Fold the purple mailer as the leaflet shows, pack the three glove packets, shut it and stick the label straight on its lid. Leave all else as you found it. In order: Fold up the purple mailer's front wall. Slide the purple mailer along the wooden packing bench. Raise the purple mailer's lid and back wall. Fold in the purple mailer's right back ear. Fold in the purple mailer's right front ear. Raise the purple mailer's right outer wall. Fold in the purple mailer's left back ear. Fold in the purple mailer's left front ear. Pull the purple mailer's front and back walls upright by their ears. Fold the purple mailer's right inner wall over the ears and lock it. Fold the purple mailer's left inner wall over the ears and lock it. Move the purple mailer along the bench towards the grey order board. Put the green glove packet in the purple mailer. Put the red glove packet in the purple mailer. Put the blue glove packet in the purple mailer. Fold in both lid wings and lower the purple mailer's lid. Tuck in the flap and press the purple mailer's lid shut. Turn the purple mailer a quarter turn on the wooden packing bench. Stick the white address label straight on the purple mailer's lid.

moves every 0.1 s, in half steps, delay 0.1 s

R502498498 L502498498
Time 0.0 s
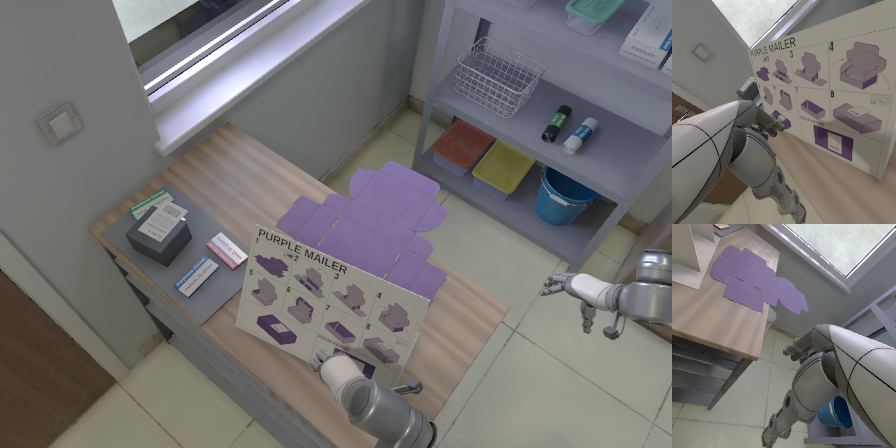C557 R637783379500600500445500584103t509490633i525612635m507613635r489613631e729767375 L506764329500600500555500416104t509510633i525388635m506387635r489387631e495758234

R502496498 L502496498
R500492498e498494502 L502492498e501494504
R500484498e498488502 L502484498e499486504
R502476498e498480502 L502476498e499480504
R502470498e498474500 L502470498e501474504
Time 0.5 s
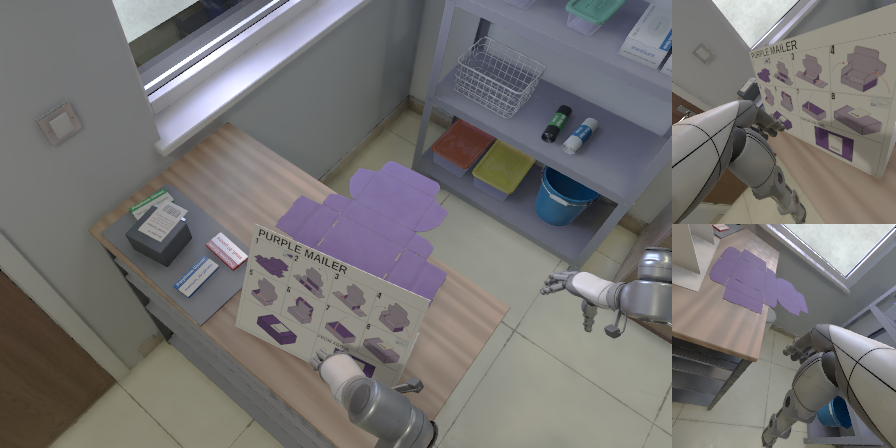C557 R637780379500600500445500584103t509490633i525612635m507613635r489613631e728765375 L506762328500600500555500416104t509510633i525388635m506387635r489387631e495757234

R502464498e496470501 L500464498e501468504
R502458498e497464503 L500456498e501464506
R500452498e495460503 L502450498e499458506
R500450498e495458503 L502452498e501456506
R502456500e498460500 L502458498e501460504
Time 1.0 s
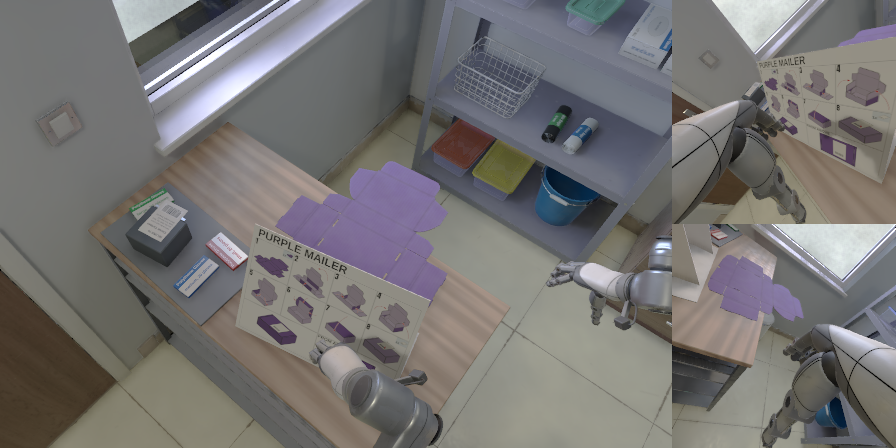C557 R637769379500600500445500584103t509490633i525612635m507613635r489613631e728755375 L506750328500600500555500416104t509510633i525388635m506387635r489387631e495747234

R502462500e498466500 L502462498e499466504
R502462498e498464502 L502460498e499464504
R502456498e497460503 L500456498e499460504
R502454498e498458500 L502456498e500458502
R502460498e498462500 L502460498e501462504
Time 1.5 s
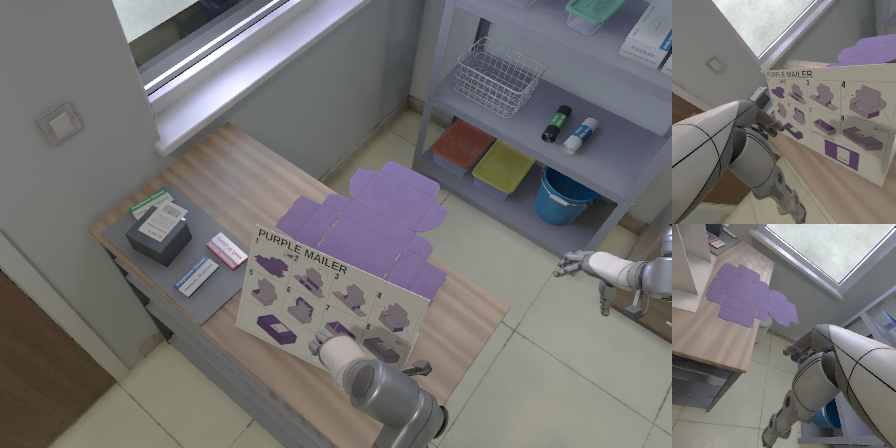C557 R637758379500600500445500584103t509490633i525612635m507613635r489613631e728744375 L506739329500600500555500416104t509510633i525388635m506387635r489387631e495736235

R502462498e497466503 L502462498e499466504
R500458498e497462503 L500460500e499462504
R500456498e497458503 L500456498e501458504
R502458498e498460500 L501456496e501460504
R502458498e498464500 L502458498e501464504
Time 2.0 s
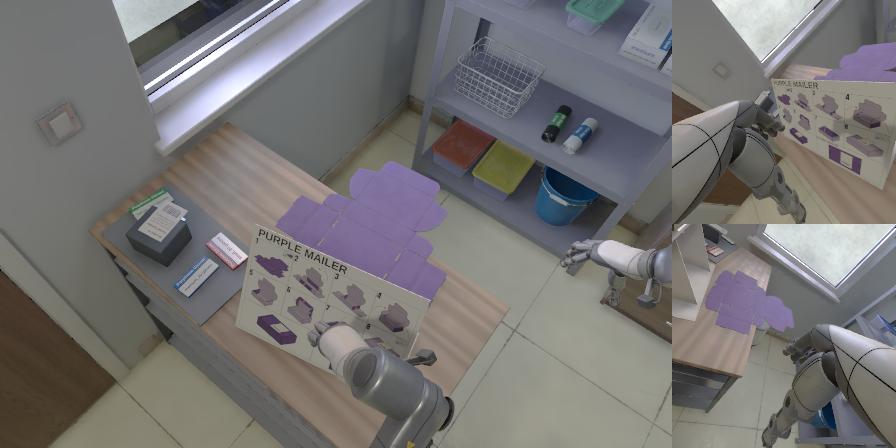C557 R637747379500600500445500584103t509490633i525612635m507613635r489613631e728733375 L506728329500600500555500416104t509510633i525388635m506387635r489387631e495725235

R502466498e497470503 L502466498e499470504
R502464498e497468503 L502464498e499466504
R500460498e498462502 L502460498e499462504
R502456498e498458500 L502454498e501458504
R502456498e498462500 L502456498e501460504
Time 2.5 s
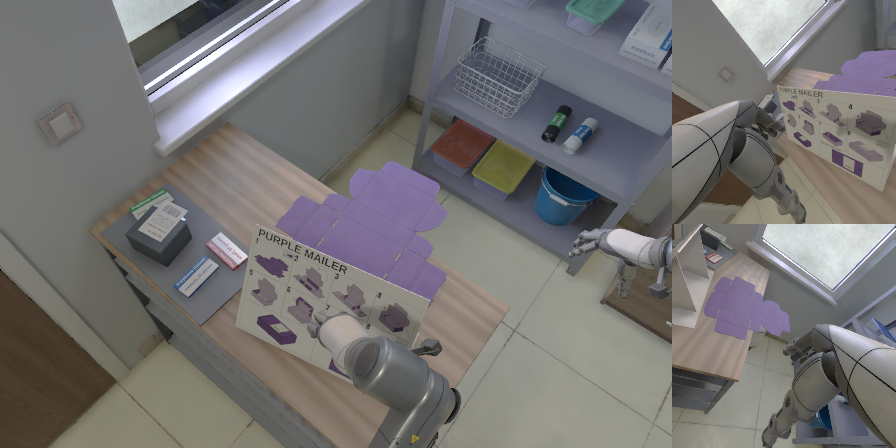C557 R637736379500600500445500584103t509490633i525612635m507613635r489613631e728722375 L506718329500600500555500416104t509510633i525388635m506387635r489387631e495714235

R502462498e497468503 L502462498e499466504
R502460498e497464503 L502462498e499464504
R500456498e498460502 L502456498e499460504
R502454498e496458501 L502454498e501458504
R502462498e498464500 L502462498e501464504
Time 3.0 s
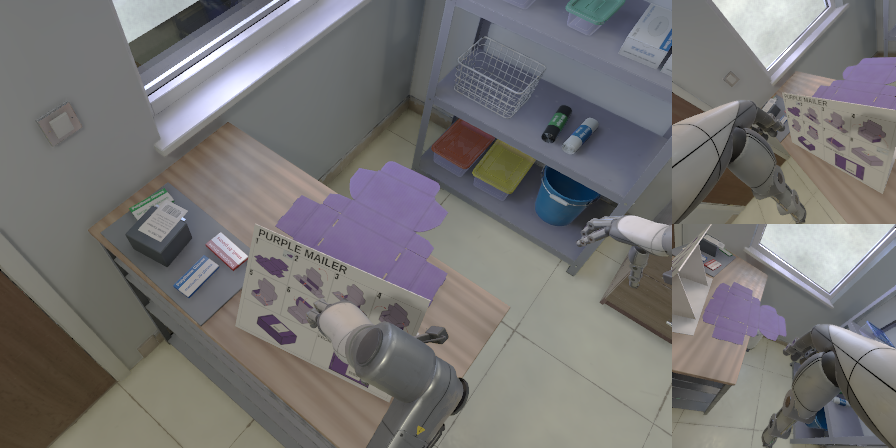C557 R637725379500600500445500584103t509490633i525612635m507613635r489613631e728711375 L506706329500600500555500416104t509510633i525388635m506387635r489387631e495703235

R502466498e498468502 L502464498e499468504
R502462498e497466503 L502462498e499464504
R502458498e497462503 L500458498e498460502
R502456498e498458500 L501456496e499460504
R502454498e498458500 L501454496e501460504
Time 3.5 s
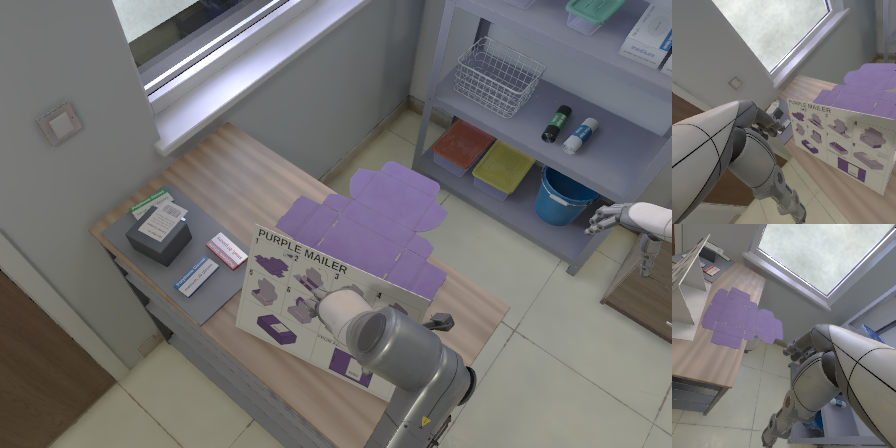C557 R637715379500600500445500584103t509490633i525612635m507613635r489613631e728701375 L506696329500600500555500416104t509510633i525388635m506387635r489387631e495692234

R502460498e497466503 L502460498e501464504
R502460498e495466503 L502460498e499464506
R500458498e497462503 L502460500e499462504
R500458498e498460500 L502458498e499460504
R502460498e498462500 L501458496e501462504
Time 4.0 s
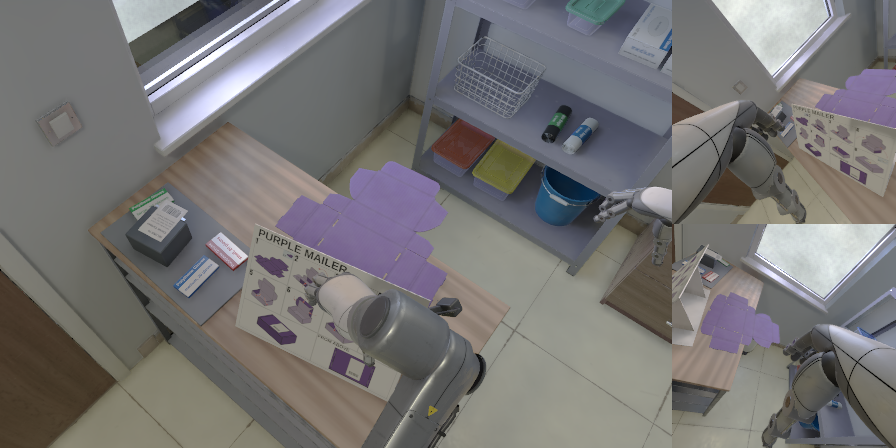C557 R637703379500600500445500584103t509490633i525612635m507613635r489613631e728689375 L506685329500600500555500416104t509510633i525388635m506387635r489387631e495681234

R502462498e498466502 L501462496e499466504
R502468498e498468502 L502468498e498466502
R502474498e500472502 L502474500e498470500
R502482498e498482500 L502480498e498482502
R502488498e496492501 L502488498e499492504
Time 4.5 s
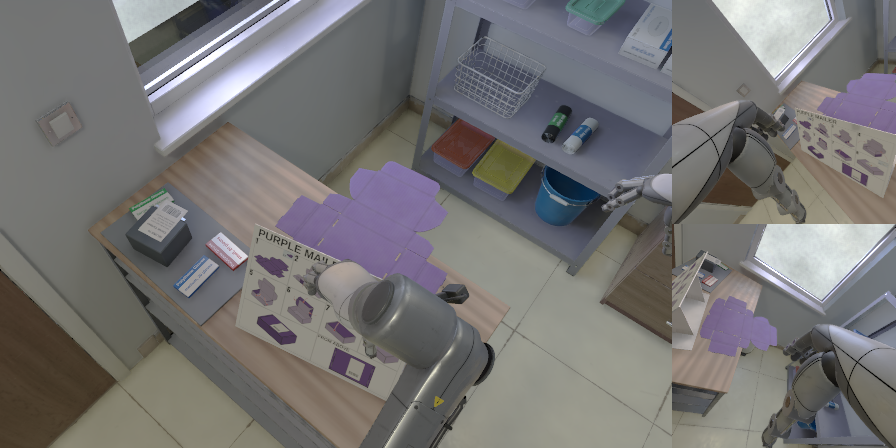C557 R637695379500600500445500584103t509490633i525612635m507613635r489613631e729680375 L506676329500600500555500416104t509510633i525388635m506387635r489387631e495671234

hold
hold
hold
hold
R501498496 B500499501
B500496504
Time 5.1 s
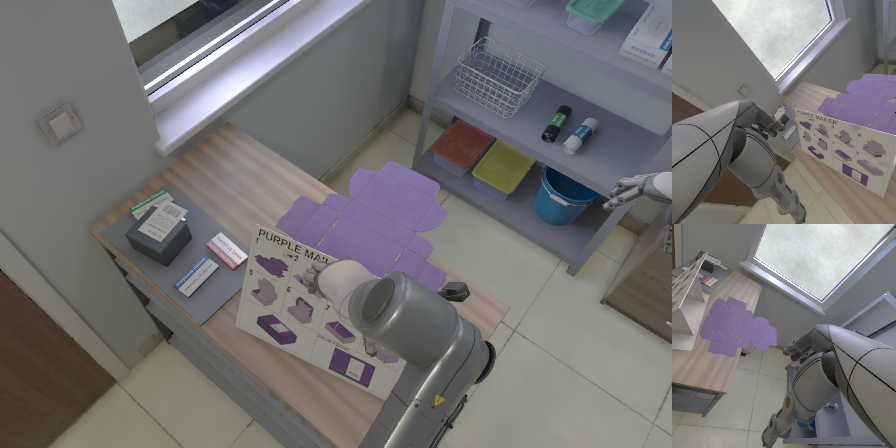C557 R637694379500600500445500584103t509490633i525612635m507613635r489613631e729678375 L506676329500600500555500416104t509510633i525388635m506387635r489387631e495670234

L502498498 B499490509
B499484515
B499478521
B499473526
B498467531
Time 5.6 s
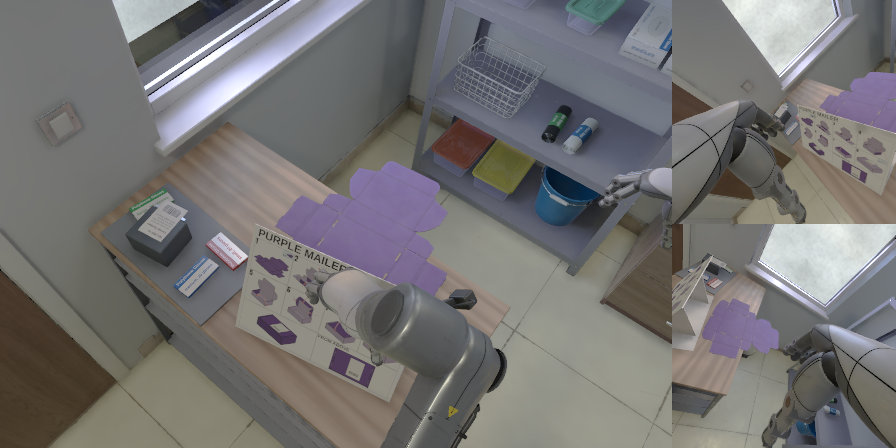C557 R636694382500600500441500580103t509490633i525612635m507613635r489613631e728678382 L508676325500600500559500419104t509510633i525388635m506387635r489387631e501670230

B498462536
B498457540
B499453545
B499448549
B499444552
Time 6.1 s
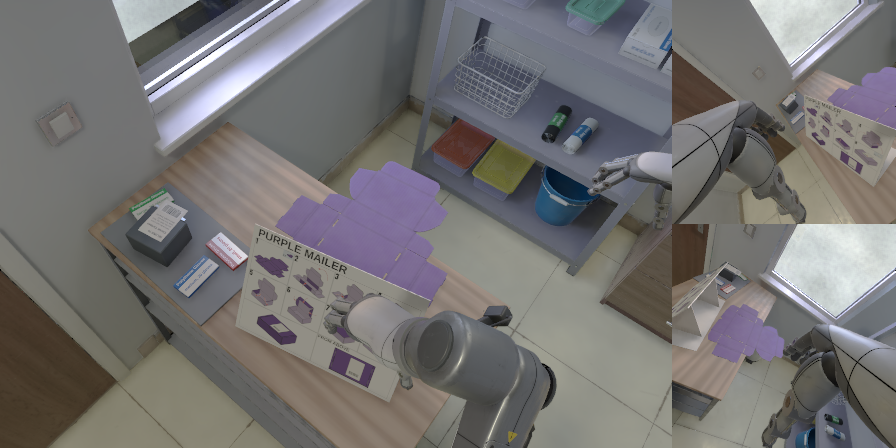C557 R634694391500600500429500571103t509490633i525612635m507613635r489613631e725678404 L516675315500600500571500429104t509510633i525388635m506387635r489387631e522670221

B498441555
B499438559
B499435562
B499433564
B499431566
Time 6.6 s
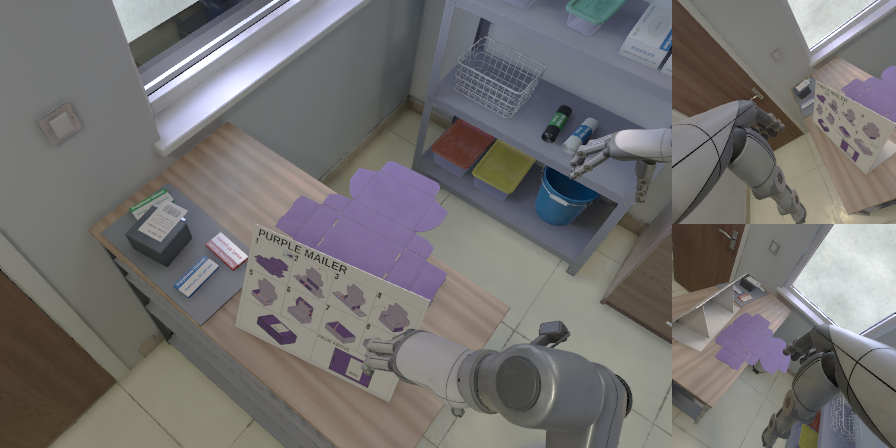C557 R628694404500600500415500553103t509490633i525612635m507613635r489613631e715678435 L531675303500600500585500447104t509510633i525388635m506387635r489387631e556670213

B499430567
B499429567
B499429567
B499429567
B499431566
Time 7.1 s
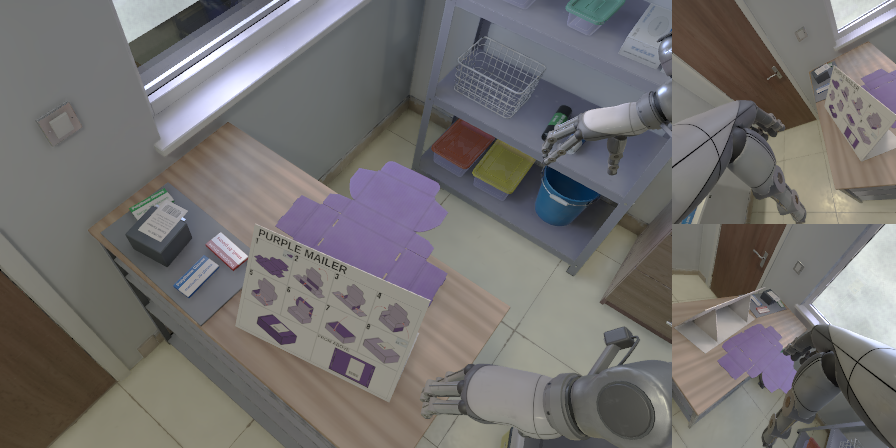C557 R618694416500600500405500530103t509490633i525612635m507613635r489613631e694678468 L550675294500600500595500470104t509510633i525388635m506387635r489387631e597670213

B499431565
B499432564
B499435562
B499439558
B499441555
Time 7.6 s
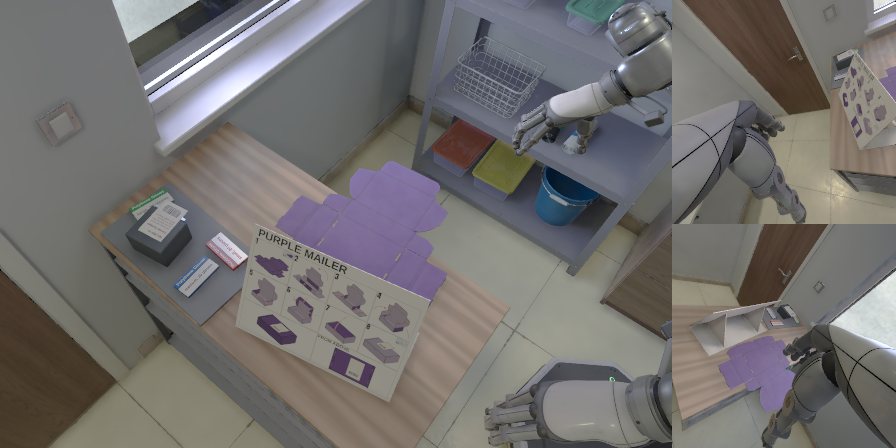C557 R606694425500600500400500506103t509490633i525612635m507613635r489613631e667678494 L569675290500600500600500494104t509510633i525388635m506387635r489387631e635670223

B499444553
B498448549
B498453545
B499457541
B499462536
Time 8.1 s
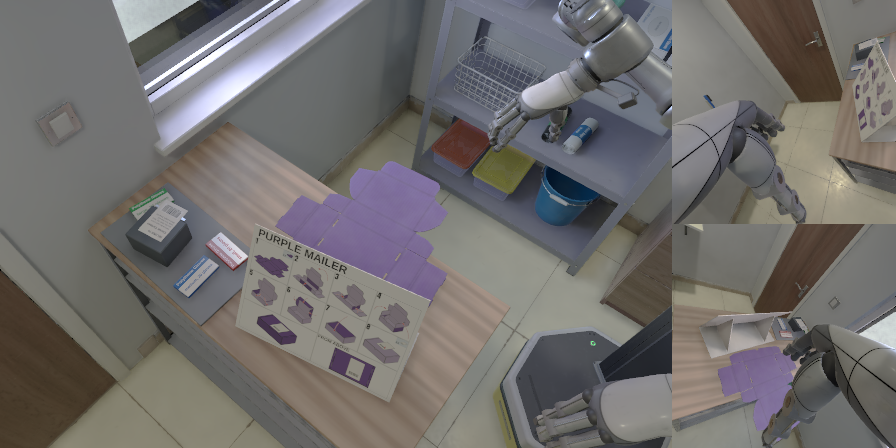C557 R596694430500600500401500487103t509490633i525612635m507613635r489613631e641678510 L584675291500600500599500513104t509510633i525388635m506387635r489387631e663670237

B498467531
B498473526
B499479521
B500484515
B500490509
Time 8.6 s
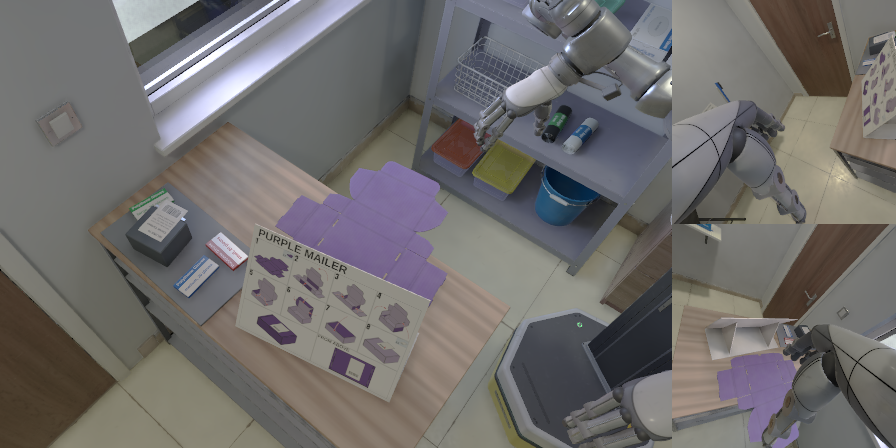C557 R589694432500600500403500477103t509490633i525612635m507613635r489613631e625678516 L593675292500600500597500523104t509510633i525388635m506387635r489387631e677670248

hold
B500497502
B500492505
B500485509
B501478512
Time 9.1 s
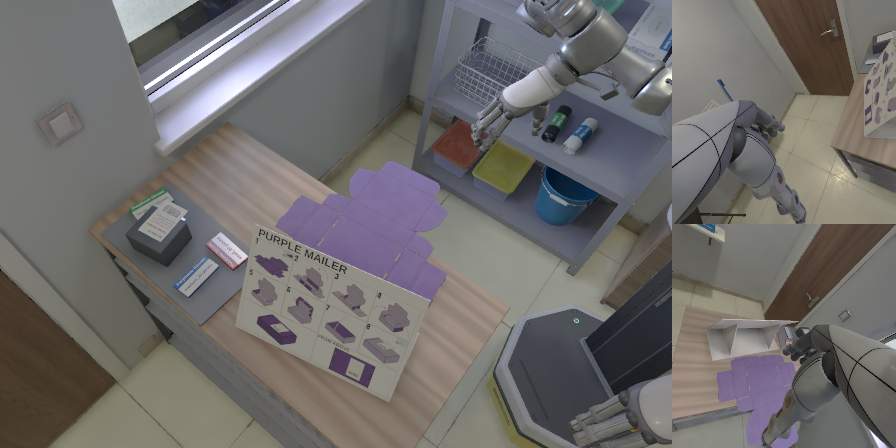C557 R588694431500600500403500475103t509490633i525612635m507613635r489613631e622678518 L594676291500600500597500525104t509510633i525388635m506387635r489387631e680670251

B501472515
B502466519
B502461522
B502456525
B503451528
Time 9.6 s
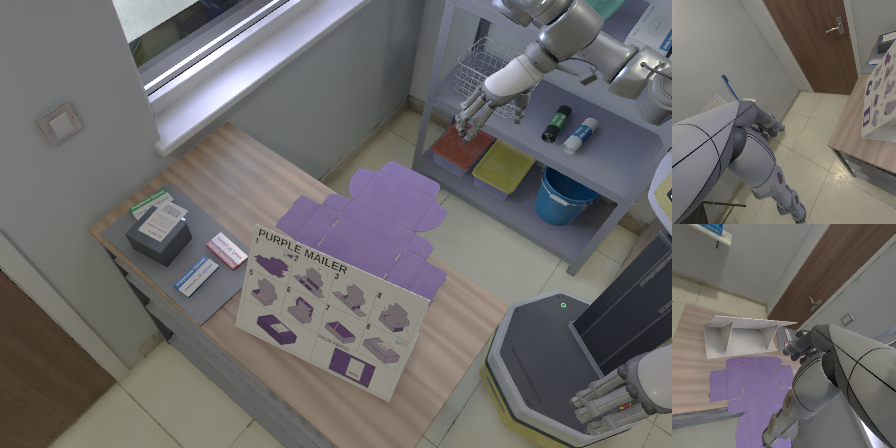C557 R580694440500600500405500468103t509490633i525612635m507613635r489613631e609678526 L596676301500600500595500532104t509510633i525388635m506387635r489387631e684670264

R503498503 B504446531
B504442533
B504439535
B504436537
B504434538
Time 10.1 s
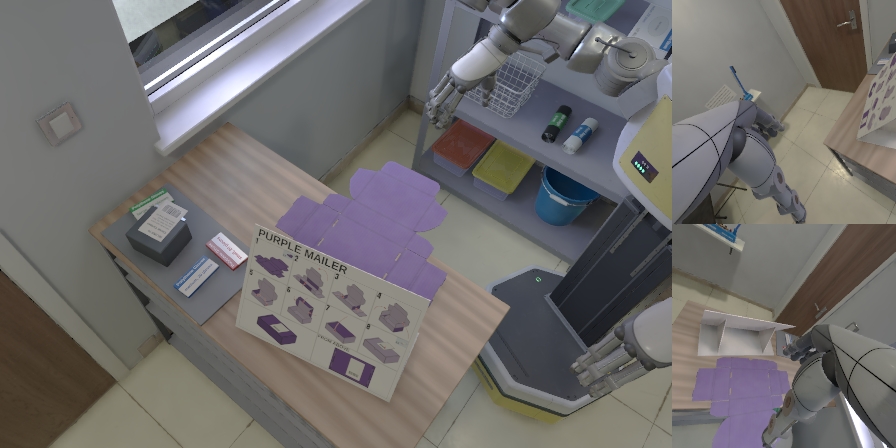C557 R566694451500600500410500457103t509490633i525612635m507613635r489613631e585678540 L599676315500600500590500543104t509510633i525388635m506387635r489387631e690670288

B505432538
B505431539
B505430540
B505431540
B505431539
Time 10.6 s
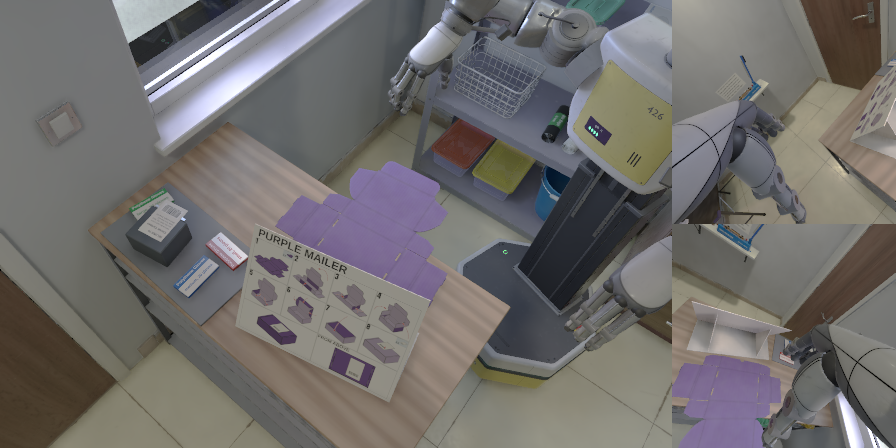C557 R546694462500600500417500444103t509490633i525612635m507613635r489613631e552678553 L599675333500600500583500556104t509510633i525388635m506387635r489387631e694670320

B504433538
B504434538
B504437536
B504440534
B504443532
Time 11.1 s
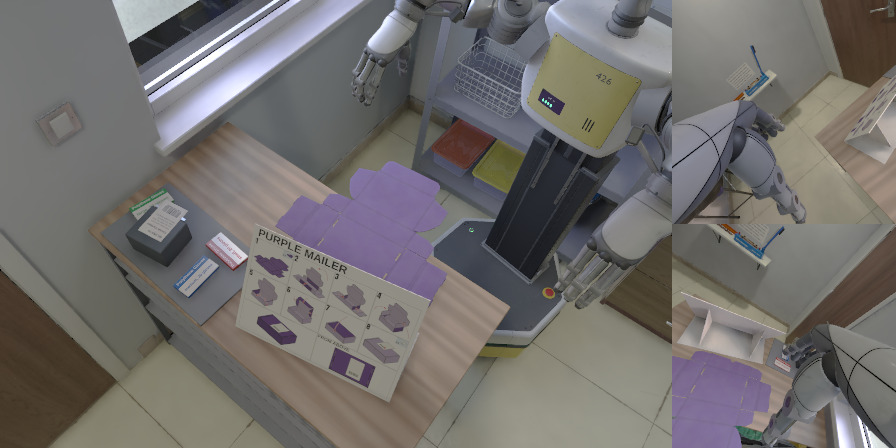C557 R526694470500600500426500432103t509490633i525612635m507613635r489613631e519678560 L597675350500600500574500568104t509510633i525388635m506387635r489387631e693670350

B504447531
B503452528
B502457524
B502462521
B502468519
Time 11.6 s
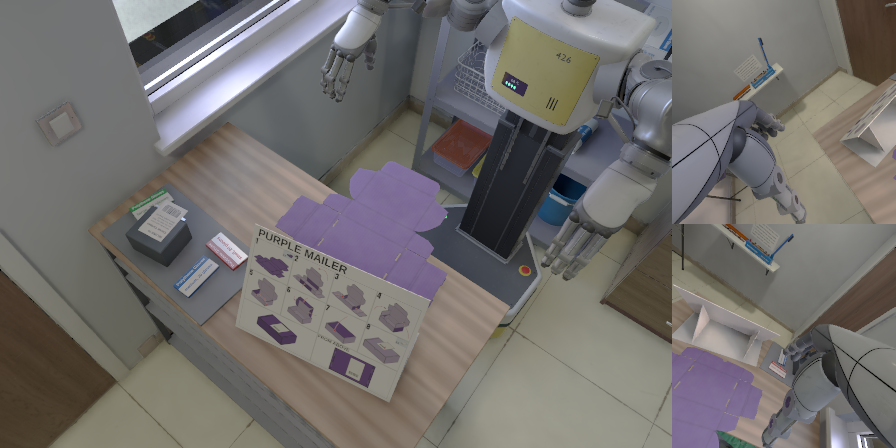C557 R511694474500600500434500425103t509490633i525612635m507613635r489613631e493678563 L594675361500600500566500575104t509510633i525388635m506387635r489387631e689670374

B501474515
B501480511
B501486508
B500493505
hold
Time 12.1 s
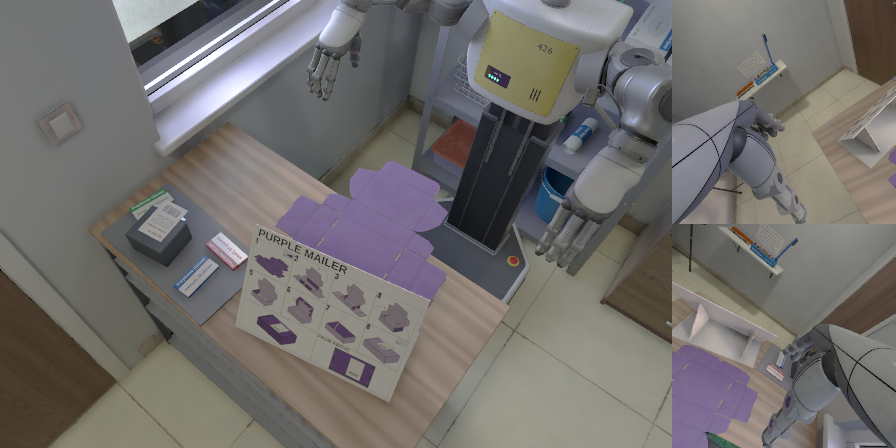C557 R504694475500600500438500422103t509490633i525612635m507613635r489613631e480678563 L593675366500600500562500578104t509510633i525388635m506387635r489387631e687670384

hold
hold
hold
hold
hold
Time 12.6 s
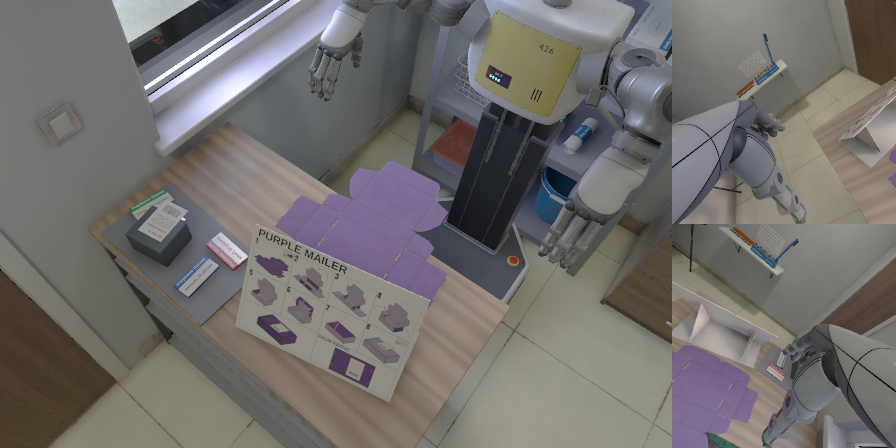C557 R505694474500600500438500422103t509490633i525612635m507613635r489613631e480678563 L594676366500600500562500578104t509510633i525388635m506387635r489387631e687670385

hold
hold
hold
hold
hold
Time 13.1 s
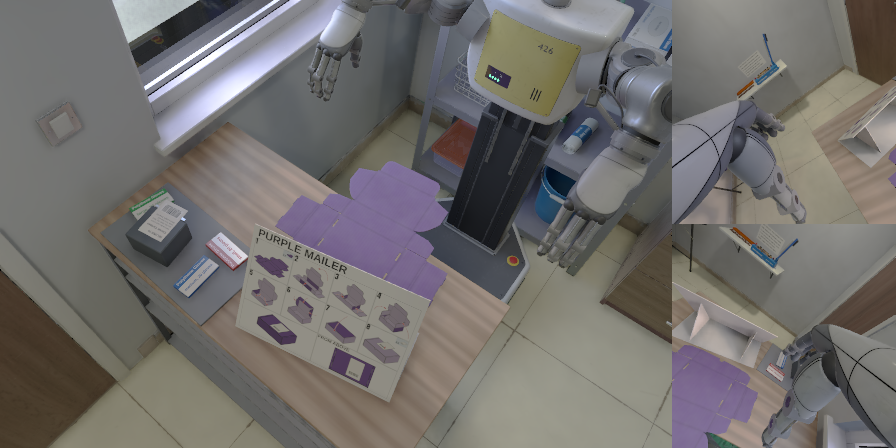C557 R505694474500600500438500422103t509490633i525612635m507613635r489613631e480678563 L593675366500600500562500578104t509510633i525388635m506387635r489387631e687670385

hold
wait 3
R510502500499500496500
R521508495497500486500e499506496
R535516492497500476500e498508500
R549520489495500466500e499512496
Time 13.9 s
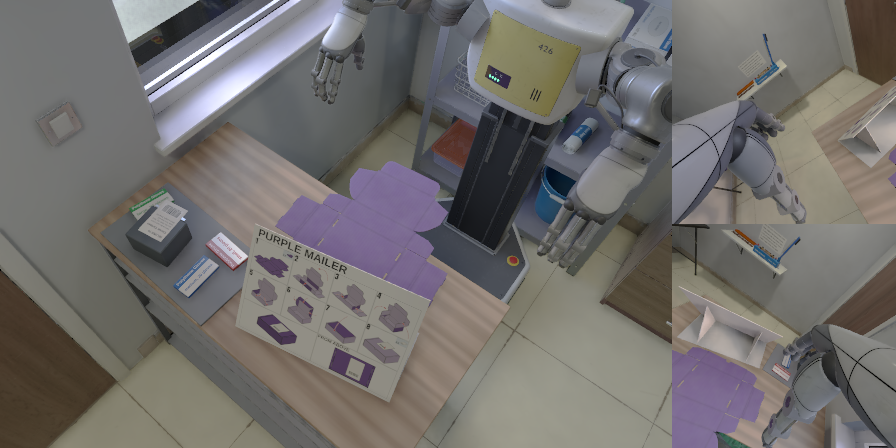C557 R508696473507600499438504422103t509490633i525612635m507613635r489613631e480679563 L593676366500600500562500578104t509510633i525388635m506387635r489387631e687670385

R565520488494502454500e498518498
R579518487496506442500e497520503
R589510485497510431500e497520503
R595498484499516418500e497526505
R594484482504526405500e499528504
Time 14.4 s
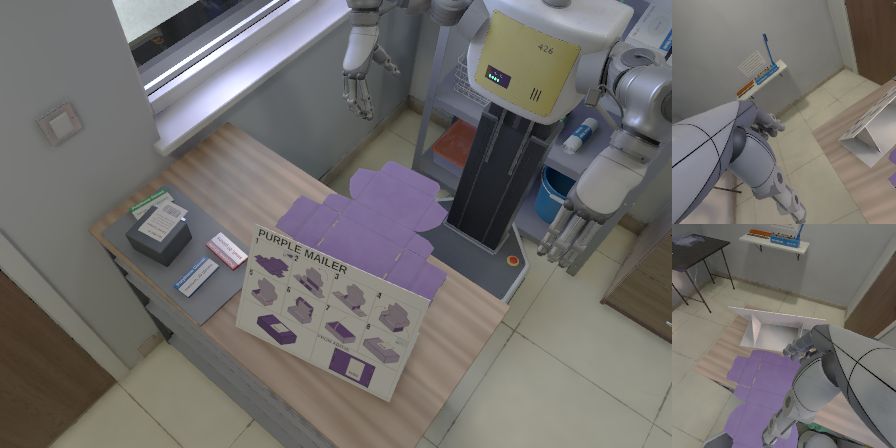C557 R530700469555583493442532425103t509490633i525612635m507613635r489613631e479682563 L593675366500600500562500578104t509510633i525388635m506387635r489387631e687670385

R585464477512534393500e498532509
R565448470520540385500e499534506
R536438457531548377500e499540506
R497434441541558368500e500540510 Le498502498
R455444426552564362500e501538512
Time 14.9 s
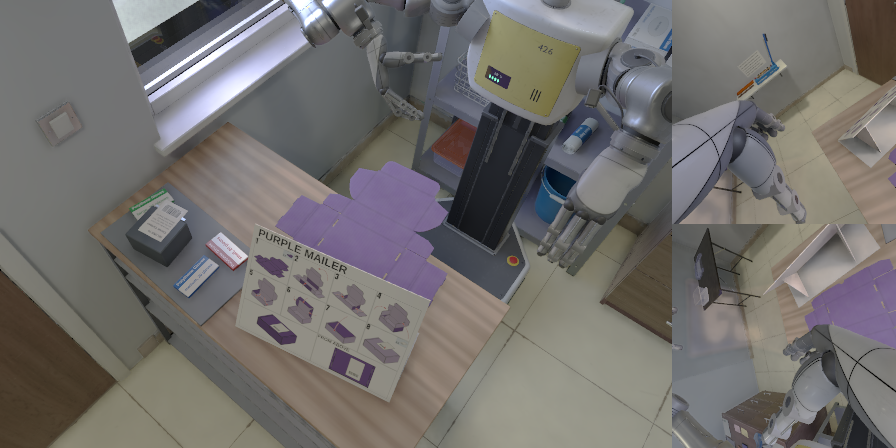C557 R548684458595499468484587452103t509490633i525612635m507613635r489613631e479690565 L593675366500600500562500578104t509510633i525388635m506387635r489387631e687670385

R417464420556564361500e500540510
R397472420548562365500e501544506
R391476430537558377500e502550500
R387498441533558388500e503554495
R387538453537556398500e504552499
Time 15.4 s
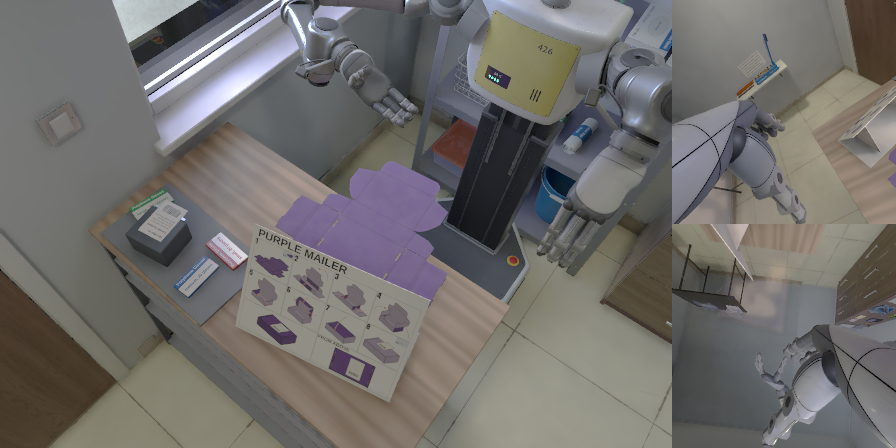C557 R520672435517447417571565473103t509490633i525612635m507613635r489613631e479700567 L593675366500600500562500578104t509510633i525388635m506387635r489387631e687670385

R394584464546554402500e505554497
R412628480558550408500e507554496
R431658501564544410500e509548502
R446674526568542409500e509538512
R456668553568544407500e509524521
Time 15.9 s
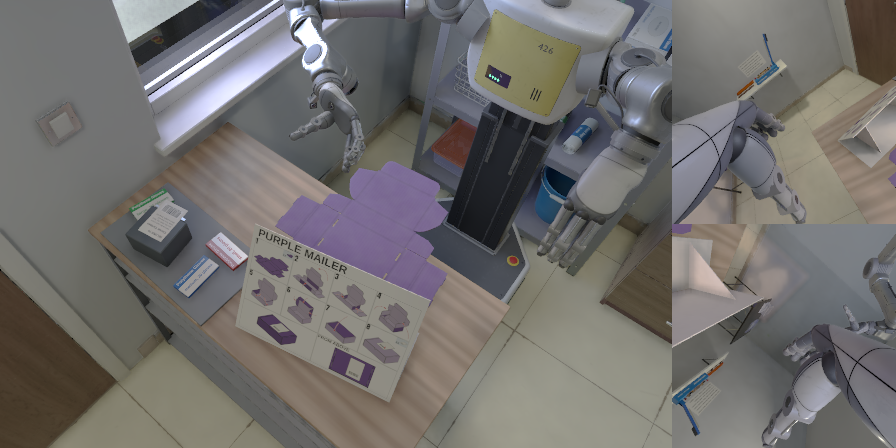C557 R492706429451510413587508452103t509490633i525612635m507613635r489613631e481713568 L593676366500600500562500578104t509510633i525388635m506387635r489387631e687670385

R470656570566544410500e509518521
R491640580564540417500e507510523
R510622584560538426500e506508519
R524600583553534435500e506506517
R531578577549528444500e505506511
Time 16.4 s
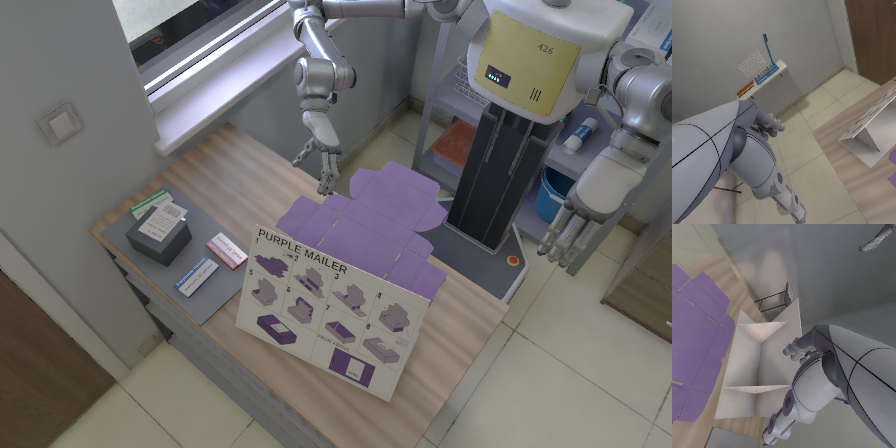C557 R489749451466586461558486419103t509490633i525612635m506613635r489613631e484717576 L593675366500600500562500578104t509510633i525388635m506387635r489387631e687670385

R533558568544522456500e504508507
R531544559536518466500e503506505
R527530547529514473500e502506502
R519518533520510481500
R512510520512506489500
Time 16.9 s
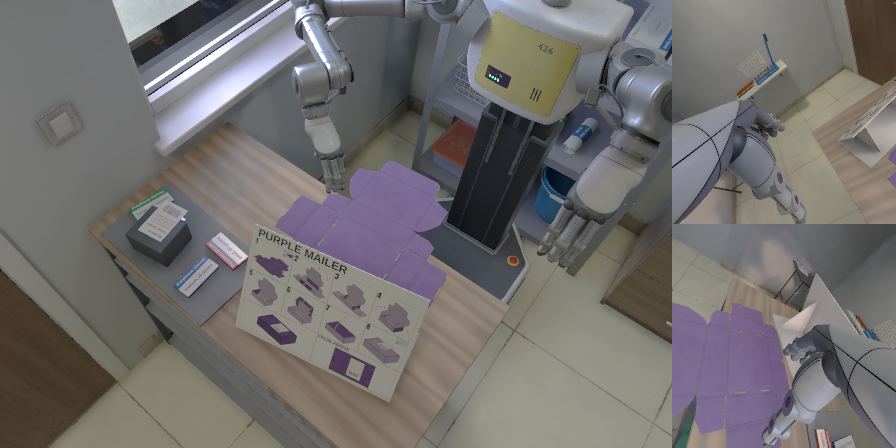C557 R499763468497600497538498408103t509490633i525612635m506613635r489613631e485719580 L593675366500600500562500578104t509510633i525388635m506387635r489387631e687670385

hold
hold
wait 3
R503496503
hold
hold
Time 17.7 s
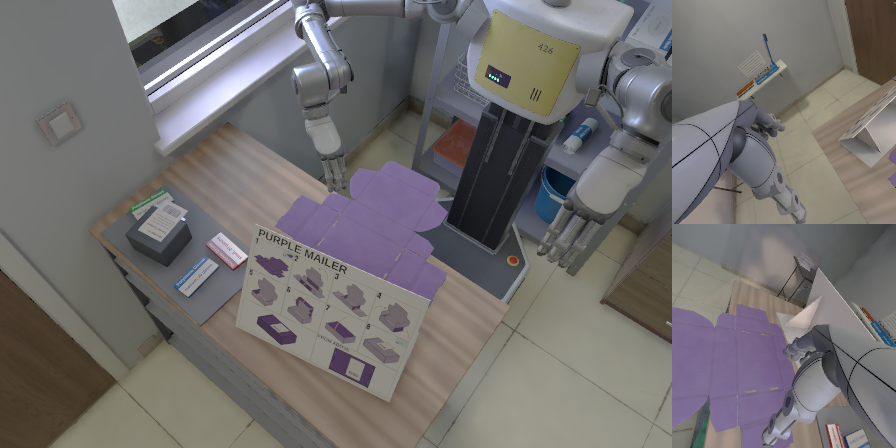C557 R500764470500600500537500407103t509490633i525612635m506613635r489613631e485718580 L593676366500600500562500578104t509510633i525388635m506387635r489387631e687670385

hold
Lt500498501i500498499
Lt503481504i501489496m500492499r500497499
Lt509442502i502474486m499480496r498487496
Lt516410485i503468479m499464488r496478491
Lt518409466i503472478m498458478r494469483
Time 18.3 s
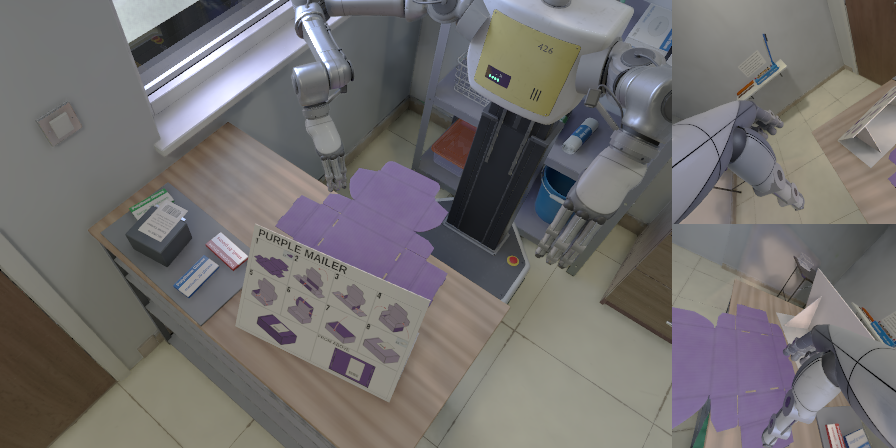C557 R500764470500600500537500407103t509490633i525612635m506613635r489613631e485718580 L593675366500600500562500578095t512489637i526376630m506378634r488382630e687670385

Lr494471480
Lm499485488
Lt502491490i500496495m500495495r498491491
Lt501496496
Rt500502501i500502499 Lm500500499
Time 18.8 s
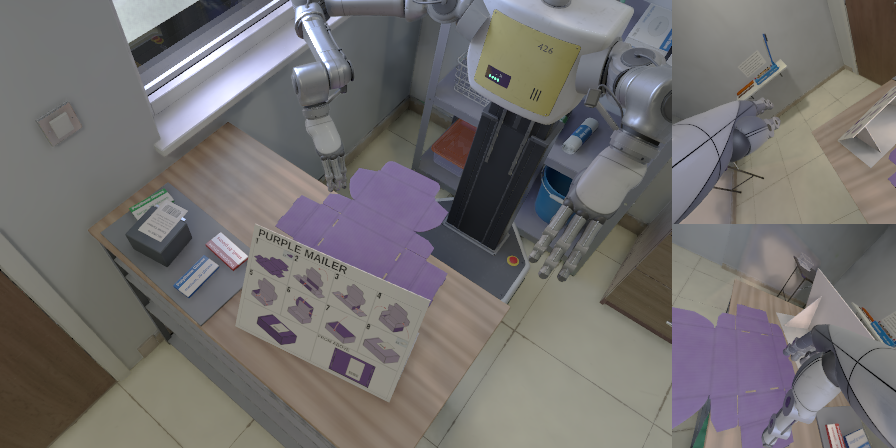C557 R500764470500600500537500407103t509490633i525612635m506613635r489613631e485718580 L593675366500600500562500578040t530398603i529347607m505334611r481345607e687670385

Rt503519504i501511496m500508499r500503499 Lm500501500
Rt509558502i502527486m499520496r498513496 Lm500501500
Rt516590485i503533479m499536488r496522491 Lm500496495
Rt518591466i503528478m498541478r494531483
Rm499529481r494529480
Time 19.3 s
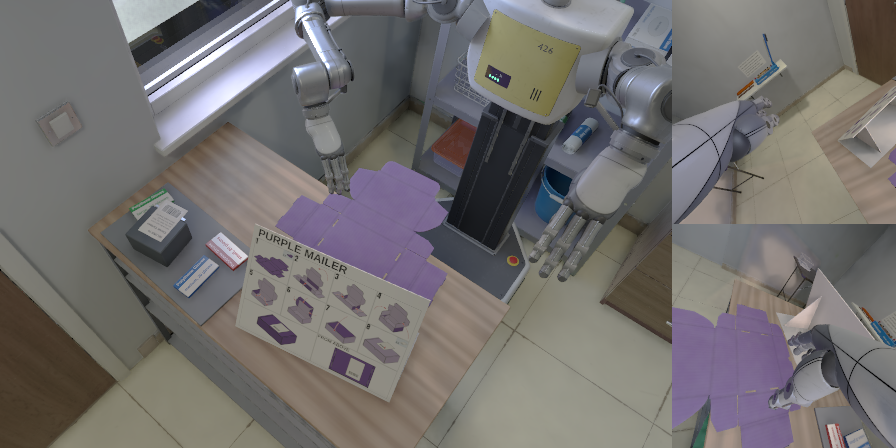C557 R500764470500600500537500407076t517543636i527637622m506634631r487626627e485718580 L593675366500600500562500578037t530396602i529345605m505340617r481343605e687670385

Ri501507492m499515487
R502498502t503510490i500504495m500506495r498509491
Lm500501500
R491512504502498502500m500501499 L500518508500506498500
R470538511509490504500i501504495 L495556524501518496500m500496495
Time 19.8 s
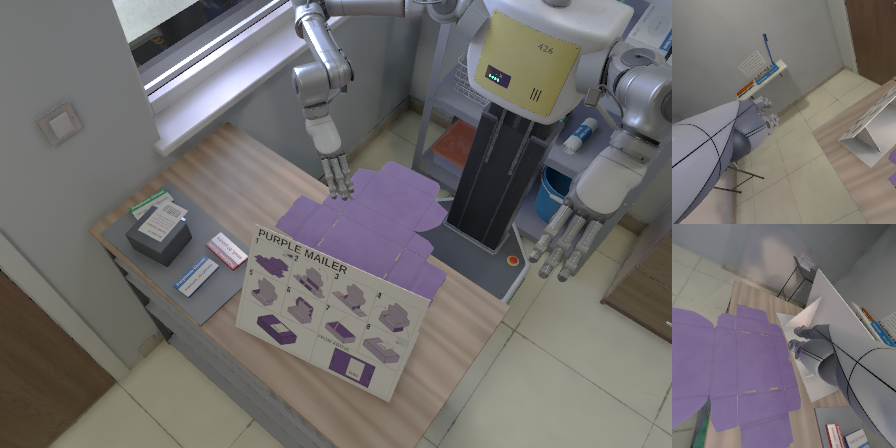C557 R500764470500600500537500407038t530604602i528651610m505666610r481656606e485718580 L593675366500600500562500578038t530396601i529345605m505338615r481343605e687670385

R452560515514486507500 L491586535503526495500
R446568516514484509500 L488596539503530493500
R447568518514484509500 L488596539503530493500
R447566518514484509500 L490596539503530493500
R447566518517484511500 L490594541503530495500m500501500
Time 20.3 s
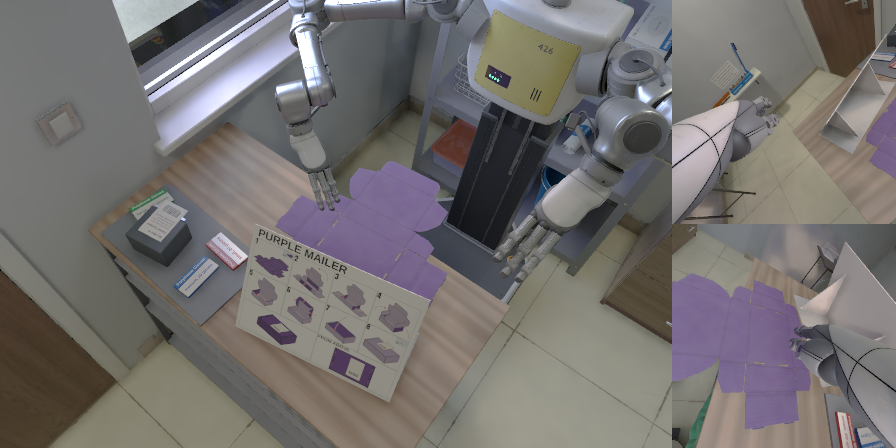C557 R487780474493599511548513413038t530605601i529651609m505666610r481657605e485722576 L590697375506600501579495562038t530396601i529345605m505337614r481343605e690680384

R449568517517484511500 L490596541503530495500
R456570514512486510500 L490596539503530493500m500496495
R473578510508492507500 L490594537503530493500
R489568506 L490594539503530493500
R499534504 L490594539501530494500
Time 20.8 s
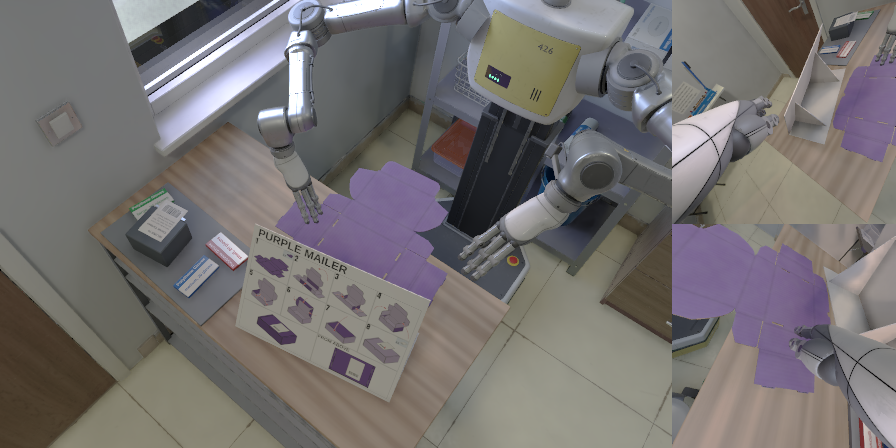C557 R474800478485596522557527422038t530605601i529651609m505666610r481657605e486729569 L587724385512599500592488536037t530396601i529345605m505338615r481343605e691693383

L490596541501530496500m500501500e485548499
R502496500 L490594541503530495500e482548500
L490596539503530493500m500496495
L490596537503530493500
L488596539503530495500
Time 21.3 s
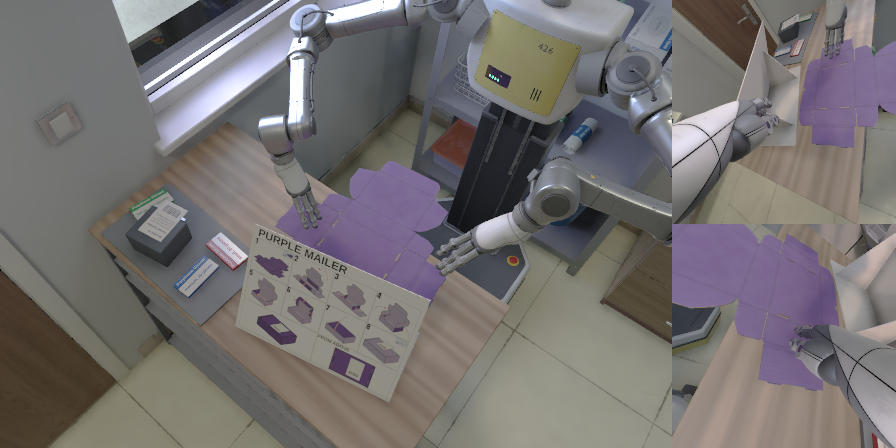C557 R474804479484596522557528422038t530605601i529651609m505666610r481657605e486731568 L584750396518598497598482508036t530396601i529345605m505340617r481343605e687707383

L490594539501528496500
L490594541501528494500m500501500
L490594541501530494500
L490596541501530496500m500496495
R502498502 L490594537501530496500
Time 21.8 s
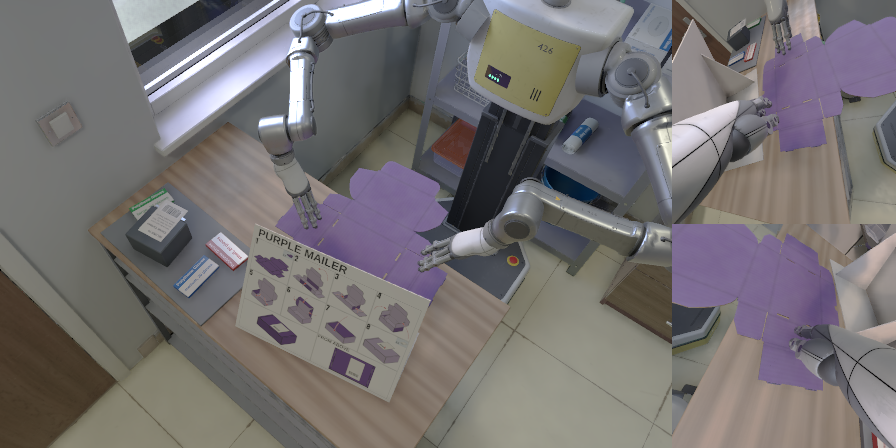C557 R474804479484596522557528422038t530605601i529651609m505666610r481657605e486731568 L581777406523597493595476480036t530396601i529345605m505340617r481343605e679723385

L491596533501526496500
L495598524501518496500
R502504502 L501586512m500501500
R502516502 L501558506500502502500
R502526502 L502536502m500501500
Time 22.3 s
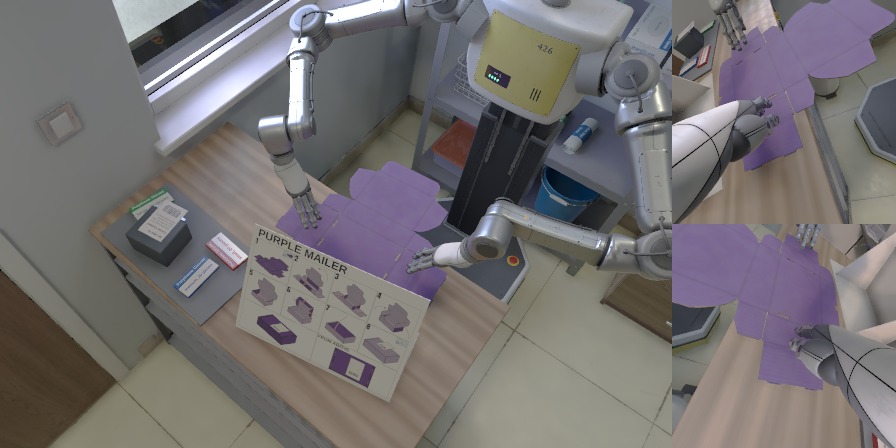C557 R474805479484596522557527422038t530605601i529651609m505666610r481657605e486731568 L579804413526596489588472462038t530396601i529345605m505338615r481343605e673737390

R502526500 L502526502m500494493
R500522510 L499528506m500494492
R495518534 L485524518m500494492
R505512540m501497503 L490514512m501497495
R537508521m503496506 L524510489m502503502
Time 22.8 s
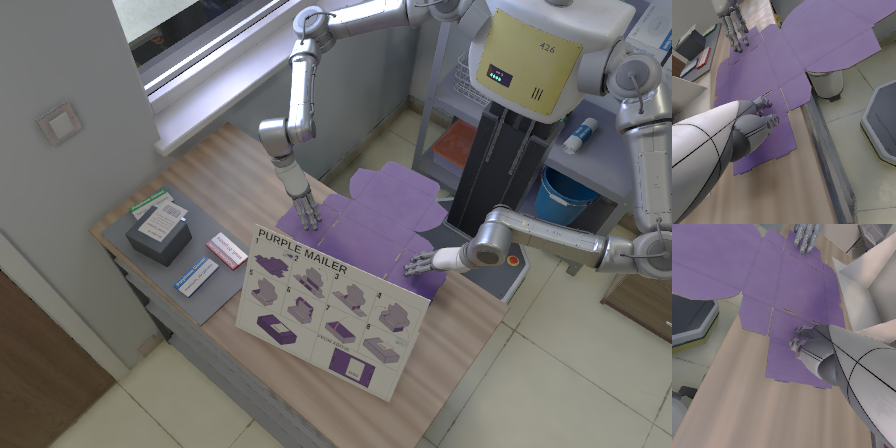C557 R474810482485597520557525422040t530605601i528652608m502670604r481657605e488733570 L577809415521597490589477462040t530396601i529345605m503334610r481343605e673741392

R554500505i501502497m504495506 L542504477m502500498
R539488502i502503496m505494507 L531488483m501504502
R516472501m506494507 L515472493m501504503
R504452499m505494507 L505450497m500502500
R502450500i500503496m501499502 L502448500m499500500
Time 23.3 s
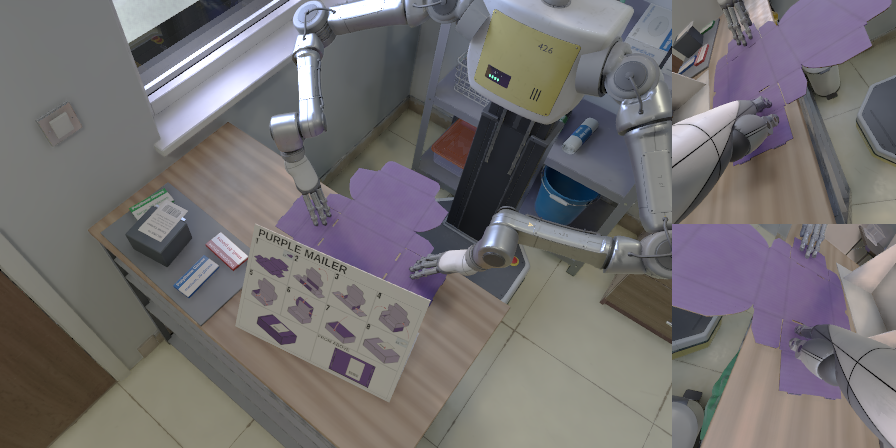C557 R481807484484596521556526422038t530605601i529653608m505665610r481657605e488732574 L582807412523597490589475461039t530396601i529345605m505334609r481343605e677738391

R503470503m498501499 L502470502m499500501
Rm498502497
Lm500501502
Lm500500501
hold
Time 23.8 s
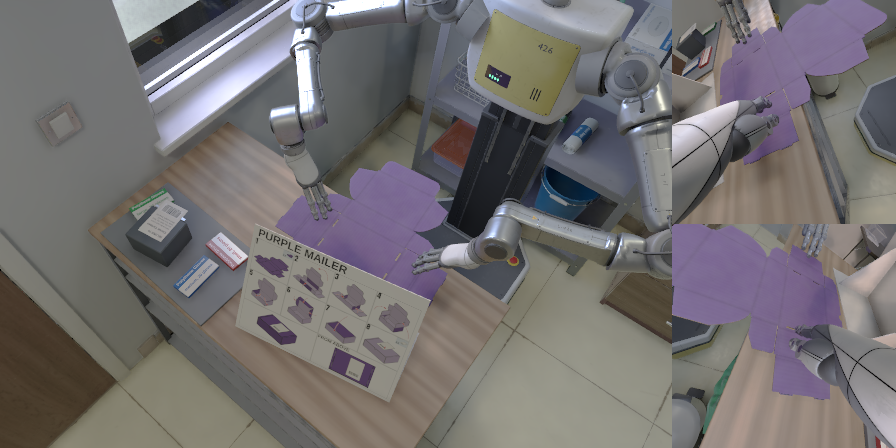C557 R481801484484596522557527422038t530605601i529653608m505665610r481657605e487728575 L583801412525596489588473462039t530396601i529345605m505335610r481343605e677734389

L502498502
hold
L504498501
hold
L502498502
hold
R500500502 L500500502
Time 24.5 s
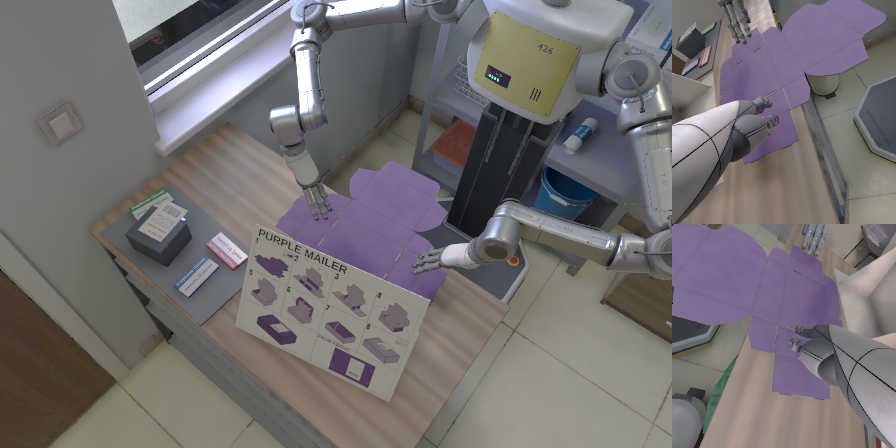C557 R481801484484596522557528422038t530605601i529653608m505665610r481657605e487728575 L583801412525596489588473462039t530396601i529345605m505334610r481343605e677734389

R493520506 L498520502
R487542507 L495542503
R491544506 L495546503
R497534503 L498536502
R500520502m499500500 L502520502
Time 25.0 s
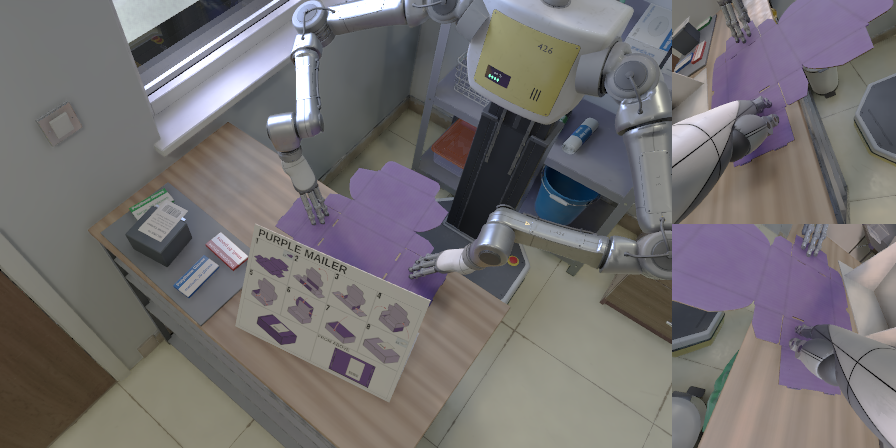C557 R478808484484596522557527422039t530605601i529653608m506667608r481657605e488732574 L581808412525596489588473462040t530396601i529345605m505333609r481343605e675738391

Rm498500500 L506514501
R513510503m498498504 L505510497
R522508507 L509508494m501503504
R527506512i500502497m501495506 L515506495
R530506516m503497504 L517506494
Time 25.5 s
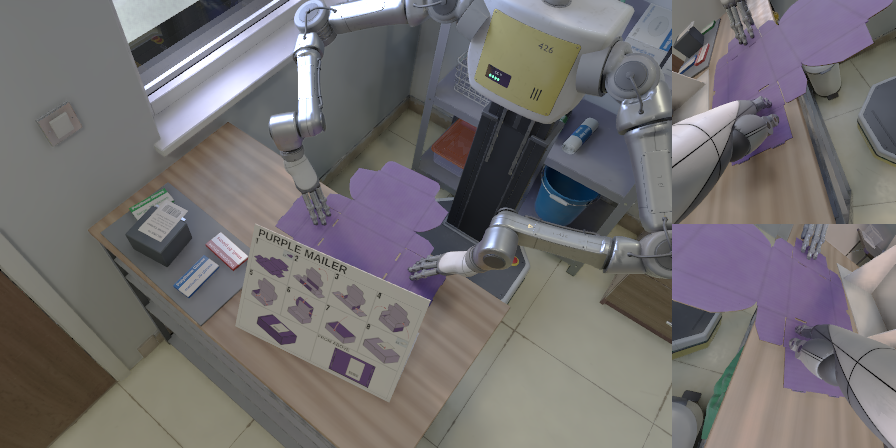C557 R481810486485597519556524421040t530605601i528653608m500669606r481657605e489733576 L582810412522597490589476461042t530396601i529345605m505330605r481343605e678740392

R532506518i501500500m504497505 L517504494
R530504518i501502497m505494508 L519502494m500507509
R523504511m506494508 Lm500508510
R512506508i502503496m506494508 Lm500509511
Ri502503495m509494508 L506504499m500510512
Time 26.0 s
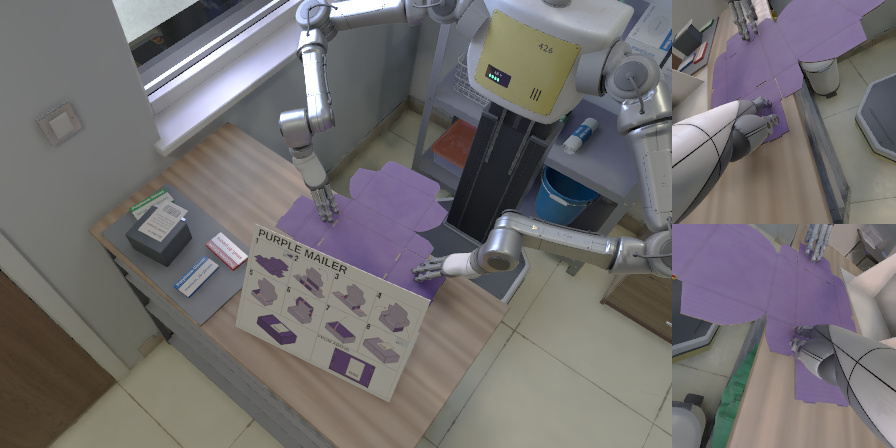C557 R486809488485597519556524421039t530605601i528652609m497668607r481657605e490732580 L585810411523597490589475461042t530396601i529345605m505329603r481343605e680739392

Ri501504494m510493508 Lm500511512
R505504505m511493508 L508502498m500512513
R502488502i500503496m512493508 L508486498m500513514
R500472498i500503496m512494506 L508468498
R502460502m510495503 L504450499m500512511
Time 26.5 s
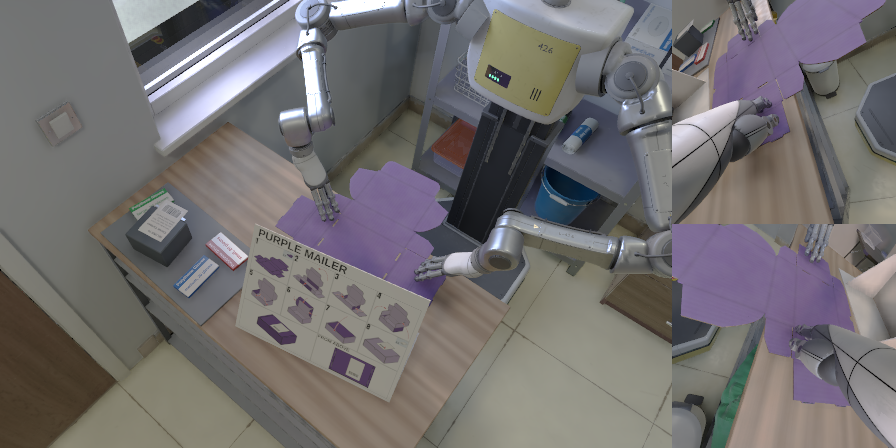C557 R486808488485597520556525421037t530605601i529653607m506662614r481657605e490732580 L585808411523597490589475461038t530396601i529345605m505337613r481343605e680738391

R506454507m505500499 L500442502m500501502
R506468509m497503496 L502458502m500494495
Rm493506494 L502482502500500498500m500492492
R502496502 Lm500494493
hold
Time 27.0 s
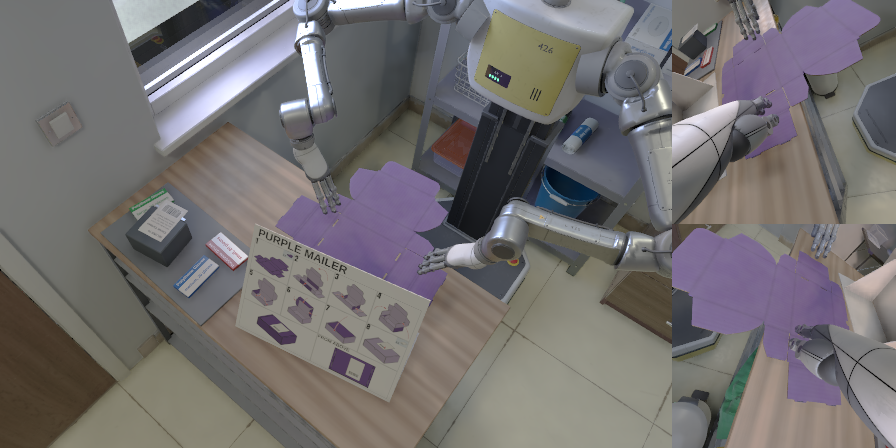C557 R487801489484596522557527422038t530605601i529653607m507664612r481657605e488727580 L586798411525596489588473462038t530396601i529345605m505337613r481343605e680732389

L502500500
hold
Lt500502501i500501501
Lt495519517i499509510m500506506r501502502
Lt488555534i498520519m501518516r503509509
Lt482590532i497535526m502534520r505521516
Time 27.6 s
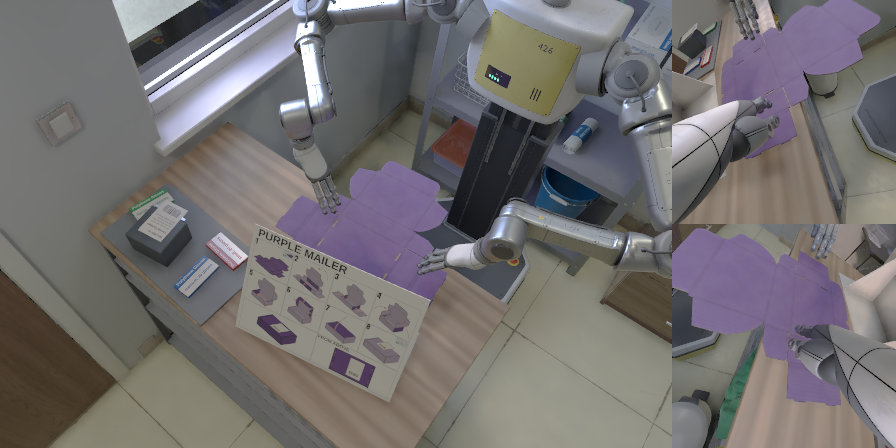C557 R487800489484596522557527422038t530605601i529653607m505665611r481657605e488727580 L585798410525596489588472462042t529400605i528348607m505336611r481344606e680732389

Lt484590516i498527518m502541518r506533521
Li498520510m501530510r505530516
Lt495532495i499511505m500518504r503521509
Lr501511503
Li500503501m500504500
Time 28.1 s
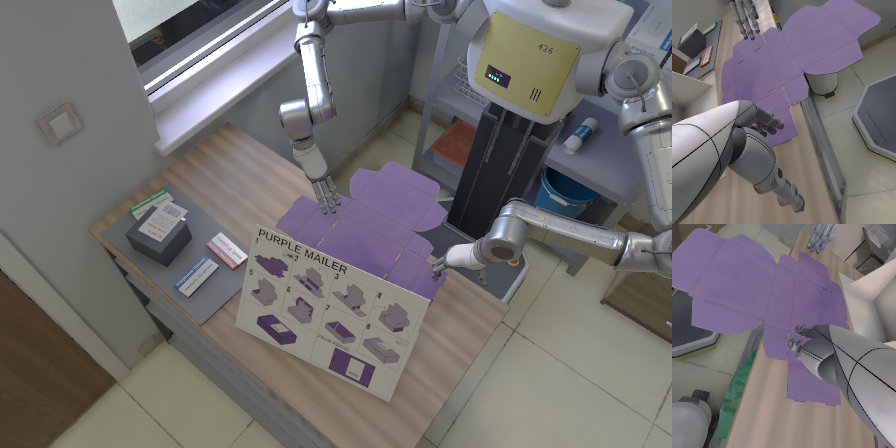C557 R487801489484596522557528422038t530605601i529653607m505665611r481657605e488727580 L585798410525596489588472462103t510504635i525385634m507383635r488382630e680732389

R511498506502494500500 L492498502500496500500t500498500i500506501m500504500r500505500
R532500514505482497500 L472496502500486498500t501493501i500509501m500507500r500507500
R545500521507474496500 L455496502497478497500t502490500i500511500m500510500r500509500
R548502524507472496500 L449496503497476497500t502490500i500510500m500511500r500510500e445512500
R551500526509472496500 L449496503498476498500t502491500i500510500m500511500r500510500
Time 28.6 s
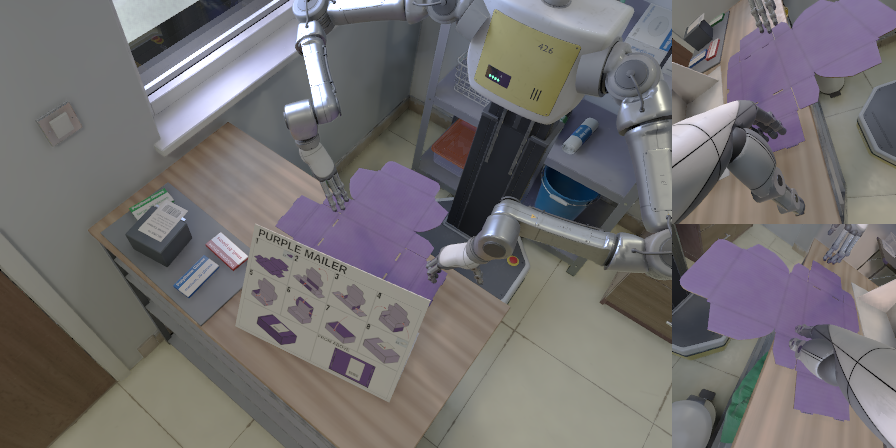C557 R492801491483596523566529430038t530605601i529653607m505665611r481657605e488726580 L580798411528596491591471470090t510502634i525397636m507394635r489394631e674734389

R553500525509472496500 L451494502498476498500t501491500i500510500m500511500r500511500
R550500524509474494500 L453496502497478497500t502490500i500511500m500511500r500511500
R550500524509474494500 L451496502497478497500t502490500i500511500m500511500r500511500
R550500524509472496500 L449494503496476499500t502490500i500505500m500511500r500511500
R550500524509472496500 L451496502496476499500t500497500i500505500m500505500r500505500
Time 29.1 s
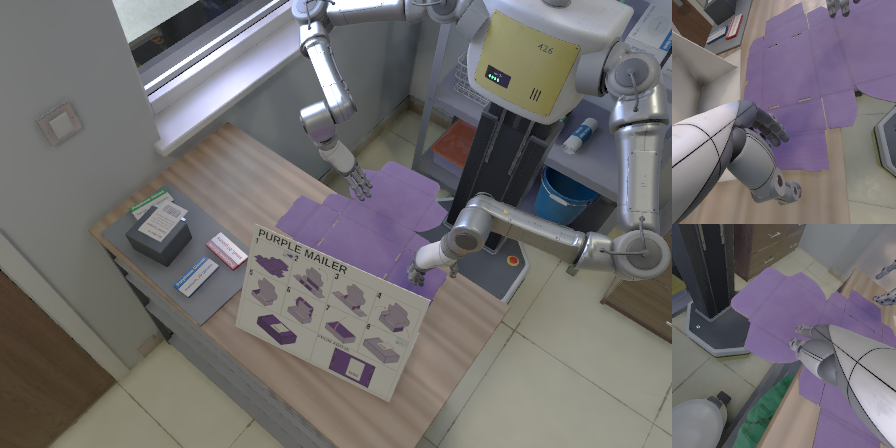C557 R505801498480594526583530453038t530605601i529653607m505665611r481657605e487727579 L566797411533594496594467492058t512487634i525414636m506411635r489411631e659737390

R541500520507478496500 L453496502498476498500t500498500m500504500r500504500
R523498509503490497500 L451494502498476498500t500497500
L451494502495478497500t500494499i500503499m500503499
L451496502497478497500t500499500i500501500m500501500
L451496502498476498500t500499500i500501500
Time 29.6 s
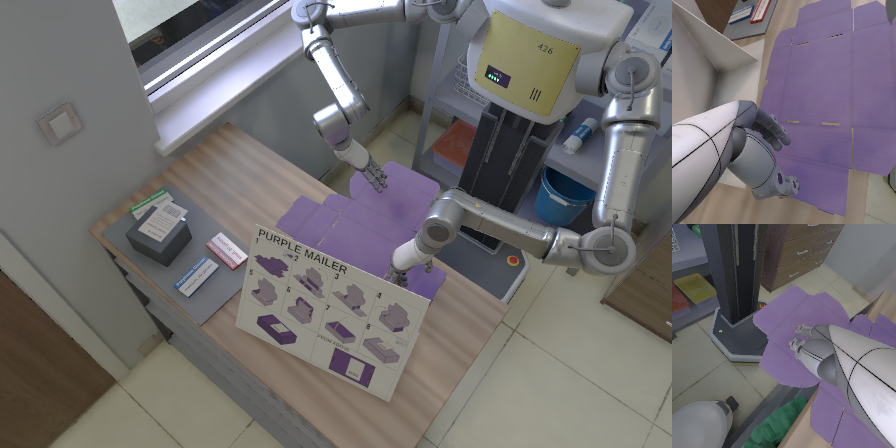C557 R513801502478594527590530468038t530605601i529653607m505665611r481657605e487728577 L552796412536593501592464514044t514480634i525419635m506419635r489418631e644740394

L453494500496476499500i500499500
L453494500496476499500
L453496502498476498500
L453494502498478498500
L453494502497478497500
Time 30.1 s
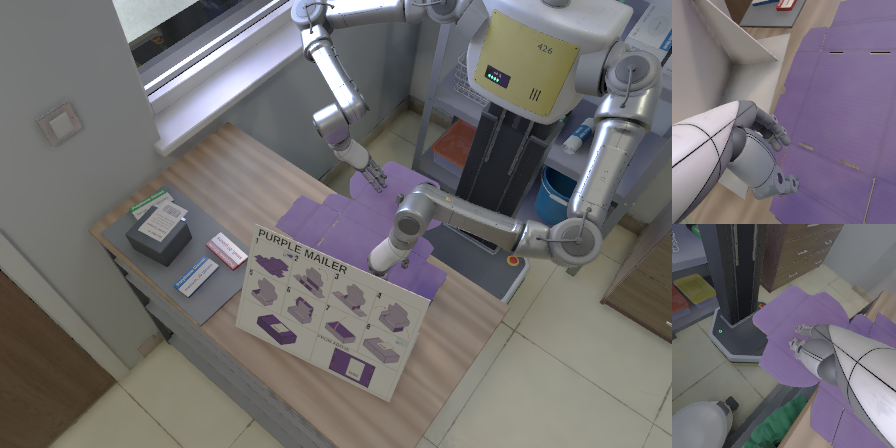C557 R513801502478594527590530468038t530605601i529653607m505665611r481657605e487728577 L538796413537592508586462536044t514479634i525419635m506419635r489418631e628740400

L453496502495476497500
L451496500496476499500
L454498498498480498500
L456504493498484500500
L459512489498490500500
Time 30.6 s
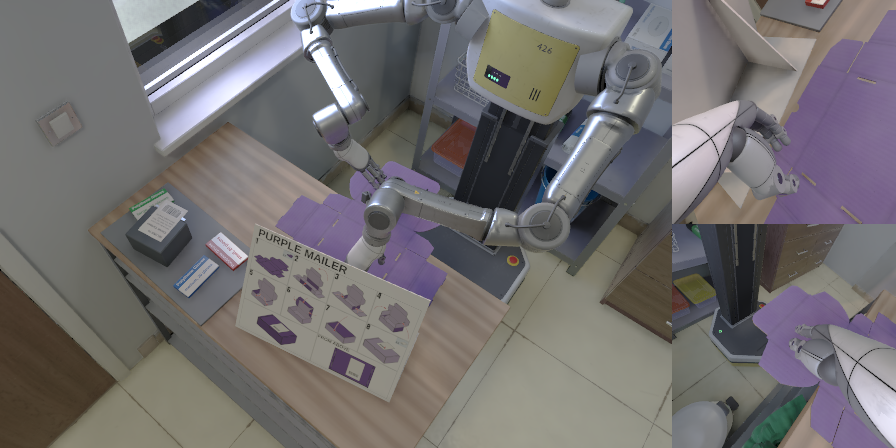C557 R513802502478594527590530468038t530605601i529653607m505665611r481657605e487728577 L524795413538591514574460554044t514479634i525419635m506419635r489418631e613738408

L462520484
L465524481
L465524479
L472518484
L488508492
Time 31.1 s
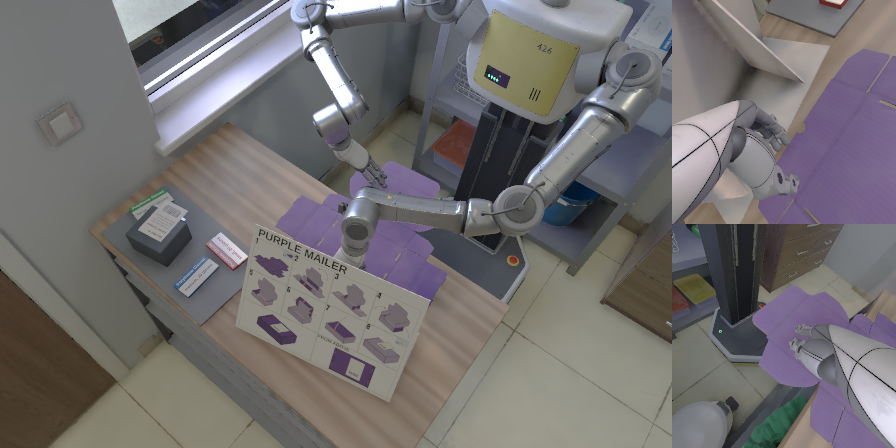C557 R513801502478594527590530468038t530605601i529653607m505665611r481657605e487728577 L512801409538591516571460557044t514479634i525419635m506419635r489418631e601735418

hold
R504498501
hold
hold
R500512500 L502510498
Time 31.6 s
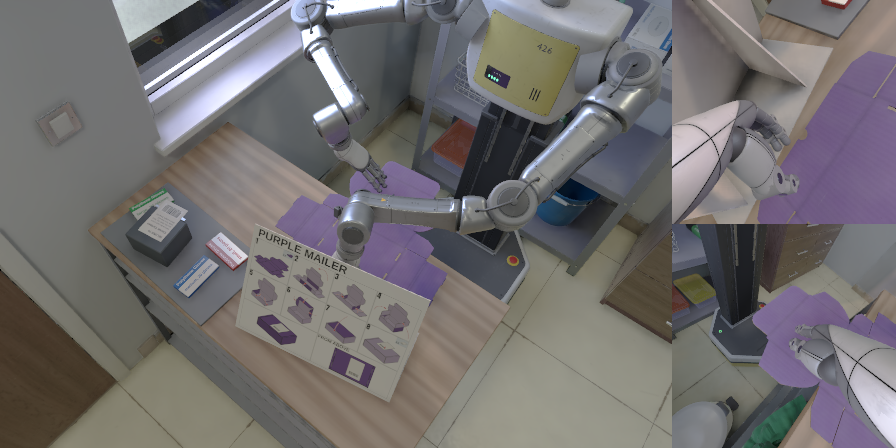C557 R513802502478594527590530468038t530605601i529653607m505665611r481657605e487728577 L510802408537591515572461557044t514479634i525419635m506419635r489418631e599734419

R500524498500498500500 L501520496
R500524498 L503518497
R498520500 L504508501
R499518504
R497516505
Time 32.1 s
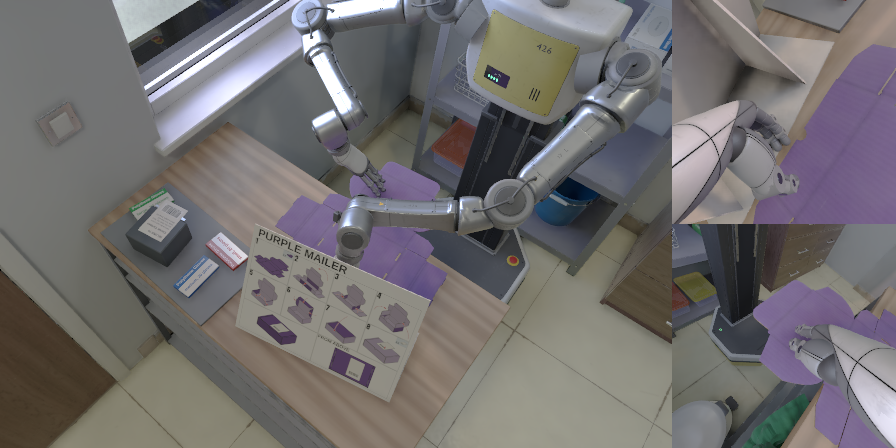C557 R512807501478594527590530468038t530605601i529653607m505666610r481657605e488731576 L510806407538591515572461557044t514479634i525419635m506419635r489418631e598736421

R497514505
R498510502r500500499 L504498501500498500500
L508502508
Rr500499501 L514504519e509506496
Rr500499502 L519502522e514506489
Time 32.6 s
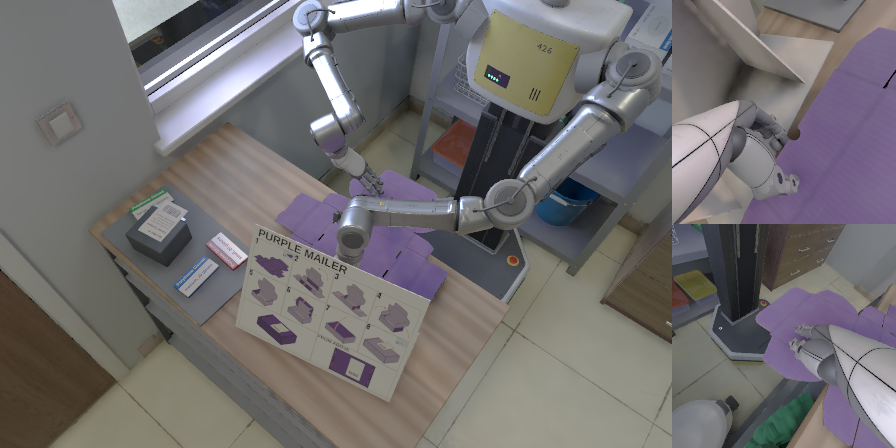C557 R511810502479594527590530468038t530605601i529653607m505666610r481657604e489732576 L510806408537591516571461558044t514479634i525419635m506419635r489418631e599736421

L519500522
Rr500498502 L513498514500500500500
Rr500499501 Li501499501
Rr500499501
hold
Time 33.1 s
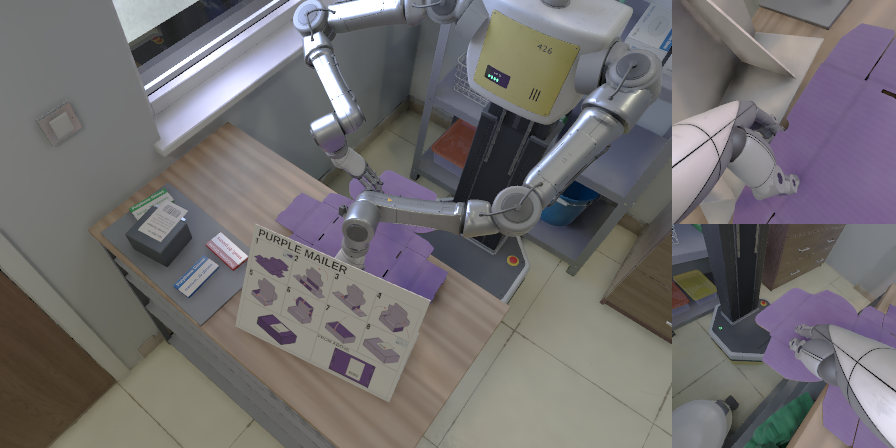C557 R511810502478594527590530468038t530605601i529653607m505666610r481657605e489732577 L513806412537592515572461558044t514479634i525419635m506419635r489418631e602738418

R502494500 L503500503
R504468489
R500444473500502502500
R489444451497506505500
R478460429492510510500 L504500501
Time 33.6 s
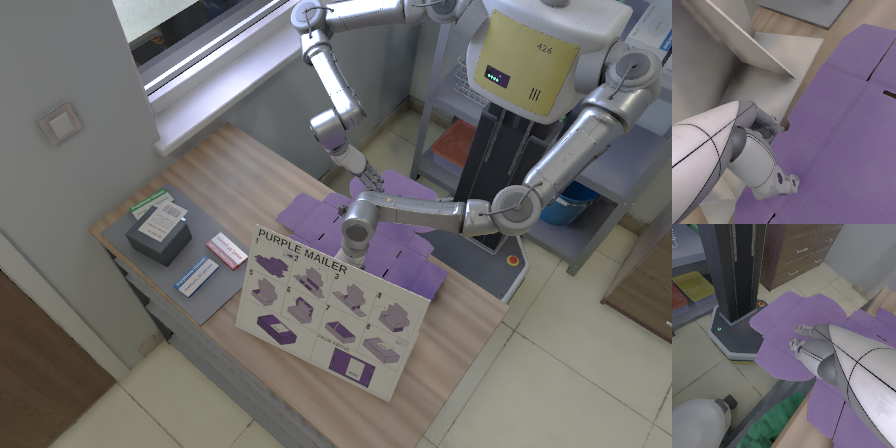C557 R511803498478594527589531467038t530605601i529653607m505666610r481656606e487730575 L513806412537592515571461558043t514479634i525420636m506419635r489418631e602738418

R474474418492512512500
R474482416492512512500r500500499
R477490413492510512500 Li500498500
R479500412492510512500
R480514418492510510500r500501500
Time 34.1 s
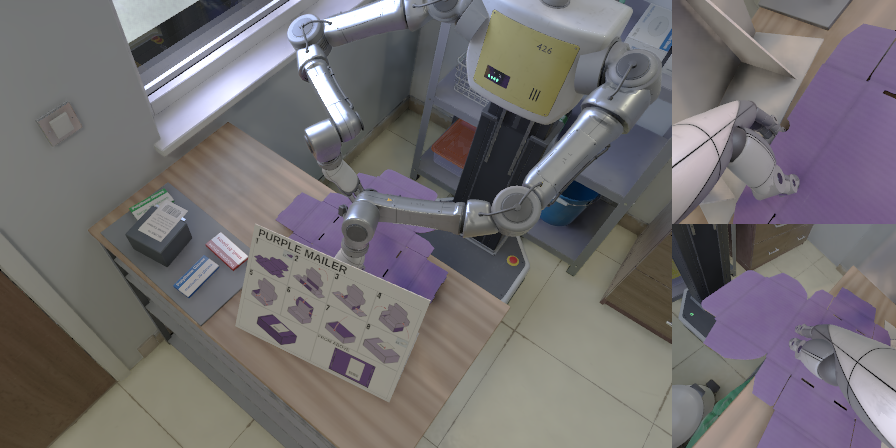C557 R503798475471593523582537456038t530605601i529653607m505666610r481656605e485732559 L513806412537592515572461558043t514479634i525420636m506419635r489418631e602738418

R483524432492508510500 Li500498500
R492526461
R497526488 L504498501502502500500
R497530505 L505494503506508499500
R494534510m497500500 L507486505510514498500
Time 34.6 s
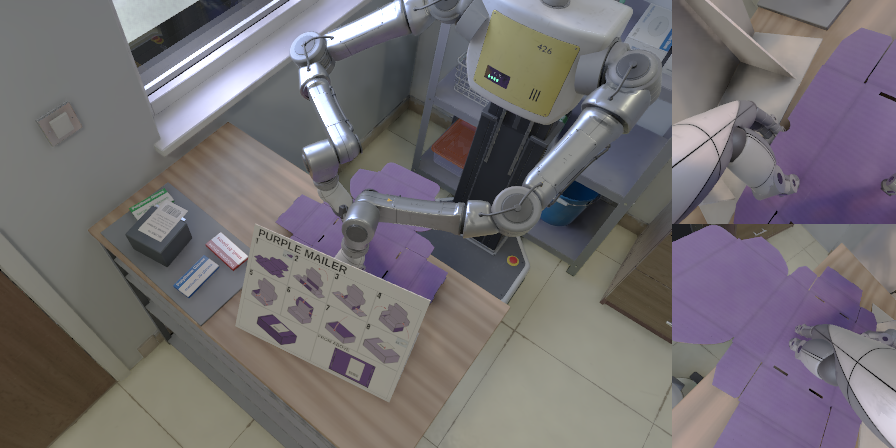C557 R499804463468592521578538451039t530605601i529653607m507667609r481657605e487738548 L513806412538591516572460557044t514479634i525418635m506419635r489418631e602738418

R495528507m497498502 L508474507512520497500
Rm496496504 L506464511512522499500
Rm496496505 L510464516512524499500i501505500
Rm495494508 L513468522510522500500i501506500
R503512505m494493509 L518476525505514503500i501507500
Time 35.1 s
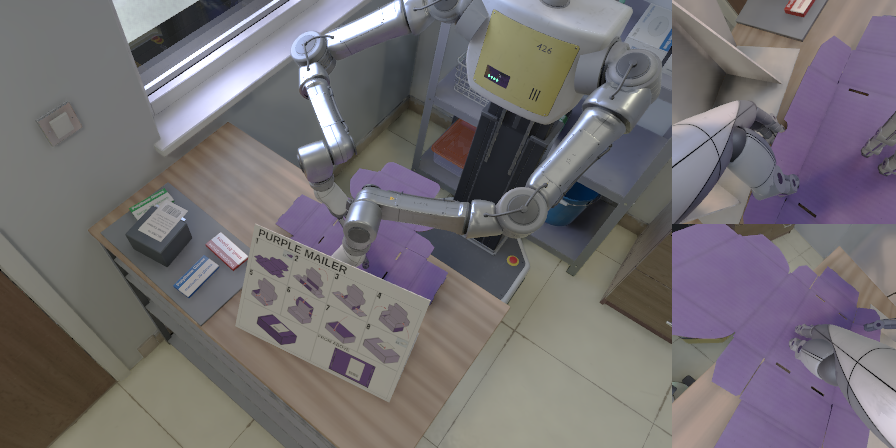C557 R498806463471594518579534450040t530605601i529653607m507669605r481657605e488739550 L515800415543589518580454538046t514479634i525414636m506419635r489418631e603735415

L523484530502506508500i501509499
Rm494494508 L524492536500502508500i501511499
Rm494493508 L524498536498502509500i500512499
Rm494492509 L524504536498500509500i500512499
Rm494493508 L524508534498500509500i500513498
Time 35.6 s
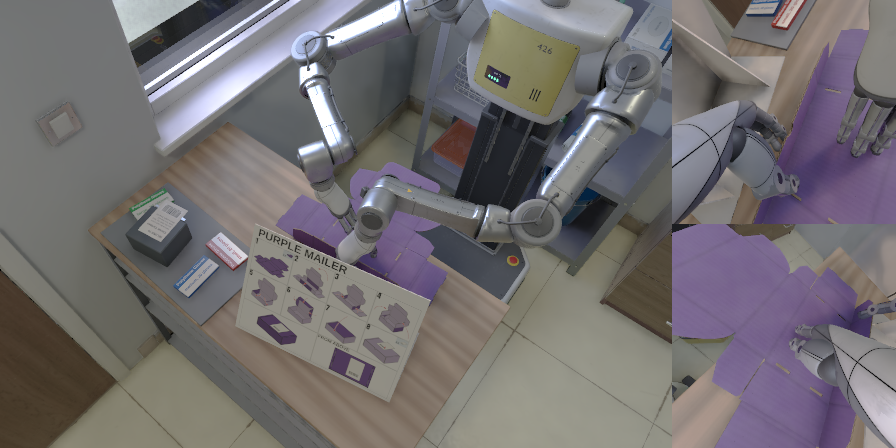C557 R498807463471594518580534450040t530605601i529653607m506669606r481657605e488739550 L520798422537592515584460535046t514479634i525415636m506419635r489418631e611739410

Rm494491510 L523516532498502509500
Rm494490511 L522520528499502506500i500513498
Rm494490511 L514514519501500504500
Rm494489512
L508510508502502498500
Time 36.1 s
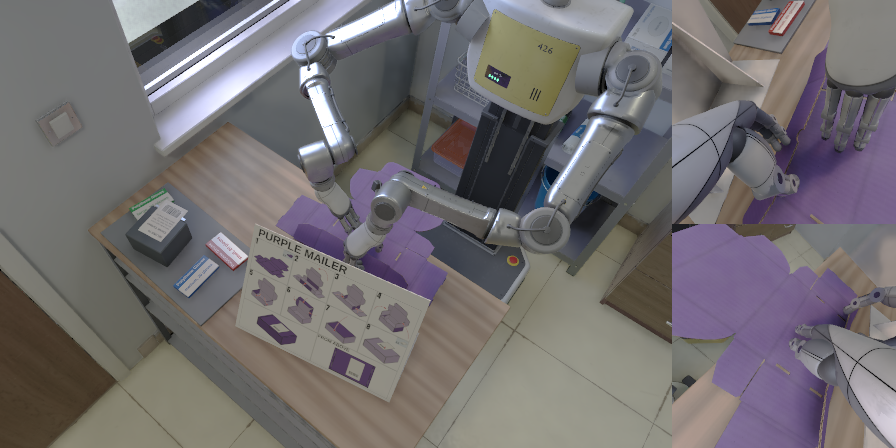C557 R498806463471594517580534450040t530605601i529653607m505668607r481657605e488739550 L524800427530595513587467537044t514479634i524418635m506419635r489418631e618745410

Rm494489512
hold
R501512504508504510500m494489511 L508508507t500499500i501506500m500502500r500501500
Rm494490511 L500502502502492500500t501496500m500505500r500505500
Rm493489511 L495496495499480504500i501505500m500505500e495500505
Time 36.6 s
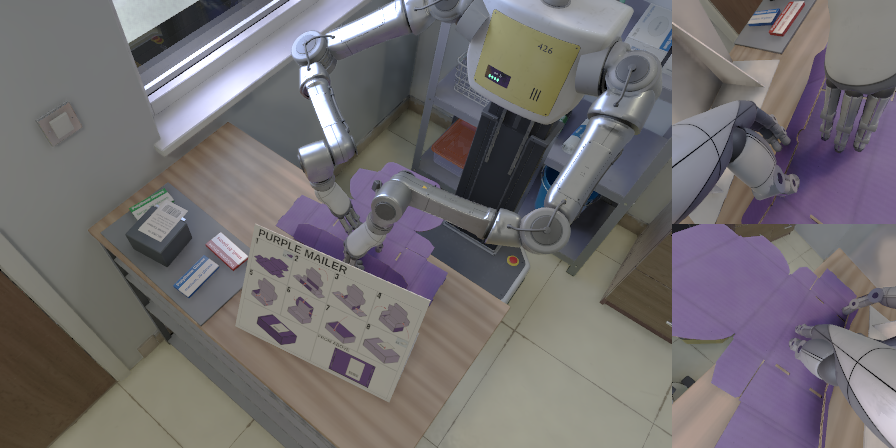C557 R498806463471594517580534450039t530605601i529654607m505667609r481657605e488739550 L524800427530595513587468538043t514479634i524419635m506420635r489419631e618745410

Rm493489511 L489494488495474507500t501496500i501505500m500505500r500505500
Rm493488512 L484494481494472510500t501497500i500505500m500505500r500505500
Rm494488511 L483498479494474511500t501497500i500499500m500505500r500505500
Ri500502498 L486502481492474512500t501497500i500498500m500505500r500505500
Ri500502497m494488512 L486504485490472510500t501497500i500498500m500505500r500505500
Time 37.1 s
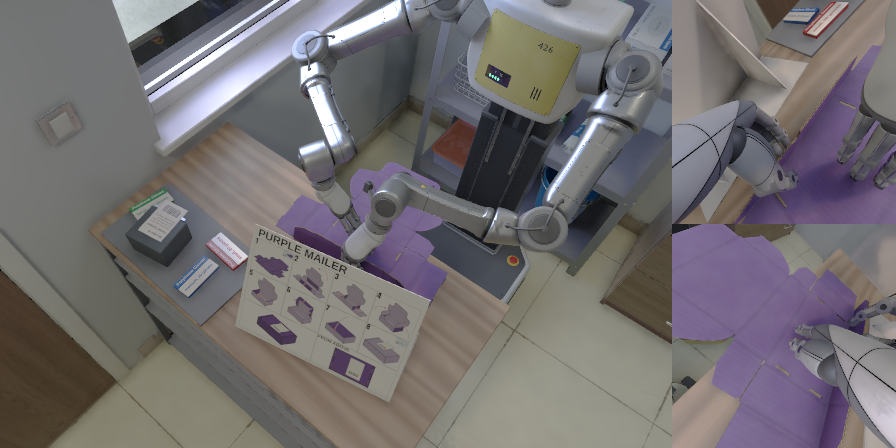C557 R498806463471594517580534450039t530605601i529654607m505667609r481657605e488739550 L519799423518597514577477559031t515473634i525423635m506429635r489427631e617746411

Ri500502497m494488512 L490504490490472510500t501497500m500501500r500504500
Rm494487512 L492504493490472510500t501497500r500505500
R497510505i500499500m494487513 L495504495490472508500t501497500r500505500
R497492505i500499501 L495504495491476506500t501497500r500505500
R497472505m494487513 L495502497495482503500t500497500r500499500
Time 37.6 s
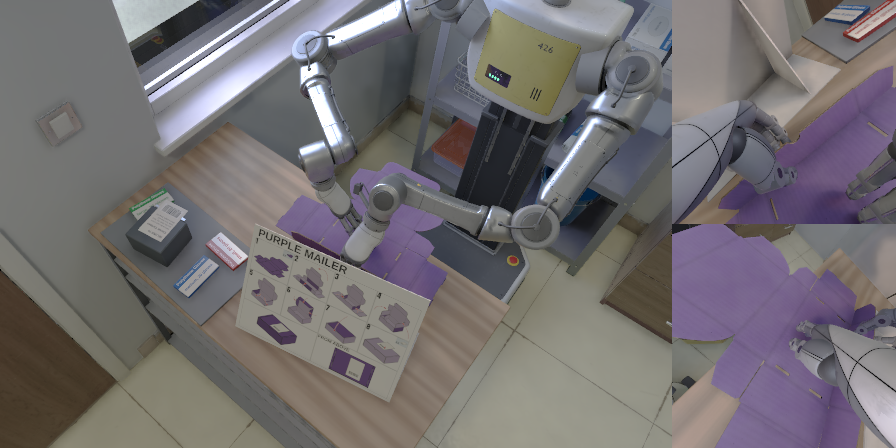C557 R499806463471594518580534450039t530605601i529655604m504666610r481657605e488739550 L516800420507599508561489579026t515469634i525422635m506430636r489434631e616751416

R499466504 L497500497498488502500t500497501r500498500
R501472504505500505500m501498501 L499498496t500497501e494494499
R496486499503496495500m505508493 L502498498498500500500t501496500
R485500495503492485500m505510491 L503498497t501494500
R480508494502490481500m504509491 Lt501494500
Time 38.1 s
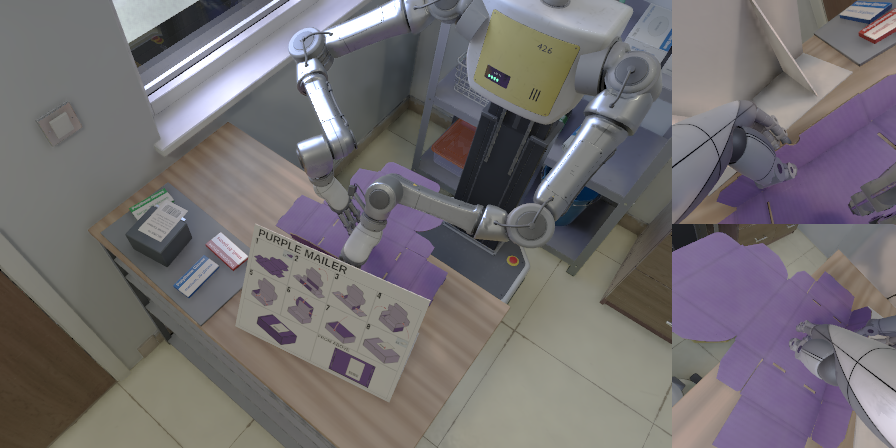C557 R497800463471593520581535452036t530605601i529655605m502659617r481657605e486735549 L514801419505600507555491583021t516464635i525422635m506430636r489432632e614751418

R480508494502492483500 L502500498
R489504496502496489500 Lt501495500
R502500498 L506498499t501495500
R521498491 L518496490t500499499i500501500m500501500
R538498479500502502500 L534498478500502500500t501490496i500507499m500505499r500502499
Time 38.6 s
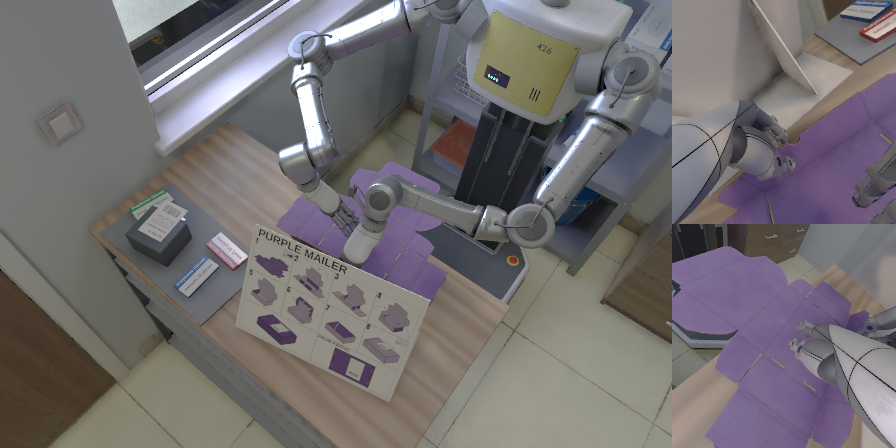C557 R494802462480596520586527457039t530605601i529655605m505665610r481657605e486735546 L515801418505600507555491583013t517456635i525422635m506430636r489432631e614751418

R550498469500504502500 L546498467500504500500t503477489i499516496m500509497r500504499
R559498463 L553498460500504500500t504465481i498522493m500512495r500505498
R565498461500504500500 L560500456500504500500t503470482i498518494m499511495r500505498e557500463
R569498460500506500500 L564498453500504500500t503473484m499512495r500505498e561496460
R575498457 L566498453502504500500t502474484e564496464
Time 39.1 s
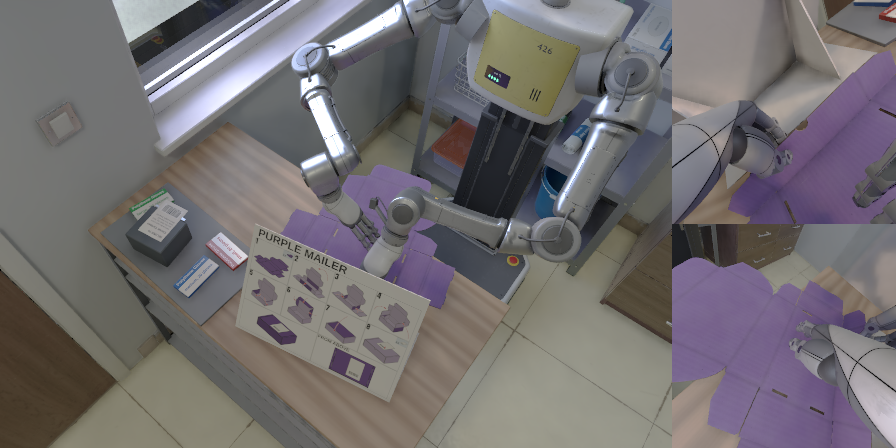C557 R508802453480596522584528454039t530605601i529655605m505665610r481657605e489739538 L528801408505600506558492581000t520445630i524431634m506435634r489436630e627752410

R576498455498504500500 L566498453502506500500t502474484i499518493r500502500e567496469
R574498455498506500500 L565498451500506500500t502474484m500511495e565492471
R572498456 L566500453500504500500t502474484e564490474
R567498459500504498500 L560498456500504500500t502474484
R560498464500504500500 L555498461500504500500t502474484
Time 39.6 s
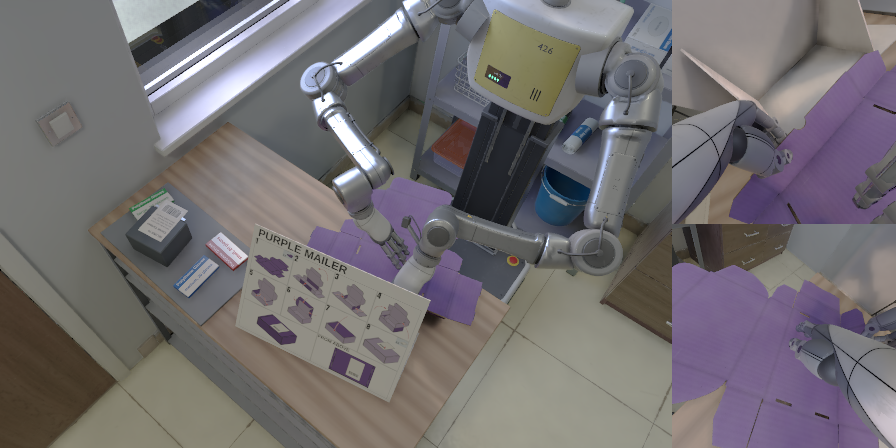C557 R528802440481596522582528451039t530605601i529655605m505665610r481657605e495744525 L545801395505600507562492578000t520445630i525431634m506435634r489438630e646751401

R553500470498504500500 L546498467500504498500t502474484
R542500477 L537500473500504498500t502474484
R524498489 L521498485t501474484
Lt501474485
R500498502 Lt501474485
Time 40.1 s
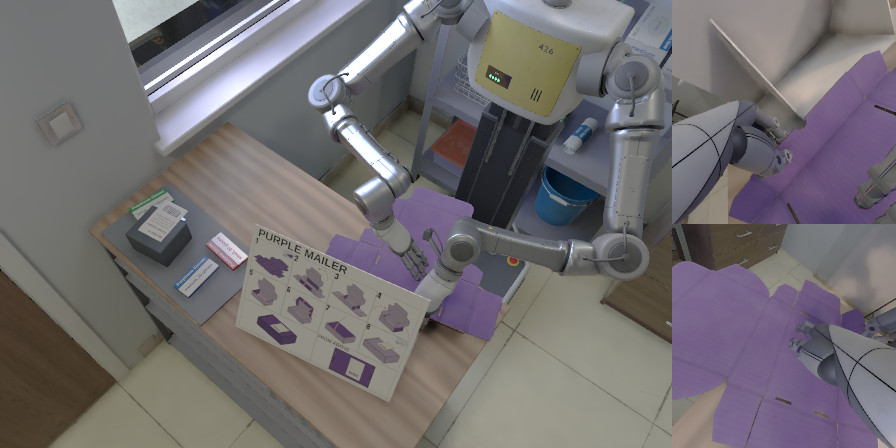C557 R538802433481596523581528448039t530605601i529655605m505665610r481657605e500747516 L555801387505600507564492576000t520445630i525431634m506435634r489438630e658749397

Lt501474485i498519493
Lt501474485
Lt501474485
L501498504t501474485
Lt501474485
Lt501475485
Lt501475485
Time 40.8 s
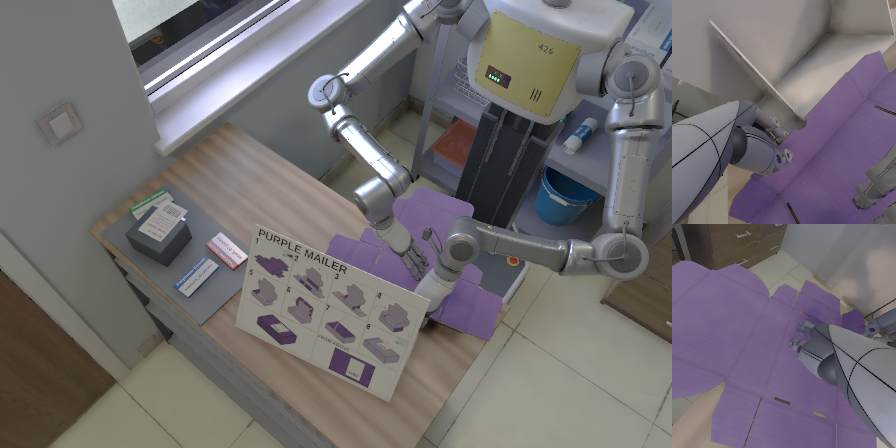C557 R538802433482596522581527448039t530605601i529655605m505665610r481657605e500747516 L554801388506600506564491577000t520445631i525431634m506435635r489437630e657749397

Lt500475485
Lt500475485
L504498499500506500500t500475485
L509498494500514500500t500475485
L515498486500520500500t500475485
L519500484500526500500t500475485i498520492
L517500486500528500500t500475485
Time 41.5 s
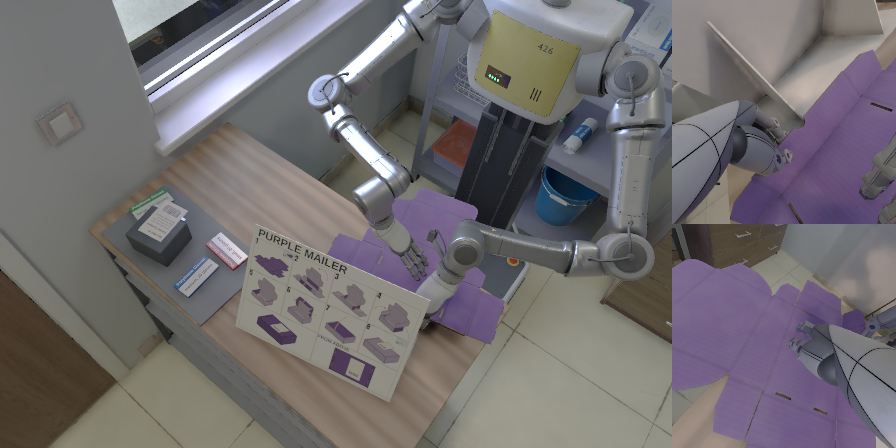C557 R538802433482596522581527448039t530605601i529655605m505665610r481657605e500747516 L556801386506600506570491571000t520445631i524431634m506436635r489438630e660747396

L516498488500524500500t500476485
L512498491500518500500t500476485
Lt499476486
Lt499476486
Lt499476486
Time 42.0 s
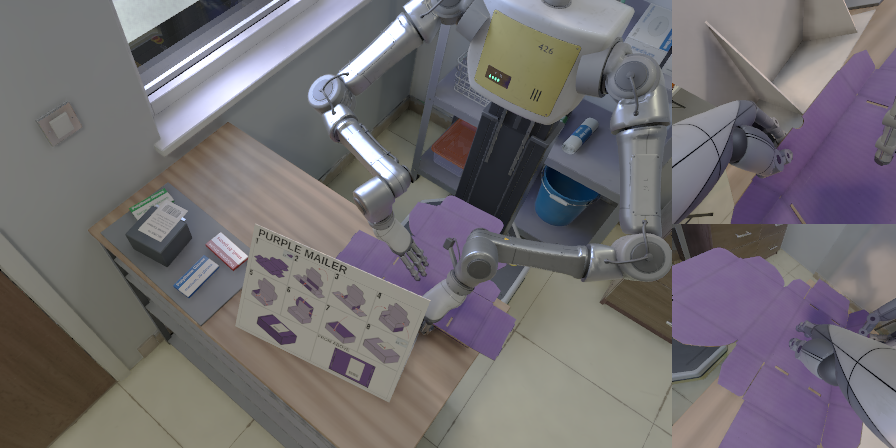C557 R538802433482596522581528448039t530605601i529655605m505665610r481657605e500747516 L559801383507600505582491557000t520445631i524430634m506436634r489438630e666743393

Lt499476486
R501504487501498496500 L502498502500504500500t499476486
R502514461501492487500 L502498502500510500500t499476486e500486492
R502520442502490481500 L502498500500514500500t499476486
R501522438502488481500 L504500499500514500500t498477486
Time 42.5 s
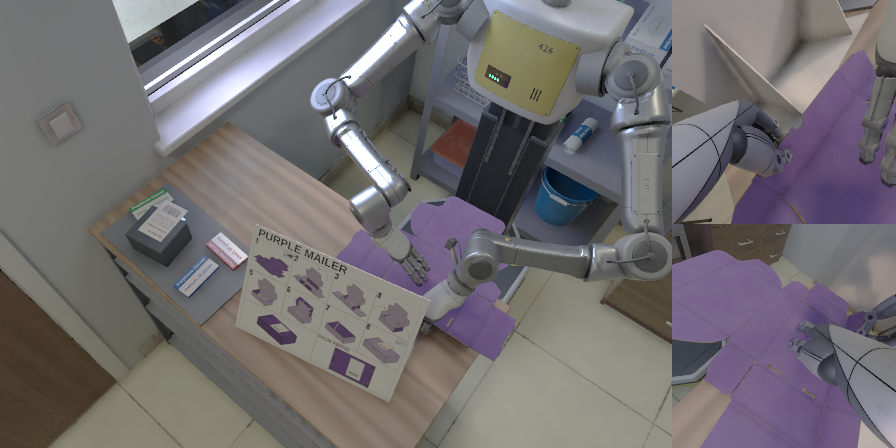C557 R538804427487597523585523452039t530605601i529655605m505665610r481657605e502747512 L559801383507600505584491553000t520445631i524430634m506436634r489438630e666742392

R500522455499490486500 L504498501500510500500t498477486
R502524481 Lt498477487
R498528502 L501496504t498477487
R492532510 Lt498477487
R492526510 Lt498477487
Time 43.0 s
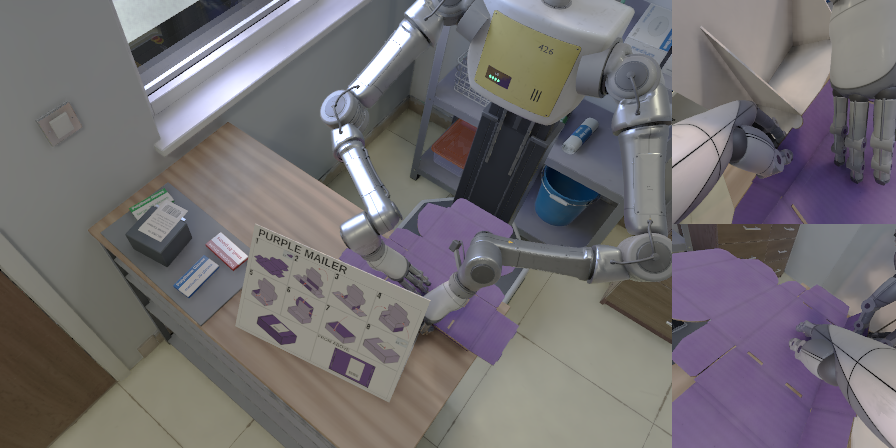C557 R538811420494597522589515457040t530605601i529655605m505667608r481658604e509747502 L560801382507600504587491548000t520445631i524430634m506436634r489438630e667740391

R496518509m499498503 Lt498476486
Rm499498503r499497504 Lt498476486
Rm499496505r499496505 Lt498476487
Rm498495507r499495506 Lt497477487
Rm498494507r499494506 Lt497477487
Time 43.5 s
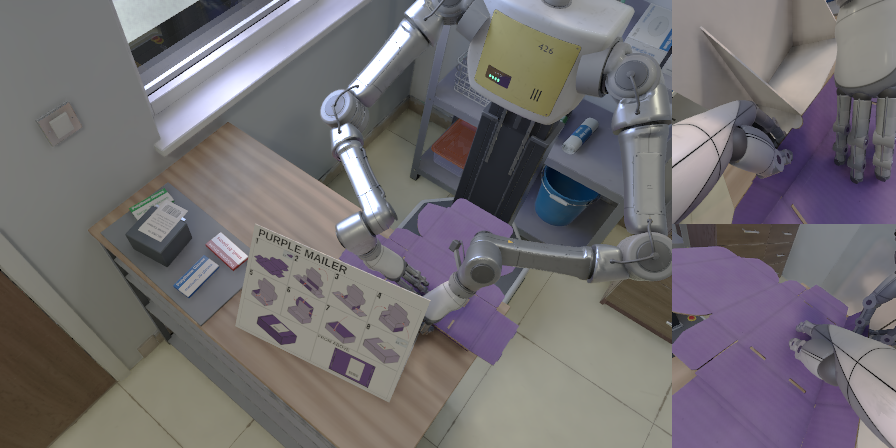C557 R538813420497598520589511456041t530605601i529655605m506670604r481660601e509749504 L560801382507600504587491548000t519446631i524431634m506437634r489438630e667740392

Rm498493508 Lt498488494i499511497m500505498
Rm498493509r499494506 Lt500500499i500501500m500501500
Rr499495505 Lt500501500i500499500m500499500r500499500
Rm498492510
Rm498490511r499495505 Lt500500499i500499500m500499500r500498500
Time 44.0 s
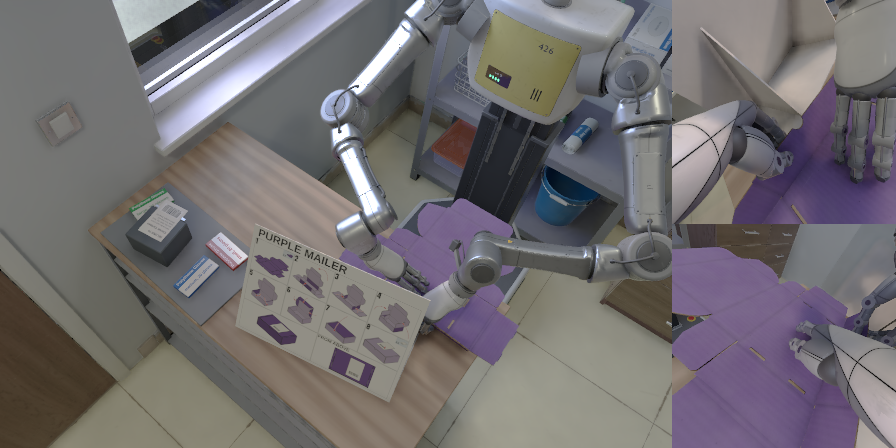C557 R538813420497598519589511456041t530605601i529655605m505669606r481658603e509749504 L560801383507600504587491548000t519448631i524429635m506435635r489438630e667740392

Rr499493508 Lt500500499m500499500r500498500
R497510505508500508500m498489511r499492508 Lt499505500i500495500m500495500r500495500
Rm498490511r499493508 Lt497518502i501489500m500491500r500491501
Rm498489512r499495506 Lt495526503i501486500m500488500r500488501
Rr499495506 Lt496524503i501487501m500488501r500487501
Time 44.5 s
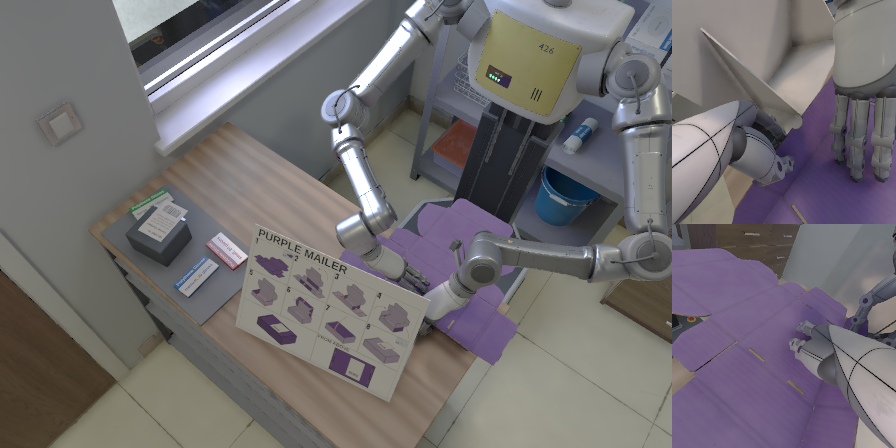C557 R538813420498598519589511457040t530605601i529655605m505668607r481656604e509749504 L560801383507600504587491548018t517459632i524420635m506428635r489430630e667740391

Rm498488512 Lt497515501m500492500
Rm498488513r499495506 Lm500497500r500495500
Rm497487513 Li500501500
Rm497487513 Lt500502500
Rm497486514 Li500502500
Li500502500
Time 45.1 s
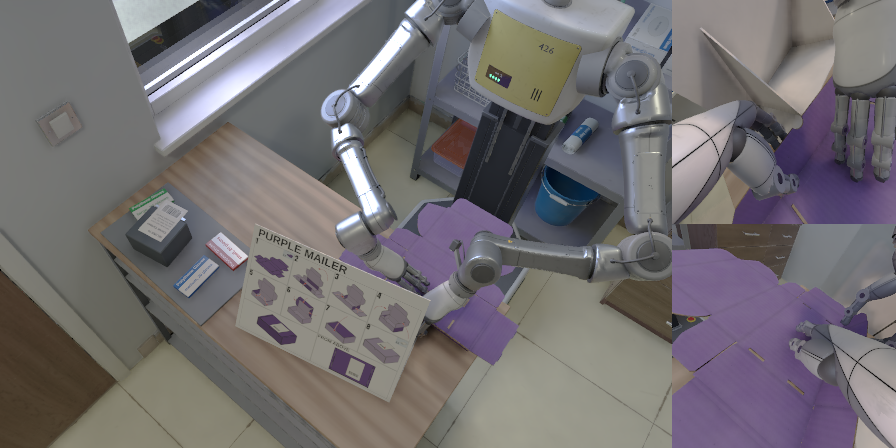C557 R538813420498598519589510457040t530605601i529655605m505667608r481657605e509749504 L560801383507600504587491548047t514479634i525412636m506419635r489419631e667740391

L498492500i500503500
Rm497486514 L496482499i500503500
Rm497485515 L495468495i500503500
L494454493i500503500
L518452496500508500500i500503500
Rm497484515 L559464499498522502500i500503500
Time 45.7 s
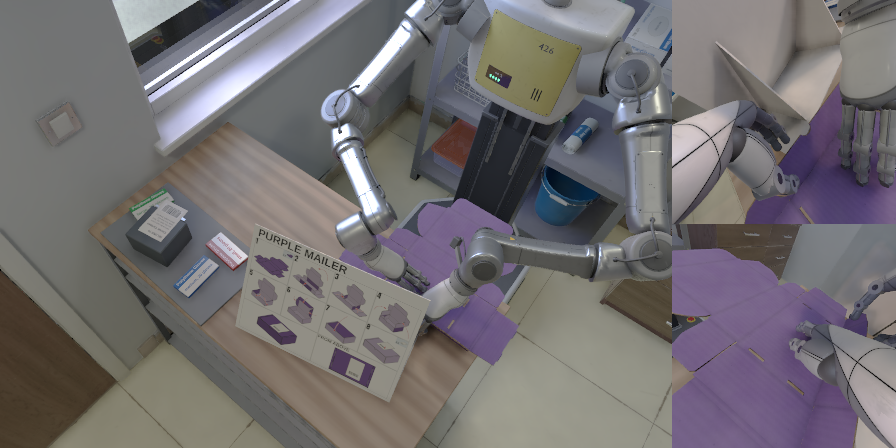C557 R538813419498598519589510457040t530605601i529655605m505667608r481656605e509749504 L559794381507600504587492548046t514479634i525416636m506419635r489419631e666737390

R498512509m497484516 L592474500499530504500
L602476500499534504500
Rm497484516 L593482502499534506500
Rm498484515 L579494503502534508500
R493514508 L568502504502536508500
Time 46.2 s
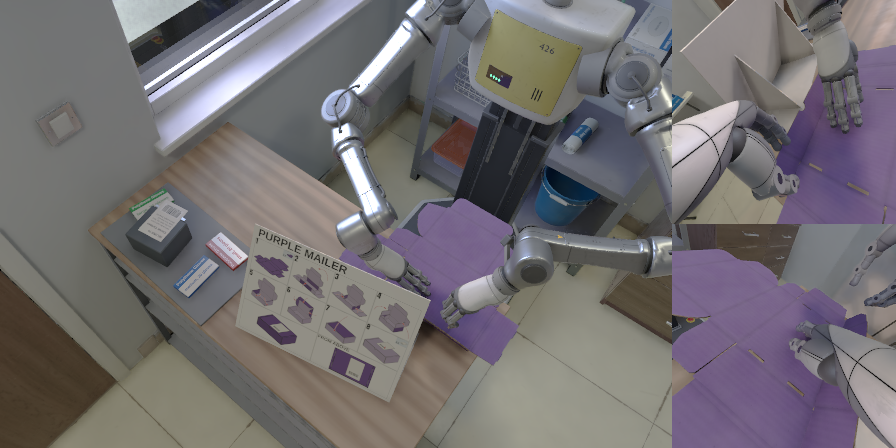C557 R538813420498598519589510456039t530605601i529655605m504666610r480656606e509749504 L580787381504600500597496523044t514480634i525419636m506419635r489419631e691725388

Rr500497503 L562504503502536508500
Rm498484515 L560504503502534510500
L560506503502534510500
L554504503502530508500
L541502501501522506500
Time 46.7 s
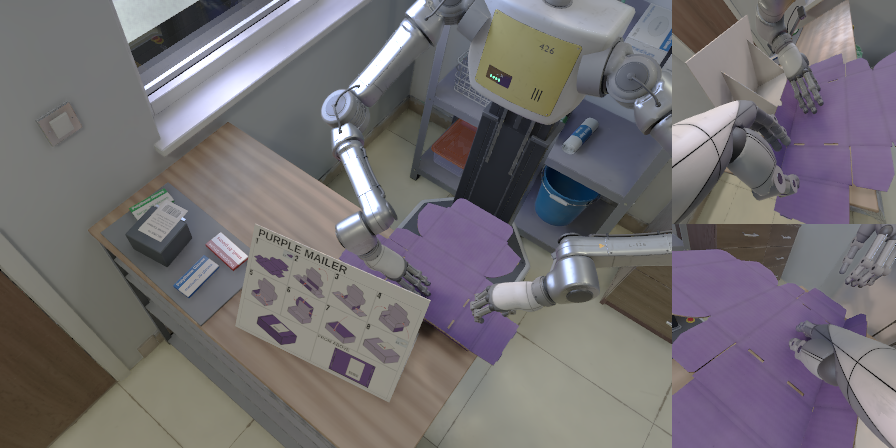C557 R538813419498598519589510456039t530605601i529655605m505666610r481656606e509749504 L598788381495600501599505490044t514480634i525419636m506419635r489419631e707711391

Rm498483515r500498502 L533504501503518505500
L529504502503518503500e506480501
L529504504501518504500
L532504505501516504500
Rm497483516 L534506507501516506500
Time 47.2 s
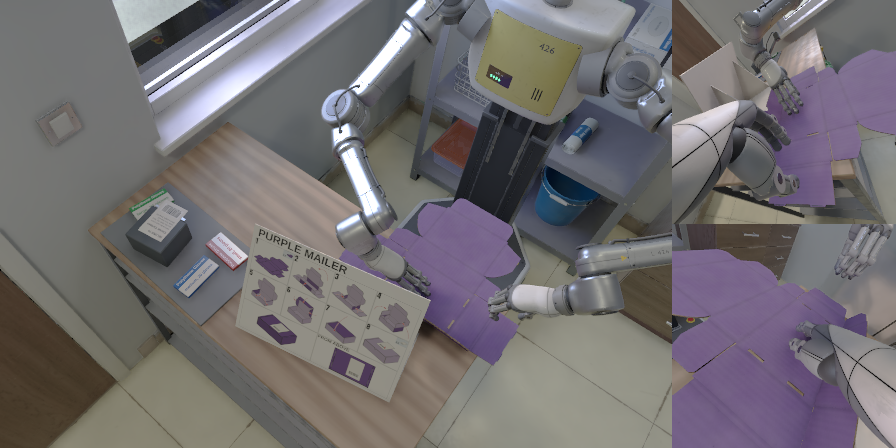C557 R538813419498598519589510456039t530605601i529655605m505666609r481656606e509749504 L607789381490599504595511472044t514480634i525419636m506419635r489419631e712704392

L534506507501518506500
L544516515504518507500
Rm497482517r499498502 L562532532506518511500
L576546541509518514500
Rr499498502 L581550544510516516500
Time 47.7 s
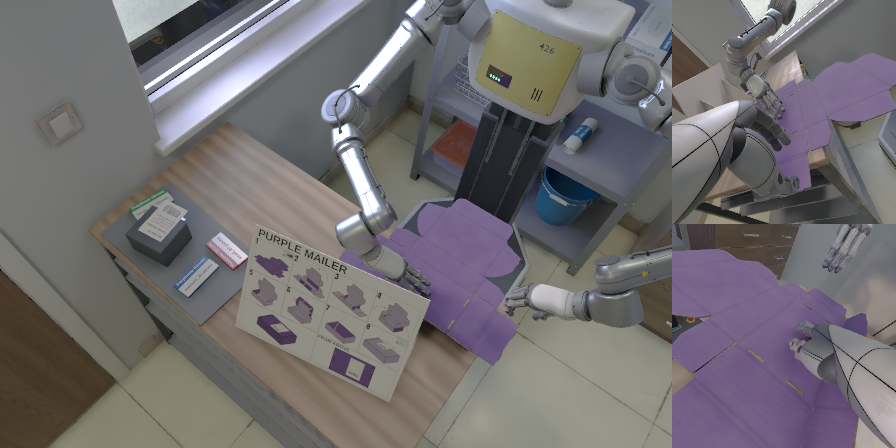C557 R538813419498598519589510456039t530605601i529655605m505667609r481656605e509749504 L619794385483598509588519457044t514480634i525419636m506419635r489419631e719706397

L579550544510516516500e536534533
Rr500498503 L579552544509518514500e529536531
Rm498481517 L579552544509518514500e525538529
Rr500499502 L579552544511516514500e520538528
L561540534508512510500
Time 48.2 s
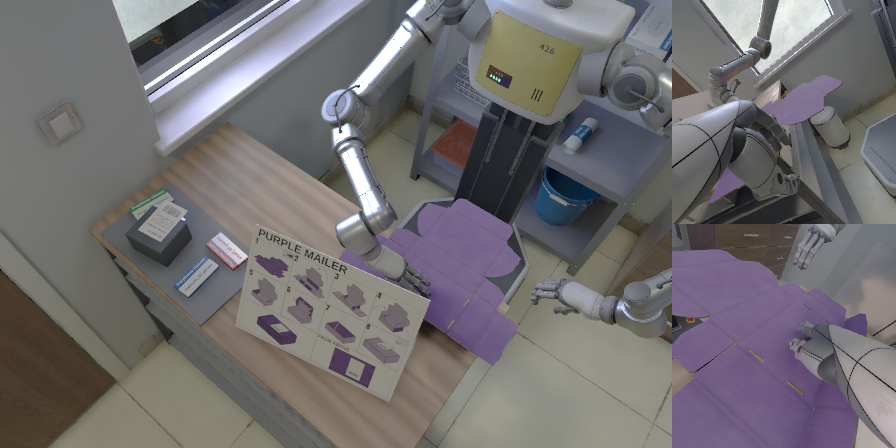C557 R538813420498598519589510456039t530605601i529655605m505666609r481656606e509749504 L641807397470593521576536447044t514480634i525419636m506419635r489419631e730715406

Rr500499501 L526518517503508505500
Rr500497503
Rm498481517
Rr500499501
L500498502
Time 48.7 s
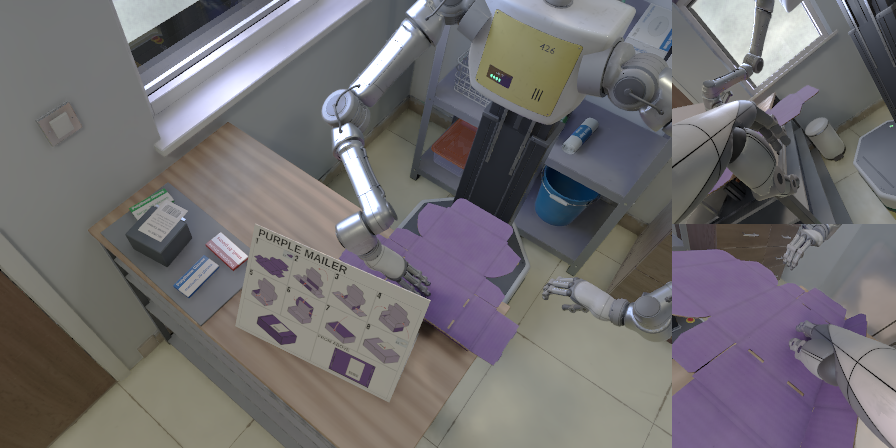C557 R538813419498598519589510456039t530605601i529655605m505666610r481656606e509749504 L649812401466590526571543444044t514480634i525419636m506419635r489419631e732719409

hold
Rr500499501 Lt501493501i501489500m500495502r500499501
Lt507461496i502466495m500477503r499486502
Rm497481518 Lt512437485i503443482m500449498r497460497
Rr500499501 Lt514430469i503445475m499435483r494440484
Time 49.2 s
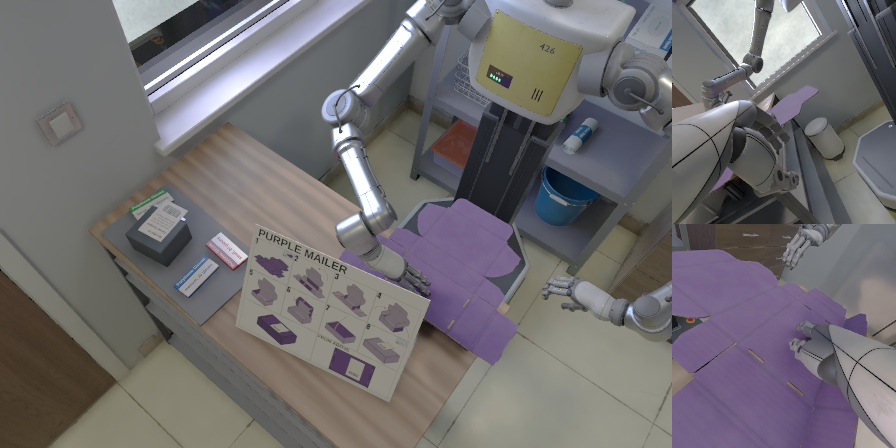C557 R538813419498598519589510456039t530605601i529655605m505666610r481656606e509749504 L649812401467591526571542444044t515469635i526406635m506411637r489415632e732719409

Lt511449468i501466480m498448478r494444474
Rm497481517r500499501 Lt506475479i500488490r495466478
Rm497480518 Li501492491m499488490r498486488
Lt501497498m500492492r499495495
Rm497481517 Li501495495m500494494
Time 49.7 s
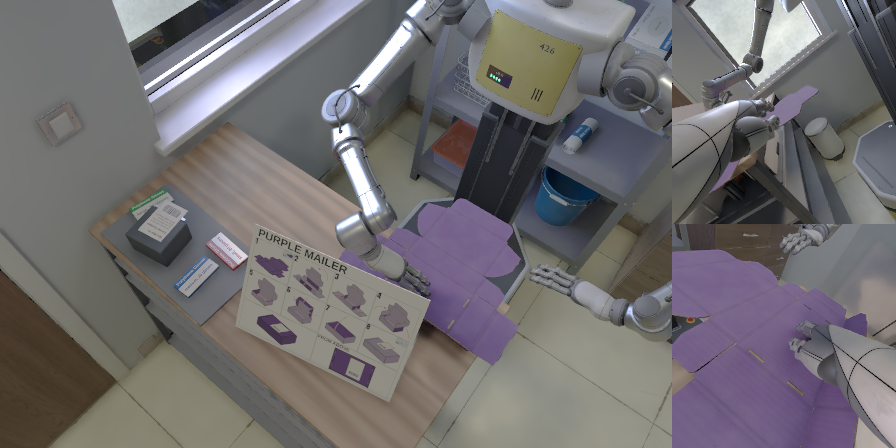C557 R538813419499598519589510456039t530605601i529655605m505666610r481656605e509749504 L649812401467591526571542444035t530397602i528350610m505341617r481345607e732719409

Lm500496496e507520513
Le515542530
Rm497480517 Le519548539
L498500502e515556542
Le512560545
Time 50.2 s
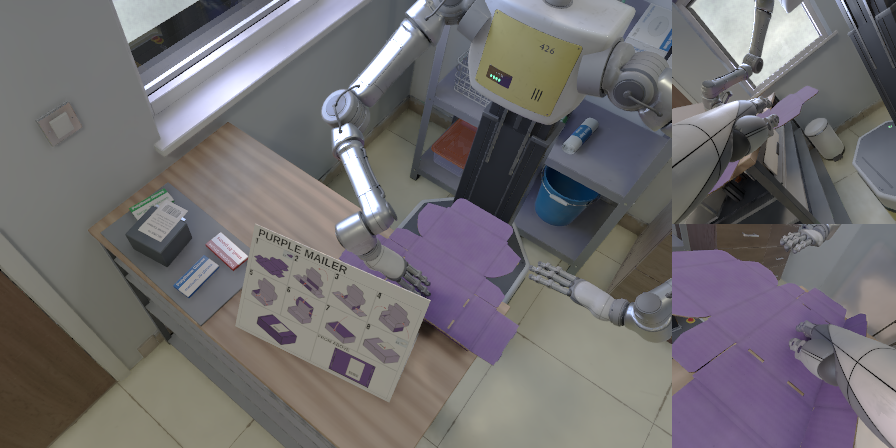C557 R538813419499598519589510456039t530605601i529655605m505666610r481656605e509749504 L649812401467590526571543444039t530396601i529345605m505334610r481343605e734725414

Le506564546
Le503566551
Rm497480518 Le495572550
L498508502e484578550
L498544509503500503500e471580543
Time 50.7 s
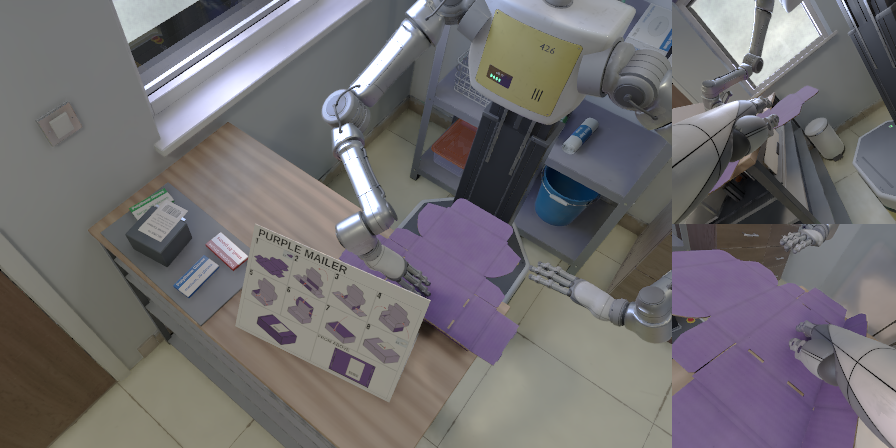C557 R538813419498598519589510456039t530605601i529655605m505666609r481656605e509749504 L649812401466590526571543444039t530396601i529345605m505334610r481343605e736743428

L498580517505500505500
L496594519506500507500
Rr500499501 L489590523506500507500
L470570533506500507500
Rm497479519 L451548546506500509500
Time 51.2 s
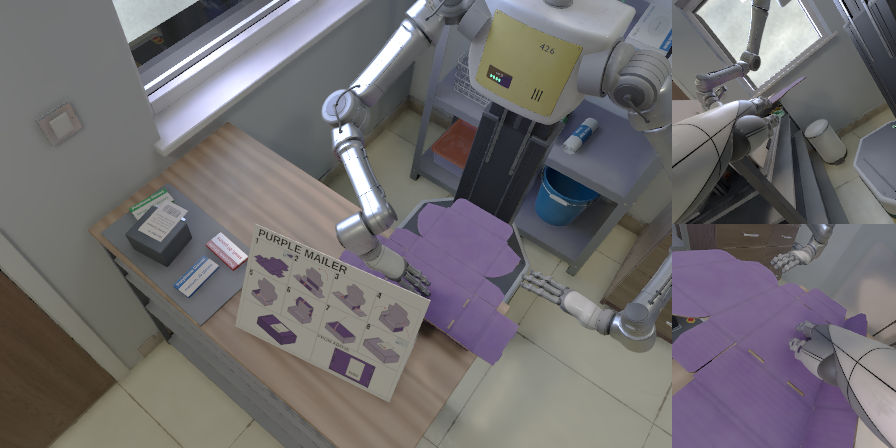C557 R538813419498598519589510456039t530605601i529655605m505666609r481656605e509749504 L648832405461587531568550446039t530396601i529345605m505334610r481343605e726761436

L436528553506500511500
L429516558509500512500
L425510559511500514500
L432498556514496515500
Rr500500501 L459462538509486514500e511508532
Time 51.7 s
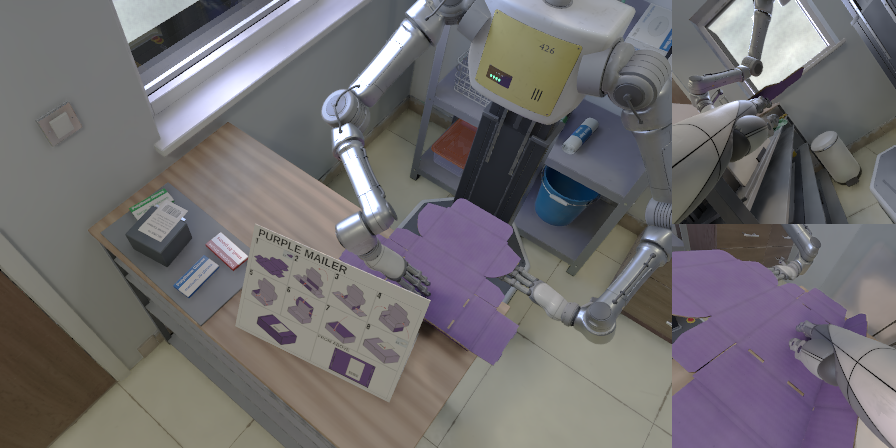C557 R538813420498598519589510456039t530605601i529655605m505666610r481656605e509749504 L631840420452579538562561451039t530396601i529345605m505334610r481343605e716772442

L488430521504478509500
Rm497478519 L499430506500478502500
Rr500497503 L500444500497480497500
Rr500496504 L497452497497480495500
Rr500497503 L499452494496482493500
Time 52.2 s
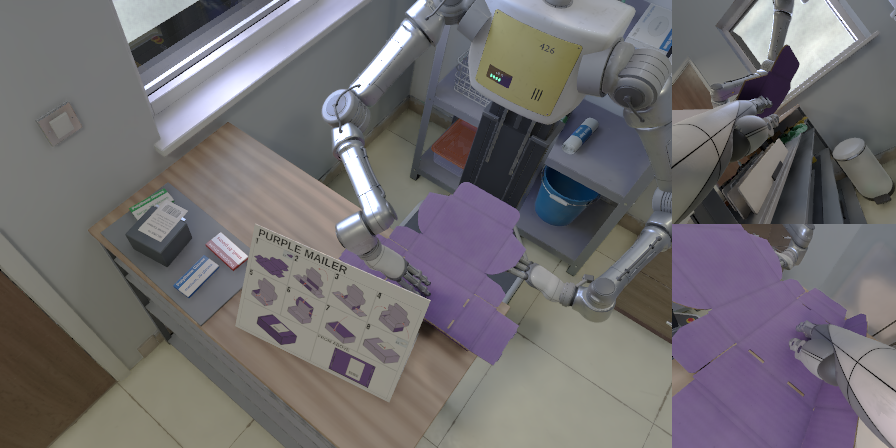C557 R538813420498598519589510456039t530605601i529655605m504666610r481657606e509749504 L625827425443576532566565463039t530396601i529345605m505335610r482346608e725770451

Rm498479518r500501499 L498444490494482489500
Rr500500499 L495438487493480487500r497496495
Rr499501498 L492434483492480483500
L489436480493482479500r497495494
Rr499500500 L488450480494488481500r497494493e520456459
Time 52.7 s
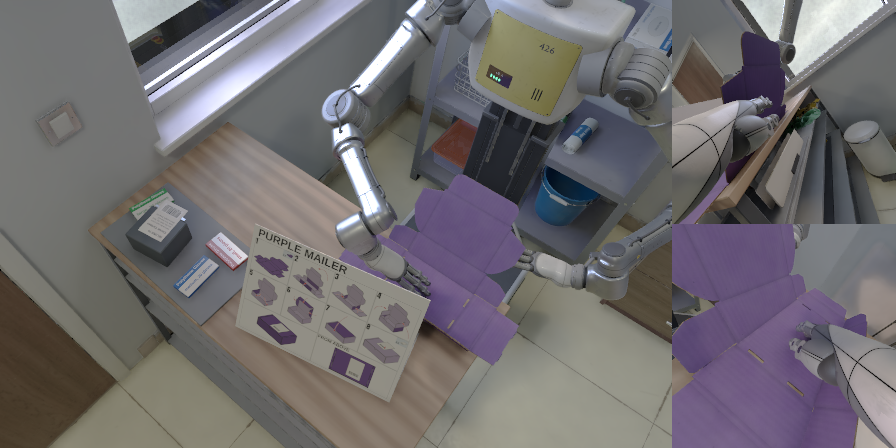C557 R538813419499598519589510456039t530605601i529655605m505666610r481656605e509749504 L625812421450585517580553473039t530396601i529345605m505335610r483346608e736760451

Rr501500501 L488462482494490483500r497495493
L488468482495492485500r496495494
Rr501499501 L488468482495494485500
L488470480496496482500
Rr500501499 L487474478496498480500
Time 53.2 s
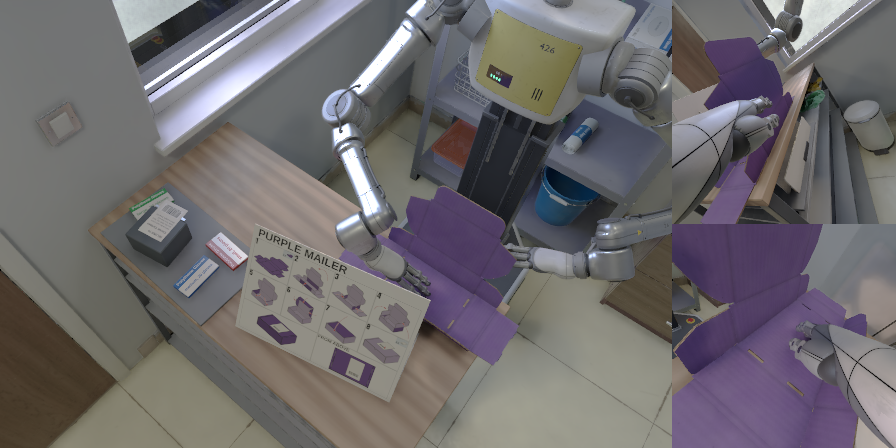C557 R538813419499598519589510456039t530605601i529655605m505666610r481657605e509749504 L622802415465593509590536477039t530396601i529345605m505335610r481342603e739752441

Rr500499500 L487476476495498479500r497499498
Rr500499501 L486476474495498477500r497500499
L485480477494500475500
L483486477494500475500
L483486477494498475500
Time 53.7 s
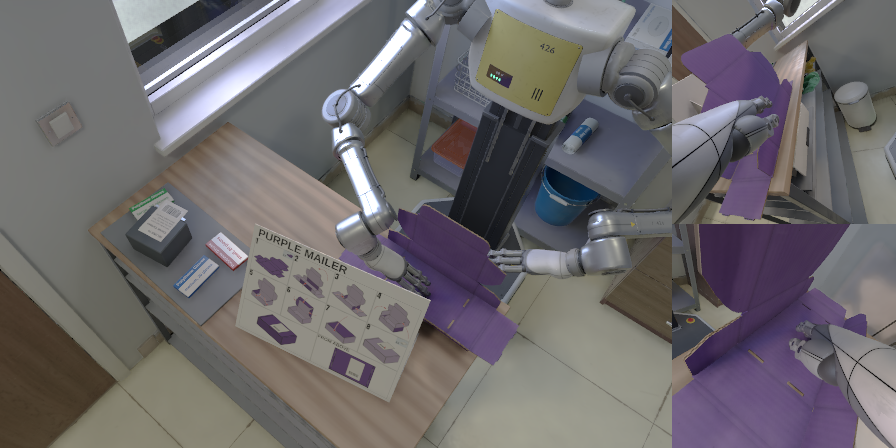C557 R538813419499598519589510456039t530605601i529655605m505666610r481657605e509749504 L620796408485599504596515476039t530396601i529345605m505335610r480341601e732749428

Rm497479518 L485488479494498473500
L486492483494500473500
L484494485494500475500
L485496487494500475500r499502502
L486498491495498477500r499502503
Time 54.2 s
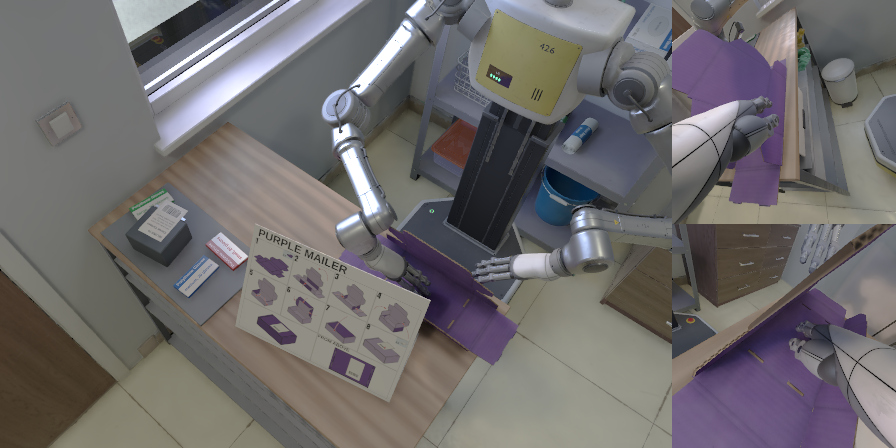C557 R538813419499598519589510456039t530605601i529655605m505666610r481657605e509749504 L617793402509600498597491477039t530396601i529345605m505335610r480340601e720748415

L491498496497498484500
Lr499502504
Lr500505506
L500500502500500500500r500504505
hold
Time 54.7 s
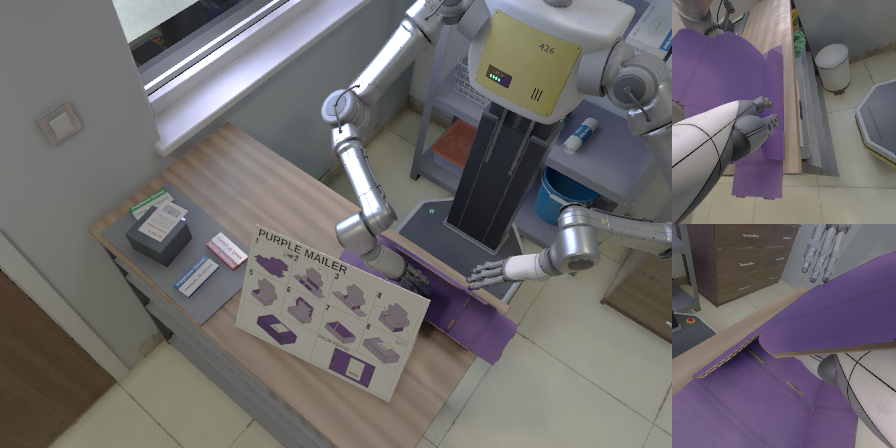C557 R538813419499598519589510456039t530605601i529655605m505666610r481657605e509749504 L615793401520598495595479477039t530396601i529345605m505335610r480342604e714748410

Lr499503503
L501500506500500500500r499502502
L519502520501506506500
L534506536504512509500
L544518544505516513500r499500500e556494543
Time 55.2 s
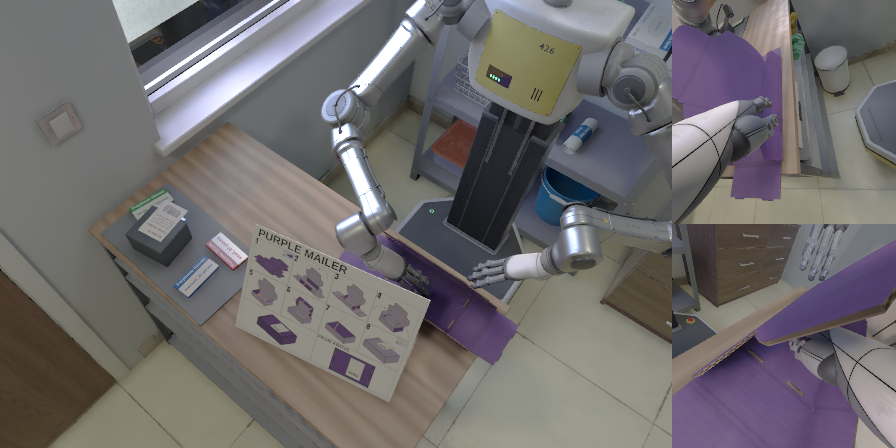C557 R538813419499598519590510456039t530605601i529655605m505666610r481657605e509749504 L617793402517598495595482475039t530396601i529345605m505335610r481345607e717747412

L549528536505514515500r499500499
L564524511504508507500r499499499
L576514483500506500500r499499498
Rr500499501 L569508460499514496500
L556504445499522494500r500499499
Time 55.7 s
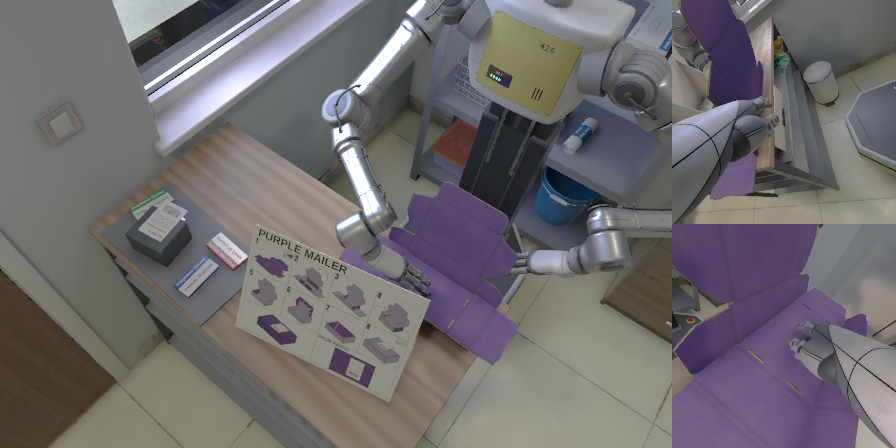C557 R538813420499598519589510456039t530605601i529655605m505666610r481657605e509749504 L633798407508600497593491464039t530396601i529345605m505335610r480345606e734739422

L539506434497526495500r501499499
L524512429497530495500
Rm497480518 L511530430499528494500
L502542436499522496500
L498528464500512498500
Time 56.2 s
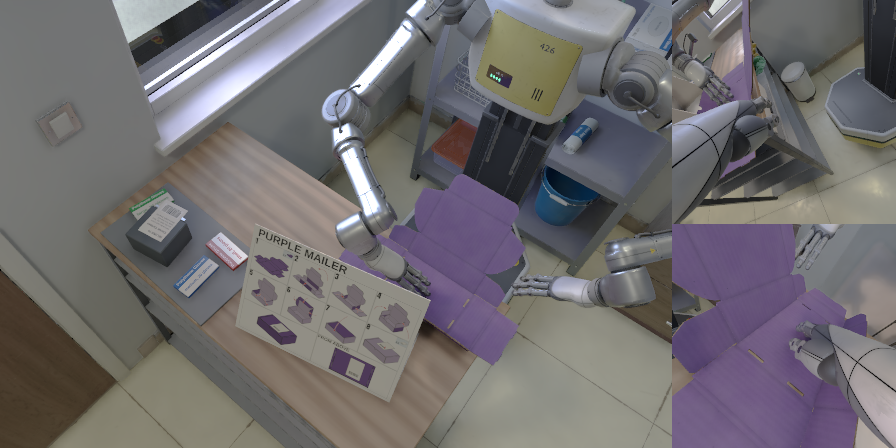C557 R538813419499598519589510456039t530605601i529655605m505666610r481656605e509749504 L643803388510599493581487443039t530396601i529345605m505335610r481344605e731732414

Rm497479518
L499498504
hold
hold
hold
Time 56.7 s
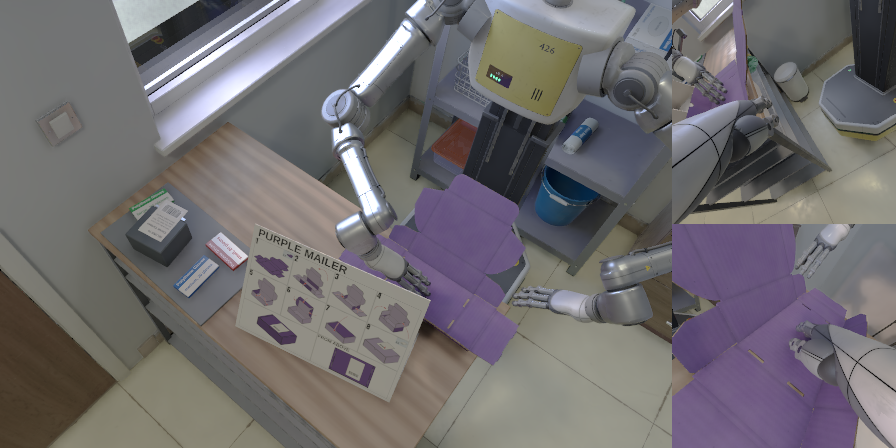C557 R538813420499598519589510456039t530605601i529655605m504666610r481656605e509749504 L643807384511599492578487438039t530396601i529345605m505335610r481344605e728734412

L496498501
L496498501
L498500500
hold
hold
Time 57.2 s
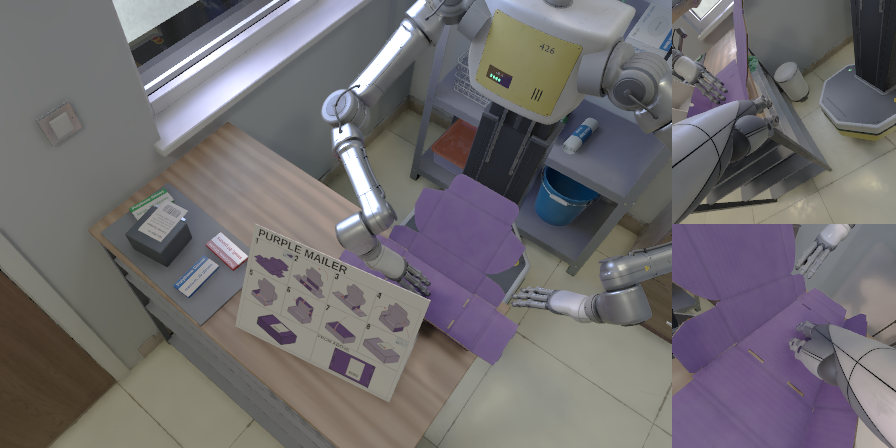C557 R538813419499598519589510456039t530605601i529655605m505666610r481656605e509749504 L642807383511599492578486439039t530396601i529345605m505335610r481344605e727734412

L498500502
L496510501
L492522502
L473518516
Rr500500501 L455508528498500500500
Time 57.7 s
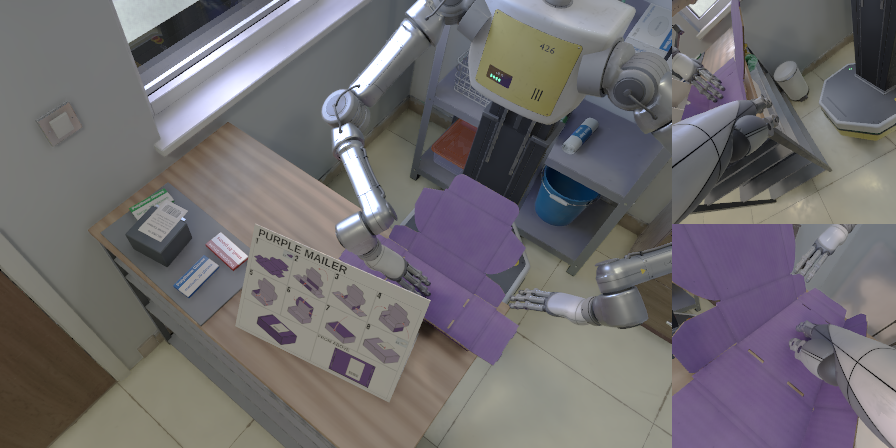C557 R538813419499598519589510456039t530605601i529655605m505666610r481656605e509749504 L641810384511599492578486439039t530396601i529345605m505335610r481344605e726736412

L456494516
L464482495r499500500
Rr500497503 L462470486r499496496
Rm498481517r500496504 L456462485r499494494
Rr500497503 L448464495r500493493
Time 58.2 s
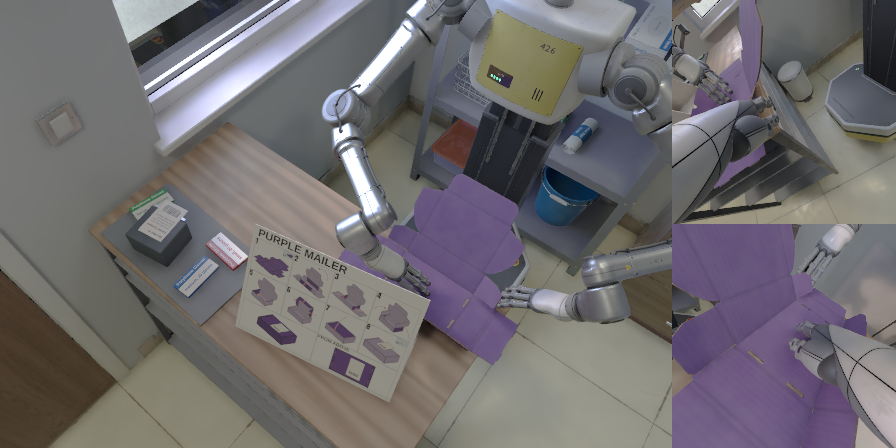C557 R538813419499598519589510456039t530605601i529655605m505665611r481656606e509749504 L631806384511599491578486439039t530396601i529345605m505335610r481349611e720740409

Rr500501499 L446470504r500494494
Rm497481517 L453480508r500495495
Rr499501498 L461488508r500496495
Rr499501498 L466498514r500498498
L465504516500502500500r500501501
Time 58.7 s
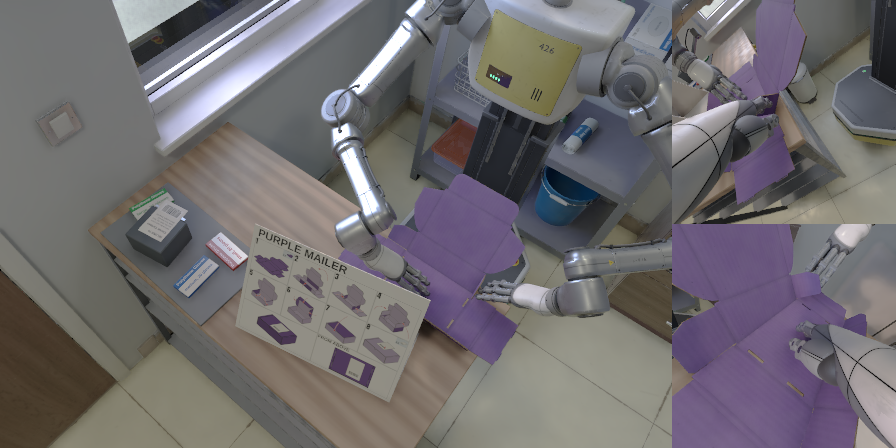C557 R538813420499598519589510456039t530605601i529655605m505666610r481657605e509749504 L618801385511599491578486439039t530396601i529345605m505335611r481341602e711741404

Rm497481517r500500501 L462506512500510500500r500503503
L459508507500518500500m499498498
L456514505500522500500
Rr500500499 L459516507500522500500r500500501
L468520515500516500500
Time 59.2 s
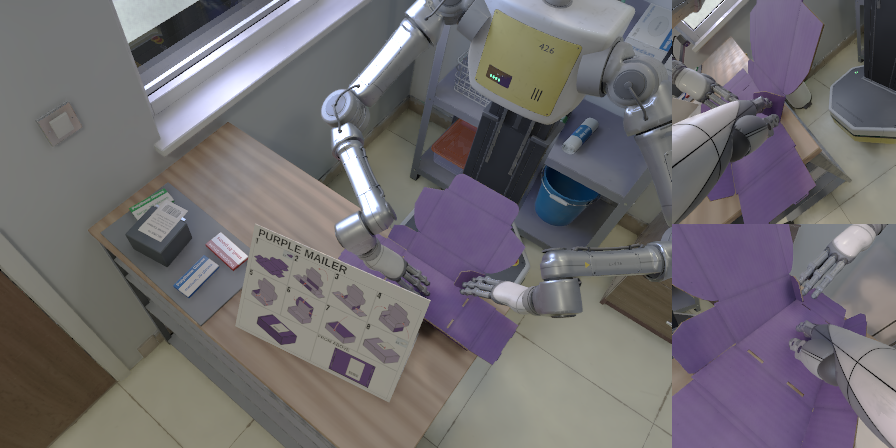C557 R538813420499598519589510456039t530605601i529655605m505665610r481657605e509749504 L607804387510599490568486428040t530396601i529346605m504334610r481343605e700745401

Rr500499500 L476522520500510500500
L487514515498506500500m500501501
Rr500501498 L497502505
Rm496482516 L512480487500494500500i500499499
L525460474500486500500e524484497
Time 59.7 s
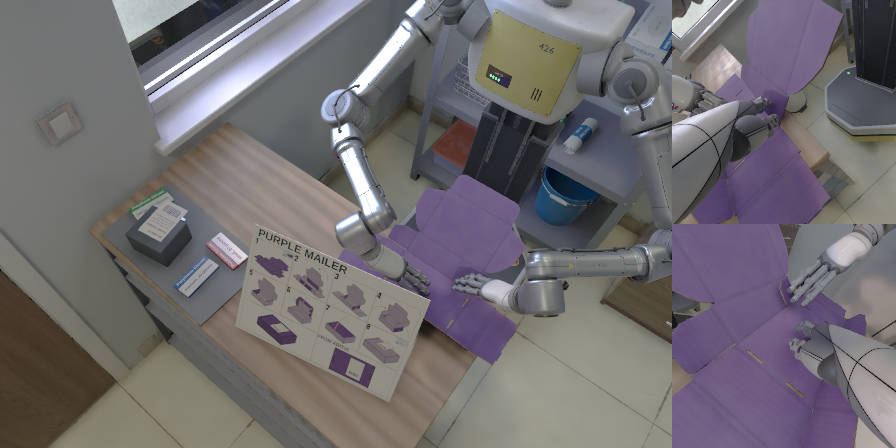C557 R538813419499598519589509456039t530605601i529655605m505665611r481656607e509749504 L604807390509599490564486424039t530396601i529345605m504335610r481343606e694748401

Rr500501497 L541448471500478500500
Rr500501497 L548442467500472500500
Rm496483515r500501496 L530448449500474500500i500501501
Rr500502495 L504460425500482500500
Rr500503493 L487468411500488498500
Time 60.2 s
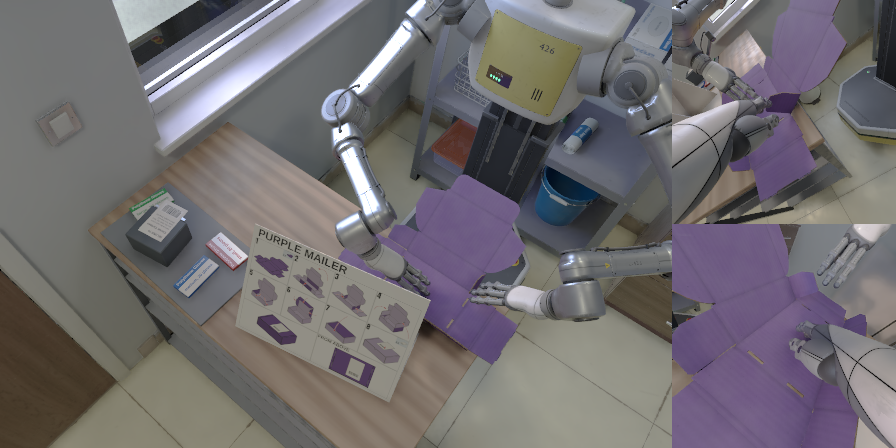C557 R538812420499598519589510456039t530605601i529655605m504665611r481656605e509749504 L613794378510599492578487439039t530396601i529345604m504335610r481343606e704741400

Rr500501500 L478474409500492498500
Rr500500502 L462484418500492500500
Rm496483515 L446496430498490500500
Rr500498503 L430510442498488498500
L423518455498490498500
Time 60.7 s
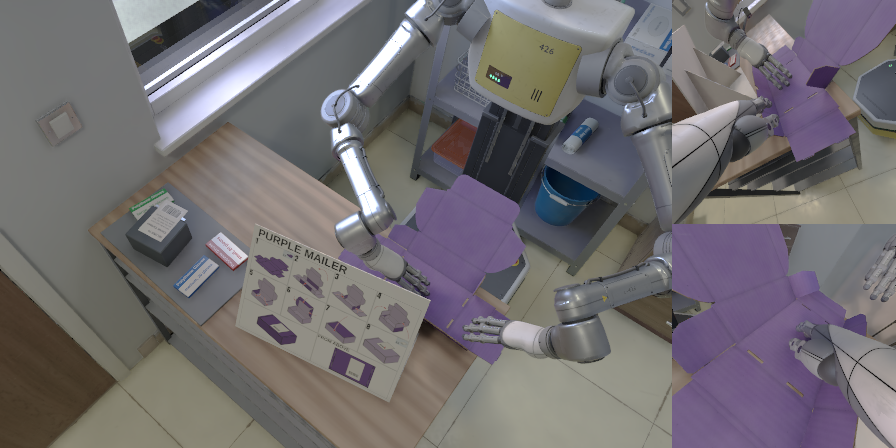C557 R538813420499598519589509456039t530605601i529655605m505665610r481658604e509749504 L603790355511599494584487447039t530396601i529345605m504335610r481343606e689737393

Rr500499501 L448512477
Rm496484515 L481504496496498501500
hold
hold
hold
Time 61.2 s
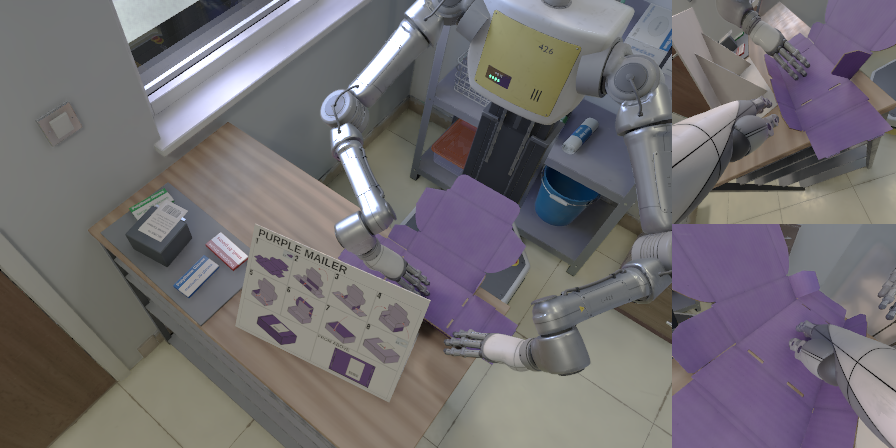C557 R538813420499598519589510456039t530605601i529655605m504665610r481657605e509749504 L594792351512599493586486450039t530396601i529345605m504335610r481343606e677738391

hold
L477532489500498500500
L461564480500494500500
L468584484
L493586495
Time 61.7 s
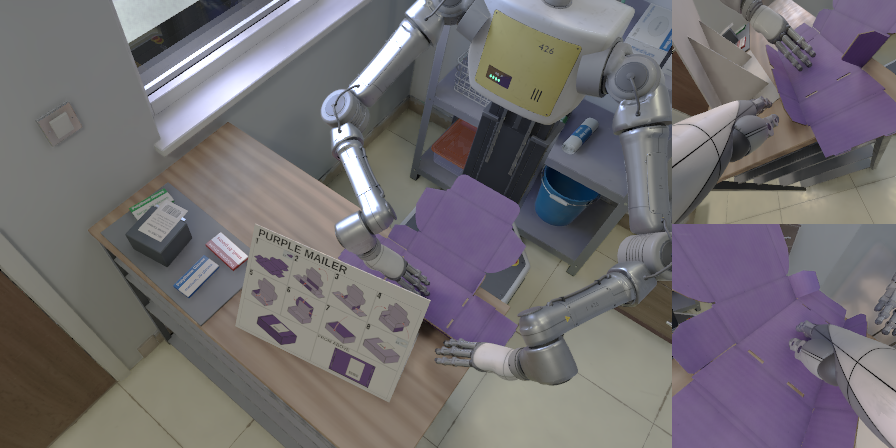C557 R538813420499598519589510456039t530605601i529655605m505666610r481657605e509749504 L589801348512599494587487453039t530396601i529345605m504335610r481343606e671740391

L537556500498504500500
L574516502498508500500
Rr500499501 L583492515498512500500
L568484532500516500500
L542480552502518500500
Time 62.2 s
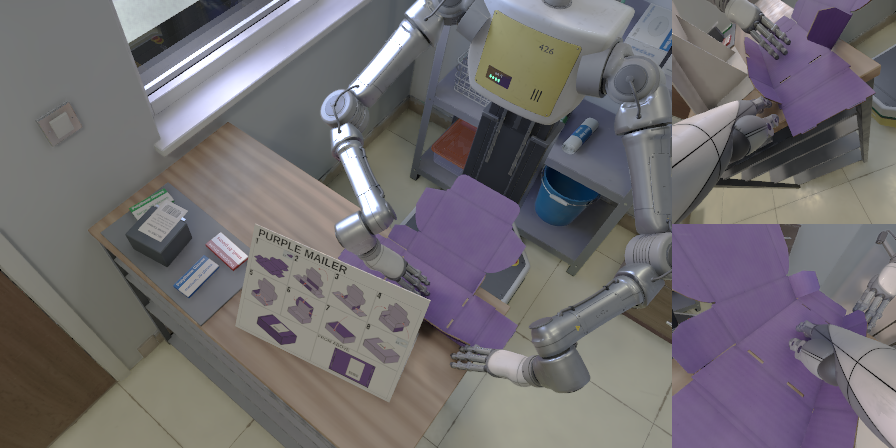C557 R538813420499598519589510456039t530605601i529655605m505665610r481656605e509749504 L603810349511599492583486447039t530396601i528345605m504335610r481343606e677744394

L518480564502518500500
L498486566i501499499
L487492562
L475496553i501499499
L464498543500498500500m501499499
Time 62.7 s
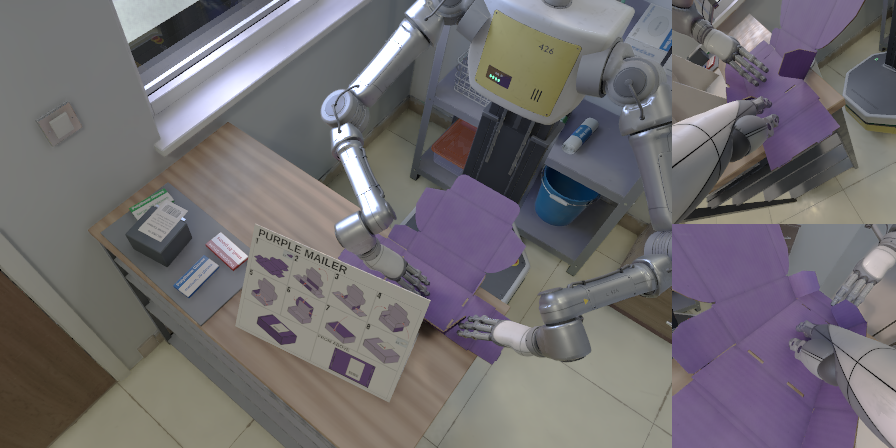C557 R538813420499598519589510456039t530605601i529655605m505665610r481656605e509749504 L605806365511599491578486439039t530396601i529345604m504335611r481343606e690745397

L465502546500486500500
L474506551500472500500m502498498
Rm496484515 L482504547500468500500r500504504
Rr500500501 L481502537500474500500m501500500
L480504523500484500500m499501501r500498497
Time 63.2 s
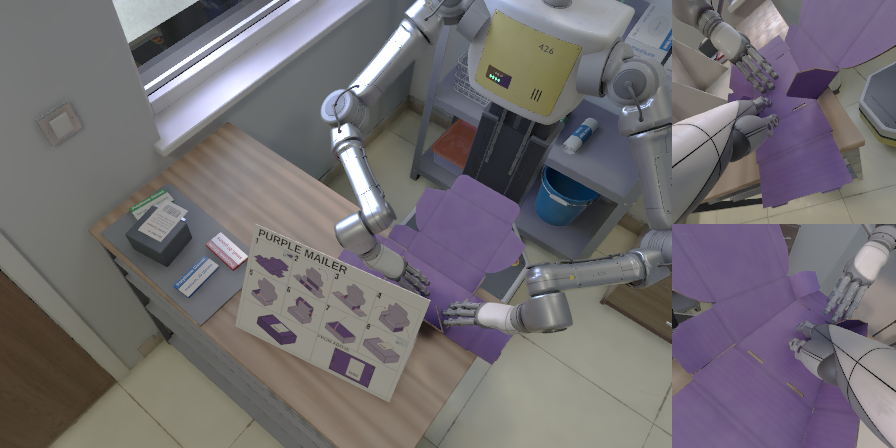C557 R538813420499598519589510456039t530605601i529655605m504665610r481656605e509749504 L598807377512599493588486456040t530396601i529345604m505333609r481346609e691751401

L480506511500492500500r499496494
Rr500497503 L484504503r499497496
Rr500496504 L494498501r499497496
Rr500497503 L514478497500506500500
Rr499501499 L534460495500512500500
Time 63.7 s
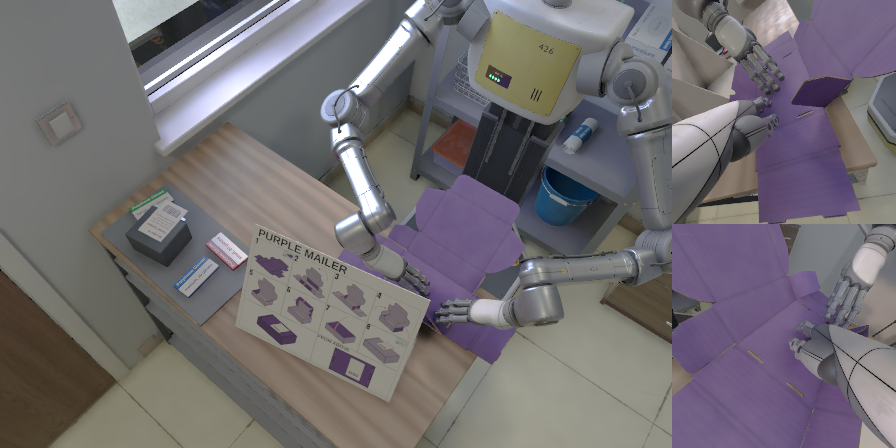C557 R538813420499598519590509456039t530605601i529655605m505665610r481656606e509749504 L595808379513599494591486460040t530396601i529345604m504335610r481343605e690753403

Rr499501499 L558456496500514502500
Rr499501499 L579462497502514502500r499500500
Rr500501499 L585476475503506503500r500501502
L584492451505496505500
Rm497485514r500499501 L581504439506492507500
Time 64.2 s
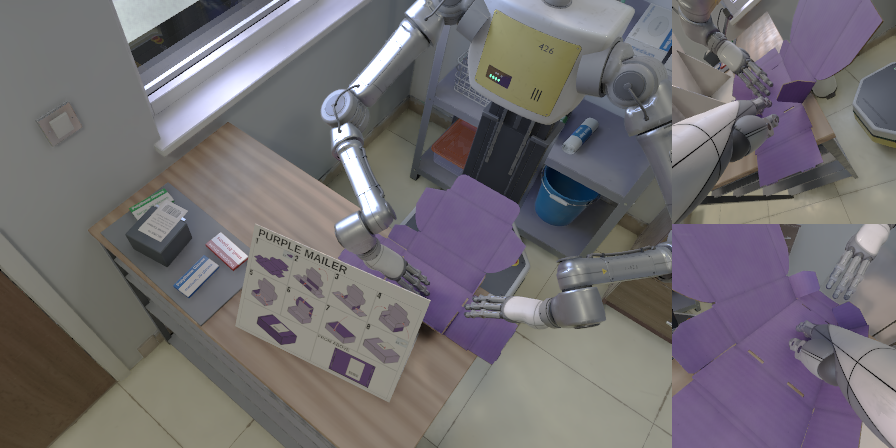C557 R538813420499598519589510456039t530605601i529655605m504665610r481658604e509749504 L613799375509599494587489452040t530396601i529345604m504335610r481343604e704744402

L579512440506492509500
L572532445506494511500
L565552451506498511500
L562562454507500513500
L554558458505500513500
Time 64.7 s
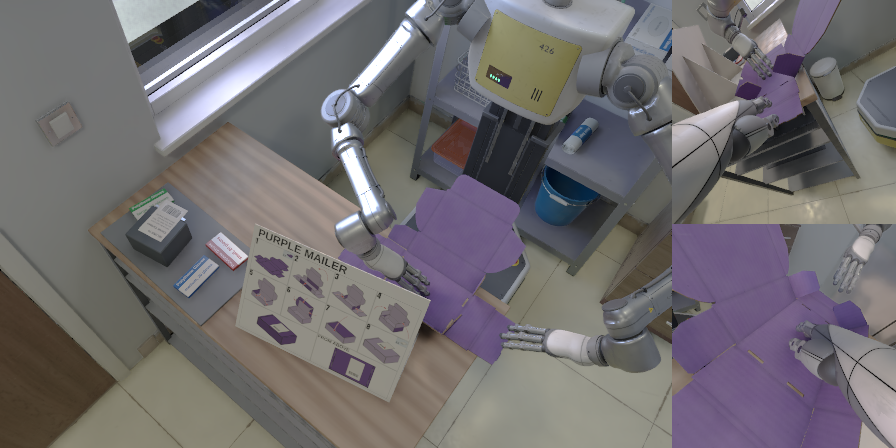C557 R538813420499598519589510456039t530605601i529655605m505666610r481657605e509749504 L632808359499600501590502456040t530396601i529345604m504335610r481343605e713742406

Rr500499500 L533536474502500508500
L511512494
hold
hold
hold
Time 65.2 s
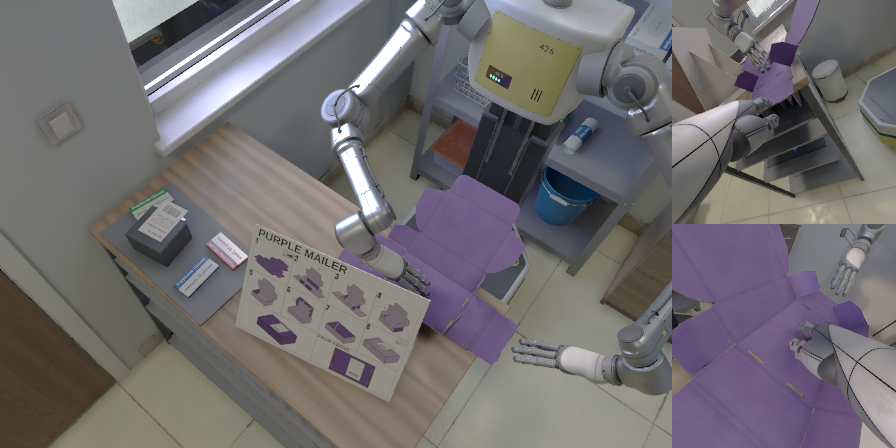C557 R538813420499598519589509456039t530605601i529655605m505666610r481656605e509749504 L638814354493600503589507456040t530396601i529345604m504335610r481343605e711745407

hold
L499512504500498502500
L495528507503496503500
L494542510503496503500
L492546510501496504500
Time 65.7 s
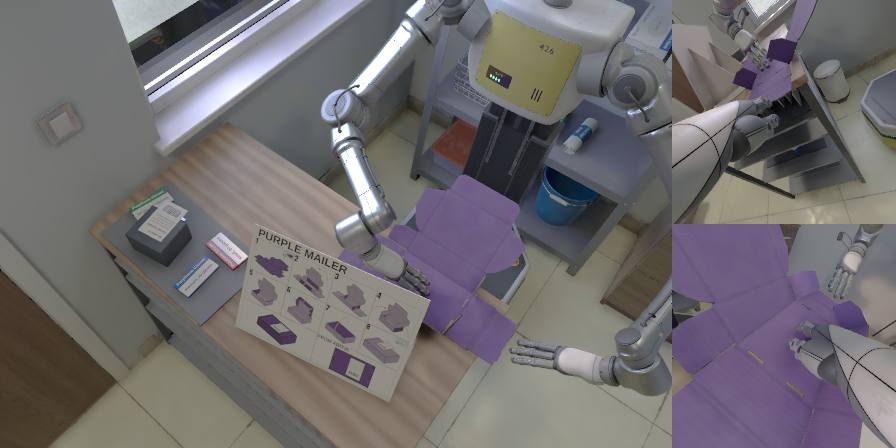C557 R538813420499598519589510456039t530605601i529655605m505666610r481656605e509749504 L637819355492600504590509457040t530396601i529345604m504335610r481343605e711747408

L483532516501496504500
Rm496485514 L476514522501498504500
L472502520501502504500
L475496516501506504500
L479482507501508504500
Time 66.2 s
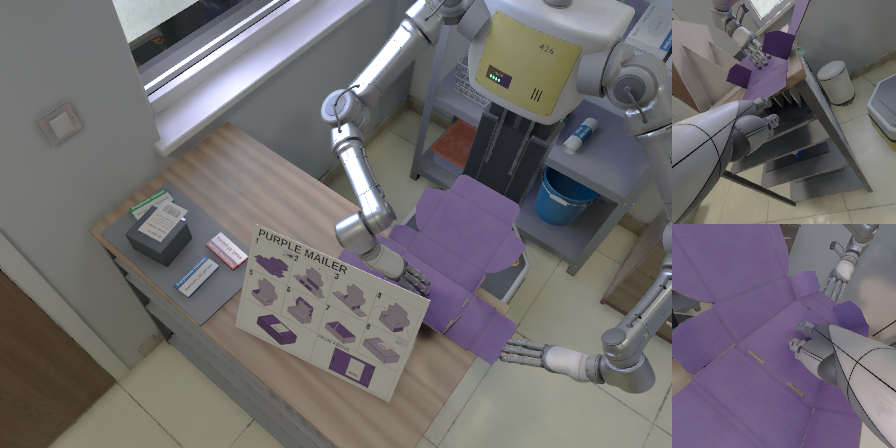C557 R538813420499598519589510456039t530605601i529655605m505666610r481656605e509749504 L632825359488599506590513458039t530396601i529345604m504335610r481343605e708752410

Rr500501500 L480468502503512503500
L474464502502516502500
Rr500500501 L465468508500518502500m501499499
L454474516500516500500
L449478521500514500500
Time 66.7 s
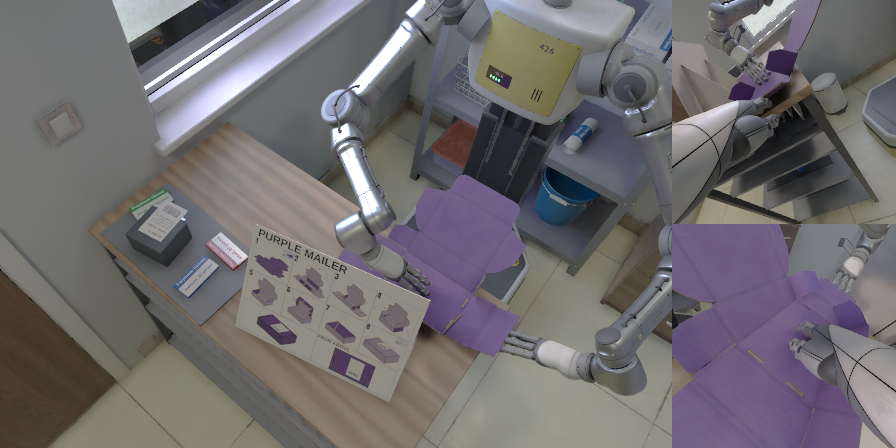C557 R538813420499598519589510456039t530605601i529655605m505666610r481657605e509749504 L625817361487599508583516447039t530396601i529345604m505335611r481343605e703751406

Rr500498502 L451482521500514500500m500499498
L455486520500512500500e468496484
L458486523500508500500
Rr500500499 L461482529
L466482530m500498498
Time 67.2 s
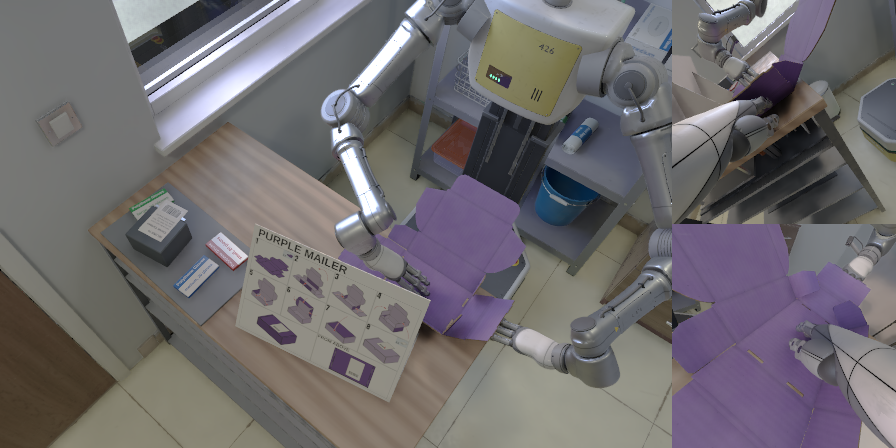C557 R538813420499598519590510456039t530605601i529655605m505666610r481657605e509749504 L612813367488599510577515439039t530396601i529345604m505336611r481343605e696750403

L469484527m500498498
L478490519
Rr500500501 L491494506m500497496
L526488480495500495500m500496496
L560478456491500488500
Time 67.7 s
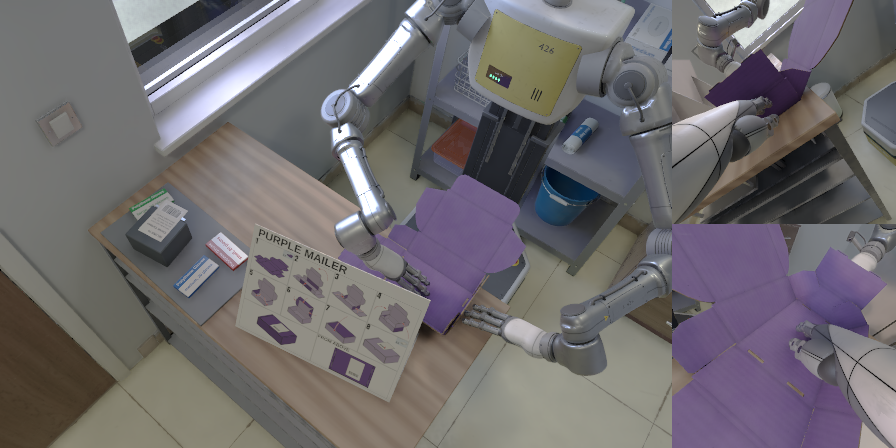C557 R538813420499598519589510456039t530605601i529655605m505666610r481657604e509749504 L608810371488599509577515438039t530396601i529345604m505336612r481343605e696751403

L575468449491496486500m500497497
Rr500500499 L574458453491492486500m500498497
L560440466489490486500m500501500
R497510507r500499500 L546426478489492486500m500502502
R499494506 L523416491491494486500
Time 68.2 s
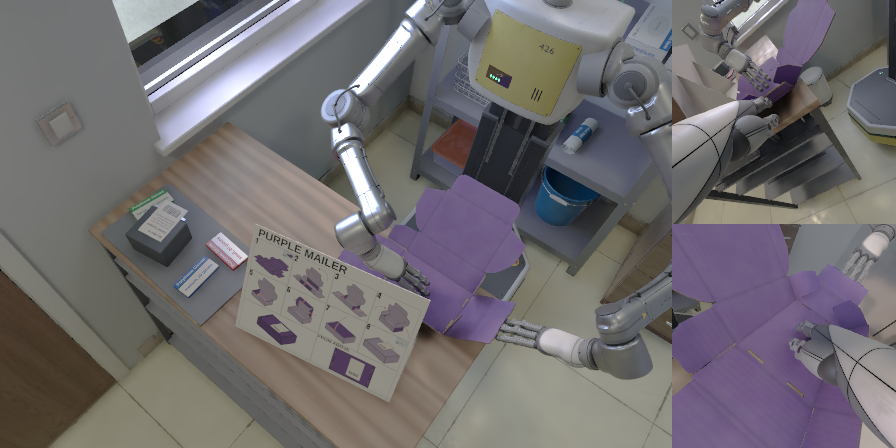C557 R538813420499598519589510456039t530605601i529655605m505666610r481657604e509749504 L626799358501600499582499442040t530396601i529345604m505333608r481343605e706741401

R501476504r500500501 L501410504490496484500
R493462508 L472416522490500484500
R483458518504502507500m499489509 L449428540491502486500
R471462545495508507500m502502498 L431458552491504488500
R461470574490516508500m503509492 L421490560493504487500
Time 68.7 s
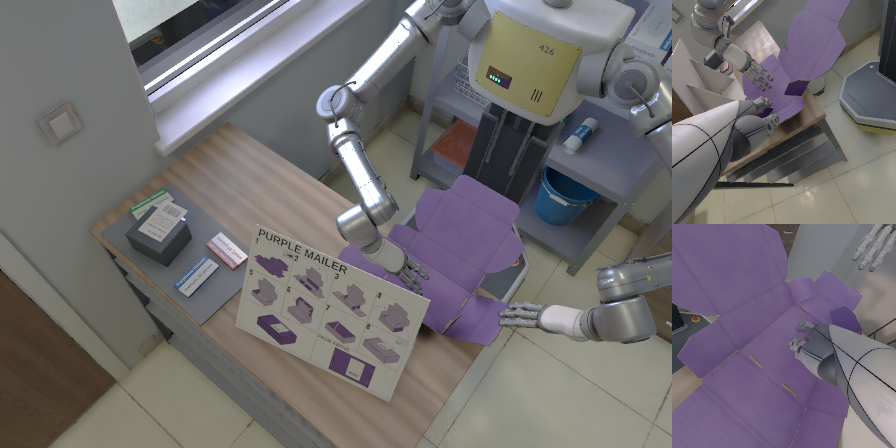C557 R536805422494598521588515455031t530605601i529655605m501650625r481657605e506746505 L621778362515598489581482444040t530396601i529345604m505334610r481343605e708729396

R456476587488518509500m503511490 L417510563493506487500
R456478587485518507500m502510490 L417518561492506490500
R459482585487516507500m501507493 L420526556492506490500
R462488588491514504500 L424536555492504490500
R466498589 L431548552492504492500
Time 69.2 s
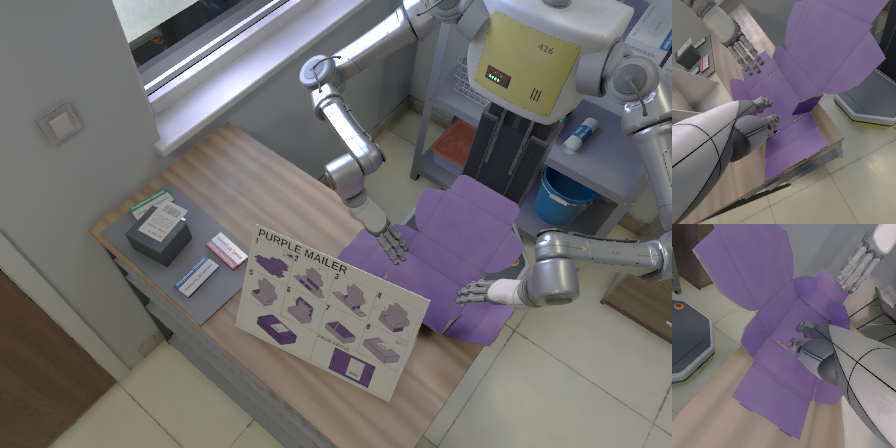C557 R524799444489599509579514440039t530605601i529655605m505665611r481657605e494747535 L600782377526595481575468443040t530396601i529345604m505334610r481343605e690735392

R470506590 L439558548494504493500
R473510592500500502500 L448570542495502497500
R476508585 L460576533495502497500
R487504554502500500500 L480562521
L495542507
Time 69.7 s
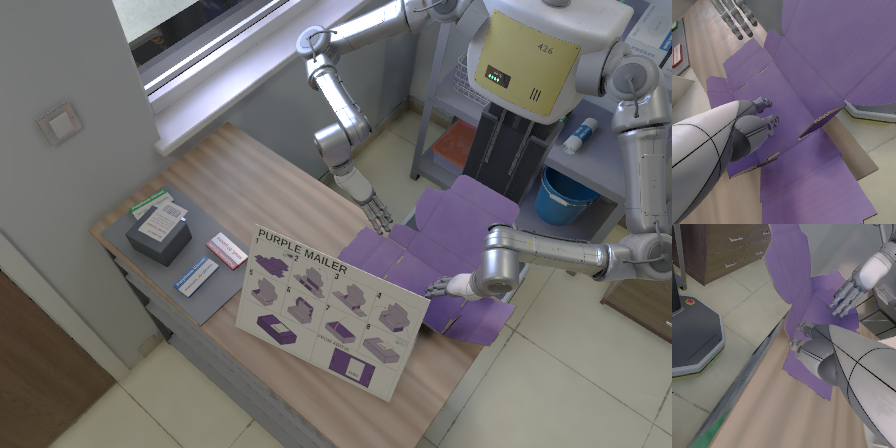C557 R517800468489599508577514438039t530605601i529655605m505666610r481657605e491743562 L585800388531592476572460443040t530396601i529345604m505334610r481343605e673746395

R502500500 L507534496
L512532491
L511522495
L508516500m498502503
Lm499505507
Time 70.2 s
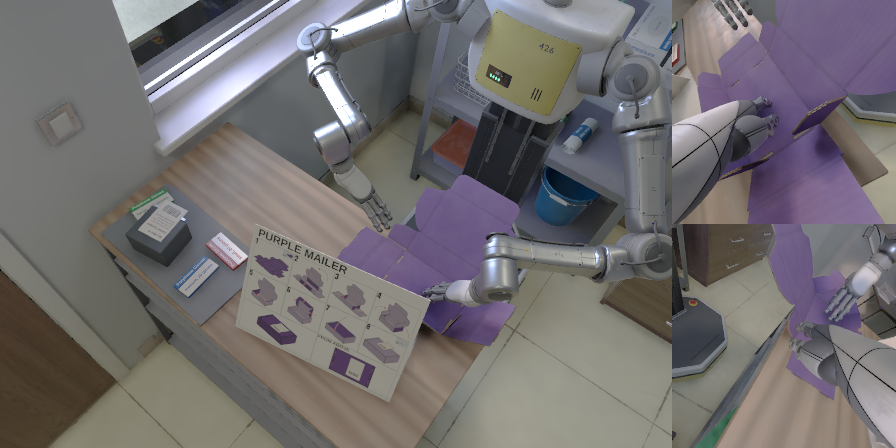C557 R517800468489599509578514438039t530605601i529655605m505666610r481657605e491742563 L586806388528593477573464442042t530396601i529345604m505330604r481343605e674749397

Lm499506508
Lm499506507
Lm498508509
R505510513 Lm498507509
R512528534 Lm498507508
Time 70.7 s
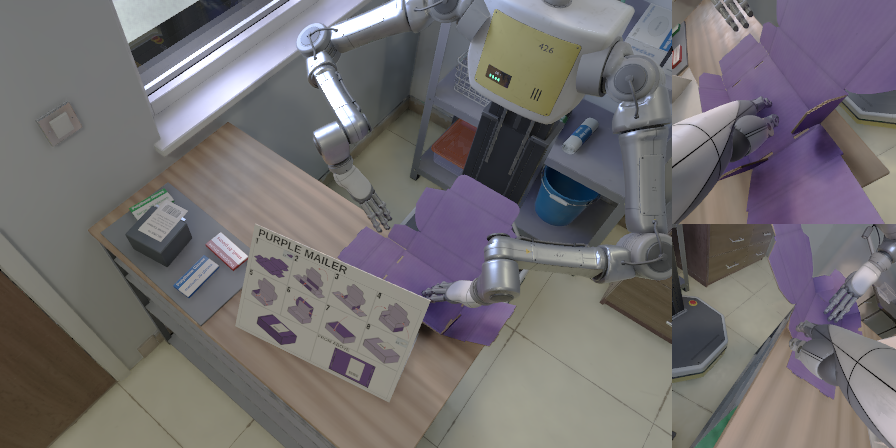C557 R517801468489599509577514438039t530605601i529655605m505666610r481657605e491742563 L586807387527594478573465442041t530396601i529345604m505331605r481343605e674750397

R517540550 Lm498508510
R518544555
R528534533 Lm498510511
R541516491 Lm498508510
R536500466 Lm499509510
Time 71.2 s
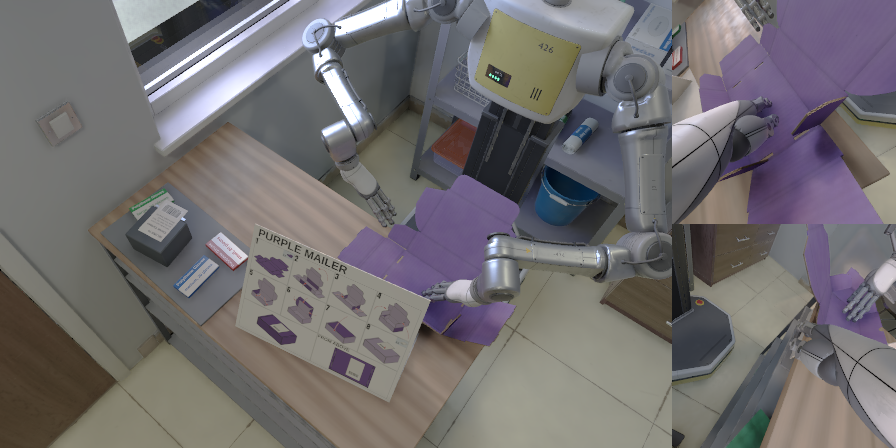C557 R523810478489599509577514438039t530605601i529655605m505666610r481657605e494745573 L586806388526594478573465442041t530396601i529345604m504332607r481343605e674750397

R513494464 Lm499510511
R500482463r499502498 Lm499511511
R497468456r498504495
R505462450m496502497r498507493
R519464447r499508491
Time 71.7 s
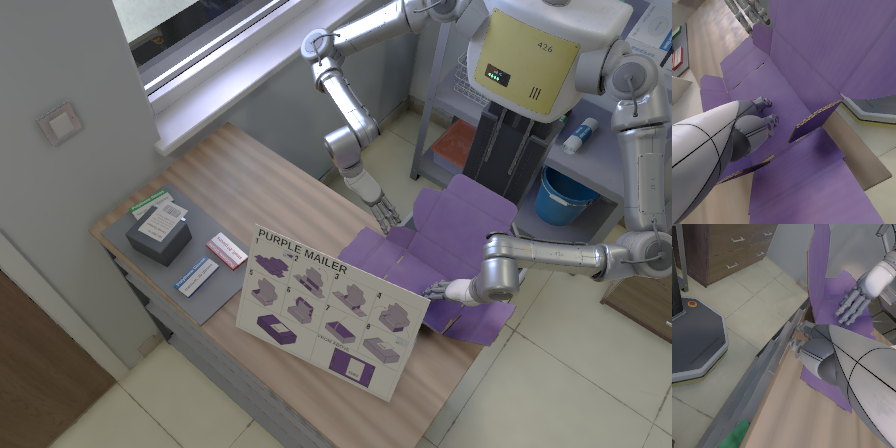C557 R524806469490599508577513438039t530605601i529655605m505665610r481650612e494747564 L585806388526594478573466441040t530396601i529345604m505334609r481343605e674750397

R520470453m499500500r499506492 Lm498510510
R519482463m501500501r500505494 Lm498511512
R518492470m500499501r500503497
R522498471m500501499r501499502
R521504467500496500500 Lm498513513
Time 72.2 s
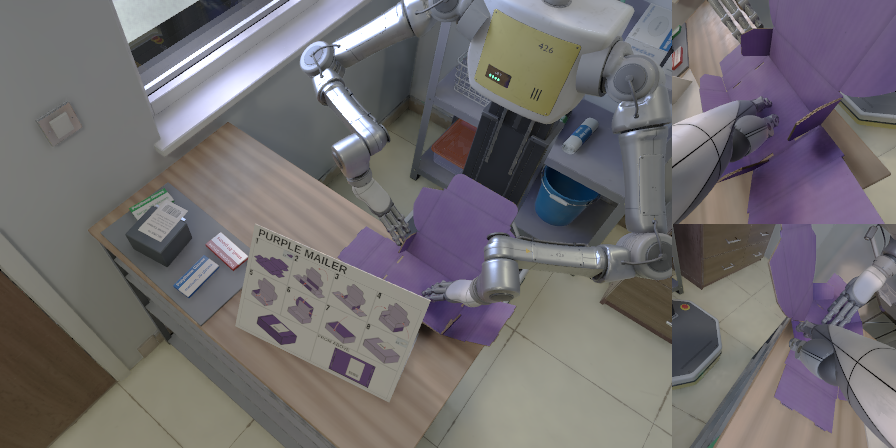C557 R529801457489599509578514438038t530605601i529655605m505663612r480659602e494748551 L586806388526594478573466441040t530396601i529345604m505333608r481343605e674750397

R518508461500486500500r500498502
R516512460500480500500m499503497r500499501 Lm498513513
R514514460498478500500
R518520468498480500500 Lm498513514
R523522475500486500500m500499501
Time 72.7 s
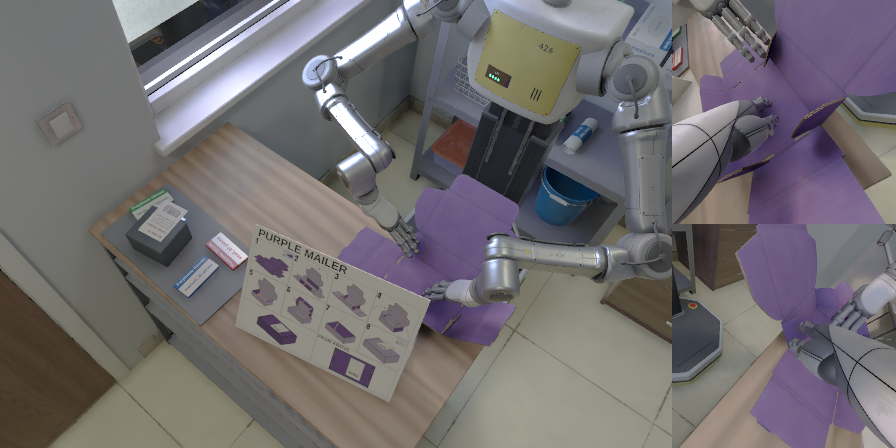C557 R533804447488599507586514451040t530605601i529654605m504667609r481657605e496750539 L585806388526594478573466441040t530396601i529345604m505333608r481343605e674750397

R519520486500492500500i500501499 Lm499514514
R511510494
R495492503500502500500 Lm499513513
R477468515500508500500 Lm499515514
R463452527500518500500
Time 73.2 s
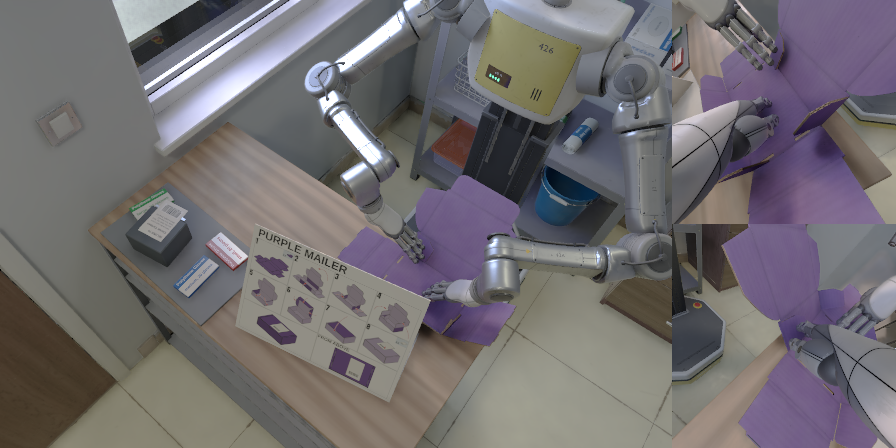C557 R535806445488599507588514454040t530605601i529656604m504666610r481657605e497751534 L585806388526594478573466441040t530396601i529345604m505333609r481343605e674750397

R457446538500528502500
R446446526500528502500
R430456499500520500500 Lm498515514
R419466475500514500500i500499501 Lm499515514
R416472463502510500500
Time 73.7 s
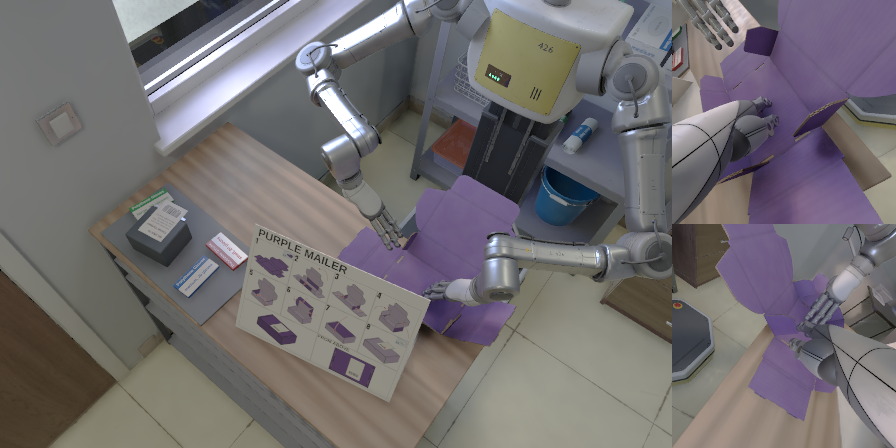C557 R520793449489599508576514437040t530605601i529655604m504666610r481657605e491744544 L585806388526594478574466441040t530396601i529345604m504334609r481343605e674750397

R424478451500508500500 Lm499515515
R437490436500510500500
R459498445500508502500
R484500473
hold
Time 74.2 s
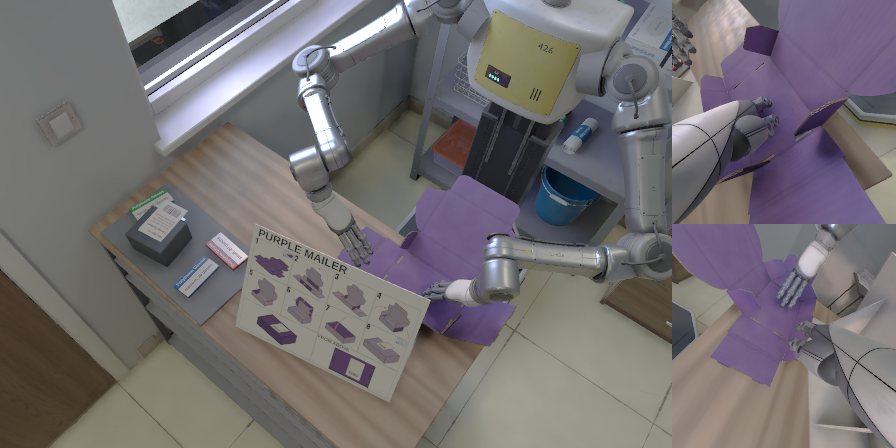C557 R503790436491599510571514431039t530605601i529655605m504666610r481657605e489738534 L585806388526594478573466441040t530396601i529345604m505334609r481343605e674750397

hold
R490508463500506500500
R480522425500510500500 Lm499516515
R482542418500510500500
R488562435498508502500
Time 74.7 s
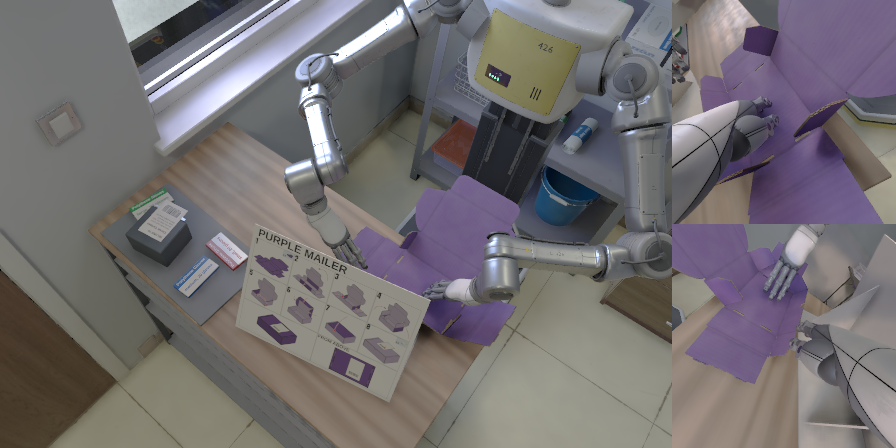C557 R499793426491599511568514428039t530605601i529655605m504666610r481657605e492738525 L585806388526594478574466441040t530396601i529345604m504334610r481343605e674750397

R494580464498504502500
R494584493
R487556536498496502500
R483520571498492500500
R493498581498488500500
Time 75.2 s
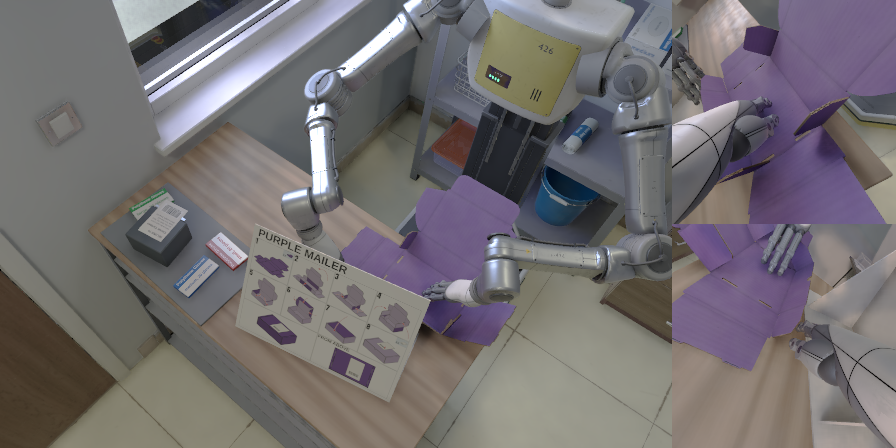C557 R496810424491599511567514427039t530605601i529655605m504666610r481657605e498745518 L585806388525594478573467441040t530396601i529345604m505334610r481343605e674750397

R514490573500484500500 L508512498
R538482553502482500500 Lm499516515
R558478532502482500500i501501499
R565482515
R562490503
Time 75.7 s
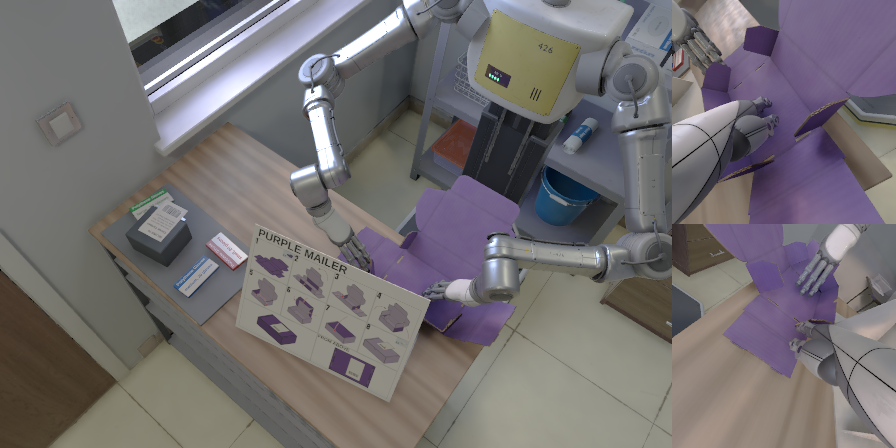C557 R504806439489599508577514438039t530605601i528655605m504666610r481657605e493745534 L585806388526594478574466441040t530396601i529345604m505334610r481343605e674750397

R557496488
R552498476
R555500478500514498500
R557504488500528500500m501501499
R550506493500532500500
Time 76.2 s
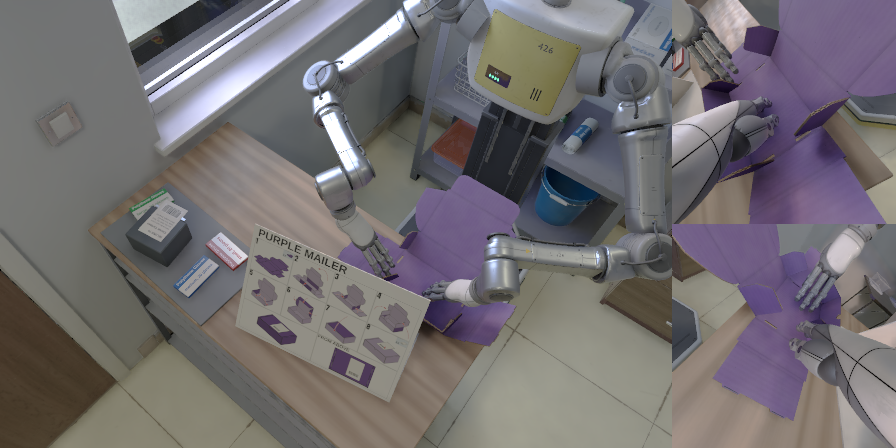C557 R519806435490599510572514432039t530605601i529655604m504666610r481656606e496749532 L585806388525594478574466441040t530396601i529345604m505334610r481343605e674750397

R539504492498528500500
R525504484498518500500
R514506481500508500500r499501498 Lm499516514
R505506487
R501498496
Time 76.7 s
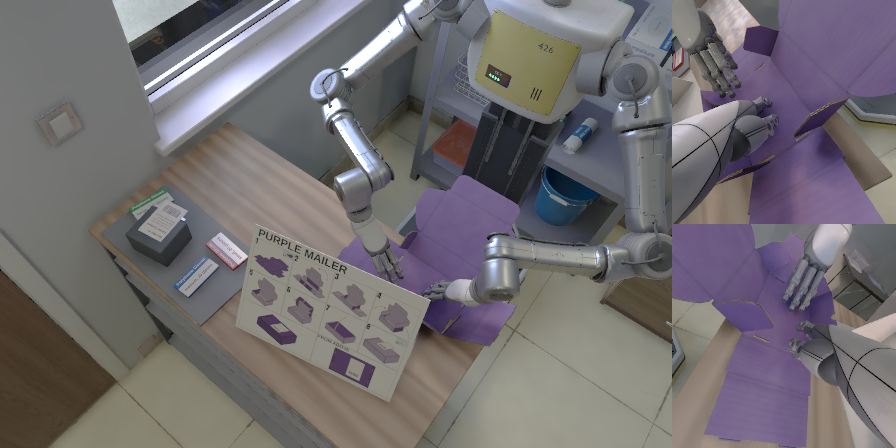C557 R527808432492599511558514420040t530605601i529655604m505666610r481656606e501755531 L585806388526594478574466441040t530396601i529345604m505334610r481343605e674750397

R495478513500494500500r499500500
R486456532500490500500 L510508498m498517516
R484438550 L508490498
R489426564500500500500 L506472499
R495412560502498500500 L504466499
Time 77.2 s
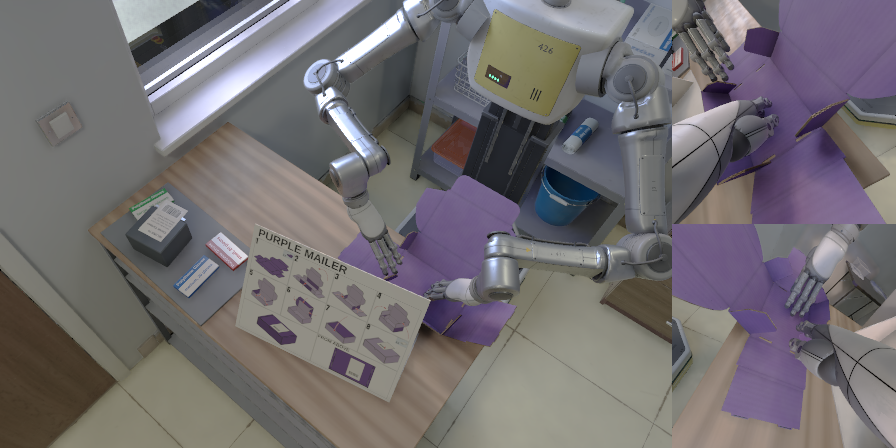C557 R524798439491599510562513423040t530605601i529655604m505666610r480656605e497751536 L586804388527594478573465441036t530396601i529345604m503342618r481343605e674749397

R500410549502490500500 L502462502497498495500m500506505
R502440528502490500500 L500444498502498502500m501493494
L497422495506500509500m502488490
R500496502 L496412493508500510500m501488490
L497418495510500510500m501490490
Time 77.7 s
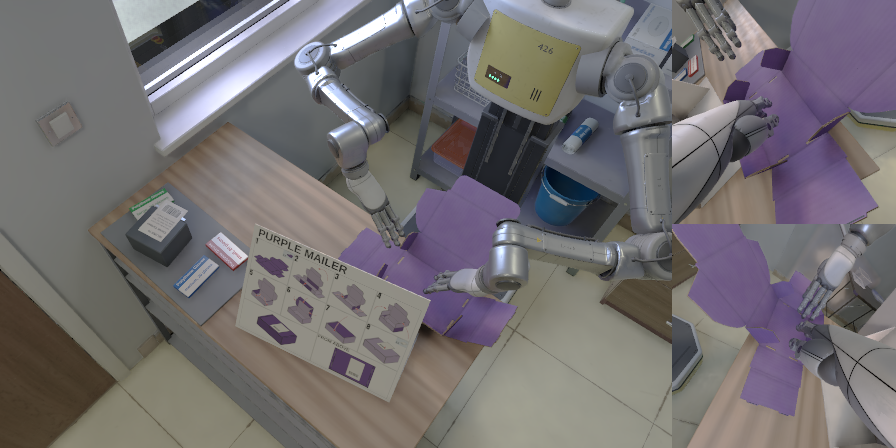C557 R524783448491599510566514426040t530605601i529655604m505666610r480656605e490743543 L585789387525595479574467441036t530396601i529345604m504342618r481343605e674743393

L499450496506500507500
L502482500
L502498502
hold
hold
hold
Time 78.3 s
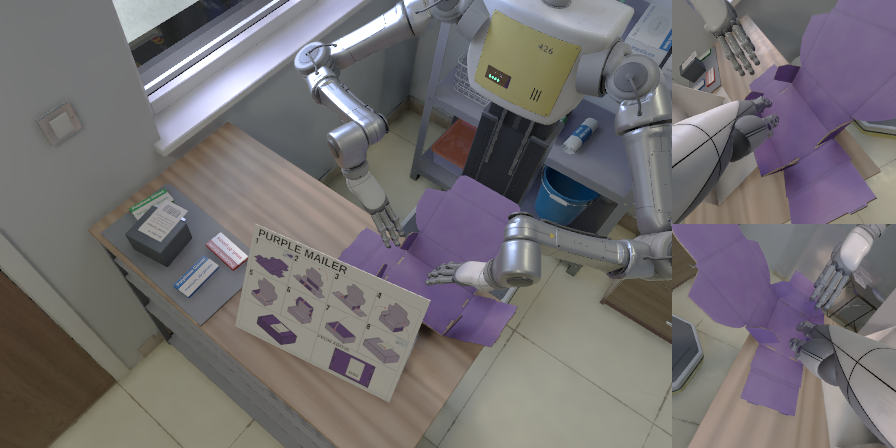C557 R524783448491599511566514426040t530605601i529655604m505666610r480656605e490742543 L584780386521596483575472440040t530396601i529345604m505334610r481343605e675739391

L503500503
L505500503
hold
L502498502
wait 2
Rt499497503i500498503
Rt495479519i499489512m500494506r501498503
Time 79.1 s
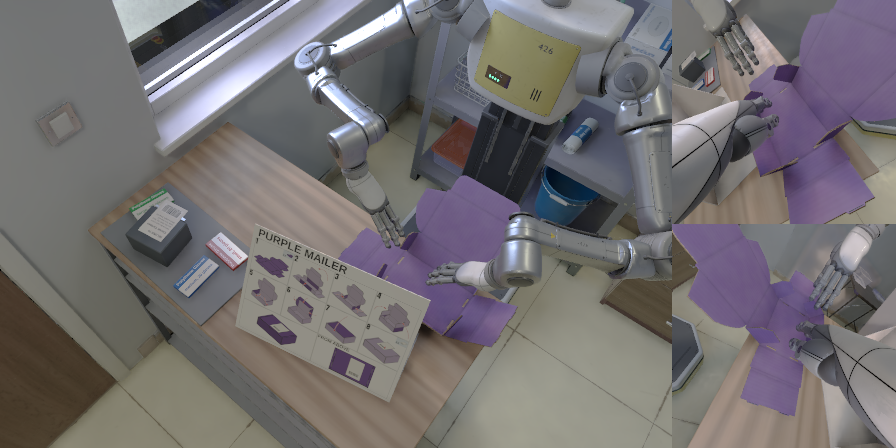C557 R524783448491599511566514426040t530605601i529655604m505666610r480656605e490742543 L585780386521596483575472440040t530396601i529345604m505334610r481343605e676739391

Rt488443534i497474523m501476518r503490510
Rt482408531i496464525m502465520r506472521
Rt484409513i497474516m502463516r506470519
Rm501476508r505470514
Ri500492503m500484504r503484506
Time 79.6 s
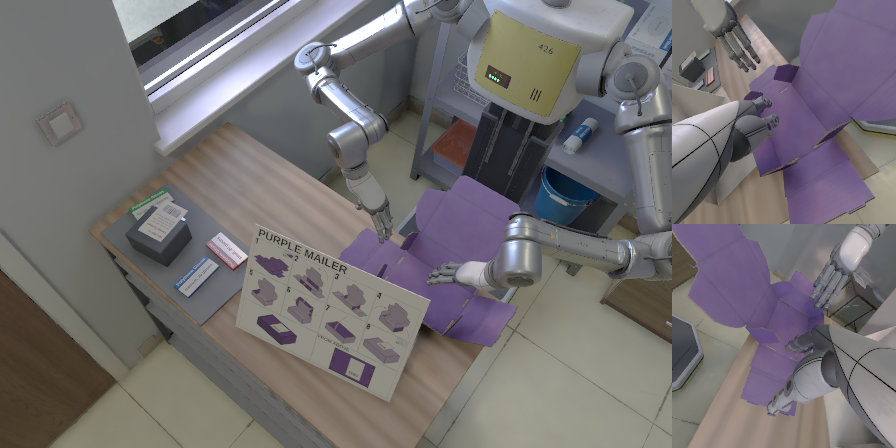C557 R524783448491599511566514426098t511508637i525619632m507626633r487627627e490742543 L585780386521596483575472440040t530396601i529345604m505334610r481343605e676739391

Rt499490498m500490502r501490503
Rt499495499m500494500
Lt499502503i499502503m500501501
Lt495522520i498511512m500507508r501503503
Lt487558534i498521519m501521517r503513512
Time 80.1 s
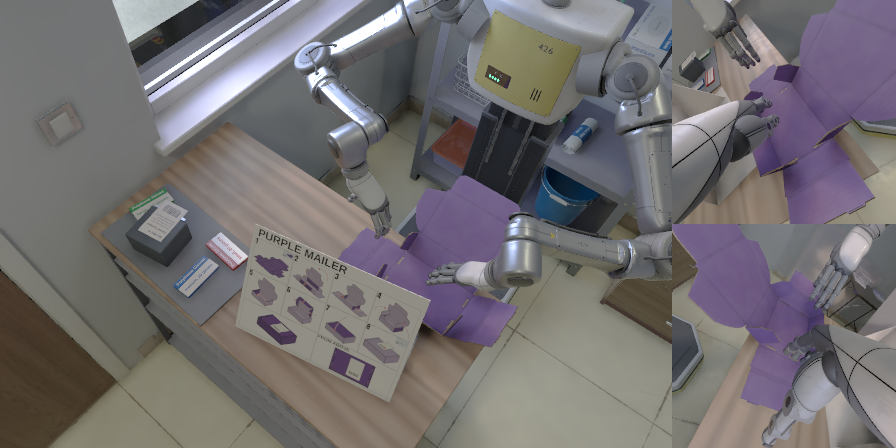C557 R524783448491599511566514426103t509490633i525613634m507613635r489613631e490742543 L585780386521596483575472440041t530397603i529346606m505335611r481343605e676739391

Lt482593530i497536525m501538521r505524519
Lt484591513i498527517m501539517r506530520
Li498518509m501527508r505523512
Lt496529495i499509504m501516503r503517507
Lm500508500r501511503
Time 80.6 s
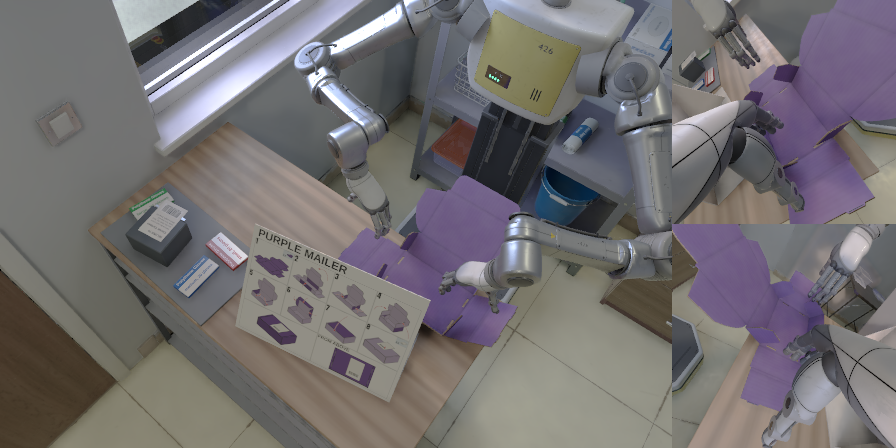C557 R524783448491599511566514426103t509489633i525613634m507613635r488613631e490742543 L585780386521596483575472440104t510504635i525384633m506382635r488378629e676739391

Lr500507502
R511500502496498499500t501506501i500493501m500496500r500496500 L495500497506500501500t501496500i500508501m500504500r500507501
R526500498489494496500t501510501i500489501m500492500r500492500 L487504486517498502500t501492501i500510501m500507500r500508500
R536500496485492495500t502512501i500488501m500490501r500490500 L481506478523496503500t502489500i500511500m500510500r500510500
R540502495483492496500t502511500i500489500m500489500r500489500 L478506474523496503500t502490500i500510500m500511500r500511500
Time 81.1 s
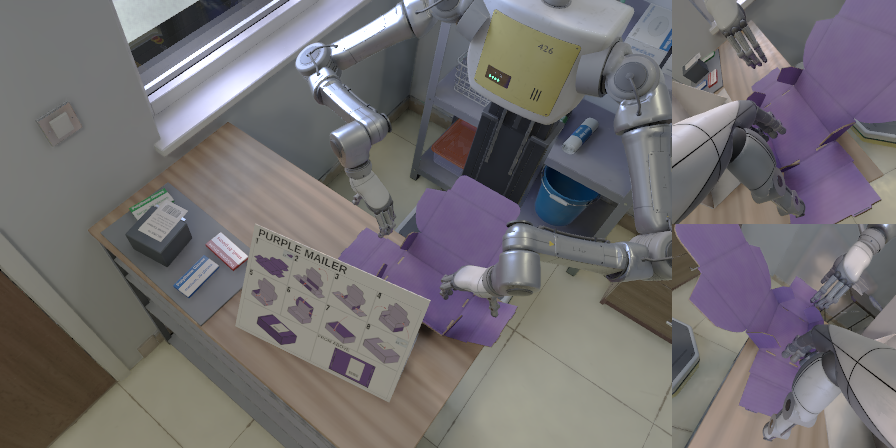C557 R528783447492600505568509427092t510497634i525604635m507607635r489607631e491744544 L583781385521597491576478439093t510504634i525396636m506392635r489392631e674739391

R540502497482490494500t502510500i500490500m500489500r500489500 L478506474523498503500t502490500i500510500m500511500r500511500
R540502497482490494500t502510500i500489500m500489500r500489500 L478506476523498503500t502490500i500511500m500510500r500511500
R540502497483492496500t502510500i500490500m500489500r500489500 L478506476523496503500t502489500i500511500m500510500r500510500
R540502497483490496500t502510500i500489500m500489500r500489500 L478508476523496503500t502489500i500511500m500511500r500510500
R540502495482490494500t502510500i500489500m500489500r500489500 L483512477521496504500t502489500i500511500m500511500r500511500
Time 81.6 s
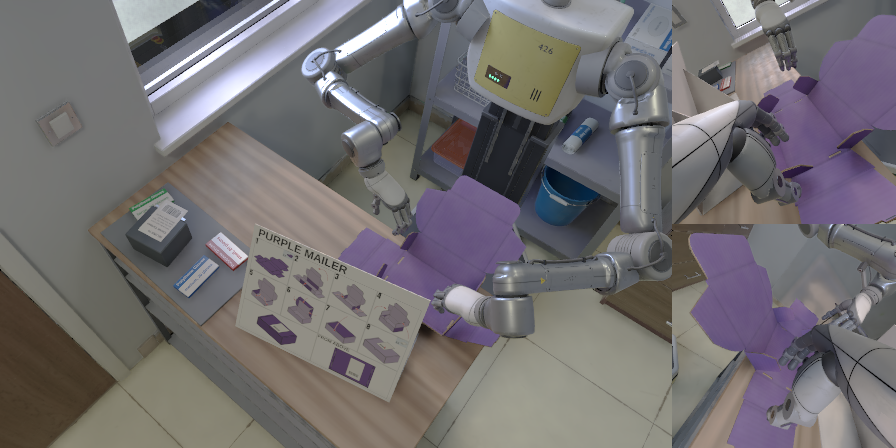C557 R539784445497599488574494433059t512513634i525587636m507590635r489590631e495750547 L576784378518597515578494438060t512487634i525413636m506409635r489409631e664739391

R540502497482490494500t502509500i500495500m500489500r500489500 L484514483519498502500t502490500i500507500m500511500r500511500
R540502497482490494500t501508500i500495500m500495500r500495500 L490520494513498501500t501492500i500505500m500505500r500506500
R538504498482492494500t500502500i500496500m500495500r500495500 L501524504t500498500i500504500m500505500r500505500
R532512495485494495500t500502500 L506522509t500498500m500504500r500504500
R521524491491496498500t500506499i499496499m500497499 L505510505500500500500t500498500i500503500m500502500
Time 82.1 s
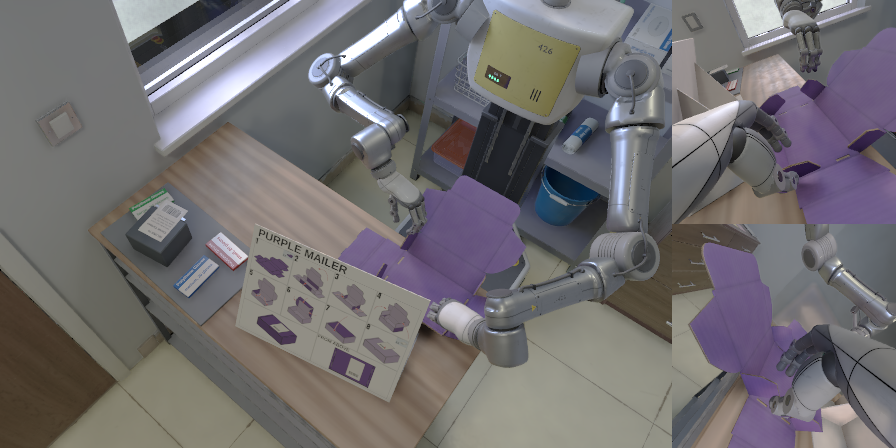C557 R549785442504596472579480442037t514524634i525576636m507577635r489577631e500757550 L574789376517595527579503439037t514476634i525424636m506422635r489421631e656740392

R508524492t500501500i500499500m500499500 Lt501488498i500508498m500504499
R502514498t500502500i500499500m500499500 Lt500499500i500499500m500501500
Rt500498500i500501500 Li500498500
Rt500499500i500501500 L501496504
hold
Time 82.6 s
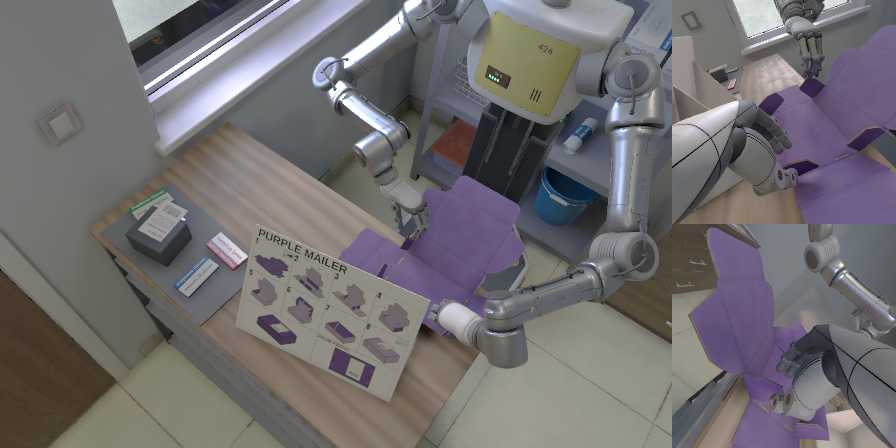C557 R551789441505595470579478443032t515526634i525575635m506575635r489576631e503760551 L574790376517595527579503439031t515473634i525425635m506425635r489424631e656741392

R502498502m500501500
hold
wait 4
L500496502
hold
hold
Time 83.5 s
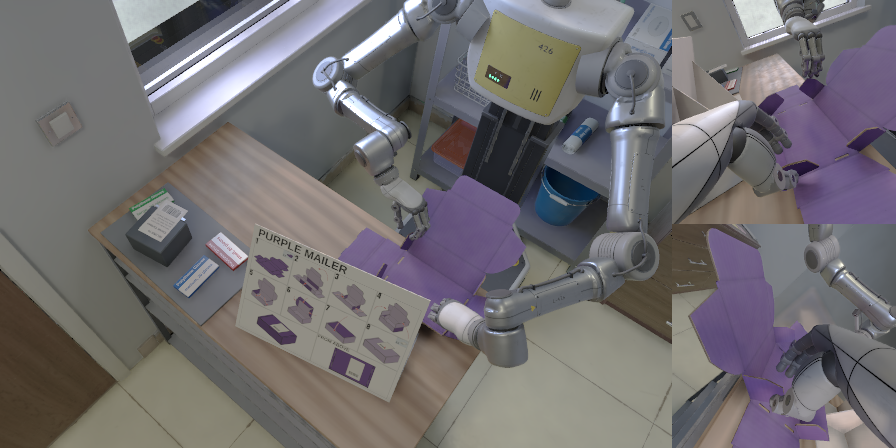C557 R551789441505595470579478443033t515526634i525575635m507576635r489576631e503760551 L574790376517595527579503439032t515474634i525425635m506425635r489424631e656741392

hold
R501512496t500502500i500497500m500497500r500497500 L504506507t500498500i500503500m500503500r500504500
R502526491502498500500t501504500i500495500m500495500r500496500 L505516511t501496500i500504500m500505500r500505500
R504532491i500495500r500496500 L504522509i500504500r500505500
R502530491t501503500i500495500m500495500r500496500 L506522507t501497500i500504500m500505500r500505500
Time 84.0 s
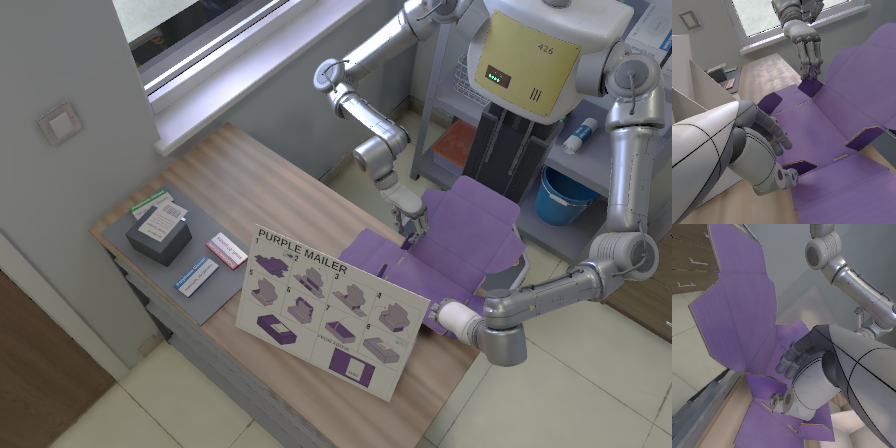C557 R551793439506596471580478444027t515528634i525572635m506572635r489573631e503761549 L574792377517595527579503439027t515471634i525428635m506428635r489428631e656742393

R503524493t500503500i500495500m500495500r500496500 L506520509t500497500i500504500m500505500r500505500
R503520495i500495500m500495500r500496500 L504516509t500497500i500504500m500505500r500505500
R503516497t500503500i500495500m500495500r500496500 L504512507t500497500i500505500m500505500r500505500
R502512498t500503500i500495500m500495500r500496500 L503508505t500497500i500505500m500505500r500505500
R502506500t501503500i500495500m500495500r500496500 L503504503t501497500i500505500m500505500r500505500
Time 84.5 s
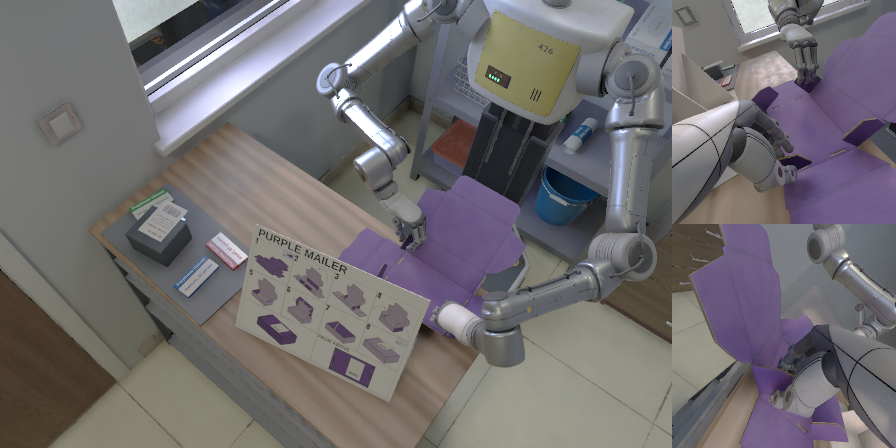C557 R552800437506596471580478444016t516532634i525564636m506565635r489567631e505763548 L575797379517595527579503439015t516467634i525434635m506436635r489436632e657744394

Rt501504500i500495500m500495500r500496500 Lt501496500i500505500m500505500r500505500
R500498502i500494500m500495500r500496500 Li500505500m500505500r500506500
Rt501504501i500494500m500495500r500496500 Lt501496501i500505500m500505500r500505500
Rt501503501m500495500r500496500 Lt500501500i500505500m500504500r500500499
Rt501504500r500495500 Lt501493498i499504499m500501499r500503499
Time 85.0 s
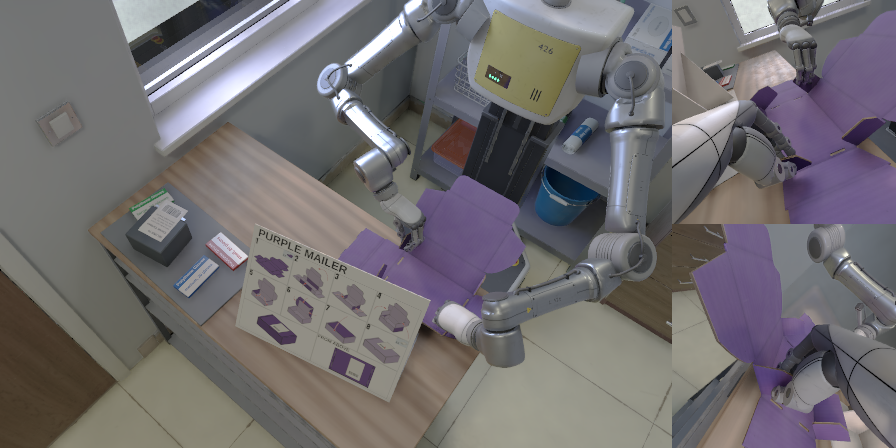C557 R552800437506596471580478444003t516537635i525556636m506557635r489560631e506763548 L575798379517595527579503439004t516463635i525442636m506443636r489441632e657745394

Rt500502499i500497499m500500499r500495500 Lt502477490i498511494m500505496r500505498
R500498500502500498500t502517494i498489496m500497498r500493500 L500498502498500502500t504464482i496517490m500509494r500506497
R495500495510500492500t504531486i495481491m499492495 L502500508495500505500t504465482i496518490m499511494r500507497
R490500490521500483500t505540479i493476487m499489494 L505500511490500508500t504466483i495519490m499512494
R487500488526500480500t505538480i493476487r500493497 L507502513484500512500t504466482r500505498
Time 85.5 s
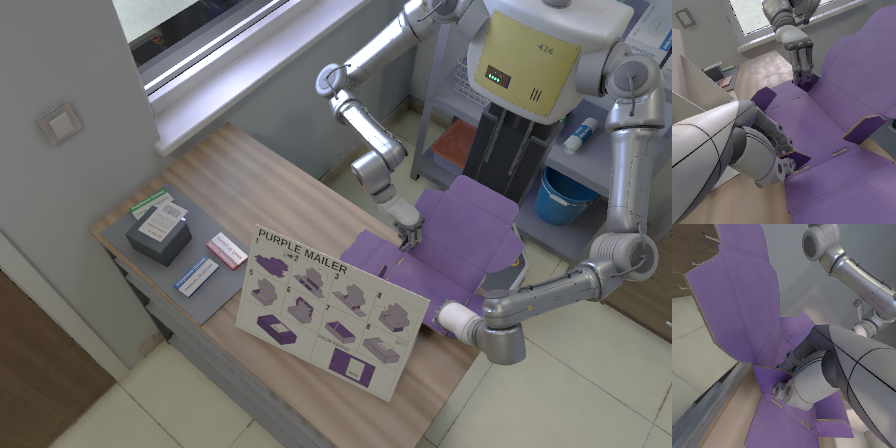C557 R551800436510597476579478442000t517541634i526555636m506554634r489553632e505762546 L575798380514596525579504439000t517458633i526446634m506444634r489444631e659745395

R487502486528500480500t505538480i492476487r500492496 L507504515483498514500t504466483r500505498
R487504486528500480500t504537480i493475487 L510506516481498514500t504467483i496521489
R489504486528500480500t504537480 L512508516479500515500t503467483
R489506486526500480500t504537480r501494497 L512510516477500517500t503467483
R489508486526500480500t504537480 L512512516476500520500t503467483
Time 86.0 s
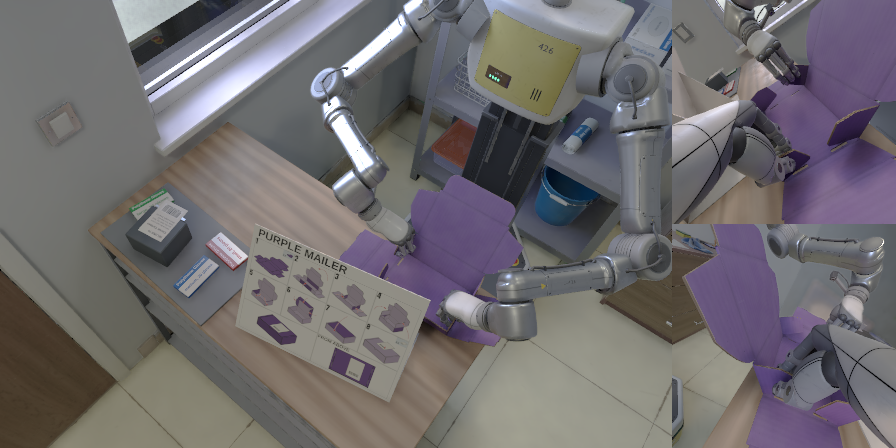C557 R548801433530595502574478437000t517542634i525555636m506554634r488552631e502756534 L577800383501600507579503439000t517458633i524445634m508445634r489445631e671750398

R489510486528500480500t504537480 L512516516476500520500t503467483
R489512486528500480500t504537480r500495497 L509516514477500517500t503467483
R489514488526500480500t504537480 L506510509486500511500t503467483
R489516488527500482500t504537480 L503506503t503467483
R489518488527500482500t504537480 Lt503467483
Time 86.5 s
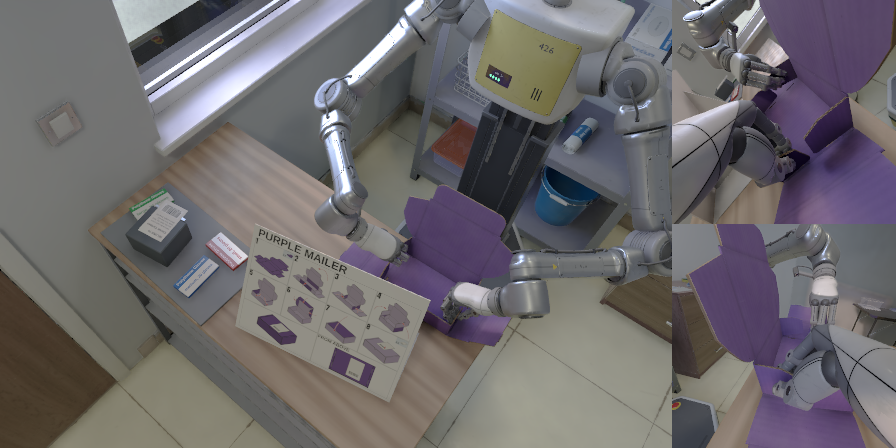C557 R546803431549584525570480431000t517542633i525555636m506554634r488552631e504754520 L578802385486598489579504438000t517458633i524445634m508445634r489445631e684756404

R490518490527500482500t504537481i493474486 L500502500500500500500t503467483
R493518495523500485500t504536481 Lt503467483
R498516498519500486500t503536481 Lt503467483
R498520500518500488500t503536481 Lt503467483m497512493
R498522500516500490500t503537481 Lt503467483
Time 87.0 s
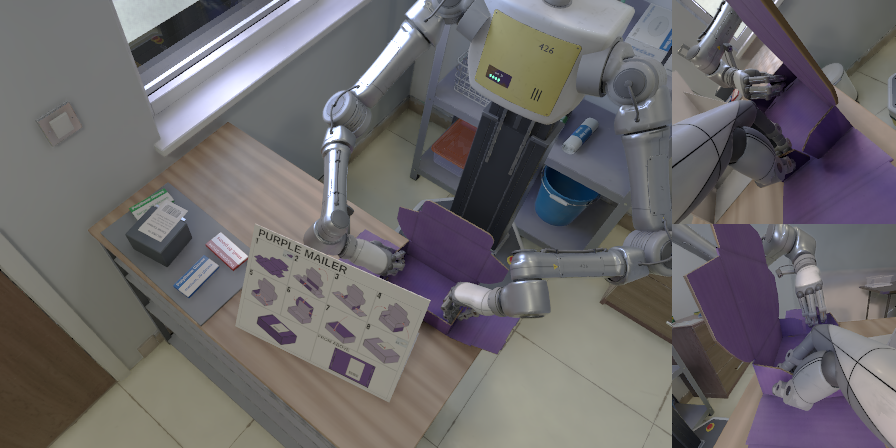C557 R545805429562566542567484427000t517542633i525555636m506554634r488552630e510752507 L579802385486598489578504438000t517458633i524445634m508445634r489445631e684756404

R497522503513500495500t505538479i494476487r500497499 Lt503467483
R499522504511500495500t505538479i494476488 Lt503467483m503510494
Rt505538479 Lt502467483i496521488
Rt505538479 Lt502467483
Rt505538479i494476487 Lt502467483m501511494
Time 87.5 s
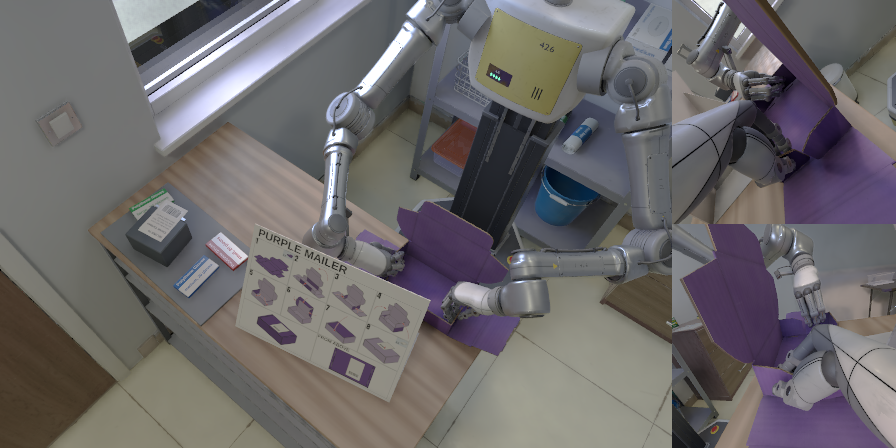C557 R545805429563565543567484427000t517542633i525555636m506554634r488552630e512752503 L579802386486598489578504438000t517458633i524445634m505445634r489445630e684756404

Rt505538479 Lt501475489i497517492m500508496r500502499
Rt505538479 Lt500491497i499506498m499503499r500501500
Rt505538479 L498502498t500501500i500499500m498500500r500499500
Rt505538479i493476488 Lm499499500
Rt505538479 Li500499500r500499500
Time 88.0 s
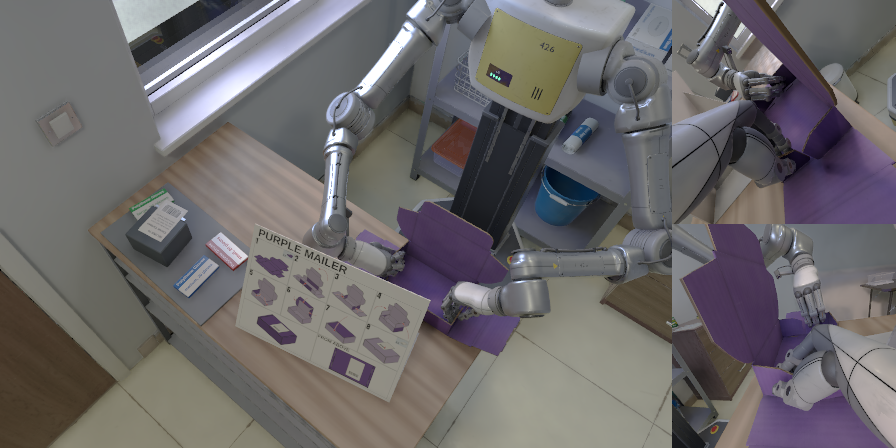C557 R545805428563565543567484427000t517541633i526555636m506554634r489552630e512752503 L579802386486598489578504438000t517460633i524444635m506444635r489444631e684756404

Rt505538479 Lt500500499i500499500m500499500r500499500
Rt505538479 Lt500502500i500497500m500497500r500497500
Rt505538479 Lt499507500i500491500m500490500r500491500
Rt505538479 Lt498511501i500488500m500487500r500491500
Rt505538479 Lt498512501i501486501m501486501r500486500
Rt505538479 Lt498512501i501487501m501487501r500485501
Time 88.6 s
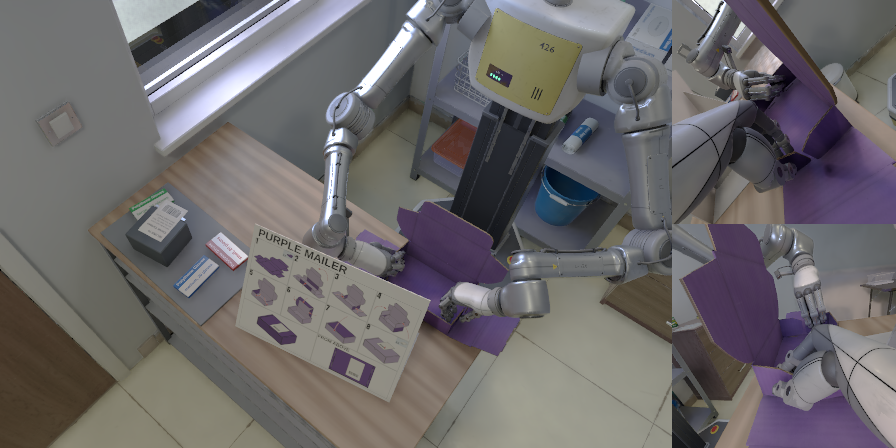C557 R545805428563565543567484427000t517541633i526555636m506554634r489552630e512752503 L579803385486598489579504438015t516467633i524435635m505435635r488436631e684756404

Rt505538479 Lt498511500i500488500m501488500r500485501
Rt505538479 Lt498511500i500489500m500489500r500487500
Rt505538479 Lt498511500i500489500m500489500r500489500
Rt505538479 Lt498511500i500489500m500489500r500489500
Rt505538479 Lt498511500i500489500m500489500r500489500
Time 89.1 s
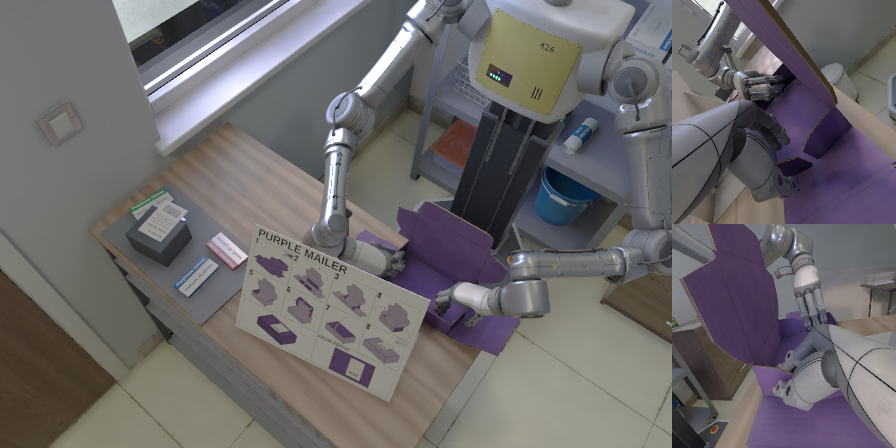C557 R545805428563565543567484427000t517541633i526555636m506554634r489552630e512752503 L579803385486598489579504438052t513484634i525416635m506415635r488415631e684756404

Rt505538479 Lt498509500i500490500m500490500r500490500
Rt505538479 Lt499505500m500494500
Rt505538479
Rt505538479
Rt505538479
Rt505538479
Rt505538479
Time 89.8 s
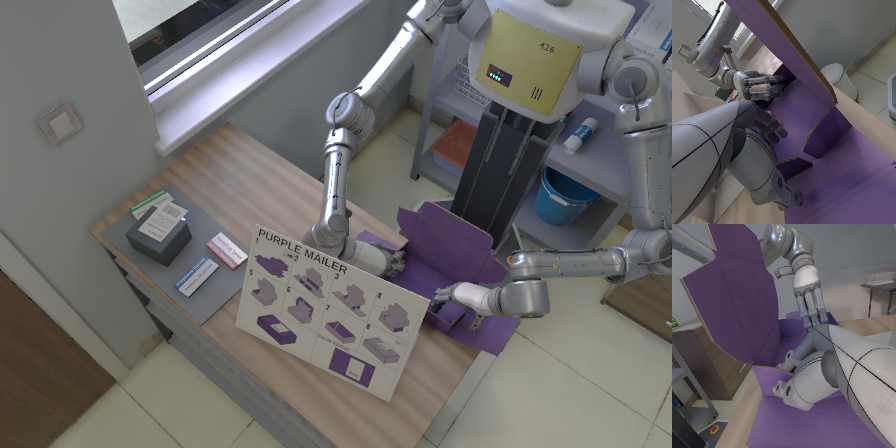C557 R545805428563565543567484427000t517541633i526555636m506554634r489552630e512752503 L579803385486598489579504438078t511496634i525402635m506402635r488402632e684756404

Rt505538479 L500492500
Rt505538479 L500482502
Rt505538479 L501468504
Rt505538479 L503454505502500498500
Rt505538479 L508448507510496490500
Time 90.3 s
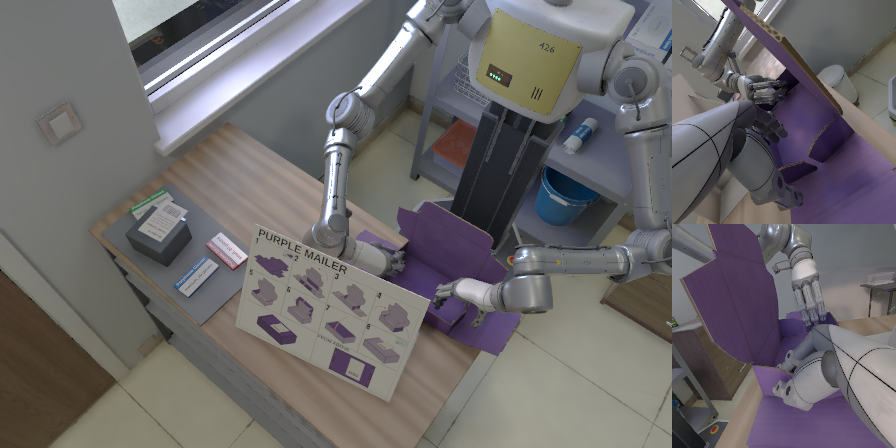C557 R545805428563565543567484427000t517541633i526555636m506554634r489552630e512752503 L579797386486598489579504438078t511496634i525402635m506402635r488402632e685755403

Rt505538479 L513450503517490482500
Rt505538479 L531460491519490486500
Rt505538479 L553470478517490492500
Rt505538479 L572482464515492503500
Rt505538479 L584494455513494512500
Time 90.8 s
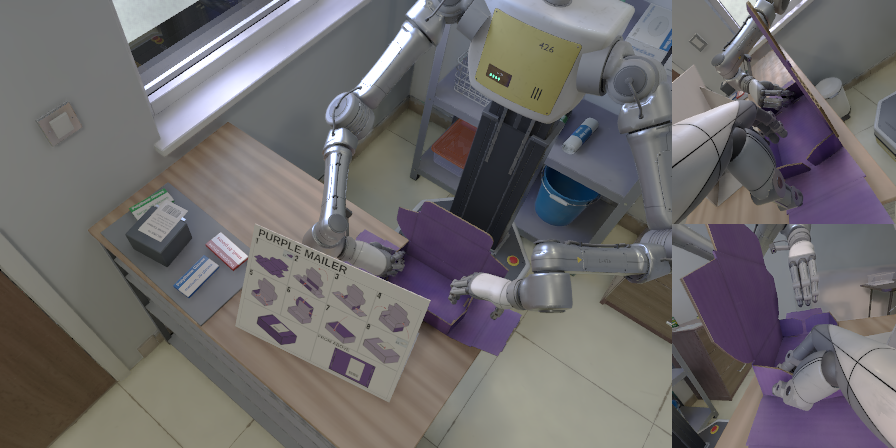C557 R545805428563565543567484427000t517541633i526555636m506554634r489552630e512752503 L589786384496600501584504445078t511496634i525402635m506402635r488402632e688748399

Rt505538479 L587504450512496518500
Rt505538479 L589508448513496522500
Rt505538479 L587510448515496523500
Rt505538479 L580510454515496521500
Rt505538479 L549508471509498512500
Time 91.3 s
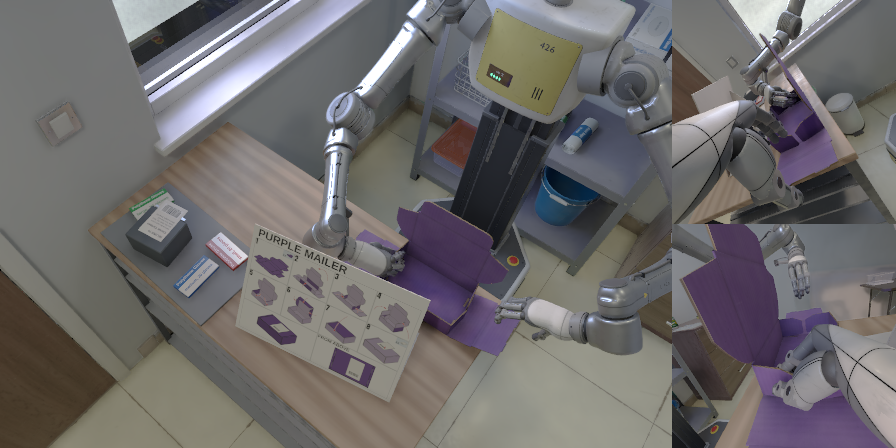C557 R545805428563565543567484427000t517541634i526555636m506554634r489552630e512752503 L612787371476596514583527451078t511496634i525402635m506402635r488402632e707745405

Rt505538479 L514504491
Rt505538479 L496502499500500498500
Rt505538479
Rt505538479 L498500500
Rt505538479
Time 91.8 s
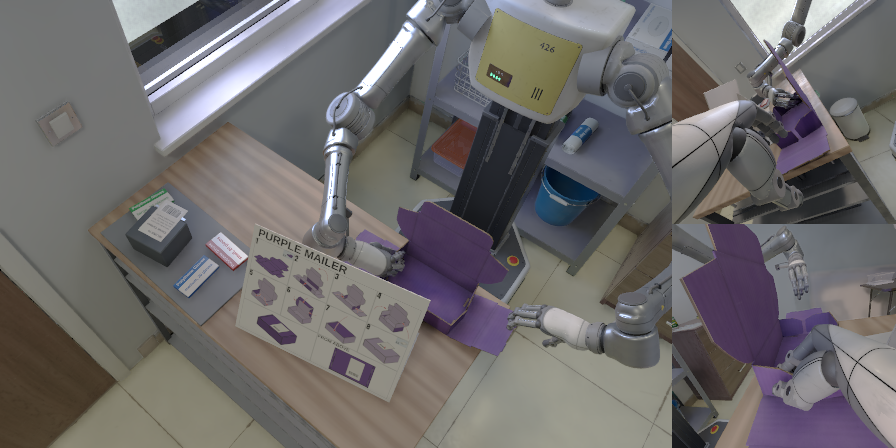C557 R545805428563565543567484427000t517541634i526555636m506554634r489552630e512752503 L616787369473595516582531452078t511496634i525402635m506402635r488402632e710746406

Rt505538479 L498502498
Rt505538479 L495504497
Rt505538479
Rt505538479
R499522504t505538479
Rt505538479
Rt505538479 L503516497t501497500i500504500m500504500r500503500
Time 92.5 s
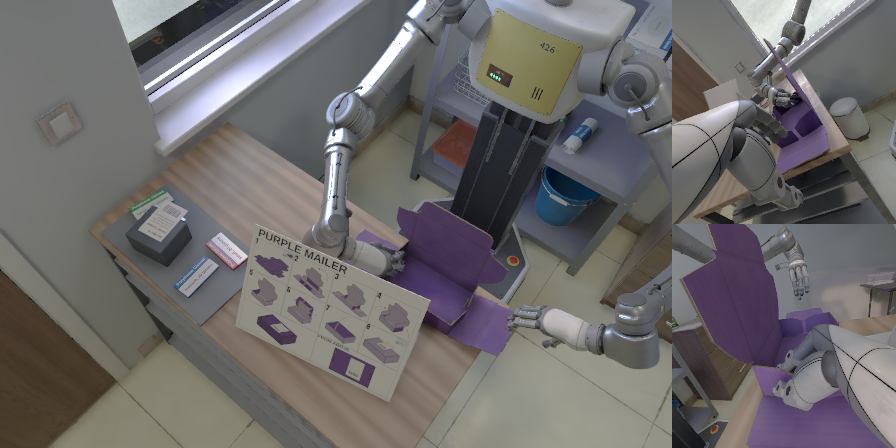C557 R545805428563565543567484427000t517541634i526555636m506554634r489552630e512752503 L616788369473595516582531452078t511496634i525402635m506402635r488402632e709746406

Rt505538479 L513544493502500502500t501494500i500507500m500507500r500507500
Rt505538479 L520566489503500505500t502491500i500510500m500510500r500510500
Rt505538479 L524572487503500505500t502489500i500511500m500510500r500511500
Rt505538479 L522570489503500503500t502489500i500511500m500511500r500510500
Rt505538479 L522570489501500504500t502490500i500505500m500505500r500505500
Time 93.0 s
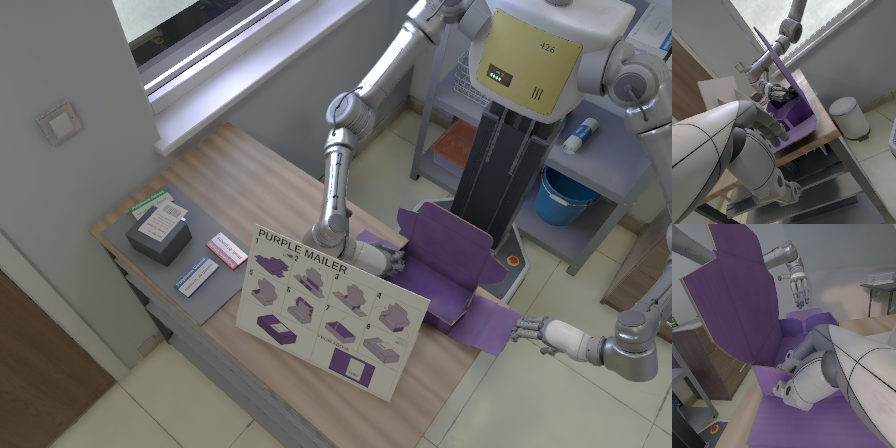C557 R545805428563565543567484427000t517541634i526555636m506554634r489552630e512752503 L620800367470594518581535452058t512487634i525413635m506412635r488412632e707751409

Rt505538479 L513568495503498505500t500497500i500505500m500505500r500505500
Rt505538479 L499566504506498511500t500498500m500503500r500504500
Rt505538479 L483562514510498518500t500498500m500501500
Rt505538479 L468556523513498524500t501487498i499507499m500504499
Rt505538479 L466526524511498520500t500499500i500501500m500501500
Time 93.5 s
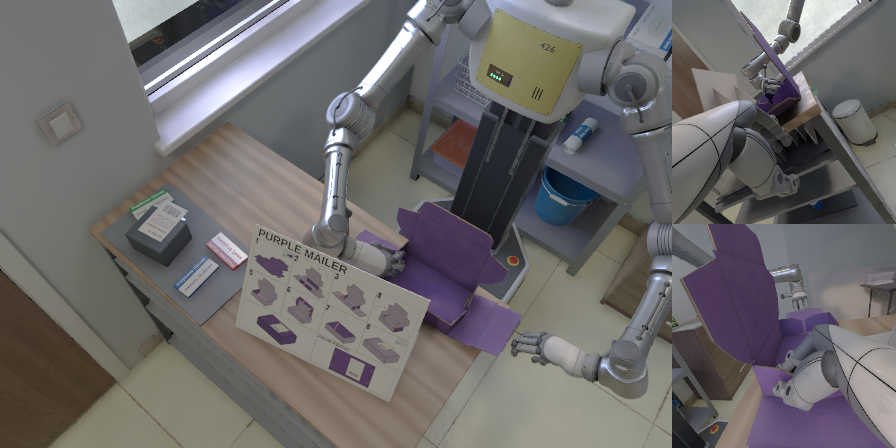C557 R545805428563565543567484427000t517541634i526555636m506554634r489552630e512752503 L622818367460589523577546456042t514479634i525421635m506421635r488420632e700759412

Rt505538479 L475478516506500511500i500499500
Rt505538479 L484446510503502503500t499505501
Rt505538479 L485436507503502503500m500499500e525484494
Rt505538479 L480436511503504503500
Rt505538479 L471436517500506502500
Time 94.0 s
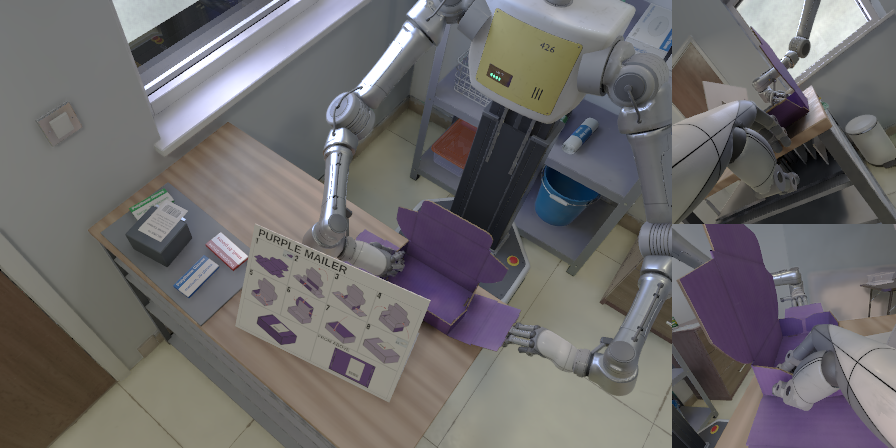C557 R545805428563565543567484427000t517541634i526555636m506554634r489552630e512752503 L615812372451582528571557459039t514477634i525422635m506422635r488421632e699761414

Rt505538479 L460438523500506500500
Rt505538479 L455444526500506500500
Rt505538479 L451454529500508500500
Rt505538479 L448462532502508502500m500498500
Rt505538479 L448472534502506502500
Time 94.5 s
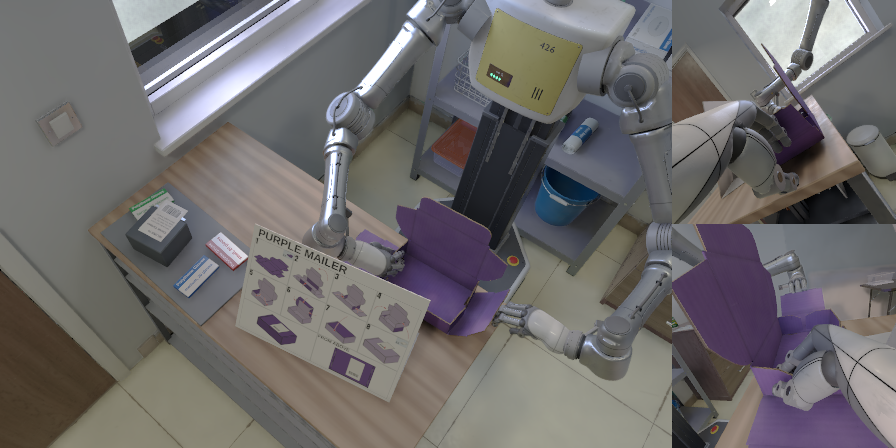C557 R544805428563565543567484427000t517541634i526554636m506554634r488552630e512752503 L605796378453582531569557454039t514477634i525422635m506422635r488421632e700759412

Rt505538479 L450480533500506500500
Rt505538479 L450486531500506500500m501499501
Rt505538479 L453492531
Rt505538479 L461500527e486506501
Rt505538479 L466508522
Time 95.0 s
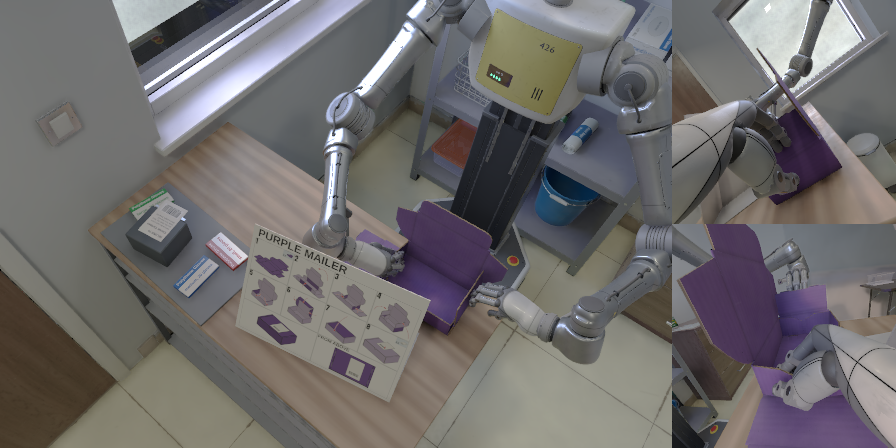C557 R545805428562566543567484427000t517541634i526555636m506554634r489552630e512752503 L592791387454582534566557451040t514477634i525422635m507421636r488421632e695760411

Rt505538479 L471514519m500498500
Rt505538479 L471520519498500498500i500497501
Rt505538479 L475522516494500493500i501496501
Rt505538479 L480522512491500486500i501495501m499497501
Rt505538479 L488524509488498482500m499498501
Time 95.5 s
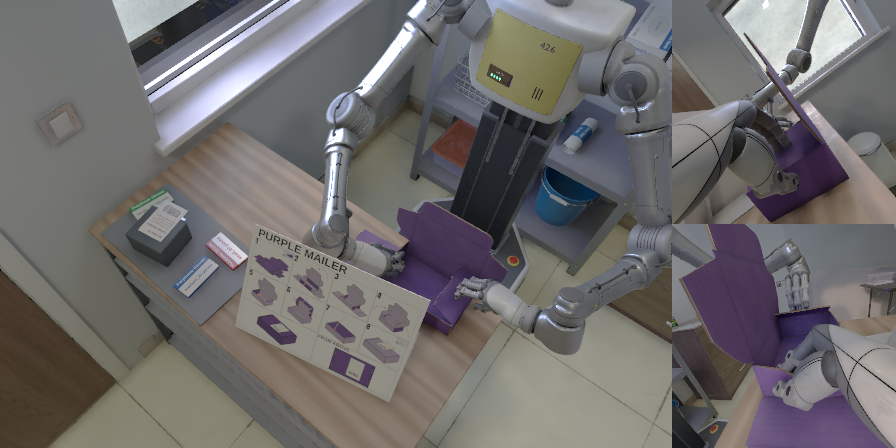C557 R545805428562566543567484427000t517541634i526555636m506553634r489552630e512752503 L585794392456583533567555450039t514477634i525423635m507421635r488421632e691762412

Rt505538479 L491524506486498481500i500499500
Rt505538479 L493522504486500481500i500501500
Rt505538479 L492520502486500481500
Rt505538479 L494514501489500486500
Rt505538479 L496508501494500493500i499501500m500501500
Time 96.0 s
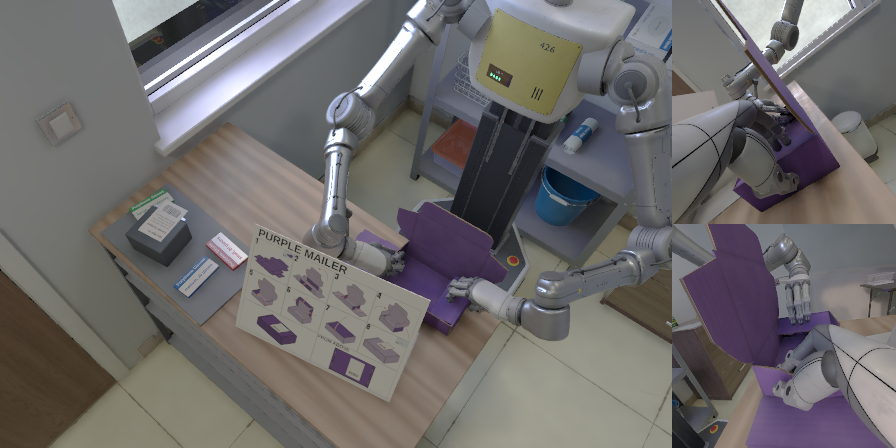C557 R545805428562566543567484427000t517541634i526555636m506553634r489552630e512752503 L584800394471593521575536445042t514477634i525420636m506419636r488421632e690760409

Rt505538479 Lm500502500
Rt505538479 Li499502500
Rt505538479 Lm501503500
Rt505538479 L500506498499500496500t501496500i500501500m500501500r500504500
Rt505538479 L502508498496500493500t501495500m500501499r500506500
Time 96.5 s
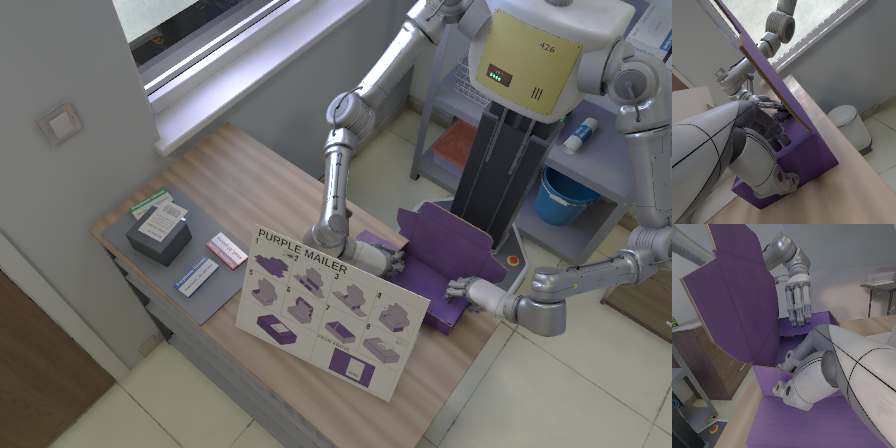C557 R545805428562566543567484427000t517541634i526555636m506554634r489552630e512752503 L583801394473594519576533444041t514477634i525420636m506419636r488421632e690760408

Rt505538479 L502508498494500491500t501495500
Rt505538479 L502508498494500491500t501496500r500500499
Rt505538479 L503508497494500491500t501496500r500500499
Rt505538479 L503510495494500491500t501496500
Rt505538479 L503510495494500489500t501496500r501500500
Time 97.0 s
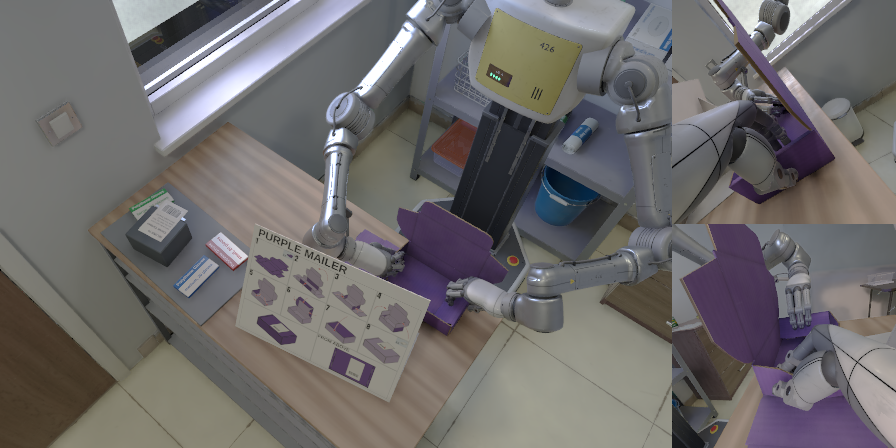C557 R545805428562566543567484427000t517541634i526555636m506553634r489552630e512752503 L584802393480597514578525443034t515471634i525420636m506420635r488423631e689758407

Rt505538479 L503510497494500489500
Rt505538479 L503510497494500491500t500497500
Rt505538479 L503508495494500491500t500497500
Rt505538479 L503506495494500491500r499500500
Rt505538479 L502506498t500497500
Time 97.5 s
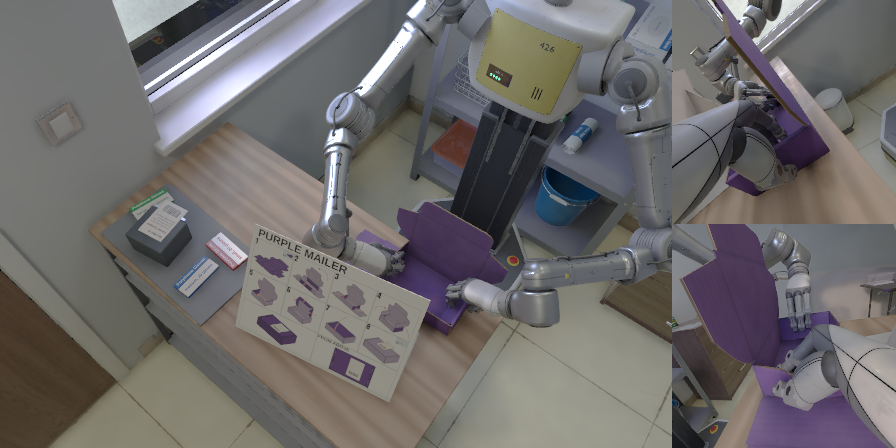C557 R545805428562566543567484427000t517541634i526555636m506554634r489552630e512752503 L585804393488599508580515441029t516465634i525420636m506420635r489422631e688757406

Rt505538479 Lt500497500
Rt505538479
Rt505538479 Lt500497500
Rt505538479
Rt505538479 Lt500497500
Rt505538479 Lt500497500
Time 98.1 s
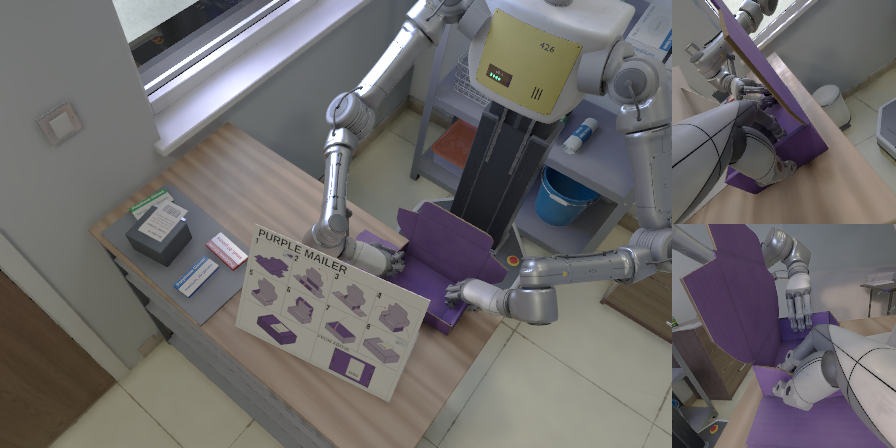C557 R545805428562566543567484427000t517541634i526555636m506553634r489552630e512752503 L586804392490599507580512441024t517460634i525420636m506420635r488421631e688756405

Rt505538479
Rt505538479 Lt500495498i500506499m500502500
Rt505538479 Lt502480491i499515497m500507499r500503499
Rt505538479 Lt504467482i498523494m500511497r500505499
Rt505538479 Lt504465480i498523493m500511496r500505499
Rt505538479 Lt504466481i498523493r500505499
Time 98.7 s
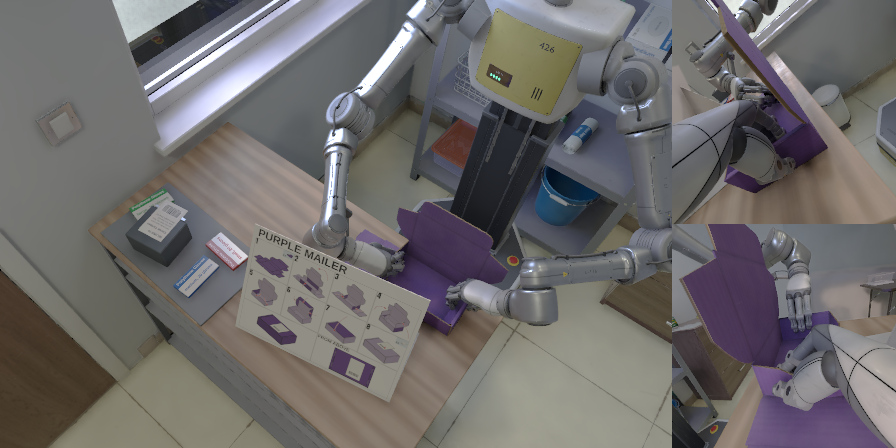C557 R545805428562566543567484427000t517541634i526555636m506553634r489552630e512752503 L586805392490599507580512441017t518456633i525423635m506422635r488423631e688756405

Rt505538479 Lt504466482m500511497
Rt505538479 Lt504467481
Rt505538479 Lt504466481
Rt505538479 L498502500t504466481
Rt505538479 Lt504466481
Rt505538479 Lt503466481
Rt505538479 Lt503466481
Rt505538479 Lt503466481
Rt505538479 L498502500502500502500t503466482
Rt505538479 L500500500508500510500t503467482
Rt505538479 L502500498514500519500t503466482
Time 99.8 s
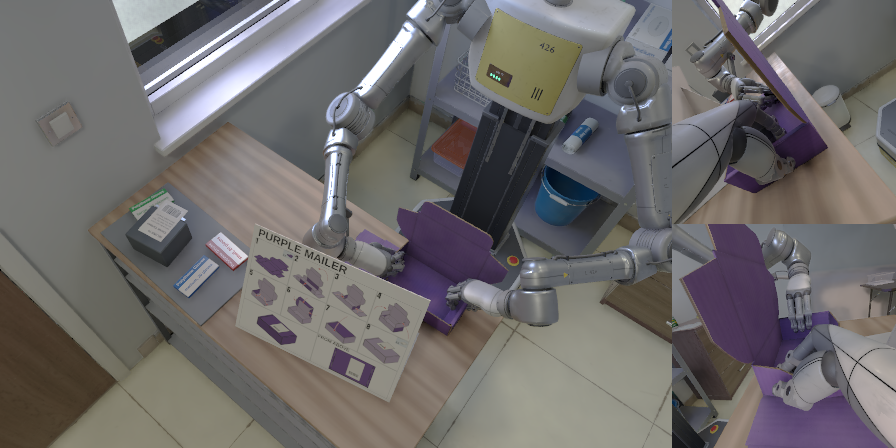C557 R545805428562566543567484427000t517541634i526555636m506553634r489552630e512752503 L586805392489599508580513441016t518456633i525424635m507423635r488424631e688757405

Rt505538479 L502500498517500523500t503467481r501505499
Rt505538479 L502498498518498525500t503467482
Rt505538479 L502498498518498527500t503468482
Rt505538479 L502498498518500525500t502469483
Rt505538479 L500498498512500516500t502470484m499511496r500507498
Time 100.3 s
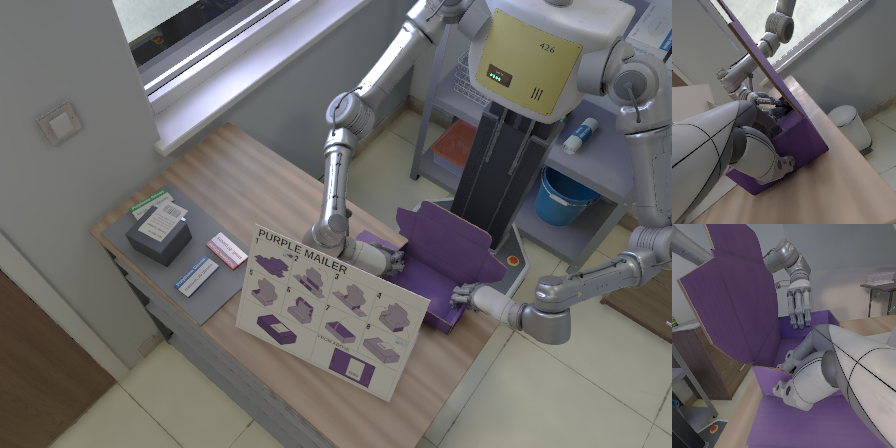C557 R544805428562566543567484427000t517541634i526555636m506554634r489552630e512752503 L586804392469593522575538445014t518454632i525424635m507423635r489423631e691761410

Rt505538479 L496498501503500505500t502470484
Rt505538479 L495498503494500489500t502471484i498523492
Rt505538479 L491498506485500477500t502471484m500511495
Rt505538479 L489498506480500472500t502470484
Rt505538479 L489500506480498472500t502469484m500510496
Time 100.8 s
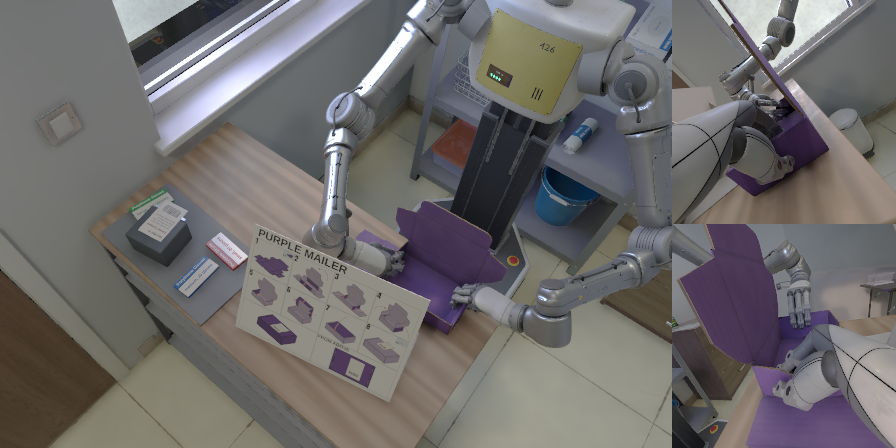C557 R544805428562566543567484427000t517541634i526555636m506554634r489552630e512752503 L586804392473594521575534444014t518454632i525425635m506424635r489424631e691760409

Rt505538479 L491500506480498472500t502468483i498520494m499508497r500504499
Rt505538479 L491502506479500470500t503466482
Rt505538479 L491506504479500470500t503465481m500506498
Rt505538479 L493508504480500472500t503465480i498517495r500502500
Rt505538479 L495514503480500474500t503464480m500505500
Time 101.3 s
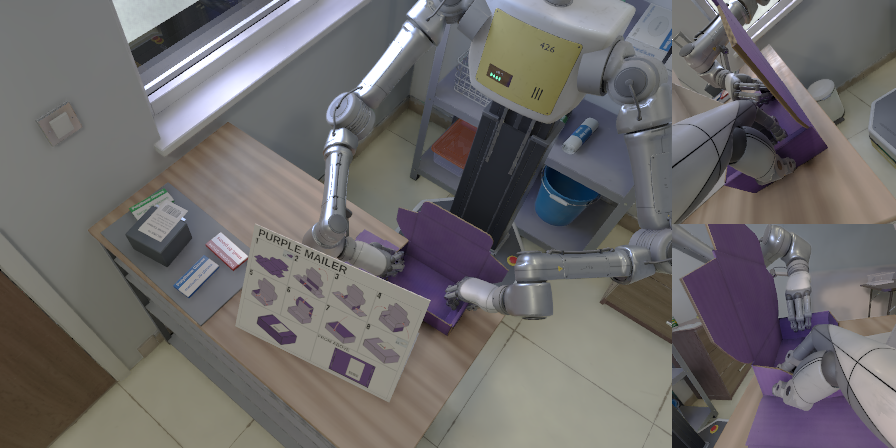C557 R544805428562566543567484427000t517541634i526555636m506553634r489552630e512751503 L585804393499600502581502441014t517458634i525427634m506427632r489427630e686754403

Rt505538479 L494518501480500474500t503463480
Rt505538479 L498516498488500480500t504462479i499515497
Rt505538479 L500516498494500491500t505461479i499517496m500507499r500503500
Rt505538479 Lt505461478
Rt505538479 Lt505461478
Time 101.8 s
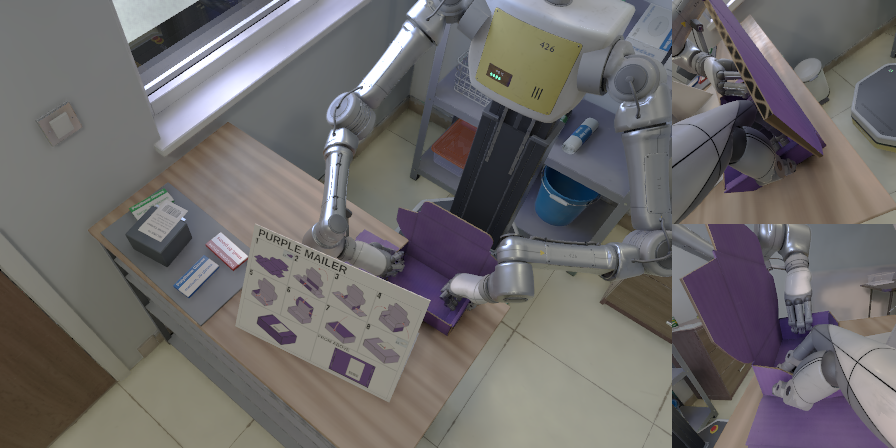C557 R544805428562566543567484427000t517541634i526555636m506554634r489552630e512751503 L585804393513599490580483442016t517460634i524428633m506426633r489428630e680753400

Rt505538479 L502516498499500496500t505461478r500503500
Rt505538479 L505514495506500507500t505461478
Rt505538479 L507512494514500517500t505461478
Rt505538479 L507510492517500523500t505461479i498517495r499504499
Rt505538479 L507508494520502524500t505463479i498518494m500507497
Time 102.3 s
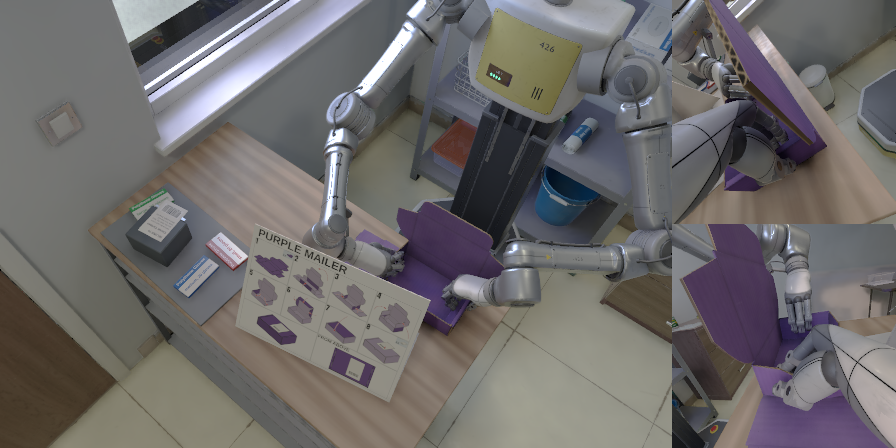C557 R544805428562566543567484427000t517541634i526555636m506554634r489552630e512751503 L585804393505600496581493441015t517459634i525428634m506426634r489428631e684753402

Rt505538479 L505506495520500526500t504464480i498519494r500506498
Rt505538479 L505504495520500526500t504465481i498520494
Rt505538479 L503500495520500528500t504466482i498521493
Rt505538479 L503498497520498528500t503468483m499508497
Rt505538479 L502498498520498528500t503469483r500508498
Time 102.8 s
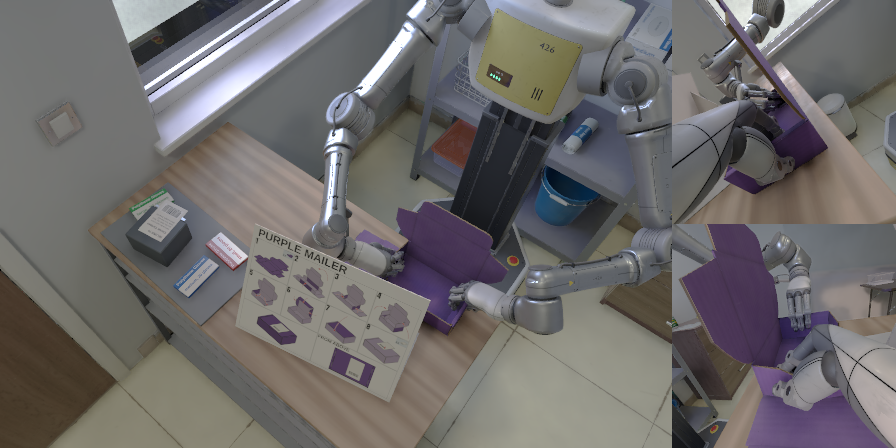C557 R544805428562566543567484427000t517541634i526555636m506553634r489552630e512752503 L586805392481597515578525442012t518455632i524426635m507426634r489426631e690757406

Rt505538479 L502498498519498529500t503470484
Rt505538479 L500498498512498518500t502472485m500508497
Rt505538479 L496498501503500505500t502473486r500509497
Rt505538479 L493498504494500489500t501474486
Rt505538479 L489498506485500477500t501474487
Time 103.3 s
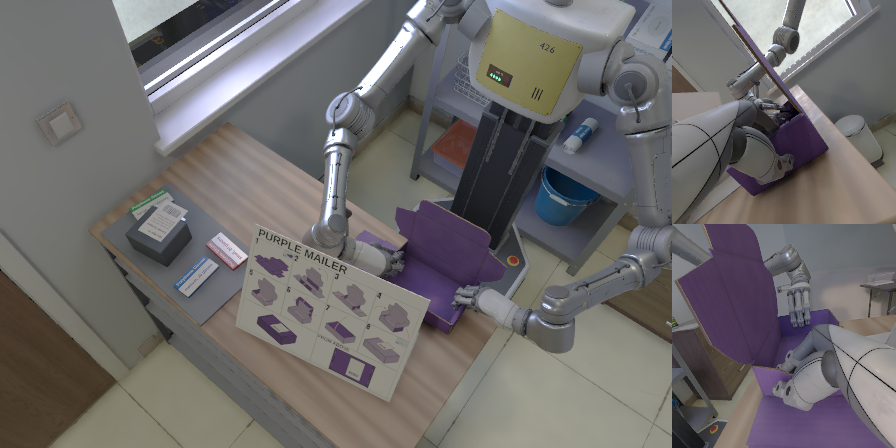C557 R544805428562566543567484427000t517541634i526554636m506553634r489552630e512752503 L587804392464590526572544446008t518452631i524428635m506427634r489427631e691761410

Rt505538479 L489498506480498472500t501474487
Rt505538479 L489500506480498472500t501473486r500506498
Rt505538479 L487500507480500472500t501472485m500505498r500505499
Rt505538479 L489500506479500470500t501471485m500504499r500504499e478476472
Rt505538479 L489502506480498472500t501470484i499516494m500503499r500502500e474478475
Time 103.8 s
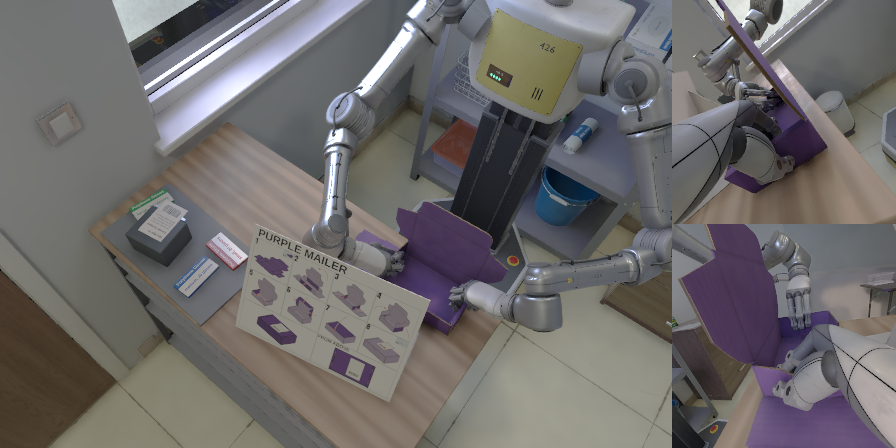C557 R544805428562566543567484427000t517541634i526554636m506553634r489552630e512752503 L586805392488599509579515441007t518454632i524431633m506430632r489430630e689755404

Rt505538479 L489506506480498474500t502468483i499517494m500504499r500504499
Rt505538479 L491510506480500474500t502467483
Rt505538479 L491512504482500473500t502467483r500504499
Rt505538479 L493512504488500484500t502467482
Rt505538479 L496512501494500493500t502466482i499514496
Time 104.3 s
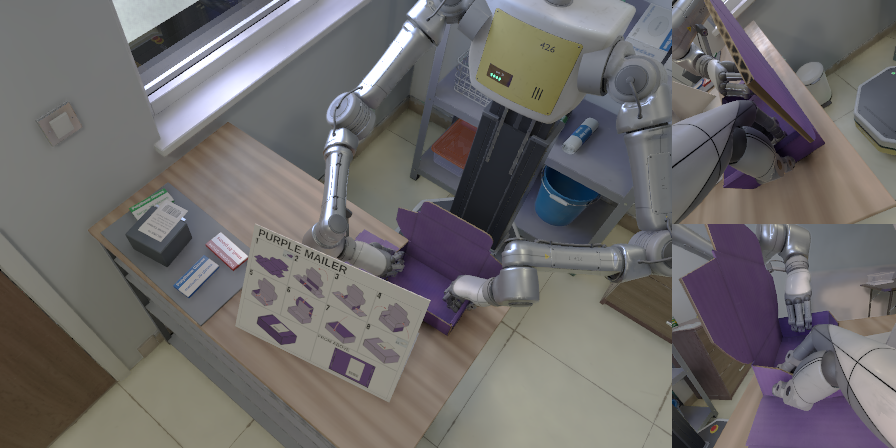C557 R544805428562566543567484427000t517541634i526555636m506553634r489552630e512751503 L586805392513599491580484442006t518455633i524434632m506432632r489433629e681750399

Rt505538479 Lt502465481i499513496m500501500r500501500
Rt505538479 Lt502466481
Rt505538479 L498512500502500502500t502466482i498513496
Rt505538479 L500510500508500510500t502466482
Rt505538479 L502508498515500521500t502466482
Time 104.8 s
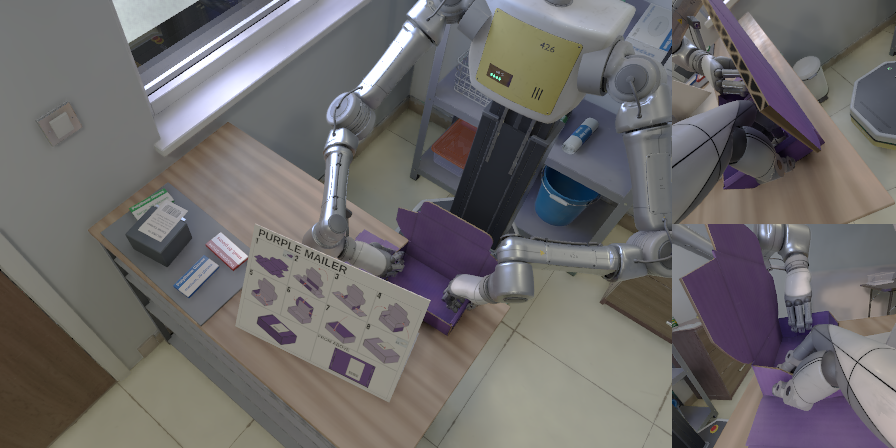C557 R544805428562566543567484427000t517541634i526555636m506553634r489552630e512751503 L585805392514598490579482442006t518455633i525434632m507432632r489433629e681750399

Rt505538479 L503506497520500526500t501466481
Rt505538479 L503506497520500528500t501466482
Rt505538479 L502504498520500528500t501468482i498515494r500503499
Rt505538479 L502502498520500528500t501469483i498516494m500503499r500504499
Rt505538479 L500500498520500528500t500470484
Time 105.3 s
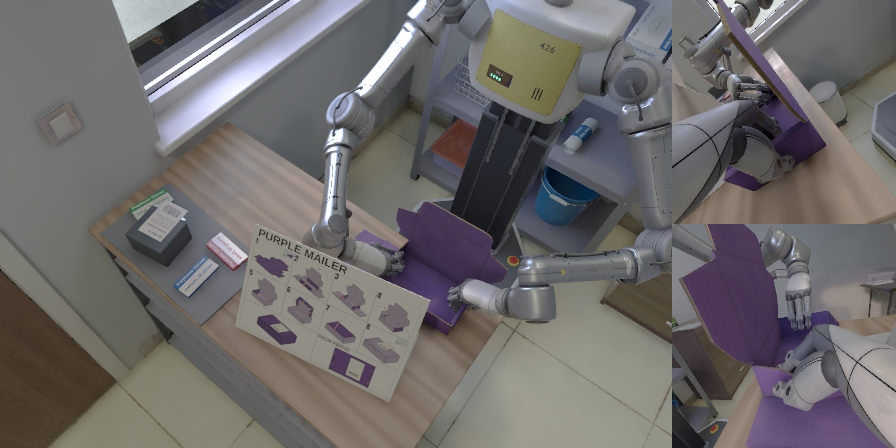C557 R544805428562566543567484427000t517541634i526554636m506553634r489552630e512752503 L586805392491599507580511441005t518453632i524432633m507431633r489431630e689753403

Rt505538479 L500498500520500528500t500471485r500505498
Rt505538479 L500498500521500530500t499472485m499504499r500505498
Rt505538479 L500496498520500528500t499472485i499517493
Rt505538479 L498496498512498518500t499473486r500508497
Rt505539479 L494498501503498505500t498474486i498519492m500506497
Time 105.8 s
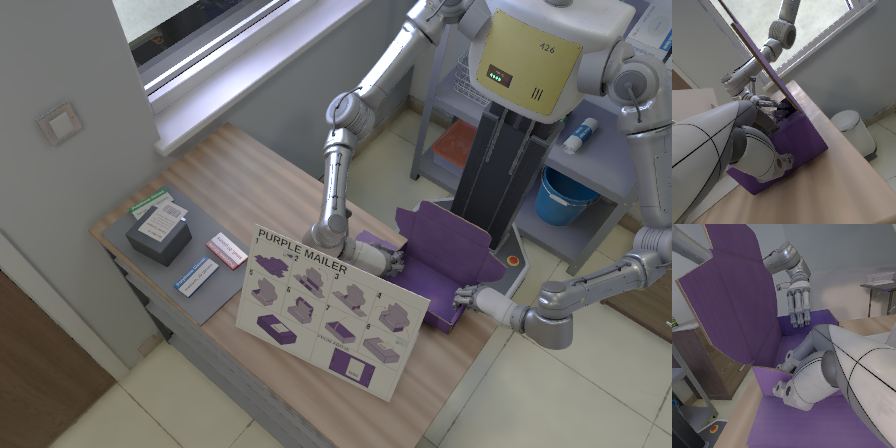C557 R544805428562566543567484427000t517541634i526554636m506553634r489552630e512752503 L587804392466591525573542446004t519451632i524431634m506430634r489429631e692758408

Rt505539479 L493498504494500491500t498474486
Rt505538479 L489498506485500479500t498474486
Rt505538479 L488498509480500474500t498474487
Rt505538479 L488498509480500472500t498474487i498518493m500505498
Rt505539479 L487500507480498472500t498473486r500506498
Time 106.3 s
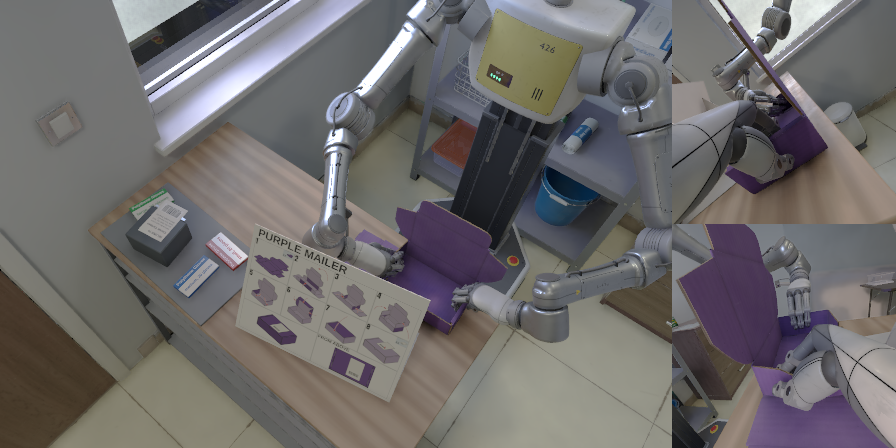C557 R544805428562566543567484427000t517541634i526554636m506553634r489552630e512752503 L586805392478596517577528443004t518452632i524432634m506431633r489431630e692755405

Rt505538479 L487500507480498472500t498472485m500503499
Rt505538479 L489502506480500472500t498471485i499515494m500502499r500503499
Rt505538479 L489504506480500474500t498471485
Rt505538479 L489508506480500474500t498471485
Rt505538479 L489512506482500475500t498470484m500501500
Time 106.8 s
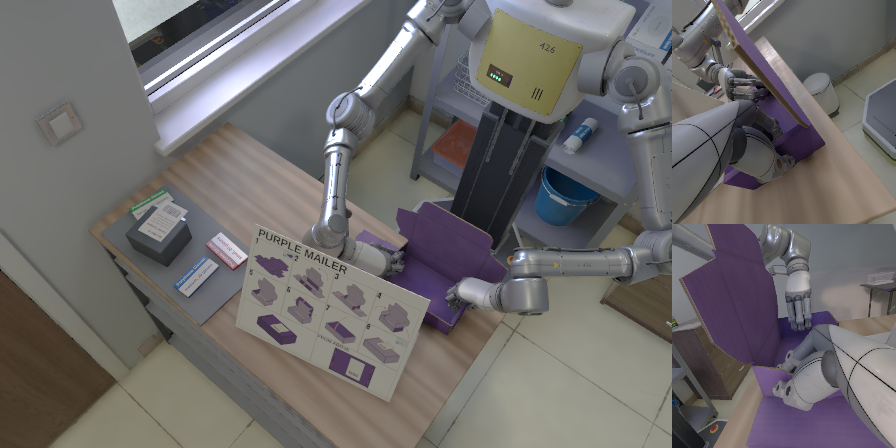C557 R544805428562566543567484427000t517541634i526554636m506553634r489552630e512751503 L586805392504600498580496441004t518454633i524434633m506433632r489433629e685750400

Rt505538479 L493512504488500484500t498470484
Rt505538479 Lt498469483i498513495r500501500
Rt505538479 Lt504465480i498512496m500502500r500498501
Rt505538479 L496510501t504465480
Rt505538479 Lt503473486i499509497m500501499
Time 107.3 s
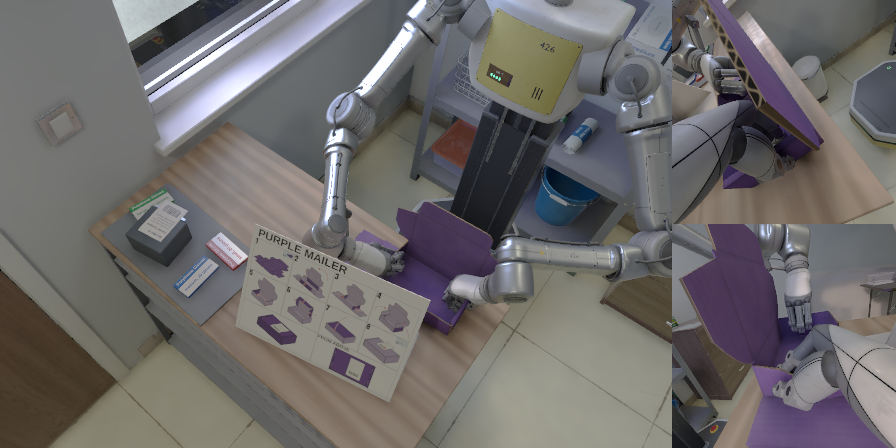C557 R544805428562566543567484427000t517541634i526554636m506553634r489552630e512751503 L586805392515598489579481442004t518454633i524435632m506433632r489433630e681749398

Rt505538479 Lt501491496i500504499m500500499r500501500
Rt505538479 L494508501t500501500i500501500r500501499
Rt505538479 Li500499500m500499500
Rt505538479 L496504501t500499500m500498501r500499500
Rt505538479 Lt500499499i500498500r500498500
Rt505538479 L498496500t500500499i500497500m500496500r500496500
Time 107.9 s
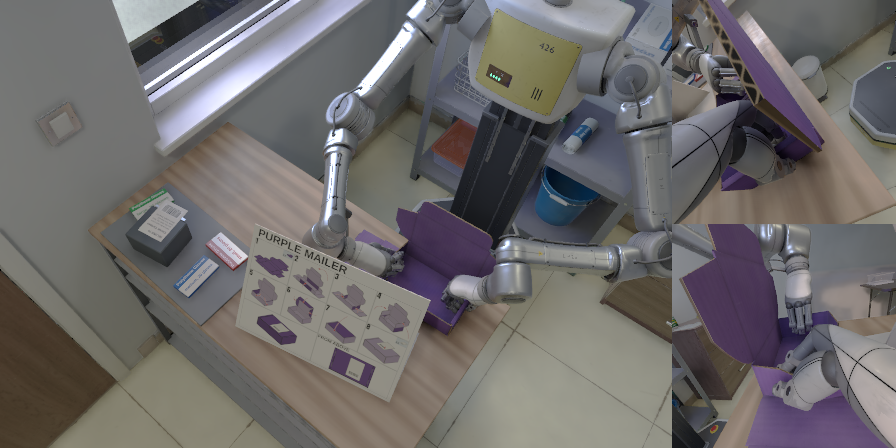C557 R544805428562566543567484427000t517541634i526554636m506553634r489552630e512752503 L585806393515598489579481442009t517458634i524434632m506432632r489433629e680749398

Rt505538479 L498476500t500501499m500497500
Rt505538479 L500456498502500502500i500499500m500499500r500499500
Rt505538479 L503458495509500512500t500500499i500501500m500501500r500501500
Rt505538479 L508470490518498525500i500502500m500502500r500502500
Rt505538479 L510478488523498530500t500501500r500501500
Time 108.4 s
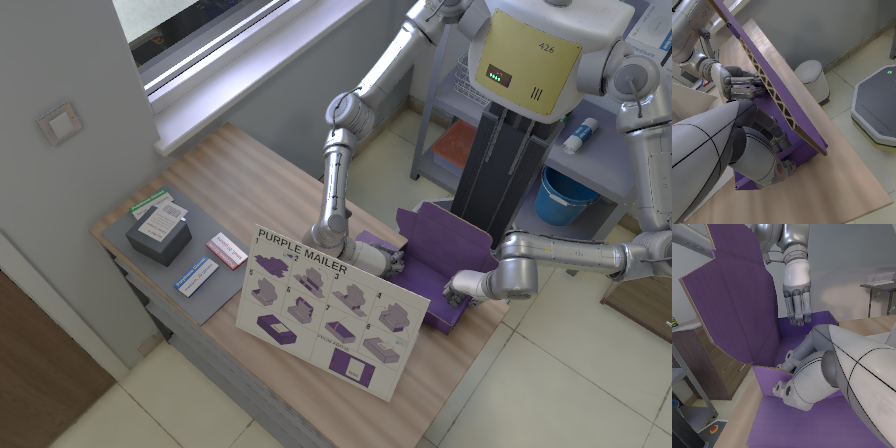C557 R544805428562565543567484427000t517541634i526555636m506553634r489552630e512752503 L585799392511599491580486441013t517460633i524431632m506429632r489430629e683747397

Rt505538479 L510482488523500532500t499506501i500498501m500500501r500499501
Rt505538479 L510482488523500532500i500498501m500500501r500498501
Rt505538479 L508482490520500528500i501498502m500500501
Rt505538479 L505490495512500518500t499505500i501498501m500500501r500498501
Rt505538479 L500498498t499505501i500499501m500498502
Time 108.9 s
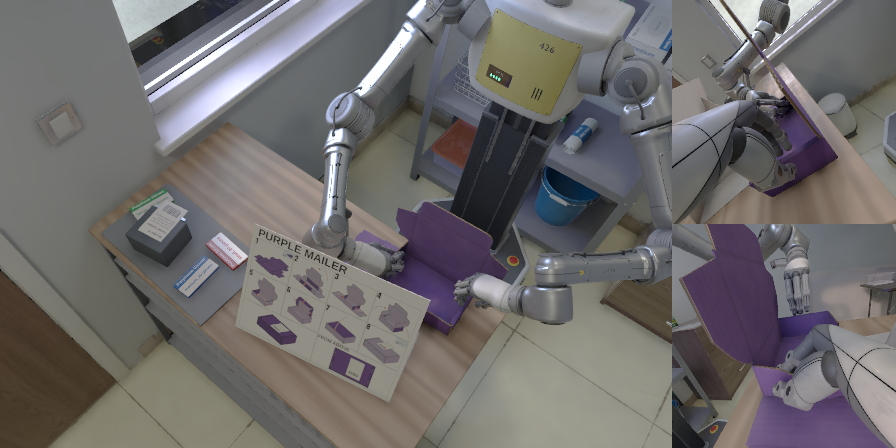C557 R544805428562566543567484427000t517541634i526554636m506553634r489552630e512752503 L587793390483598512579521442019t516465633i524430634m506430633r489429630e693748401

Rt505538479 Lt499505501
Rt505538479 Li500499501r500499500
Rt505538479
Rt505538479 L503504497m500499500
Rt505538479 L507506492
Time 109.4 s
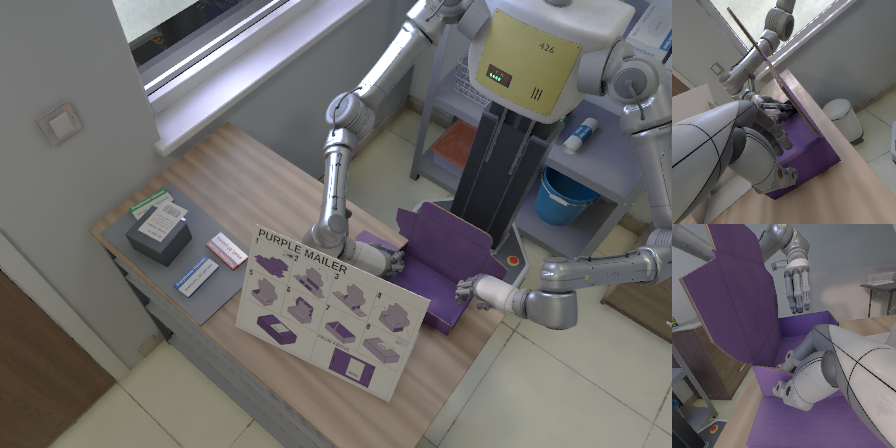C557 R544805428562566543567484427000t517541634i526554636m506553634r489552630e512752503 L587792390480597514578524443026t515471634i525428635m506428635r489428631e694749401

Rt505538479 L505512495
Rt505538479 L500518498
Rt505538479 L498520500
Rt505538479 L498520500
Rt505538479 L498524500502500498500
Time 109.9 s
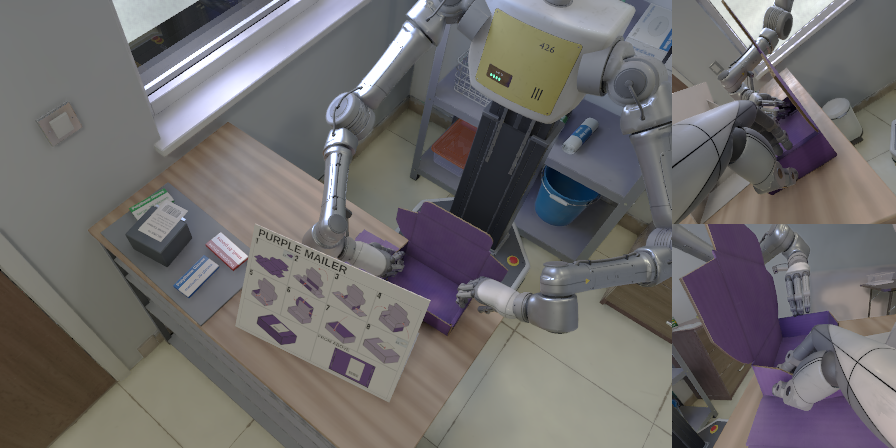C557 R544805428562566543567484427000t517541634i526555636m506553634r489552630e512751503 L588795389479597514578525443027t515471634i525428635m507428634r489427631e694750402

Rt505538479 L500530500m500500502
Rt505538479 L500532498
Rt505538479 L502536498m500499504
Rt505538479 L502542498
Rt505538479 L502544498m499499505
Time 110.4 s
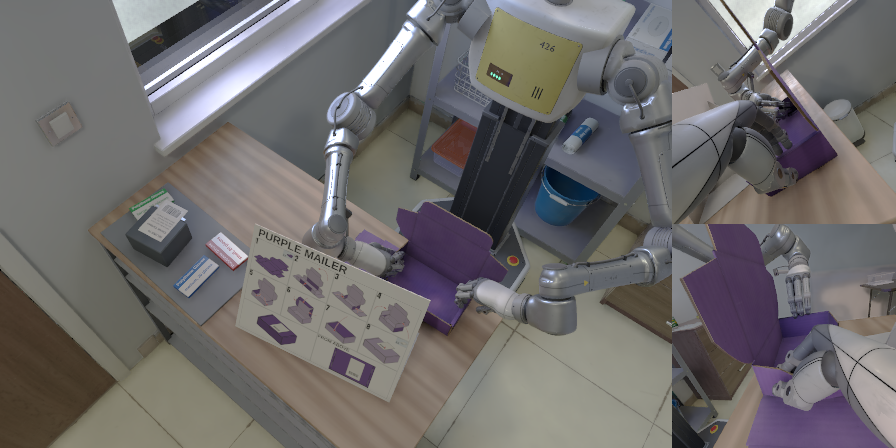C557 R544805428562565543567484427000t517541633i526555636m506553634r488552630e512751502 L587796390478596515577527443027t515471634i525427636m507429631r489427631e693751403

Rt505538479 Lm499499506
Rt505538479 L503542497
Rt505538479 Lm499499508
Rt505538479 Lm499498508
Rt505538479 Li500502499m499498509
Rt505538479
Rt505538479 L503540497m499498509
Rt505538479 L496536501i500501500
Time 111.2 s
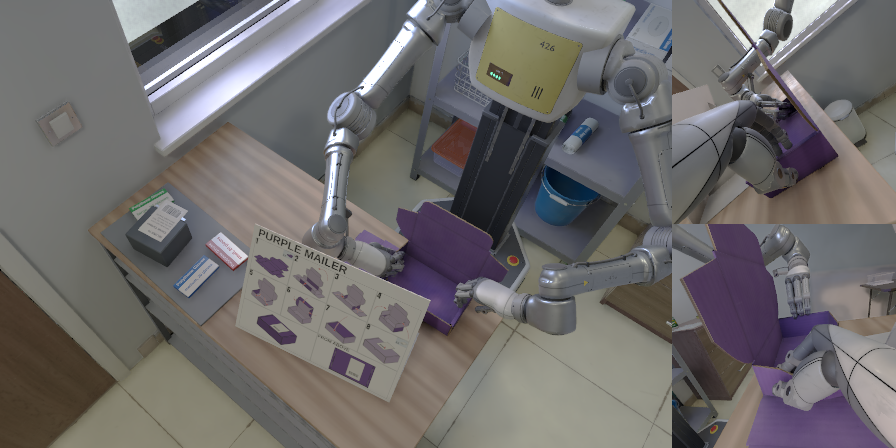C557 R544805428562565543567484427000t517541633i526555636m506553634r488552630e513751502 L587796390477596515577528443026t515471634i525428635m506430631r489427631e693751403

Rt505538479 L491528504m499497509
Rt505538479 L493516504i500500501m500494509
Rt505538479 L496504501i500499500m500490509
Rt505538479 L496480499i500499500m500496501
Rt505538479 L500468500m500499497
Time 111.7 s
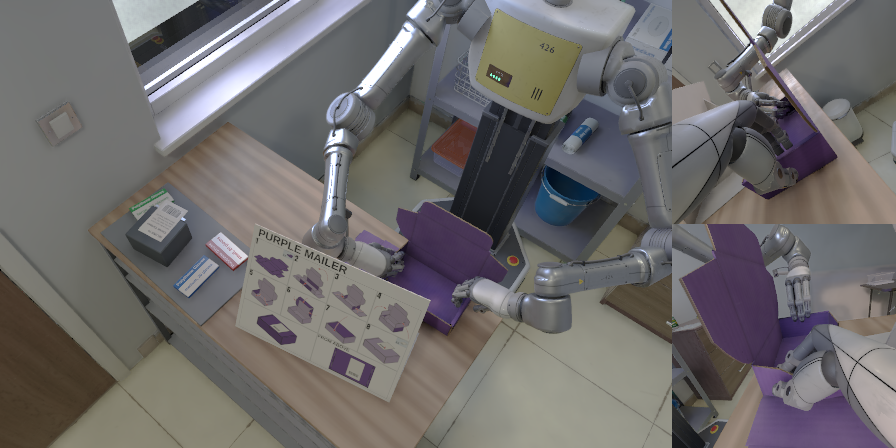C557 R544805428562565543567484427000t517541634i526555636m506553634r489552630e512752503 L586797391480597515578525443027t515471634i525428636m506427640r489427631e692752402

Rt505538479 L511482494m501501496
Rt505538479 L517498486m501502496
Rt505538479 L512512489
Rt505538479 L503518497
Rt505538479 L498520500
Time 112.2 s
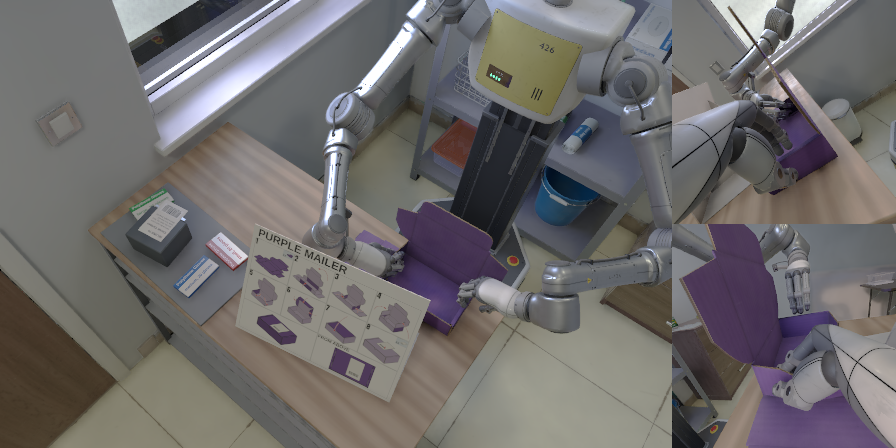C557 R544805428562566543567484427000t517541633i526555636m506553634r489552630e512752503 L589794389480597515578525443027t515471634i525428635m507428635r489427631e694749402

Rt505538479 L498520500
Rt505538479 L498524500m499499502
Rt505538479 L500530500
Rt505538479 L500536498m499498504
Rt505538479 L500540498
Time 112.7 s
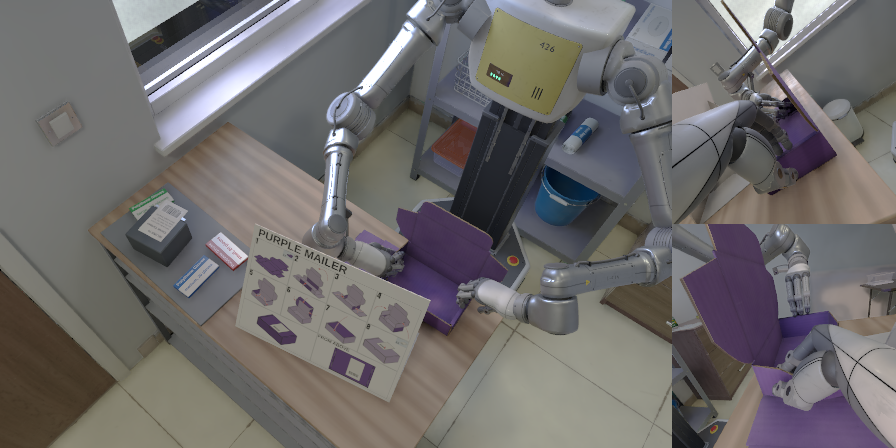C557 R544805428562566543567484427000t517541633i526555636m506553634r488552630e512751502 L588795389478597515578526443026t515471634i525428635m507428632r489427631e694751402

R501522506t505538479 L502544498
Rt505538479 L502548498i500499501m499498506
Rt505538479
Rt505538479
Rt505538479 Lm499497507
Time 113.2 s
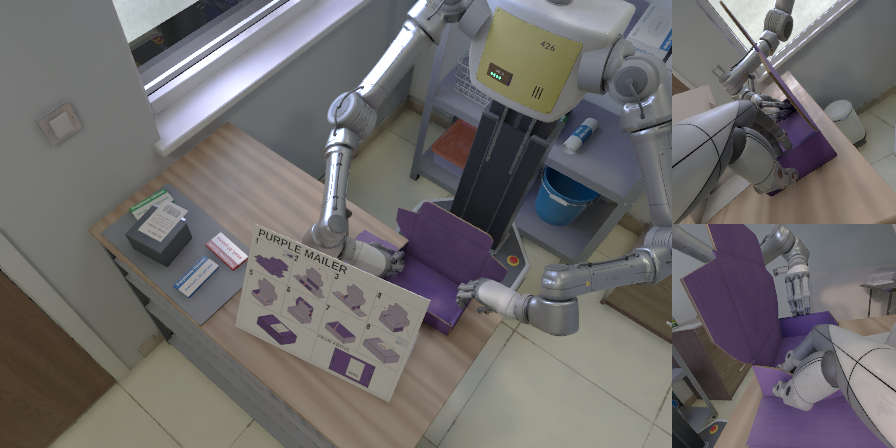C557 R544805428562565543567484427000t517541633i526555636m506553634r488552630e513751502 L588795389477596515577528443026t515471634i525428635m507429632r489427631e694751403

Rt505538479 Lm499497508
Rt505538479
Rt505538479 Li500498501m499496508
R501520506t503529487i495482492m500493497r500497499 L502546498m499496508
R501510504505500497500t501511497i498494498m500498499r500499500 L500534498
R502500502500500500500t500499500i501500500m499500500r500501500 L498520498i501498501m499496508
R502498500i501500500m500501500 L498506498
Ri500501500r500501500 L498494500
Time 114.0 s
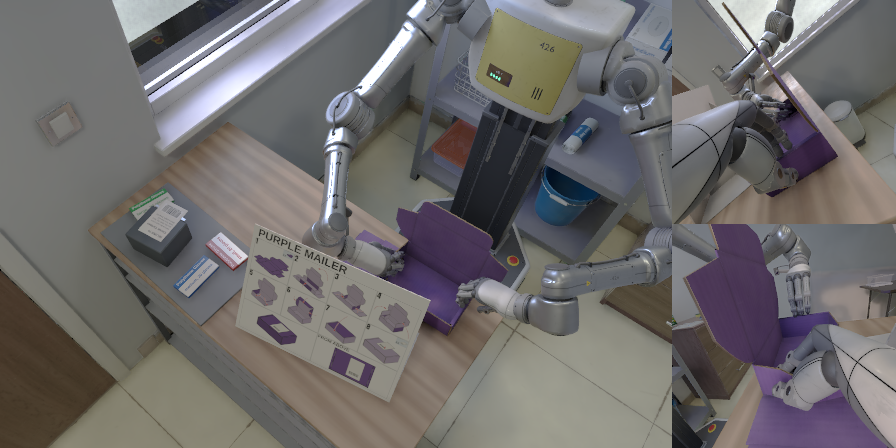C557 R544805428562567541567483427000t517540634i525556636m506554634r488552631e511752504 L588795390478596515577527442026t515471634i525427636m507431634r489427631e694751402

Rt500500499m500501500r500501500 L493494508i500501499m499494504
R501496504500500500500t500499499i500504499m500503499r500503500 L485492514497500495500m500499499
R497484503495500503500t499495499i500509499m500508500r500509500 L481496514489504488500m501501497
R493466495488500509500t499491500i500517498m500512501 L479506509483510479500m501502496
R487446486479500515500t498490501i500515500m500513502r500512500 L482518504480510476500
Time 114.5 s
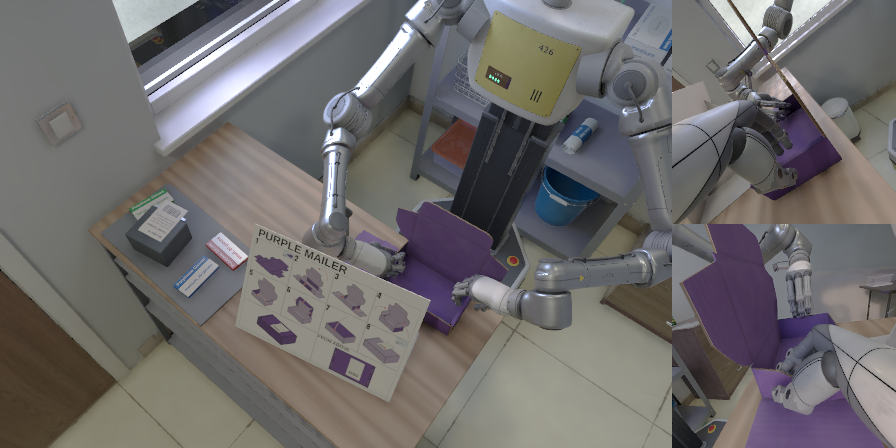C557 R544803427561567541567483428005t516536633i525558635m506558634r488557630e510752506 L585794390484598512578520441028t515471634i525427635m506426638r489427631e691749400

R484434483476498520500t498490501i500512501m500513501r500511500 L484526503483506477500m500501498
R479440486483496526500i500507500m500510500r500512501e467458501 L491534506486502483500
R471454490492494530500t499497500i500504500r500510501 L497536505487502486500
R463468500495492532500t500501500 L501524504
R456478514491492533500t500501500 L500508502498500498500
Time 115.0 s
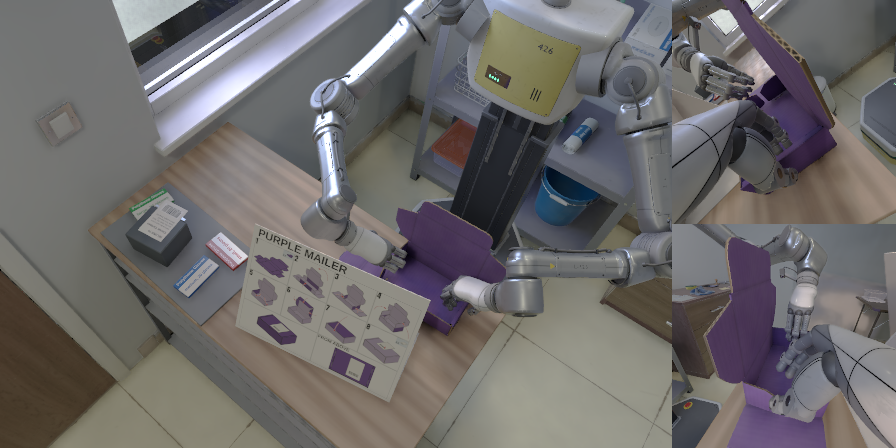C557 R538789423544584531572487432036t514524634i525576635m506576635r488574631e502743509 L583801390503600498576496436027t515471634i525427635m506428635r489427631e682748397

R448486532486492532500
R443494549484494528500
R437502559483494526500
R434510562485494524500
R432520564487494517500
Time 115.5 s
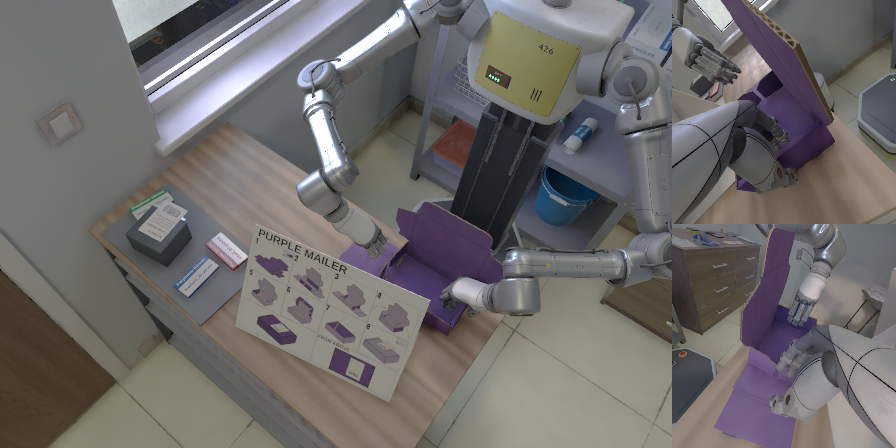C557 R522787431516596522578501438036t514525634i525577635m506577635r488577631e493737521 L583802390504600497576495436027t515471634i525427635m506428635r489427631e682748398

R432526566490496512500 L500500502
R433530568492498512500
R431530568492498512500e485492565
R431530568492496512500
R433530568492496512500
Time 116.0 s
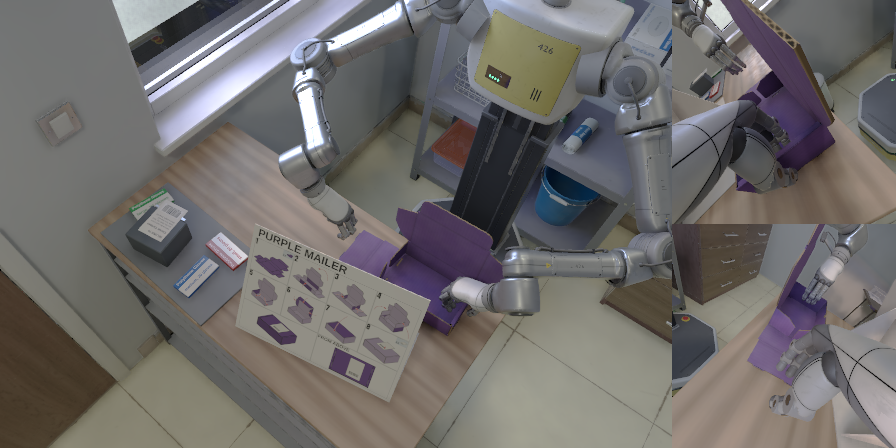C557 R502794449501599512580506440036t514525634i525577635m506577635r488577631e487736542 L582802390504600497576495436027t515471634i525427635m506428635r489427631e682748398

R433530568494498511500
R438528563494498511500
R461516539495498507500
hold
hold
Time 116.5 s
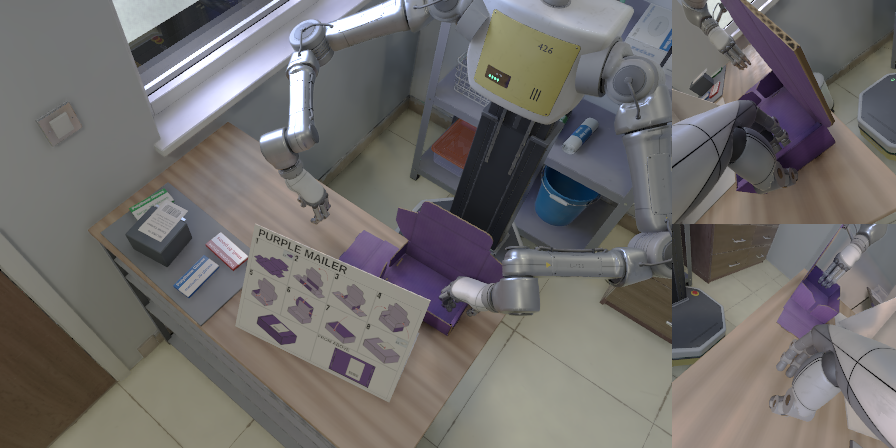C557 R485801465492599506580510441036t514525634i525577635m506577635r488577631e487735558 L582802391504600497576495436027t515471634i525427635m506428635r489427631e682748398

hold
hold
hold
L503498503
L505496503
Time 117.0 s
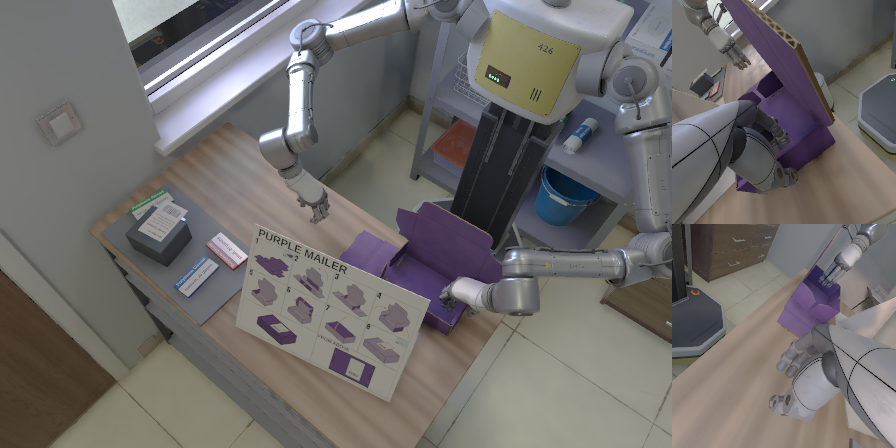C557 R485801465492599506580510441036t514525634i525577635m506577635r488577631e486735558 L582802390504600497576495436027t515471634i525427635m506428635r489427631e681748398

hold
hold
hold
Rt500501500i500502500
Rt502510500i500513501m501510503r500503501
Rt507540494i502545493m500529504r500517502
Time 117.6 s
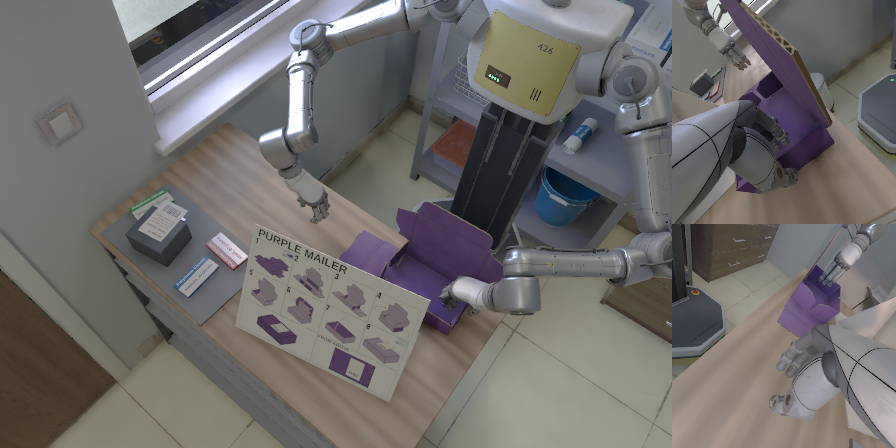C557 R485801465492599506580510441036t514525634i525578635m506577635r488577631e486735557 L583802391504600497576495436027t515471634i525427635m506428635r489427631e682748398

Rt512563480i503567476m499566492r497550495
Rt514566468i503560469m498569480r494564482
Rt510544471i501530480m498548478r494551478
Rt505520483i500510491m499520485r496525483
Ri500503496m500510490r498511491
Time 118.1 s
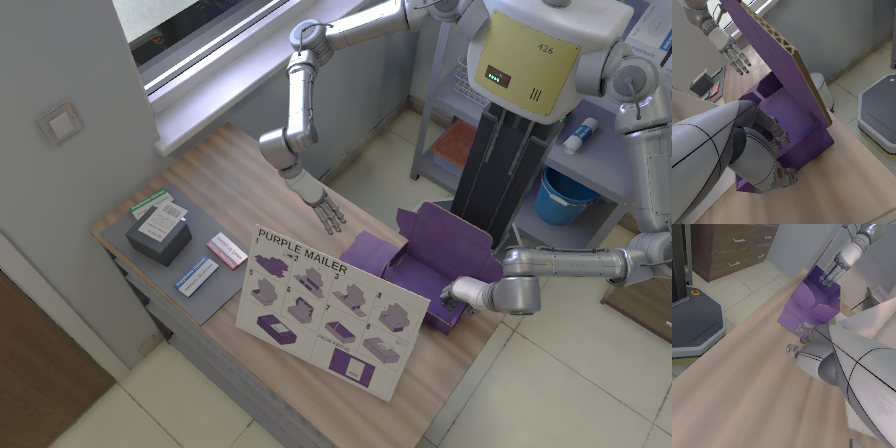C557 R485801465492599506580510441037t529601605i529652608m505656619r482646615e486735557 L583802391504600497576495436027t515471634i525427635m506428635r489427631e682748398

Rt501502498m500508492r499508492
R502502502 L502500502t501497500i500503500m500502500r500502500
R502508502i500501499 L502502502t501495500i500505500m500505500r500504500
R502512500500500498500 L502502500t501495500
R502512500 Lt501495500i500505500m500505500r500504500
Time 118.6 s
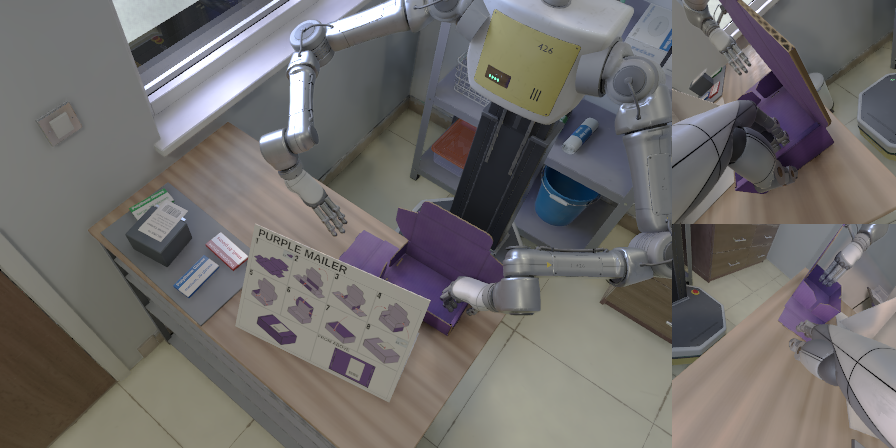C557 R486803465492599506580510441039t530604601i529655605m505666610r481656605e487735557 L583803391504600497576495436020t516468634i525431635m506431635r489430631e682748398

R504512499498500498500 L502498502t501496500i500505500m500505500r499504500
R504512499 Lt501496500i500505500m500505500r499504500
R502512500 Lt501496500i499505500m500505500r500504500
R502512500500500498500 Lt501496500i499505500m500505500r500504500
R504514499 L504500499503500503500t500501500i500501500m500505500r500504500
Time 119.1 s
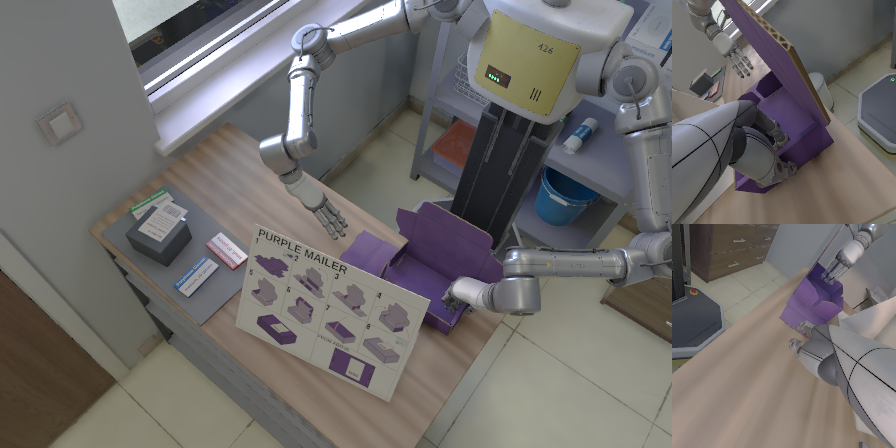C557 R486807464493600505581508441039t530604601i529655605m505666610r481656605e488737557 L583803391504600497576495436008t516462635i525437636m506438635r489436631e682748398

R504512499498500498500 L505500497511500514500t500495498i500504498m500501499r500506500
R504512501 L509500496519500522500t502478492i498512495m500504497r500506500
R504512501 L513500493522498526500t505464483i497519492m500508495
R504512499498500498500 L511500494520498526500t505460479i496522490m499511494r500506497
R502512500 L509500494520500526500t505462480i496523489m499512494r500509496
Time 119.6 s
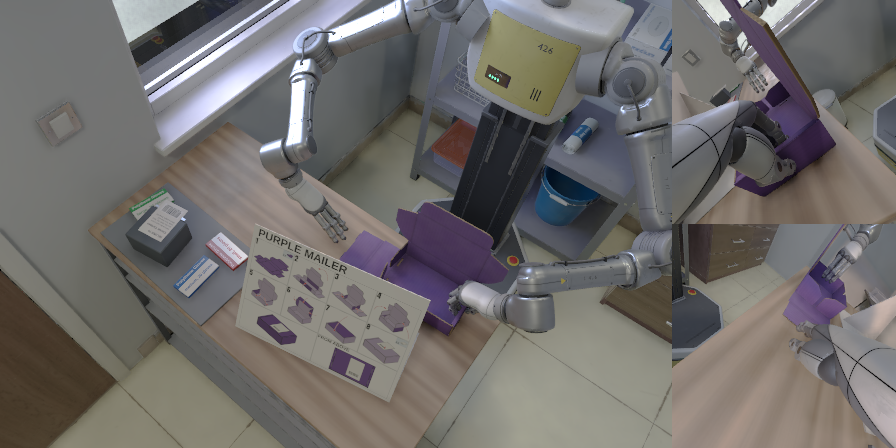C557 R487811464495600504581506441039t530604601i529655605m505666610r481656605e489740556 L584803390487599511576517437004t517459634i526439635m507439635r488440632e686751400

R511514495497500497500 L507500496519500522500t504463481
R531516481496500493500 L506498499511500512500t504464481i496525488r501507497
R545516470494500491500 Lt504464481i499527487
R548512467492500490500 Lt504464481r501503499
R541510473492500492500 L498498502497500497500t504464481i495525488r500506497
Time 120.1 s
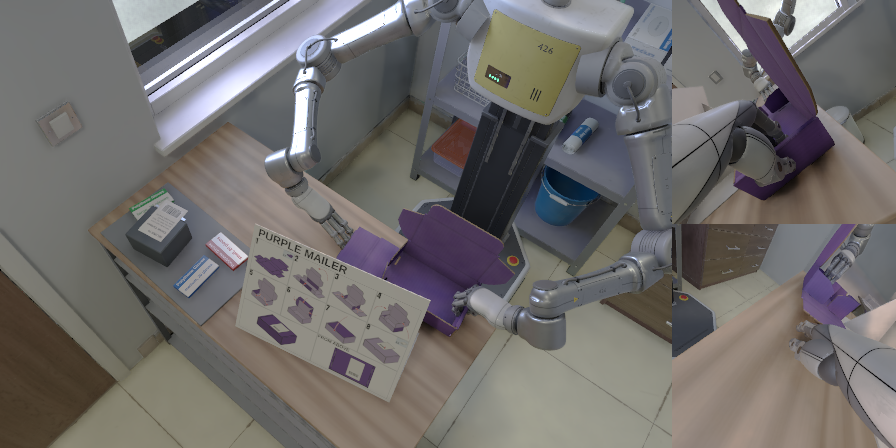C557 R494815458501600500581499441039t530604601i529655605m505666610r481656605e491744553 L585803389475595521572533439003t517458633i525438636m506440635r489441631e689754403

R524504487 L495496505489500486500t504464481r500507497
L493496508481500478500t504464481
L494498510478500474500t504464480i495524488
L494498510478500474500t504463480
L493498508478500474500t504463481
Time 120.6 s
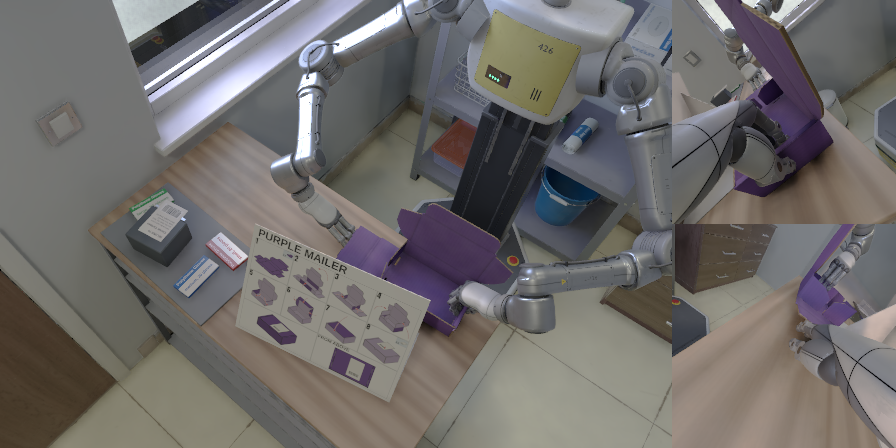C557 R498816455504600497581495441039t530604601i529655605m505666610r481656605e493747551 L584803390491599507576511436003t517459634i525439635m506441635r489442631e687751400

R502496500498500498500 L493500508478500474500t504462480i496522489m500510495r500505498
R504492499494500493500 L493504508478500472500t504462480
R507488496494500491500 L495504507480500476500t504461479m499509496
R509482496 Lt504461479
R511476494 L502502502495500497500t504461479
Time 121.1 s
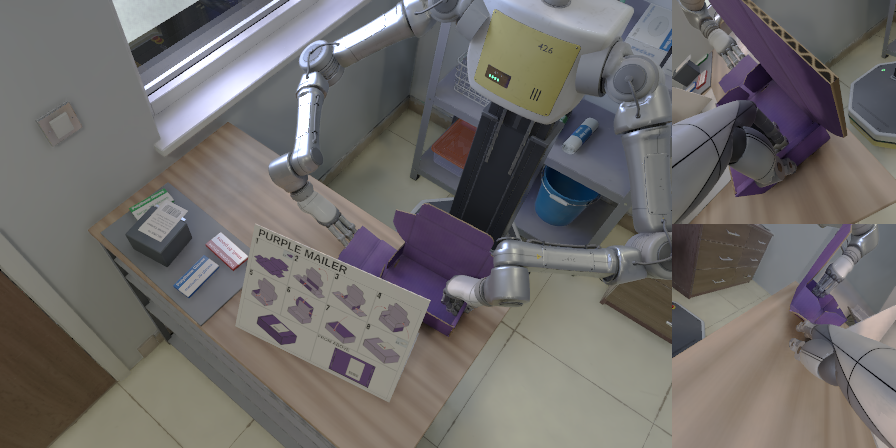C557 R499815455508599494580490441039t530604601i529655605m505665611r481656605e493748552 L582803391514598489576482437003t517461634i522440634m506442634r489444630e678747396

R518472490 Lt504461479m500508496
R522472487m500501498 Lt504460479i499521491
R525472484e493490487 L502502502500500500500t504460479
R529474481 Lt504460479i498520491
R532474479m500502497 Lt504460479
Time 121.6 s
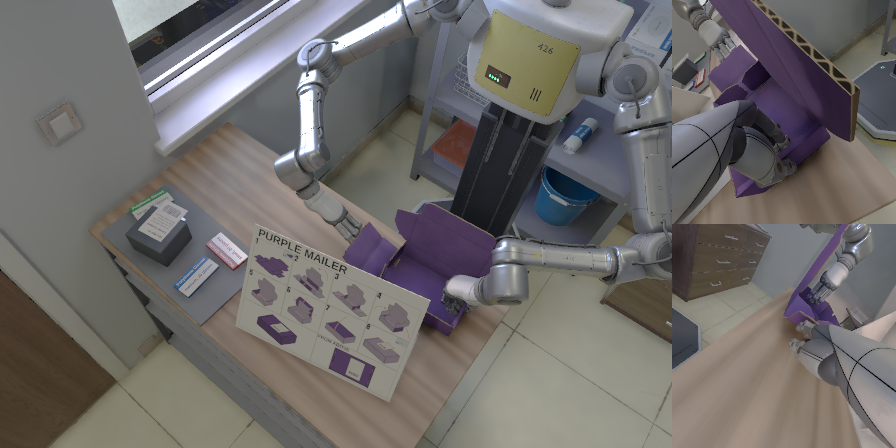C557 R503808451508600494580490441038t530604601i529655605m505663613r481656605e492746551 L583803391514598488576481437004t517461634i526441635m507442634r489444630e678747396

R536476478m500505495 Lt504460479i495519491m499507497
R536478476 Lt504459479i492517492
R530484479m498506493 Lt504458479
R518490488 Lt505458478m500505498
R506496499m499506493 Lt505458478i498519491m500506498
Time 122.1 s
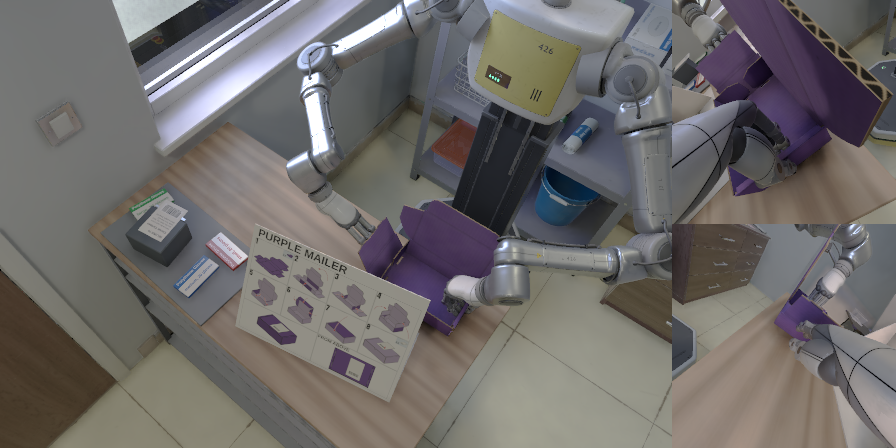C557 R511803445508600494581490442038t530604601i529655605m505664612r481656605e492745547 L583803391514598488576482437004t517462634i522441634m506442633r489444630e678747396

Rm500504496 Lt504458478
Lt504459479i501520491
Rm500504496 Lt504459479
Rt500499501i500499501m501500500 Lt504459478
Rt496484515i499492509m501495505r500499501 Lt504459479
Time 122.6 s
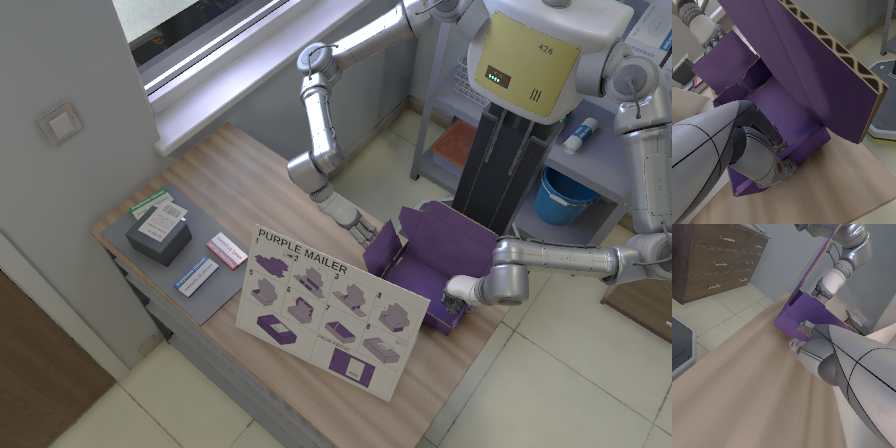C557 R511803445508600494580490441040t530604601i529655605m504666610r481656605e492746547 L583803391514598488575481437004t517462634i520441634m506442634r489444630e678747396

Rt489449533i498479520m501483514r502491509 Lt504459478
Rt483413533i497470524m502473517r505482515 L500502502t503459478
Rt483404516i497471519m502464516r506471520 Lt503459478m500507497
Ri498477512m501468510r505467517 Lt503460479
Rt495465495m501477505 Lt503460479
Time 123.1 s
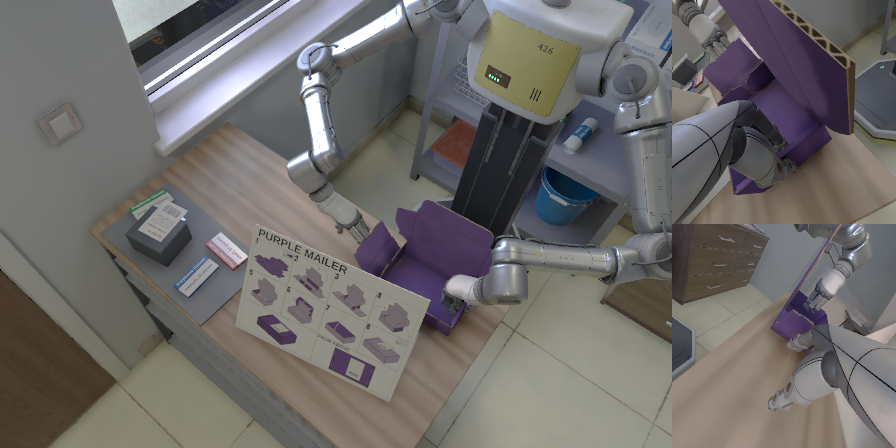C557 R511803445508599494580490441097t512511637i525621631m506628633r486632624e492746547 L582803391514598488575481437003t517461634i520441635m506442634r489444630e678747396

Rm500485501 Lt503460479
Rm500491501r501496501 Lt502460479
Rm500495500 Lt502460479
Lt502460479
Rm500501500 Lt502460479
R498492498497500495500t501504501i500496501m500497500r500497500 Lt502460478
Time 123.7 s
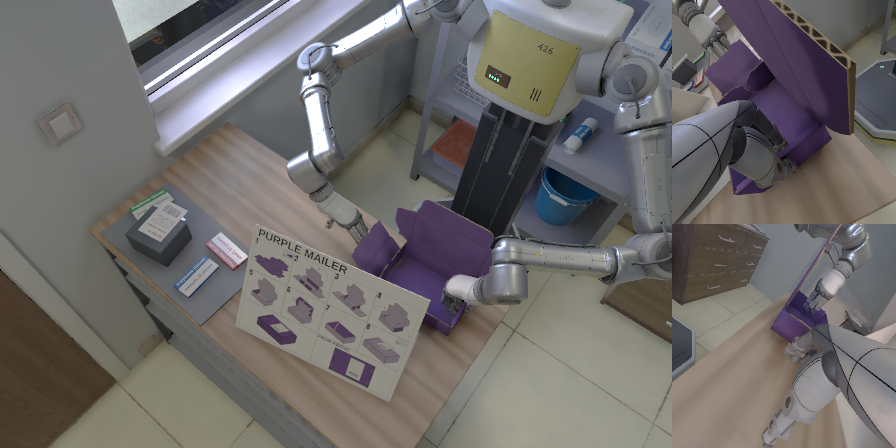C557 R511803445508599494580490441103t509490633i525613635m506607636r489613632e492746547 L582803391514598487575481437003t517461634i520441635m506442634r489444630e678747396

R489480494488498484500t501508501i500492501m500494500r500494500 Lt502460478
R490472490482496473500t502510500i500490500m500491499r500491500 Lt501460479
R512474481479496470500t502510500i500490500m500491500r500490500 Lt501460479i501521490
R535480474480500472500t502509500i500490500m500491500r500489500 Lt501460479
R549480469481500471500t502510500i500490500m500490500r500489500 Lt501460478i500520490
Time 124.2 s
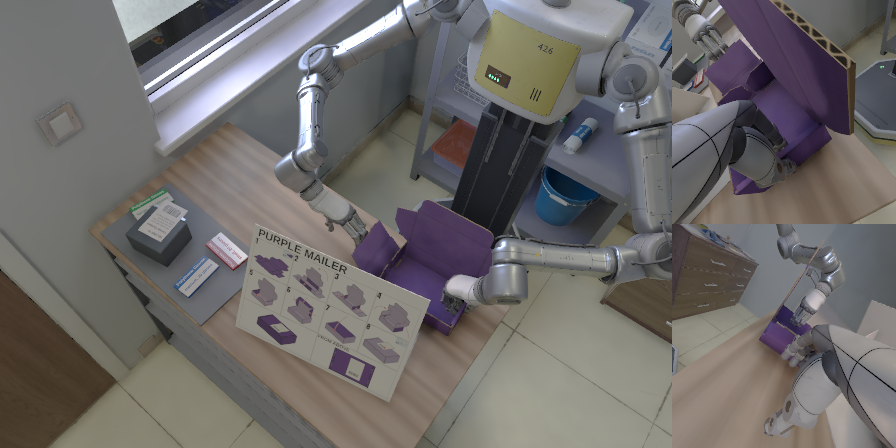C557 R511798442525595482578469446082t510501634i525601635m506597635r489604631e493748547 L582803391515598487575481437003t517461634i521441635m506442634r489444630e678747396

R552480466482500473500t502511500i500489500m500490500r500489500 Lt501460479i500520491r500505498
R552482466483500477500t502510500i500490500m500490500r500490500 Lt501460479i498517492
R552482468486500481500t502510500i500489500m500495500r500490500 Lt501460479i496515493
R552482468t501509500i500495500m500495500r500490500e515514474 Lt501460479i499519492
R550484469t500503500i500495500r500495500e506502472 Lt501460479i498518492
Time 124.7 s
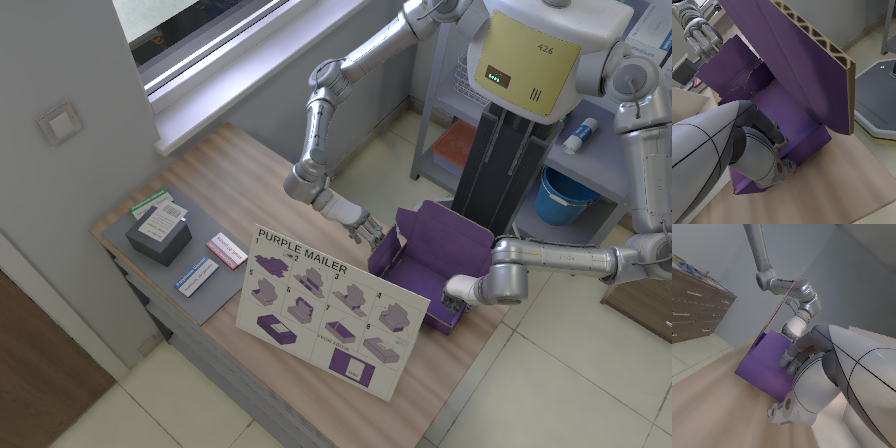C557 R525793432546583468568444453050t513516634i525585636m506581635r489587632e501757542 L583803391514598487575481437004t517461634i524440635m506441634r488444631e678747396

R547488471500500500500t500502500i500497500r500496500 Lt500460479i496515493
R542494475t500501500 Lt501460479i494513495m499506498
R534504478t500509499i500494499m500499500 Lt501460479i496516493
R529510481t500502500i500501500m500502500 Lt501460479i496517493
R527518484500500502500m500502500 Lt501460479i496517492
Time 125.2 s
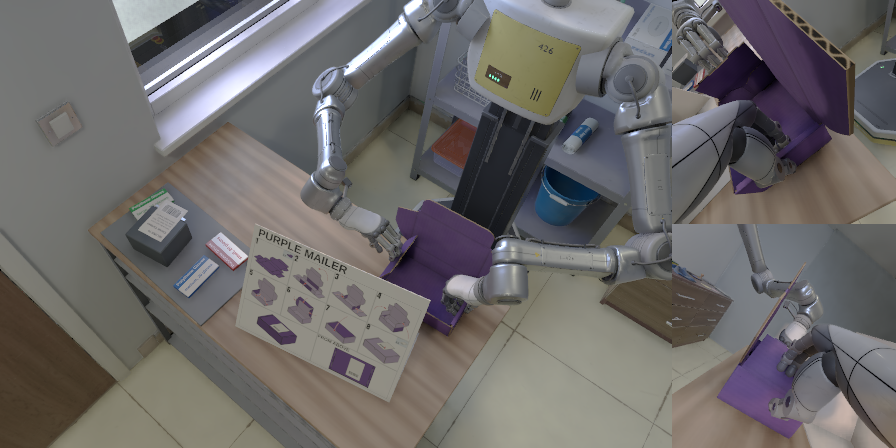C557 R537791425547582467567443453037t514523634i525576635m506577635r489580632e503759536 L583803391514598487575481437004t517461634i526440635m506441634r488443631e678747396

R524522487504500507500i501505501 Lt500460479i497518492
R520522489509500512500i501506501 Lt500460479
R513520493512502518500m500502501 Lt500460479
R509522496512502520500i500501500 Lt500460479
R507522496512500520500i500499500 Lt500460479i496517493
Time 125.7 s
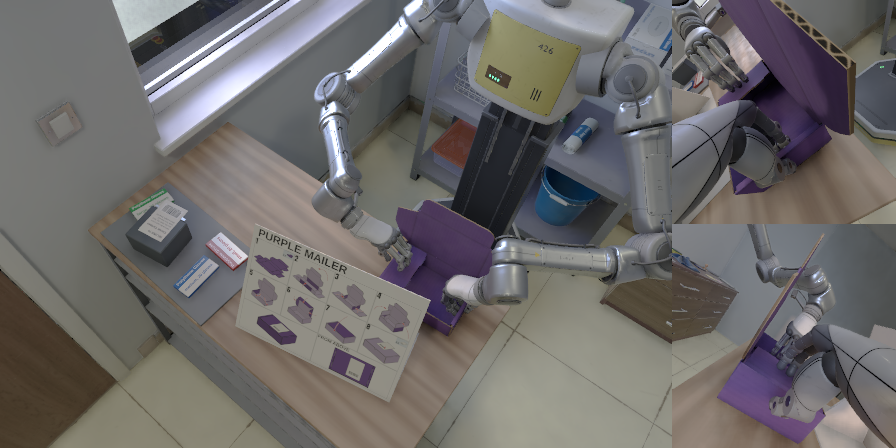C557 R542797421540587472571451450040t514523634i525580636m506578635r489579632e504759532 L583803391514598488575481437004t517461634i525440635m506441634r488444631e678747396

R508518498512500520500m500501501 Lt500460479
R506512499512500518500 Lt500460479i497518492
R502508500i500499500m500499500 Lt500460479i498519491
Ri499499500 Lt500460479i497518491
Ri499498500m500498500 Lt500460479i495515493
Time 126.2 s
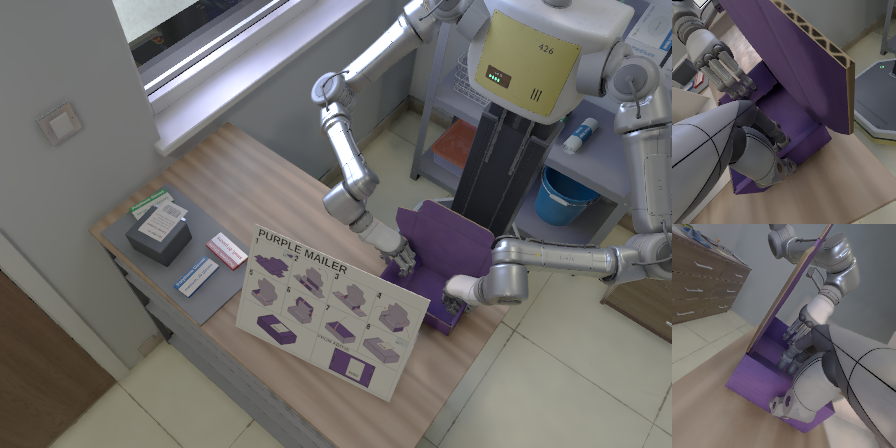C557 R543801420527594481577467446041t514523634i525580636m506581636r489579632e502755528 L583803391514598488575481437004t517461634i527440635m506441634r488444631e677747396

Rm500497500 Lt500460479
R498502502500500502500t500502500i500499500m500499500r500497500 Lt500460479i497518492
R497504505503500505500t501505500m500499499r500495500 Lt500461479r500506497
R497506505506500509500r500495500 Lt500460479
R497506505506500509500t501504500r500499500 Lt500460479
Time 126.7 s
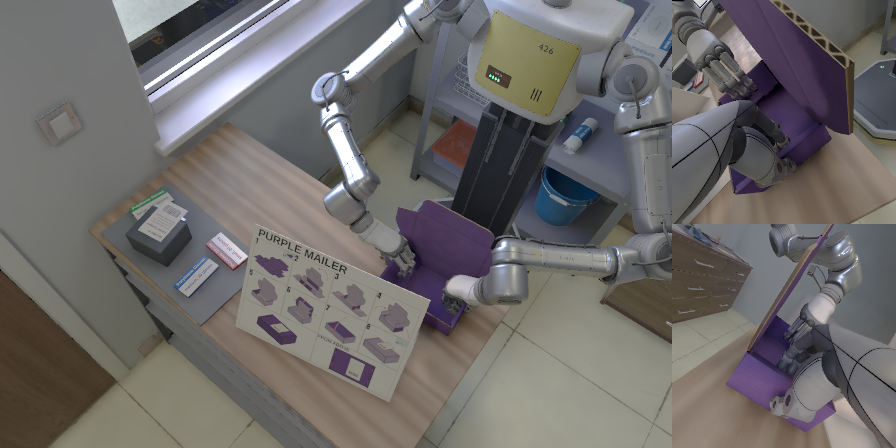C557 R543801421525595482578469446039t514525634i525580636m506581636r489577632e502755527 L583803391514598487575481437004t517461634i525440635m505441634r488443631e678747396

R497506505506500509500t501503500 Lt500460479r500505498
R495508505506500511500t500503500e493486487 Lt500460479
R495506505506500511500t500503500 Lt500460479
R495506505508500508500t500503500 Lt499460479
R495508505508500508500t500503500 Lt499460479
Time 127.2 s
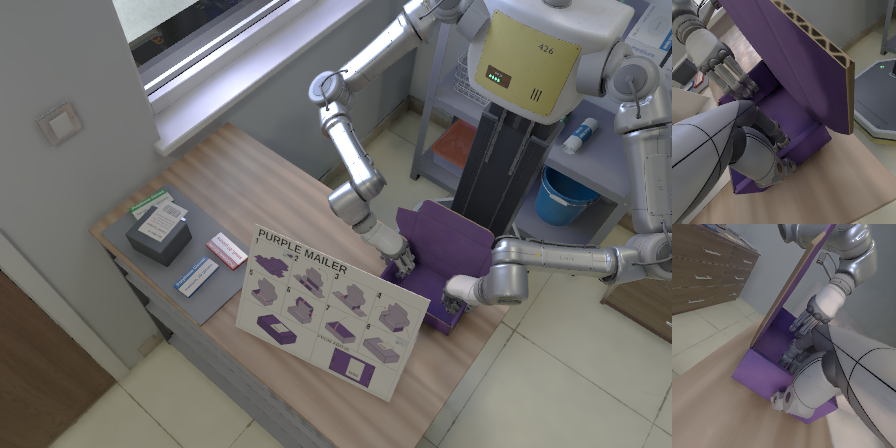C557 R542803421517598488580479444033t515530634i525580636m506580635r489577632e500752525 L583803391514598488575481437004t517461634i525440635m505441634r488443630e678747396

R497508505506500509500 Lt499460479
R497506503506500511500t500502500 Lt499460479
R498506502509500512500t500502500 Lt499460479
R500504502512500516500t500502500 Lt499460479
R502502500512502518500t500502500 Lt499460479
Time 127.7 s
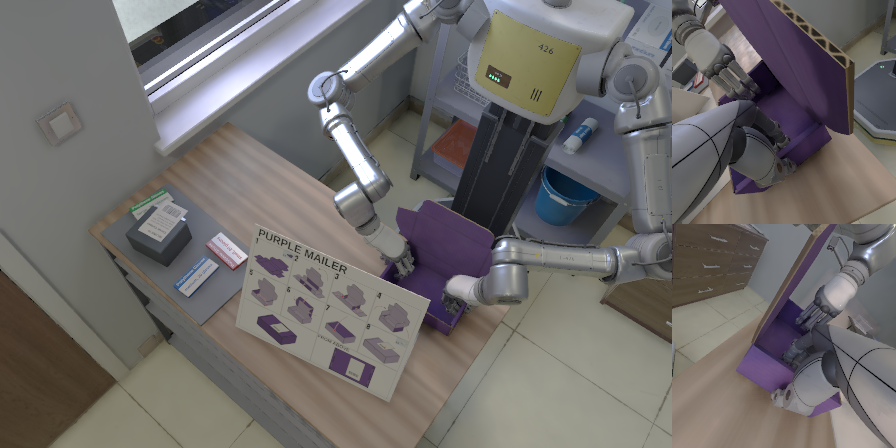C557 R541805422508600495582491443030t516534634i525580636m506580635r489578632e500750522 L583803391514598488575481437004t517461634i525440635m505441634r488443630e678747396

R504502499512502518500t500502500 Lt499460479
R504504499512500520500t500502500 Lt499461479
R502504502512500518500t500502500 Lt499461479
R502504502512500516500t500502500 Lt499461479
R500504502508500510500t500502500i500499500 Lt499461479
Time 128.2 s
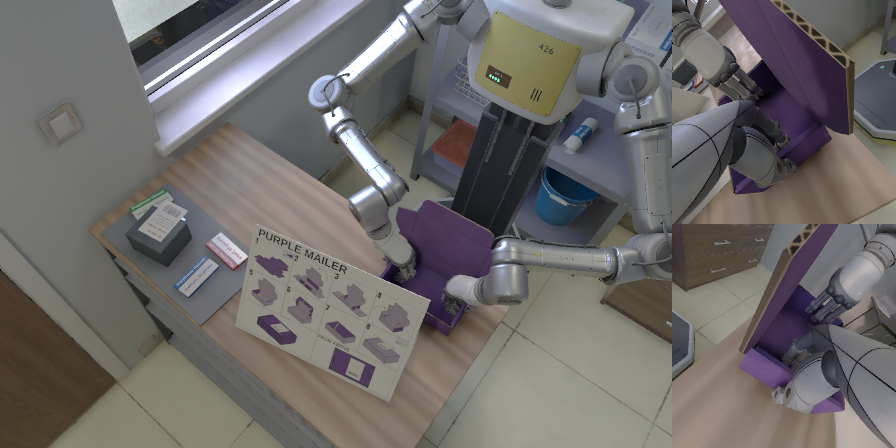C557 R541805422491599506581511443027t516537634i525580636m506580635r489578632e501746515 L583803391514598488575481437004t517460634i525440635m505441634r488443630e678747396

R498504502503500505500t500502500 Lt499461479
Rt500502500 Lt499461479
Rt500501499i500497499 Lt498461479
Rt500505498i500495499m500498500r500498499 Lt498461479
Rt500505498 Lt498461479
Rt500504499 Lt498461479
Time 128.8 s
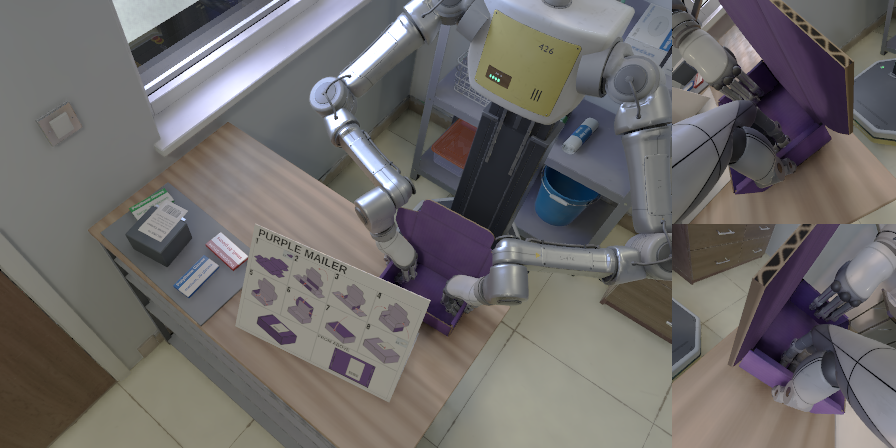C557 R541806421486599509581517444025t517539634i525580635m506580635r489577631e501745512 L583803391514598488575481437004t517460634i525440635m505441634r488443630e678747396

R497500505499500496500t500505498i499495499r500499500 Lt498461479
R495500507491500486500t500506498i499494499m500498499 Lt498461479
R492498508484500475500t500507498i499493499m500497499 Lt498461479r501506497
R492494508481500471500t500508498r500498500 Lt498461480
R493494508480500472500t500508498i500493499 Lt498461480
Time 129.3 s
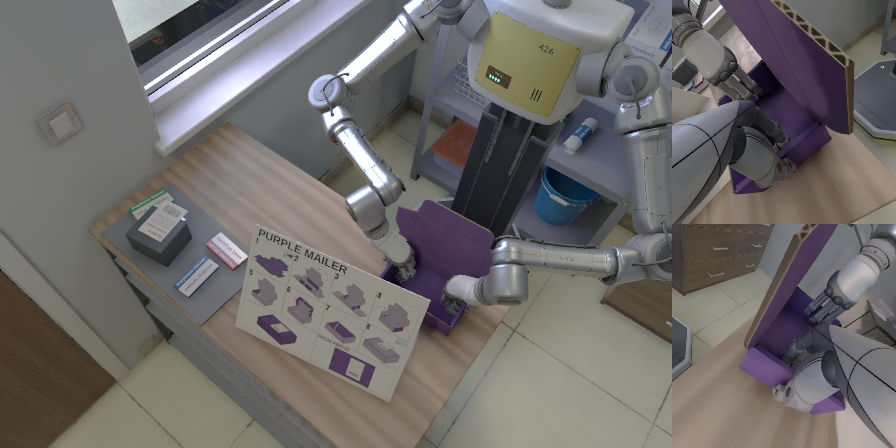C557 R541806422498600502582502443022t517540633i525579635m507579635r489578631e500747517 L583803391514598488575481437004t517460634i525440635m505441634r488443630e678747396

R493494508479500470500t500509497i500493499m500497500r500497499 Lt498461479r500505497
R493494506479500470500t500509497i500492499r500497499 Lt498461479
R493496506480502472500t500511496m500497499r500497499 Lt498461479
R495496505481502471500t500512496i499491498m500496499 Lt498461480r500504498
R495494505481500471500t500513495i499491498 Lt498461480
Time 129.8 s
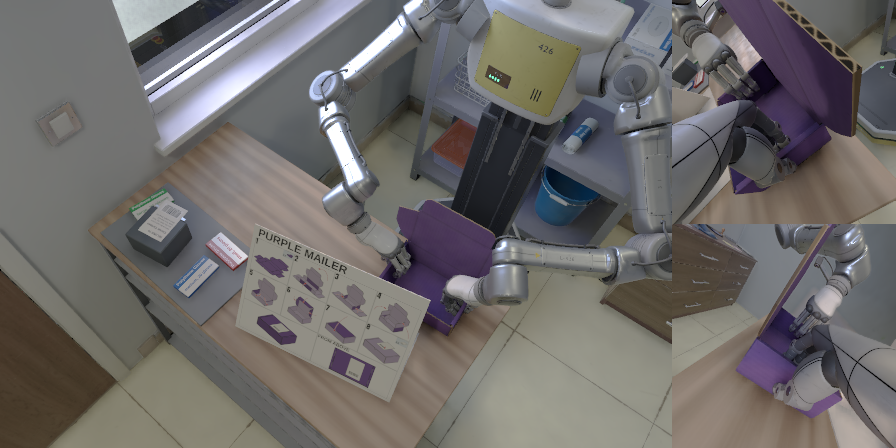C557 R540805422524595483578470445018t517542633i525577635m507577635r489577631e501754528 L583803391514598488575481437004t517461634i525440635m505441634r488443630e678747396

R495494505483500477500t500514495i499490498m500496499 Lt498461480
R497496505491500488500t500515495r500496499 Lt498461479
R500498502500500500500t500516494i499489497 Lt498461479r501504498
R506498499511500514500t500517494i499488497m500495499 Lt497461479
R508496498518500525500t500518493i499487497m500494498 Lt497461479
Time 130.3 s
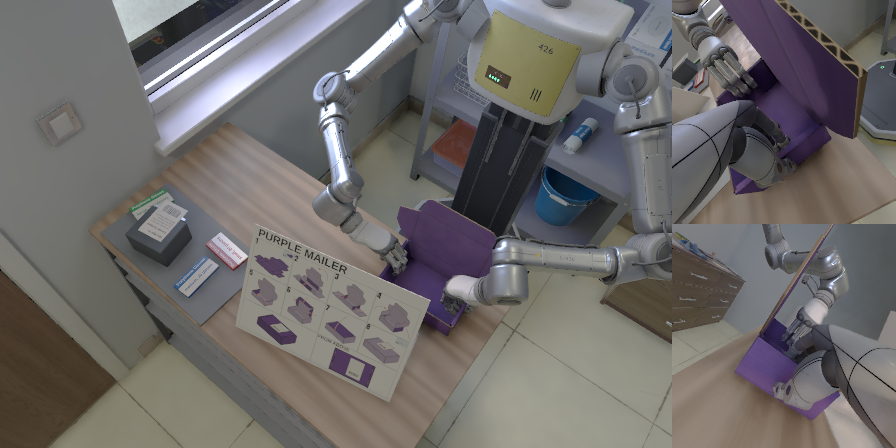C557 R540804422534591476575458448017t517543633i525576635m507577635r489577631e503758532 L583803391514598488575481437004t517461634i525440635m505441634r489443630e678747396

R507496496521500530500t501520492 Lt497461479
R507498496521500530500t501522491i498488497e483460459 Lt497461479
R508498498519500531500t501524490i498488497m500495499 Lt497461479
R508500498519500531500t501525489i498487496r500498500 Lt497461479m501507497
R508504498519500529500t501526488i499486496 Lt497461479
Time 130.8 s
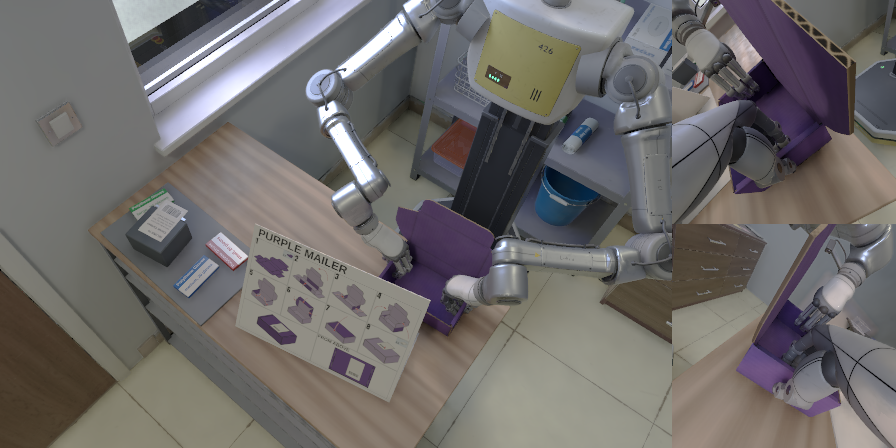C557 R540804422508600495582491443015t517542634i524574635m507574634r489574630e499749523 L583803391514598488575481437004t517460634i525440635m506441634r489443630e678747396

R506508499519500529500t502528487m499495499r500498500 Lt497461479i496519491
R506512499520500528500t502530486r500498500 Lt497461480m499506498
R504516499517500523500t502531485i499487497 Lt497461479
R500514502509500514500t503534483r500498500 Lt497461479
R497514505t504535483i498485496m500493499r500497500 Lt497461479m500507497r500504498
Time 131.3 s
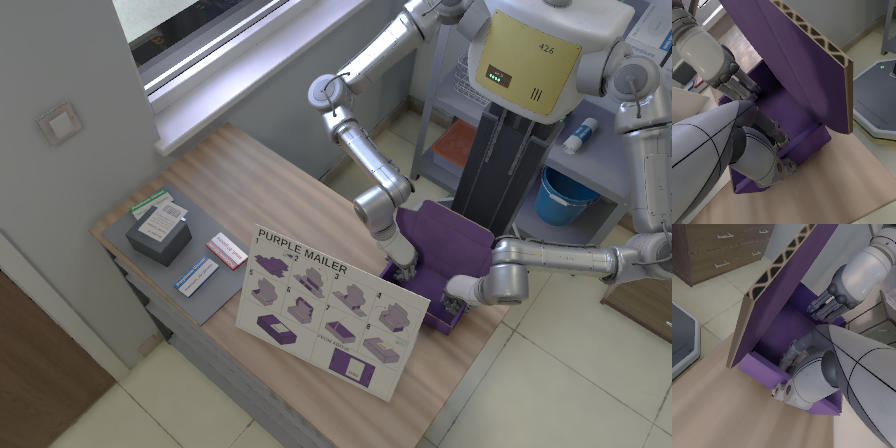C557 R541804421486599510581517443017t517539635i525572634m506574634r489572630e500743512 L583803391514598488575481437004t517460634i525440635m506441635r489443630e677747396

Rt504536482i498484496 Lt497461479
Rt505537481m500492498 Lt497461479
R495514505500500500500t505538480i499483495r500496499 Lt497461479
R493512508493500487500t505538480i499482495 Lt497461479
R492510508487500478500t505539479m500491498 Lt497461479
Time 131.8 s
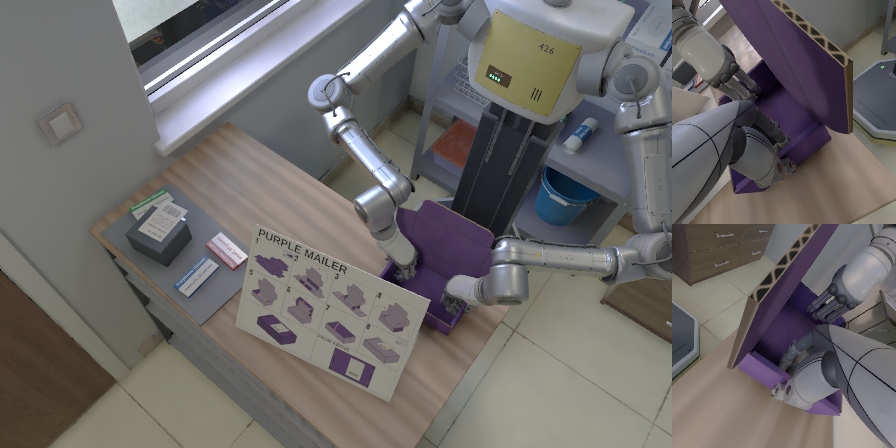C557 R541804421488599508581514443017t517540634i525572634m506574634r489571631e500743512 L583803391514598488575481437004t517460634i525440635m506441634r489443630e677747396

R492506508482500473500t505539478i498481494 Lt497461479
R493506508482500473500t505538480i497479494m500491497r500495499 Lt497461479r500503499
R495504507481500471500t504536480i497478493m500490496r500493498 Lt497461479
R495500507480500472500t504535481 Lt497461479
R495500507480500472500t504535482i498477492 Lt497461479r500504498
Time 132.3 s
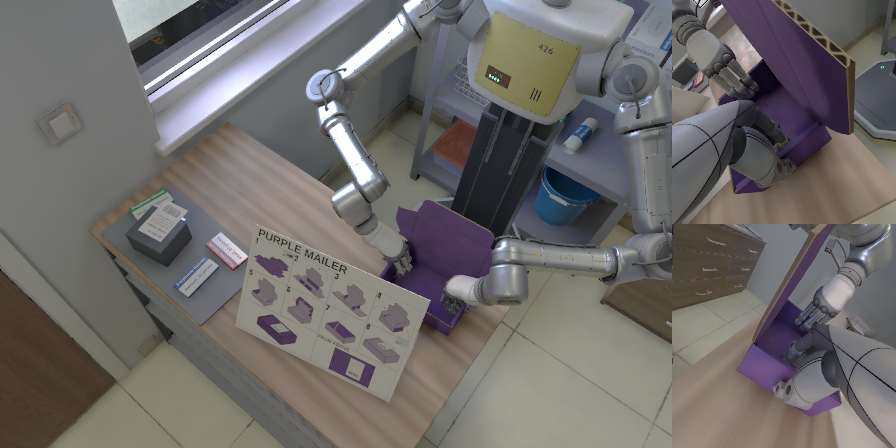C557 R540805422514599491581484444014t517543633i524574635m506574635r489573631e499749523 L583803391514598488575481437004t517460634i525440635m506441634r489442630e678747396

R495498505479500470500t504533482r500492498 Lt497461479
R495496505479502470500t503532483 Lt497461479
R497494503482502475500t503531483m499490496r500491497 Lt497461479r500503499
R500496502491502486500t503530484i498477491m499489496r500490497 Lt497461479
R502496500500500498500t502529485 Lt497461479
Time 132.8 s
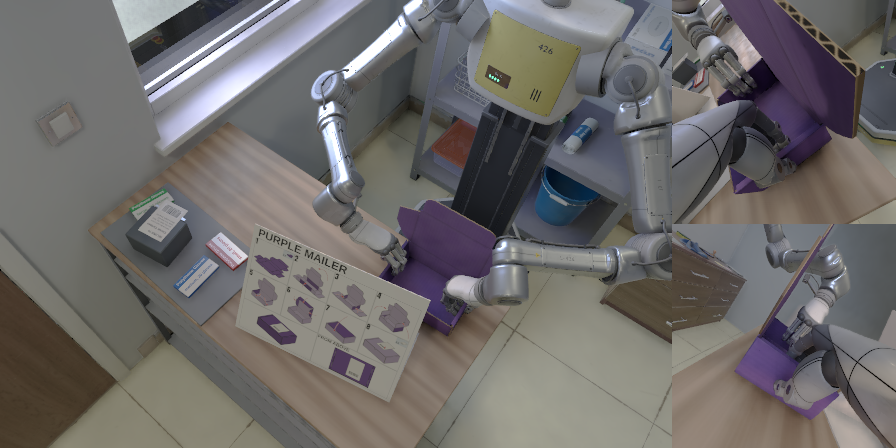C557 R540804423536590475574456449010t518546632i524573635m506573634r489574632e502756531 L583803391514598488575481437004t517460634i525440635m506441634r489443630e678747396

R505496497509500514500t502529486 Lt497461479
R509496496516502525500t502529486m500491496 Lt497461479
R509496496519502529500t502529485i498479492 Lt497461479
R509498496521500530500t502531484m500493497e485460458 Lt497461479
R509498496521500530500t502531484i498481493 Lt497461479
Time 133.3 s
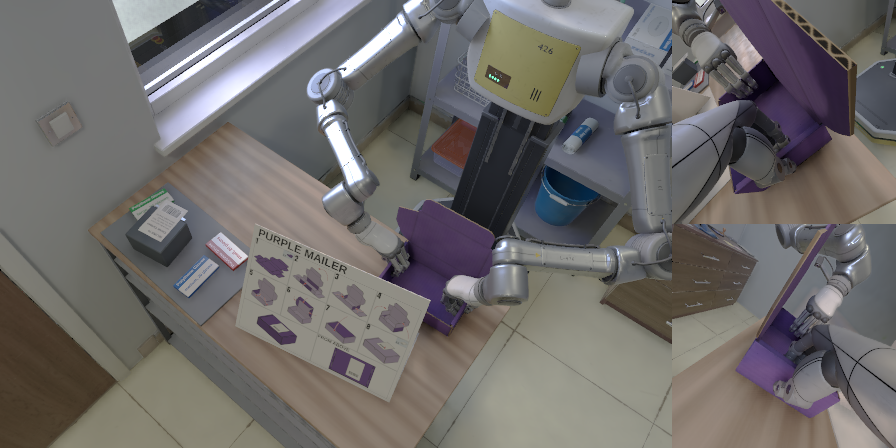C557 R540805422519597487580477445009t518544633i524570634m506570633r489570631e499751527 L583803391515598488575481437004t517460634i525440635m506441634r489443630e678747396

R509500496520502528500t502532483 Lt497461479
R507502496519502529500t503533483m500495499r500495499 Lt497461479
R507506496519500529500t503533482i498483494m500496499r500496499 Lt497461479
R506512499519500529500t503534481 Lt497461479
R504514499515502523500t503535481r500499500 Lt496461479
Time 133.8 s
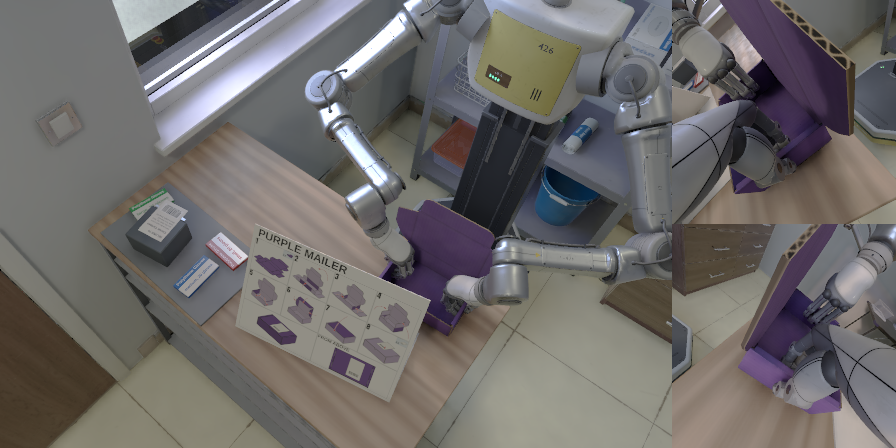C557 R541804422493600505582509443009t517542634i524568633m506568632r489567630e498743516 L583803391514598488575481437004t517460634i525440635m506441634r489443630e678747396

R502512500509502514500t503536481i499485495m500498500 Lt496461479
R498512502t503536481i499486496 Lt496461479
Rt503536481 Lt496461479
Rt503536481 Lt496461479
R497512505500500498500t503536481 Lt496461479
R495510505491500486500t503536481 Lt496461479
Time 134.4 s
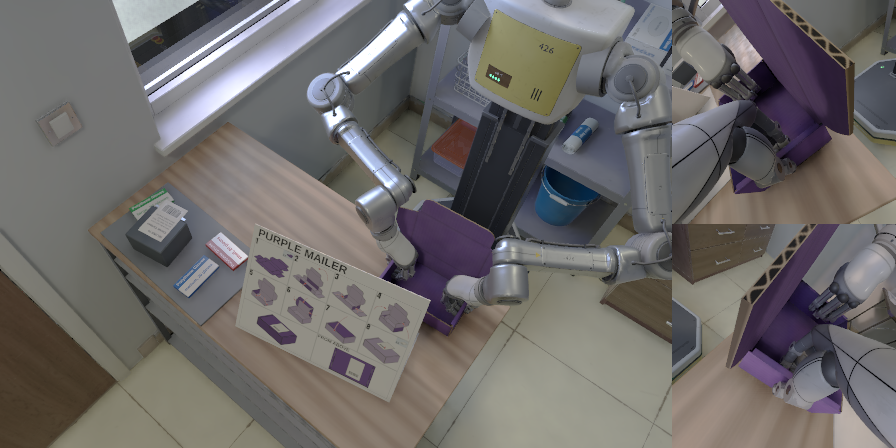C557 R541805422485598510581518443010t517542634i524567633m506569632r489568630e499741511 L583803391514598488575481437004t517460634i525440635m506441634r489442630e678747396

R493508508485500477500t503536481 Lt496461479
R492506508482500473500t503536481 Lt496461479
R493504508481500471500t502534482i499484495m500496499r500497499 Lt496461479
R495502507481500471500t502533482i499483494m500495498 Lt496461479
R497502505480500472500t502532483r500495498 Lt496461479
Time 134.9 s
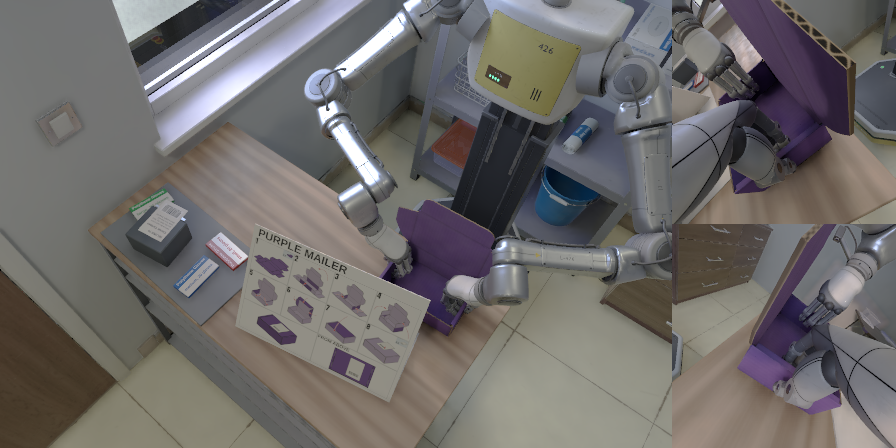C557 R540805422506600496582493443009t518544633i524569634m506570633r489569631e498746521 L583803391515598488575481437004t517460634i525440635m506441634r489443630e678747396

R497500505480500472500t501531483 Lt496461479
R497496505480500472500t501530484r500494498 Lt496461479
R498494502480500472500t500527486 Lt496461479
R498496502482502475500t500526486r500494498 Lt496461479
R500498502491502486500t500526487i497483493r500494498 Lt496461479
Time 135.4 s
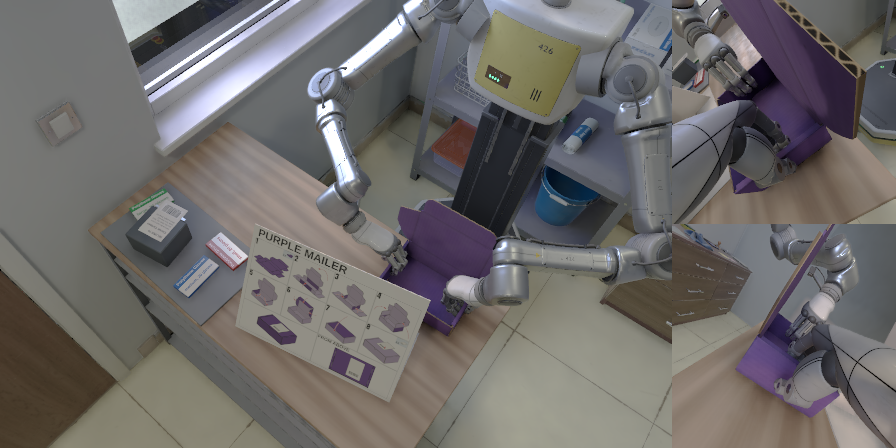C557 R540804423531592478576462448004t518548632i525568634m507569633r489569631e500754530 L583803390515598488575481437004t517461634i525440635m506441634r489443630e678747396

R504498499500500498500t499525487m499495497 Lt496461479
R507494496509500514500t499525488 Lt496461479
R509494496518500525500t499525488e477460470 Lt496461479m500506498
R511496495520500528500t499525488m500495498 Lt496461479
R511498495519500531500t499526487r500496498 Lt496461479
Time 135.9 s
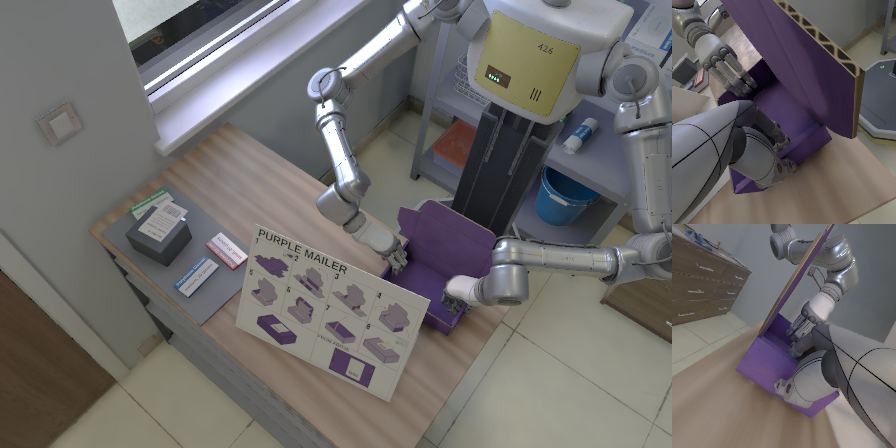C557 R540804423527595482578468446004t518547632i524567634m506569632r489569631e499751529 L583803390515598488575481437004t517461634i525440635m507441634r489443630e678747396

R511498495519502531500t499526486r500497499 Lt496461479
R511498494519502529500t499529486i499482493m500495499r500495498 Lt496461479
R509500494519500529500t499529485i499483493 Lt496461479
R509502496519500529500t499530485 Lt496461479
R509508496518500527500t499530484m500497499 Lt496461479
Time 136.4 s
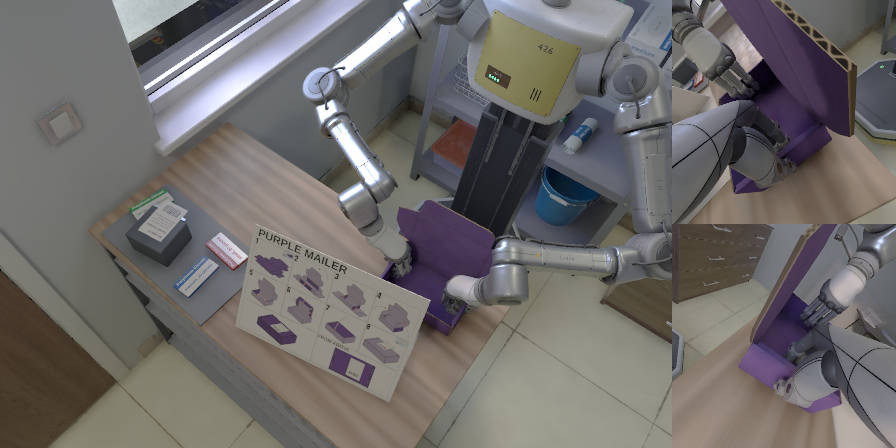C557 R540805422500600500582500443004t518546633i525565633m506566632r489566629e497743518 L583803391515598487575481437004t517461634i525440635m507441634r489443630e678747396

R507510496515500523500t499531484i498485494 Lt496461479
R504510499t499532484m500498500r500498500 Lt496461479
Rt499532484m500499500 Lt496461479
Rt499532483 Lt496461479
Rt499532483r500498500 Lt496461479
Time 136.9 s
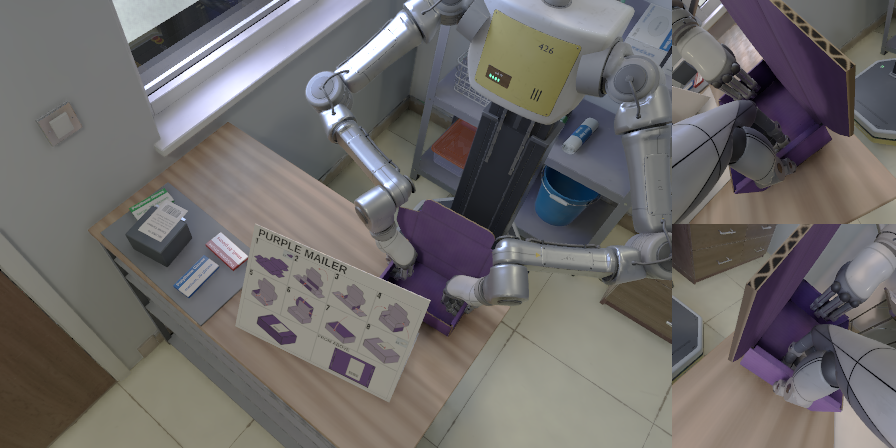C557 R541805422485598510581518444004t518545633i524564632m506566632r489565629e498740510 L583803391514598487575481437004t517461634i525440635m507441635r489443630e678747396

Rt499520491i499491497r500499500 Lt496461479
R502508500t500504499i500498500m500499500 Lt496461479
R502506500t500499500i500501500m500501500r500501500 Lt496461479
Lt496461479
R500502502500502502500t500501499i500502500m500502500r500502500 Lt496461479m499507497
Rt500501499m500502500r500502500 Lt496461479
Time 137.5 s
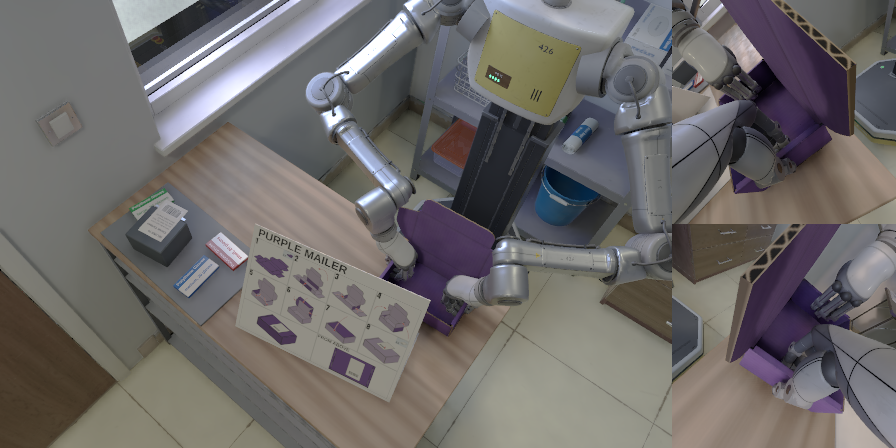C557 R541806422485598511581518444008t517541634i524565632m506566632r489565629e499740510 L583803390514598488575481437004t517460634i525440635m507441635r489443630e678747396

R498490502t500499499i500504500m500504500r500505500 Lt496461479
R498466502t499492500i500508502m500506502r500506501 Lt496461479
R499452504497500495500t498487500i500508502m500506502 Lt496461479
R493460508488500482500t498489500i501506502m500504502r500503502 Lt496461479
R490472510482500473500t499495500 Lt496461479
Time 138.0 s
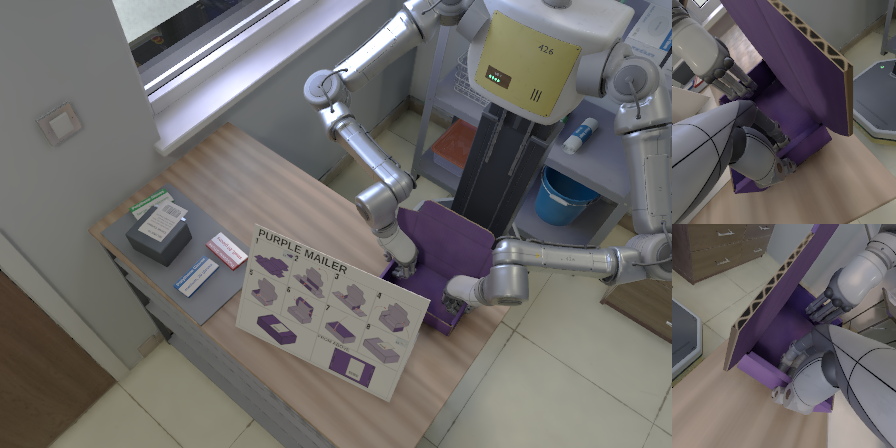C557 R541800422486598510581517443022t516534634i524573634m506573634r489571630e497738511 L583803391514598488575481437004t517460634i525440635m506441634r489443630e678747396

R486480513479500470500i500500501m500499501 Lt496461479
R488480513479500468500t500500501 Lt496461479
R488480513479500468500i500498501 Lt496461479
R490482510482500473500i500498500 Lt496461479
R495492505490500484500i500498500 Lt495461479
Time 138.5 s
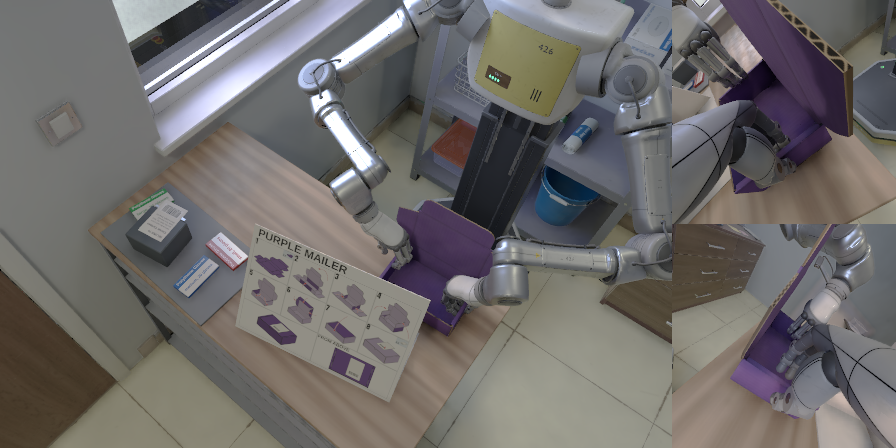C557 R539793424513599491581484444029t515529634i525575636m506573635r489573631e493742526 L583803391514598488575481437004t517460634i525440635m506441634r489443630e678747396

R500498502497500495500 Lt495461479
Lt495461479
Lt495461479
Lt495461479
Lt495461479
R499500504 Lt495461479
Lt495461479
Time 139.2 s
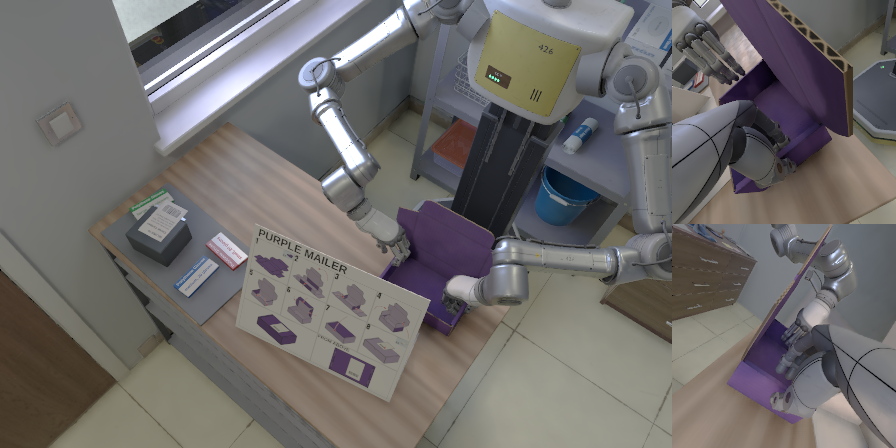C557 R539792424520597486579476444028t515529634i525573636m506573635r489573631e493743529 L583803391515598488575481437004t517460634i525440635m506441634r489443630e678747396

Lt495461479
Lt495461479
Lt495461479
Lt495461479
R495500507 Lt495461479
R490502512500502500500 Lt495461479
R492510510 Lt495461479
R495516505 Lt495461479
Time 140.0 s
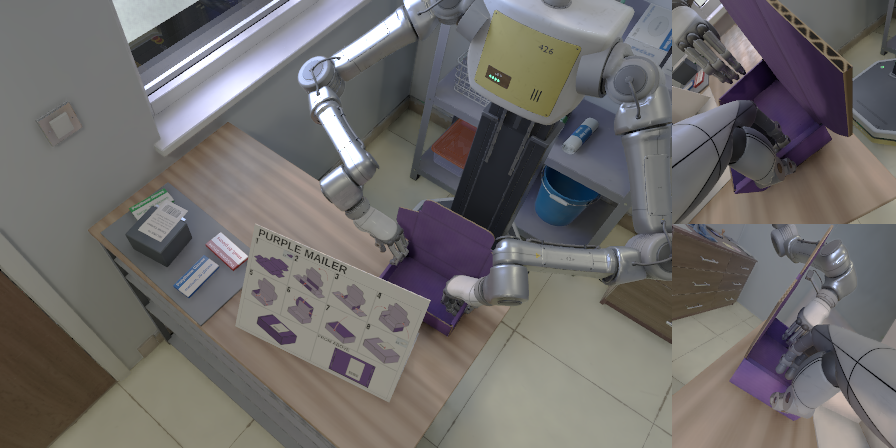C557 R538793425520597486579476444028t515529634i525573636m506573635r489573631e493743530 L583803391514598488575481437004t517460634i525440635m506441634r489443630e678747396

R498516502 Lt495461479
R500518502 Lt495461479
R500526502 Lt495461479
R500530502m500500502 Lt495461479
R500536502i500499500 Lt495461479
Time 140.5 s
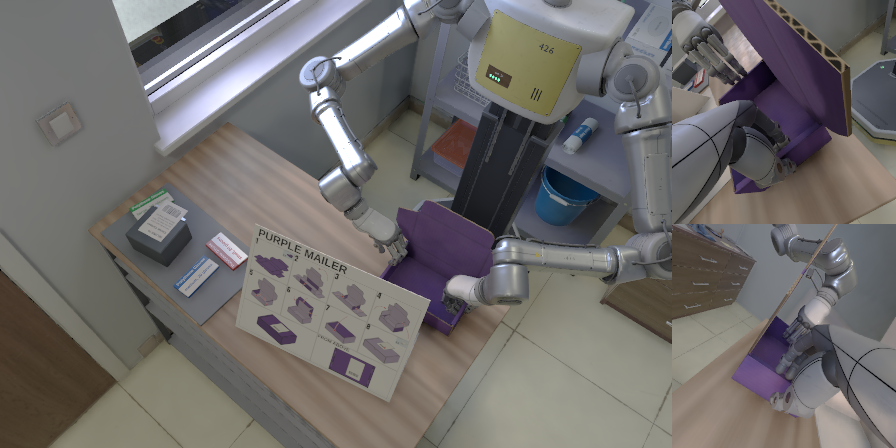C557 R537795425521597484579474444028t515529634i525573635m506573633r489573631e494745531 L583803391514598488575481437004t517460634i525440635m506441634r489443630e678747396

R498540502e506506490 Lt495461479
R499542504m500500505 Lt495461479
R499546504 Lt495461479
R499548506i500501501 Lt495461479
Rm500502506 Lt495461479i496520491
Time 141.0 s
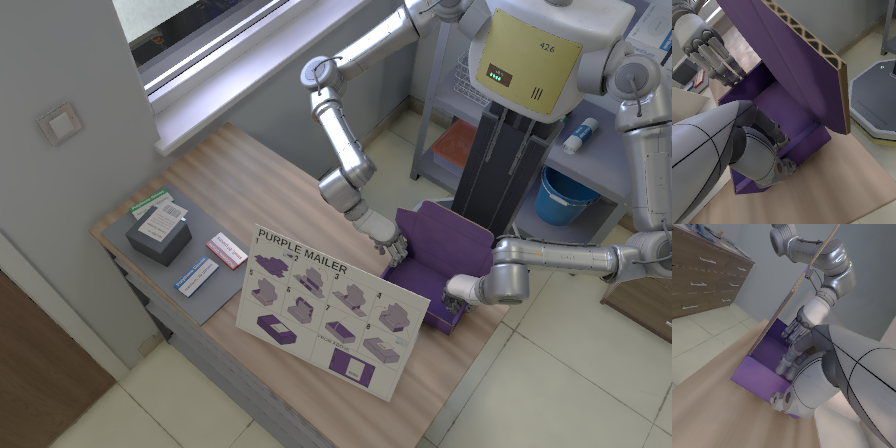C557 R538795425522596482579472445026t515529634i525571635m506571632r489573631e494745530 L583803391514598488576481437004t517460634i525440635m506441634r489443630e677747396

Ri501503501m500502507 Lt494461479
Rm500503507 Lt494461480i498521490
Rm500504508 Lt494461480i502524488
Ri500504502 Lt494462480i500523489
Rm500504509 Lt494461479i497520491r500502499
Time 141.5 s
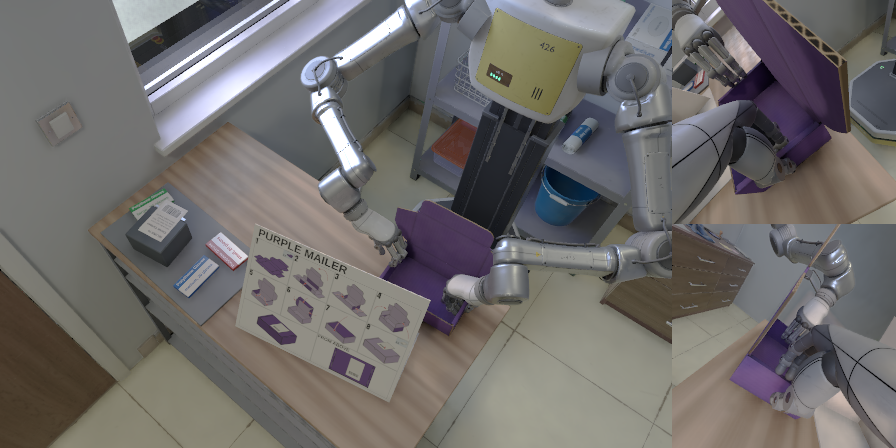C557 R538795425522596482579472445025t515529634i525571635m506570632r489573631e494745530 L583803391514598488575481437004t517460634i524440635m506441634r489443630e677747396

R499536506i500504502 Lt494461479i497519491
R501522506i500504501 Lt494461479i495516493
R501510506 Lt494461479i494515493
R503498503i500499499m500505505 Lt494461479i496519491
R510494500i500497499 Lt494461479
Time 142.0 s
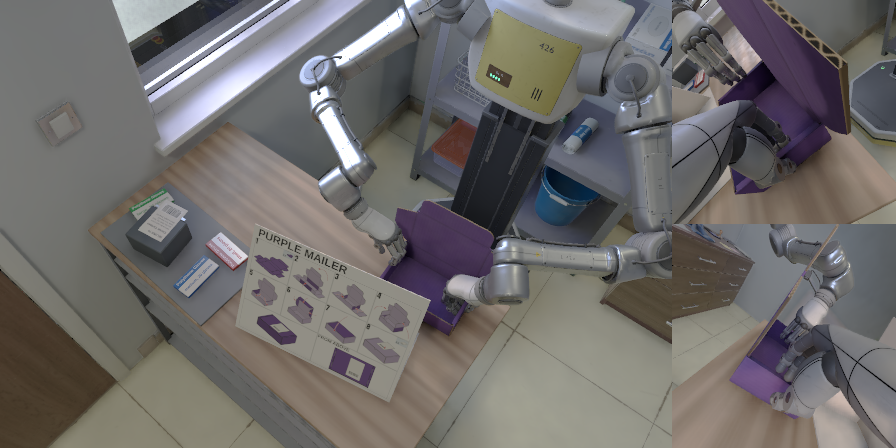C557 R537794425521596483579473444028t515529634i525575637m506570637r489573631e493744531 L583803391514598488576481437004t517460633i526440635m506441634r489443630e678747396

R519496492m501507502 Lt494461479i495518492
R517498486508496510500m500501498 L503498497508500508500t494461479
R513504485512492520500m500499496 L507494494517500521500t494461479
R509512486516490525500m500497496 L509494496514500517500t494462480i495519492
R508520488516492525500 Lt494463480i495520491m500508496
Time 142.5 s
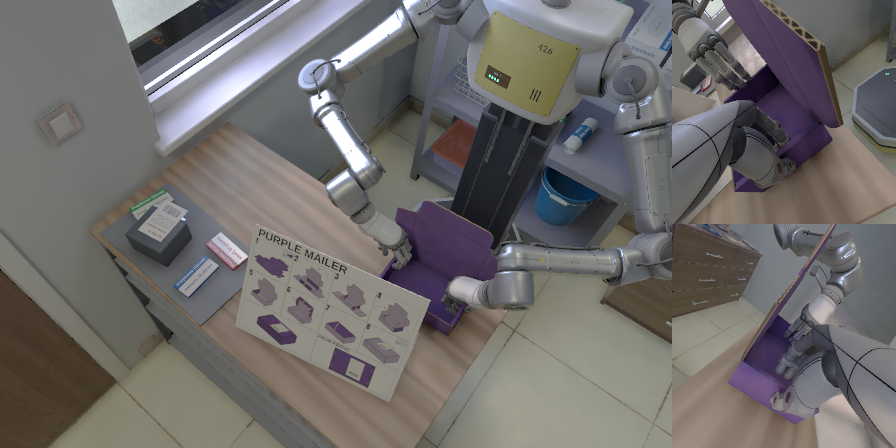C557 R540794422514599491582483445028t515529634i525572636m507575638r489573631e494741524 L583803390507600495577491437004t517460633i527439635m506440635r488442630e681747397

R505530493513496522500m500499499 Lt494463481m500509496
R504540499510498518500 Lt494463481
R502530502507500513500 L499500504500500500500t494463481i493518492
Lt494463481
L500498502t494463480i493519491
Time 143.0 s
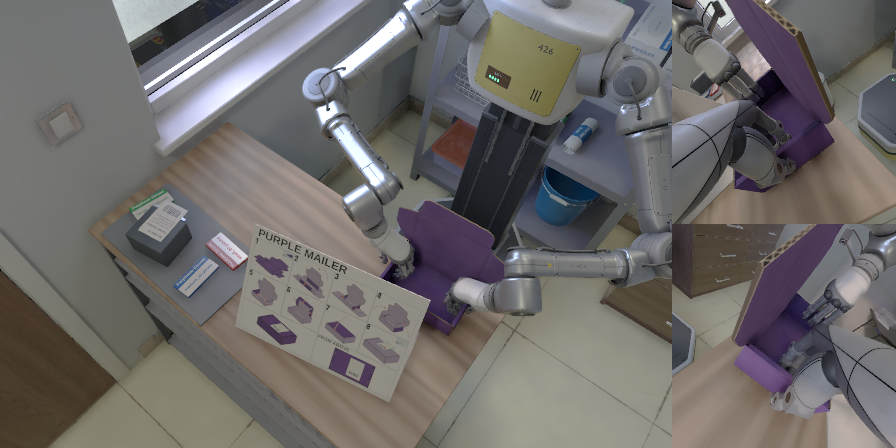C557 R540802421496600503585505448027t515529634i525572636m507573636r489573631e497740514 L583803390504600497577495437003t517459633i529439635m507440635r489441630e683748397

Lt494463481i494520490
Lt494464481i495521490
Lt494464481i498523489
Lt494463481i502525488
L498498502t494463481
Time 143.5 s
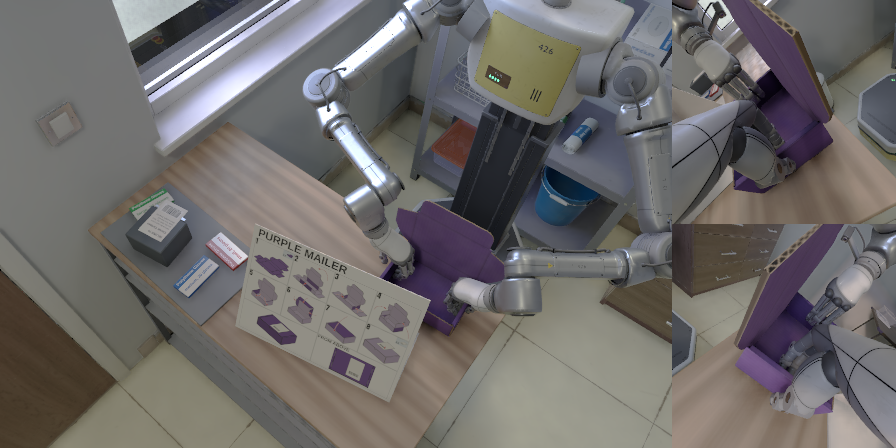C557 R540802421495600503585506448027t515529634i525572636m507573636r489573631e497740513 L583803390504600497577495436003t517459633i519440635m507440635r488441630e682748397

Lt494463481i499523489
Lt494463481i497521490
Lt494463481i497520491
Lt494463480i495517492
Lt494462480i492511495r500506498
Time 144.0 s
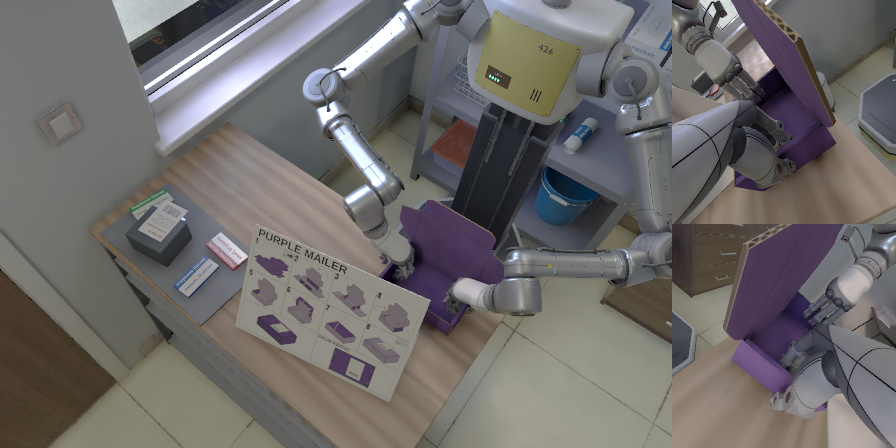C557 R540802421495600503585506448027t515529634i525572636m507573636r489573631e497740513 L583803390504600497577495437003t517461634i531442634m507440635r488440631e682748397

R500500502t501503500i500496500m500497500r500497500 Lt494461480
R500502502t501506500i500494500m500494500r500495500 Lt494463481i494516493
R501502504i500494500r500495500 Lt494463481i495519491
Rt501505500i500494500m500494500r500495500 Lt494463481m499510495
R500500502t501505500i500494500m500494500r500495500 Lt494463481
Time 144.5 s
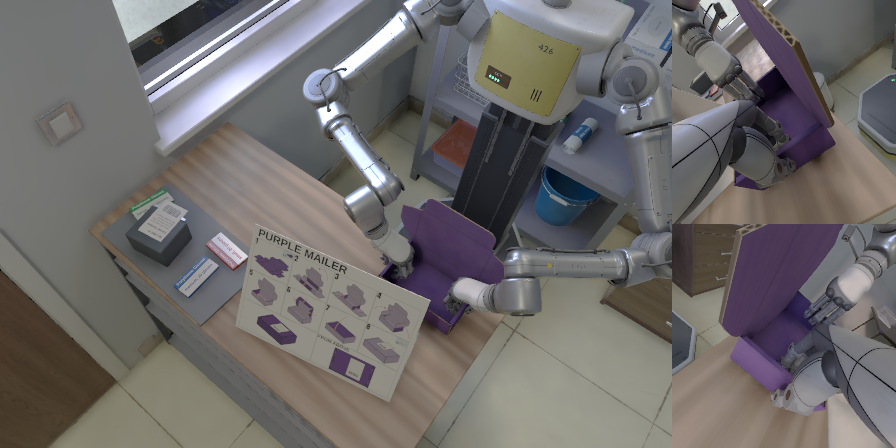C557 R540803421495600503585506448018t516533634i525567636m507568636r489569631e497740514 L583803390504600497577495436003t517460633i527440635m507440635r488440631e682748397

Rt501505500i500496500m500494500r499495500 Lt494463481
Rt501505500i500499499m500494499r499495500 L500500502t494463481
Rt501505500m500494499r500495500 Lt494463481
R497496505t500505498i499494498m500498498r500493500 L498496502t494463481
R495486507t502520492i498485495m499494497 L497486505t494463481
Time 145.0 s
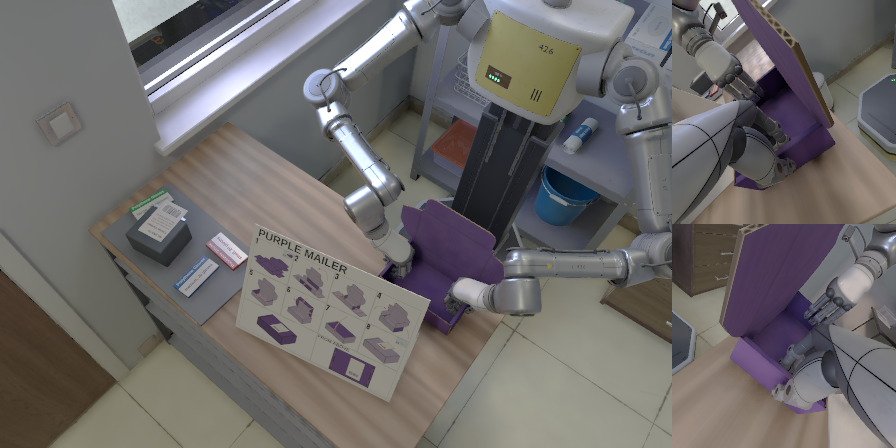C557 R541803420495600503585505448007t517539635i525564636m507561636r488561632e497740513 L583803390504600497577495436003t517460633i526440635m507440635r488440631e682748397

R490478510t504533483i496477491m499489494r500494498 L490476508t494463481
R476476520t505539479i496476489m499487494r500493497 L477474517t494463481
R462478533500502500500t505538479i497476489r501492497 L459478527500502500500t494463481
R446486544500506500500t504537479r501493497 L443486537498504500500t494464481r501507497
R435494551500506500500t504537479 L431494542498504498500t494463481
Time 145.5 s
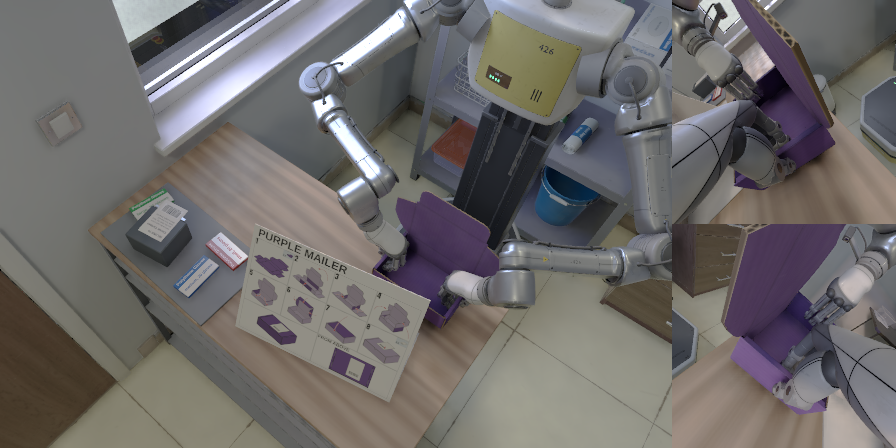C557 R535798424495600503585506447003t517541634i523561635m506560635r488557632e493737518 L578798394504600497576495435003t517460633i526440635m507440635r488440631e678747396

R433502551500506500500t504537480r500493497 L430500544500504498500t494464481
R439508548t504537480m500489494 L435506541500504500500t494464481r500506497
R451516539502504500500t504537480 L448516534t494464481
R466520530t504537480e493494522 L464520522498502502500t494464481
R481520516t504537480 L482520512t494464481r500505498
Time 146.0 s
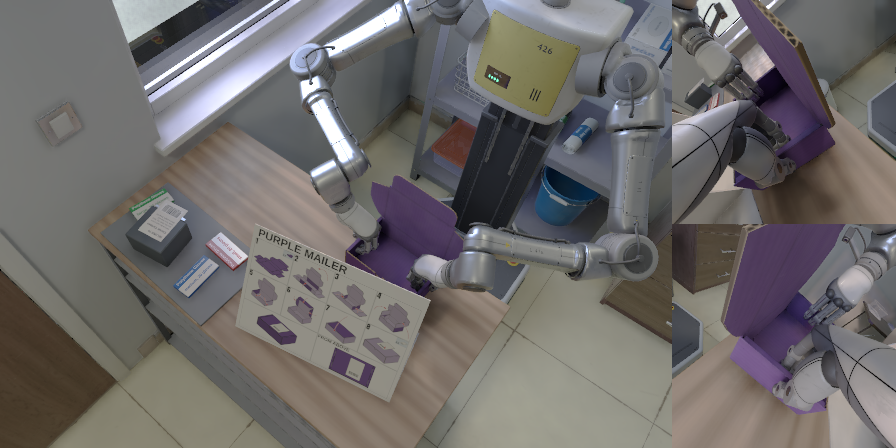C557 R519800437496600503582505443003t517541634i524561635m507560635r489557632e488735533 L560799404504600497574495432003t517460633i526440635m507440635r489440630e661750398

R493514508t504537480 L493516506500500500500t494464481
R501508504t504537480 Lt494464482
Rt504537480 Lt494464482i495519491
Rt504537480i497477490r500493497 Lt494464482
Rt503537480 Lt494464482i496520491
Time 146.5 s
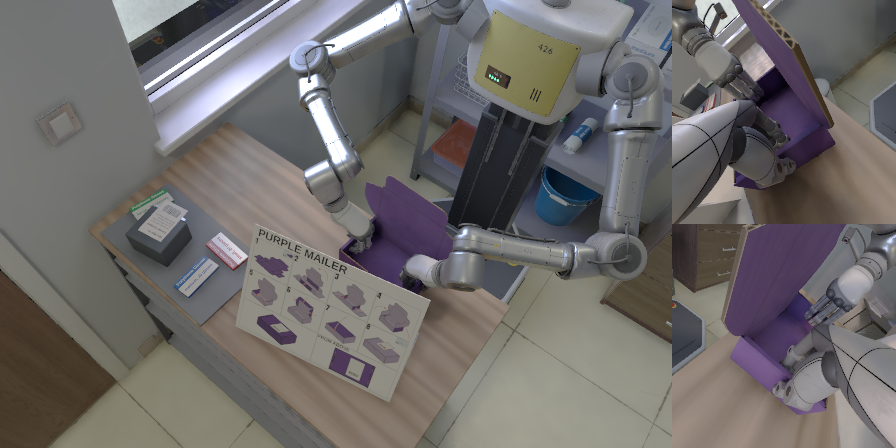C557 R516803439496600503582505443003t517541633i524561635m507560635r489557632e488735535 L557803406504600497573495432003t517460633i525440635m507440635r489440631e658752399

Rt502524490i499486495m499493497r500495498 Lt496478491i501514494m499506497r500504499
Rt500504499i500498499m500499500r500499500 Lt499496499i503504499m500501500r500501500
Rt500499500i500500499m500501500r500501500 Lt500500499i504499500m501500500r500499500
Ri499501500 Lt500500499i501499500m500499500
Rt500500499r500501500 Lt500500499i500499500r500499500
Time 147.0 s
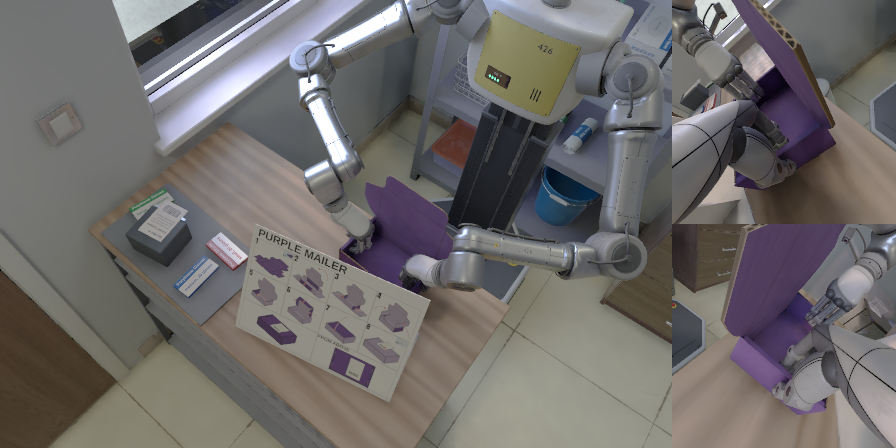C557 R516803439496600503582505443006t517539634i524563636m507561635r488558632e488735535 L557803406504600497573495432006t517461634i523439635m507439636r489439631e658752399

Rt500499500i500501500m500501500r500501500 Li500499500m500499500r500499500
Rt499496499i500503499m500504499r500504500 Lt499503500i500496500m500496500r500496500
Rt499492500i500508499m500509499r501509499 Lt499508501i500491500m500491500r500493499
Rt498490500i501512499m500512500r501509499 Lt498510501i501488500m499488499r500489500
Rt498490501i501512500m500511501r500511499 Lt498511501i501488500m499489500r500488501
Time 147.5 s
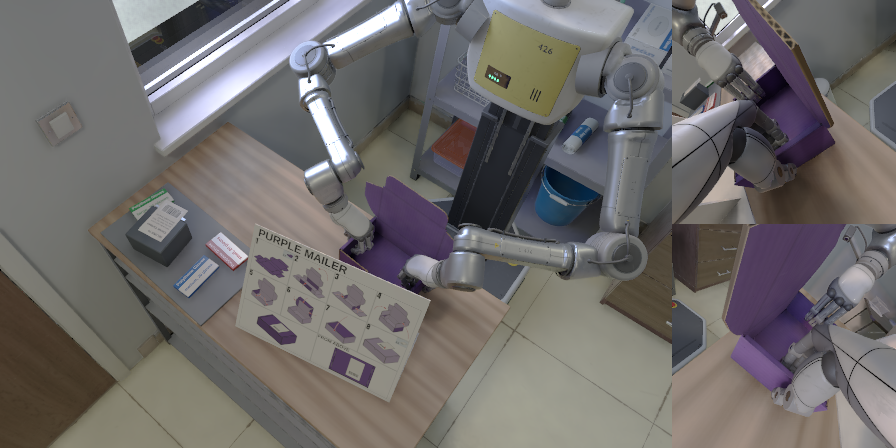C557 R516803439496600503582505443019t516533633i524569635m507568634r489565632e488735535 L557803406504600497573495432019t516467633i524431635m507431635r489433630e658752399

Rt498490501i501510501m500510501r500511500 Lt498511500i501489500m500490500r500488501
Rt498489500i500509500m500510500r500512500 Li500494500
Rt498489500i500510500m500511500r500514500 Li500497500
Rt498489500i500510500m500511500r500514500 Lm500499500
Rt498489500i500511500m500511500r500513500 Lr500499500
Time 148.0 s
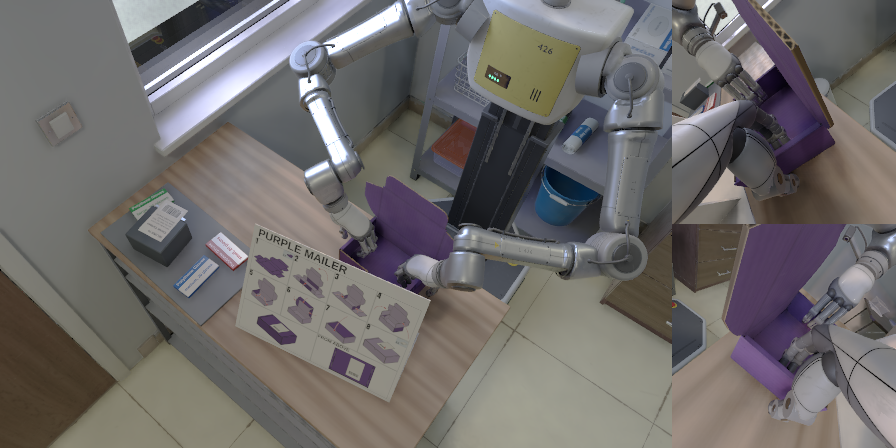C557 R516803439496600503582505443052t513517634i525586635m507585635r489584631e488735535 L557803406504600497573495432044t514479634i525419635m507419635r489419631e658752399

Rt499492500i500507500r500509500
hold
hold
hold
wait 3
R502484502 L502484502
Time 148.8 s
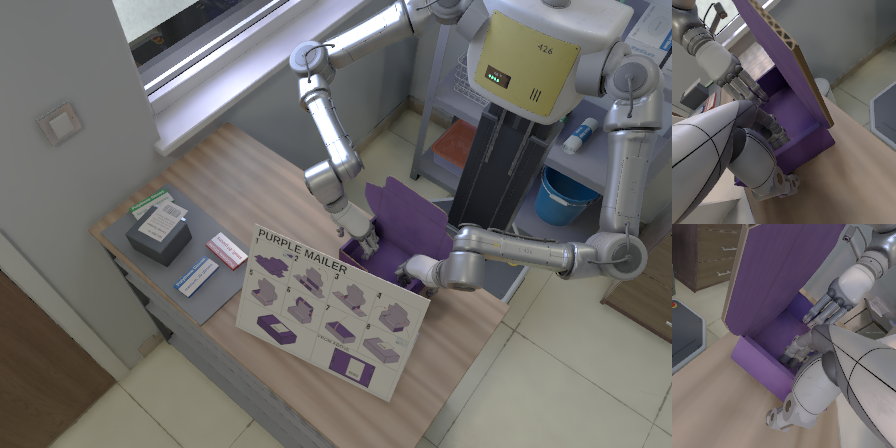C557 R516803439496600503582505443071t511507634i525595635m507594635r489595631e488735535 L557803406504600497573495432044t514480634i525419635m507419635r489418631e658752399

R502454500 L502450502
R495430503498504500500 L507426494500498502500
R476424513498512498500 L522426479503498505500
R456434524500520498500 L539440465508496508500
R439456532497526497500 L551454452513494512500
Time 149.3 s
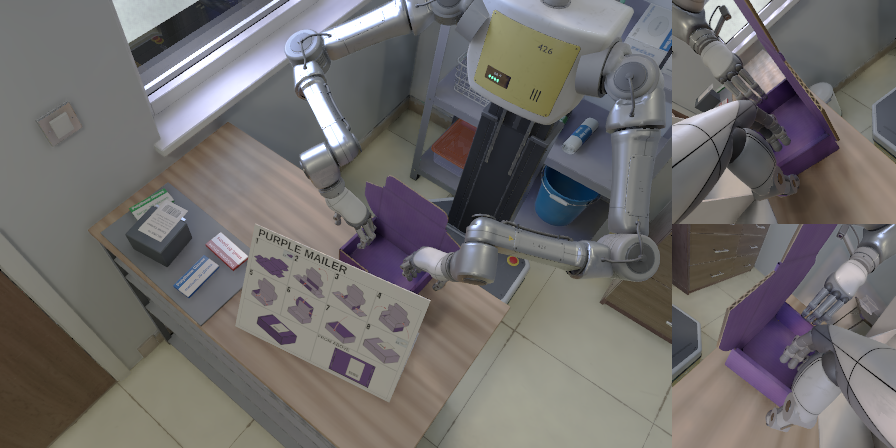C557 R512789441497600502578504438071t511507634i525595635m507594635r489595631e485729538 L560789403501600498574498433044t514480634i525419635m507419635r489418631e661747396

R428472536497532497500 L557462443513494514500
R425478539497534497500 L561466442513494514500
R435480532497528497500 L553472450511494512500
R467490519498514498500 L529486473506496507500
R491498506500504500500
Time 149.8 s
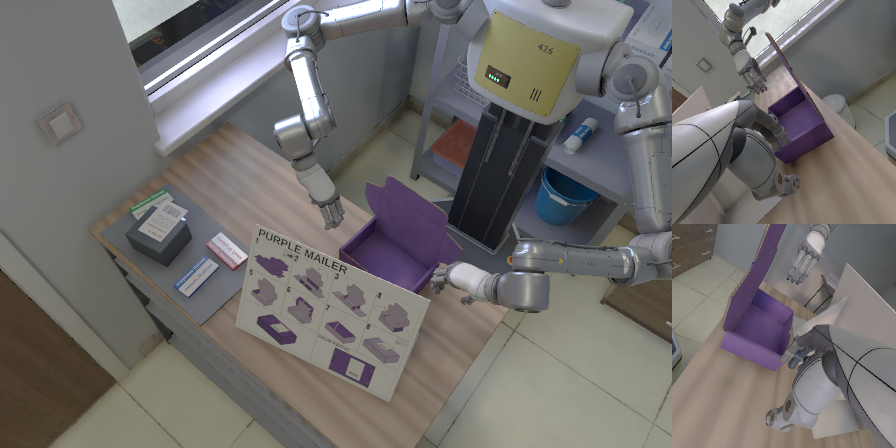C557 R495782450500600500559500419071t511507634i525595635m507594635r489595631e482722554 L573779389489599509577514438044t514480634i525419635m507419635r489418631e678743394

R500500500
hold
hold
hold
R504496501 L505496503
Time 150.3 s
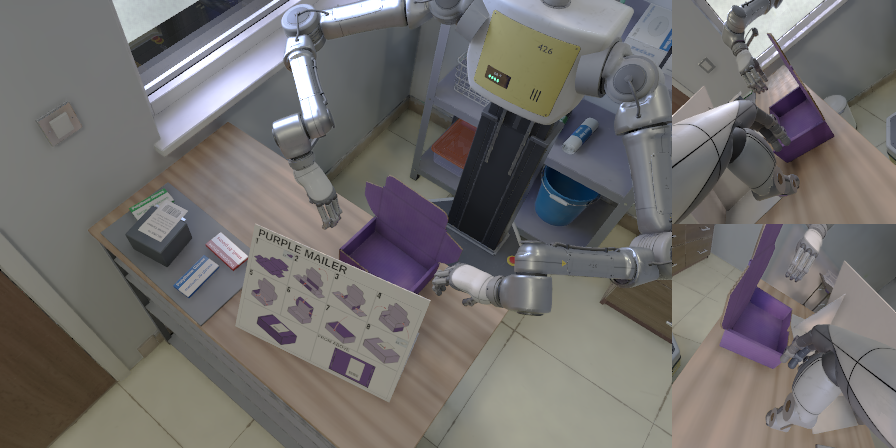C557 R494782450500600500559500419071t511507634i525595635m507594635r489595631e482722555 L573780389489599509577514438044t514480634i525419635m507419635r489418631e679743394

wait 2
R502498502
hold
R502498502
L505498503
L507498503 B502499500
L511498502 B503497500
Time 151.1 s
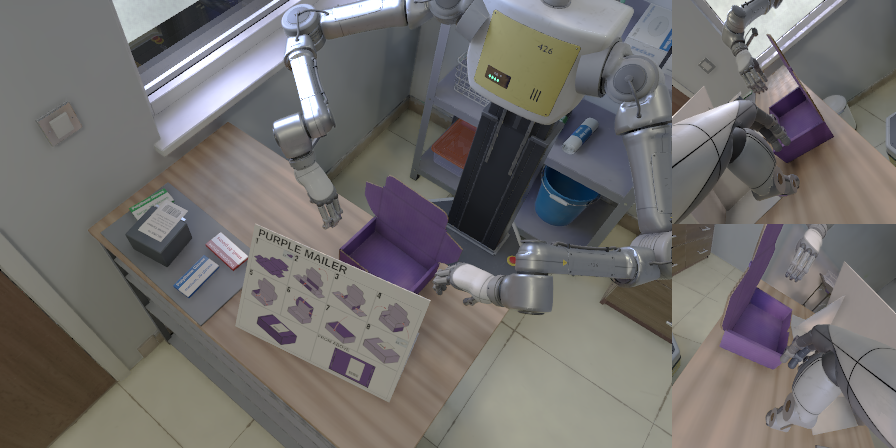C557 R495782450500600500559500419071t511507634i525595635m507594635r489595631e482722555 L574779389489599509577514438044t514480634i525419635m507419635r489418631e679743394

L513500501 B504496500
L515500505 B505495500
L520498506 B507494499
L524498505 B508493499
L524498505 B508492500
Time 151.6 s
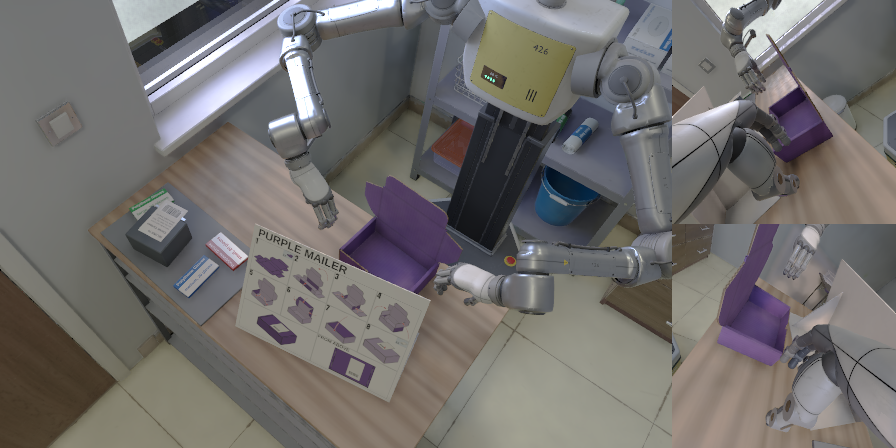C557 R491782449500600500559500419071t511507634i525595635m507594635r489595631e478722555 L574779389489599509577514438044t514480634i525419635m507419635r489418631e679743394

L528498504 B509491500
L530498506 B510490500
L532500507 B511490500
L532500505 B511490500
L534498505 B511490499
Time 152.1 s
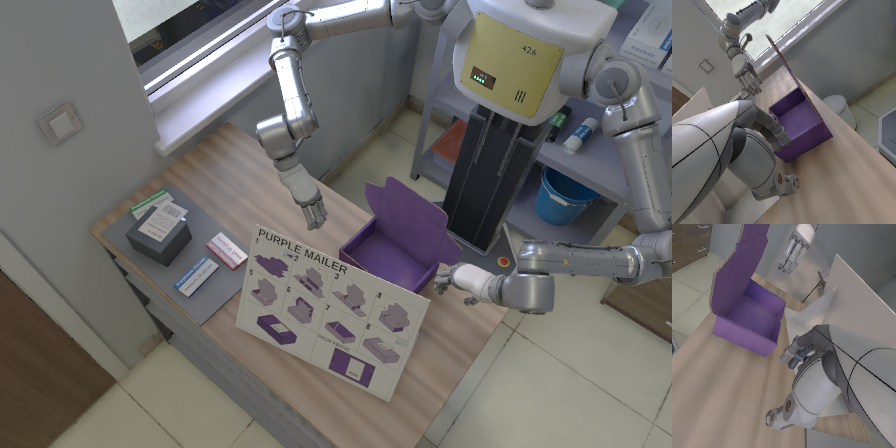C557 R484782448500600500559500419071t511507634i525595635m507594635r489595631e471722554 L574779389489599509577514438044t514480634i525419635m507419635r489418631e680742394

L534498507 B512489499
L535498509 B512489500
L534498507 B512489500
L534498505 B512489499
L534500505 B511489499
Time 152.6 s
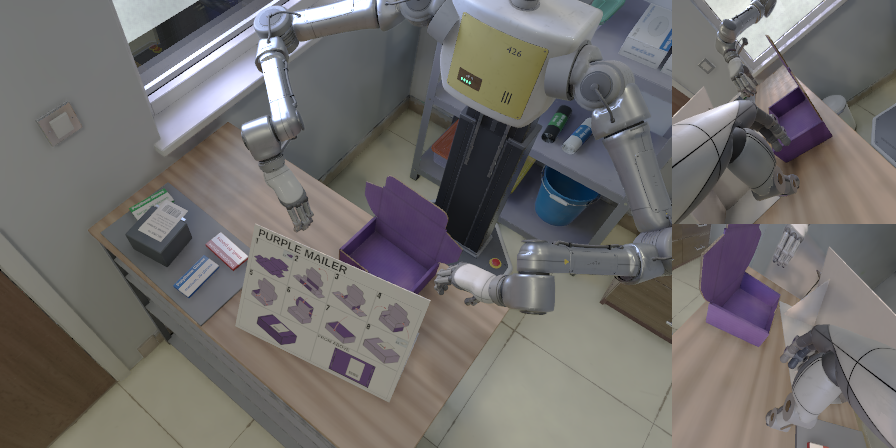C557 R475782447500600500559500419071t511507634i525595635m507594635r489595631e463722553 L575779389489599509577514438044t514480634i525419635m507419635r489418631e680740395

L532500507 B510490500
L530498508 B510491500
L530498506 B510491500
L526498505 B509492500
L521498504e515488501 B507493500
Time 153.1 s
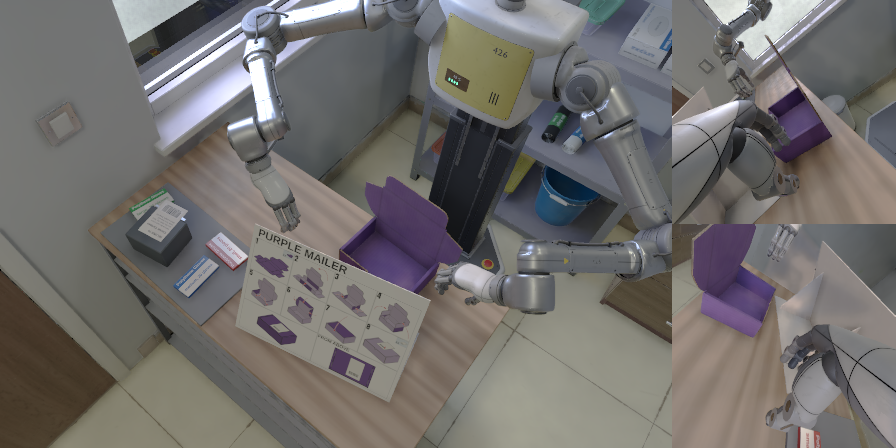C557 R468782446500600500558500419071t511507634i525595635m507594635r489595631e455722552 L575779389489599509577514437044t514480634i525419635m507419635r489418631e679738396

L519498502 B506494499
L517498504 B505495499
L513498505 B505496500
L509500504 B503497500
hold
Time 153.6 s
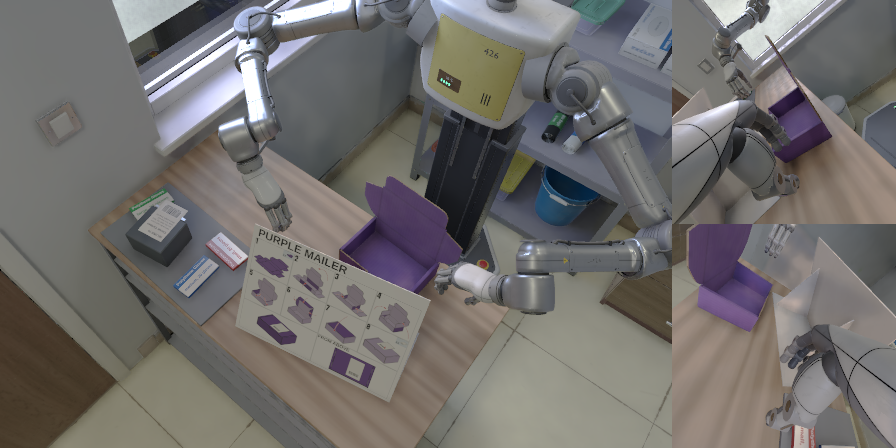C557 R463782446500600500558500419071t511507634i525595635m507594635r489595631e450722552 L575779389489599509577514437044t514480634i525419635m507419635r489418631e679736396

hold
L504498501500498500500
L502498502
L500498502500500500500
hold
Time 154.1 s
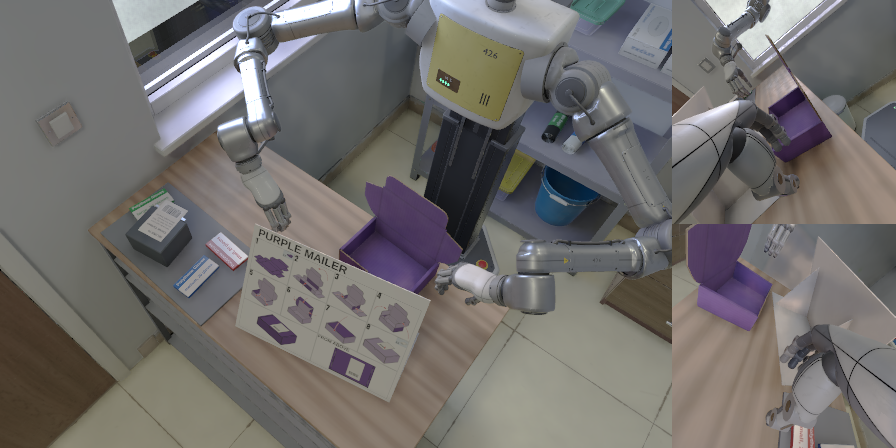C557 R462782446500600500558500419071t511507634i525595635m507594635r489595631e450722552 L575779389489599509577514438044t514480634i525419635m507419635r489418631e679736397

hold
hold
R481498508500516500500
R462498514500532500500
R459498517500536500500
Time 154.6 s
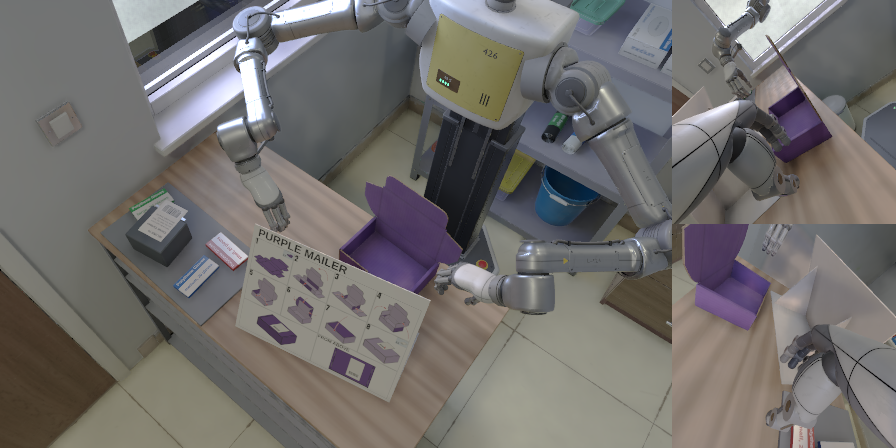C557 R461782446500600500554500416071t511507634i525595635m507594635r489595631e450722553 L575779389489599509577514438044t514480634i525419635m507419635r489418631e679736397

R463500516500536500500
R466500512498536500500
R466500512500536500500
R466498514500536500500
R466498514500536500500
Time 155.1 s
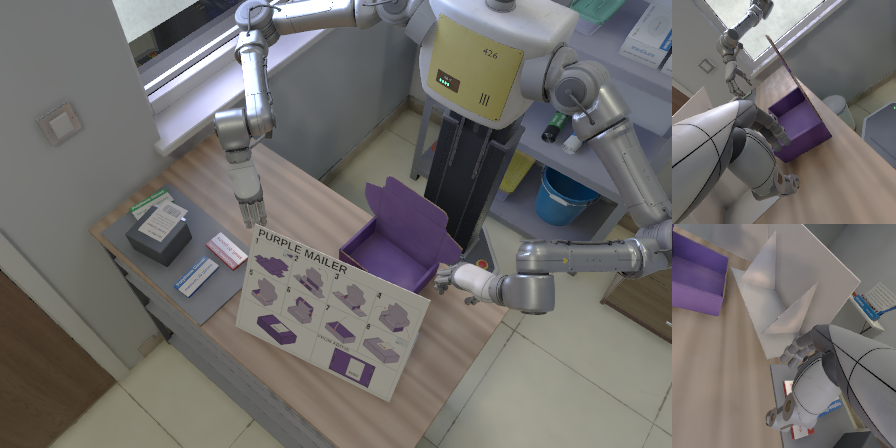C557 R450782450501600501523500403071t511507634i525595635m507594635r489595631e451721561 L575779389489599509577514438044t514480634i525419635m507419635r489418631e679736397

R466500514500536500500
R466500514498536500500
R466498514498536500500
R466500514500538500500
R466500512500538500500
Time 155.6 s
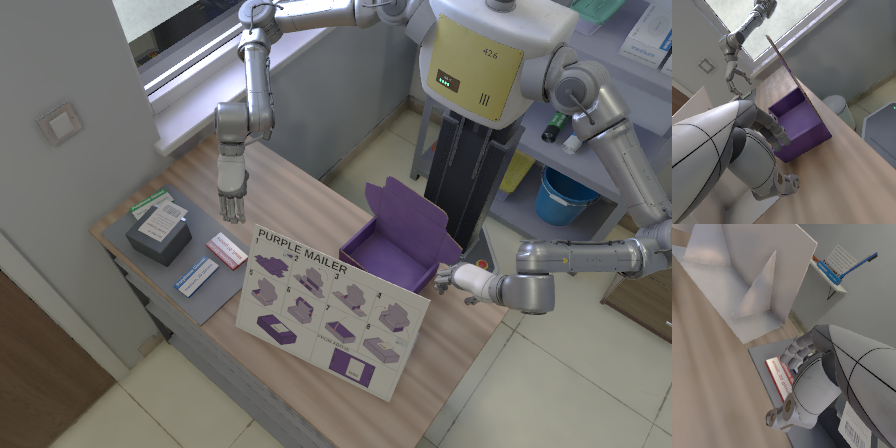C557 R440782453502600500488500401071t511507634i525595635m507594635r489595631e452724566 L575779389489599509577514438044t514480634i525419635m507419635r489418631e679736397

R466500512500536500500
R466498514500536500500
R468500513500536500500
R468500513500536500500
R468498513500536502500
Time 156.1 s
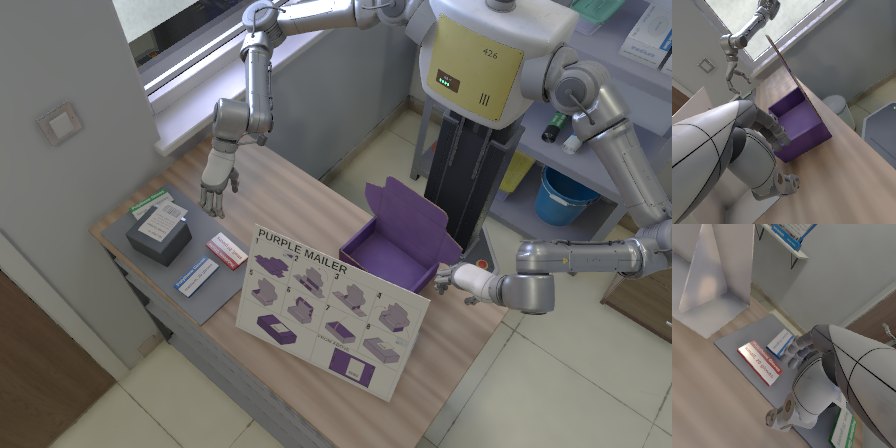C557 R431782456503600499454500411071t511507634i525595635m507594635r489595631e454728568 L575779389489599509577514438044t514480634i525419635m507419635r489418631e679736397

R466498512498536502500
R466500512498536500500
R468500513500536500500
R468498513500536500500e501510484
R468500511500536500500
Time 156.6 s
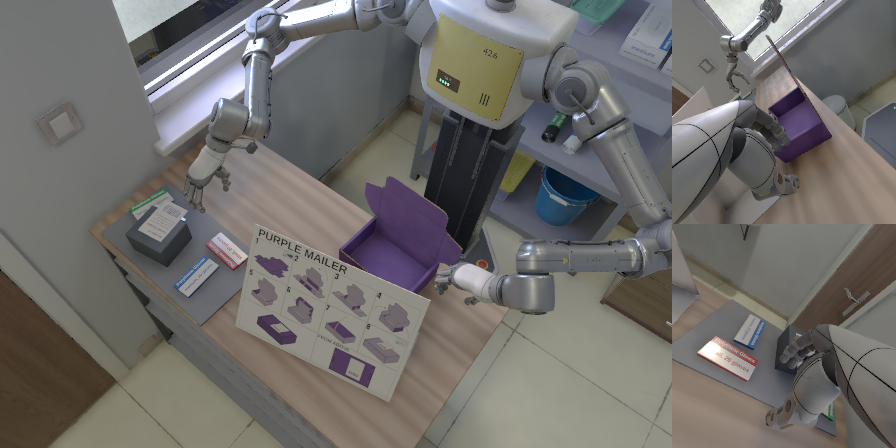C557 R421782459502600497426500432071t511507634i525595635m507594635r489595631e456733566 L575779389489599509577514438044t514480634i525419635m507419635r489418631e679736397

R466498512500536500500
R466498514500536502500
R468498513500536502500
R468498513500536500500
R468498511500536500500
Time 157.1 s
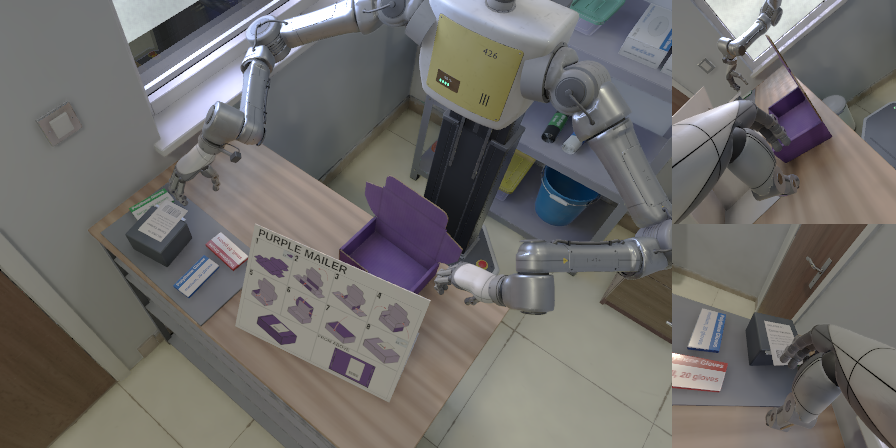C557 R411783463502600496408500462071t511507634i525595635m507594635r489595631e456736562 L575779389489599509577514438044t514480634i525419635m507419635r489418631e679736397

R468500511500536502500
R466498514498536502500
R468498513498536500500
R468498513500536502500
R468500511500536502500e498500462
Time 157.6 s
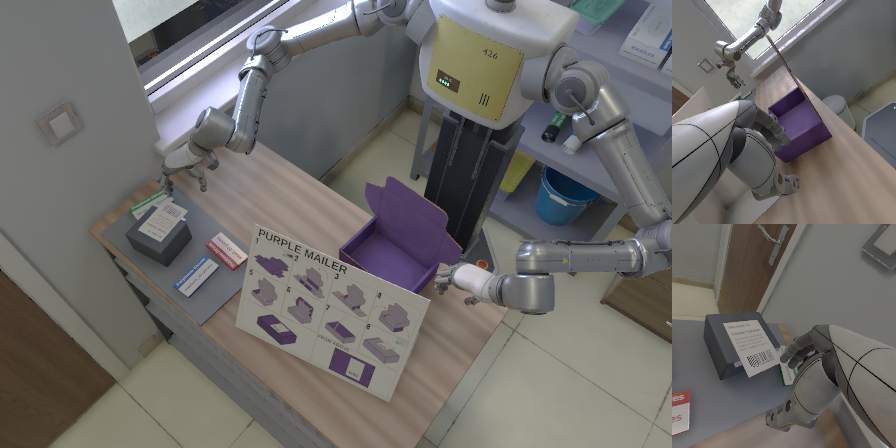C557 R402783466500600494400500495071t511507634i525595635m507594635r489595631e457739555 L575779389489599509577514438044t514480634i525419635m507419635r489418631e679736397

R466498512500536502500
R466498512500536500500
R468498511500536500500
R468498513500536502500
R468498513500536502500
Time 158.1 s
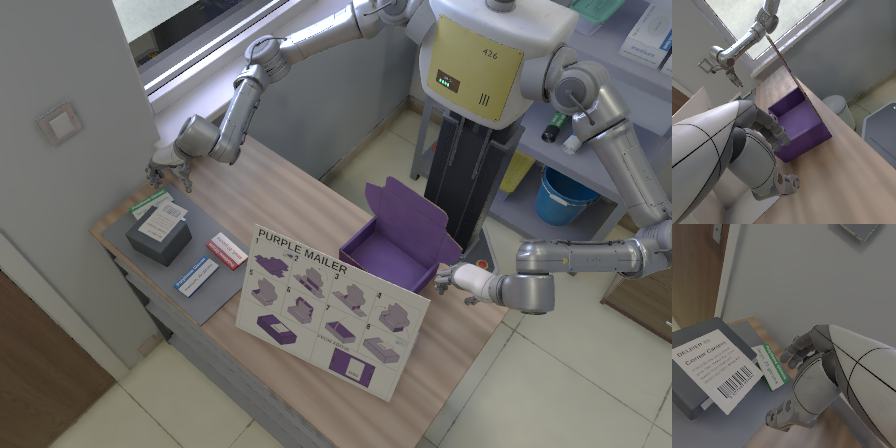C557 R392783469498600495405500530071t511507634i525595635m507594635r489595631e457739545 L575779389489599509577514438044t514480634i525419635m507419635r489418631e679736397

R468498511498536502500
R466498512498536502500
R466498512500536502500
R466498514500536502500
R462500514500536502500
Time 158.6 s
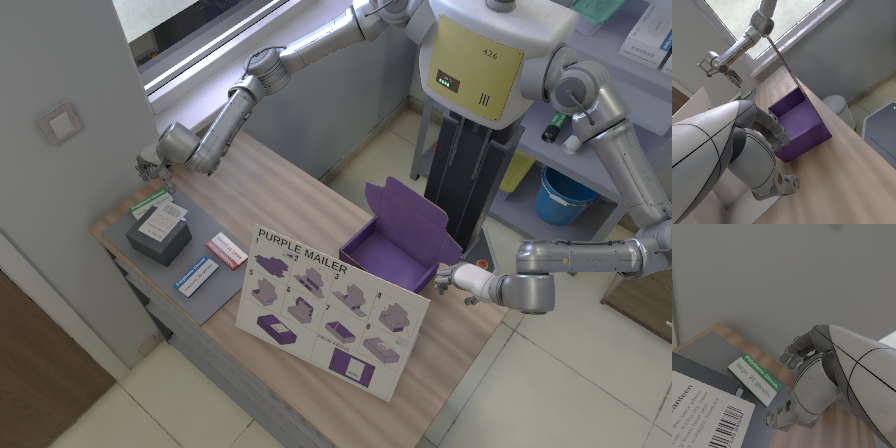C557 R382783472496600495421500561071t511507634i525595635m507594635r489595631e457738532 L575779389489599509577514438044t514480634i525419635m507419635r489418631e679736397

R462500514500532502500
R477496509500520502500
R493496506
hold
R503498503
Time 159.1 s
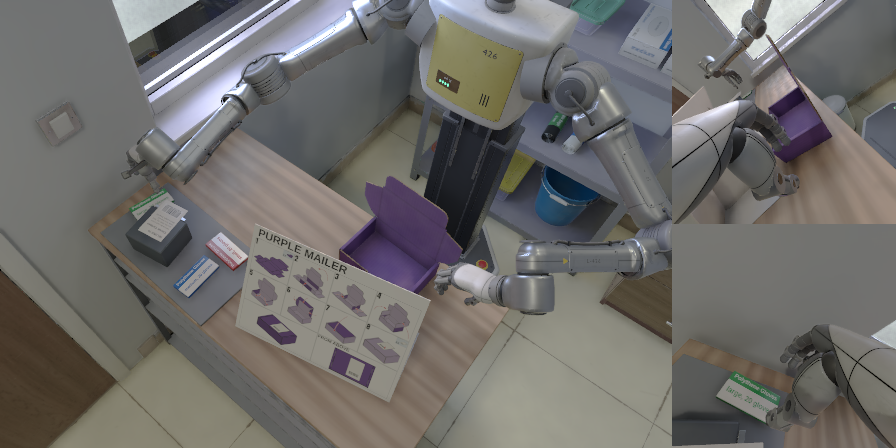C557 R374783474494600496437499577071t511507634i525595635m507594635r489595631e458734520 L575779389489599509577514438044t514480634i525419635m507419635r489418631e679736397

R503506503
R501540506
R502578508
R502596508
R501590504
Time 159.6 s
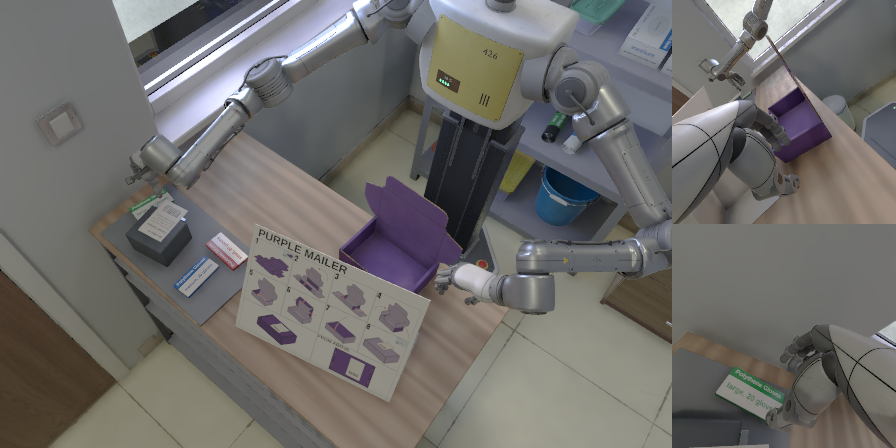C557 R374792475494600496436499577071t511507634i525595635m507594635r489595631e460737518 L575779389489599509577514438044t514480634i525419635m507419635r489418631e679736397

R502564502
R504538501
R505516503
hold
hold
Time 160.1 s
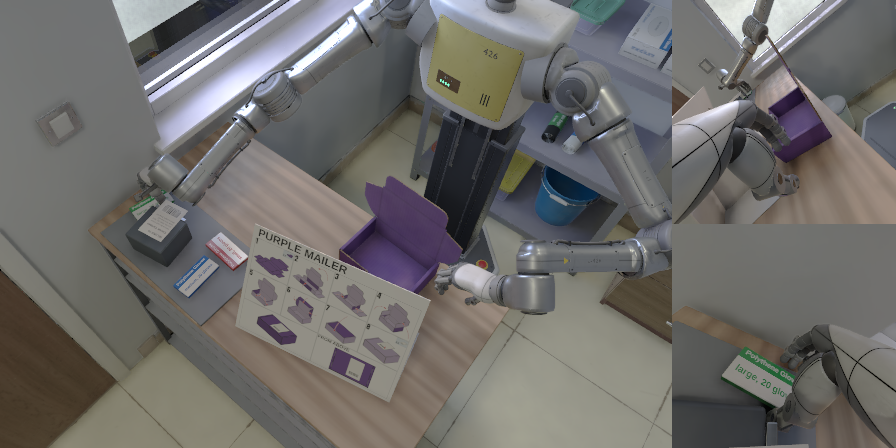C557 R374807475494600496436499577071t511507634i525595635m507594635r489595631e464739510 L575779389489599509577514438044t514480634i525419635m507419635r489418631e679736397

hold
R505502503t501504500i500496500m499497500r500496500
R505498503t501507500i500492500m499493500r500493500
Rt502510500i500490500m500490500r500490500
R503498503t500501500i500499500m501500500r500495500
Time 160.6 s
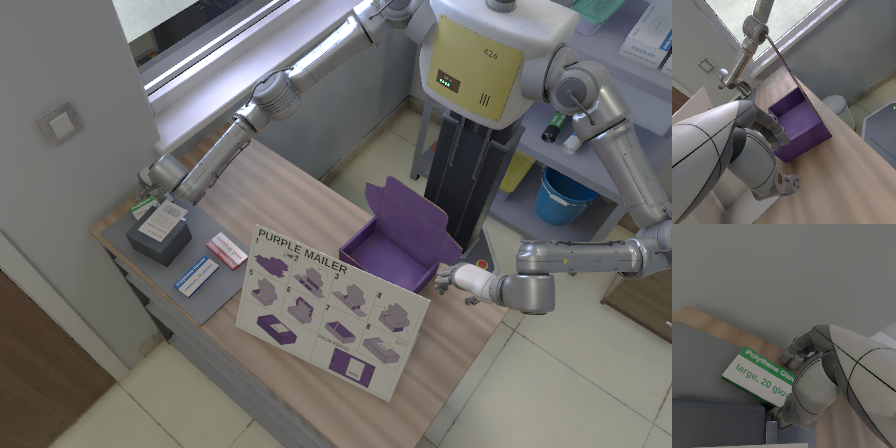C557 R374807475494600496436500577067t512508634i525591635m506592635r489592631e464740511 L575779389489599509577514438044t514480634i525419635m507419635r489418631e679736397

Rt500503500i500501500m500500499
hold
Rt500505500i500498500m500497500r500498500
hold
R503498503t500504500
hold
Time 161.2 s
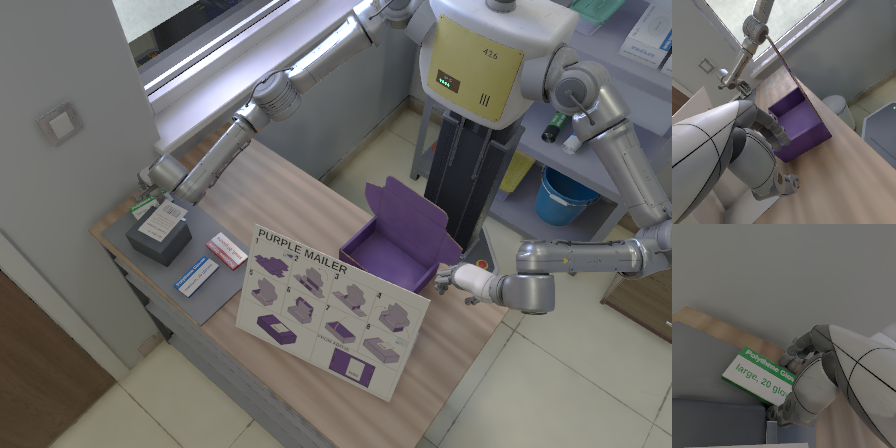C557 R374807475494600496436499577060t512512634i525587635m507591635r489585631e464740511 L575779389489599509577514438044t514480634i525419635m507419635r489418631e679736397

R505496503t500503500
Rt500503500
Rt500502500
Rt500502500
hold
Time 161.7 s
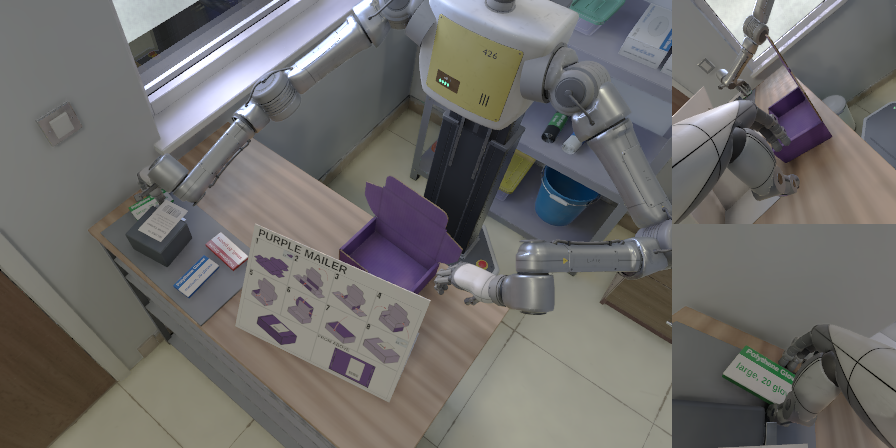C557 R374807476494600496436499577058t513514634i525587635m507591636r489585631e464740511 L575779389489599509577514438044t514480634i525419635m507419635r489418631e679736397

Rt500501500
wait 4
R505496503
hold
hold
R505492503
R505488503e496490499
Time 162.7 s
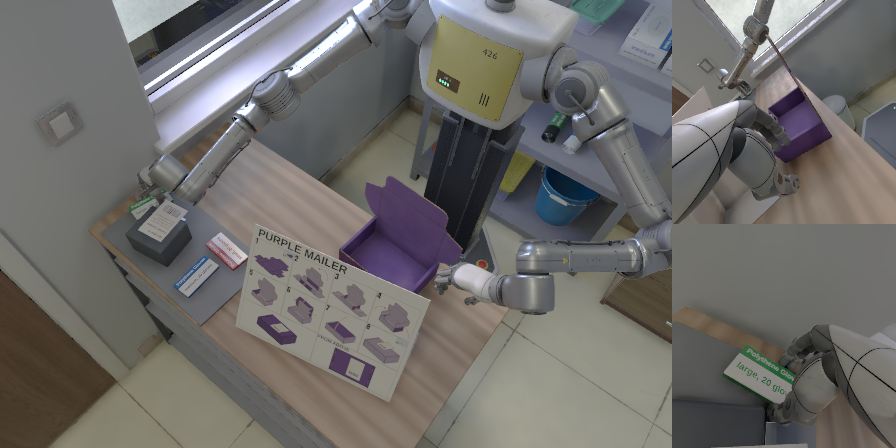C557 R374807476494600496436499577058t513514634i525587635m507591636r489585631e464740511 L575779389489599509577514438044t514480634i525419635m507419635r489418631e679736397

R505484505t500504500i500497500m500496500e493492504
R503472505
R503442503t500504500i500497500m500497500
R503408503500498498500t500502500i500498500m500498500r500497500
R509398502500494498500t500501500i500499500m500499500
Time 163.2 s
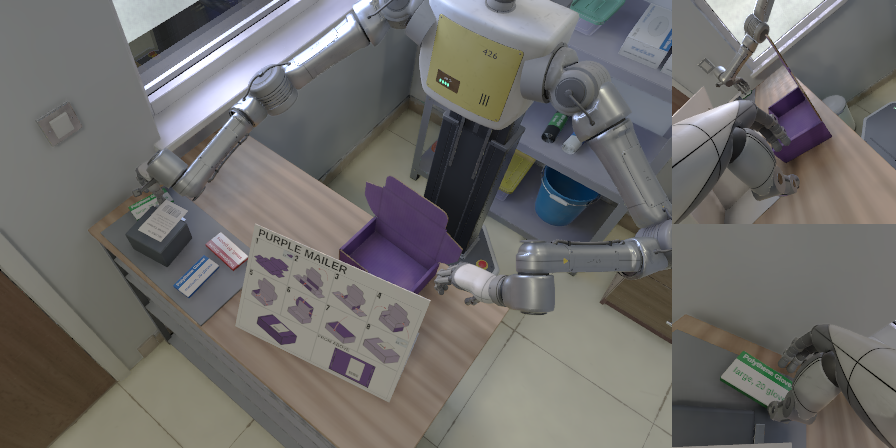C557 R374800476493600496436499577050t513518634i525584635m507585635r489584631e461738517 L575779389489599509577514438044t514480634i525419635m507419635r489418631e679736397

R511426504500494500500t500504500i500497500m500498500
R507470503t500501500i500498500m500497500
R502494502t500503500i500498500m500498500
Rt500499500i500501500m500498500
Ri500501500
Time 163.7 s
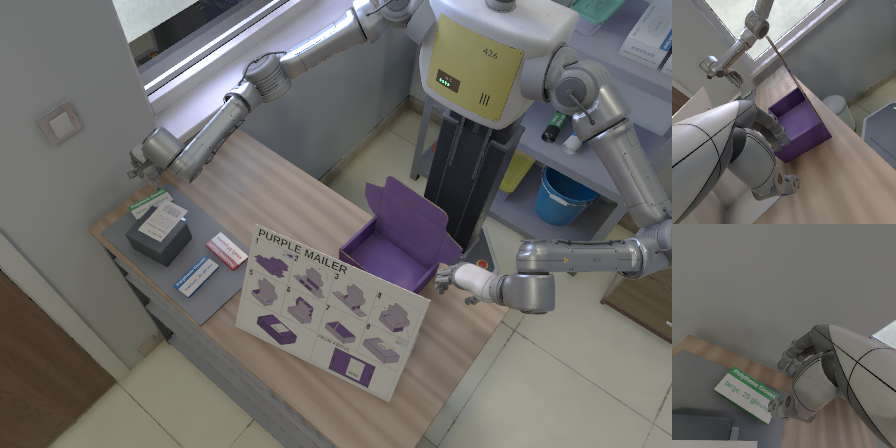C557 R375785476494600496434499575044t514521634i525581635m507582635r489582631e458736524 L575779389489599509577514438044t514480634i525419635m507419635r489418631e679736397

hold
hold
hold
hold
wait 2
R499520504500506500500t500499500m500501500r500501500
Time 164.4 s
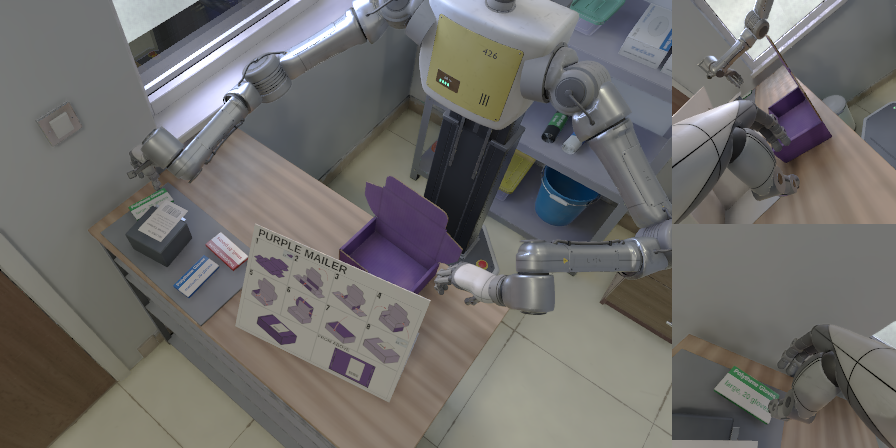C557 R375785476494600496434499575045t514520634i525582635m507581635r489582631e458736524 L575779389489599509577514438044t514480634i525419635m507419635r489418631e679736397

R497542507500512500500t499496500i500504500m500505500r500505500
R499548504t499493500i500508500m500508500r500508500
R502544502t499492500i500509500m500509500r500509500
R503540503
R503536503
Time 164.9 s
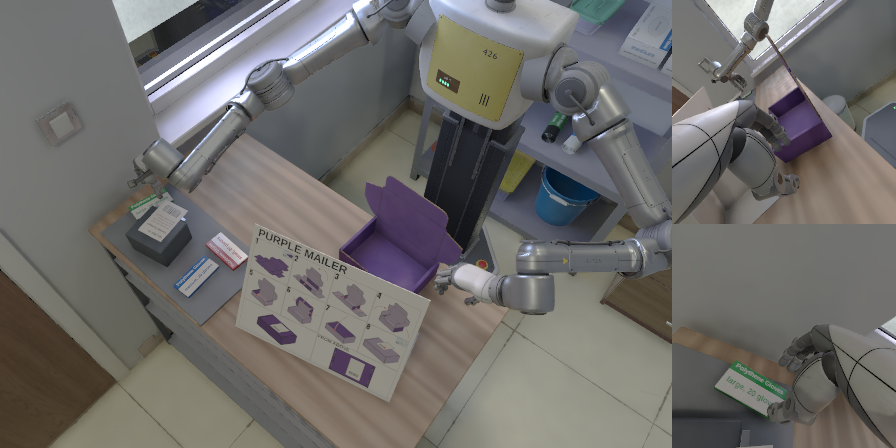C557 R375795476494600497438499579058t513514634i525589635m507589635r489589631e460738518 L575779389489599509577514438044t514480634i525419635m507419635r489418631e679736397

R502530502
R502528502t500499500
R502524502
R503520503
R505516503
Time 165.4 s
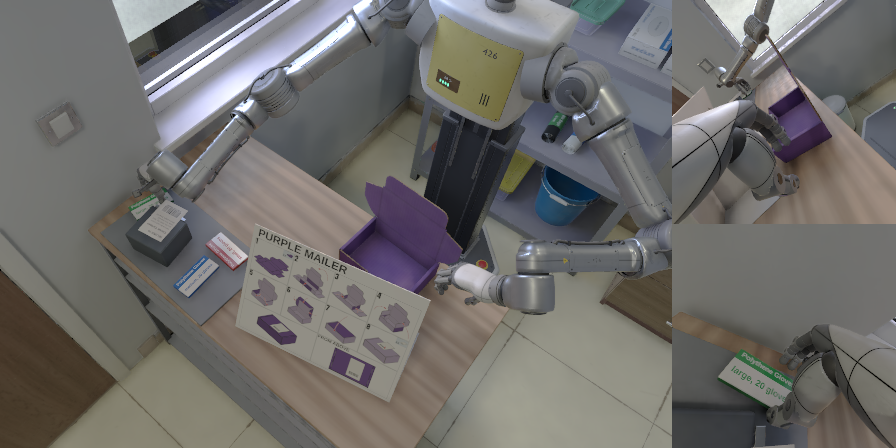C557 R374804476494600497438499578064t512511634i525591635m507591635r489592631e463739513 L575779389489599509577514438044t514480634i525419635m507419635r489418631e679736397

R505512503
R503506503
hold
hold
hold
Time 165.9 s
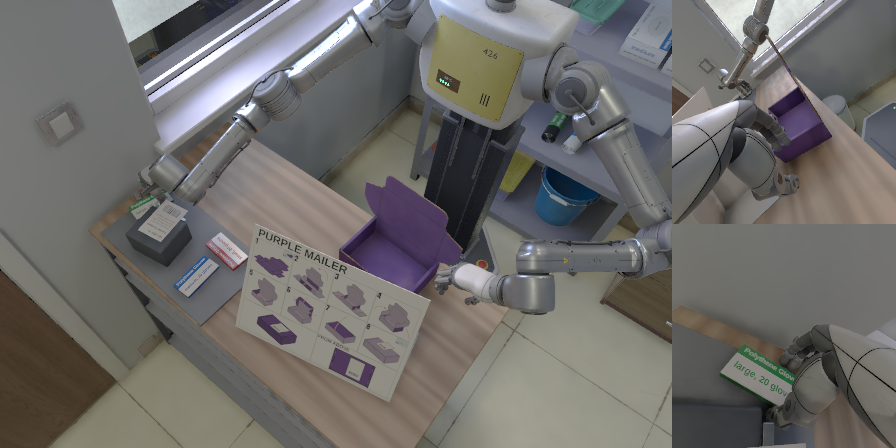C557 R374807476494600496438499578065t512510634i525591635m507592635r489592631e464740511 L575779389489599509577514438044t514480634i525419635m507419635r489418631e679736397

R505498503t500503500i500496500m500496500r500496500
Rt501506500i500495500m500495500r500495500
Rt502509500i500495500m500499500r500495500
Rt501504500i500495500r500495500
Rt501504500i500495500r500495500
R503498503t501504500i500499500
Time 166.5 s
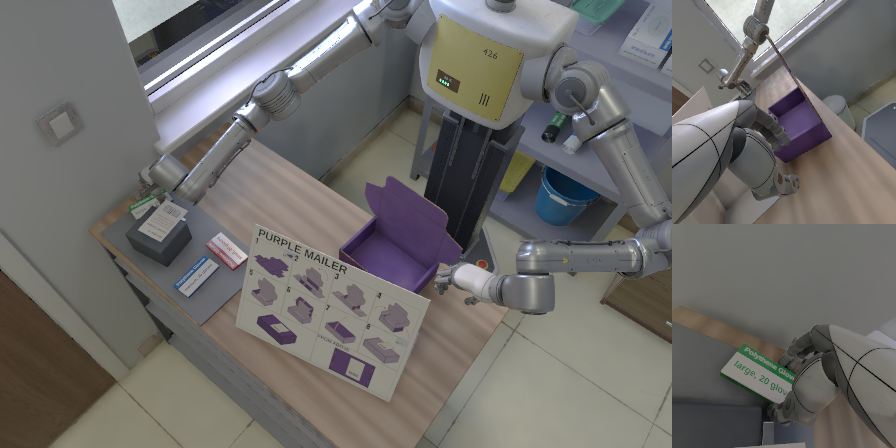C557 R375807476494600496438499578057t513515634i525586635m507591636r489586631e464740511 L575779389489599509577514438044t514480634i525419635m507419635r489418631e679736397

Rt500503500i500499500r500499500
Rt500504500m500498500
Rt500505500i500498500
R505496503
Rt500505499
Rm499497499
R503496503t500504499
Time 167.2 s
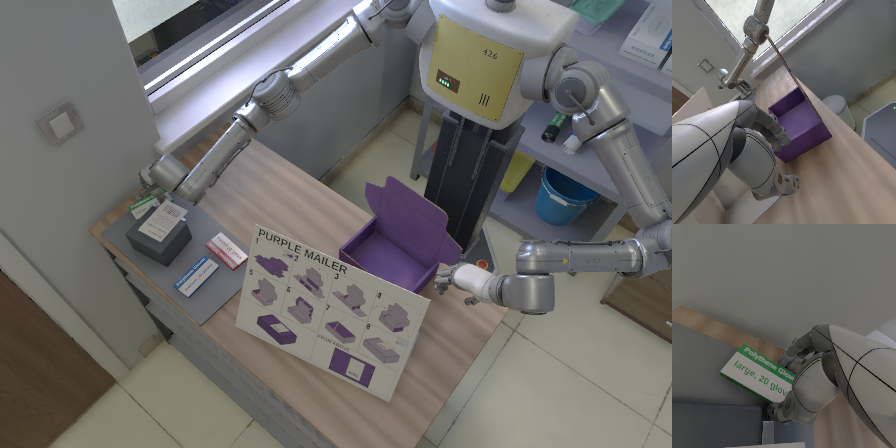C557 R375807476494600496438499578056t513516634i525585636m507591636r489585631e464740512 L575779389489599509577514438044t514480634i525419635m507419635r489418631e679736397

Rt500504500i500497500
hold
hold
hold
R505494503
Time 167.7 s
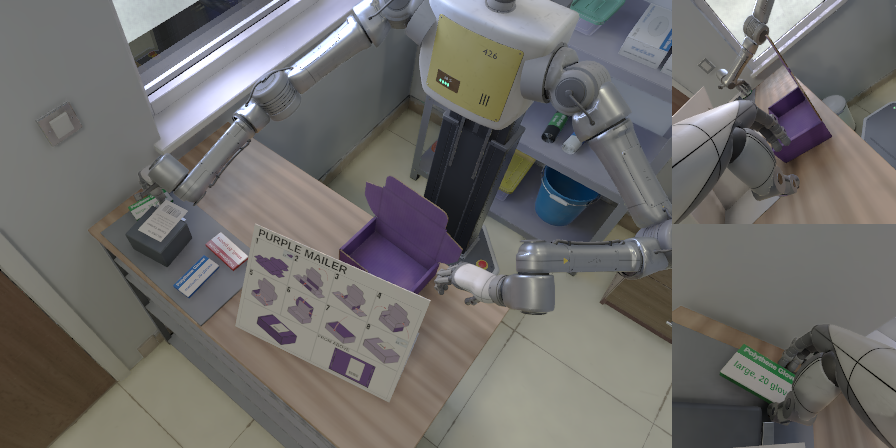C557 R375807476494600497438499578055t513516634i525585636m506589635r489585631e464740511 L575779389489599509577514438044t514480634i525419635m507419635r489418631e679736397

R505490503
R503484503
R503474503
R503440503
R505406503e475476534
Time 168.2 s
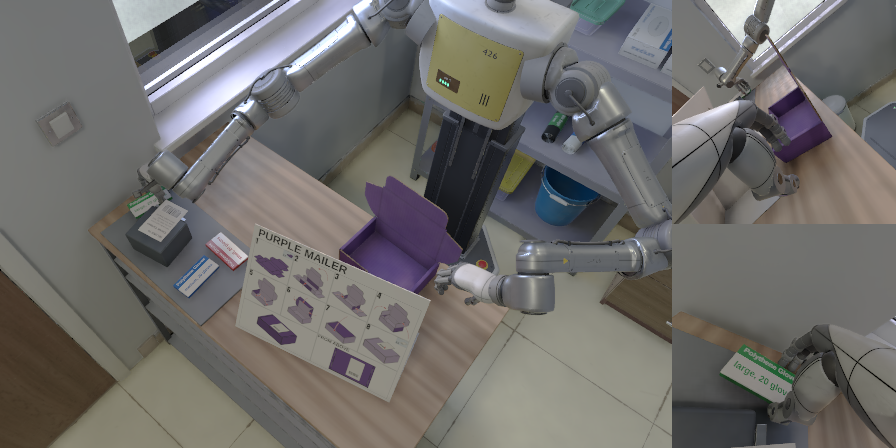C557 R375802476494600497438499578055t513516634i525585636m506589635r489585631e463740514 L575779389489599509577514438044t514480634i525419635m507419635r489418631e679736397

R509396504500494500500e472474541
R517410504500488498500e479484543
R533446503500478498500e488504556
R549480502500468498500
R560498505500462498500
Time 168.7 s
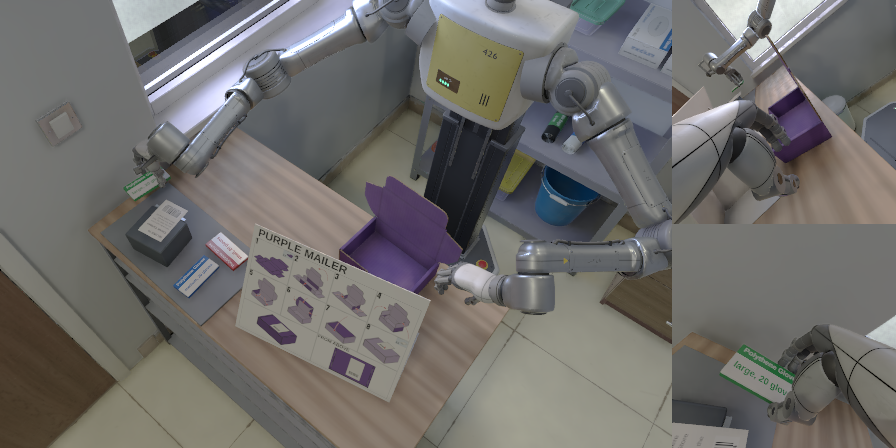C557 R380782476494600496429499570055t513516634i525585636m506589635r489585631e457737529 L575779389489599509577514438044t514480634i525419635m507419635r489418631e679736397

R565500506500460500500
R567502506500462500500
R566502504500462498500
R564500502500462498500
R566500500500460498500e504502554
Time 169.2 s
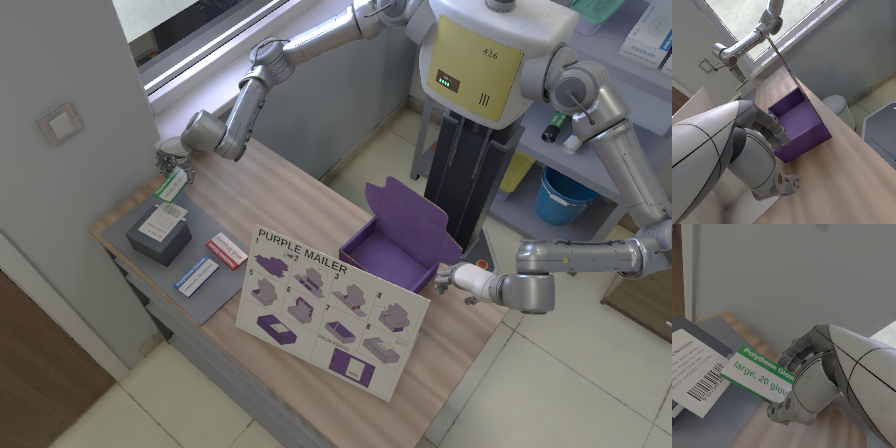C557 R397782477495600494409498540055t513516634i525585636m506589635r489585631e459744549 L575779389489599509577514438044t514480634i525419635m507419635r489418631e679736397

R565500496500462498500e504498548
R564500492500462498500e505498540
R563500488500462498500
R563500486500462498500
R562498484500462498500
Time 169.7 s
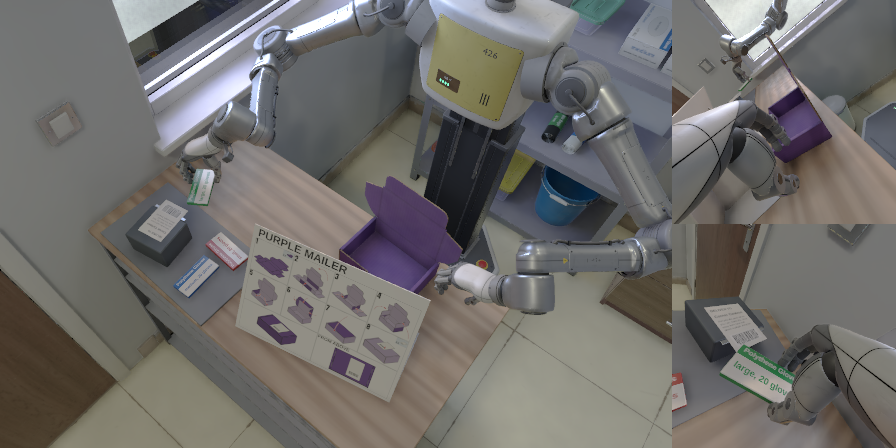C557 R414782474498600493400498505055t513516634i525585636m506589635r489585631e461744563 L575779389489599509577514438044t514480634i525419635m507419635r489418631e679736397

R562500484500460498500
R562498484500462498500
R562498484500462498500
R562498483500462498500e499490515
R562500483500462498500e497490513
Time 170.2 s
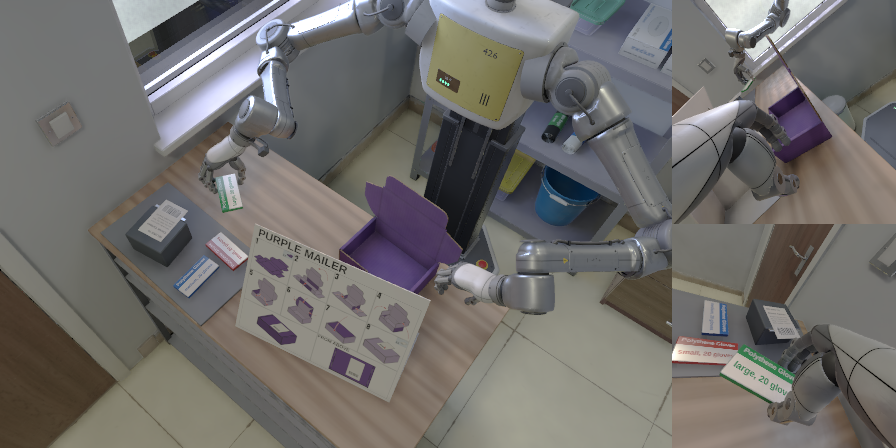C557 R431782470501600493405499469055t513516634i525585636m506589635r489585631e462744569 L575779389489599509577514438044t514480634i525419635m507419635r489418631e679736397

R562500483500462500500e498492511
R562500483500462500500
R560496483498462498500
R560498485500462498500
R562498483500462498500
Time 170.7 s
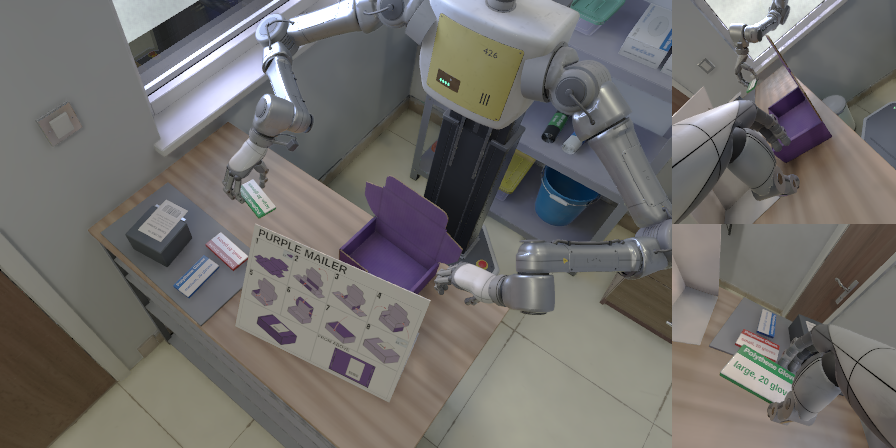C557 R448782464503600494422499438055t513516634i525585636m506589635r489585631e462741572 L575779389489599509577514438044t514480634i525419635m507419635r489418631e679736397

R558498483500466498500
R535498490500478498500
hold
hold
hold
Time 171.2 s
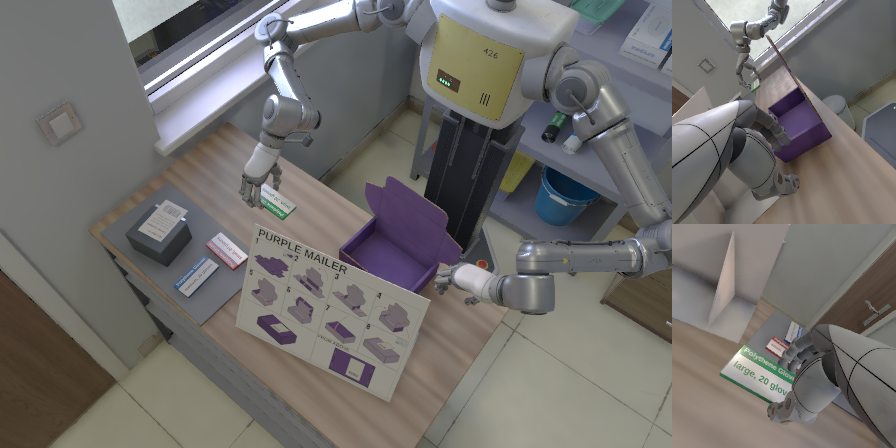C557 R457782461505600495437500423055t513516634i525585636m506589635r489585631e461740572 L575779389489599509577514438044t514480634i525419635m507419635r489418631e679736397

hold
hold
R498500500
hold
hold
hold
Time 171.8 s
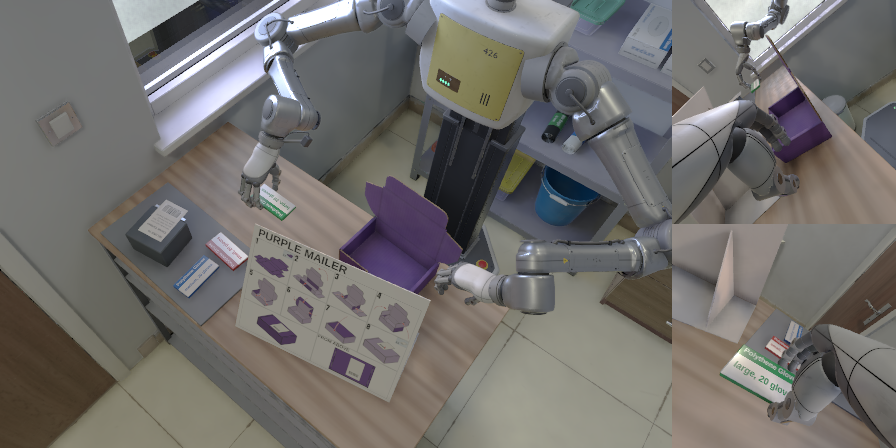C557 R457783461505600495436500423055t513516634i525585636m506589635r489585631e461740572 L575779389489599509577514438044t514480634i525419635m507419635r489418631e679736397

R527498494498484500500
R552498487498468500500
R562498483500462500500
R562498483500462500500
R562498483500462500500
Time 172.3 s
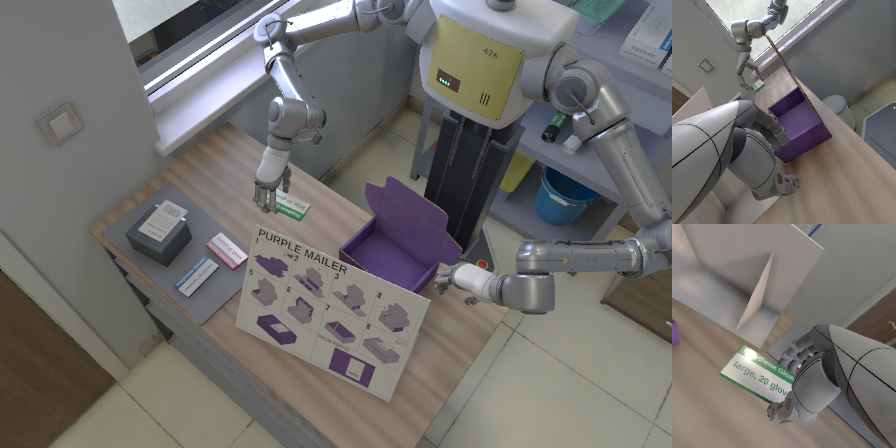C557 R467783458506600496455499411055t513516634i525585636m506589635r489585631e460740571 L575779389489599509577514438044t514480634i525419635m507419635r489418631e679736397

R562498483500462498500
R562498483500462498500
R562498484500462500500
R562498484500462500500
R562498483500462498500e488490464
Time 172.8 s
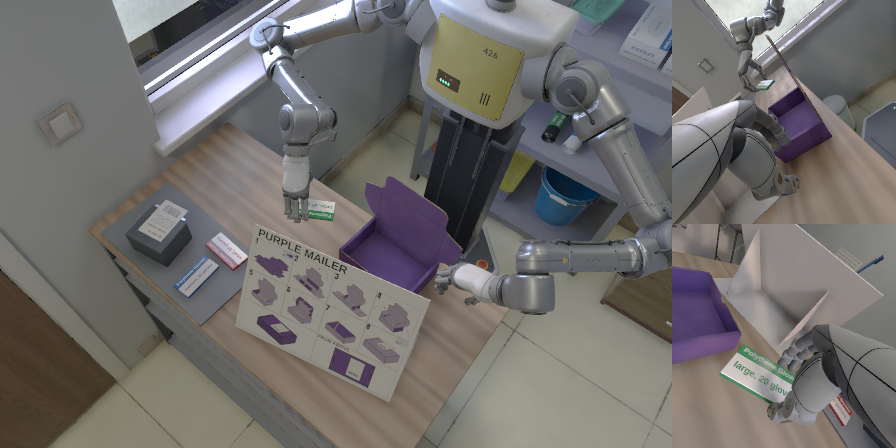C557 R484783453506600499490499400055t513516634i525585636m506589635r489585631e458739564 L575779389489599509577514438044t514480634i525419635m507419635r489418631e679736397

R562496483500462498500e487488460
R559496481500464498500e490492455
R557498477500464498500
R555500472500462498500
R552498466500462500500
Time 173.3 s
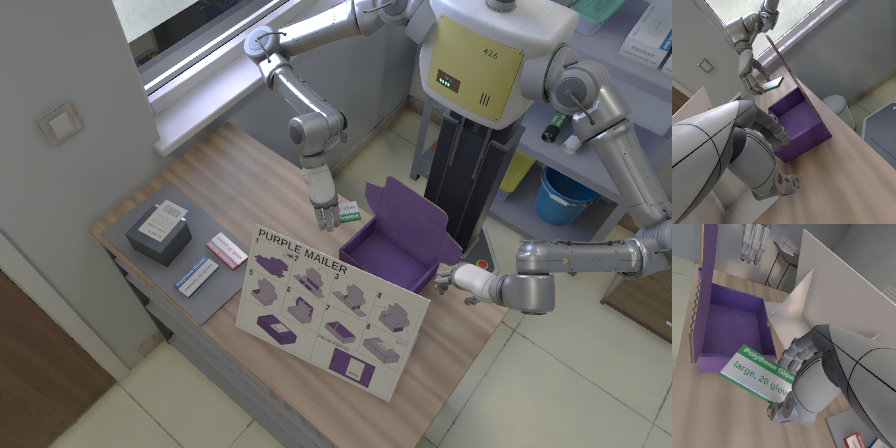C557 R500783446507600501526499403055t513516634i525585636m506589635r489585631e456737553 L575779389489599509577514438044t514480634i525419635m507419635r489418631e679736397

R551498462500462500500
R549498463500464498500
R549498463500464498500
R554498458498464500500
R561498452498464500500
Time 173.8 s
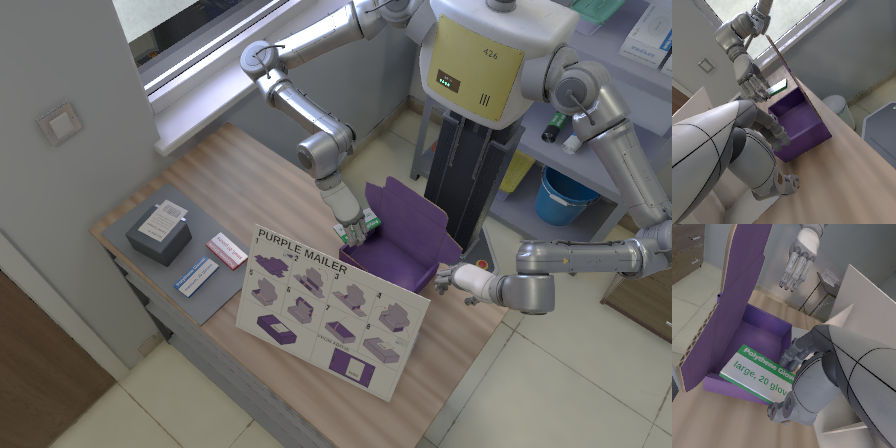C557 R514783435506600504558500419055t513516634i525585636m506589635r489585631e455734534 L575779389489599509577514438044t514480634i525419635m507419635r489418631e679736397

R572498444500470498500
R577504440500478498500
R566532453500484500500
R545562472498490500500
R523588491498496500500
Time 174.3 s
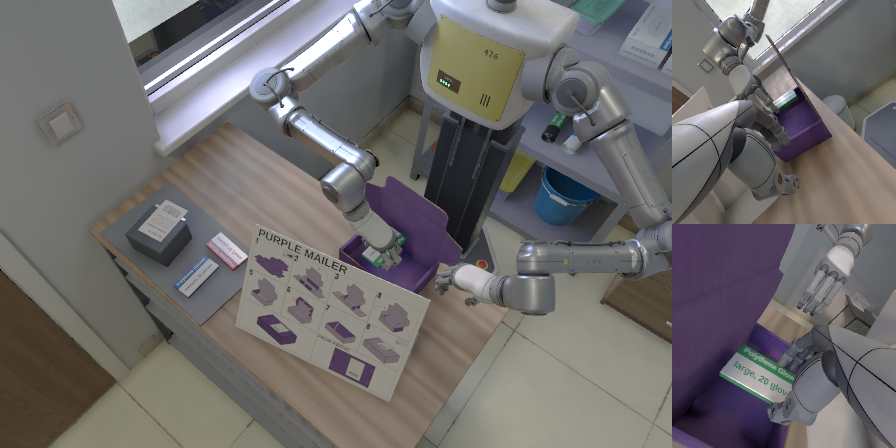C557 R532788420505600505575500434055t513516634i525585636m506589635r489585631e463736509 L575779389489599509577514438044t514480634i525419635m507419635r489418631e679736397

R507596505
R502574508
R501544506
R499522504
R498512502
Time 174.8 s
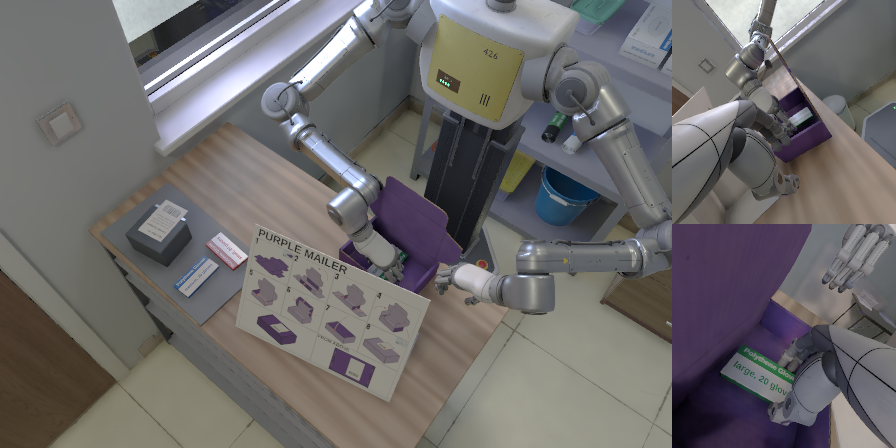C557 R534807420505600505576499435055t513516634i525585636m506589635r489585631e470747509 L575779389489599509577514438044t514480634i525419635m507419635r489418631e679736397

hold
hold
R499498504
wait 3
R500500502t500502500i500499500
R500502502t500499500i500499500r500499500
Ri500501500m500501500r500501500
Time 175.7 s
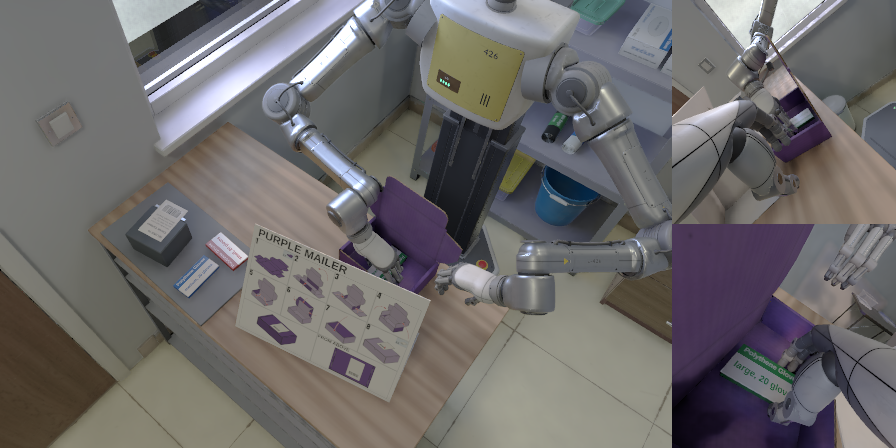C557 R534808420505600505576499435055t513515634i525585636m506589635r489585631e470748509 L575779389489599509577514438044t514480634i525419635m507419635r489418631e679736397

R499494504
R499454504t500499500i500502500m500502500r500502500
R498410502i500502500m500502500r500502500
R488396511t499495500i500507500m500506500r500507500
R475410524t499492500i500510500m500508501r500510500
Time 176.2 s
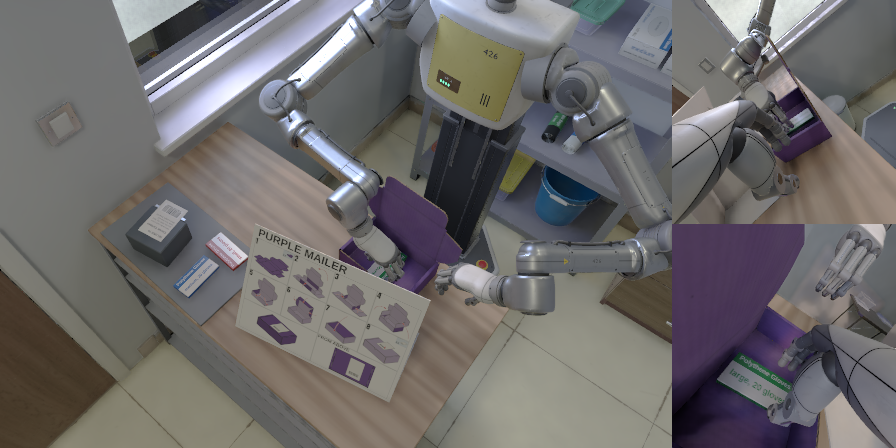C557 R534799420505600505576499435058t513514634i525587636m506590635r489587631e468743509 L575779389489599509577514438044t514480634i525419635m507419635r489418631e679736397

R450446542t498490500i500511500m500511501r500512500
R427478559t498489499i500511499m500511500r500511500
R415494570t498489500i500510500m500511500r500511500
R413496570500500500500t498489500i500511500m500511500r500511500
R415498570498500500500t499490499i499508500r500510500
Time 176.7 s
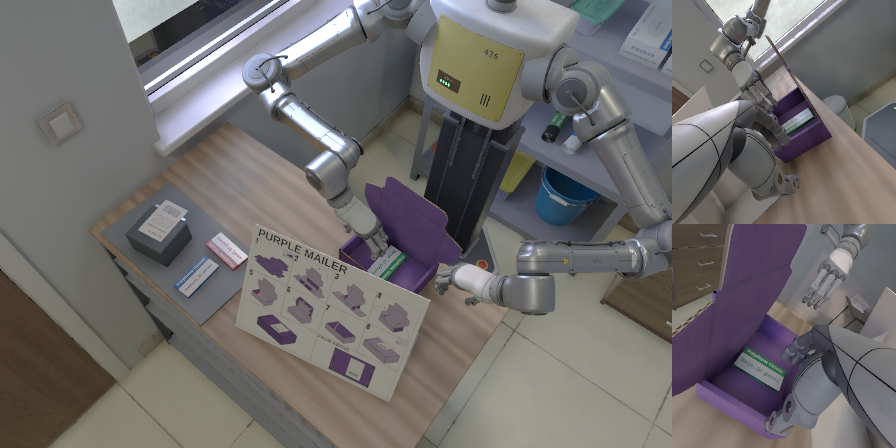C557 R519786432505600504576499435088t510500634i525603635m506606636r489603632e457733523 L575779389489599509577514438044t514480634i525419635m507419635r489418631e679736397

R414496566497502503500i499505499
R410498558e477458575
R406498547498500502500
R399498534498500502500
R397500526497502503500
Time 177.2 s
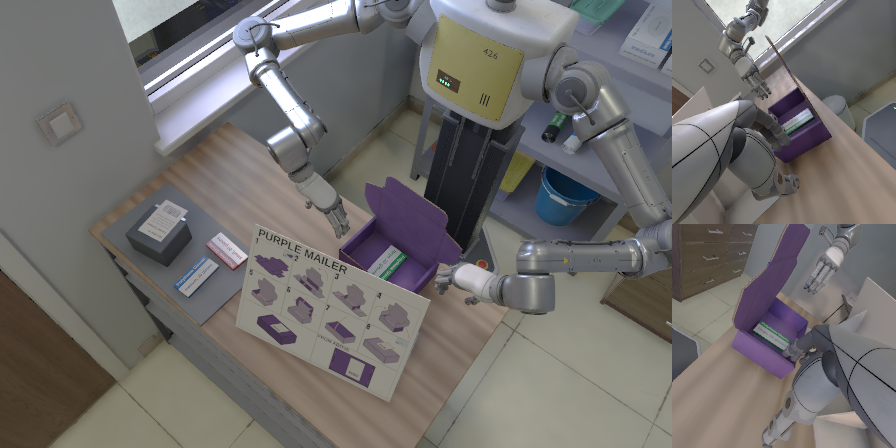C557 R494785448503600501575498434103t509490633i524610636m506613636r489613632e450723546 L575779389489599509577514438044t514480634i525419635m507419635r489418631e679736397

R397500524
R397498524498502502500
R398498518497502505500
R397498508
R406496482497500503500
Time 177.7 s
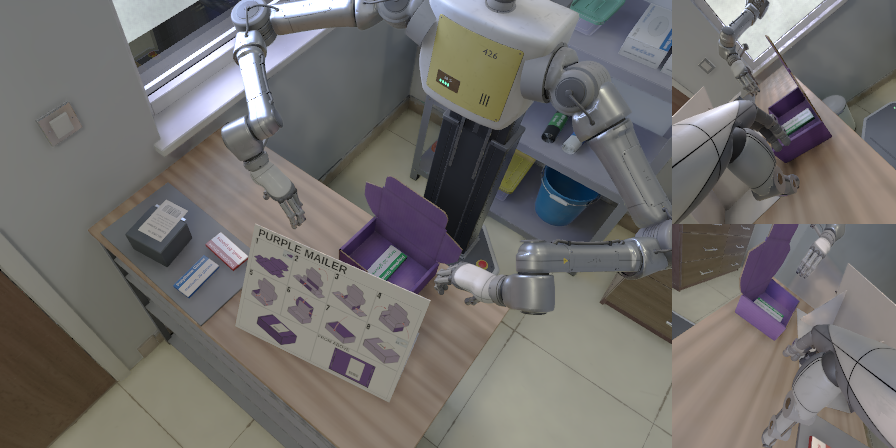C557 R466785454501600498574498433103t509490633i524610636m506613636r489613632e449717555 L575779389489599509577514438044t514480634i525419635m507419635r489418631e679736397

R412494454497502505500e497502439
R415494439497502505500
R417494436
R417494438497502505500
R422494443
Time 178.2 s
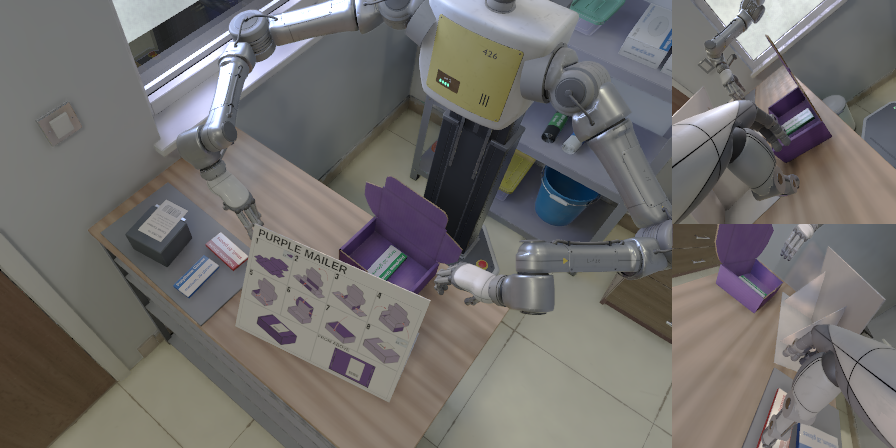C557 R440785443500600495574497433103t509490633i524610636m506613636r489613632e449719541 L575779389489599509577514438044t514480634i525419635m507419635r489418631e679736396

R454494465
R487496488
hold
hold
R502498502
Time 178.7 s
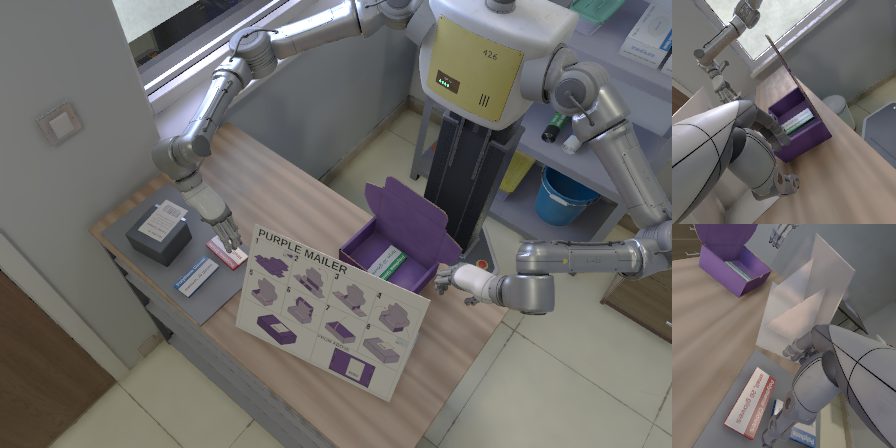C557 R429784435498600494573497432103t509490633i524610636m506613636r489613632e450719528 L575779389489599509577514438044t514480634i525419635m507419635r489418631e679736397

hold
hold
R502498500
hold
hold
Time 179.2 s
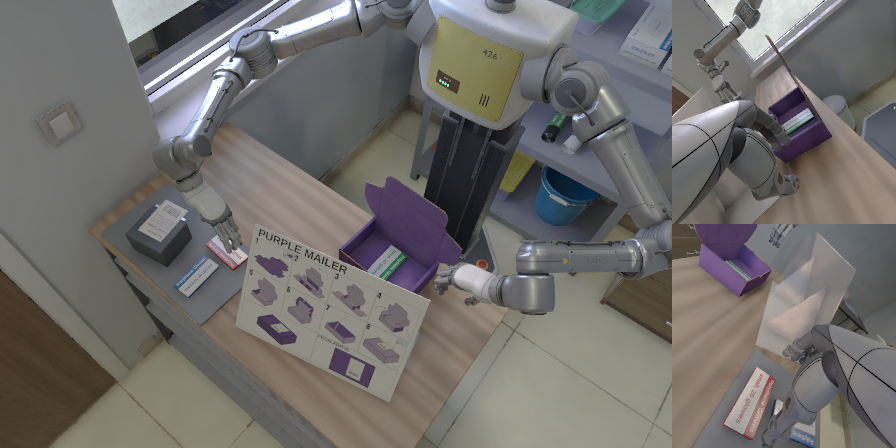C557 R429784435498600494573498432103t509490633i524610636m506613636r489613632e451719528 L575779389489599509577514438044t514480634i525419635m507419635r489418631e679736397

hold
Rt500499500i501504499
Rt499492497i501513495m500506497r500503498
Rt498482491i500522487m500512492r500511493
Rt498476486i500524482m500520485r500521486
Rt498480486i500519483m500520484r500521485
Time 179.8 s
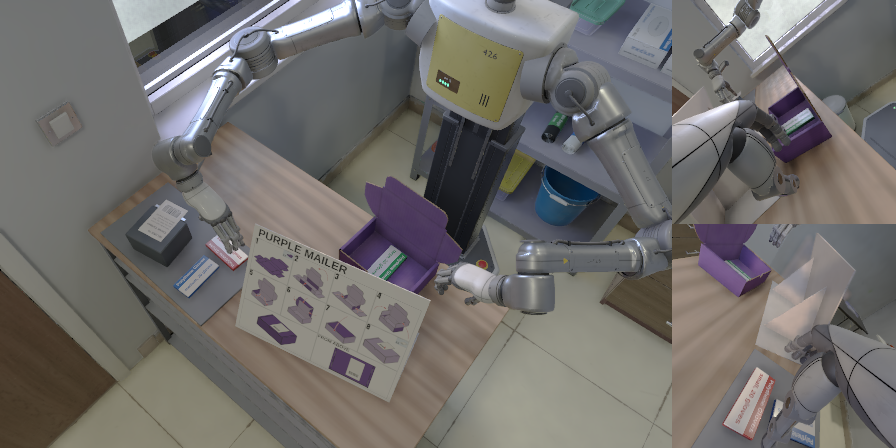C557 R429784435498600494573498432103t508481630i525623631m506619632r489617629e451719528 L575779389489599509577514438044t514480634i525419635m507419635r489418631e679736397

Rt499488490i500511488m500518485r500518484
Ri500505494r500510490
Ri500502497m500505495r500506494
hold
R504520501t500501500i500496504m500495504r500496504
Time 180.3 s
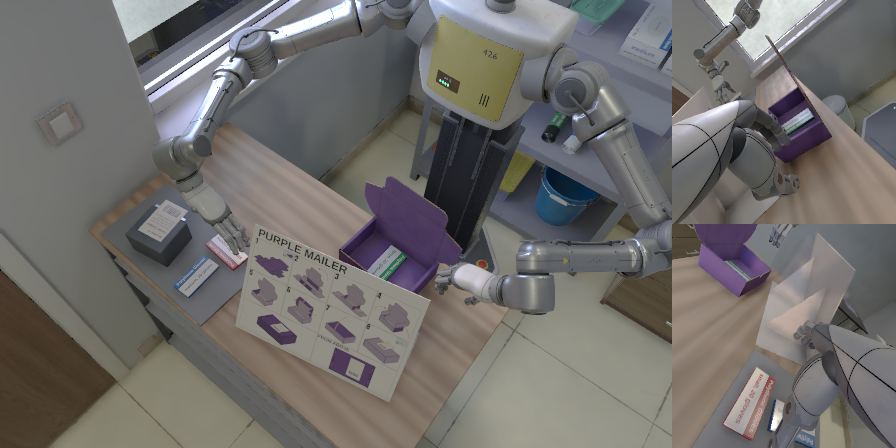C557 R429784435498600494573498432103t506461615i525642612m506642613r489642609e451719528 L575779389489599509577514438044t514480634i525419635m507419635r489418631e679736397

R505560497500502500500t501505503i500492508m500491508r500491508
R505588495t501508507i500490510m500489510r500489510e521538463
R502596498t501511510i500489510m500489510r500489510
R500580502t501512508i500489509m500489509r500489509
R503558503t501511505i500489508m500489508r500489508
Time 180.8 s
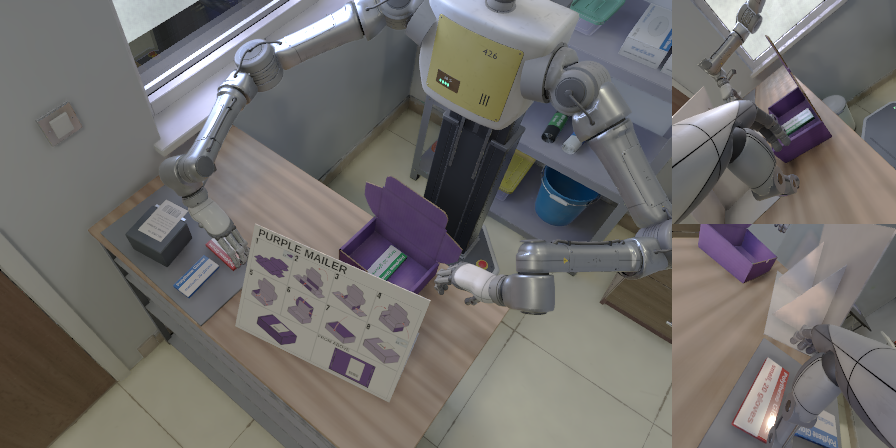C557 R430801434498600494573498432103t506469622i525632622m506631623r489632619e454727522 L575779389489599509577514438044t514480634i525419635m507419635r489418631e679736397

R503530503t501509503i500493504m500495503r500494504
R503510503i500494503m500495503r500495503
Rt500505502i500495502m500497501
Rt499500500i500493503m500494502
Rt499503502i500494503
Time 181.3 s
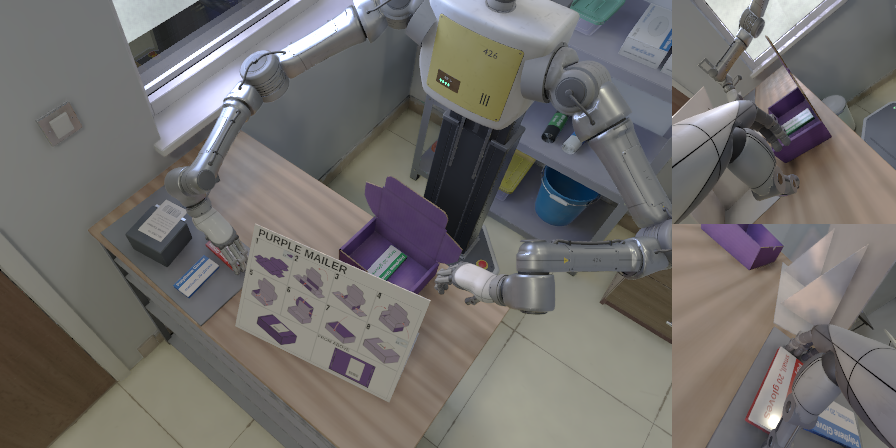C557 R430809434498600494573498431103t508480628i525620630m506622630r489620628e457731519 L575779389489599509577514438044t514480634i525419635m507419635r489418631e679736397

R501500504t499504502i500494502m500494502
R499496504t499506502
R499494504t499507503i500494502m500495502
Rt499507502
Rt499508501i500496502m500493503r500492503
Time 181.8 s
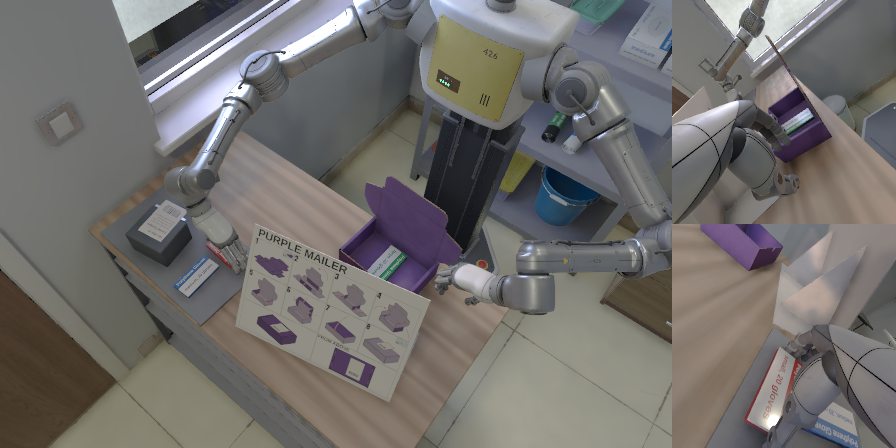C557 R430809434498600494573497431103t508482630i525614633m506617632r489620628e457731520 L575779389489599509577514438044t514480634i525419635m507419635r489418631e679736397

Rt499505500i500493503m500493503r500487503
Rt499501499i500494503m500494503
Rt500504502i500499500m500501500r498503499
Rt501503501r498503499
Rt501505502
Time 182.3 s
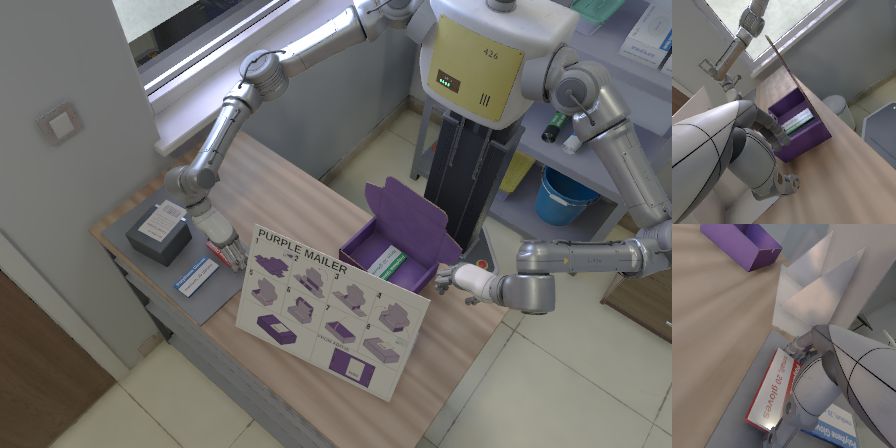C557 R430808433498600494573497432103t508484629i525613635m506614635r489612630e456731520 L575779389489599509577514438044t514480634i525419635m507419635r489418631e679736397

Rr498503499
Rt500502501r499503499
Ri499497501
Rr500503499
hold
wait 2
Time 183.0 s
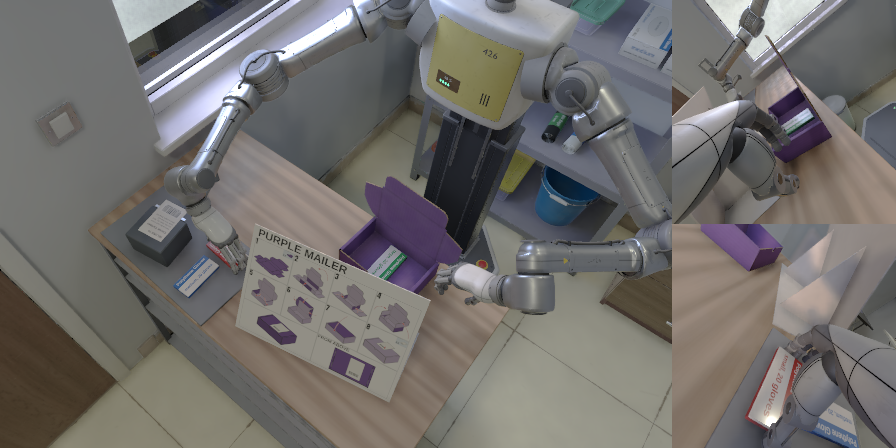C557 R430808434498600494573497432103t508486631i525615633m506616634r486619628e456731520 L575779389489599509577514438044t514480634i525419635m507419635r489418631e679736397

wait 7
R502496502
R502492502
R501486504r500503499
R501474504
R500442502r500503499
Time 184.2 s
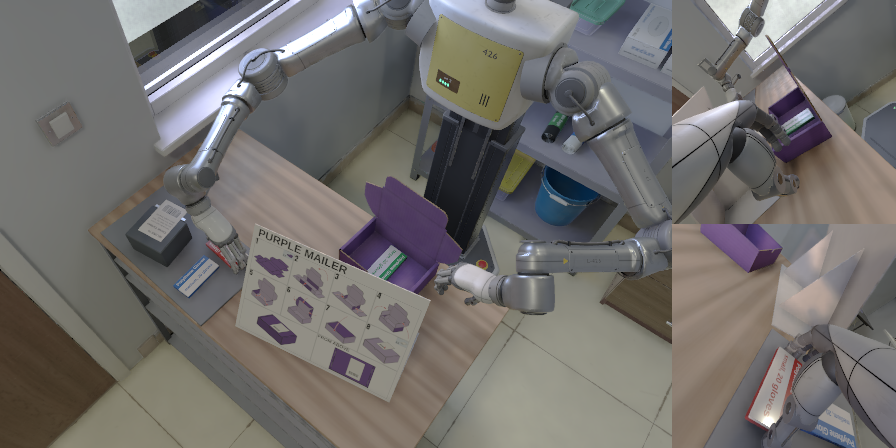C557 R430807434498600494573498431103t508486631i525615633m506616634r486621627e456730521 L575779389489599509577514438044t514480634i525419635m507419635r489418631e679736397

R503410503r500503499
R508398508r500503499e475450528
R520408516t500503501r500503499e477450534
R545444535500496498500
R570480557500492498500
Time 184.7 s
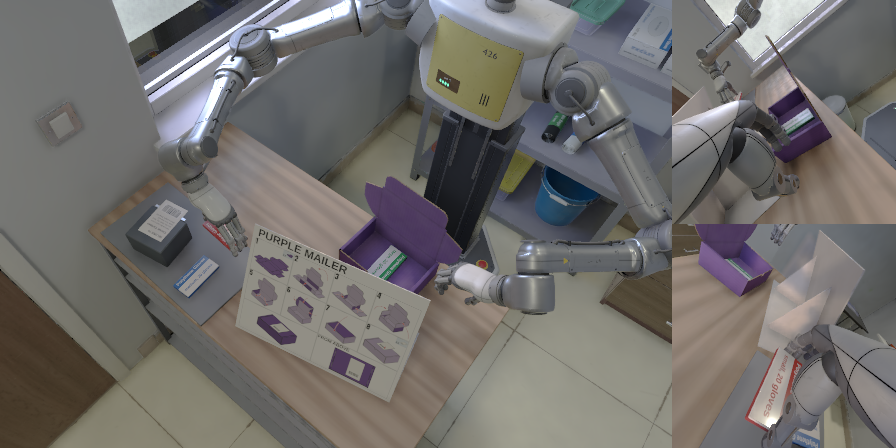C557 R433784436497600494573498432103t508485631i525614633m506616634r486625626e450719530 L575779389489599509577514438044t514480634i525419635m507419635r489418631e679736397

R580498567500492498500
R582502566500492498500
R585504563500492498500
R588502557500490498500e499488553
R593502533502490498500
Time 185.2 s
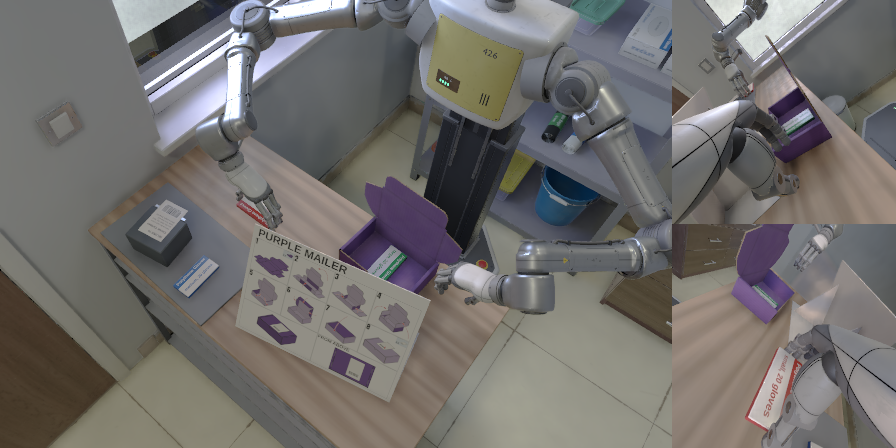C557 R455784452497600493578498438103t508485631i525614633m506616634r486626626e449717552 L575779389489599509577514438044t514480634i525419635m507419635r489418631e679736397

R600502507502492498500
R604502490500492498500
R602498482500490498500
R602498478500490498500
R600498478500492500500
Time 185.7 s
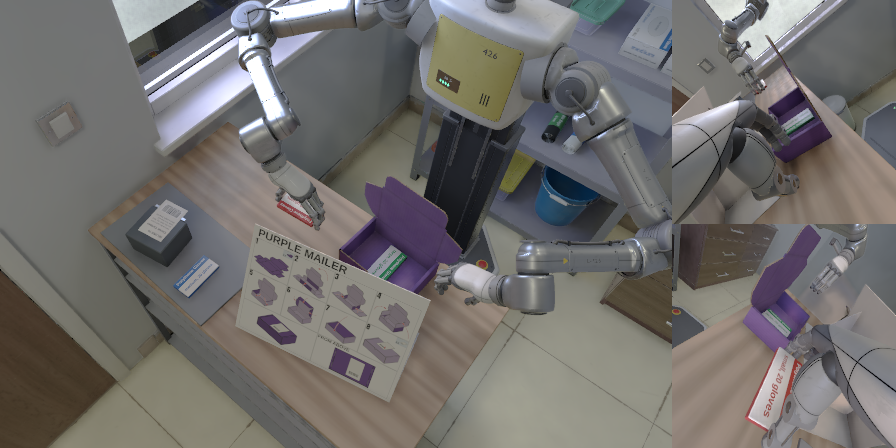C557 R482784452498600494583498445103t508485631i525614633m506616634r486626626e449718553 L575779389489599509577514438044t514480634i525419635m507419635r489418631e679736396

R599500476500492500500
R598498469500492498500
R595500459500492498500
R590500452498492500500
R589500450498494500500
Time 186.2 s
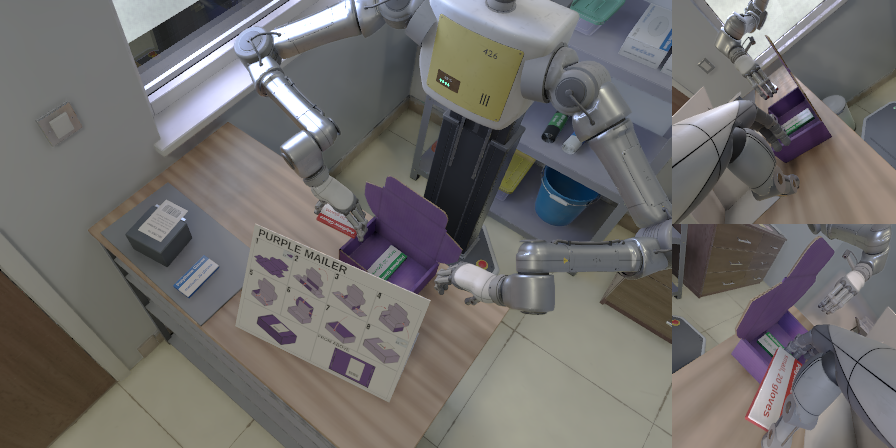C557 R508785442499600494587498451103t508485631i525614633m506616634r486626626e452727537 L575779389489599509577514438044t514480634i525419635m507419635r489418631e679736396

R587500450500496498500
R587500448
R584502451498498500500
R574524462498498500500
R556548474
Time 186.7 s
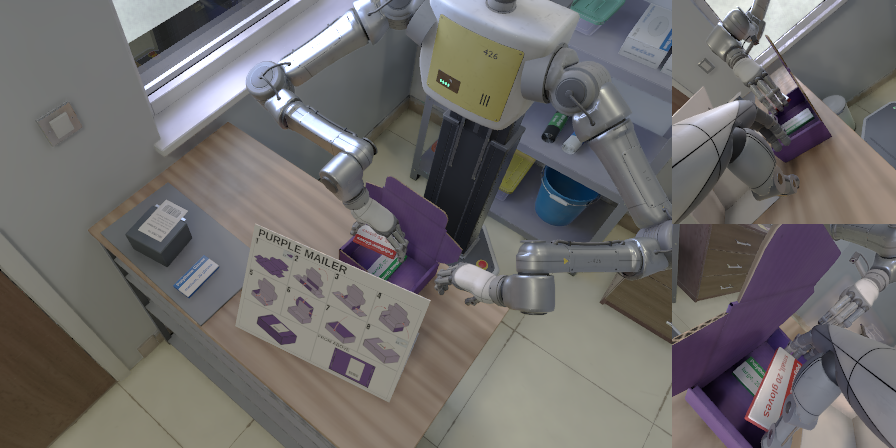C557 R532786427499600494589498454103t508486631i525614633m506616634r486626626e460735515 L575779389489599509577514438044t514480634i525419635m507419635r489418631e679736396

R532574489
R511588504
R502572508
R497542507
R498520502
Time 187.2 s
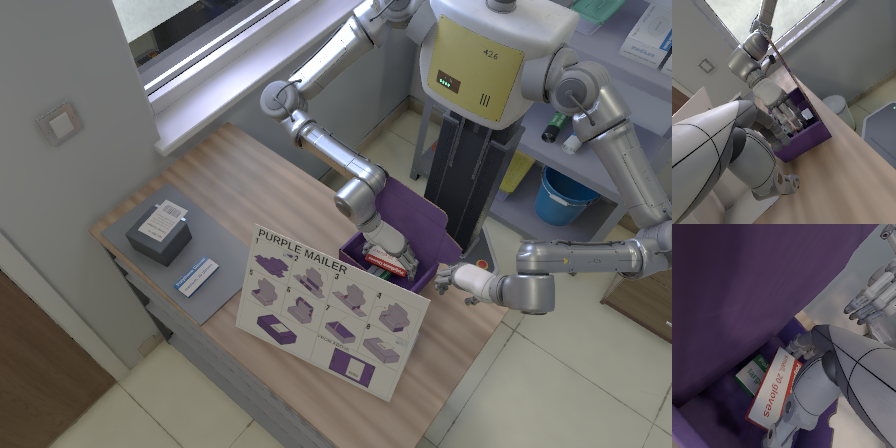C557 R538805425499600494589498454103t508486631i525614633m506616634r486626626e469747511 L575779389489599509577514438044t514480634i525419635m507419635r489418631e679736396

R501512504
R499506504
hold
hold
hold
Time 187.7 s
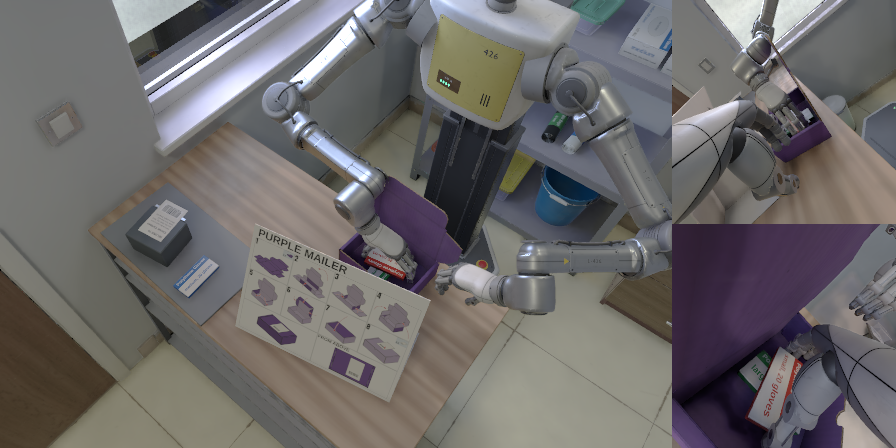C557 R538807425499600494589498454103t508486631i525615633m506616634r486626626e470749512 L575779389489599509577514438044t514480634i525419635m507419635r489418631e679736397

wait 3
R497500505
hold
R499498504
hold
hold
Rt500501500i500498500r500501499
Rt500499500i500499500r501500500
Ri500501500m500501500r500501500
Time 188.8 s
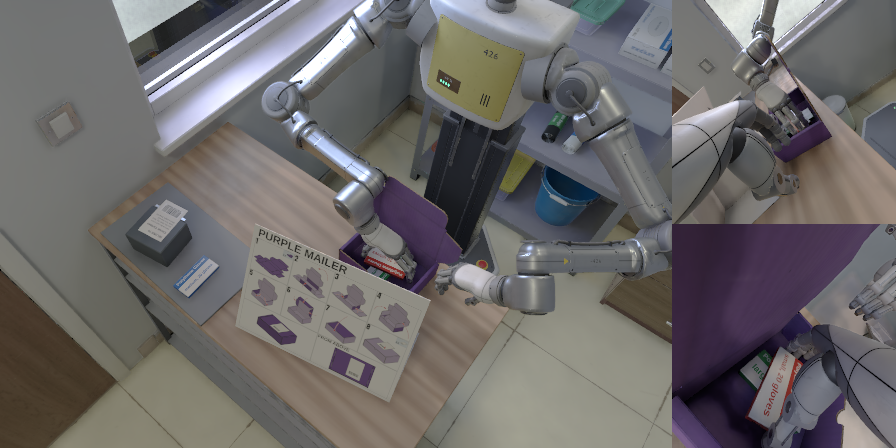C557 R538807425499600494589498454103t508486631i525615633m506616634r486626625e469749512 L575779389489599509577514438044t514480634i525419635m507419635r489418631e679736396

Rt500499499i500502499m500501499r500501500
Rm500502499r499501499
Rt500499499i500502499m500502499r500502498
Rt499495497i500505497m500506496r500504496
Rt499491497i500509495m500509494r502505495
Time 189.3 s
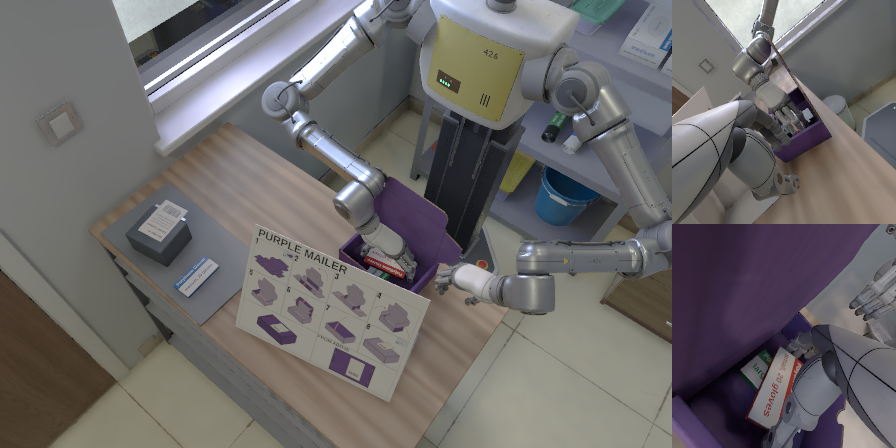C557 R538807425499600494589498454103t508484630i525618631m506618633r486628624e469749512 L575779389489599509577514438044t514480634i525419635m507419635r489418631e679736397

Rt498488495i500511492m500511492r502506493
Rt499488493i500512491m500511491r502506493
Rt499489491i500512490m500511491r501507493
Rt499490490i500512490m500511490r501508492
Rt499493493i500509491m500509491r500507493
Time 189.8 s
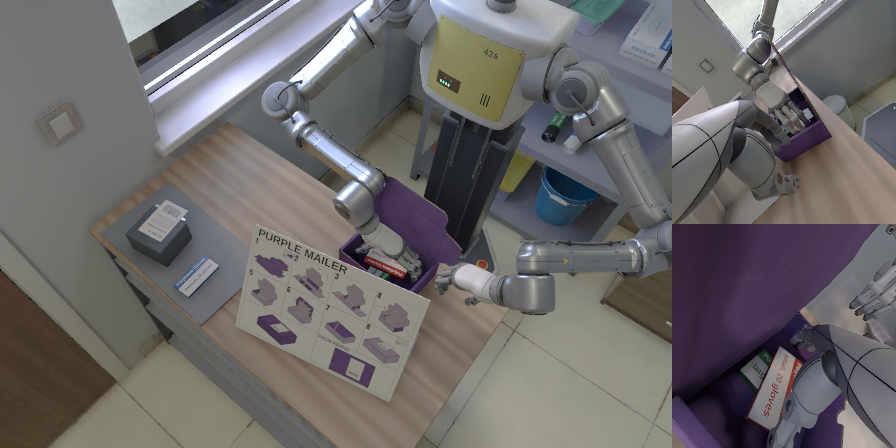C557 R538807425499600494589498454103t506466619i525635619m506635620r488638614e469749512 L575779389489599509577514438044t514480634i525419635m507419635r489418631e679736396

Rm500506494r500504496
hold
hold
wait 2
R500476502
R500432502
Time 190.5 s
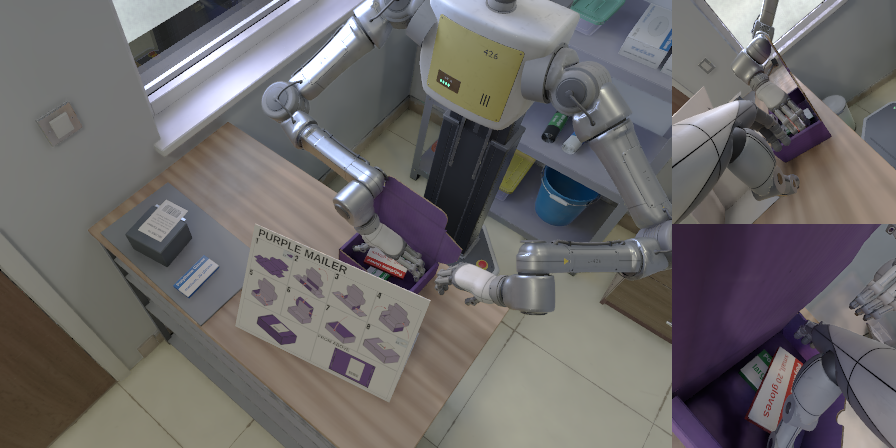C557 R538807425499600494589498454103t506461615i525642612m506643612r488643608e469749512 L575779389489599509577514438044t514480634i525419635m507419635r489418631e679736396

R492408508
R479408515500502500500e464442504
R457434528500504500500
R430468544500506500500
R413490554500508500500
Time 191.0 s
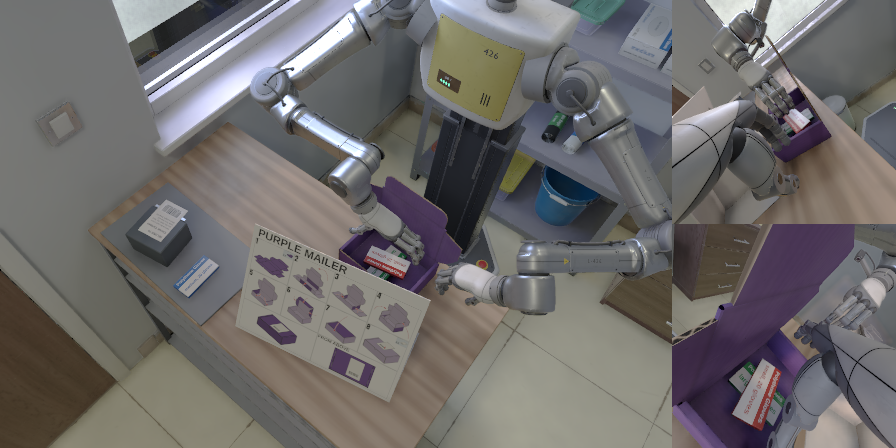C557 R533787428499600493588498453103t506461615i525642612m506643612r488643608e462737514 L575779389489599509577514438044t514480634i525419635m507419635r489418631e679736397

R408496557502508500500
R411496554502514500500
R415496551500526500500
R418496546500532500500
R417498543502534500500
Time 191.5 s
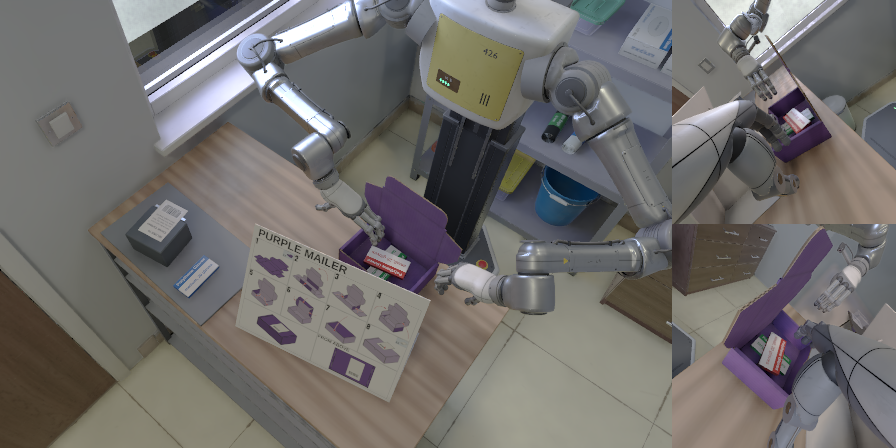C557 R509786442498600493581497441103t506461615i525642612m506643612r488643608e453730538 L575779389489599509577514438044t514480634i525419635m507419635r489418631e679736397

R416498537502536500500
R414500529500536502500
R411500523500536502500
R411498521500536502500
R412498521500536502500
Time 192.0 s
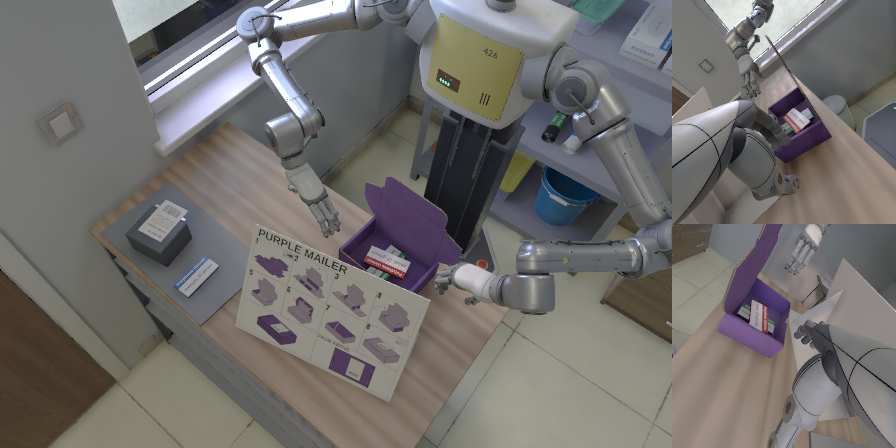C557 R485785451497600495557498418103t506461615i525642612m506643612r488643608e451725558 L575779389489599509577514438044t514480634i525419635m507419635r489418631e679736397

R412498521500536500500
R413500515500536500500
R415498504498536502500
R421498484498536502500
R428498460500536502500
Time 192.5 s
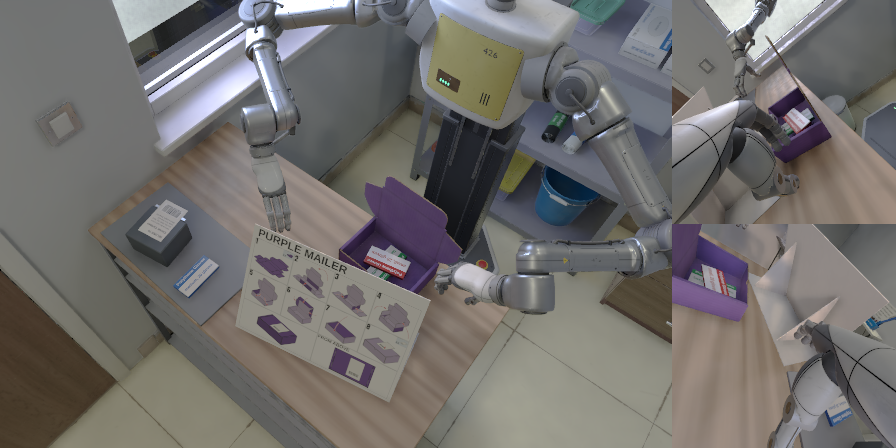C557 R461785455495600496525497403103t506461615i525642612m506643612r488643608e452722568 L575779389489599509577514438044t514480634i525419635m507419635r489418631e679736397

R434498443500536502500
R435496436500536502500
R435496438500536502500
R435494436498536502500
R437494438498536502500
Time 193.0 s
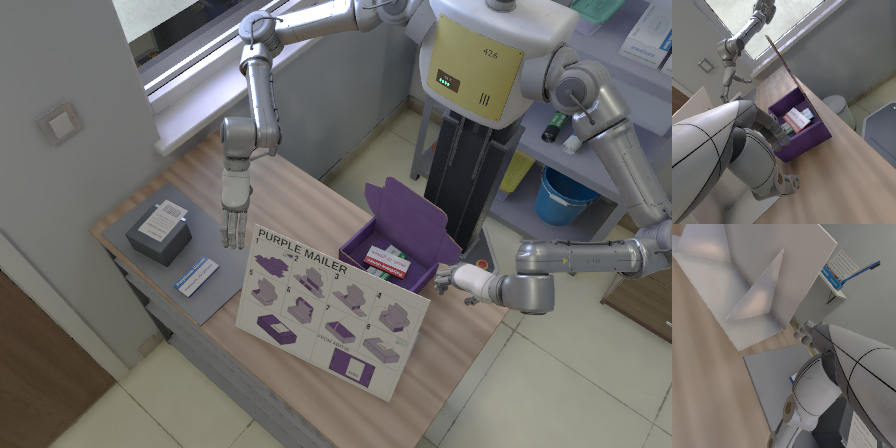C557 R441785441495600499491499400103t506461615i525642612m506643612r488643608e453729555 L575779389489599509577514438044t514480634i525419635m507419635r489418631e679736397

R435494436498536502500
R435496436499534504500
R437496436501534504500
R437496436500536502500
R437496436498536502500e519496400
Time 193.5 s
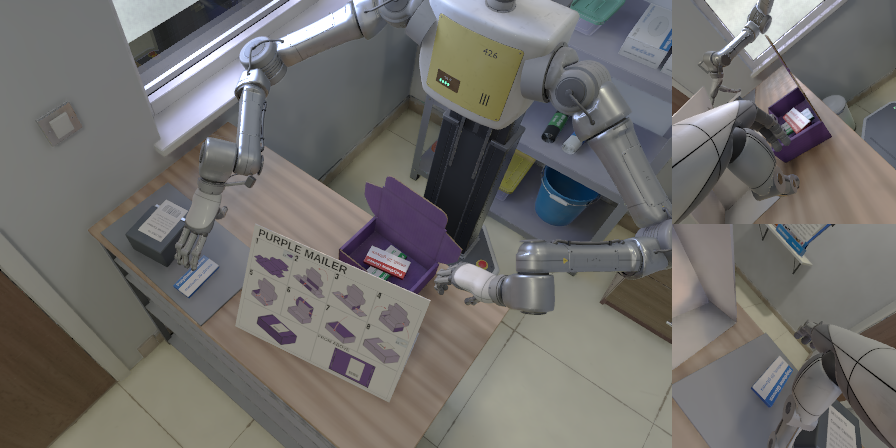C557 R422784425495600501458499409103t506461615i525642612m506643612r488643608e455734534 L575779389489599509577514438044t514480634i525419635m507419635r489418631e679736397

R453496453499528504500
R479494478
hold
hold
R502498502
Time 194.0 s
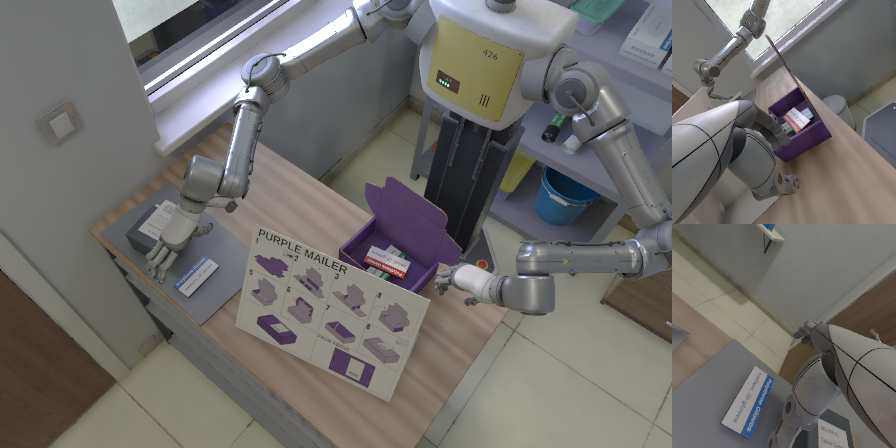C557 R411784415494600502441498419103t506461615i525642612m506643612r488643608e457733520 L575779389489599509577514438044t514480634i525419635m507419635r489418631e679736397

R502522498t500503502i500497504m500496504r500497503
R503562495t501507504i500493507m500493507r500493507
R503590497t501508508i500490509m500490509r500490509
R502596500t501511509i500489509m500489509r500489510
R500582502t501512508i500489509m500489509r500489509
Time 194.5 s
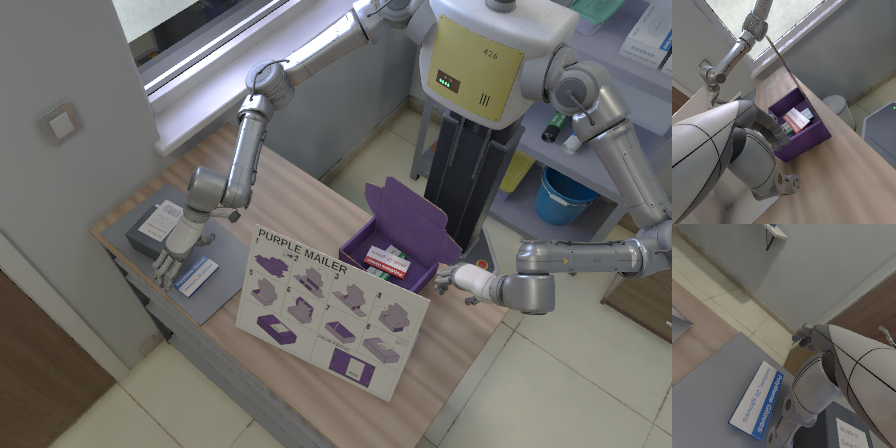C557 R412796414494600502441498419103t506467619i525636618m506636619r488637615e461738517 L575779389489599509577514438044t514480634i525419635m507419635r489418631e679736397

R503556503t501511505i500489508m500489508r500489508
R503530503t501508503m500495504r500495504
R503510503i500496503m500495503r500495503
Rt501504501i500497503m500497503r500497502
R500502502t499502501i500495502m500496502r500497502
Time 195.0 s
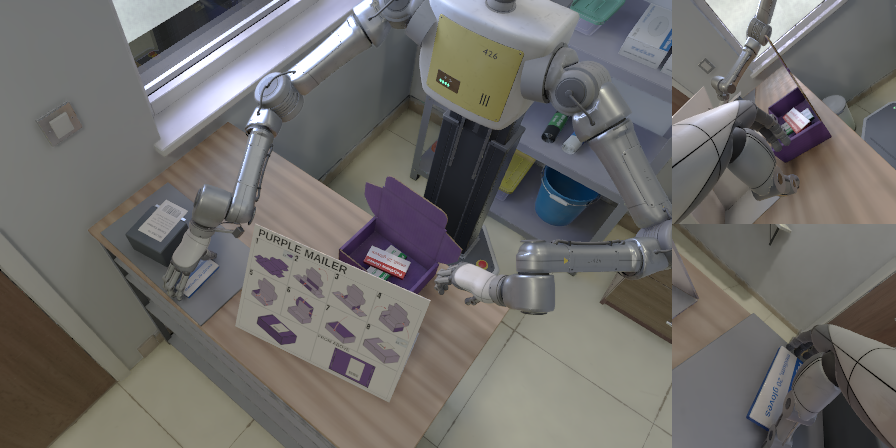C557 R412809414494600502441498419103t507479628i525622629m506623629r489624625e465744514 L575779389489599509577514438044t514480634i525419635m507419635r489418631e679736397

Rt499520506i500484505m500490503
Rt499536506i499477505m500485502
R501500504t499528506i499485504m500489502
R501500504t499516503i500491503m500495502r500492504
R498498502t498509501i500494502m500498502r500490504
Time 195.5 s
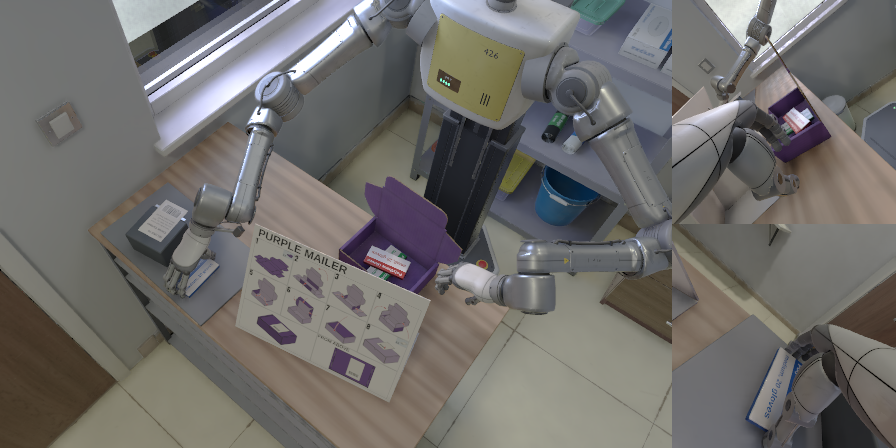C557 R412808414494600502441498419103t508486630i525612633m506613632r489621627e465744514 L575779389489599509577514438044t514480634i525419635m507419635r489418631e679736397

Rt498504500i500496502m500499502
Rt498501500i499498501m500501501
Rt498498499i499499501
Rt498497498m500501500
Rt501506502i500499500m500499500r498503499
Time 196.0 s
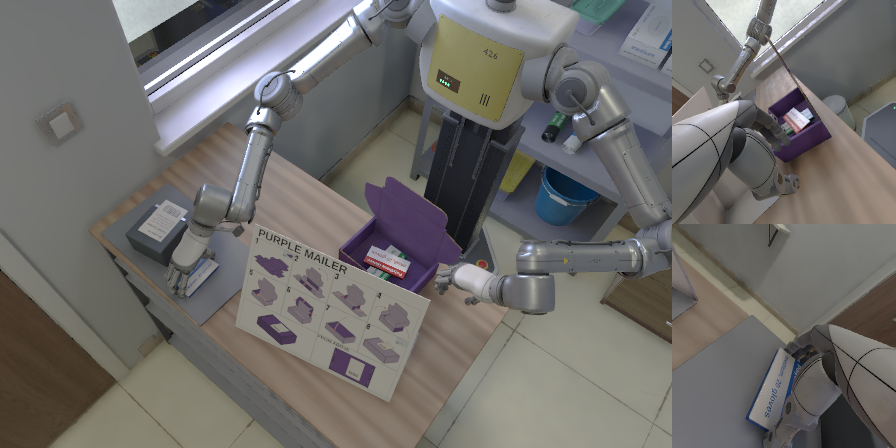C557 R412808414493600501441497419103t508485630i525614634m506613634r489613631e465744514 L575779389489599509577514438044t514480634i525419635m507419635r489418631e679736397

hold
hold
Rt501504501i500498501m500499501r499503499
Rt500501500m500498501
Rm500498500r500503499
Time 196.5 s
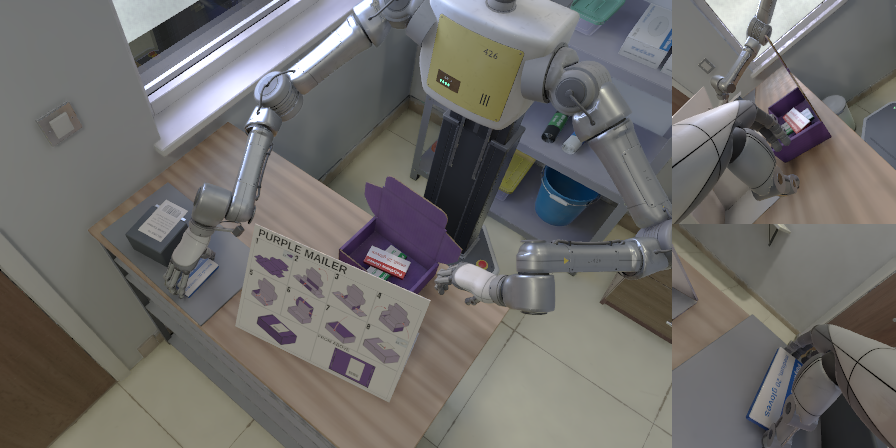C557 R412808414493600502441498419103t508487631i525615633m506615634r486617629e465744514 L575779389489599509577514438044t514480634i525419635m507419635r489418631e679736397

Rr500503499
Rr500503499
Ri500498501r500503499
Rr500503499
Rr500503499
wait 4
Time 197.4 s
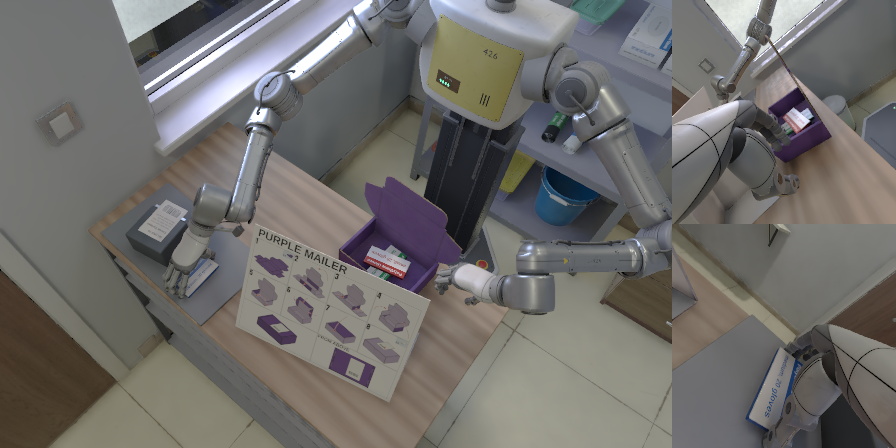C557 R412808414493600501441497419103t508486630i525615634m506614633r486623627e465744514 L575779389489599509577514438044t514480634i525419635m507419635r489418631e679736397

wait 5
R502496502
R502492502
R500486502
R501474504r500503499
R501442504
R503410503500498500500e472458510
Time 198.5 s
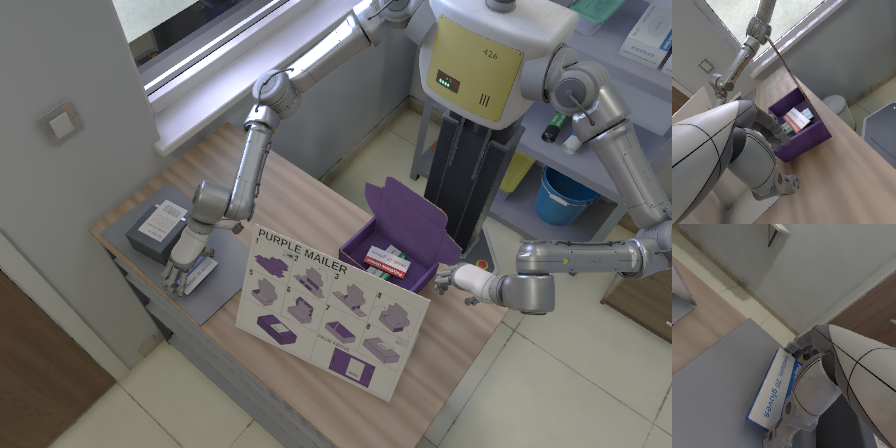C557 R412804414494600502441498419103t508486630i525615634m506614633r486625627e464743515 L575779389489599509577514438044t514480634i525419635m507419635r489418631e679736397

R508396508500496500500r500503499
R518406517500490498500m500499501
R539444537500480498500r500503499
R559478557502470500500
R570496567502464498500
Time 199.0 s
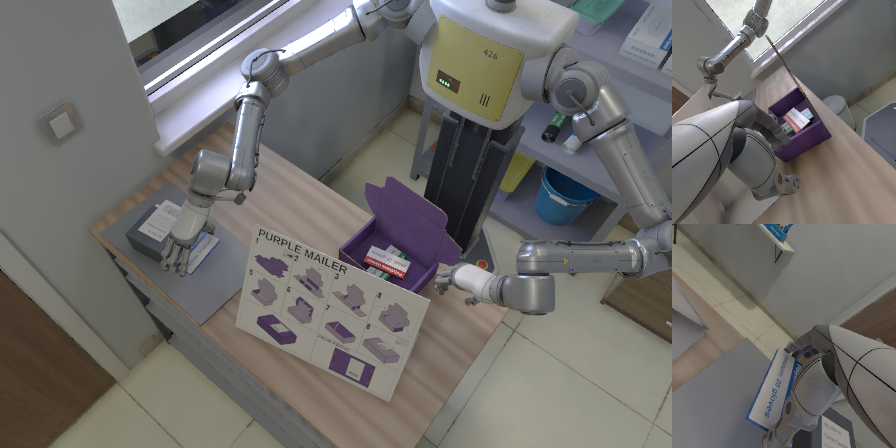C557 R418784420493600501451497413103t508486630i525615634m506614634r486629625e456734525 L575779389489599509577514438044t514480634i525419635m507419635r489418631e679736397

R572500568500462498500
R572502568500462498500e486484579
R572502566502464498500
R571500564502464498500
R572500566502462498500
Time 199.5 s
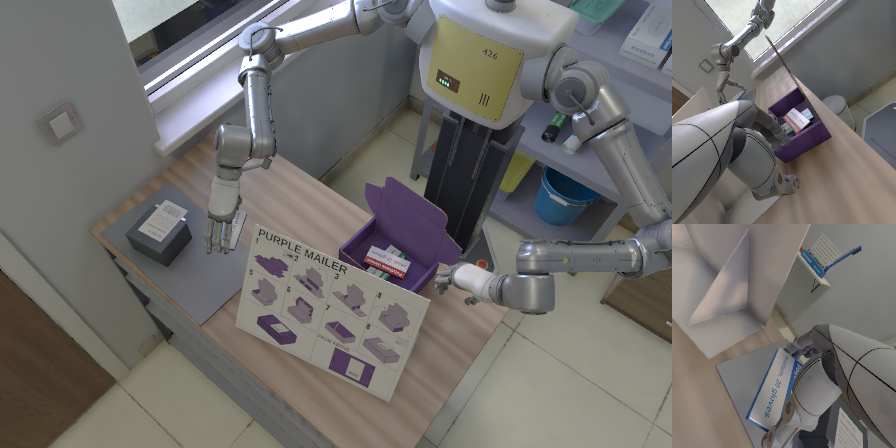C557 R437784437492600499483497401103t508485630i525615634m506614634r486629625e453731549 L575779389489599509577514438044t514480634i525419635m507419635r489418631e679736397

R572500566502464498500
R573500564499464496500
R574502560499462496500
R575502551502464498500
R581500525502464498500
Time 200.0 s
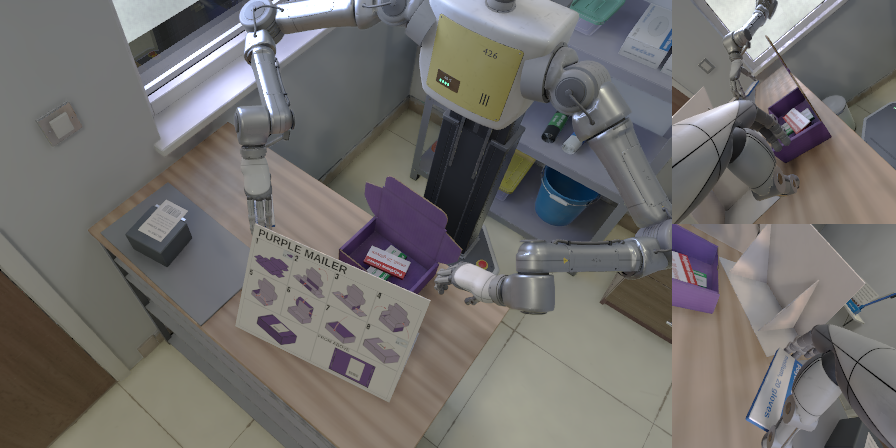C557 R457784453494600496518497402103t508485630i525615634m506614634r486630625e453725566 L575779389489599509577514438044t514480634i525419635m507419635r489418631e679736397

R590500501502462498500
R595498485502464498500
R596498481500464498500
R594498482500462500500
R594498482500464500500
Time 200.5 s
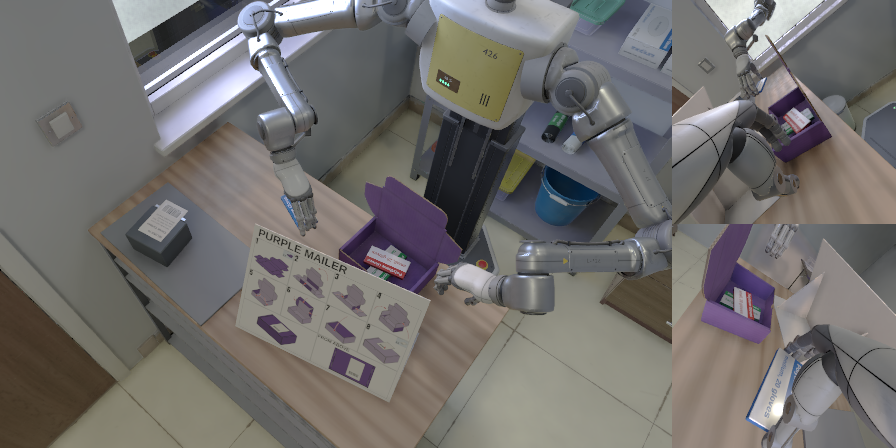C557 R482784451496600495550498413103t508485630i525615634m506614634r486630625e452725562 L575779389489599509577514438044t514480634i525419635m507419635r489418631e679736396

R592498480500464498500
R591498474500464498500
R587500465500464500500
R583500457500464500500
R584498451500468498500
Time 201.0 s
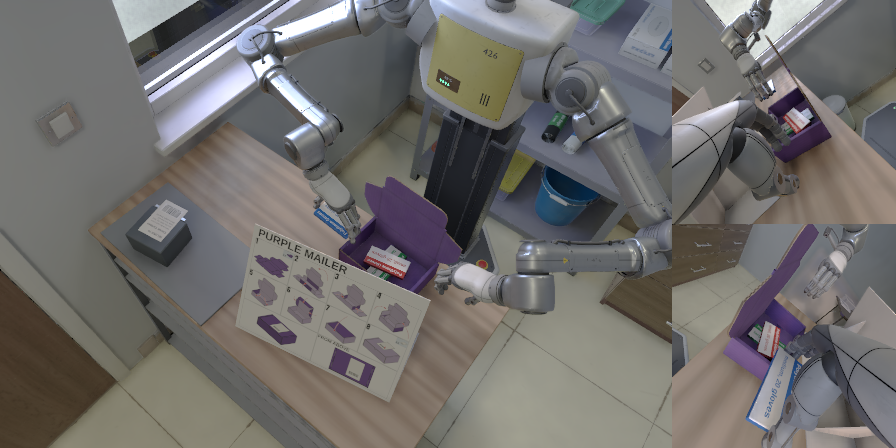C557 R506785443497600494577498436103t508485630i525615634m506614634r486630625e452730544 L575779389489599509577514438044t514480634i525419635m507419635r489418631e679736396

R585498449500472498500
R587498448500480500500
R587502450500490500500
R582512454500494498500
R571528460498494498500
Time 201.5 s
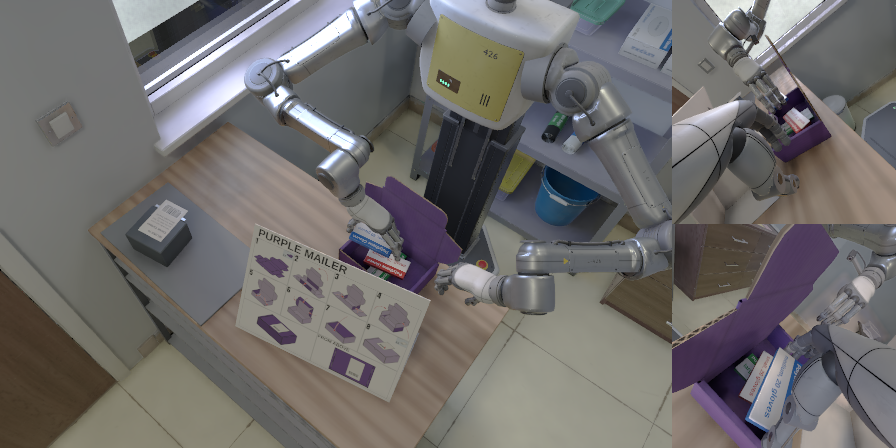C557 R529786428499600494588498452103t508485630i525615634m506614634r486630625e459735517 L575779389489599509577514438044t514480634i525419635m507419635r489418631e679736396

R545560480
R518582500
R502570510
R497542507498500500500
R499522504
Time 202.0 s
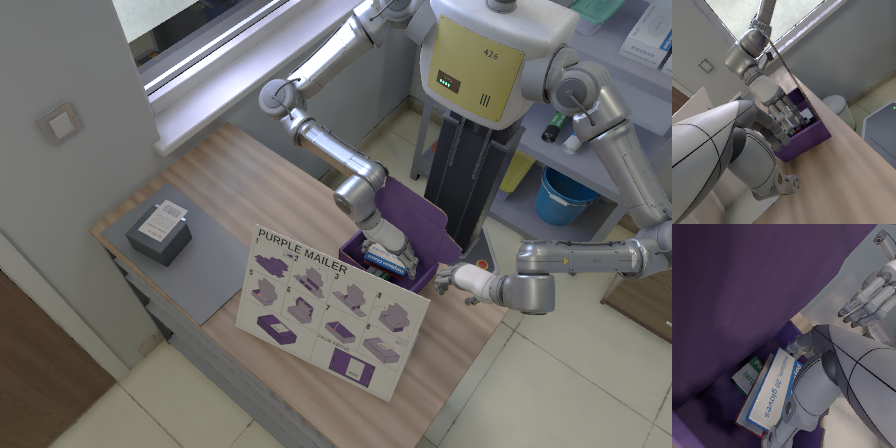C557 R538802425499600494589498454103t508485630i525615634m506614634r486630625e468746511 L575779389489599509577514438044t514480634i525419635m507419635r489418631e679736396

R500512502
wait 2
Rr499503499
hold
Rt500501500r500501499
Ri500499500m500499500r501499500
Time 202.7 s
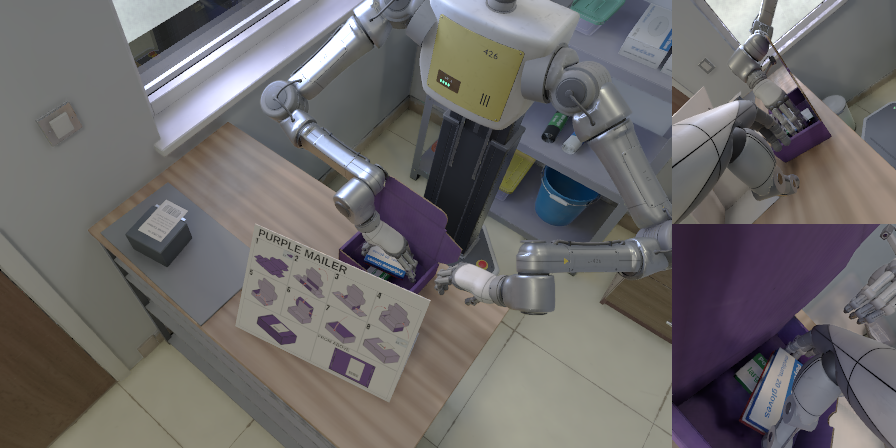C557 R538804424499600493589498454103t508485630i525615634m506614634r486632624e469747511 L575779389489599509577514438044t514480634i525419635m507419635r489418631e679736397

Rt500499500i500501500m500501500r501498501
Ri500501499r500499500
Rt500499499i500501499m500502499r500500499
Rt500499499i500503499r500502499
Rt500497498i500505497m500503498r500504497
Rt499492497i500510493m500508495r501503497
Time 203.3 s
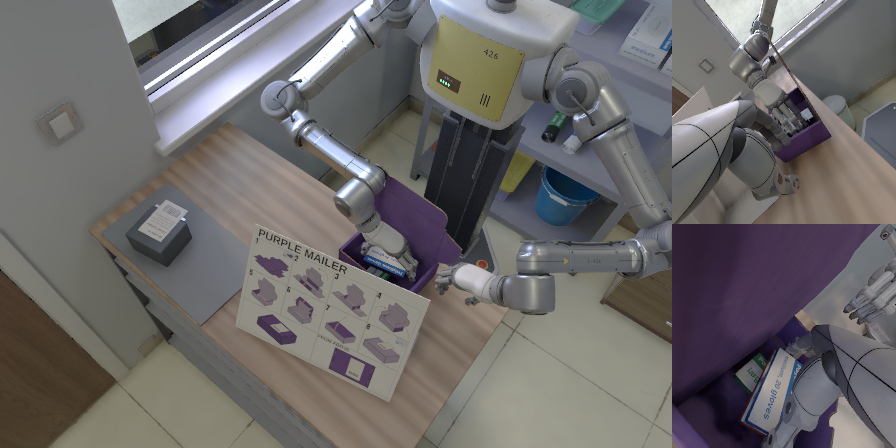C557 R538804424499600493589498454103t508483629i525616633m507616633r486632624e469747511 L575779389489599509577514438044t514480634i525419635m507419635r489418631e679736397

Rt499489496i500511492m500512493r502501496
Rt499489494i500512491m500513491r502502495
Rt499490493i500512490m500512491r501504494
Rt499490491i500511489m500511490r501506493
Rt499492493i500511489m500511490r501508491
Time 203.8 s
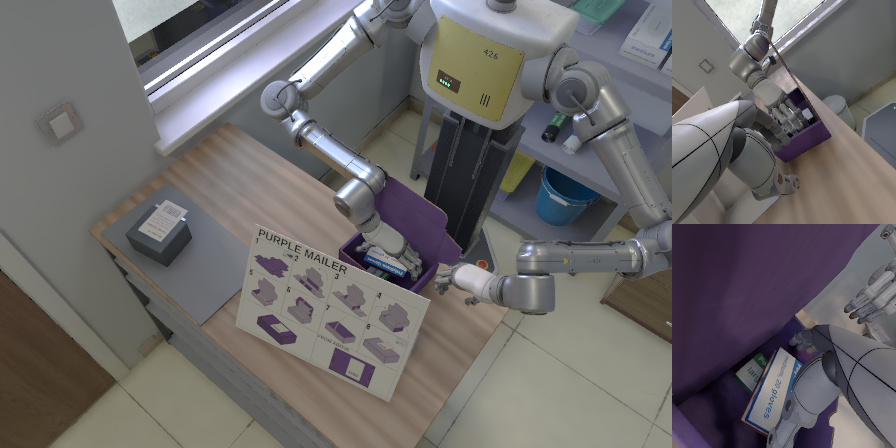C557 R538804424499600493589498454103t506467621i525633621m507633621r488636616e469747511 L575779389489599509577514438044t514480634i525419635m507419635r489418631e679736397

Rm500508492
hold
hold
hold
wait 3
R500492502
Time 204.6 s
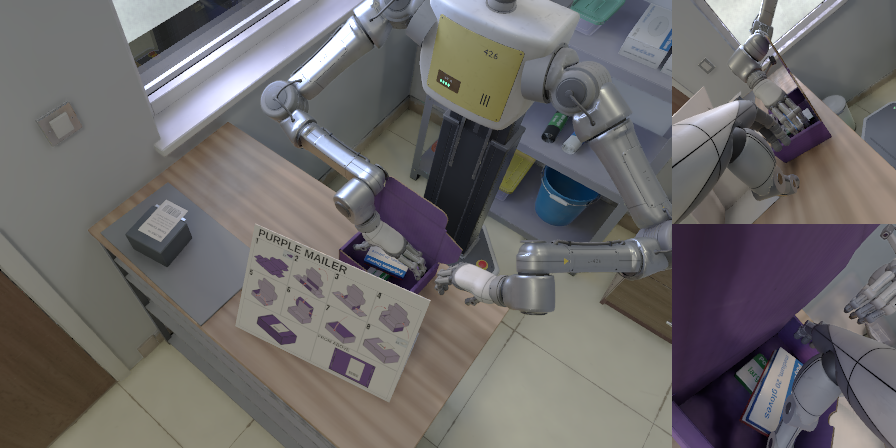C557 R538804424499600493589498454103t506462616i525642612m507643612r489643608e469747511 L575779389489599509577514438044t514480634i525419635m507419635r489418631e679736397

R500454502
R497416503500502500500
R480414502501514496500
R464434504502526491500
R456448503504532489500
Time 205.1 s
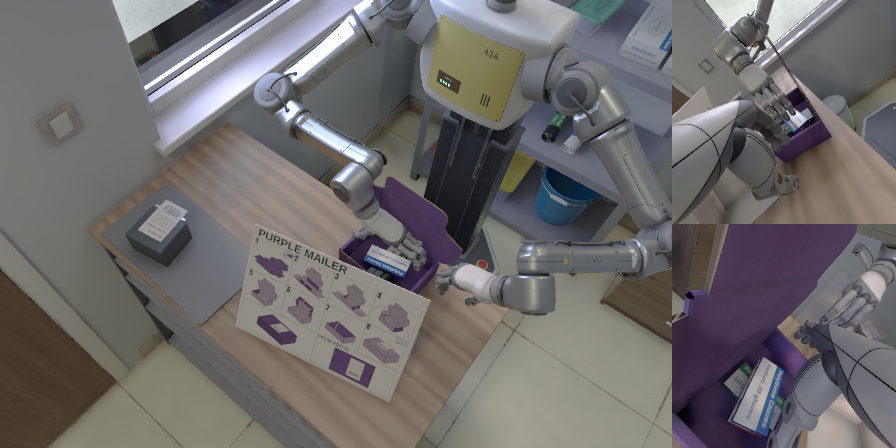C557 R535789424501600494585496448103t506462616i525642612m507643612r489643608e465741511 L575779389489599509577514438044t514480634i525419635m507419635r489418631e679736397

R458458503504532491500
R472476504503520495500
hold
hold
R502500502500500500500
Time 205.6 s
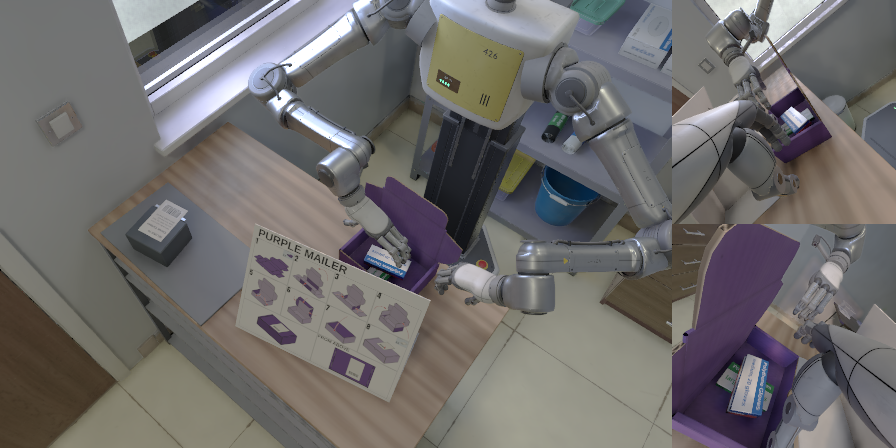C557 R528782425505600496574493433103t506462616i525642612m507643612r489643608e461739518 L575779389489599509577514438044t514480634i525419635m507419635r489418631e679736397

R500498502
Rt500501501i500497504m500499502
Rt501509508i500493510m500492509r500496505
Rt502519513i500480518m500482516r500486513
Rt503523514i500475518m500474519r500477519
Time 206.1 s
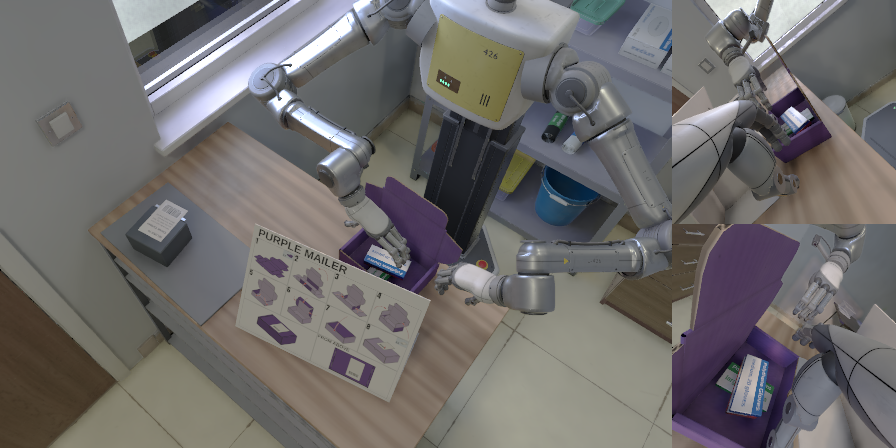C557 R528782425505600496574493433103t506467621i525638619m507638618r489641611e461739518 L575779389489599509577514438044t514480634i525419635m507419635r489418631e679736397

Rt502519509i500481511m500482513r500476517
Rt501511505i500488506m500487508
Rm500494503r500492504
hold
hold
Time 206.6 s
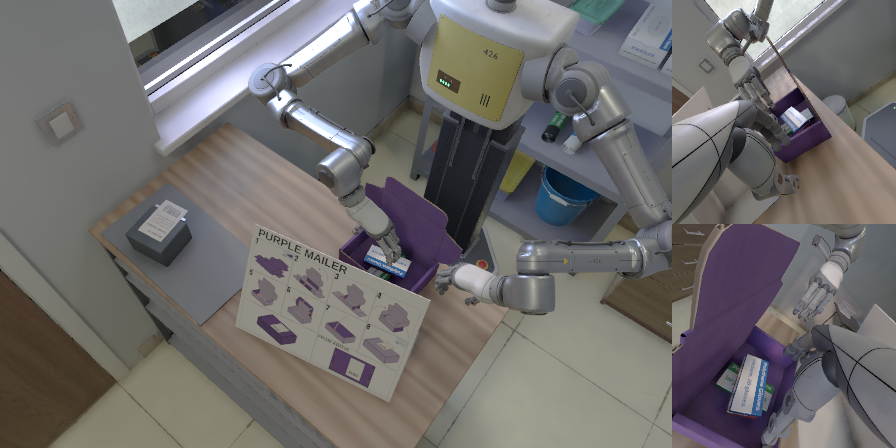C557 R528782425505600496574493433103t509490633i525612635m507614635r489614631e461739518 L575779389489599509577514438044t514480634i525419635m507419635r489418631e679736397

R498498500 L498498500 B499500500
R497500497 L497498497 B497500500
R497498495 L495498495 B495499500
R494498493 L494498493 B493499499
R491498488 L492496490 B491499499
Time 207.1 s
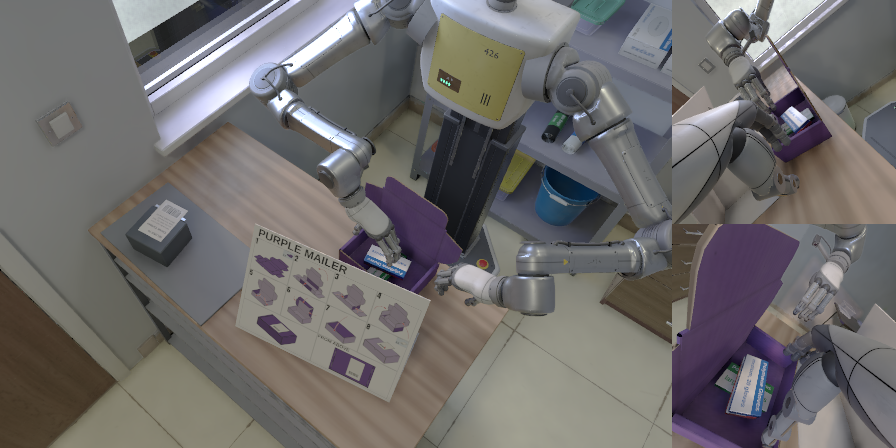C557 R528782424505600496574493433103t509490633i525613635m507613635r489614631e462739518 L575780389489599509577514438044t514480634i525419635m507419635r489418631e679736397

R488498484 L490496484 B490499499
R488496482 L490498482 B489499499
R487498478 L487498478 B487499499
R487498476 L487498478 B486498499
R487498476 L487496478 B485498499
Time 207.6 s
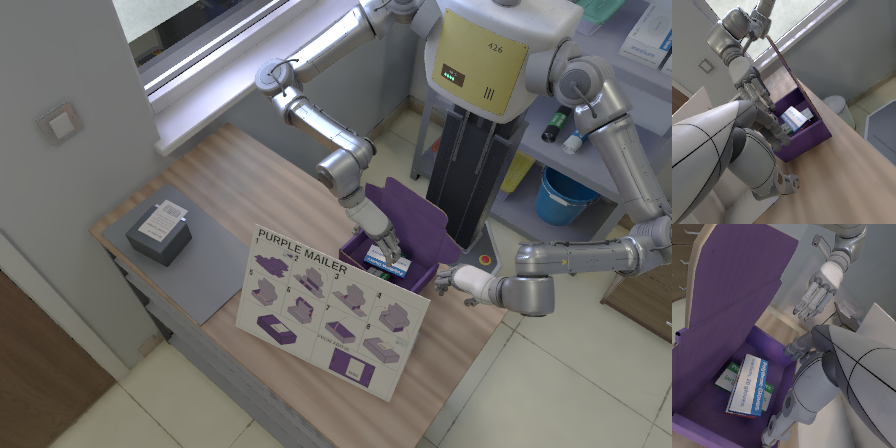C557 R528782424505600496573493433103t509490633i525613635m507613635r489614631e466737520 L575779388489599509577514437044t514480634i525419635m507419635r489418631e677737400

R485498477 L485498477 B485498499
R485498477 L485498477500498500500 B484498499
R484498475 L487498476 B484498499
R484498475498498500500 L485498477 B484498499
R487496476 L487496476 B485498499
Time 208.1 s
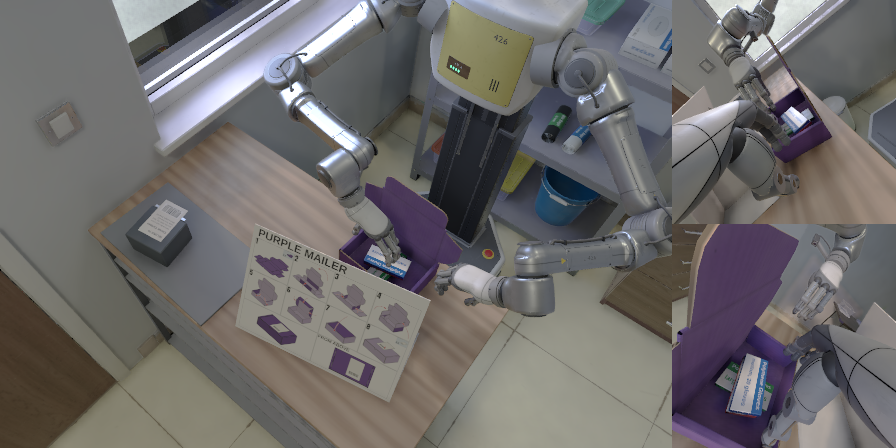C557 R528782424505600496573493432103t509490633i525613635m507613635r489614631e471736523 L575779389489599510577515438044t514480634i525419635m507419635r489418631e675737404

R487498476 L487498476 B486499499
R487498478e506488478 L488498480 B487499499
R488498480 L488498482 B488498499
R490498484 L490496484498498500500 B489498499
R492498490 L491496488 B491499499
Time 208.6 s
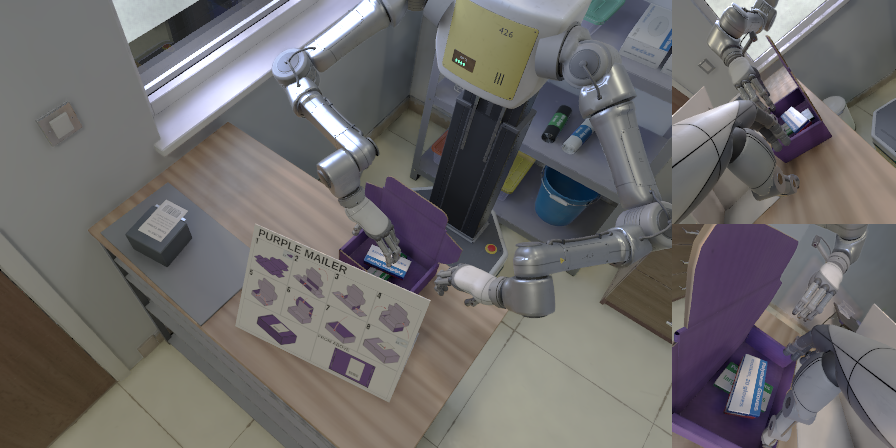C557 R528782424505600496574493433103t509490633i525613635m507613635r489614631e476733525 L574779389489599510577515438044t514480634i525419635m507419635r489418631e673737408

R492498492 L492498492 B492500499
R494498493 L494498493 B494500500
R497498497 L497498497 B496499500
R498498500 L498498500
hold
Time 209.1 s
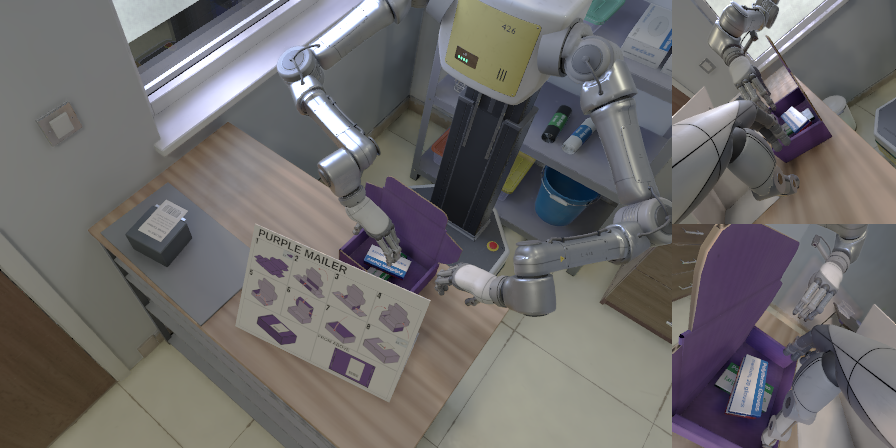C557 R528782424505600495573493433103t509490633i525613635m507613635r489614631e479732526 L575779389489599509577515438044t514480634i525419635m507419635r489418631e672737410

hold
R500498502
hold
hold
hold
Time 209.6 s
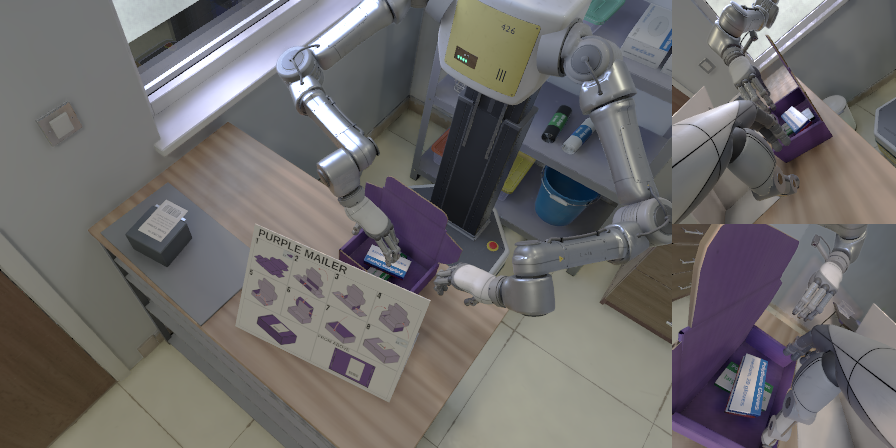C557 R528782424505600495573493433103t509490633i525613635m507613635r489614631e479732526 L574779389489599509577514438044t514480634i525419635m507419635r489418631e672737410

hold
R468482532497500497500t501505501i500495501m500497500r500497500 L496486511500486502500
R435464561494500493500t501509501i500491501m500493500r500493500 L496474519501472506500
R422454574492498492500t502511501i500489501m500491500r500490500 L495468524500466508500
R424456574492500492500t502510500i500489500m500490500r500489500 L495468526500466508500
R440462562492510492500t502510500i500490500m500489500r499490500 L494470522502466508500
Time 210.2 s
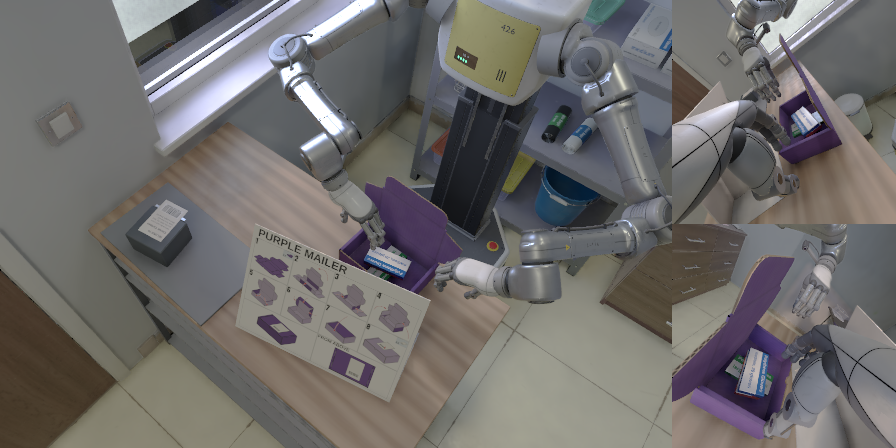C557 R517776434509599491574488433090t510498634i525603636m507607635r489607631e472730539 L573775391484599507586517452044t514480634i525419635m507419635r489418631e679737413

R462466549494520493500t502510500i500490500m500489500r499490500 L494474520501468506500
R485474536495528497500t502510500i500490500m500489500r500489500 L494474520502468508500
R504480526495534497500t502510500i500490500m500489500r500489500 L494472520500466508500
R511480522493536497500t502509500i500491500m500489500r500489500 L494470522500466508500
R512478520494536499500t500502500i500495500m500495500r500495500 L495470524502468508500
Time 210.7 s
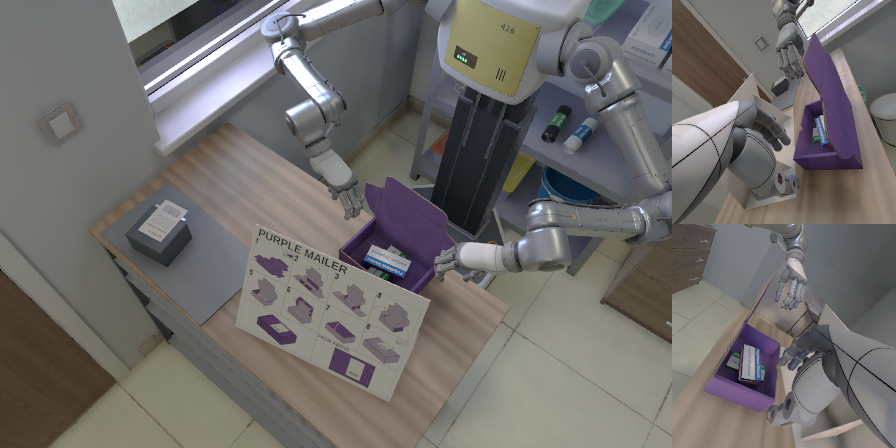C557 R509768446511598483558480421058t513514634i525587636m506589635r489590631e467729558 L571768396477597502595523481044t514480634i525419635m507419635r489418631e688738418

R512480520494536499500t500502500i500497500m500495500r500495500 L495472524502468508500
R512482520493536497500t500499500i500498500m500499500 L493474522501468506500
R514482519493536497500t500508499i500494499m500497499 L493474524501468506500
R512480518494538499500t500501500i500499500m500499500 L496474529499468506500
R512480518494538499500t500502500i500500499 L503484542499478506500
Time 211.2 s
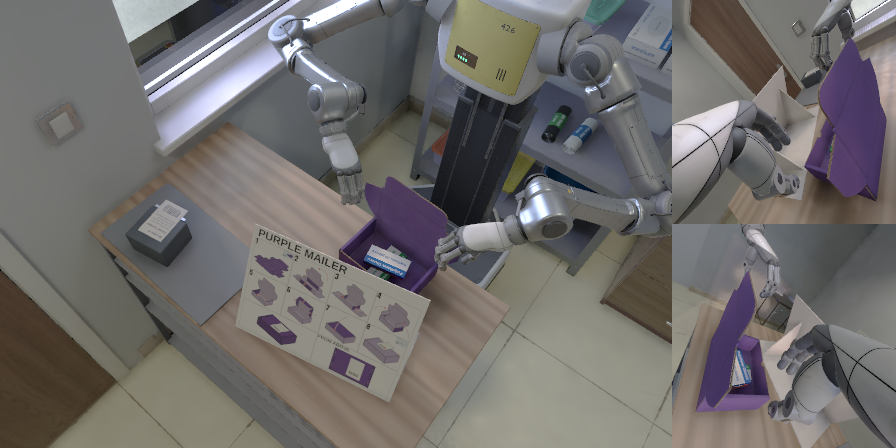C557 R512762450505596474527474407045t513519634i525580636m506582635r489582631e472740567 L569760402471596495595529512044t514480634i525419635m507419635r489418631e690746423

R514480519494536499500i500503500 L512496557
R516482519496536499500 L516502562500498500500
R523484520496536499500 L514504556
R553498525496524499500 L510502535
R578512528498510500500
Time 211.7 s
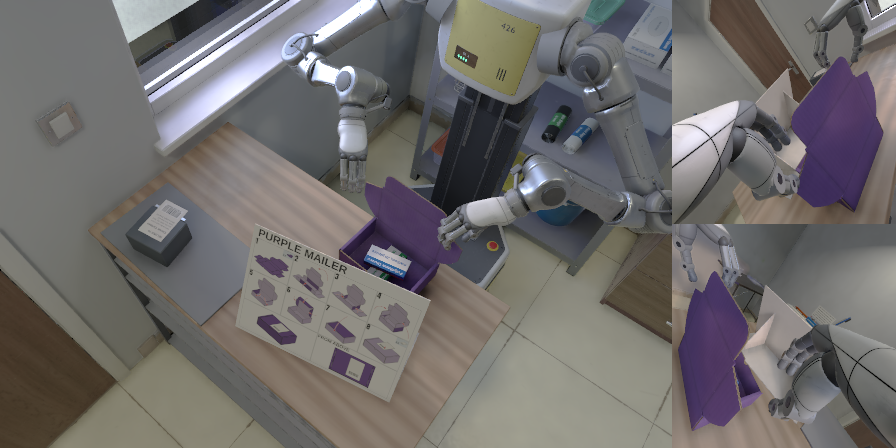C557 R515757455497595468493468405044t514521634i525581635m506581635r489581631e480754566 L572759415469595492592532522044t514480634i525419635m507419635r489418631e691754431

R557512518
R522504507
hold
hold
hold
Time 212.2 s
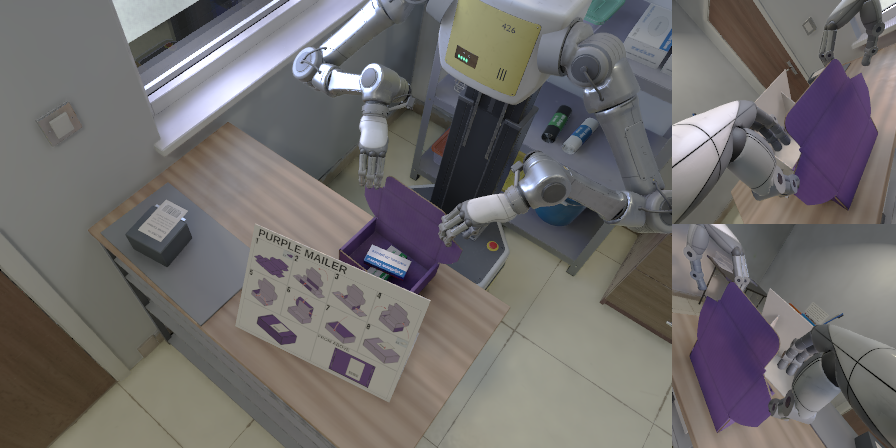C557 R526759458495595468489467406044t514521634i525581635m506581635r489581631e487761562 L573759417469595492592532521044t514480634i525419635m507419635r489418631e692755431

hold
R502498502
R504500501
R502500502
hold
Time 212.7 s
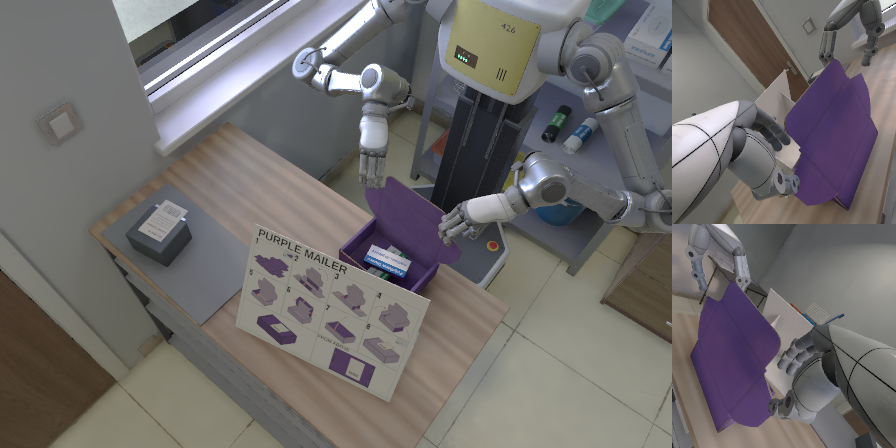C557 R527759458495595468489468406044t514521634i525581635m506581635r489581631e487761562 L573759417469595492592532521044t514480634i525419635m507419635r489418631e692755431

hold
hold
R500516502 L500516502
R500534500502502500500 L500534500502502500500
R500540500502502498500 L498542498
R500540500502500498500 L497540497502500498500
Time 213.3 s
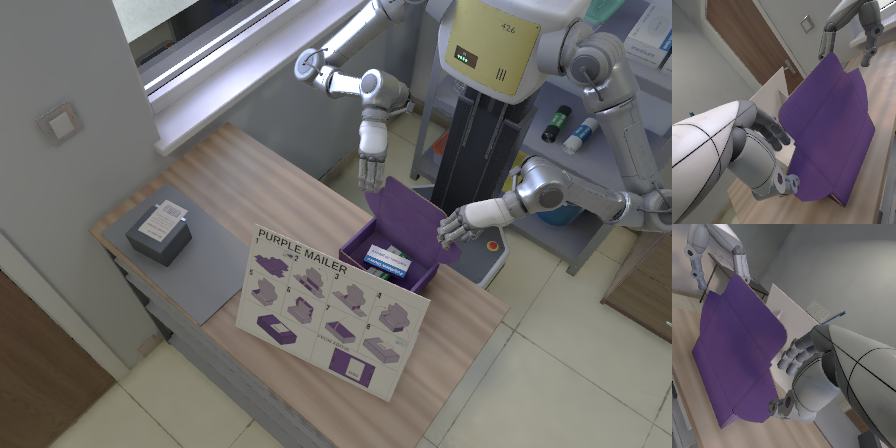C557 R527764458495595469488469406044t514521634i525581635m506581635r489581631e489763564 L572764416469595493593531521044t514480634i525419635m507419635r489418631e692756433

R500540500502500498500 L500540498502500498500
R500536500 L500536498
R500524500502502500500 L500522500
L500506502500500500500
hold
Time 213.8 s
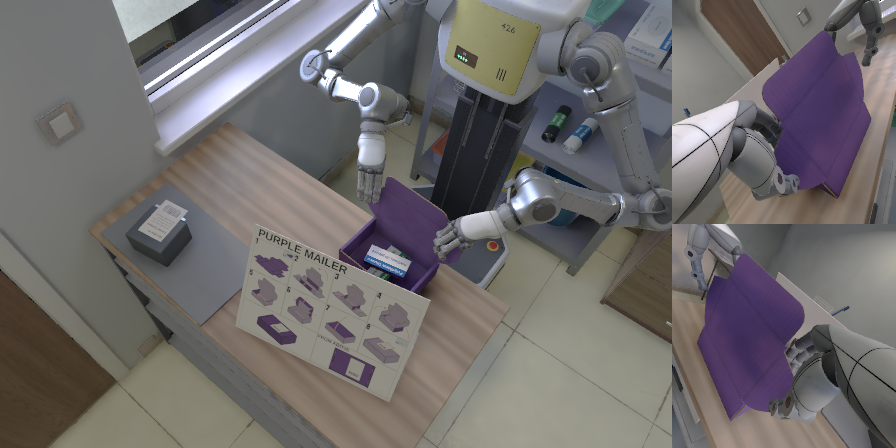C557 R526773457497595471487470405044t514521634i525581635m506581635r489581631e492767568 L572773415470595494593530521044t514480634i525419635m507419635r489418631e693759436

hold
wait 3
L498496502
hold
hold
hold
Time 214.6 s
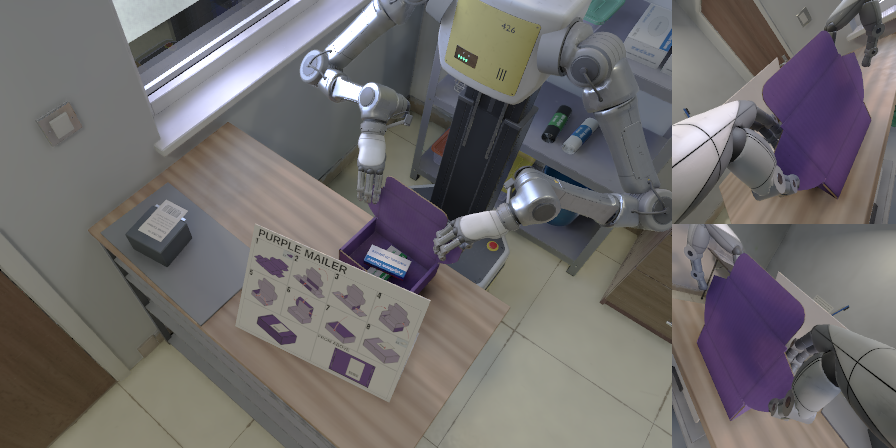C557 R526773457496596471487470405044t514521634i525581635m506581635r489581631e492767567 L572773415471595494593530521044t514480634i525419635m507419635r489418631e693759436

Rt501503500i500497500m500496500r500497500 Lt500497500i500503500m500503500r500504500
Rt501505500i500495500m500495500r500495500 Lt501496500i500504500m500505500r500505500
Rm500495500 Lt501496500i500504500m500505500r500505500
Rt501504500i500495500m500495500r500495500 Lt501496500i500504500m500505500r500505500
Rt501504500i500495500m500495500r500495500 Li500504500m500505500r500505500
Rm500495500 Lt500497500i500504500m500505500r500505500
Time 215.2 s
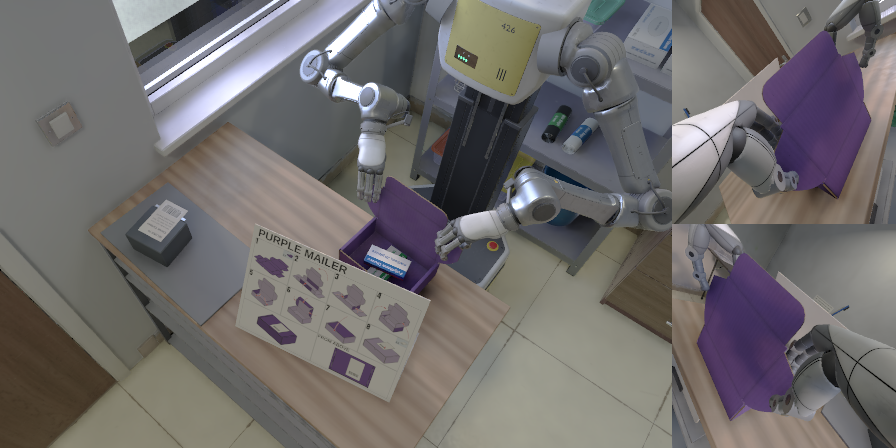C557 R526773457496596471487470405032t515526634i525575635m506574635r489575631e492767567 L572773415471595494593530521033t514475634i525424635m507426635r489425631e693759436

Rt501504500i500495500m500495500r500496500 Lt500497500i500504500m500505500r500505500
Rt501504500i500495500m500495500r500496500 Lt500497500i500504500m500505500r500505500
Ri500495500m500495500r500496500 Lt500497500i500504500m500505500r500505500
Rt501504500i500495500m500495500r500496500 Lt501497500i500504500m500505500r500505500
Rt501504500i500495500m500495500r500496500 Lt501496500i500504500m500505500r500505500
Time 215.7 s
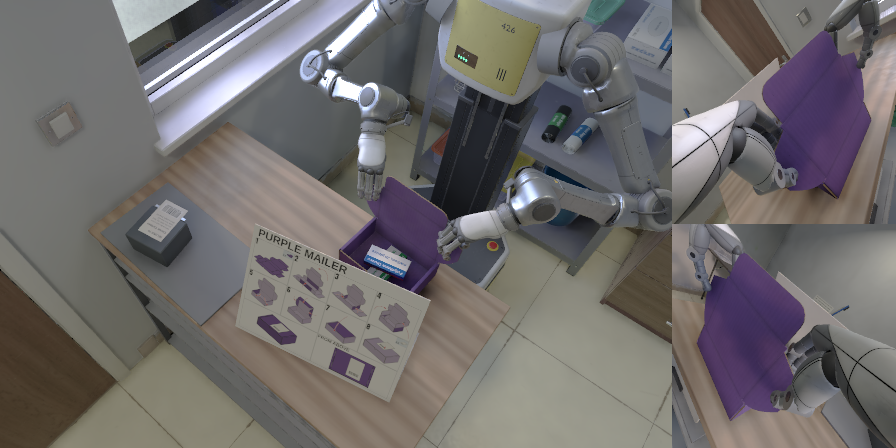C557 R526773457496596471487470405019t515532634i525567635m506566635r489569631e492767567 L572773415471595494593530521022t515471634i525431635m507434635r489433631e693759436

Ri500495500m500495500r500496500 Li500504500m500505500r500505500
Rt501504500i500495500m500495500r500495500 Lt501496500i500505500m500505500r500505500
Rt501504500i500495500m500495500r500495500 Li500505500m500505500r500505500
R500498502t500499500i500499500m500495500r500495500 Lt501496500i500505500m500505500r500505500
Rt501507498i499495498m500498499r500494500 Lt500501500i500505500m500504500r500505500
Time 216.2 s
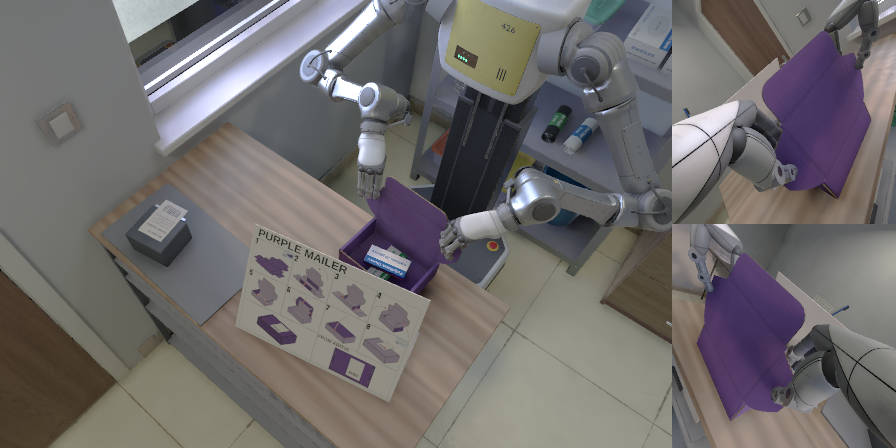C557 R526773457496595471487470405008t516535635i525562636m506558636r489561631e492767567 L572772415471595494593530521010t516466634i525438635m507442636r489441632e693759436

Rt502523491i498486494m500495496r500494500 Li500505500m500503500r500503500
Rt503530488i497483493m500494496 Lt501485496i499507497m499504498r500503500
Rt503527488i497482492 Lt504469488i497514493m499507495
Rt502526488i496479490m499495498 Lt505459480i496519490m499510494
Rt503529485i496477488m499493496 Lt504467483i496522489
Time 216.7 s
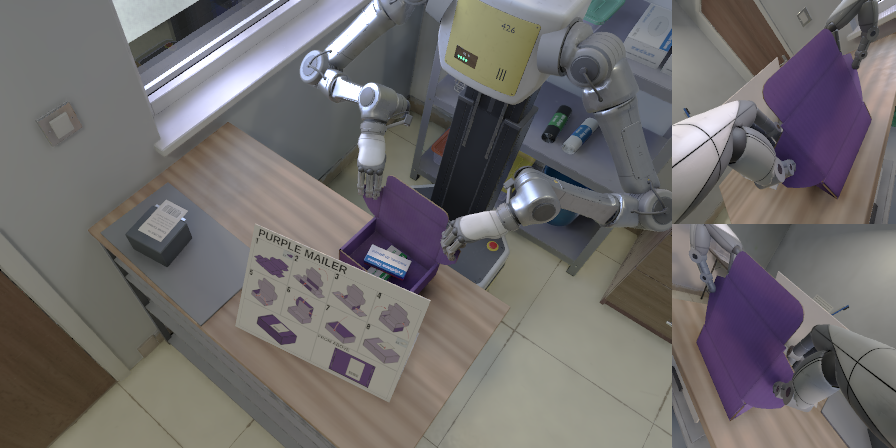C557 R526773457496596471487470405000t517543632i525560635m507554633r489555631e492767567 L572773415471595494593530521000t517459632i524441635m506448633r489446632e693759436

Rt503530484i495476488 Lt503468484i495523489m500510495r500502500
Rt503532484i495475488m500490495r500499500 Lt503469484i492521489m499512493
Rt503531484r500498500 Lt503468484
Rt503532484 Lt503468484i497520490
Rt503532484 Lt503468484
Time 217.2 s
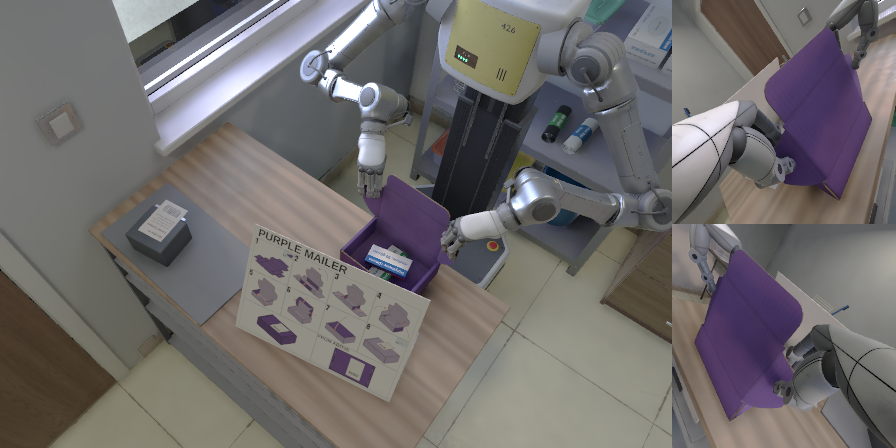C557 R526773457496596471487470405000t518543632i525559635m508554633r489554631e492767567 L572773415471595494593530521000t517458632i523443634m509447634r489448632e693759436

Rt503532484 Lt503468484
Rt503532484 Lt503468484m496513493
Rt503532483 Lt503468484
R498498500498490500500t503532483m497490494 L498498500500510500500t503468484
R495498495496478501500t502532484e465466516 L493500495500522502500t503469484m496513492
R490498492496470501500t502532484 L488498492499530504500t503468484
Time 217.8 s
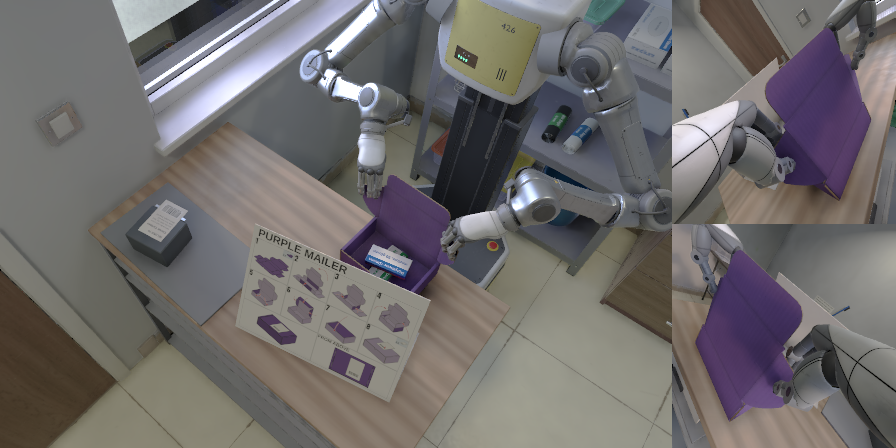C557 R526773457497595470489470405000t517543632i525559635m508554634r489553631e491766568 L572773415470595495594530519000t517458632i525443635m509447634r489448632e693758435

R490498492496466499500t502532484 L488498492499534504500t503468484
R494498489496464499500t502531484 L488498492501534504500t503468484e496444454
R495498489496466499500t502531484m500490494 L489498494501534504500t503469484m497513492e489450457
R498498490495466497500t502531484 L487498497501534504500t503469484
R497498488495466497500t502531484 L487498499501534504500t503469484
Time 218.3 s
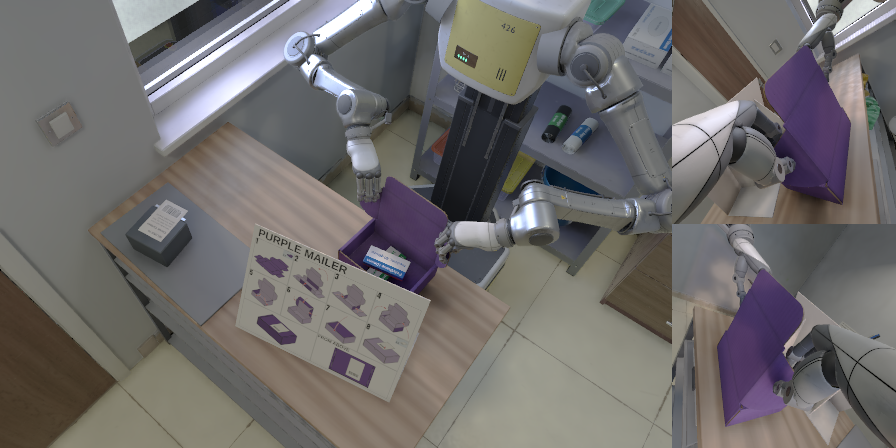C557 R525773454506594467518467407000t517543632i525559635m505554633r489553631e480753571 L568773413467594504594533490000t517458632i525443635m508447634r489448632e693744424

R499498488495466497500t502531484m501489494 L486498501501534504500t503469484i496519490
R503498487495466497500t501531484m501489493 L484498503503534503500t503469484
R506498489495466497500t501531484 L485498505503534503500t502469484r500504497
R508498488497466497500t501532484i495479489r500494497 L485498507503532505500t502469484i496518491m500514491r500505497
R508498490497470497500t501532484 L488498509503530503500t502468484i496517491r500507497
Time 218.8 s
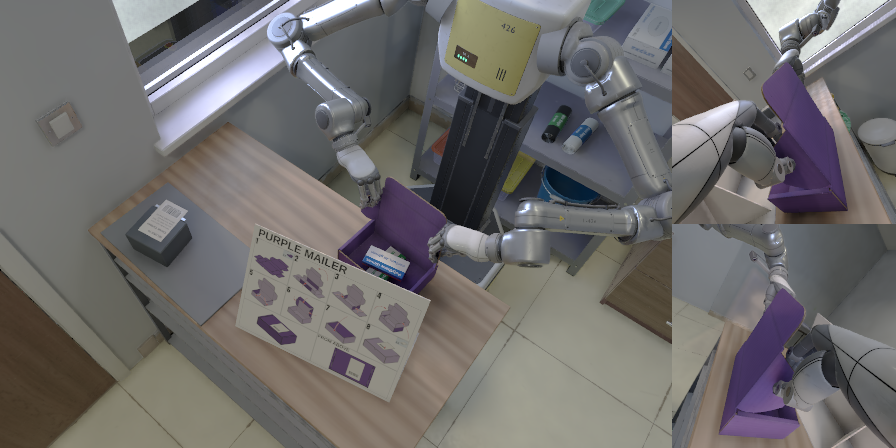C557 R525773450519593468545463419000t517542633i525556635m509555634r489554632e469735567 L565773413467593516585536461000t517458632i525444634m505447634r489447632e685738416

R507500494497478497500t501532483i495481490m496488492 L490498512502524502500t502468484r501507497
R507500496498482498500t501533483m496487492r501493496 L490498512502518502500t502468484
R507500496498482498500t501533484i495482491 L491500514502516502500t502468484r501504498
R507500496500484498500t501533483i494483491r501492496 L491500514502516502500t502467484i497516492r500505497
R509500496500484498500t502533484r500492496e501486469 L490500512502516502500t502467484r500506497
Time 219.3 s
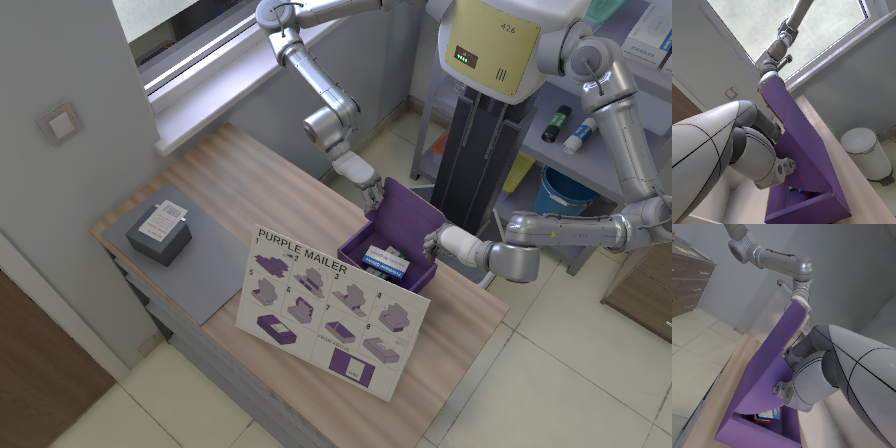C557 R526773448527592471561460432000t517541633i526555634m509555634r489555632e464717558 L563772414469592524574539444000t517459632i524445634m505447634r489447632e677739413

R511500495500484498500t502533484e504500472 L490500512502516502500t502467484i496514493r500508496
R512500497498484498500t502533484i494484492e507516478 L492500512504516501500t502467483i493511494m500515490r500506497
R507502492502488491500t502533484i494485492m496486491e510530481 L489504505509512496500t502466483
R495506485515496482500t502533484m496485490r501492496 L480508494520504488500t501467484i497514493
R485510479524500476500t502533484i493487493m496483489r501494497 L476512485526498480500t501467484
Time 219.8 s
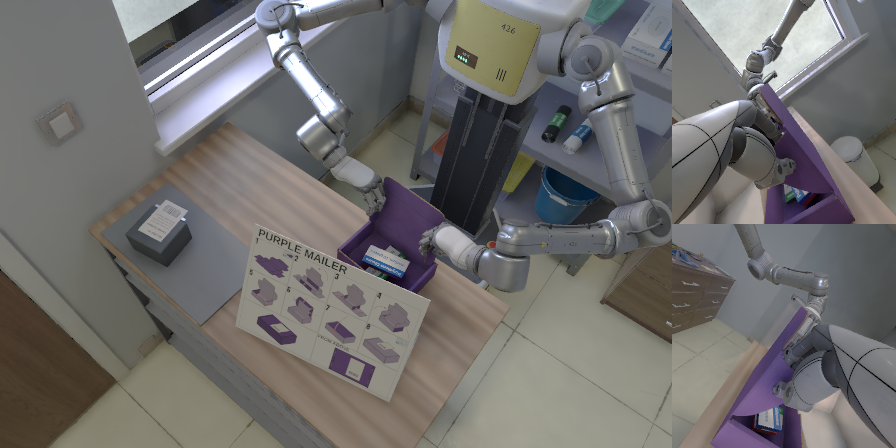C557 R527773446533591475569459440000t517542633i528553634m509557635r488553631e464716552 L561773415474591531565541436000t517459632i524445634m506446634r489447632e669740411

R483514477527502474500t502533484m498481488r501499500 L473514481527496476500t501467484
R483516477527502474500t502533484i495486493 L473518481527496476500t501467484i501516492m499515490r500507497
R485520479527502474500t501533484i498484492 L476520483527496474500t501467484i501516492
R490520482526502478500t501533484m498481487r500500501 L479520490525496476500t500467484
R495516489523502485500t501533484m498480487 L487518497519496482500t500467484r501505498
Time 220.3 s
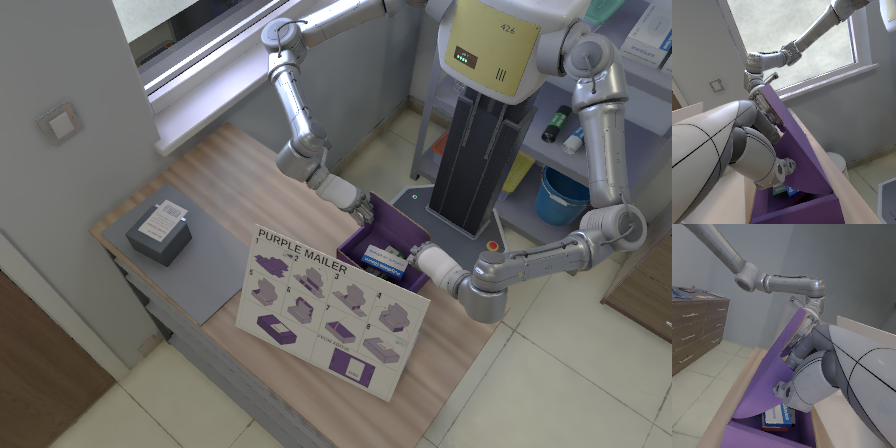C557 R522776441553584496559459430000t517541633i523554634m507557635r489549629e469725543 L556776409492584553574541447000t517459633i520446633m506447634r488447632e652739409

R501514494520502489500t501533484i496487494e514502468 L492516502515496484500t500467484i498513494m499516490
R503514497519502492500t501533484r500501500 L495516505513496485500t500467484i497512494r501506497
R503516497519500494500t501533484i495488494m497480486r500502501 L497518507514496487500t500467484
R503518497519500494500t501533484 L498518509515496486500t499468484m499516489
R504518499521500493500t501533484m497479486r501500500 L498520509515496484500t499468484i499513493r500508496
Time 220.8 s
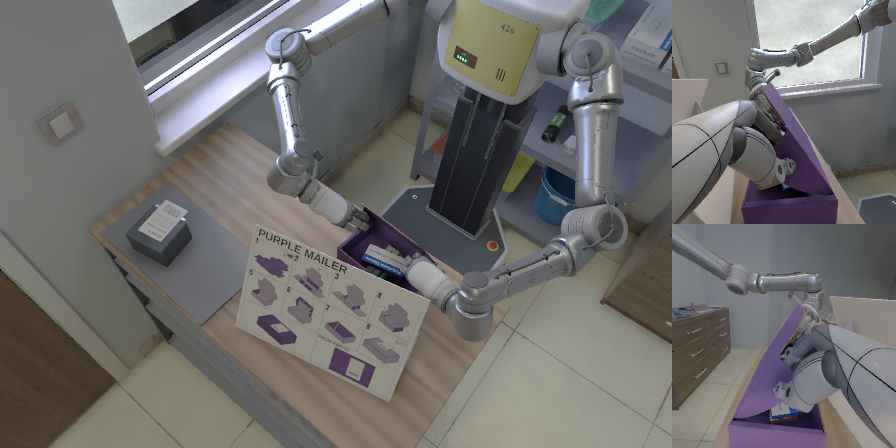C557 R520779438562578510554467422000t517541633i526553634m508557635r489550630e472726535 L554779407502576565581537454000t517459632i523445634m506446634r489446633e643739409

R506518501521500493500t501533484r500501500 L498520511515496484500t499468484
R506516501521500493500t501533484i497487493m497479485 L500520510514496487500t499468484i498512494
R508518500521498493500t501533484r500499500 L501520512514496487500t499468484i496510495
R509518502521498493500t501533484i497488494r500499500 L503520512515496484500t499468484
R509518502521498493500t501533484i496490495 L501520512515496484500t498468485i498512495
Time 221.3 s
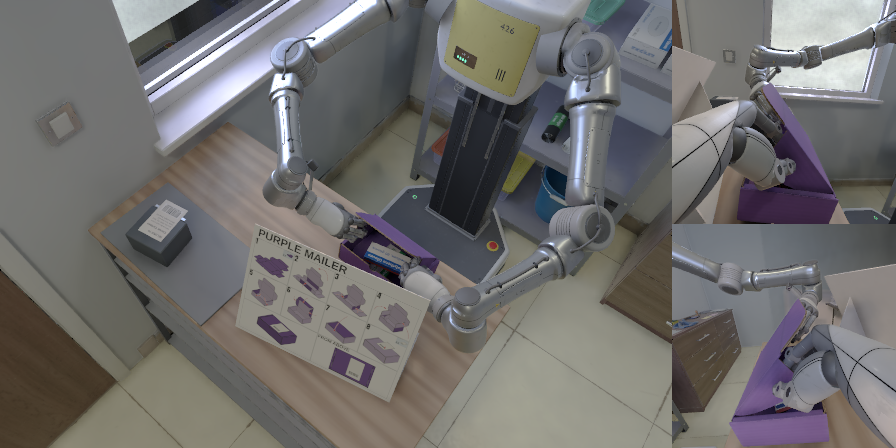C557 R519783438567570524553479418000t517541633i526552633m507557635r489549630e476728527 L554783407509566574586532461000t517460632i524446633m506447634r488446632e637741410

R509518502521498493500t501534483i495491495m497479485r500503501 L501520512514496487500t498468485i498513494e471502506
R511518502521496495500t501534484 L503520514514496487500t498468485m499516489
R513518503521496495500t501534484m497478485 L505520515513496485500t498468485i498512494
R513518503521496493500t501533484i497489495r500499500 L505522515515496484500t498468485r501508496
R511514506518498496500t501534483m497478484 L503518514512496489500t497468485m498517489
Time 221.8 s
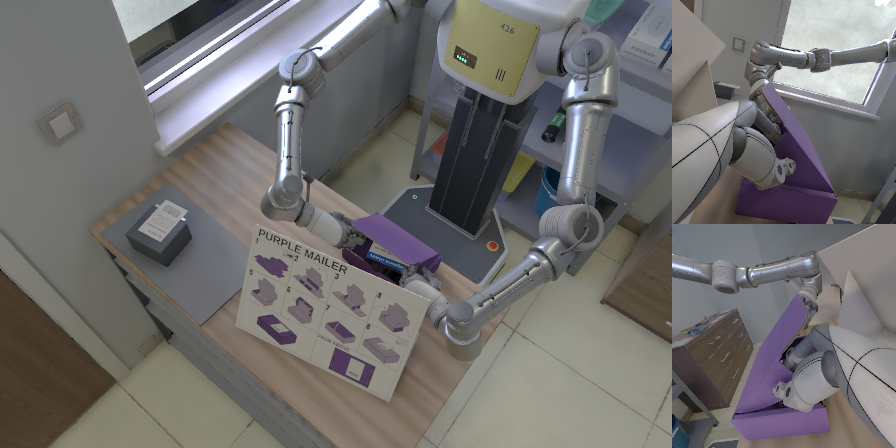C557 R519787438570560538554491416000t517541633i524553633m507557635r489550630e483729519 L555787408514555583591526467000t517460632i523446634m507447634r488447632e632741411

Rt501534483r500501500 Lt497468485
Rt500534484r500504501 Lt497468485m498517488
Rt500534484r500503501 Lt497468485
Rt500534484r500500501 Lt497468485
R503500505t500534484i499490495 L496504511t497483494i500506498m499509495r501504498
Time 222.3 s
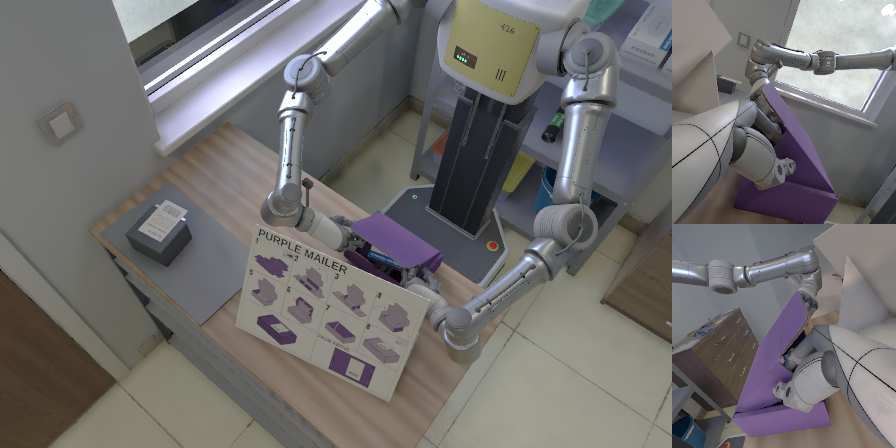C557 R520789438571556543554496416000t517540633i523553634m507557634r489550630e485730516 L556788409515550586592524470000t517460632i523446634m506447634r488447632e630742412

R493502508t500534483r500501501 L492504508500500498500t500501500i500501500m501500500r500501500
R490502510500502500500t500534483r500505502 L491506506i500499500m500499500r500499500
R494500510t499533484 L497504503
R498500509502500500500t499532485i498487494 L492496492492498502500t500499500i500498500m500499500r500499500
R499500506t499531485r500504502 L477482470479496509500i500498500m500499500r500498500
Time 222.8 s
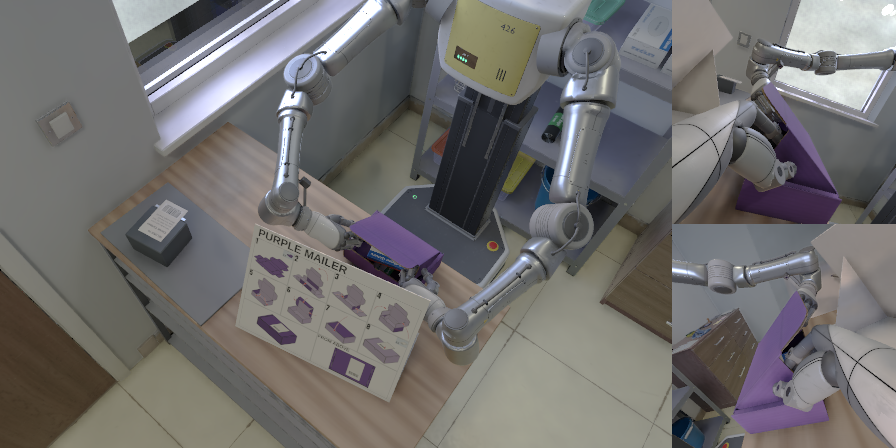C557 R518789439571556542554495416000t517542633i523555634m507557634r489549630e485731516 L554789408515549586592524470002t516463633i523445634m506445635r488446632e627742412

Rt498530485 L480470455470496515500t500502499i500495500m501495500r500495500
Rt498530485i499485493 L503464450467496517500t499508500i500489501m500486500r500491500
Rt498530485 L533462454467496519500t498511501i501485501m500483500r500488499
Rt498530485i498486493 L552462466470494523500t498512501i501485501m500484500r501485500e594486480
Rt498530485i496488495e506496489 L555464490472490522500t498512501i501487501m500487501r501484499e614494489
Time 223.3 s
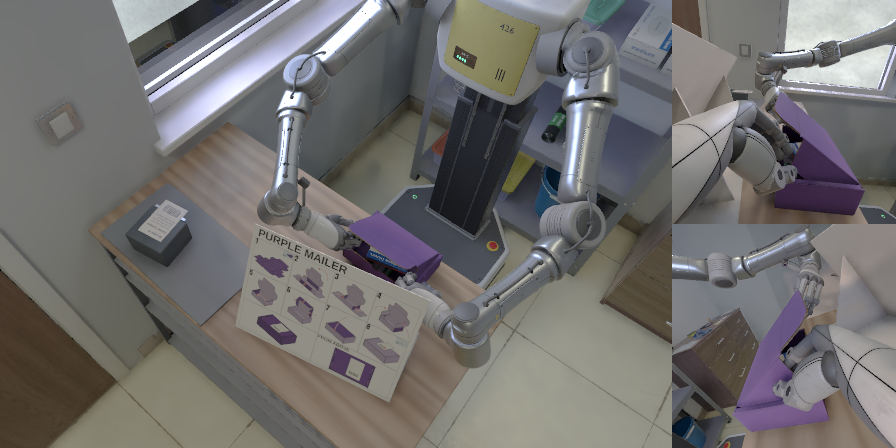C557 R518789439571556543554496416000t517543633i526555634m507557634r489549630e485731516 L553783396504571571590529466021t515470633i524433635m506432635r488437632e634736408

Rt498530485 L549466516472486520500t498511500i501489500m500489500
Rt497530485i498486494 L541468530473484518500t498511500i500489500m500489500r500487500
Rt497530485i499486493 L538468535473484518500t498511500i500489500m500489500r500486500
Rt497530485i499486493 L535470537474482520500t498511500i500489500m500489500r500485500
Rt497530485i498487493 L533474540476480520500i500492500
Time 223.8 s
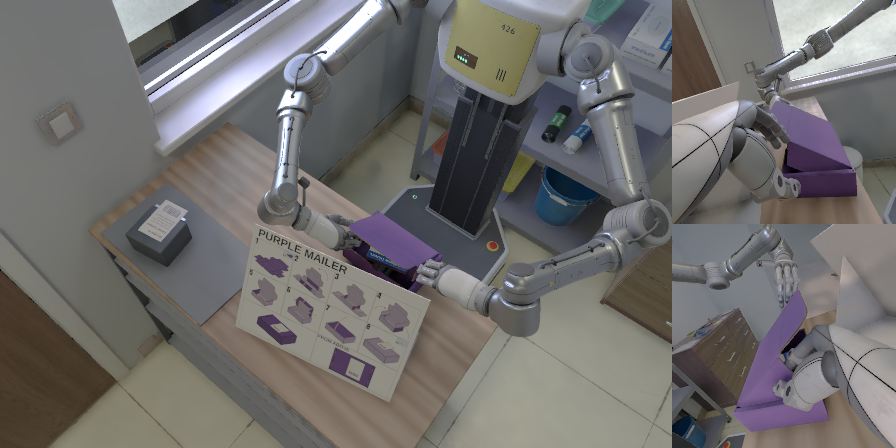C557 R518789439571556543554496416000t517543633i524555635m507557634r489549630e485730516 L565774397482586548587536468058t512487634i525413635m507413635r489414632e668734408

Rt497530485i496490495 L522482544481476516500t500503500m500496500
Rt497530485i497489495 L503496553489472515500t500499500
Rt497530485i498487494 L493504553494472511500t500499500e550496524
Rt496530485i497488494 L491504545496476509500e534492515
Rt496530485i497489495 L492502537496482509500e523496511
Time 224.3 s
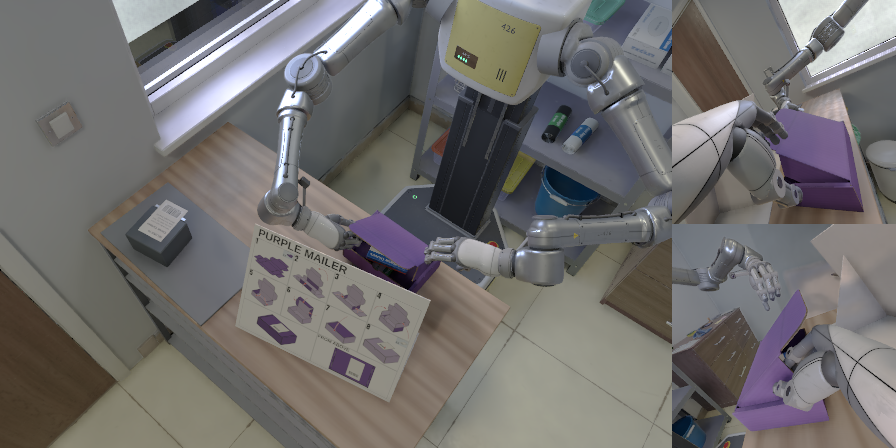C557 R518789439571556543554496416000t517543633i525555634m507557634r489549630e485730516 L568771408461588527588544482071t511493634i525405635m507405635r489405631e692731416

Rt496530485 L493502532498482509500
Rt496530485i498487494 L496502528497484507500
Rt496530485i497488495 L496502528497486505500
Rt496530485 L493502526497488505500
Rt496530485 L495500524497490505500e504544526
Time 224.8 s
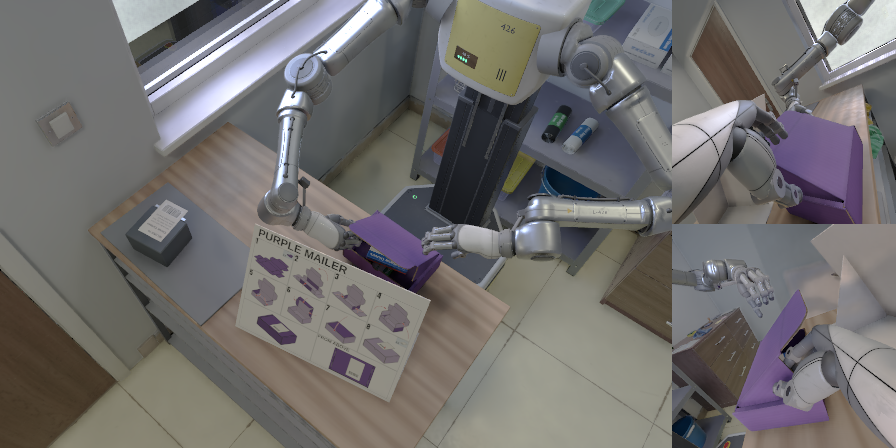C557 R518789439571556543554496416000t517543633i525555634m507557634r489549630e485730516 L566772416452586517587549495071t511493634i525405635m507405635r489405631e698732420

Rt495530485i498487494 L495500524497490505500e502550530
Rt495530485 L495502524497488505500e500562539
Rt495530485i498488494 L493504526497486507500e495578552
Rt495530485i497489495 L488506531497486507500
Rt495530485 L485506536497484507500
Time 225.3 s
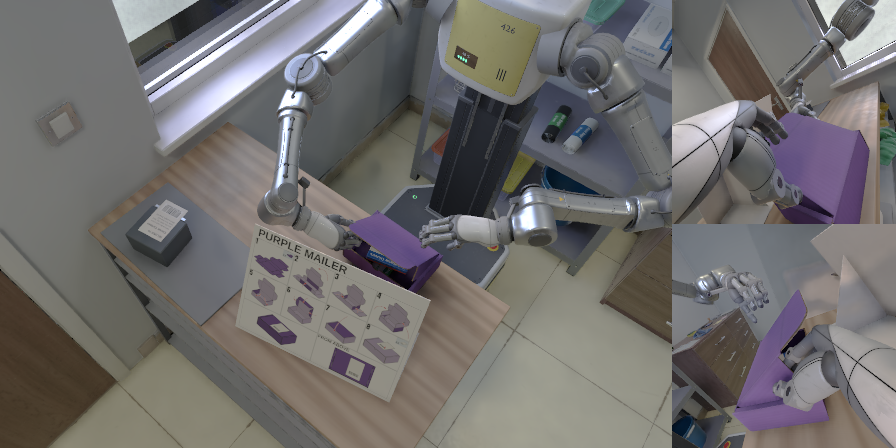C557 R518789439571556543554496416000t517543633i525555635m507557634r489549630e485730515 L565773421446584510584553503071t511493634i525405635m507405635r489405631e699748431

Rt495530485 L484508538496482509500
Rt495530485m498478485 L474516551494480511500
Rt495530485 L460524568495474515500
Rt495530485 L448530583494470520500
Rt495530485 L445532588492468520500
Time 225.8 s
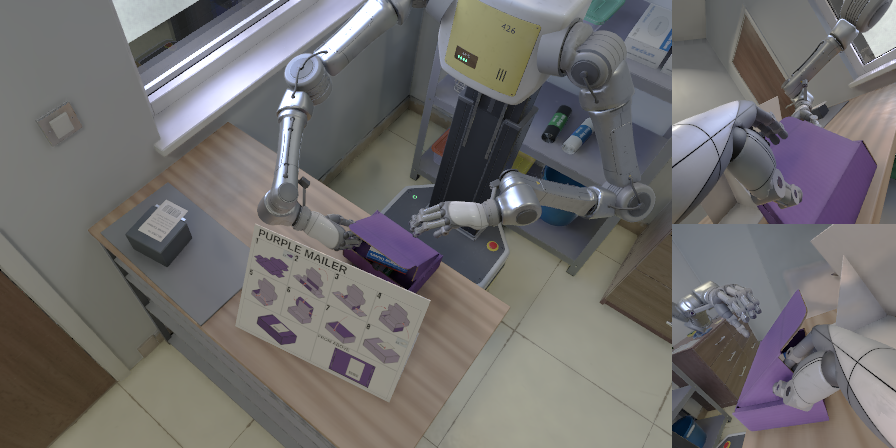C557 R518789439571556543554496416000t517543633i525555635m506557634r489549630e485730515 L558777433438578497577562517071t511493634i525405635m507405635r489405631e690777461

Rt495530485 L458526569493474516500
Rt495530485 L479510533
Rt495530485
Rt495530485
Rt495530485
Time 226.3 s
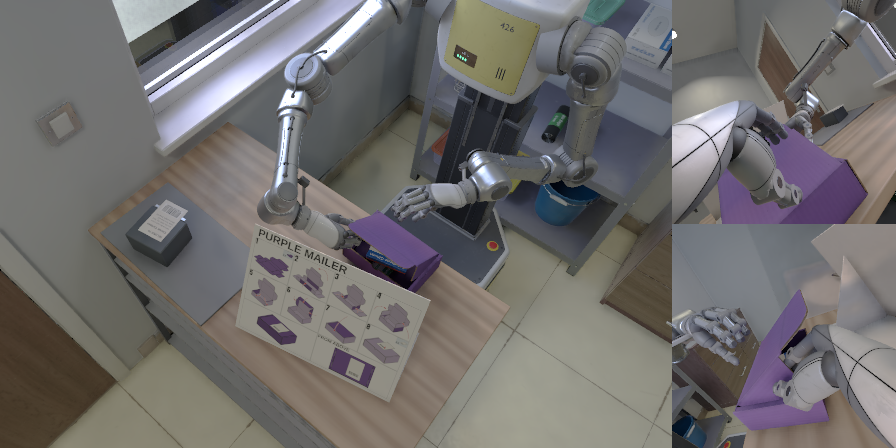C557 R518789440571556543554496416000t517543633i525555635m506557634r489549630e485730515 L549781446431571482566571527071t511493634i525405635m507405635r489405631e675790497

Rt495530485r500504502
Rt495530485
Rt495530485 L502500500
Rt495530485
Rt495530485
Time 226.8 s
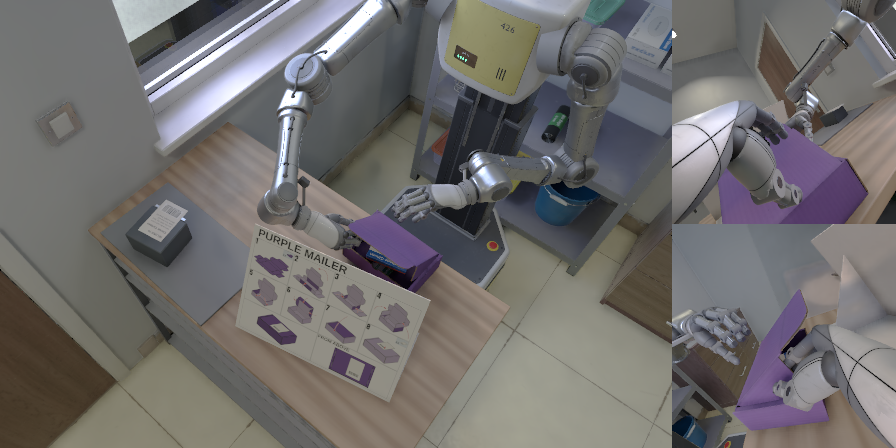C557 R518789440571556543554496416000t517543633i525555635m506557634r489549630e485730515 L549782446431571482566571527071t511493634i525405635m507405635r489405631e675790496

Rt495530485
Rt495530485
Rt495530485 L500502500
Rt495530485r500505502 L492524500500504502500
Rt495530485 L481544498500506502500
Rt495530485 L483544496502506498500
Rt495530485r500504502 L487536495502504491500
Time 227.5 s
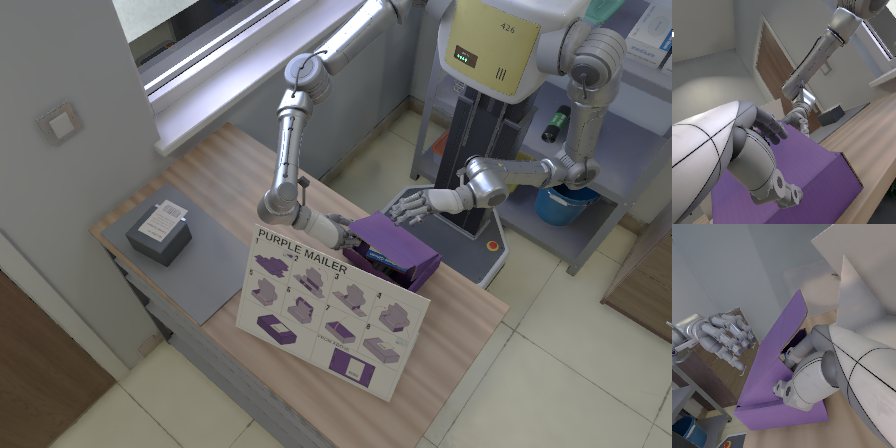C557 R518789440571556543554496416000t517543633i525555635m506557634r489549630e485730515 L547787446430570484566571525071t511493634i525405635m507405635r489405631e675790494

Rt495530485 L495520497
Rt495530485
Rt495530485
Rt495530485 L500502500
Rt497523490i498491496m499484491r500503501 Lr499502501
Rt498508497i499497499m500494497r500501500 L500502500502500498500
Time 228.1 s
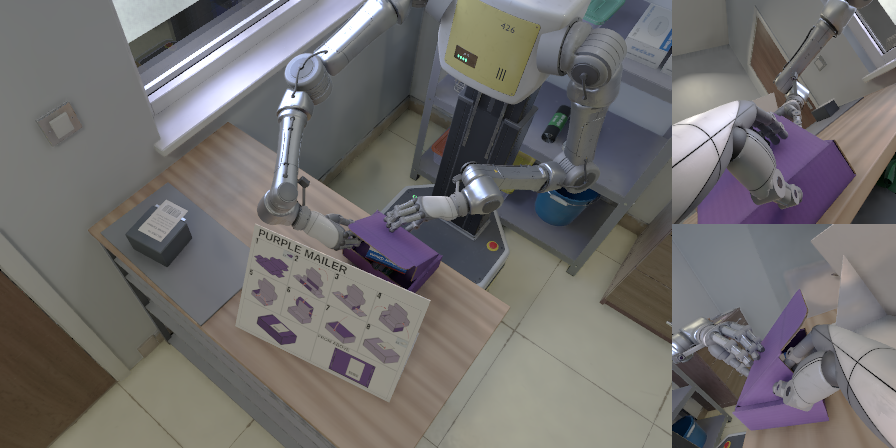C557 R517789440571556543554496416000t517543633i525555635m506557634r489549630e485730515 L545791445432572486568569524071t511493634i525405635m507405635r489403631e674790492

Rt500499500i500501500m500501500 Lr499502501
hold
Ri500501500r500502500 Lr499503500
Rt500500499i500501500m500500499r500503501
Rt500498500i500503500m500502500r500505501
Rt499493500i500509500m500507500r500513502
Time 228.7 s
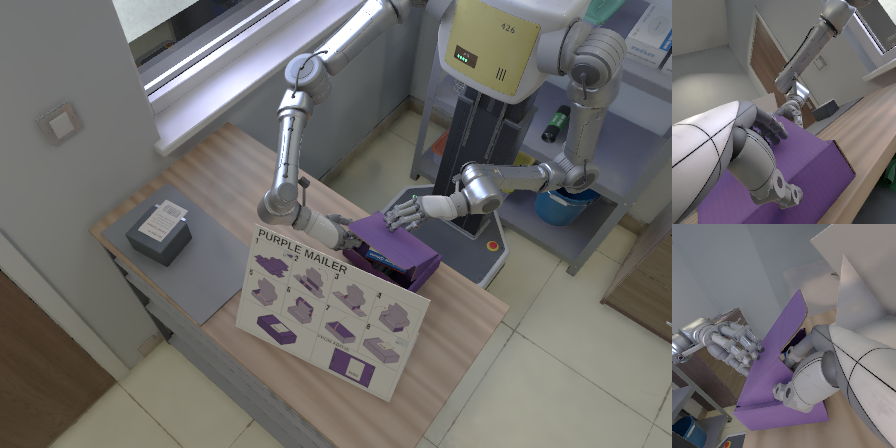C557 R518789440571556543554496416002t517540633i525558635m507560635r489549629e485730515 L545791445433572485569569524071t511493634i525405635m507405635r489404631e674790492

Rt498489501i500512500m500512500r500518502
Rt498487501i500514501m500516500r501524501 Lr499503501
Rt498488501i500513501r501523499
Rt498490500i500511500m500509500r500514500
Rm500504501
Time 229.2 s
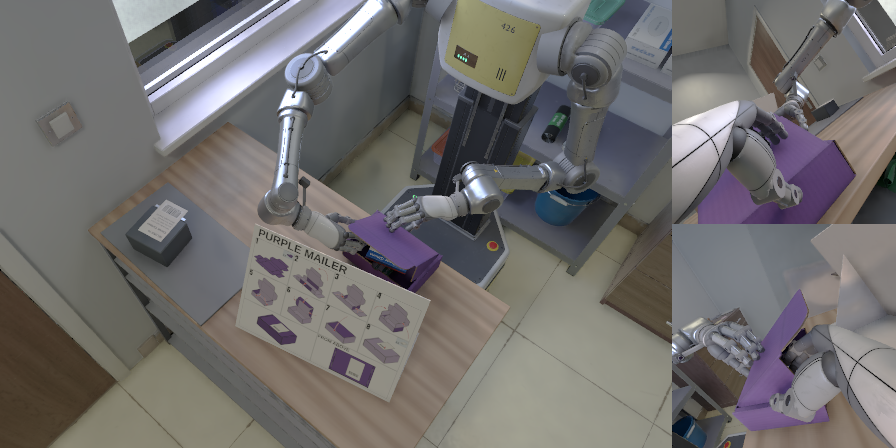C557 R518789440571556543554496416035t514525634i525576636m507578635r489579630e485730515 L545791445433573486569569524071t511493634i525405635m507405635r489404631e674790492

hold
hold
Rt500500501 Lr499504500
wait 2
R498496498498500500500
R484486483485504507500
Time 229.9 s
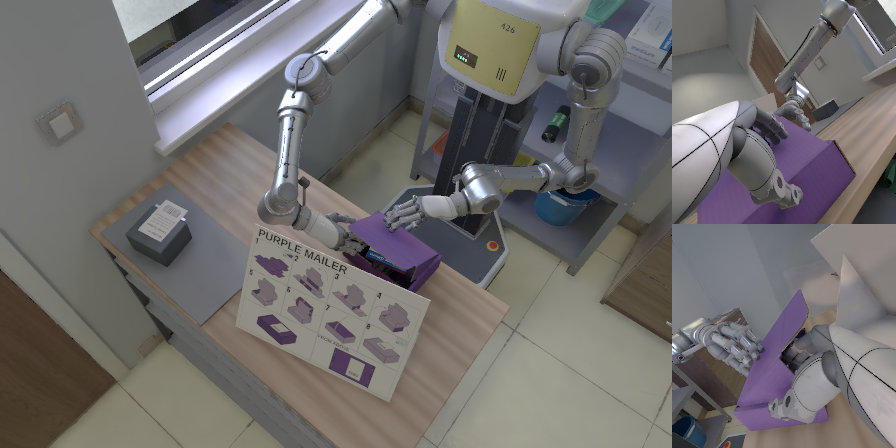C557 R518789440571556543554496416043t514521634i525580635m507581636r489582631e485730515 L545791445433573486569569524071t511493634i525405635m507405635r489404631e674790492

R467474468475506516500
R455468479469506517500
R449466499467506515500
R445468522466504514500e454482561
R445468530466502512500 L500504500501498496500
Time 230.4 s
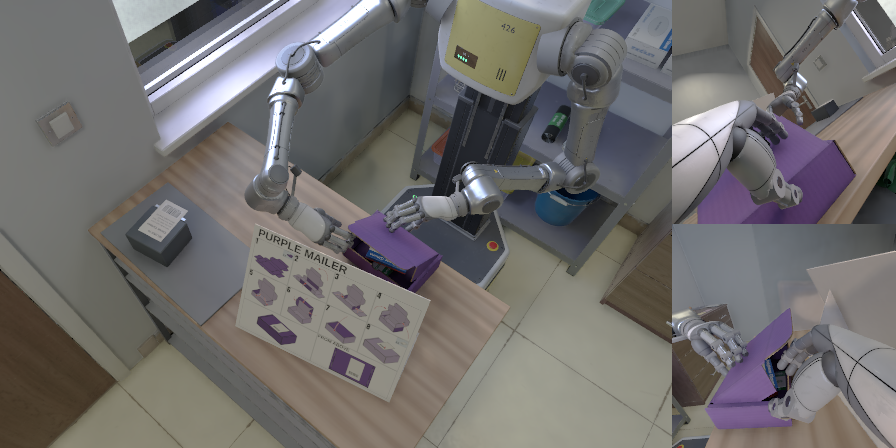C557 R506783435564573523551482416043t514521634i525580635m507581636r489582631e479726521 L545791445433573486569569524071t511493634i525405635m507405635r489404631e674790492

R459474507465504508500 L496506499505500485500
R473480477464506506500 L491508498511502473500
R481484461464506506500 L491508496512502471500r500504501
R487486458466508505500 L491508496511502473500
R502490454470508504500 L491506498509502474500
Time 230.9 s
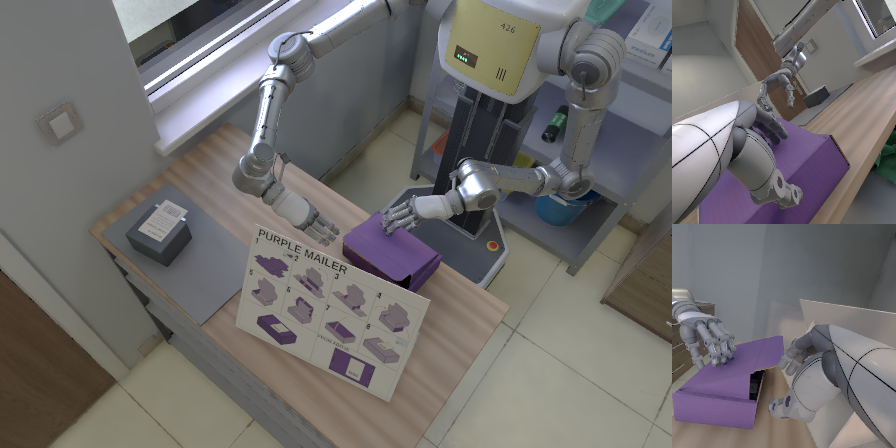C557 R496778431558581494550459424043t514521634i525580635m507581636r489582631e474726531 L544793444446584490579555527071t511493634i525405635m507405635r488406631e669791486

R522496452476504503500e519514473 L492506502509502474500
R550504446486502503500e526510460 L494508501509502476500r501501500
R571512442e534512450 L494510499509502476500r501500500
R581514441e539512444 L494510499507502476500
R581514441e543512444 L494508501507502478500r500498500
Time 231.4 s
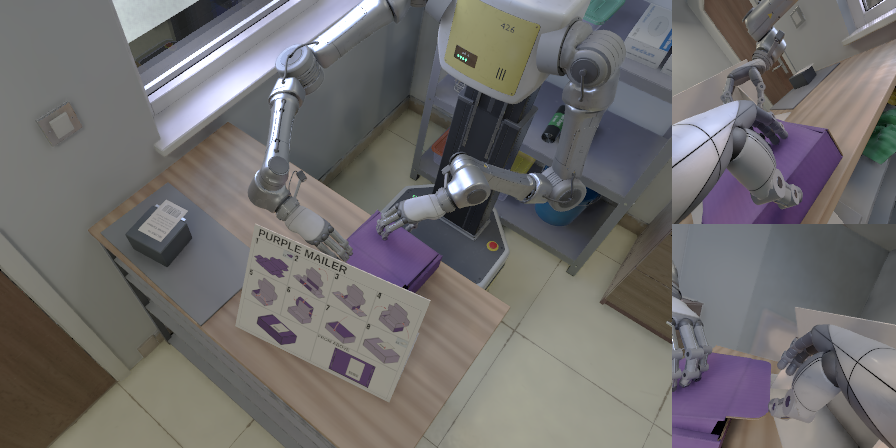C557 R507779415556581481549449429043t514521634i525580635m507581636r489582631e479730524 L542795444465594496589534529071t511493634i525405635m506406634r488408632e661790476

R578514444e545508443 L497506503505502485500
R573512449 Lm500499501r500498500
R547506469
R516500490 Lm501499502
Lm501499502
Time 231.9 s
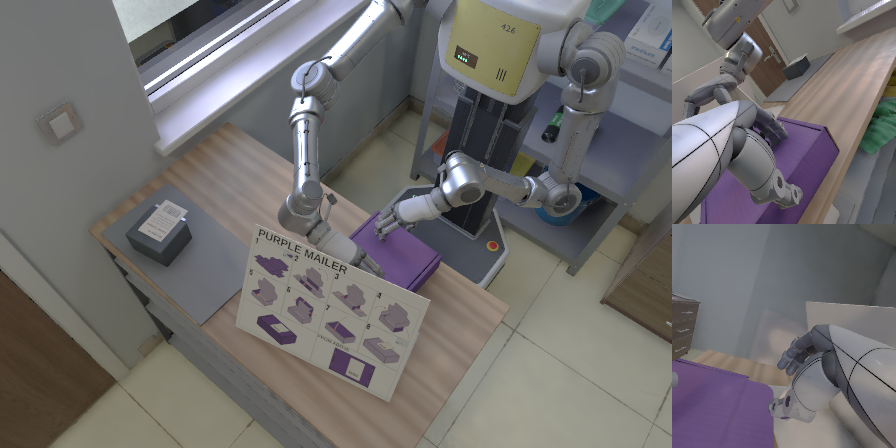C557 R524782402556581481549450429043t514521634i525580635m507581636r489582631e490732511 L542796444473596498592527529071t511493634i525405635m506406635r488405632e656790471

R499498504
R501502504 L500504502
R501518504 L500504500
R501536506500502500500 L500504498502502500500m501498501
R503550503
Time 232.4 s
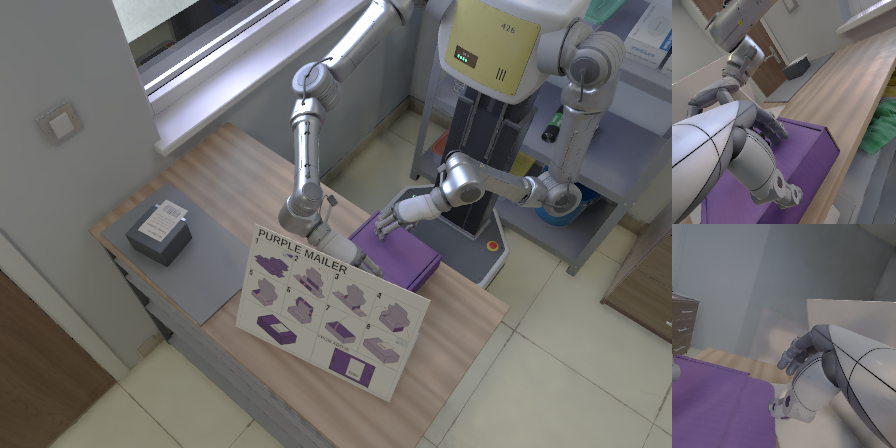C557 R524785403556581481549450429043t514521634i525580635m507581636r489582631e490733511 L542795444473596498592527529071t511493634i525405635m507406636r488405632e656790471

R500558502
R500558500500500500500 Lm500497500
R500560500t499496500
R502558502t499492500
R503546503t498490501 L500504500500500502500
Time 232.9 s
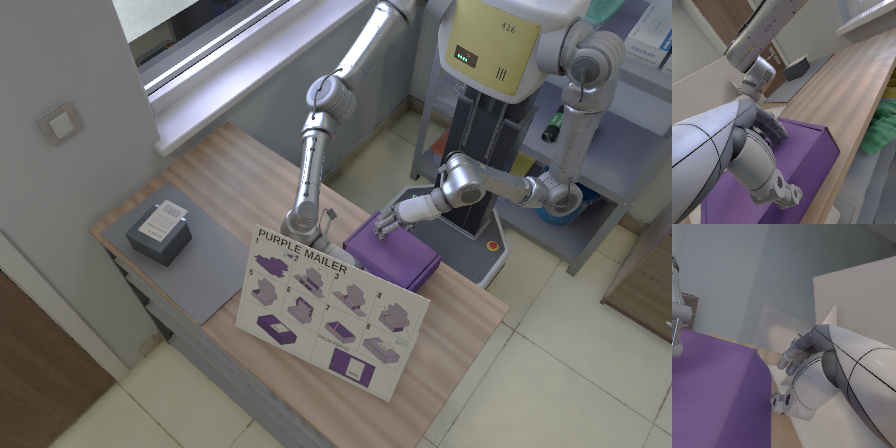C557 R523800402556581481548449428037t515527633i525580635m507581636r489582631e500739506 L542795444472596499592527528071t511493634i525405635m507406635r488405632e656790471

R503520503t498490501 L502500500496500511500m499497501
R500490502 L506496501494498522500
R501470504e481486506 L509490502493498526500m499500500
R504462507 L509490504491498526500t500498500m500502500
R506458509 L509492502491498526500
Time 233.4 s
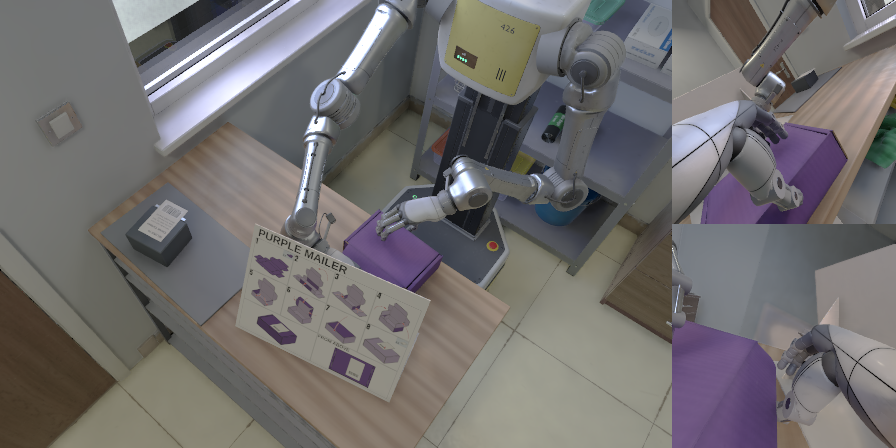C557 R523801402556581481549450429048t513516634i525580635m507581636r489582631e502739503 L542794443457590495586542528076t511497634i525405635m506403636r488405632e662790476

R508458510t500502500 L511494502491498526500t501494501
R513462514 L511494502489498527500t501492501
R518468519t500503500 L511494502490498529500t501491501
R521474522t501503500 L510496500490498529500t502490500
R524482524t501503500 L508496500491500526500t502488500
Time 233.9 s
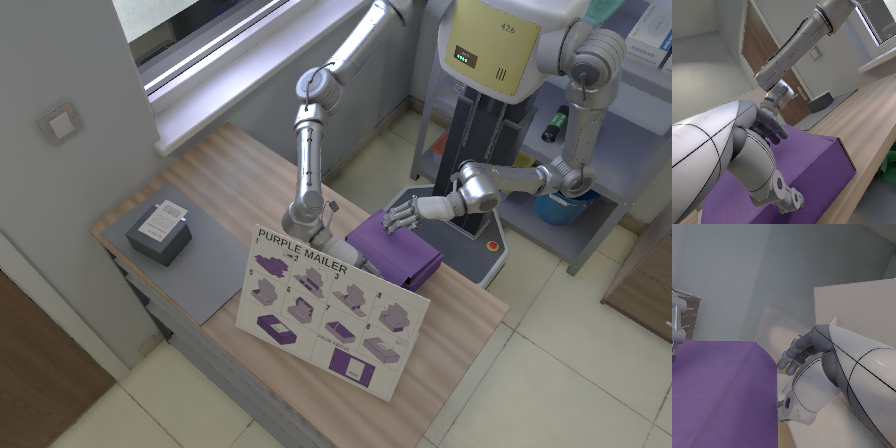C557 R525791405555581481549450429046t513518634i525580635m507581636r489582631e493737511 L544792444437577488573564526077t511499634i525405635m507405636r488405632e671791488

R524490524t501503500 L504498499494500518500t502488500
R521492522500504498500 Lt502488501
R519490522500512500500e469492535 Lt502489501
R518488525500522500500e458484544 L498496500500502500500t502489501
R515488521500516498500 L494500499503502487500
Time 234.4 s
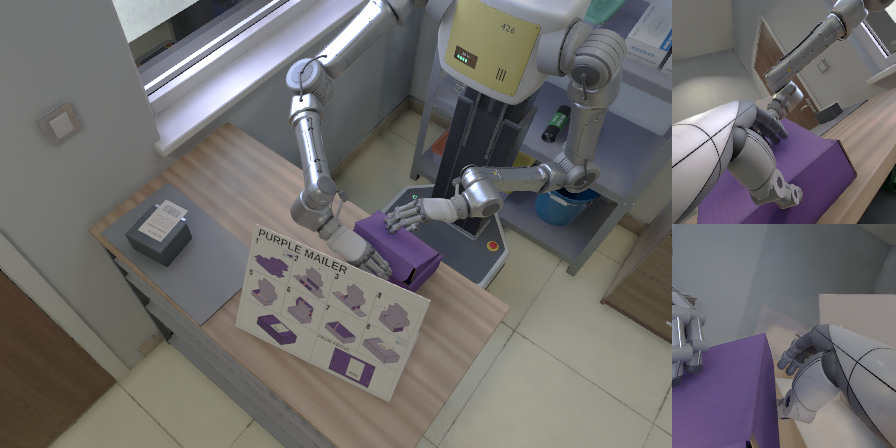C557 R530789409554581478545450426044t514520634i525580635m507581636r489582631e486737519 L545791444430570485566571524070t512492634i525405635m507405636r489403631e675790492

R513492514 L487506497506502472500
R510498508 L484506493508502470500
R510500506 L486510493508504472500t501493500
R500502500 L489504496509504474500
R497502497 L492506500509502474500t501497500m500501500
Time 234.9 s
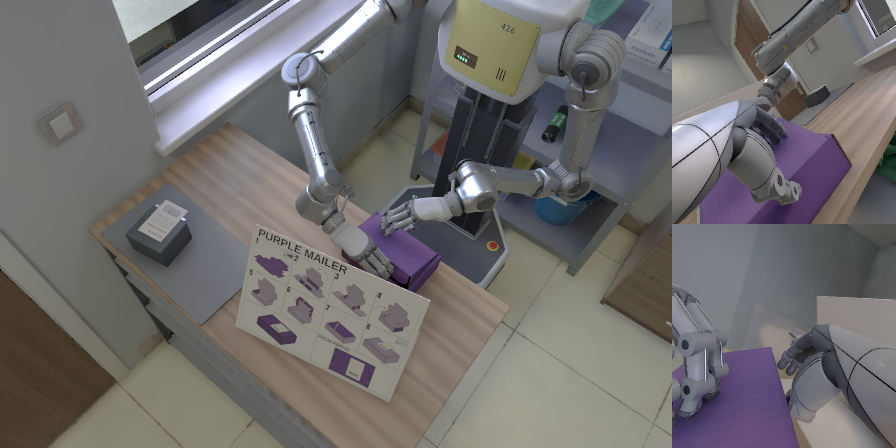C557 R530789411554581475542449425043t514521634i525580635m507581636r489582631e483736524 L543793443446584490580554527067t512489634i525405635m506405636r488404631e669791485

R492500492 L490510500509502476500t500498500m500501500
R487496486 L490510500507504478500t500499499r500502500e465498463
R476486475t500500499 L494508501505504485500t500500499e476498476
R468478464 Lr500500499e489498486
R480484476t500499500 Lt500501500m501502501
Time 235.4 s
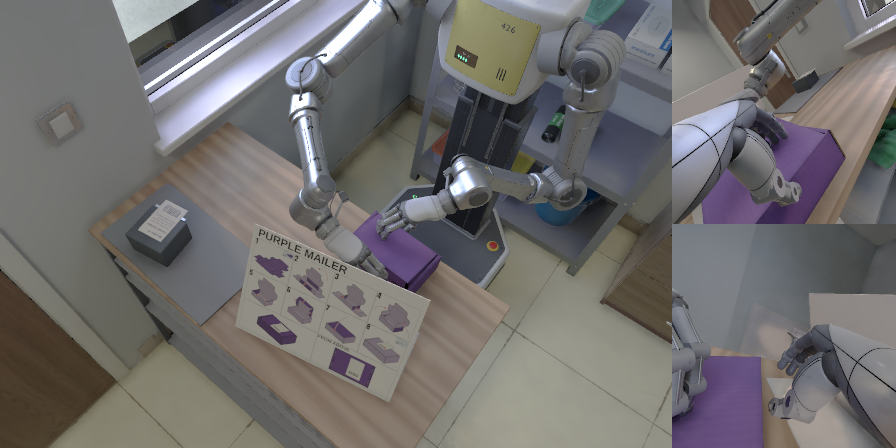C557 R526788406554580475541449424043t514521634i525580635m507581636r489582631e486736520 L542794443460591495587540528068t512489633i525405635m506405635r488406631e661791477

Lt500501500r500499500
R498498502 Lt500502500
Lt500502500
R497498503t500499500i500502500m500502499r500502500 L498508502503500495500t500502500
R481492506t499495500i500506500m500506499r500505500 L495510503505498487500
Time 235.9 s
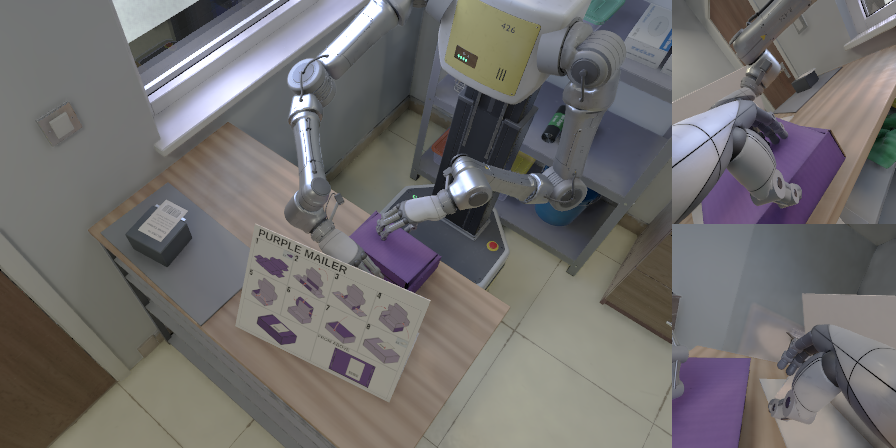C557 R524786403554581475541449424044t514520634i525581635m507581636r489582631e487735517 L542794443460591495587540528070t512491633i525405635m507405635r488405631e661791476

R464488514t499492500i500509500m500509500r500508500 L491514504507498476500m500502502
R462498523502494502500t498490500i500510500m500510500r500510500 L489514505508500472500
R472514531507484503500t499491500i500509500m500509500r500509500 L491514504510502471500
R485526534509480504500 L492510502509504476500
R491530533509478504500 L497512503508502480500t500501500m501500501
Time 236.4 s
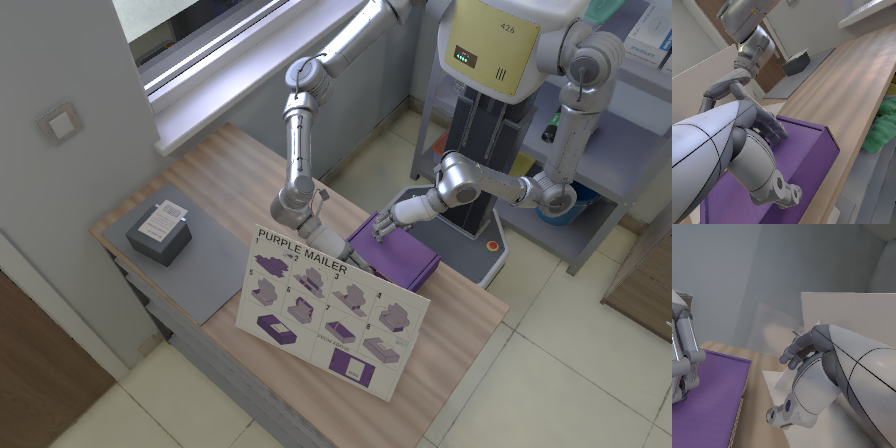C557 R516788409554582482547452426068t512509634i525593635m507593635r489594631e486735518 L540796443478598500593521530069t512492633i525405635m506407635r488405631e652790471

R491534535509478504500 L501514504505502487500m501499502
R493532532509478504500e523492466 L503514503504502491500m502498502
R494518520e515490474 L508500507
R497502507502494502500 L516486509503502495500
L534488495500504508500
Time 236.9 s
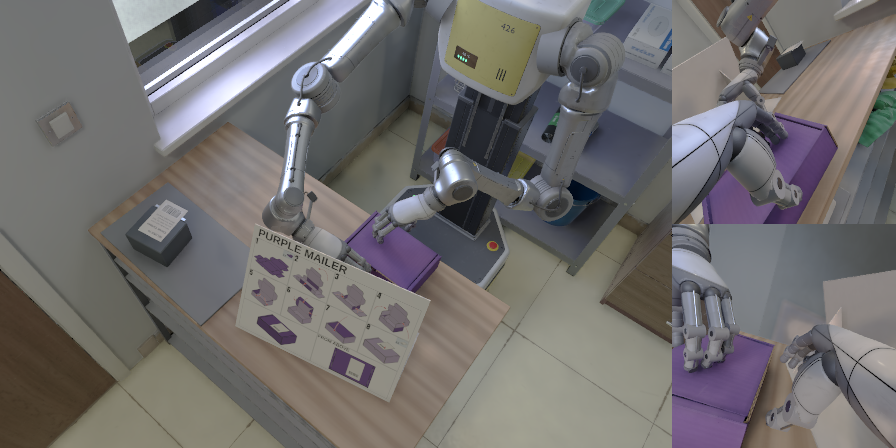C557 R514795416554584496560458432071t512507634i525595635m507595635r489595631e490734512 L541795443484599502594515530071t512493633i525405635m507404636r488405631e649789467

R503496503 L552494476497506523500
L562502466494506530500m499500499
L564504464492506530500
L561506462492508530500
L554506466492506528500
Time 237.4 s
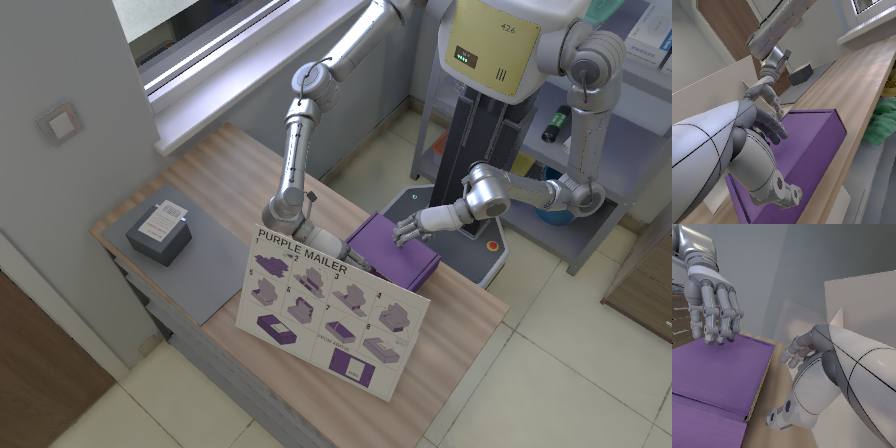C557 R514795416553584496561459432071t512507634i525595635m507595635r489595631e490734512 L555794436463593499590537523071t512493633i525405635m507405635r488405631e670787469

L534504478496504517500
hold
hold
hold
hold
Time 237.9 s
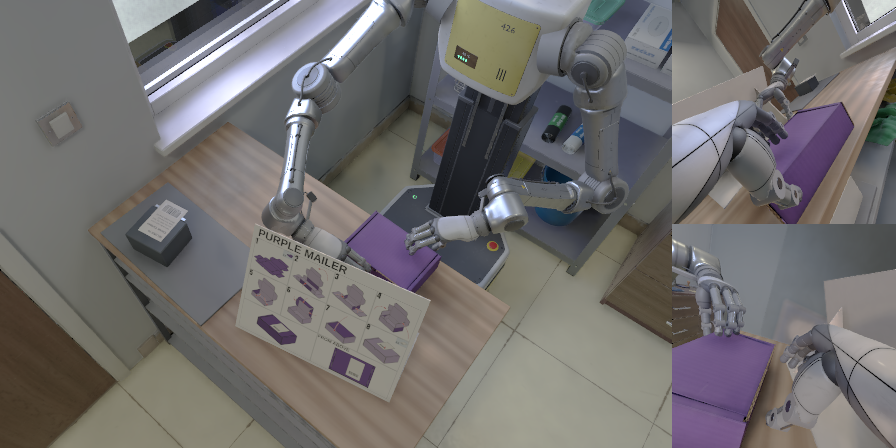C557 R514795416553584496561459432071t512507634i525595635m507595635r489595631e490734512 L560795431453588498586546520071t512493633i525405635m507405635r488405631e684783469

hold
R503496503
hold
hold
R501498504
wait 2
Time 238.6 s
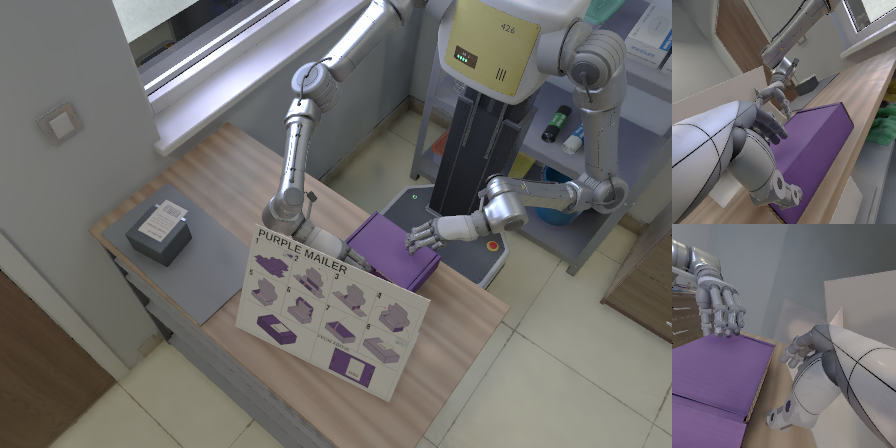C557 R514795416553584496561459432071t512507634i525595635m507595635r489595631e490734512 L560795431453588498586546520071t512493633i525405635m507405635r488405631e684783469

R509498514 L495498495
R516498527498502500500 L488498484
R513498550497508503500 L488498464498512500500
R509496570493514506500 L488498445498524500500
R515498577491516506500 L486498437500528500500t500499501
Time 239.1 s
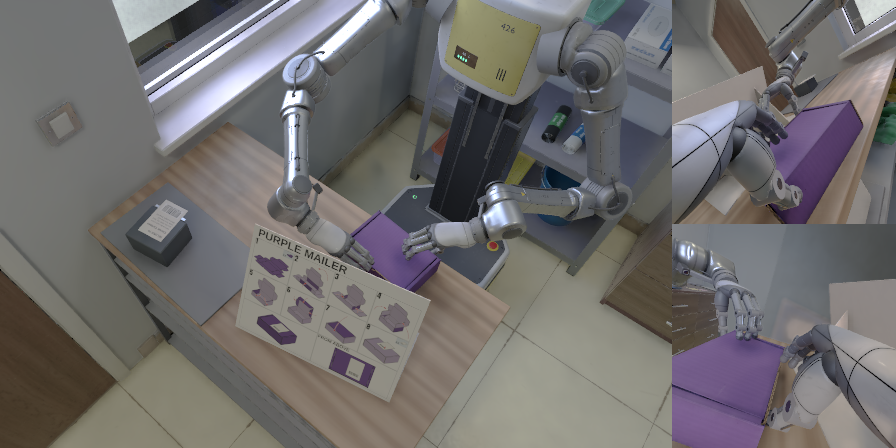C557 R517795424551586493558459430071t511507634i525595635m507595635r489595631e484735521 L558795426453588500587546514072t511494633i525405635m507405635r488405631e683781462

R524498571493516506500e452490592 L481498439500526500500e492424377
R526498556495512503500e467482564 L481496451500522502500e481438404
R523498542495510503500 L482496465500516502500
R524498534497508503500 L480498474500514500500t500498500
R525498531497508503500 L478498474500516498500
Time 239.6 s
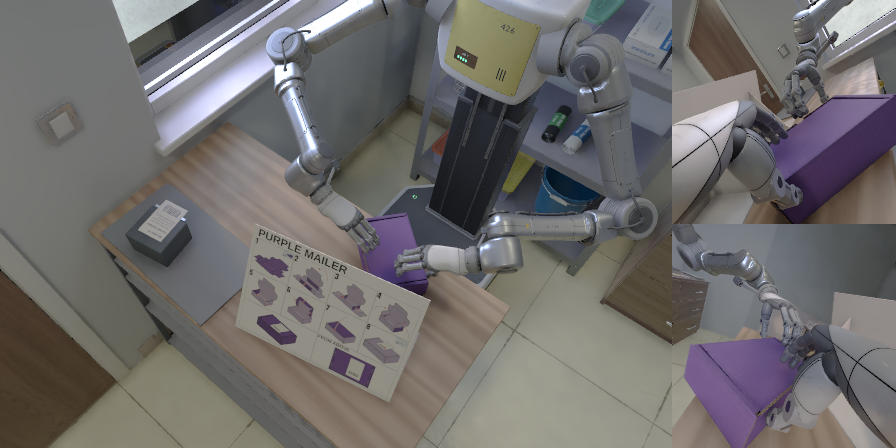C557 R522795438545587481552458426072t511507634i525595635m507595635r489595631e471732544 L552795413454588510588547496073t511494634i525405635m507405635r488405631e681764434

R534498536495510505500 L467498472500520500500t500497500
R547500539493514508500 L456496469500522500500
R556498533495512505500 L456496475500520500500
R546494523497508503500 L464496483500518500500
R535496519497508505500t500502500 L469498488500516500500
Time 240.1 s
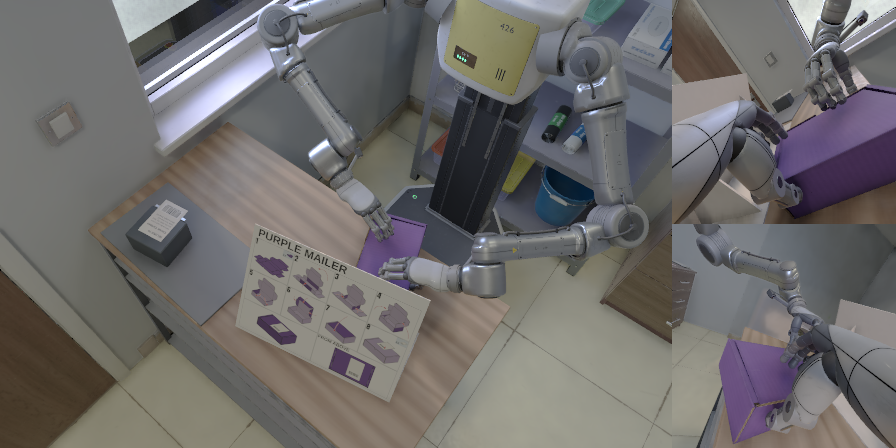C557 R533795446539588473546456423072t511506634i525595635m507595635r489595631e466711541 L542795406457588518586546480072t511493634i525405635m507405635r488405631e668756421

R537500519497510505500 L466498493500516500500
R550500516495512507500 L451496498500520500500
R558494512496514509500 L443490500500522500500
R532464516499510506500t500502500 L470460492500514500500t500497500
R500432520 L505430485
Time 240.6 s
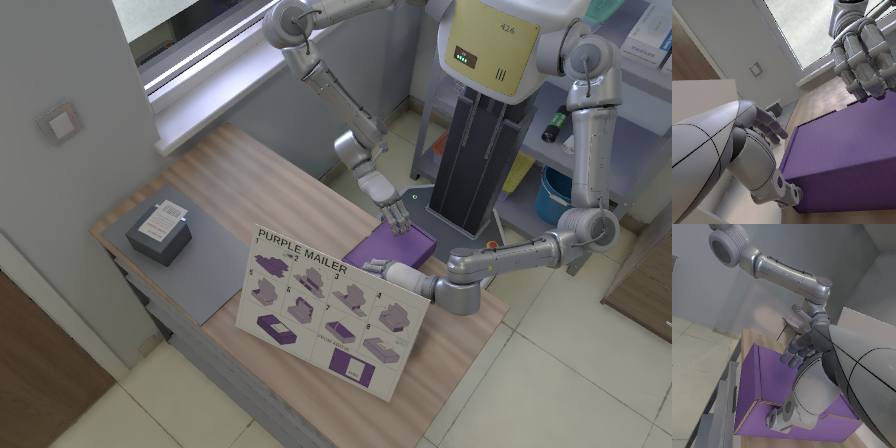C557 R544793449530589466539456419072t511506634i525595635m507595635r489595631e474692519 L530793404460588526581547465071t511493634i525405635m507405635r488405631e649754418

R496422517 L528424496498502500500t500499500
R500432510t500499500 L533438509t500502500
R500460502 L523468509
R500486498
R500498498500500500500 L498500500
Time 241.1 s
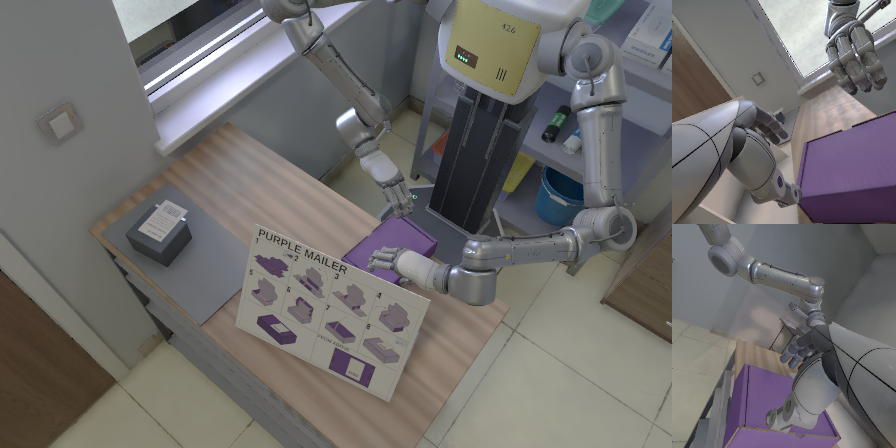C557 R543778452529589466539456419071t511507634i525595635m507595635r489595631e474675521 L536779403461588526581547464071t512492634i525405635m507405635r488405631e654748413

hold
hold
hold
R501498504
hold
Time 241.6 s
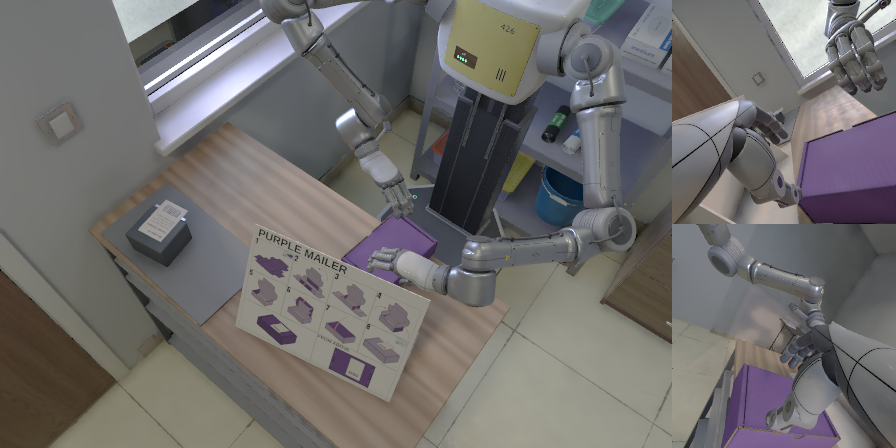C557 R543778452529589466539456419071t511507634i525595635m507595635r489595631e475675521 L536779403461588526580547464071t512493634i525405635m507405635r488405631e654748413

hold
L501496504
L501496504
hold
hold
R479494505495496495500t501504500i500496500m500496500r500496500 L515500495497500495500t499504500i500496500m500496500r500496500
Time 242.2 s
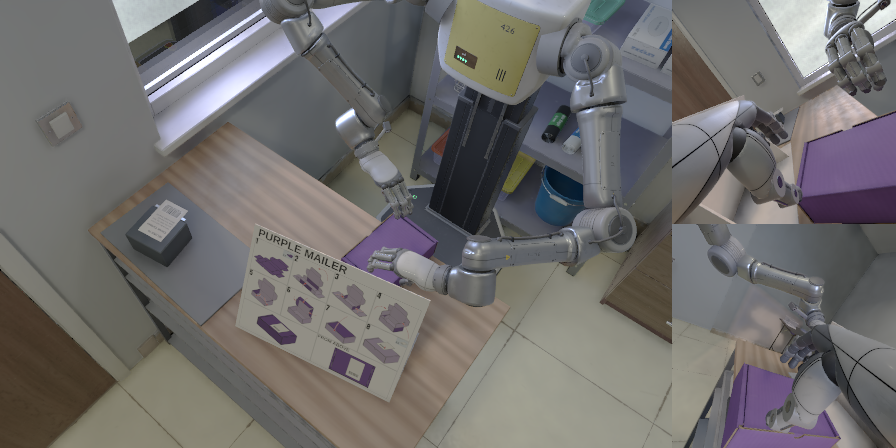C557 R543778452529589466539456419071t511507634i525595635m507595635r489595631e474675521 L536779403461588526581547464071t512493634i525405635m507405635r488405631e654748413

R456488505490494490500t501507500i500492500m500493500r500493500 L532500487492500490500t499508500i500493500m500493500r500493500
R446486508487494488500t502510500i500490500m500490500r500490500 L538498486492502490500t498510500i500490500m500490500r500490500e520474488
R447488510487494488500t501505500i500495500m500494500r500495500 L538500486492502490500t498511500i500490500m500489500r500490500
R453490508490496490500t501504500i500495500m500495500r500495500 L534500486492502490500t498510499i500489499m500489500r500489500
R460492507490498492500t500503500i500496500m500496500r500496500 L528500488494502491500
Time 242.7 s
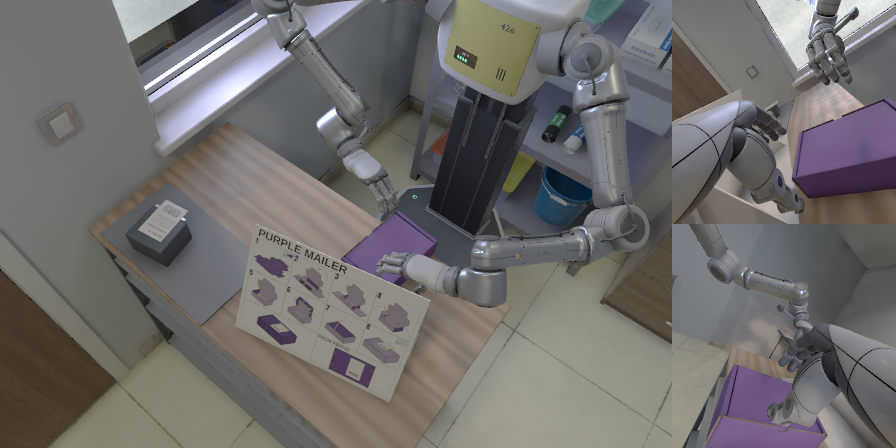C557 R533775452538584461539447425054t513516634i525586635m507586635r489586631e464687541 L543780399467592521583538460093t510504634i525394636m507395635r488394631e659743411

R464492504490498492500t501503500 L526500488494502493500
R466492503492498492500t500508500i500496500 L526502488494502493500
R466492505492498492500t500500501i500499500 L527500490494502491500
R466492505490496492500t500503500i500498500m500499500 L530500487492502492500
R440488505485496489500t500498500i500501500m500500501 L548502477489502486500
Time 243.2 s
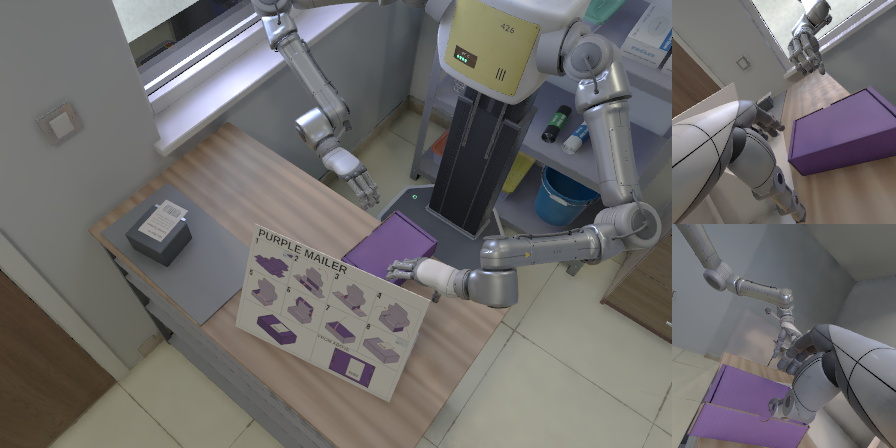C557 R522773453544578456537439430043t514522634i525580635m507582635r489582631e461701559 L551780395475596516585530457104t509510633i525387635m507387635r488387631e663739410

R414484508483496487500 L563504472486502483500
R401484513484498491500i500502500 L543500482491502488500
R398486512485504495500i500501500m500500499e498496502
R396488510485508495500e500502502 Le493496495
R396488510487510497500e499508506
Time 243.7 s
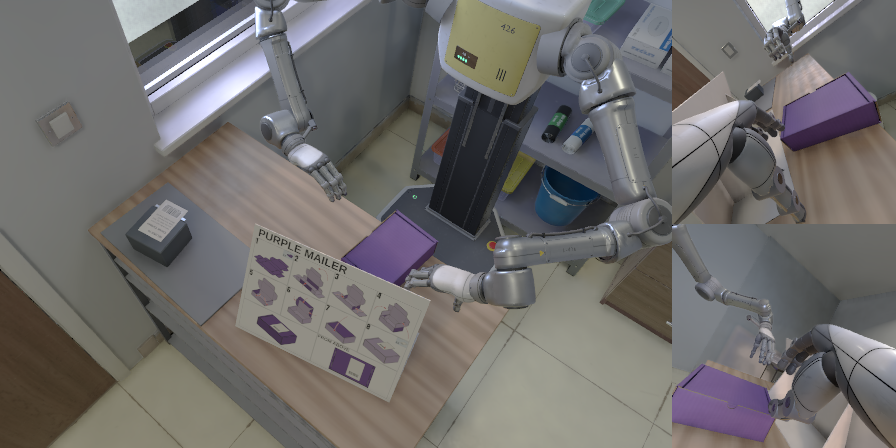C557 R500769455550568447533428439046t514520634i525582635m507582636r489582631e461696560 L561781390485598508587517454104t509510633i525387635m507387635r488387631e668735409

R398488510492516500500e498508511
R402492511495522503500e498506519
R402490511497528505500e499500525
R402490509499530504500e499502523 L502498502
R404490509499534506500e498500521
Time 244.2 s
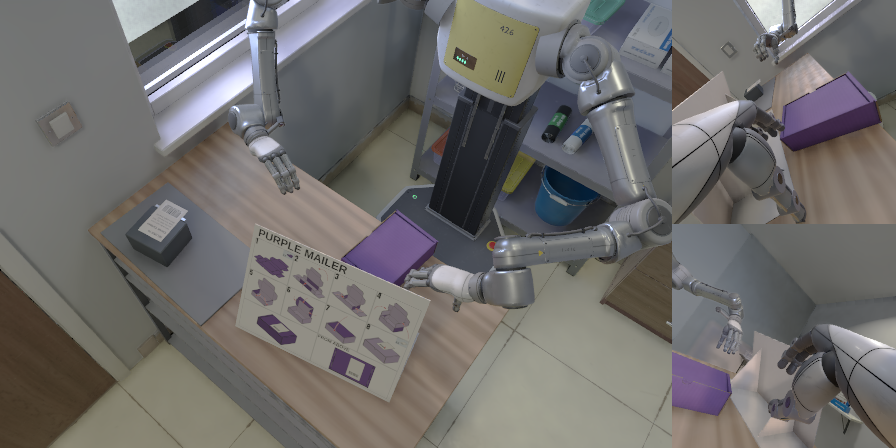C557 R471767458540564434523423440046t514520634i525582635m507582635r489582631e460696566 L561782390485598509587517454104t509510633i525387635m507387635r488387631e669735408

R410494509501536506500
R420494509503536503500
R428496506505538503500
R431496505505538503500
R432494507505538503500e499498513
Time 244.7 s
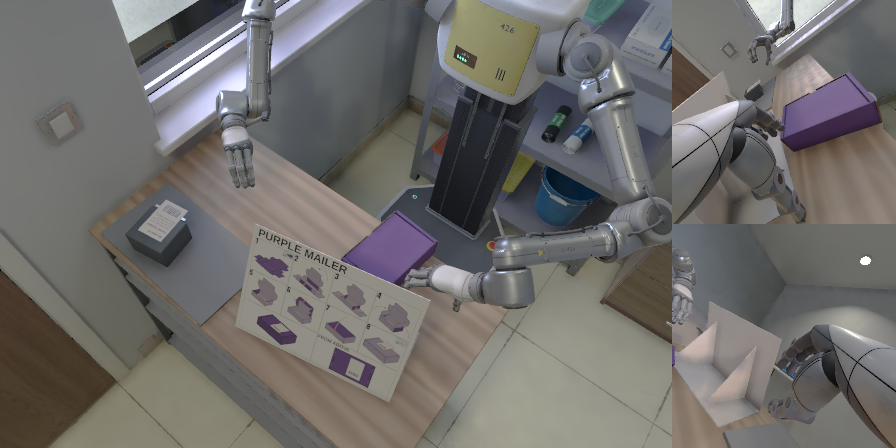C557 R445765459515566426505425434046t514520634i525582635m507582635r489582631e461695574 L561781390485598509587517454104t509510633i525387635m507387635r488387631e668734408

R434496506505538503500e499492506
R435496504505538503500
R437500503505536503500
R444504504507536503500
R447504503507538503500
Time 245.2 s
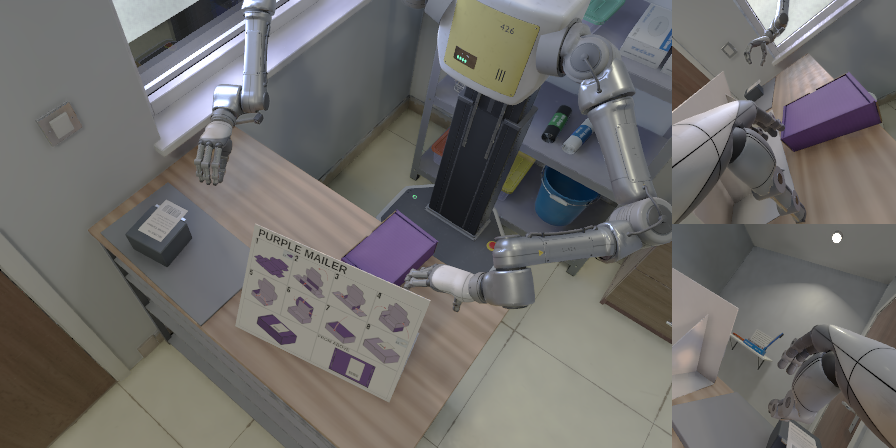C557 R425765461489569428483427433046t514520634i525582635m507582635r489582631e461694577 L561781390485598509587517454104t509510633i525387635m507387635r488387631e668734408

R447504501505538503500
R445506500505538503500
R445504500507538503500
R447506501506536501500
R451502500504534501500e502492442
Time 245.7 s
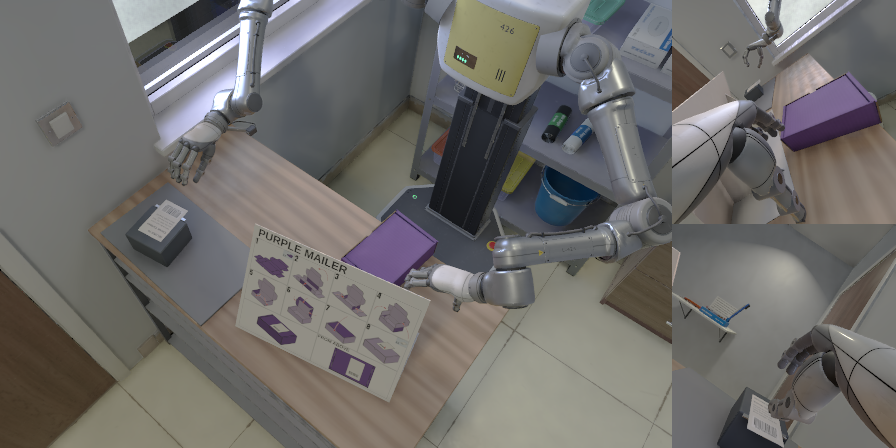C557 R407767462464571439462430440046t514520634i525582635m507582635r489582631e460691569 L561781390485599509587517454104t509510633i525387635m507387635r488387631e668734408

R471502500504522501500
R494500499
hold
hold
hold
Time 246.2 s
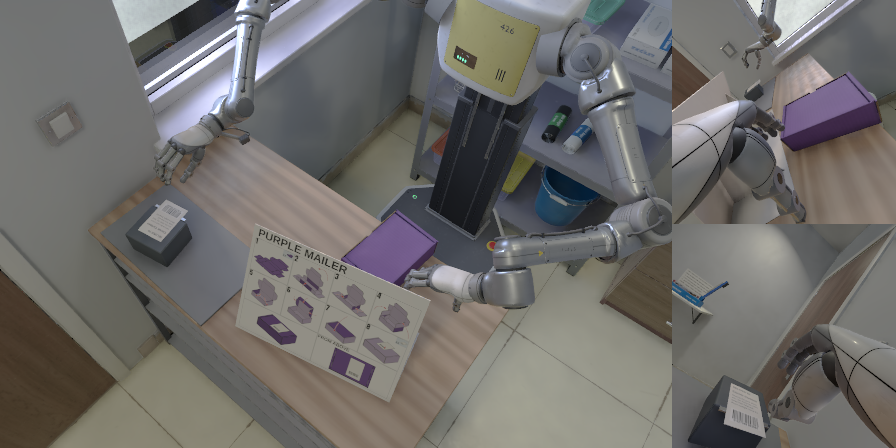C557 R400767463455572447453431445046t514520634i525582635m507582635r489582631e461689563 L561781390485598509587517454104t509510633i525387635m507387635r488387631e668734408

hold
R503500497 L502500500
hold
hold
hold
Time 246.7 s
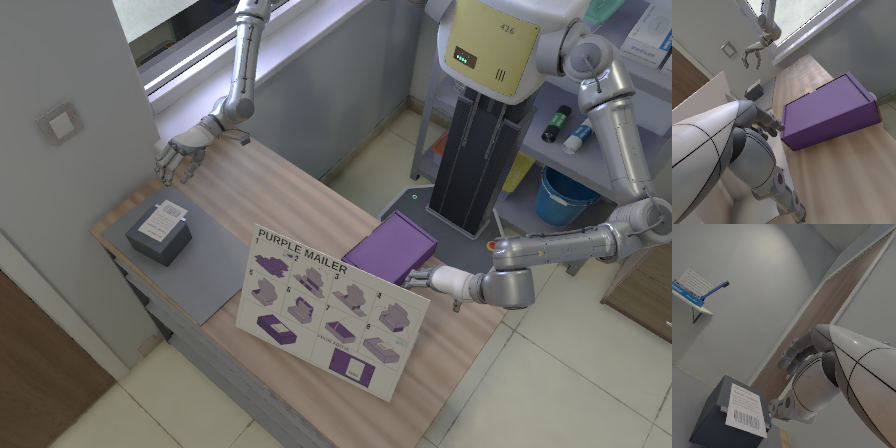C557 R400768462455572448453431445046t514520634i525582635m507582635r489582631e461690562 L561782389485598509587517454104t509510633i525387635m507387635r488387631e668734408

R506538507t501504500i500497500m500497500r500497500
R506578511500498500500t501505500i500495500m500496500r500495500
R506594507t501505500m500496500
R500586500t501504500i500495500m500496500r500495500
R491560488t501504500i500496500m500496500r500495500e511562459
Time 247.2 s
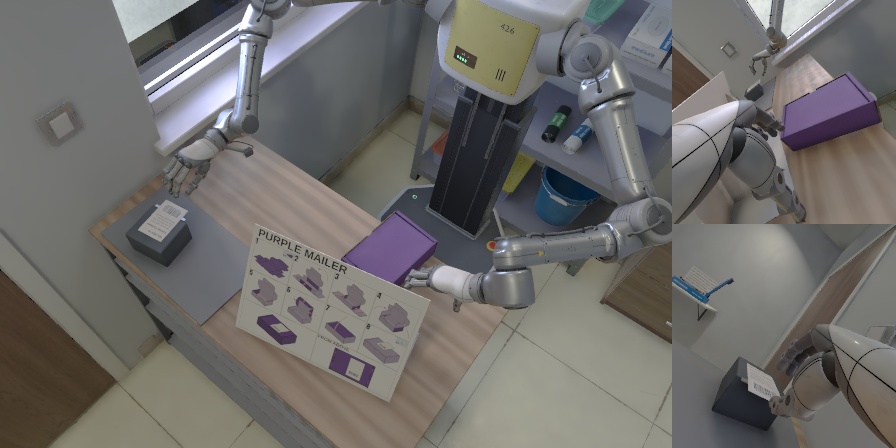C557 R401784463456573447453431444036t514525634i525577635m507578635r489578631e461700560 L561782390485598509587517454104t509510633i525387635m507387635r488387631e668734408

R484532475t501504500i500495500m500496500r500495500e513546454
R482510473t501504500i500495500m500496500r500495500e511530457
R485502479t501504500i500495500m500496500r500495500
R489496486t501504500i500495500m500496500r500495500
R494496493t501504500i500495500m500496500r500495500
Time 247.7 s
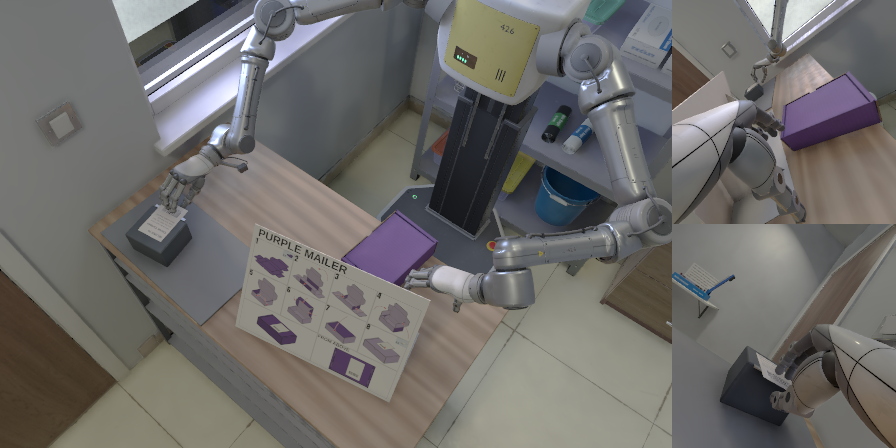C557 R396791457456572447453431445024t515530634i525569635m507571635r489570631e463710551 L561782389485598509587517454104t509510633i525387635m507387635r488387631e668734408

Rt501504500i500495500m500496500r500495500
Rt501504500i500495500m500496500r500495500
Rt501504500i500495500m500496500r500495500
Rt501504500i500495500m500496500r500495500
Rt501504500i500495500m500496500r500495500
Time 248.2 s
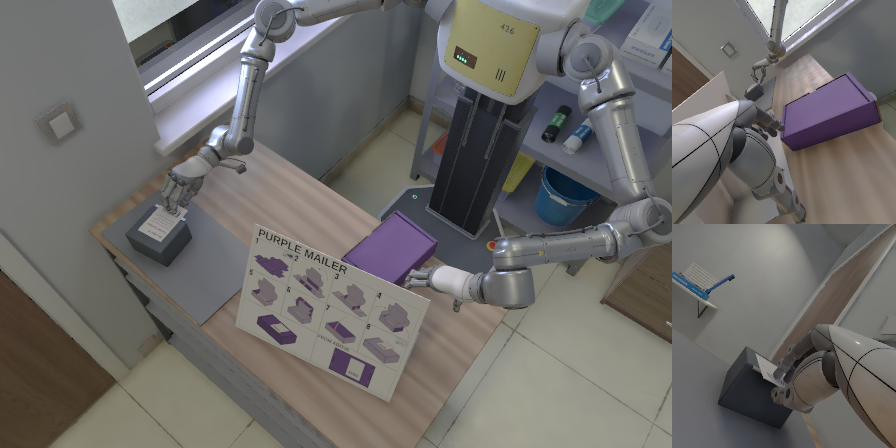C557 R395791457456572447453431445011t516536634i525562636m506565635r489562631e464711550 L561782390485598509587517454104t509510633i525387635m507387635r488387631e668734408

Rt501504500i500500499m500496500r500495500
Rt500499500i500500499m500496500r500496500
Rt500502499i499497499m500501500r499500500
Rt501507498i499494499m500499499r500498499
Rt501510498i499494499
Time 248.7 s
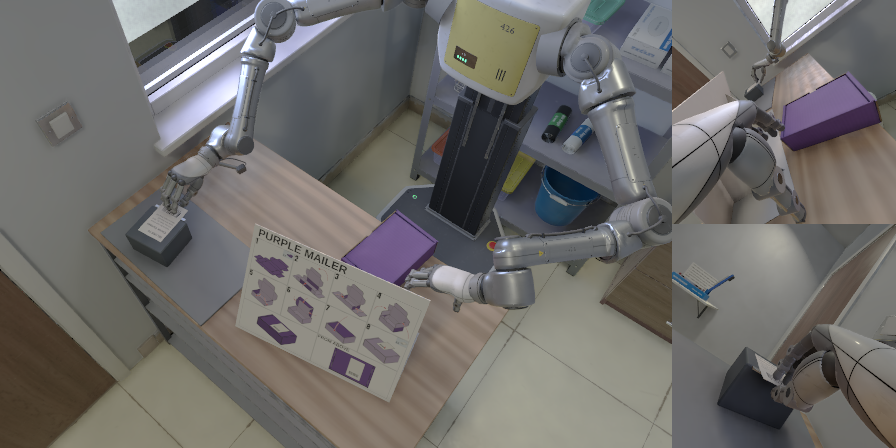C557 R395791457455572447453431445008t516537634i525560635m507562635r488558632e464711550 L561782390485598509587517454104t509510633i525387635m507387635r488387631e668734408

R502496502t501510497i499494498
R497486497t501509497
R494474491500500500500t500508498i499493498m500498500r500496499
R491458488t500507498r500496498
R488446484t500507498m500498499r500496498
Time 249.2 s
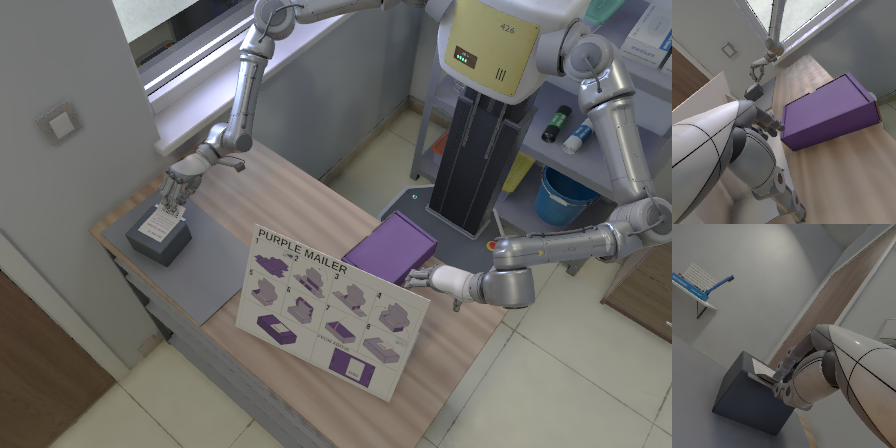C557 R395787456455572447454431445000t517542633i524555634m507560635r489558632e463709550 L561781390485598509587517454104t509510633i525387635m507387635r488387631e668734408

R489424488t500507498r500496498
R496404491500498500500t499506498i499496498r500501500
R513400493500492500500t500506498r500502501e494428511 L503498503498500500500
R535412490502486498500t500503499i500497499
R563440486502476498500t500504499
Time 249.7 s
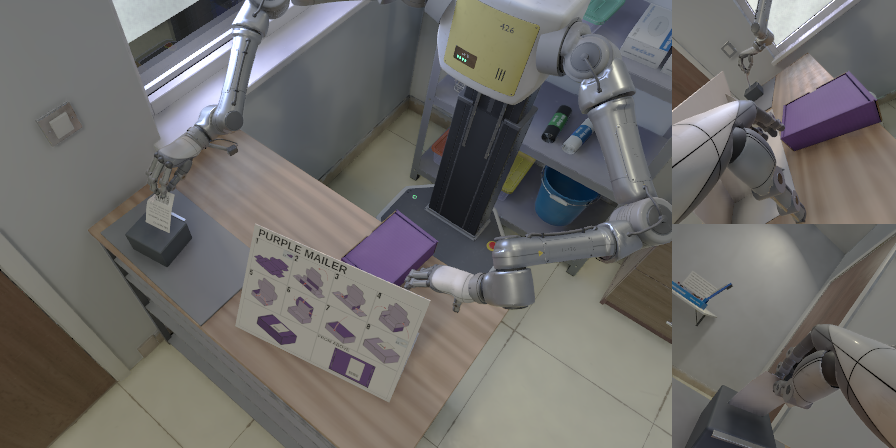C557 R395765452457572446456431443000t518544633i524556634m507560634r489556631e462694553 L561781390485599508587517454104t509510633i525387635m507387635r488387631e669734408

R584470484503468495500t500505498i499496499
R592484482503464495500t500507498i499495498
R595484484503462495500t500507498
R597486483503462495500t500507498
R601490482503462495500t500507497m500498499
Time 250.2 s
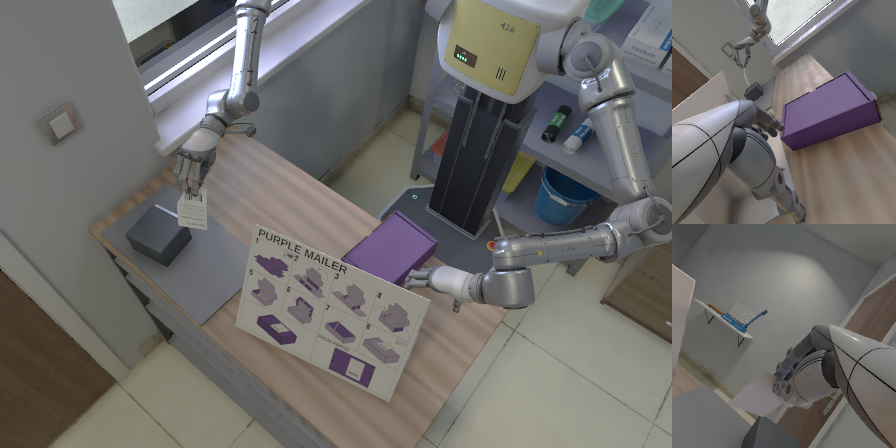C557 R418758447478575438473434430000t518544633i525555635m507560634r489556631e461685562 L561782389485599508587517454104t509510633i525387635m507387635r488387631e668734408

R602494482501464496500t500507497
R602496482502464498500t501507497
R602498482502464498500
R602498482502466498500
R604498481502466498500e500544498 Le493502497
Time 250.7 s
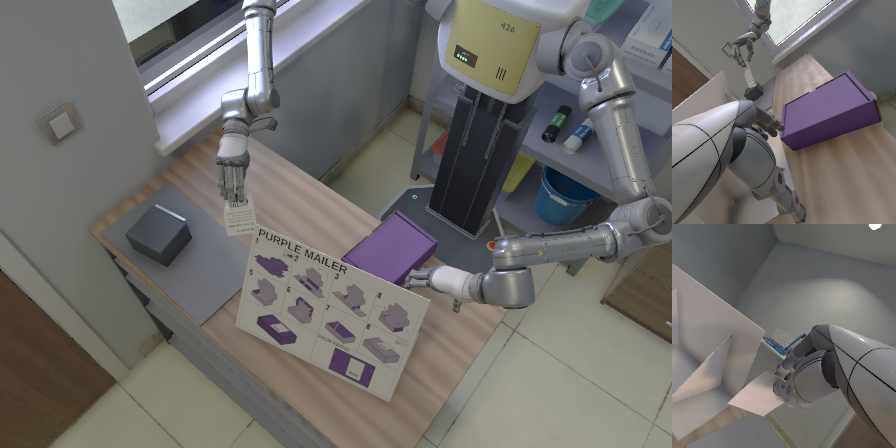C557 R446757441500577437496437423000t518544633i525555635m507560634r489556631e460689567 L561782389485599508587517454104t509510633i525387635m507387635r488387631e668734408

R604500479502468500500e500542490 Le493504497
R606502479500470500500e502534479 Le494504499
R608502481500470500500
R609502483498470502500
R606502481498472502500
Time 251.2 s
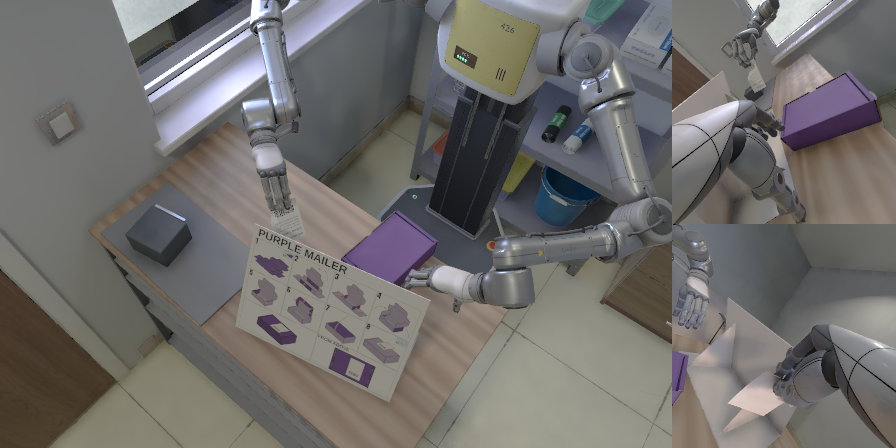C557 R474757435517579441519438424000t518544633i525555635m507560634r489556631e461696565 L561782389485599508587517454104t509510633i525387635m507387635r488387631e668734408

R604504481498474502500
R606506481497476505500e507504447
R604506481495478505500e508512451
R603506484495478505500e510524451
R603510484495480505500e511542459 L500496502
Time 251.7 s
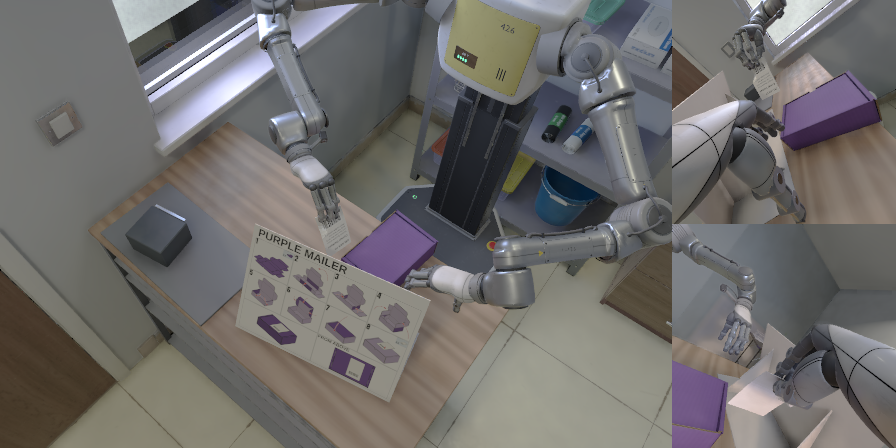C557 R502759429527578444539438432000t518544633i525555635m507560634r489556631e462699554 L561782389485599508587517454104t509510633i525387635m507387635r488387631e668734408

R605514483493482508500e516576470
R607518485492484508500e524620480
R603518486491486506500e537630482
R601520486489486506500e543610472
R596516487489488506500e542580466
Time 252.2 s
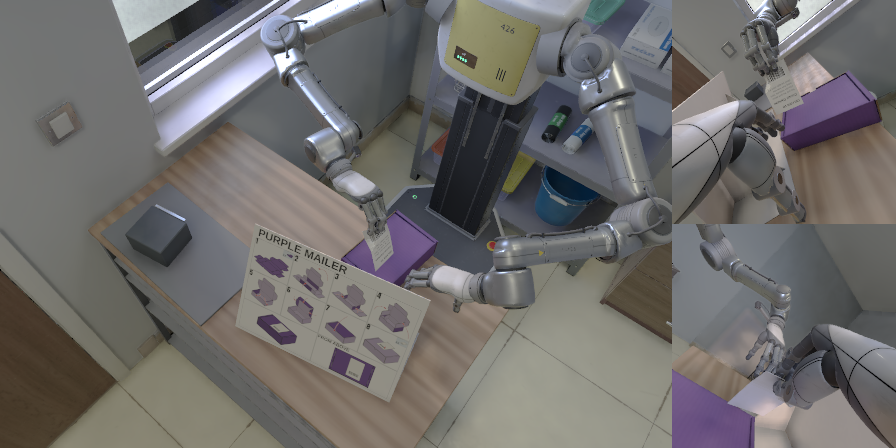C557 R530764424531577444553437443000t518544633i525555635m507560634r489556631e468724547 L561782389485599508587517454104t509510633i525387635m507387635r488387631e668734408

R562508493e527542476
R520502500498498500500e508508488
Re499494494
hold
hold
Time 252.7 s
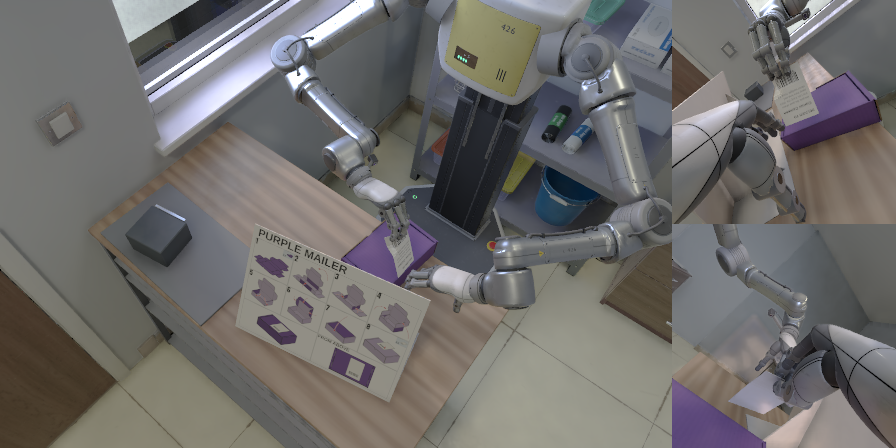C557 R540766422531576442557437448000t518544633i525555635m507560634r489556631e474737543 L561782389485599508587517454104t509510633i525387635m507387635r488387631e668734408

hold
hold
hold
R501498506
hold
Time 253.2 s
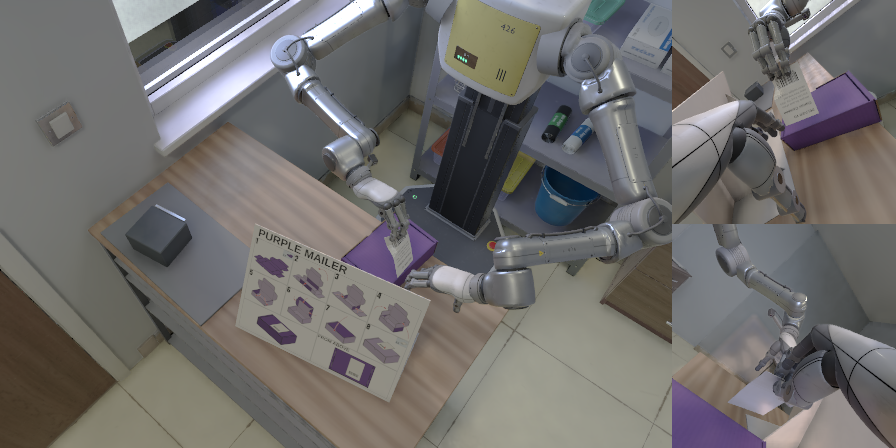C557 R540766422531576442557437448000t518544633i525555635m507560634r489556631e474736543 L561782389485599508587517454104t509510633i525387635m507387635r488387631e668734408

hold
Rt502507498i498494498m500498500
hold
R497504507501502494500
R490516512502508481500
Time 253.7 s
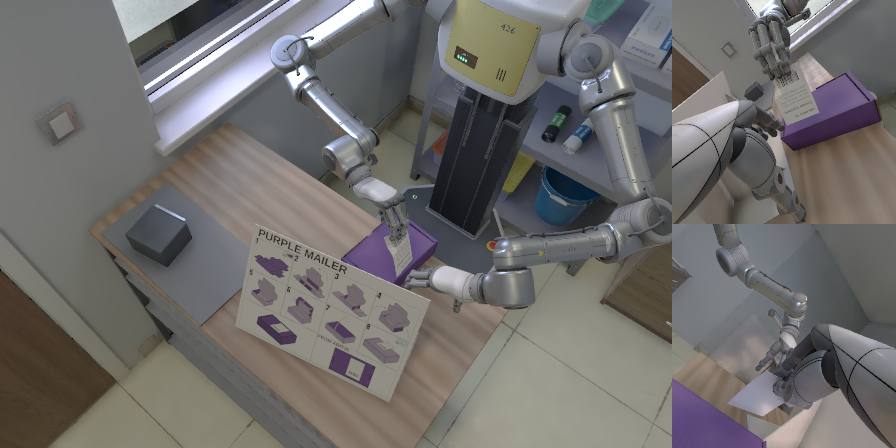C557 R540766422532575442557436448000t517544633i524555635m507560634r489556631e474737543 L561782389485599508587517454104t509510633i525387635m507387635r488387631e668734408

R487526515504514472500t503508497
R487530517504516471500
R482532520503512477500
R475538528
R472540531500502498500
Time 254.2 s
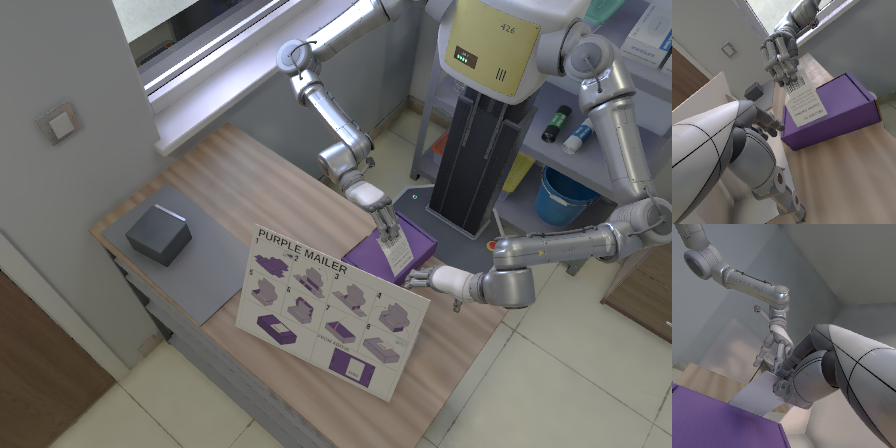C557 R536774426541569441536428441000t518544633i524555635m507560634r489556631e477746552 L561782389485599508587517454104t509510633i525387635m507387635r488387631e668734408

R472538531
R480526523
R492510512
hold
hold
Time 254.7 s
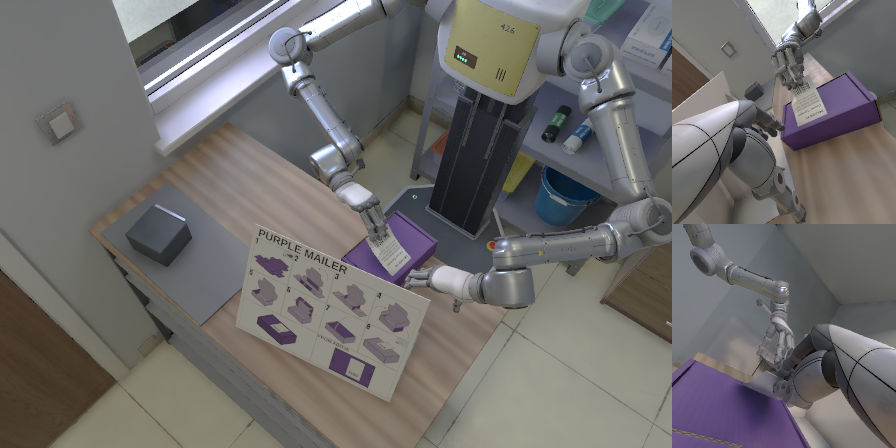C557 R530781431541569440535428441000t518544633i524555635m507560634r489556631e472738554 L561782389485599508587517454104t509510633i525387635m507387635r488387631e668734408

hold
R506496499500502500500
R506494499502504500500 L499500506
R499504506 L493508526502504502500
R492514512 L489516545505508503500
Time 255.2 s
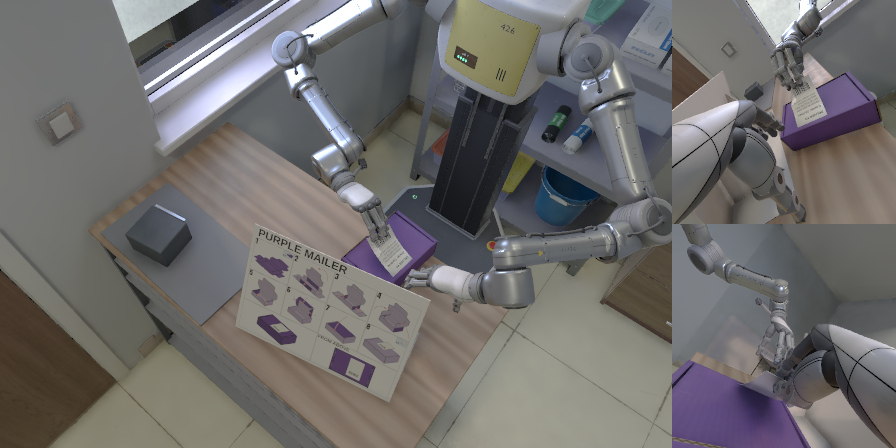C557 R531781431540569441534428439000t518544633i524555635m507560634r489556631e474742555 L561782390485598508587517453104t509510633i525387635m507387635r488387631e668734408

R492518510 L485518552505510503500
R494516510t503508498m499498499 L483518555505510503500
R496514509 L485520554505510503500
R497512507e495486487 L485520552505508503500
R499512504t503508497e497488486 L482520551505508503500
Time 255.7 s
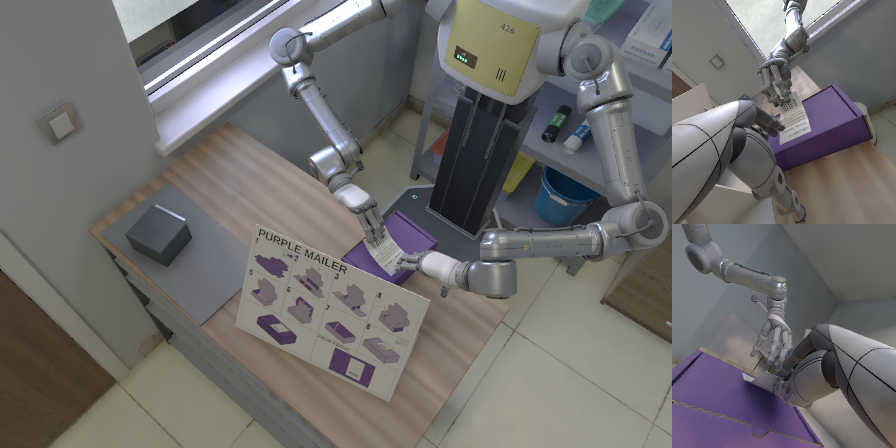C557 R529786433540569440534428439000t518544633i524555635m506559634r489556631e472739555 L557788404483598514582522446104t509510633i525387635m507387635r488387631e667740411

R501514504t503508497m500497499e499492486 L478522548502506502500
R501514504 L471522543
R499514504 L466522540
R499510504500500500500 L477522525
R501508504t502506498i499492497m500496498r500499499 L490522510
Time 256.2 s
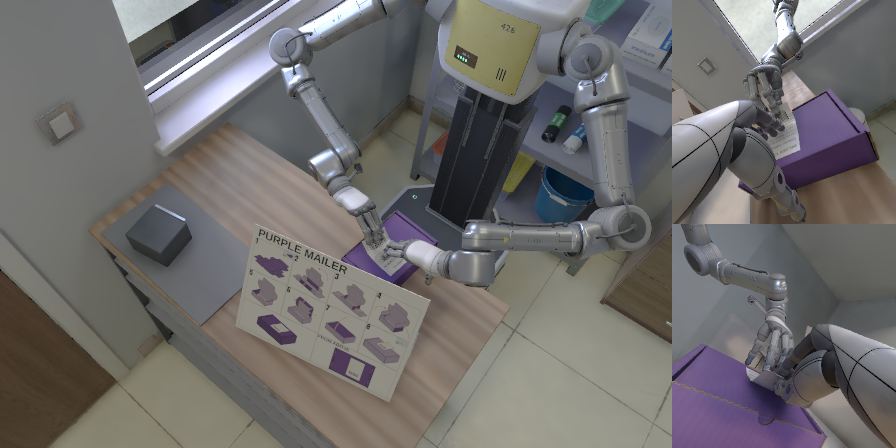C557 R529789433541569440534428440000t518546633i524557635m506561635r489557631e472737553 L550794416483597516580524444104t509510633i525387635m507387635r488387631e661746413

L497520505
L501514504
L502510502500500500500
L502506502m499502501
L504490501
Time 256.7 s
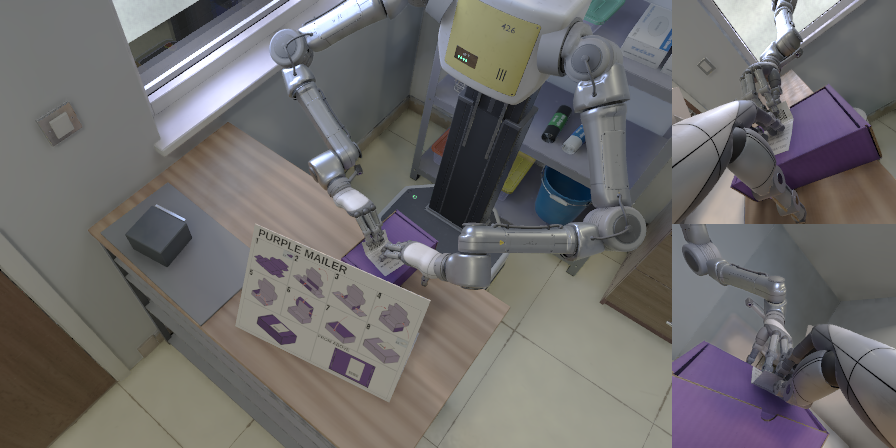C557 R529790433540569440534428440000t518544633i525556635m506559634r489558631e472738553 L549798417481597517579525444104t509510633i525387635m507385635r488387631e660749415

L507476496m499503501
L520478481
L534490470
L529506475m500499500
Rt503507498m500499500r500500501 L514516489
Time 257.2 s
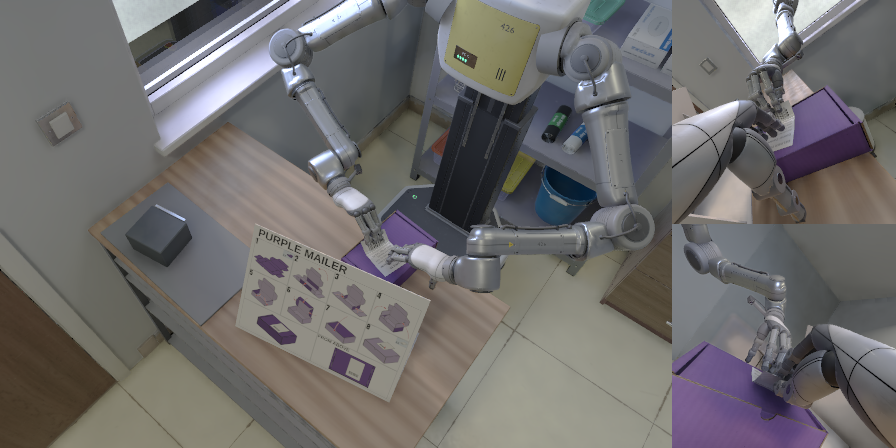C557 R528790434540569440534428440000t518544633i525556635m506558634r489557631e472738553 L554795412482597517579524444104t509510633i525387635m506388636r488387631e663746413

L505520497
L504518499
Rt503508498i498492497m500498499r500498499 L506522499m500501500
Rt503508498 L506528499m500503501
Rt503508498 L504526499i500502501m500506502
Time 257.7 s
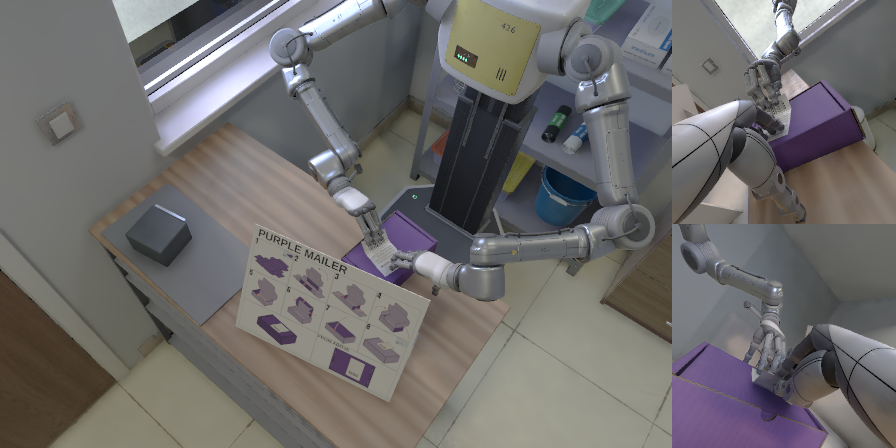C557 R529790434540569440534428440000t518544633i525556635m506559634r489557631e472738553 L555798410480596517579526444104t509510633i525385634m507382633r488387631e664747415

Rt503508497 Lm500509503
Rt503508497 Li500505502m499511504
Rt503508497 Lm499512504
Rt503508497r500499500 Li499506502m499513504
Rt503508497 Lm499514504r500501500
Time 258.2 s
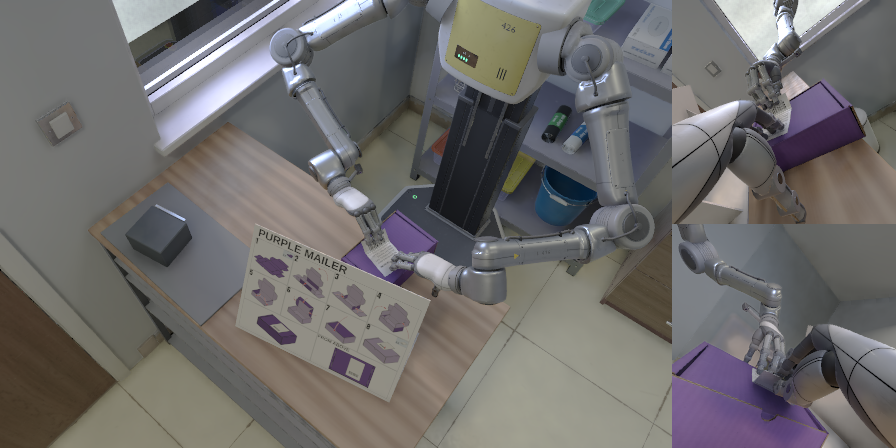C557 R529790434540569440534428440000t518544633i524556635m506559634r489557631e472737553 L555799410478596518578529445104t509510633i525385634m507381633r488386631e665748415

Rt503508497 L499512504i499506502m498515504
Rt503508497 L496498509i499506502m498516504
Rt503508497 L497484515i499506502m498516503
Rt503508497 L503472522i500503501
Rt503508497 L514470536497502495500i500498500m500509501
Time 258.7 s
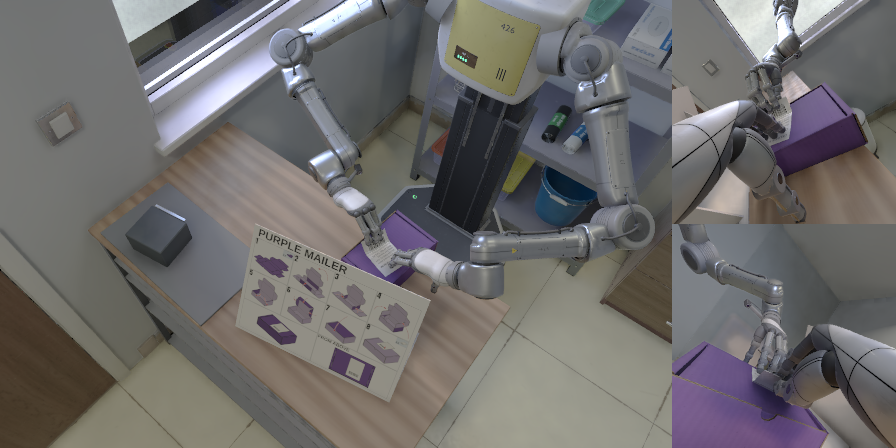C557 R528790434540569440534428440000t518544633i524556635m506559634r489557632e472738553 L555796412481597518579526444101t509510633i524392636m505394637r489387631e665747415

Rt503508497 L525476558i501496499m501496499
Rt503508497 L533490567m501490498e539496508
Rt503508497 L532504563m501490498e535500511
Rt503508497 L526516544
Rt503508497 L516520519i500499500
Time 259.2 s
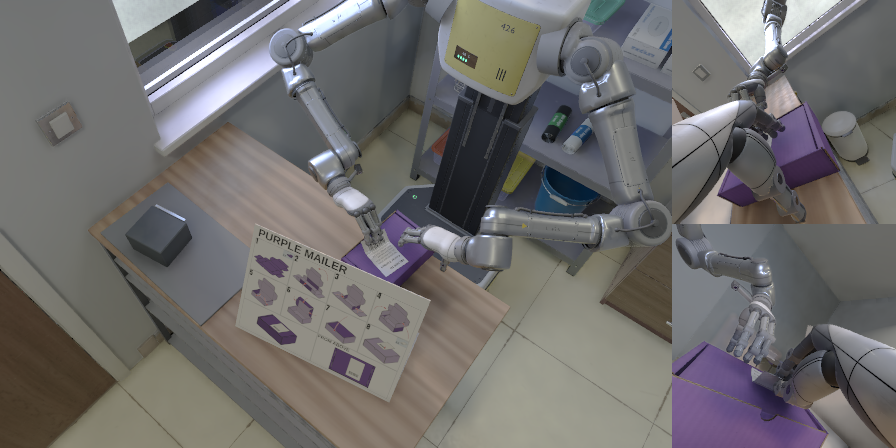C557 R529790434540569440534428440000t518544633i524555635m506559634r489557632e472738553 L562794426482597516579524443104t509510633i525388635m506389635r489387631e674746416

Rt503508497 L509522504m500499500
Rt503508497 L506520499
Rt503508498 L505520497
L507524496
R502496502 L505526497
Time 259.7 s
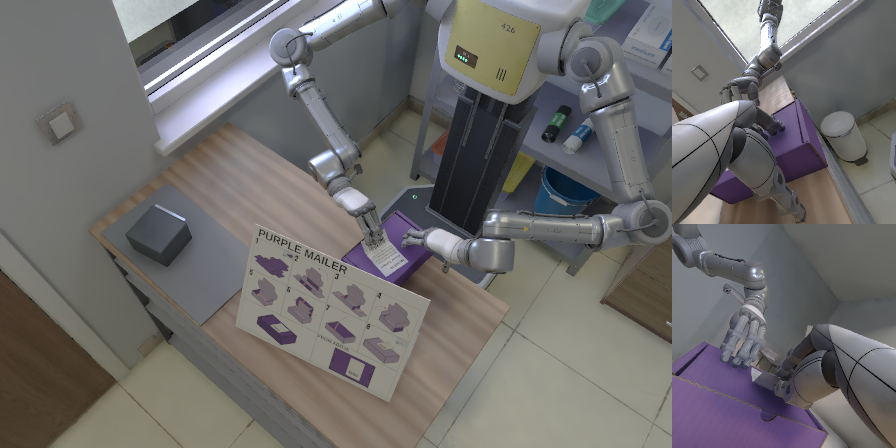C557 R529790434540569440534428440000t518544633i524555635m506559634r489557632e472738553 L564798427481597517578526444104t509510633i525387635m507384634r489387631e676747418

R502490502t503508497i499492496 Lm499505502
R504484501t503508497r500498499 Lm499508503
R504482501t503508497 L500518502i499504501m499509504
R506484499t503508498 Lm498510504
R505482497t503508498 Li499504501m498511504
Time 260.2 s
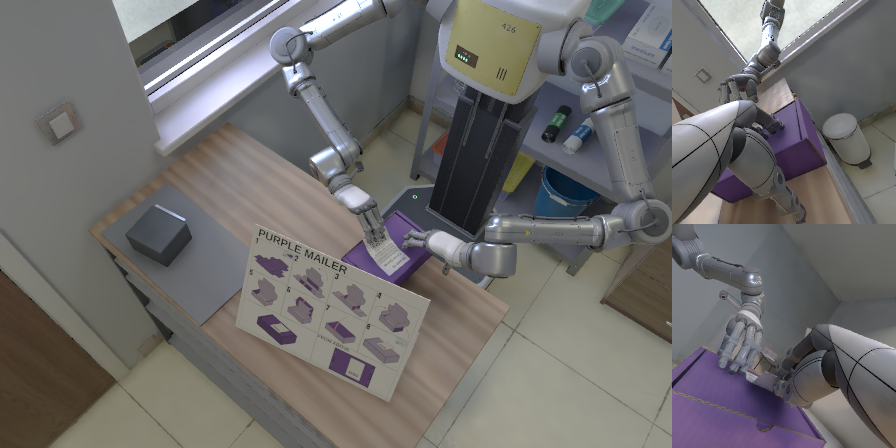C557 R529787434540569440534428440000t518544633i525555635m506559634r489555631e472738554 L564799426478596518578528444104t509510633i526386634m508382634r489387631e677748419

R505480495t503508498 Lm498512504
R503480493t503508497 Li499503501m498512504
R505482493t503508497 Lm498513503
R505484495t503508497 Lm498513503
R505484493t503508497 Lm498514503
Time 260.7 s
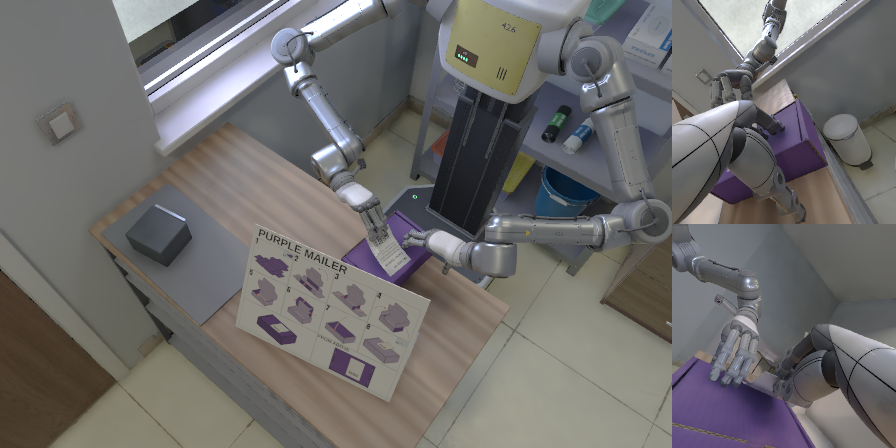C557 R531782432540569440534428440000t518544633i525555635m506559635r489555631e473740555 L564799426478596519577529444104t509510633i525388635m507383635r489387631e677749419

R507484492t503508497 Lm498515503
R505488493t503508497
R502494498t503508497 Lm497516503
Rt503508497
Rt504508497 Lm497517503
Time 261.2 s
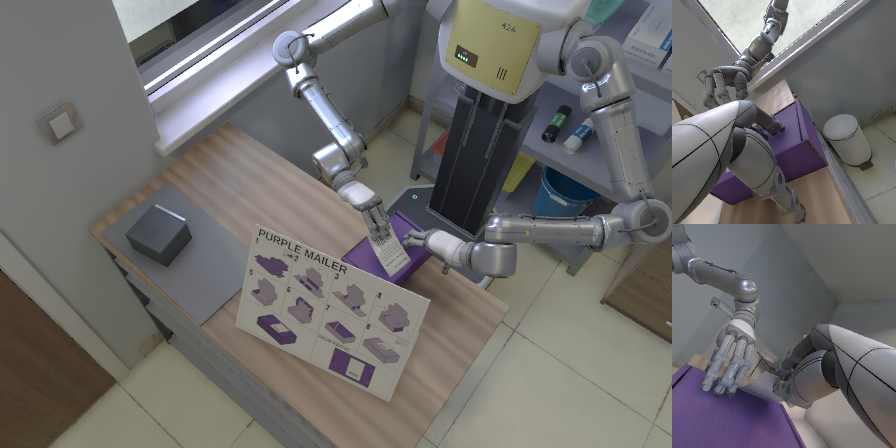C557 R532779430540569440534428440000t518544633i525555635m506559635r489555631e474742555 L564799426478596519577529444104t509510633i525388635m507384635r489387631e677749419

Rt504508497 Li499502500m497518503
Rt504508497
Rt504508497 Lm498519503
R500500498t504508497
R499502496t504508498 Lm498519503
R502500498t504508498 Li500499499m498520503
Rt504508498 Li500498499
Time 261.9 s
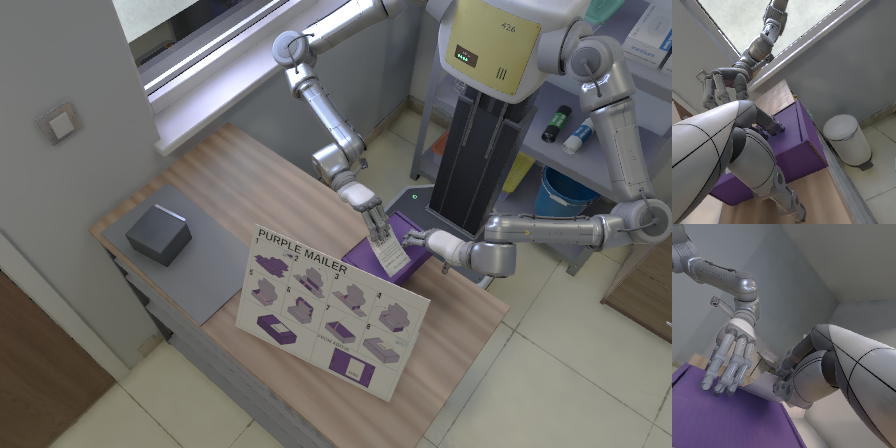C557 R531780430540569440534428440000t518544633i525555634m506559635r489555631e474741554 L564799427478596519577529443104t509510633i524389635m507385635r489387631e677749419

Rt504508497m500497498 Li500497499
R502500500t504508497 Li500497498m498521503
R508502498500494498500t504508497 Li501496498
R502502498500490498500t504508498e464392436 Lm498522503
R491500498502490500500t504508498 Li501495498
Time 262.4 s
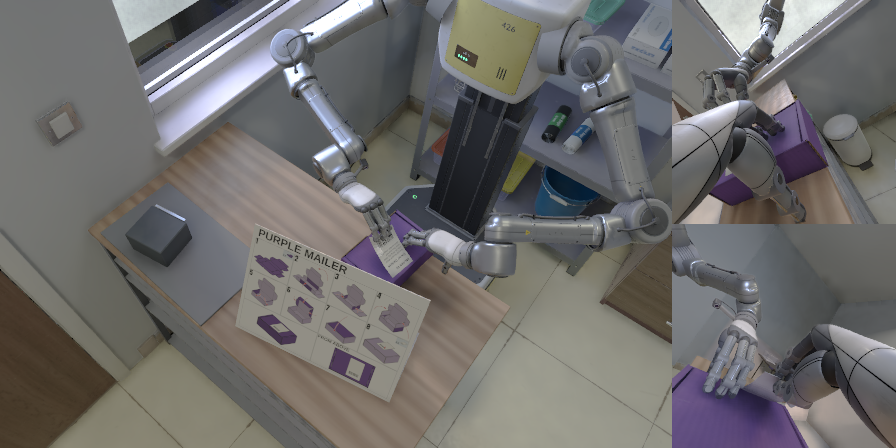C557 R533780430543568441535427441000t518544633i525555634m507559634r489555631e473738552 L564799427478596519577529443104t509510633i525388635m507385635r489387631e677749419

R490502500502490500500t504509498 Lm498523503
R495506505502492498500t504509497 Li500495498
R493512508502496500500t504508497 Li500495497m497524502
R493514508t504508497i498492497 Lm497525502
R495514505t505508497 Li500495497
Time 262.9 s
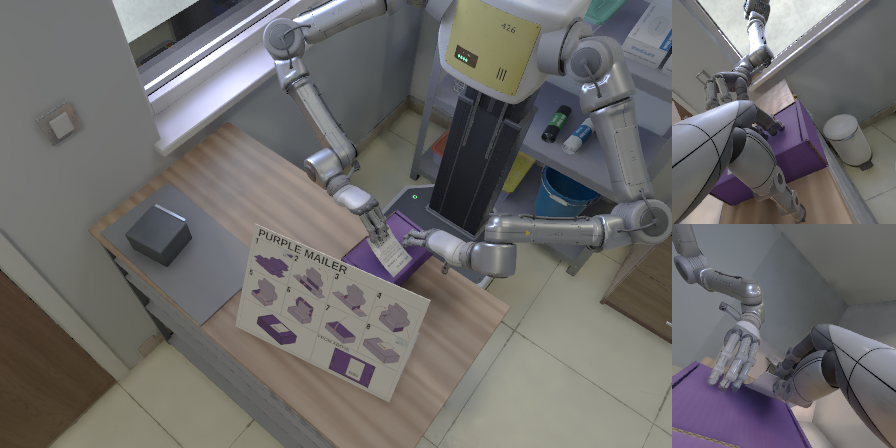C557 R531782431547569445538428442000t518544633i525555635m507559634r489555631e469722542 L564799427477596519577529443104t509510633i525387635m507385635r489387631e677749419

R497508503t505508497 Lm497525502
Rt505509497 Lm497525502
Rt505509497i498493497 Li500499500m497526502
Rt505509497 Li500501500
Rt505509497
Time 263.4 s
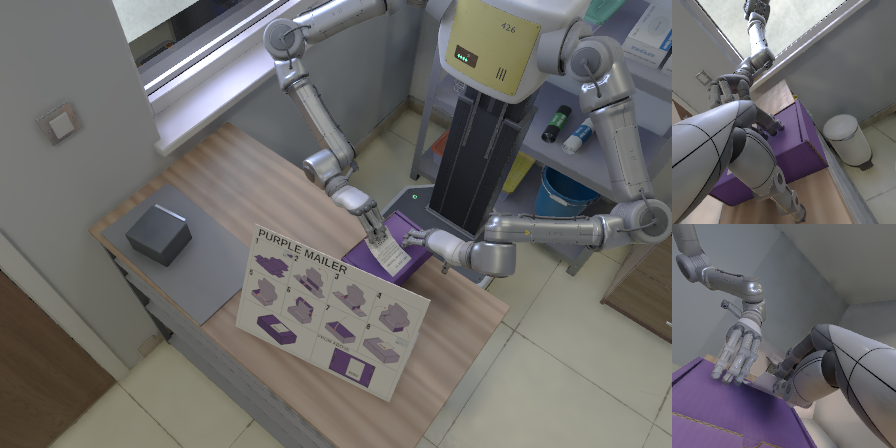C557 R530783431547569445539428442000t518544633i525555635m507559634r489555631e469723542 L564799427477596519577529443104t509510633i525386634m506385635r489387631e677749419

R500504502t505509497 Lm498527502
R498510502t505509497
R498512502t505509497
R498510502t505509497 Lm498527502
R498508502t505509497 Lm498528502
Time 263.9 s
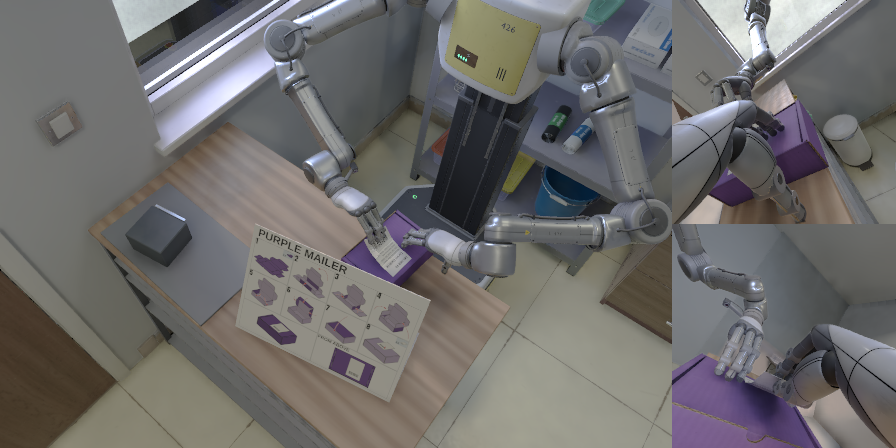C557 R530785432547569445539428442000t518544633i525555635m507559634r489555631e469723542 L564799427477596519577529443104t509510633i525387634m506386635r489387631e677749419

R498508500t505509497
R498506500t505509497
R500504500t505509497 Lm498529502
Rt505509497
Rt505509497
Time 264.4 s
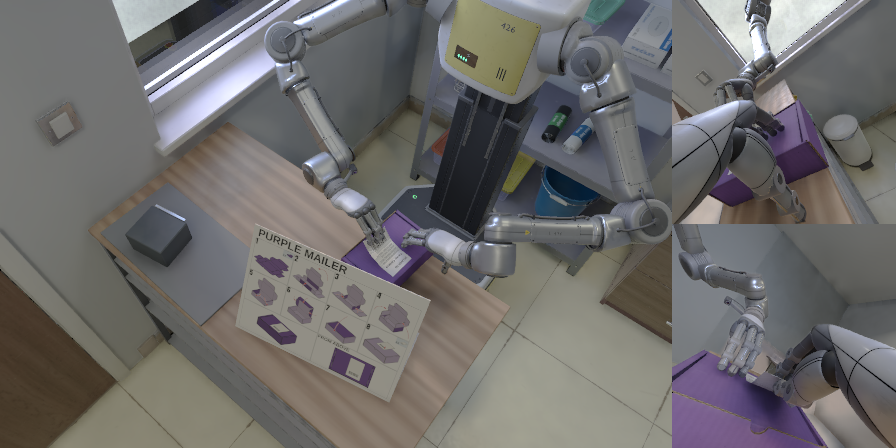C557 R529787432547569445539428442000t518544633i525555635m507559634r489555631e469724542 L564799427477596519577529443104t509510633i525387634m507386635r489387631e677749419

Rt505509497
Rt506509497 Lm498529502
R500500500t506509497 L505520497
Rt506509497 L502510500
Rt506509497 L500496500
Rt506509497 L500484498
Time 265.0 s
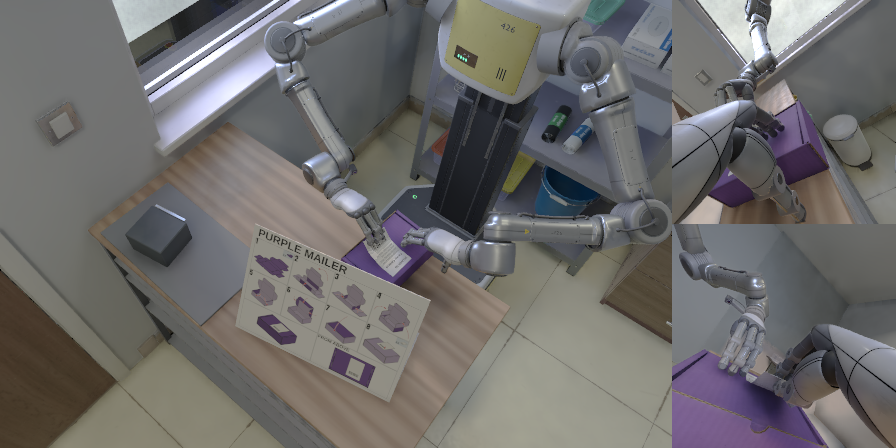C557 R529787432547569445538428442000t518544633i525555635m507559634r489555631e469724542 L563798427478596519577528443104t509510633i525387634m506390636r489387631e677749419

Rt506509497 L498476490
Rt506509497 L489476470m499511500
Rt506509497 L476480448499498496500m500490500
Rt506509497 L464492438m502480500
Rt506509497 L461506441m502478498
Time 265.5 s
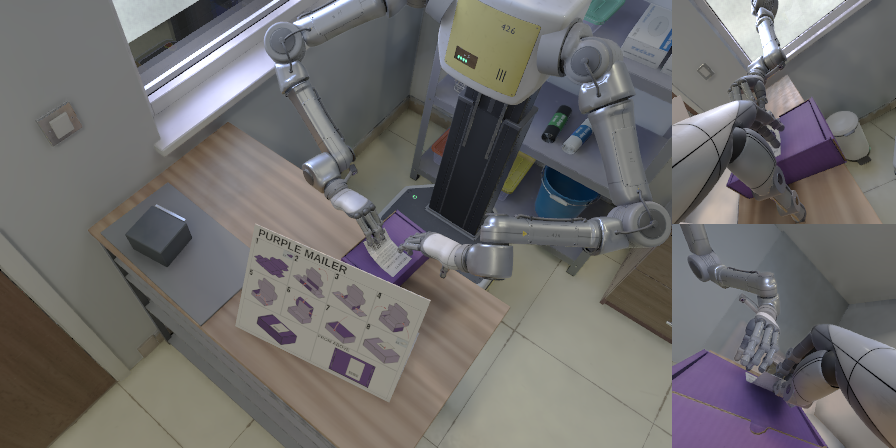C557 R529787432547569445539428442000t518544633i525555635m507559634r489555631e469724542 L559793418482597517579525444096t509510633i525387634m504407637r489387631e672745415

Rt506509497 L473516463m502485498
Rt506509497 L490520484
Rt506509497 L503520493
Rt506509497 L504516499
Rt506509497m500497499 L504514501
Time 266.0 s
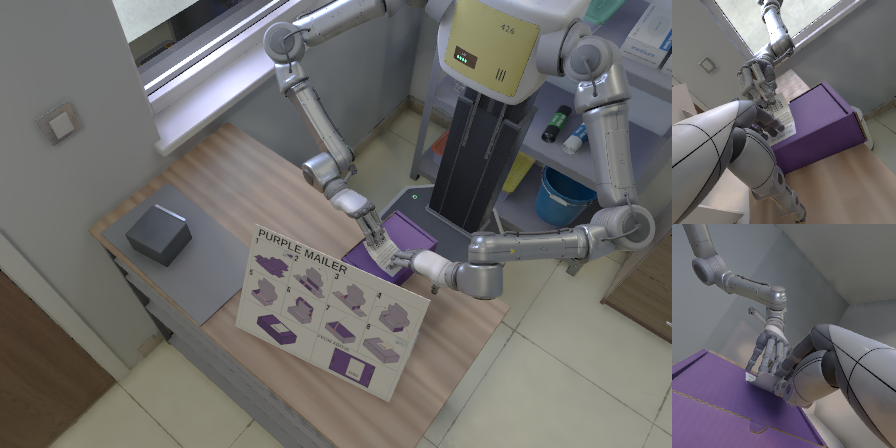C557 R529787432547569445539428442000t518544633i525555635m507559634r489555631e469724542 L555797410482597517579525444104t509510633i525387634m507387635r489387631e664746414

Rt506509497 L502516502
Rt506509497 L502518502m499503501
Rt506509497 L502520502m499505502
R500504502t506509497 L502520502i500501501
R498510502t506509497 Li500502501m498508503
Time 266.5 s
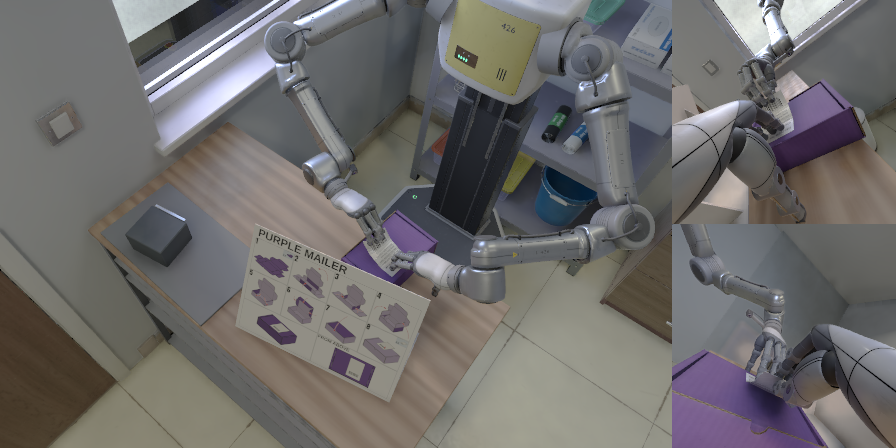C557 R529787432547569445539428442000t518544633i525555635m507559634r489555631e469724542 L555799410479596518578527444104t509510633i525386634m507382633r489387631e664747415

R498512502t506509497 Li500503501m498509503
R498512502t506509497 Li500504501m498510503
Rt506509497 Lm498511503
Rt505508498 Lm498512504
R500504500500500500500t505507498 Li500504501m498513504
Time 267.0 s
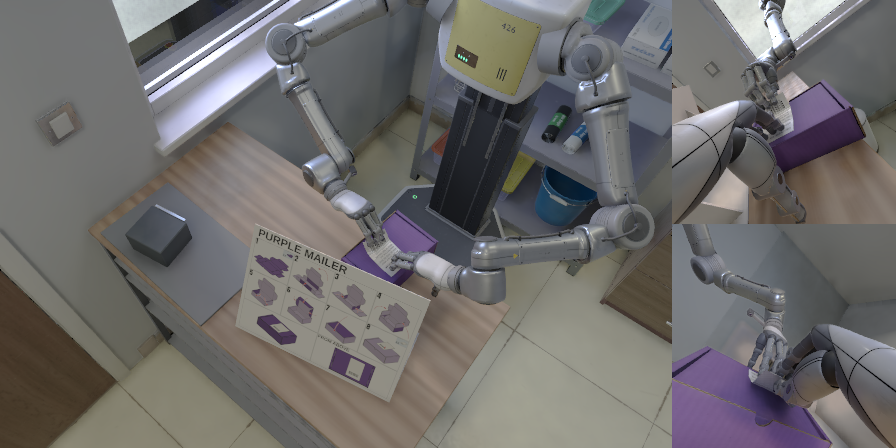C557 R529789432547569445539428443000t518545633i525556635m507559634r489555631e470725542 L555799410479596519578528444104t509510633i525386634m507383634r489387631e664748415

Rt505507498 Li500504501m498514504
Rt504505498i498493498m499498499 Li500505501
R500504500508500507500t501502499i499498499m500499499 Li500506502m498515503
R503502497513500514500t500499500i500500499m500501500r500501500e496480493 L502520502i500507502
R503500497516500517500i500500499 L503522503i500509502m497516503
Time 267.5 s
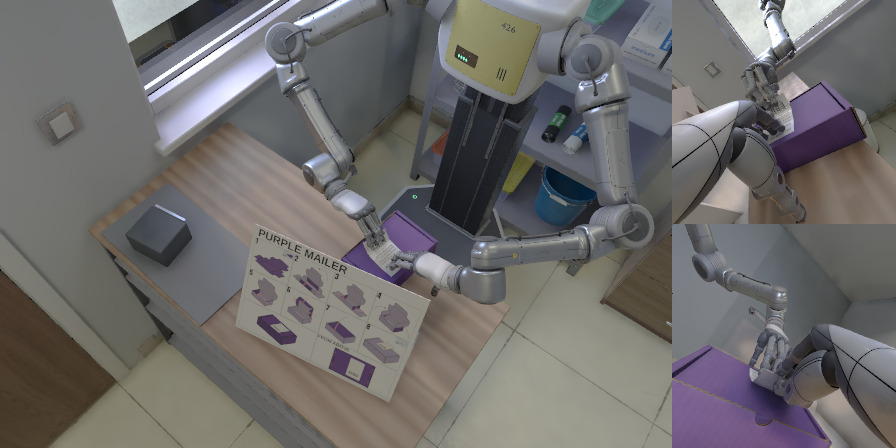C557 R529789432545572447541431440000t518546633i525557636m507560634r489555631e469725542 L555798410478596519578529444104t509510633i525389635m507384635r489387631e664748415

R503500497518500519500t500498501i500501500m500501500r500501500 L505524503i500509502m497516503
R503500497518500517500t500497501m500501500r500501500 Li499510502m497517503
R504502499516500517500t499495501i500502500m500503500r500503500 Li499511503
R506504499516500517500t498488501i500508499m500507500r500510500 Li500512503m498518503
R504504499518500517500t497485501i500510499r500510500
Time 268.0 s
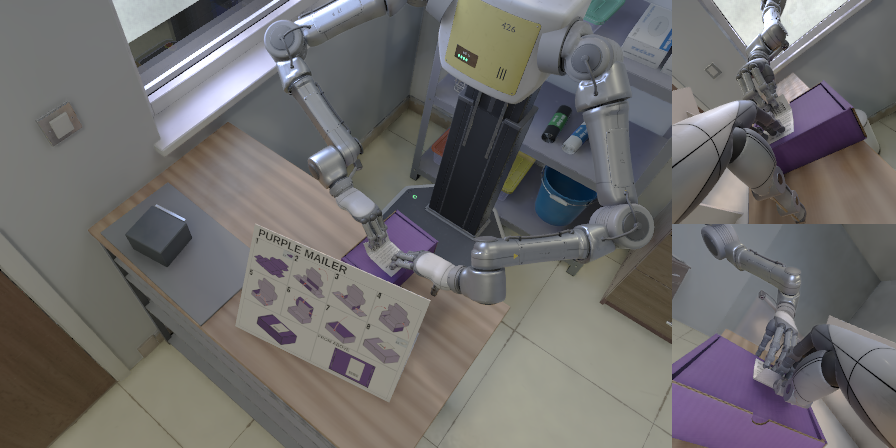C557 R530790432532586460551448431000t518546632i525560636m507563635r489559631e469725543 L555798410477596519578529444104t509510633i524390635m506385635r489387631e664748415

R504504499516500517500t497482503i500507500m500503501 Lm498518503
R503506497516500517500t497481504i500502501 Lm498519503
R505504493516500517500t498488502
R503502495516500517500
R503502495516500517500t500498500 Lm498519502
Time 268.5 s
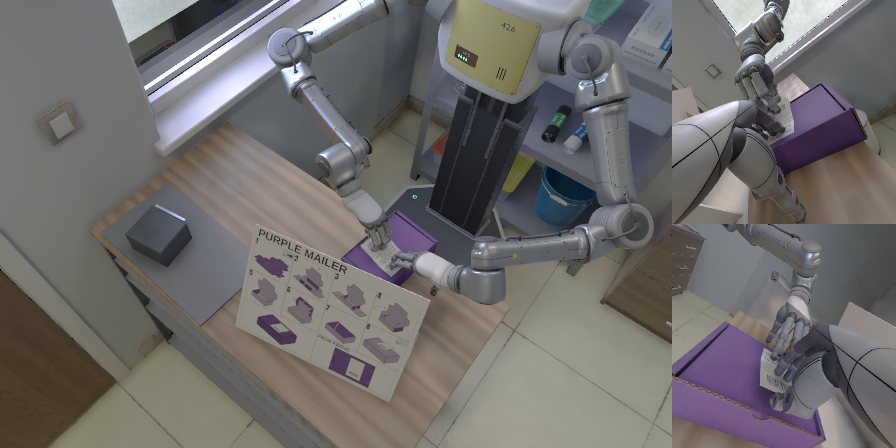C557 R530791432518595474557469424025t515527635i525568636m507568636r489568631e472730542 L555798410477595519578530444104t509510633i524391636m506385635r489387631e664748415

R502502498516500517500t500499500 Lm498520502
R502504498516500517500t500502500
R502504500516500517500i500498500m500499500r500499500 Lm498521502
R497502503t501508499i499496499m499498499r500496500
R493500506503500503500t501512497i499494498m499496498r500494500
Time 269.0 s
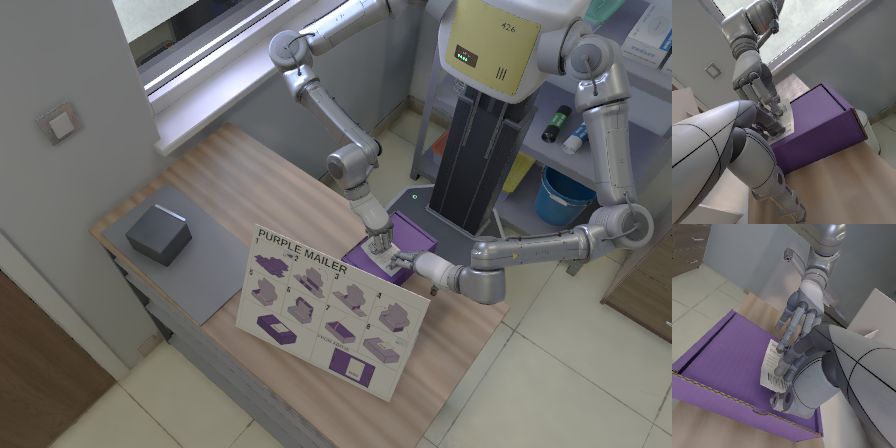C557 R530792432503599488560489421022t515529635i525566636m507568636r489567631e473726533 L555798411477595519577530444104t509510633i524391636m506386635r489387631e664748415

R490500510t501510497 Lm498521502
R490502510t500504499i500499499m500497499 Lm498522502
R487504515t499499500
R481504518t499498500
R476504524t499497500
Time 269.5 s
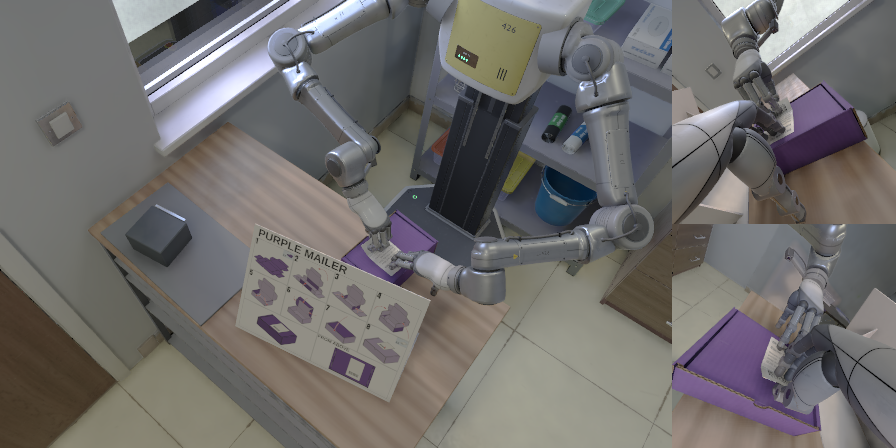C557 R528792433503599488561489421013t517540632i525567635m506571636r489563632e472725535 L555798410477595519577530444104t509510633i524391636m506385635r489387631e664748415

R473504526t499497500 Lm498524501
R485502516t499501500r500504500
Rt500503500i500499500
Rt499497502i500504502m500502501r500505500
Rt499499501i500502501m500501501
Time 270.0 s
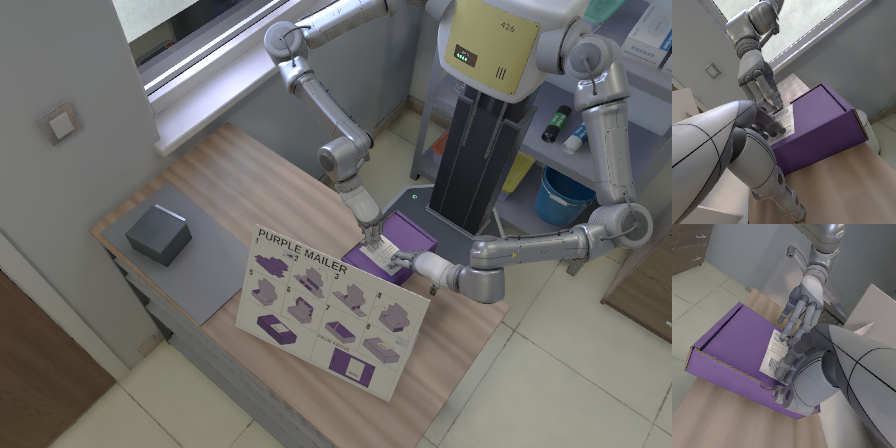C557 R524793438503599489560489421009t517538633i525563634m506565634r489566631e470724539 L554798411477596519577530444103t509510633i524393636m506387635r489387631e664748415

Rt499496501i500503501m500502501 Lm499522502
hold
R503498497507500503500
R509496494518500508500
R514496489525500513500
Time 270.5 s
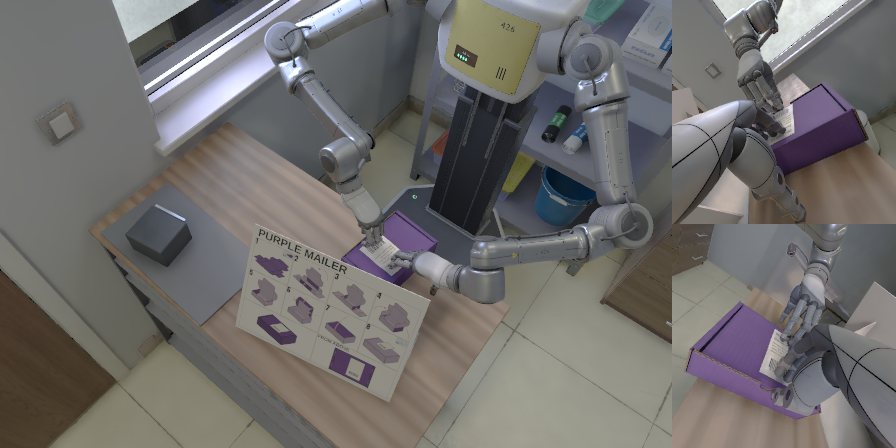C557 R524793438501600492561493421016t516534634i525567635m506567636r489568631e470723538 L554798411478596519578529444103t509510633i524393636m506387635r489387631e664748415

R516496488528500514500 Lm499522502
R511498494521500510500
R503504497510500506500
R500512500 Li500510502
R500514500
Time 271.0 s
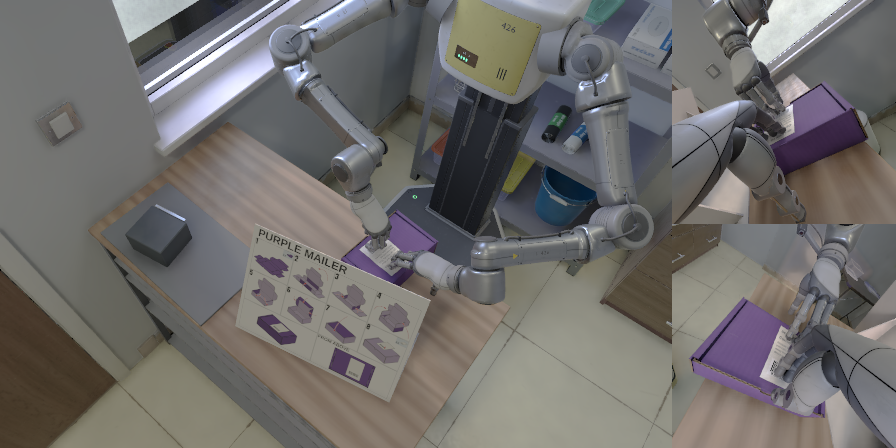C557 R527793436492599510560512421016t516534634i525566635m506567636r489568631e474716525 L555798411477595519577530444104t509510633i525392636m506387635r489387631e664748415

R500514502 L506518501
Ri501502501 L503506503
R498504502i501503501 L499494506
R498488502i501504501 L498486509m500519501
R490468512 L491482514m500514501
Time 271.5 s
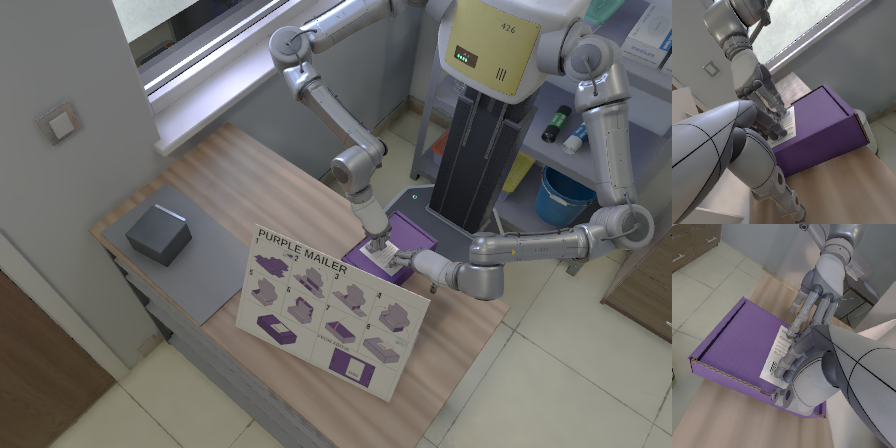C557 R527793436493599510560512421016t516534634i525566635m506567635r489568631e474717525 L554796411480596518578527444095t509510633i525400638m505397637r489387631e664747414

R475446528 L482484522i500494499m501506501
R462440543i500499500 L477490527i500488498m501494500
R454446551 L477498527i500488497m501484498
R448454554 L484508520i500492498m500483498
R446458553 L490516512m500488498
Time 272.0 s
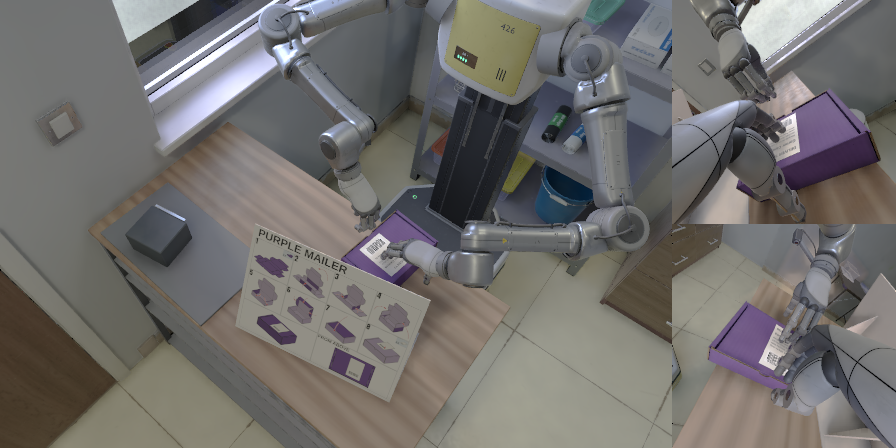C557 R518780445492599509560512421017t516534634i525567636m506567636r489568631e468708534 L549795417482597517579524444100t509510633i525390635m506396637r489387631e661747414

R447458550 L497518507
R450458552 L502516502
R462468541 L504512499
R482484520
R495496505
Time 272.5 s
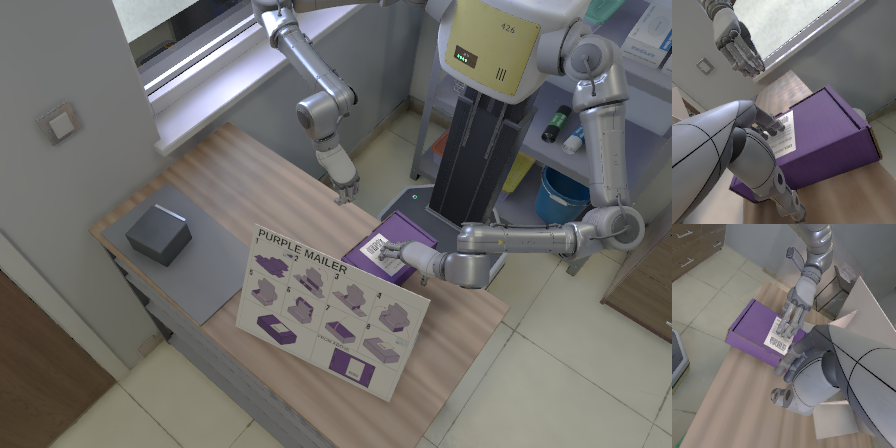C557 R506770457492599509560512421017t516534634i525567635m506567636r489568631e462698551 L549798417482597517579525444104t509510633i525387635m506386634r489387631e660749415

Lm500502501
hold
Lm499503502
hold
Lm499504502
hold
R498500502
hold
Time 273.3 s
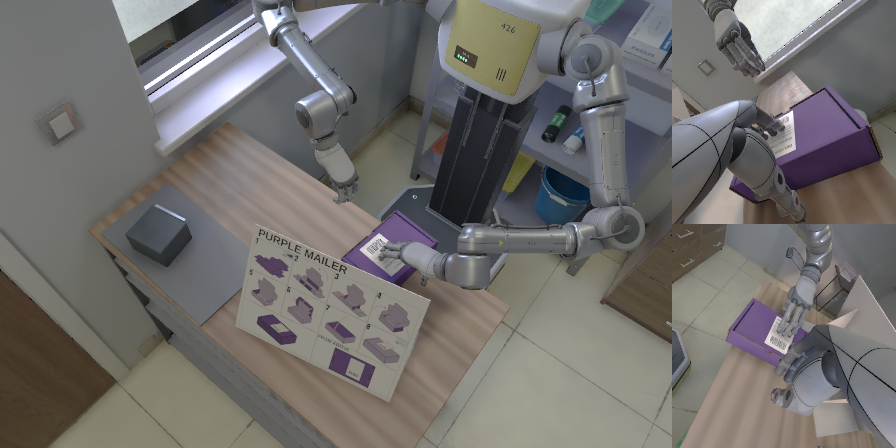C557 R505770457492599509560512421017t516534634i525567635m506567636r489568631e462698551 L549798417481597518579526444104t509510633i525387635m507386635r489387631e660749415

Lm499504501
hold
Lm499505501
Rt500498500i500502500m500502500r500502500 L502502502
Rt499495500i500506500m500506500r500506500 L512474491m499505502
Rt499492500i500509500m500509500r500509500 L524442478
Rt498490500i500510500m500510500r500510500 L535434462497498497500m500499500
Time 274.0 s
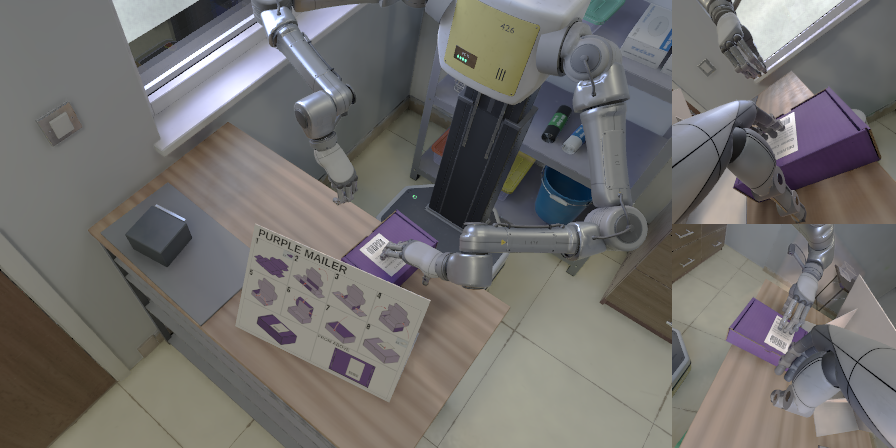C557 R505771457492599510560512421024t515531634i525571635m506571635r489571631e462698552 L550794415482597517579525444104t509510633i525387635m506390636r489387631e661748414

Rt498489500i500511500m500511500r500511500 L542446450497496497500m501497499e526456480
Rt498489500i500511500m500511500r500511500 L537456437495490497500e523458483
Rt499492500r500508500 L530462430495486497500
Rt499495500 L525466427493482495500
L520468432492482493500
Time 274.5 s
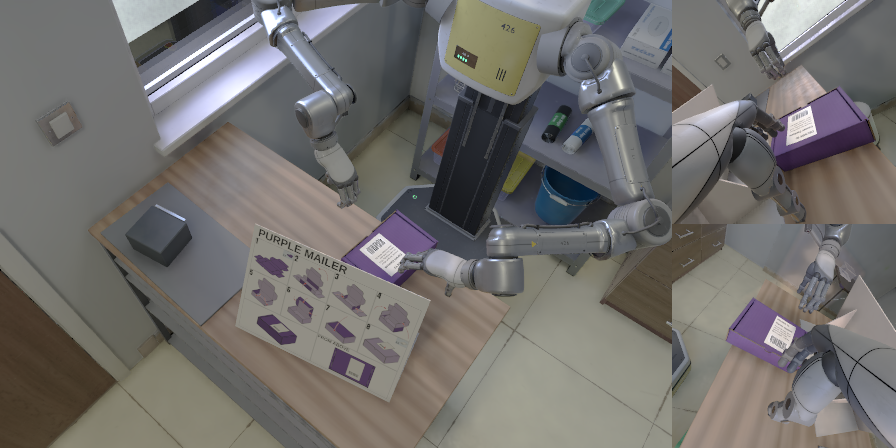C557 R505770457492599510560512421054t513516634i525586636m506586636r489587631e462698552 L559781399483598512584521450104t509510633i525387635m507388636r489387631e668737410

L513478458495490497500
hold
hold
hold
hold
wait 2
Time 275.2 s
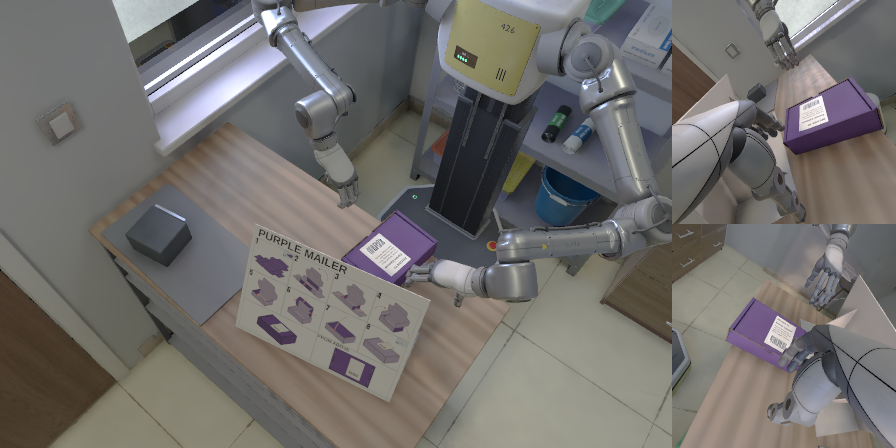C557 R505770457492599510560512421056t513515634i525587635m506587636r489588631e462698552 L561778391484598508588518455104t509510633i525387635m507388636r489387631e670733408

L498498502
hold
hold
hold
hold
hold
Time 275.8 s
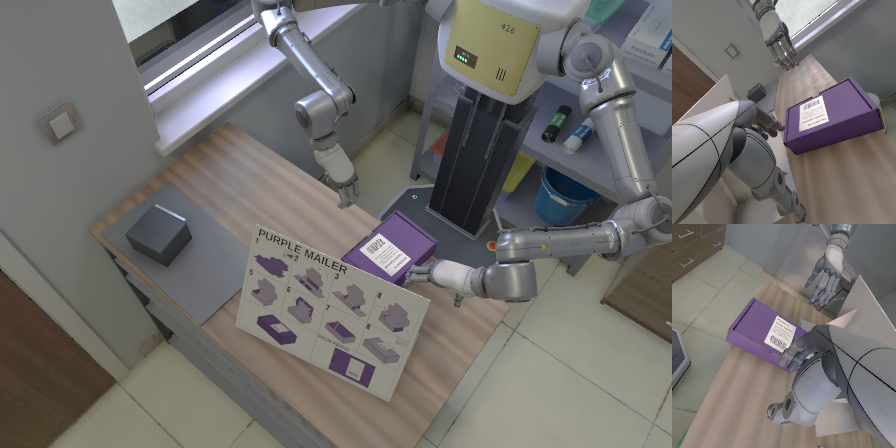C557 R505770457492599510560512421056t513515634i525587635m506587636r489588631e462698552 L561778391484598508588518455104t509510633i525387635m507388636r489387631e670733408

hold
hold
hold
hold
hold
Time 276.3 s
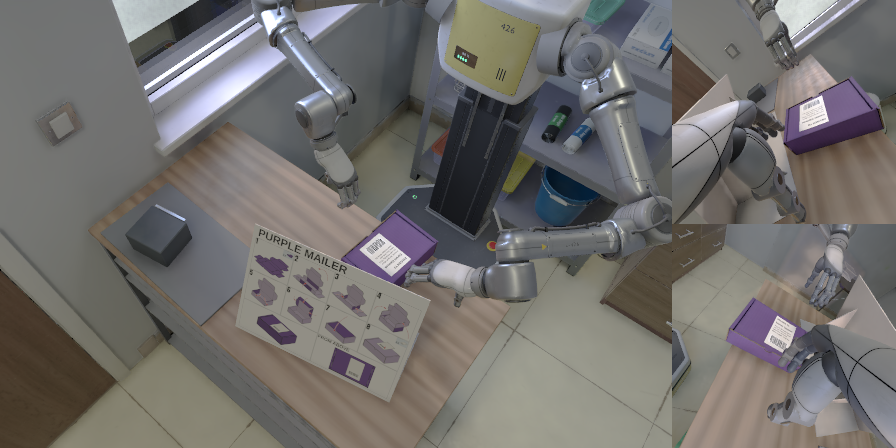C557 R505770457492599510560512421056t513515634i525587635m506587636r489588631e462698552 L561778391484598508588518455104t509510633i525387635m507388636r489387631e670733408

done
